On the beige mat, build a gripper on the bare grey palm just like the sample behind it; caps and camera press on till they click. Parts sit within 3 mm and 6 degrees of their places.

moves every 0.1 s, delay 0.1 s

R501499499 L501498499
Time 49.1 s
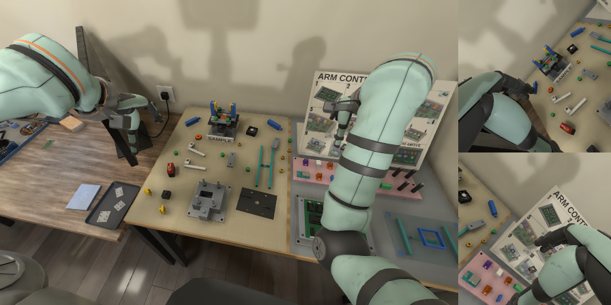C549 R562587339500600500525500597081t513490603i518589604m503590605e547600273 L453575324500600500475500403080t513510603i518411604m503410605e377543281

R498506501e509506497 L502499506
R494518504e522513491 L503501519
R491534508501500500500e539520484 L507504534
R489549510e553520479 L512506547
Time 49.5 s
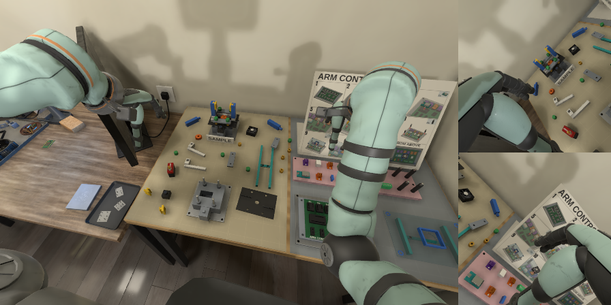C549 R560593341501600500525500597081t513490603i518589604m503590605e552603272 L454576331500600499475499403080t513510603i518411604m503410605e378546284

R491557508e556515478 L519510553
R494555504e551507481 L526513551
R497545501e536503485 L535517541
R499532499e518503489 L545520527
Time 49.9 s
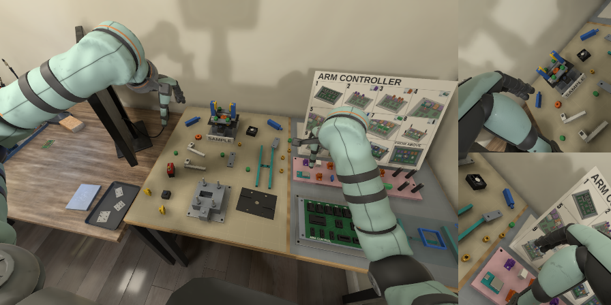C549 R556616344502600500525500597081t513490603i518589604m503590605e574609263 L463581352500600498475498403080t513510603i518411604m503410605e390559299

R500518498 L550523509
R500506498 L552525492
L550526479
L546526470
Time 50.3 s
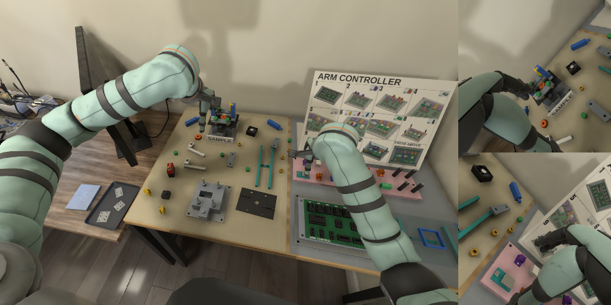C549 R555624344501600500525500597081t513490603i518589604m503590605e578611260 L484592355500600499475499403080t513510603i518411604m503410605e408569311

L540526467e530521505
L532526467e526524501
L522525474e518520499
L513521484
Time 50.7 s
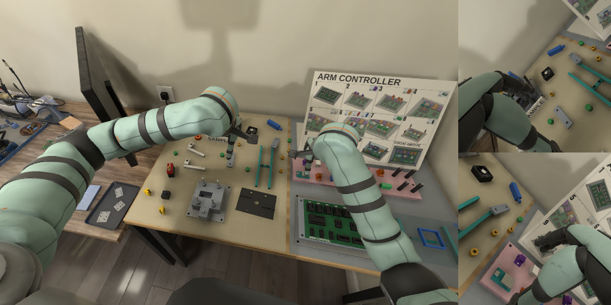C549 R555624344500600500525500597081t513490603i518589604m503590605e578611260 L500605342500600500475500403080t513510603i518411604m503410605e421577314

L505513492
L501505497
hold
hold
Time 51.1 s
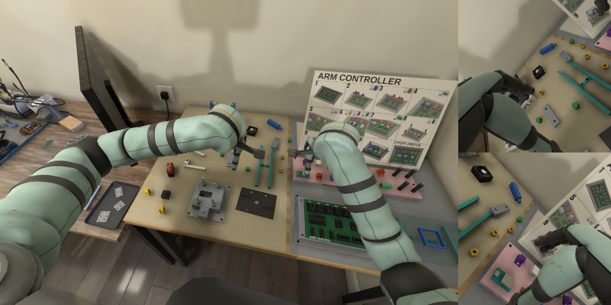C549 R555623344500600500525500597081t513490603i518589604m503590605e578611260 L503610339500600500475500403080t513510603i518411604m503410605e423581313

hold
hold
hold
R500497498 L500497498
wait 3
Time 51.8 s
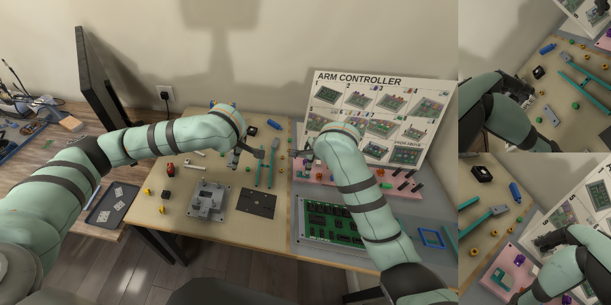C549 R555623344500600500525500597081t513490603i518589604m503590605e578611260 L503609339500600500475500403080t513510603i518411604m503410605e423581313

B500500504
B500500514
B501500527
B502500539
B502500551
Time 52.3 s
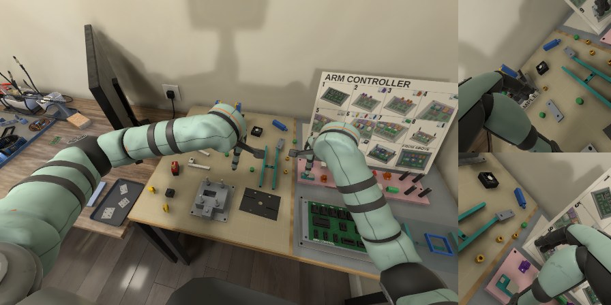C549 R555623344500600500525500597081t513490603i518589604m503590605e578611260 L502609339500600500475500403080t513510603i518411604m503410605e423581313

B502500561
B502499567
B502499572
B502500574
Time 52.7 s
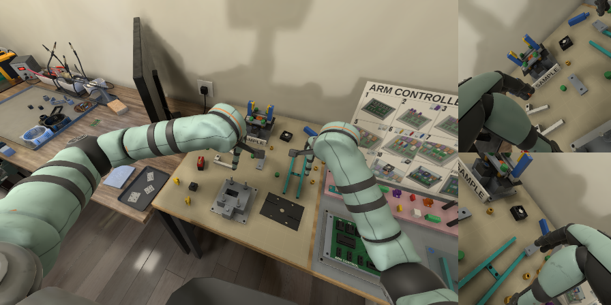C549 R555623343500600500525500597081t513490603i518589604m503590605e578611259 L503609339500600500475500403080t513510603i518411604m503410605e423581313

B503500573
B503500569
B502500563
B502500555
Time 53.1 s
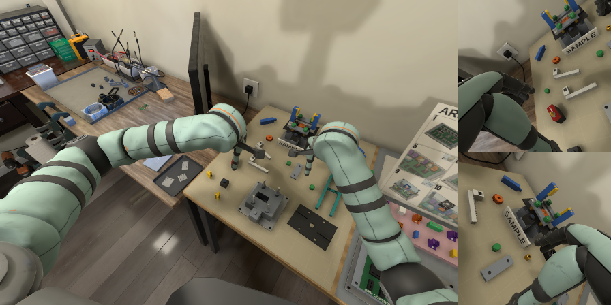C549 R555623344500600500525500597081t513490603i518589604m503590605e578611260 L503609339500600500475500403080t513510603i518411604m503410605e423581313

B501499544
B501499531
B501500518
hold
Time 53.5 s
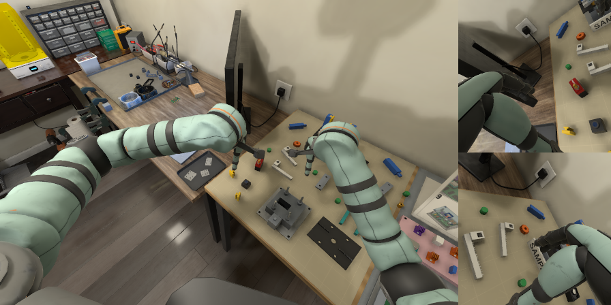C549 R555623343501600500525500597081t513490603i518589604m503590605e578611260 L503609339500600500475500403080t513510603i518411604m503410605e424581313

hold
hold
hold
hold
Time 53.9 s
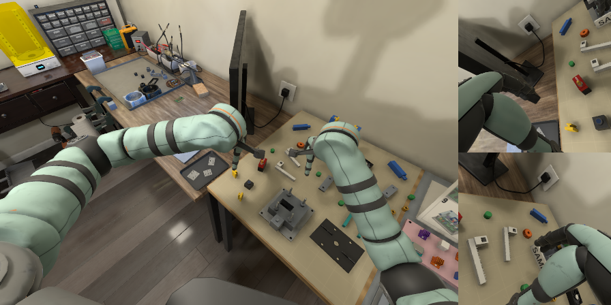C549 R555623343500600500525500597081t513490603i518589604m503590605e578611259 L503609339500600500475500403080t513510603i518411604m503410605e423581313

R500497499e499503503 L500497499e501501502
Re498507505 Le501503505
Re498512508 Le502506507
Re497515510 Le502507509
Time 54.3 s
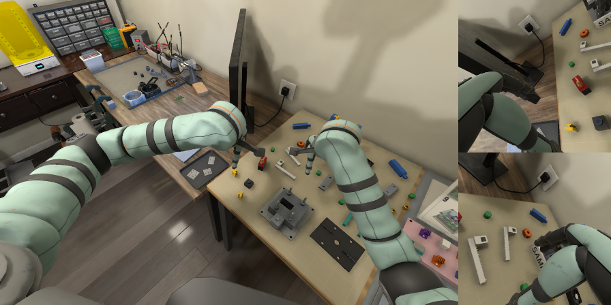C549 R555621343500600500525500597081t513490603i518589604m503590605e577611260 L502607339500600500475500403080t513510603i518411604m503410605e423580313

Re495517511 Le502507511
Re494518512 Le503506511
Re494517512 Le503505511
R500498498e494515511 Le502504510
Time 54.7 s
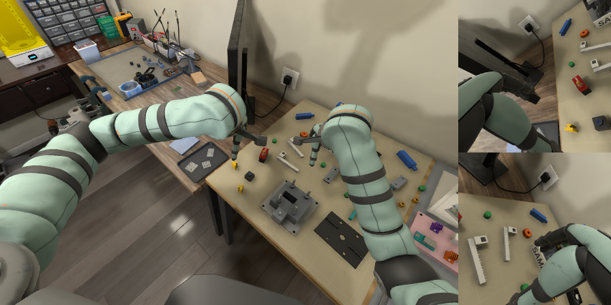C551 R554611338500600500525500597081t513490603i518589604m503590605e573610260 L501597334500600500475500403080t513510603i518411604m503410605e423573314

Re495511509 L500498498e502503507
R500499499 L500499498e501503505
hold
hold
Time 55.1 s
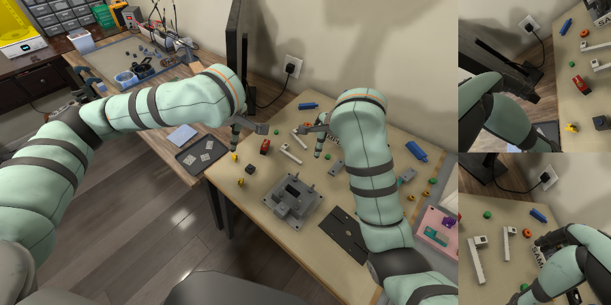C553 R553606336500600500525500597081t513490603i518589604m503590605e571608260 L500592331500600500475500403080t513510603i518411604m503410605e423568313

hold
hold
hold
R495500501500493500500t500502501i500498501m500498500e511495502 L500487499
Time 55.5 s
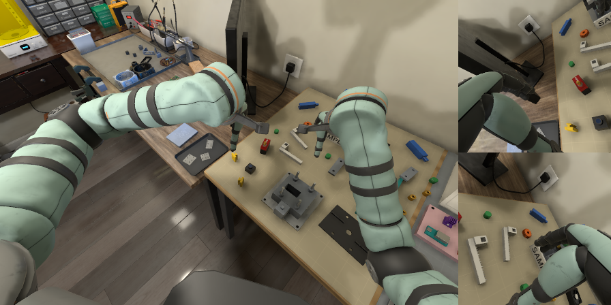C552 R553605336500600500525500597081t513490603i518589604m503590605e571608260 L500592331500600500475500403080t513510603i518411604m503410605e423568313

R488500503500485500500t500507501i500493501m500492500e521490504 L500475499
R482501505500477500500t500511501i500489501m500488500e520489505 L501472499
R477502507500471501500t500512500i500488500m500488500 L501476499
R474502509500467501500t500512500i500489500m500488500 L500486499
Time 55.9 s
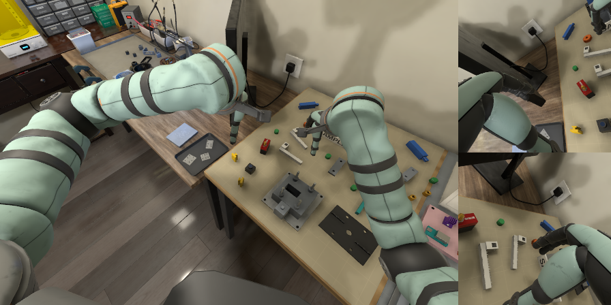C553 R548606337501600500504500600074t513496605i518582606m503583605e577605262 L500584331500600500475500403080t513510603i518411604m503410605e423562315

R473503509500466501500t500512500i500489500m500488500 L499495499
R473503509500466501500t500513500i500488500m500488500
R473503509500466501500t500505500i500498500m500499500
R473504509500466501500t501517498i500491499m500496499
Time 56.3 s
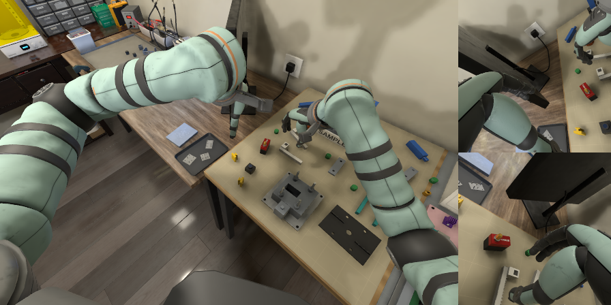C553 R535608342501600500450501587042t513512605i518566605m503567605e578599267 L500580331500600500475500403080t513510603i518411604m503410605e423559315

R473505508500466501500t500502500i500496500m500496500
R476506507501470501500t500502500i500496500m500495500e489483516
R480507506501476501500t500503500i500496500m500498500e491484514
R488509503500484500500t500499500i500501500m500499500
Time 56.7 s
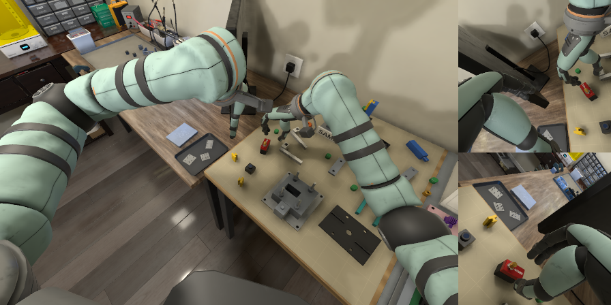C553 R525611345500600500419501558032t513518604i518562605m503564605e574594273 L500581331500600500475500403080t513510603i518411604m503410605e423559315

R494510501500491500500i500501500m500499500e496495505
R497505500e499497502
hold
R500499498t500499500
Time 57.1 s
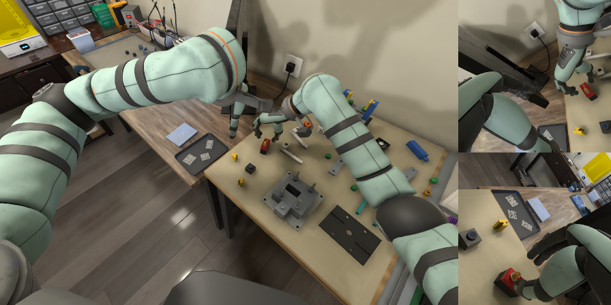C553 R522615347501600500410501544032t513518604i518562605m503562605e572591275 L500581331500600500475500403080t513510603i518411604m503410605e423559315

hold
hold
hold
R504491493500497500500 Lt500495501i500505501m500506500
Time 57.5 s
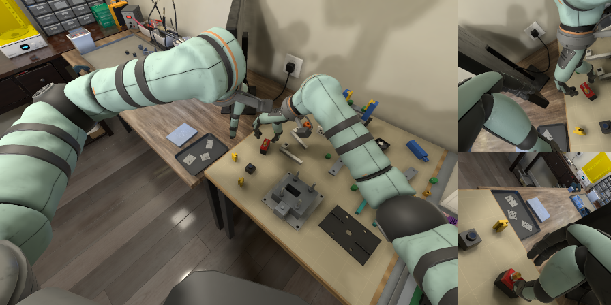C553 R521615347500600500410501544033t513517604i518562605m503562605e572591275 L500581331500600500475500403080t513510603i518411604m503410605e423559315

R510483485500494500500 L502500500t500489501i500511501m500511500
R518482474500490501500 L509504505500502500500t500489501i500512501m500512500
R525484463500486501500 L519511512500505500500t500488500i500511500m500512500
R530487457500483500500 L529520520500507500500t500495500i500502500m500502500
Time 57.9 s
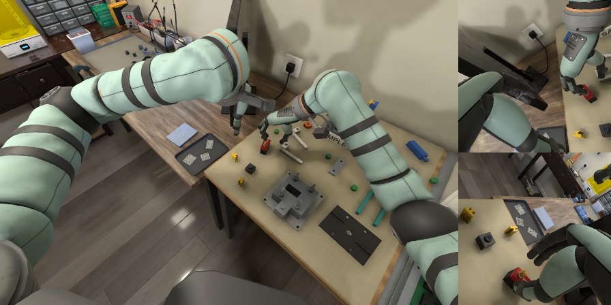C553 R529609336500600501405500531033t513517604i518562605m503562605e582592271 L504583334500600499472499404062t513499605i518424606m503423605e427563316

R531491456499481500500 L535528525501508500500t501482500i500511500m500506500
R531494455499481500500 L535536525501508500500t500497500i500503500m500503500
R530496455499482500500 L532541523501508499500t500487499i500508500m500506500
R530498454498481500500e530499476 L524543518502507499500t499505500i500498500m500501500
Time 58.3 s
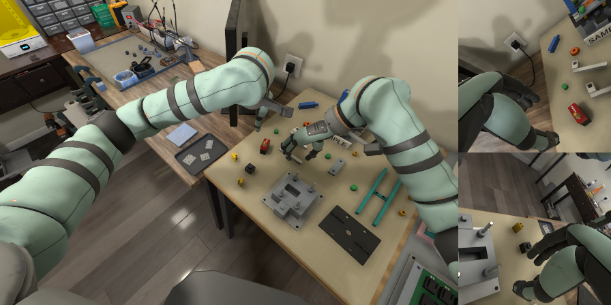C553 R540606320500600502400500507033t513517604i518562605m503562605e593593264 L517596344499600498462498408047t513489605i518430606m504427605e436573314

R530500454498481500500e528498474 L516542512502505499500
R529501455498481500500e528496472 L508534505t500507500
R530503455499481499500e527495471 L503523501
R529507455499482499500e525495468 L500512499
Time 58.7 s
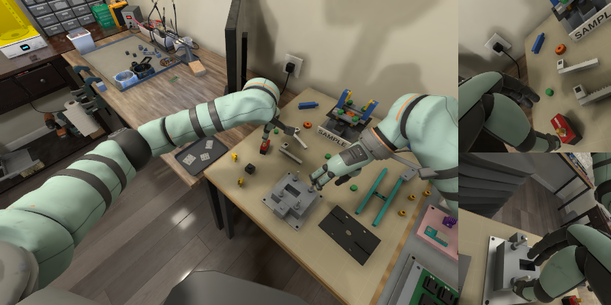C553 R553607300499600501402500480033t513517604i518562605m503562605e606593252 L523613349499600499456499410051t513492605i518429606m504428605e442583311

R529510456498482500500e522495466
R529513456498482500500e519496465
R527518458498483500500e515498465
R522523466499485499500e510500469
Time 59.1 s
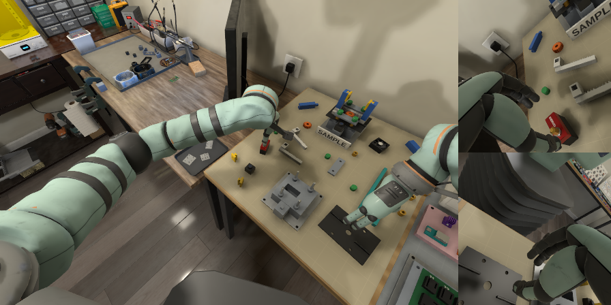C552 R568614280499600501412499452033t513517604i518562605m503562605e618591232 L523615349500600500456500410052t513493605i518429606m504428605e442585310

R517526474499489499500e507500475
R509524484499494500500e502504484 L499499500
R503519493
R500510498500499499500
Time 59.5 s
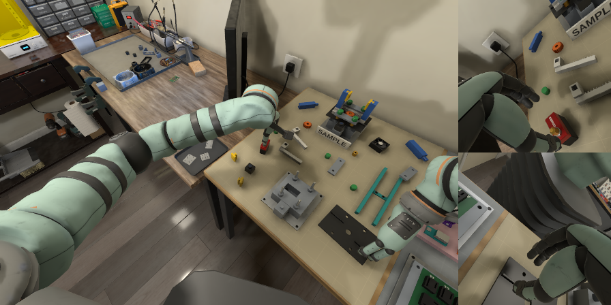C552 R573624272499600500418499443033t513517604i518562605m503562605e619593223 L523615349500600500456500410052t513493605i518429606m504428605e442584310

hold
hold
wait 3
R498498500 L498499499
hold
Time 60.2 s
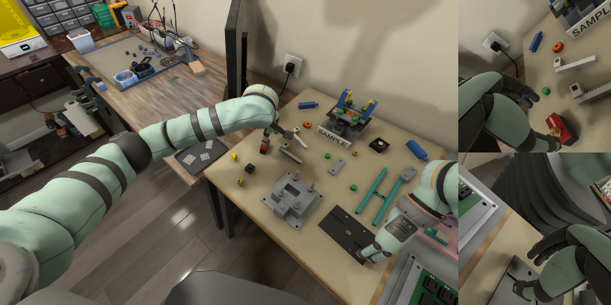C552 R573625272500600500418500443033t513517604i518562605m503562605e619594223 L523615349500600500456500410052t513493605i518429606m504428605e442584310

L498498499
hold
hold
R496491508500503500500 L492493494
R493483518500507500500 L483487487
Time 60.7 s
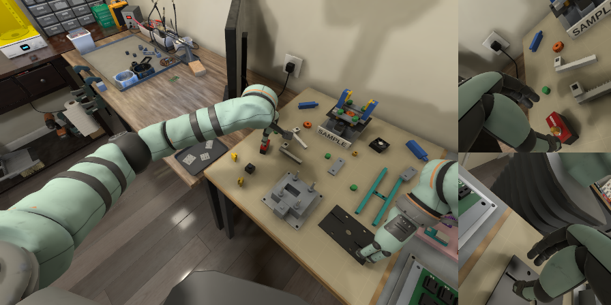C552 R573625273500600500418500443033t513517604i518562605m503562605e619594223 L523615349500600500456500410052t513493605i518429606m504428605e441585310

R489480532500513500500 L472485478
R485481543500517500500e489500534 L463485471
R484482548500519500500e484502537 L462487470
R484483550501521500500e482501537 L466489472
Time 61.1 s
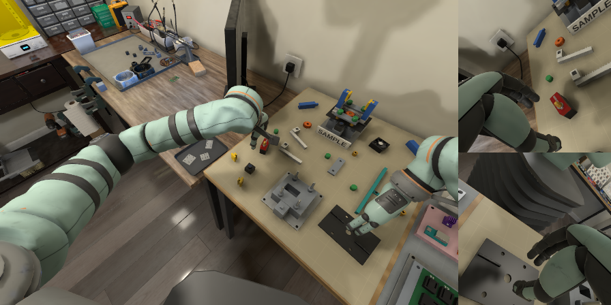C552 R568618286500600499409499458033t513517604i518562605m503562605e616592235 L512610341500600501456501410052t513493605i518429606m504428605e430585309

R484485551501521500500e480500536 L474492478
R484486551501521500500 L482494485
R484486552501521500500 L491497492
R484487551502521500500 L497498497
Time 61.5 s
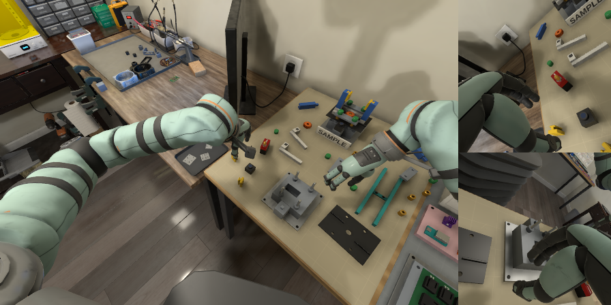C552 R562612308499600498401499488033t513517604i518562605m503562605e609591251 L501606331500600501456501410052t513493605i518429606m504428605e419584307

R485488547502520499500
R486490541502518499500e476495526
R489492531502513500500e480497519
R493494520501509500500e487497513
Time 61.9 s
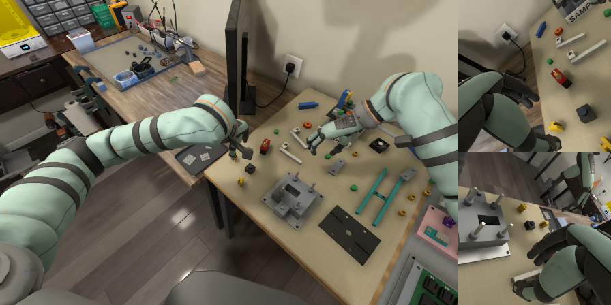C552 R554607331500600499402500519033t513517604i518562605m503562605e597587265 L500606331500600500457500410052t513493605i518429606m504428605e418583306

R497496510501505500500
hold
R500499499
hold
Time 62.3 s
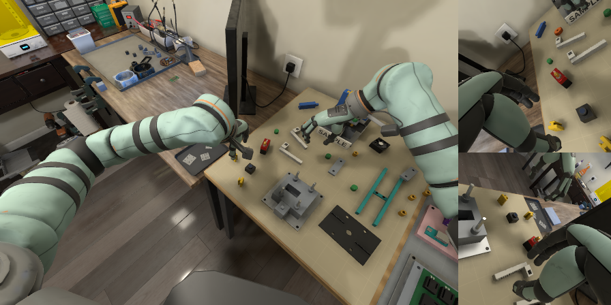C553 R553606335499600499403500525033t513517604i518562605m503562605e596587267 L500606331500600500456500410052t513493605i518429606m504428605e418583306

hold
hold
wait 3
B499499505
L500499498 B497495519
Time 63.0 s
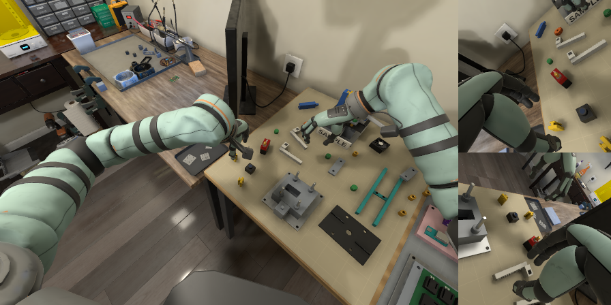C553 R553606335499600500403499525033t513517604i518562605m503562605e596587266 L500606331500600500456500410052t513493605i518429606m504428605e418583306

B493489536
B491485550
B490483558
B489483557
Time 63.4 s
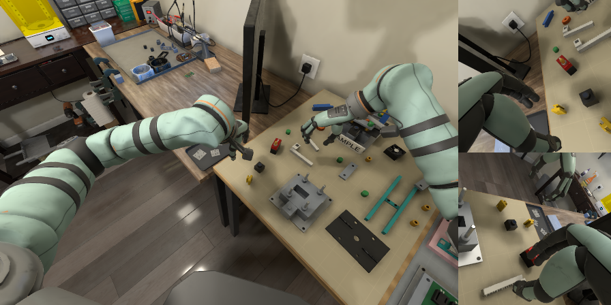C553 R553606335500600500403500525033t513517604i518562605m503562605e596587266 L500606330500600500456500410052t513493605i518429606m504428605e419583306

B490485549
B494489535
L500499501 B497495517
hold
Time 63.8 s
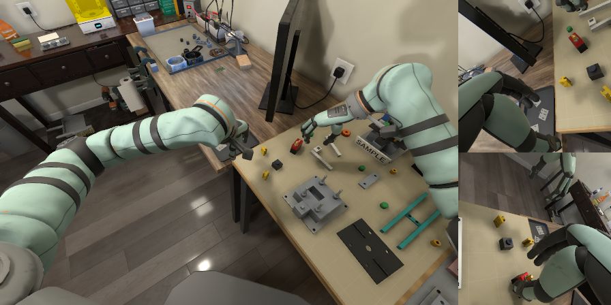C552 R553606335499600500403499525033t513517604i518562605m503562605e596587268 L500606331500600500456500410052t513493605i518429606m503428605e418583307

hold
hold
hold
hold
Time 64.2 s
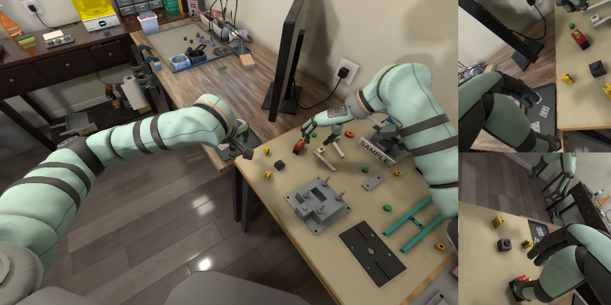C553 R553606335499600500403500525033t513517604i518562605m503562605e596587266 L501606330500600500456500410052t513493605i518429606m504428605e419583306

hold
hold
hold
R498500504500505500500
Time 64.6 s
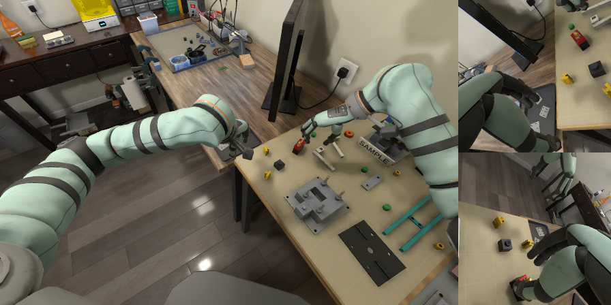C553 R553606335499600500403499525033t513517604i518562605m503562605e596587266 L500606331500600500456500410052t513493605i518429606m504428605e418583306

R496502509500511500500
R493504515500518500500
R492507520501523500500
R492510520501523499500
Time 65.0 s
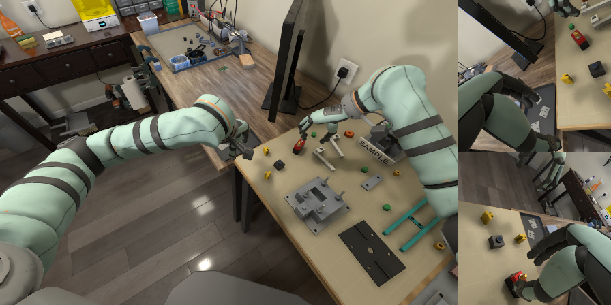C553 R551608339499600499408500540033t513517604i518562605m503562605e594588267 L501606331500600500456500410052t513493605i518429606m504428605e418583306

R493512517501520499500
R495513510501513500500
R498512503501506500500
R500507500
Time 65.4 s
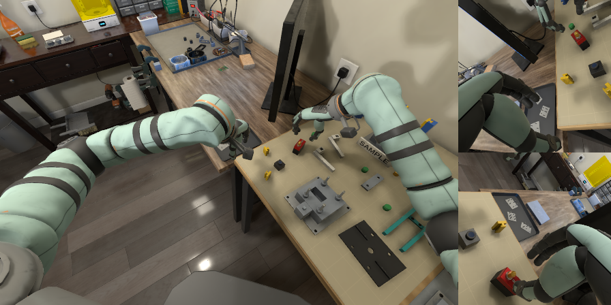C553 R549614347500600500423500564033t513517604i518562605m503562605e590591268 L501606331500600500456500410052t513493605i518429606m504428605e419583306

hold
hold
hold
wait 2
R501498498
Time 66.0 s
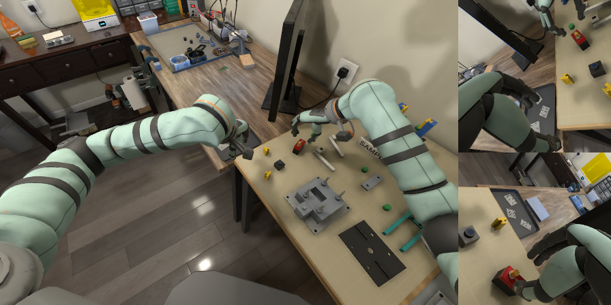C553 R549616347500600500424500565033t513517604i518562605m503562605e589592267 L501606331500600500456500410052t513493605i518429606m504428605e419583306

hold
hold
hold
R502490492500497500500 L511499503500502500500
R506483483500494500500 L523500507500503500500
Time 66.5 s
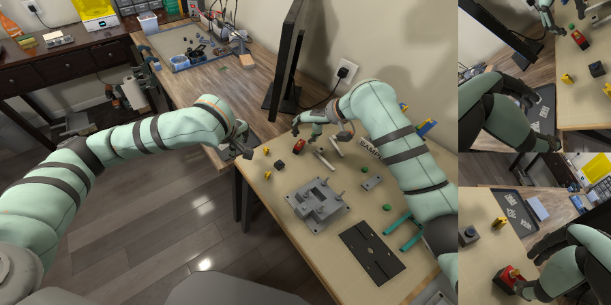C553 R549616347500600500424500565033t513517604i518562605m503562605e590592267 L501606331500600500456500410052t513493605i518429606m503428605e418583306

R511482470500490500500 L537500511500505500500
R515484458499486500500e524502480 L548501515501507500500
R518488451499483500500e526503475 L553502516501508500500
R518491449499481501500e527501472 L553502516501508499500
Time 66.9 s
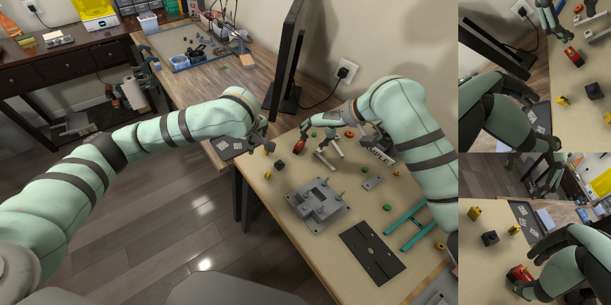C553 R554608332501600501414500551033t513517604i518562605m503562605e601592258 L518608337499600499449499414052t513493605i518429606m504428605e438583310

R517494448499481501500e526498471 L553503517501508499500
R517496448499482500500e525497470 L551505517501508499500
R517498448498481500500e523496469 L545507514501507498500
R518500448498481500500e521496468 L536508512501506498500
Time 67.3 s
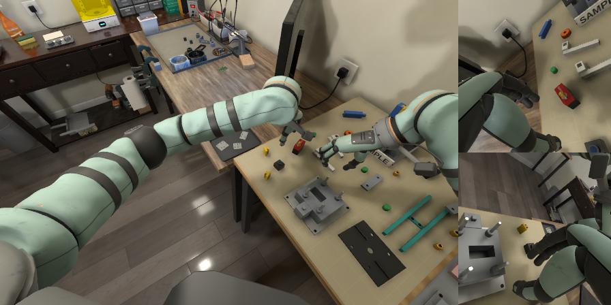C552 R561606313500600502404500529033t513517604i518562605m503562605e610592247 L538610344499600499440498420052t513493605i518429606m504428605e453581311

R517502448498481500500e519495465 L523509508
R516504449498481500500e518494464 L511510503
R516506449499482500500e515494463 L503506500501501499500
R516509449499482500500e512495461 L499502499
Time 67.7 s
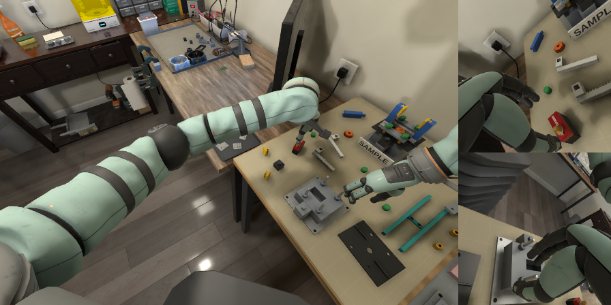C552 R570608288500600501400500498033t513517604i518562605m503562605e620590227 L550615348500600499435499424052t513493605i518429606m504428605e464579309

R516513450498482499500e509496461
R515518453498483499500
R513524461499485500500
R510527470499489500500
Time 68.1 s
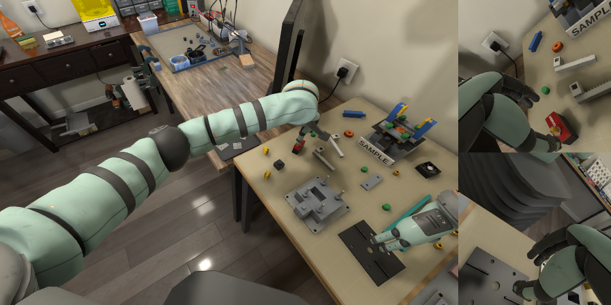C552 R577615268500600501404500473033t513517604i518562605m503562605e622590210 L550615348500600500435500424052t513493605i518429606m504428605e464580309

R505524482499494500500
R501519492499497499500
R499510497
hold
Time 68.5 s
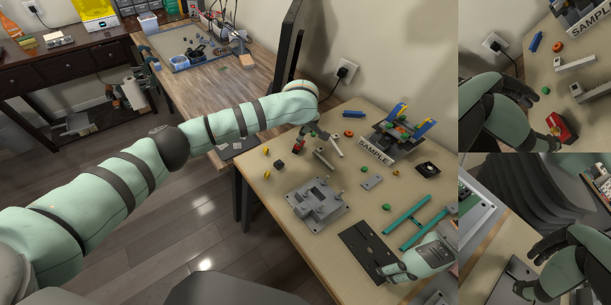C552 R579625262500600500406500465033t513517604i518562605m503562605e620593205 L550615348500600500435500424052t513493605i518429606m504428605e463580309

hold
hold
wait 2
R498499500
hold
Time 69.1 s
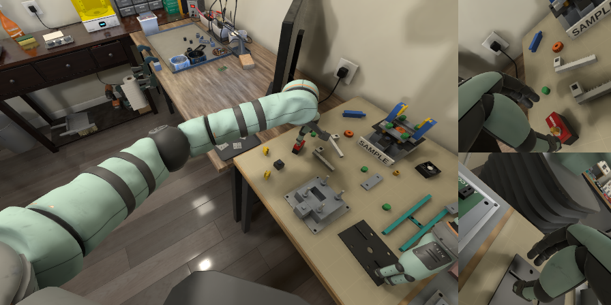C552 R579626262500600500406500465033t513517604i518562605m503562605e620593204 L550615348500600500435500424052t513493605i518429606m503428605e464580309

R499498500
hold
hold
R499487502500501500500e502497505 L488493500
R498475506500502500500 L475488500
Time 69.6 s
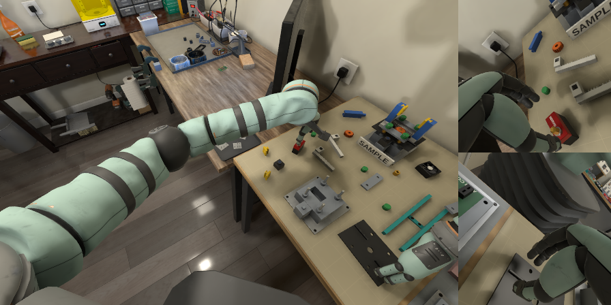C552 R579624262500600500406500466033t513517604i518562605m503562605e620593205 L548614349500600500435500424052t513493605i518429606m504428605e461580310

R496467518500504500500 L460487500
R495464532500508500500 L447488501
R494468543500511500500 L441489502
R494476548500512500500e497496544 L440490502
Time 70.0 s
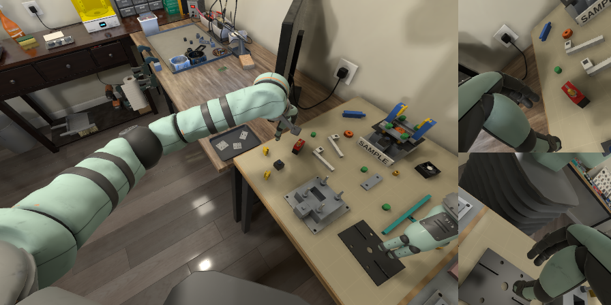C552 R578611273501600499404500474033t513517604i518562605m503562605e624587214 L531610349501600501435501424052t513493605i518429606m504428605e448581312

R494482551501513501500e491501545 L444491501
R493487553501514501500e488501544 L450492500
R493491554501514500500e484502543 L462494500
R493494554502514499500e481502542 L474496500
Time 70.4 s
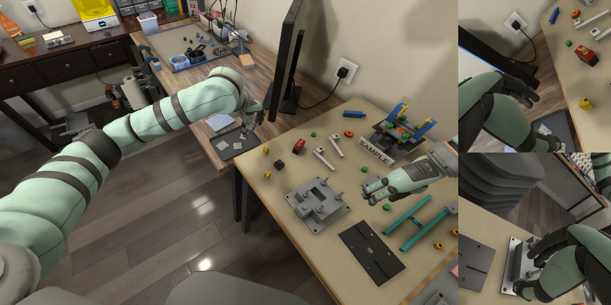C552 R576605295499600499400499493033t513517604i518562605m503562605e621585233 L509607349501600501435501424052t513493605i518429606m503428605e426581310

R494497554502514500500e479502540 L487497499
R494499554501514500500e476502539 L495499499
R494502549501513499500 L499499499
R494504543502511499500
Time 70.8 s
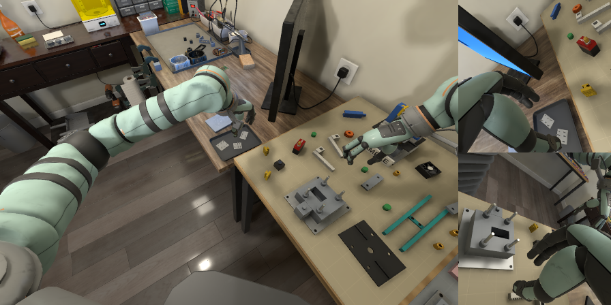C553 R573604322499600498401500516033t513517604i518562605m503562605e610584255 L504607349500600500435500424052t513493605i518429606m504428605e420581308

R495505531502508499500
R497505519502506499500
R499503509
R499501502501501500500 L500498499
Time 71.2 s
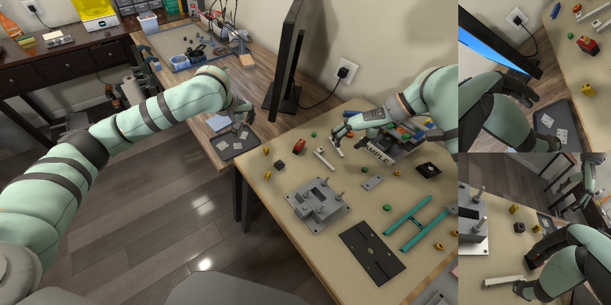C553 R572606332500600499403500524033t513517604i518562605m503562605e605584260 L504607349500600500435500424052t513493605i518429606m504428605e420581308

hold
R500499499
B500501500
B500510500
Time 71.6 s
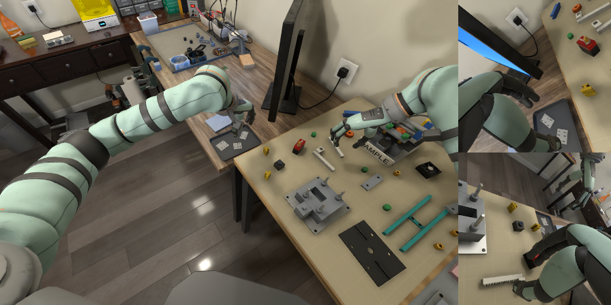C553 R571606332500600500403500525033t513517604i518562605m503562605e605584261 L504606349500600500435500424052t513493605i518429606m504428605e420581308

B500524499
B500536498
L492499501500499499500 B500538499
B500531499
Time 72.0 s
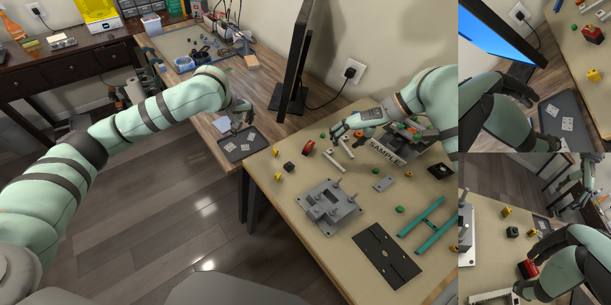C553 R571606332500600500403500525033t513517604i518562605m503562605e605584261 L503607349500600500436500424052t513493605i518429606m503428605e420581308

B500516500
hold
hold
hold
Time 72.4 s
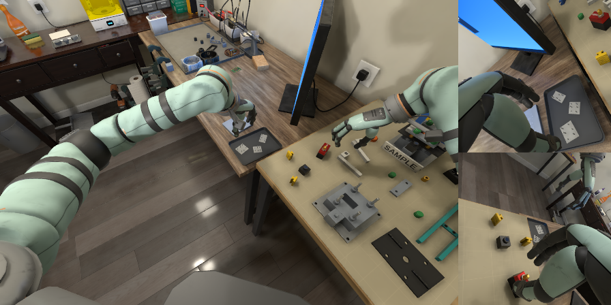C553 R573606332500600500403500525033t513517604i518562605m503562605e606584260 L505606349500600500436500424052t513493605i518429606m504428605e422580308

hold
hold
hold
hold
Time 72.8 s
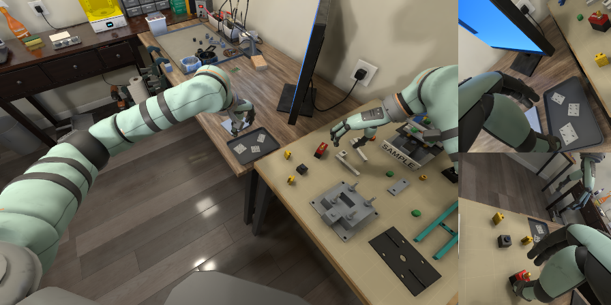C553 R572606332500600500403500525033t513517604i518562605m503562605e605584260 L504606349500600500436500423052t513493605i518429606m504428605e421581308

hold
hold
R495501506500508500500
R490504514500518500500
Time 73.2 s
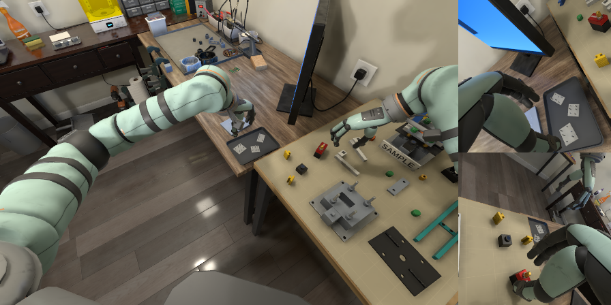C553 R571607332500600500404500526033t513517604i518562605m503562605e604584261 L504606349500600500436500423052t513493605i518429606m504428605e420581308

R486508520500525500500
R485512522501528500500
R489515516501522500500
R494516508501512500500
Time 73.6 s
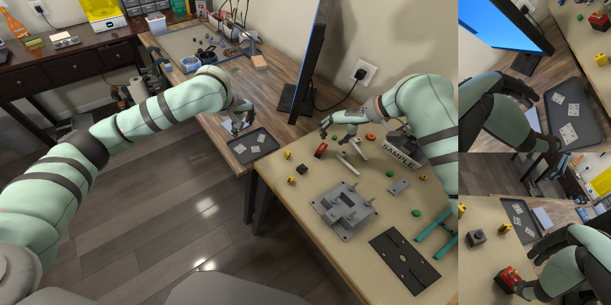C553 R566612341500600499419500559033t513517604i518562605m503562605e601588262 L504606349500600500436500423052t513493605i518429606m503428605e420581308

R497510502501505499500
hold
R500499499
hold
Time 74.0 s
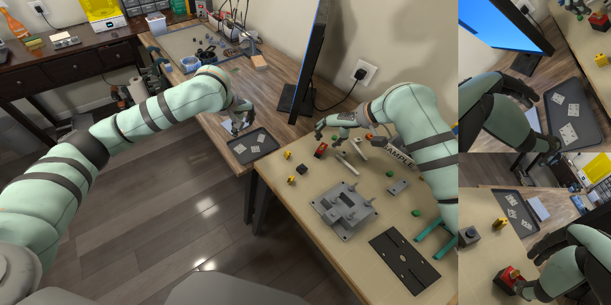C553 R565616343500600500424500565033t513517604i518562605m503562605e599591261 L504606349500600500436500423052t513493605i518429606m504428605e420581308

R500497498 L501499499
R502490492500498500500 L511499498
R505484483500495500500 L523499497
R511482470500490501500 L537499495
R516484458500485501500 L548500494
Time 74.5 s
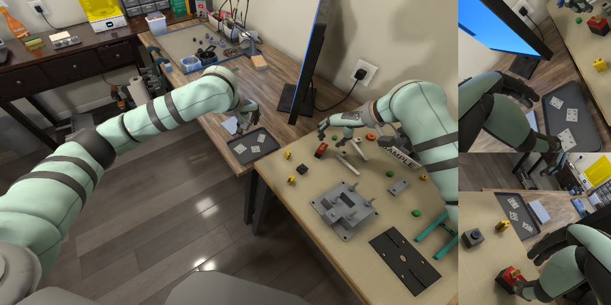C553 R566612339501600500421500562033t513517604i518562605m503562605e602590259 L509607349500600500436500423052t513493605i518429606m504428605e425581309

R518488451500482500500e523499473 L553501494
R518491449499482500500e522498471 L554502493
R518493449499482500500e522496469 L554502493
R518495449499481500500e520494467 L554502494
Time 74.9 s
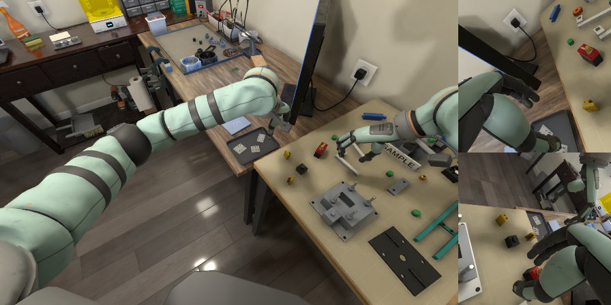C553 R574607317500600501408500538033t513517604i518562605m503562605e615589243 L534608347500600499436499423052t513493605i518429606m504428605e451579312

R517498449498481500500 L554504494
R517500448498481500500 L552504494
R517502448498482501500 L544506494
R517504449499482501500e512493463 L535507496
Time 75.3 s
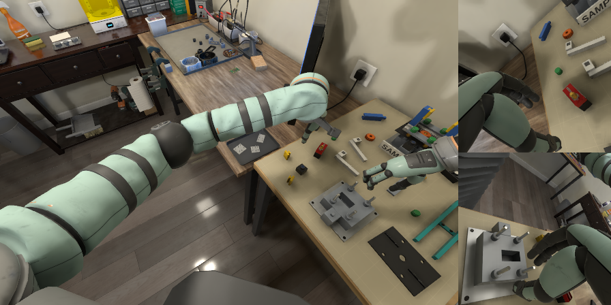C552 R582607295500600501401500512033t513517604i518562605m503562605e623585226 L557611345499600499436499424052t513493605i518429606m504428605e473575307

R517506450499481500500e509493463 L522509497
R517509450498481500500e507492463 L510510498
R516513451498482500500e504493462 L503505499
R515518453499483499500e501495463
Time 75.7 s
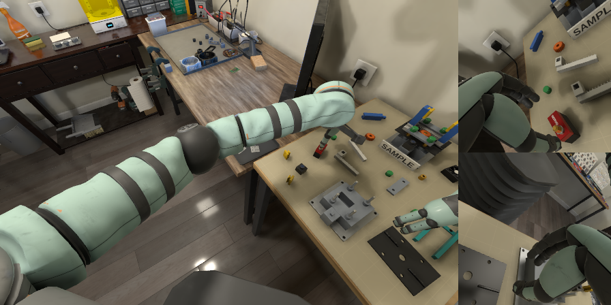C552 R590611274499600501401499484033t513517604i518562605m503562605e625583209 L566615344500600500436499424052t513493605i518429606m504428605e480574304

R513523460499486499500e496502469
R510527470499489500500e493510478
R505525483499493500500e493512489
R501519493e494512497
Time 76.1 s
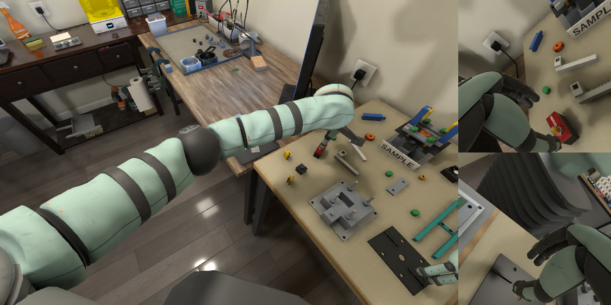C552 R596620260499600501405500467033t513517604i518562605m503562605e624585199 L566615345500600500436500424052t513493605i518429606m504428605e480574304

R499509498
R499502498
hold
hold
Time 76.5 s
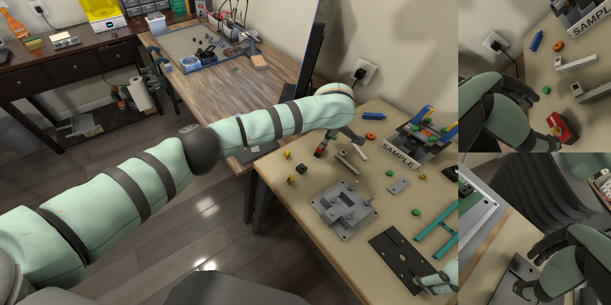C553 R596625258500600500406499465033t513517604i518562605m503562605e622587197 L566615344500600500436500423052t513493605i518429606m504428605e480574304

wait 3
L498498499
hold
hold
R495488504500504500500 L498486499
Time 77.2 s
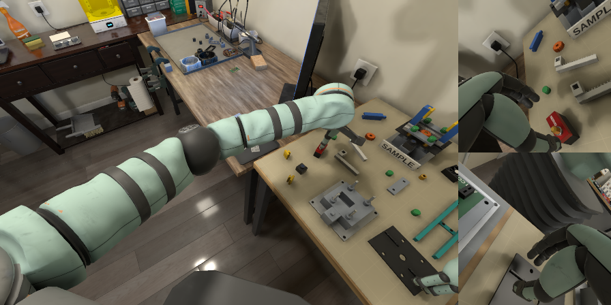C553 R596625258500600500406500465033t513517604i518562605m503562605e622587197 L566615344500600500436500423052t513493605i518429606m503428605e479574304

R489476510500510500500 L498474499
R480470518500519500500 L498472499
R472469526500526500500e501502515 L499477499
R469472529500529500500e498507518 L499485499
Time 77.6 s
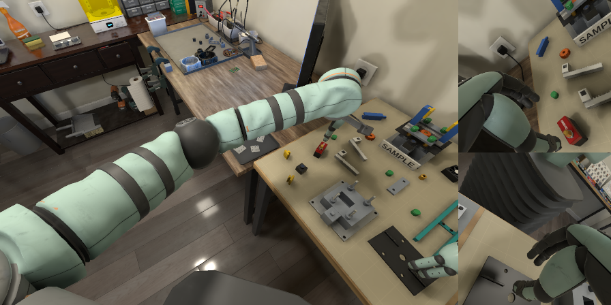C552 R590616264500600499401500486033t513517604i518562605m503562605e624585200 L566606345500600500436500423052t513493605i518429606m504428605e479571305

R471476528501527500500e498507519
R477482522501521501500
R483488515501515501500
R491493507501508501500
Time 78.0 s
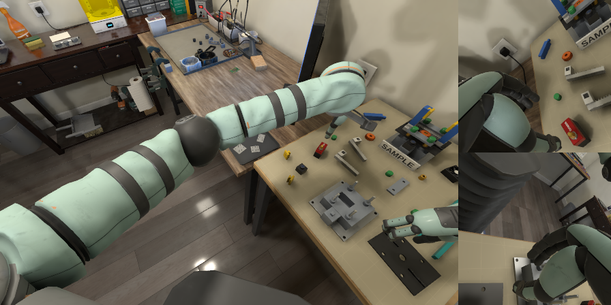C552 R579607275500600499402500521033t513517604i518562605m503562605e624587207 L566604345500600500436500423052t513493605i518429606m503428605e480570305

hold
hold
hold
B501500499
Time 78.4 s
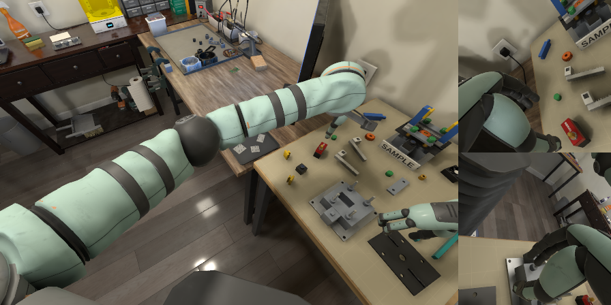C552 R578606276499600500403499525033t513517604i518562605m503562605e623587208 L566604345500600500436500423052t513493605i518429606m504428605e480570306

B505501490
B513502473
B521503457
B527504446
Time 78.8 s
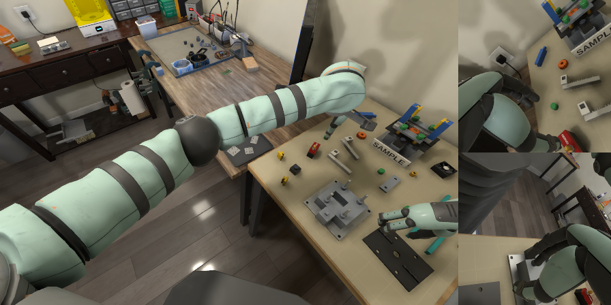C552 R578606277499600500403499525033t513517604i518562605m503562605e624587211 L566604345500600500436500424052t513493605i518429606m503428605e478570305

B529504441
B528503444
B523503454
B515502470
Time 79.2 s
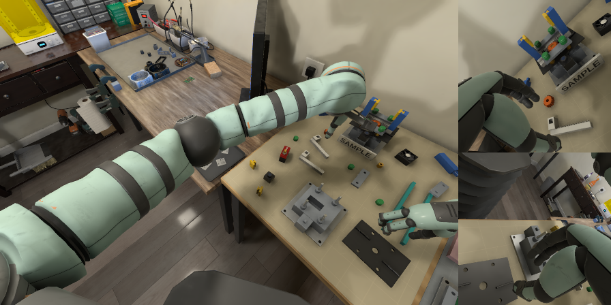C553 R578607275499600500403499525033t513517604i518562605m503562605e623587208 L566604344500600500436500423052t513493605i518429606m504428605e478570303

B506501487
hold
hold
hold
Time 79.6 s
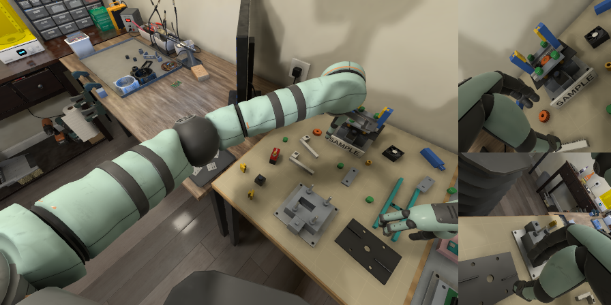C552 R578606275499600500403499525033t513517604i518562605m503562605e623587208 L566604344500600500436500423052t513493605i518429606m504428605e479570306

hold
hold
hold
hold
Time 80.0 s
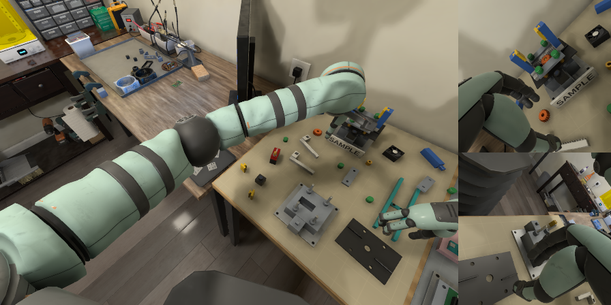C553 R578607276499600500403499525033t513517604i518562605m503562605e623587208 L566604344500600500436500423052t513493605i518429606m503428605e479570305

hold
hold
R493495508500506500500t500496500i500504500m500504500 L486499498
R486493517500514500500t500490500i500509500m500509500 L472499497
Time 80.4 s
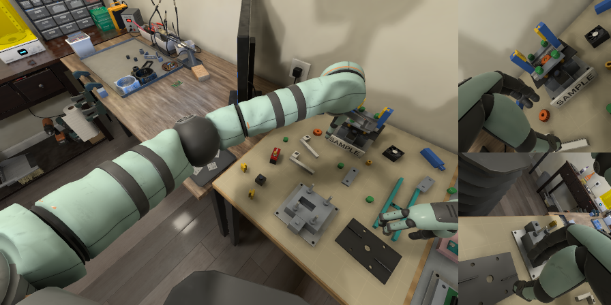C552 R578606276499600500404499526033t513517604i518562605m503562605e623587208 L565604344500600500436500424052t513493605i518429606m504428605e479570306

R477492527500522500500i500509500m500509500 L457499497
R470493535501527500500e493509533 L446499496
R468495539501530500500m500503500e489511539 L441499495
R467496539501532500500e487509542 L440499495
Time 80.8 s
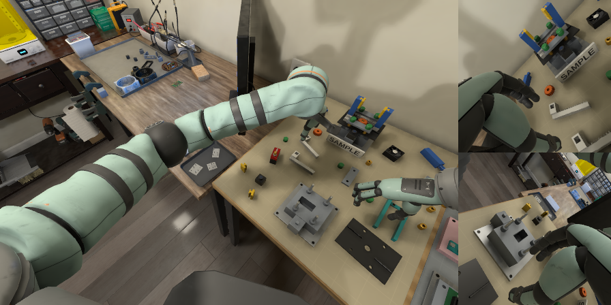C552 R568604289500600499418500558051t513508604i518571605m503571605e622589219 L546604343501600501436501423052t513493605i518429606m503428605e462578310

R468497539501532500500e483507546 L440499495
R468498539501532500500e479506549 L440500495499499501500
R467499540502532500500e473504551 L439500495
R467499540502532500500e468503551 L439501495
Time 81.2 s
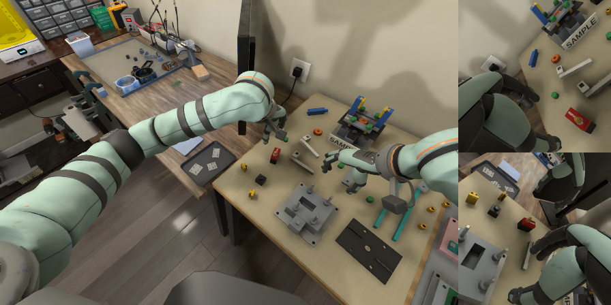C553 R555604307500600499454501589052t513507604i518572605m503572605e615591239 L521605340501600501436501423052t513493605i518429606m504428605e438583311

R467500540501532500500e462501550 L439500495
R468503540501532500500e457500547 L440500494
R468505539501532500500e452499543 L445501495
R469507538501531500500 L452501496
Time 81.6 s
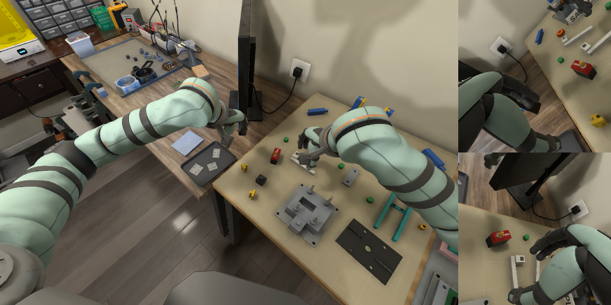C552 R541606325500600498501502600053t513507604i518572605m503572605e600591260 L495605338501600501436501423052t513493605i518429606m504428605e414584304

R472510534502528499500 L463501496
R477514528502524499500 L475501497
R485516518501516500500 L488500498
R493516508501507500500
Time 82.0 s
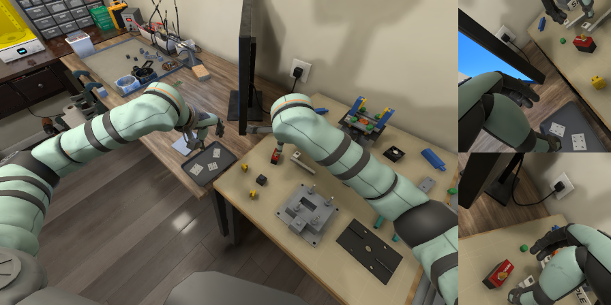C553 R530612339500600499539501592053t513507604i518572605m503572605e579591273 L481607337501600500436501423052t513493605i518429606m504428605e399581296

R499510501
hold
hold
hold
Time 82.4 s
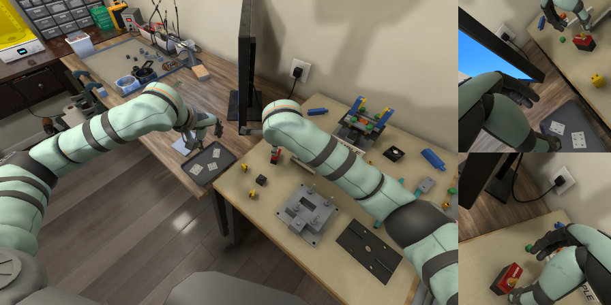C553 R529616340500600499542500591053t513507604i518572605m503572605e576592274 L481607337500600500436500423052t513493605i518429606m503428605e398581296

hold
hold
L502498498
R502498498 L503498498
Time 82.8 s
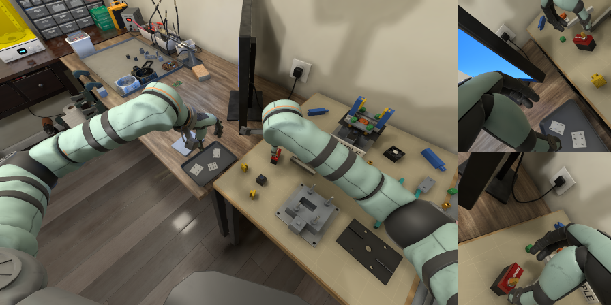C553 R529616340500600500542500591053t513507604i518572605m503572605e576592274 L481607337500600500436500423052t513493605i518429606m504428605e398581296

hold
hold
hold
R501510501501501500500
R501520502
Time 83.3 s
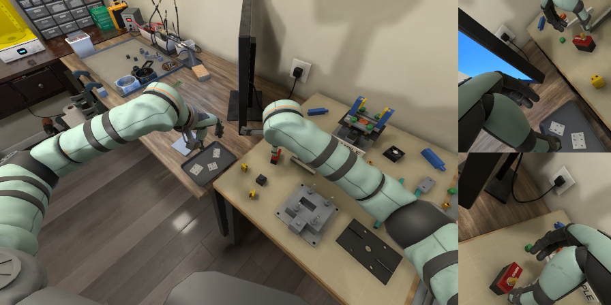C553 R529616340500600500542500591053t513507604i518572605m503572605e576592274 L481607337500600500436500423052t513493605i518429606m504428605e398581296

R501522501
R500520499500501501500
R501511498
hold
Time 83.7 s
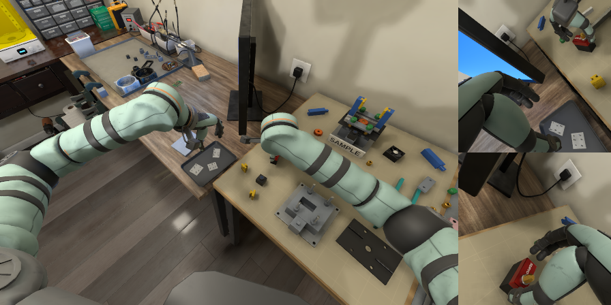C553 R529625341500600500543500590053t513507604i518572605m503572605e576594272 L481607337500600500436500423052t513493605i518429606m503428605e398581296

hold
R500498499t500504500i500497500m500497500
Rt500510500i500492500m500492500
Rt500513500i500488500m500488500
Rt500511500i500489500m500488500
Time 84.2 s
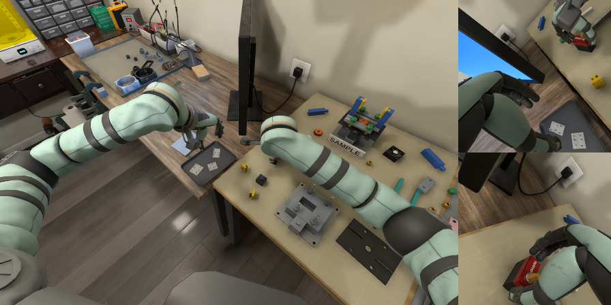C553 R529626341500600500544500590047t513510604i518569605m503569605e576595271 L481607337500600500436500423052t513493605i518429606m504428605e398581296

Rt500502500i500499500m500500499
Rt500507499i500498499m500501499
Rt501511498i500497499m500501499
Ri500495499m500498499
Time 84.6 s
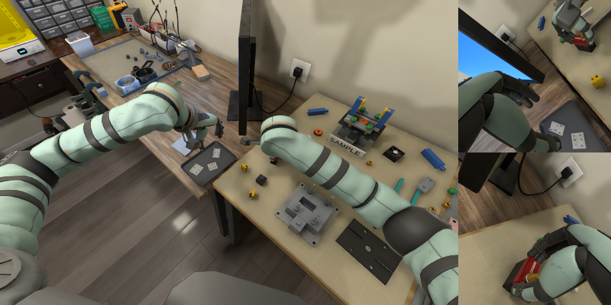C553 R529626341500600500544500590037t513514605i518564606m503565605e576595272 L481607337500600500436500423052t513493605i518429606m504428605e398581296

Rt501510498i500492499m500495499
Rm500494499
hold
R501496499m500496500
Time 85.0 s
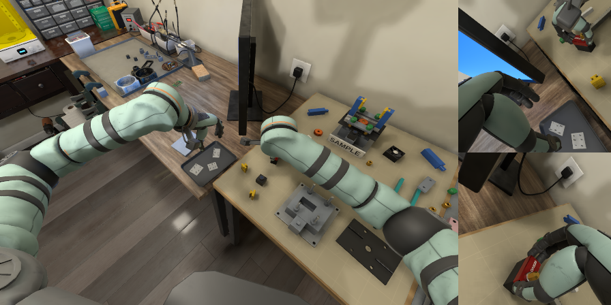C553 R529626341500600500544500590036t513516604i518564605m503564605e576595271 L481607337500600500436500423052t513493605i518429606m503428605e398581296

R501486499
R500474499e500491506
R500463499e499488509
R501459498e497487510
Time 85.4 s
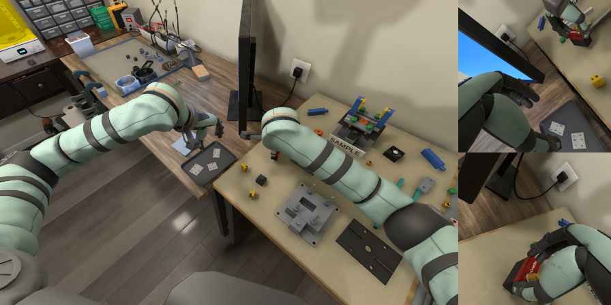C552 R529619341500600500544500590036t513516604i518564605m503564606e576593273 L481607337500600500436500423052t513493605i518429606m503428605e398581296

R500466498
R500477499
R501488499
R501495499
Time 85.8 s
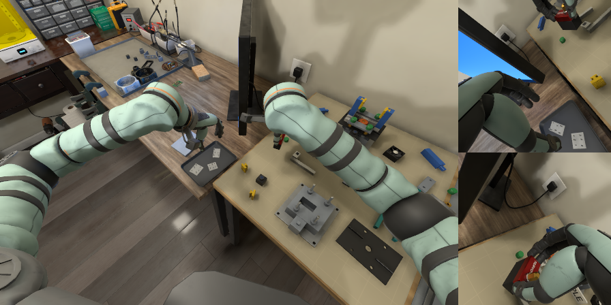C553 R529606341499600500544500590036t513516604i518564605m503564606e575588276 L481607337500600500436500423052t513493605i518429606m504428605e398581296

hold
hold
hold
R503498497500497500500
R508496492500490500500
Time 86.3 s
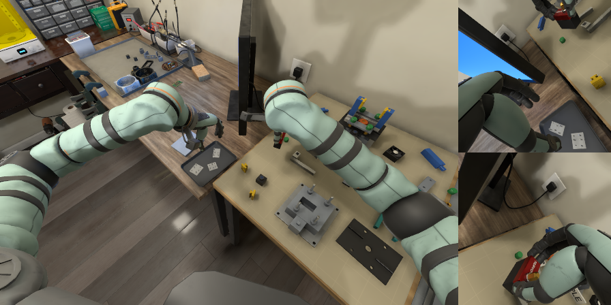C553 R529606341500600500543500590036t513516604i518564605m503564606e574588276 L481607337500600500436500423052t513493605i518429606m504428605e398581296

R515492485500482500500e533497490
R521487476500473500500e547493483
R523482466500464501500e556489475
R522477454499458501500e559484468
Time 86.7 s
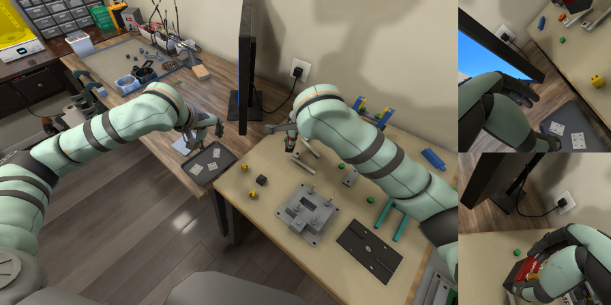C553 R536603333500600500511500599036t513516604i518564605m503564606e588587271 L482607337500600500436500423052t513493605i518429606m504428605e398581296

R519474445499455500500e558477464
R513475441499456501500e552472463
R508479443499462501500e542471465
R504484451499470500500e530473471
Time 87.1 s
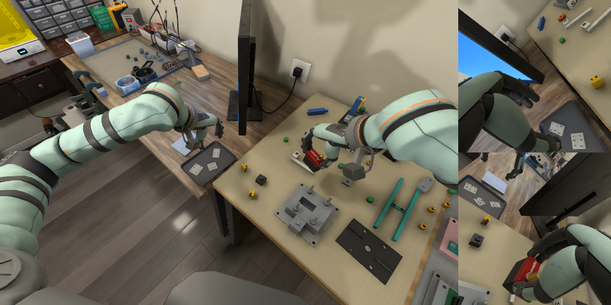C552 R543593310499600501449499586036t513516604i518564605m503564606e612578257 L481607337500600500436500423052t513493605i518429606m504428605e398581296

R502489464498479500500e519480480
R500494481498489501500e509490490
hold
R500498499
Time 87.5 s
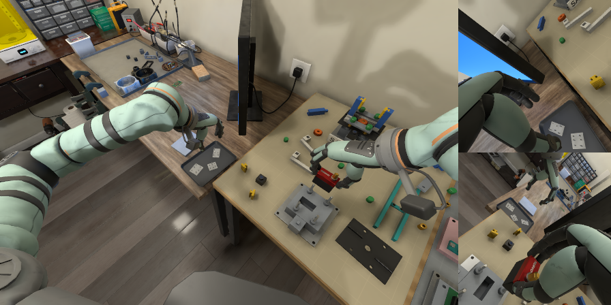C552 R544589298499600500429499570036t513516604i518564605m503564606e621570248 L481607337500600500436500423052t513493605i518429606m503428605e398581296

hold
hold
R500507498
R500518499
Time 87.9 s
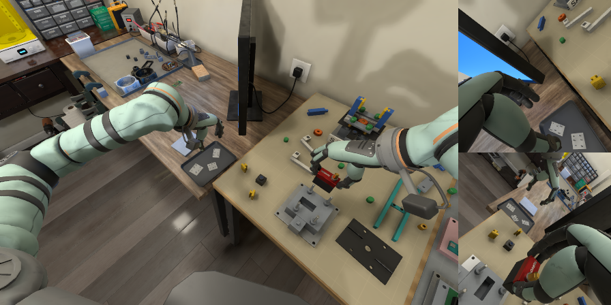C552 R544591298499600499429500570036t513516604i518564605m503564606e621570247 L481607337500600500436500423052t513493605i518429606m503428605e398581296

R500530499500499500500
R499537499
R499537499
R500533498
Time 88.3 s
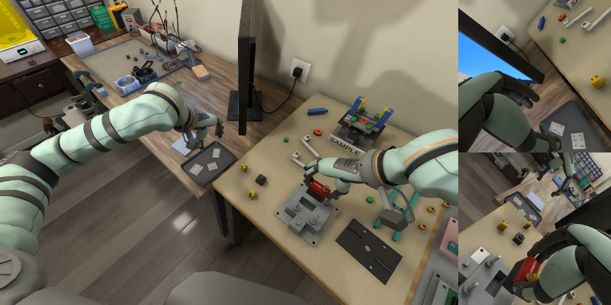C552 R544604298499600499428500570036t513516604i518564605m503564606e620578244 L481607337500600500436500423052t513493605i518429606m504428605e398581296

R500524498e494521490
R499516499
R500508499
R500501499
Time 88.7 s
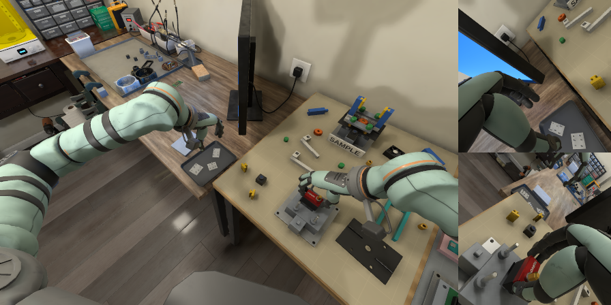C553 R544614298499600499428500570036t513516604i518564605m503564606e618587239 L481606337500600500436500423052t513493605i518429606m504428605e398581296

hold
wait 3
R498499499
hold
R499500500500501500500
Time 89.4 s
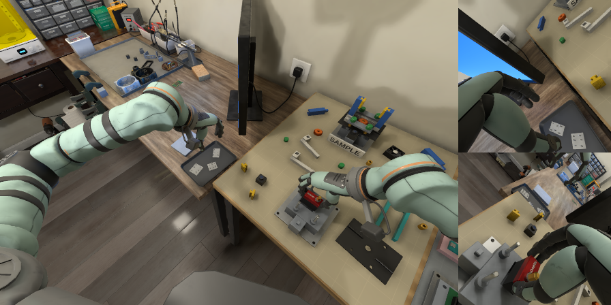C552 R543615297499600499428500570036t513516604i518564605m503564606e618588239 L481606337500600500436500423052t513493605i518429606m504428605e398581296

R499501500
R499501499
R500502499
R500503499
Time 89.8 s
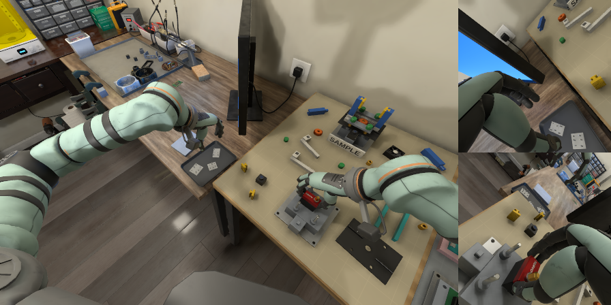C553 R543615298499600499429500570036t513516604i518564605m503564606e617588239 L481606337500600500436500423052t513493605i518429606m503428605e398581296

R500503499
R501504499i499493499m501496499
R501504499
R500504499
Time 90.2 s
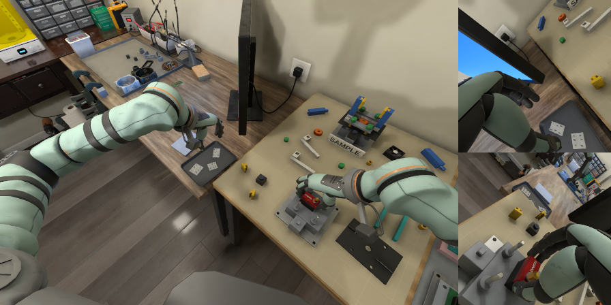C553 R543617298499600499429500570036t513516604i518564605m503564606e617590238 L481606337500600500436500423052t513493605i518429606m503428605e398581296

R500504498
R500503498
R500503499
R500504499
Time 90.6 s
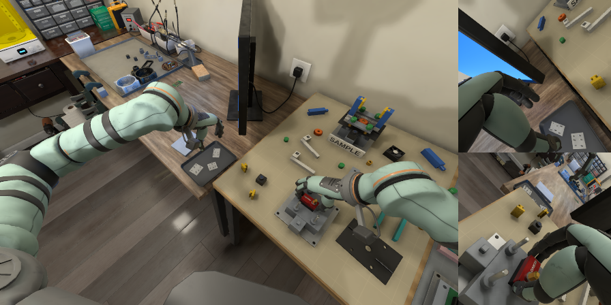C553 R543620298499600499429500570036t513516604i518564605m504564605e617591237 L481606337500600500436500423052t513493605i518429606m504428605e398581296

R500503498
R500501498
hold
hold
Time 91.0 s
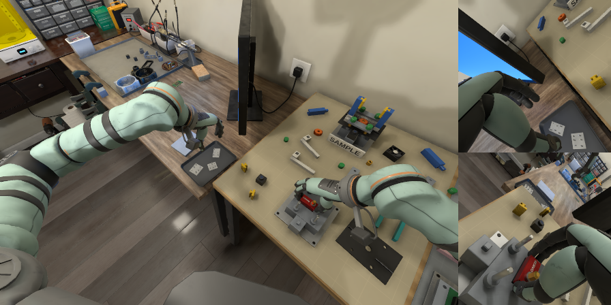C553 R543621298499600499429500570036t513516604i518564605m504564605e616592236 L481606337500600500436500423052t513493605i518429606m504428605e398581296

hold
Rt500505499i500496499m500498499
Rt500499500i500499500m500499500
Ri500501500m500501500
Rt500498500i500502500m500502500
Rt500498500i500502500m500502500
Rt500497500i500503500m500503500
Rt500496500i500503500m500504500
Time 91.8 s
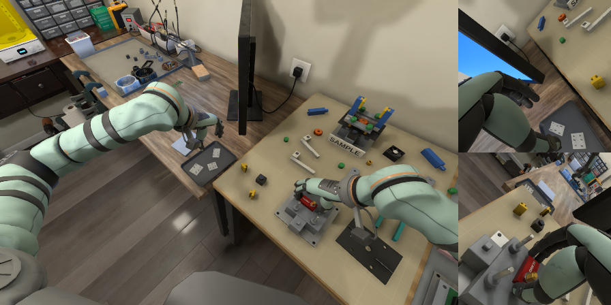C553 R543621297499600499429500570040t513514604i518566605m504567605e616592236 L481606337500600500436500423052t513493605i518429606m504428605e398581296

Ri500503500m500503500
Rm500501500
Rt500498500
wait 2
R500492499
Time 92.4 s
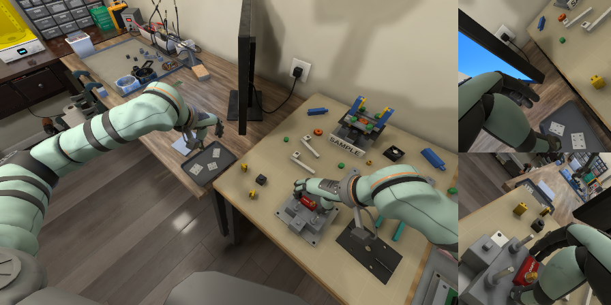C552 R543621298499600499429500570048t513509604i518570605m504570605e616592236 L481606337500600500436500423052t513493605i518429606m504428605e398581296

R499485499
R499484499
R500487499
R500491499
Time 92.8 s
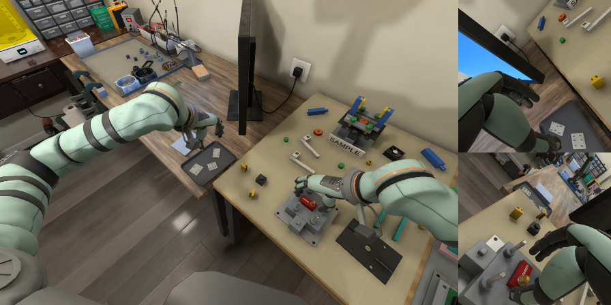C552 R543617297499600499429500570048t513509604i518570605m504570605e617589238 L481606337500600500436500423052t513493605i518429606m503428605e398581296

R500496499
hold
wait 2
Rt500498501i499503501m499496498
Rt500492501i498509501m500484491
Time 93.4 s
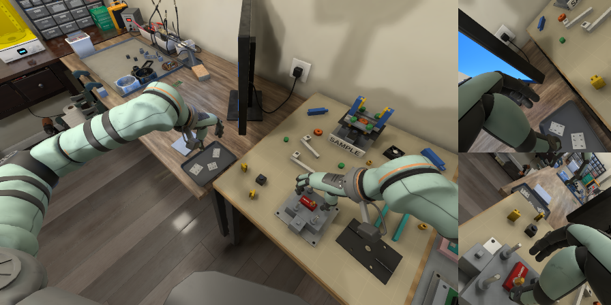C552 R543615297499600499429500570048t513509604i518570605m504570605e618588239 L481606337500600500436500423052t513493605i518429606m503428605e398581296

Rt500486500i496515499m500473477
Rt500484499i496515498m501472467
Rt500487498m502483467
hold
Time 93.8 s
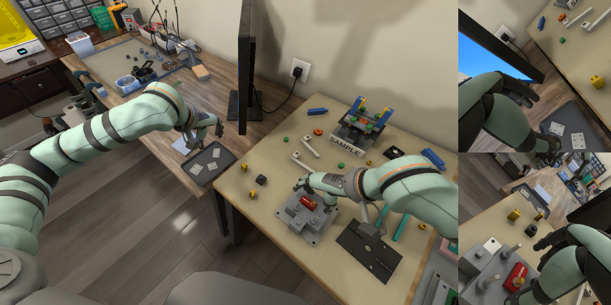C552 R543615297499600499429500570055t513497605i514584605m504543584e618588239 L481606337500600500436500423052t513493605i518429606m503428605e398581296

Rm500499491
Rm500499497
R500497499500499500500t500502501i499493501 L502499498
R503490496500496500500t500508501i499488495m500500499 L510500494
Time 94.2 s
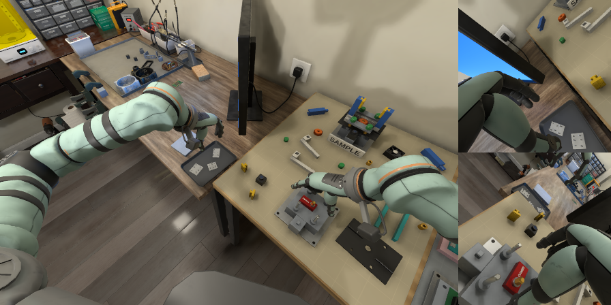C552 R543615297499600499429500570061t513489603i513588604m505537564e618588239 L481606337500600500436500423052t513493605i518429606m504428605e398581296

R509483492500491500500t500511498i500485490 L521502489
R518481484500482500500t500512494i500488487e514482487 L534505483
R525482477500474500500i501490491e517480478 L544506478
R530487473500469500500i501490496e516480475 L549509475500501500500
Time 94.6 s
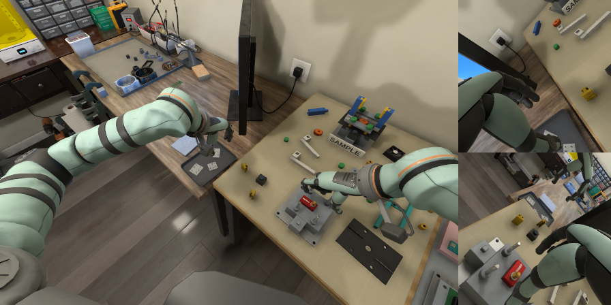C553 R547610294499600499419500559043t512499602i513571596m505537563e622582236 L490608333500600500436500423052t513493605i518429606m504428605e406584300

R531492471500467500500t501500491i501490499e513483476 L549511475
R531497471500467500500t500501488i502489500e509486479 L542513478
R531501472500467499500t500507491i501495500e507488482 L533515482
R530504472499466499500t501510494i501495500 L521515488
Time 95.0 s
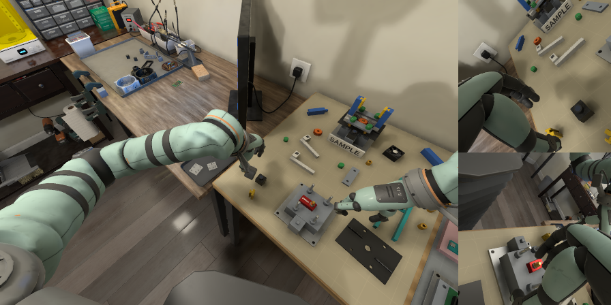C552 R560606282500600500401500515030t513506597i514559592m505537563e627574225 L511614323500600500436500423052t513493605i518429606m504428605e424591304

R530509472499467500500t501510497i500496500 L509514494
R529515472499468500500t501509499 L502508498
R527521473499469499500t501510499
R522527479500475499500t501508500
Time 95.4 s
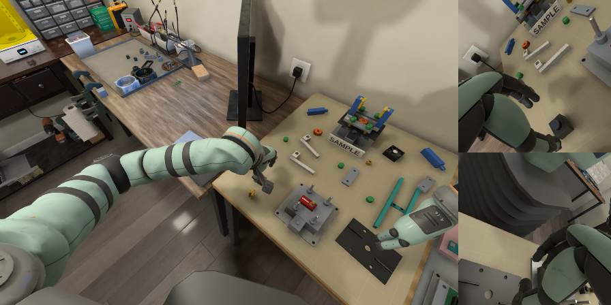C552 R574610271499600501406499466016t514517591i515554592m505537563e630570218 L517620320500600500436500423052t513493605i518429606m504428605e430595303

R515531486500483499500t500499499i501497498m500500499
R508527491499491499500t500498500i500499500m500499500
R502519496t500502500m500499500
R499510498500499499500t500503500m500500501 L498499499
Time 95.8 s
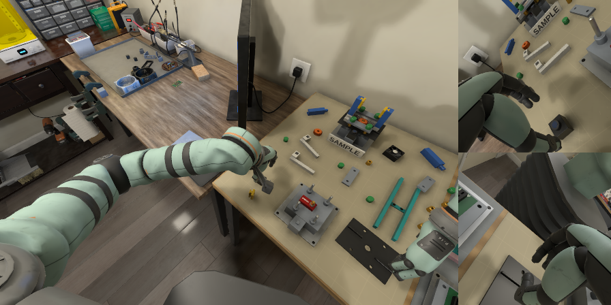C552 R581623264499600500419499442011t514521590i515552591m505537562e629574215 L517620320500600500436500423052t513493605i518429606m504428605e429595303

R499502499t500504500
Rt500501499i500498499m500501500
Rt500502500i500500499
hold
Ri500501500
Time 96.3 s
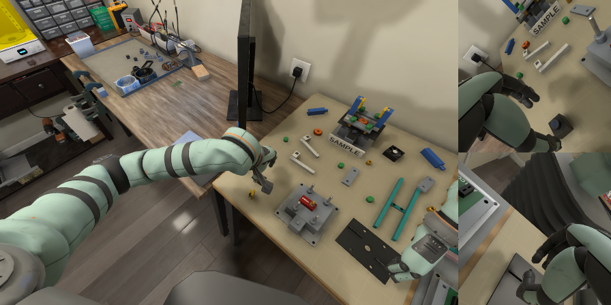C552 R581626264500600500419500441006t515526591i515552591m505537562e628576215 L517620320500600500436500423052t513493605i518429606m504428605e429595303

R498498500
L498498500
hold
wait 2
R499500499 L499499499
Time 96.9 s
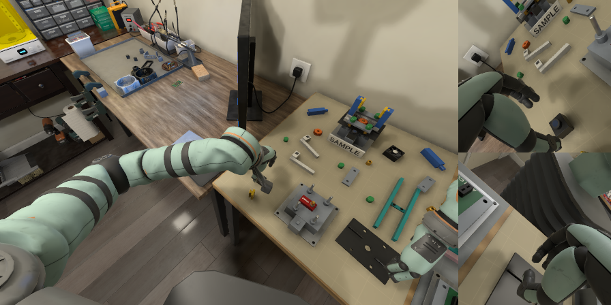C552 R581626264500600500419500441006t515526591i515553591m505537562e628576215 L517620320500600500436500423052t513493605i518429606m504428605e429595303

R500502499
R501504499500501500500e497507499
R500504499
R500504499
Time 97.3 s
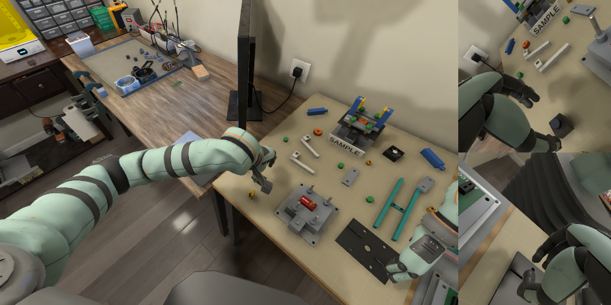C552 R582628264499600500419500442006t515526591i515553591m505537562e628578214 L517620321500600500436500423052t513493605i518429606m504428605e429595303

R500504499
R500504499
R500504499
R499504499
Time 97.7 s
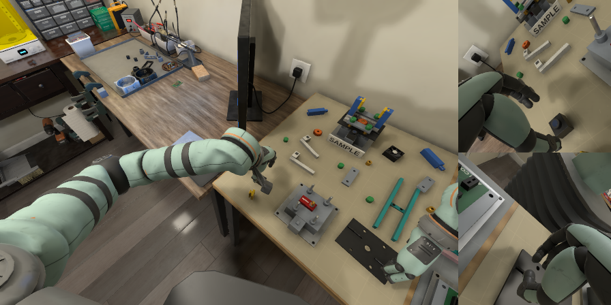C552 R582630264500600500419500442006t515526591i515553591m505537562e627580214 L517620321500600500436500423052t513493605i518429606m504428605e429595303

R499504499
R499504499
R499504499
R499504500
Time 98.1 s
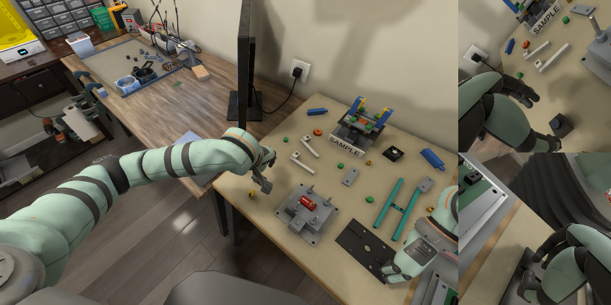C552 R582633264500600500419500442006t515526591i515553591m505537562e626581214 L517620321500600500436500423052t513493605i518429606m504428605e429595303

R499504500
R499504499
R499504499
R499503499
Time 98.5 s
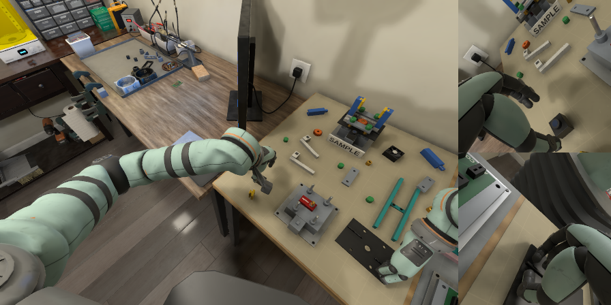C552 R582635264500600500419500442006t515526591i515553591m505537562e626583214 L517620321500600500436500423052t513493605i518429606m504428605e429595303

R499498499
hold
hold
hold
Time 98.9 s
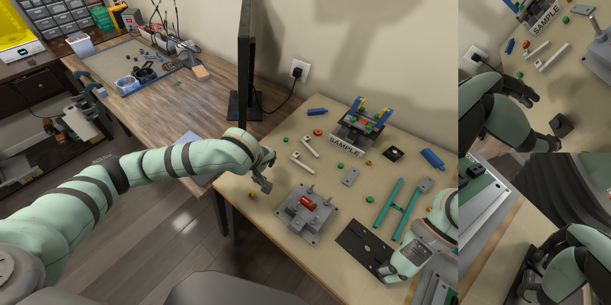C552 R582635264500600500419500442006t514526591i515553591m505537562e626583214 L517620321500600500436500423052t513493605i518429606m503428605e429595303

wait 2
Rt500501500i500499501
R500499500t500504500i500496501
R500500500i500495500
R499501499t500504500i500495500
Rt500503500i500495500
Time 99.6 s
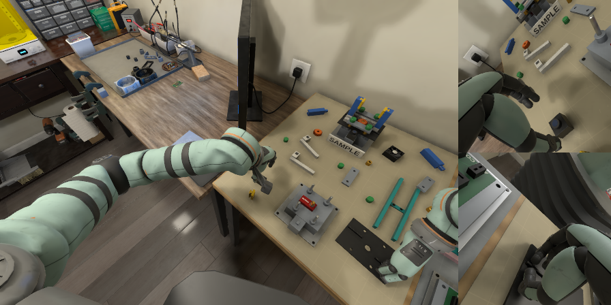C552 R582635264500600500419500442001t515529591i515549591m505537562e626583214 L517620321500600500436500423052t513493605i518429606m504428605e429595303

Ri500496501
Rt500503500i500496500
Rt500503500i500500501
Rt500499500
Rt501505497i501494497m500500499
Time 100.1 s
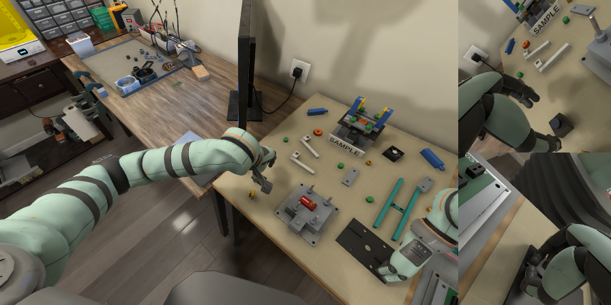C552 R582635264500600500419500442000t514532591i516545591m505537562e626583214 L517620321500600500436500423052t513493605i518429606m504428605e429595303

Rt502513491i503487491m500500497
Rt503519486i504482485
Ri504482486m500500497
R500501500t503519487m500500497
hold
R500501499m500500497
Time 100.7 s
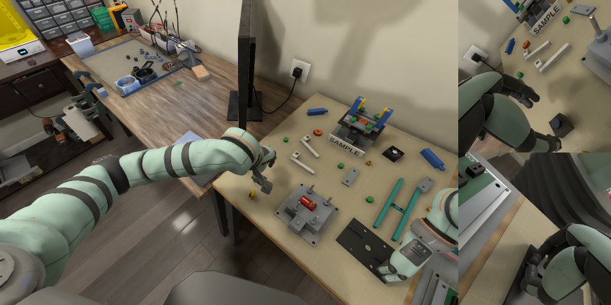C552 R582635264500600500418500442000t515533590i516544591m505537558e626583214 L517620321500600500436500423052t513493605i518429606m504428605e429595303

hold
hold
Rm500500498
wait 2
Rm500501498 Li500499500
Lt500503500i499495500m500508497
Lt500509500i498489500m500522488
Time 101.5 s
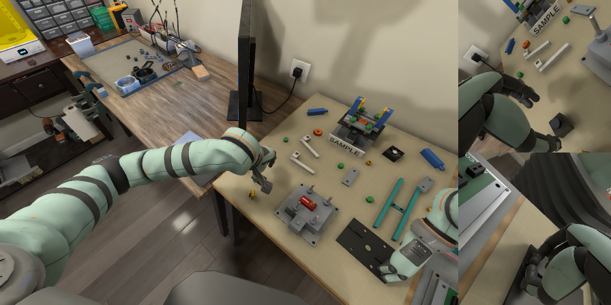C552 R582635264500600500418500442000t515533590i516544591m505538553e626583214 L517620321500600500436500423052t513494605i518427606m504429605e429595303

Lt500514500i496486499m501531472
Lt500514499i496488498m502526464
Lt500510498i497493498m502514473
hold
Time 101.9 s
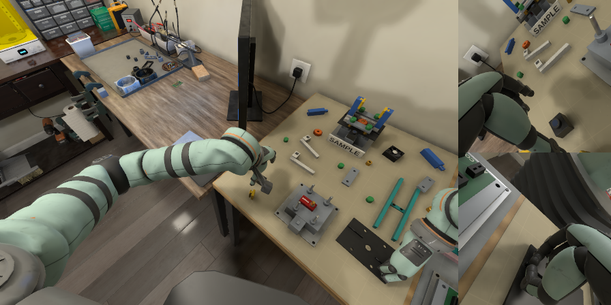C552 R582635264500600500418500442000t515533590i516544591m505538553e626583214 L517620321500600500436500423058t513508604i514413604m505461574e429595303

Lm500502494
Lm500501495
R500498499 Lt500491501i500504501
R500490499 Lt500485501i500510501m500500498
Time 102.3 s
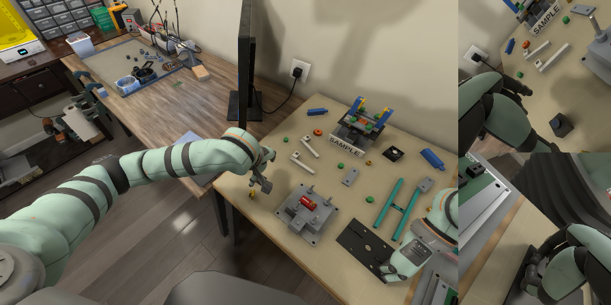C552 R582635264500600500419500442000t515533590i516544591m505538553e626583214 L517620321500600500436500423060t513511603i513411604m505464563e429595303

R499480500 Lt500484501i500511501
R497473501 Lt500486500i500512500
R493469503 Lt500487500i500513500
R489465506500499500500 Lt500493500i500513500
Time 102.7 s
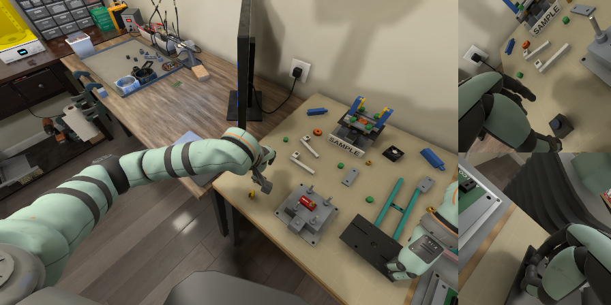C552 R581626264500600500419500442000t515533590i516544591m505538553e628578215 L517620321500600500436500423036t513493604i513425605m505464562e429595303

R485464510 Lt500495500i500503500
R480467515500499500500i504482484 Lt501485498i501511499m500500499
R475471518501498500500 Lt500499500i500502500m500499500
R471476520 Lt500493499i500511499m500500499
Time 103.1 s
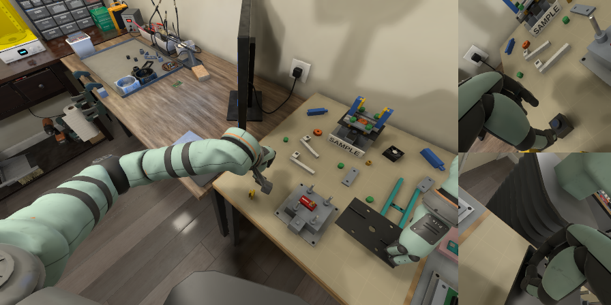C552 R574612270501600501420501440000t515533590i516544591m505538553e629571223 L517620321500600500436500423018t513481604i513437605m505464562e429595303

R469482522501498501500 Lt499506501i499498501m500500501
R468488522501497501500e484510539
R470493521
R473497519502499501500 Lt500502500i500498500
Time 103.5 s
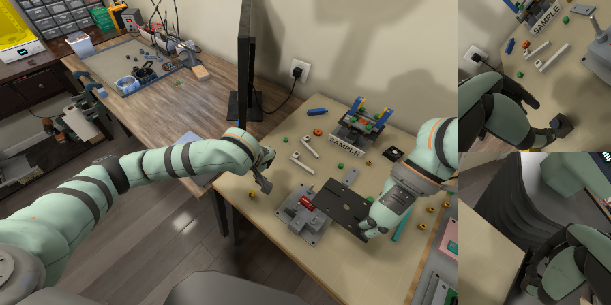C552 R561606280500600502422501437000t515533590i516544591m505538553e624572240 L517620321500600500436500423021t512484604i513437606m505464562e429595303

R477501516502498501500
R482506511
R488510507
R494511503501500500500
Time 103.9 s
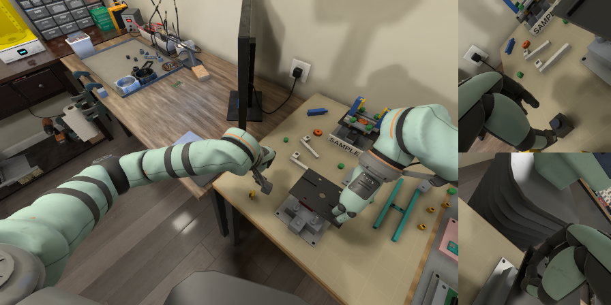C552 R552608286500600503423501436000t515533590i516544591m505538553e617576250 L517620320500600500436500423023t512485604i513436606m505463563e429595302

R498509500
R500504499
hold
hold
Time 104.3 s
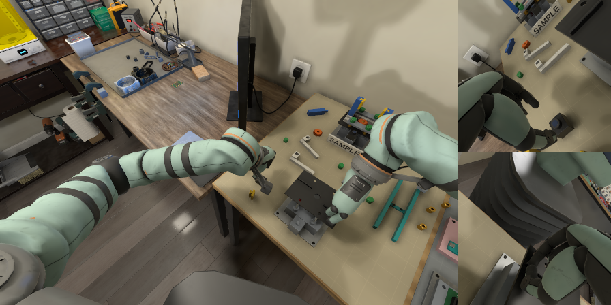C552 R551611287500600503423502436000t515533590i516544591m505538553e616579251 L517620320500600500436500423023t512485604i513436606m505463563e429595303

hold
R500499499499500503500
R501499499497500506500
R501500499497501505500
R500501499
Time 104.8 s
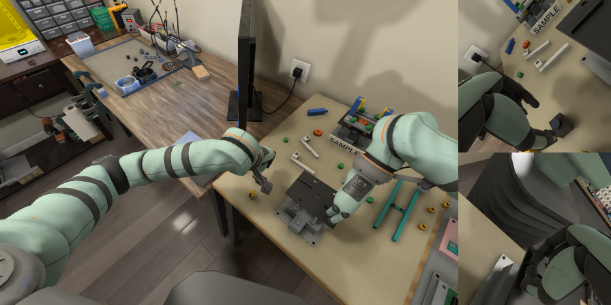C552 R552611287495600501423497436000t515533590i516544591m505538553e616580250 L517620320500600500436500423023t512485604i513436606m505463563e429595303

R500502499500500500500
R499503499
R499504499
R499504499
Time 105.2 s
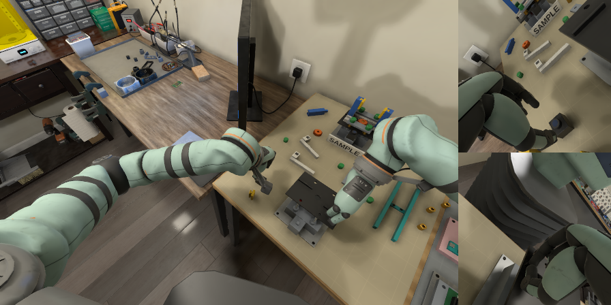C552 R552613287494600500423495436000t515533590i516544591m505538553e616581249 L517620320500600500436500423023t512485604i513436606m505463563e429595303

R499504499
R499504499
R500504500
R500504500
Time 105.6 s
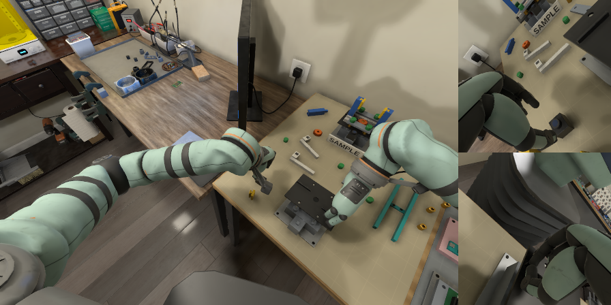C552 R552615287494600500423495436000t515533590i516544591m505538553e615582249 L517620320500600500436500423023t512485604i513436606m505463563e429595303

R499504499
R499504499
R500504499
R500504499
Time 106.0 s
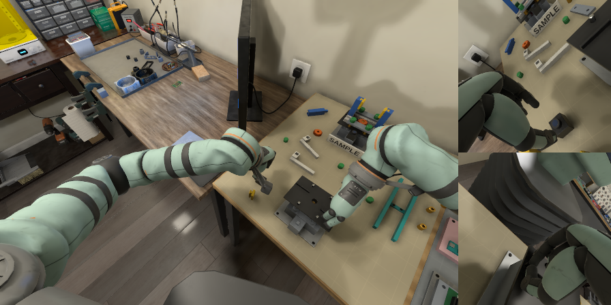C552 R552618287494600500423495436000t515533590i516544592m505538553e615584248 L517620321500600500436500423023t512485604i513436606m505463563e429595303

R499504499
R499504499
R499504499
R499504499e497507500
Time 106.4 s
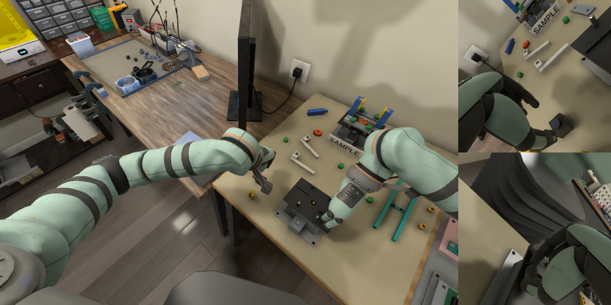C552 R552620287494600500423495436000t515533590i516544592m505538553e614585248 L517620320500600500436500423023t512485604i513436606m505463563e429595303

R500503499e497506500
hold
hold
hold
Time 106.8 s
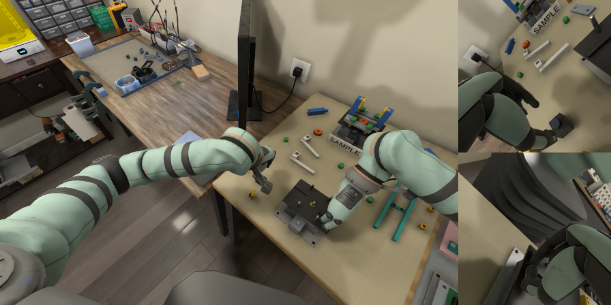C552 R552622287494600500423495436000t515533590i516544592m505538553e614587247 L517620320500600500436500423023t512485604i513436606m505463563e429595303

hold
Rt503516490i503484488
Rt501506497i501493496
Rt500499500i500501500
hold
Rt500498500i500502500
Rt500497500i500503500
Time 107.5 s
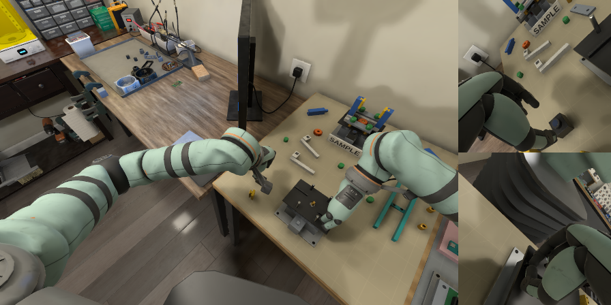C552 R552622287494600500423495436000t514532590i516545592m505538553e614587247 L517620320500600500436500423023t512485604i513436606m505463563e429595303

Rt500495500i500504500
Rt500497500i499505500m500499504
Rm500500505
Rm500500505
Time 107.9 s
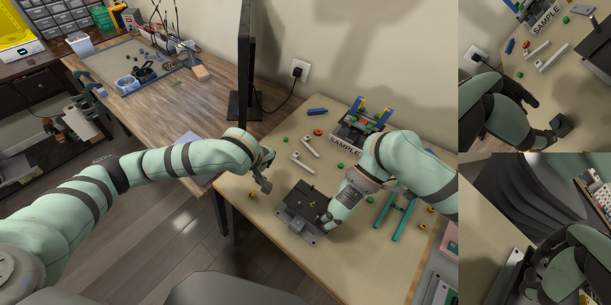C552 R552622287494600500423495436002t514528590i516549592m505538553e614587247 L517620320500600500436500423023t512485604i513436606m505463563e429595303

Rm500500505
Rm500500503
hold
Rm500500502
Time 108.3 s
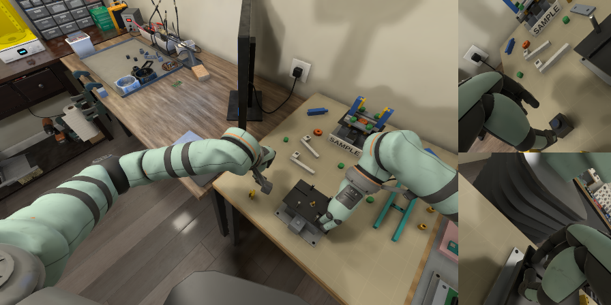C552 R552622287494600500423495436004t514528590i515551592m505537560e614587247 L517620320500600500436500423023t512485604i513436606m505463563e429595303

hold
R499497499
R499486499m500500501
R500474499
R499471499
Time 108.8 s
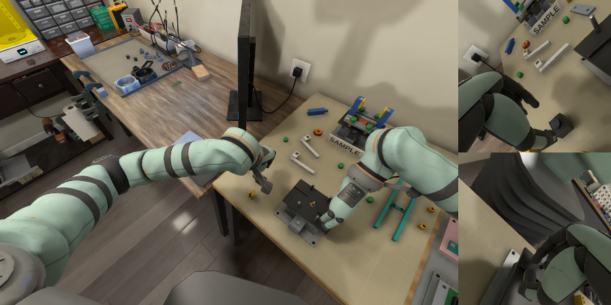C552 R552618287494600500423495436004t514528590i515551592m505537561e614585247 L517620320500600500436500423023t512485604i513436606m505463563e429595303

R499474499
R499483499m500500501
hold
hold
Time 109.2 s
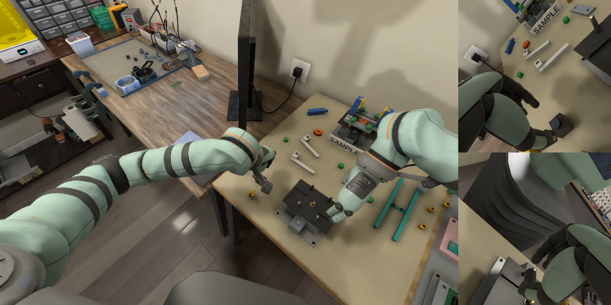C552 R552609287494600500423495436004t514528590i515551592m505537562e617579250 L517620320500600500436500423023t512485604i513436606m505463563e429595303

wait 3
Rt500498503i499503504
Rt501489511i498514512
Rt501477514i497528513
Rt500470511i498533507
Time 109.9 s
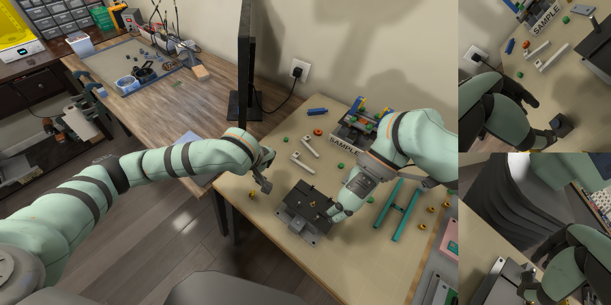C552 R552609287494600500423495436014t515522597i513560601m505537562e616579250 L517620320500600500436500423023t512485604i513436606m505463563e429595303

Rt499473504i500522501
Rt498483499i501512498
Rt498491498
hold
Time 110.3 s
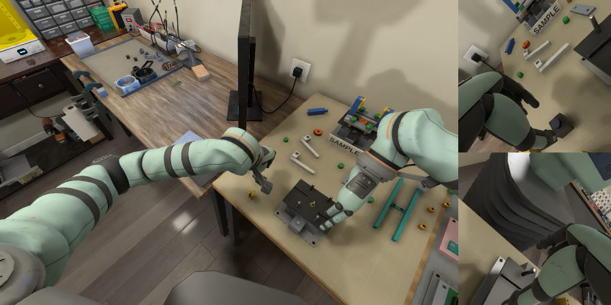C552 R552609287494600500423495436057t514493604i512588604m505537562e616579250 L517620320500600500436500423023t512485604i513436606m505463563e429595303

R500498500500501500500t499504501i500498501
R502496508500507500500t500511501i500493502
R504493517500514499500t500511501i500489502
R506493528500524499500t500512500i500488501
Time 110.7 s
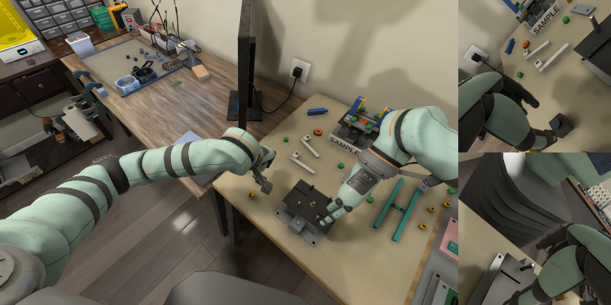C552 R552609289494600500419495442051t513497605i513585605m505537562e617578250 L517620320500600500436500423023t512485604i513436606m505463563e429595303

R508494537500532499500t500510500i500489500e498504500
R509495541500536499500t500510500i500491500
R509496542500537499500t500505500i500491500
R510497543501537499500t500503500i500497500
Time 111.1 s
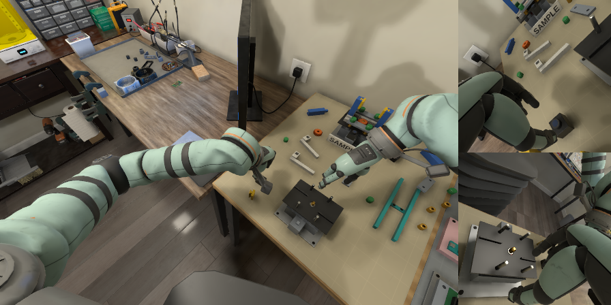C552 R556607306496600501401496486032t513509605i513571606m505537563e616579250 L517620320500600500436500423023t512485604i513436606m505463563e429595303

R510498543501537499500t500502500i500497500
R509499543501537499500i500497499
R509500544500537499500t500512498i501487498m500500498
R509500544500537500500t500500499i500499500m500499500
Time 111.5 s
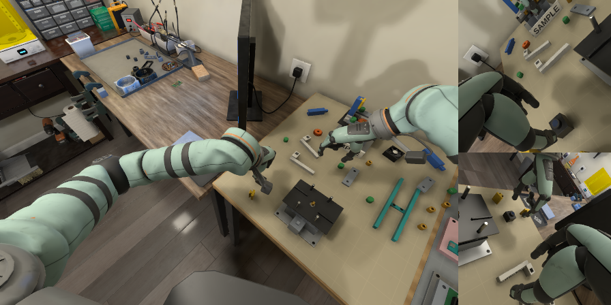C552 R561607325498600501409498541027t513512605i513566605m505537562e615578253 L517620320500600500436500423023t512485604i513436606m505463563e429595303

R509501543501537500500t500499500
R510503543501537499500m500500501e485502517
R509504543501537499500
R509506543500538499500
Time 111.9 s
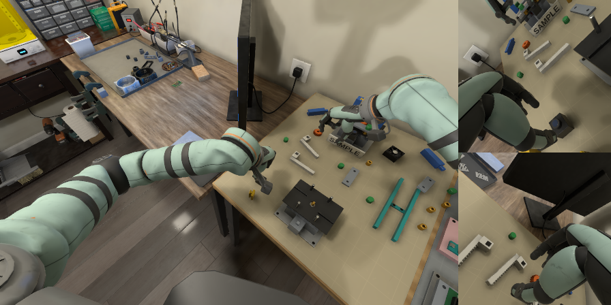C552 R565609345499600500444499583026t513513604i513566606m505536562e610578259 L517620320500600500436500423023t512485604i513436606m505463563e429595303

R509509543500537499500
R508514539501534499500
R507518534501530499500
R504519522501520499500
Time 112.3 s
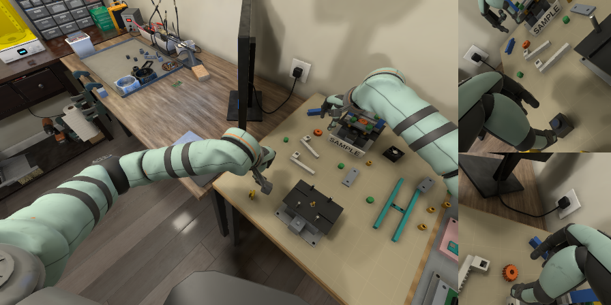C552 R569615363499600499493501600026t513512605i513566606m505537563e599577270 L517620320500600500436500423023t512485604i513436606m505463563e429595302

R501518510502510499500
R500511502
hold
hold
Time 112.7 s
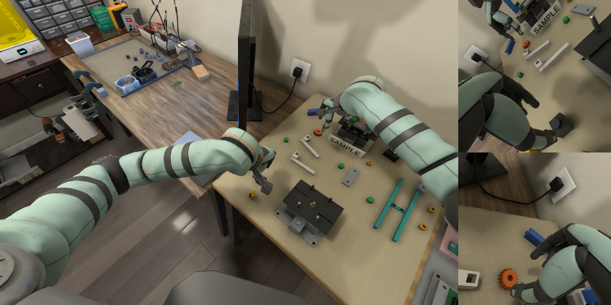C552 R570621367500600500507500600026t513512605i513566606m505537563e592579273 L517620320500600500436500423023t512485604i513436606m505463563e429595302

R500498499500500500500
hold
R499498499
R499499499500501500500
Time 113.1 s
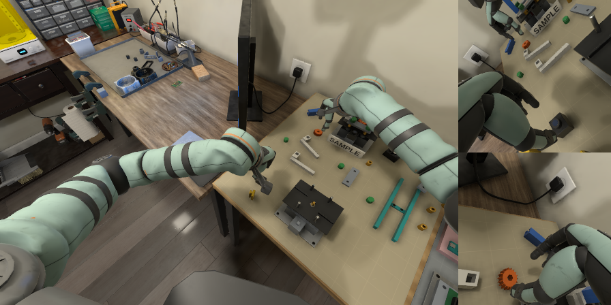C552 R570621368500600500507500600026t513512605i513566606m505537563e592579273 L517620320500600500436500423023t512485604i513436606m505463563e429595302

R500508499500506500500
R500518499500510499500
R499522499500508499500
R500520499
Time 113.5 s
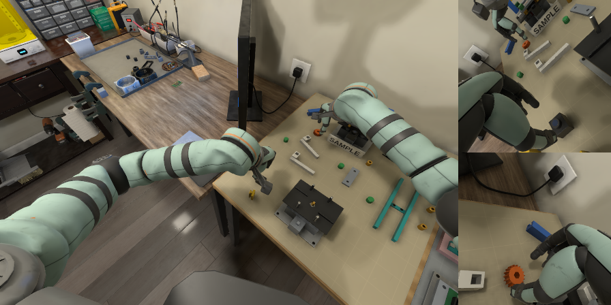C552 R570627368500600500517500599026t513512605i513566606m505537563e590580274 L517620320500600500436500423023t512485604i513436606m505463563e429595302

R500512498501501500500
R500503498
hold
Rt500503500i500497500
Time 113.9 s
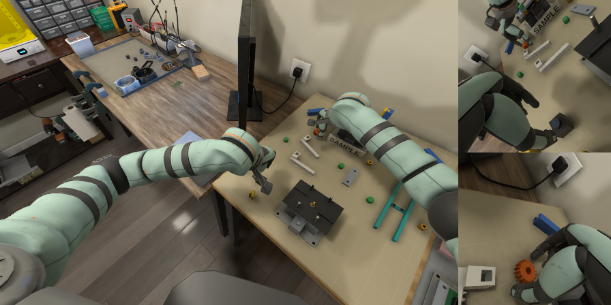C552 R570632368500600500518500598026t513512605i513566606m505537563e589583273 L517620320500600500436500423023t512485604i513436606m505463563e429595302

Rt500509500i500491500
Rt500513500i500487500
Rt500512500i500491500
Rt500501500i500498500
Rt500503499i501494498
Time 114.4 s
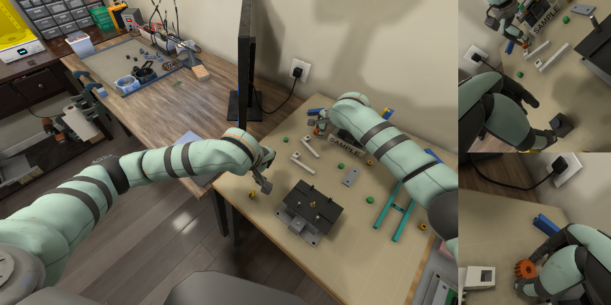C552 R570632368500600500518500598015t513520605i512558606m505537563e589583273 L517620320500600500436500423023t512485604i513436606m505463563e429595302

Rt501507498i502489497m500500497
Rt501512497i502487496
hold
Rt501513497i501488497m500500497
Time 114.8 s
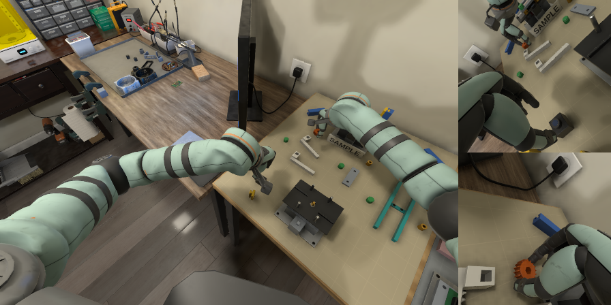C552 R570632368500600500518500598014t513520605i513556605m505537560e589583273 L517620320500600500436500423023t512485604i513436606m505463563e429595302

Rt501512497
Rm500500497
hold
Rm500500497
hold
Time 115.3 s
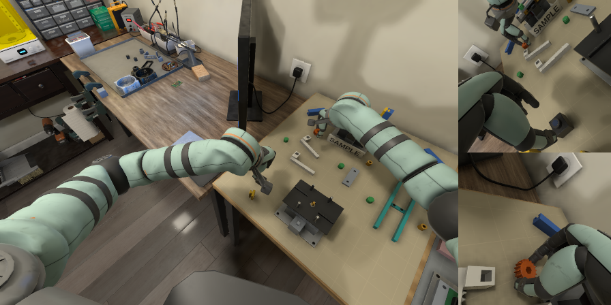C552 R570632368500600500518500598014t513520605i513556606m506537557e589583273 L517620320500600500436500423023t512485604i513436606m505463563e429595302

R500498498
Rm500500498
R500498498
hold
hold
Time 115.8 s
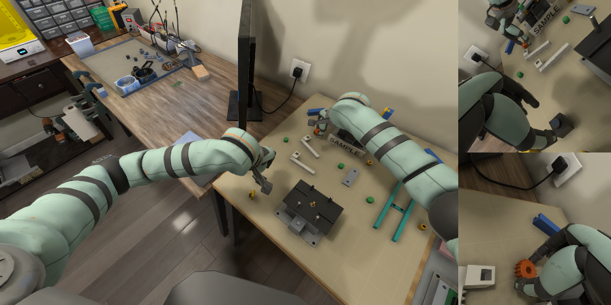C552 R571632367500600500518500598014t513520605i512556606m506537553e589583273 L517620320500600500436500423023t512485604i513436606m505463563e429595302

R499487498
R499474495500498500500
R496464487500494500500
R492459478500489500500
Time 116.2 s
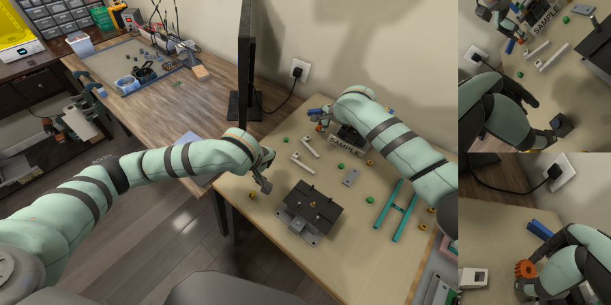C553 R570623365500600501514499599014t513520605i512556606m506537553e593581272 L517620320500600500436500423023t512485604i513436606m505463563e429595302

R489462468499483500500
R486469460499478500500
R484477456499476501500
R484482455499475501500e525494479
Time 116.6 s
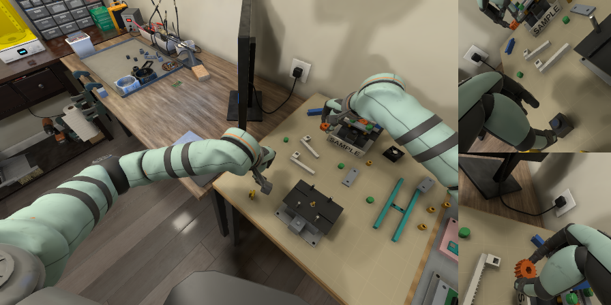C552 R564609349500600501485499599014t513520605i512556606m506537553e605579263 L517620320500600500436500423023t512485604i513436606m505463563e429595302

R483486454499475500500e522494479
R482490452498474500500e518497480
R482493452498473501500
R482496452498474501500
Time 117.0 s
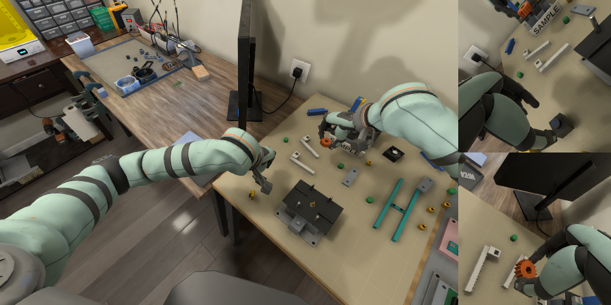C552 R558605332501600501453499588014t513520605i512556606m506537553e613578256 L517620320500600500436500423023t512485604i513436606m505463563e429595302

R482499452498474500500
R482501452499474500500
R483503453499474501500
R484506456498475501500e503508487
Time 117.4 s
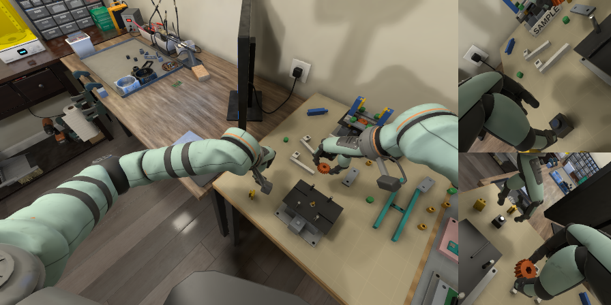C552 R551605311501600501423500564014t513520605i512556606m506537553e618578247 L517620320500600500436500423023t512485604i513436606m505463563e429595303

R486509464498480500500
R489511473499485500500
R493514484499491500500
R497514493
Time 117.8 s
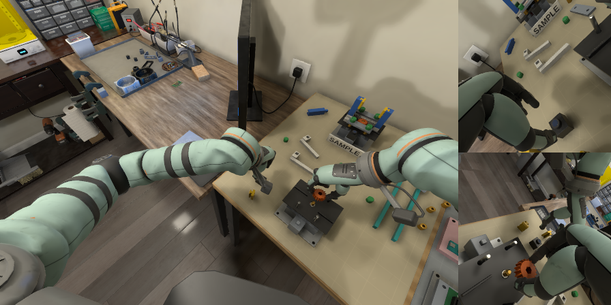C552 R546610298501600500409500541014t513520605i512556606m506537553e620581242 L517620320500600500436500423023t512485604i513436606m505463563e429595303

R499508498499499501500
R499502499
hold
hold
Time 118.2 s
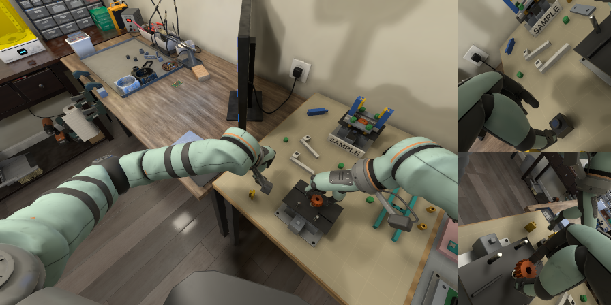C552 R545613297500600499408500539014t513520605i512556606m506537553e619583240 L517620320500600500436500423023t512485604i513436606m505463563e429595303

hold
R499499500501499500500
R498499500501498500500
R498500499
R499501499
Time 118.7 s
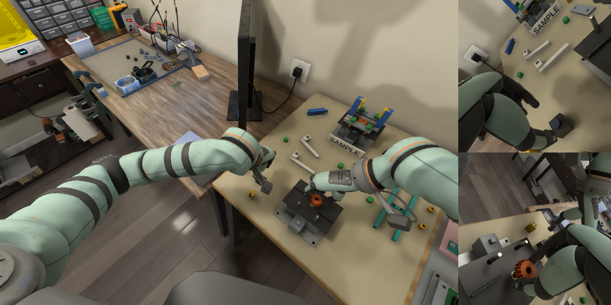C552 R545614297500600500407500538014t513520605i512556606m506537553e619584241 L517620320500600500436500423023t512485604i513436606m505463563e429595303

R499502499
R499503499
R499503499
R500502499
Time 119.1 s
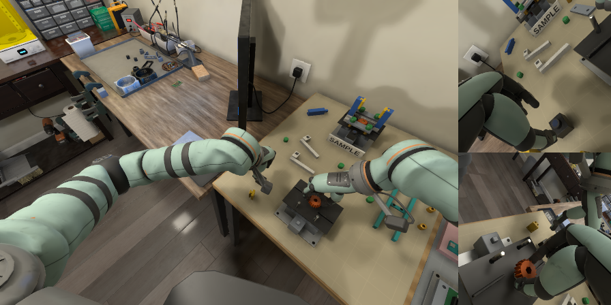C552 R545616297500600500407500538014t513520605i512556606m506537553e618585240 L517620320500600500436500423023t512485604i513436606m505463563e429595303

R500502499
R499503499
R499503499
R500502499
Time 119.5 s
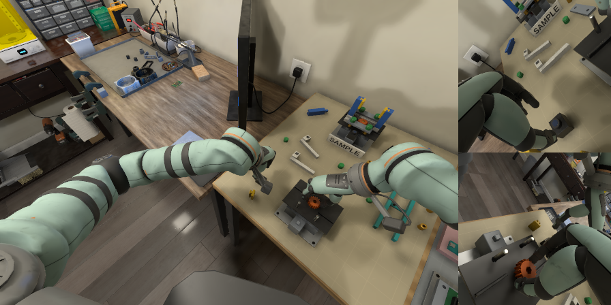C552 R545617297500600500407500538014t513520605i512556606m506537553e618586240 L517620320500600500436500423023t512485604i513436606m505463563e429595303

hold
hold
Rt499511497m500501499
hold
Rt500509498i502490498
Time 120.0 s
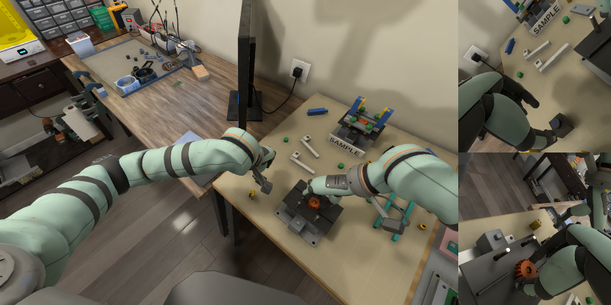C552 R545618297500600500407500538014t512521604i512557606m506537553e618586239 L517620320500600500436500423023t512485604i513436606m505463563e429595303

Rt501503500i501497500m500500501
Rt501499500i500501500m500499501
Rt501499500
Rt501498500i500501500
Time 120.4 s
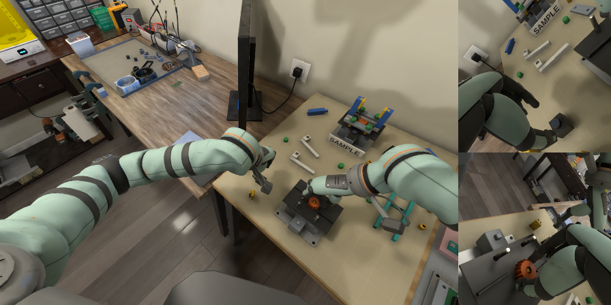C552 R545618297500600500407500538015t512520605i513558606m506538553e618586239 L517620320500600500436500423023t512485604i513436606m505463563e429595303

Rt501497500i500502500
Rt500494500i500506499m500500501
Rt500496500i500506499m500499505
Rt500498500i500504500m500500505
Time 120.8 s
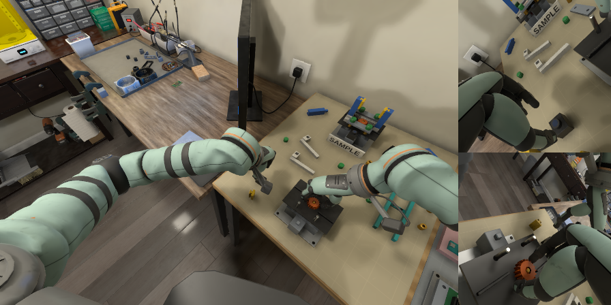C552 R545618297500600500407500538021t513516605i513562605m506537554e618586239 L517620320500600500436500423023t512485604i513436606m505463563e429595303

Ri500501500m500500505
Rm500500505
Ri500499500
hold
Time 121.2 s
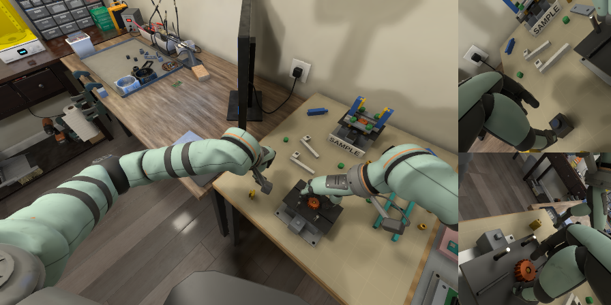C552 R545618297500600500407500538023t513515605i513564605m506536560e618586239 L517620320500600500436500423023t512485604i513436606m505463563e429595303

hold
R500487500500501500500
R504476502500504500500t500503500i500497500
R513471508500514500500t500502500
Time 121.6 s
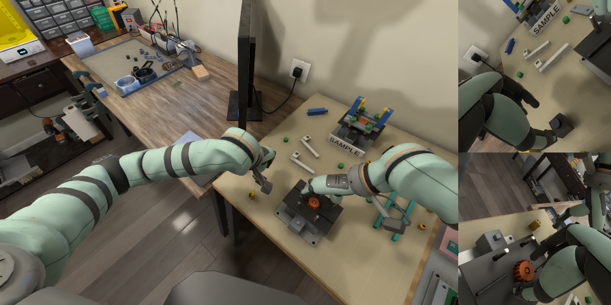C552 R545616297500600500408500538023t513515605i513564605m506536562e619585240 L517620320500600500436500423023t512485604i513436606m505463563e429595303

R523471515500524500500t500507499i501493499m500500499
R530476519500530500500t500503500i500497500m500500501e510483492
R532483521500533500500t500504499i500496499m499500500e507488493
R533489521500534500500t499500500i500501500m500500501
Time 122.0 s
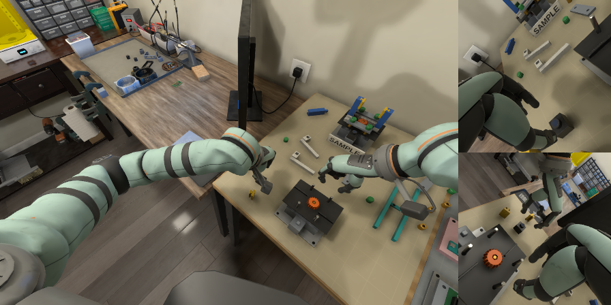C552 R555605303500600500424500565015t513519604i513558605m506536562e623576238 L517620320500600500436500423023t512485604i513436606m505463563e429595303

R533493522500534500500i500501500
R533496522500535499500t500499501
R533498522501535499500
R533500522501534499500
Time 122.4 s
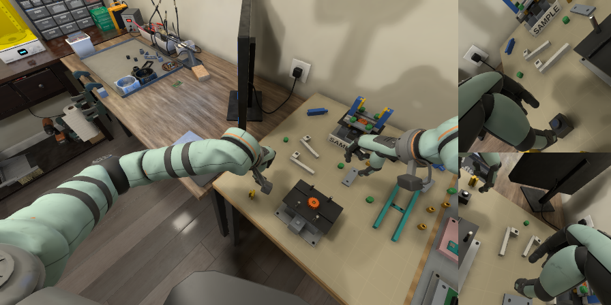C552 R569602313499600499467500594016t512519604i513559605m506536562e625571237 L517620320500600500436500423023t512485604i513436606m505463563e429595303

R533503521500534499500
R533506522500535499500e493506514
R533510522500534499500
R533515521500534499500
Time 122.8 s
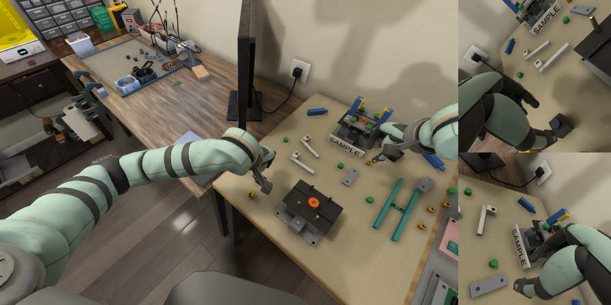C552 R584603323499600500519501598016t513519605i513559605m506536562e624571241 L517620321500600500436500423023t512485604i513436606m505463563e429595303

R531520520501533499500
R525526517501527498500
R518530512500520498500
R510527506500512499500
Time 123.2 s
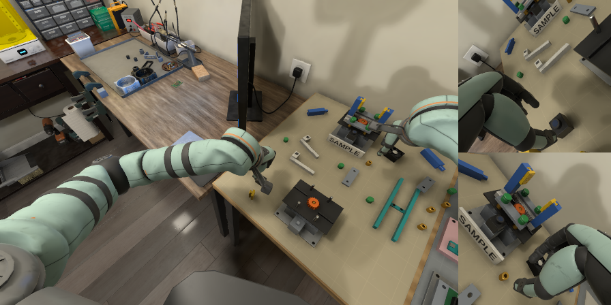C552 R598612332499600500561500579016t513519605i513559605m506536562e619575247 L517620320500600500436500423023t512485604i513436606m505463563e429595303

R503521501
R500511499
R499503499
hold
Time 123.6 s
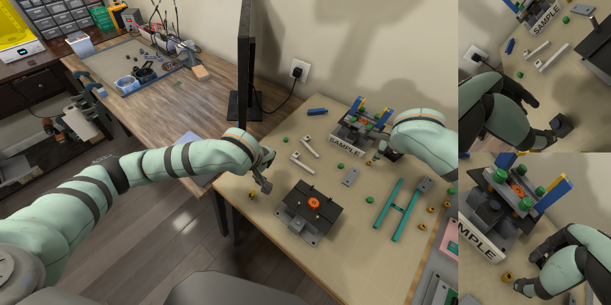C552 R601621334500600500569500572016t513519605i513559605m506536562e617579249 L517620320500600500436500423023t512485604i513436606m505463563e429595302

hold
hold
hold
R498509500500501500500
R498520500
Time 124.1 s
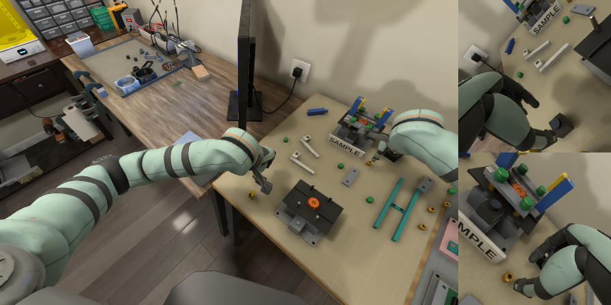C552 R601622334500600500569500572016t513519605i513559605m506536562e617580249 L517620320500600500436500423023t512485604i513436606m505463563e429595302

R499523500
R499519500
R499510499
hold
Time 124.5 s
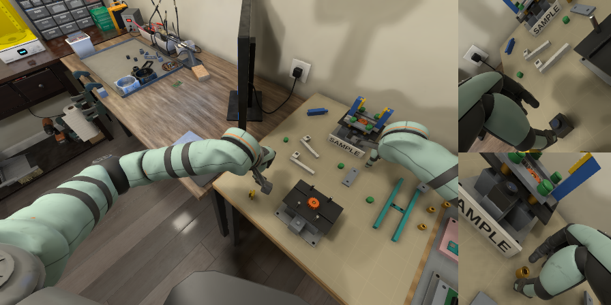C552 R600631335500600500570500572016t513519605i513559605m506536562e614584249 L517620320500600500436500423023t512485604i513436606m505463563e429595302

hold
hold
Rt500507499i500496500
hold
Rt500506500i500496500
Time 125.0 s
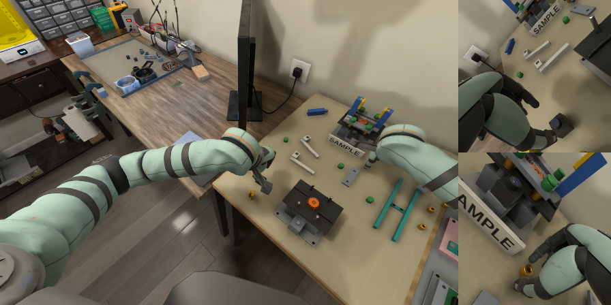C552 R601632335500600500570500572015t513520605i513559605m506536562e614584249 L517620320500600500436500423023t512485604i513436606m505463563e429595303

Rt500504500i500496500
Rt500503500i500496500
Rt500504500i500496500
Rt500504500i500496500
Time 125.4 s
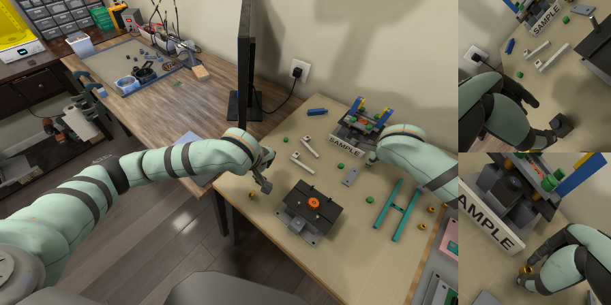C552 R601632335500600500570500572006t513527605i513554605m506536562e614584248 L517620320500600500436500423023t512485604i513436606m505463563e429595303

Rt500502500
Rt500503499i501496499m500500499
Rt500507497i501493497m500500497
hold
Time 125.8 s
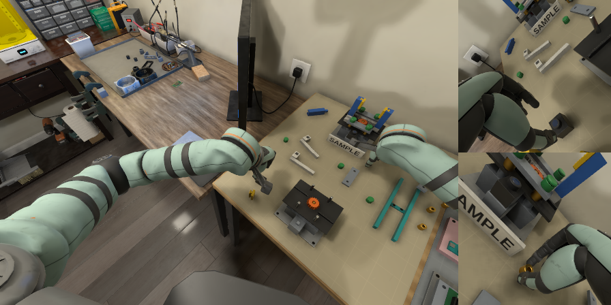C552 R601632335500600500570500572003t513528605i513551605m506536562e614584249 L517620320500600500436500423023t512485604i513436606m505463563e429595303

Rt501509498i501492498m500500497
Rt501505499i501496499m500500497
Rt500500501i500500501
Rt500499500m500500498
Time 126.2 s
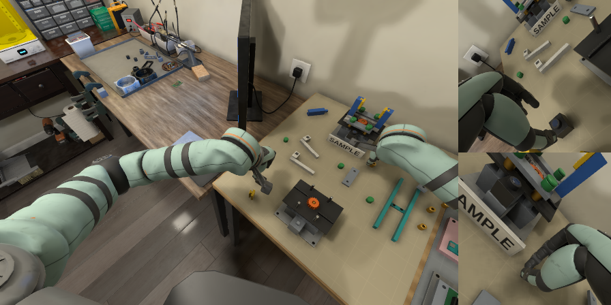C552 R601632335500600500570500572000t514534603i514546604m506536558e614584248 L517620320500600500436500423023t512485604i513436606m505463563e429595303

Rt499498501i499503501m499500505
Rt499494501i499505501
R499491499t499488501i499511501
R499483499t500487501i499511501
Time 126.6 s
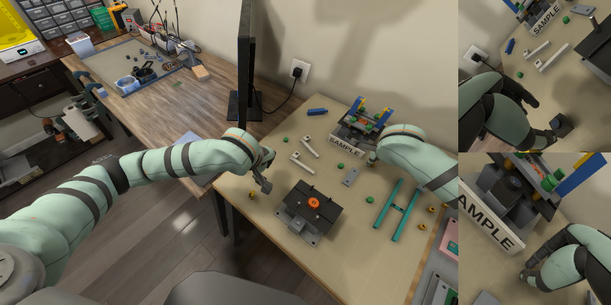C552 R600631335500600500570500572002t513529604i513551605m505536562e614584249 L517620320500600500436500423023t512485604i513436606m505463563e429595302

R500477498t500491500
R501475497i500504500
R504480495
R505488493
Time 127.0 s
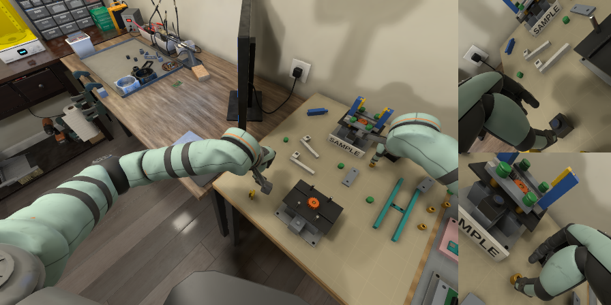C552 R601623334500600500570500572015t513520604i513559606m505536563e616581248 L517620320500600500436500423023t512485604i513436606m505463563e429595303

R504494495
hold
hold
hold
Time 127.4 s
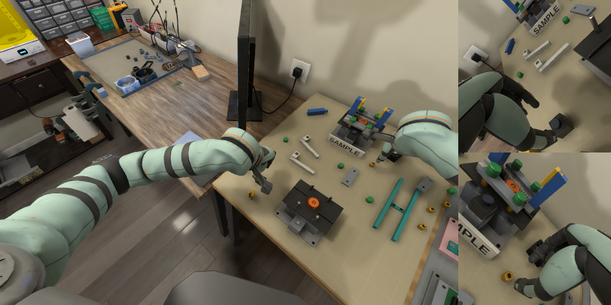C552 R603621332500600500570500572015t513520604i513559605m505536563e618580247 L517620320500600500436500423023t512485604i513436606m505463563e429595303

R499503500500491500500
R500509500500483500500
R500515500501483500500
R500519500501486500500
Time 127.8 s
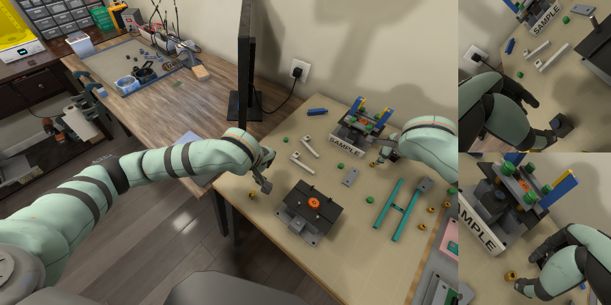C552 R603624333500600500558500582015t513520604i513559605m505536563e619580245 L517620320500600500436500423023t512485604i513436606m505463563e429595303

R500518500500492500500
R499514499500497500500
R498507499
Rt500502500i500497500
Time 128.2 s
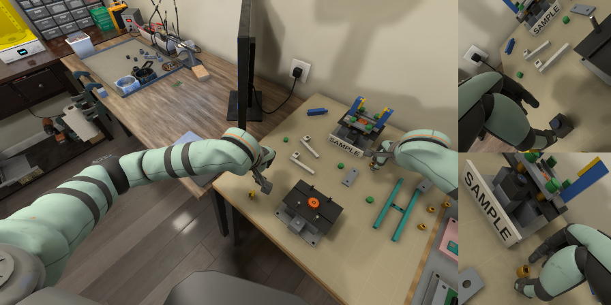C552 R603632333500600500549500587015t513520604i513559605m505536563e619582242 L517620320500600500436500423023t512485604i513436606m505463563e429595302

Rt500505500i500495500
hold
Rt500504500i500495500
Rt500503500i500495500
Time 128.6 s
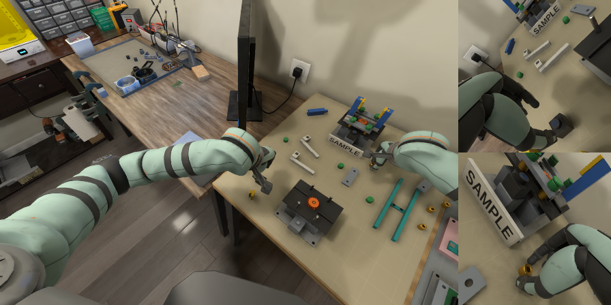C552 R603632333500600500549500587009t513524604i513555606m505536563e618583242 L517620320500600500436500423023t512485604i513436606m505463563e429595303

Rt500503500i500495500
Rt500503500i500494500
Rt500504500i501494500
Rt500501500i500497499
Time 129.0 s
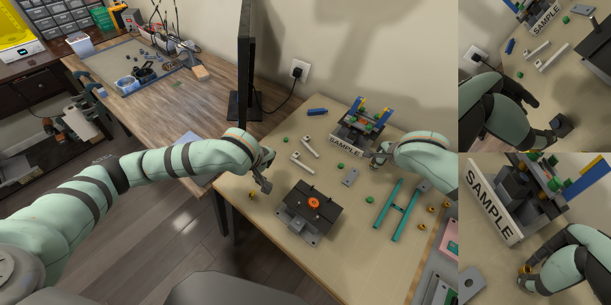C552 R603632333500600500549500587004t513526604i513550606m505536563e618583242 L517620320500600500436500423023t512485604i513436606m505463563e429595303

Rt500505498i501494497m500500498
Rt501509497i502491496m501500497
Ri501492497
Rm500500497
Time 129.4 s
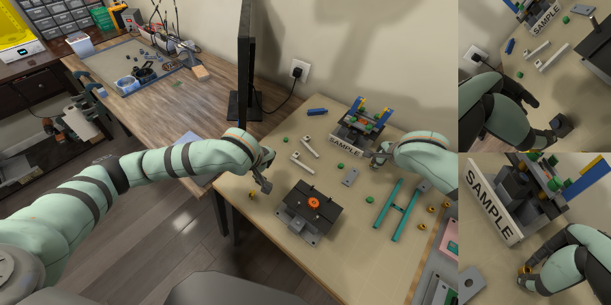C552 R603632333500600500549500587003t513527604i514548605m505537561e618583242 L517620320500600500436500423023t512485604i513436606m505463563e429595303

Rm500500497
hold
Rm500500497
hold
R499496499
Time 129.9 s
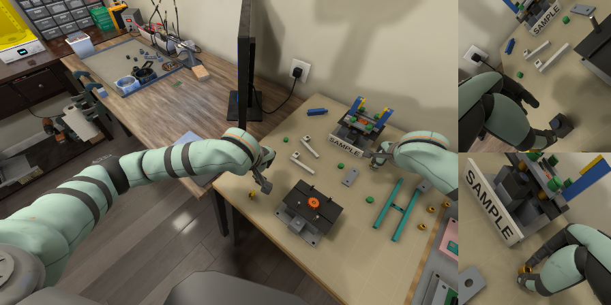C552 R603632333500600500549500587003t513527604i513548605m505537557e618583242 L517620320500600500436500423023t512485604i513436606m505463563e429595303

R499487499m500500498e503492502
R496476498500498500500
R488465494500493500500
R479458490500487500500m500501498
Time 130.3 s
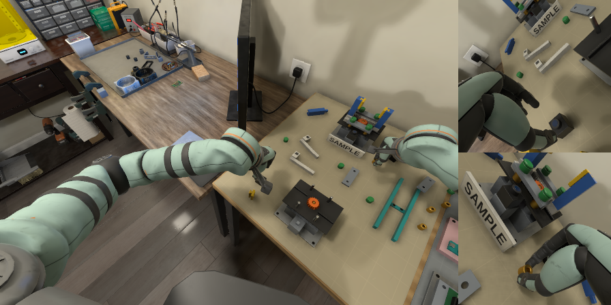C552 R601625332500600500546500589003t513527604i513548605m505537555e620580242 L517620320500600500436500423023t512485604i513436606m505463563e429595302

R471461486501481500500
R464468483501476500500
R460475481500473500500
R458480481500472500500
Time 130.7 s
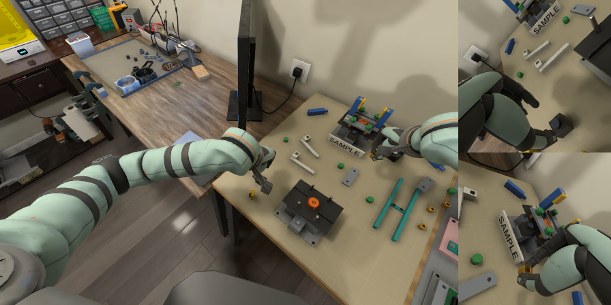C552 R588610326501600502518498598003t513527604i513548605m505538553e624573240 L517620320500600500436500423023t512485604i513436606m505463563e429595303

R456485480500471501500
R456489479500471501500
R456492479500471501500
R455494480500470501500
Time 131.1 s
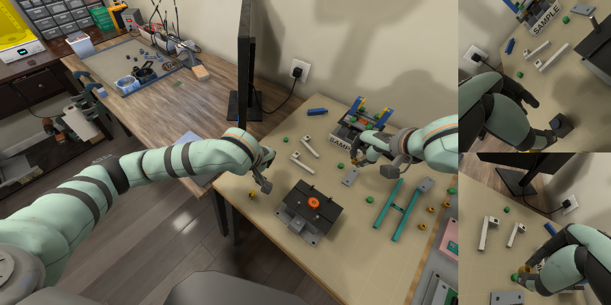C552 R570605318500600502475498597003t513527604i513548605m505538553e625570239 L517620320500600500436500423023t512485604i513436606m505463563e429595303

R456497480500471501500
R459500481500473501500
R466503484500477502500
R474506488500482502500
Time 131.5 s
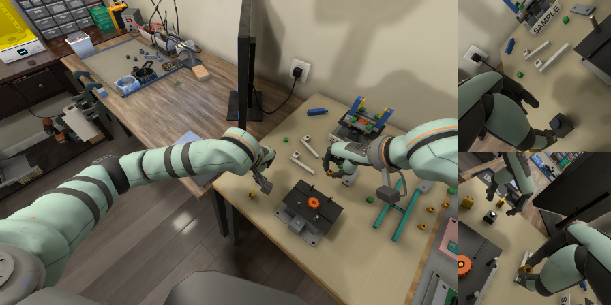C552 R552605309498600502438497579003t513527604i513548605m505538553e623572242 L517620320500600500436500423023t512485604i513436606m505463563e429595303

R484510493500490501500
R493512497500496500500
R498508498
hold
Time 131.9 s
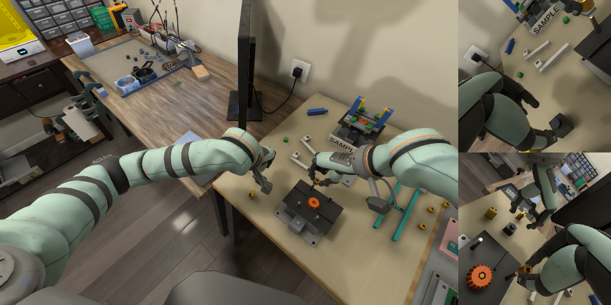C552 R547610307497600502428496570003t513527604i513548605m505538553e621576244 L517620320500600500436500423023t512485604i513436606m505463563e429595303

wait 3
R499499500
R498500500
R498500500
R499501499
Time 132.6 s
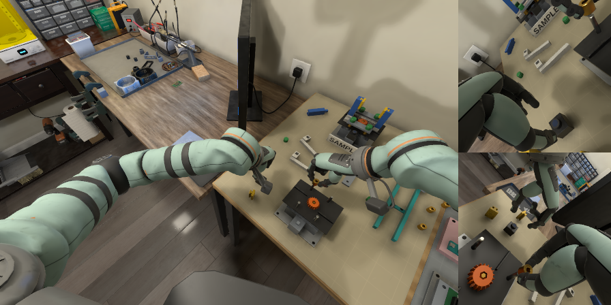C552 R547610307497600502428496570003t513527604i513548605m505538553e620577244 L517620320500600500436500423023t512485604i513436606m505463563e429595303

R500502499
R500503499
R499503499
R499502499
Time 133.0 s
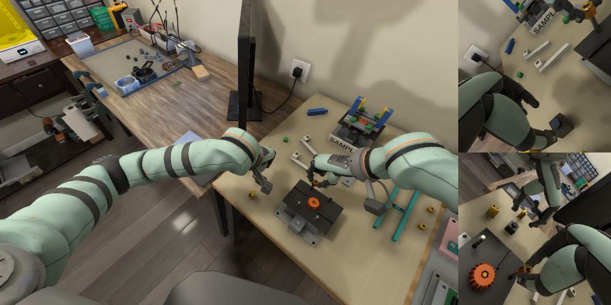C552 R547612307497600502428496570003t513527604i513548605m505538553e620578243 L517620320500600500436500423023t512485604i513436606m505463563e429595303

hold
hold
hold
R499499499499500500500
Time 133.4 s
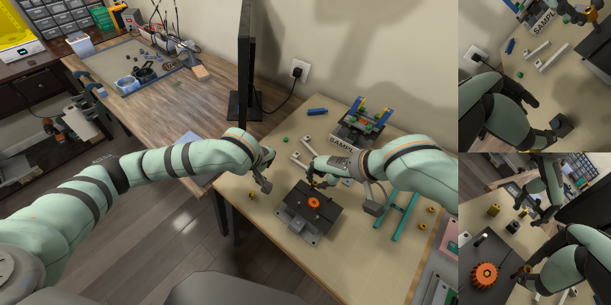C552 R547613307497600502428496570003t513527604i513548605m505538553e620578243 L517620320500600500436500423023t512485604i513436606m505463563e429595303

R499502499
R499503499
R499504499
R500504499
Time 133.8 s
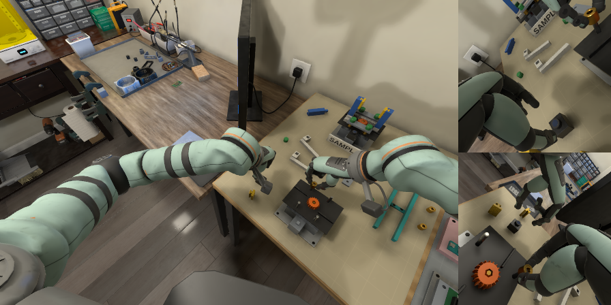C552 R546614307497600501428497570003t513527604i513548605m505538553e620579243 L517620320500600500436500423023t512485604i513436606m505463563e429595303

R500503499
R499503499
R499504499
R499504499
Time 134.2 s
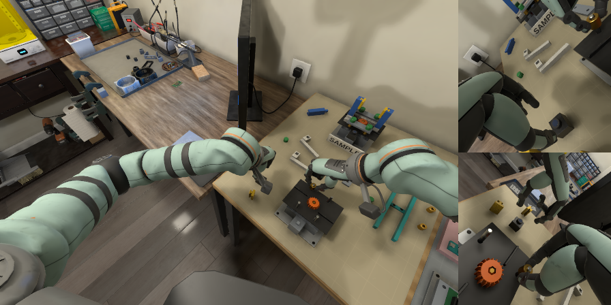C552 R547616307497600501428497570003t513527604i513548605m505538553e620580243 L517620320500600500436500423023t512485604i513436606m505463563e429595303

R500504499
R500502500
R499500500
R499499499
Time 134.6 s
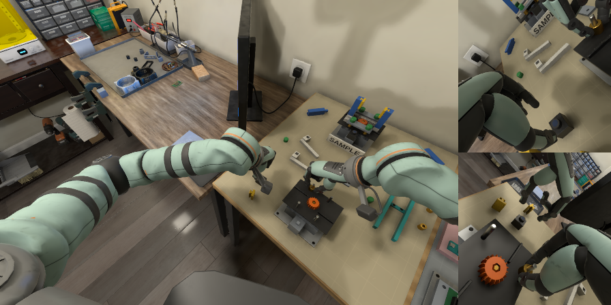C552 R547618307497600501428497570003t513527604i513548605m505538553e619582242 L517620320500600500436500423023t512485604i513436606m505463563e429595303

hold
hold
Rt500504499i501496499
Rt499500500i500499500
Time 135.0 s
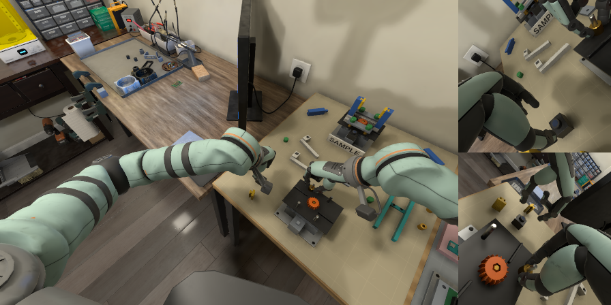C552 R546618307497600501428497570003t513527604i513548605m505538553e619582242 L517620320500600500436500423023t512485604i513436606m505463563e429595303

Rt500499500i500501500
Rt500498500i500502500
Rt501498500
Rt500497500i499503500
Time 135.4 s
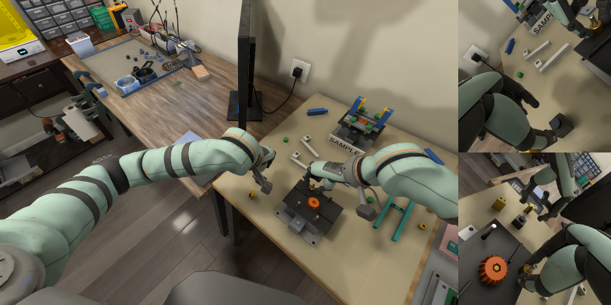C552 R547618307497600501428497570006t513525604i513550606m505538553e619582242 L517620320500600500436500423023t512485604i513436606m505463563e429595303

Rt500496500i499505500m500500501
Rt500498500m500498503
Rt500499500i500504500m500499503
Rm500499506
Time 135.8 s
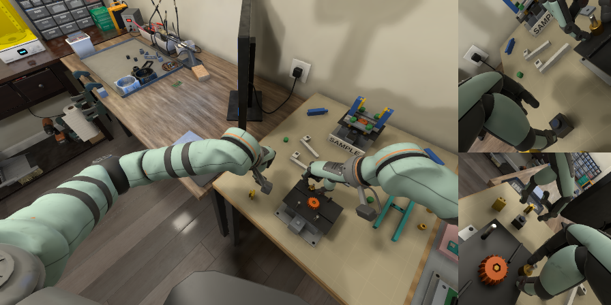C552 R546618307497600501428497570011t513522604i513555605m505537555e619582242 L517620320500600500436500423023t512485604i513436606m505463563e429595303

hold
Rm500500503
Rm500500502
Rm500500502
hold
R499493499m500500502
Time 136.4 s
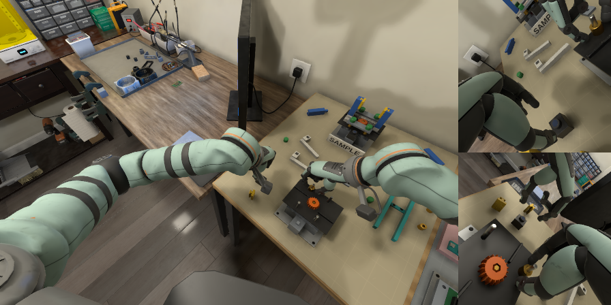C552 R547618307497600501428497570012t513522604i513557606m506536560e619582242 L517620320500600500436500423023t512485604i513436606m505463563e429595303

R499483499
R505480499500501500500
R513484498500502500500
R527489497500505500500t500497500i500502500e511490483
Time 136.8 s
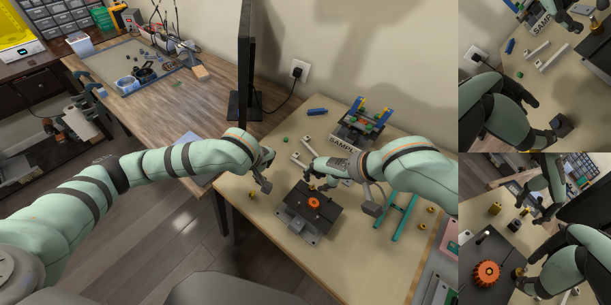C552 R547613307497600501429497570012t513522604i513557606m506536562e621578243 L517620320500600500436500423023t512485604i513436606m505463563e429595303

R542493496500507500500
R551497495500509499500
R554500495499509499500
R556502495499509499500
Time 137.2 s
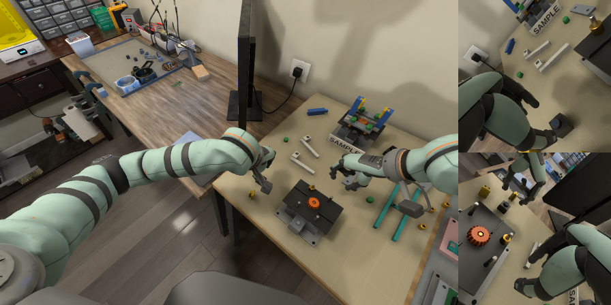C552 R564610306497600502436497577015t513520604i513558606m506536562e627572231 L517620320500600500436500423023t512485604i513436606m505463563e429595303

R555502495500510499500
R555503495500510499500
R555503495499509499500
R555504495499509499500
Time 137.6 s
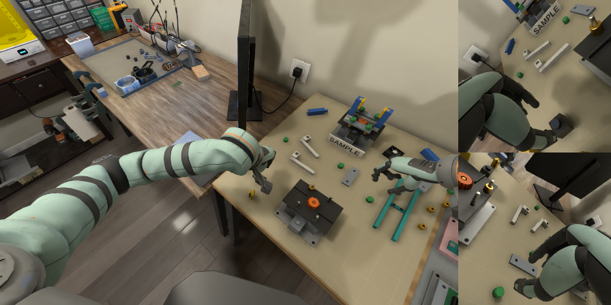C552 R592612304498600501449498586016t513519604i513559606m506536562e631561215 L517620321500600500436500423023t512485604i513436606m505463563e429595303

R555505495500510499500
R554505495500510499500
R553506495499509498500
R550508495499509498500
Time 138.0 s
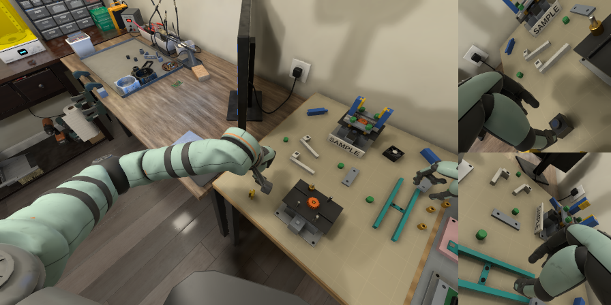C552 R617615303498600501462499593016t513519604i513559606m506536562e632559209 L517620321500600500436500423023t512485604i513436606m505463563e429595303

R543508496500508499500
R532509497500506499500
R518511498
R507509498500502499500
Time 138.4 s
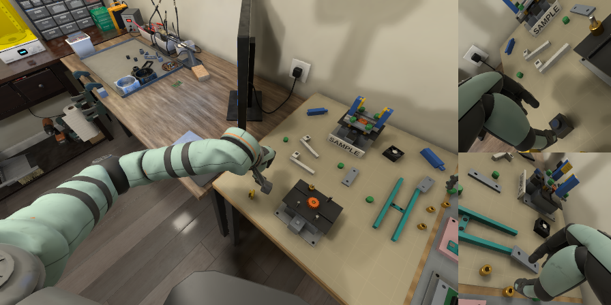C552 R633619301499600500471499596016t513519604i513559606m506536562e631561209 L516620321500600500436500423023t512485604i513436606m505463563e429595303

R501503499500501499500
hold
hold
hold
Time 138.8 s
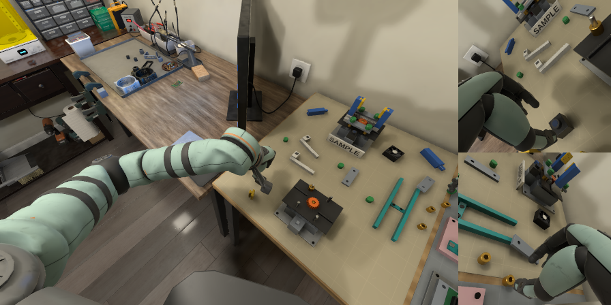C552 R635622301500600500473500596016t513519604i513559606m506536562e631562209 L516620321500600500436500423023t512485604i513436606m505463563e429595303

R499498499
R499500499
R501509498
R503519498
R502522498
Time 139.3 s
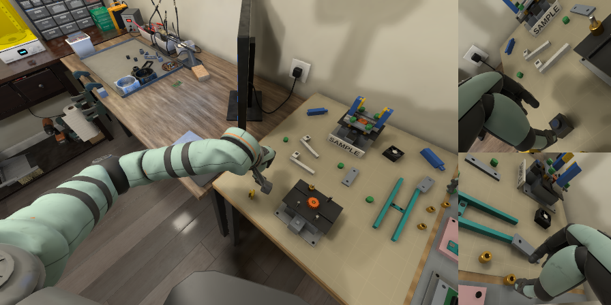C552 R636625301500600500473500596016t513519604i513559606m506536562e631566209 L516620321500600500436500423023t512485604i513436606m505463563e429595303

R500519499
R499510499500500499500
hold
hold
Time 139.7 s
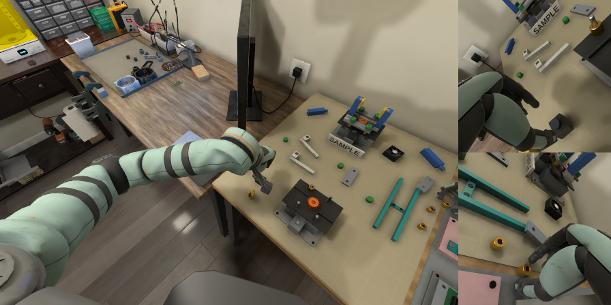C552 R636632301500600500473500596016t513519604i513559606m506536562e630569210 L516620321500600500436500423023t512485604i513436606m505463563e429595303

hold
Rt500503500i500496500
Rt500505500i500494500
Ri500494500
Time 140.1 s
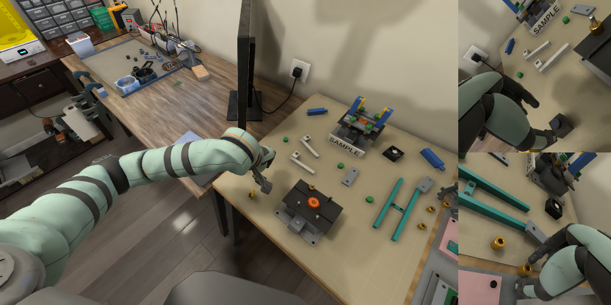C552 R637632301500600500473500596014t513520604i513557606m506536562e630569210 L516620321500600500436500423023t512485604i513436606m505463563e429595303

Rt500504500i500494500
Rt500504500i501494500
Ri501494500
Rt500504500i501493500
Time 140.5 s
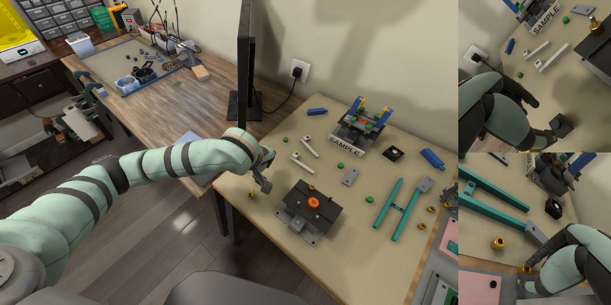C552 R637632301500600500473500596005t513525604i513550606m506536562e630569210 L516620321500600500436500423023t512485604i513436606m505463563e429595303

Rt500501500i500497499
Rt500505498i501494497m500500499
Rt501509497i502490495m500500497
hold
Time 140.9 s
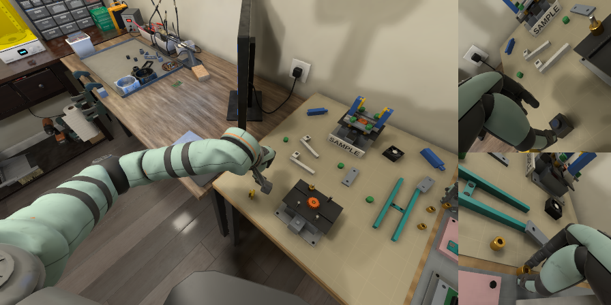C552 R637632301500600500473500596004t513525604i514547606m506536562e630569210 L516620321500600500436500423023t512485604i513436606m505463563e429595303

Rt500511497i501490496m500500497
Rt501511497i501490497m500500497
hold
hold
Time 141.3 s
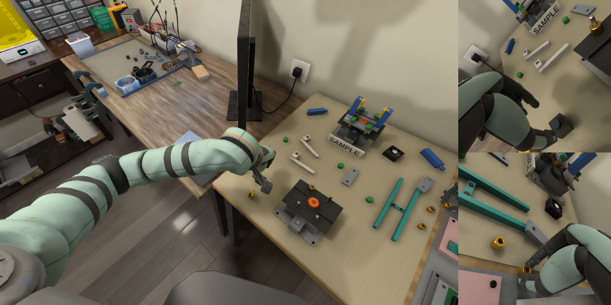C552 R637632301500600500473500596003t513527604i513547606m506536558e630569210 L516620321500600500436500423023t512485604i513436606m505463563e429595303

Rt501510498m500500497
hold
hold
R498498500m500500498
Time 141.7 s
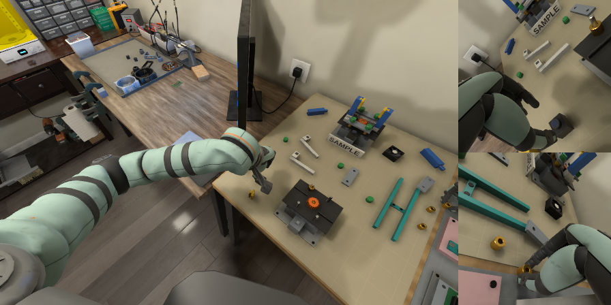C552 R637632301500600500473500596003t513527605i513547606m506536555e630569210 L516620321500600500436500423023t512485604i513436606m505463563e429595303

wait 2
Rm500501499
hold
R498491499
R496478499500499500500
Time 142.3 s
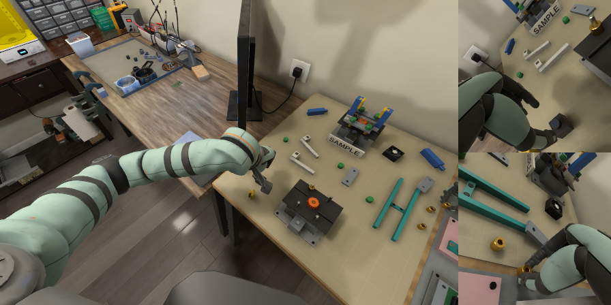C552 R636632301500600500473500596003t513527605i513547606m506537553e630569210 L516620321500600500436500423023t512485604i513436606m505463563e429595303

R487467500500496500500
R473459499500493500500
R460459498501489500500
R450466498501486501500
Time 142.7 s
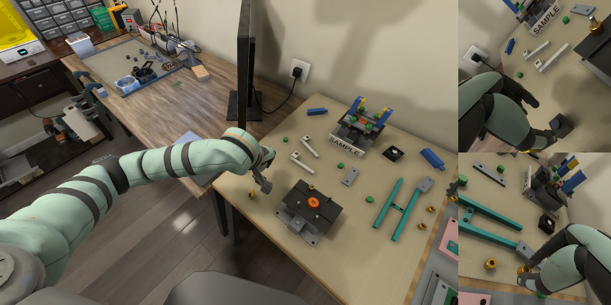C552 R630620301500600500467500595003t513527605i513547606m506537553e631561208 L516620321500600500436500423023t512485604i513436606m505463563e429595303

R444474498500485501500
R442480499501484501500
R441485499501483501500
R440488498501483502500
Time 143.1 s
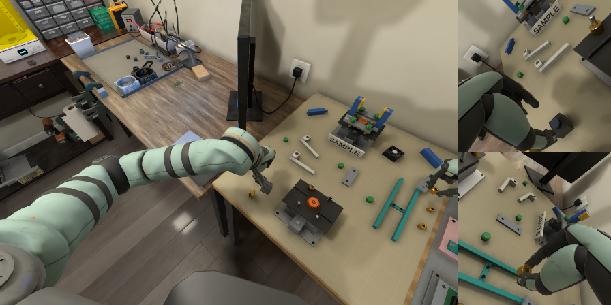C552 R608608300500600502448499585003t513527605i513547606m506537553e632556209 L517620321500600500436500423023t512485604i513436606m505463563e429595303

R439490498501483502500
R438493498500483501500
R438496498500483501500
R440498499501483502500
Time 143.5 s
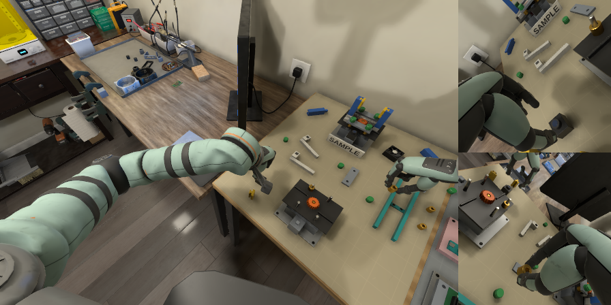C552 R582604300499600502428497569003t513527605i513547606m506537553e631561218 L517620321500600500436500423023t512485604i513436606m505463563e429595303

R445500499501485502500
R454503499501488501500
R469508498501492501500
R484512498500496501500
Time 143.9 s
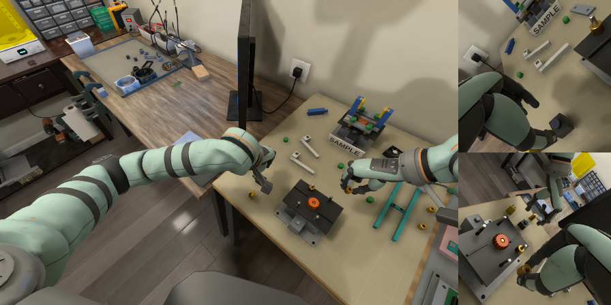C552 R559605299497600503415496552003t513527605i513547606m506537553e627569232 L517620320500600500436500423023t512485604i513436606m505463563e429595303

R494511499
R499505499500499500500
hold
hold
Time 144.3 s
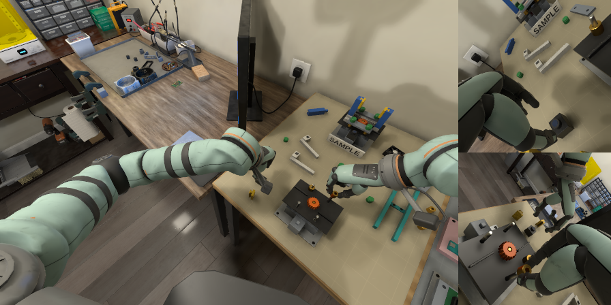C552 R555610299496600503413495548003t513527605i513547606m506537553e626573234 L517620320500600500436500423023t512485604i513436606m505463563e429595303

hold
R499499500
R498499500
R498500500
hold
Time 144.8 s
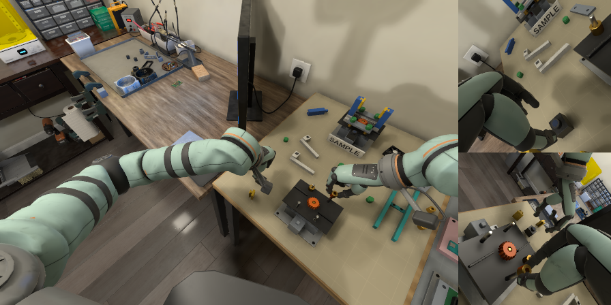C552 R555610299496600503413495548003t513527605i513547606m506537553e626573234 L517620320500600500436500423023t512485604i513436606m505463563e429595303

R499501499
R499502499
R499503499
R499503499
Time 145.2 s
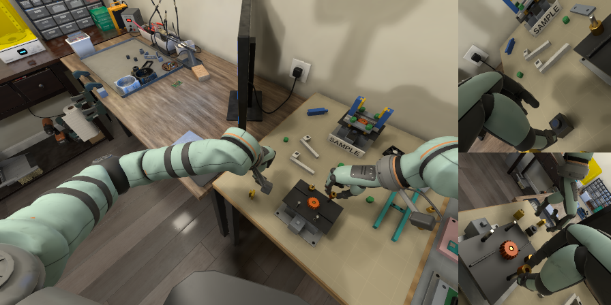C552 R555612299496600503413495548003t513527605i513547606m506537553e625574234 L517620320500600500436500423023t512485604i513436606m505463563e429595303

R500502499
Rt502510497
R500501499
hold
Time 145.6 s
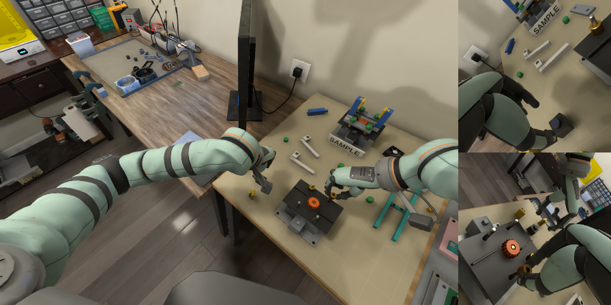C552 R555613299496600503413495548003t513527605i513547606m506537553e625575234 L517620320500600500436500423023t512485604i513436606m505463563e429595303

hold
R499499499
R499501499
R499503499
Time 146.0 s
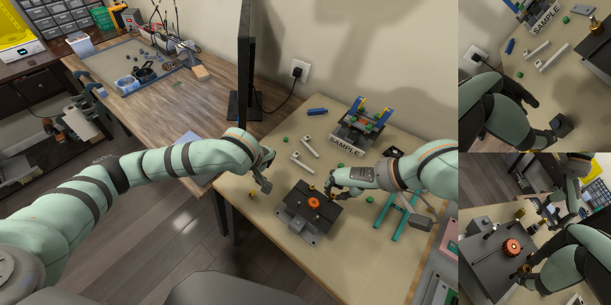C552 R555613299496600503413495548003t513527605i513547606m506537553e625575234 L517620320500600500436500423023t512485604i513436606m505463563e429595303

R499504500
R499504500e497508500
R499504499
R499504499
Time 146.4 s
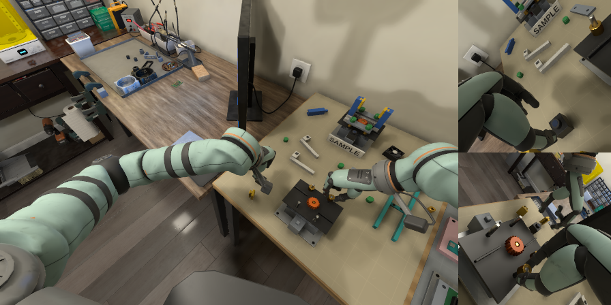C552 R555616299496600503413495548003t514527605i513547606m506537553e624578233 L517620321500600500436500423023t512485604i513436606m505463563e429595303

R499503499
R499503499
R499504499
R499503499
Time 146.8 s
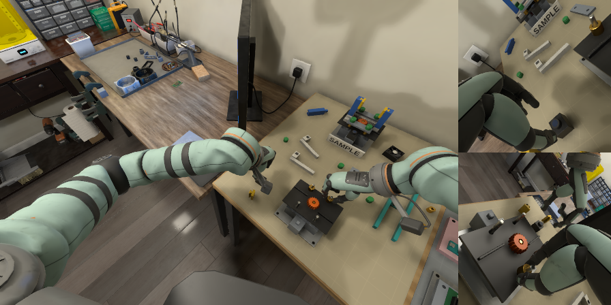C552 R555617299496600503413495548003t514527605i513547606m506537553e624579233 L517620320500600500436500423023t512485604i513436606m505463563e429595303

hold
hold
hold
Rt501505499i501495499
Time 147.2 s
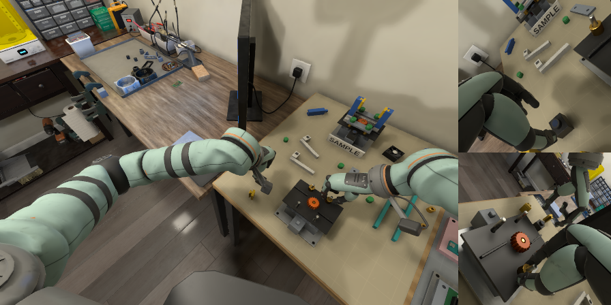C552 R555618299496600503413495548003t514527605i513547606m506537553e624579233 L517620320500600500436500423023t512485604i513436606m505463563e429595303

Rt500501500i500499500
Rt500499500i500501500
Rt500498500i500501500
Rt500498499i500502499
Rt500497500i499503500
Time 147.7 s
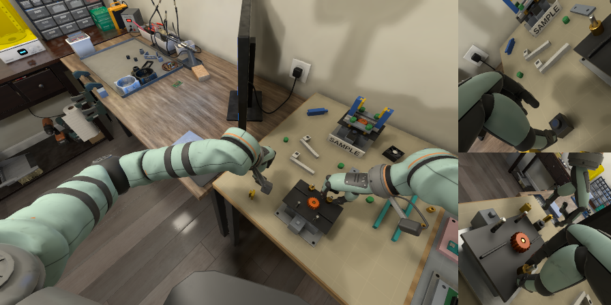C552 R555618299496600503413495548006t513524605i513549606m506537553e624579233 L517620320500600500436500423023t512485604i513436606m505463563e429595303

Rt500495500i499508500m500500503
Ri499507500
Rt500499500m500499507
hold
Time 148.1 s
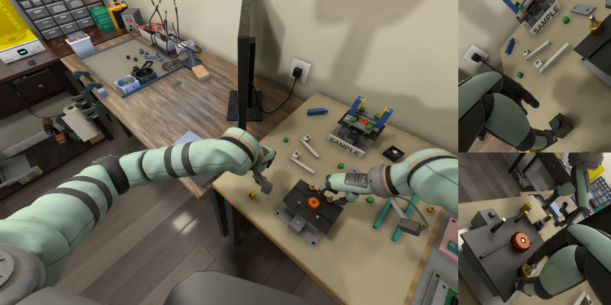C552 R555618299496600503413495548014t513520605i512556606m506537556e624579233 L517620320500600500436500423023t512485604i513436606m505463563e429595303

Rt499502500m499501503
Rm499500502
Rm500500502
Rm500500502
Rm500500502
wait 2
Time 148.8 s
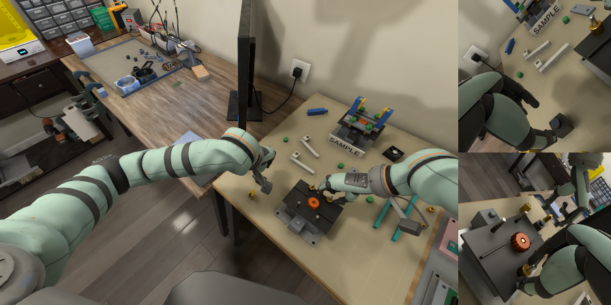C552 R555618299496600503413495548012t513522605i512557606m505536562e624579233 L517620320500600500436500423023t512485604i513436606m505463563e429595303

R499489500
R500480500
R506481499500503499500
R516485499500506499500t500498500i500501500
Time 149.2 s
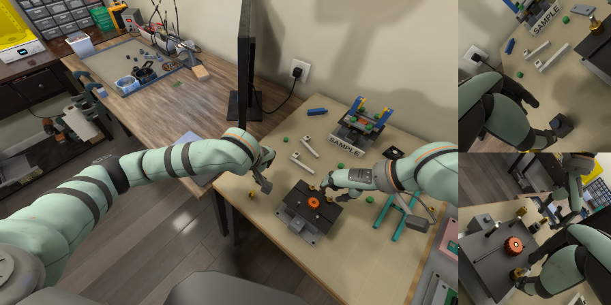C552 R555613299496600503413496549012t512522605i512557606m505536562e625577233 L517620320500600500436500423023t512485604i513436606m505463563e429595303

R530491498499510500500t500497500i500502500
R543496497499514500500
R549499497499516499500
R551501498499517499500
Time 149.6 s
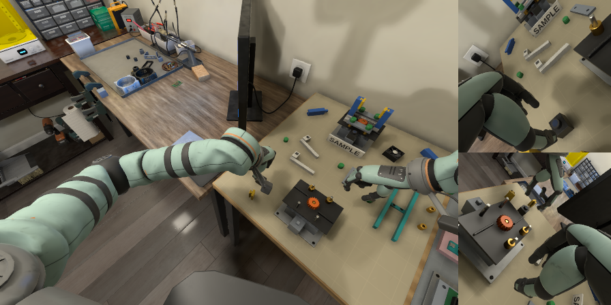C552 R570611299497600502423496563015t512520605i512559606m505536563e629569225 L517620320500600500436500423023t512485604i513436606m505463563e429595303

R552503499500517499500
R552504499500517499500
R551505498499517499500
R551506498499517499500
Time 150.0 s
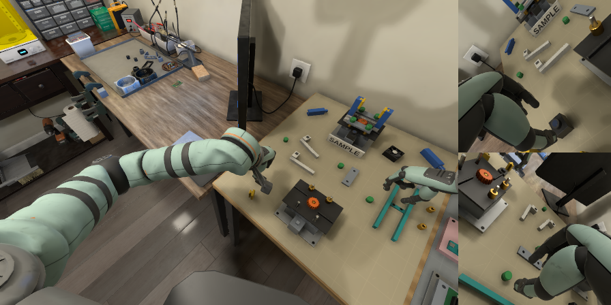C552 R594613299498600502441497581016t512519605i512559606m505536563e632561213 L517620321500600500436500423023t512485604i513436606m505463563e429595303

R551507498499517498500
R549507498499516498500
R543508498499514499500
R534509498499512499500
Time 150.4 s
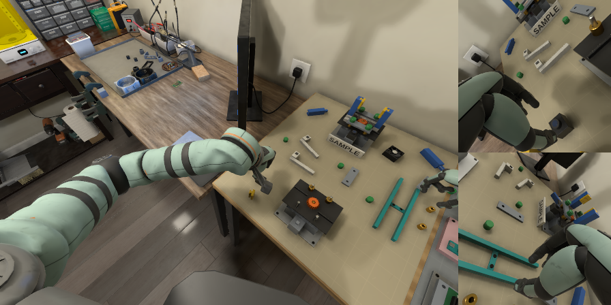C552 R616616299500600500463500593016t512519605i512559606m505536563e632556207 L517620321500600500436500423023t512485604i513436606m505463563e429595303

R521511499500508499500
R510511499500504499500
R503506499
hold
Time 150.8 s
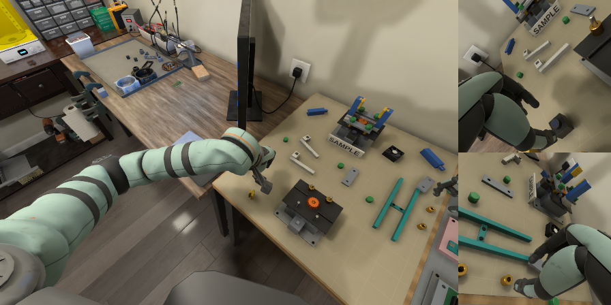C552 R625621298500600500473500596016t512519605i512559606m505536563e632559206 L516620321500600500436500423023t512485604i513436606m505463563e429595303

hold
hold
R500510498
R500521497
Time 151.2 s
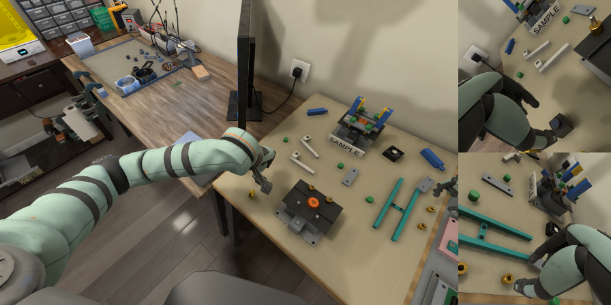C552 R625624298500600500473500596016t512519605i512559606m505536563e632560206 L517620321500600500436500423023t512485604i513436606m505463563e429595303

R499522498
R499518499
R499510499
R499502499
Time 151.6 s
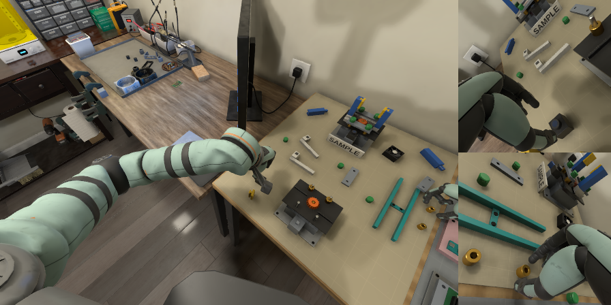C552 R625632298500600500473500596016t512519605i512559606m505536563e631565206 L516620321500600500436500423023t512485604i513436606m505463563e429595303

hold
Rt500505500i500495500
Rt500507500i500493500
Ri500493500
Rt500506500i501493500
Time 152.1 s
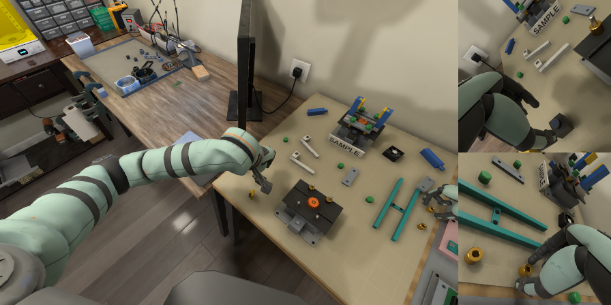C552 R625632298500600500473500596011t512522605i513555606m505536563e631566206 L516620321500600500436500423023t512485604i513436606m505463563e429595303

Rt500506500i501493500
Rt500506500i501493500
Rt501503499i501495499
Rt501507497i501492496m500500498
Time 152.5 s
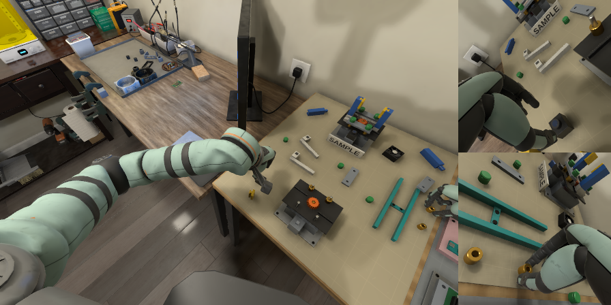C552 R625632298500600500473500596003t512527605i513550607m505536563e631566206 L517620321500600500436500423023t512485604i513436606m505463563e429595303

Rt501510496i502489495m500500497
hold
Rt501514496i502488496m500500497
Rt501513497m500500497
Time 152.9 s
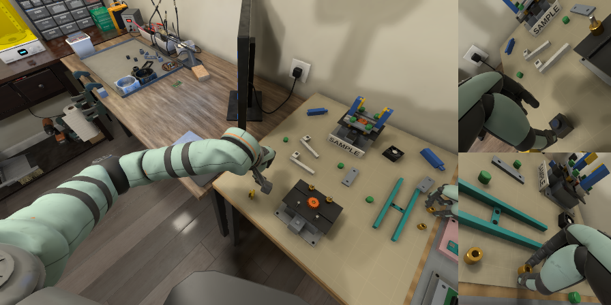C552 R625632298500600500473500596002t512527605i514548606m505537560e631566206 L516620321500600500436500423023t512485604i513436606m505463563e429595303

hold
R499496499
R498487499t502512497m500500497
R494475499500498500500
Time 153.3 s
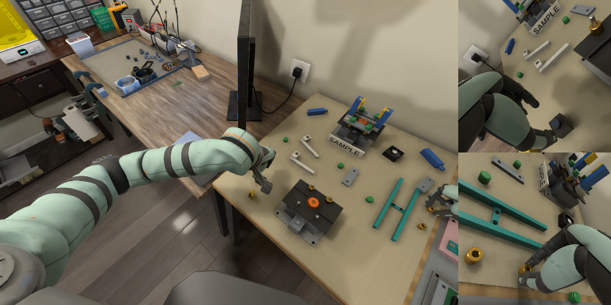C552 R625632298500600500473500596002t512528605i513548606m505537557e631566206 L516620321500600500436500423023t512485604i513436606m505463563e429595303

R483465498501493501500
R472460496501488501500m500500498
R461464494500482500500
R454470494500479501500
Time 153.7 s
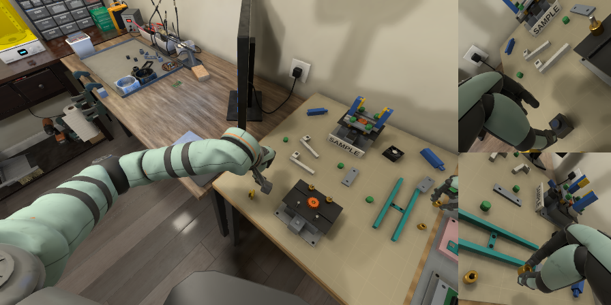C552 R618619297500600501463499593002t512528605i513548606m505537555e632557205 L516620321500600500436500423023t512485604i513436606m505463563e429595303

R450477494500477502500m500501499
R449482494501476501500
R448485493501476501500
R447488493500476502500
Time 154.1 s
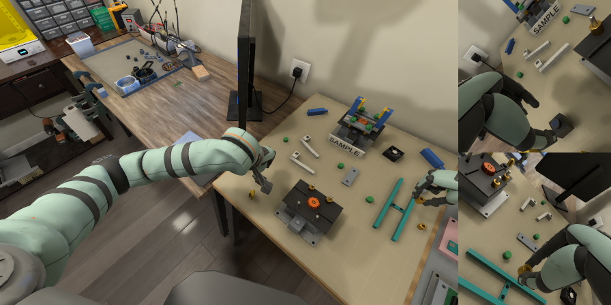C552 R598609294499600501435499576003t512528605i513548606m505538553e632555208 L517620321500600500436500423023t512485604i513436606m505463563e429595303

R446491493500476502500
R446492493500475502500
R446494493500475502500
R446496494500475501500
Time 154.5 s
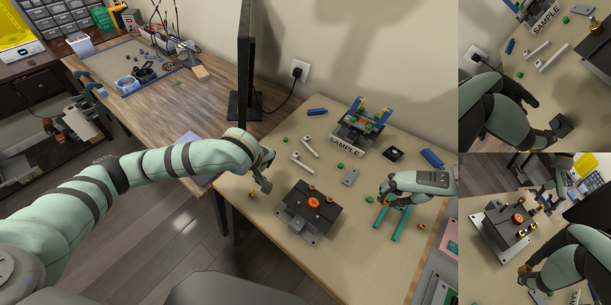C552 R575605291497600501412497548003t512528605i513548606m505538553e631562218 L517620321500600500436500423023t512485604i513436606m505463563e429595303

R447498494500476501500
R449500494500477502500
R457503494500481501500t503513496i502488496
R468505495500486501500
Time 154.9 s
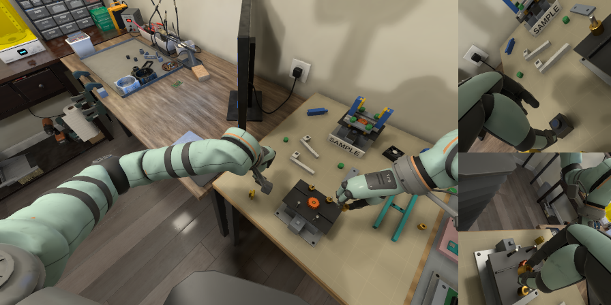C552 R553605289496600500401496513003t512528605i513548606m505538553e626571235 L517620320500600500436500423023t512485604i513436606m505463563e429595303

R482509496500492501500
R493512498
R498508499500499500500e496511500
R499502499
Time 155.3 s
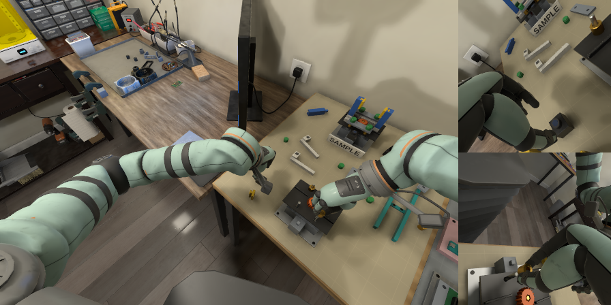C552 R544609287495600499400495499002t513528605i513549606m505538553e622576242 L517620320500600500436500423023t512485604i513436606m505463563e429595303

hold
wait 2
R499499500
R499499500501500500500
R499500500
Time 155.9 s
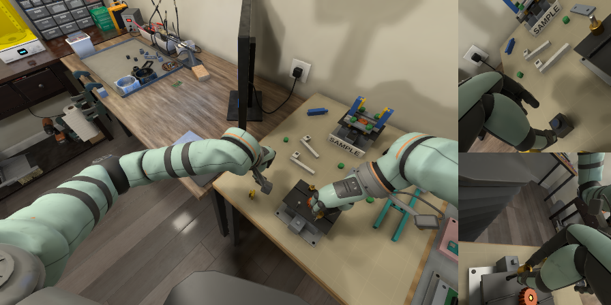C552 R544610287495600499400495499002t513528605i513549606m505538553e621578242 L517620320500600500436500423023t512485604i513436606m505463563e429595303

R499501499
R499502499
R499503499
R499503499
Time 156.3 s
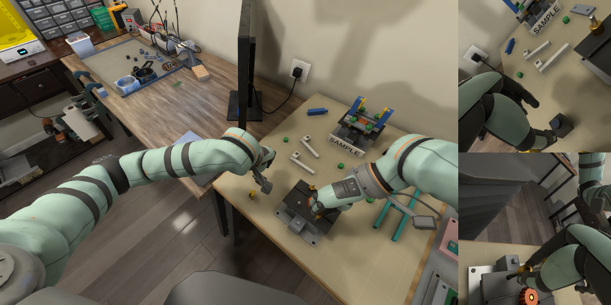C552 R544611288495600499400495499002t513528605i513549606m505538553e621579242 L517620320500600500436500423023t512485604i513436606m505463563e429595303

R499503499
hold
hold
hold
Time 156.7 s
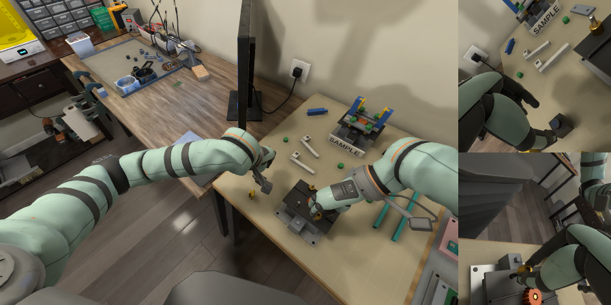C552 R543613288495600499400495499003t513528605i513548606m505538553e620580241 L517620320500600500436500423023t512485604i513436606m505463563e429595303

R499500499
R499502499
R499503500
R499504500
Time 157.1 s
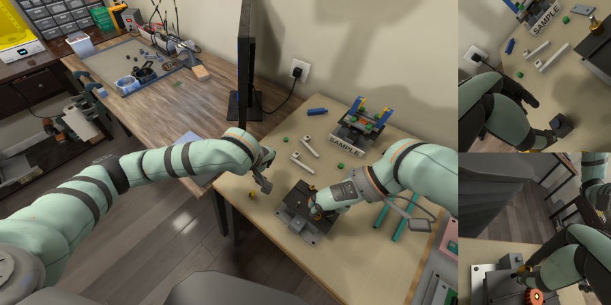C552 R544614288495600499400495499003t513528605i513548606m505538553e620580241 L517620320500600500436500423023t512485604i513436606m505463563e429595303

R499504499
R499504499
R499503500
R499503500
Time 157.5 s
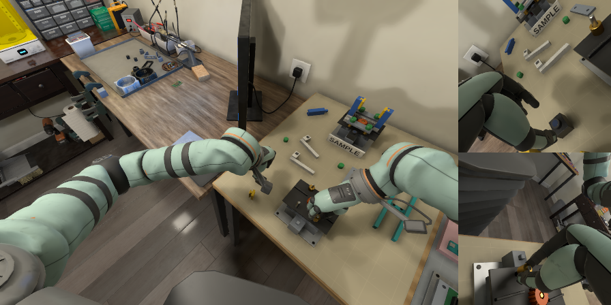C552 R544616287495600499400495499003t514528605i513548606m505538553e620581240 L517620320500600500436500423023t512485604i513436606m505463563e429595303

R499504499t500512496
R499504499
R499503499
hold
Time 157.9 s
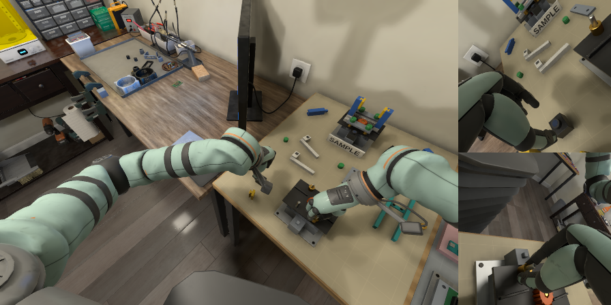C552 R544618288495600499400495499003t513528605i513548606m505538553e620583240 L517620321500600500436500423023t512485604i513436606m505463563e429595303

hold
R499499500t500509497i501491497
Rt500503499i500497499
Rt500499500i500501500
Rt500499500i500501500
Rt500498500i500502500
Rt500498500i500502500
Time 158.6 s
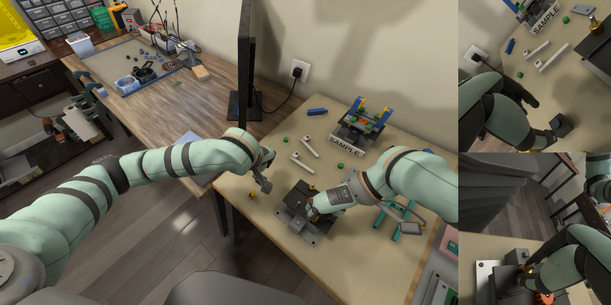C552 R544618288495600499400495499005t513526605i513550606m505538553e620583240 L517620321500600500436500423023t512485604i513436606m505463563e429595303

Rt500494500i499507499m500500501
Rt500492499i500507499m500501503
Rt500492499m500499505
Ri500502500m500497505
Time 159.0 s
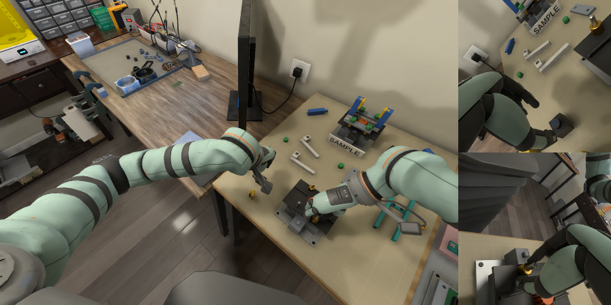C552 R544618288495600499400495499013t513521605i513556605m505538555e620583240 L517620320500600500436500423023t512485604i513436606m505463563e429595303

Rt500499500m500499505
Rt499500501m500500504
hold
Rm500500502
Rt499500500
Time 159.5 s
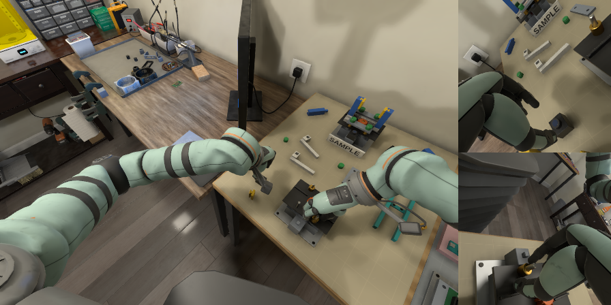C552 R544618288495600499400495499014t513520605i513557606m505536562e620583240 L517620321500600500436500423023t512485604i513436606m505463563e429595303

hold
Rt499501500
hold
R500500499t498501500
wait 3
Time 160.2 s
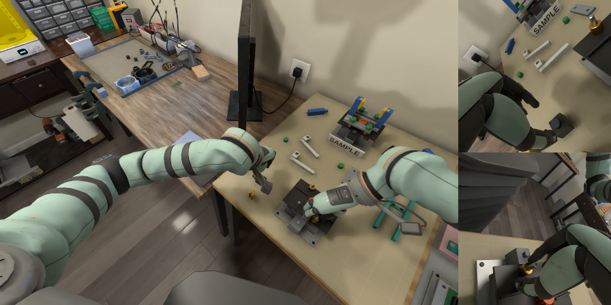C552 R544618288495600499400495499013t513521605i513557606m505536562e620583240 L517620321500600500436500423023t512485604i513436606m505463563e429595303

R499489499 L499488499
R500479499500501500500t499499500 L499477499
R508479499500506500500t501500500 L500469499
R519483499500513499500t501499500i500502500 L500465499
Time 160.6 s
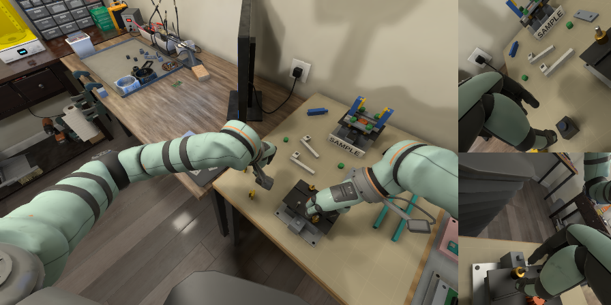C552 R544613287496600500400496501013t512521605i513557606m505536562e621580240 L517614320500600500436500423023t512485604i513436606m505463563e430593304

R533489498500522499500t501499500 L500469499
R544493498500529500500 L500478499
R549496498500531499500 L500488499
R550497498499532499500e511473454 L499495499
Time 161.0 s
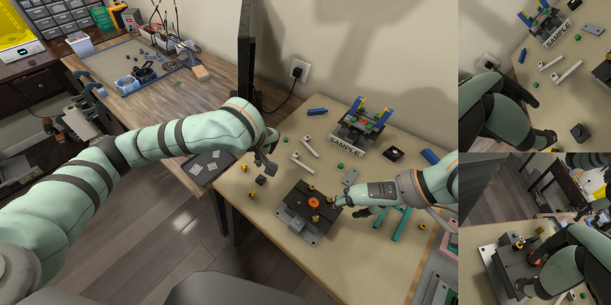C552 R560609287496600501407496536015t513520605i513559606m505536562e628571227 L517603321500600500436500423023t512485604i513436606m505463563e432585309

R549499498499533499500
R549501498500533498500
R549502498500532498500
R549504498499532499500
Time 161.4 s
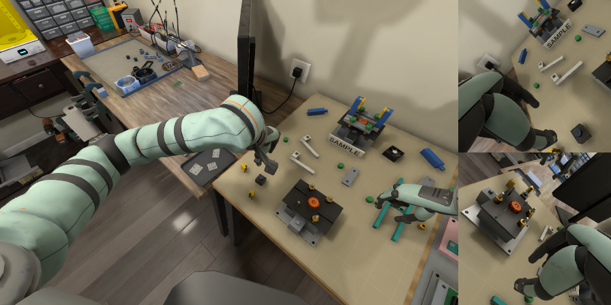C552 R583609287498600501435498576015t513520605i513559606m505536562e632557207 L517602321500600500436500423023t512485604i513436606m505463563e432585309

R549506499499533499500
R548509499499532499500
R544513498500529499500e498494491
R537517498500525499500e500510493
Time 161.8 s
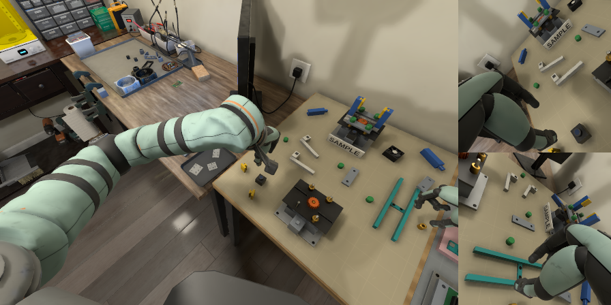C552 R604613287499600500478500597015t513520605i513559606m505536562e631543200 L517603321500600500436500423023t512485604i513436606m505463563e432585310

R524518498499516499500e501522497
R511517499500508499500e502524498
R503510499e501516499
R500502499500501499500
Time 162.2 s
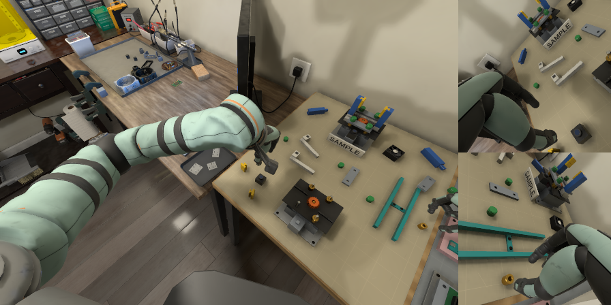C552 R613621287499600500498500600015t513520605i513559606m505536562e631549197 L516602321500600500436500423023t512485604i513436606m505463563e432585310

hold
hold
hold
hold
R500510498
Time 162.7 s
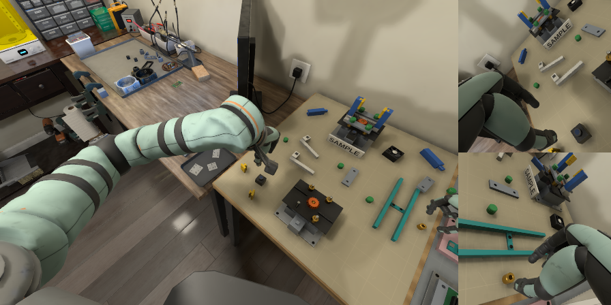C552 R613622287500600500499500600015t513520605i513559606m505536562e631551197 L517603321500600500436500423023t512485604i513436606m505463563e432585309

R500520498
R499522499
R499519500
R499510499
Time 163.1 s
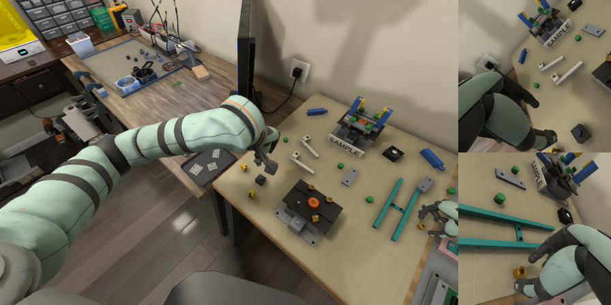C552 R614630287500600500499500600015t513520605i513559606m505536562e630558197 L517603321500600500436500423023t512485604i513436606m505463563e432585310

R499502499
hold
hold
Rt500504500i500496500
Rt500506500i500494500
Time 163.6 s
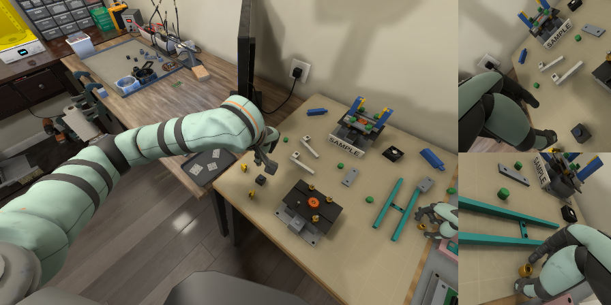C552 R614632287500600500499500600015t513520605i513558606m505536562e630562197 L517603321500600500436500423023t512485604i513436606m505463563e432585310

Rt500506500i500494500
Rt500505500i500494500
Rt500505500i500494500
Rt500505500i501494500
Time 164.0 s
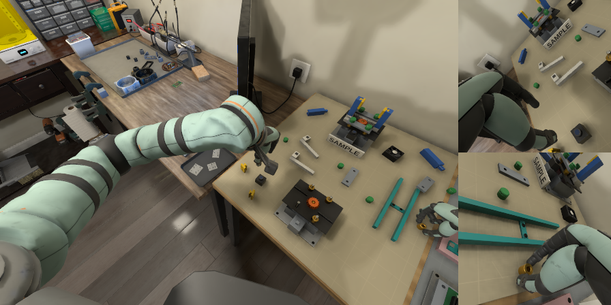C552 R614632287500600500499500600006t513526605i513552606m505536562e630562197 L517603321500600500436500423023t512485604i513436606m505463563e432585309

Rt500502500
Rt500504498i501494498
Rt501509497i501490496m500500498
Rm500500497
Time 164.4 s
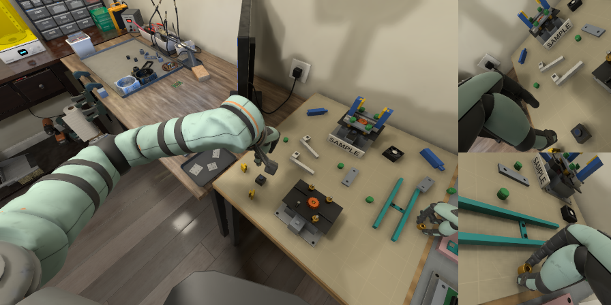C552 R614632287500600500499500600002t513528604i513548605m505536562e630562197 L517603321500600500436500423023t512485604i513436606m505463563e432585309

Ri501493498
Rt500504499i500497499m500500497
Rt499497502i499504502m500500503
Rt500500501i500500501
Rt500502501
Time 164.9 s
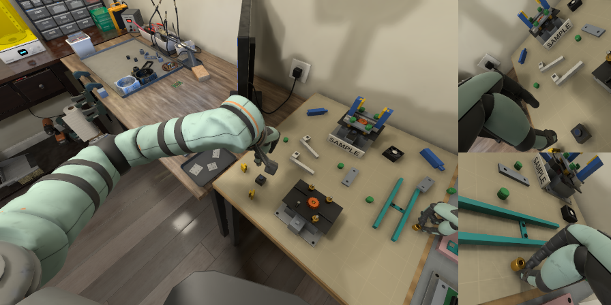C552 R614632287500600500499500600000t513532604i514545605m505536561e630562197 L517603321500600500436500423023t512485604i513436606m505463563e432585309

Rt500502500i500499500
R499492499t500492500i499509500
R499484499t500486500i499515500
R499479499
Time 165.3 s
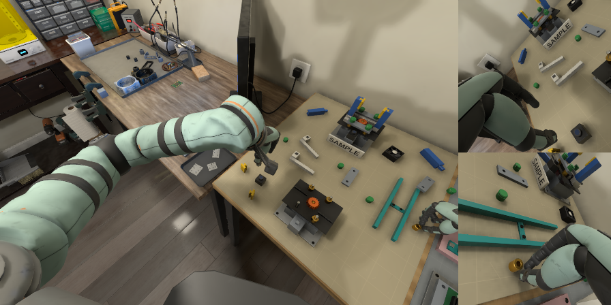C552 R614630287500600500499500600000t513530605i513548605m505536562e630560197 L516603321500600500436500423023t512485604i513436606m505463563e432585309

R501476499t500492500
R504480499
R507487500
R506493499
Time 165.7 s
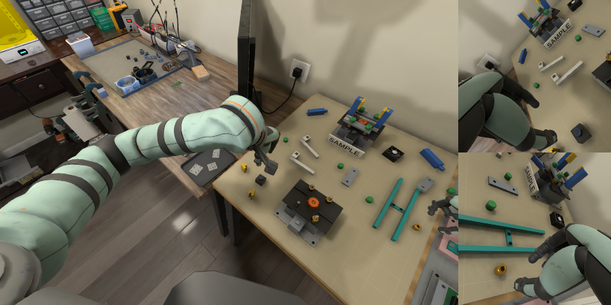C552 R615622287500600500499500600015t513520605i513559605m505536563e631551197 L517603321500600500436500423023t512485604i513436606m505463563e432585310

R503496499
hold
hold
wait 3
R498498498
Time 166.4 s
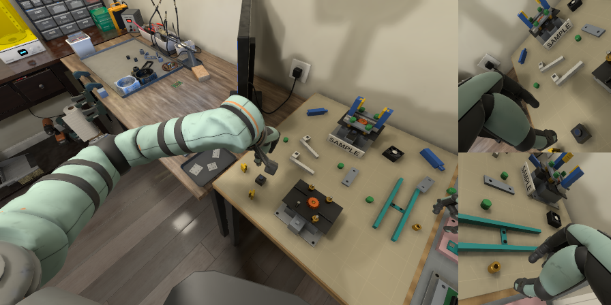C552 R617621287500600500499500600016t513520605i513559605m505536563e631548197 L517603321500600500436500423023t512485604i513436606m505463563e432585310

hold
hold
R496497499500506500500 L499486499
R493495499500513500500 L499474499
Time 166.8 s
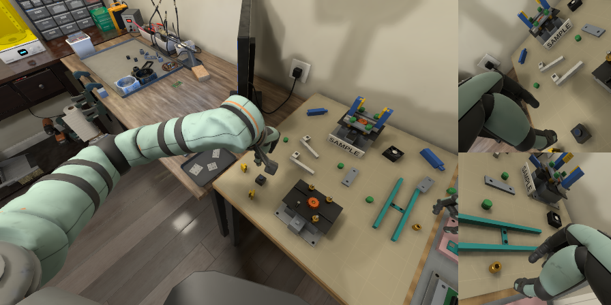C552 R616621287500600500499500600016t513520605i513559605m505536563e631548197 L517603321500600500436500423023t512485604i513436606m505463563e432585310

R491495498500520500500 L499473499
R489496498500525500500 L499477499
R489495499501524499500 L499485499
R490496500501521499500
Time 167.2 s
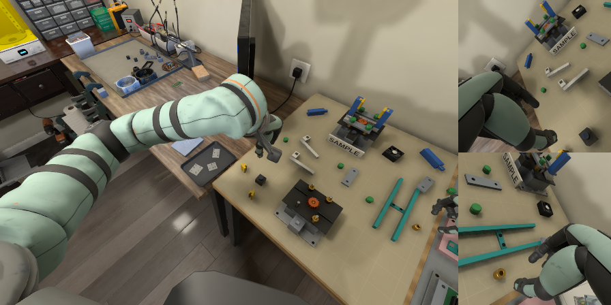C552 R613620286499600499526501596016t513520605i513559605m505536563e631553197 L517593321500600500436500423023t512485604i513436606m505463563e433577313

R493501499500515500500
R495504499500508500500
R497503499500504500500
hold
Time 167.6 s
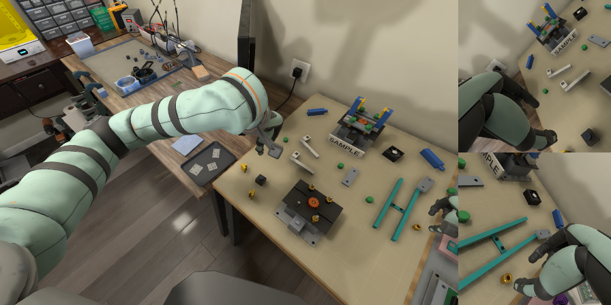C552 R610621286500600500548500588016t513520605i513559605m505536563e631562199 L517591321500600500436500423023t512485604i513436606m505463563e433576314

hold
R499509499500499500500
R499520499
R499523499
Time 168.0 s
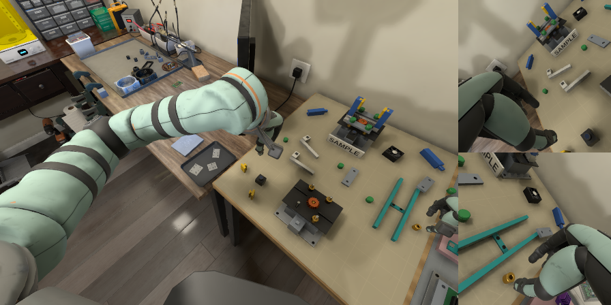C552 R610623286500600500549500587016t513520605i513559605m505536563e630564199 L517591321500600500436500423023t512485604i513436606m505463563e433576314

R499520499
R499511499
hold
hold
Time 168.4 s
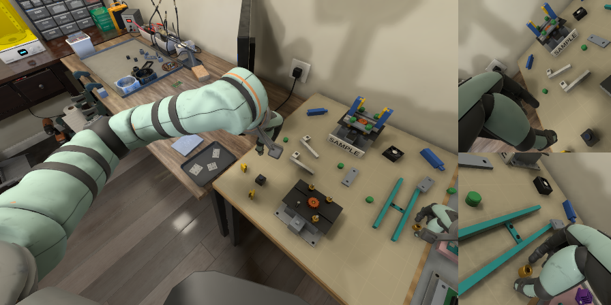C552 R610632286500600500548500588016t513520605i513559605m505536563e629572199 L517591321500600500436500423023t512485604i513436606m505463563e433576314

Rt500504500i500498500
Rt500506500i500496500
Rt500506500i500496500
Rt500505500i500495500
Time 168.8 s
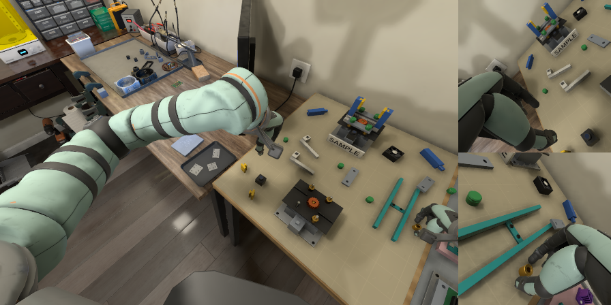C552 R610632286500600500548500588010t513524605i513556605m505536563e629572199 L517591321500600500436500423023t512485604i513436606m505463563e433576314

Rt500505500i500495500
Rt500504500i500495500
Rt499505500i500495500
Rt499501500
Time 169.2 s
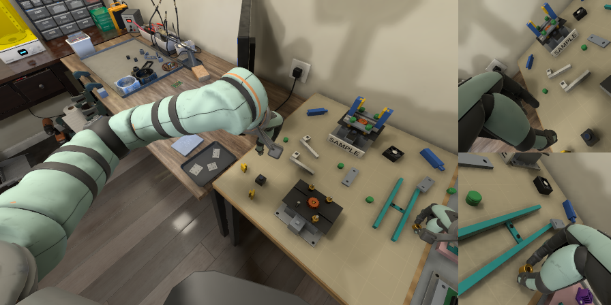C552 R610632286500600500548500588004t513528605i513552606m505536563e629572199 L517591321500600500436500423023t512485604i513436606m505463563e433576314

Rt500504499i500496499m500500499
Rt501508497i501492497m500500497
Rt501510497
Rt501511497i501490497m500500497
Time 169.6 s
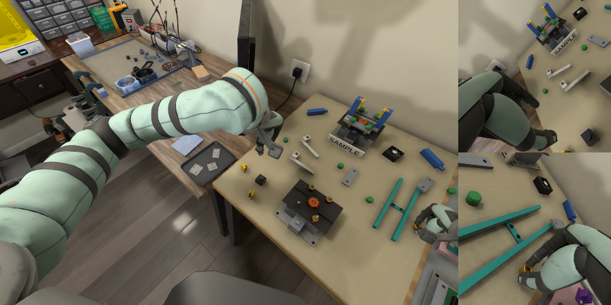C552 R610632286500600500548500588002t513529605i513550605m505537561e629571199 L517591321500600500436500423023t512485604i513436606m505463563e433576314

Rm500500497
Rt501510497i502490497
Rm500500497
R499496500
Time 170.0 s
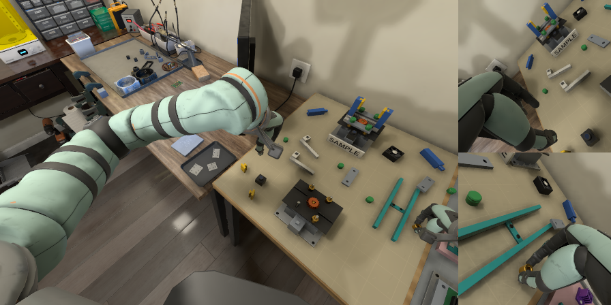C552 R610632286500600500548500588001t513530605i513550606m506537558e629571199 L517591321500600500436500423023t512485604i513436606m505463563e433576314

R498486501500499499500
R495473503500497499500m500500498
R485464510500490500500
R476461518500482500500
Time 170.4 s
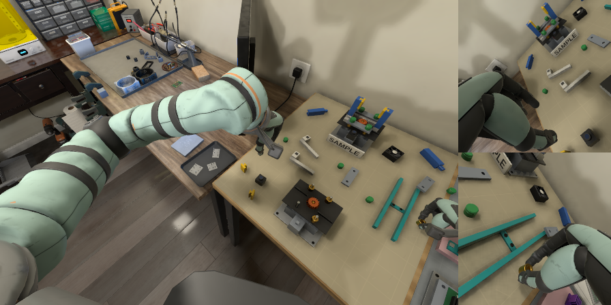C552 R609624288501600500545500589001t513530605i514550606m506537555e630568200 L517591321500600500436500423023t512485604i513436606m505463563e433576314

R468465522501476500500m500501498
R462471523501472500500
R457477521501469500500
R454482518501467500500
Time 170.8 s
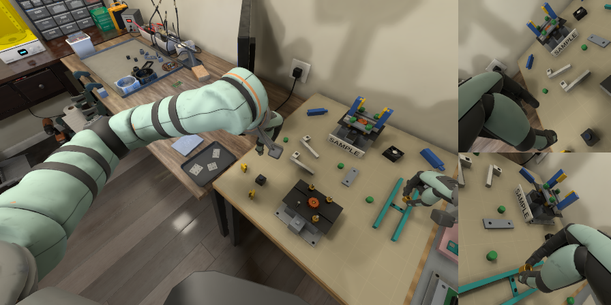C552 R594611297501600501509499600002t513530605i514550606m506538553e631564209 L517591321500600500436500423023t512485604i513436606m505463563e433576314

R452485514501466501500
R451487510501466501500
R450490506501465501500e492518532
R450492503501465502500
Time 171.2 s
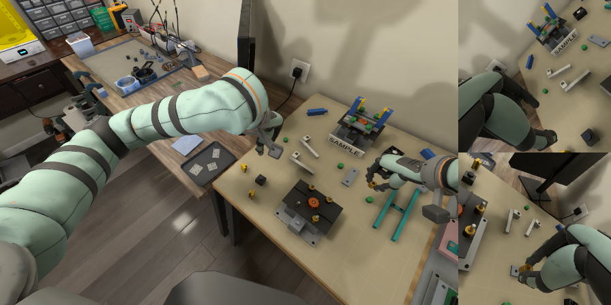C552 R571605303500600502453498588002t513530605i514550606m506538553e629570225 L517591321500600500436500423023t512485604i513436606m505463563e433576314

R449495499501465502500
R449496494501465501500
R450498489501466501500
R452501486501469502500
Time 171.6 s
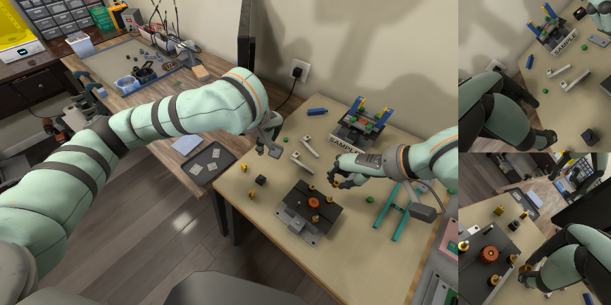C552 R553604301498600503419496559002t513530605i514550606m506538553e625574236 L517591320500600500436500423023t512485604i513436606m505463563e433576313

R459503485500474502500t502509497
R468506486500479501500
R481510491500488501500e488516509
R492512495500495501500
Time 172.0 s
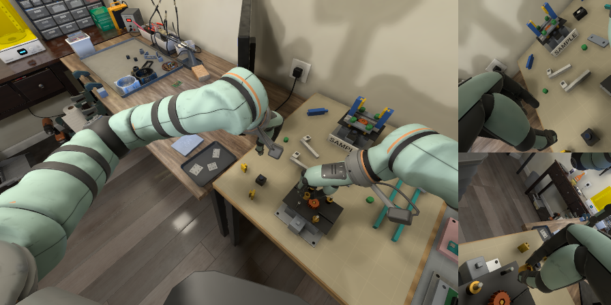C552 R537606296495600502404495527002t514530605i514550606m506538553e618579246 L517591320500600500436500423023t512485604i513436606m505463563e434576313

R497508497
hold
hold
hold
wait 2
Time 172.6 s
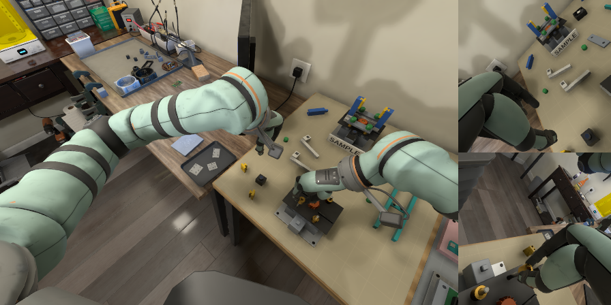C552 R536609295495600502403494524002t514530605i514550606m506538553e616583246 L517591320500600500436500423023t512485604i513436606m505463563e433576313

R500499500
hold
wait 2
R499499499500500499500
hold
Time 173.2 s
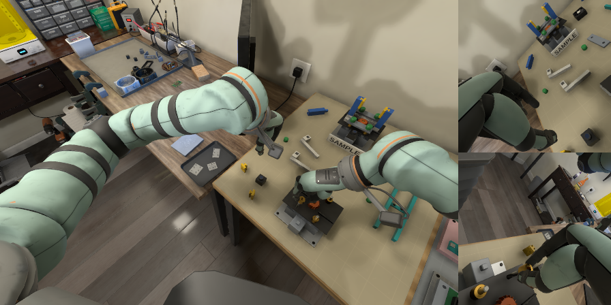C552 R536610295495600502403494524002t514530605i514550606m506538553e616583246 L517591320500600500436500423023t512485604i513436606m505463563e433576313

R498499500
R498500500
R499501499
R500503499
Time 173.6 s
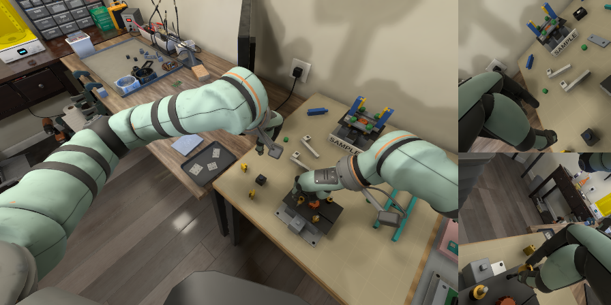C552 R536610295495600502403495524002t514530605i514550606m506538553e616583247 L517591320500600500436500423023t512485604i513436606m505463563e433576313

R500503499
R499503499
R499502499499500500500
hold
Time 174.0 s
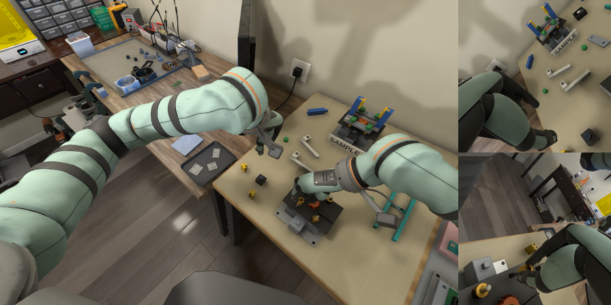C552 R536612295495600502403495524002t514530605i514550606m506538553e616584246 L517591320500600500436500423023t512485604i513436606m505463563e433576313

hold
R500499499
R500501499
R499503499501500500500
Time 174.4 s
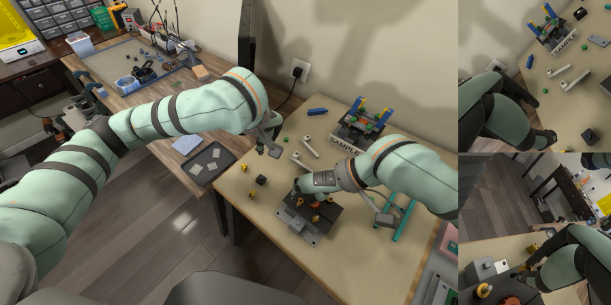C552 R536612295495600501403495524002t514530605i514550606m506538553e616584246 L517591320500600500436500423023t512485604i513436606m505463563e434576313

R499504499
R500504499
R500504499
R500503499
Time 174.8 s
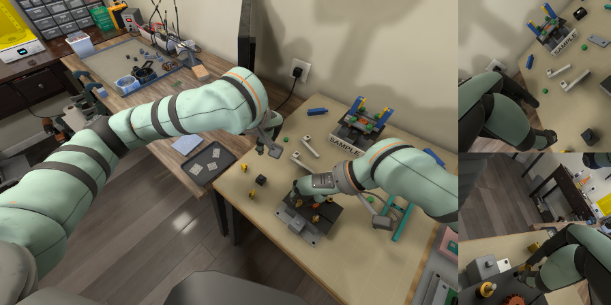C552 R536614295495600502403495524002t514530605i514550606m506538553e615586245 L517591320500600500436500423023t512485604i513436606m505463563e433576313

R500503499
R500504499
R500504499
R500504499
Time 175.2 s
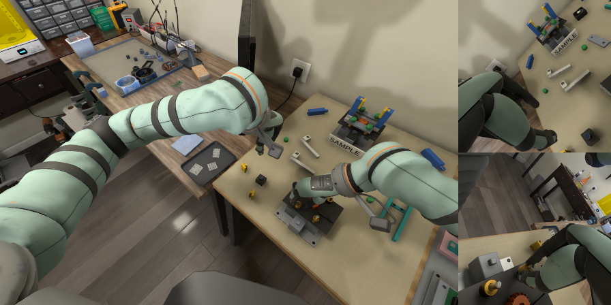C552 R536617295495600502403495524002t514530605i514550606m506538553e615587245 L517591320500600500436500423023t512485604i513436606m505463563e434576313

hold
hold
hold
Rt500504499i500495499
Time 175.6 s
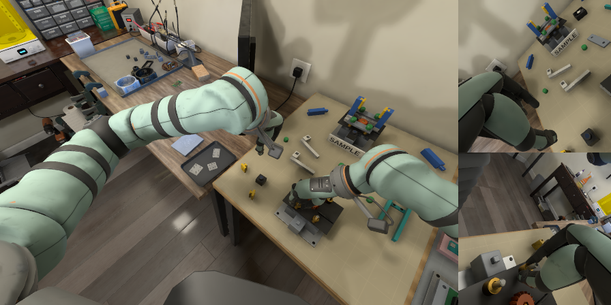C552 R536618295495600502403495524002t514530604i514551606m506538553e615588244 L517591320500600500436500423023t512485604i513436606m505463563e434576313

Rt501500500i500499500
Rt500499500i500501500
Rt500498500i500501500
Rt500498500i500502500
Rt500497500i500502500
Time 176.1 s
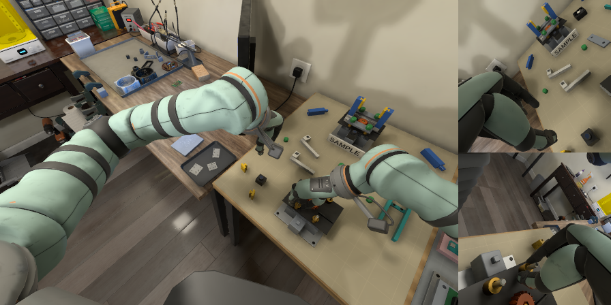C552 R536618295495600502403495524005t514528605i513553606m506538553e615588244 L517591320500600500436500423023t512485604i513436606m505463563e433576313

Rt499494500i500505499m500499503
Ri500503499m500498504
Rm500500505
Ri499500500m500500505
Rm500500505
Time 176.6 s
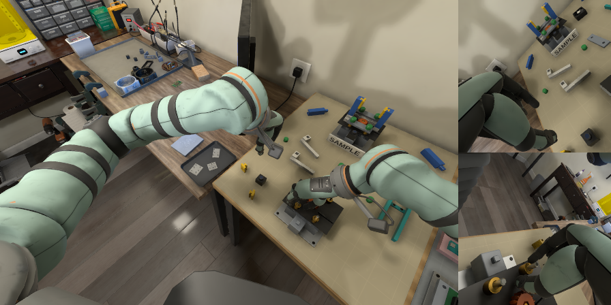C552 R536618295495600502403495524011t513523605i513557605m506536557e615588244 L517591320500600500436500423023t512485604i513436606m505463563e433576313

hold
hold
R499488499 L488500499500503500500
R499478501500501500500m500500501 L474503499500506500500
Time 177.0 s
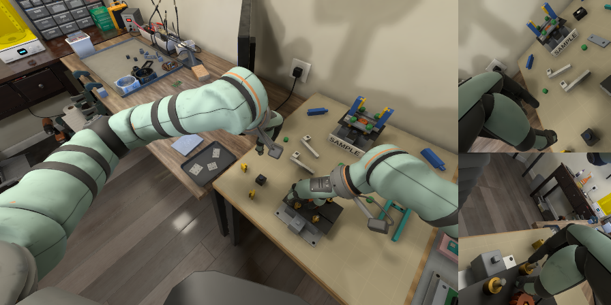C552 R536618295495600502403495524012t513522605i512557605m506536561e615588244 L517591320500600500436500423023t512485604i513436606m505463563e433576313

R500479506500509500500 L460507500500509500500e458516483
R501485512500518500500t499498500i500502500 L450510500500512500500e448519475
R503490519500526499500t499492500i500508500 L446512499500513500500e443517468
R505493525499533499500t499488500i500512500e496500508 L447515499500513500500e445515463
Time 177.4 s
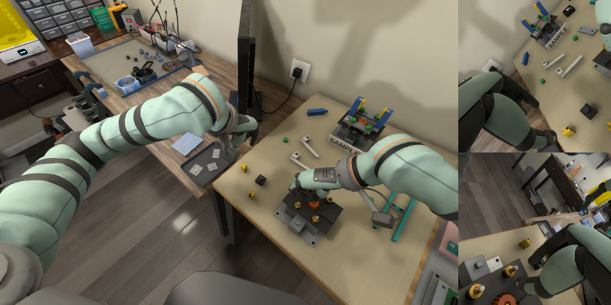C552 R536611298495600502407495538012t513522605i512557605m506536562e616583246 L501595320500600500426500433023t512485604i513436606m505463563e416582306

R506495527500536500500t500490500e493503510 L452518500500511501500e454513462
R506497527500537500500e490503513 L460520500500509501500
R506498527500537499500e487502517 L473519499500506501500
R506499527500537499500e483503520 L485516499500504500500
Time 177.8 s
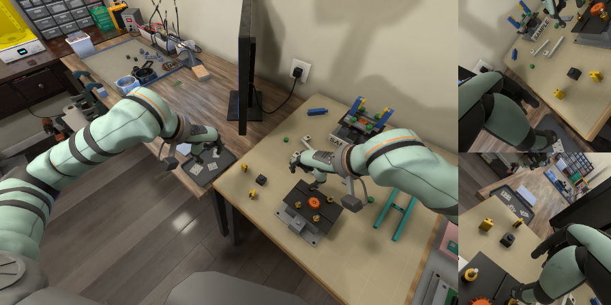C552 R539609310498600502439497579029t512511605i512568605m506536562e614583251 L481603320500600500416501446023t512485604i513436606m505463563e396588290

R506500527500537499500 L494509499
R506502527500537499500
R506503527500537500500
R506504527500537500500
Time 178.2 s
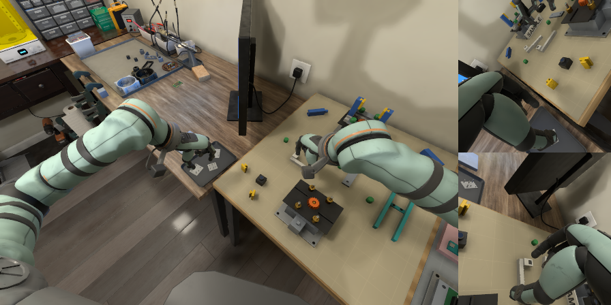C552 R542610322500600501490498599030t513510605i512569605m506536562e606584260 L477608320501600500414501450023t512485604i513436606m505463563e393591284

R506506527500537499500
R506507527500536499500
R505511525500534499500
R505515521500530500500
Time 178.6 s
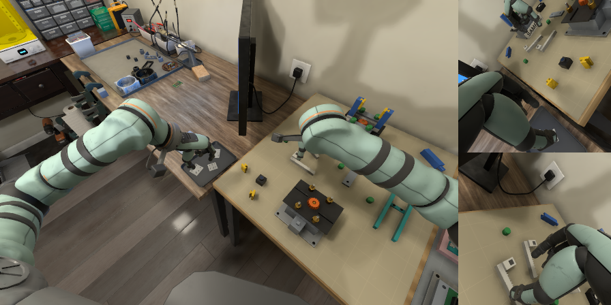C552 R545613336500600500549500587030t513510605i512569605m506536562e590585272 L477608320500600500414500449023t512485604i513436606m505463563e393590284

R504518513500520500500
R502518505500510499500 L501498499
R501511501
R501502499501501500500
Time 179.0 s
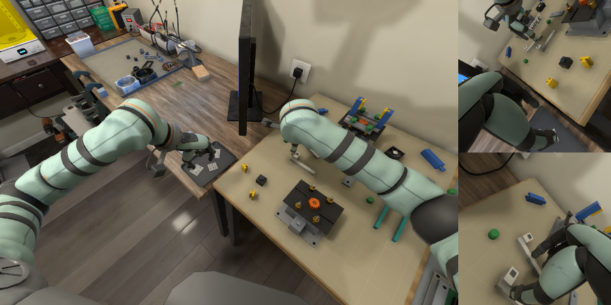C552 R546621342500600500570500571030t513510605i512569605m506536562e584587274 L477607320500600500414500449023t512485604i513436606m505463563e393590284

R500499498
hold
hold
hold
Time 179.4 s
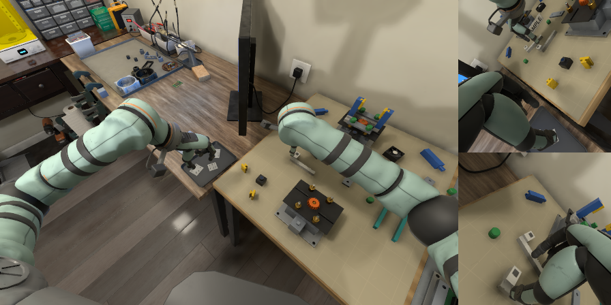C552 R546621342500600500570500571030t513510605i512569605m506536562e584587274 L477607320501600500414500449023t512485604i513436606m505463563e393590284

R501498499 L502498498
R502498498
hold
hold
R500498499
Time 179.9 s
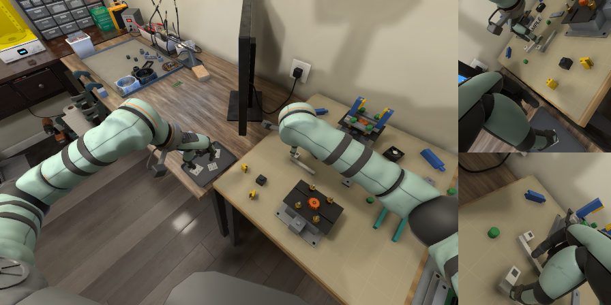C552 R546621342500600500570500571030t513510605i512569605m506536562e584587273 L477607320501600500414500449023t512485604i513436606m505463563e393590285

hold
R500504499
R500515498
R500522498499500500500
R500522498
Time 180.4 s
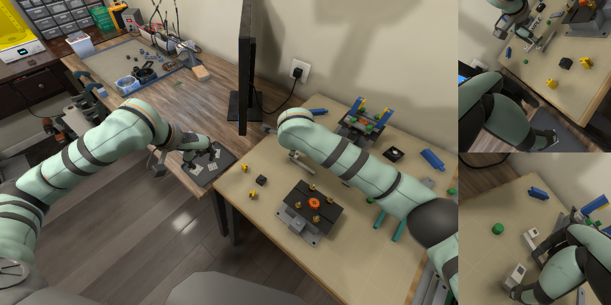C552 R546626342500600500570500571030t513510605i512569605m506536562e583589273 L477607320501600500414501449023t512485604i513436606m505463563e393590285

R501515498
R501505499
R501500499
hold
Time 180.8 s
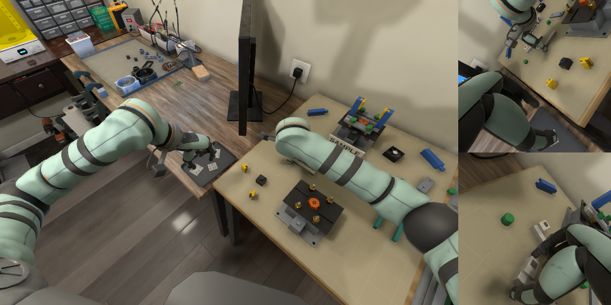C552 R546632341500600499570500571030t513510605i512569605m506536562e583591272 L477607320501600500414501449023t512485604i513436606m505463563e393590285

Rt500507500i500494500
Rt500513500i500489500
Rt500513500i500488500
Rt500503500i500498500
Rt501505499i501495499m500500499
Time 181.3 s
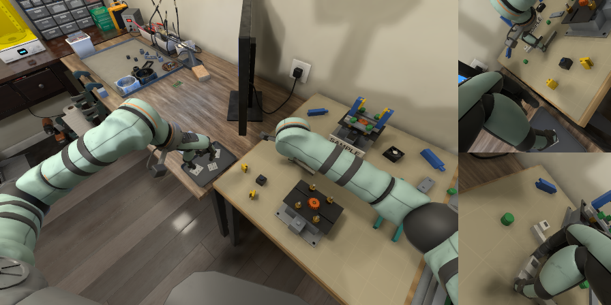C552 R546632341500600499570500571017t513519605i512561606m506536562e583591272 L477607320501600500414501449023t512485604i513436606m505463563e393590285

Rt501509497i502490497m500500497
Rt501510497i502489497
Rt500512497i501488497m500500497
Ri501489498m500500497
Rt501512498
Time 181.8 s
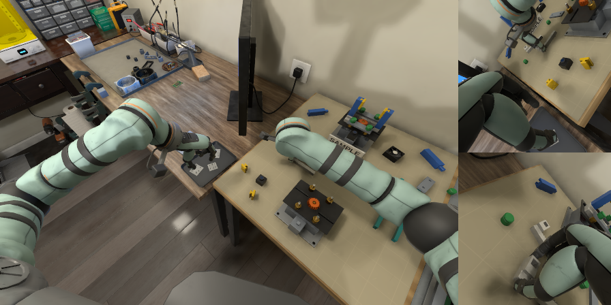C552 R546632341500600499570500571016t513519604i513560605m506536559e583591272 L477607320501600500414500449023t512485604i513436606m505463563e393590285

Rm500500497
R500492498
R500480497500498500500e506492503
R501472493500489500500m500500498
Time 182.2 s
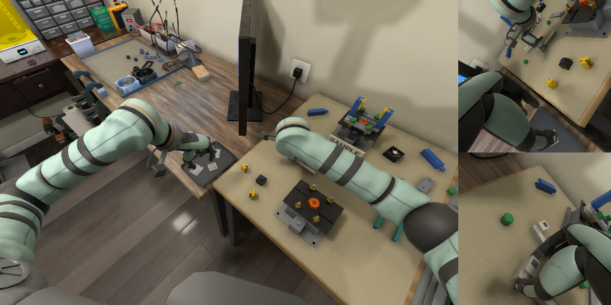C552 R546630341500600499570500571016t513520605i513560605m506536556e584589272 L477607320501600500414500449023t512485604i513436606m505463563e393590285

R503468486500477500500
R504470481500469501500
R504477480499466501500m500501498
R504482480499464500500
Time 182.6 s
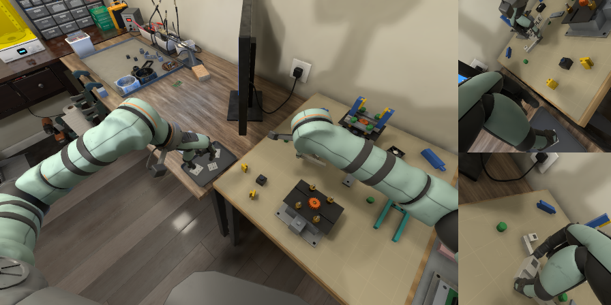C552 R547618336500600500546500589016t513520605i513560605m506536554e594585269 L477607320501600500414501449023t512485604i513436606m505463563e393590284

R504486479499464500500
R504489479499464500500
R504490480499464501500
R504491480499464501500
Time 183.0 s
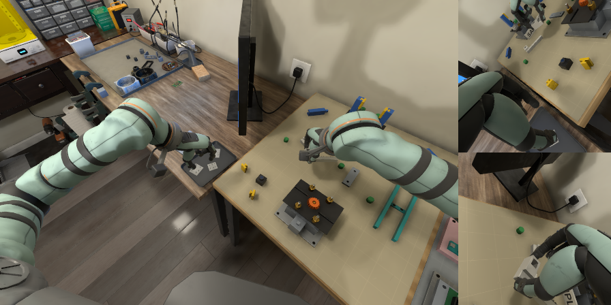C552 R548612328501600499494501600017t513520605i513560605m506537553e608581260 L477607320501600500414501449023t512485604i513436606m505463563e393590285

R504492480500464500500
R504493479500464500500
R504493479499464501500
R503495480499465501500
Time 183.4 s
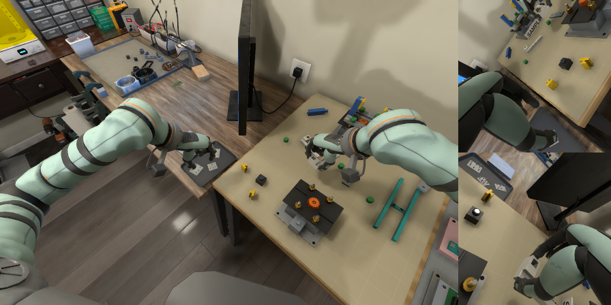C552 R550609319502600500443501582017t513520605i513560605m506537553e616577252 L477607320501600500414501449023t512485604i513436606m505463563e393590285

R503495480499465500500
R503496480499464500500e501499498
R504497480499464500500e499501501
R504497480499464500500 L500499499
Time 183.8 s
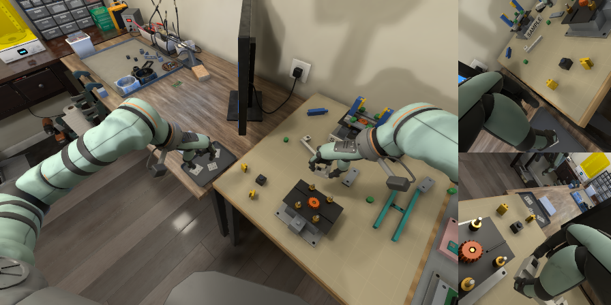C552 R551608311502600500409502542017t513520605i513560605m506537553e619575249 L477607320500600500414500449023t512485604i513436606m505463563e393590285

R503498480499464500500
R503498480500464500500
R503499479500464500500
R503500480499464499500
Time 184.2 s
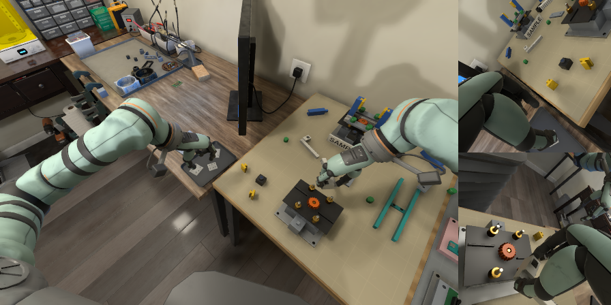C552 R553607302502600501401502489017t513520605i513560605m506537553e618574250 L477607320500600500414500449023t512485604i513436606m505463563e393590285

R503501480499465499500
R503502482500468500500
R502504484500473500500
R502507488499481499500
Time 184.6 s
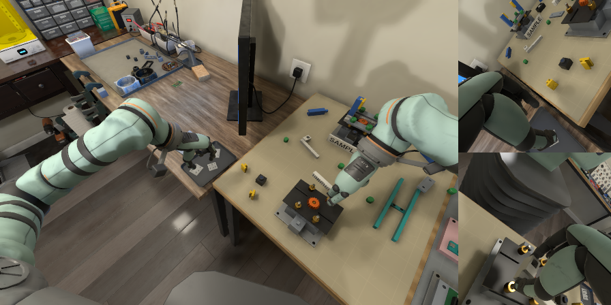C552 R555608294502600502419503442017t513520605i513560605m506537553e617572254 L477607320500600500414500449023t512485604i513436606m505463563e393590285

R501512494499490499500
R500511497500496500500
R500505498
hold
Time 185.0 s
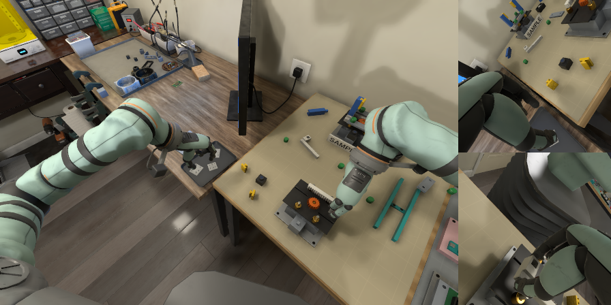C552 R555613291502600502431503427017t513520605i513560605m506537553e615574255 L477607320500600500414500449023t512485604i513436606m505463563e393590285

hold
hold
R500499499501500501500
R500501498503499502500
R500501498
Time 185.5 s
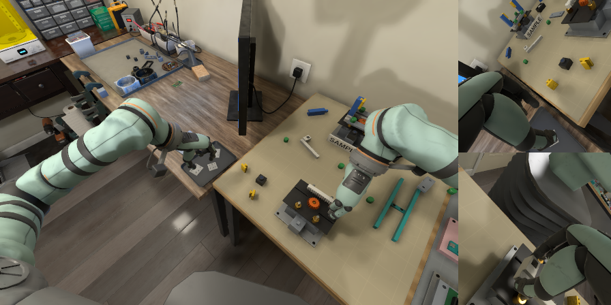C552 R555613291501600503431503427017t513520605i513560605m506537553e616574255 L477607320500600500414500449023t512485604i513436606m505463563e393590285

R500501499501500501500
R499501499
R499501499
R500502499
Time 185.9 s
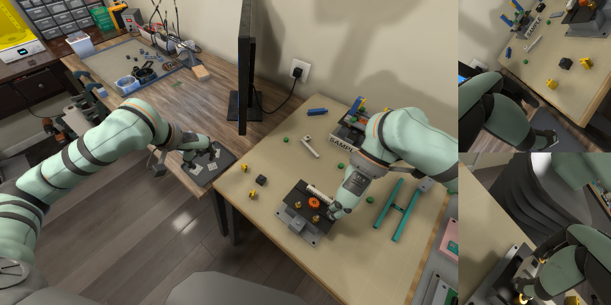C552 R555614291499600505432503427017t513520605i513560605m506537553e616576253 L477607320500600500414500449023t512485604i513436606m505463563e393590285

R500503499
R500503499
R500503499
R500504499e497507499
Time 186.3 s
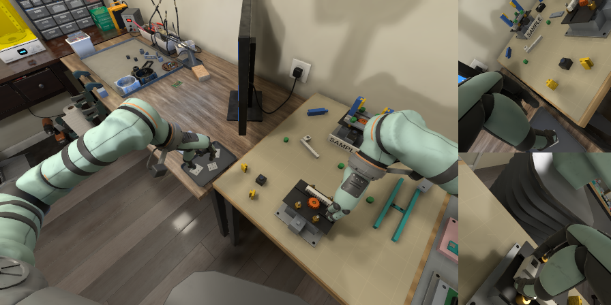C552 R555616291499600505432503427017t513520605i513560605m506537553e615577253 L477607320500600500414500449023t512485604i513436606m505463563e393590285

R500503499
R500501499
hold
hold
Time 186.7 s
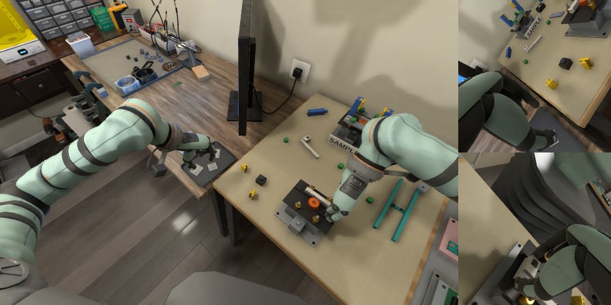C552 R555618291499600505432503427017t513520605i513560605m506537553e615579253 L477607320500600500414500449023t512485604i513436606m505463563e393590285

Rt502509498i501491498
Rt501503499i500497499
Rt500499500i500501500
Ri500501500
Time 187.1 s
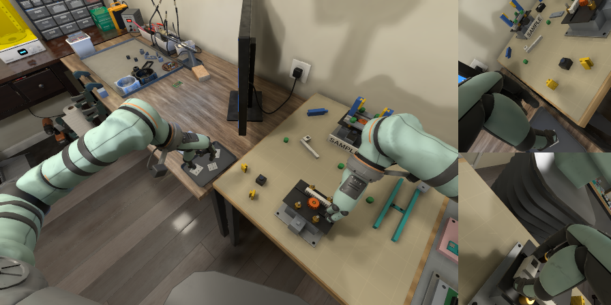C552 R555618291499600505432503427018t513519604i513561605m506537553e615579253 L477607320500600500414500449023t512485604i513436606m505463563e393590285

Rt500498500i500502500
Rt500498500i500502500
Rt500494500i500505500m500500501
Ri500505500m500499505
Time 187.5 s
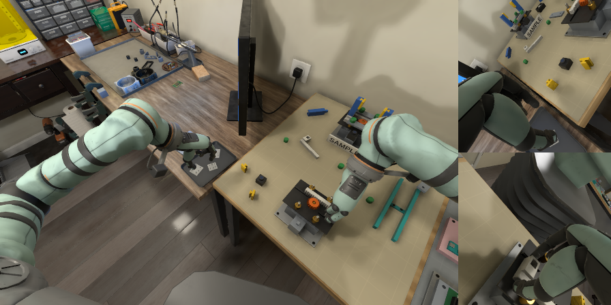C552 R555618291499600505432503427021t513517605i513563605m506537553e615579253 L477607320500600500414500449023t512485604i513436606m505463563e393590285

Rt500496500i500503500m500498506
Ri500500501m500499506
Ri500499500m500500505
hold
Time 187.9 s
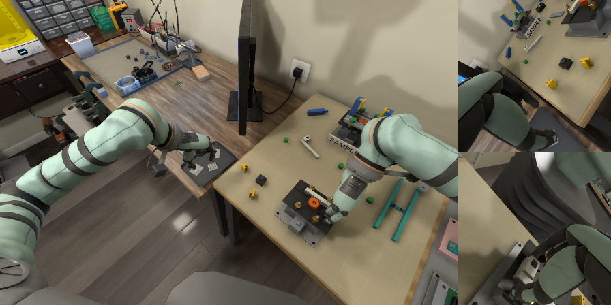C552 R555618291499600505432503427026t513512605i513567606m506536559e615579253 L477607320500600500414500449023t512485604i513436606m505463563e393590285

Rm499501503
hold
hold
R500487501500501500500
R500477505500505500500
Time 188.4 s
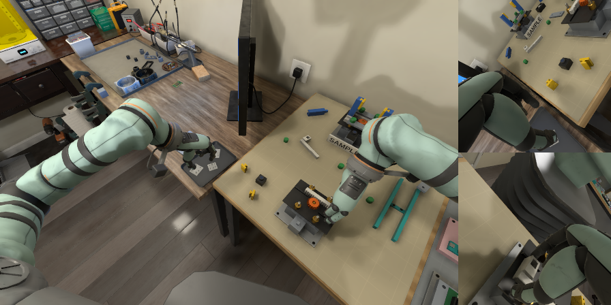C552 R555617291499600505431503427027t513512605i513566605m505537562e615579253 L477607320500600500414500449023t512485604i513436606m505463563e393590285

R501475518500515500500
R502478532499526500500t500503500i500497500
R503484541499533500500t500505500i500495500
R503489545500537500500t500505500
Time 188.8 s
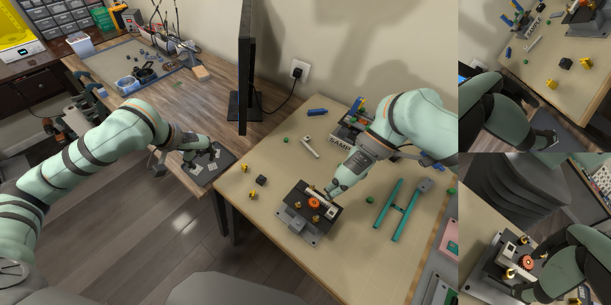C552 R556607304501600503411502455024t513514605i513564605m505537563e615572257 L477607320500600500414500449023t512485604i513436606m505463563e393590285

R503492545500538501500t500501500i500499500
R503495545500537501500t500505499i500495499m500500499
R503498545500537500500t500502500i500498500m501500500
R503499545501538500500t500503500i500498500
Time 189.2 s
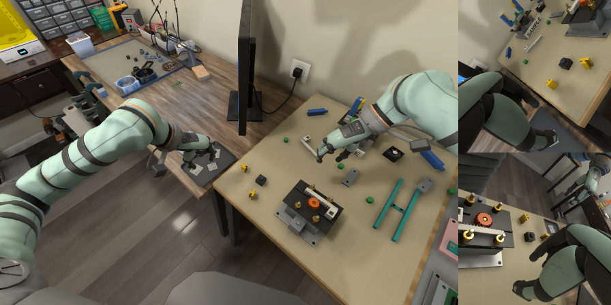C552 R557605324502600500401502510017t513519604i513560605m505537562e612572261 L477607320500600500414500449023t512485604i513436606m505463563e393590285

R503502545501538501500t500506499i500494499m500500499
R503505545501538501500t500501500i500499500m499500500
R503508546501538500500t500499500i500501500
R503511545502537500500m500500501e481506516
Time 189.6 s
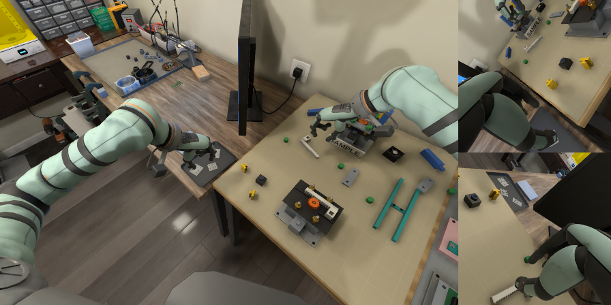C552 R558607342501600498417502556013t513521604i513557605m505537562e608572265 L477607320500600500414500449023t512485604i513436606m505463563e393590285

R502517540502533500500
R502523533502528500500
R501523520502518500500t500499500
R500520507502508500500
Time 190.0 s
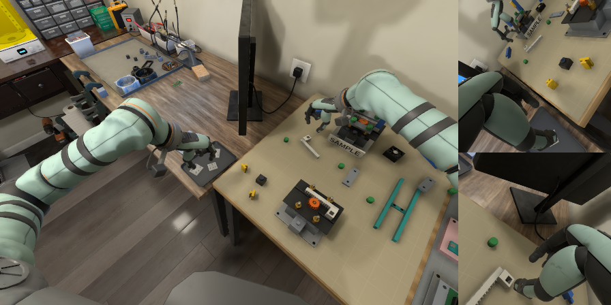C553 R559615358500600499451501587017t513519604i513560605m505537562e600574271 L477607320500600500414500449023t512485604i513436606m505463563e393590284

R500512501
R500503499501501499500
hold
hold
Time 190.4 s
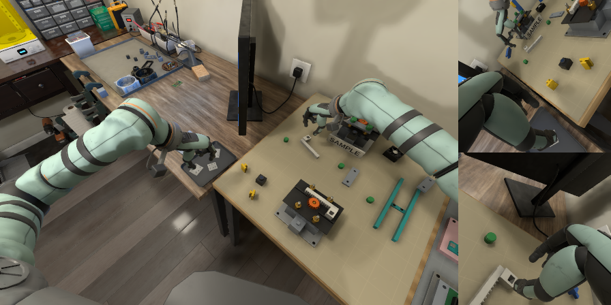C552 R559620360500600500454500589017t513519604i513560605m505537562e597576271 L477607320500600500414500449023t512485604i513436606m505463563e393590285

R501510498
R501521498
R501523499
R501519499
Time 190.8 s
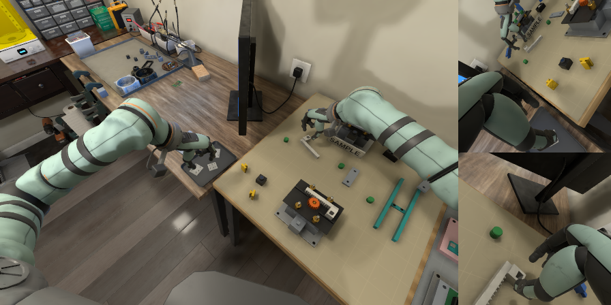C552 R559626360500600500454500589017t513519604i513560605m505537562e597579271 L477607320500600500414500449023t512485604i513436606m505463563e393590285

R500511498
hold
hold
R500498499t500502500i500499500
Rt500505500i500497500
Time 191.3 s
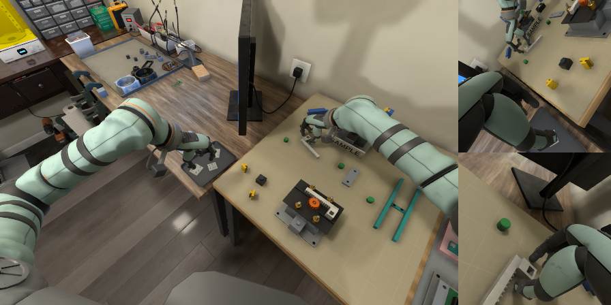C552 R559631359500600500454500589017t513519604i513560605m505537562e595581270 L477607320501600500414500449023t512485604i513436606m505463563e393590285

hold
Rt500504500i500497500
Rt500504500i500497500
Ri500497500
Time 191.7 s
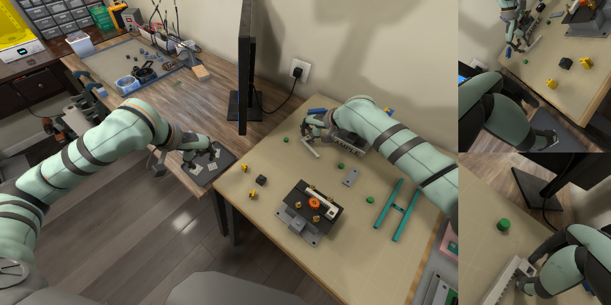C552 R559631360500600500454500589011t513523604i513557605m505537562e595581270 L477607320501600500414500449023t512485604i513436606m505463563e393590285

Rt500503500i500497500
Rt500503500i500497500
Rt500504500i500497500
Ri500496500
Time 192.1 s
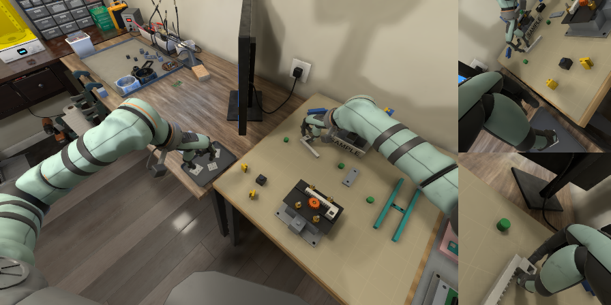C552 R559631360500600500454500589005t513527605i513554605m505537562e595581271 L477607320501600500414500449023t512485604i513436606m505463563e393590285

Rt500501500i500499500
Rt500505498i500495498m500500499
Rt500509497i501491497m500500497
Rt500510497
Rt501510497i502491497m500500497
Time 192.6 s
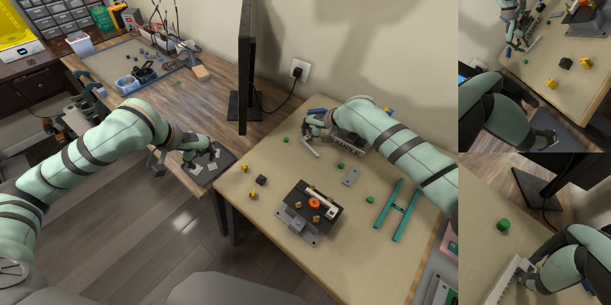C552 R559631360500600500454500589004t513528604i513552605m505537560e595581270 L477607320501600500414500449023t512485604i513436606m505463563e393590285

Rm500500497
hold
Rm500500497
hold
R500496498
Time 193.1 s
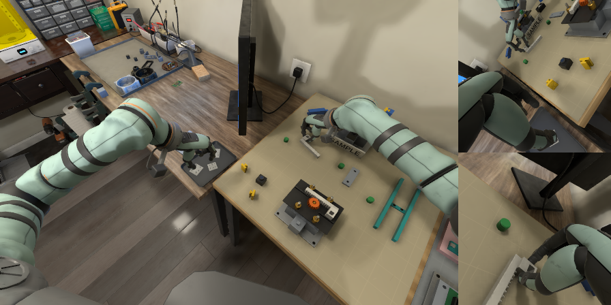C552 R559631360500600500454500589004t513528604i514552605m505537557e595581271 L477607320501600500414500449023t512485604i513436606m505463563e393590285

R500487498m500500498
R499475496500499501500
R495464487500498501500
R491458476500497501500m500501498
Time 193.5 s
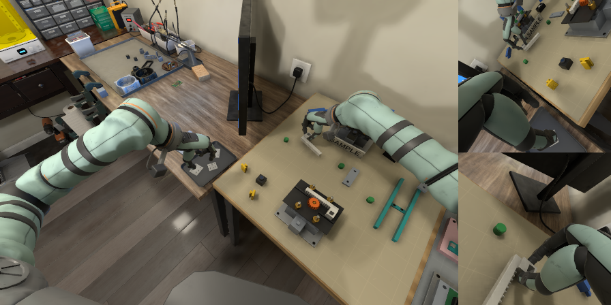C553 R559626359500600500454500589004t513528604i514552605m505537555e597579270 L477607320501600500414500449023t512485604i513436606m505463563e393590284

R487462464500495501500
R484470455499494501500
R482478451499493501500
R482484449499492501500
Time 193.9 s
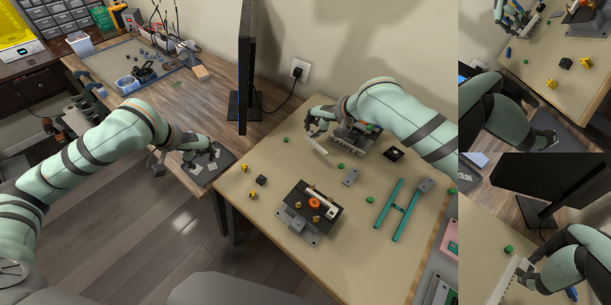C552 R553610345499600501448499586004t513528604i514552605m505538553e607574264 L477607320501600500414501449023t512485604i513436606m505463563e393590285

R481490447498492501500
R480494447498492501500
R480499447498492502500
R481502450499493502500
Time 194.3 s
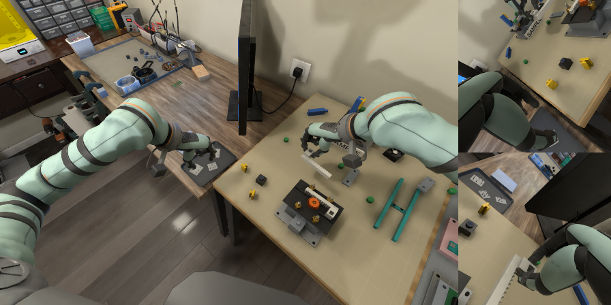C552 R545605323498600500439499579004t513528604i514552605m505538553e615572256 L477607320501600500414500449023t512485604i513436606m505463563e393590285

R484505459499494501500
R489508469498495501500
R494512482
R497514493
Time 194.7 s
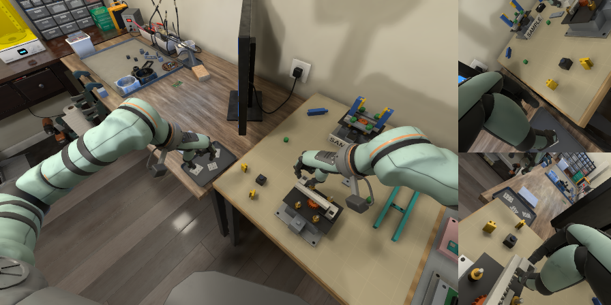C552 R539608305496600499432498574004t513528604i514552605m505538553e618574250 L477607320501600500414500449023t512485604i513436606m505463563e393590285

R499509498
hold
hold
Rt502510497
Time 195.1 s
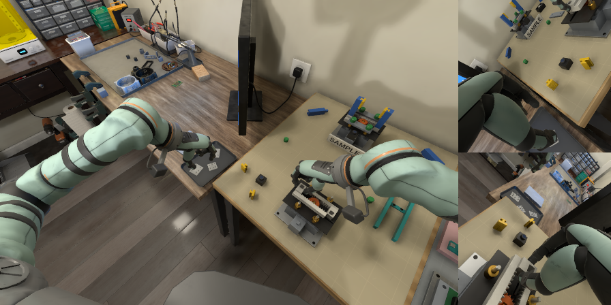C552 R538612303496600498432498573004t513528604i514552605m505538553e618577249 L477607320500600500414500449023t512485604i513436606m505463563e393590285

hold
hold
R499499499500500499500
R499500499
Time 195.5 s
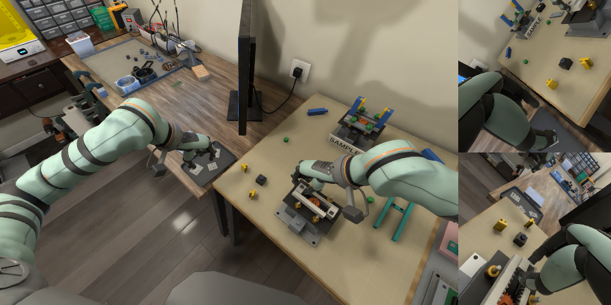C552 R538612304497600498432499573004t513528604i514552605m505538553e618577249 L477607320500600500414500449023t512485604i513436606m505463563e393590285

R500501499
R500502499
R500503499
R500503499
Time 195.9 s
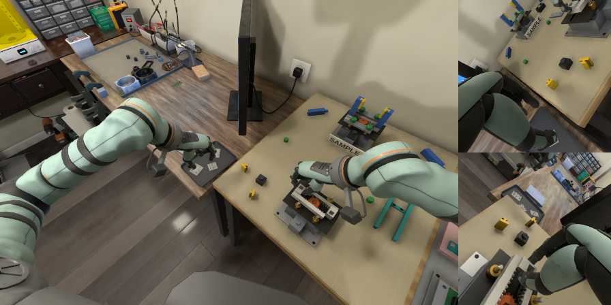C552 R538613303497600498432499573004t513528604i514552605m505538553e618578249 L477607320500600500414500449023t512485604i513436606m505463563e393590285

R500503499
R500503499
R500503499
R500504499
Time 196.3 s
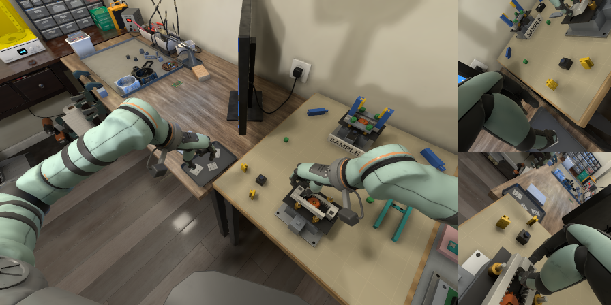C552 R538615304497600498432499573004t513529604i514552605m505538553e617579249 L477607320500600500414500449023t512485604i513436606m505463563e393590285

R500504499
hold
hold
R500495499
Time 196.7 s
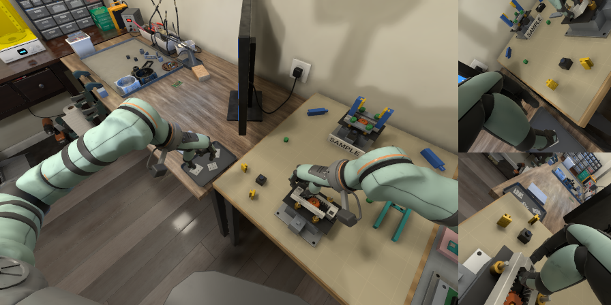C552 R538617304497600498432499573004t513529604i514552605m505538553e617580248 L477607320500600500414500449023t512485604i513436606m505463563e393590285

R500490499
R500489499
R500490499
hold
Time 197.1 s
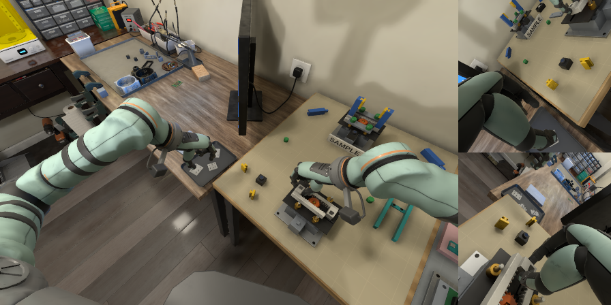C552 R538613304497600498432499573004t513529604i514552605m505538553e618578249 L477607320500600500414500449023t512485604i513436606m505463563e393590285

R500497499
hold
hold
R499498498505500498500
R499497498512499494500
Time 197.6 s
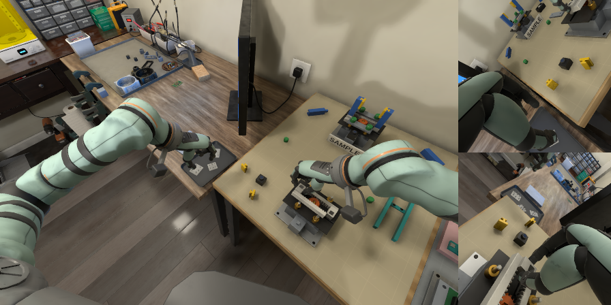C552 R538613304497600499432499573004t513529604i514552605m505538553e618577249 L477607320500600500414500449023t512485604i513436606m505463563e393590285

R499498498512498493500
R499500498
R500502499
R500503499
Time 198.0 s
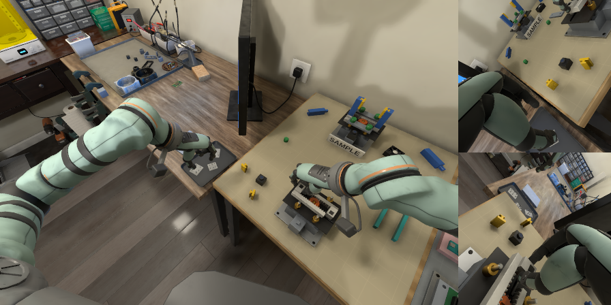C552 R538613304504599512430494572004t514529604i514552605m505538553e617579249 L477607320500600500414500449023t512485604i513436606m505463563e393590285

R500504499
R500504499
R500503499
R500503498
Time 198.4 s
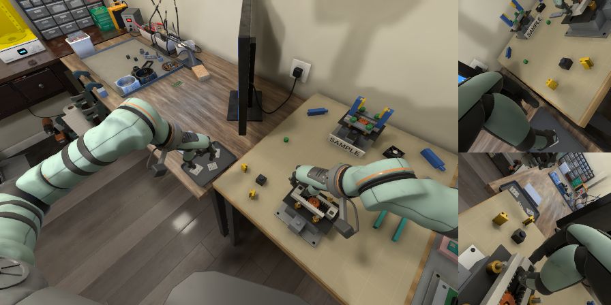C552 R538615304504599512430494572004t514529604i514552605m505538553e617580248 L477607320500600500414500449023t512485604i513436606m505463563e393590285

R500503499
R500503499
R500503499
hold
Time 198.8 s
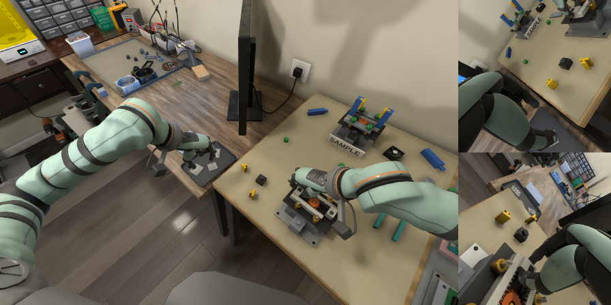C552 R538617304504599512430495572004t514529604i514552605m505538553e617582247 L477607320500600500414500449023t512485604i513436606m505463563e393590285

hold
Rt502509497i500491498
Rt501504499i500496499
Rt500499500i501500500
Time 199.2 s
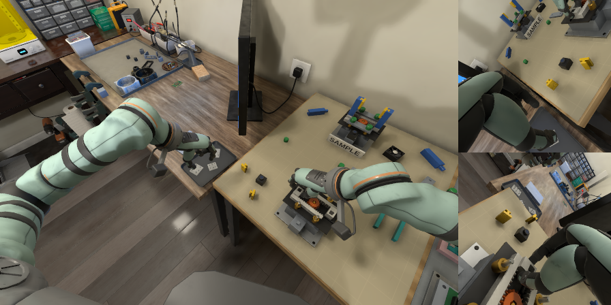C552 R538617304504599512430495572004t514529604i513553605m505538553e617582247 L477607320500600500414500449023t512485604i513436606m505463563e393590285

Ri501501500
Rt500498500i501501500
Rt500498500i500502500
Rt500497500i500502500
Rt500498500
Rt500496500m500499504
Ri499501500m500500505
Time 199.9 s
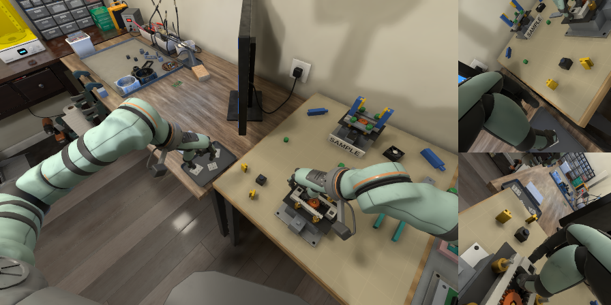C552 R538617304504599512430494572010t513525604i514556605m505538553e617582247 L477607320500600500414500449023t512485604i513436606m505463563e393590285

Rm500500505
Rt499498500i499501500m500500505
hold
Rm500499503
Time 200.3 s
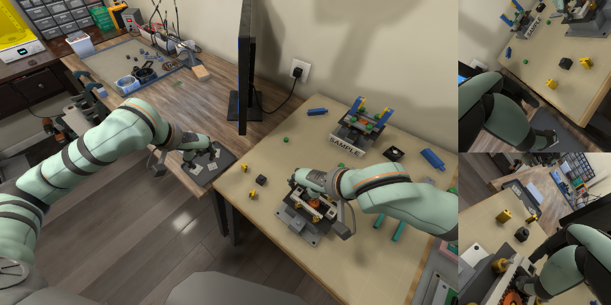C552 R538617304504599512430494572013t513522604i513557605m505537558e617582247 L477607320500600500414500449023t512485604i513436606m505463563e393590285

Rm500500502
hold
R500494499m500500501
R500488499
R500485499
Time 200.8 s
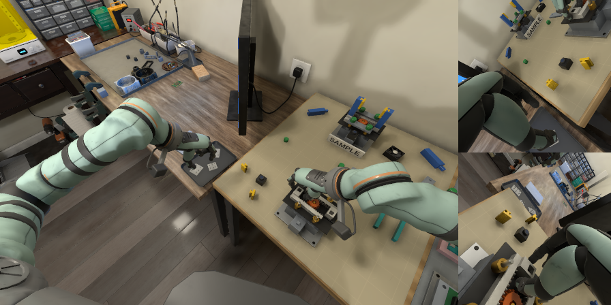C552 R538616304504599512430494572013t513521604i513557605m505537562e617581247 L477607320500600500414500449023t512485604i513436606m505463563e393590285

R500485499
R500489499
hold
hold
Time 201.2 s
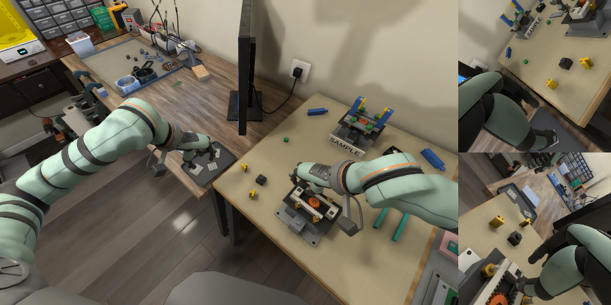C552 R538611304504599512430494572013t512521604i513557605m505537562e618578249 L477607320500600500414500449023t512485604i513436606m505463563e393590285

hold
Rt500499501i499502501
Rt500492502i499511502
Rt500481502i499521501
Rt500473499i500526498
Rt500476497i501521497
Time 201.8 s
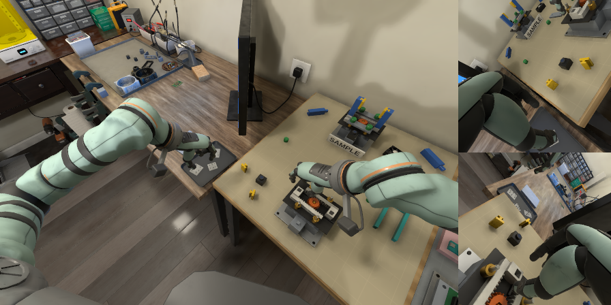C552 R538611304504599512430494572026t512513606i512568607m505537562e618578249 L477607320500600500414500449023t512485604i513436606m505463563e393590285

hold
hold
hold
R501497499t501500500i500499500
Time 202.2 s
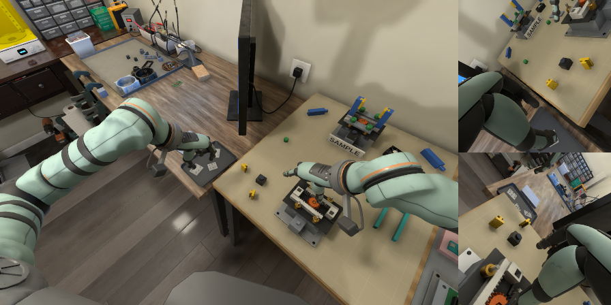C552 R538611304504599512430494572059t512491604i513588604m505537562e618578249 L477607320500600500414500449023t512485604i513436606m505463563e393590285

R509491503t501506501i500494501
R519485507499499500500t501509499i500489494
R534485513498499501500t500512494i500490490
R547489518496499501500t500513488i500492488e515482480
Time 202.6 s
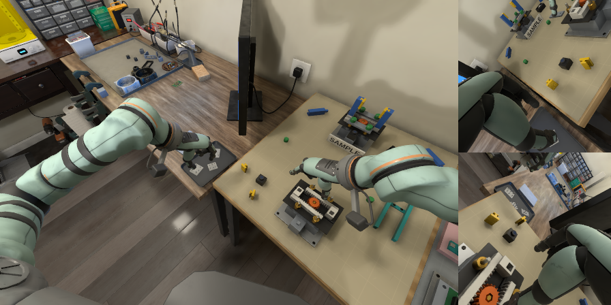C552 R542608305504599511430495571051t513495604i513580606m505537562e620574248 L477607320501600500414501449023t512485604i513436606m505463563e393590285

R554496521496498501500t499511488i500493489
R555503522496498502500t500511491i500490494
R554512522496498501500t500508497i500497499
R550520520497498500500t500501500i500498499
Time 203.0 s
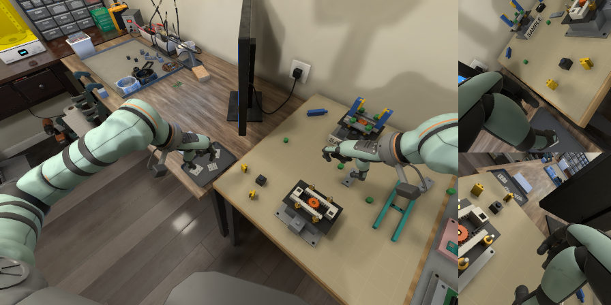C552 R564607315501600505428497570029t513510592i513567592m505537562e626568240 L477608320501600500414501449023t512485604i513436606m505463563e393591285

R539529515498499500500t500502499i500498499
R527535510498500500500t500500499i500498499
R514531505t500503498i500496499m500500499
R504523501t501505499i501495499m500500497
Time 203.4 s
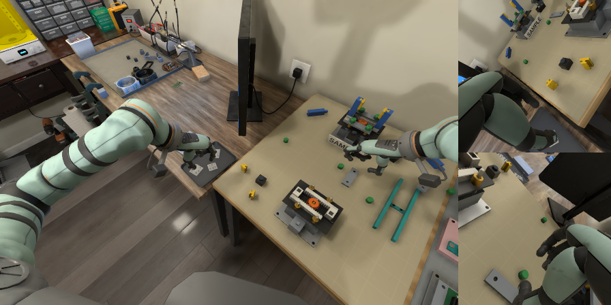C552 R582619322499600500427499568024t513514591i513564591m505537562e624573239 L477608320500600500414500449023t512485604i513436606m505463563e393591285

R500511499t501506499i501494498
Rt501502501i500499501m500500501
R499499499t500499501i500500501
Ri500502501
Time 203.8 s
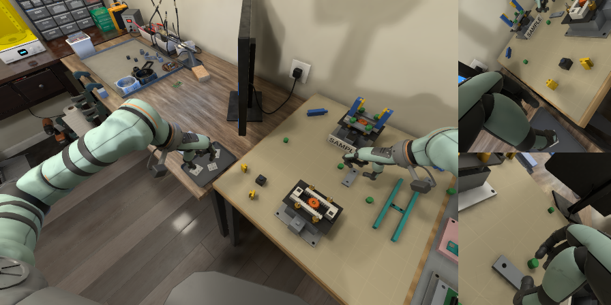C552 R583626323500600500427500568016t514519590i514559590m505537560e623576239 L477608320500600500414500449023t512485604i513436606m505463563e393591285

Rt500499500i500501500
hold
R499498499
hold
R499498500
hold
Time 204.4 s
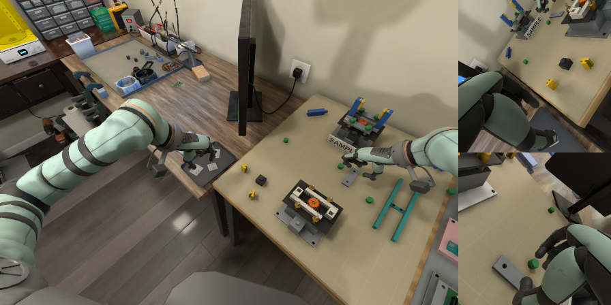C552 R583626323500600500427500569019t514517591i514561591m505537562e623576239 L477608320500600500414500449023t512485604i513436606m505463563e393591285

hold
hold
R500506499
R500514499
R500519499
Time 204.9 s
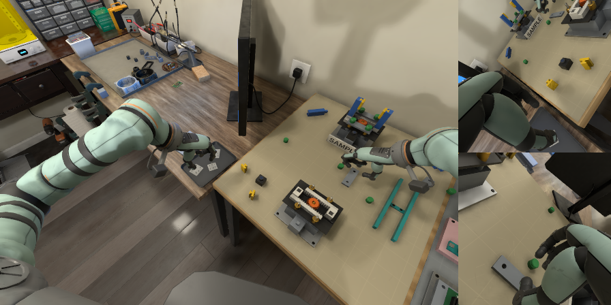C552 R583627323500600500427500568019t514517591i514561591m505537562e623577239 L477608320500600500414500449023t512485604i513436606m505463563e393591285

R499521499
R500517499500500500500
R500512499
R500506499
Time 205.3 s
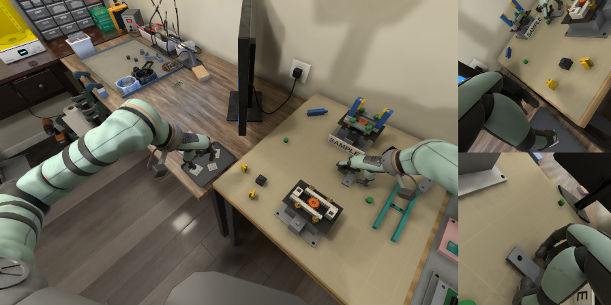C552 R583636323500600500427500568019t514517591i514561591m505537562e621582239 L477608320500600500414500449023t512485604i513436606m505463563e393591285

hold
Rt500505500i500495501
Rt501511500i501490501
Rt501512500i501489501
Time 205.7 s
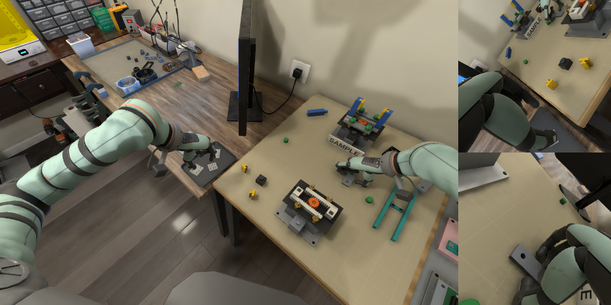C552 R583637323500600500427500568019t514517590i514561591m505537562e621582240 L477608321501600500414501449023t512485604i513436606m505463563e393591285

Ri501490501
R501503497t500499500i500501500
Rt500498499i501498499m500500499
Rt500500498i501495498m500500497
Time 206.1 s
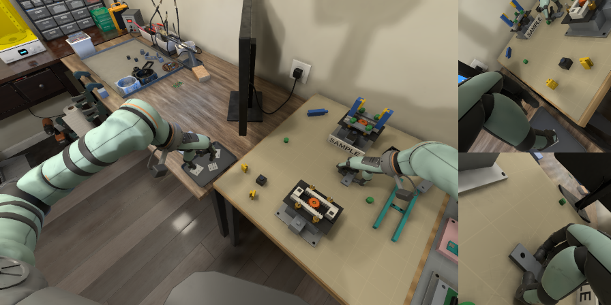C552 R583636323500600501427499569009t514524591i514555592m505537562e621582240 L477608321501600500414501449023t512485604i513436606m505463563e393591285

Rt500501499i501494498
Rt500503499i501492498m500500497
Rt501504499i501493499m500500497
hold
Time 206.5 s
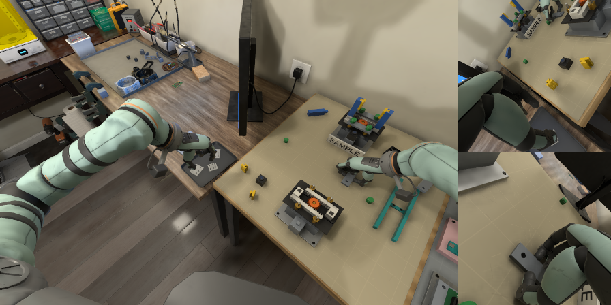C552 R583637323500600500427500569009t514524589i515555590m505537559e621582239 L477608320501600500414501449023t512485604i513436606m505463563e393591285

Rt501504499m500500497
Rt501505499
R500495498
R498482499499499500500i501492498m500500498
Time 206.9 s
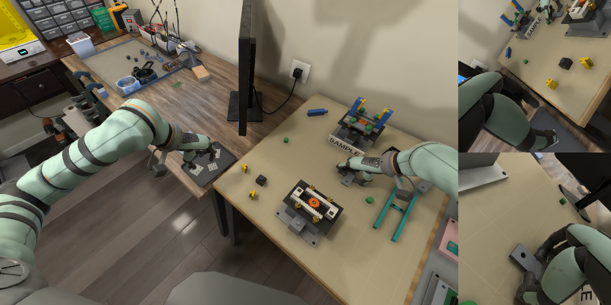C552 R583637323500600501427500569009t514524590i515555590m505537556e621582239 L477608320501600500414501449023t512485604i513436606m505463563e393591285

R492468502500494500500
R484459505500488500500
R475458506500480500500m500501499
R468463505500473500500
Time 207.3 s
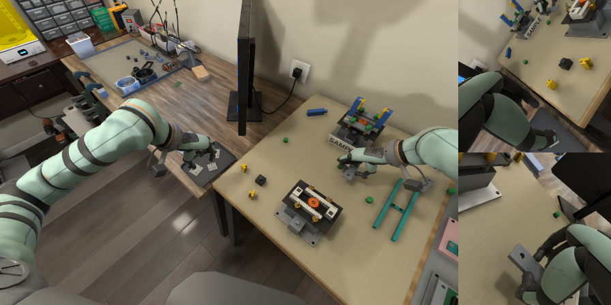C552 R579625324500600500421500561009t515523591i515554591m505537554e621577243 L477607320500600500414500449023t512485604i513436606m505463563e392591285

R467471502500469500500
R468478497500467501500
R471483491500466501500
R474487486500466500500
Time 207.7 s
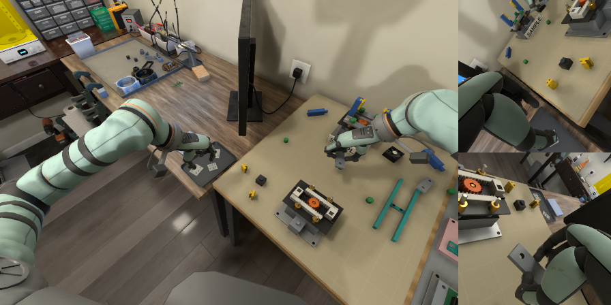C552 R565613325500600501402500521010t515523591i515553591m505538553e616573255 L477608320500600500414500449023t512485604i513436606m505463563e393591285

R478490482500466500500
R481494477499466500500
R484497473499466500500
R488499469499467500500
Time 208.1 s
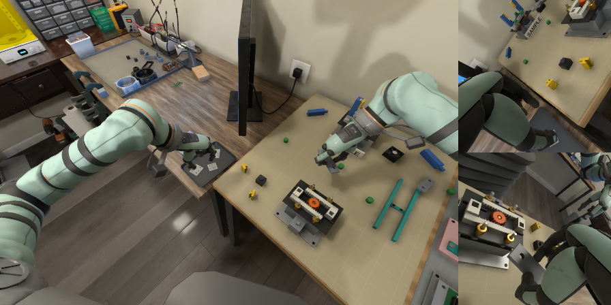C552 R556609318499600501405500470010t515523591i515553591m505538553e610571263 L477608320500600500414500449023t512485604i513436606m505463563e393591285

R492502468499471500500
R497505470500477500500
R499509477499485500500
R500513488499493500500
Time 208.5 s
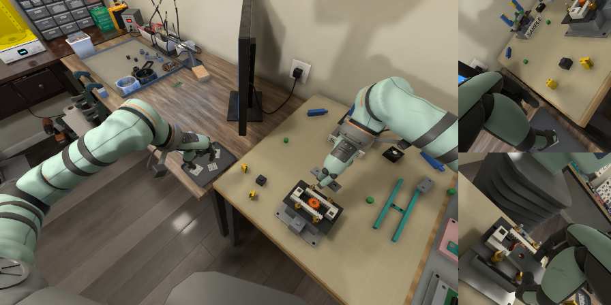C552 R552610305499600501426500432010t515523591i515553591m505538553e609570264 L477608320501600500414500449023t512485604i513436606m505463563e393591285

R500511496
R501505498
hold
R500499499
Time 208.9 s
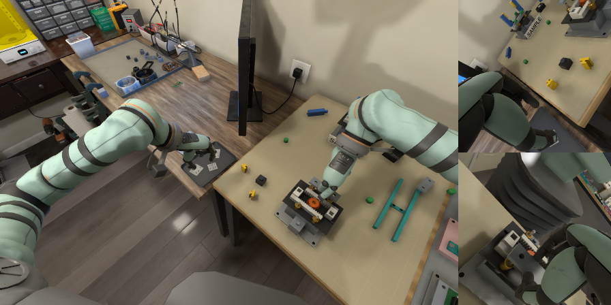C552 R552614302499600500431499428010t515523591i515553591m505538553e609573263 L477608320500600500414500449023t512485604i513436606m505463563e393591285

hold
R499499499500499498500
R499499499501498496500
R499499499501498496500
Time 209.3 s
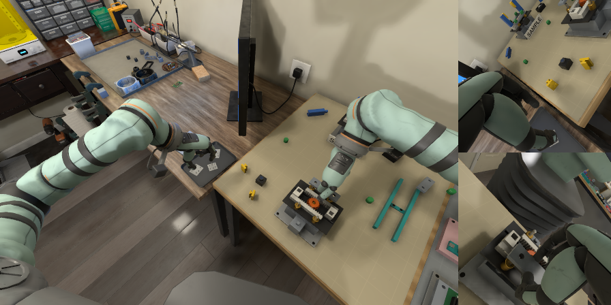C552 R552614302501600500431501427010t515523591i515553591m505538553e609573264 L477608320500600500414500449023t512485604i513436606m505463563e393591285

R499500499t499506497
R500501499
R500502498
R500503498
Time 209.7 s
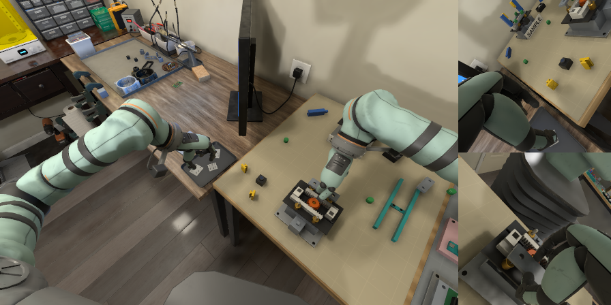C552 R552615302504600500432503426010t514523591i515554591m505538553e608572264 L477608320501600500414500449023t512485604i513436606m505463563e393591285

R500503499
R500503499
R500504499
R500504499
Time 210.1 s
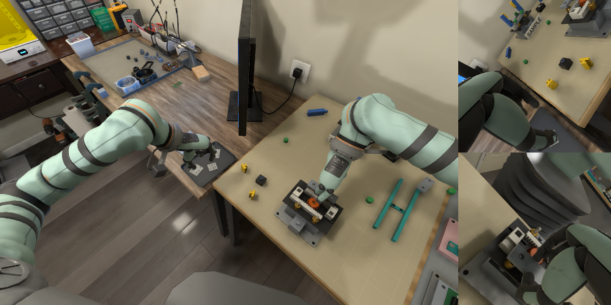C552 R552617302504600501432503426010t514523591i515554591m505538553e608574264 L477608320500600500414500449023t512485604i513436606m505463563e393591285

R500503499
R500502499
hold
hold
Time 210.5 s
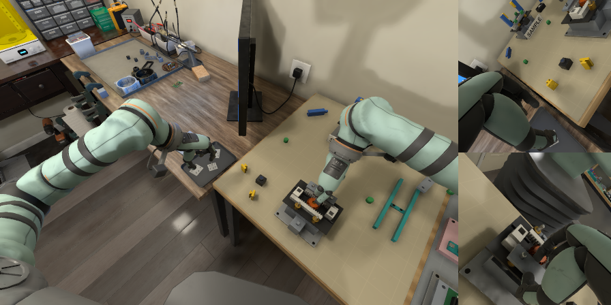C552 R552619302504600500432503426010t514523591i515554592m505538553e608575264 L477608320500600500414500449023t512485604i513436606m505463563e393591285

hold
Rt500503499i501497499
Rt499500500i500499500
Rt500499500i500501500
Rt500498500i500502500
Rt500497500i500503500
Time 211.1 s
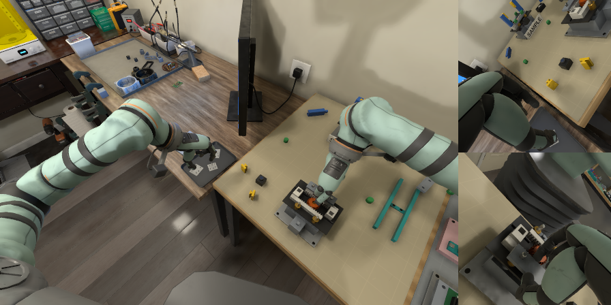C552 R552619302504600501432503426012t514522591i515555592m505538553e608575264 L477608320500600500414500449023t512485604i513436606m505463563e393591285

Rt500497500i500503500
Rt499497500i499504500m500500502
Rm500499505
Rm500499506
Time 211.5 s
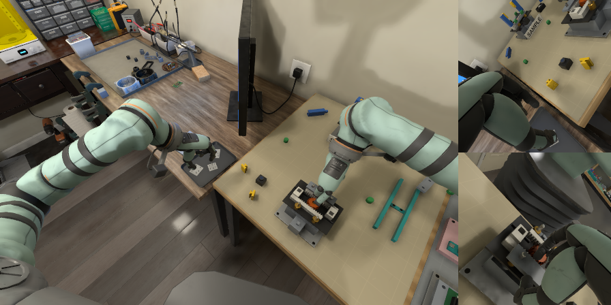C552 R552619302504600501432503426016t514519591i514558592m505538554e608575264 L477608320501600500414500449023t512485604i513436606m505463563e393591285

Rm500499506
Rm500500504
Rm500500503
Rt500501500
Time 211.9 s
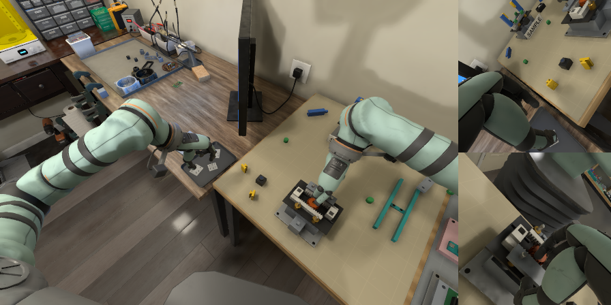C552 R552619302504600501432503426017t513518591i514560592m505536561e608575264 L477608320500600500414500449023t512485604i513436606m505463563e393591285

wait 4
R501499499
hold
hold
hold
R500488498 L512500499500497500500
R501478499501501500500 L525502499500494501500
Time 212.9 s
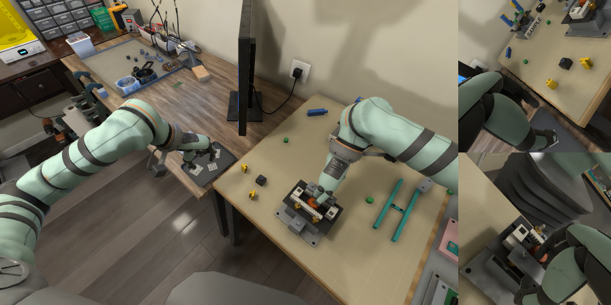C552 R552618302504600500432503426016t514519591i514560592m505536562e608575264 L478608320500600500414500449023t512485604i513436606m505463563e393591285

R510480501501506500500 L539504499500491501500
R521486502500512501500t500498500i500502500 L550506499500488500500e549515525
R535492505501521502500 L555509499501487500500e557518521
R545498506501529502500 L555511499501487500500e558516515
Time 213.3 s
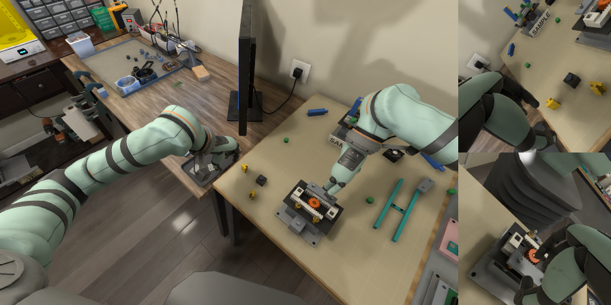C552 R558611303503600501423503436017t513519591i514561592m505536562e612570261 L496611320499600499423499436023t512485604i513436606m505463563e408594294

R550500506502532501500 L549512498501488500500
R550501507502532501500 L540514498501490499500
R549502507502532501500 L525515498500494499500
R549504507503532501500 L511514499500497499500
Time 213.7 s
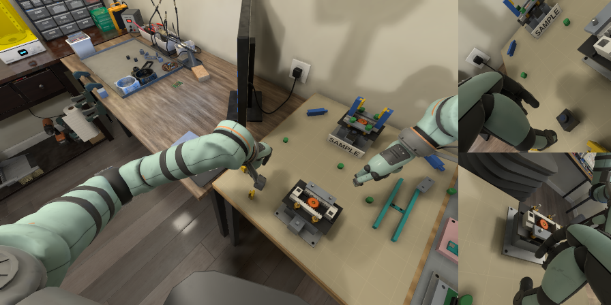C552 R579612307501600502402502480019t513517591i514562592m505536562e622569246 L515617321499600500434499425023t512485604i513436606m505463563e429600299

R549504507503532500500 L503508499
R548504508502532499500
R548505508502532499500
R548507508503532499500
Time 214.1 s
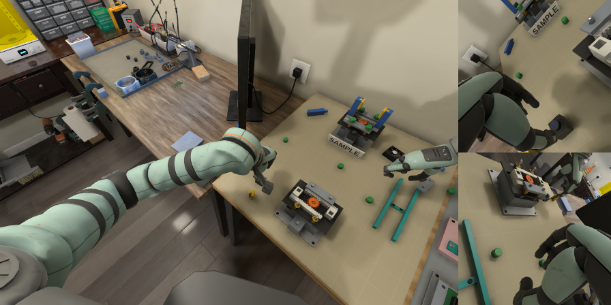C552 R602614311503600504404502528019t513517591i514562592m505536562e627568234 L517620321500600500435500424023t512485604i513436606m505463563e432602297

R548508507503532499500
R547508507503532499500
R543509507503529498500
R536510506502524498500
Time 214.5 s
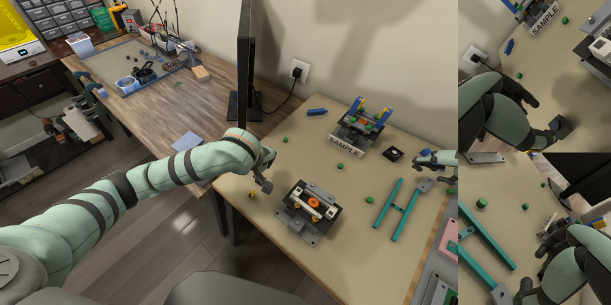C552 R623618314506600506428500570019t513517591i514562592m505536562e629567226 L517620321500600500435500424023t512485604i513436606m505463563e432602297

R523511504501516498500
R511512502501509499500
R503507501501504499500
L499499499
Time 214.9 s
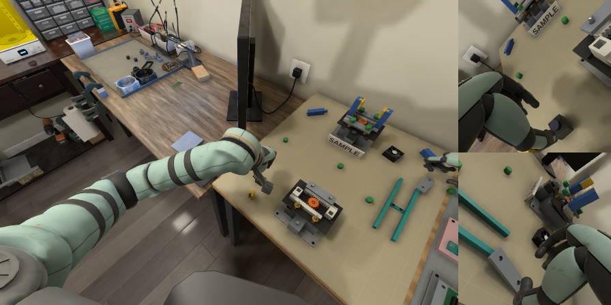C552 R633624316508599506445500583019t513517591i514562592m505536562e629569225 L517621321500600500435500424023t512485604i513436606m505463563e432602297

hold
R498498499
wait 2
R498498500 L498499500
R497498500 L497499500
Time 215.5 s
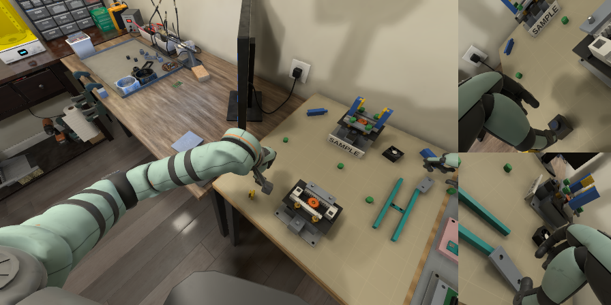C552 R633624316509599506445500584019t513517591i514562592m505536562e629569225 L517621321500600500435500424023t512485604i513436606m505463563e432602297

hold
hold
hold
R498509499499500500500
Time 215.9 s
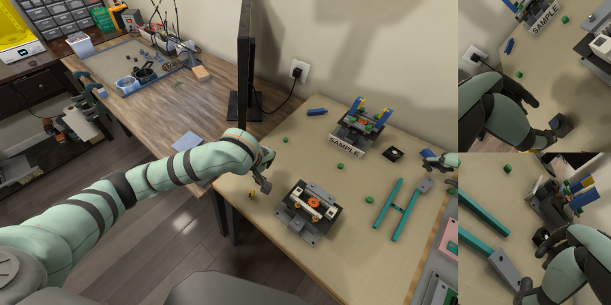C552 R632624316509599506445500584019t513517591i514562592m505536562e629569225 L517621321500600500435500424023t512485604i513436606m505463563e432602297

R498521499
R498523499
R498520499
R499511499
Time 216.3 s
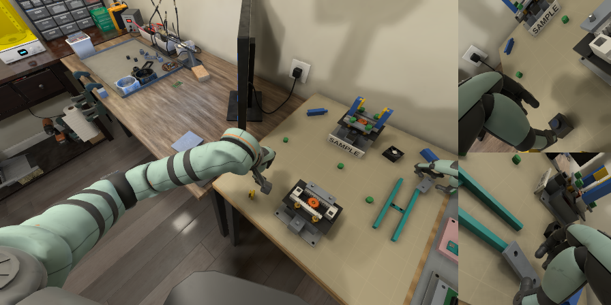C552 R632633316509599505445501583019t513517591i514562592m505536562e627573226 L517621321500600500435500424023t512485604i513436606m505463563e431602297

R499502499
hold
Rt500503500i500497500
Rt501509500i501491500
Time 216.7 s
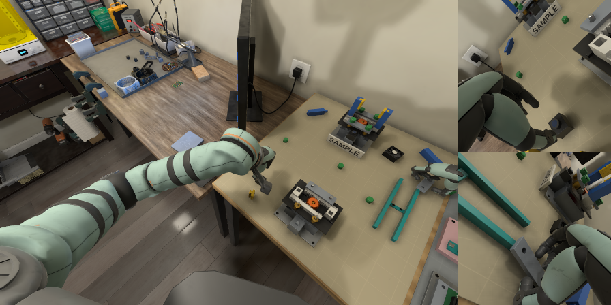C552 R632635316509599505445501584019t513517591i514562592m505536562e627575227 L517621321500600500435500424023t512485604i513436606m505463563e432602297

Rt501512500i501488500
Rt501509500i501494500
Rt500499498i500499498
Rt500501497i501497496m500500498
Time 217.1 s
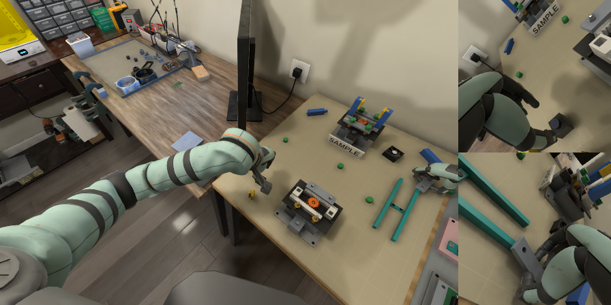C552 R632635316509599505445501584009t514524592i514555593m505536562e627575227 L517621321500600500435500424023t512485604i513436606m505463563e432602297

Rt500503497i501494496m500500497
Ri501495498
Rt501506498i501494498m500500497
Rt501506498m500500497
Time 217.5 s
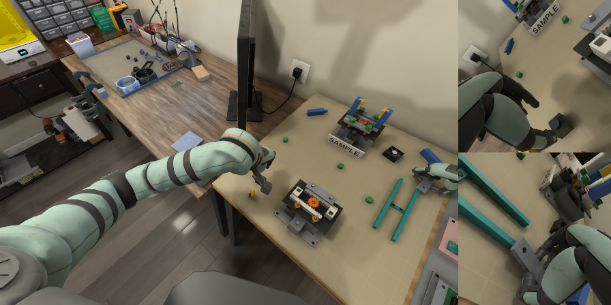C552 R632635316509599505445501584009t514524590i515554591m505536559e627575227 L517621321500600500435500424023t512485604i513436606m505463563e432602297

Ri501494498
R499496499t501506498m500500497
R497486499
R492474498500497499500
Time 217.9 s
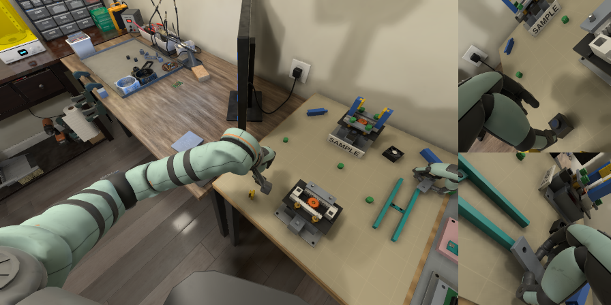C552 R632634316509599505445501584009t514524590i515554591m506537556e627575227 L517621321500600500435500424023t512485604i513436606m505463563e431602297

R480466494501490499500m500500498
R468463491501483499500
R458468488501478498500
R453475487502475498500
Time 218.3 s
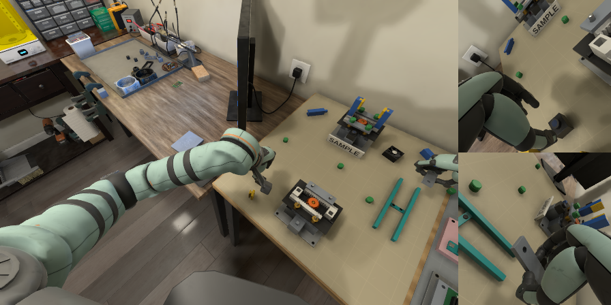C552 R622620314510599508431501572009t515524590i515554591m506537554e629569223 L516621321500600500435500424023t512485604i513436606m505463563e431602297

R451480487502473499500m500501499
R449484487502473499500
R449487486502472499500
R449489485502472500500
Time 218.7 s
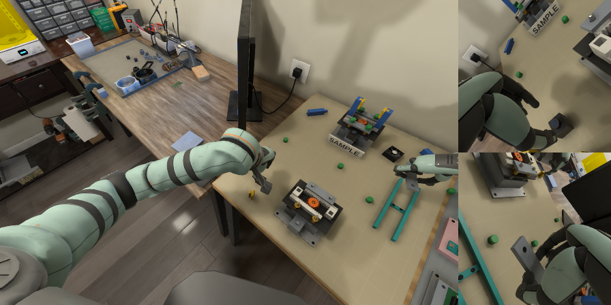C552 R601613308509598516408502540009t515524590i515554591m506537553e630566223 L517621321500600500435500424023t512485604i513436606m505463563e432602297

R448491486502472500500
R447492486502472500500
R448494486502472501500
R448496486503471501500
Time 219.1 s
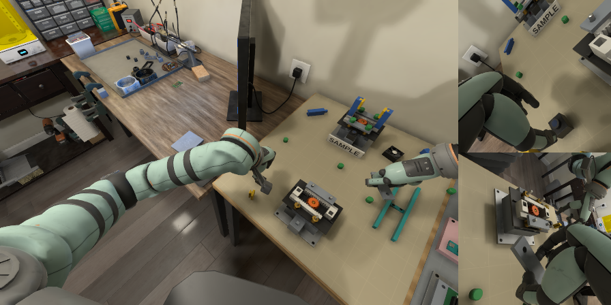C552 R579609302502598522400502499009t515524590i515554591m506538553e629568228 L517621321500600500435500424023t512485604i513436606m505463563e432602297

R448497486503471501500
R449497487502472501500
R449499487502473501500
R451501487503473502500
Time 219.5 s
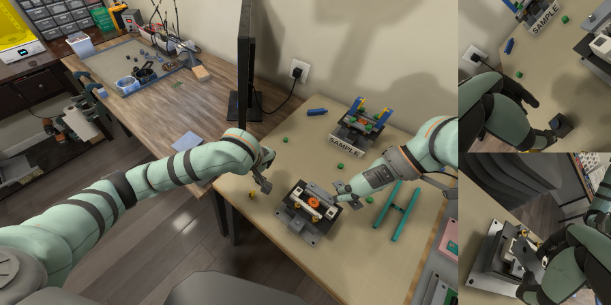C552 R556609297491597524409502458009t515524590i515554591m506538553e624573239 L517621321500600500435500424023t512485604i513436606m505463563e432602297

R459503489502477502500
R468505491501483501500
R480510494501490501500
R492512497500496501500
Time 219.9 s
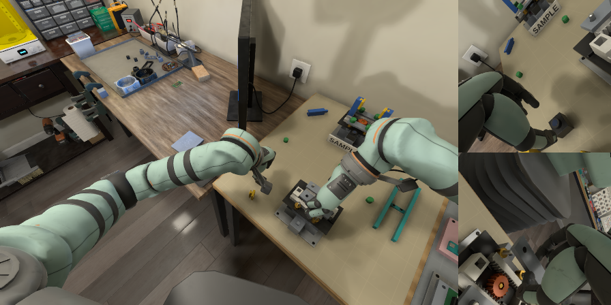C552 R540611292482596523426503432009t515524590i515554591m506538553e616578251 L517621321500600500435500424023t512485604i513436606m505463563e432602297

R498508498500499501500 L500498499
R500502499
hold
hold
hold
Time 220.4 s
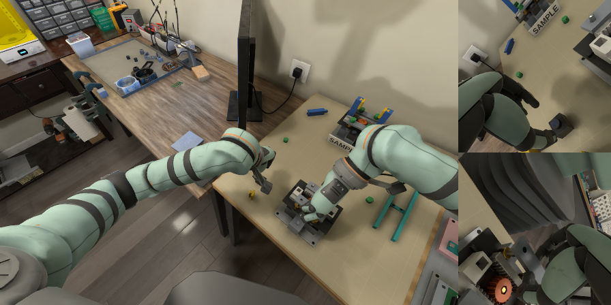C552 R539614292481595523428502431009t515524590i515554591m506538553e614581252 L517621321500600500435500424023t512485604i513436606m505463563e432602297

hold
hold
R500499499
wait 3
R499499499500498499500
R499499499499496499500
R499500499499497499500
R499501499
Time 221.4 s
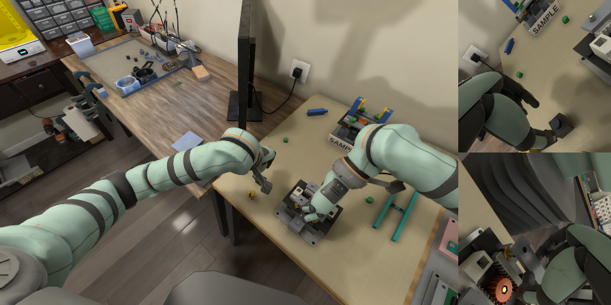C552 R539615292481596521430502429009t515524590i515554591m506538553e614581252 L517621321500600500435500424023t512485604i513436606m505463563e432602297

R499501499
R499502499
R499503499
R499503499
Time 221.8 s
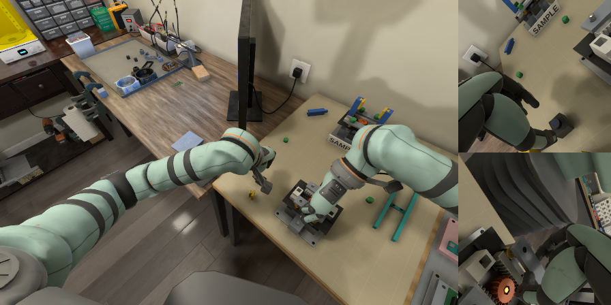C552 R539616292481596521430502428009t515524590i515554591m506538553e613582252 L517621321500600500435500424023t512485604i513436606m505463563e432602297

R500504499
R500505499
R499498499
hold
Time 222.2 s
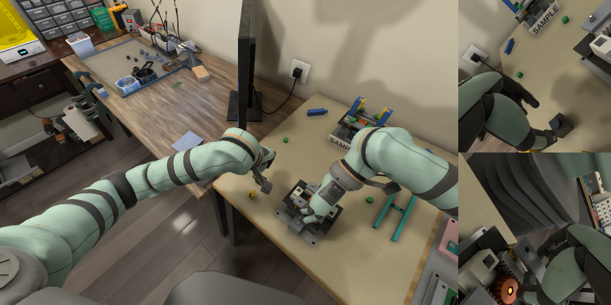C552 R539617292481596521430502428009t514524589i515554590m506538553e613582252 L517621321500600500435500424023t512485604i513436606m505463563e432602297

R500499500
hold
hold
hold
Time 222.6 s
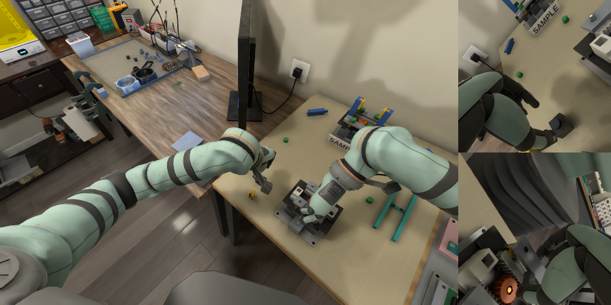C552 R539617292481596521430502428009t515524590i515554591m506538553e613582252 L517621321500600500435500424023t512485604i513436606m505463563e432602297

R500496499
R500494499
R499494499
R499494499
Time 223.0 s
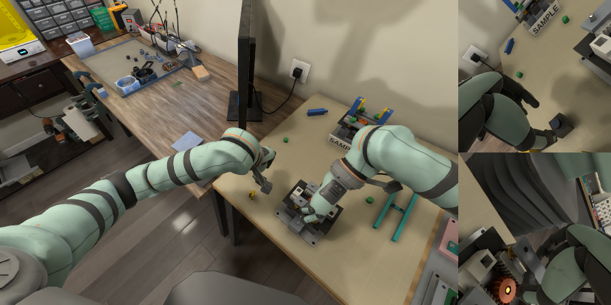C552 R539616292481596521430502428009t515524590i515554591m506538553e613581253 L517621321500600500435500424023t512485604i513436606m505463563e432602297

hold
hold
hold
hold
R499499499499499501500
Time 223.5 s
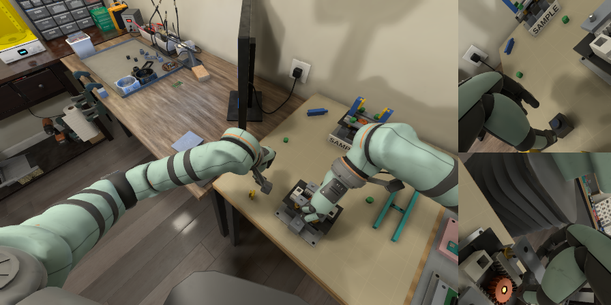C552 R539615292481596521430502428009t515524590i515554591m506538553e614580253 L517621321500600500435500424023t512485604i513436606m505463563e432602297

R499500499498498501500
R499501500
R499502500
R499503499
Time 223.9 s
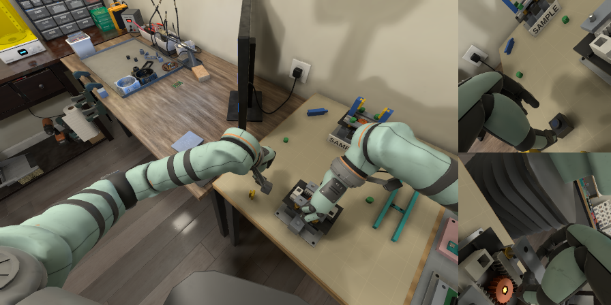C552 R539615292480596519432500427009t515524590i515554591m506538553e613581253 L517621321500600500435500424023t512485604i513436606m505463563e432602297

R500503499
R500503499
R500504499
R500504499
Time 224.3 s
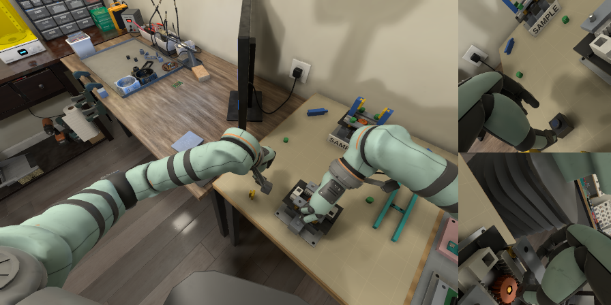C552 R539617292480596519432500427009t515524590i515554591m506538553e613582253 L517621321500600500435500424023t512485604i513436606m505463563e432602297

R500504499
R500504499
R500502499
R500500499
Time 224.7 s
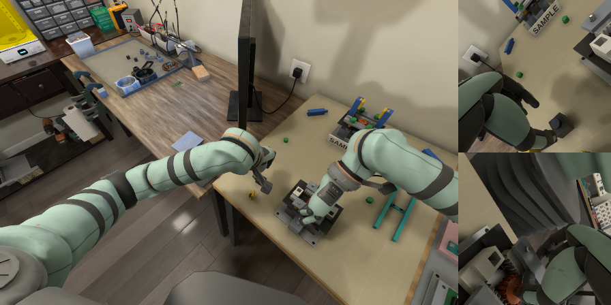C552 R539619292480596519432500427009t515524590i515554591m506538553e613583252 L517621321500600500435500424023t512485604i513436606m505463563e432602297

hold
hold
Rt500503499i500496499
Rt500500501i500499500
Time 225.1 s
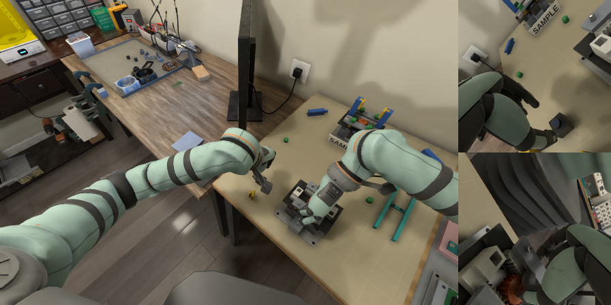C552 R539620292480596519432500427009t514525589i515554591m506538553e613583252 L517621321500600500435500424023t512485604i513436606m505463563e432602297

Rt500499500i500501500
Rt500498500i500501499
Rt500497501i500502499
Rt500496501i500502499
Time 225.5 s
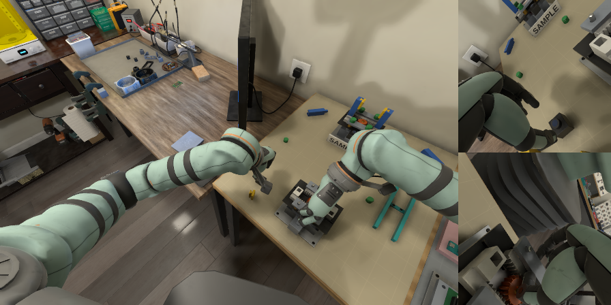C552 R539620292480596519432500427011t514524589i514556591m506538553e613583252 L517621321500600500435500424023t512485604i513436606m505463563e432602297

Rt500495501i500503500
Ri500502500
Rt500496500
hold
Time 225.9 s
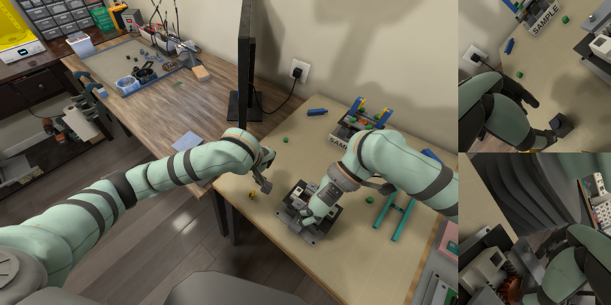C552 R539620292480596519432500427015t514521589i514559591m506538553e613583252 L517621321500600500435500424023t512485604i513436606m505463563e432602297

Rt500497501
hold
hold
R500490500
R499480500
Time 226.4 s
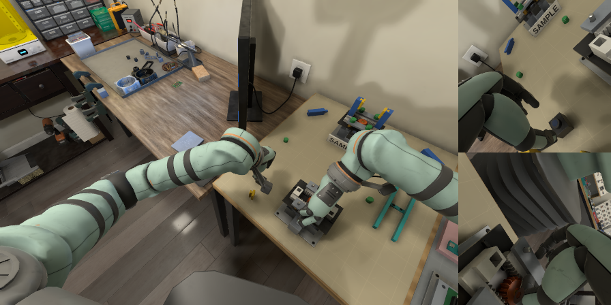C552 R539619292480596519432500427017t514519589i514559591m506538553e613583252 L517621321500600500435500424023t512485604i513436606m505463563e432602297

R499478499t500500501m500499504
R499481499t500501500m500499506
R499488499m500498506
Rt500501500m500500505
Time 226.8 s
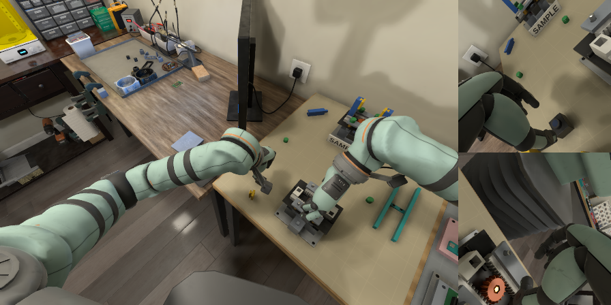C552 R539611292480596519432500427017t514519590i514559591m506536557e614578254 L517621321500600500435500424023t512485604i513436606m505463563e432602297

Rm500500504
hold
Ri499501501
Rt501498503i499504505
Rt501490511i498513512
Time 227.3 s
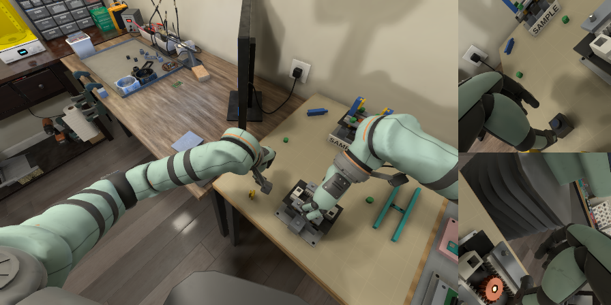C552 R539611292480596519432500427016t514519590i514559591m506536562e614578254 L517621321500600500435500424023t512485604i513436606m505463563e432602297

Rt502479513i499522512
Rt501475510i500522508m500500501
Rt500480503i501517501
Rt498489500
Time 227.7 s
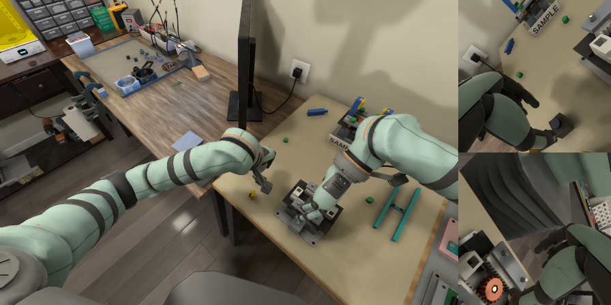C552 R539611292480596519432500427045t515501604i512581605m506536562e614578254 L517621321500600500435500424023t512485604i513436606m505463563e432602297

Rt497495499
hold
hold
R500486500500501500500t500504501i500495501 L494491498500502500500
R500473503500503500500t500510501i500490501 L487483496500506500500
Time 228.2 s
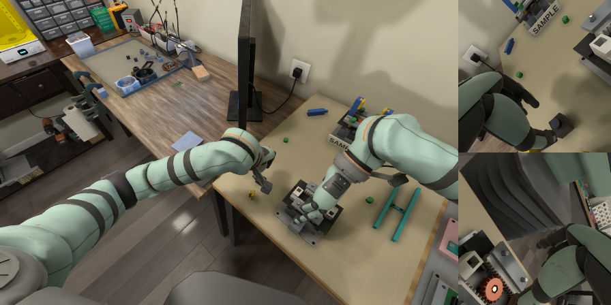C552 R539611292480596519432500427060t513490603i513588604m505536563e614578254 L517621321500600500435500424023t512485604i513436606m505463563e432602297

R499462513499507499500t500512501i500488501 L476479493500511500500
R499455523498513498500t500513500i500491499 L467478491500515500500
R499458533497519497500t500511500i500491499 L465480491500516500500
R500466540496523497500t500512500i500489500 L468483492500514500500
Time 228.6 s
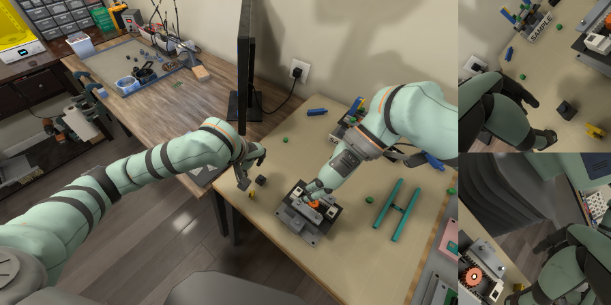C552 R539596298483597519424500435041t513502605i513575606m505536563e614567259 L507613318500600500425500434023t512485604i513436606m505463563e421598298

R501476546495526498500t500513500i500487500 L476488493500511500500
R502484549495528498500t500502500i500498500 L484492495499508500500
R502492550495529498500t500506499i500495499m500500498 L492496497
R502499551496530499500t499500500i500497500m500501500 L497497499500501500500
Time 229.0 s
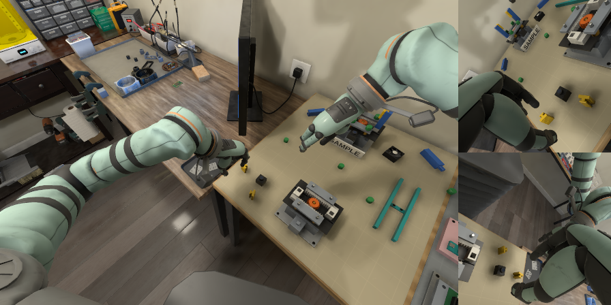C552 R540585318494599515405500468023t513514605i513563605m505536563e609558267 L497608315500600500414501448023t512485604i513436606m505463563e409593296

R502507550496530499500t500503500
R502514549496528500500t500499500i500501500m500500501 L500499499
R502522547496527501500t500506499i500495499m500500499
R502530543496525501500t500502500i500499500m499500500
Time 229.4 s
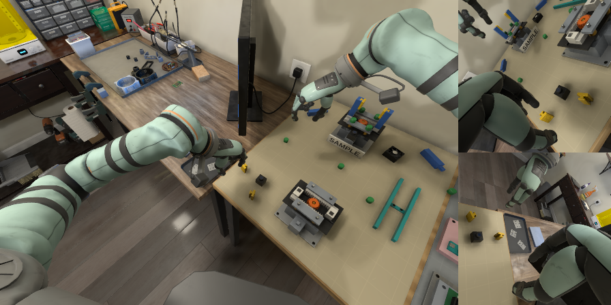C552 R541588340501600507401500511021t513516604i513561605m505537562e600556275 L496607315500600500414501449023t512485604i513436606m505463563e408593296

R502539536497521500500t500502500i500498500
R501546529499518500500t501506499i501494499m500500499
R501549519500513500500t500501500i500499500m500500501
R501546511500507500500i499502500
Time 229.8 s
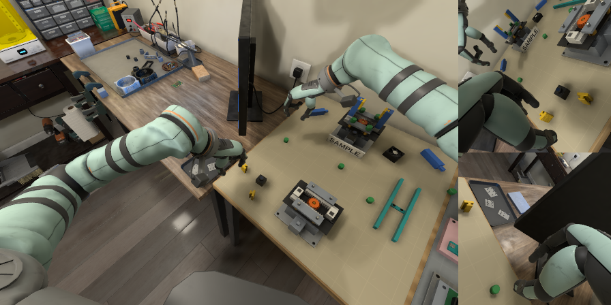C552 R541604356501600500409500543016t513519604i513558605m505537562e589562280 L496608315500600500414500449023t512485604i513436606m505463563e408593296

R501537504501503500500i499504501m500500501
R500525500
R500513498501501500500t500499500
hold
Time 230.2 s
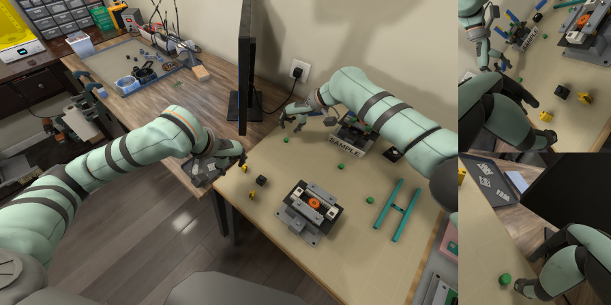C552 R542620360500600500412500548016t513519604i513560605m505537563e584570281 L496608315500600500414500449023t512485604i513436606m505463563e408593296

hold
hold
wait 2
L501498498
hold
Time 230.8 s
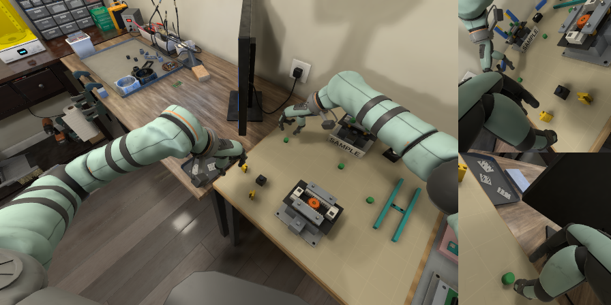C552 R542621360500600500413500549017t513519604i513560605m505537563e584571281 L496608315500600500414500449023t512485604i513436606m505463563e408593296

R501498498 L501499499
hold
hold
R500510499 L500498499
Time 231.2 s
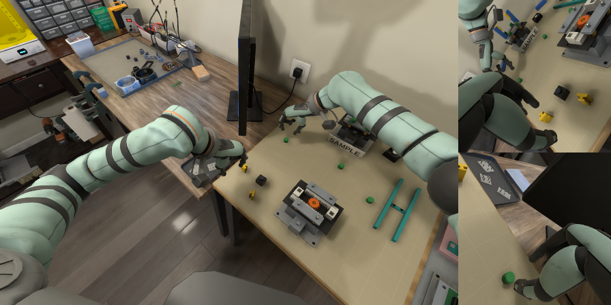C552 R542621360500600500413500549017t513519604i513560605m505537563e584571281 L496608315500600500414500449023t512485604i513436606m505463563e409593296

R500521500
R501522500
R501519499
R500511498
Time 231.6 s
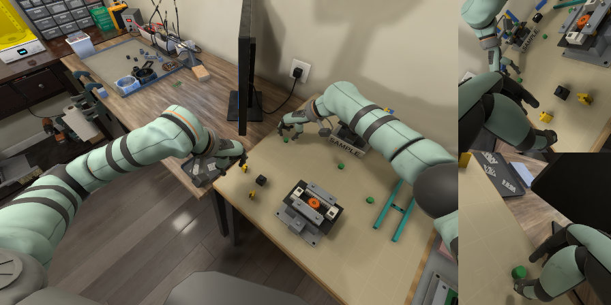C552 R542630360500600500413500549017t513519604i513560605m505537563e581574281 L496608315500600500414500449023t512485604i513436606m505463563e409593296

hold
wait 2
Rt500502500i500497500
Rt500504500i500495500
Ri500494500
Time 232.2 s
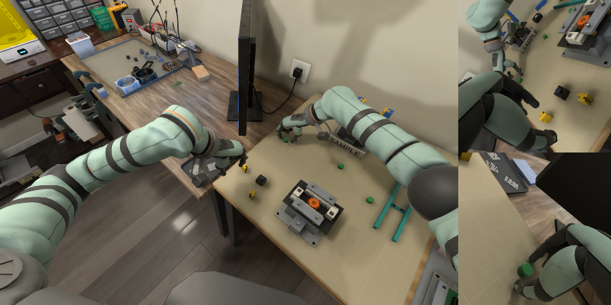C552 R542632360500600500413500549017t513519604i513560605m505537563e580576281 L496608315500600500414500449023t512485604i513436606m505463563e409593296

Rt500504501i500494500
Ri500494500
Rt500504500i500494500
Rt500506500i501494500
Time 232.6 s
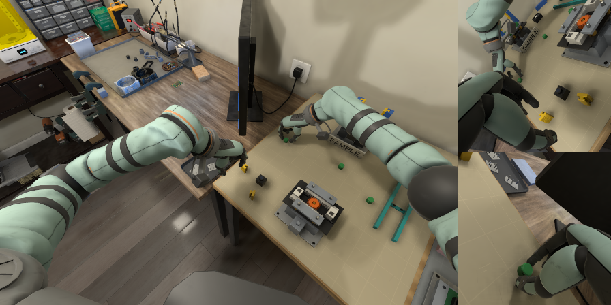C552 R542632360500600500413500549009t513523605i513553606m505537563e580576281 L496608315500600500414500449023t512485604i513436606m505463563e409593296

Rt500506500i501494500
Rt500504499i501496499
Rt500507497i501492496m500500498
Rt501510496i502489495m500500497
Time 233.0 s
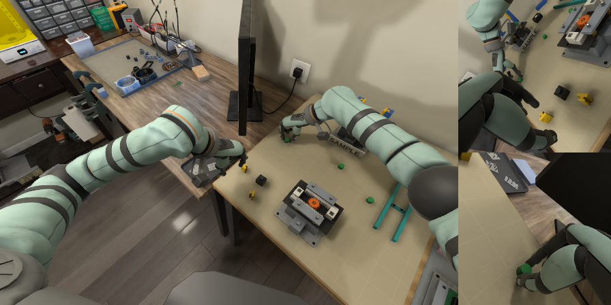C552 R542632360500600500413500549005t513526605i513550607m505537563e580576281 L496608315500600500414500449023t512485604i513436606m505463563e409593296

Ri501490496
Rt501512497m500500497
Rt501511497m500500497
Rt501508498i501493498
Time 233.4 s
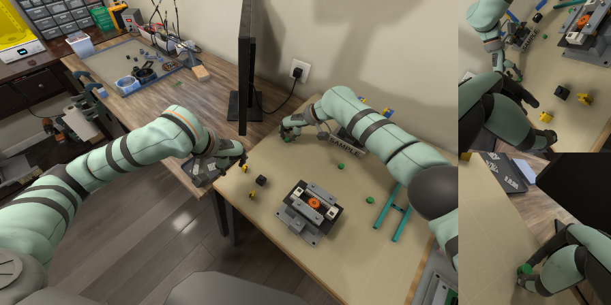C552 R542632360500600500413500549004t513526604i513548605m505537560e580576281 L496608315500600500414500449023t512485604i513436606m505463563e409593296

Rt501505499i501495499
Rt500502500i500498500m500500501
Rt500499500i500500499
Rt500499500i500501500
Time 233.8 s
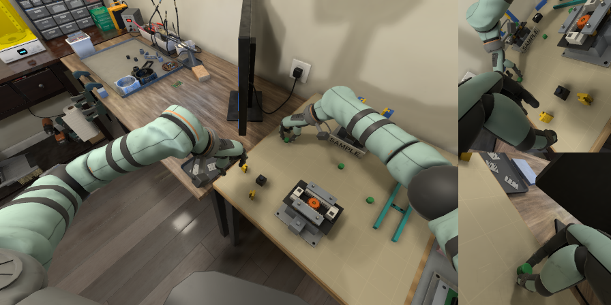C552 R542632360500600500413500549005t513526605i513550606m505537558e580576281 L496608315500600500414500449023t512485604i513436606m505463563e409593296

Rt500498499i500502499
Rt500498500i500502500
Rt500495500i499507500m500500501
Rt500494500i499509500m500500502
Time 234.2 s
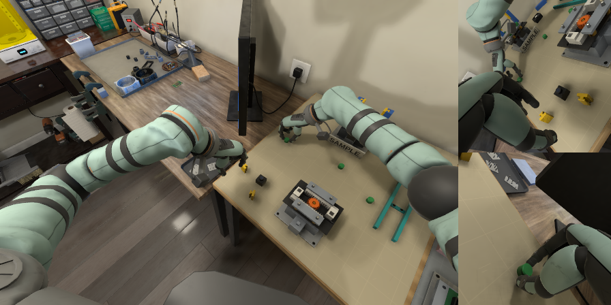C552 R542632360500600500413500549008t513524604i513551605m505537559e580576281 L496608315500600500414500449023t512485604i513436606m505463563e409593296

Rt500496500m500500503
Ri500504500m500500502
hold
Rm500500501
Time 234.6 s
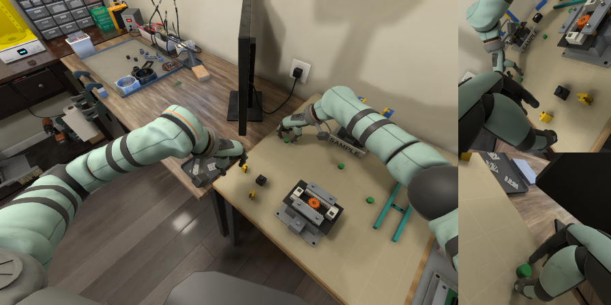C552 R542632360500600500413500549017t512518604i513560605m505537562e580576281 L496608315500600500414500449023t512485604i513436606m505463563e409593296

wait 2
R501498497
Rt500503500i500497500
Rt500505500i500495500
Rt500505500i500495500
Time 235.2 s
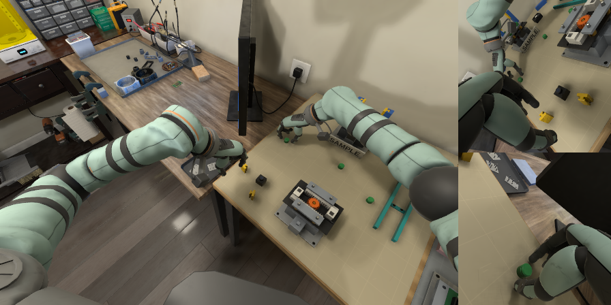C552 R542632360500600500413500549016t512520604i513559605m505537562e580576280 L496608315500600500414500449023t512485604i513436606m505463563e409593296

Rt500505500i500495500
Rt500504500i500495500
Rt500504500i500495500
Rt500504500i500494500
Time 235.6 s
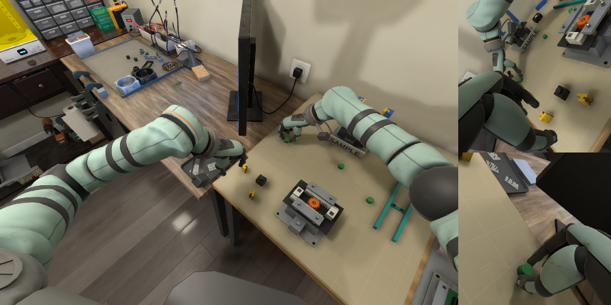C552 R542632360500600500413500549007t513525604i513553606m505537562e580576280 L496608315500600500414500449023t512485604i513436606m505463563e409593296

Rt500501500i500497500
Rt501504498i501495498
Rt501508497i502492496m500500497
Rt501509497i501492497
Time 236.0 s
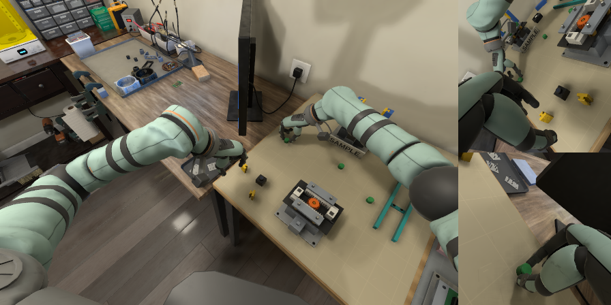C552 R542632360500600500413500549005t513526604i513550605m505537562e580576280 L496608315500600500414500449023t512485604i513436606m505463563e409593296

hold
Rm500500497
Ri501492498
Rm500500497
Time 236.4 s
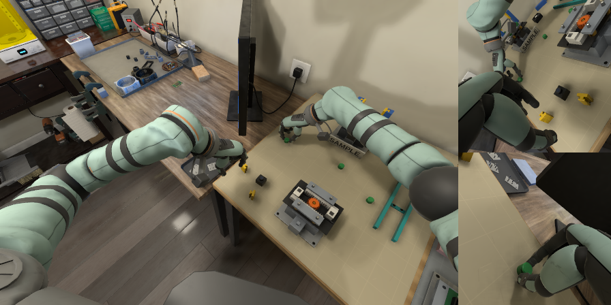C552 R542632360500600500413500549004t513527604i513550605m505537558e580576280 L496608315500600500414500449023t512485604i513436606m505463563e409593296

R500496498
R500486497
R501473495t500508498m500500498
R501460485t500509498m500500498e527482494
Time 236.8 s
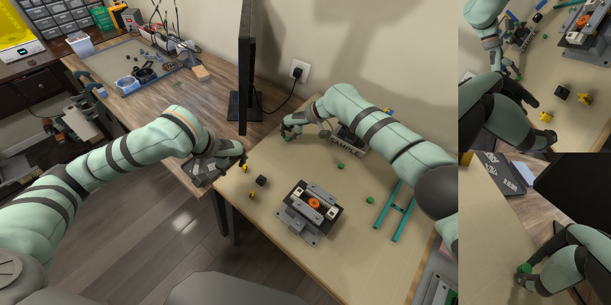C552 R542628359500600500413500549004t513527604i513550605m505537556e582575280 L496608315500600500414500449023t512485604i513436606m505463563e409593296

R502453472500499500500i502491497m500500498
R504457458t501509498m500500498
R505466449
R505476443
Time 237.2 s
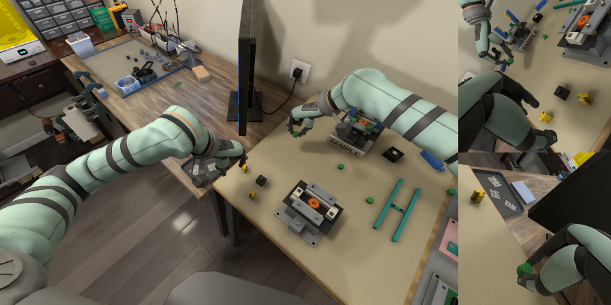C552 R544609343501600502413500549004t512527604i514550605m506537554e603566271 L496608315501600500414501449023t512485604i513436606m505463563e409593296

R505482441
R505489440
R505495441
R504501449
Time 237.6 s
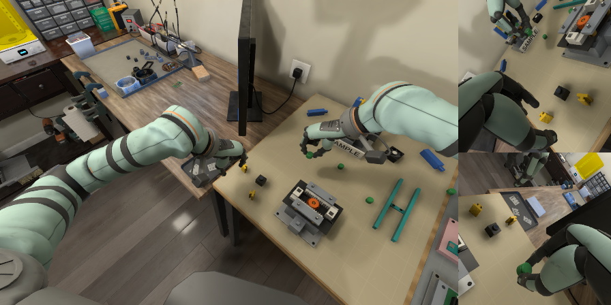C552 R546604321501600502413500549004t513527604i514550605m506537553e615563260 L496608315501600500414501449023t512485604i513436606m505463563e409593296

R503506461
R501512477
R500515491
R500509497
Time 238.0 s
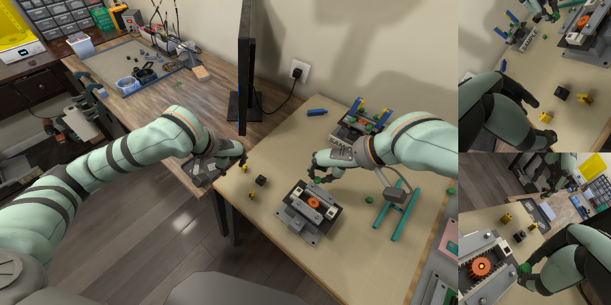C552 R547608307500600501413500549004t513527604i514550605m506537553e622562249 L496608316500600500414500449023t512485604i513436606m505463563e409593296

R500502499499500500500
hold
Rt502509497m500501499
hold
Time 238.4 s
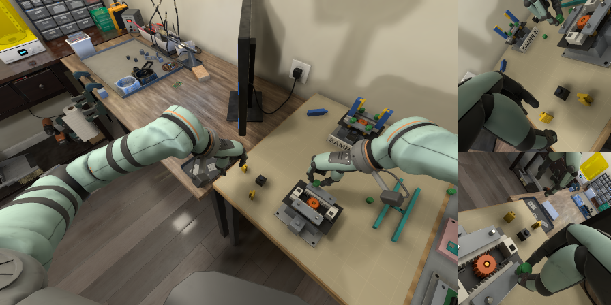C552 R547610307500600500413500548004t513527604i514550605m506537553e622564248 L496608315500600500414500449023t512485604i513436606m505463563e409593296

R499499500
R498500500500500501500
R499500500
R499500500
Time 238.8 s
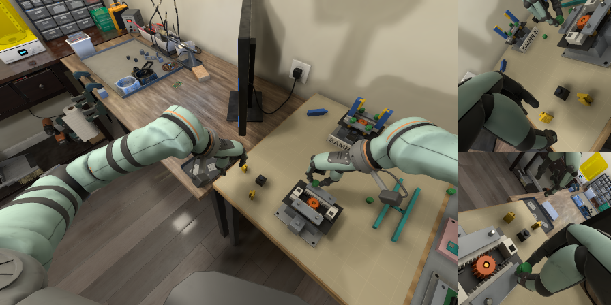C552 R547610307499600500413500548004t513527604i514550605m506538552e622564249 L496608316500600500414500449023t512485604i513436606m505463563e409593296

R499502499
R500504499
R500504499
R499503499
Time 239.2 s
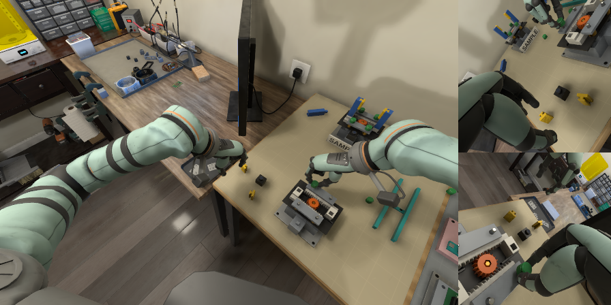C552 R547612307499600500413499548004t513527604i514550605m506538552e622565249 L496608315500600500414500449023t512485604i513436606m505463563e409593296

hold
hold
hold
R500498499
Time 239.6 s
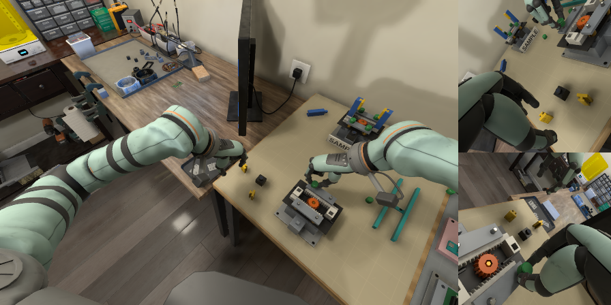C552 R547613308499600500413499548004t513527604i514549605m506538552e622565249 L496608316500600500414500449023t512485604i513436606m505463563e409593296

R500495499
R500494499
R499494499t502506498i500495498
R499495499t502505499i500496499m500499501
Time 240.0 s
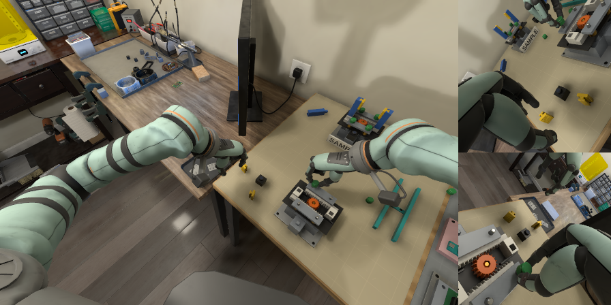C552 R547611307499600500413499548004t513527604i514549605m506538552e622565248 L496608315500600500414500449023t512485604i513436606m505463563e409593296

Rm500499502
Rt500505499m500499503
R500499499
R500499499501500500500
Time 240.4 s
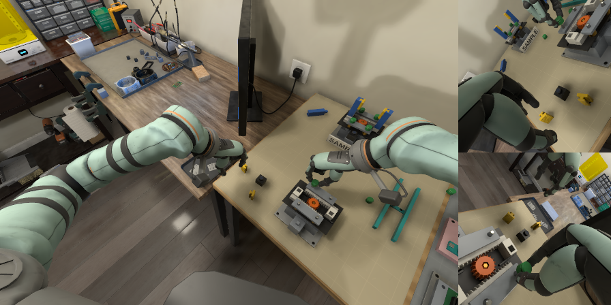C552 R547610307499600500413499548004t515527604i513551606m506537555e622564249 L496608316500600500414500449023t512485604i513436606m505463563e409593296

R500499499503500501500
R501500499504500502500
R501500499503500502500
R500500500
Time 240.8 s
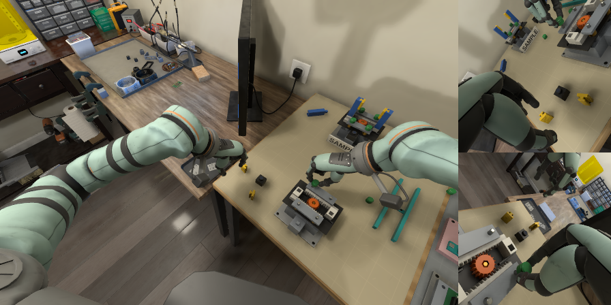C552 R547611308497600504413496548004t514527604i513551606m506537555e623565247 L496608315500600500414500449023t512485604i513436606m505463563e409593296

R499502499
R499504499
R500503499
R500502499
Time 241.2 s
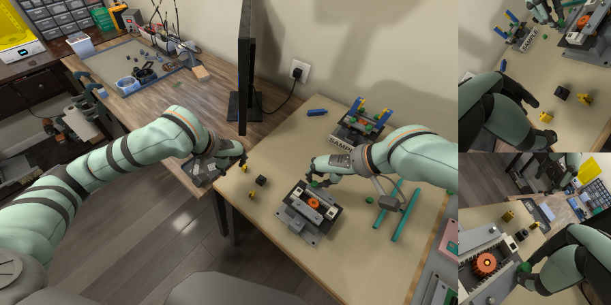C552 R547613308497600504413495548004t514527604i513551606m506537555e623566246 L496608316500600500414500449023t512485604i513436606m505463563e409593296

R500501499
hold
hold
Rt499505499i501493498
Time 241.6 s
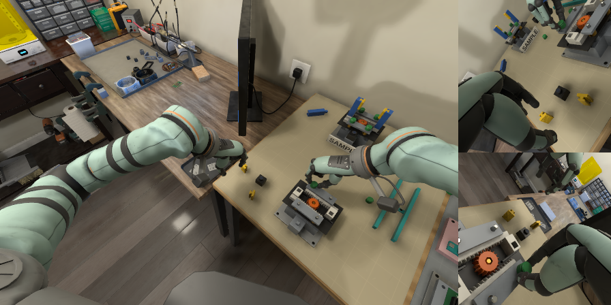C552 R547613308497600504413495548004t514527604i513551606m506537555e623567246 L496608315500600500414500449023t512485604i513436606m505463563e409593296

R499499499t500510497i502488496
R499500499t500512497i502486495m500500499
R500502499t501513496m500501498
R500502499
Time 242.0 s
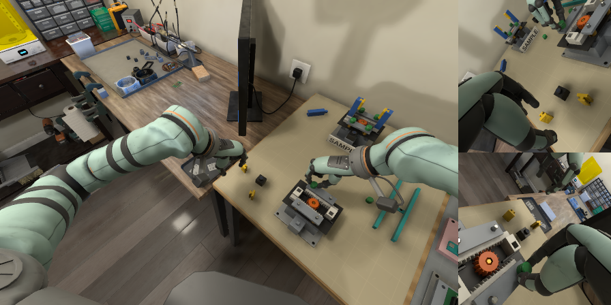C552 R547614308497600504413495548003t514528604i513550605m506537555e623567246 L496608316500600500414500449023t512485604i513436606m505463563e409593296

R500503499t501511496i502488495
R500504499t501514495i503485494m500500499
R500505499t501516494i503483493
Rt501518494i503481492
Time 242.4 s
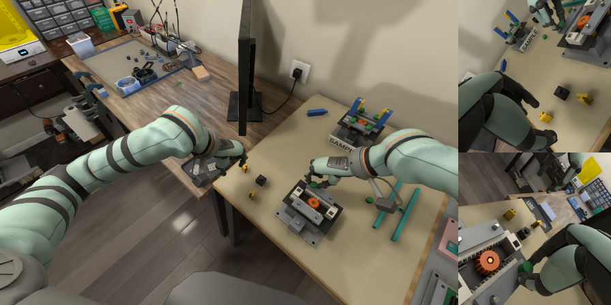C552 R547614308497600505413495548003t514528604i514550605m506538553e623568247 L496608316500600500414501449023t512485604i513436606m505463563e409593296

Rt501520492i503479490
Rt502522491i504477489
hold
R500504499t502517494i502482492
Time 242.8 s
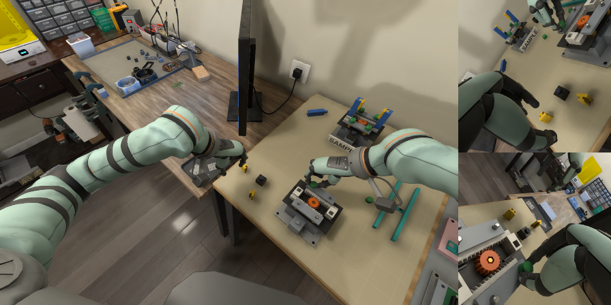C552 R547614308497600504413495548002t513529604i514549605m506538553e623568247 L496608316500600500414500449023t512485604i513436606m505463563e409593297

R500502499t501506498i502494498
R500499499t500499500i502500500
Rt500498500i502501500
Rt500498500i501501500
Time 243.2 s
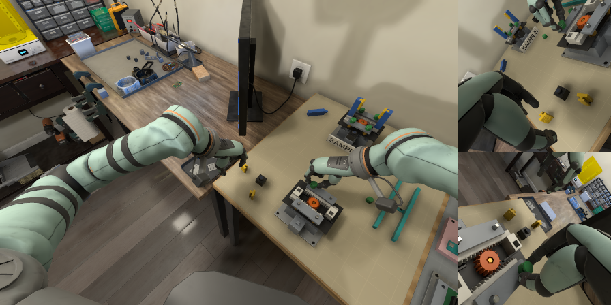C552 R547614308497600504413495548005t513527604i515551605m506538553e623567246 L496608316500600500414500449023t512485604i513436606m505463563e409593296

Rt500498500i500502500
Rt500494500i500506500m500500501
Rt500491501i499509500m500499505
Rt500489501i498507500m500498506
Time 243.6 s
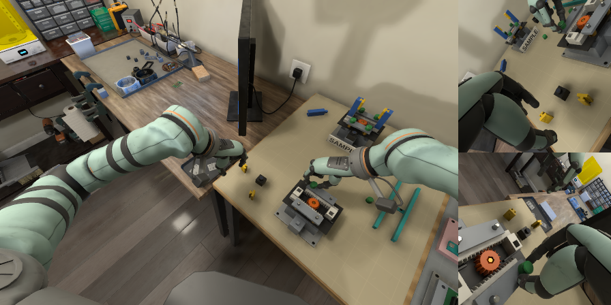C552 R547614308497600504413495548011t513523604i515557605m506537554e623568246 L496608316500600500414500449023t512485604i513436606m505463563e409593296

Rt500490501m500499506
R500498499t500491501m500500505
R499497497i499500500
R499496497
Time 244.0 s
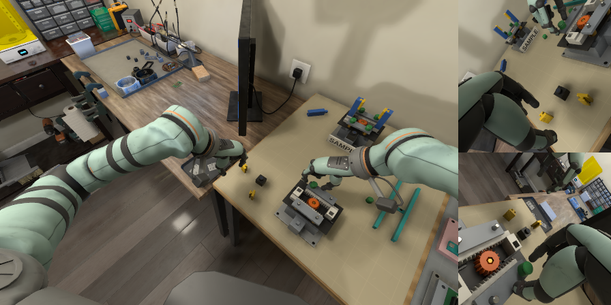C552 R547614308497600504413495548021t513515605i513560605m506536561e623567246 L496608316500600500414500449023t512485604i513436606m505463563e409593296

Rt500503500
Rt500505500m500500501
Ri500497500
Rt500506500i500495500
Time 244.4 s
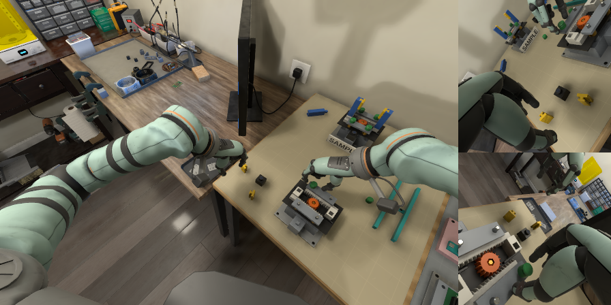C552 R547613307497600504413495548020t513516605i513560605m506536562e623567246 L496608316500600500414500449023t512485604i513436606m505463563e409593296

Rt500506500i500495500
Rt500506500i500494500
Rt500506500i500494500
Rt500505500i501494500
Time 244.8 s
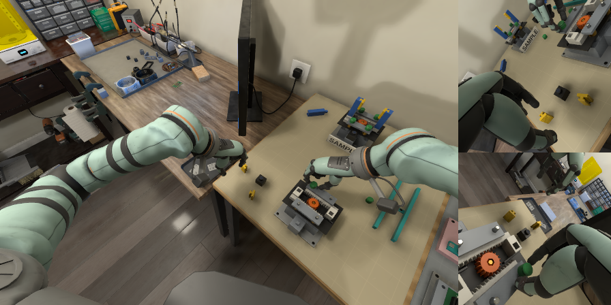C552 R547613307497600504413495548010t513522605i513554606m506536562e623567246 L496608316500600500414500449023t512485604i513436606m505463563e409593296

Rt500506500i501494500
Rt500506500i500499500
Rt500503499i500498499
Rt500505498i501493498m500500499
Rt501508497i502488496m500500497
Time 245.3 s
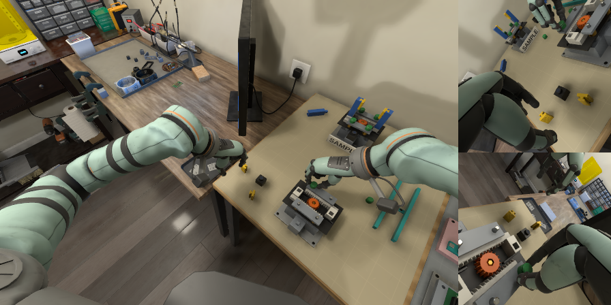C552 R547613307497600504413495548005t513527605i513552606m506536562e623567246 L496608316500600500414500449023t512485604i513436606m505463563e409593296

Rt501510497i502487496
Rm500500497
Rm500500497
hold
Rm500500497
hold
Rt501511496i502487495m500500497
Rt501519493i503480492
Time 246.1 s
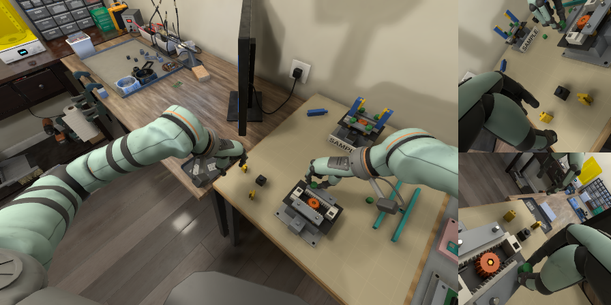C552 R547614307497600504413495548004t513528605i513550606m506537556e623567246 L496608315500600500414500449023t512485604i513436606m505463563e409593296

Rt502523490i504475488
R500499498t502523490i503475488m500501498
R499500498t503523490
R499501498
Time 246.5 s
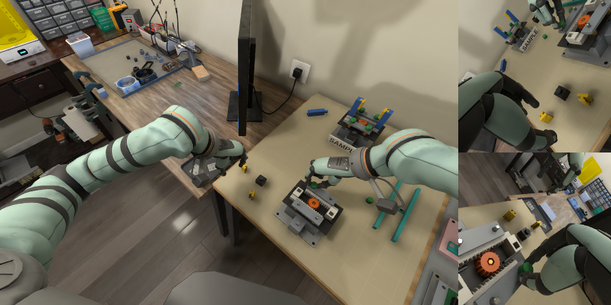C552 R547614307497600504413495548002t512529604i515550606m506537554e623567246 L496608315500600500414500449023t512485604i513436606m505463563e409593296

R500502498
R500503499
R500504499
R500504499
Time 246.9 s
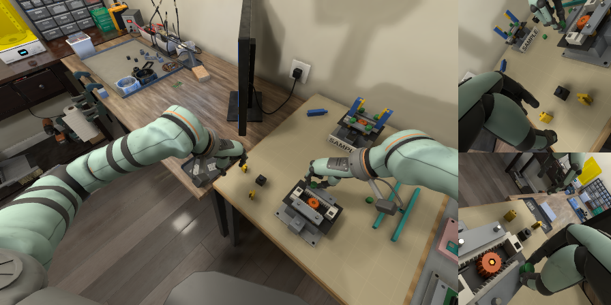C552 R547614307496600505413495548002t511529604i514550605m506538553e623568246 L496608316500600500414500449023t512485604i513436606m505463563e409593296

Rt506522491
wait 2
R500501499t503513496i502486495
R500498498t500501500i500499500
Rt500499500i500501500
Rt500499500i500501500
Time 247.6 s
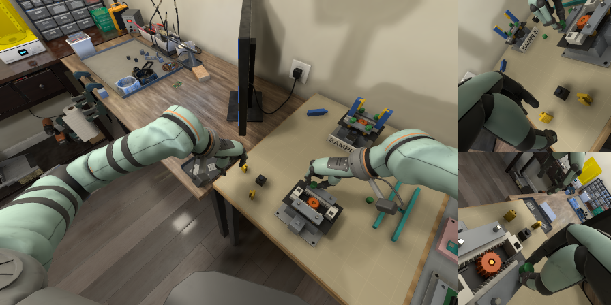C552 R547614307497600504413495548003t512528604i514550606m506538553e623567246 L496608316500600500414500449023t512485604i513436606m505463563e409593296

Rt500498499i500501499
Rt500498500i500502500
Rt500492500i499508499m500499503
Rt501493500i499509499m500499506
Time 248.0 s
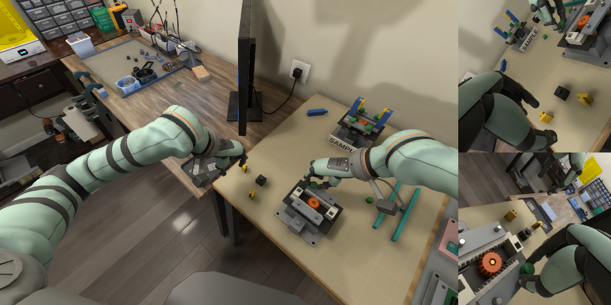C552 R547614307497600504413495548007t511526604i514553606m506538553e623567246 L496608315500600500414500449023t512485604i513436606m505463563e409593296

R499498499t501494500i499506499m500498506
Ri499502500m500500505
R500496499m499500504
R500490499
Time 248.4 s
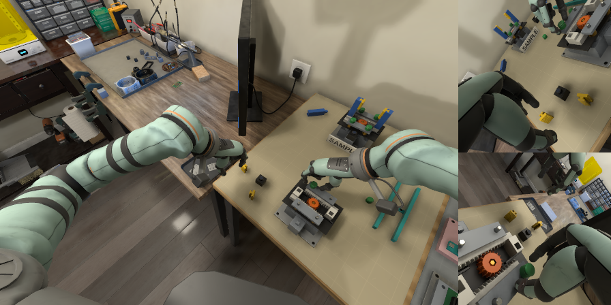C552 R547614307497600504413495548017t512519604i513561605m506536559e623567246 L496608316500600500414500449023t512485604i513436606m505463563e409593296

R500486499
R499486499m500500501
R499489499
hold
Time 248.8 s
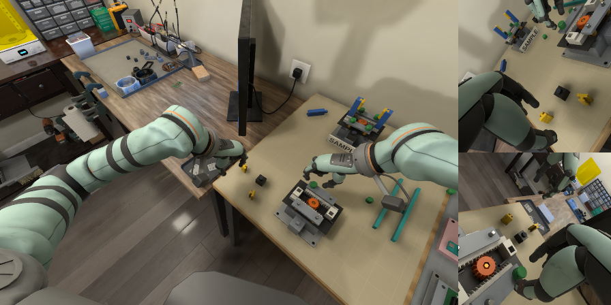C552 R547609307497600504413495548017t512519604i513561605m505536562e623565246 L496608316500600500414500449023t512485604i513436606m505463563e409593296

hold
Rt500501500i500498500
Rt500504500i500496500
Ri500496500
Rt500504500i500495500
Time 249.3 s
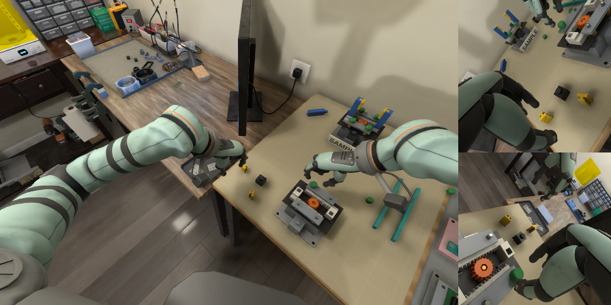C552 R547608307497600504413495548016t512520604i513559605m505536562e623564246 L496608316500600500414500449023t512485604i513436606m505463563e409593296

Rt500503500i500495500
Rt500503500i500495500
Rt500503500i500495500
Rt500503500i500495500
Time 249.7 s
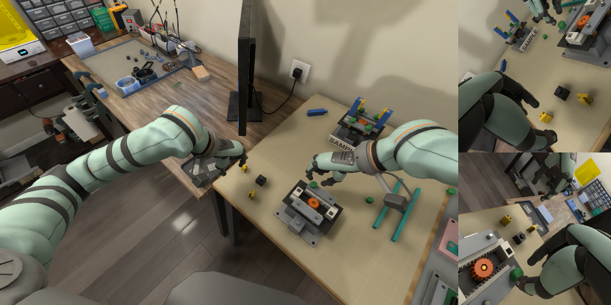C552 R547608307497600504413495548009t512524604i513554605m505536562e623564246 L496608316500600500414500449023t512485604i513436606m505463563e409593296

Rt500503500i500495500
Rt500503500i501495500
Rt500503500i501495500
Rt500503501i501495500
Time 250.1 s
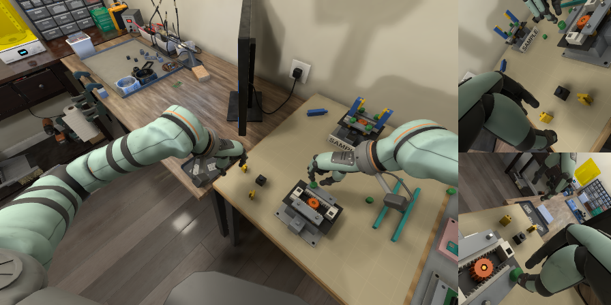C552 R547608307497600504413495548003t513527604i513548606m505536562e623564246 L496608316500600500414500449023t512485604i513436606m505463563e409593296

Rt500504500i500495499
Rt500504500i500496499
Rt500506500
hold
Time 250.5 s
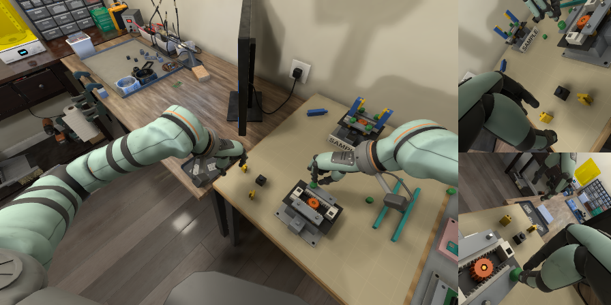C552 R547608307497600504413495548000t513531605i514542605m505536562e623564246 L496608316500600500414500449023t512485604i513436606m505463563e409593296

Rt500505500
Rt501505498i501495498m500500499
Rm500500498
Rt500505498m500500497
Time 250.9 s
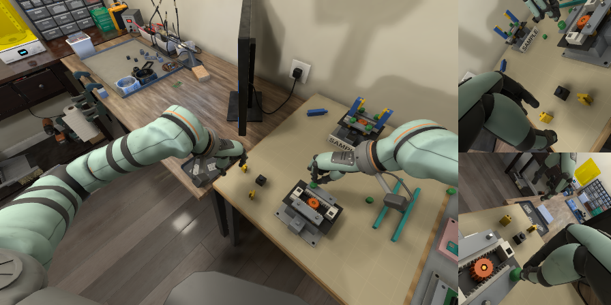C552 R547608307497600504413495548000t513534605i514543605m505536561e623564246 L496608316500600500414500449023t512485604i513436606m505463563e409593296

hold
Rm500500498
R499499500m500501498
Rt501504499i501496499
hold
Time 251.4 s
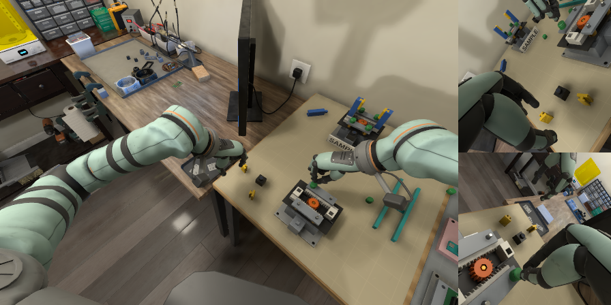C552 R547609307497600504413495548000t512534605i514543605m505537558e623564247 L496608316500600500414500449023t512485604i513436606m505463563e409593296

hold
R500498499t500504498
R500499499
R500501499
R499503499
R499504499
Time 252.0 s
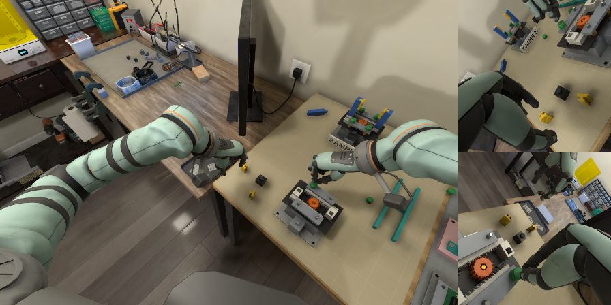C552 R547609307497600504413495548000t512534604i515542605m505537558e623564246 L496608316500600500414500449023t512485604i513436606m505463563e409593296

R500504499t500504499
R500504499
R499503499
Ri500497499
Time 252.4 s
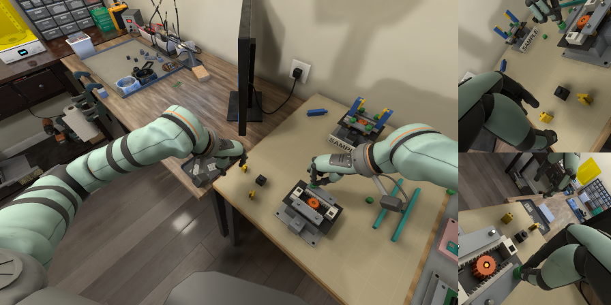C552 R547611307497600504413495548000t512533604i515542605m505537558e623565246 L496608316500600500414500449023t512485604i513436606m505463563e409593296

Rt502512495i502489495
Rt503522490i504480489m500500499
Rt504526487i504475485m500500498
Rt503521491i500483491
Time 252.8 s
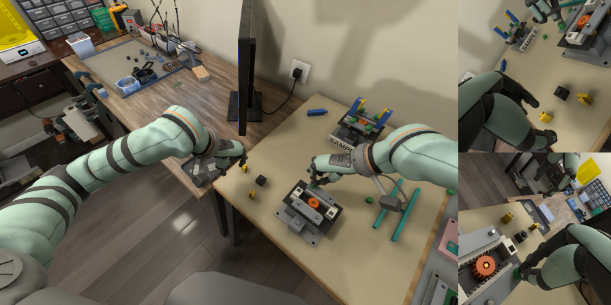C552 R547611307497600504413495548000t512534604i518539604m505537557e623566247 L496608316500600500414500449023t512485604i513436606m505463563e409593296

R500504500t504515494i501488494m500500498
R499505501t505509497i500496498m500500499
Rt506506499i500499500m500500501
R500499500t506508498i500498499
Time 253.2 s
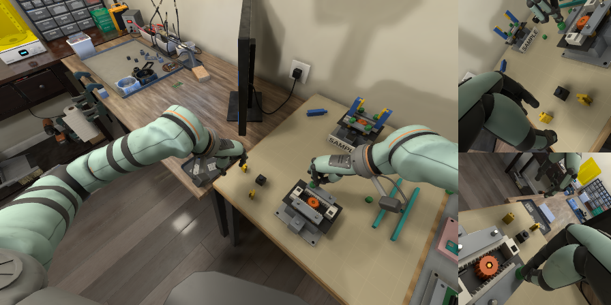C552 R547612307497600504413495548000t507535603i515535602m505537555e623566247 L496608316500600500414501449023t512485604i513436606m505463563e409593297

Rt506510498m500500502
Rt506507499i500499500
Rt506513496i501493497
hold
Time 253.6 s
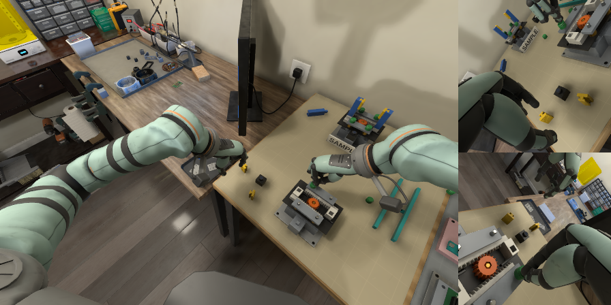C552 R547611307497600504413495548000t507535604i515536603m505537557e623566246 L496608316500600500414500449023t512485604i513436606m505463563e409593296

R499500500t507515495i502489495
R499498500t506515495i500490495 L501499500500499500500
R499492501t507516494i501490495m500500499 L509501502500496500500
R503486505t507516493i502490494 L519504504500491500500
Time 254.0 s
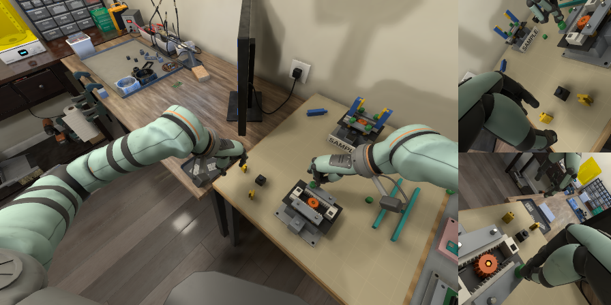C552 R547611307497600504413495548000t507538603i516533602m505537557e623566246 L497608316500600500414500449023t512485604i513436606m505463563e409593296

R515490512499500499500t505498501i498508503m500499501 L530509506500486500500
R528497520i498509504m500499502 L537513508500483500500
R536503527499500499500t506490503i498515505m500500502 L536517507501484500500
R540508531499500499500t506484503i497520504m500500502 L529518505501487500500
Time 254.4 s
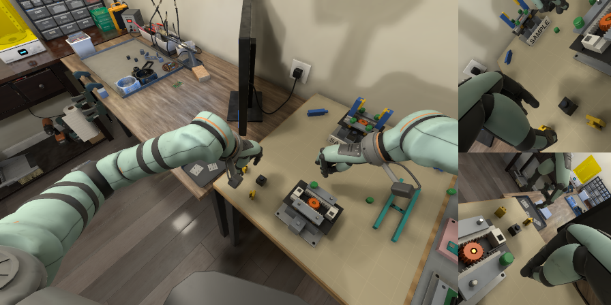C552 R554608313498600503413496548000t507540602i515535603m505537557e624563247 L509612319500600499426499433023t512485604i513436606m505463563e423596300

R540512532499500498500t506480502i498522503m500500504 L516518503500492499500
R538515531499500498500t505481501i498522501 L505515501501496499500
R532516527t502490500 L500508499
R526517520500500498500m500500501 L499501499
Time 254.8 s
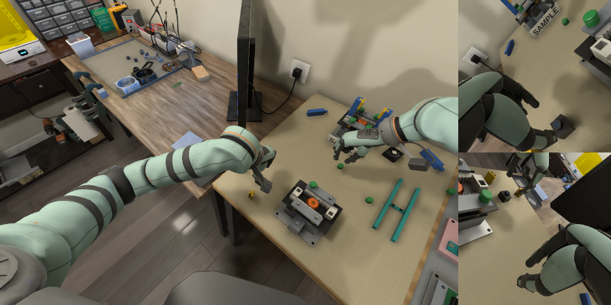C552 R571614327499600501412498548010t512523605i513554607m505536561e620566250 L517620321500600500435500424023t512485604i513436606m505463563e431600299

R516516512
R507514505500501499500
R501508501
hold
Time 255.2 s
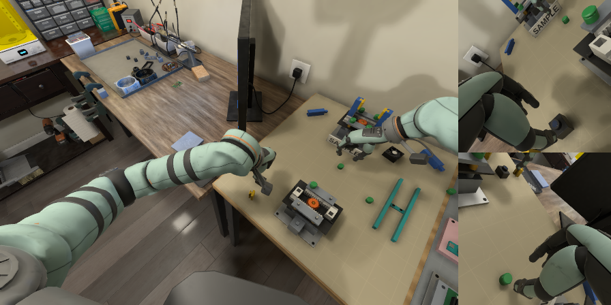C552 R579621333499600500412500548017t512518605i513560605m505536562e617570253 L517621321500600500435500424023t512485604i513436606m505463563e431601298

hold
hold
hold
R499500499
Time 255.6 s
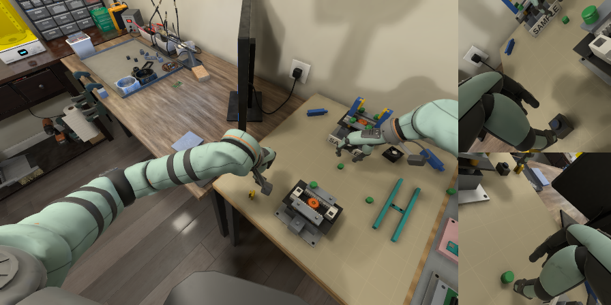C552 R579622333500600500413500548018t512518605i513561605m505536562e617571254 L517621321500600500435500424023t512485604i513436606m505463563e431601298

R499509499
R499518498
R499521498
R500518499
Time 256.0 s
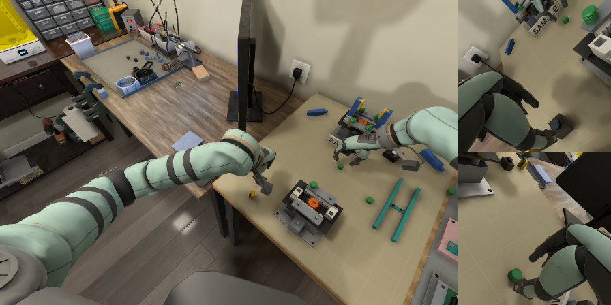C552 R579628333500600500413500548018t512518605i513561605m505536562e616573253 L517621321500600500435500424023t512485604i513436606m505463563e431601298

R499510499
R499502499
hold
Rt501504500i500498500
Rt501507500i500496500
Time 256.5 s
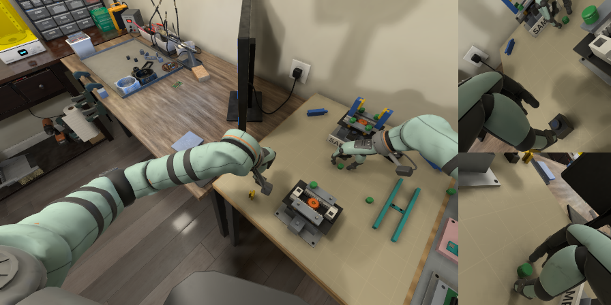C552 R579632333500600500413500548017t512518605i513561605m505536562e615576253 L517621321500600500435500424023t512485604i513436606m505463563e431601298

Rt500506500
Rt500505500i500496500
Rt500505500i500496500
Rt500505500i500496500
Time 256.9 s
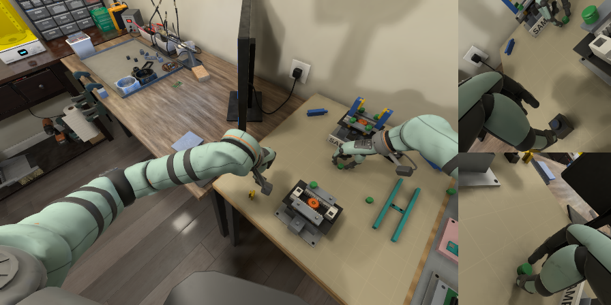C552 R579632333500600500413500548009t513525605i513556605m505536562e615576253 L517621321500600500435500424023t512485604i513436606m505463563e431601298

Rt500505500i500496500
Rt500505500i500495500
Rt500503499i500497499
Rt500507497i501493498m500500498
Rt501510496i502491497m500500497
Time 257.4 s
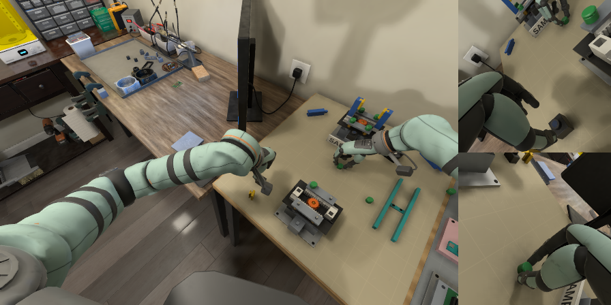C552 R579632333500600500413500548004t513529605i513554606m505536562e615576253 L517621321500600500435500424023t512485604i513436606m505463563e431601298

hold
Rt501510497i501490497m500500497
Rm500500497
hold
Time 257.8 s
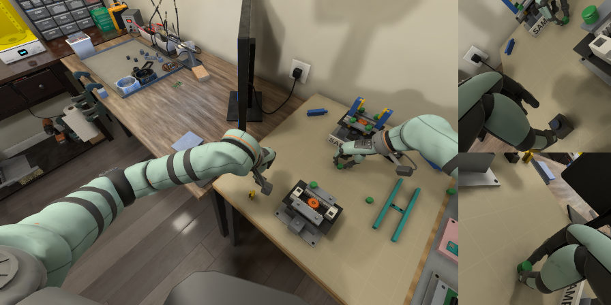C552 R579632333500600500413500548002t513530604i514553605m505537559e615576253 L517621321500600500435500424023t512485604i513436606m505463563e431601298

R499497499m500500497
R499488499
R498476498
R494464492m500500498
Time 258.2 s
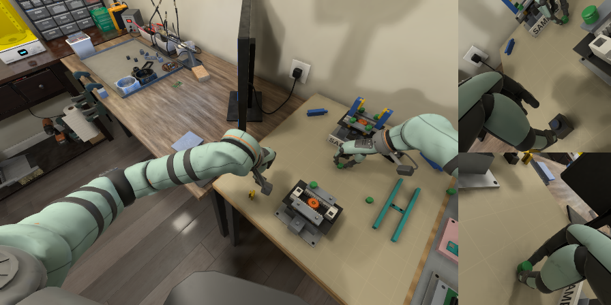C552 R579630333500600500413500548002t513530604i513553605m505537556e616575253 L517621321500600500435500424023t512485604i513436606m505463563e431601298

R490456485
R484457476
R478463468m500501499
R474472462e513479482
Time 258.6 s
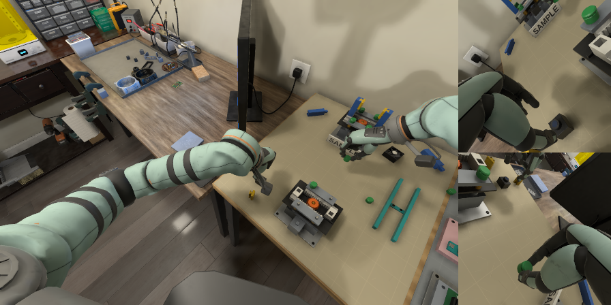C552 R575614327500600501413500549002t513530604i513553605m505537554e621566249 L517621321500600500435500424023t512485604i513436606m505463563e431601298

R472479459
R471487458
R472495459
R476502466
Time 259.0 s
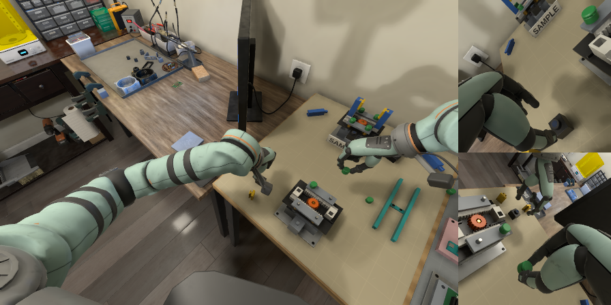C552 R564604310501600501413500549003t513530604i513553605m505538553e627558241 L517621321500600500435500424023t512485604i513436606m505463563e431601298

R482507475
R490511486
R496513495
R498508499
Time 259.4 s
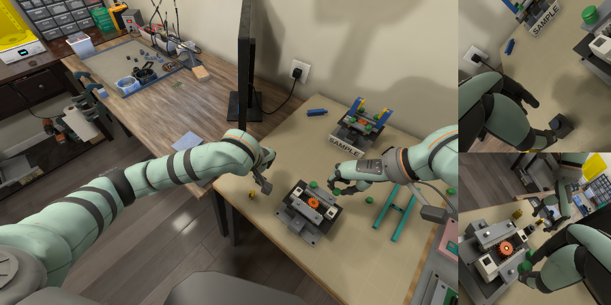C552 R556607299500600500413500549003t513530604i513553605m505538553e628558237 L517621321500600500435500424023t512485604i513436606m505463563e431601298

hold
R499499499
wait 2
R499499499501500500500
hold
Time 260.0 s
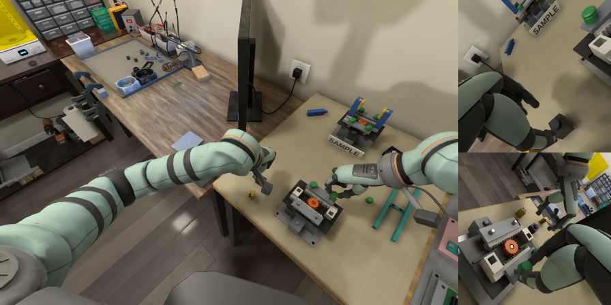C552 R556610299500600500413500549003t513530604i513553605m505538553e628560237 L517621321500600500435500424023t512485604i513436606m505463563e431601298

R499500499
R499501499
R499502500
R499503500
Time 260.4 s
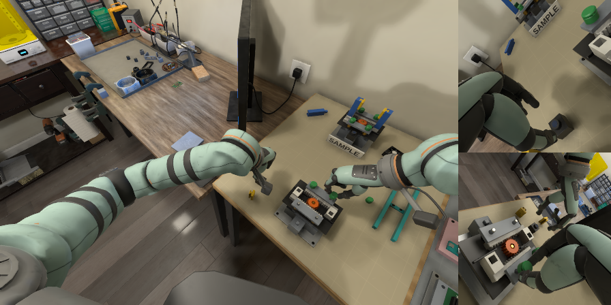C552 R556611299500600501413499549003t513530604i513553605m505538553e628560237 L517621321500600500435500424023t512485604i513436606m505463563e431601298

R499503499
R499503499
hold
hold
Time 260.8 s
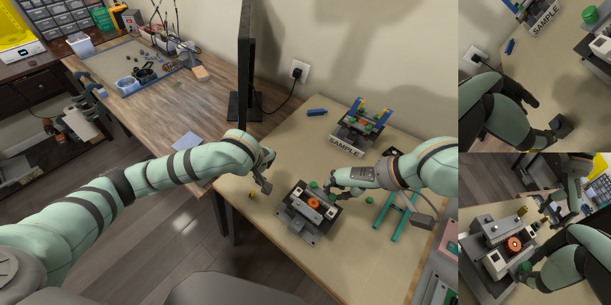C552 R556613299500600501413500549003t513530604i513553605m505538553e628562237 L517621321500600500435500424023t512485604i513436606m505463563e431601298

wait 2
Rt500511497i502488496
R499499499t501518493i503481492
R499501499t502522490i504477490
R499502499t502523490
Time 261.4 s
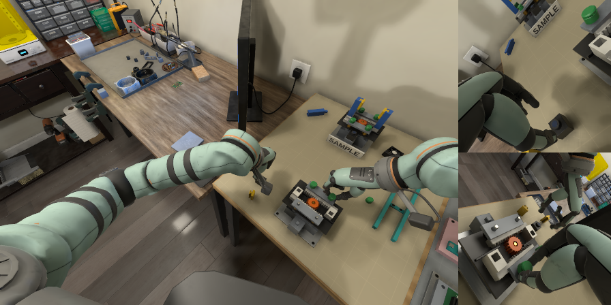C552 R556613299500600501413499549002t513530604i513552605m505538553e628562237 L517621321500600500435500424023t512485604i513436606m505463563e431601298

R499503499t503522490
R499504498t504519492i503479491
R500504498t506520491i502478490
R500505498t507520491
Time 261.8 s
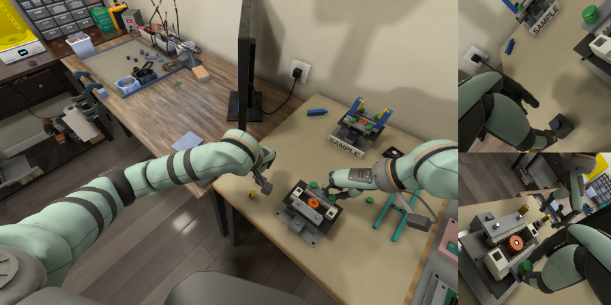C552 R556614299500600501413499549000t509533603i514551605m505538553e627563237 L517621321500600500435500424023t512485604i513436606m505463563e431601298

R500505499m500500499
Rt508520492
hold
hold
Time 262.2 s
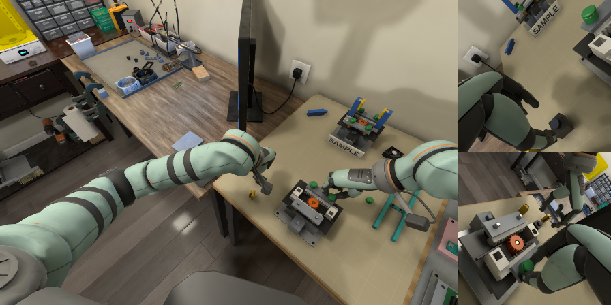C552 R556615300499600501413499549000t509533603i513551604m505538552e628563237 L517621321500600500435500424023t512485604i513436606m505463563e431601299

R500502498t504511496i502489496
R499499499t499500500i500500501
R499499499t500499500i500501500
Rt500499500i500501500
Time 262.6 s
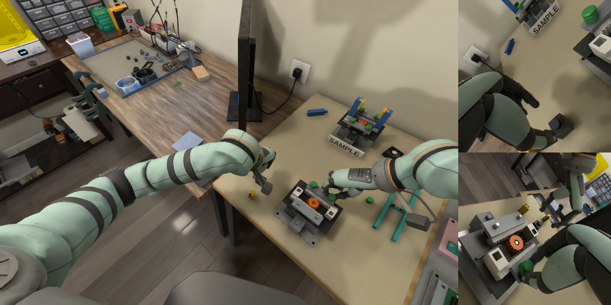C552 R556614299500600501413499549002t509531604i513552605m505538552e627563237 L517621321500600500435500424023t512485604i513436606m505463563e431601298

R499499499500500500500t500498499i500502499
R499499499t500498500i500502500
Rt502489500i500509500m500498503
Rt503488501i500508501m500499505
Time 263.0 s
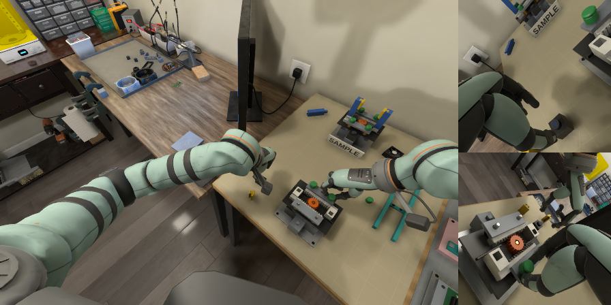C552 R556614299499600501413499549004t509529603i513554604m505538552e627563237 L517621321500600500435500424023t512485604i513436606m505463563e431601298

Rt504490501i500508501m500501506
Rt502496501i499506501m500501506
R499498499m500500505
R498496498i500504500m500499504
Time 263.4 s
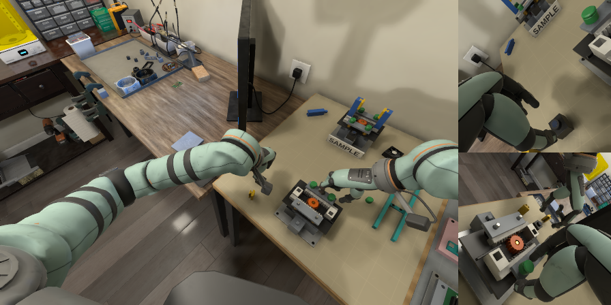C552 R556614299499600501413499549019t512518605i512564606m505537560e627563237 L517621321500600500435500424023t512485604i513436606m505463563e431601298

R497495498t500506500i500495500
hold
Rt500506500
R499498499t500505500i500493500
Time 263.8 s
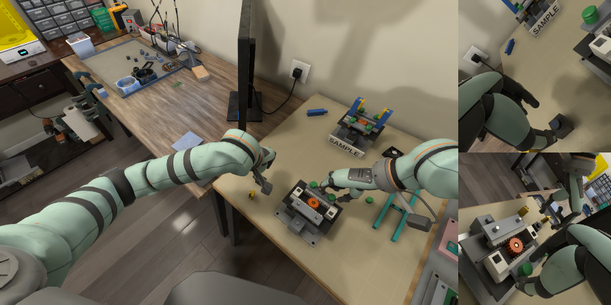C552 R555613299500600501413499549013t512523605i512560606m505536562e627562237 L517621321500600500435500424023t512485604i513436606m505463563e431601298

Rt500505500i500494500
Rt500505500i500493500
Rt501505500i501493500
Rt500500499i501493500
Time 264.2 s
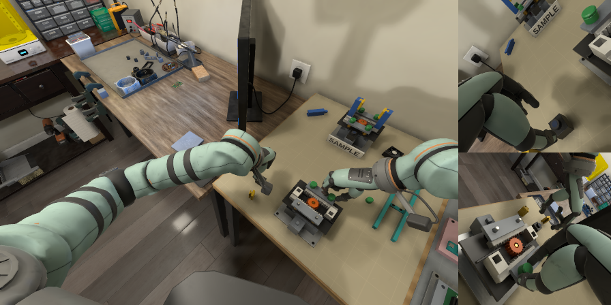C552 R555613299500600501413499549005t512527605i513554606m505536562e627562237 L517621321500600500435500424023t512485604i513436606m505463563e431601298

Rt501504499i501496499
Rt501508497i501493497m500500499
Rt501513496i501490496m500500497
hold
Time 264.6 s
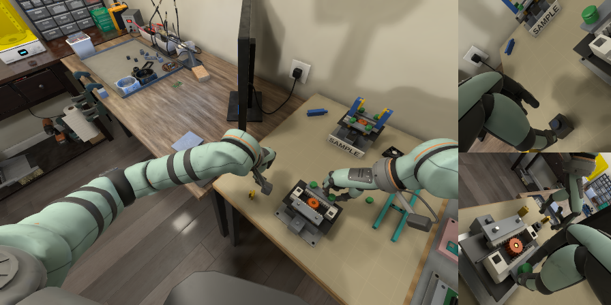C552 R555613299500600501413499549004t513528605i513551606m505536562e627562237 L517621321500600500435500424023t512485604i513436606m505463563e431601298

Rm500500497
Rt501510497m500500497
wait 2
Rt502513496i502488496m500500497
Rt503520492i504481492
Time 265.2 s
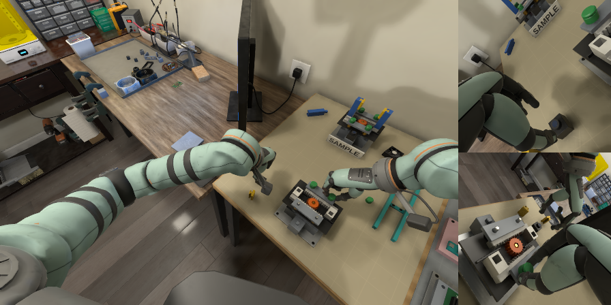C552 R555613299500600501413499549003t512528604i513551605m506537557e627562237 L517621321500600500435500424023t512485604i513436606m505463563e431601298

R499500499t503524490i504477490
R499502499t504524490m500501498
R499503499t507523490i498478489
R499503499t510522491
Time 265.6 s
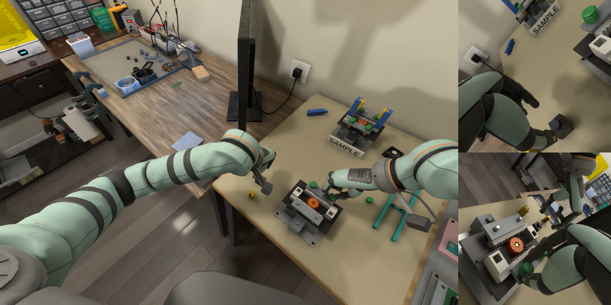C552 R555614299499600501413499549000t508531603i516550605m506537554e627563237 L517621321500600500435500424023t512485604i513436606m505463563e431601298

R499504499t511523490m500500499
R500505500
hold
Rt511524489i503479490
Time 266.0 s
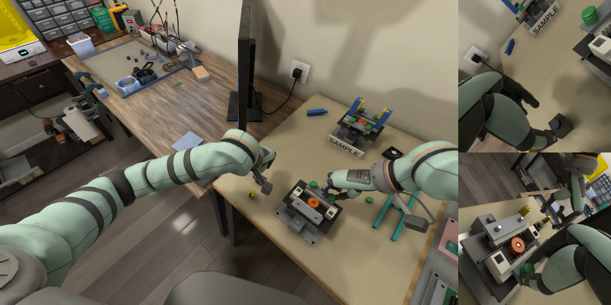C552 R555615299499600501413499548001t508530604i514549605m506537553e627563238 L517621321500600500435500424023t512485604i513436606m505463563e431601299

hold
hold
R500501499t505513496i501489496
R499499499t499500500i501500500
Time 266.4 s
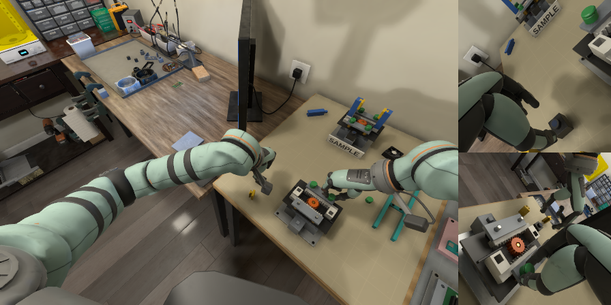C552 R555615299499600501412499548002t510529604i514549605m506537553e627563238 L517621321500600500435500424023t512485604i513436606m505463563e431601299

R499499499t499499500i501501500
Rt499499500i501501500
Rt500499500i500502500
Rt500498500i500502500
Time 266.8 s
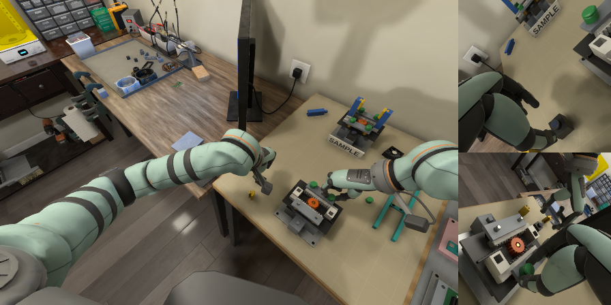C552 R555614299499600501413499548005t509527604i514551605m506537553e627563237 L517621321500600500435500424023t512485604i513436606m505463563e431601298

Rt501494500i499506500m500499503
Rt503495500i499507500m500500505
Rt503497500i498508500m500500506
R500495499m500500505
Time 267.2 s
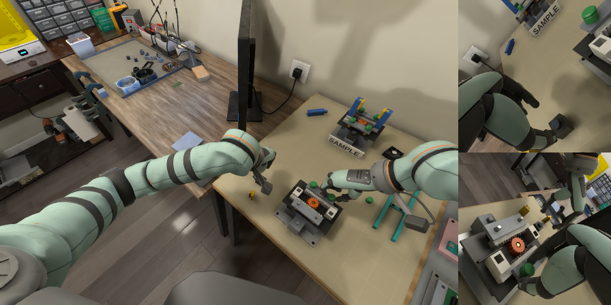C552 R555614299500600501413499549011t510522604i514555605m506537555e627563237 L517621321500600500435500424023t512485604i513436606m505463563e431601298

R502487500500499500500i498504501m500500505
R512483502500497500500t501500500i500498501
R530486505500494500500i501496500
R545493507500490500500t501497500i501499500
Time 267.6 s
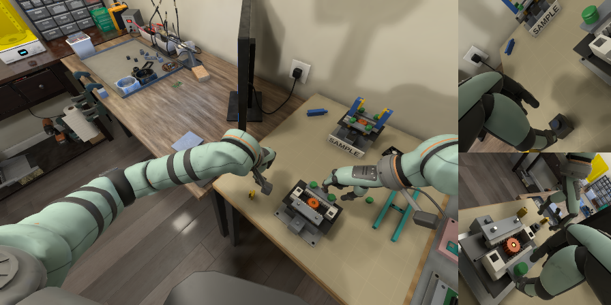C552 R558610299499600501412499547015t512522604i512561606m506537561e628560236 L517621321500600500435500424023t512485604i513436606m505463563e431601298

R554500509500488500500
R554509510499488499500
R546519509499490499500
R533525506500493499500
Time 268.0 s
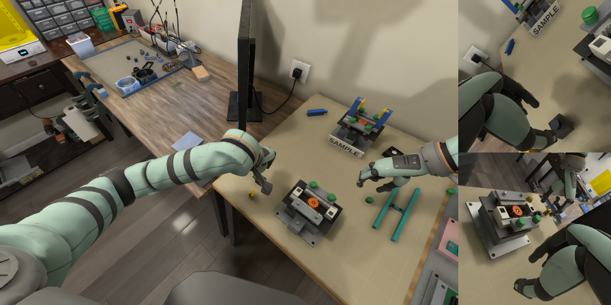C552 R580611303499600500405499531017t513519604i513560606m506537562e629559232 L517621321500600500435500424023t512485604i513436606m505463563e431601299

R517524502500496499500
R505518500
R500508499
hold
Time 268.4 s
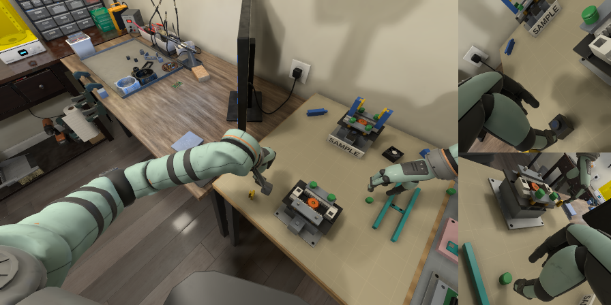C552 R589621305499600500403499524017t513519604i513560606m506537562e628564232 L517621321500600500435500424023t512485604i513436606m505463563e431601298

hold
R499510499500500499500
R499520499
R499522500501500499500
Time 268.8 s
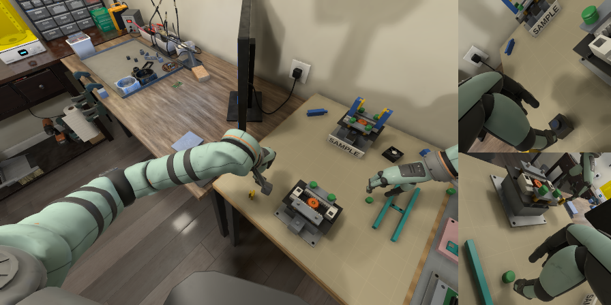C552 R589624305500600500403500525017t513519604i513560606m506537562e628566233 L517621321500600500435500424023t512485604i513436606m505463563e431601298

R499519500
R499511499
hold
hold
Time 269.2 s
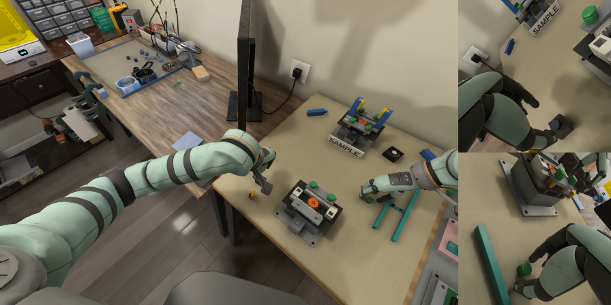C552 R589632305500600500403500524017t513519604i513560606m506537562e627570233 L517621321500600500435500424023t512485604i513436606m505463563e431601298

hold
Rt500503500i500496500
Rt500505500i500494500
Ri500494500
Rt500504500i500494500
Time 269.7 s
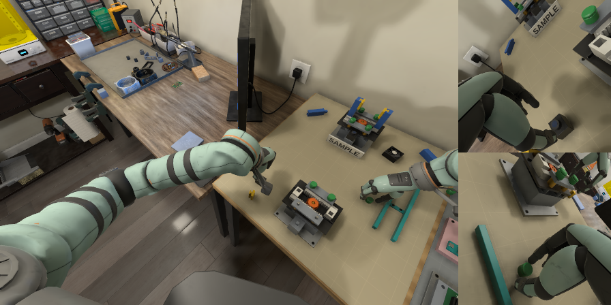C552 R589632305501600500403501525012t513522604i513556606m506537562e627571233 L517621321500600500435500424023t512485604i513436606m505463563e431601298

Rt500504500i501494500
Rt500504500i501494500
Rt500504500i501493500
Rt500502500i500496499
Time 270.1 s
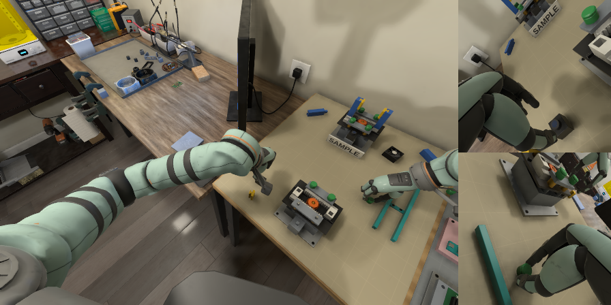C552 R589632305501600500403501525006t513525605i514551606m506537562e627570233 L517621321500600500435500424023t512485604i513436606m505463563e431601298

Rt500506498i500493497m500500499
Rt501510497i502490496m500500497
hold
Rt501511497i502490497m500500497
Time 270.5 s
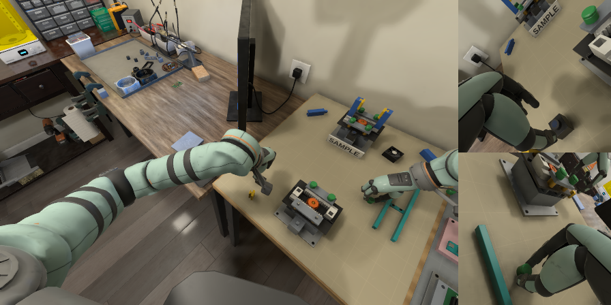C552 R589632305501600500403501525005t513526604i514549605m506537560e627570233 L517621321500600500435500424023t512485604i513436606m505463563e431601298

Rm500500497
hold
hold
R498486499m500500497
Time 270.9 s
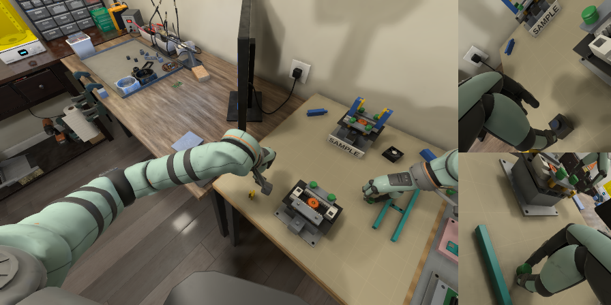C552 R589632305501600500403501525004t513526604i514549606m506537557e627570233 L517621321500600500435500424023t512485604i513436606m505463563e431601298

R496473498500499500500
R487461495500498500500
R477454491500496500500m500500498
R466457487500494500500
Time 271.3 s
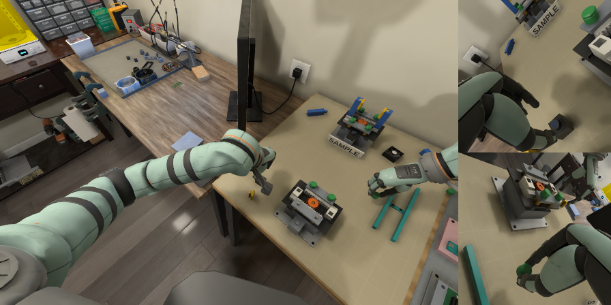C552 R586620304501600501403501523004t513526604i514549606m506537555e628565232 L517621321500600500435500424023t512485604i513436606m505463563e431601298

R457465483499493501500
R451474481499492501500
R448482480499491501500e496495516
R446489479499491501500
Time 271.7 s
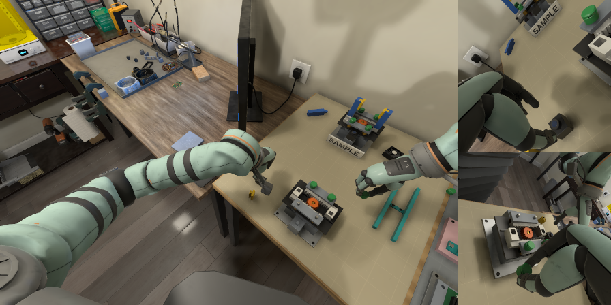C552 R567606297501600501401501512004t513526604i514549606m506537553e629559234 L517621321500600500435500424023t512485604i513436606m505463563e431601298

R447494480499491501500
R455500483500492501500
R466506486500494501500
R480511491t503511497m500501499
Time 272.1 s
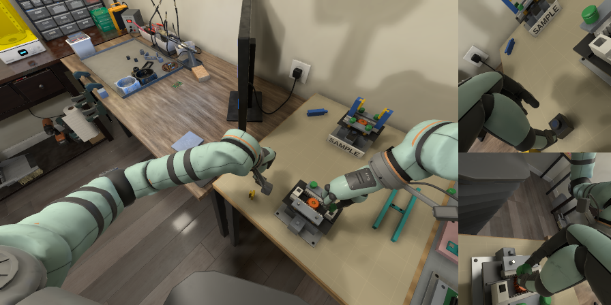C552 R547606289500600500400500500004t513526604i514549606m506537553e626560243 L517621321500600500435500424023t512485604i513436606m505463563e431601298

R492513496
R498508498
R499502499
hold
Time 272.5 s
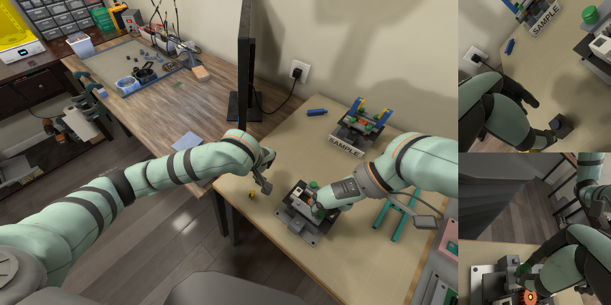C552 R544610287500600500400500498005t514526604i514549606m506538553e624564245 L517621321500600500435500424023t512485604i513436606m505463563e431601298

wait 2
R499499500
R499500501
hold
R499500499t501510497
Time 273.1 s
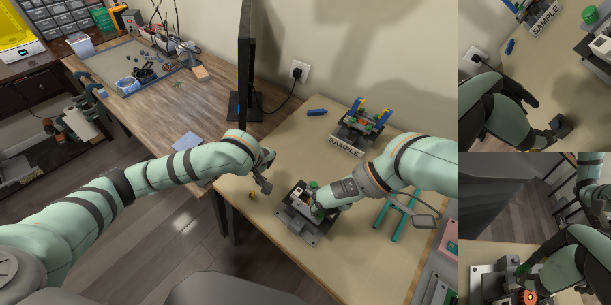C552 R544610288500600500400500498005t514526604i514549606m506538553e623565246 L517621321500600500435500424023t512485604i513436606m505463563e431601298

R499502499
R499503499
R499503499
R499503500
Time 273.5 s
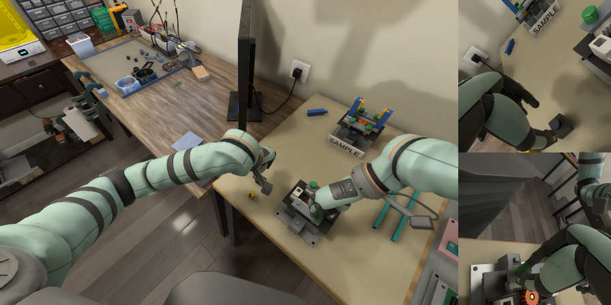C552 R544612288500600500400500498005t514526604i514549606m506538553e623566245 L517621321500600500435500424023t512485604i513436606m505463563e431601298

hold
R499500499
hold
hold
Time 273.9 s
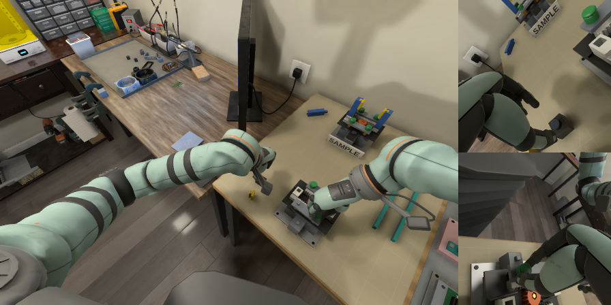C552 R544613288500600500400500498005t514526604i514549606m506538553e623566245 L517621321500600500435500424023t512485604i513436606m505463563e431601298

Rt500513496i501487495m500500501
Rt501522492i503478490
R499500499t502528487i505472485
R499502499t503529487
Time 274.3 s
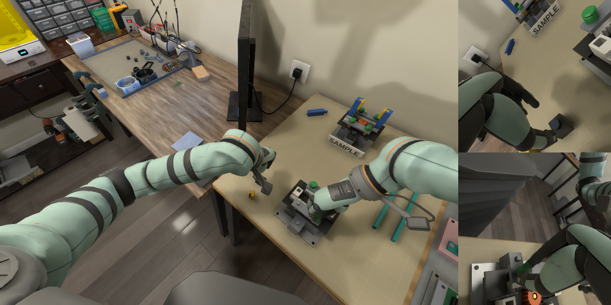C552 R543613288500600500400500498004t514527604i513548606m506538553e623566245 L517621321500600500435500424023t512485604i513436606m505463563e431601298

R500503499i506472485
R500503499t504528487i505471484m500500499
R499504500
R499505500
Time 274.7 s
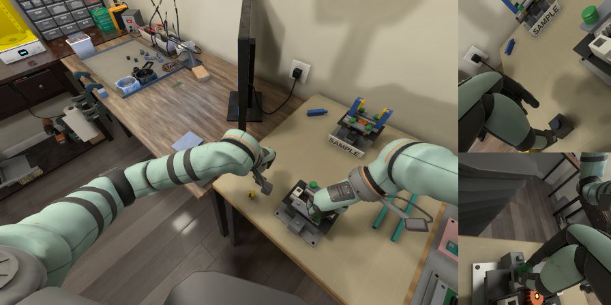C552 R544614288500600500400500498003t513528604i513548606m506538553e623567245 L517621321500600500435500424023t512485604i513436606m505463563e431601299

R500505499
hold
hold
R500502499t501515495i502485494
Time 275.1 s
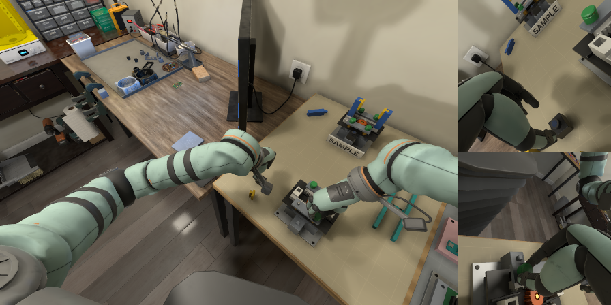C552 R544614288499600500400499498003t513527604i514547605m506538552e623567246 L517621321500600500435500424023t512485604i513436606m505463563e431601299

R499499499t500501500i500500501
Rt500499500i500501500
R499499499t500499500i500501500
Rt500499499i500502499
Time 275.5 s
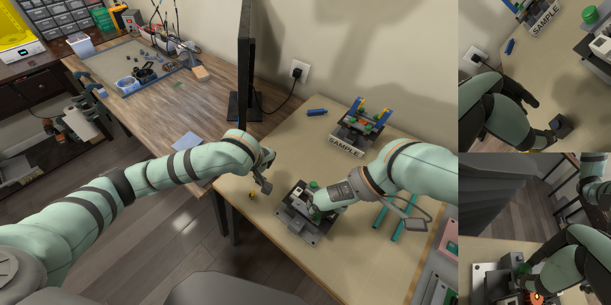C552 R543614288500600500400500498006t513525605i513549606m506538552e623567245 L517621321500600500435500424023t512485604i513436606m505463563e431601298

Rt500498499i500502499
Rt500495499i500508499m500499504
Rt500495500m500499503
R500497500t500498500i499505500m500499507 L499497499
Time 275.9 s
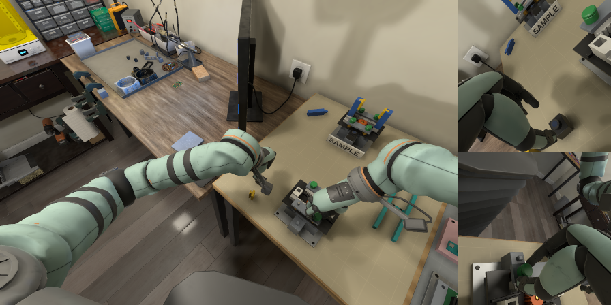C552 R543614288500600500400500498013t513521604i513555605m506537555e623567245 L517621321500600500435500424023t512485604i513436606m505463563e431601298

R502491500500501500500t500501501 L499488499
R507485500501504500500m499500505 L499478499
R522486503502511500500m499499503 L500469499
R537490507503519500500t500498500i500503500m500500502 L500465499
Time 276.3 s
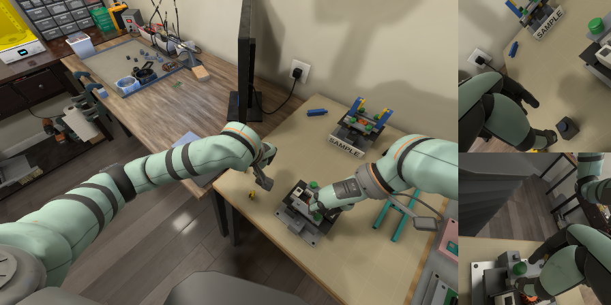C552 R546610288500600501400500503013t513521605i513557605m505537560e624565244 L517615321500600500435500424023t512485604i513436606m505463563e432599300

R547493509504524499500m500500502 L500470499
R551495509504526498500 L500478499
R552497510504527498500 L499488499
R551498511504527498500 Le502501500
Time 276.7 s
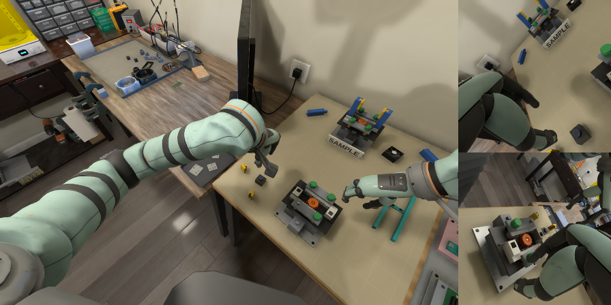C552 R567608293502600506408500539017t513519605i513560605m505536562e630556228 L517604321500600501435500424023t512485604i513436606m505463563e434593305

R551499511504527497500
R551499511504528496500
R551500511503527496500
R551501511503527496500
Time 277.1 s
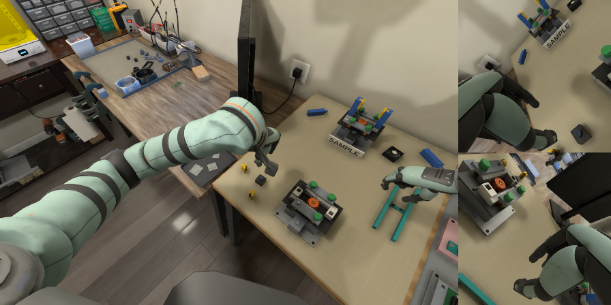C552 R591608298509599509432500573017t513519604i513560605m505536563e632547215 L517603321500600500435500424023t512485604i513436606m505463563e435593305

R551501511503527495500
R551502511502527495500
R551504511502528495500
R551505512501528495500
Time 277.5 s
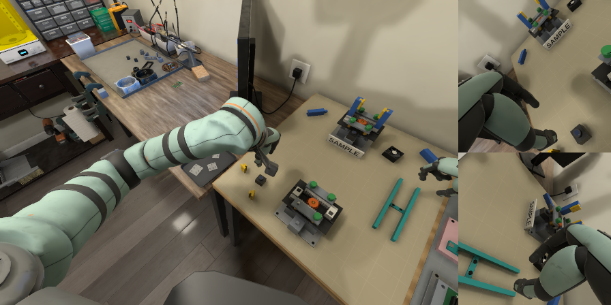C552 R614610304518598506467500594017t513519604i513560605m505536563e632544212 L517603321500600500435500424023t512485604i513436606m505463563e435593305

R551507512501527495500
R549509512501527494500
R545513511500525495500
R538516510500521496500
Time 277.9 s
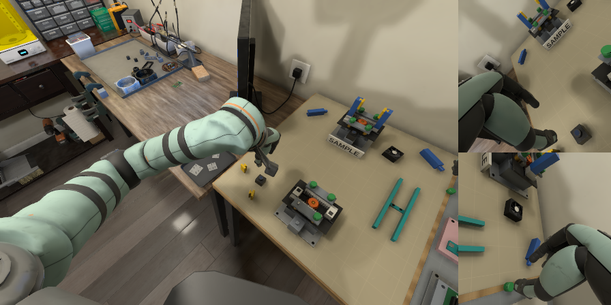C552 R637614309526597498507500600017t513519604i513560605m505536563e632549215 L517603321500600500435500424023t512485604i513436606m505463563e435593305

R523517506500513496500
R509516502500506497500
R502510500
R499503500500501499500
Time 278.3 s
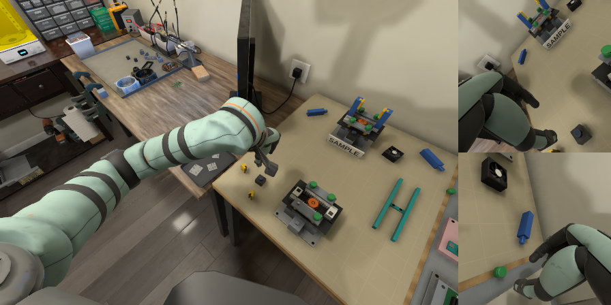C552 R646621311528596493524500597017t513519604i513560605m505536563e631556220 L517603321500600500435500424023t512485604i513436606m505463563e435593305

hold
R498498500500500500500
hold
R499498499
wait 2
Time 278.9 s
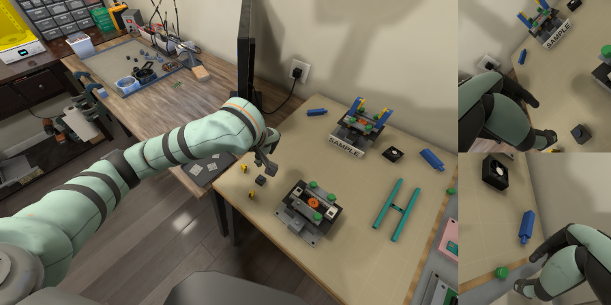C552 R646622311528596493524500597017t513519604i513560605m505536563e631557220 L517603321500600500435500424023t512485604i513436606m505463563e435593305

L498498499
hold
R498497499
hold
R499498499
hold
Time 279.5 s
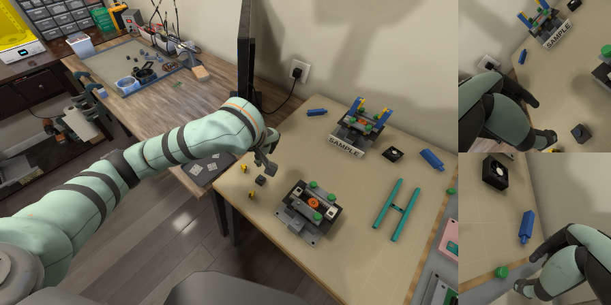C552 R646621311528596493524500597017t513519604i513560605m505536563e631557220 L517603321500600500435500424023t512485604i513436606m505463563e435593305

R499504499
R499515499
R500521499
R499521500
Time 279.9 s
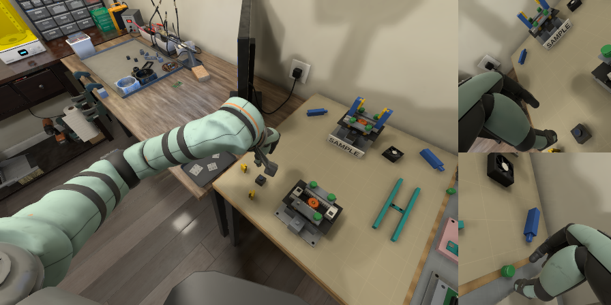C552 R646626311528596493524500597017t513519604i513560605m505536563e631559221 L517603321500600500435500424023t512485604i513436606m505463563e435593305

R499515499
R498506499
hold
hold
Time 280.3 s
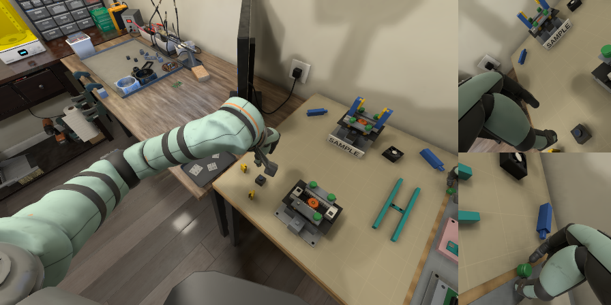C552 R646632311528596493524500597017t513519604i513560605m505536563e630564222 L517603321500600500435500424023t512485604i513436606m505463563e435593305

Rt500504500i500498500
Rt500506500i500496500
Ri500496500
Rt500505500i500496500
Rt500504500i500495500
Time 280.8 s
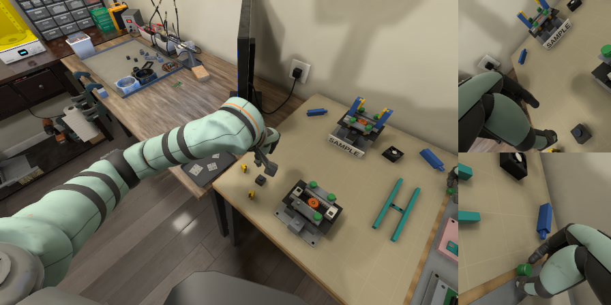C552 R646632311528596493524500597011t513523605i513557605m505536563e631564222 L517603321500600500435500424023t512485604i513436606m505463563e435593305

Rt500504500
Rt500504500i500495500
Rt500505500i500497500
Rt500503499i500496499m500500499
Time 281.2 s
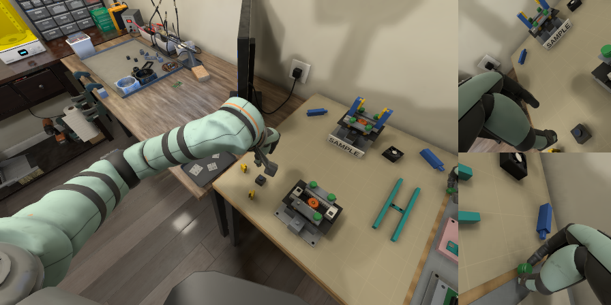C552 R646632311528596493524500597005t513527605i513553606m505536563e631564222 L517603321500600500435500424023t512485604i513436606m505463563e435593305

Rt500507497i501493497m500500498
Rt501509497i502490497m500500497
Rt501509497
Rt501510497m500500497
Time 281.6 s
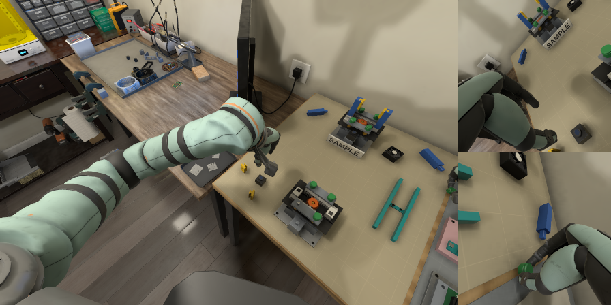C552 R646632311528596493524500597004t513528604i513552605m505537560e631564222 L517603321500600500435500424023t512485604i513436606m505463563e435593305

hold
Rm500500497
R499496499
R497485499500499500500
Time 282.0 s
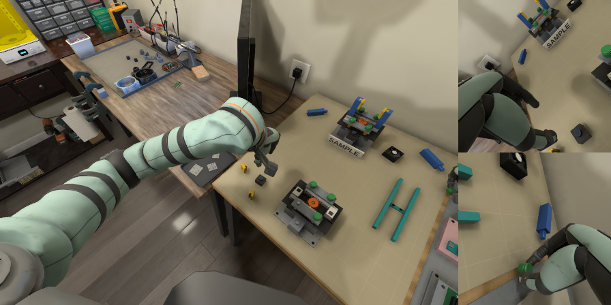C552 R646632311528596493524500597003t513528604i514552605m505537557e631563222 L517603321500600500435500424023t512485604i513436606m505463563e435593305

R492473498500497500500i501491497m500500497
R479465496500490500500
R465463494500482500500
R455467492500476500500
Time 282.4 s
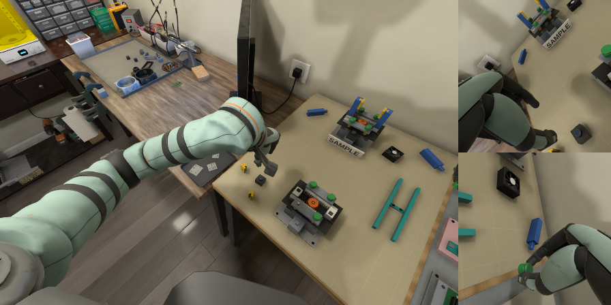C552 R640621310529596496513500599003t513528604i513552605m505537555e631557219 L517603321500600500435500424023t512485604i513436606m505463563e435593305

R450474492500473500500m500501498
R448480492500472501500
R447484491500472501500 L499499500
R447487491500471501500
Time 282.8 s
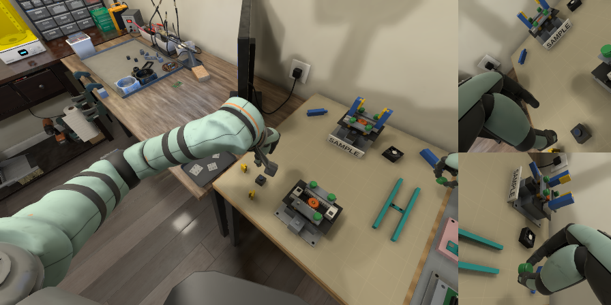C552 R619610307529595508474500596004t513528604i513552605m505538553e632548214 L517603321500600500435500424023t512485604i513436606m505463563e435593305

R446489491499471501500
R446490492499471501500e500498509
R446492492500470501500
R445493491500470501500
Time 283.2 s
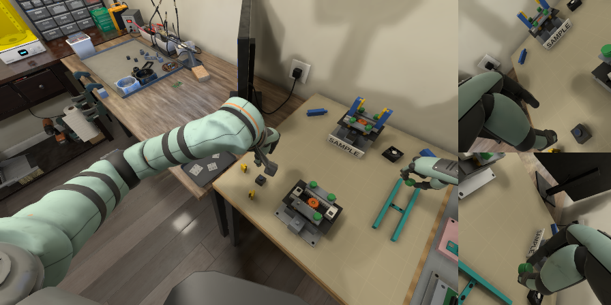C552 R596606304523595519435500576004t513528604i513552605m505538552e632545214 L517603321500600500435500424023t512485604i513436606m505463563e435593305

R445494491500470501500
R445495492500470501500
R445496492500470501500
R445497492500471501500
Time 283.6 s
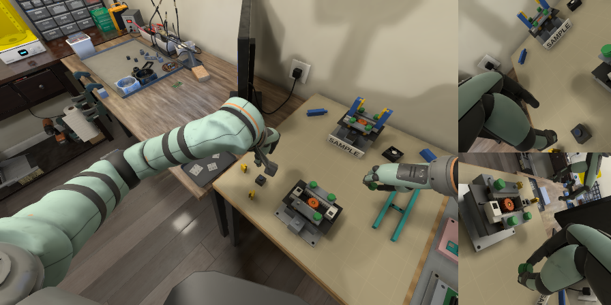C552 R573605300512595527409500541004t513528604i513551605m505538552e632549221 L517603321500600500435500424023t512485604i513436606m505463563e435593305

R446498492500471500500
R446500492499471500500
R448501493499472500500
R455502494500475501500
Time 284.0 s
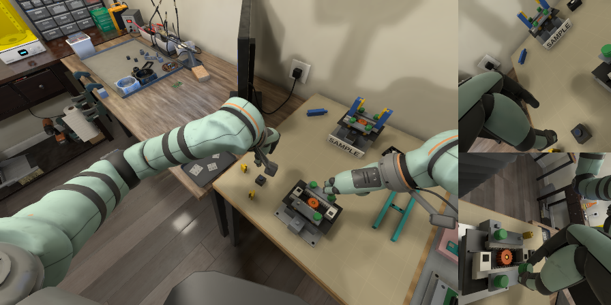C552 R549605297499596529400500498004t513528604i513551605m505538552e628559237 L517603321500600500435500424023t512485604i513436606m505463563e435593305

R465505494500480501500t502509497
R479509496500489500500
R491512498500496500500
R497508498
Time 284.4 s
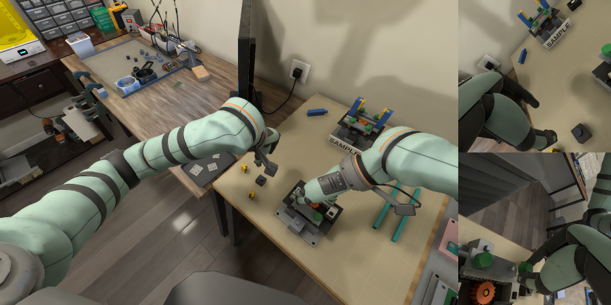C552 R536608295492596528404500473004t514529604i513552605m505538552e621566250 L517603321500600500435500424023t512485604i513436606m505463563e435593305

hold
hold
hold
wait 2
R500499500
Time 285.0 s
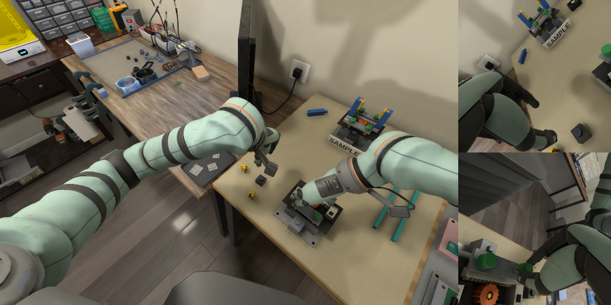C552 R536610295492596528404499473004t514529604i513552605m505538552e621567250 L517603321500600500435500424023t512485604i513436606m505463563e435593305

hold
L499498499
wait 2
R499499499
hold
R499500499
hold
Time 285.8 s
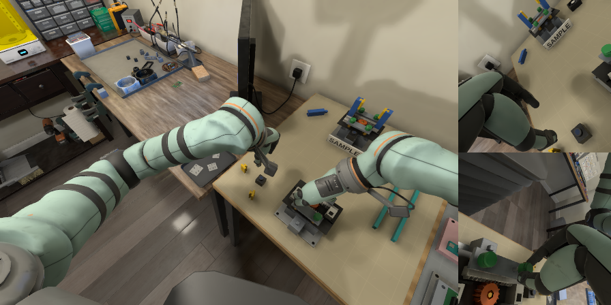C552 R536610295492596528404499473004t514529604i513552605m505538552e620568250 L517603321500600500435500424023t512485604i513436606m505463563e435593305

R499501499
R499502499
R499503499
R499503499
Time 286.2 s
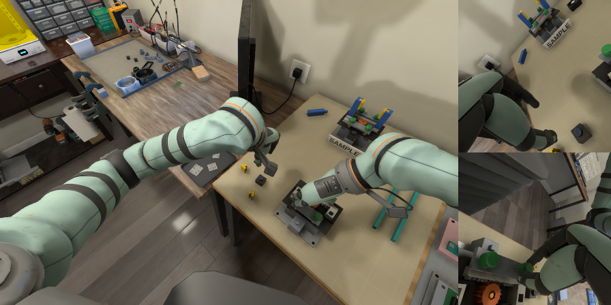C552 R536611295492596528404499473004t514529604i513552605m505538552e620568250 L517603321500600500435500424023t512485604i513436606m505463563e435593305

R499503499
hold
hold
hold
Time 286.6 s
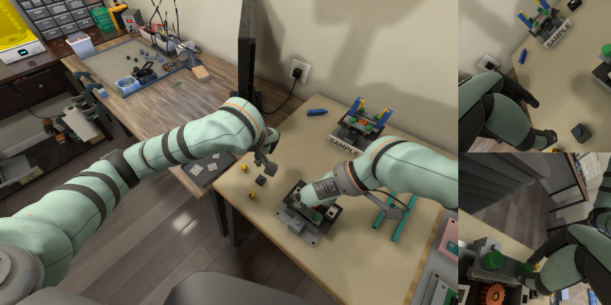C552 R536613295492596528404499473003t514529604i513552605m505538552e620569250 L517603321500600500435500424023t512485604i513436606m505463563e435593305

Rt501515495i503484494m500500501
Rt502524489i505475488
R500500499t502527488i505473486
R500502499i505473486
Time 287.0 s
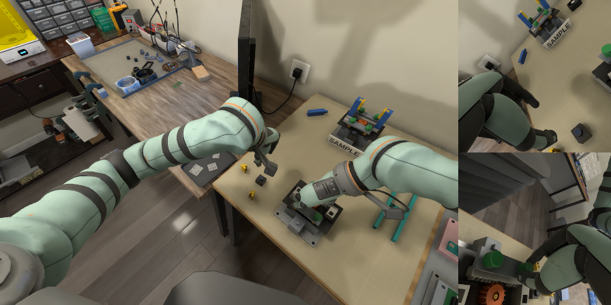C552 R536613295492596528404499473002t514530604i514551605m505538553e620569250 L517603321500600500435500424023t512485604i513436606m505463563e435593305

R500504499
R500504499
R500504499m500500499
R500505500
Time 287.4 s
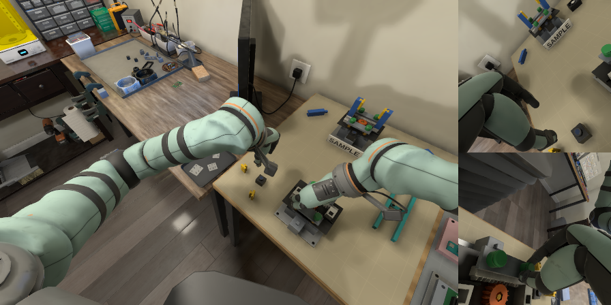C552 R536614295491596528404499473002t513530604i513551605m505538553e620570250 L517603321500600500435500424023t512485604i513436606m505463563e435593305

R500505500
hold
R500504500500499499500
hold
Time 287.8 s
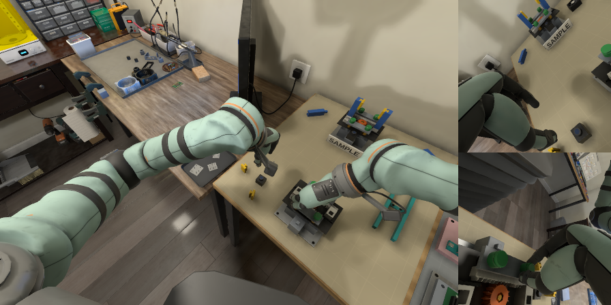C552 R536615296491596528404499473002t512530604i513551605m505538552e620571250 L517603321500600500435500424023t512485604i513436606m505463563e435593306

hold
R500502500t502514495i502486495
R499499499t499500500i500499500
Rt500499500i500501500
Rt500499500i500501500
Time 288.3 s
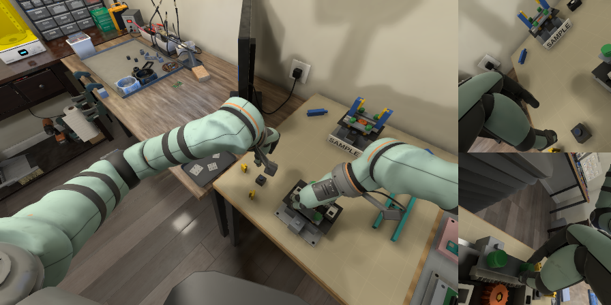C552 R536614295492596528404500473003t513529604i513551605m505538552e620570250 L517603321500600500435500424023t512485604i513436606m505463563e435593305

Rt500498500i500501500
Rt500498500i500502500
Rt500497500i500503500
hold
R500497500t500496500i500501500m500499504 L499500499
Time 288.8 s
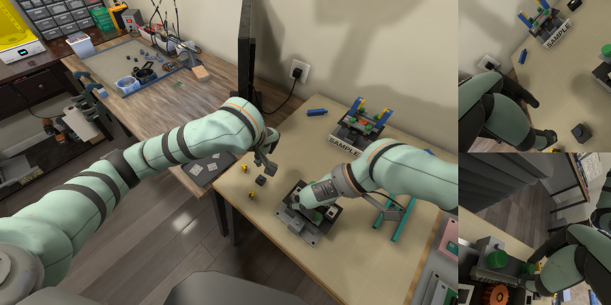C552 R536615295492596528404500473008t512526604i513555605m505538552e620570250 L517603321500600500435500424023t512485604i513436606m505463563e435593305

R501488500500501500500m500498506 L499509499
R504480502499503500500m500499507 L500519499499500500500
R517479511495509499500m500500506 L500528498
R532482520491516498500t501497500i500503500 L500533498
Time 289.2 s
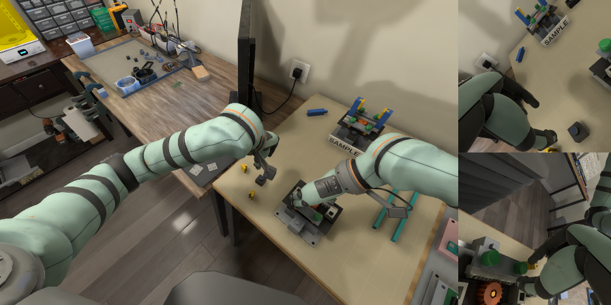C552 R537610296492596528403500474011t512523604i513556605m506536558e621567250 L517608321500600500435500424023t512485604i513436606m505463563e434595303

R542487526489520499500t501496500i500504500 L500528499
R546493529488522499500m500500502 L500519499
R544499528488521500500t500498500 L499509499
R539502525490519501500
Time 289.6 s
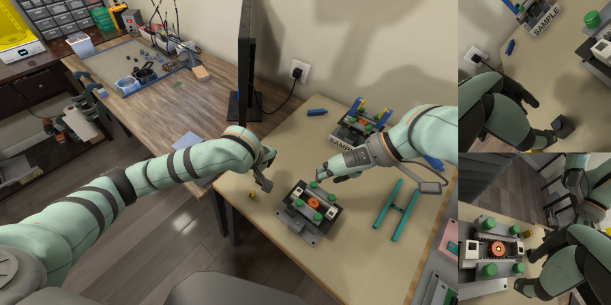C552 R554605306500599513400499503016t513519604i513559605m506536561e624559247 L517620321500600499435499424023t512485604i513436606m505463563e432601298

R529504518493514500500
R519506511496509500500
R509504505498505500500 L499499499
hold
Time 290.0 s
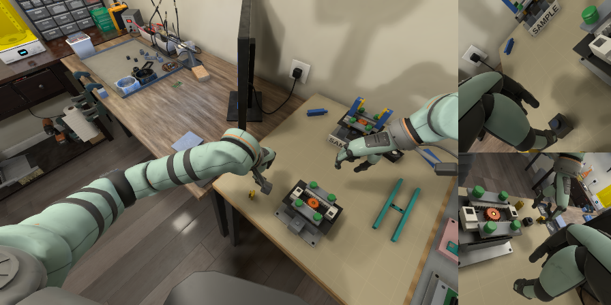C552 R567607315500600501403499524017t513519604i513560605m506536562e624559247 L517621321500600499435499424023t512485604i513436606m505463563e431601298

hold
hold
L499509499500501500500
L498520500501502500500
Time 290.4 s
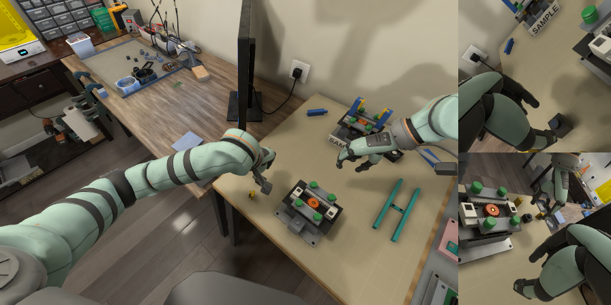C552 R568608315500600500403500526017t513519604i513560605m506536562e624559247 L517621321500600499435499424023t512485604i513436606m505463563e431602298

L498523500
L499519499
L499510499
L499503499
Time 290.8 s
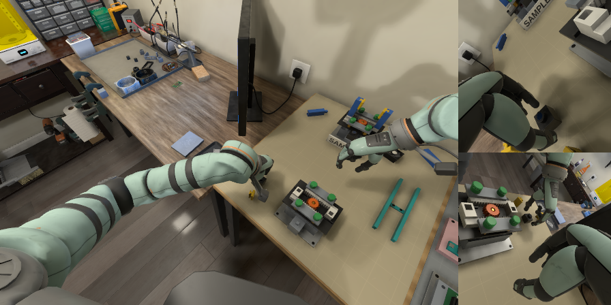C552 R568608315500600500403500526017t513519604i513560605m506536562e624559247 L517630321500600500434500425023t512485604i513436606m505463563e429605294

hold
Lt500497500i500504500
Lt500491500i500510500
Lt500488500i500513500
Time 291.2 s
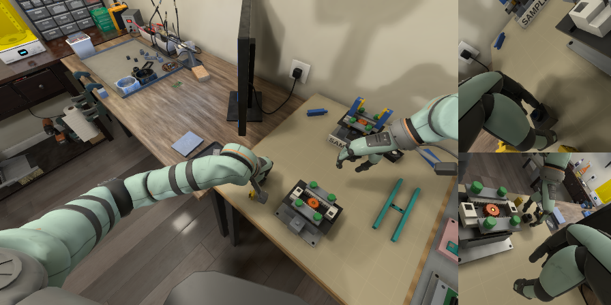C552 R568608315500600500403500526017t513519604i513560605m506536562e624559247 L516631321500600500434500425022t512485604i513436606m505463563e429605294

Lt500489500i500507499
Lt500499500i500505499
Lt501497499i501507498m500500499
Lt501492497i502513496m500500497
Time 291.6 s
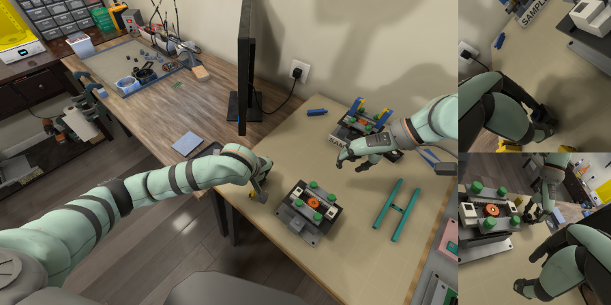C552 R568608315500600500403500526017t513519604i513560605m506536562e624559247 L516631321500600500434500425011t512477605i512444606m505463563e429605294

Lt501486496i502515495
Lt501486496m500500497
Lt501485496i502513496m500500497
hold
Lm500500497
hold
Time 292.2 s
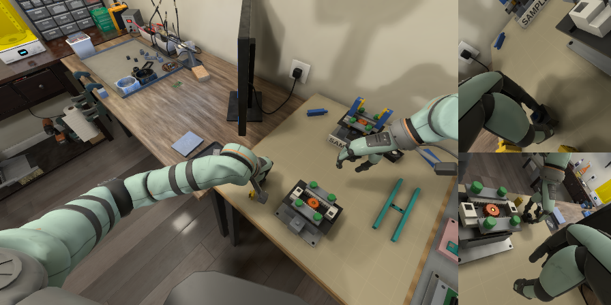C552 R568608315500600500403500526017t513519604i513560605m506536562e624559247 L516631321500600500434500425010t513478604i513447605m505463558e429605294

L499496499
L499486499500501500500t501486496m500500498
L500474498500502500500
L503461494500507500500
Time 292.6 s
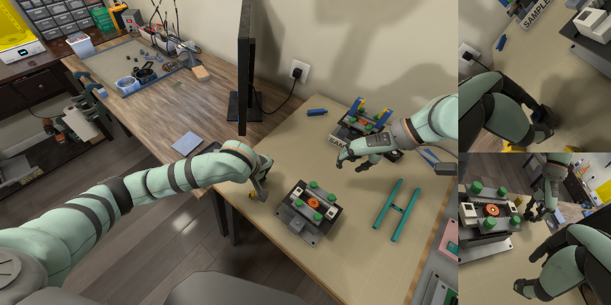C552 R568608315500600500403500526017t513519604i513560605m506536562e624559247 L517626320500600500433500426010t513478604i513446605m506463555e430603296

L505452488500514500500m500500498
L508453482500523500500
L511461477499530500500
L513470475499534500500
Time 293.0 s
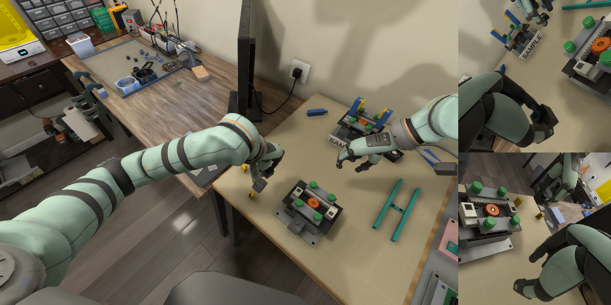C552 R568608315500600500403500526017t513519604i513560605m506536562e624559247 L520609315500600501416500446010t512478604i513446605m506463553e432596302

L513479474499536501500e514489509
L514486473499536501500e517495504
L514491473500535500500e518497503
L513497473500535500500e519499501
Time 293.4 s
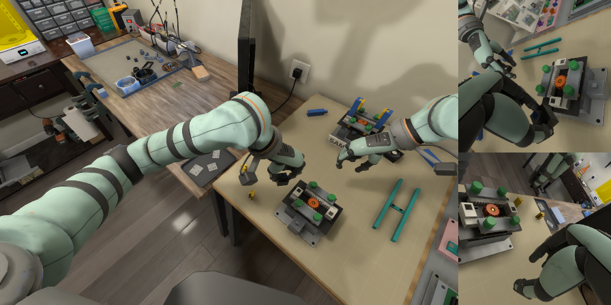C552 R568608315500600500403500526017t513519604i513560605m506536562e624559247 L527602302499600501400499502010t512478604i513446605m506463553e439590307

L513502473499535500500e522502499
L513508474499535500500e524504496
L513514475500534500500e525506494
L511522478500529500500e521511490
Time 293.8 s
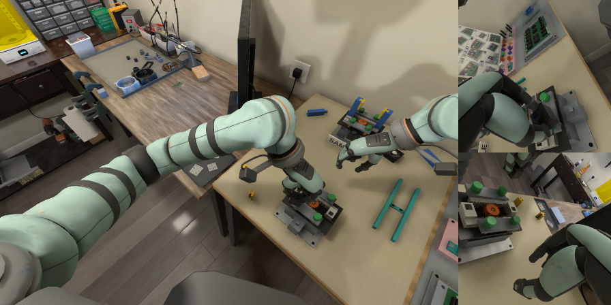C552 R568608315500600500403500526017t513519604i513560605m506536562e624559247 L532604292498600501412498547010t512478604i513446605m506463553e447591306

L508529482500523500500
L503527489500513500500
L500520496
L499510499
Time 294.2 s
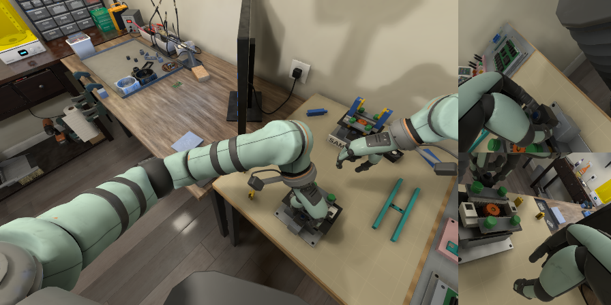C552 R568608315500600500403500526017t513519604i513560605m506536562e623559247 L535616286498600501429498570010t512478604i513446605m506463553e453596302

hold
hold
hold
L499499500500501500500
hold
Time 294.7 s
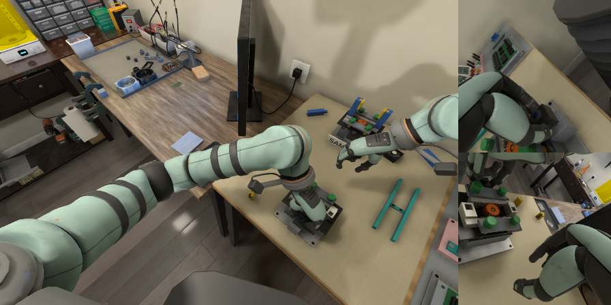C552 R568608315500600500403500526017t513519604i513560605m506536562e624559247 L535618286499600501429498570010t512478604i513446605m506463553e453598301

L499500499
hold
L499501499
L499503499
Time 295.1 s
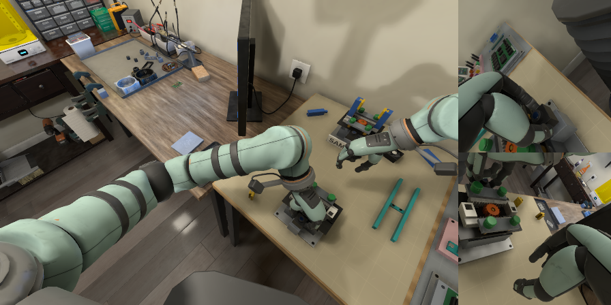C552 R568608315500600500403500526017t513519604i513560605m506536562e624559247 L535619286498600501429498570010t512478604i513446605m506463553e453598301

L499504499
L498503499
L498503499
L499505499
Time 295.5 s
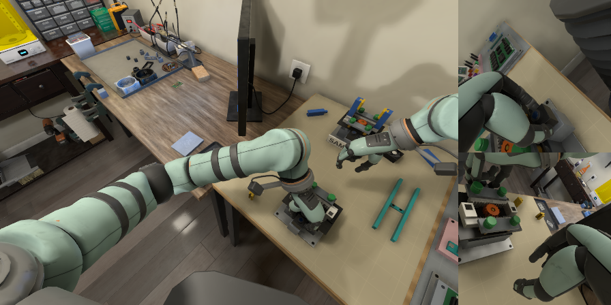C552 R568608315500600500403500526017t513519604i513560605m506536562e624559247 L535621286498600501429498570010t512478604i513446605m506463553e453599300

L499504499
L499503499
L499503499
hold
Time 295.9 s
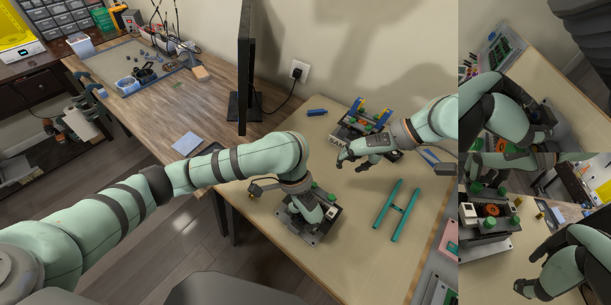C552 R568608315500600500403500526017t513519604i513560605m506536562e624559247 L535622286499600501429498570010t512478604i513447605m506463553e453600299

hold
L499500499t501493499i501506499
L499499499t501500500i500500501
L499499499t500501500i500499500
Lt500501500i500498500
Lt500502500i500498499
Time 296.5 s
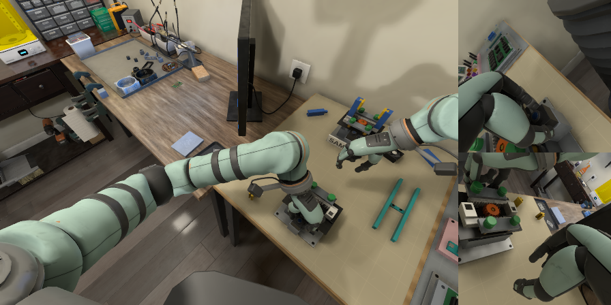C552 R568608315500600500403500526017t513519604i513560605m506536562e624559247 L535622286498600501429498570013t512480604i513446606m506463553e453600299

Lt500502500i500497500
Lt500505500i500494500m500500503
Lt500503500m500500505
Lt501501500m500501506
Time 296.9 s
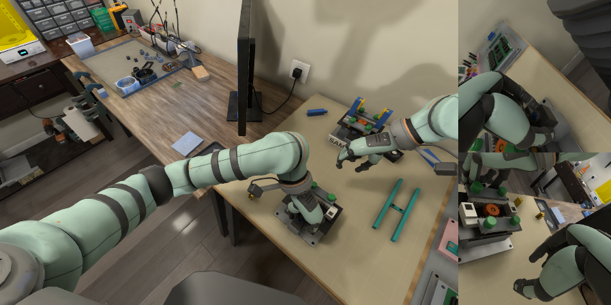C552 R568608315500600500403500526017t513519604i513560605m506536562e624559247 L535622286498600501429498570017t512482604i513442605m506463554e452600299

R502499500500503500500 L499492499m500500505
R509499502500510500500 L499480499m500500504e504491507
R518499504500518499500 L499465499m500500503e506482513
R526500506500526500500 L499451499e508470520
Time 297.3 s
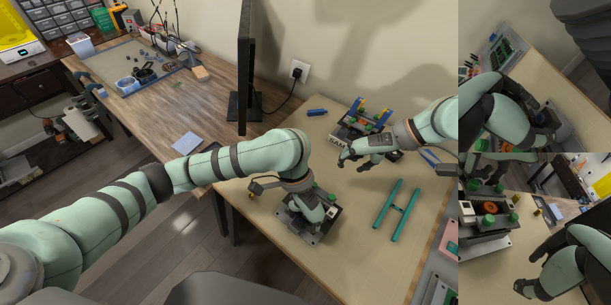C552 R570608316500600500405500532017t513519604i513560605m506536562e625558245 L535618286499600501429498570019t513483604i513439605m506464560e453598300

R532501508500531500500 L499444500e509462522
R534502509500533500500 L499445499e510461520
R534501509501534499500 L499453499e508467515
R534501508501534499500 L498468499e506477509
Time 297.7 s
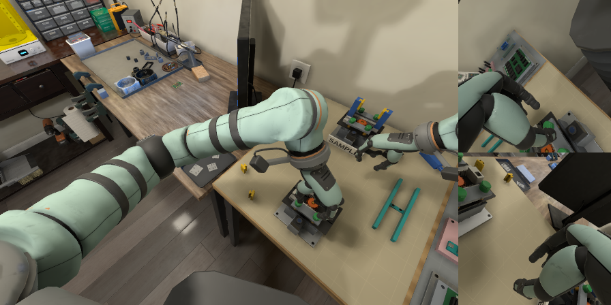C552 R584609320500600499428500570017t513519604i513560605m506536562e628555238 L535596286498600502429498570019t513483604i513439605m506464562e456583310

R534501508500535500500 L498482500e503487504
R534501509500535500500 L499492500
R534501510501534499500
R534502509501534499500
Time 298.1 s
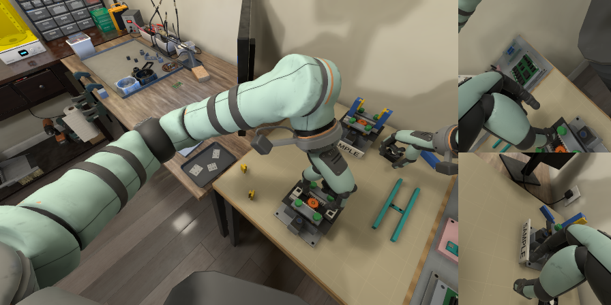C552 R599611324499600499473501596017t513519604i513560605m506536562e629551234 L535587286498600501429498570019t513483604i513439605m506464562e458576312

R534502509500535499500
R534502509500535499500
R535502509500535499500
R534503509500535499500
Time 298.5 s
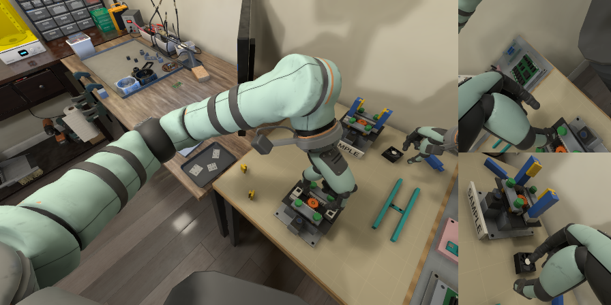C552 R615612328499600499524501597017t513519604i513560605m506536562e629552235 L535587286498600501429498570019t513483604i513439605m506464562e458576312

R534503509500535499500
R534503509500534498500
R534504509500534498500
R534505509500535499500
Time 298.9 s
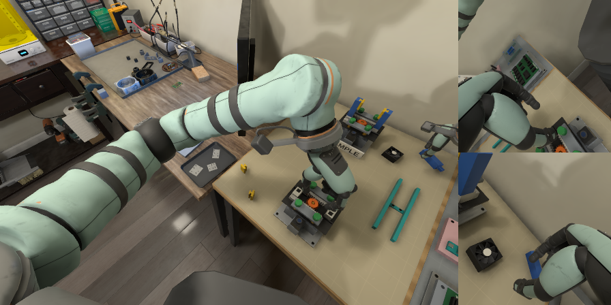C552 R630615332499600499569501572017t513519604i513560605m506536562e626555243 L535587286498600501429498570019t513483604i513439605m506464562e458576312

R532506508500533499500
R528507507500529498500
R520509505500522499500
R511510503500514499500
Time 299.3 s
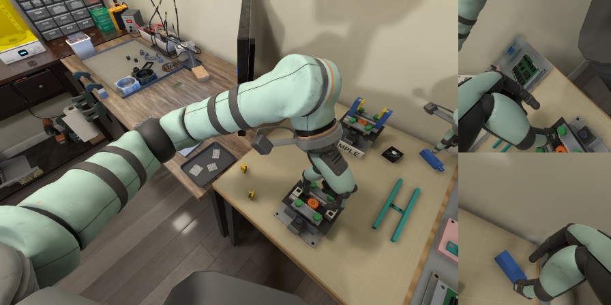C552 R645618336499600500595501531017t513519604i513560605m506536562e619559254 L535587286498600501429498570019t513483604i513439605m506464562e458576312

R505508500500507499500
R501503499
hold
R498498499500500499500
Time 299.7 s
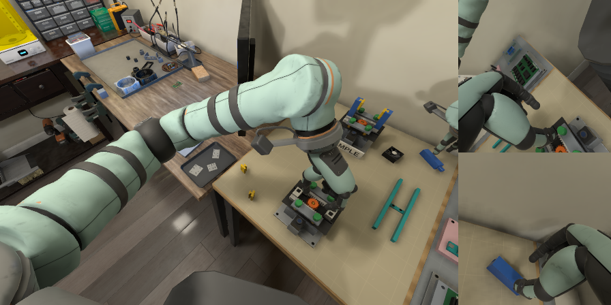C552 R649622337499600500598501518017t513519604i513560605m506536562e615562259 L535587286498600501429498570019t513483604i513439605m506464562e458576312

hold
hold
hold
hold
R498497498
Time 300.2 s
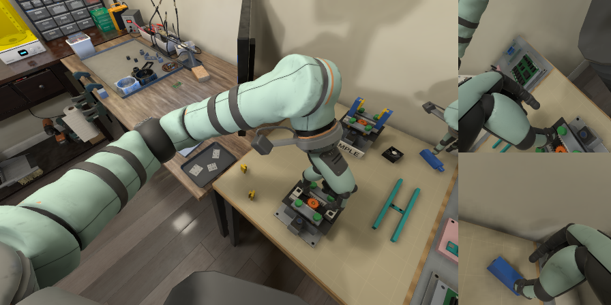C552 R649622337500600500598500518017t513519604i513560605m506536562e615562259 L535587286498600501429498570019t513483604i513439605m506464562e458576312

hold
hold
hold
R499509499e495503506
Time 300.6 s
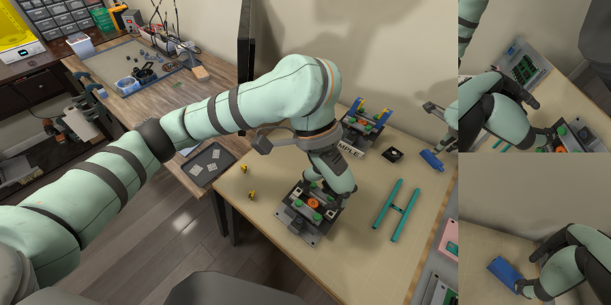C552 R648622337500600500598500518017t513519604i513560605m506536562e615562259 L535587286498600501429498570019t513483604i513439605m506464562e458576312

R499520499
R499522500
R499519499
R499510499
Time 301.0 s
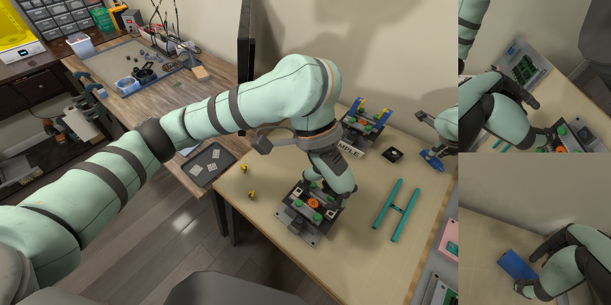C552 R649630337500600500598501518017t513519604i513560605m506536562e613565261 L535587286498600501429498570019t513483604i513439605m506464562e458576312

hold
hold
Rt500503500i500498500
Rt500505500i500496500
hold
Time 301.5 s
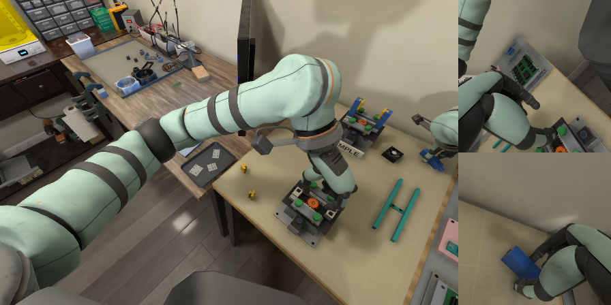C552 R649632337500600500598500518015t513520604i513559605m506536562e612567262 L535587286498600501429498570019t513483604i513439605m506464562e458576312

Rt500504500i500496500
Rt500504500i500496500
Ri500496500
Rt500504500i500496500
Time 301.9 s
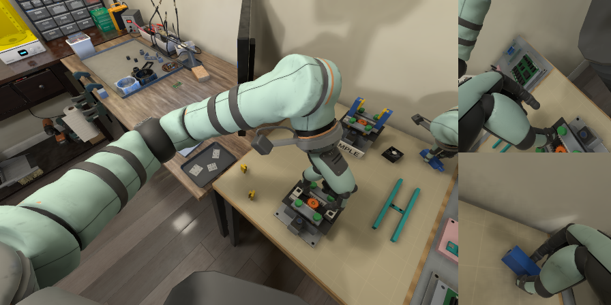C552 R649632337500600500598500518008t513525604i513554605m506536562e612567261 L535587286498600501429498570019t513483604i513439605m506464562e458576312

Rt499504500i500496500
Rt499500500i500499500
Rt500505498i501494498m500500499
Rt501511496i502488496m500500497
Rt502516494i503485494
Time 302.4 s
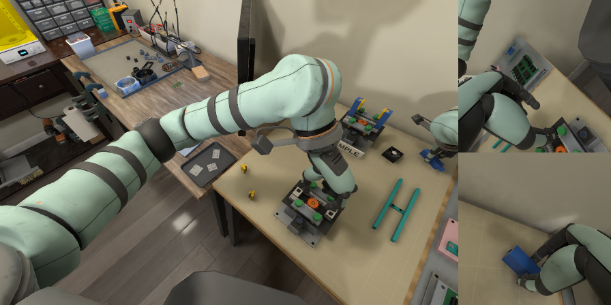C552 R649632337500600500598500518005t513526605i513552605m506536562e612567262 L535587286498600501429498570019t513483604i513439605m506464562e458576312

Rm500500497
Rm500500497
Ri501486495
Rm500500497
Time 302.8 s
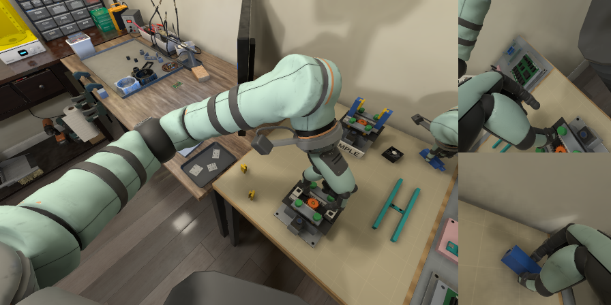C552 R649632337500600500598500518003t513528604i515551605m506536559e612567261 L535587286498600501429498570019t513483604i513439605m506464562e458576312

hold
R498496498
R496488498i503485494m500500497
R491480498500499499500
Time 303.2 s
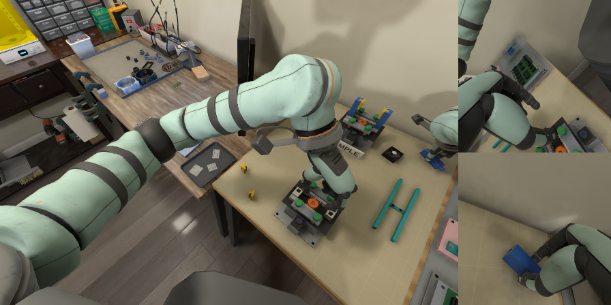C552 R649632337500600500598500518003t513528604i513551605m506536556e612567261 L535587286498600501429498570019t513483604i513439605m506464562e458576312

R476477496500495499500
R461478494500492500500
R452482493500490500500m500501499
R447487493500488500500
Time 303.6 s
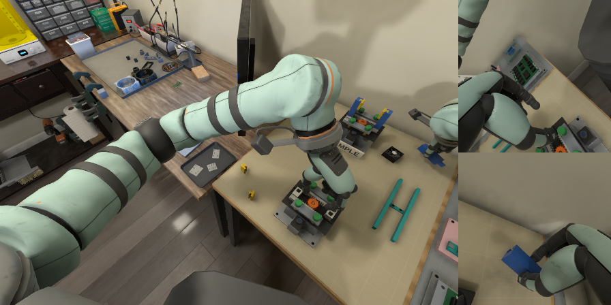C552 R639624336501600500597499525003t513528604i514551605m506536553e617562256 L535587286498600501429498570019t513483604i513439605m506464562e458576312

R445491492499488500500e503493498
R444494492499488500500e499494503
R443496493499488500500
R443497492499488500500
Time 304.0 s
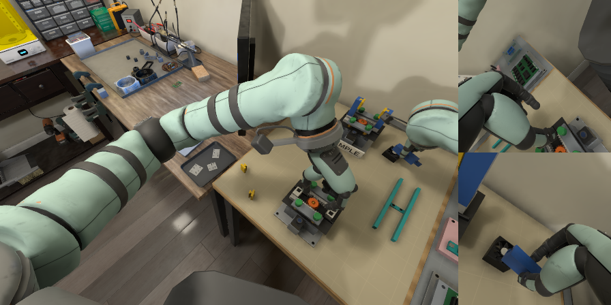C552 R616620333502600501591498541004t513528604i514551605m506537553e620558254 L535587286498600501429498570019t513483604i513439605m506464562e458576312

R444499492499488500500
R444501493500488501500
R445504493500488501500
R449506493500489500500t503514496
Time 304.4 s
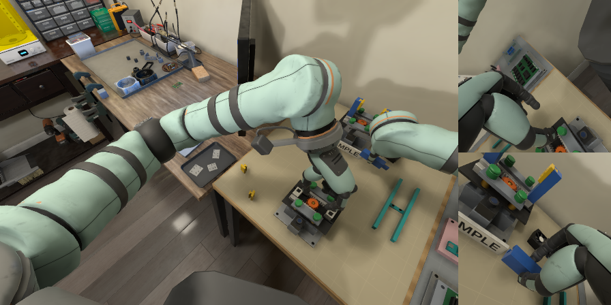C552 R592621330502600501582497557004t513528604i514551605m506537553e617560258 L535587286498600501429498570019t513483604i513439605m506464562e458576312

R458508494500491500500
R469510495499493500500
R482512497
R493513498500499500500
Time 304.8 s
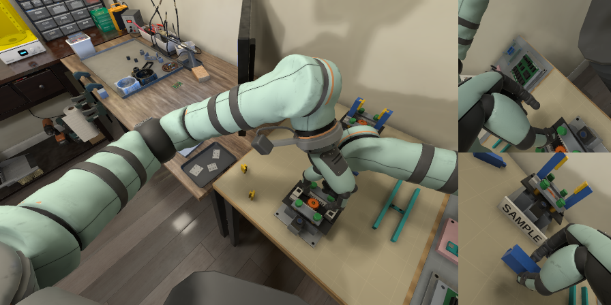C552 R574625327503600501573497568004t514528604i514551605m506537553e612565263 L535587286498600501429498570019t513483604i513439605m506464562e458576312

R499508499
hold
hold
hold
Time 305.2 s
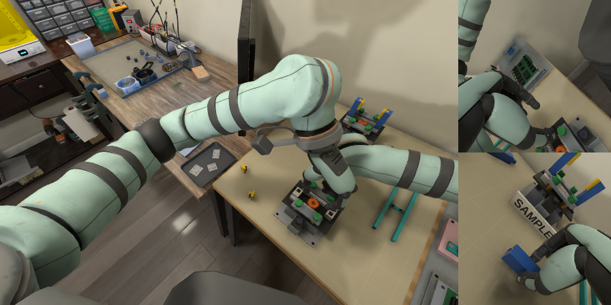C552 R573629327503600501572498569004t514528604i514551605m506537553e610567263 L535587286498600501429498570019t513483604i513439605m506464562e458576312

R499499499499499501500
R500502500497497501500
R500503500497496501500
R500503500498498501500
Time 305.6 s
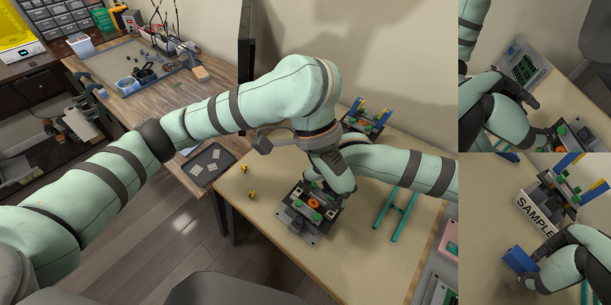C552 R573630327501600498570501572004t514528604i514551605m506537553e611567263 L535587286498600501429498570019t513483604i513439605m506464562e458576312

R500504499
R499504499
R498503499500499500500
R499501499
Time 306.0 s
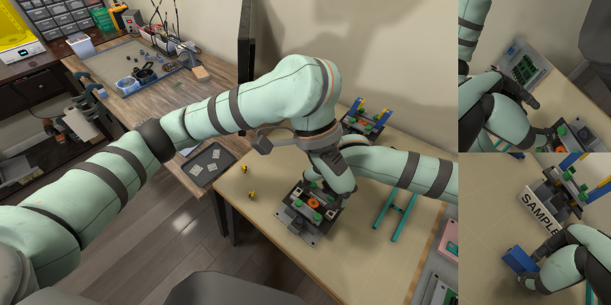C552 R573632327501600497570502572004t514528604i514551605m506537553e611568263 L535587286498600501429498570019t513483604i513439605m506464562e458576312

Rt502515494i501486495
hold
hold
hold
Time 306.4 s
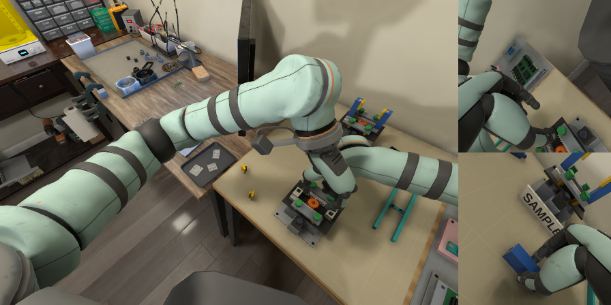C552 R573633327501600497569502572004t515528604i513551605m506537553e611569263 L535587286498600501429498570019t513483604i513439605m506464562e458576312

hold
R499499499
hold
Rt500514496
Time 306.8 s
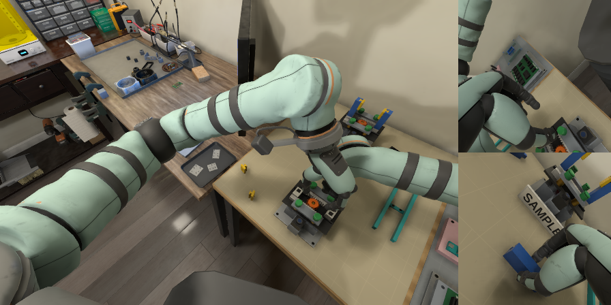C552 R573633327501600497569502572003t515528604i513551605m506537553e611569263 L535587286498600501429498570019t513483604i513439605m506464562e458576312

R499499500
hold
Ri502486495
Rt500507498i501493498
Rt500500499i500501500
Rt500499500
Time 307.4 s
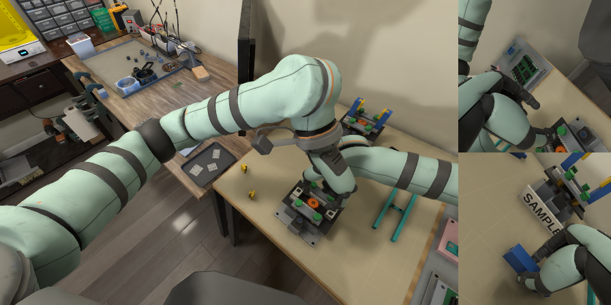C552 R573633327501600497569502572004t514527604i513551605m506537553e611569263 L535587286498600501429498570019t513483604i513439605m506464562e458576312

Rt500498500i500502500
Rt500498500i500502500
Rt500497500i500503500
Rt500495500i500505500m500499504
Rt499496500i500505500m500500505
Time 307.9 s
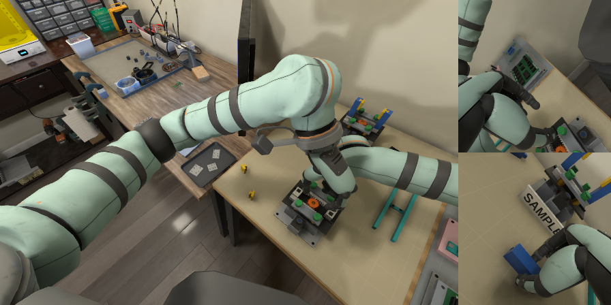C552 R573633327501600497569502572009t514524604i513555605m506537553e611569263 L535587286498600501429498570019t513483604i513439605m506464562e458576312

Rt499497500m500500505
Rm500500505
Rt499499500m499500505
hold
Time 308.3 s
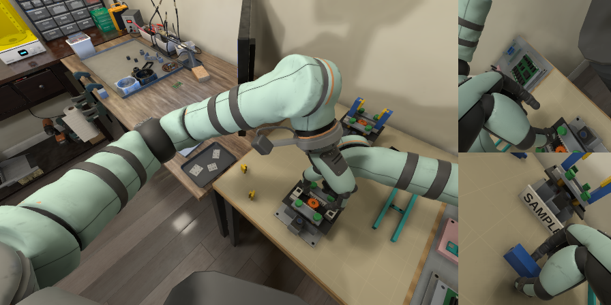C552 R573633327501600497569502572015t513521604i513559605m506537559e610569263 L535587286498600501429498570019t513483604i513439605m506464562e458576312

hold
R499487499m500500501e501491503 Lt500499500i500502500
R500473498 L500499500500499501500t500495499i500506499
R507461498500497500500 L506500506498493502500t500498500i500501500
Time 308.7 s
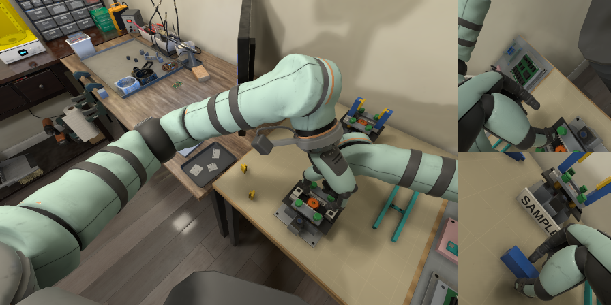C552 R573629327501600497569502572015t513520604i513559605m505537562e611567263 L535587286498600501429498570018t513483604i513439605m506464562e458576312

R516454497500494500500 L513503513495485504500
R528459494500489500500 L520507521491477506500
R539468493501485500500 L525510527488470506500
R547478492501482500500 L527512530487467505500e509507494
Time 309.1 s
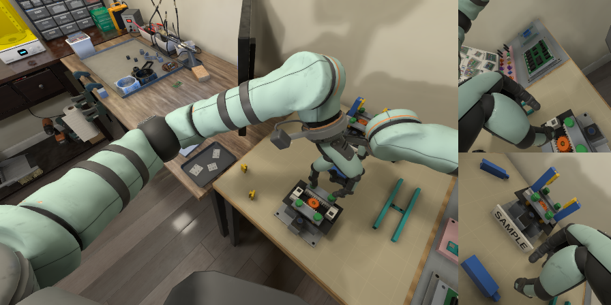C552 R583612326501600498559502580015t513520604i513559605m505536562e619556256 L542590293492599489413498549016t513481604i513440605m506464562e460575312

R549486492501481501500 L527514531486466504500e510509493
R545492492501482501500 L527515531485466502500e509510493
R540496493501484500500 L526516531485465500500
R530498495501488500500 L524519532486465498500
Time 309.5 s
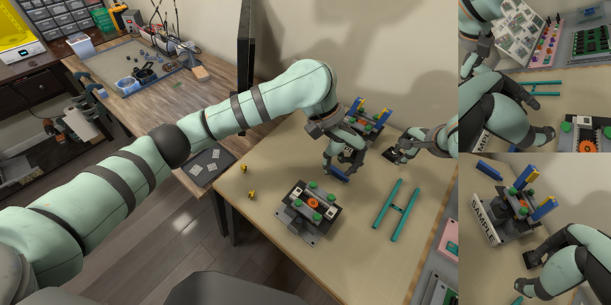C552 R603608323500600499536501593015t513520604i513559605m505536562e628550237 L555596306498593463400498501016t513481604i513440605m506464562e464578310

R520498496501492500500 L524521531486466496500
R510499498 L524524530487466493500
R502499499500498500500 L524528528488466492500
L520532524490470492500
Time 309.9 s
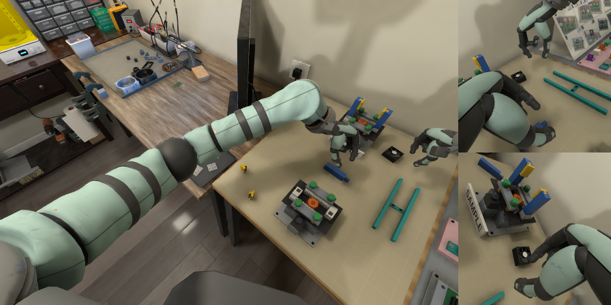C552 R611608322500600500526500597015t513520604i513559605m505536562e630548230 L567606320526582450412499453016t513481604i513440605m506464562e467584306

L515535519493476493500
L509530510497485495500
L503523503499493497500
L500512500
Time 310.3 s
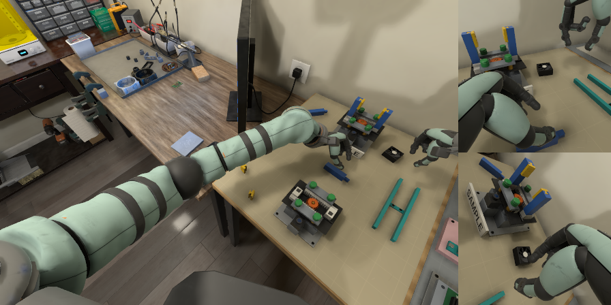C552 R611608322500600500525500597015t513520604i513559605m505536562e630548230 L573620327547575452429499429016t513481604i513440605m506464562e469592299

L499503499
hold
hold
L498509499501504500500
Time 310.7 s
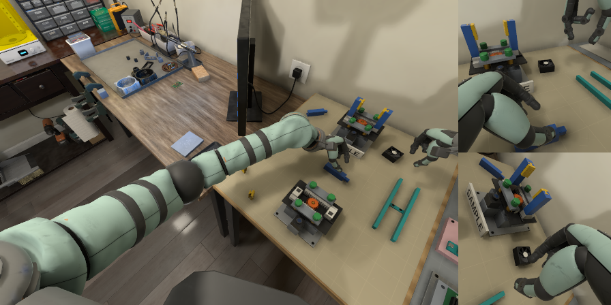C552 R611608322500600500525500597015t513520604i513559605m505536562e630548230 L574622327548574453430500429016t513481604i513440605m506464562e470594298

L498520499501508500500
L499522499500506500500
L499519499
L498510499
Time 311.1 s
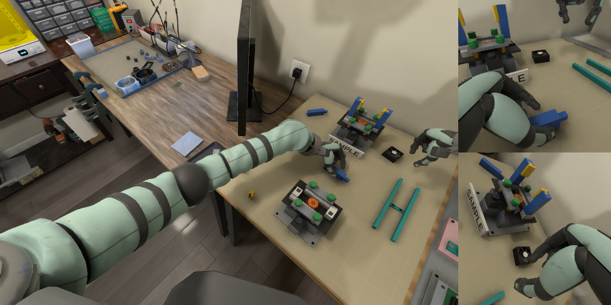C552 R611608322500600500525500597015t513520604i513559605m505536562e630548230 L573631327544574450425500434016t513481604i513440605m506464562e473594296

L498502498
hold
Lt500498500i500503500
Lt500496500i500506500
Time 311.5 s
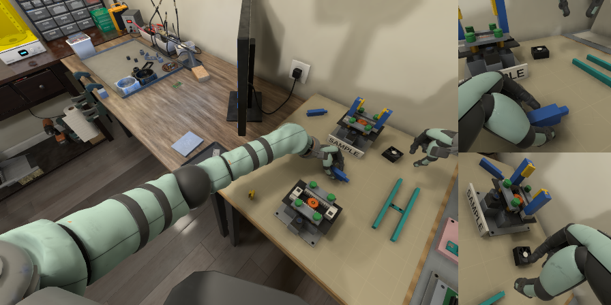C552 R611608322500600500525500597015t513520604i513559605m505536562e630548231 L573632327544575450425500434016t513481604i513440605m506464561e474594296

Lt500496500
Lt500496500i500506500
Lt500496500i501506500
Lt500496500i501506500
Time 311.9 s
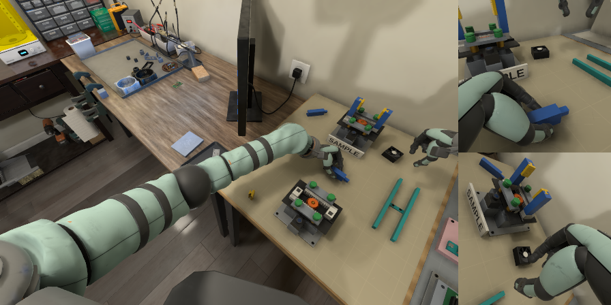C552 R611608322500600500525500597015t513520604i513559605m505536562e630548231 L573632327544575450425500434009t513477604i513446606m506464561e474594296

Lt500496500i501506500
Lt500498500i500504499
Lt500493498i501509497m500499500
Lt501487496i502515494m500500498
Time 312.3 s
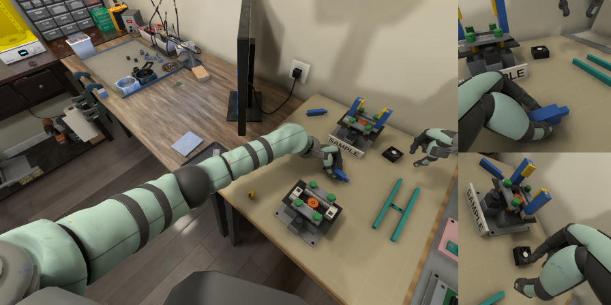C552 R611608322500600500525500597015t513520604i513559605m505536562e630548231 L573632327544575450425500434005t513475605i513450606m506464561e474594296

Lt501484494i503516493m500500497
Lt501483494i503517493
Lm500500497
hold
Li503516494m500500497
L498496499
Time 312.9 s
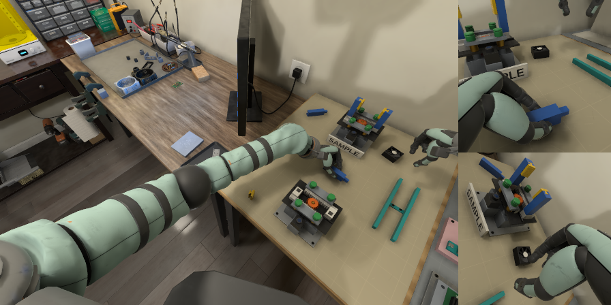C552 R611608322500600500525500597015t513520604i513559605m505536562e630548230 L573633327544575450425500434004t513474604i513451605m506463557e474594295

L498486499
L498474498502502501500t502486496i502515495m500500498
L495461495506507504500t502488497i501513495
L490453492511512507500t503486496i502515494m500499498
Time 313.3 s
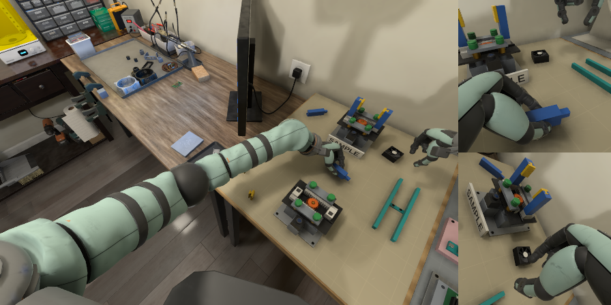C552 R611608322500600500525500597015t513520604i513559605m505536562e630548230 L573625326541577451423500436004t512474604i514451606m506463554e471592299

L485456489516518510500t502484495i502516493
L482463486520522511500t503483494
L481470485522524511500
L481477484523524509500
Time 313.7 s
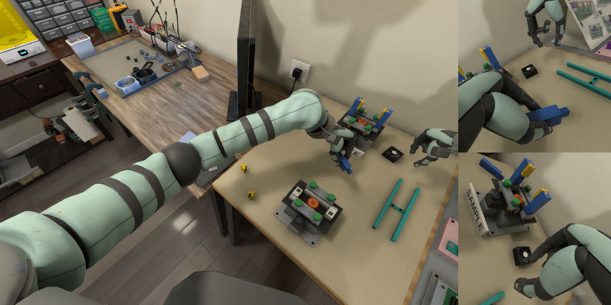C552 R611608322500600500525500597015t513520604i513559605m505536562e630548230 L567610323521590462410502456005t513474604i513451605m506463553e469585305

L480482484524525507500
L479485484525525505500
L479488483525524502500
L478491483524524500500
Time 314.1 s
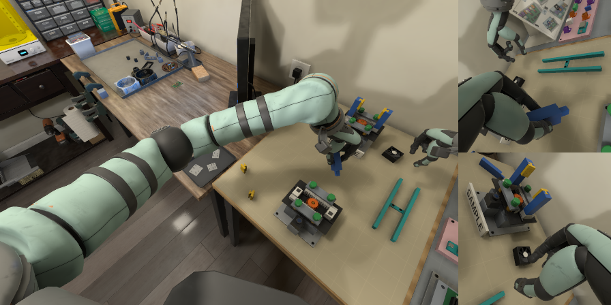C552 R611608322500600500525500597015t513520604i513559605m505536562e630548230 L557602316502600499400502495004t513474604i513451605m506462553e462579310

L478493484524524498500
L477495484524524495500
L477498484524524493500
L476500485523524491500
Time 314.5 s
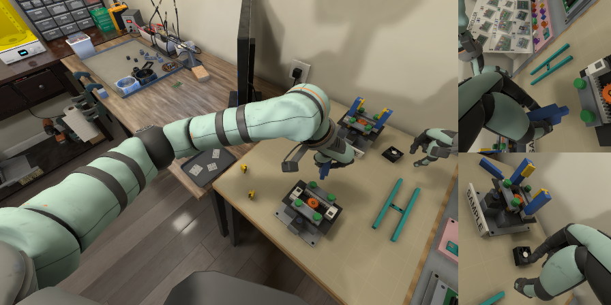C552 R611608322500600500525500597015t513520604i513559605m505536562e630548230 L549600311510595530404502527004t514474604i513451605m506462553e454581311

L476502485522524489500
L478503486520522488500
L481505489516519489500
R499498499 L485507492511515491500e472518486
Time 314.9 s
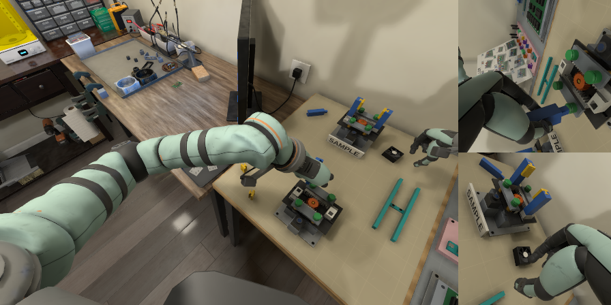C552 R611608322500600500525500597015t513520604i513559605m505536562e630548230 L541601306538577551419501559004t514474604i513451605m506462553e439590307

L491511495506508494500t500486496i502514495
L496514498503503498500t500488496i502513495
L498509499t500493498i502508497
L499502499500500500500
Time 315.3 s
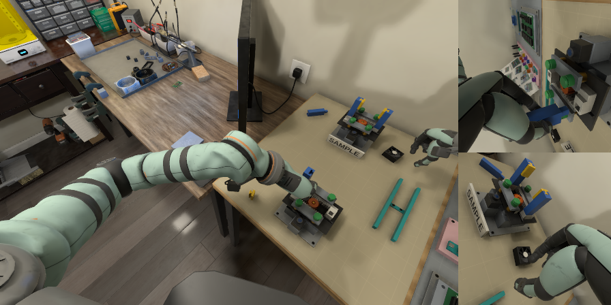C552 R611608322500600500525500597015t513520604i513559605m505536562e630548230 L538605304553567553429501570004t513474604i513451606m506462553e431597302

Li501508498
hold
hold
L498499499499500499500
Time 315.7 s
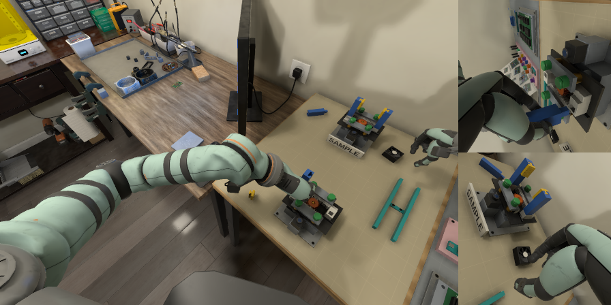C552 R611608322500600500525500597015t513520604i513559605m505536562e630548230 L537606304553567553429501570005t513474604i513450606m506463553e430597301

hold
L499500499499499499500
L499501499
L499502499
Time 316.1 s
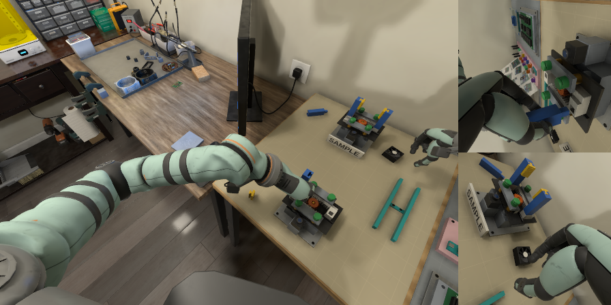C552 R611608322500600500525500597015t513520604i513559605m505536562e630548230 L537606304553567552428503570005t513474604i513450606m506463553e430598301

L499502499
L499503499
L499503499
L499504500t501492498i502510497
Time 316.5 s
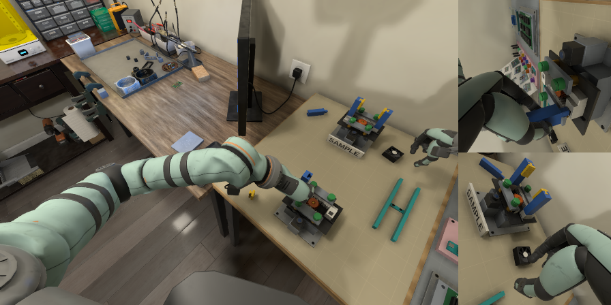C552 R611608322500600500525500597015t513520604i513559605m505536562e630548230 L537608304553567552428503569005t513474604i513450606m506463553e429599300

L499506500t502490498i502511496
L499506500t503488497i502513495
L499504500t503486496i502514494
Lt502491497i501508497
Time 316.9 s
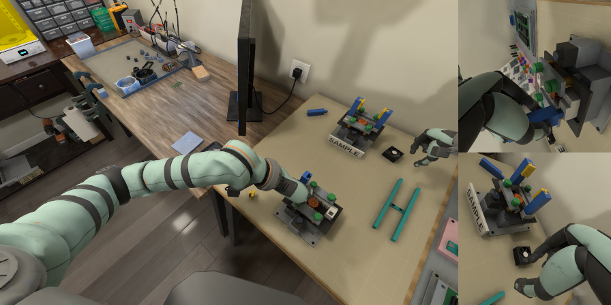C552 R611608322500600500525500597015t513520604i513559605m505536562e630548230 L537611304553567552428503569005t512475605i513451606m506463553e429600299

Lt501492498
hold
hold
L499494499
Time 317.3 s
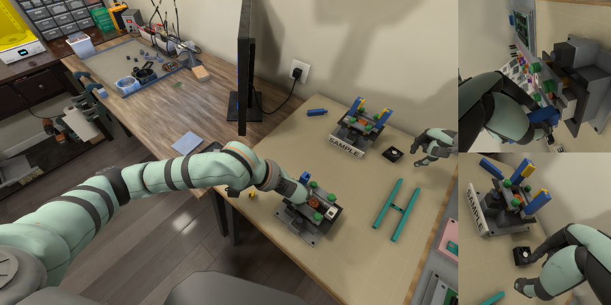C552 R611608322500600500525500597015t513520604i513559605m505536562e630548230 L537611304553567552428503569005t513475604i513451605m506463553e429600299

L499489499
L499489499
L499491499
L499494500
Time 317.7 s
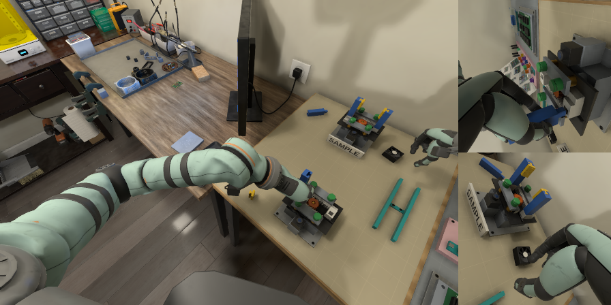C552 R611608322500600500525500597015t513520604i513559605m505536562e630548230 L537608303553567552428503569005t513475604i513451605m506463553e429599300

hold
L498498499
hold
L499499499501500500500
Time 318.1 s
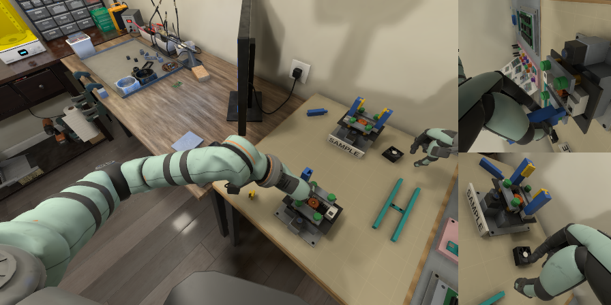C552 R611608322500600500525500597015t513520604i513559605m505536562e630548230 L537607304553567552428503569005t513475604i513451605m506463553e429598301

L500500498504501500500
L500500496507501501500
L499500497
L499500498
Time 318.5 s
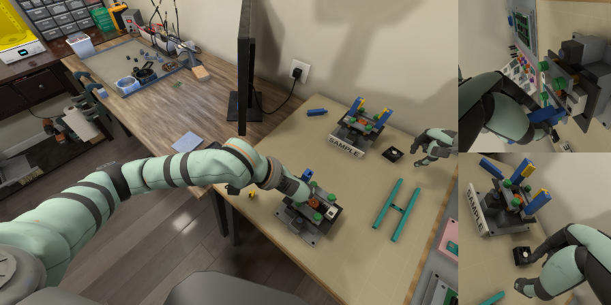C552 R611608322500600500525500597015t513520604i513559605m505536562e630548230 L538607303553564555429498570005t513475604i513451605m506463553e430598300

L499502499
L499504499
L499504499
L499504499
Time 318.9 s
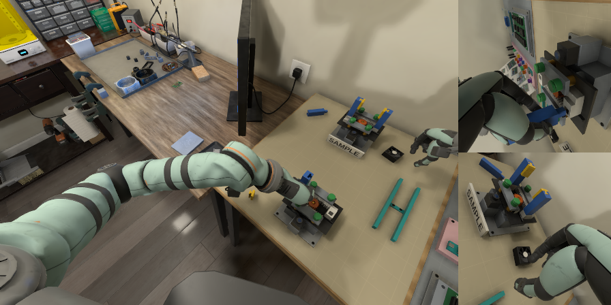C552 R611608322500600500525500597015t513520604i513559605m505536562e630548230 L538609303553564556429497570005t513475604i513451605m506463553e430599300

L498504499t502491498i501507498
L498503499
L499503500
L499503500
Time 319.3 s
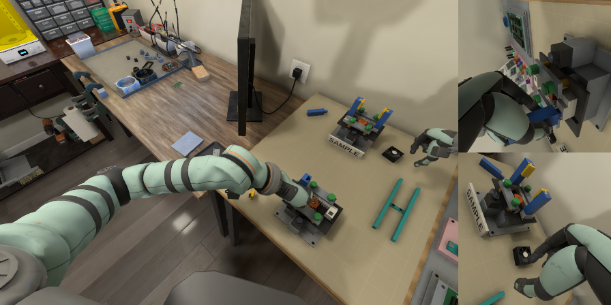C552 R611608322500600500525500597015t513520604i513559605m505536562e630548230 L537611303553564556429498570005t513475604i513450606m506463553e429600299

L499502499
hold
hold
Lt501493498i501507498
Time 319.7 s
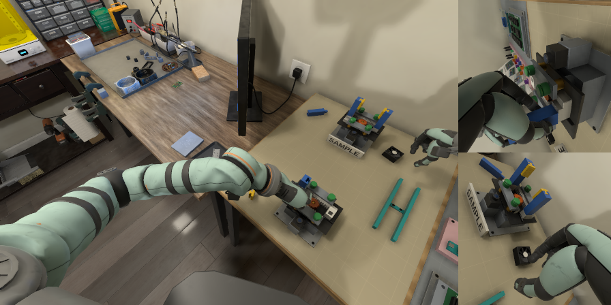C552 R611608322500600500525500597015t513520604i513559605m505536562e630548230 L537612303553564556429498570005t513474604i513450606m506463553e429601298

Lt500497499i500503499
Lt500501500i500499500
Lt500501500
Lt500502500i500498500
Lt501502500i500498500
Lt500505500i499495500
Lt500505500i500493500m500502503
Lt500502500m500501506
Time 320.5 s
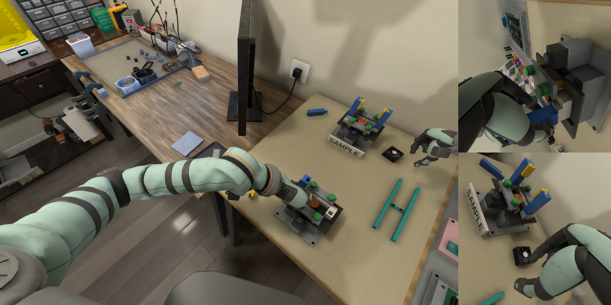C552 R611608322500600500525500597015t513520604i513559605m505536562e630548230 L537612303553564556429498570010t513478605i513447606m506463553e429601298

Lm500500504
Lm500500505
Lm499500505
hold
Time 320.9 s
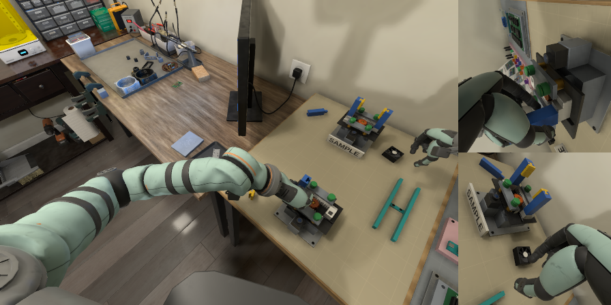C552 R611608322500600500525500597015t513520604i513559605m505536562e630548230 L537612303553564556429498570015t513480605i513441606m506464559e429601298

Lm500500502
Lm500499501
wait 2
L493492493
L488484488e494500499
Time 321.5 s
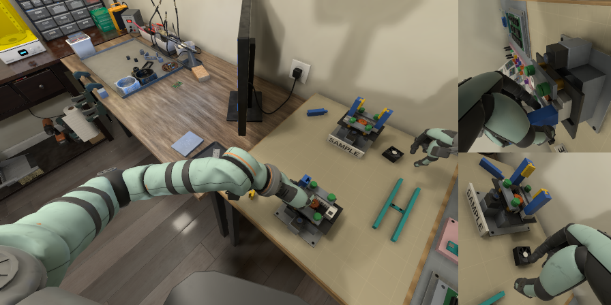C552 R611608322500600500525500597015t513520604i513559605m505536562e630548230 L537612303553564556429498570015t513480605i513441606m505463562e429601298

L487479489500499500500e495496502
L487476495498498502500e497487510
L483471507493495506500
L477470519487490510500
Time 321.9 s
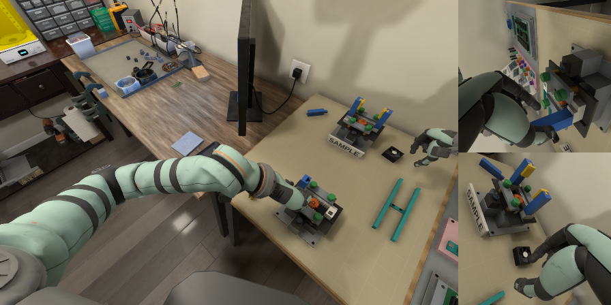C552 R611608322500600500525500597015t513520604i513559605m505536562e630548230 L532604299551565556427498569015t513480605i513441606m505463562e427598300

L472475529483487513500
L470482534480486514500
L469489536478485514500
L468495537477484513500
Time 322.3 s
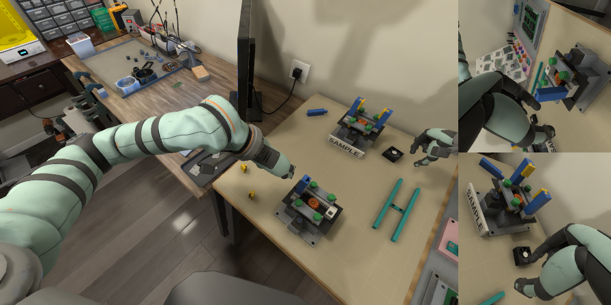C552 R611608322500600500525500597015t513520604i513559605m505536562e630548230 L520595310529584545417499556015t513480605i513441606m505463562e421580309

L468502537477484511500e486482501
L470509536478485509500
L474518531481487507500
L479524524485490505500
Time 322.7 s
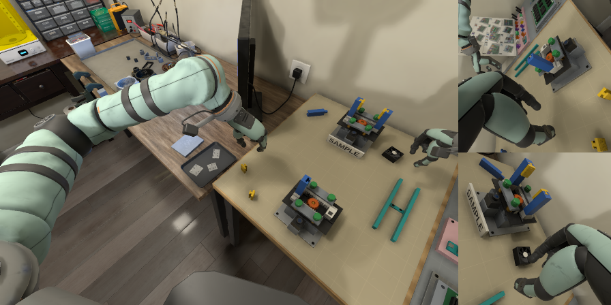C552 R611608322500600500525500597015t513520604i513559605m505536562e630548230 L506597326506598516406500535015t513480605i513441606m505463562e415571310

L487522515491494503500
L494518506496497502500
L498510501
hold
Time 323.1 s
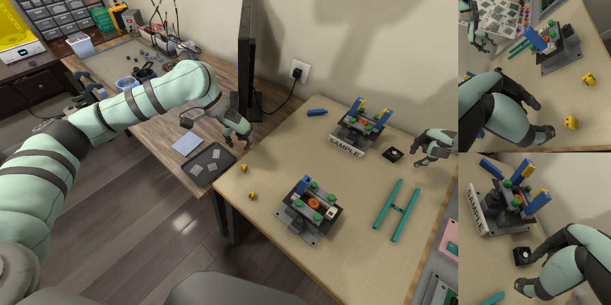C552 R611608322500600500525500597015t513520604i513559605m505536562e630548230 L500607332500600500403500525015t513480605i513441606m505463562e414574309

hold
hold
R499498499 L499498499
R499497499e500501502 Le501503502
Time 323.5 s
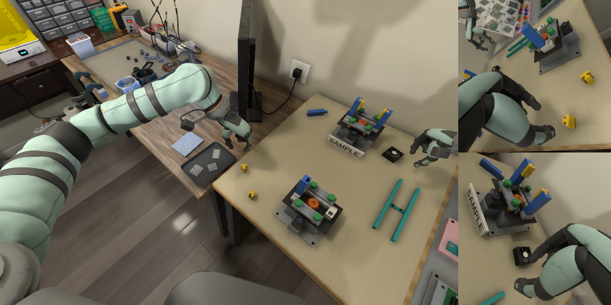C552 R611608322500600500525500597015t513520604i513559605m505536562e630548230 L500608332500600501403500525015t513480605i513441606m505463562e414574309

Re500501503
Re501505502 L499498499e500505505
Re501507501 Le500505506
R499497499e502508501 L500497499e500507507
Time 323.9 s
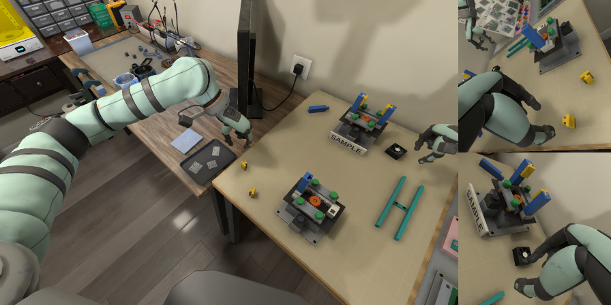C553 R611604320500600500525500597015t513520604i513559605m505536562e630545229 L500604331500600501403499525015t513480605i513441606m505463562e413572308

Re502509501 Le500508509
Re502511501 Le499509510
Re502512501 Le499510510
Re502512501 L499497499e500510510
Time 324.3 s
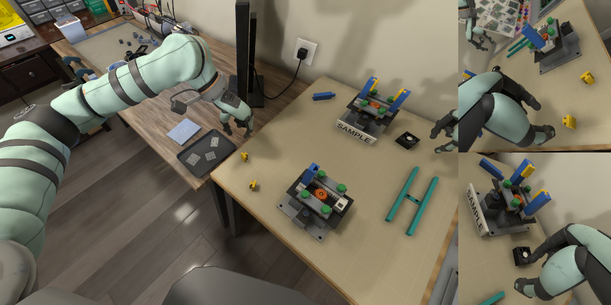C555 R609595315500600500525500597015t513520604i513559605m505536562e630539223 L498595326500600501403500525015t513480605i513441606m505463562e411566307

Re502512501 Le500510510
Re501513501 Le500510510
Re501514502 Le500510511
Re501516502 Le501511512
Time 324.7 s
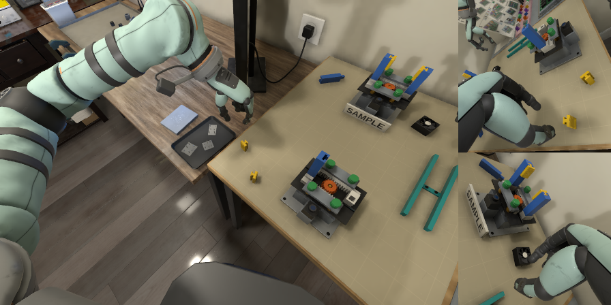C558 R608583310500600500525500597015t513520604i513559605m505536562e629533217 L497583320500600501403499524015t513480605i513441606m505463562e409559304

R499498499e501517502 Le501512512
Re501518503 L499498500e502512512
R499498499e501517503 Le502512511
Re501515504 L499499499e502510509
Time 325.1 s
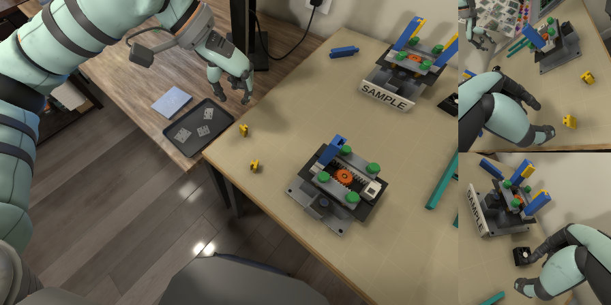C562 R605569302500600500524500597015t513520604i513559605m505536562e628525210 L494569312500600501403499524015t513480605i513441606m505463562e406549301

Re501513504 Le502508507
R499499499e501511505 Le502507506
R500500499e501510504 L499500499
hold
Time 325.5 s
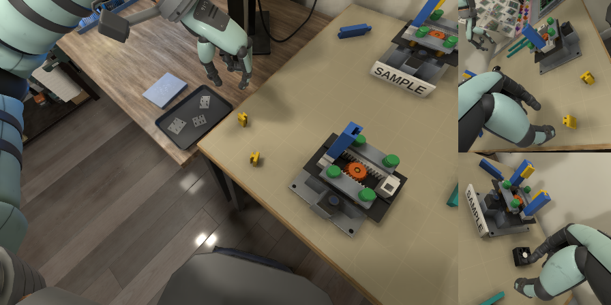C564 R604560298500600500524500597015t513520604i513559605m505536562e627522206 L493560307500600501403499524015t513480605i513441606m505463562e406544300

hold
hold
hold
hold
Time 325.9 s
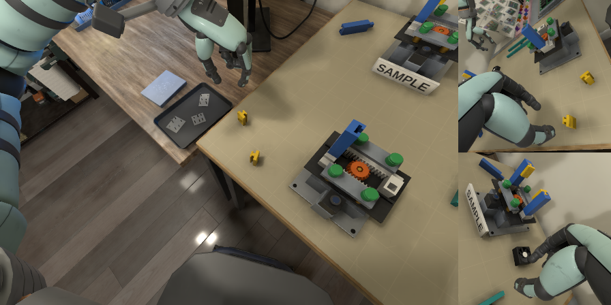C564 R604560298500600500524500597015t513520604i513559605m505536562e627522206 L493560307500600501403500524015t513480605i513441606m505463562e406544300

R499500500
R499498500t500498500i500501500
R498488501500500499500
R496477505500499498500
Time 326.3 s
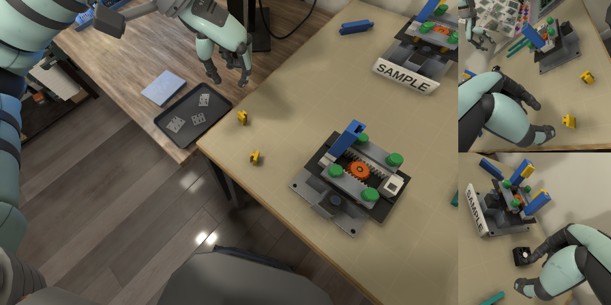C564 R604560298500600500524500597016t513519604i513560605m505537562e627522206 L493560307500600501403500524015t513480605i513441606m505463562e405544300

R489469517499498495500
R483465530498496491500
R477470540498494488500
R474478545498493487500
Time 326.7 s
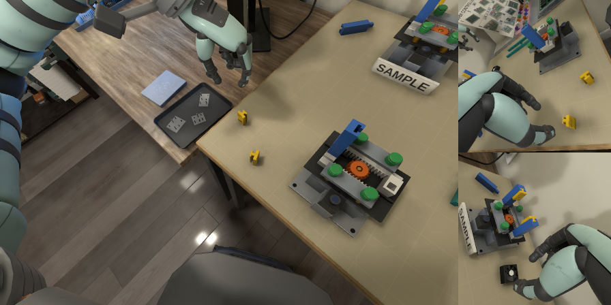C564 R599546308510600498519500598018t513518604i513560605m505537562e626524220 L493560307500600501403499524015t513480605i513441606m505463562e405544300

R472484547498493486500
R471490548499493485500
R471497549500493484500
R472503549500493484500
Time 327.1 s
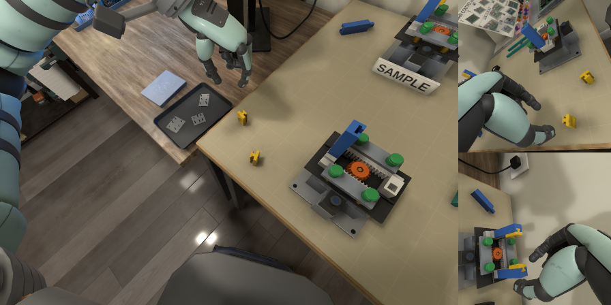C564 R588541329530595497508501600018t513518604i513560605m505537562e615524247 L493560307500600501403499524015t513480605i513441606m505463562e406544300

R472508548501492485500 L500499499
R473513547501492485500
R474520545502493485500
R475527543502493486500
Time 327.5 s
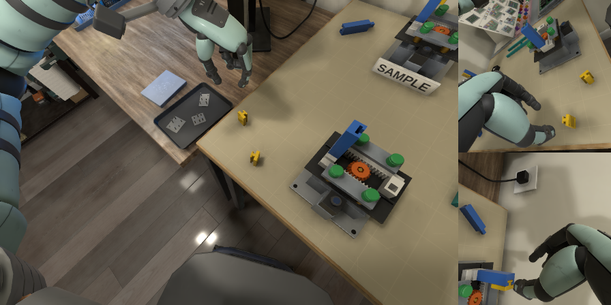C564 R577545350551586500498501600018t513518604i513560605m505537562e597527266 L493560307500600501403499524015t513480605i513441606m505463562e406544299

R479535538502493488500
R482541532503494490500
R488545522503495492500
R493544513502497495500
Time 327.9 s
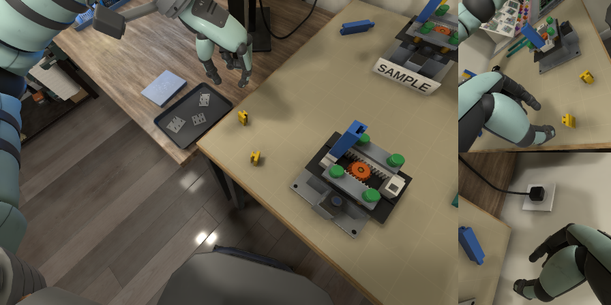C564 R568563367565576507489501599018t513518604i513560605m505537562e578537276 L493560307500600501403500524015t513480605i513441606m505463562e406544299

R497536506501498497500e492517504
R500525501e497511502
R501513499
hold
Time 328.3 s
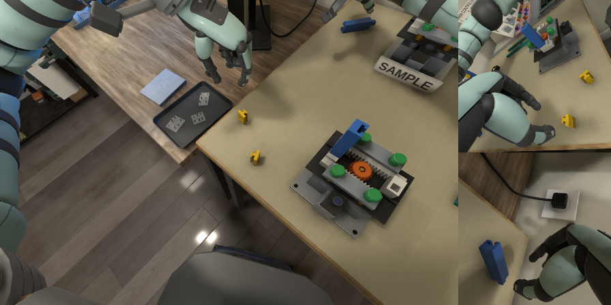C564 R567574369567574508488500599018t513518604i513560605m505537562e577541277 L493560306500600501403500523015t513480605i513441606m505463562e406544299

hold
hold
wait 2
R501499498
R502499497
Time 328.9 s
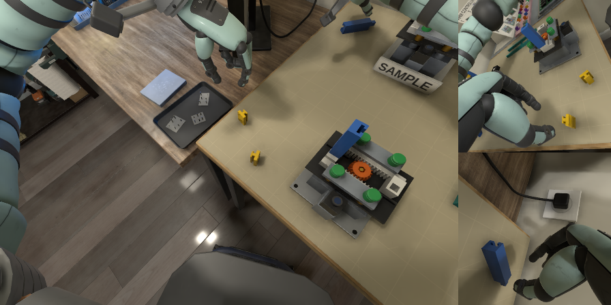C564 R567574369567574508487500599018t513518604i513560605m505537562e577541277 L493560306500600501403500524015t513480605i513441606m505463562e406544299

hold
hold
hold
R500509498
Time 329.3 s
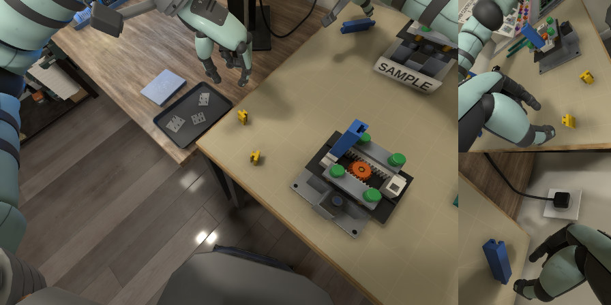C564 R567575369567574508487500599018t513518604i513560605m505537562e577541277 L493560306500600501403500524015t513480605i513441606m505463562e406544299

R500520497
R501522497
R501518498
R500510498
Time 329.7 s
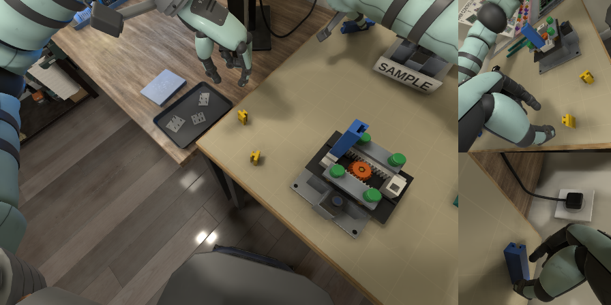C564 R567583368567574508487500599018t513518604i513560605m505537562e578545277 L493560306500600501403500523015t513480605i513441606m505463562e406544299

hold
hold
Rt500503500i500498500
Rt500505500i500496500
Rt500505500
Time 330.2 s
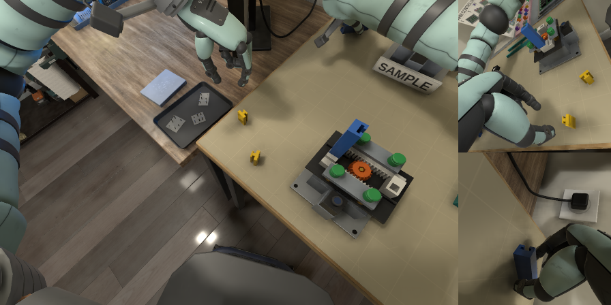C564 R567585368567574508487500599016t513519604i513560605m505537562e577547277 L493560306500600501403500523015t513480605i513441606m505463562e406544299

Rt500504500i500496500
Rt500504500i500496500
Ri500496500
Rt500504500i500496500
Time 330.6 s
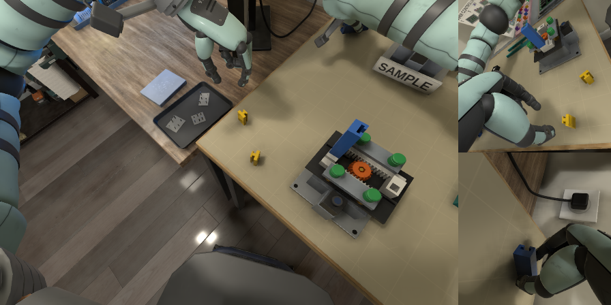C564 R567585368567574508487500599009t513525604i513555605m505537562e577547277 L493560306500600501403500524015t513480605i513441606m505463562e406544299

Rt500504500i500496500
Rt500504500i500496500
Rt500503499i500497499
Rt500509497i501491497m500500498
Rt501514494i502485494m500500497
Rt501515494
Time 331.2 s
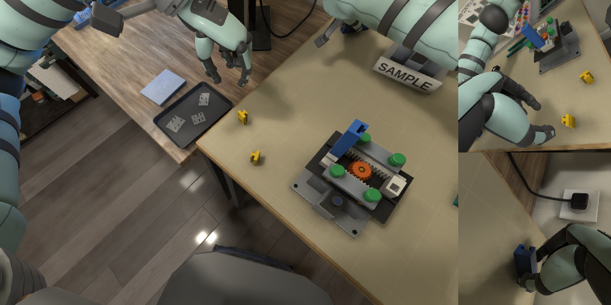C564 R567585368567574508487500599005t513527604i513552605m505537562e577547277 L493560306500600501403500524015t513480605i513441606m505463562e406544299

Rt502515495i503484495m500500497
hold
Ri503485494m500500497
hold
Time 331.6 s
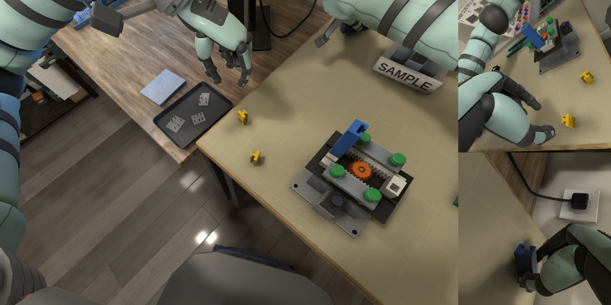C564 R567585368567574508487500599003t513528604i514551605m505537558e577547277 L493560306500600501403500524015t513480605i513441606m505463562e406544299

R500497498500500501500
R500486497m500500498
R499472494500500502500
R495461483500500506500
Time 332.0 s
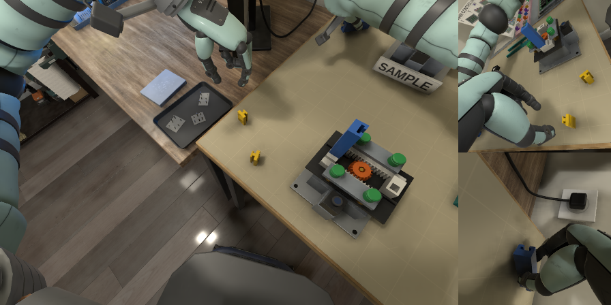C564 R567582368566575508487500599004t513528604i514551605m505537556e578546276 L493560306500600501403500524015t513480605i513441606m505463562e406544299

R490456470499500511500t502516495m500500498e522480491
R487461458498500515500e528481487
R485470451497501517500e530487484
R484480448497501519500e530492482
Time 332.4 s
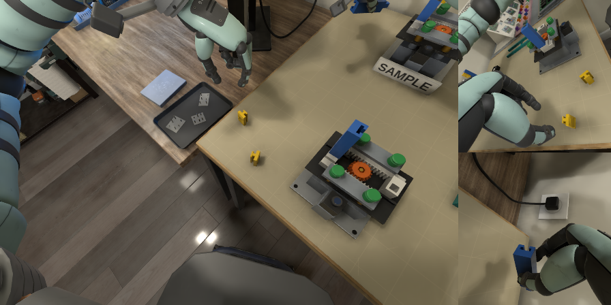C564 R563566357554584508487499599003t513528604i514551605m505537554e588538272 L493560306500600501403500524015t513480605i513441606m505463562e406544299

R483486447496500520500
R482490445496500521500
R482493445496501521500
R483496448496501519500
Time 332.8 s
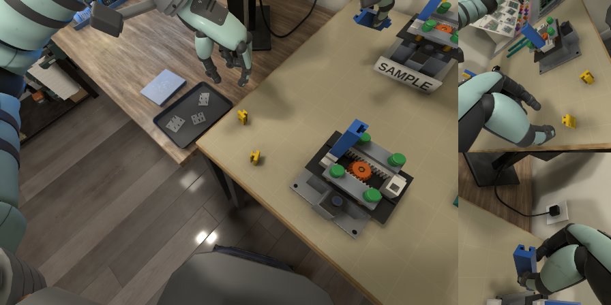C564 R553560331524597505487498599003t513528604i514551605m505537553e605534260 L493560306500600501403500524015t513480605i513441606m505463562e406544299

R485498454496500517500
R488500465497500514500
R492500476497500510500
R495500487
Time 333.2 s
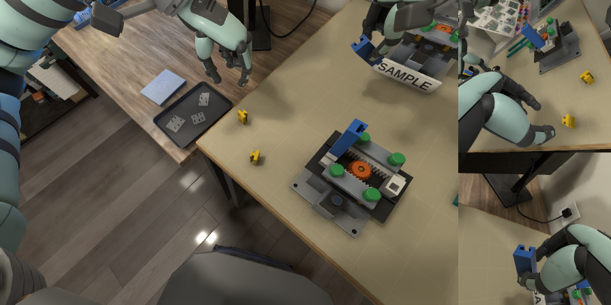C564 R547560315504600502488498599003t513528604i514551605m505537553e611533254 L493560307500600501403500524015t513480605i513441606m505463562e406544299

R498499495
hold
hold
hold
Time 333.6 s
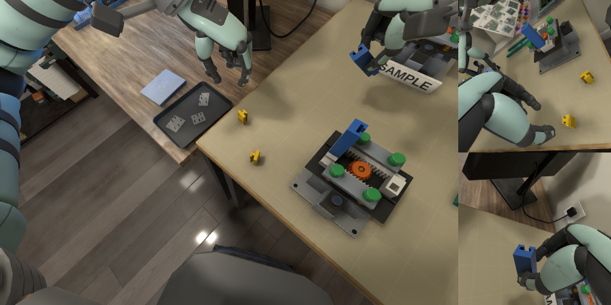C564 R546560312500600500487500599003t513528604i514551605m505537553e613533252 L493560307500600501403500524015t513480605i513441606m505463562e406544299

hold
Rt503516494i501486495m500501499
R499499500
hold
hold
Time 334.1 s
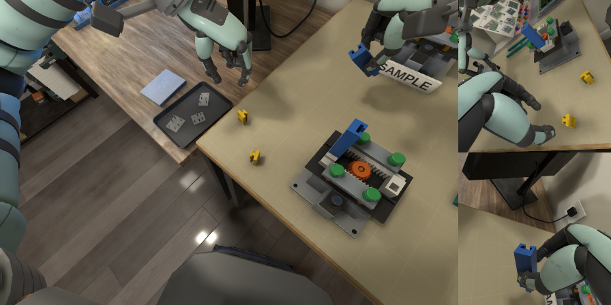C564 R546560312500600500487500599004t514528604i513551605m505538553e612533253 L493560307500600501403500524015t513480605i513441606m505463562e406544299

hold
B498498500
B492493500
B483486500
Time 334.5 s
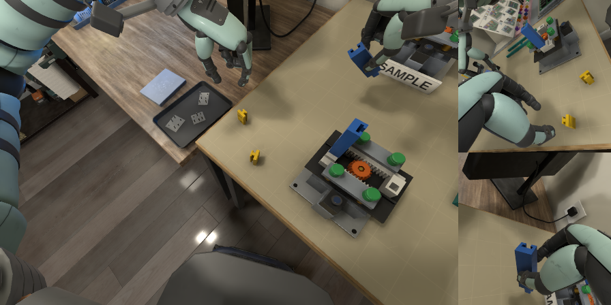C564 R546560312500600500487500599004t514529604i513552605m505538552e612533252 L493560306500600500403500523015t513480605i513441606m505463562e406543299

R502496495 B474479500
B466473501
Rt501514495i503484494 B459468501
B455464501
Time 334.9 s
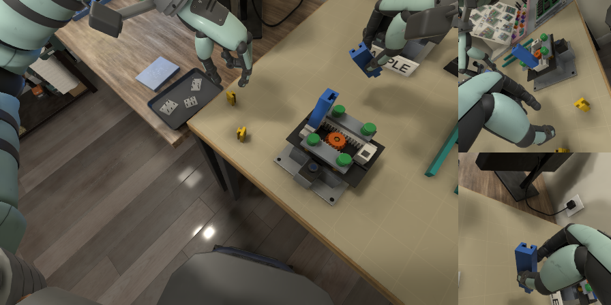C564 R546560311500600500487500599004t514529604i513552605m505538552e612533254 L493560306500600501403500523015t513480605i513441606m505463562e405543301

B452461501
B450459500
B450459500
B452462501
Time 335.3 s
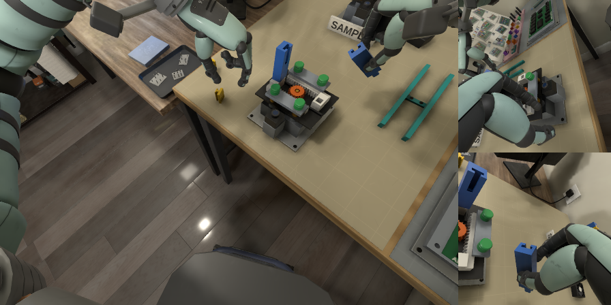C564 R546560312500600500487500599004t514528604i514551605m505538552e611533256 L493560306500600501403500524015t513480605i513441606m505463562e404544302

B456465501
B461469500
B468474500
B476481500
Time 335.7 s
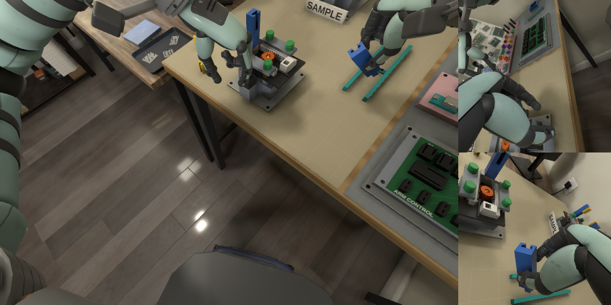C564 R546560312500600500487500599004t514528604i514551605m505538552e611534255 L493560307500600501403499524015t513480605i513441606m505463562e405544302

B485488500
B494495500
hold
hold
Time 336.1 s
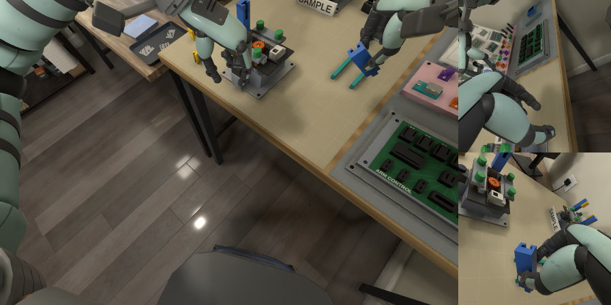C564 R546560312500600500487500599004t514528604i514551605m505538552e612534254 L493560307500600501403499524015t513480605i513441606m505463562e405544300

Rt500514495
hold
hold
hold
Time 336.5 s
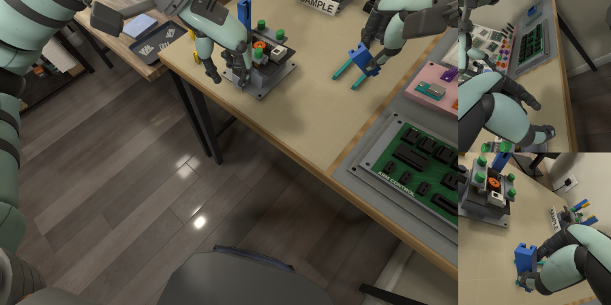C564 R546560312500600500487500599004t514528604i514551605m505538552e612533253 L493560306500600501403500524015t513480605i513441606m505463562e406544299

hold
R493494504499496505500
R486490509498490512500
R479489516497485518500
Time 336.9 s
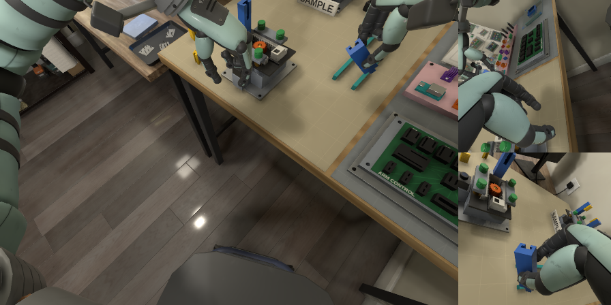C564 R544558313495600499483500599004t514528604i514551605m505538552e612534253 L493560307500600501403500524015t513480605i513441606m505463562e406544299

R474488521495481523500
R470489524492479526500
R468492526490479526500
R468494525488479525500
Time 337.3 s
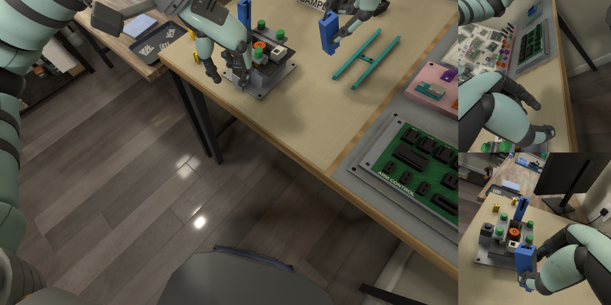C564 R531554322464591482455500589004t513529604i514551605m505538552e606543260 L493560307500600501403499523015t513480605i513441606m505463562e406544299

R469496524487480523500
R473499520488483518500
R478503515491487513500
R487508507495493508500
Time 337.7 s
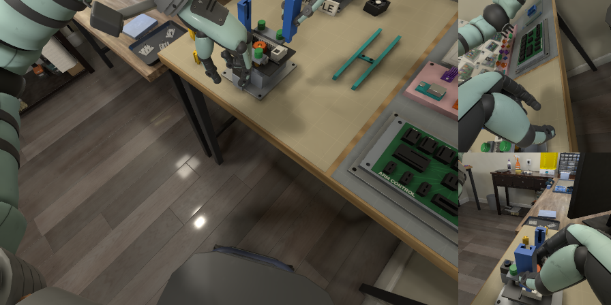C564 R517553332448569451431499572004t513529604i514551605m505538552e584549274 L493560306500600501403500523015t513480605i513441606m505463562e406543299

R495512501498497503500
R500507499
hold
hold
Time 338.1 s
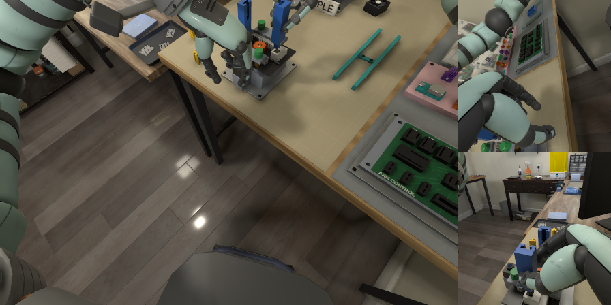C564 R516557333447567448429498570004t513529604i514551605m505538552e581551275 L493560306500600501403500524015t513480605i513441606m505463562e406544299

R500499498
hold
R501499498501501500500
hold
R501499498
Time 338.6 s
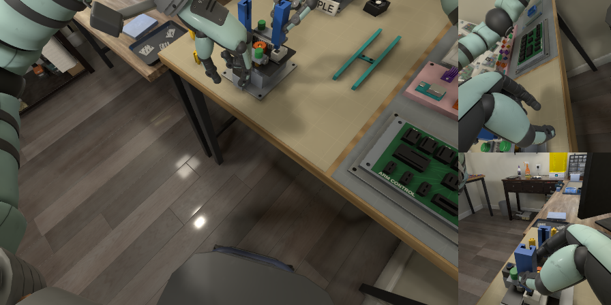C564 R516557333447567449429498570004t513529604i514551605m505538552e582552275 L493560306500600501403500523015t513480605i513441606m505463562e406544299

R501500499
R500502499
R500503498
R500503498
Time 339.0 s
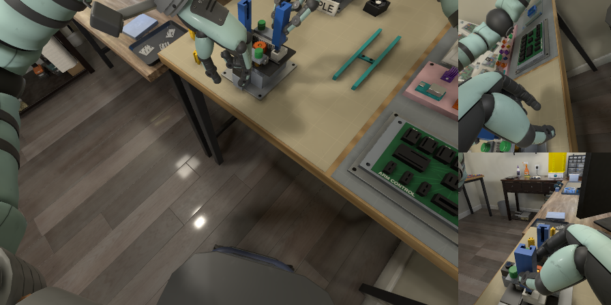C564 R516558333447567449429498571004t513529604i514551605m505538552e582552274 L493560306500600501403500523015t513480605i513441606m505463562e406544299

R500503498
R500503498
R501503499
R501504499
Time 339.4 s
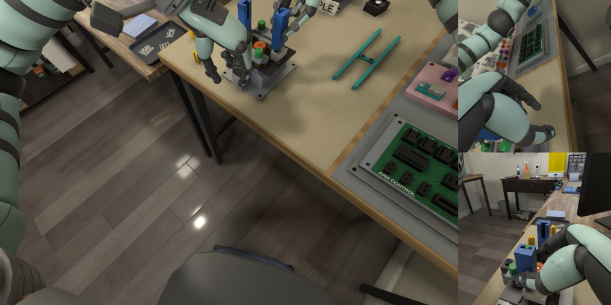C564 R516560333447567449429498571004t513529604i514551605m505538552e582554274 L493560306500600501403500524015t513480605i513441606m505463562e406544299

R500503498
R500501498
hold
hold
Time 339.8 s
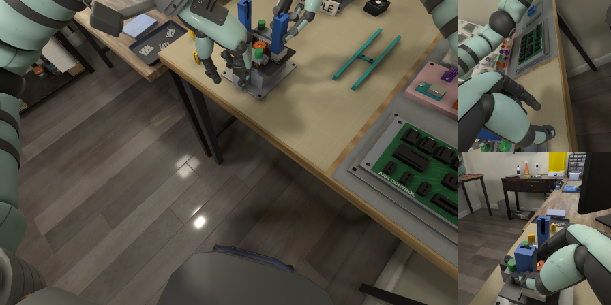C564 R516562333447567449429498571004t513529604i514551605m505538552e582555274 L493560306500600501403500523015t513480605i513441606m505463562e406544299

hold
hold
hold
hold
R501498498
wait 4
Rt501511496i501487495
Rt500504499i500495499
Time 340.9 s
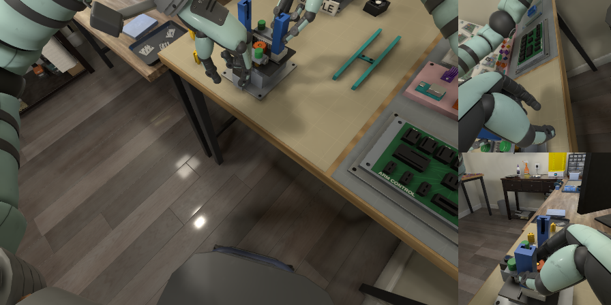C564 R516562333447567449429498571004t513529604i514551605m505538552e582555274 L493560306500600501403500524015t513480605i513441606m505463562e406544299

Rt500499500i500501500
Rt500499500
Rt500499500i501502500
Rt500498500i500502500
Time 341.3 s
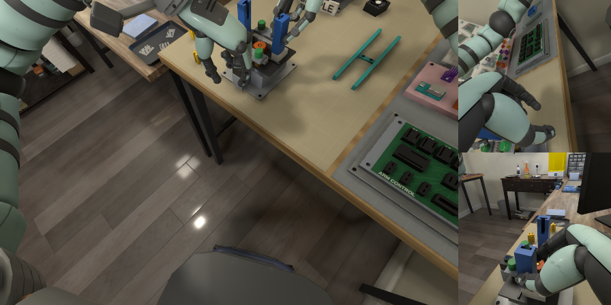C564 R516562333447567449429498571006t513527604i513553605m505538552e582555274 L493560306500600501403500524015t513480605i513441606m505463562e406544299

Rt500495500i500505500m500500501
Rt500494500m500499505
Rm500498506
Rm500499506
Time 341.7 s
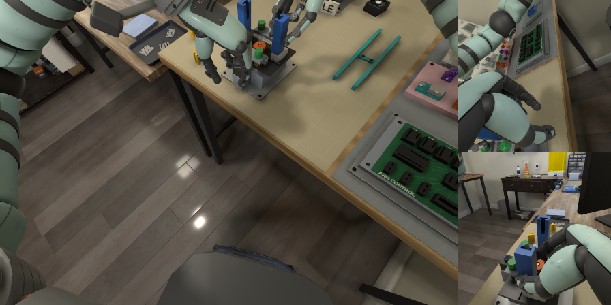C564 R516562333447567449429498571012t513523604i513557605m505537554e582555274 L493560306500600501403500524015t513480605i513441606m505463562e406544299

Rm500500505
Ri499500500m500501504
Rm500500502
Rm500500502
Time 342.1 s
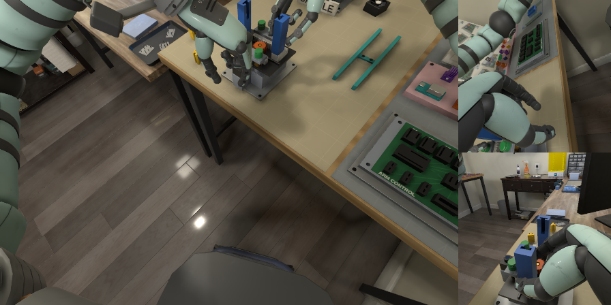C564 R516562333447567449429498571015t513520604i513559605m505536561e582555274 L493560306500600501403500524015t513480605i513441606m505463562e406544299

Rm500500501
R501498499 L500498499500499500500t500502500i500499499
R505492503 L498499505500494500500t500504500i500497499
R510485507 L495499512500486500500
R511481507501500499500 L491500519500477500500
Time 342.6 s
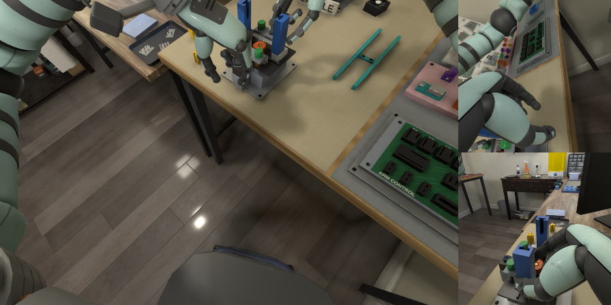C564 R517561334447567449429498571015t513520604i513559605m505536562e582554274 L492560307500600500402500520017t513481605i513440605m505463562e405543299

R512478503503500497500 L489500526500470500500
R517476491508501492500 L488500529501467500500
R524477479514501485500 L488500530501466500500
R529482470518500481500 L488500530501465500500
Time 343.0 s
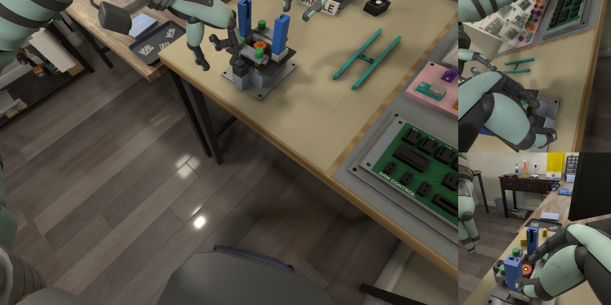C564 R523552335451573453430498571015t513520604i512559605m505536562e584547274 L488561318499600500402499478020t513484605i513438605m505463562e399540295

R530489466520499479500 L488500530501464500500
R529498464521499478500 L488501531501464500500
R528506465520500478500 L487501531501465500500
R524514469516500481500 L487501531501465500500
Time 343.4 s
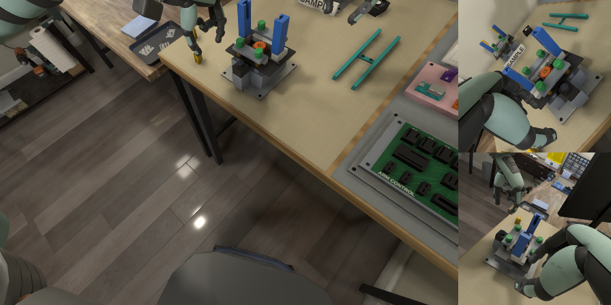C564 R538549321481597483429498571015t513520604i512559605m505536562e606542260 L481562334500600499432499427020t513484605i513438605m505463562e398536294

R519520475513499485500 L488501531501465501500
R512521485508499491500 L488502531501465501500
R505518493503499496500 L488502531501465500500
R501511497 L487502531501465500500
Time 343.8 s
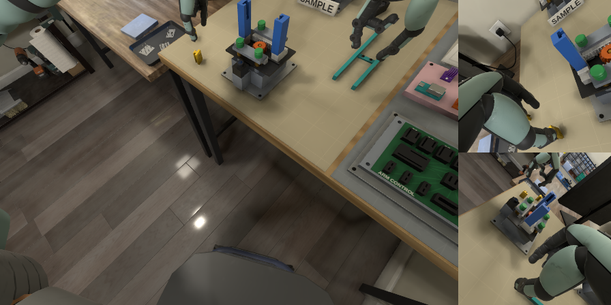C564 R545557313498600500429499570015t513520604i512559605m505536562e612545253 L476563347500600499472499404020t513484605i513438605m505463562e402533297

L487503531501465501500
R499499498500500500500 L488503530501465501500
L488503529501465501500
L489504527501468501500
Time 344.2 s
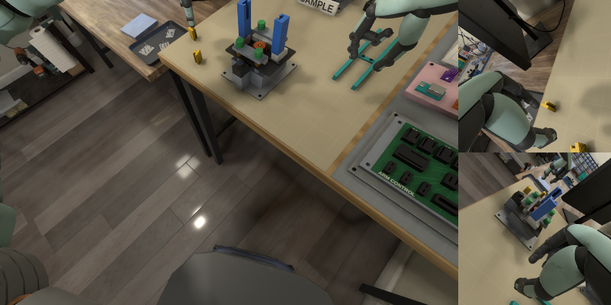C564 R546560312500600501428499570015t513520604i512559605m505536562e613546252 L470565361500600499524499403020t513484605i513438605m505463562e411531301

R500498499 L491506523501473501500
L493508516501481501500
L496509508501489500500
L499506502501495500500
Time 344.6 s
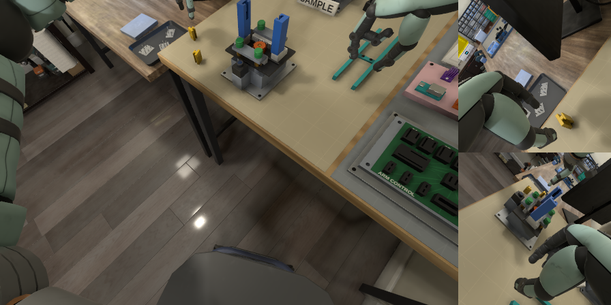C564 R546560312500600501429499570015t513520604i512559605m505536562e613546252 L466569371500600499561499420020t513484605i513438605m505463562e422531305

L500502499
hold
hold
hold
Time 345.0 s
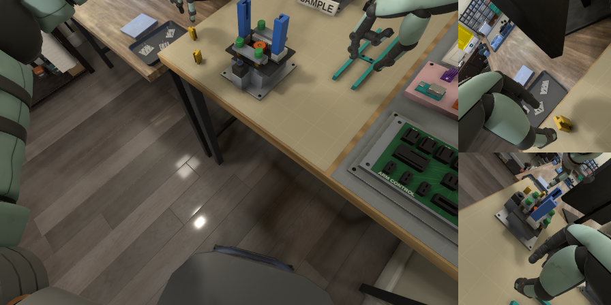C564 R546560312500600501428499570015t513520604i512559605m505536562e613546252 L466571372500600499564500423020t513484605i513438605m505463562e423532305

hold
hold
R499499499
hold
L500498499
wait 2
L499509498501503500500
L499520499501506500500
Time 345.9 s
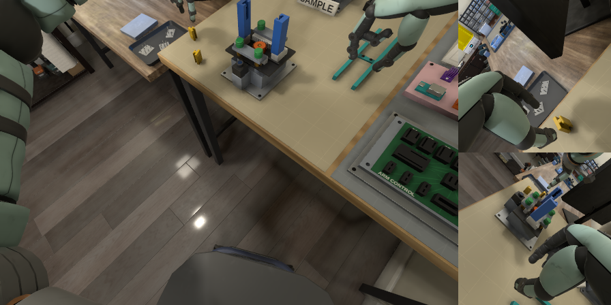C564 R546560312500600501428499570015t513520604i512559605m505536562e613546252 L466573372500600500563500422020t513484605i513438605m505463562e422533305

L499522499
L499519499
L500511498
R500498499 L500502498
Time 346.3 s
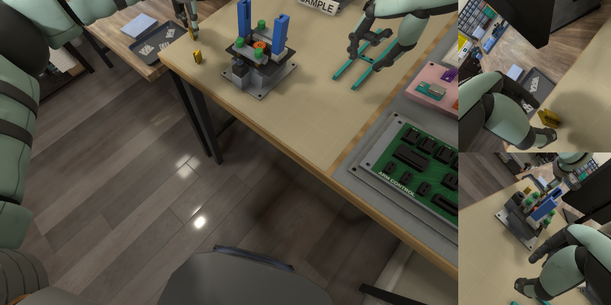C564 R546560312500600501428499570015t513520604i512559605m505536562e613546252 L466581372500600500560500420020t513484605i513438605m505463562e421537305

hold
Lt500496500i500501500
Lt500494500i500504500
hold
Lt500495500
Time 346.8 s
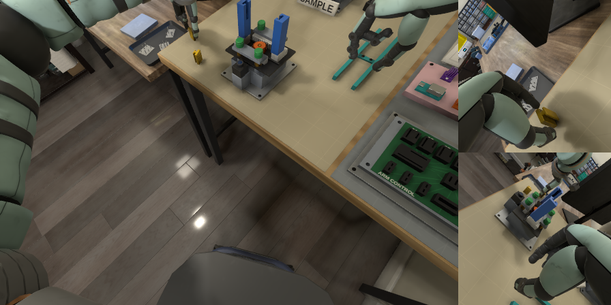C564 R546560312500600501428499570015t513520604i512559605m505536562e613546252 L466581372500600500560500420017t513481605i513439605m505463562e421537305

Lt500496500i500503500
Lt500496500i500503500
Lt499496500i499503500
Lt499496500i499503500
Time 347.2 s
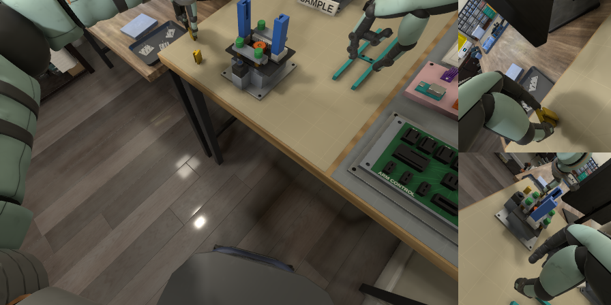C564 R546560312500600501428499570015t513520604i512559605m505536562e613546252 L466581372500600500560500420010t513476605i513443605m505463562e421537305

Lt500495500i500504500
Lt501497499i501502500
Lt501494498i501506499m500500498
Lt501493497i501507498m500500497
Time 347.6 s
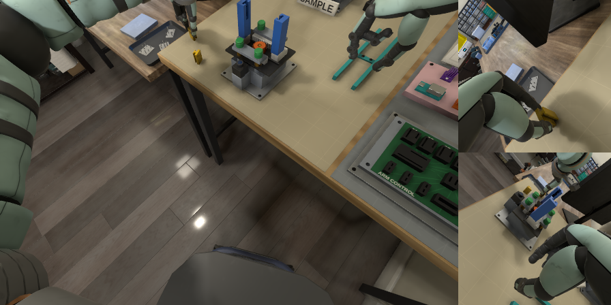C564 R546560312500600501428499570015t513520604i512559605m505536562e613546252 L466581372500600500560500420007t513473605i513444606m505463562e421537305

Lt500492498i501509498
Lm500500497
hold
Lm500500497
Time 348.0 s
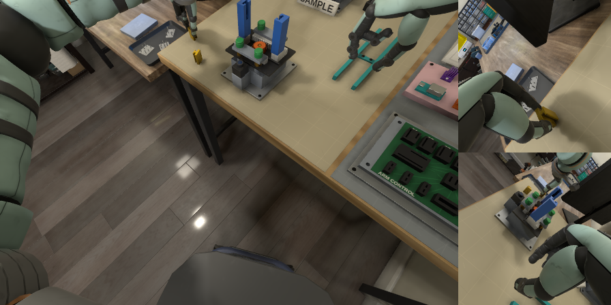C564 R546560312500600501428499570015t513520604i512559605m505536562e613546252 L466581372500600500560500420006t513473604i513445605m505463559e421537305

Lt501491498
L500496499
L500485498500501500500m500500498
L502472497500502500500
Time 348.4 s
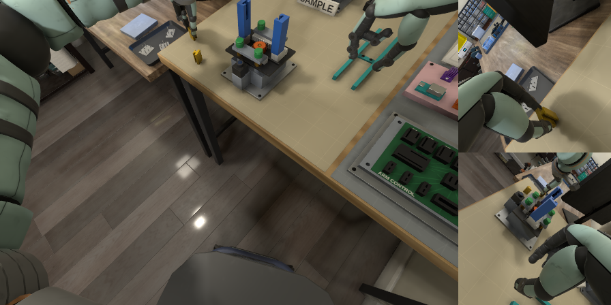C564 R546560312500600501428499570015t513520604i512559605m505536562e613546252 L466581372500600500560500420006t513473605i513445605m505463557e421537305

L506457494500505500500
L510447490500509500500t501492497m500500498
L517447484500514500500
L524452479500519500500
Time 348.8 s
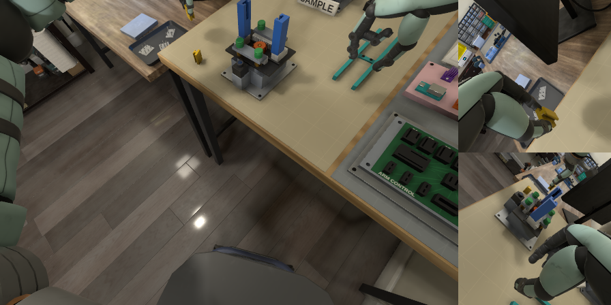C564 R546560312500600501428499570015t513520604i512559605m505536562e613546252 L468564370500600500553500415006t513472605i513444606m505463555e421529304

L529460475500524500500
L532467472500528500500
L535474469499530500500
L537479468499531500500
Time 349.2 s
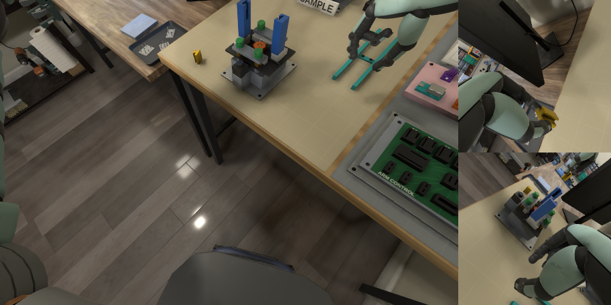C564 R546560312500600501428499570015t513520604i512559605m505536562e613546253 L481547360500600501521501402006t513473604i513445606m505463554e421523303

L539485467500532499500
L539490467500532499500
L538494467499532499500
L537499468499532500500
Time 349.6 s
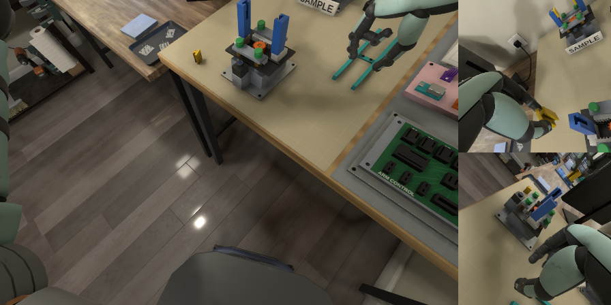C564 R546560312500600501428499570015t513520604i512559605m505536562e613546253 L500540345500600501468501405006t513472604i513445606m505463554e425524304

L532504473499527500500
L525507479499520499500e515520506
L514512487499512499500e507518504
L505514494500505499500e501515502
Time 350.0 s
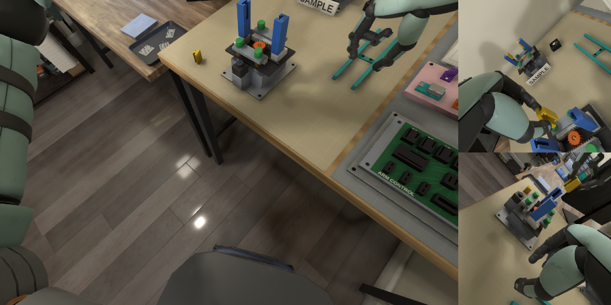C564 R546560312500600501429499570015t513520604i512559605m505536562e613546253 L511541335499600500438500422006t513472604i513445606m505463554e430528306

Re497505503 L500508498
L500502498
hold
L500498499
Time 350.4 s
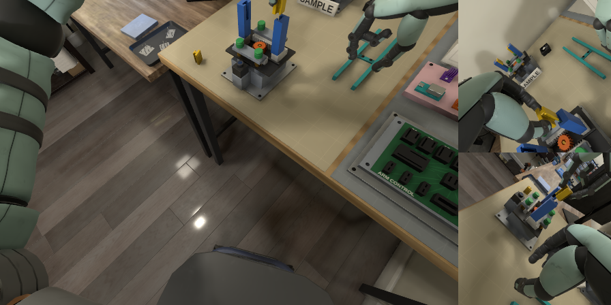C564 R546560312500600500429499570015t513520604i512559605m505536562e612547253 L513546334500600500434500425006t513472604i513445606m505463554e430532307

hold
L498499498500498499500
L498500498501497497500
L498500499
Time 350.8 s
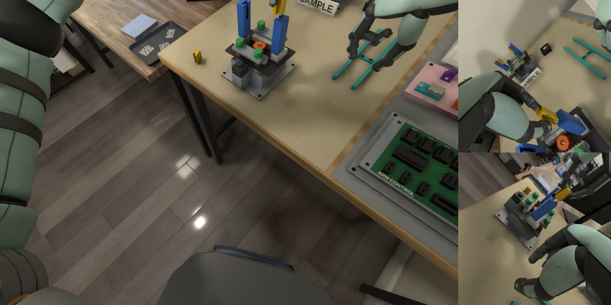C564 R546560312500600501428499570015t513520604i512559605m505536562e612547253 L513546334502600501436502423006t513472604i513445606m505463554e429532306

L499500499501499500500
L499501499
L499502499
L499503499
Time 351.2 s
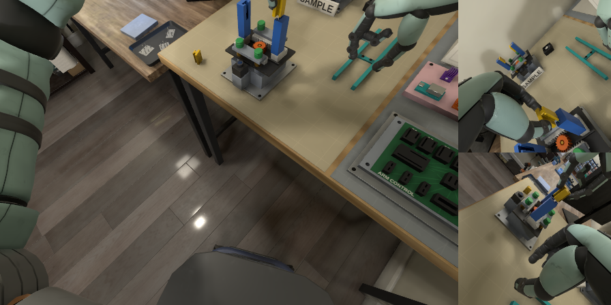C564 R546560312500600501428499570015t513520604i512559605m505536562e612547253 L513547334502600502437503423006t513472604i513445606m505463554e429533306

L500502499
L500500499
hold
hold
L499500499t502493498i501509497m500499499
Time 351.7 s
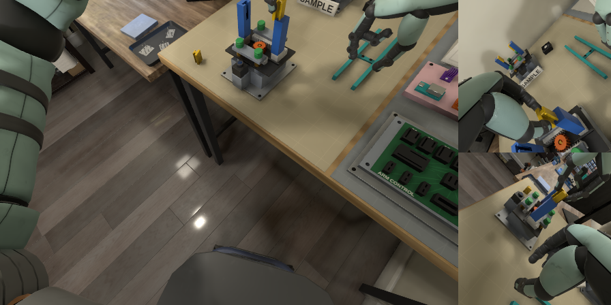C564 R546560312500600501428499570015t513520604i512559605m505536562e612547253 L513548334502600502437503423006t513472604i513445606m505463554e429533307

L499502499500500499500
L499503499
L499504499
L499504499
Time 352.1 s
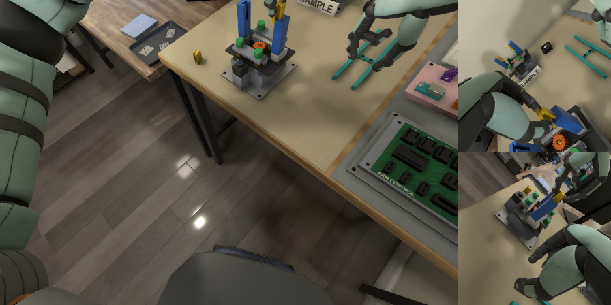C564 R546560312500600501428499570015t513520604i512559605m505536562e612547253 L513550334503600502437503423007t514473604i513445605m505462553e428534307

L500504498
L500504498
L499504499
L499504499t500492498
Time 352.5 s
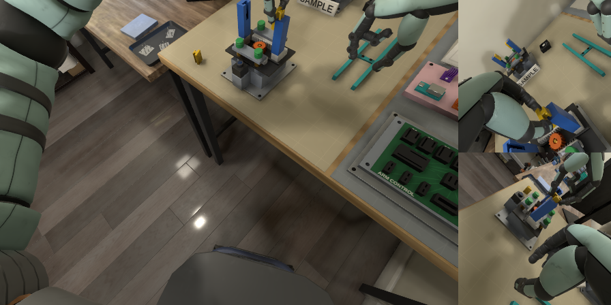C564 R546560312500600501428499570015t513520604i512559605m505536562e612547253 L513552334503600502437503423007t514473604i513445605m505462553e428536307

L499504499
L500503499
hold
hold
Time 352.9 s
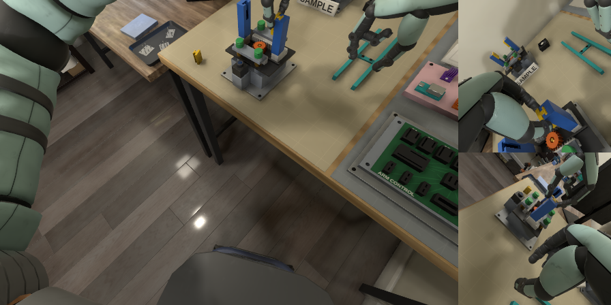C564 R546560312500600501428499570015t513520604i512559605m505536562e612547253 L513554334503600501437503423007t514474604i513446605m505462553e427537307

hold
L499498499
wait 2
L499498500
hold
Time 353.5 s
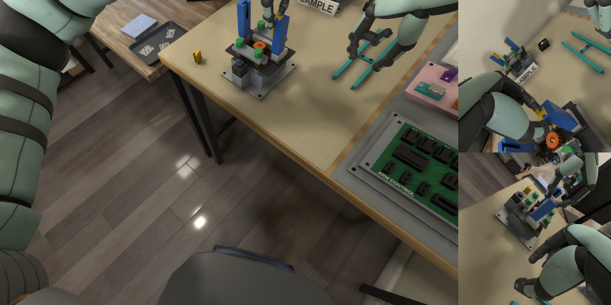C564 R546560312500600501428499570015t513520604i512559605m505536562e612547253 L513554334503600501437503423007t514474604i513446605m505462553e427537307

hold
L499499499
hold
hold
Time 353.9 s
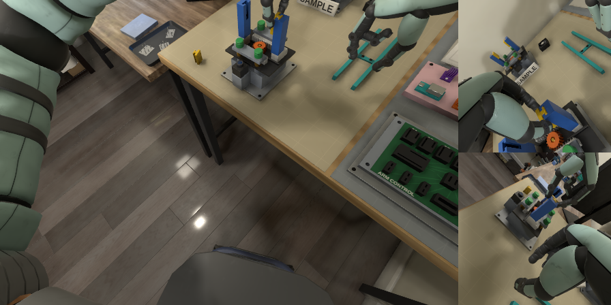C564 R546560312500600501428499570015t513520604i512559605m505536562e612547253 L512554334503600501437503423007t514474604i513446605m505462553e427538307

hold
Lt500493498i501506498
Lt500497500i500502500
Lt500501500i500499500
Lt500501500i500499500
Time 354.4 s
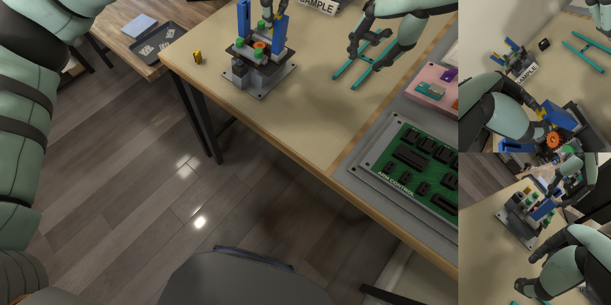C564 R546560312500600501428499570015t513520604i512559605m505536562e612547253 L512554334503600501437503423008t513474605i513445605m505462553e427538307

Lt500502500i500499500
Lt500502500i500498500
Lt500504500i500497500
Lt500504500m500500501
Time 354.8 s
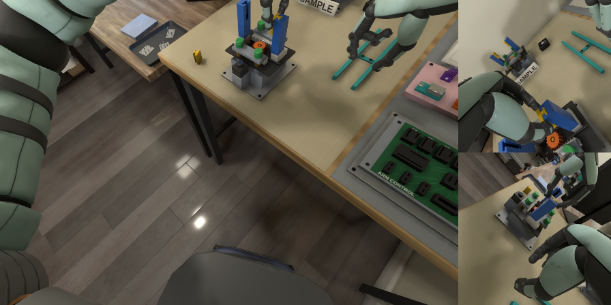C564 R546560312500600501428499570015t513520604i512559605m505536562e612547253 L512554334503600501437503423011t513476605i513443605m505462553e427538307

Lt500504500i500499500m500501504
Lm500502506
Lm500501506
Lm500500505
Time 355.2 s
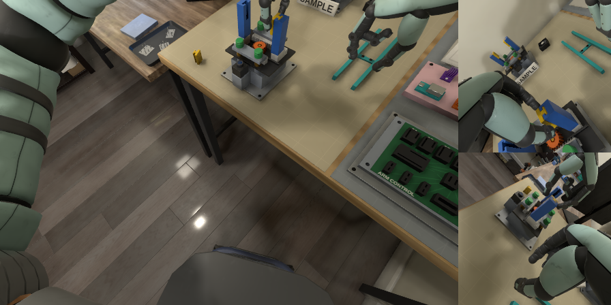C564 R546560312500600501428499570015t513520604i512559605m505536562e612547253 L512554334503600501437503423015t513480605i513441605m505464557e427538307

Li500499500m500500502
Lm500500502
Lm500500502
L499497499
L498490499500499500500
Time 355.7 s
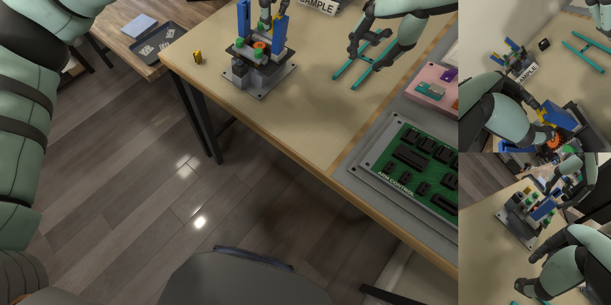C564 R546560312500600501428499570015t513520604i512559605m505536562e612547253 L512554334503600501437503423016t513480605i513440605m505464561e427538307

L496483500
L484481505500497500500
L470482511500493501500t500503500i500498500
L459488516500491501500
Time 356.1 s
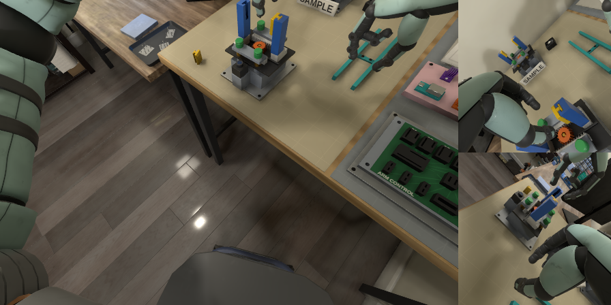C564 R546560312500600501428499570015t513520604i512559605m505536562e612547253 L507548336503600501440503420016t513480605i513440605m505464562e425534306

L453495519500490501500
L451504519499489501500
L452512518499490501500
L457522517499491501500
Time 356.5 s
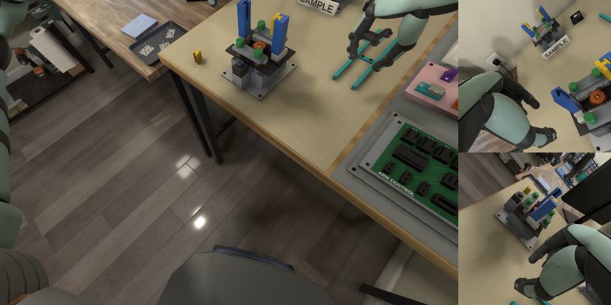C564 R546560312500600501428499570015t513520604i512559605m505536562e612547253 L487548344502600501453501412019t513483605i513438605m505464562e412532302

L463530515500492502500
L474536510500494501500e483522492
L484537505500496501500e490523495
L492530502
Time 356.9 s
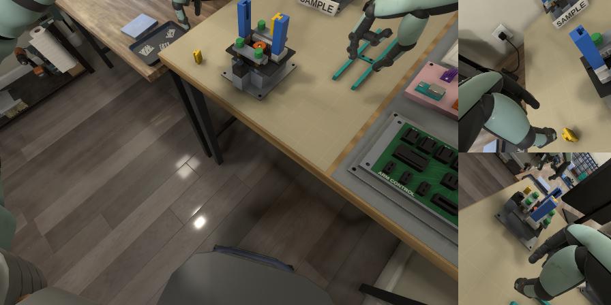C564 R546560312500600501428499570015t513520604i512559605m505536562e613547253 L473563350500600500462500407020t513483605i513438605m505463562e401539296

L498520500
L500510498
hold
hold
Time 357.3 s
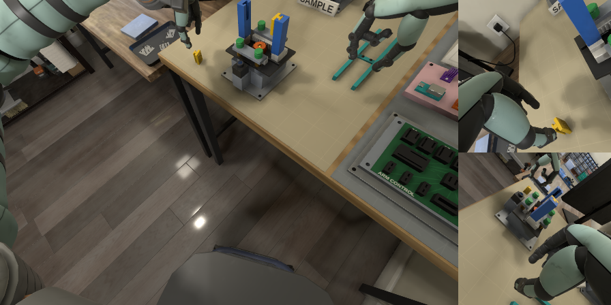C564 R546560313500600501428499570015t513520604i512559605m505536562e612547253 L472571350500600500463500407020t513483605i513438605m505463562e399544295

L501498499
L501500499
L500508499500498499500
L499518499500497499500
L499522499500498500500
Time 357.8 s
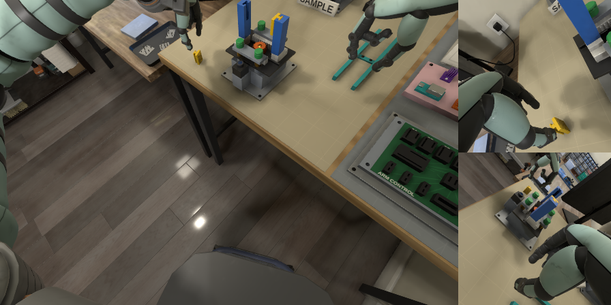C564 R546560313500600501428499570015t513520604i512559605m505536562e612547253 L472573350500600500464500407020t513483605i513438605m505464562e398545295

L500520499
L500512499500499500500
hold
hold
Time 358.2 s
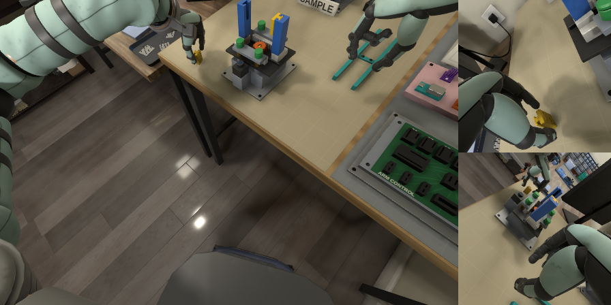C564 R546560313500600501428499570015t513520604i512559605m505536562e613547253 L472581350500600500467500406020t513483605i513438605m505464562e398549294

Lt500496500i500501500
Lt500494500i500504500
Lt500494500
Lt500494500i500504500
Lt500495500i500504500
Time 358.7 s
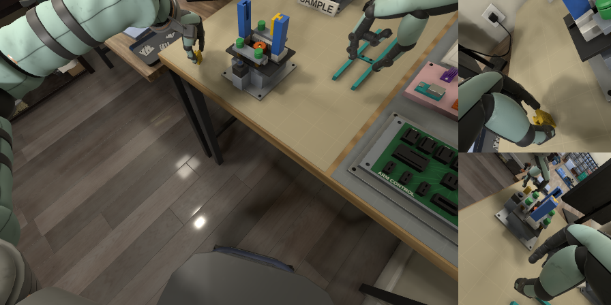C564 R546560313500600501429499570015t513520604i512559605m505536562e613547253 L472581350500600500467500406014t513479605i513441605m505464562e398549294

Lt500496500i500504500
Lt500495500i500504500
Lt500499500i500501500
Lt500495498i500504499
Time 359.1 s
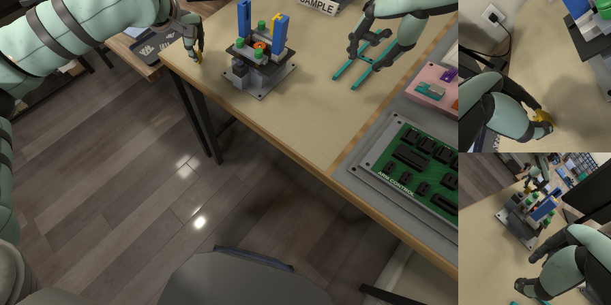C564 R546560313500600501428499570015t513520604i512559605m505536562e613547253 L472581350500600500467500406007t513474605i513444605m505464562e398549294

Lt500492497i501508498m500500497
hold
Lt500492498i501508498
Li501508498m500500497
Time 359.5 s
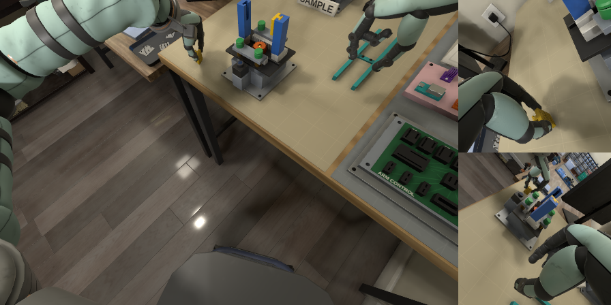C564 R546560313500600501428499570015t513520604i512559605m505536562e612547253 L472581350500600500467500406006t513473604i513444605m505463560e398549294

hold
Lm500500497
L500497499
L500488499m500500497
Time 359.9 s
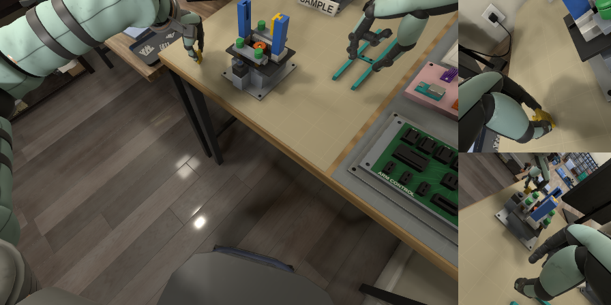C564 R546560313500600501428499570015t513520604i512559605m505536562e613547253 L472581350500600500467500406006t513473604i513444605m506463556e398549294

L500476499
L503461498500501500500
L506450497500502500500t501493498m500499498
L511445496500504500500
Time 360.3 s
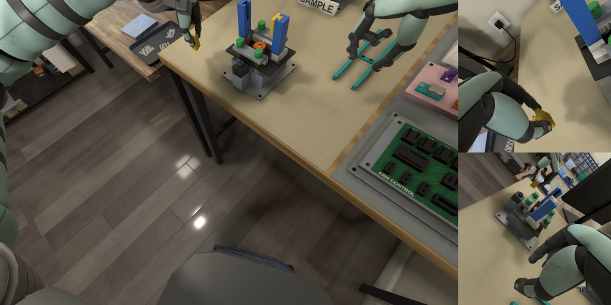C564 R546560312500600501429499570015t513520604i512559605m505536562e613547253 L473569350500600500466500406006t513473604i513444605m506463554e399545295

L517446495500506500500
L525451494500509500500
L533457492500511500500
L540468490500513499500
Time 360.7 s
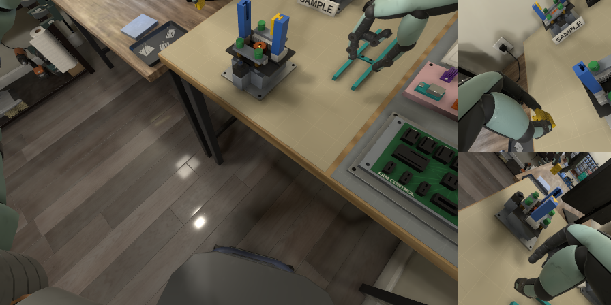C564 R546560313500600501429499570015t513520604i512559605m505536562e613547253 L482547349500600500456500410006t513473604i513445605m506462553e407534299

L543479489500515499500
L538493490500514499500
L530505492500510499500
L517512495501506499500
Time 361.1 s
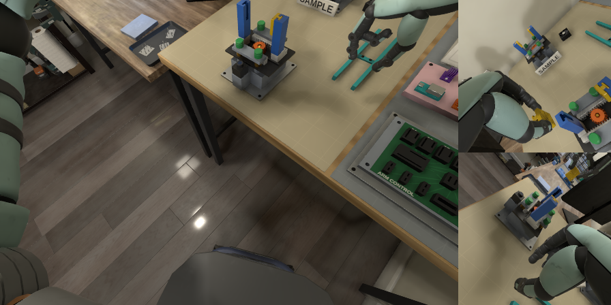C564 R546560313500600501429499570015t513520604i512559605m505536562e612547253 L499541345501600499438499421006t513473604i513445605m506462553e420530304

L506514498
L500508499
L499502499
hold
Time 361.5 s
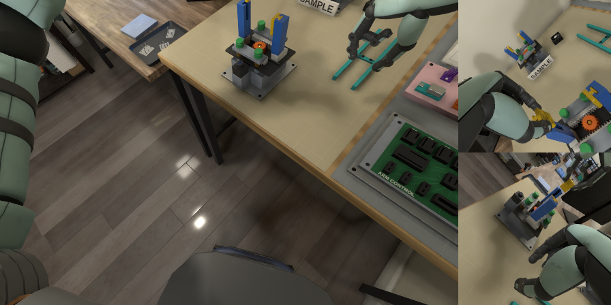C564 R546560312500600501428499570015t513520604i512559605m505536562e612547253 L502546344501600500436501424006t513473604i513445605m506462553e423534305

hold
hold
L498499499
hold
L499500499
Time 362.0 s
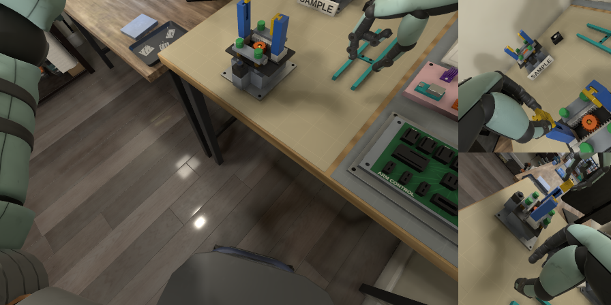C564 R546560312500600501428499570015t513520604i512559605m505536562e612547253 L502546344501600500436501423006t513473604i513445605m506462553e422534305

L499501499
L499501498
L500502498
L500502499
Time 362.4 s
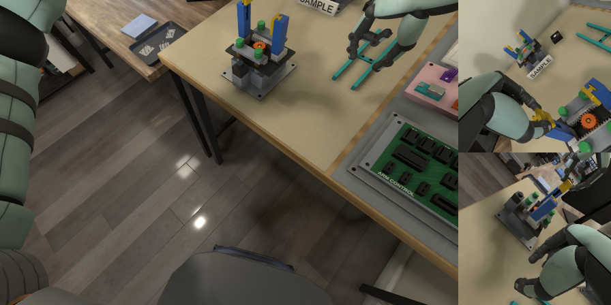C564 R546560312500600501428499570015t513520604i512559605m505536562e612547253 L501547344501600500436501423006t513473604i513445605m506462553e422535305

L500501499
L499500499
hold
hold
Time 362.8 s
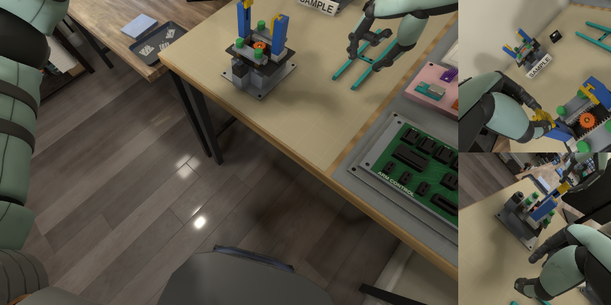C564 R546560312500600501428499570015t513520604i512559605m505536562e612547253 L501548344501600500436501423006t513473604i513445605m506462553e422535305

hold
L500499499
L500501499
L500504499
L499504499501500500500
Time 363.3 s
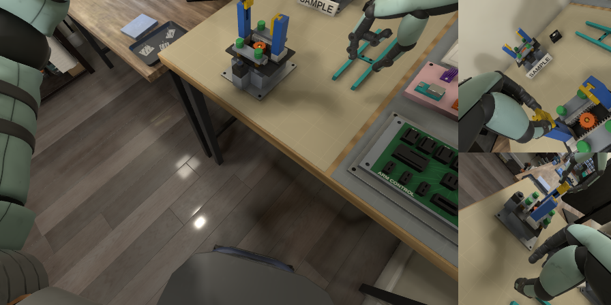C564 R546560312500600501428499570015t513520604i512559605m505536562e612547253 L501549344501600500436501423006t513473604i513445605m506462553e422536305

L499504498
L500504498
L500504499
L500504499
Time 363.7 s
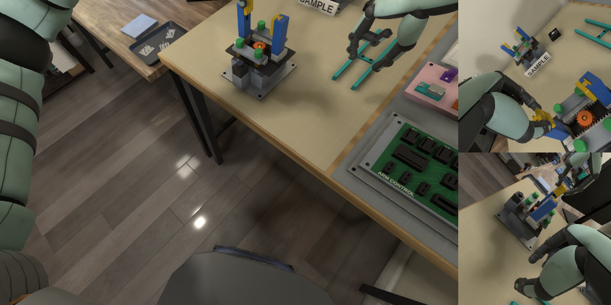C564 R546560312500600501428499570015t513520604i512559605m505536562e612547253 L501552344501600500436501423006t513473604i513445605m506462553e421537305

L499504499
L499504499
L500503499
hold
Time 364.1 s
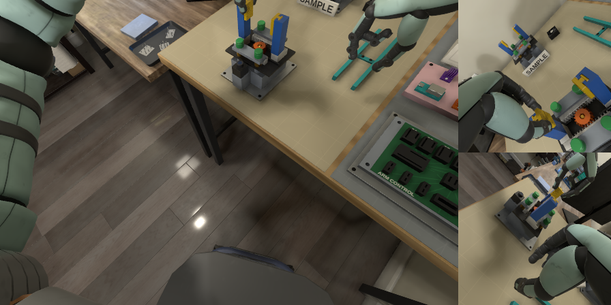C564 R546560312500600501428499570015t513520604i512559605m505536562e612547253 L501554344501600500436501423006t513473604i513445605m506462553e420539305

hold
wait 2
Lt500494498i501507498
Lt500498499i500503499
Lt500501500i500499500
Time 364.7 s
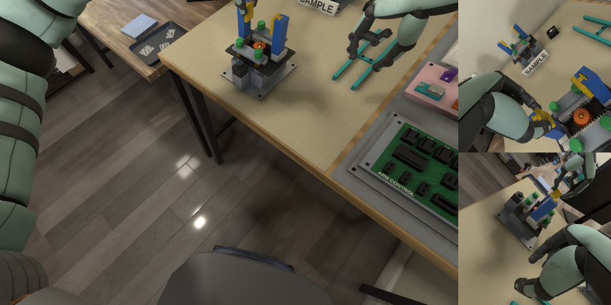C564 R546560312500600501428499570015t513520604i512559605m505536562e612547253 L502555344501600500436501423007t513473604i513445605m506462553e420539305

Li500498500
Lt500501500i500498500
Lt500502500i500498500
Lt500504500i500496500
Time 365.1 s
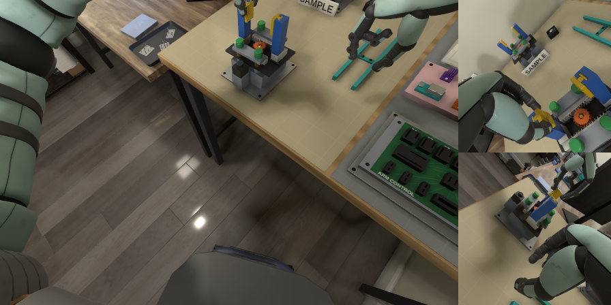C564 R546560312500600501428499570015t513520604i512559605m505536562e612547253 L502555344501600500436501423009t513474604i513443605m506462553e420539305

Lt500504500i500497500
Lt500505500i500499500m500501504
Lm500500505
Lm500500506
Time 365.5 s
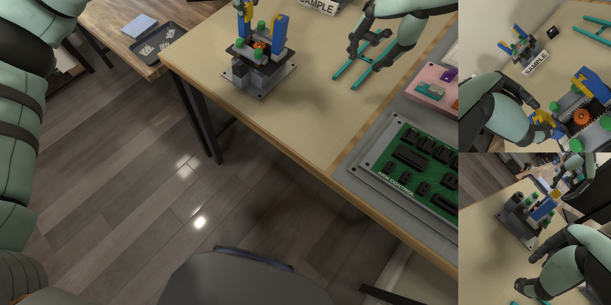C564 R546560312500600501428499570015t513520604i512559605m505536562e612547253 L502555344501600500436501423015t513479604i513439605m506463553e420539305

Lm500500505
Lm500500504
Lm500500502
Lm500500502
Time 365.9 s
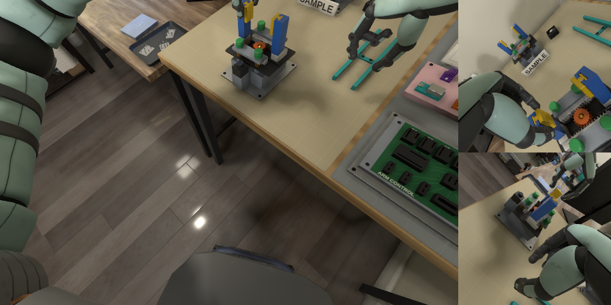C564 R546560312500600501428499570015t513520604i512559605m505536562e612547253 L502555344501600500436501423016t513481604i513440605m506463561e420539305

L499498499
L498491498
L495482496
L482480487
L467483478t500502500i500498500e472494490
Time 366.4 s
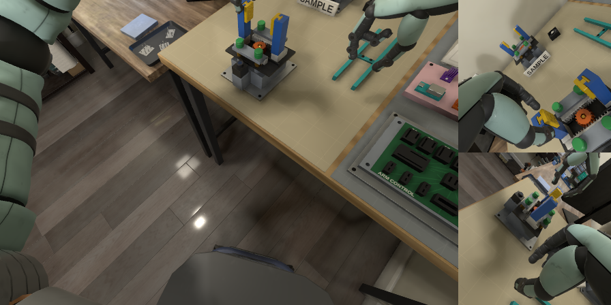C564 R546560312500600501428499570015t513520604i512559605m505536562e612547253 L501551344501600500436501423016t513481604i513440605m506463562e420537305

L458488473499500501500t500508500i500493500
L456493472t500513500i500487500
L464497477499499501500t500512500
L475499483
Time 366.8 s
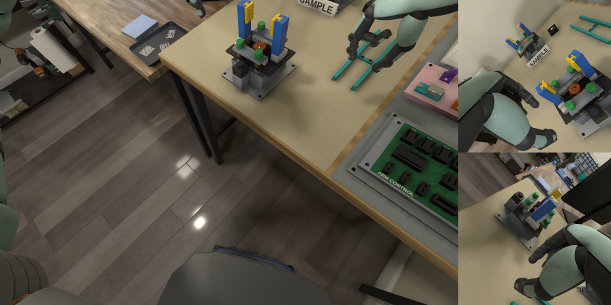C564 R546560313500600501428499570015t513520604i512559605m505536562e613548253 L485547333501600501436501423026t512487604i513434605m506463562e404534298

L486499490
hold
hold
hold
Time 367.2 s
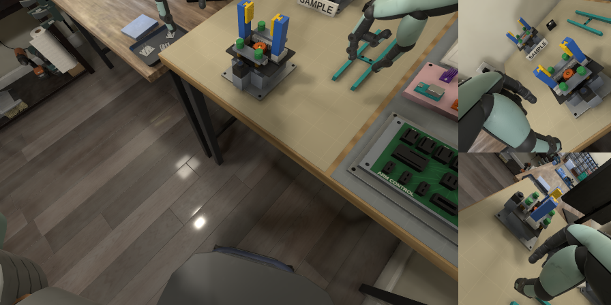C564 R546560313500600501428499570015t513520604i512559605m505536562e613548253 L478547329500600500436500423037t512494604i513427605m506463562e397533293

R495488504t500498500i500501500
R488477511
R475476523
R464479534i500501500
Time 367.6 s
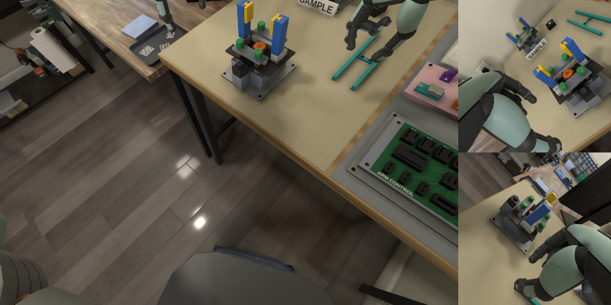C564 R543556315500600500428500570016t513519604i513559605m505536562e609544256 L478547329500600500436500423037t512495604i513427605m506463562e397533293

R458486541500500500500
R456492543
R456498543
R457503541502500500500
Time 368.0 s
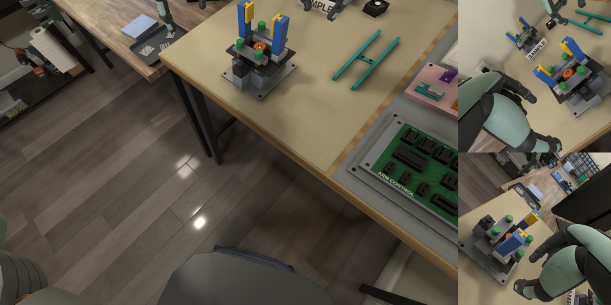C564 R526550332500600499428501570018t513518604i513560606m505537562e590538271 L478547329500600500436500423037t512495604i513427605m506463562e397533293

R464508534
R472513526502500500500
R484516515
R495516505
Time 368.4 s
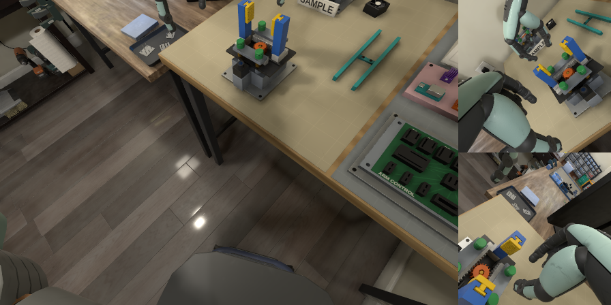C564 R510553348500600499428501569018t513518604i513560606m505537562e569537279 L478547329500600500436500423037t512495604i513427605m506463562e397532293

R501510500
R501503499
hold
hold
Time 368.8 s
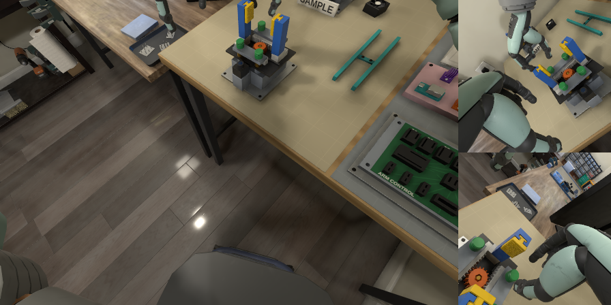C564 R509558350500600500428500569018t513518604i513560606m505537562e567540279 L478547329500600500436500423037t512495604i513427605m506463562e397532293

hold
hold
R502498498
hold
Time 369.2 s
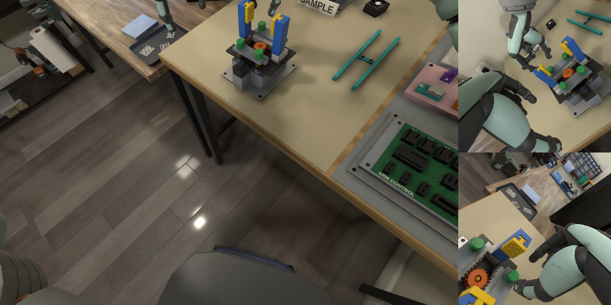C564 R509558350500600500428500569018t513518604i513560606m505537562e567540279 L478547329500600500436500423037t512495604i513427605m506463562e397533293

R502498498
hold
R501498498
hold
R501503498
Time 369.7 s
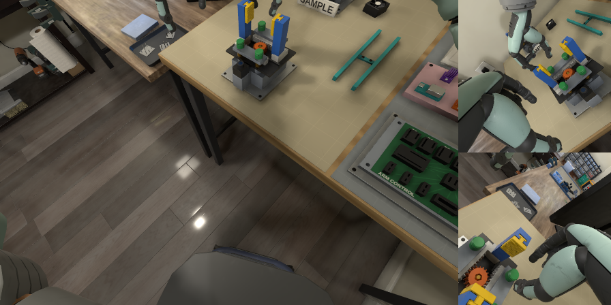C564 R509558350500600500428500569018t513518604i513560606m505537562e568540279 L478547329500600500436500423037t512495604i513427605m506463562e397533293

R501510498500499500500
R501514498
R500514498
R500510498
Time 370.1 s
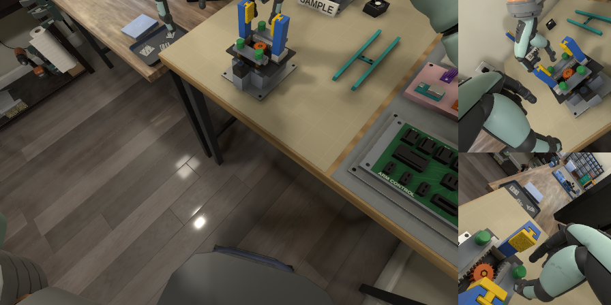C564 R509563349500600500427500569018t513518604i513560606m505537562e568542279 L478547329500600500436500423037t512495604i513427605m506463562e397533293

hold
hold
Rt500502500i500496500
Rt500505500i500494500
Ri500494500
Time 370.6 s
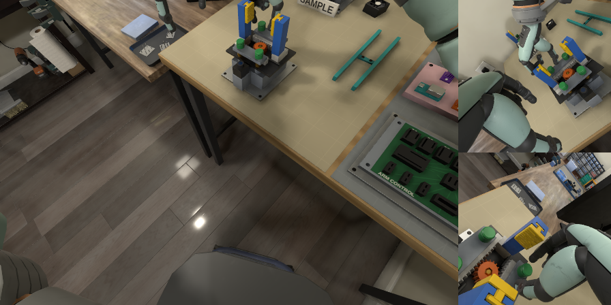C564 R509566349500600500427500569016t513519604i513559606m505537562e569544279 L478547329500600500436500423037t512495604i513427605m506463562e397533293

Rt500504500i500494500
Rt500504500i501494500
Ri501494500
Rt500503500i500498499
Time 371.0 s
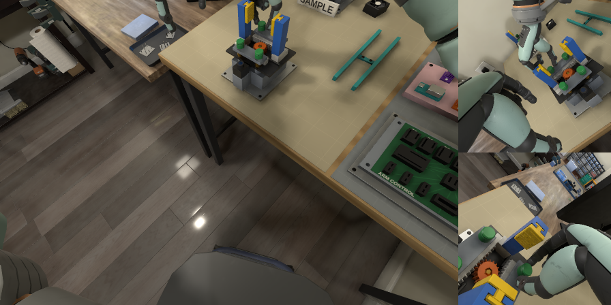C564 R509566349500600500427500569009t513524604i513553606m505537562e569544279 L478547329500600500436500423037t512495604i513427605m506463562e397533293

R501499498t500504500i500499499
Rt500504500
Rt500501500i501497500
Rt500504499i501492498m500500499
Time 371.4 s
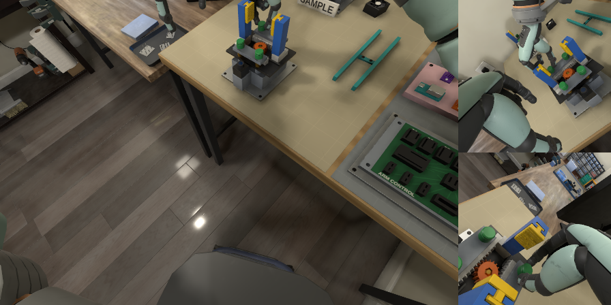C564 R509566349500600500427500569005t513527605i513553606m505537562e569544279 L478547329500600500436500423037t512495604i513427605m506463562e397532293

Rt501507497i502487496m500500497
hold
Rt501509497m500500497
Rm500500497
hold
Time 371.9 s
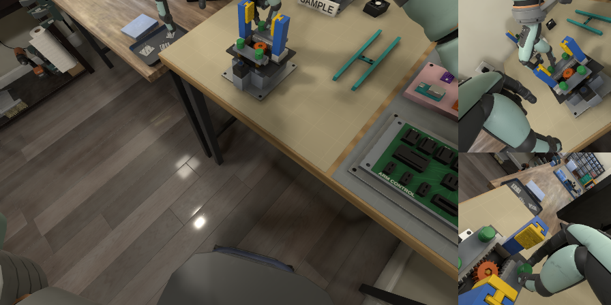C564 R509566349500600500427500569004t513527604i513551605m505537559e569544279 L478547329500600500436500423037t512495604i513427605m506463562e397532293

R501498498t500508498m500500497
Rt500511497i502486495
Rt502520493i504478491m500500497
Rt503527488i506471485
R501500498m500500498
R501501498m500501498
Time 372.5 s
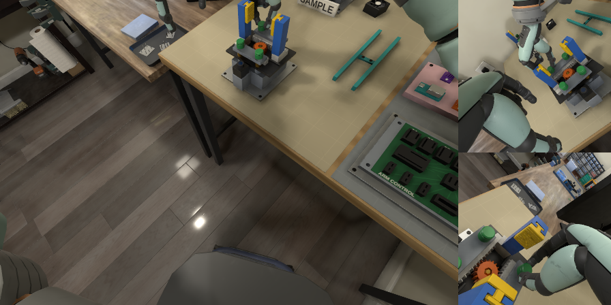C564 R509566350500600500427500569003t513528604i513550605m506537555e569544279 L478547329500600500436500423037t512495604i513427605m506463562e397532293

R500502497
R500503497
R500505498
R500506498
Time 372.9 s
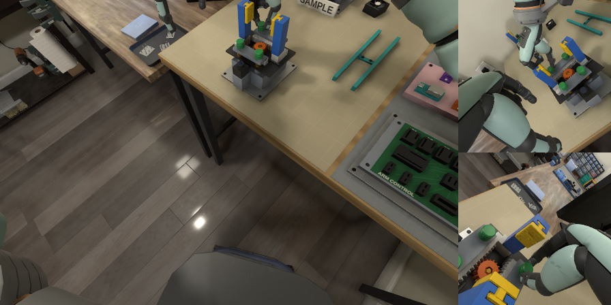C564 R509566350500600500427500569002t512529604i513550605m506538553e569545279 L478547329500600500436500423037t512495604i513427605m506463562e397533293

hold
hold
hold
R500502497
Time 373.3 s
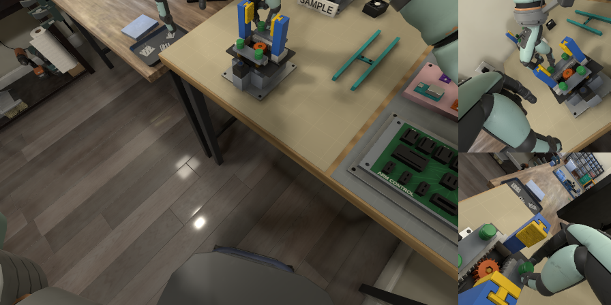C564 R509567350500600501427500569001t510530603i513550605m506538553e569545279 L478547329500600500436500423037t512495604i513427605m506463562e397533293

R500500497t507525488
R500499497
R500499497
R500499497
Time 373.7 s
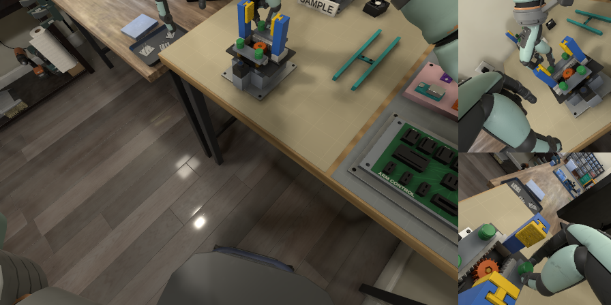C564 R509566350500600500427500569001t511530603i513549605m506538553e569545279 L478547329500600500436500423037t512495604i513427605m506463562e397533293

hold
hold
R500498497
R500497497t508525488i506473486
hold
R500496497
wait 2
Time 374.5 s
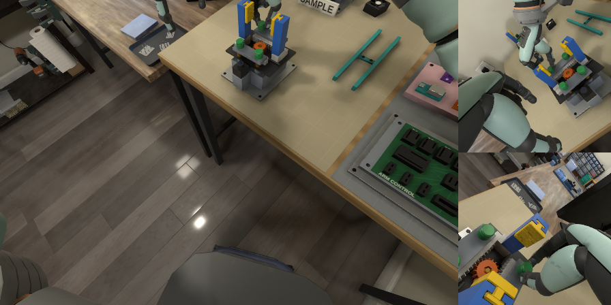C564 R509566350500600500427500569002t512529604i513549605m506538553e569545279 L478547329500600500436500423037t512495604i513427605m506463562e397532293

R501498497
hold
hold
hold
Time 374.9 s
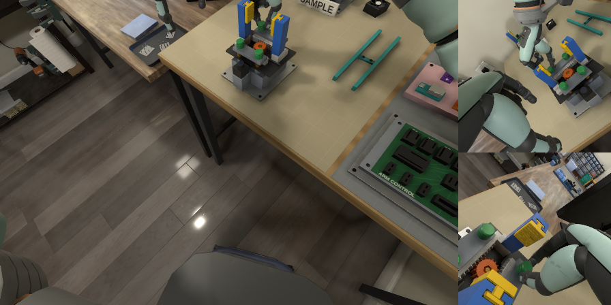C564 R509566350500600500427500569002t513529604i513549605m506538553e569545279 L478546329500600500436500423037t512495604i513427605m506463562e397532293

Rt504516494i503483493
Rt500503499i500497499
Rt500499500i500501500
R500498498t500499500i500501500
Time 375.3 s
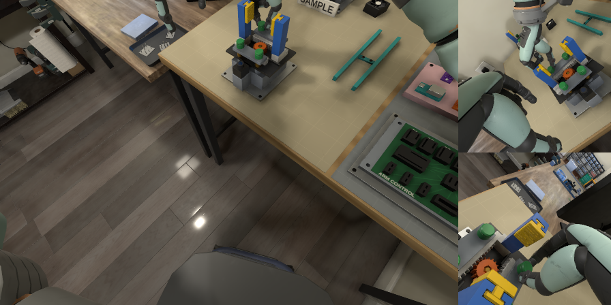C564 R509566350500600500427500569003t513529604i513550605m506538553e569545279 L478547329500600500436500423037t512495604i513427605m506463562e397532293

Rt501498500i500501500
Rt501498500i500501500
Rt501494500i500506500m500499502
Rm500499503
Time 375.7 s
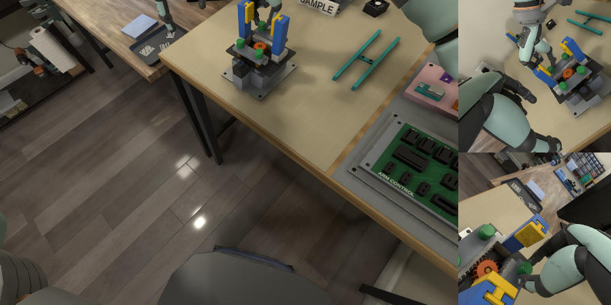C564 R509566350500600500427500569007t513526604i513553606m506538553e569545279 L478547329500600500436500423037t512495604i513427605m506463562e397533293

Rt500496500i500504500m500499506
R501498498
Rm500500505
R500498497m500500502
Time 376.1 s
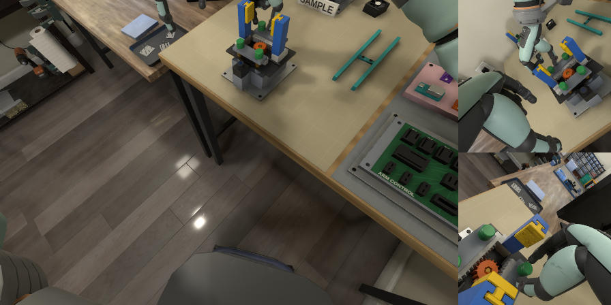C564 R509566350500600500427500569013t513521604i513558606m506537559e569545279 L478547329500600500436500423037t512495604i513427605m506463562e397533293

R500497496m500500502
Rm500500502
hold
hold
Rt500503501i500495500
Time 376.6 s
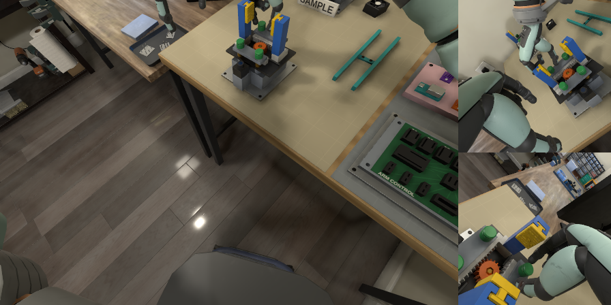C564 R509566349500600500427500569014t513521604i513558606m506536562e569545279 L478547329500600500436500423037t512495604i513427605m506463562e397533293

Rt500504501i500494500
Rt500504500i500494500
Rt500506500i501494500
Rt500506500i500499500
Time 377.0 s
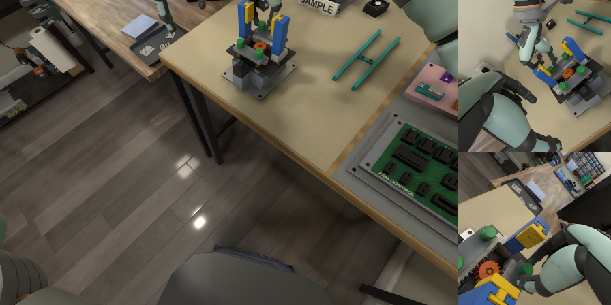C564 R509566349500600500427500569008t513524605i513553606m506537562e569545279 L478547329500600500436500423037t512495604i513427605m506463562e397533293

hold
Rt500502499i501494498
Rt500506498i501488497m500500499
Rt501512496i503483495m500500497
Rt501514495i503481494
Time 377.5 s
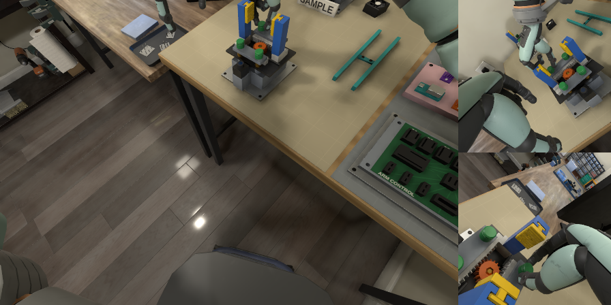C564 R509566349500600500427500569004t513528605i513553606m506537562e569545279 L478547329500600500436500423037t512495604i513427605m506463562e397533293

Rm500500497
Rt501514495m500500497
Ri502483493
Rm500500497
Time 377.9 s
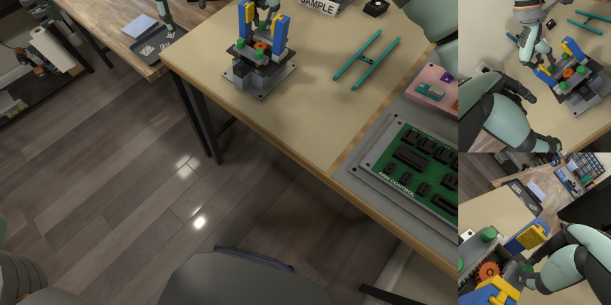C564 R509566349500600500427500569003t513528604i513551606m506537557e569545279 L478547329500600500436500423037t512495604i513427605m506463562e397533293

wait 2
R502497499m500500498
hold
R502496498
R501495498m500501498
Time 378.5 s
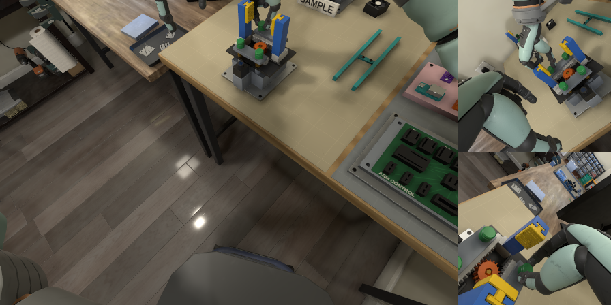C564 R509566349500600500427500569003t514528604i513551606m506537554e569544279 L478547329500600500436500423037t512495604i513427605m506463562e397532293

hold
hold
hold
R501498498
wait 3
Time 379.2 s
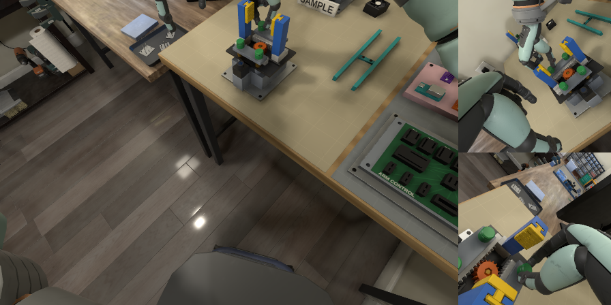C564 R509566349500600500427500569004t514528604i513551606m506538553e569544279 L478547329500600500436500423037t512495604i513427605m506463562e397532293

R501498498
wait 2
Rt499514495
Rt499512496i502486495
Rt500504499i501495499
Rt500499500i500501500
Rt500499500i500501500
Rt500498500i500501500
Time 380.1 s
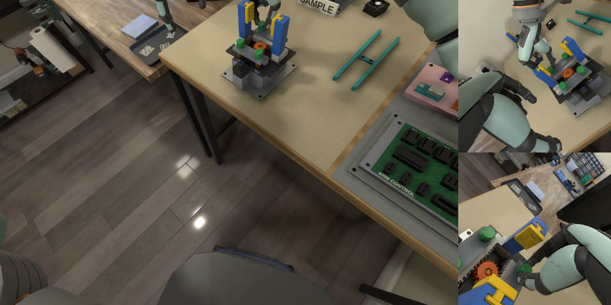C564 R509566349500600500427500569006t514527605i513552606m506538553e569544279 L478547329500600500436500423037t512495604i513427605m506463562e397532293

Rt500498500i500502500
Rt500495500i500505499m500500501
Rt500495500i500507499m500499504
Ri500505500m500499503
Rt499498500i500502500m500498506
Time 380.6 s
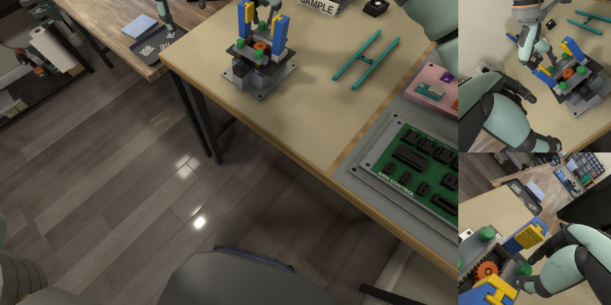C564 R509566349500600500427500569012t514522605i513557605m506538554e569544279 L478547329500600500436500423037t512495604i513427605m506463562e397533293

Rt499499500m499499506
Rm499500505
Rm500501503
hold
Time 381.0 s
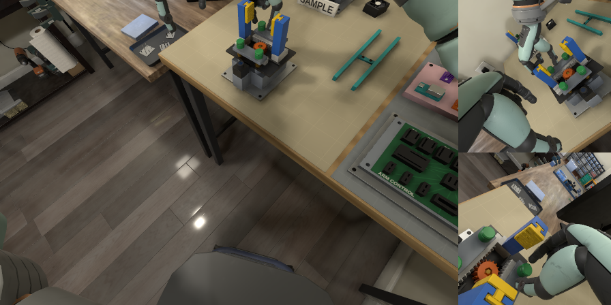C564 R509566349500600500427500569014t513521605i513559605m505536560e569544279 L478547329500600500436500423037t512495604i513427605m506463562e397533293

Rm500500501
R501497498m500500501
R501487498
R501474497
R506468493
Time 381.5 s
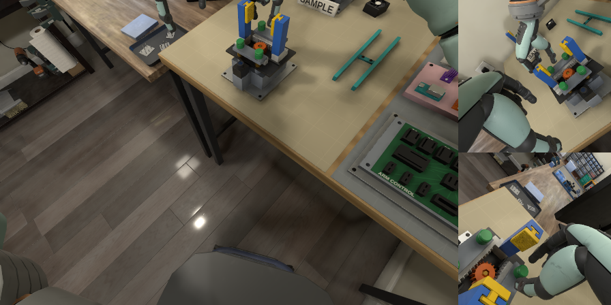C564 R509562349500600500427500569015t513520605i513559605m505536562e569543279 L478547329500600500436500423037t512495604i513427605m506463562e397533293

R512468486t500498500i500501500
R523474475t500492500i500507500
R534480465t500487500i500512500
R541488459t500487500i500513500
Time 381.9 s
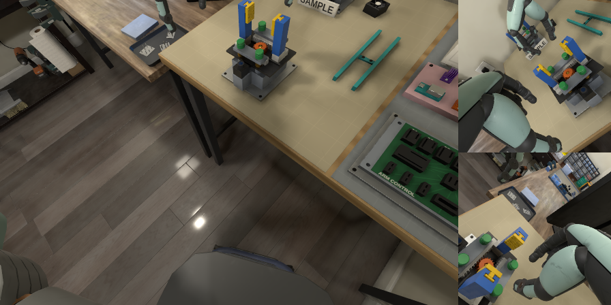C564 R519549340500600501427499569024t513514605i513565606m505536562e581538276 L478547329500600500436500423037t512495604i513427605m506463562e397533293

R542495457
R542501457
R541506458
R536513462t500499500
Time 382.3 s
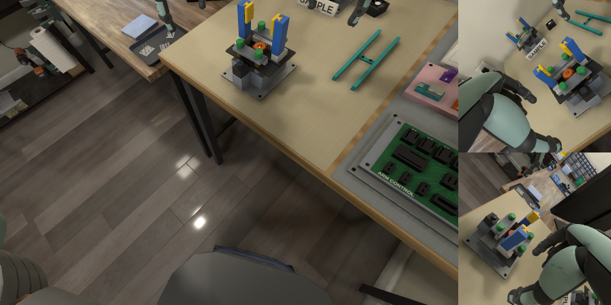C564 R534549324500600502428499569036t513506605i513573606m505536562e597540267 L478547329500600500436500423037t512495604i513427605m506463562e397533293

R530520468498500500500
R520521479
R510518489
R504511495
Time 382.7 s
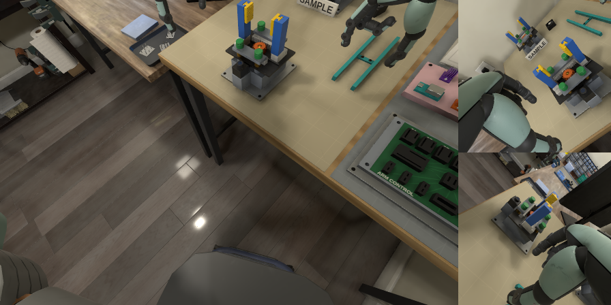C564 R546558313500600501428499569037t513505605i513573606m505536562e612546253 L478547329500600500436500423037t512495604i513427605m506463562e397533293

hold
hold
hold
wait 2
R499499500
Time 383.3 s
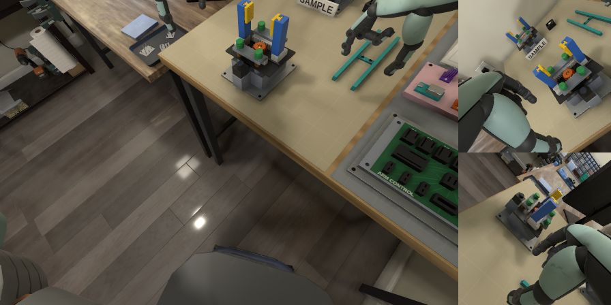C564 R546560312500600500428500569037t513505605i513573606m505536562e613547253 L478547329500600500436500423037t512495604i513427605m506463562e397533293

R498499500
hold
hold
hold
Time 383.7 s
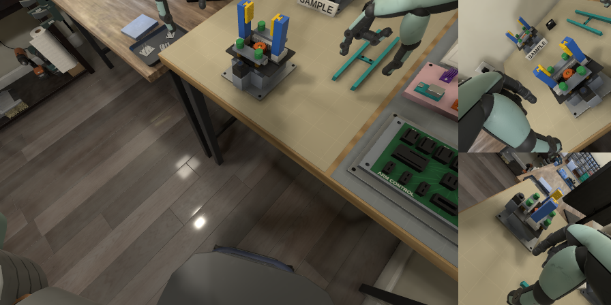C564 R546560313500600500428500569037t513505605i513573606m505536562e612547253 L478547329500600500436500423037t512495604i513427605m506463562e397533293

hold
hold
hold
hold
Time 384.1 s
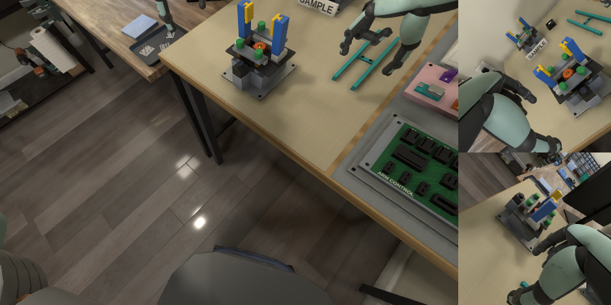C564 R546560313500600500428500569037t513505605i513573606m505536562e612547253 L478547329500600500436500423037t512495604i513427605m506463562e397533293

hold
hold
hold
hold
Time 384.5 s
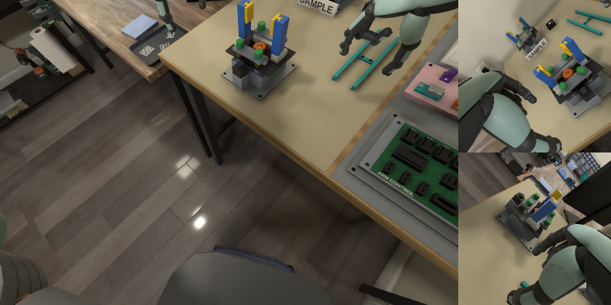C564 R546560313500600500428500569037t513505605i513573606m505536562e612547253 L478547329500600500436500423037t512495604i513427605m506463562e397533293

done
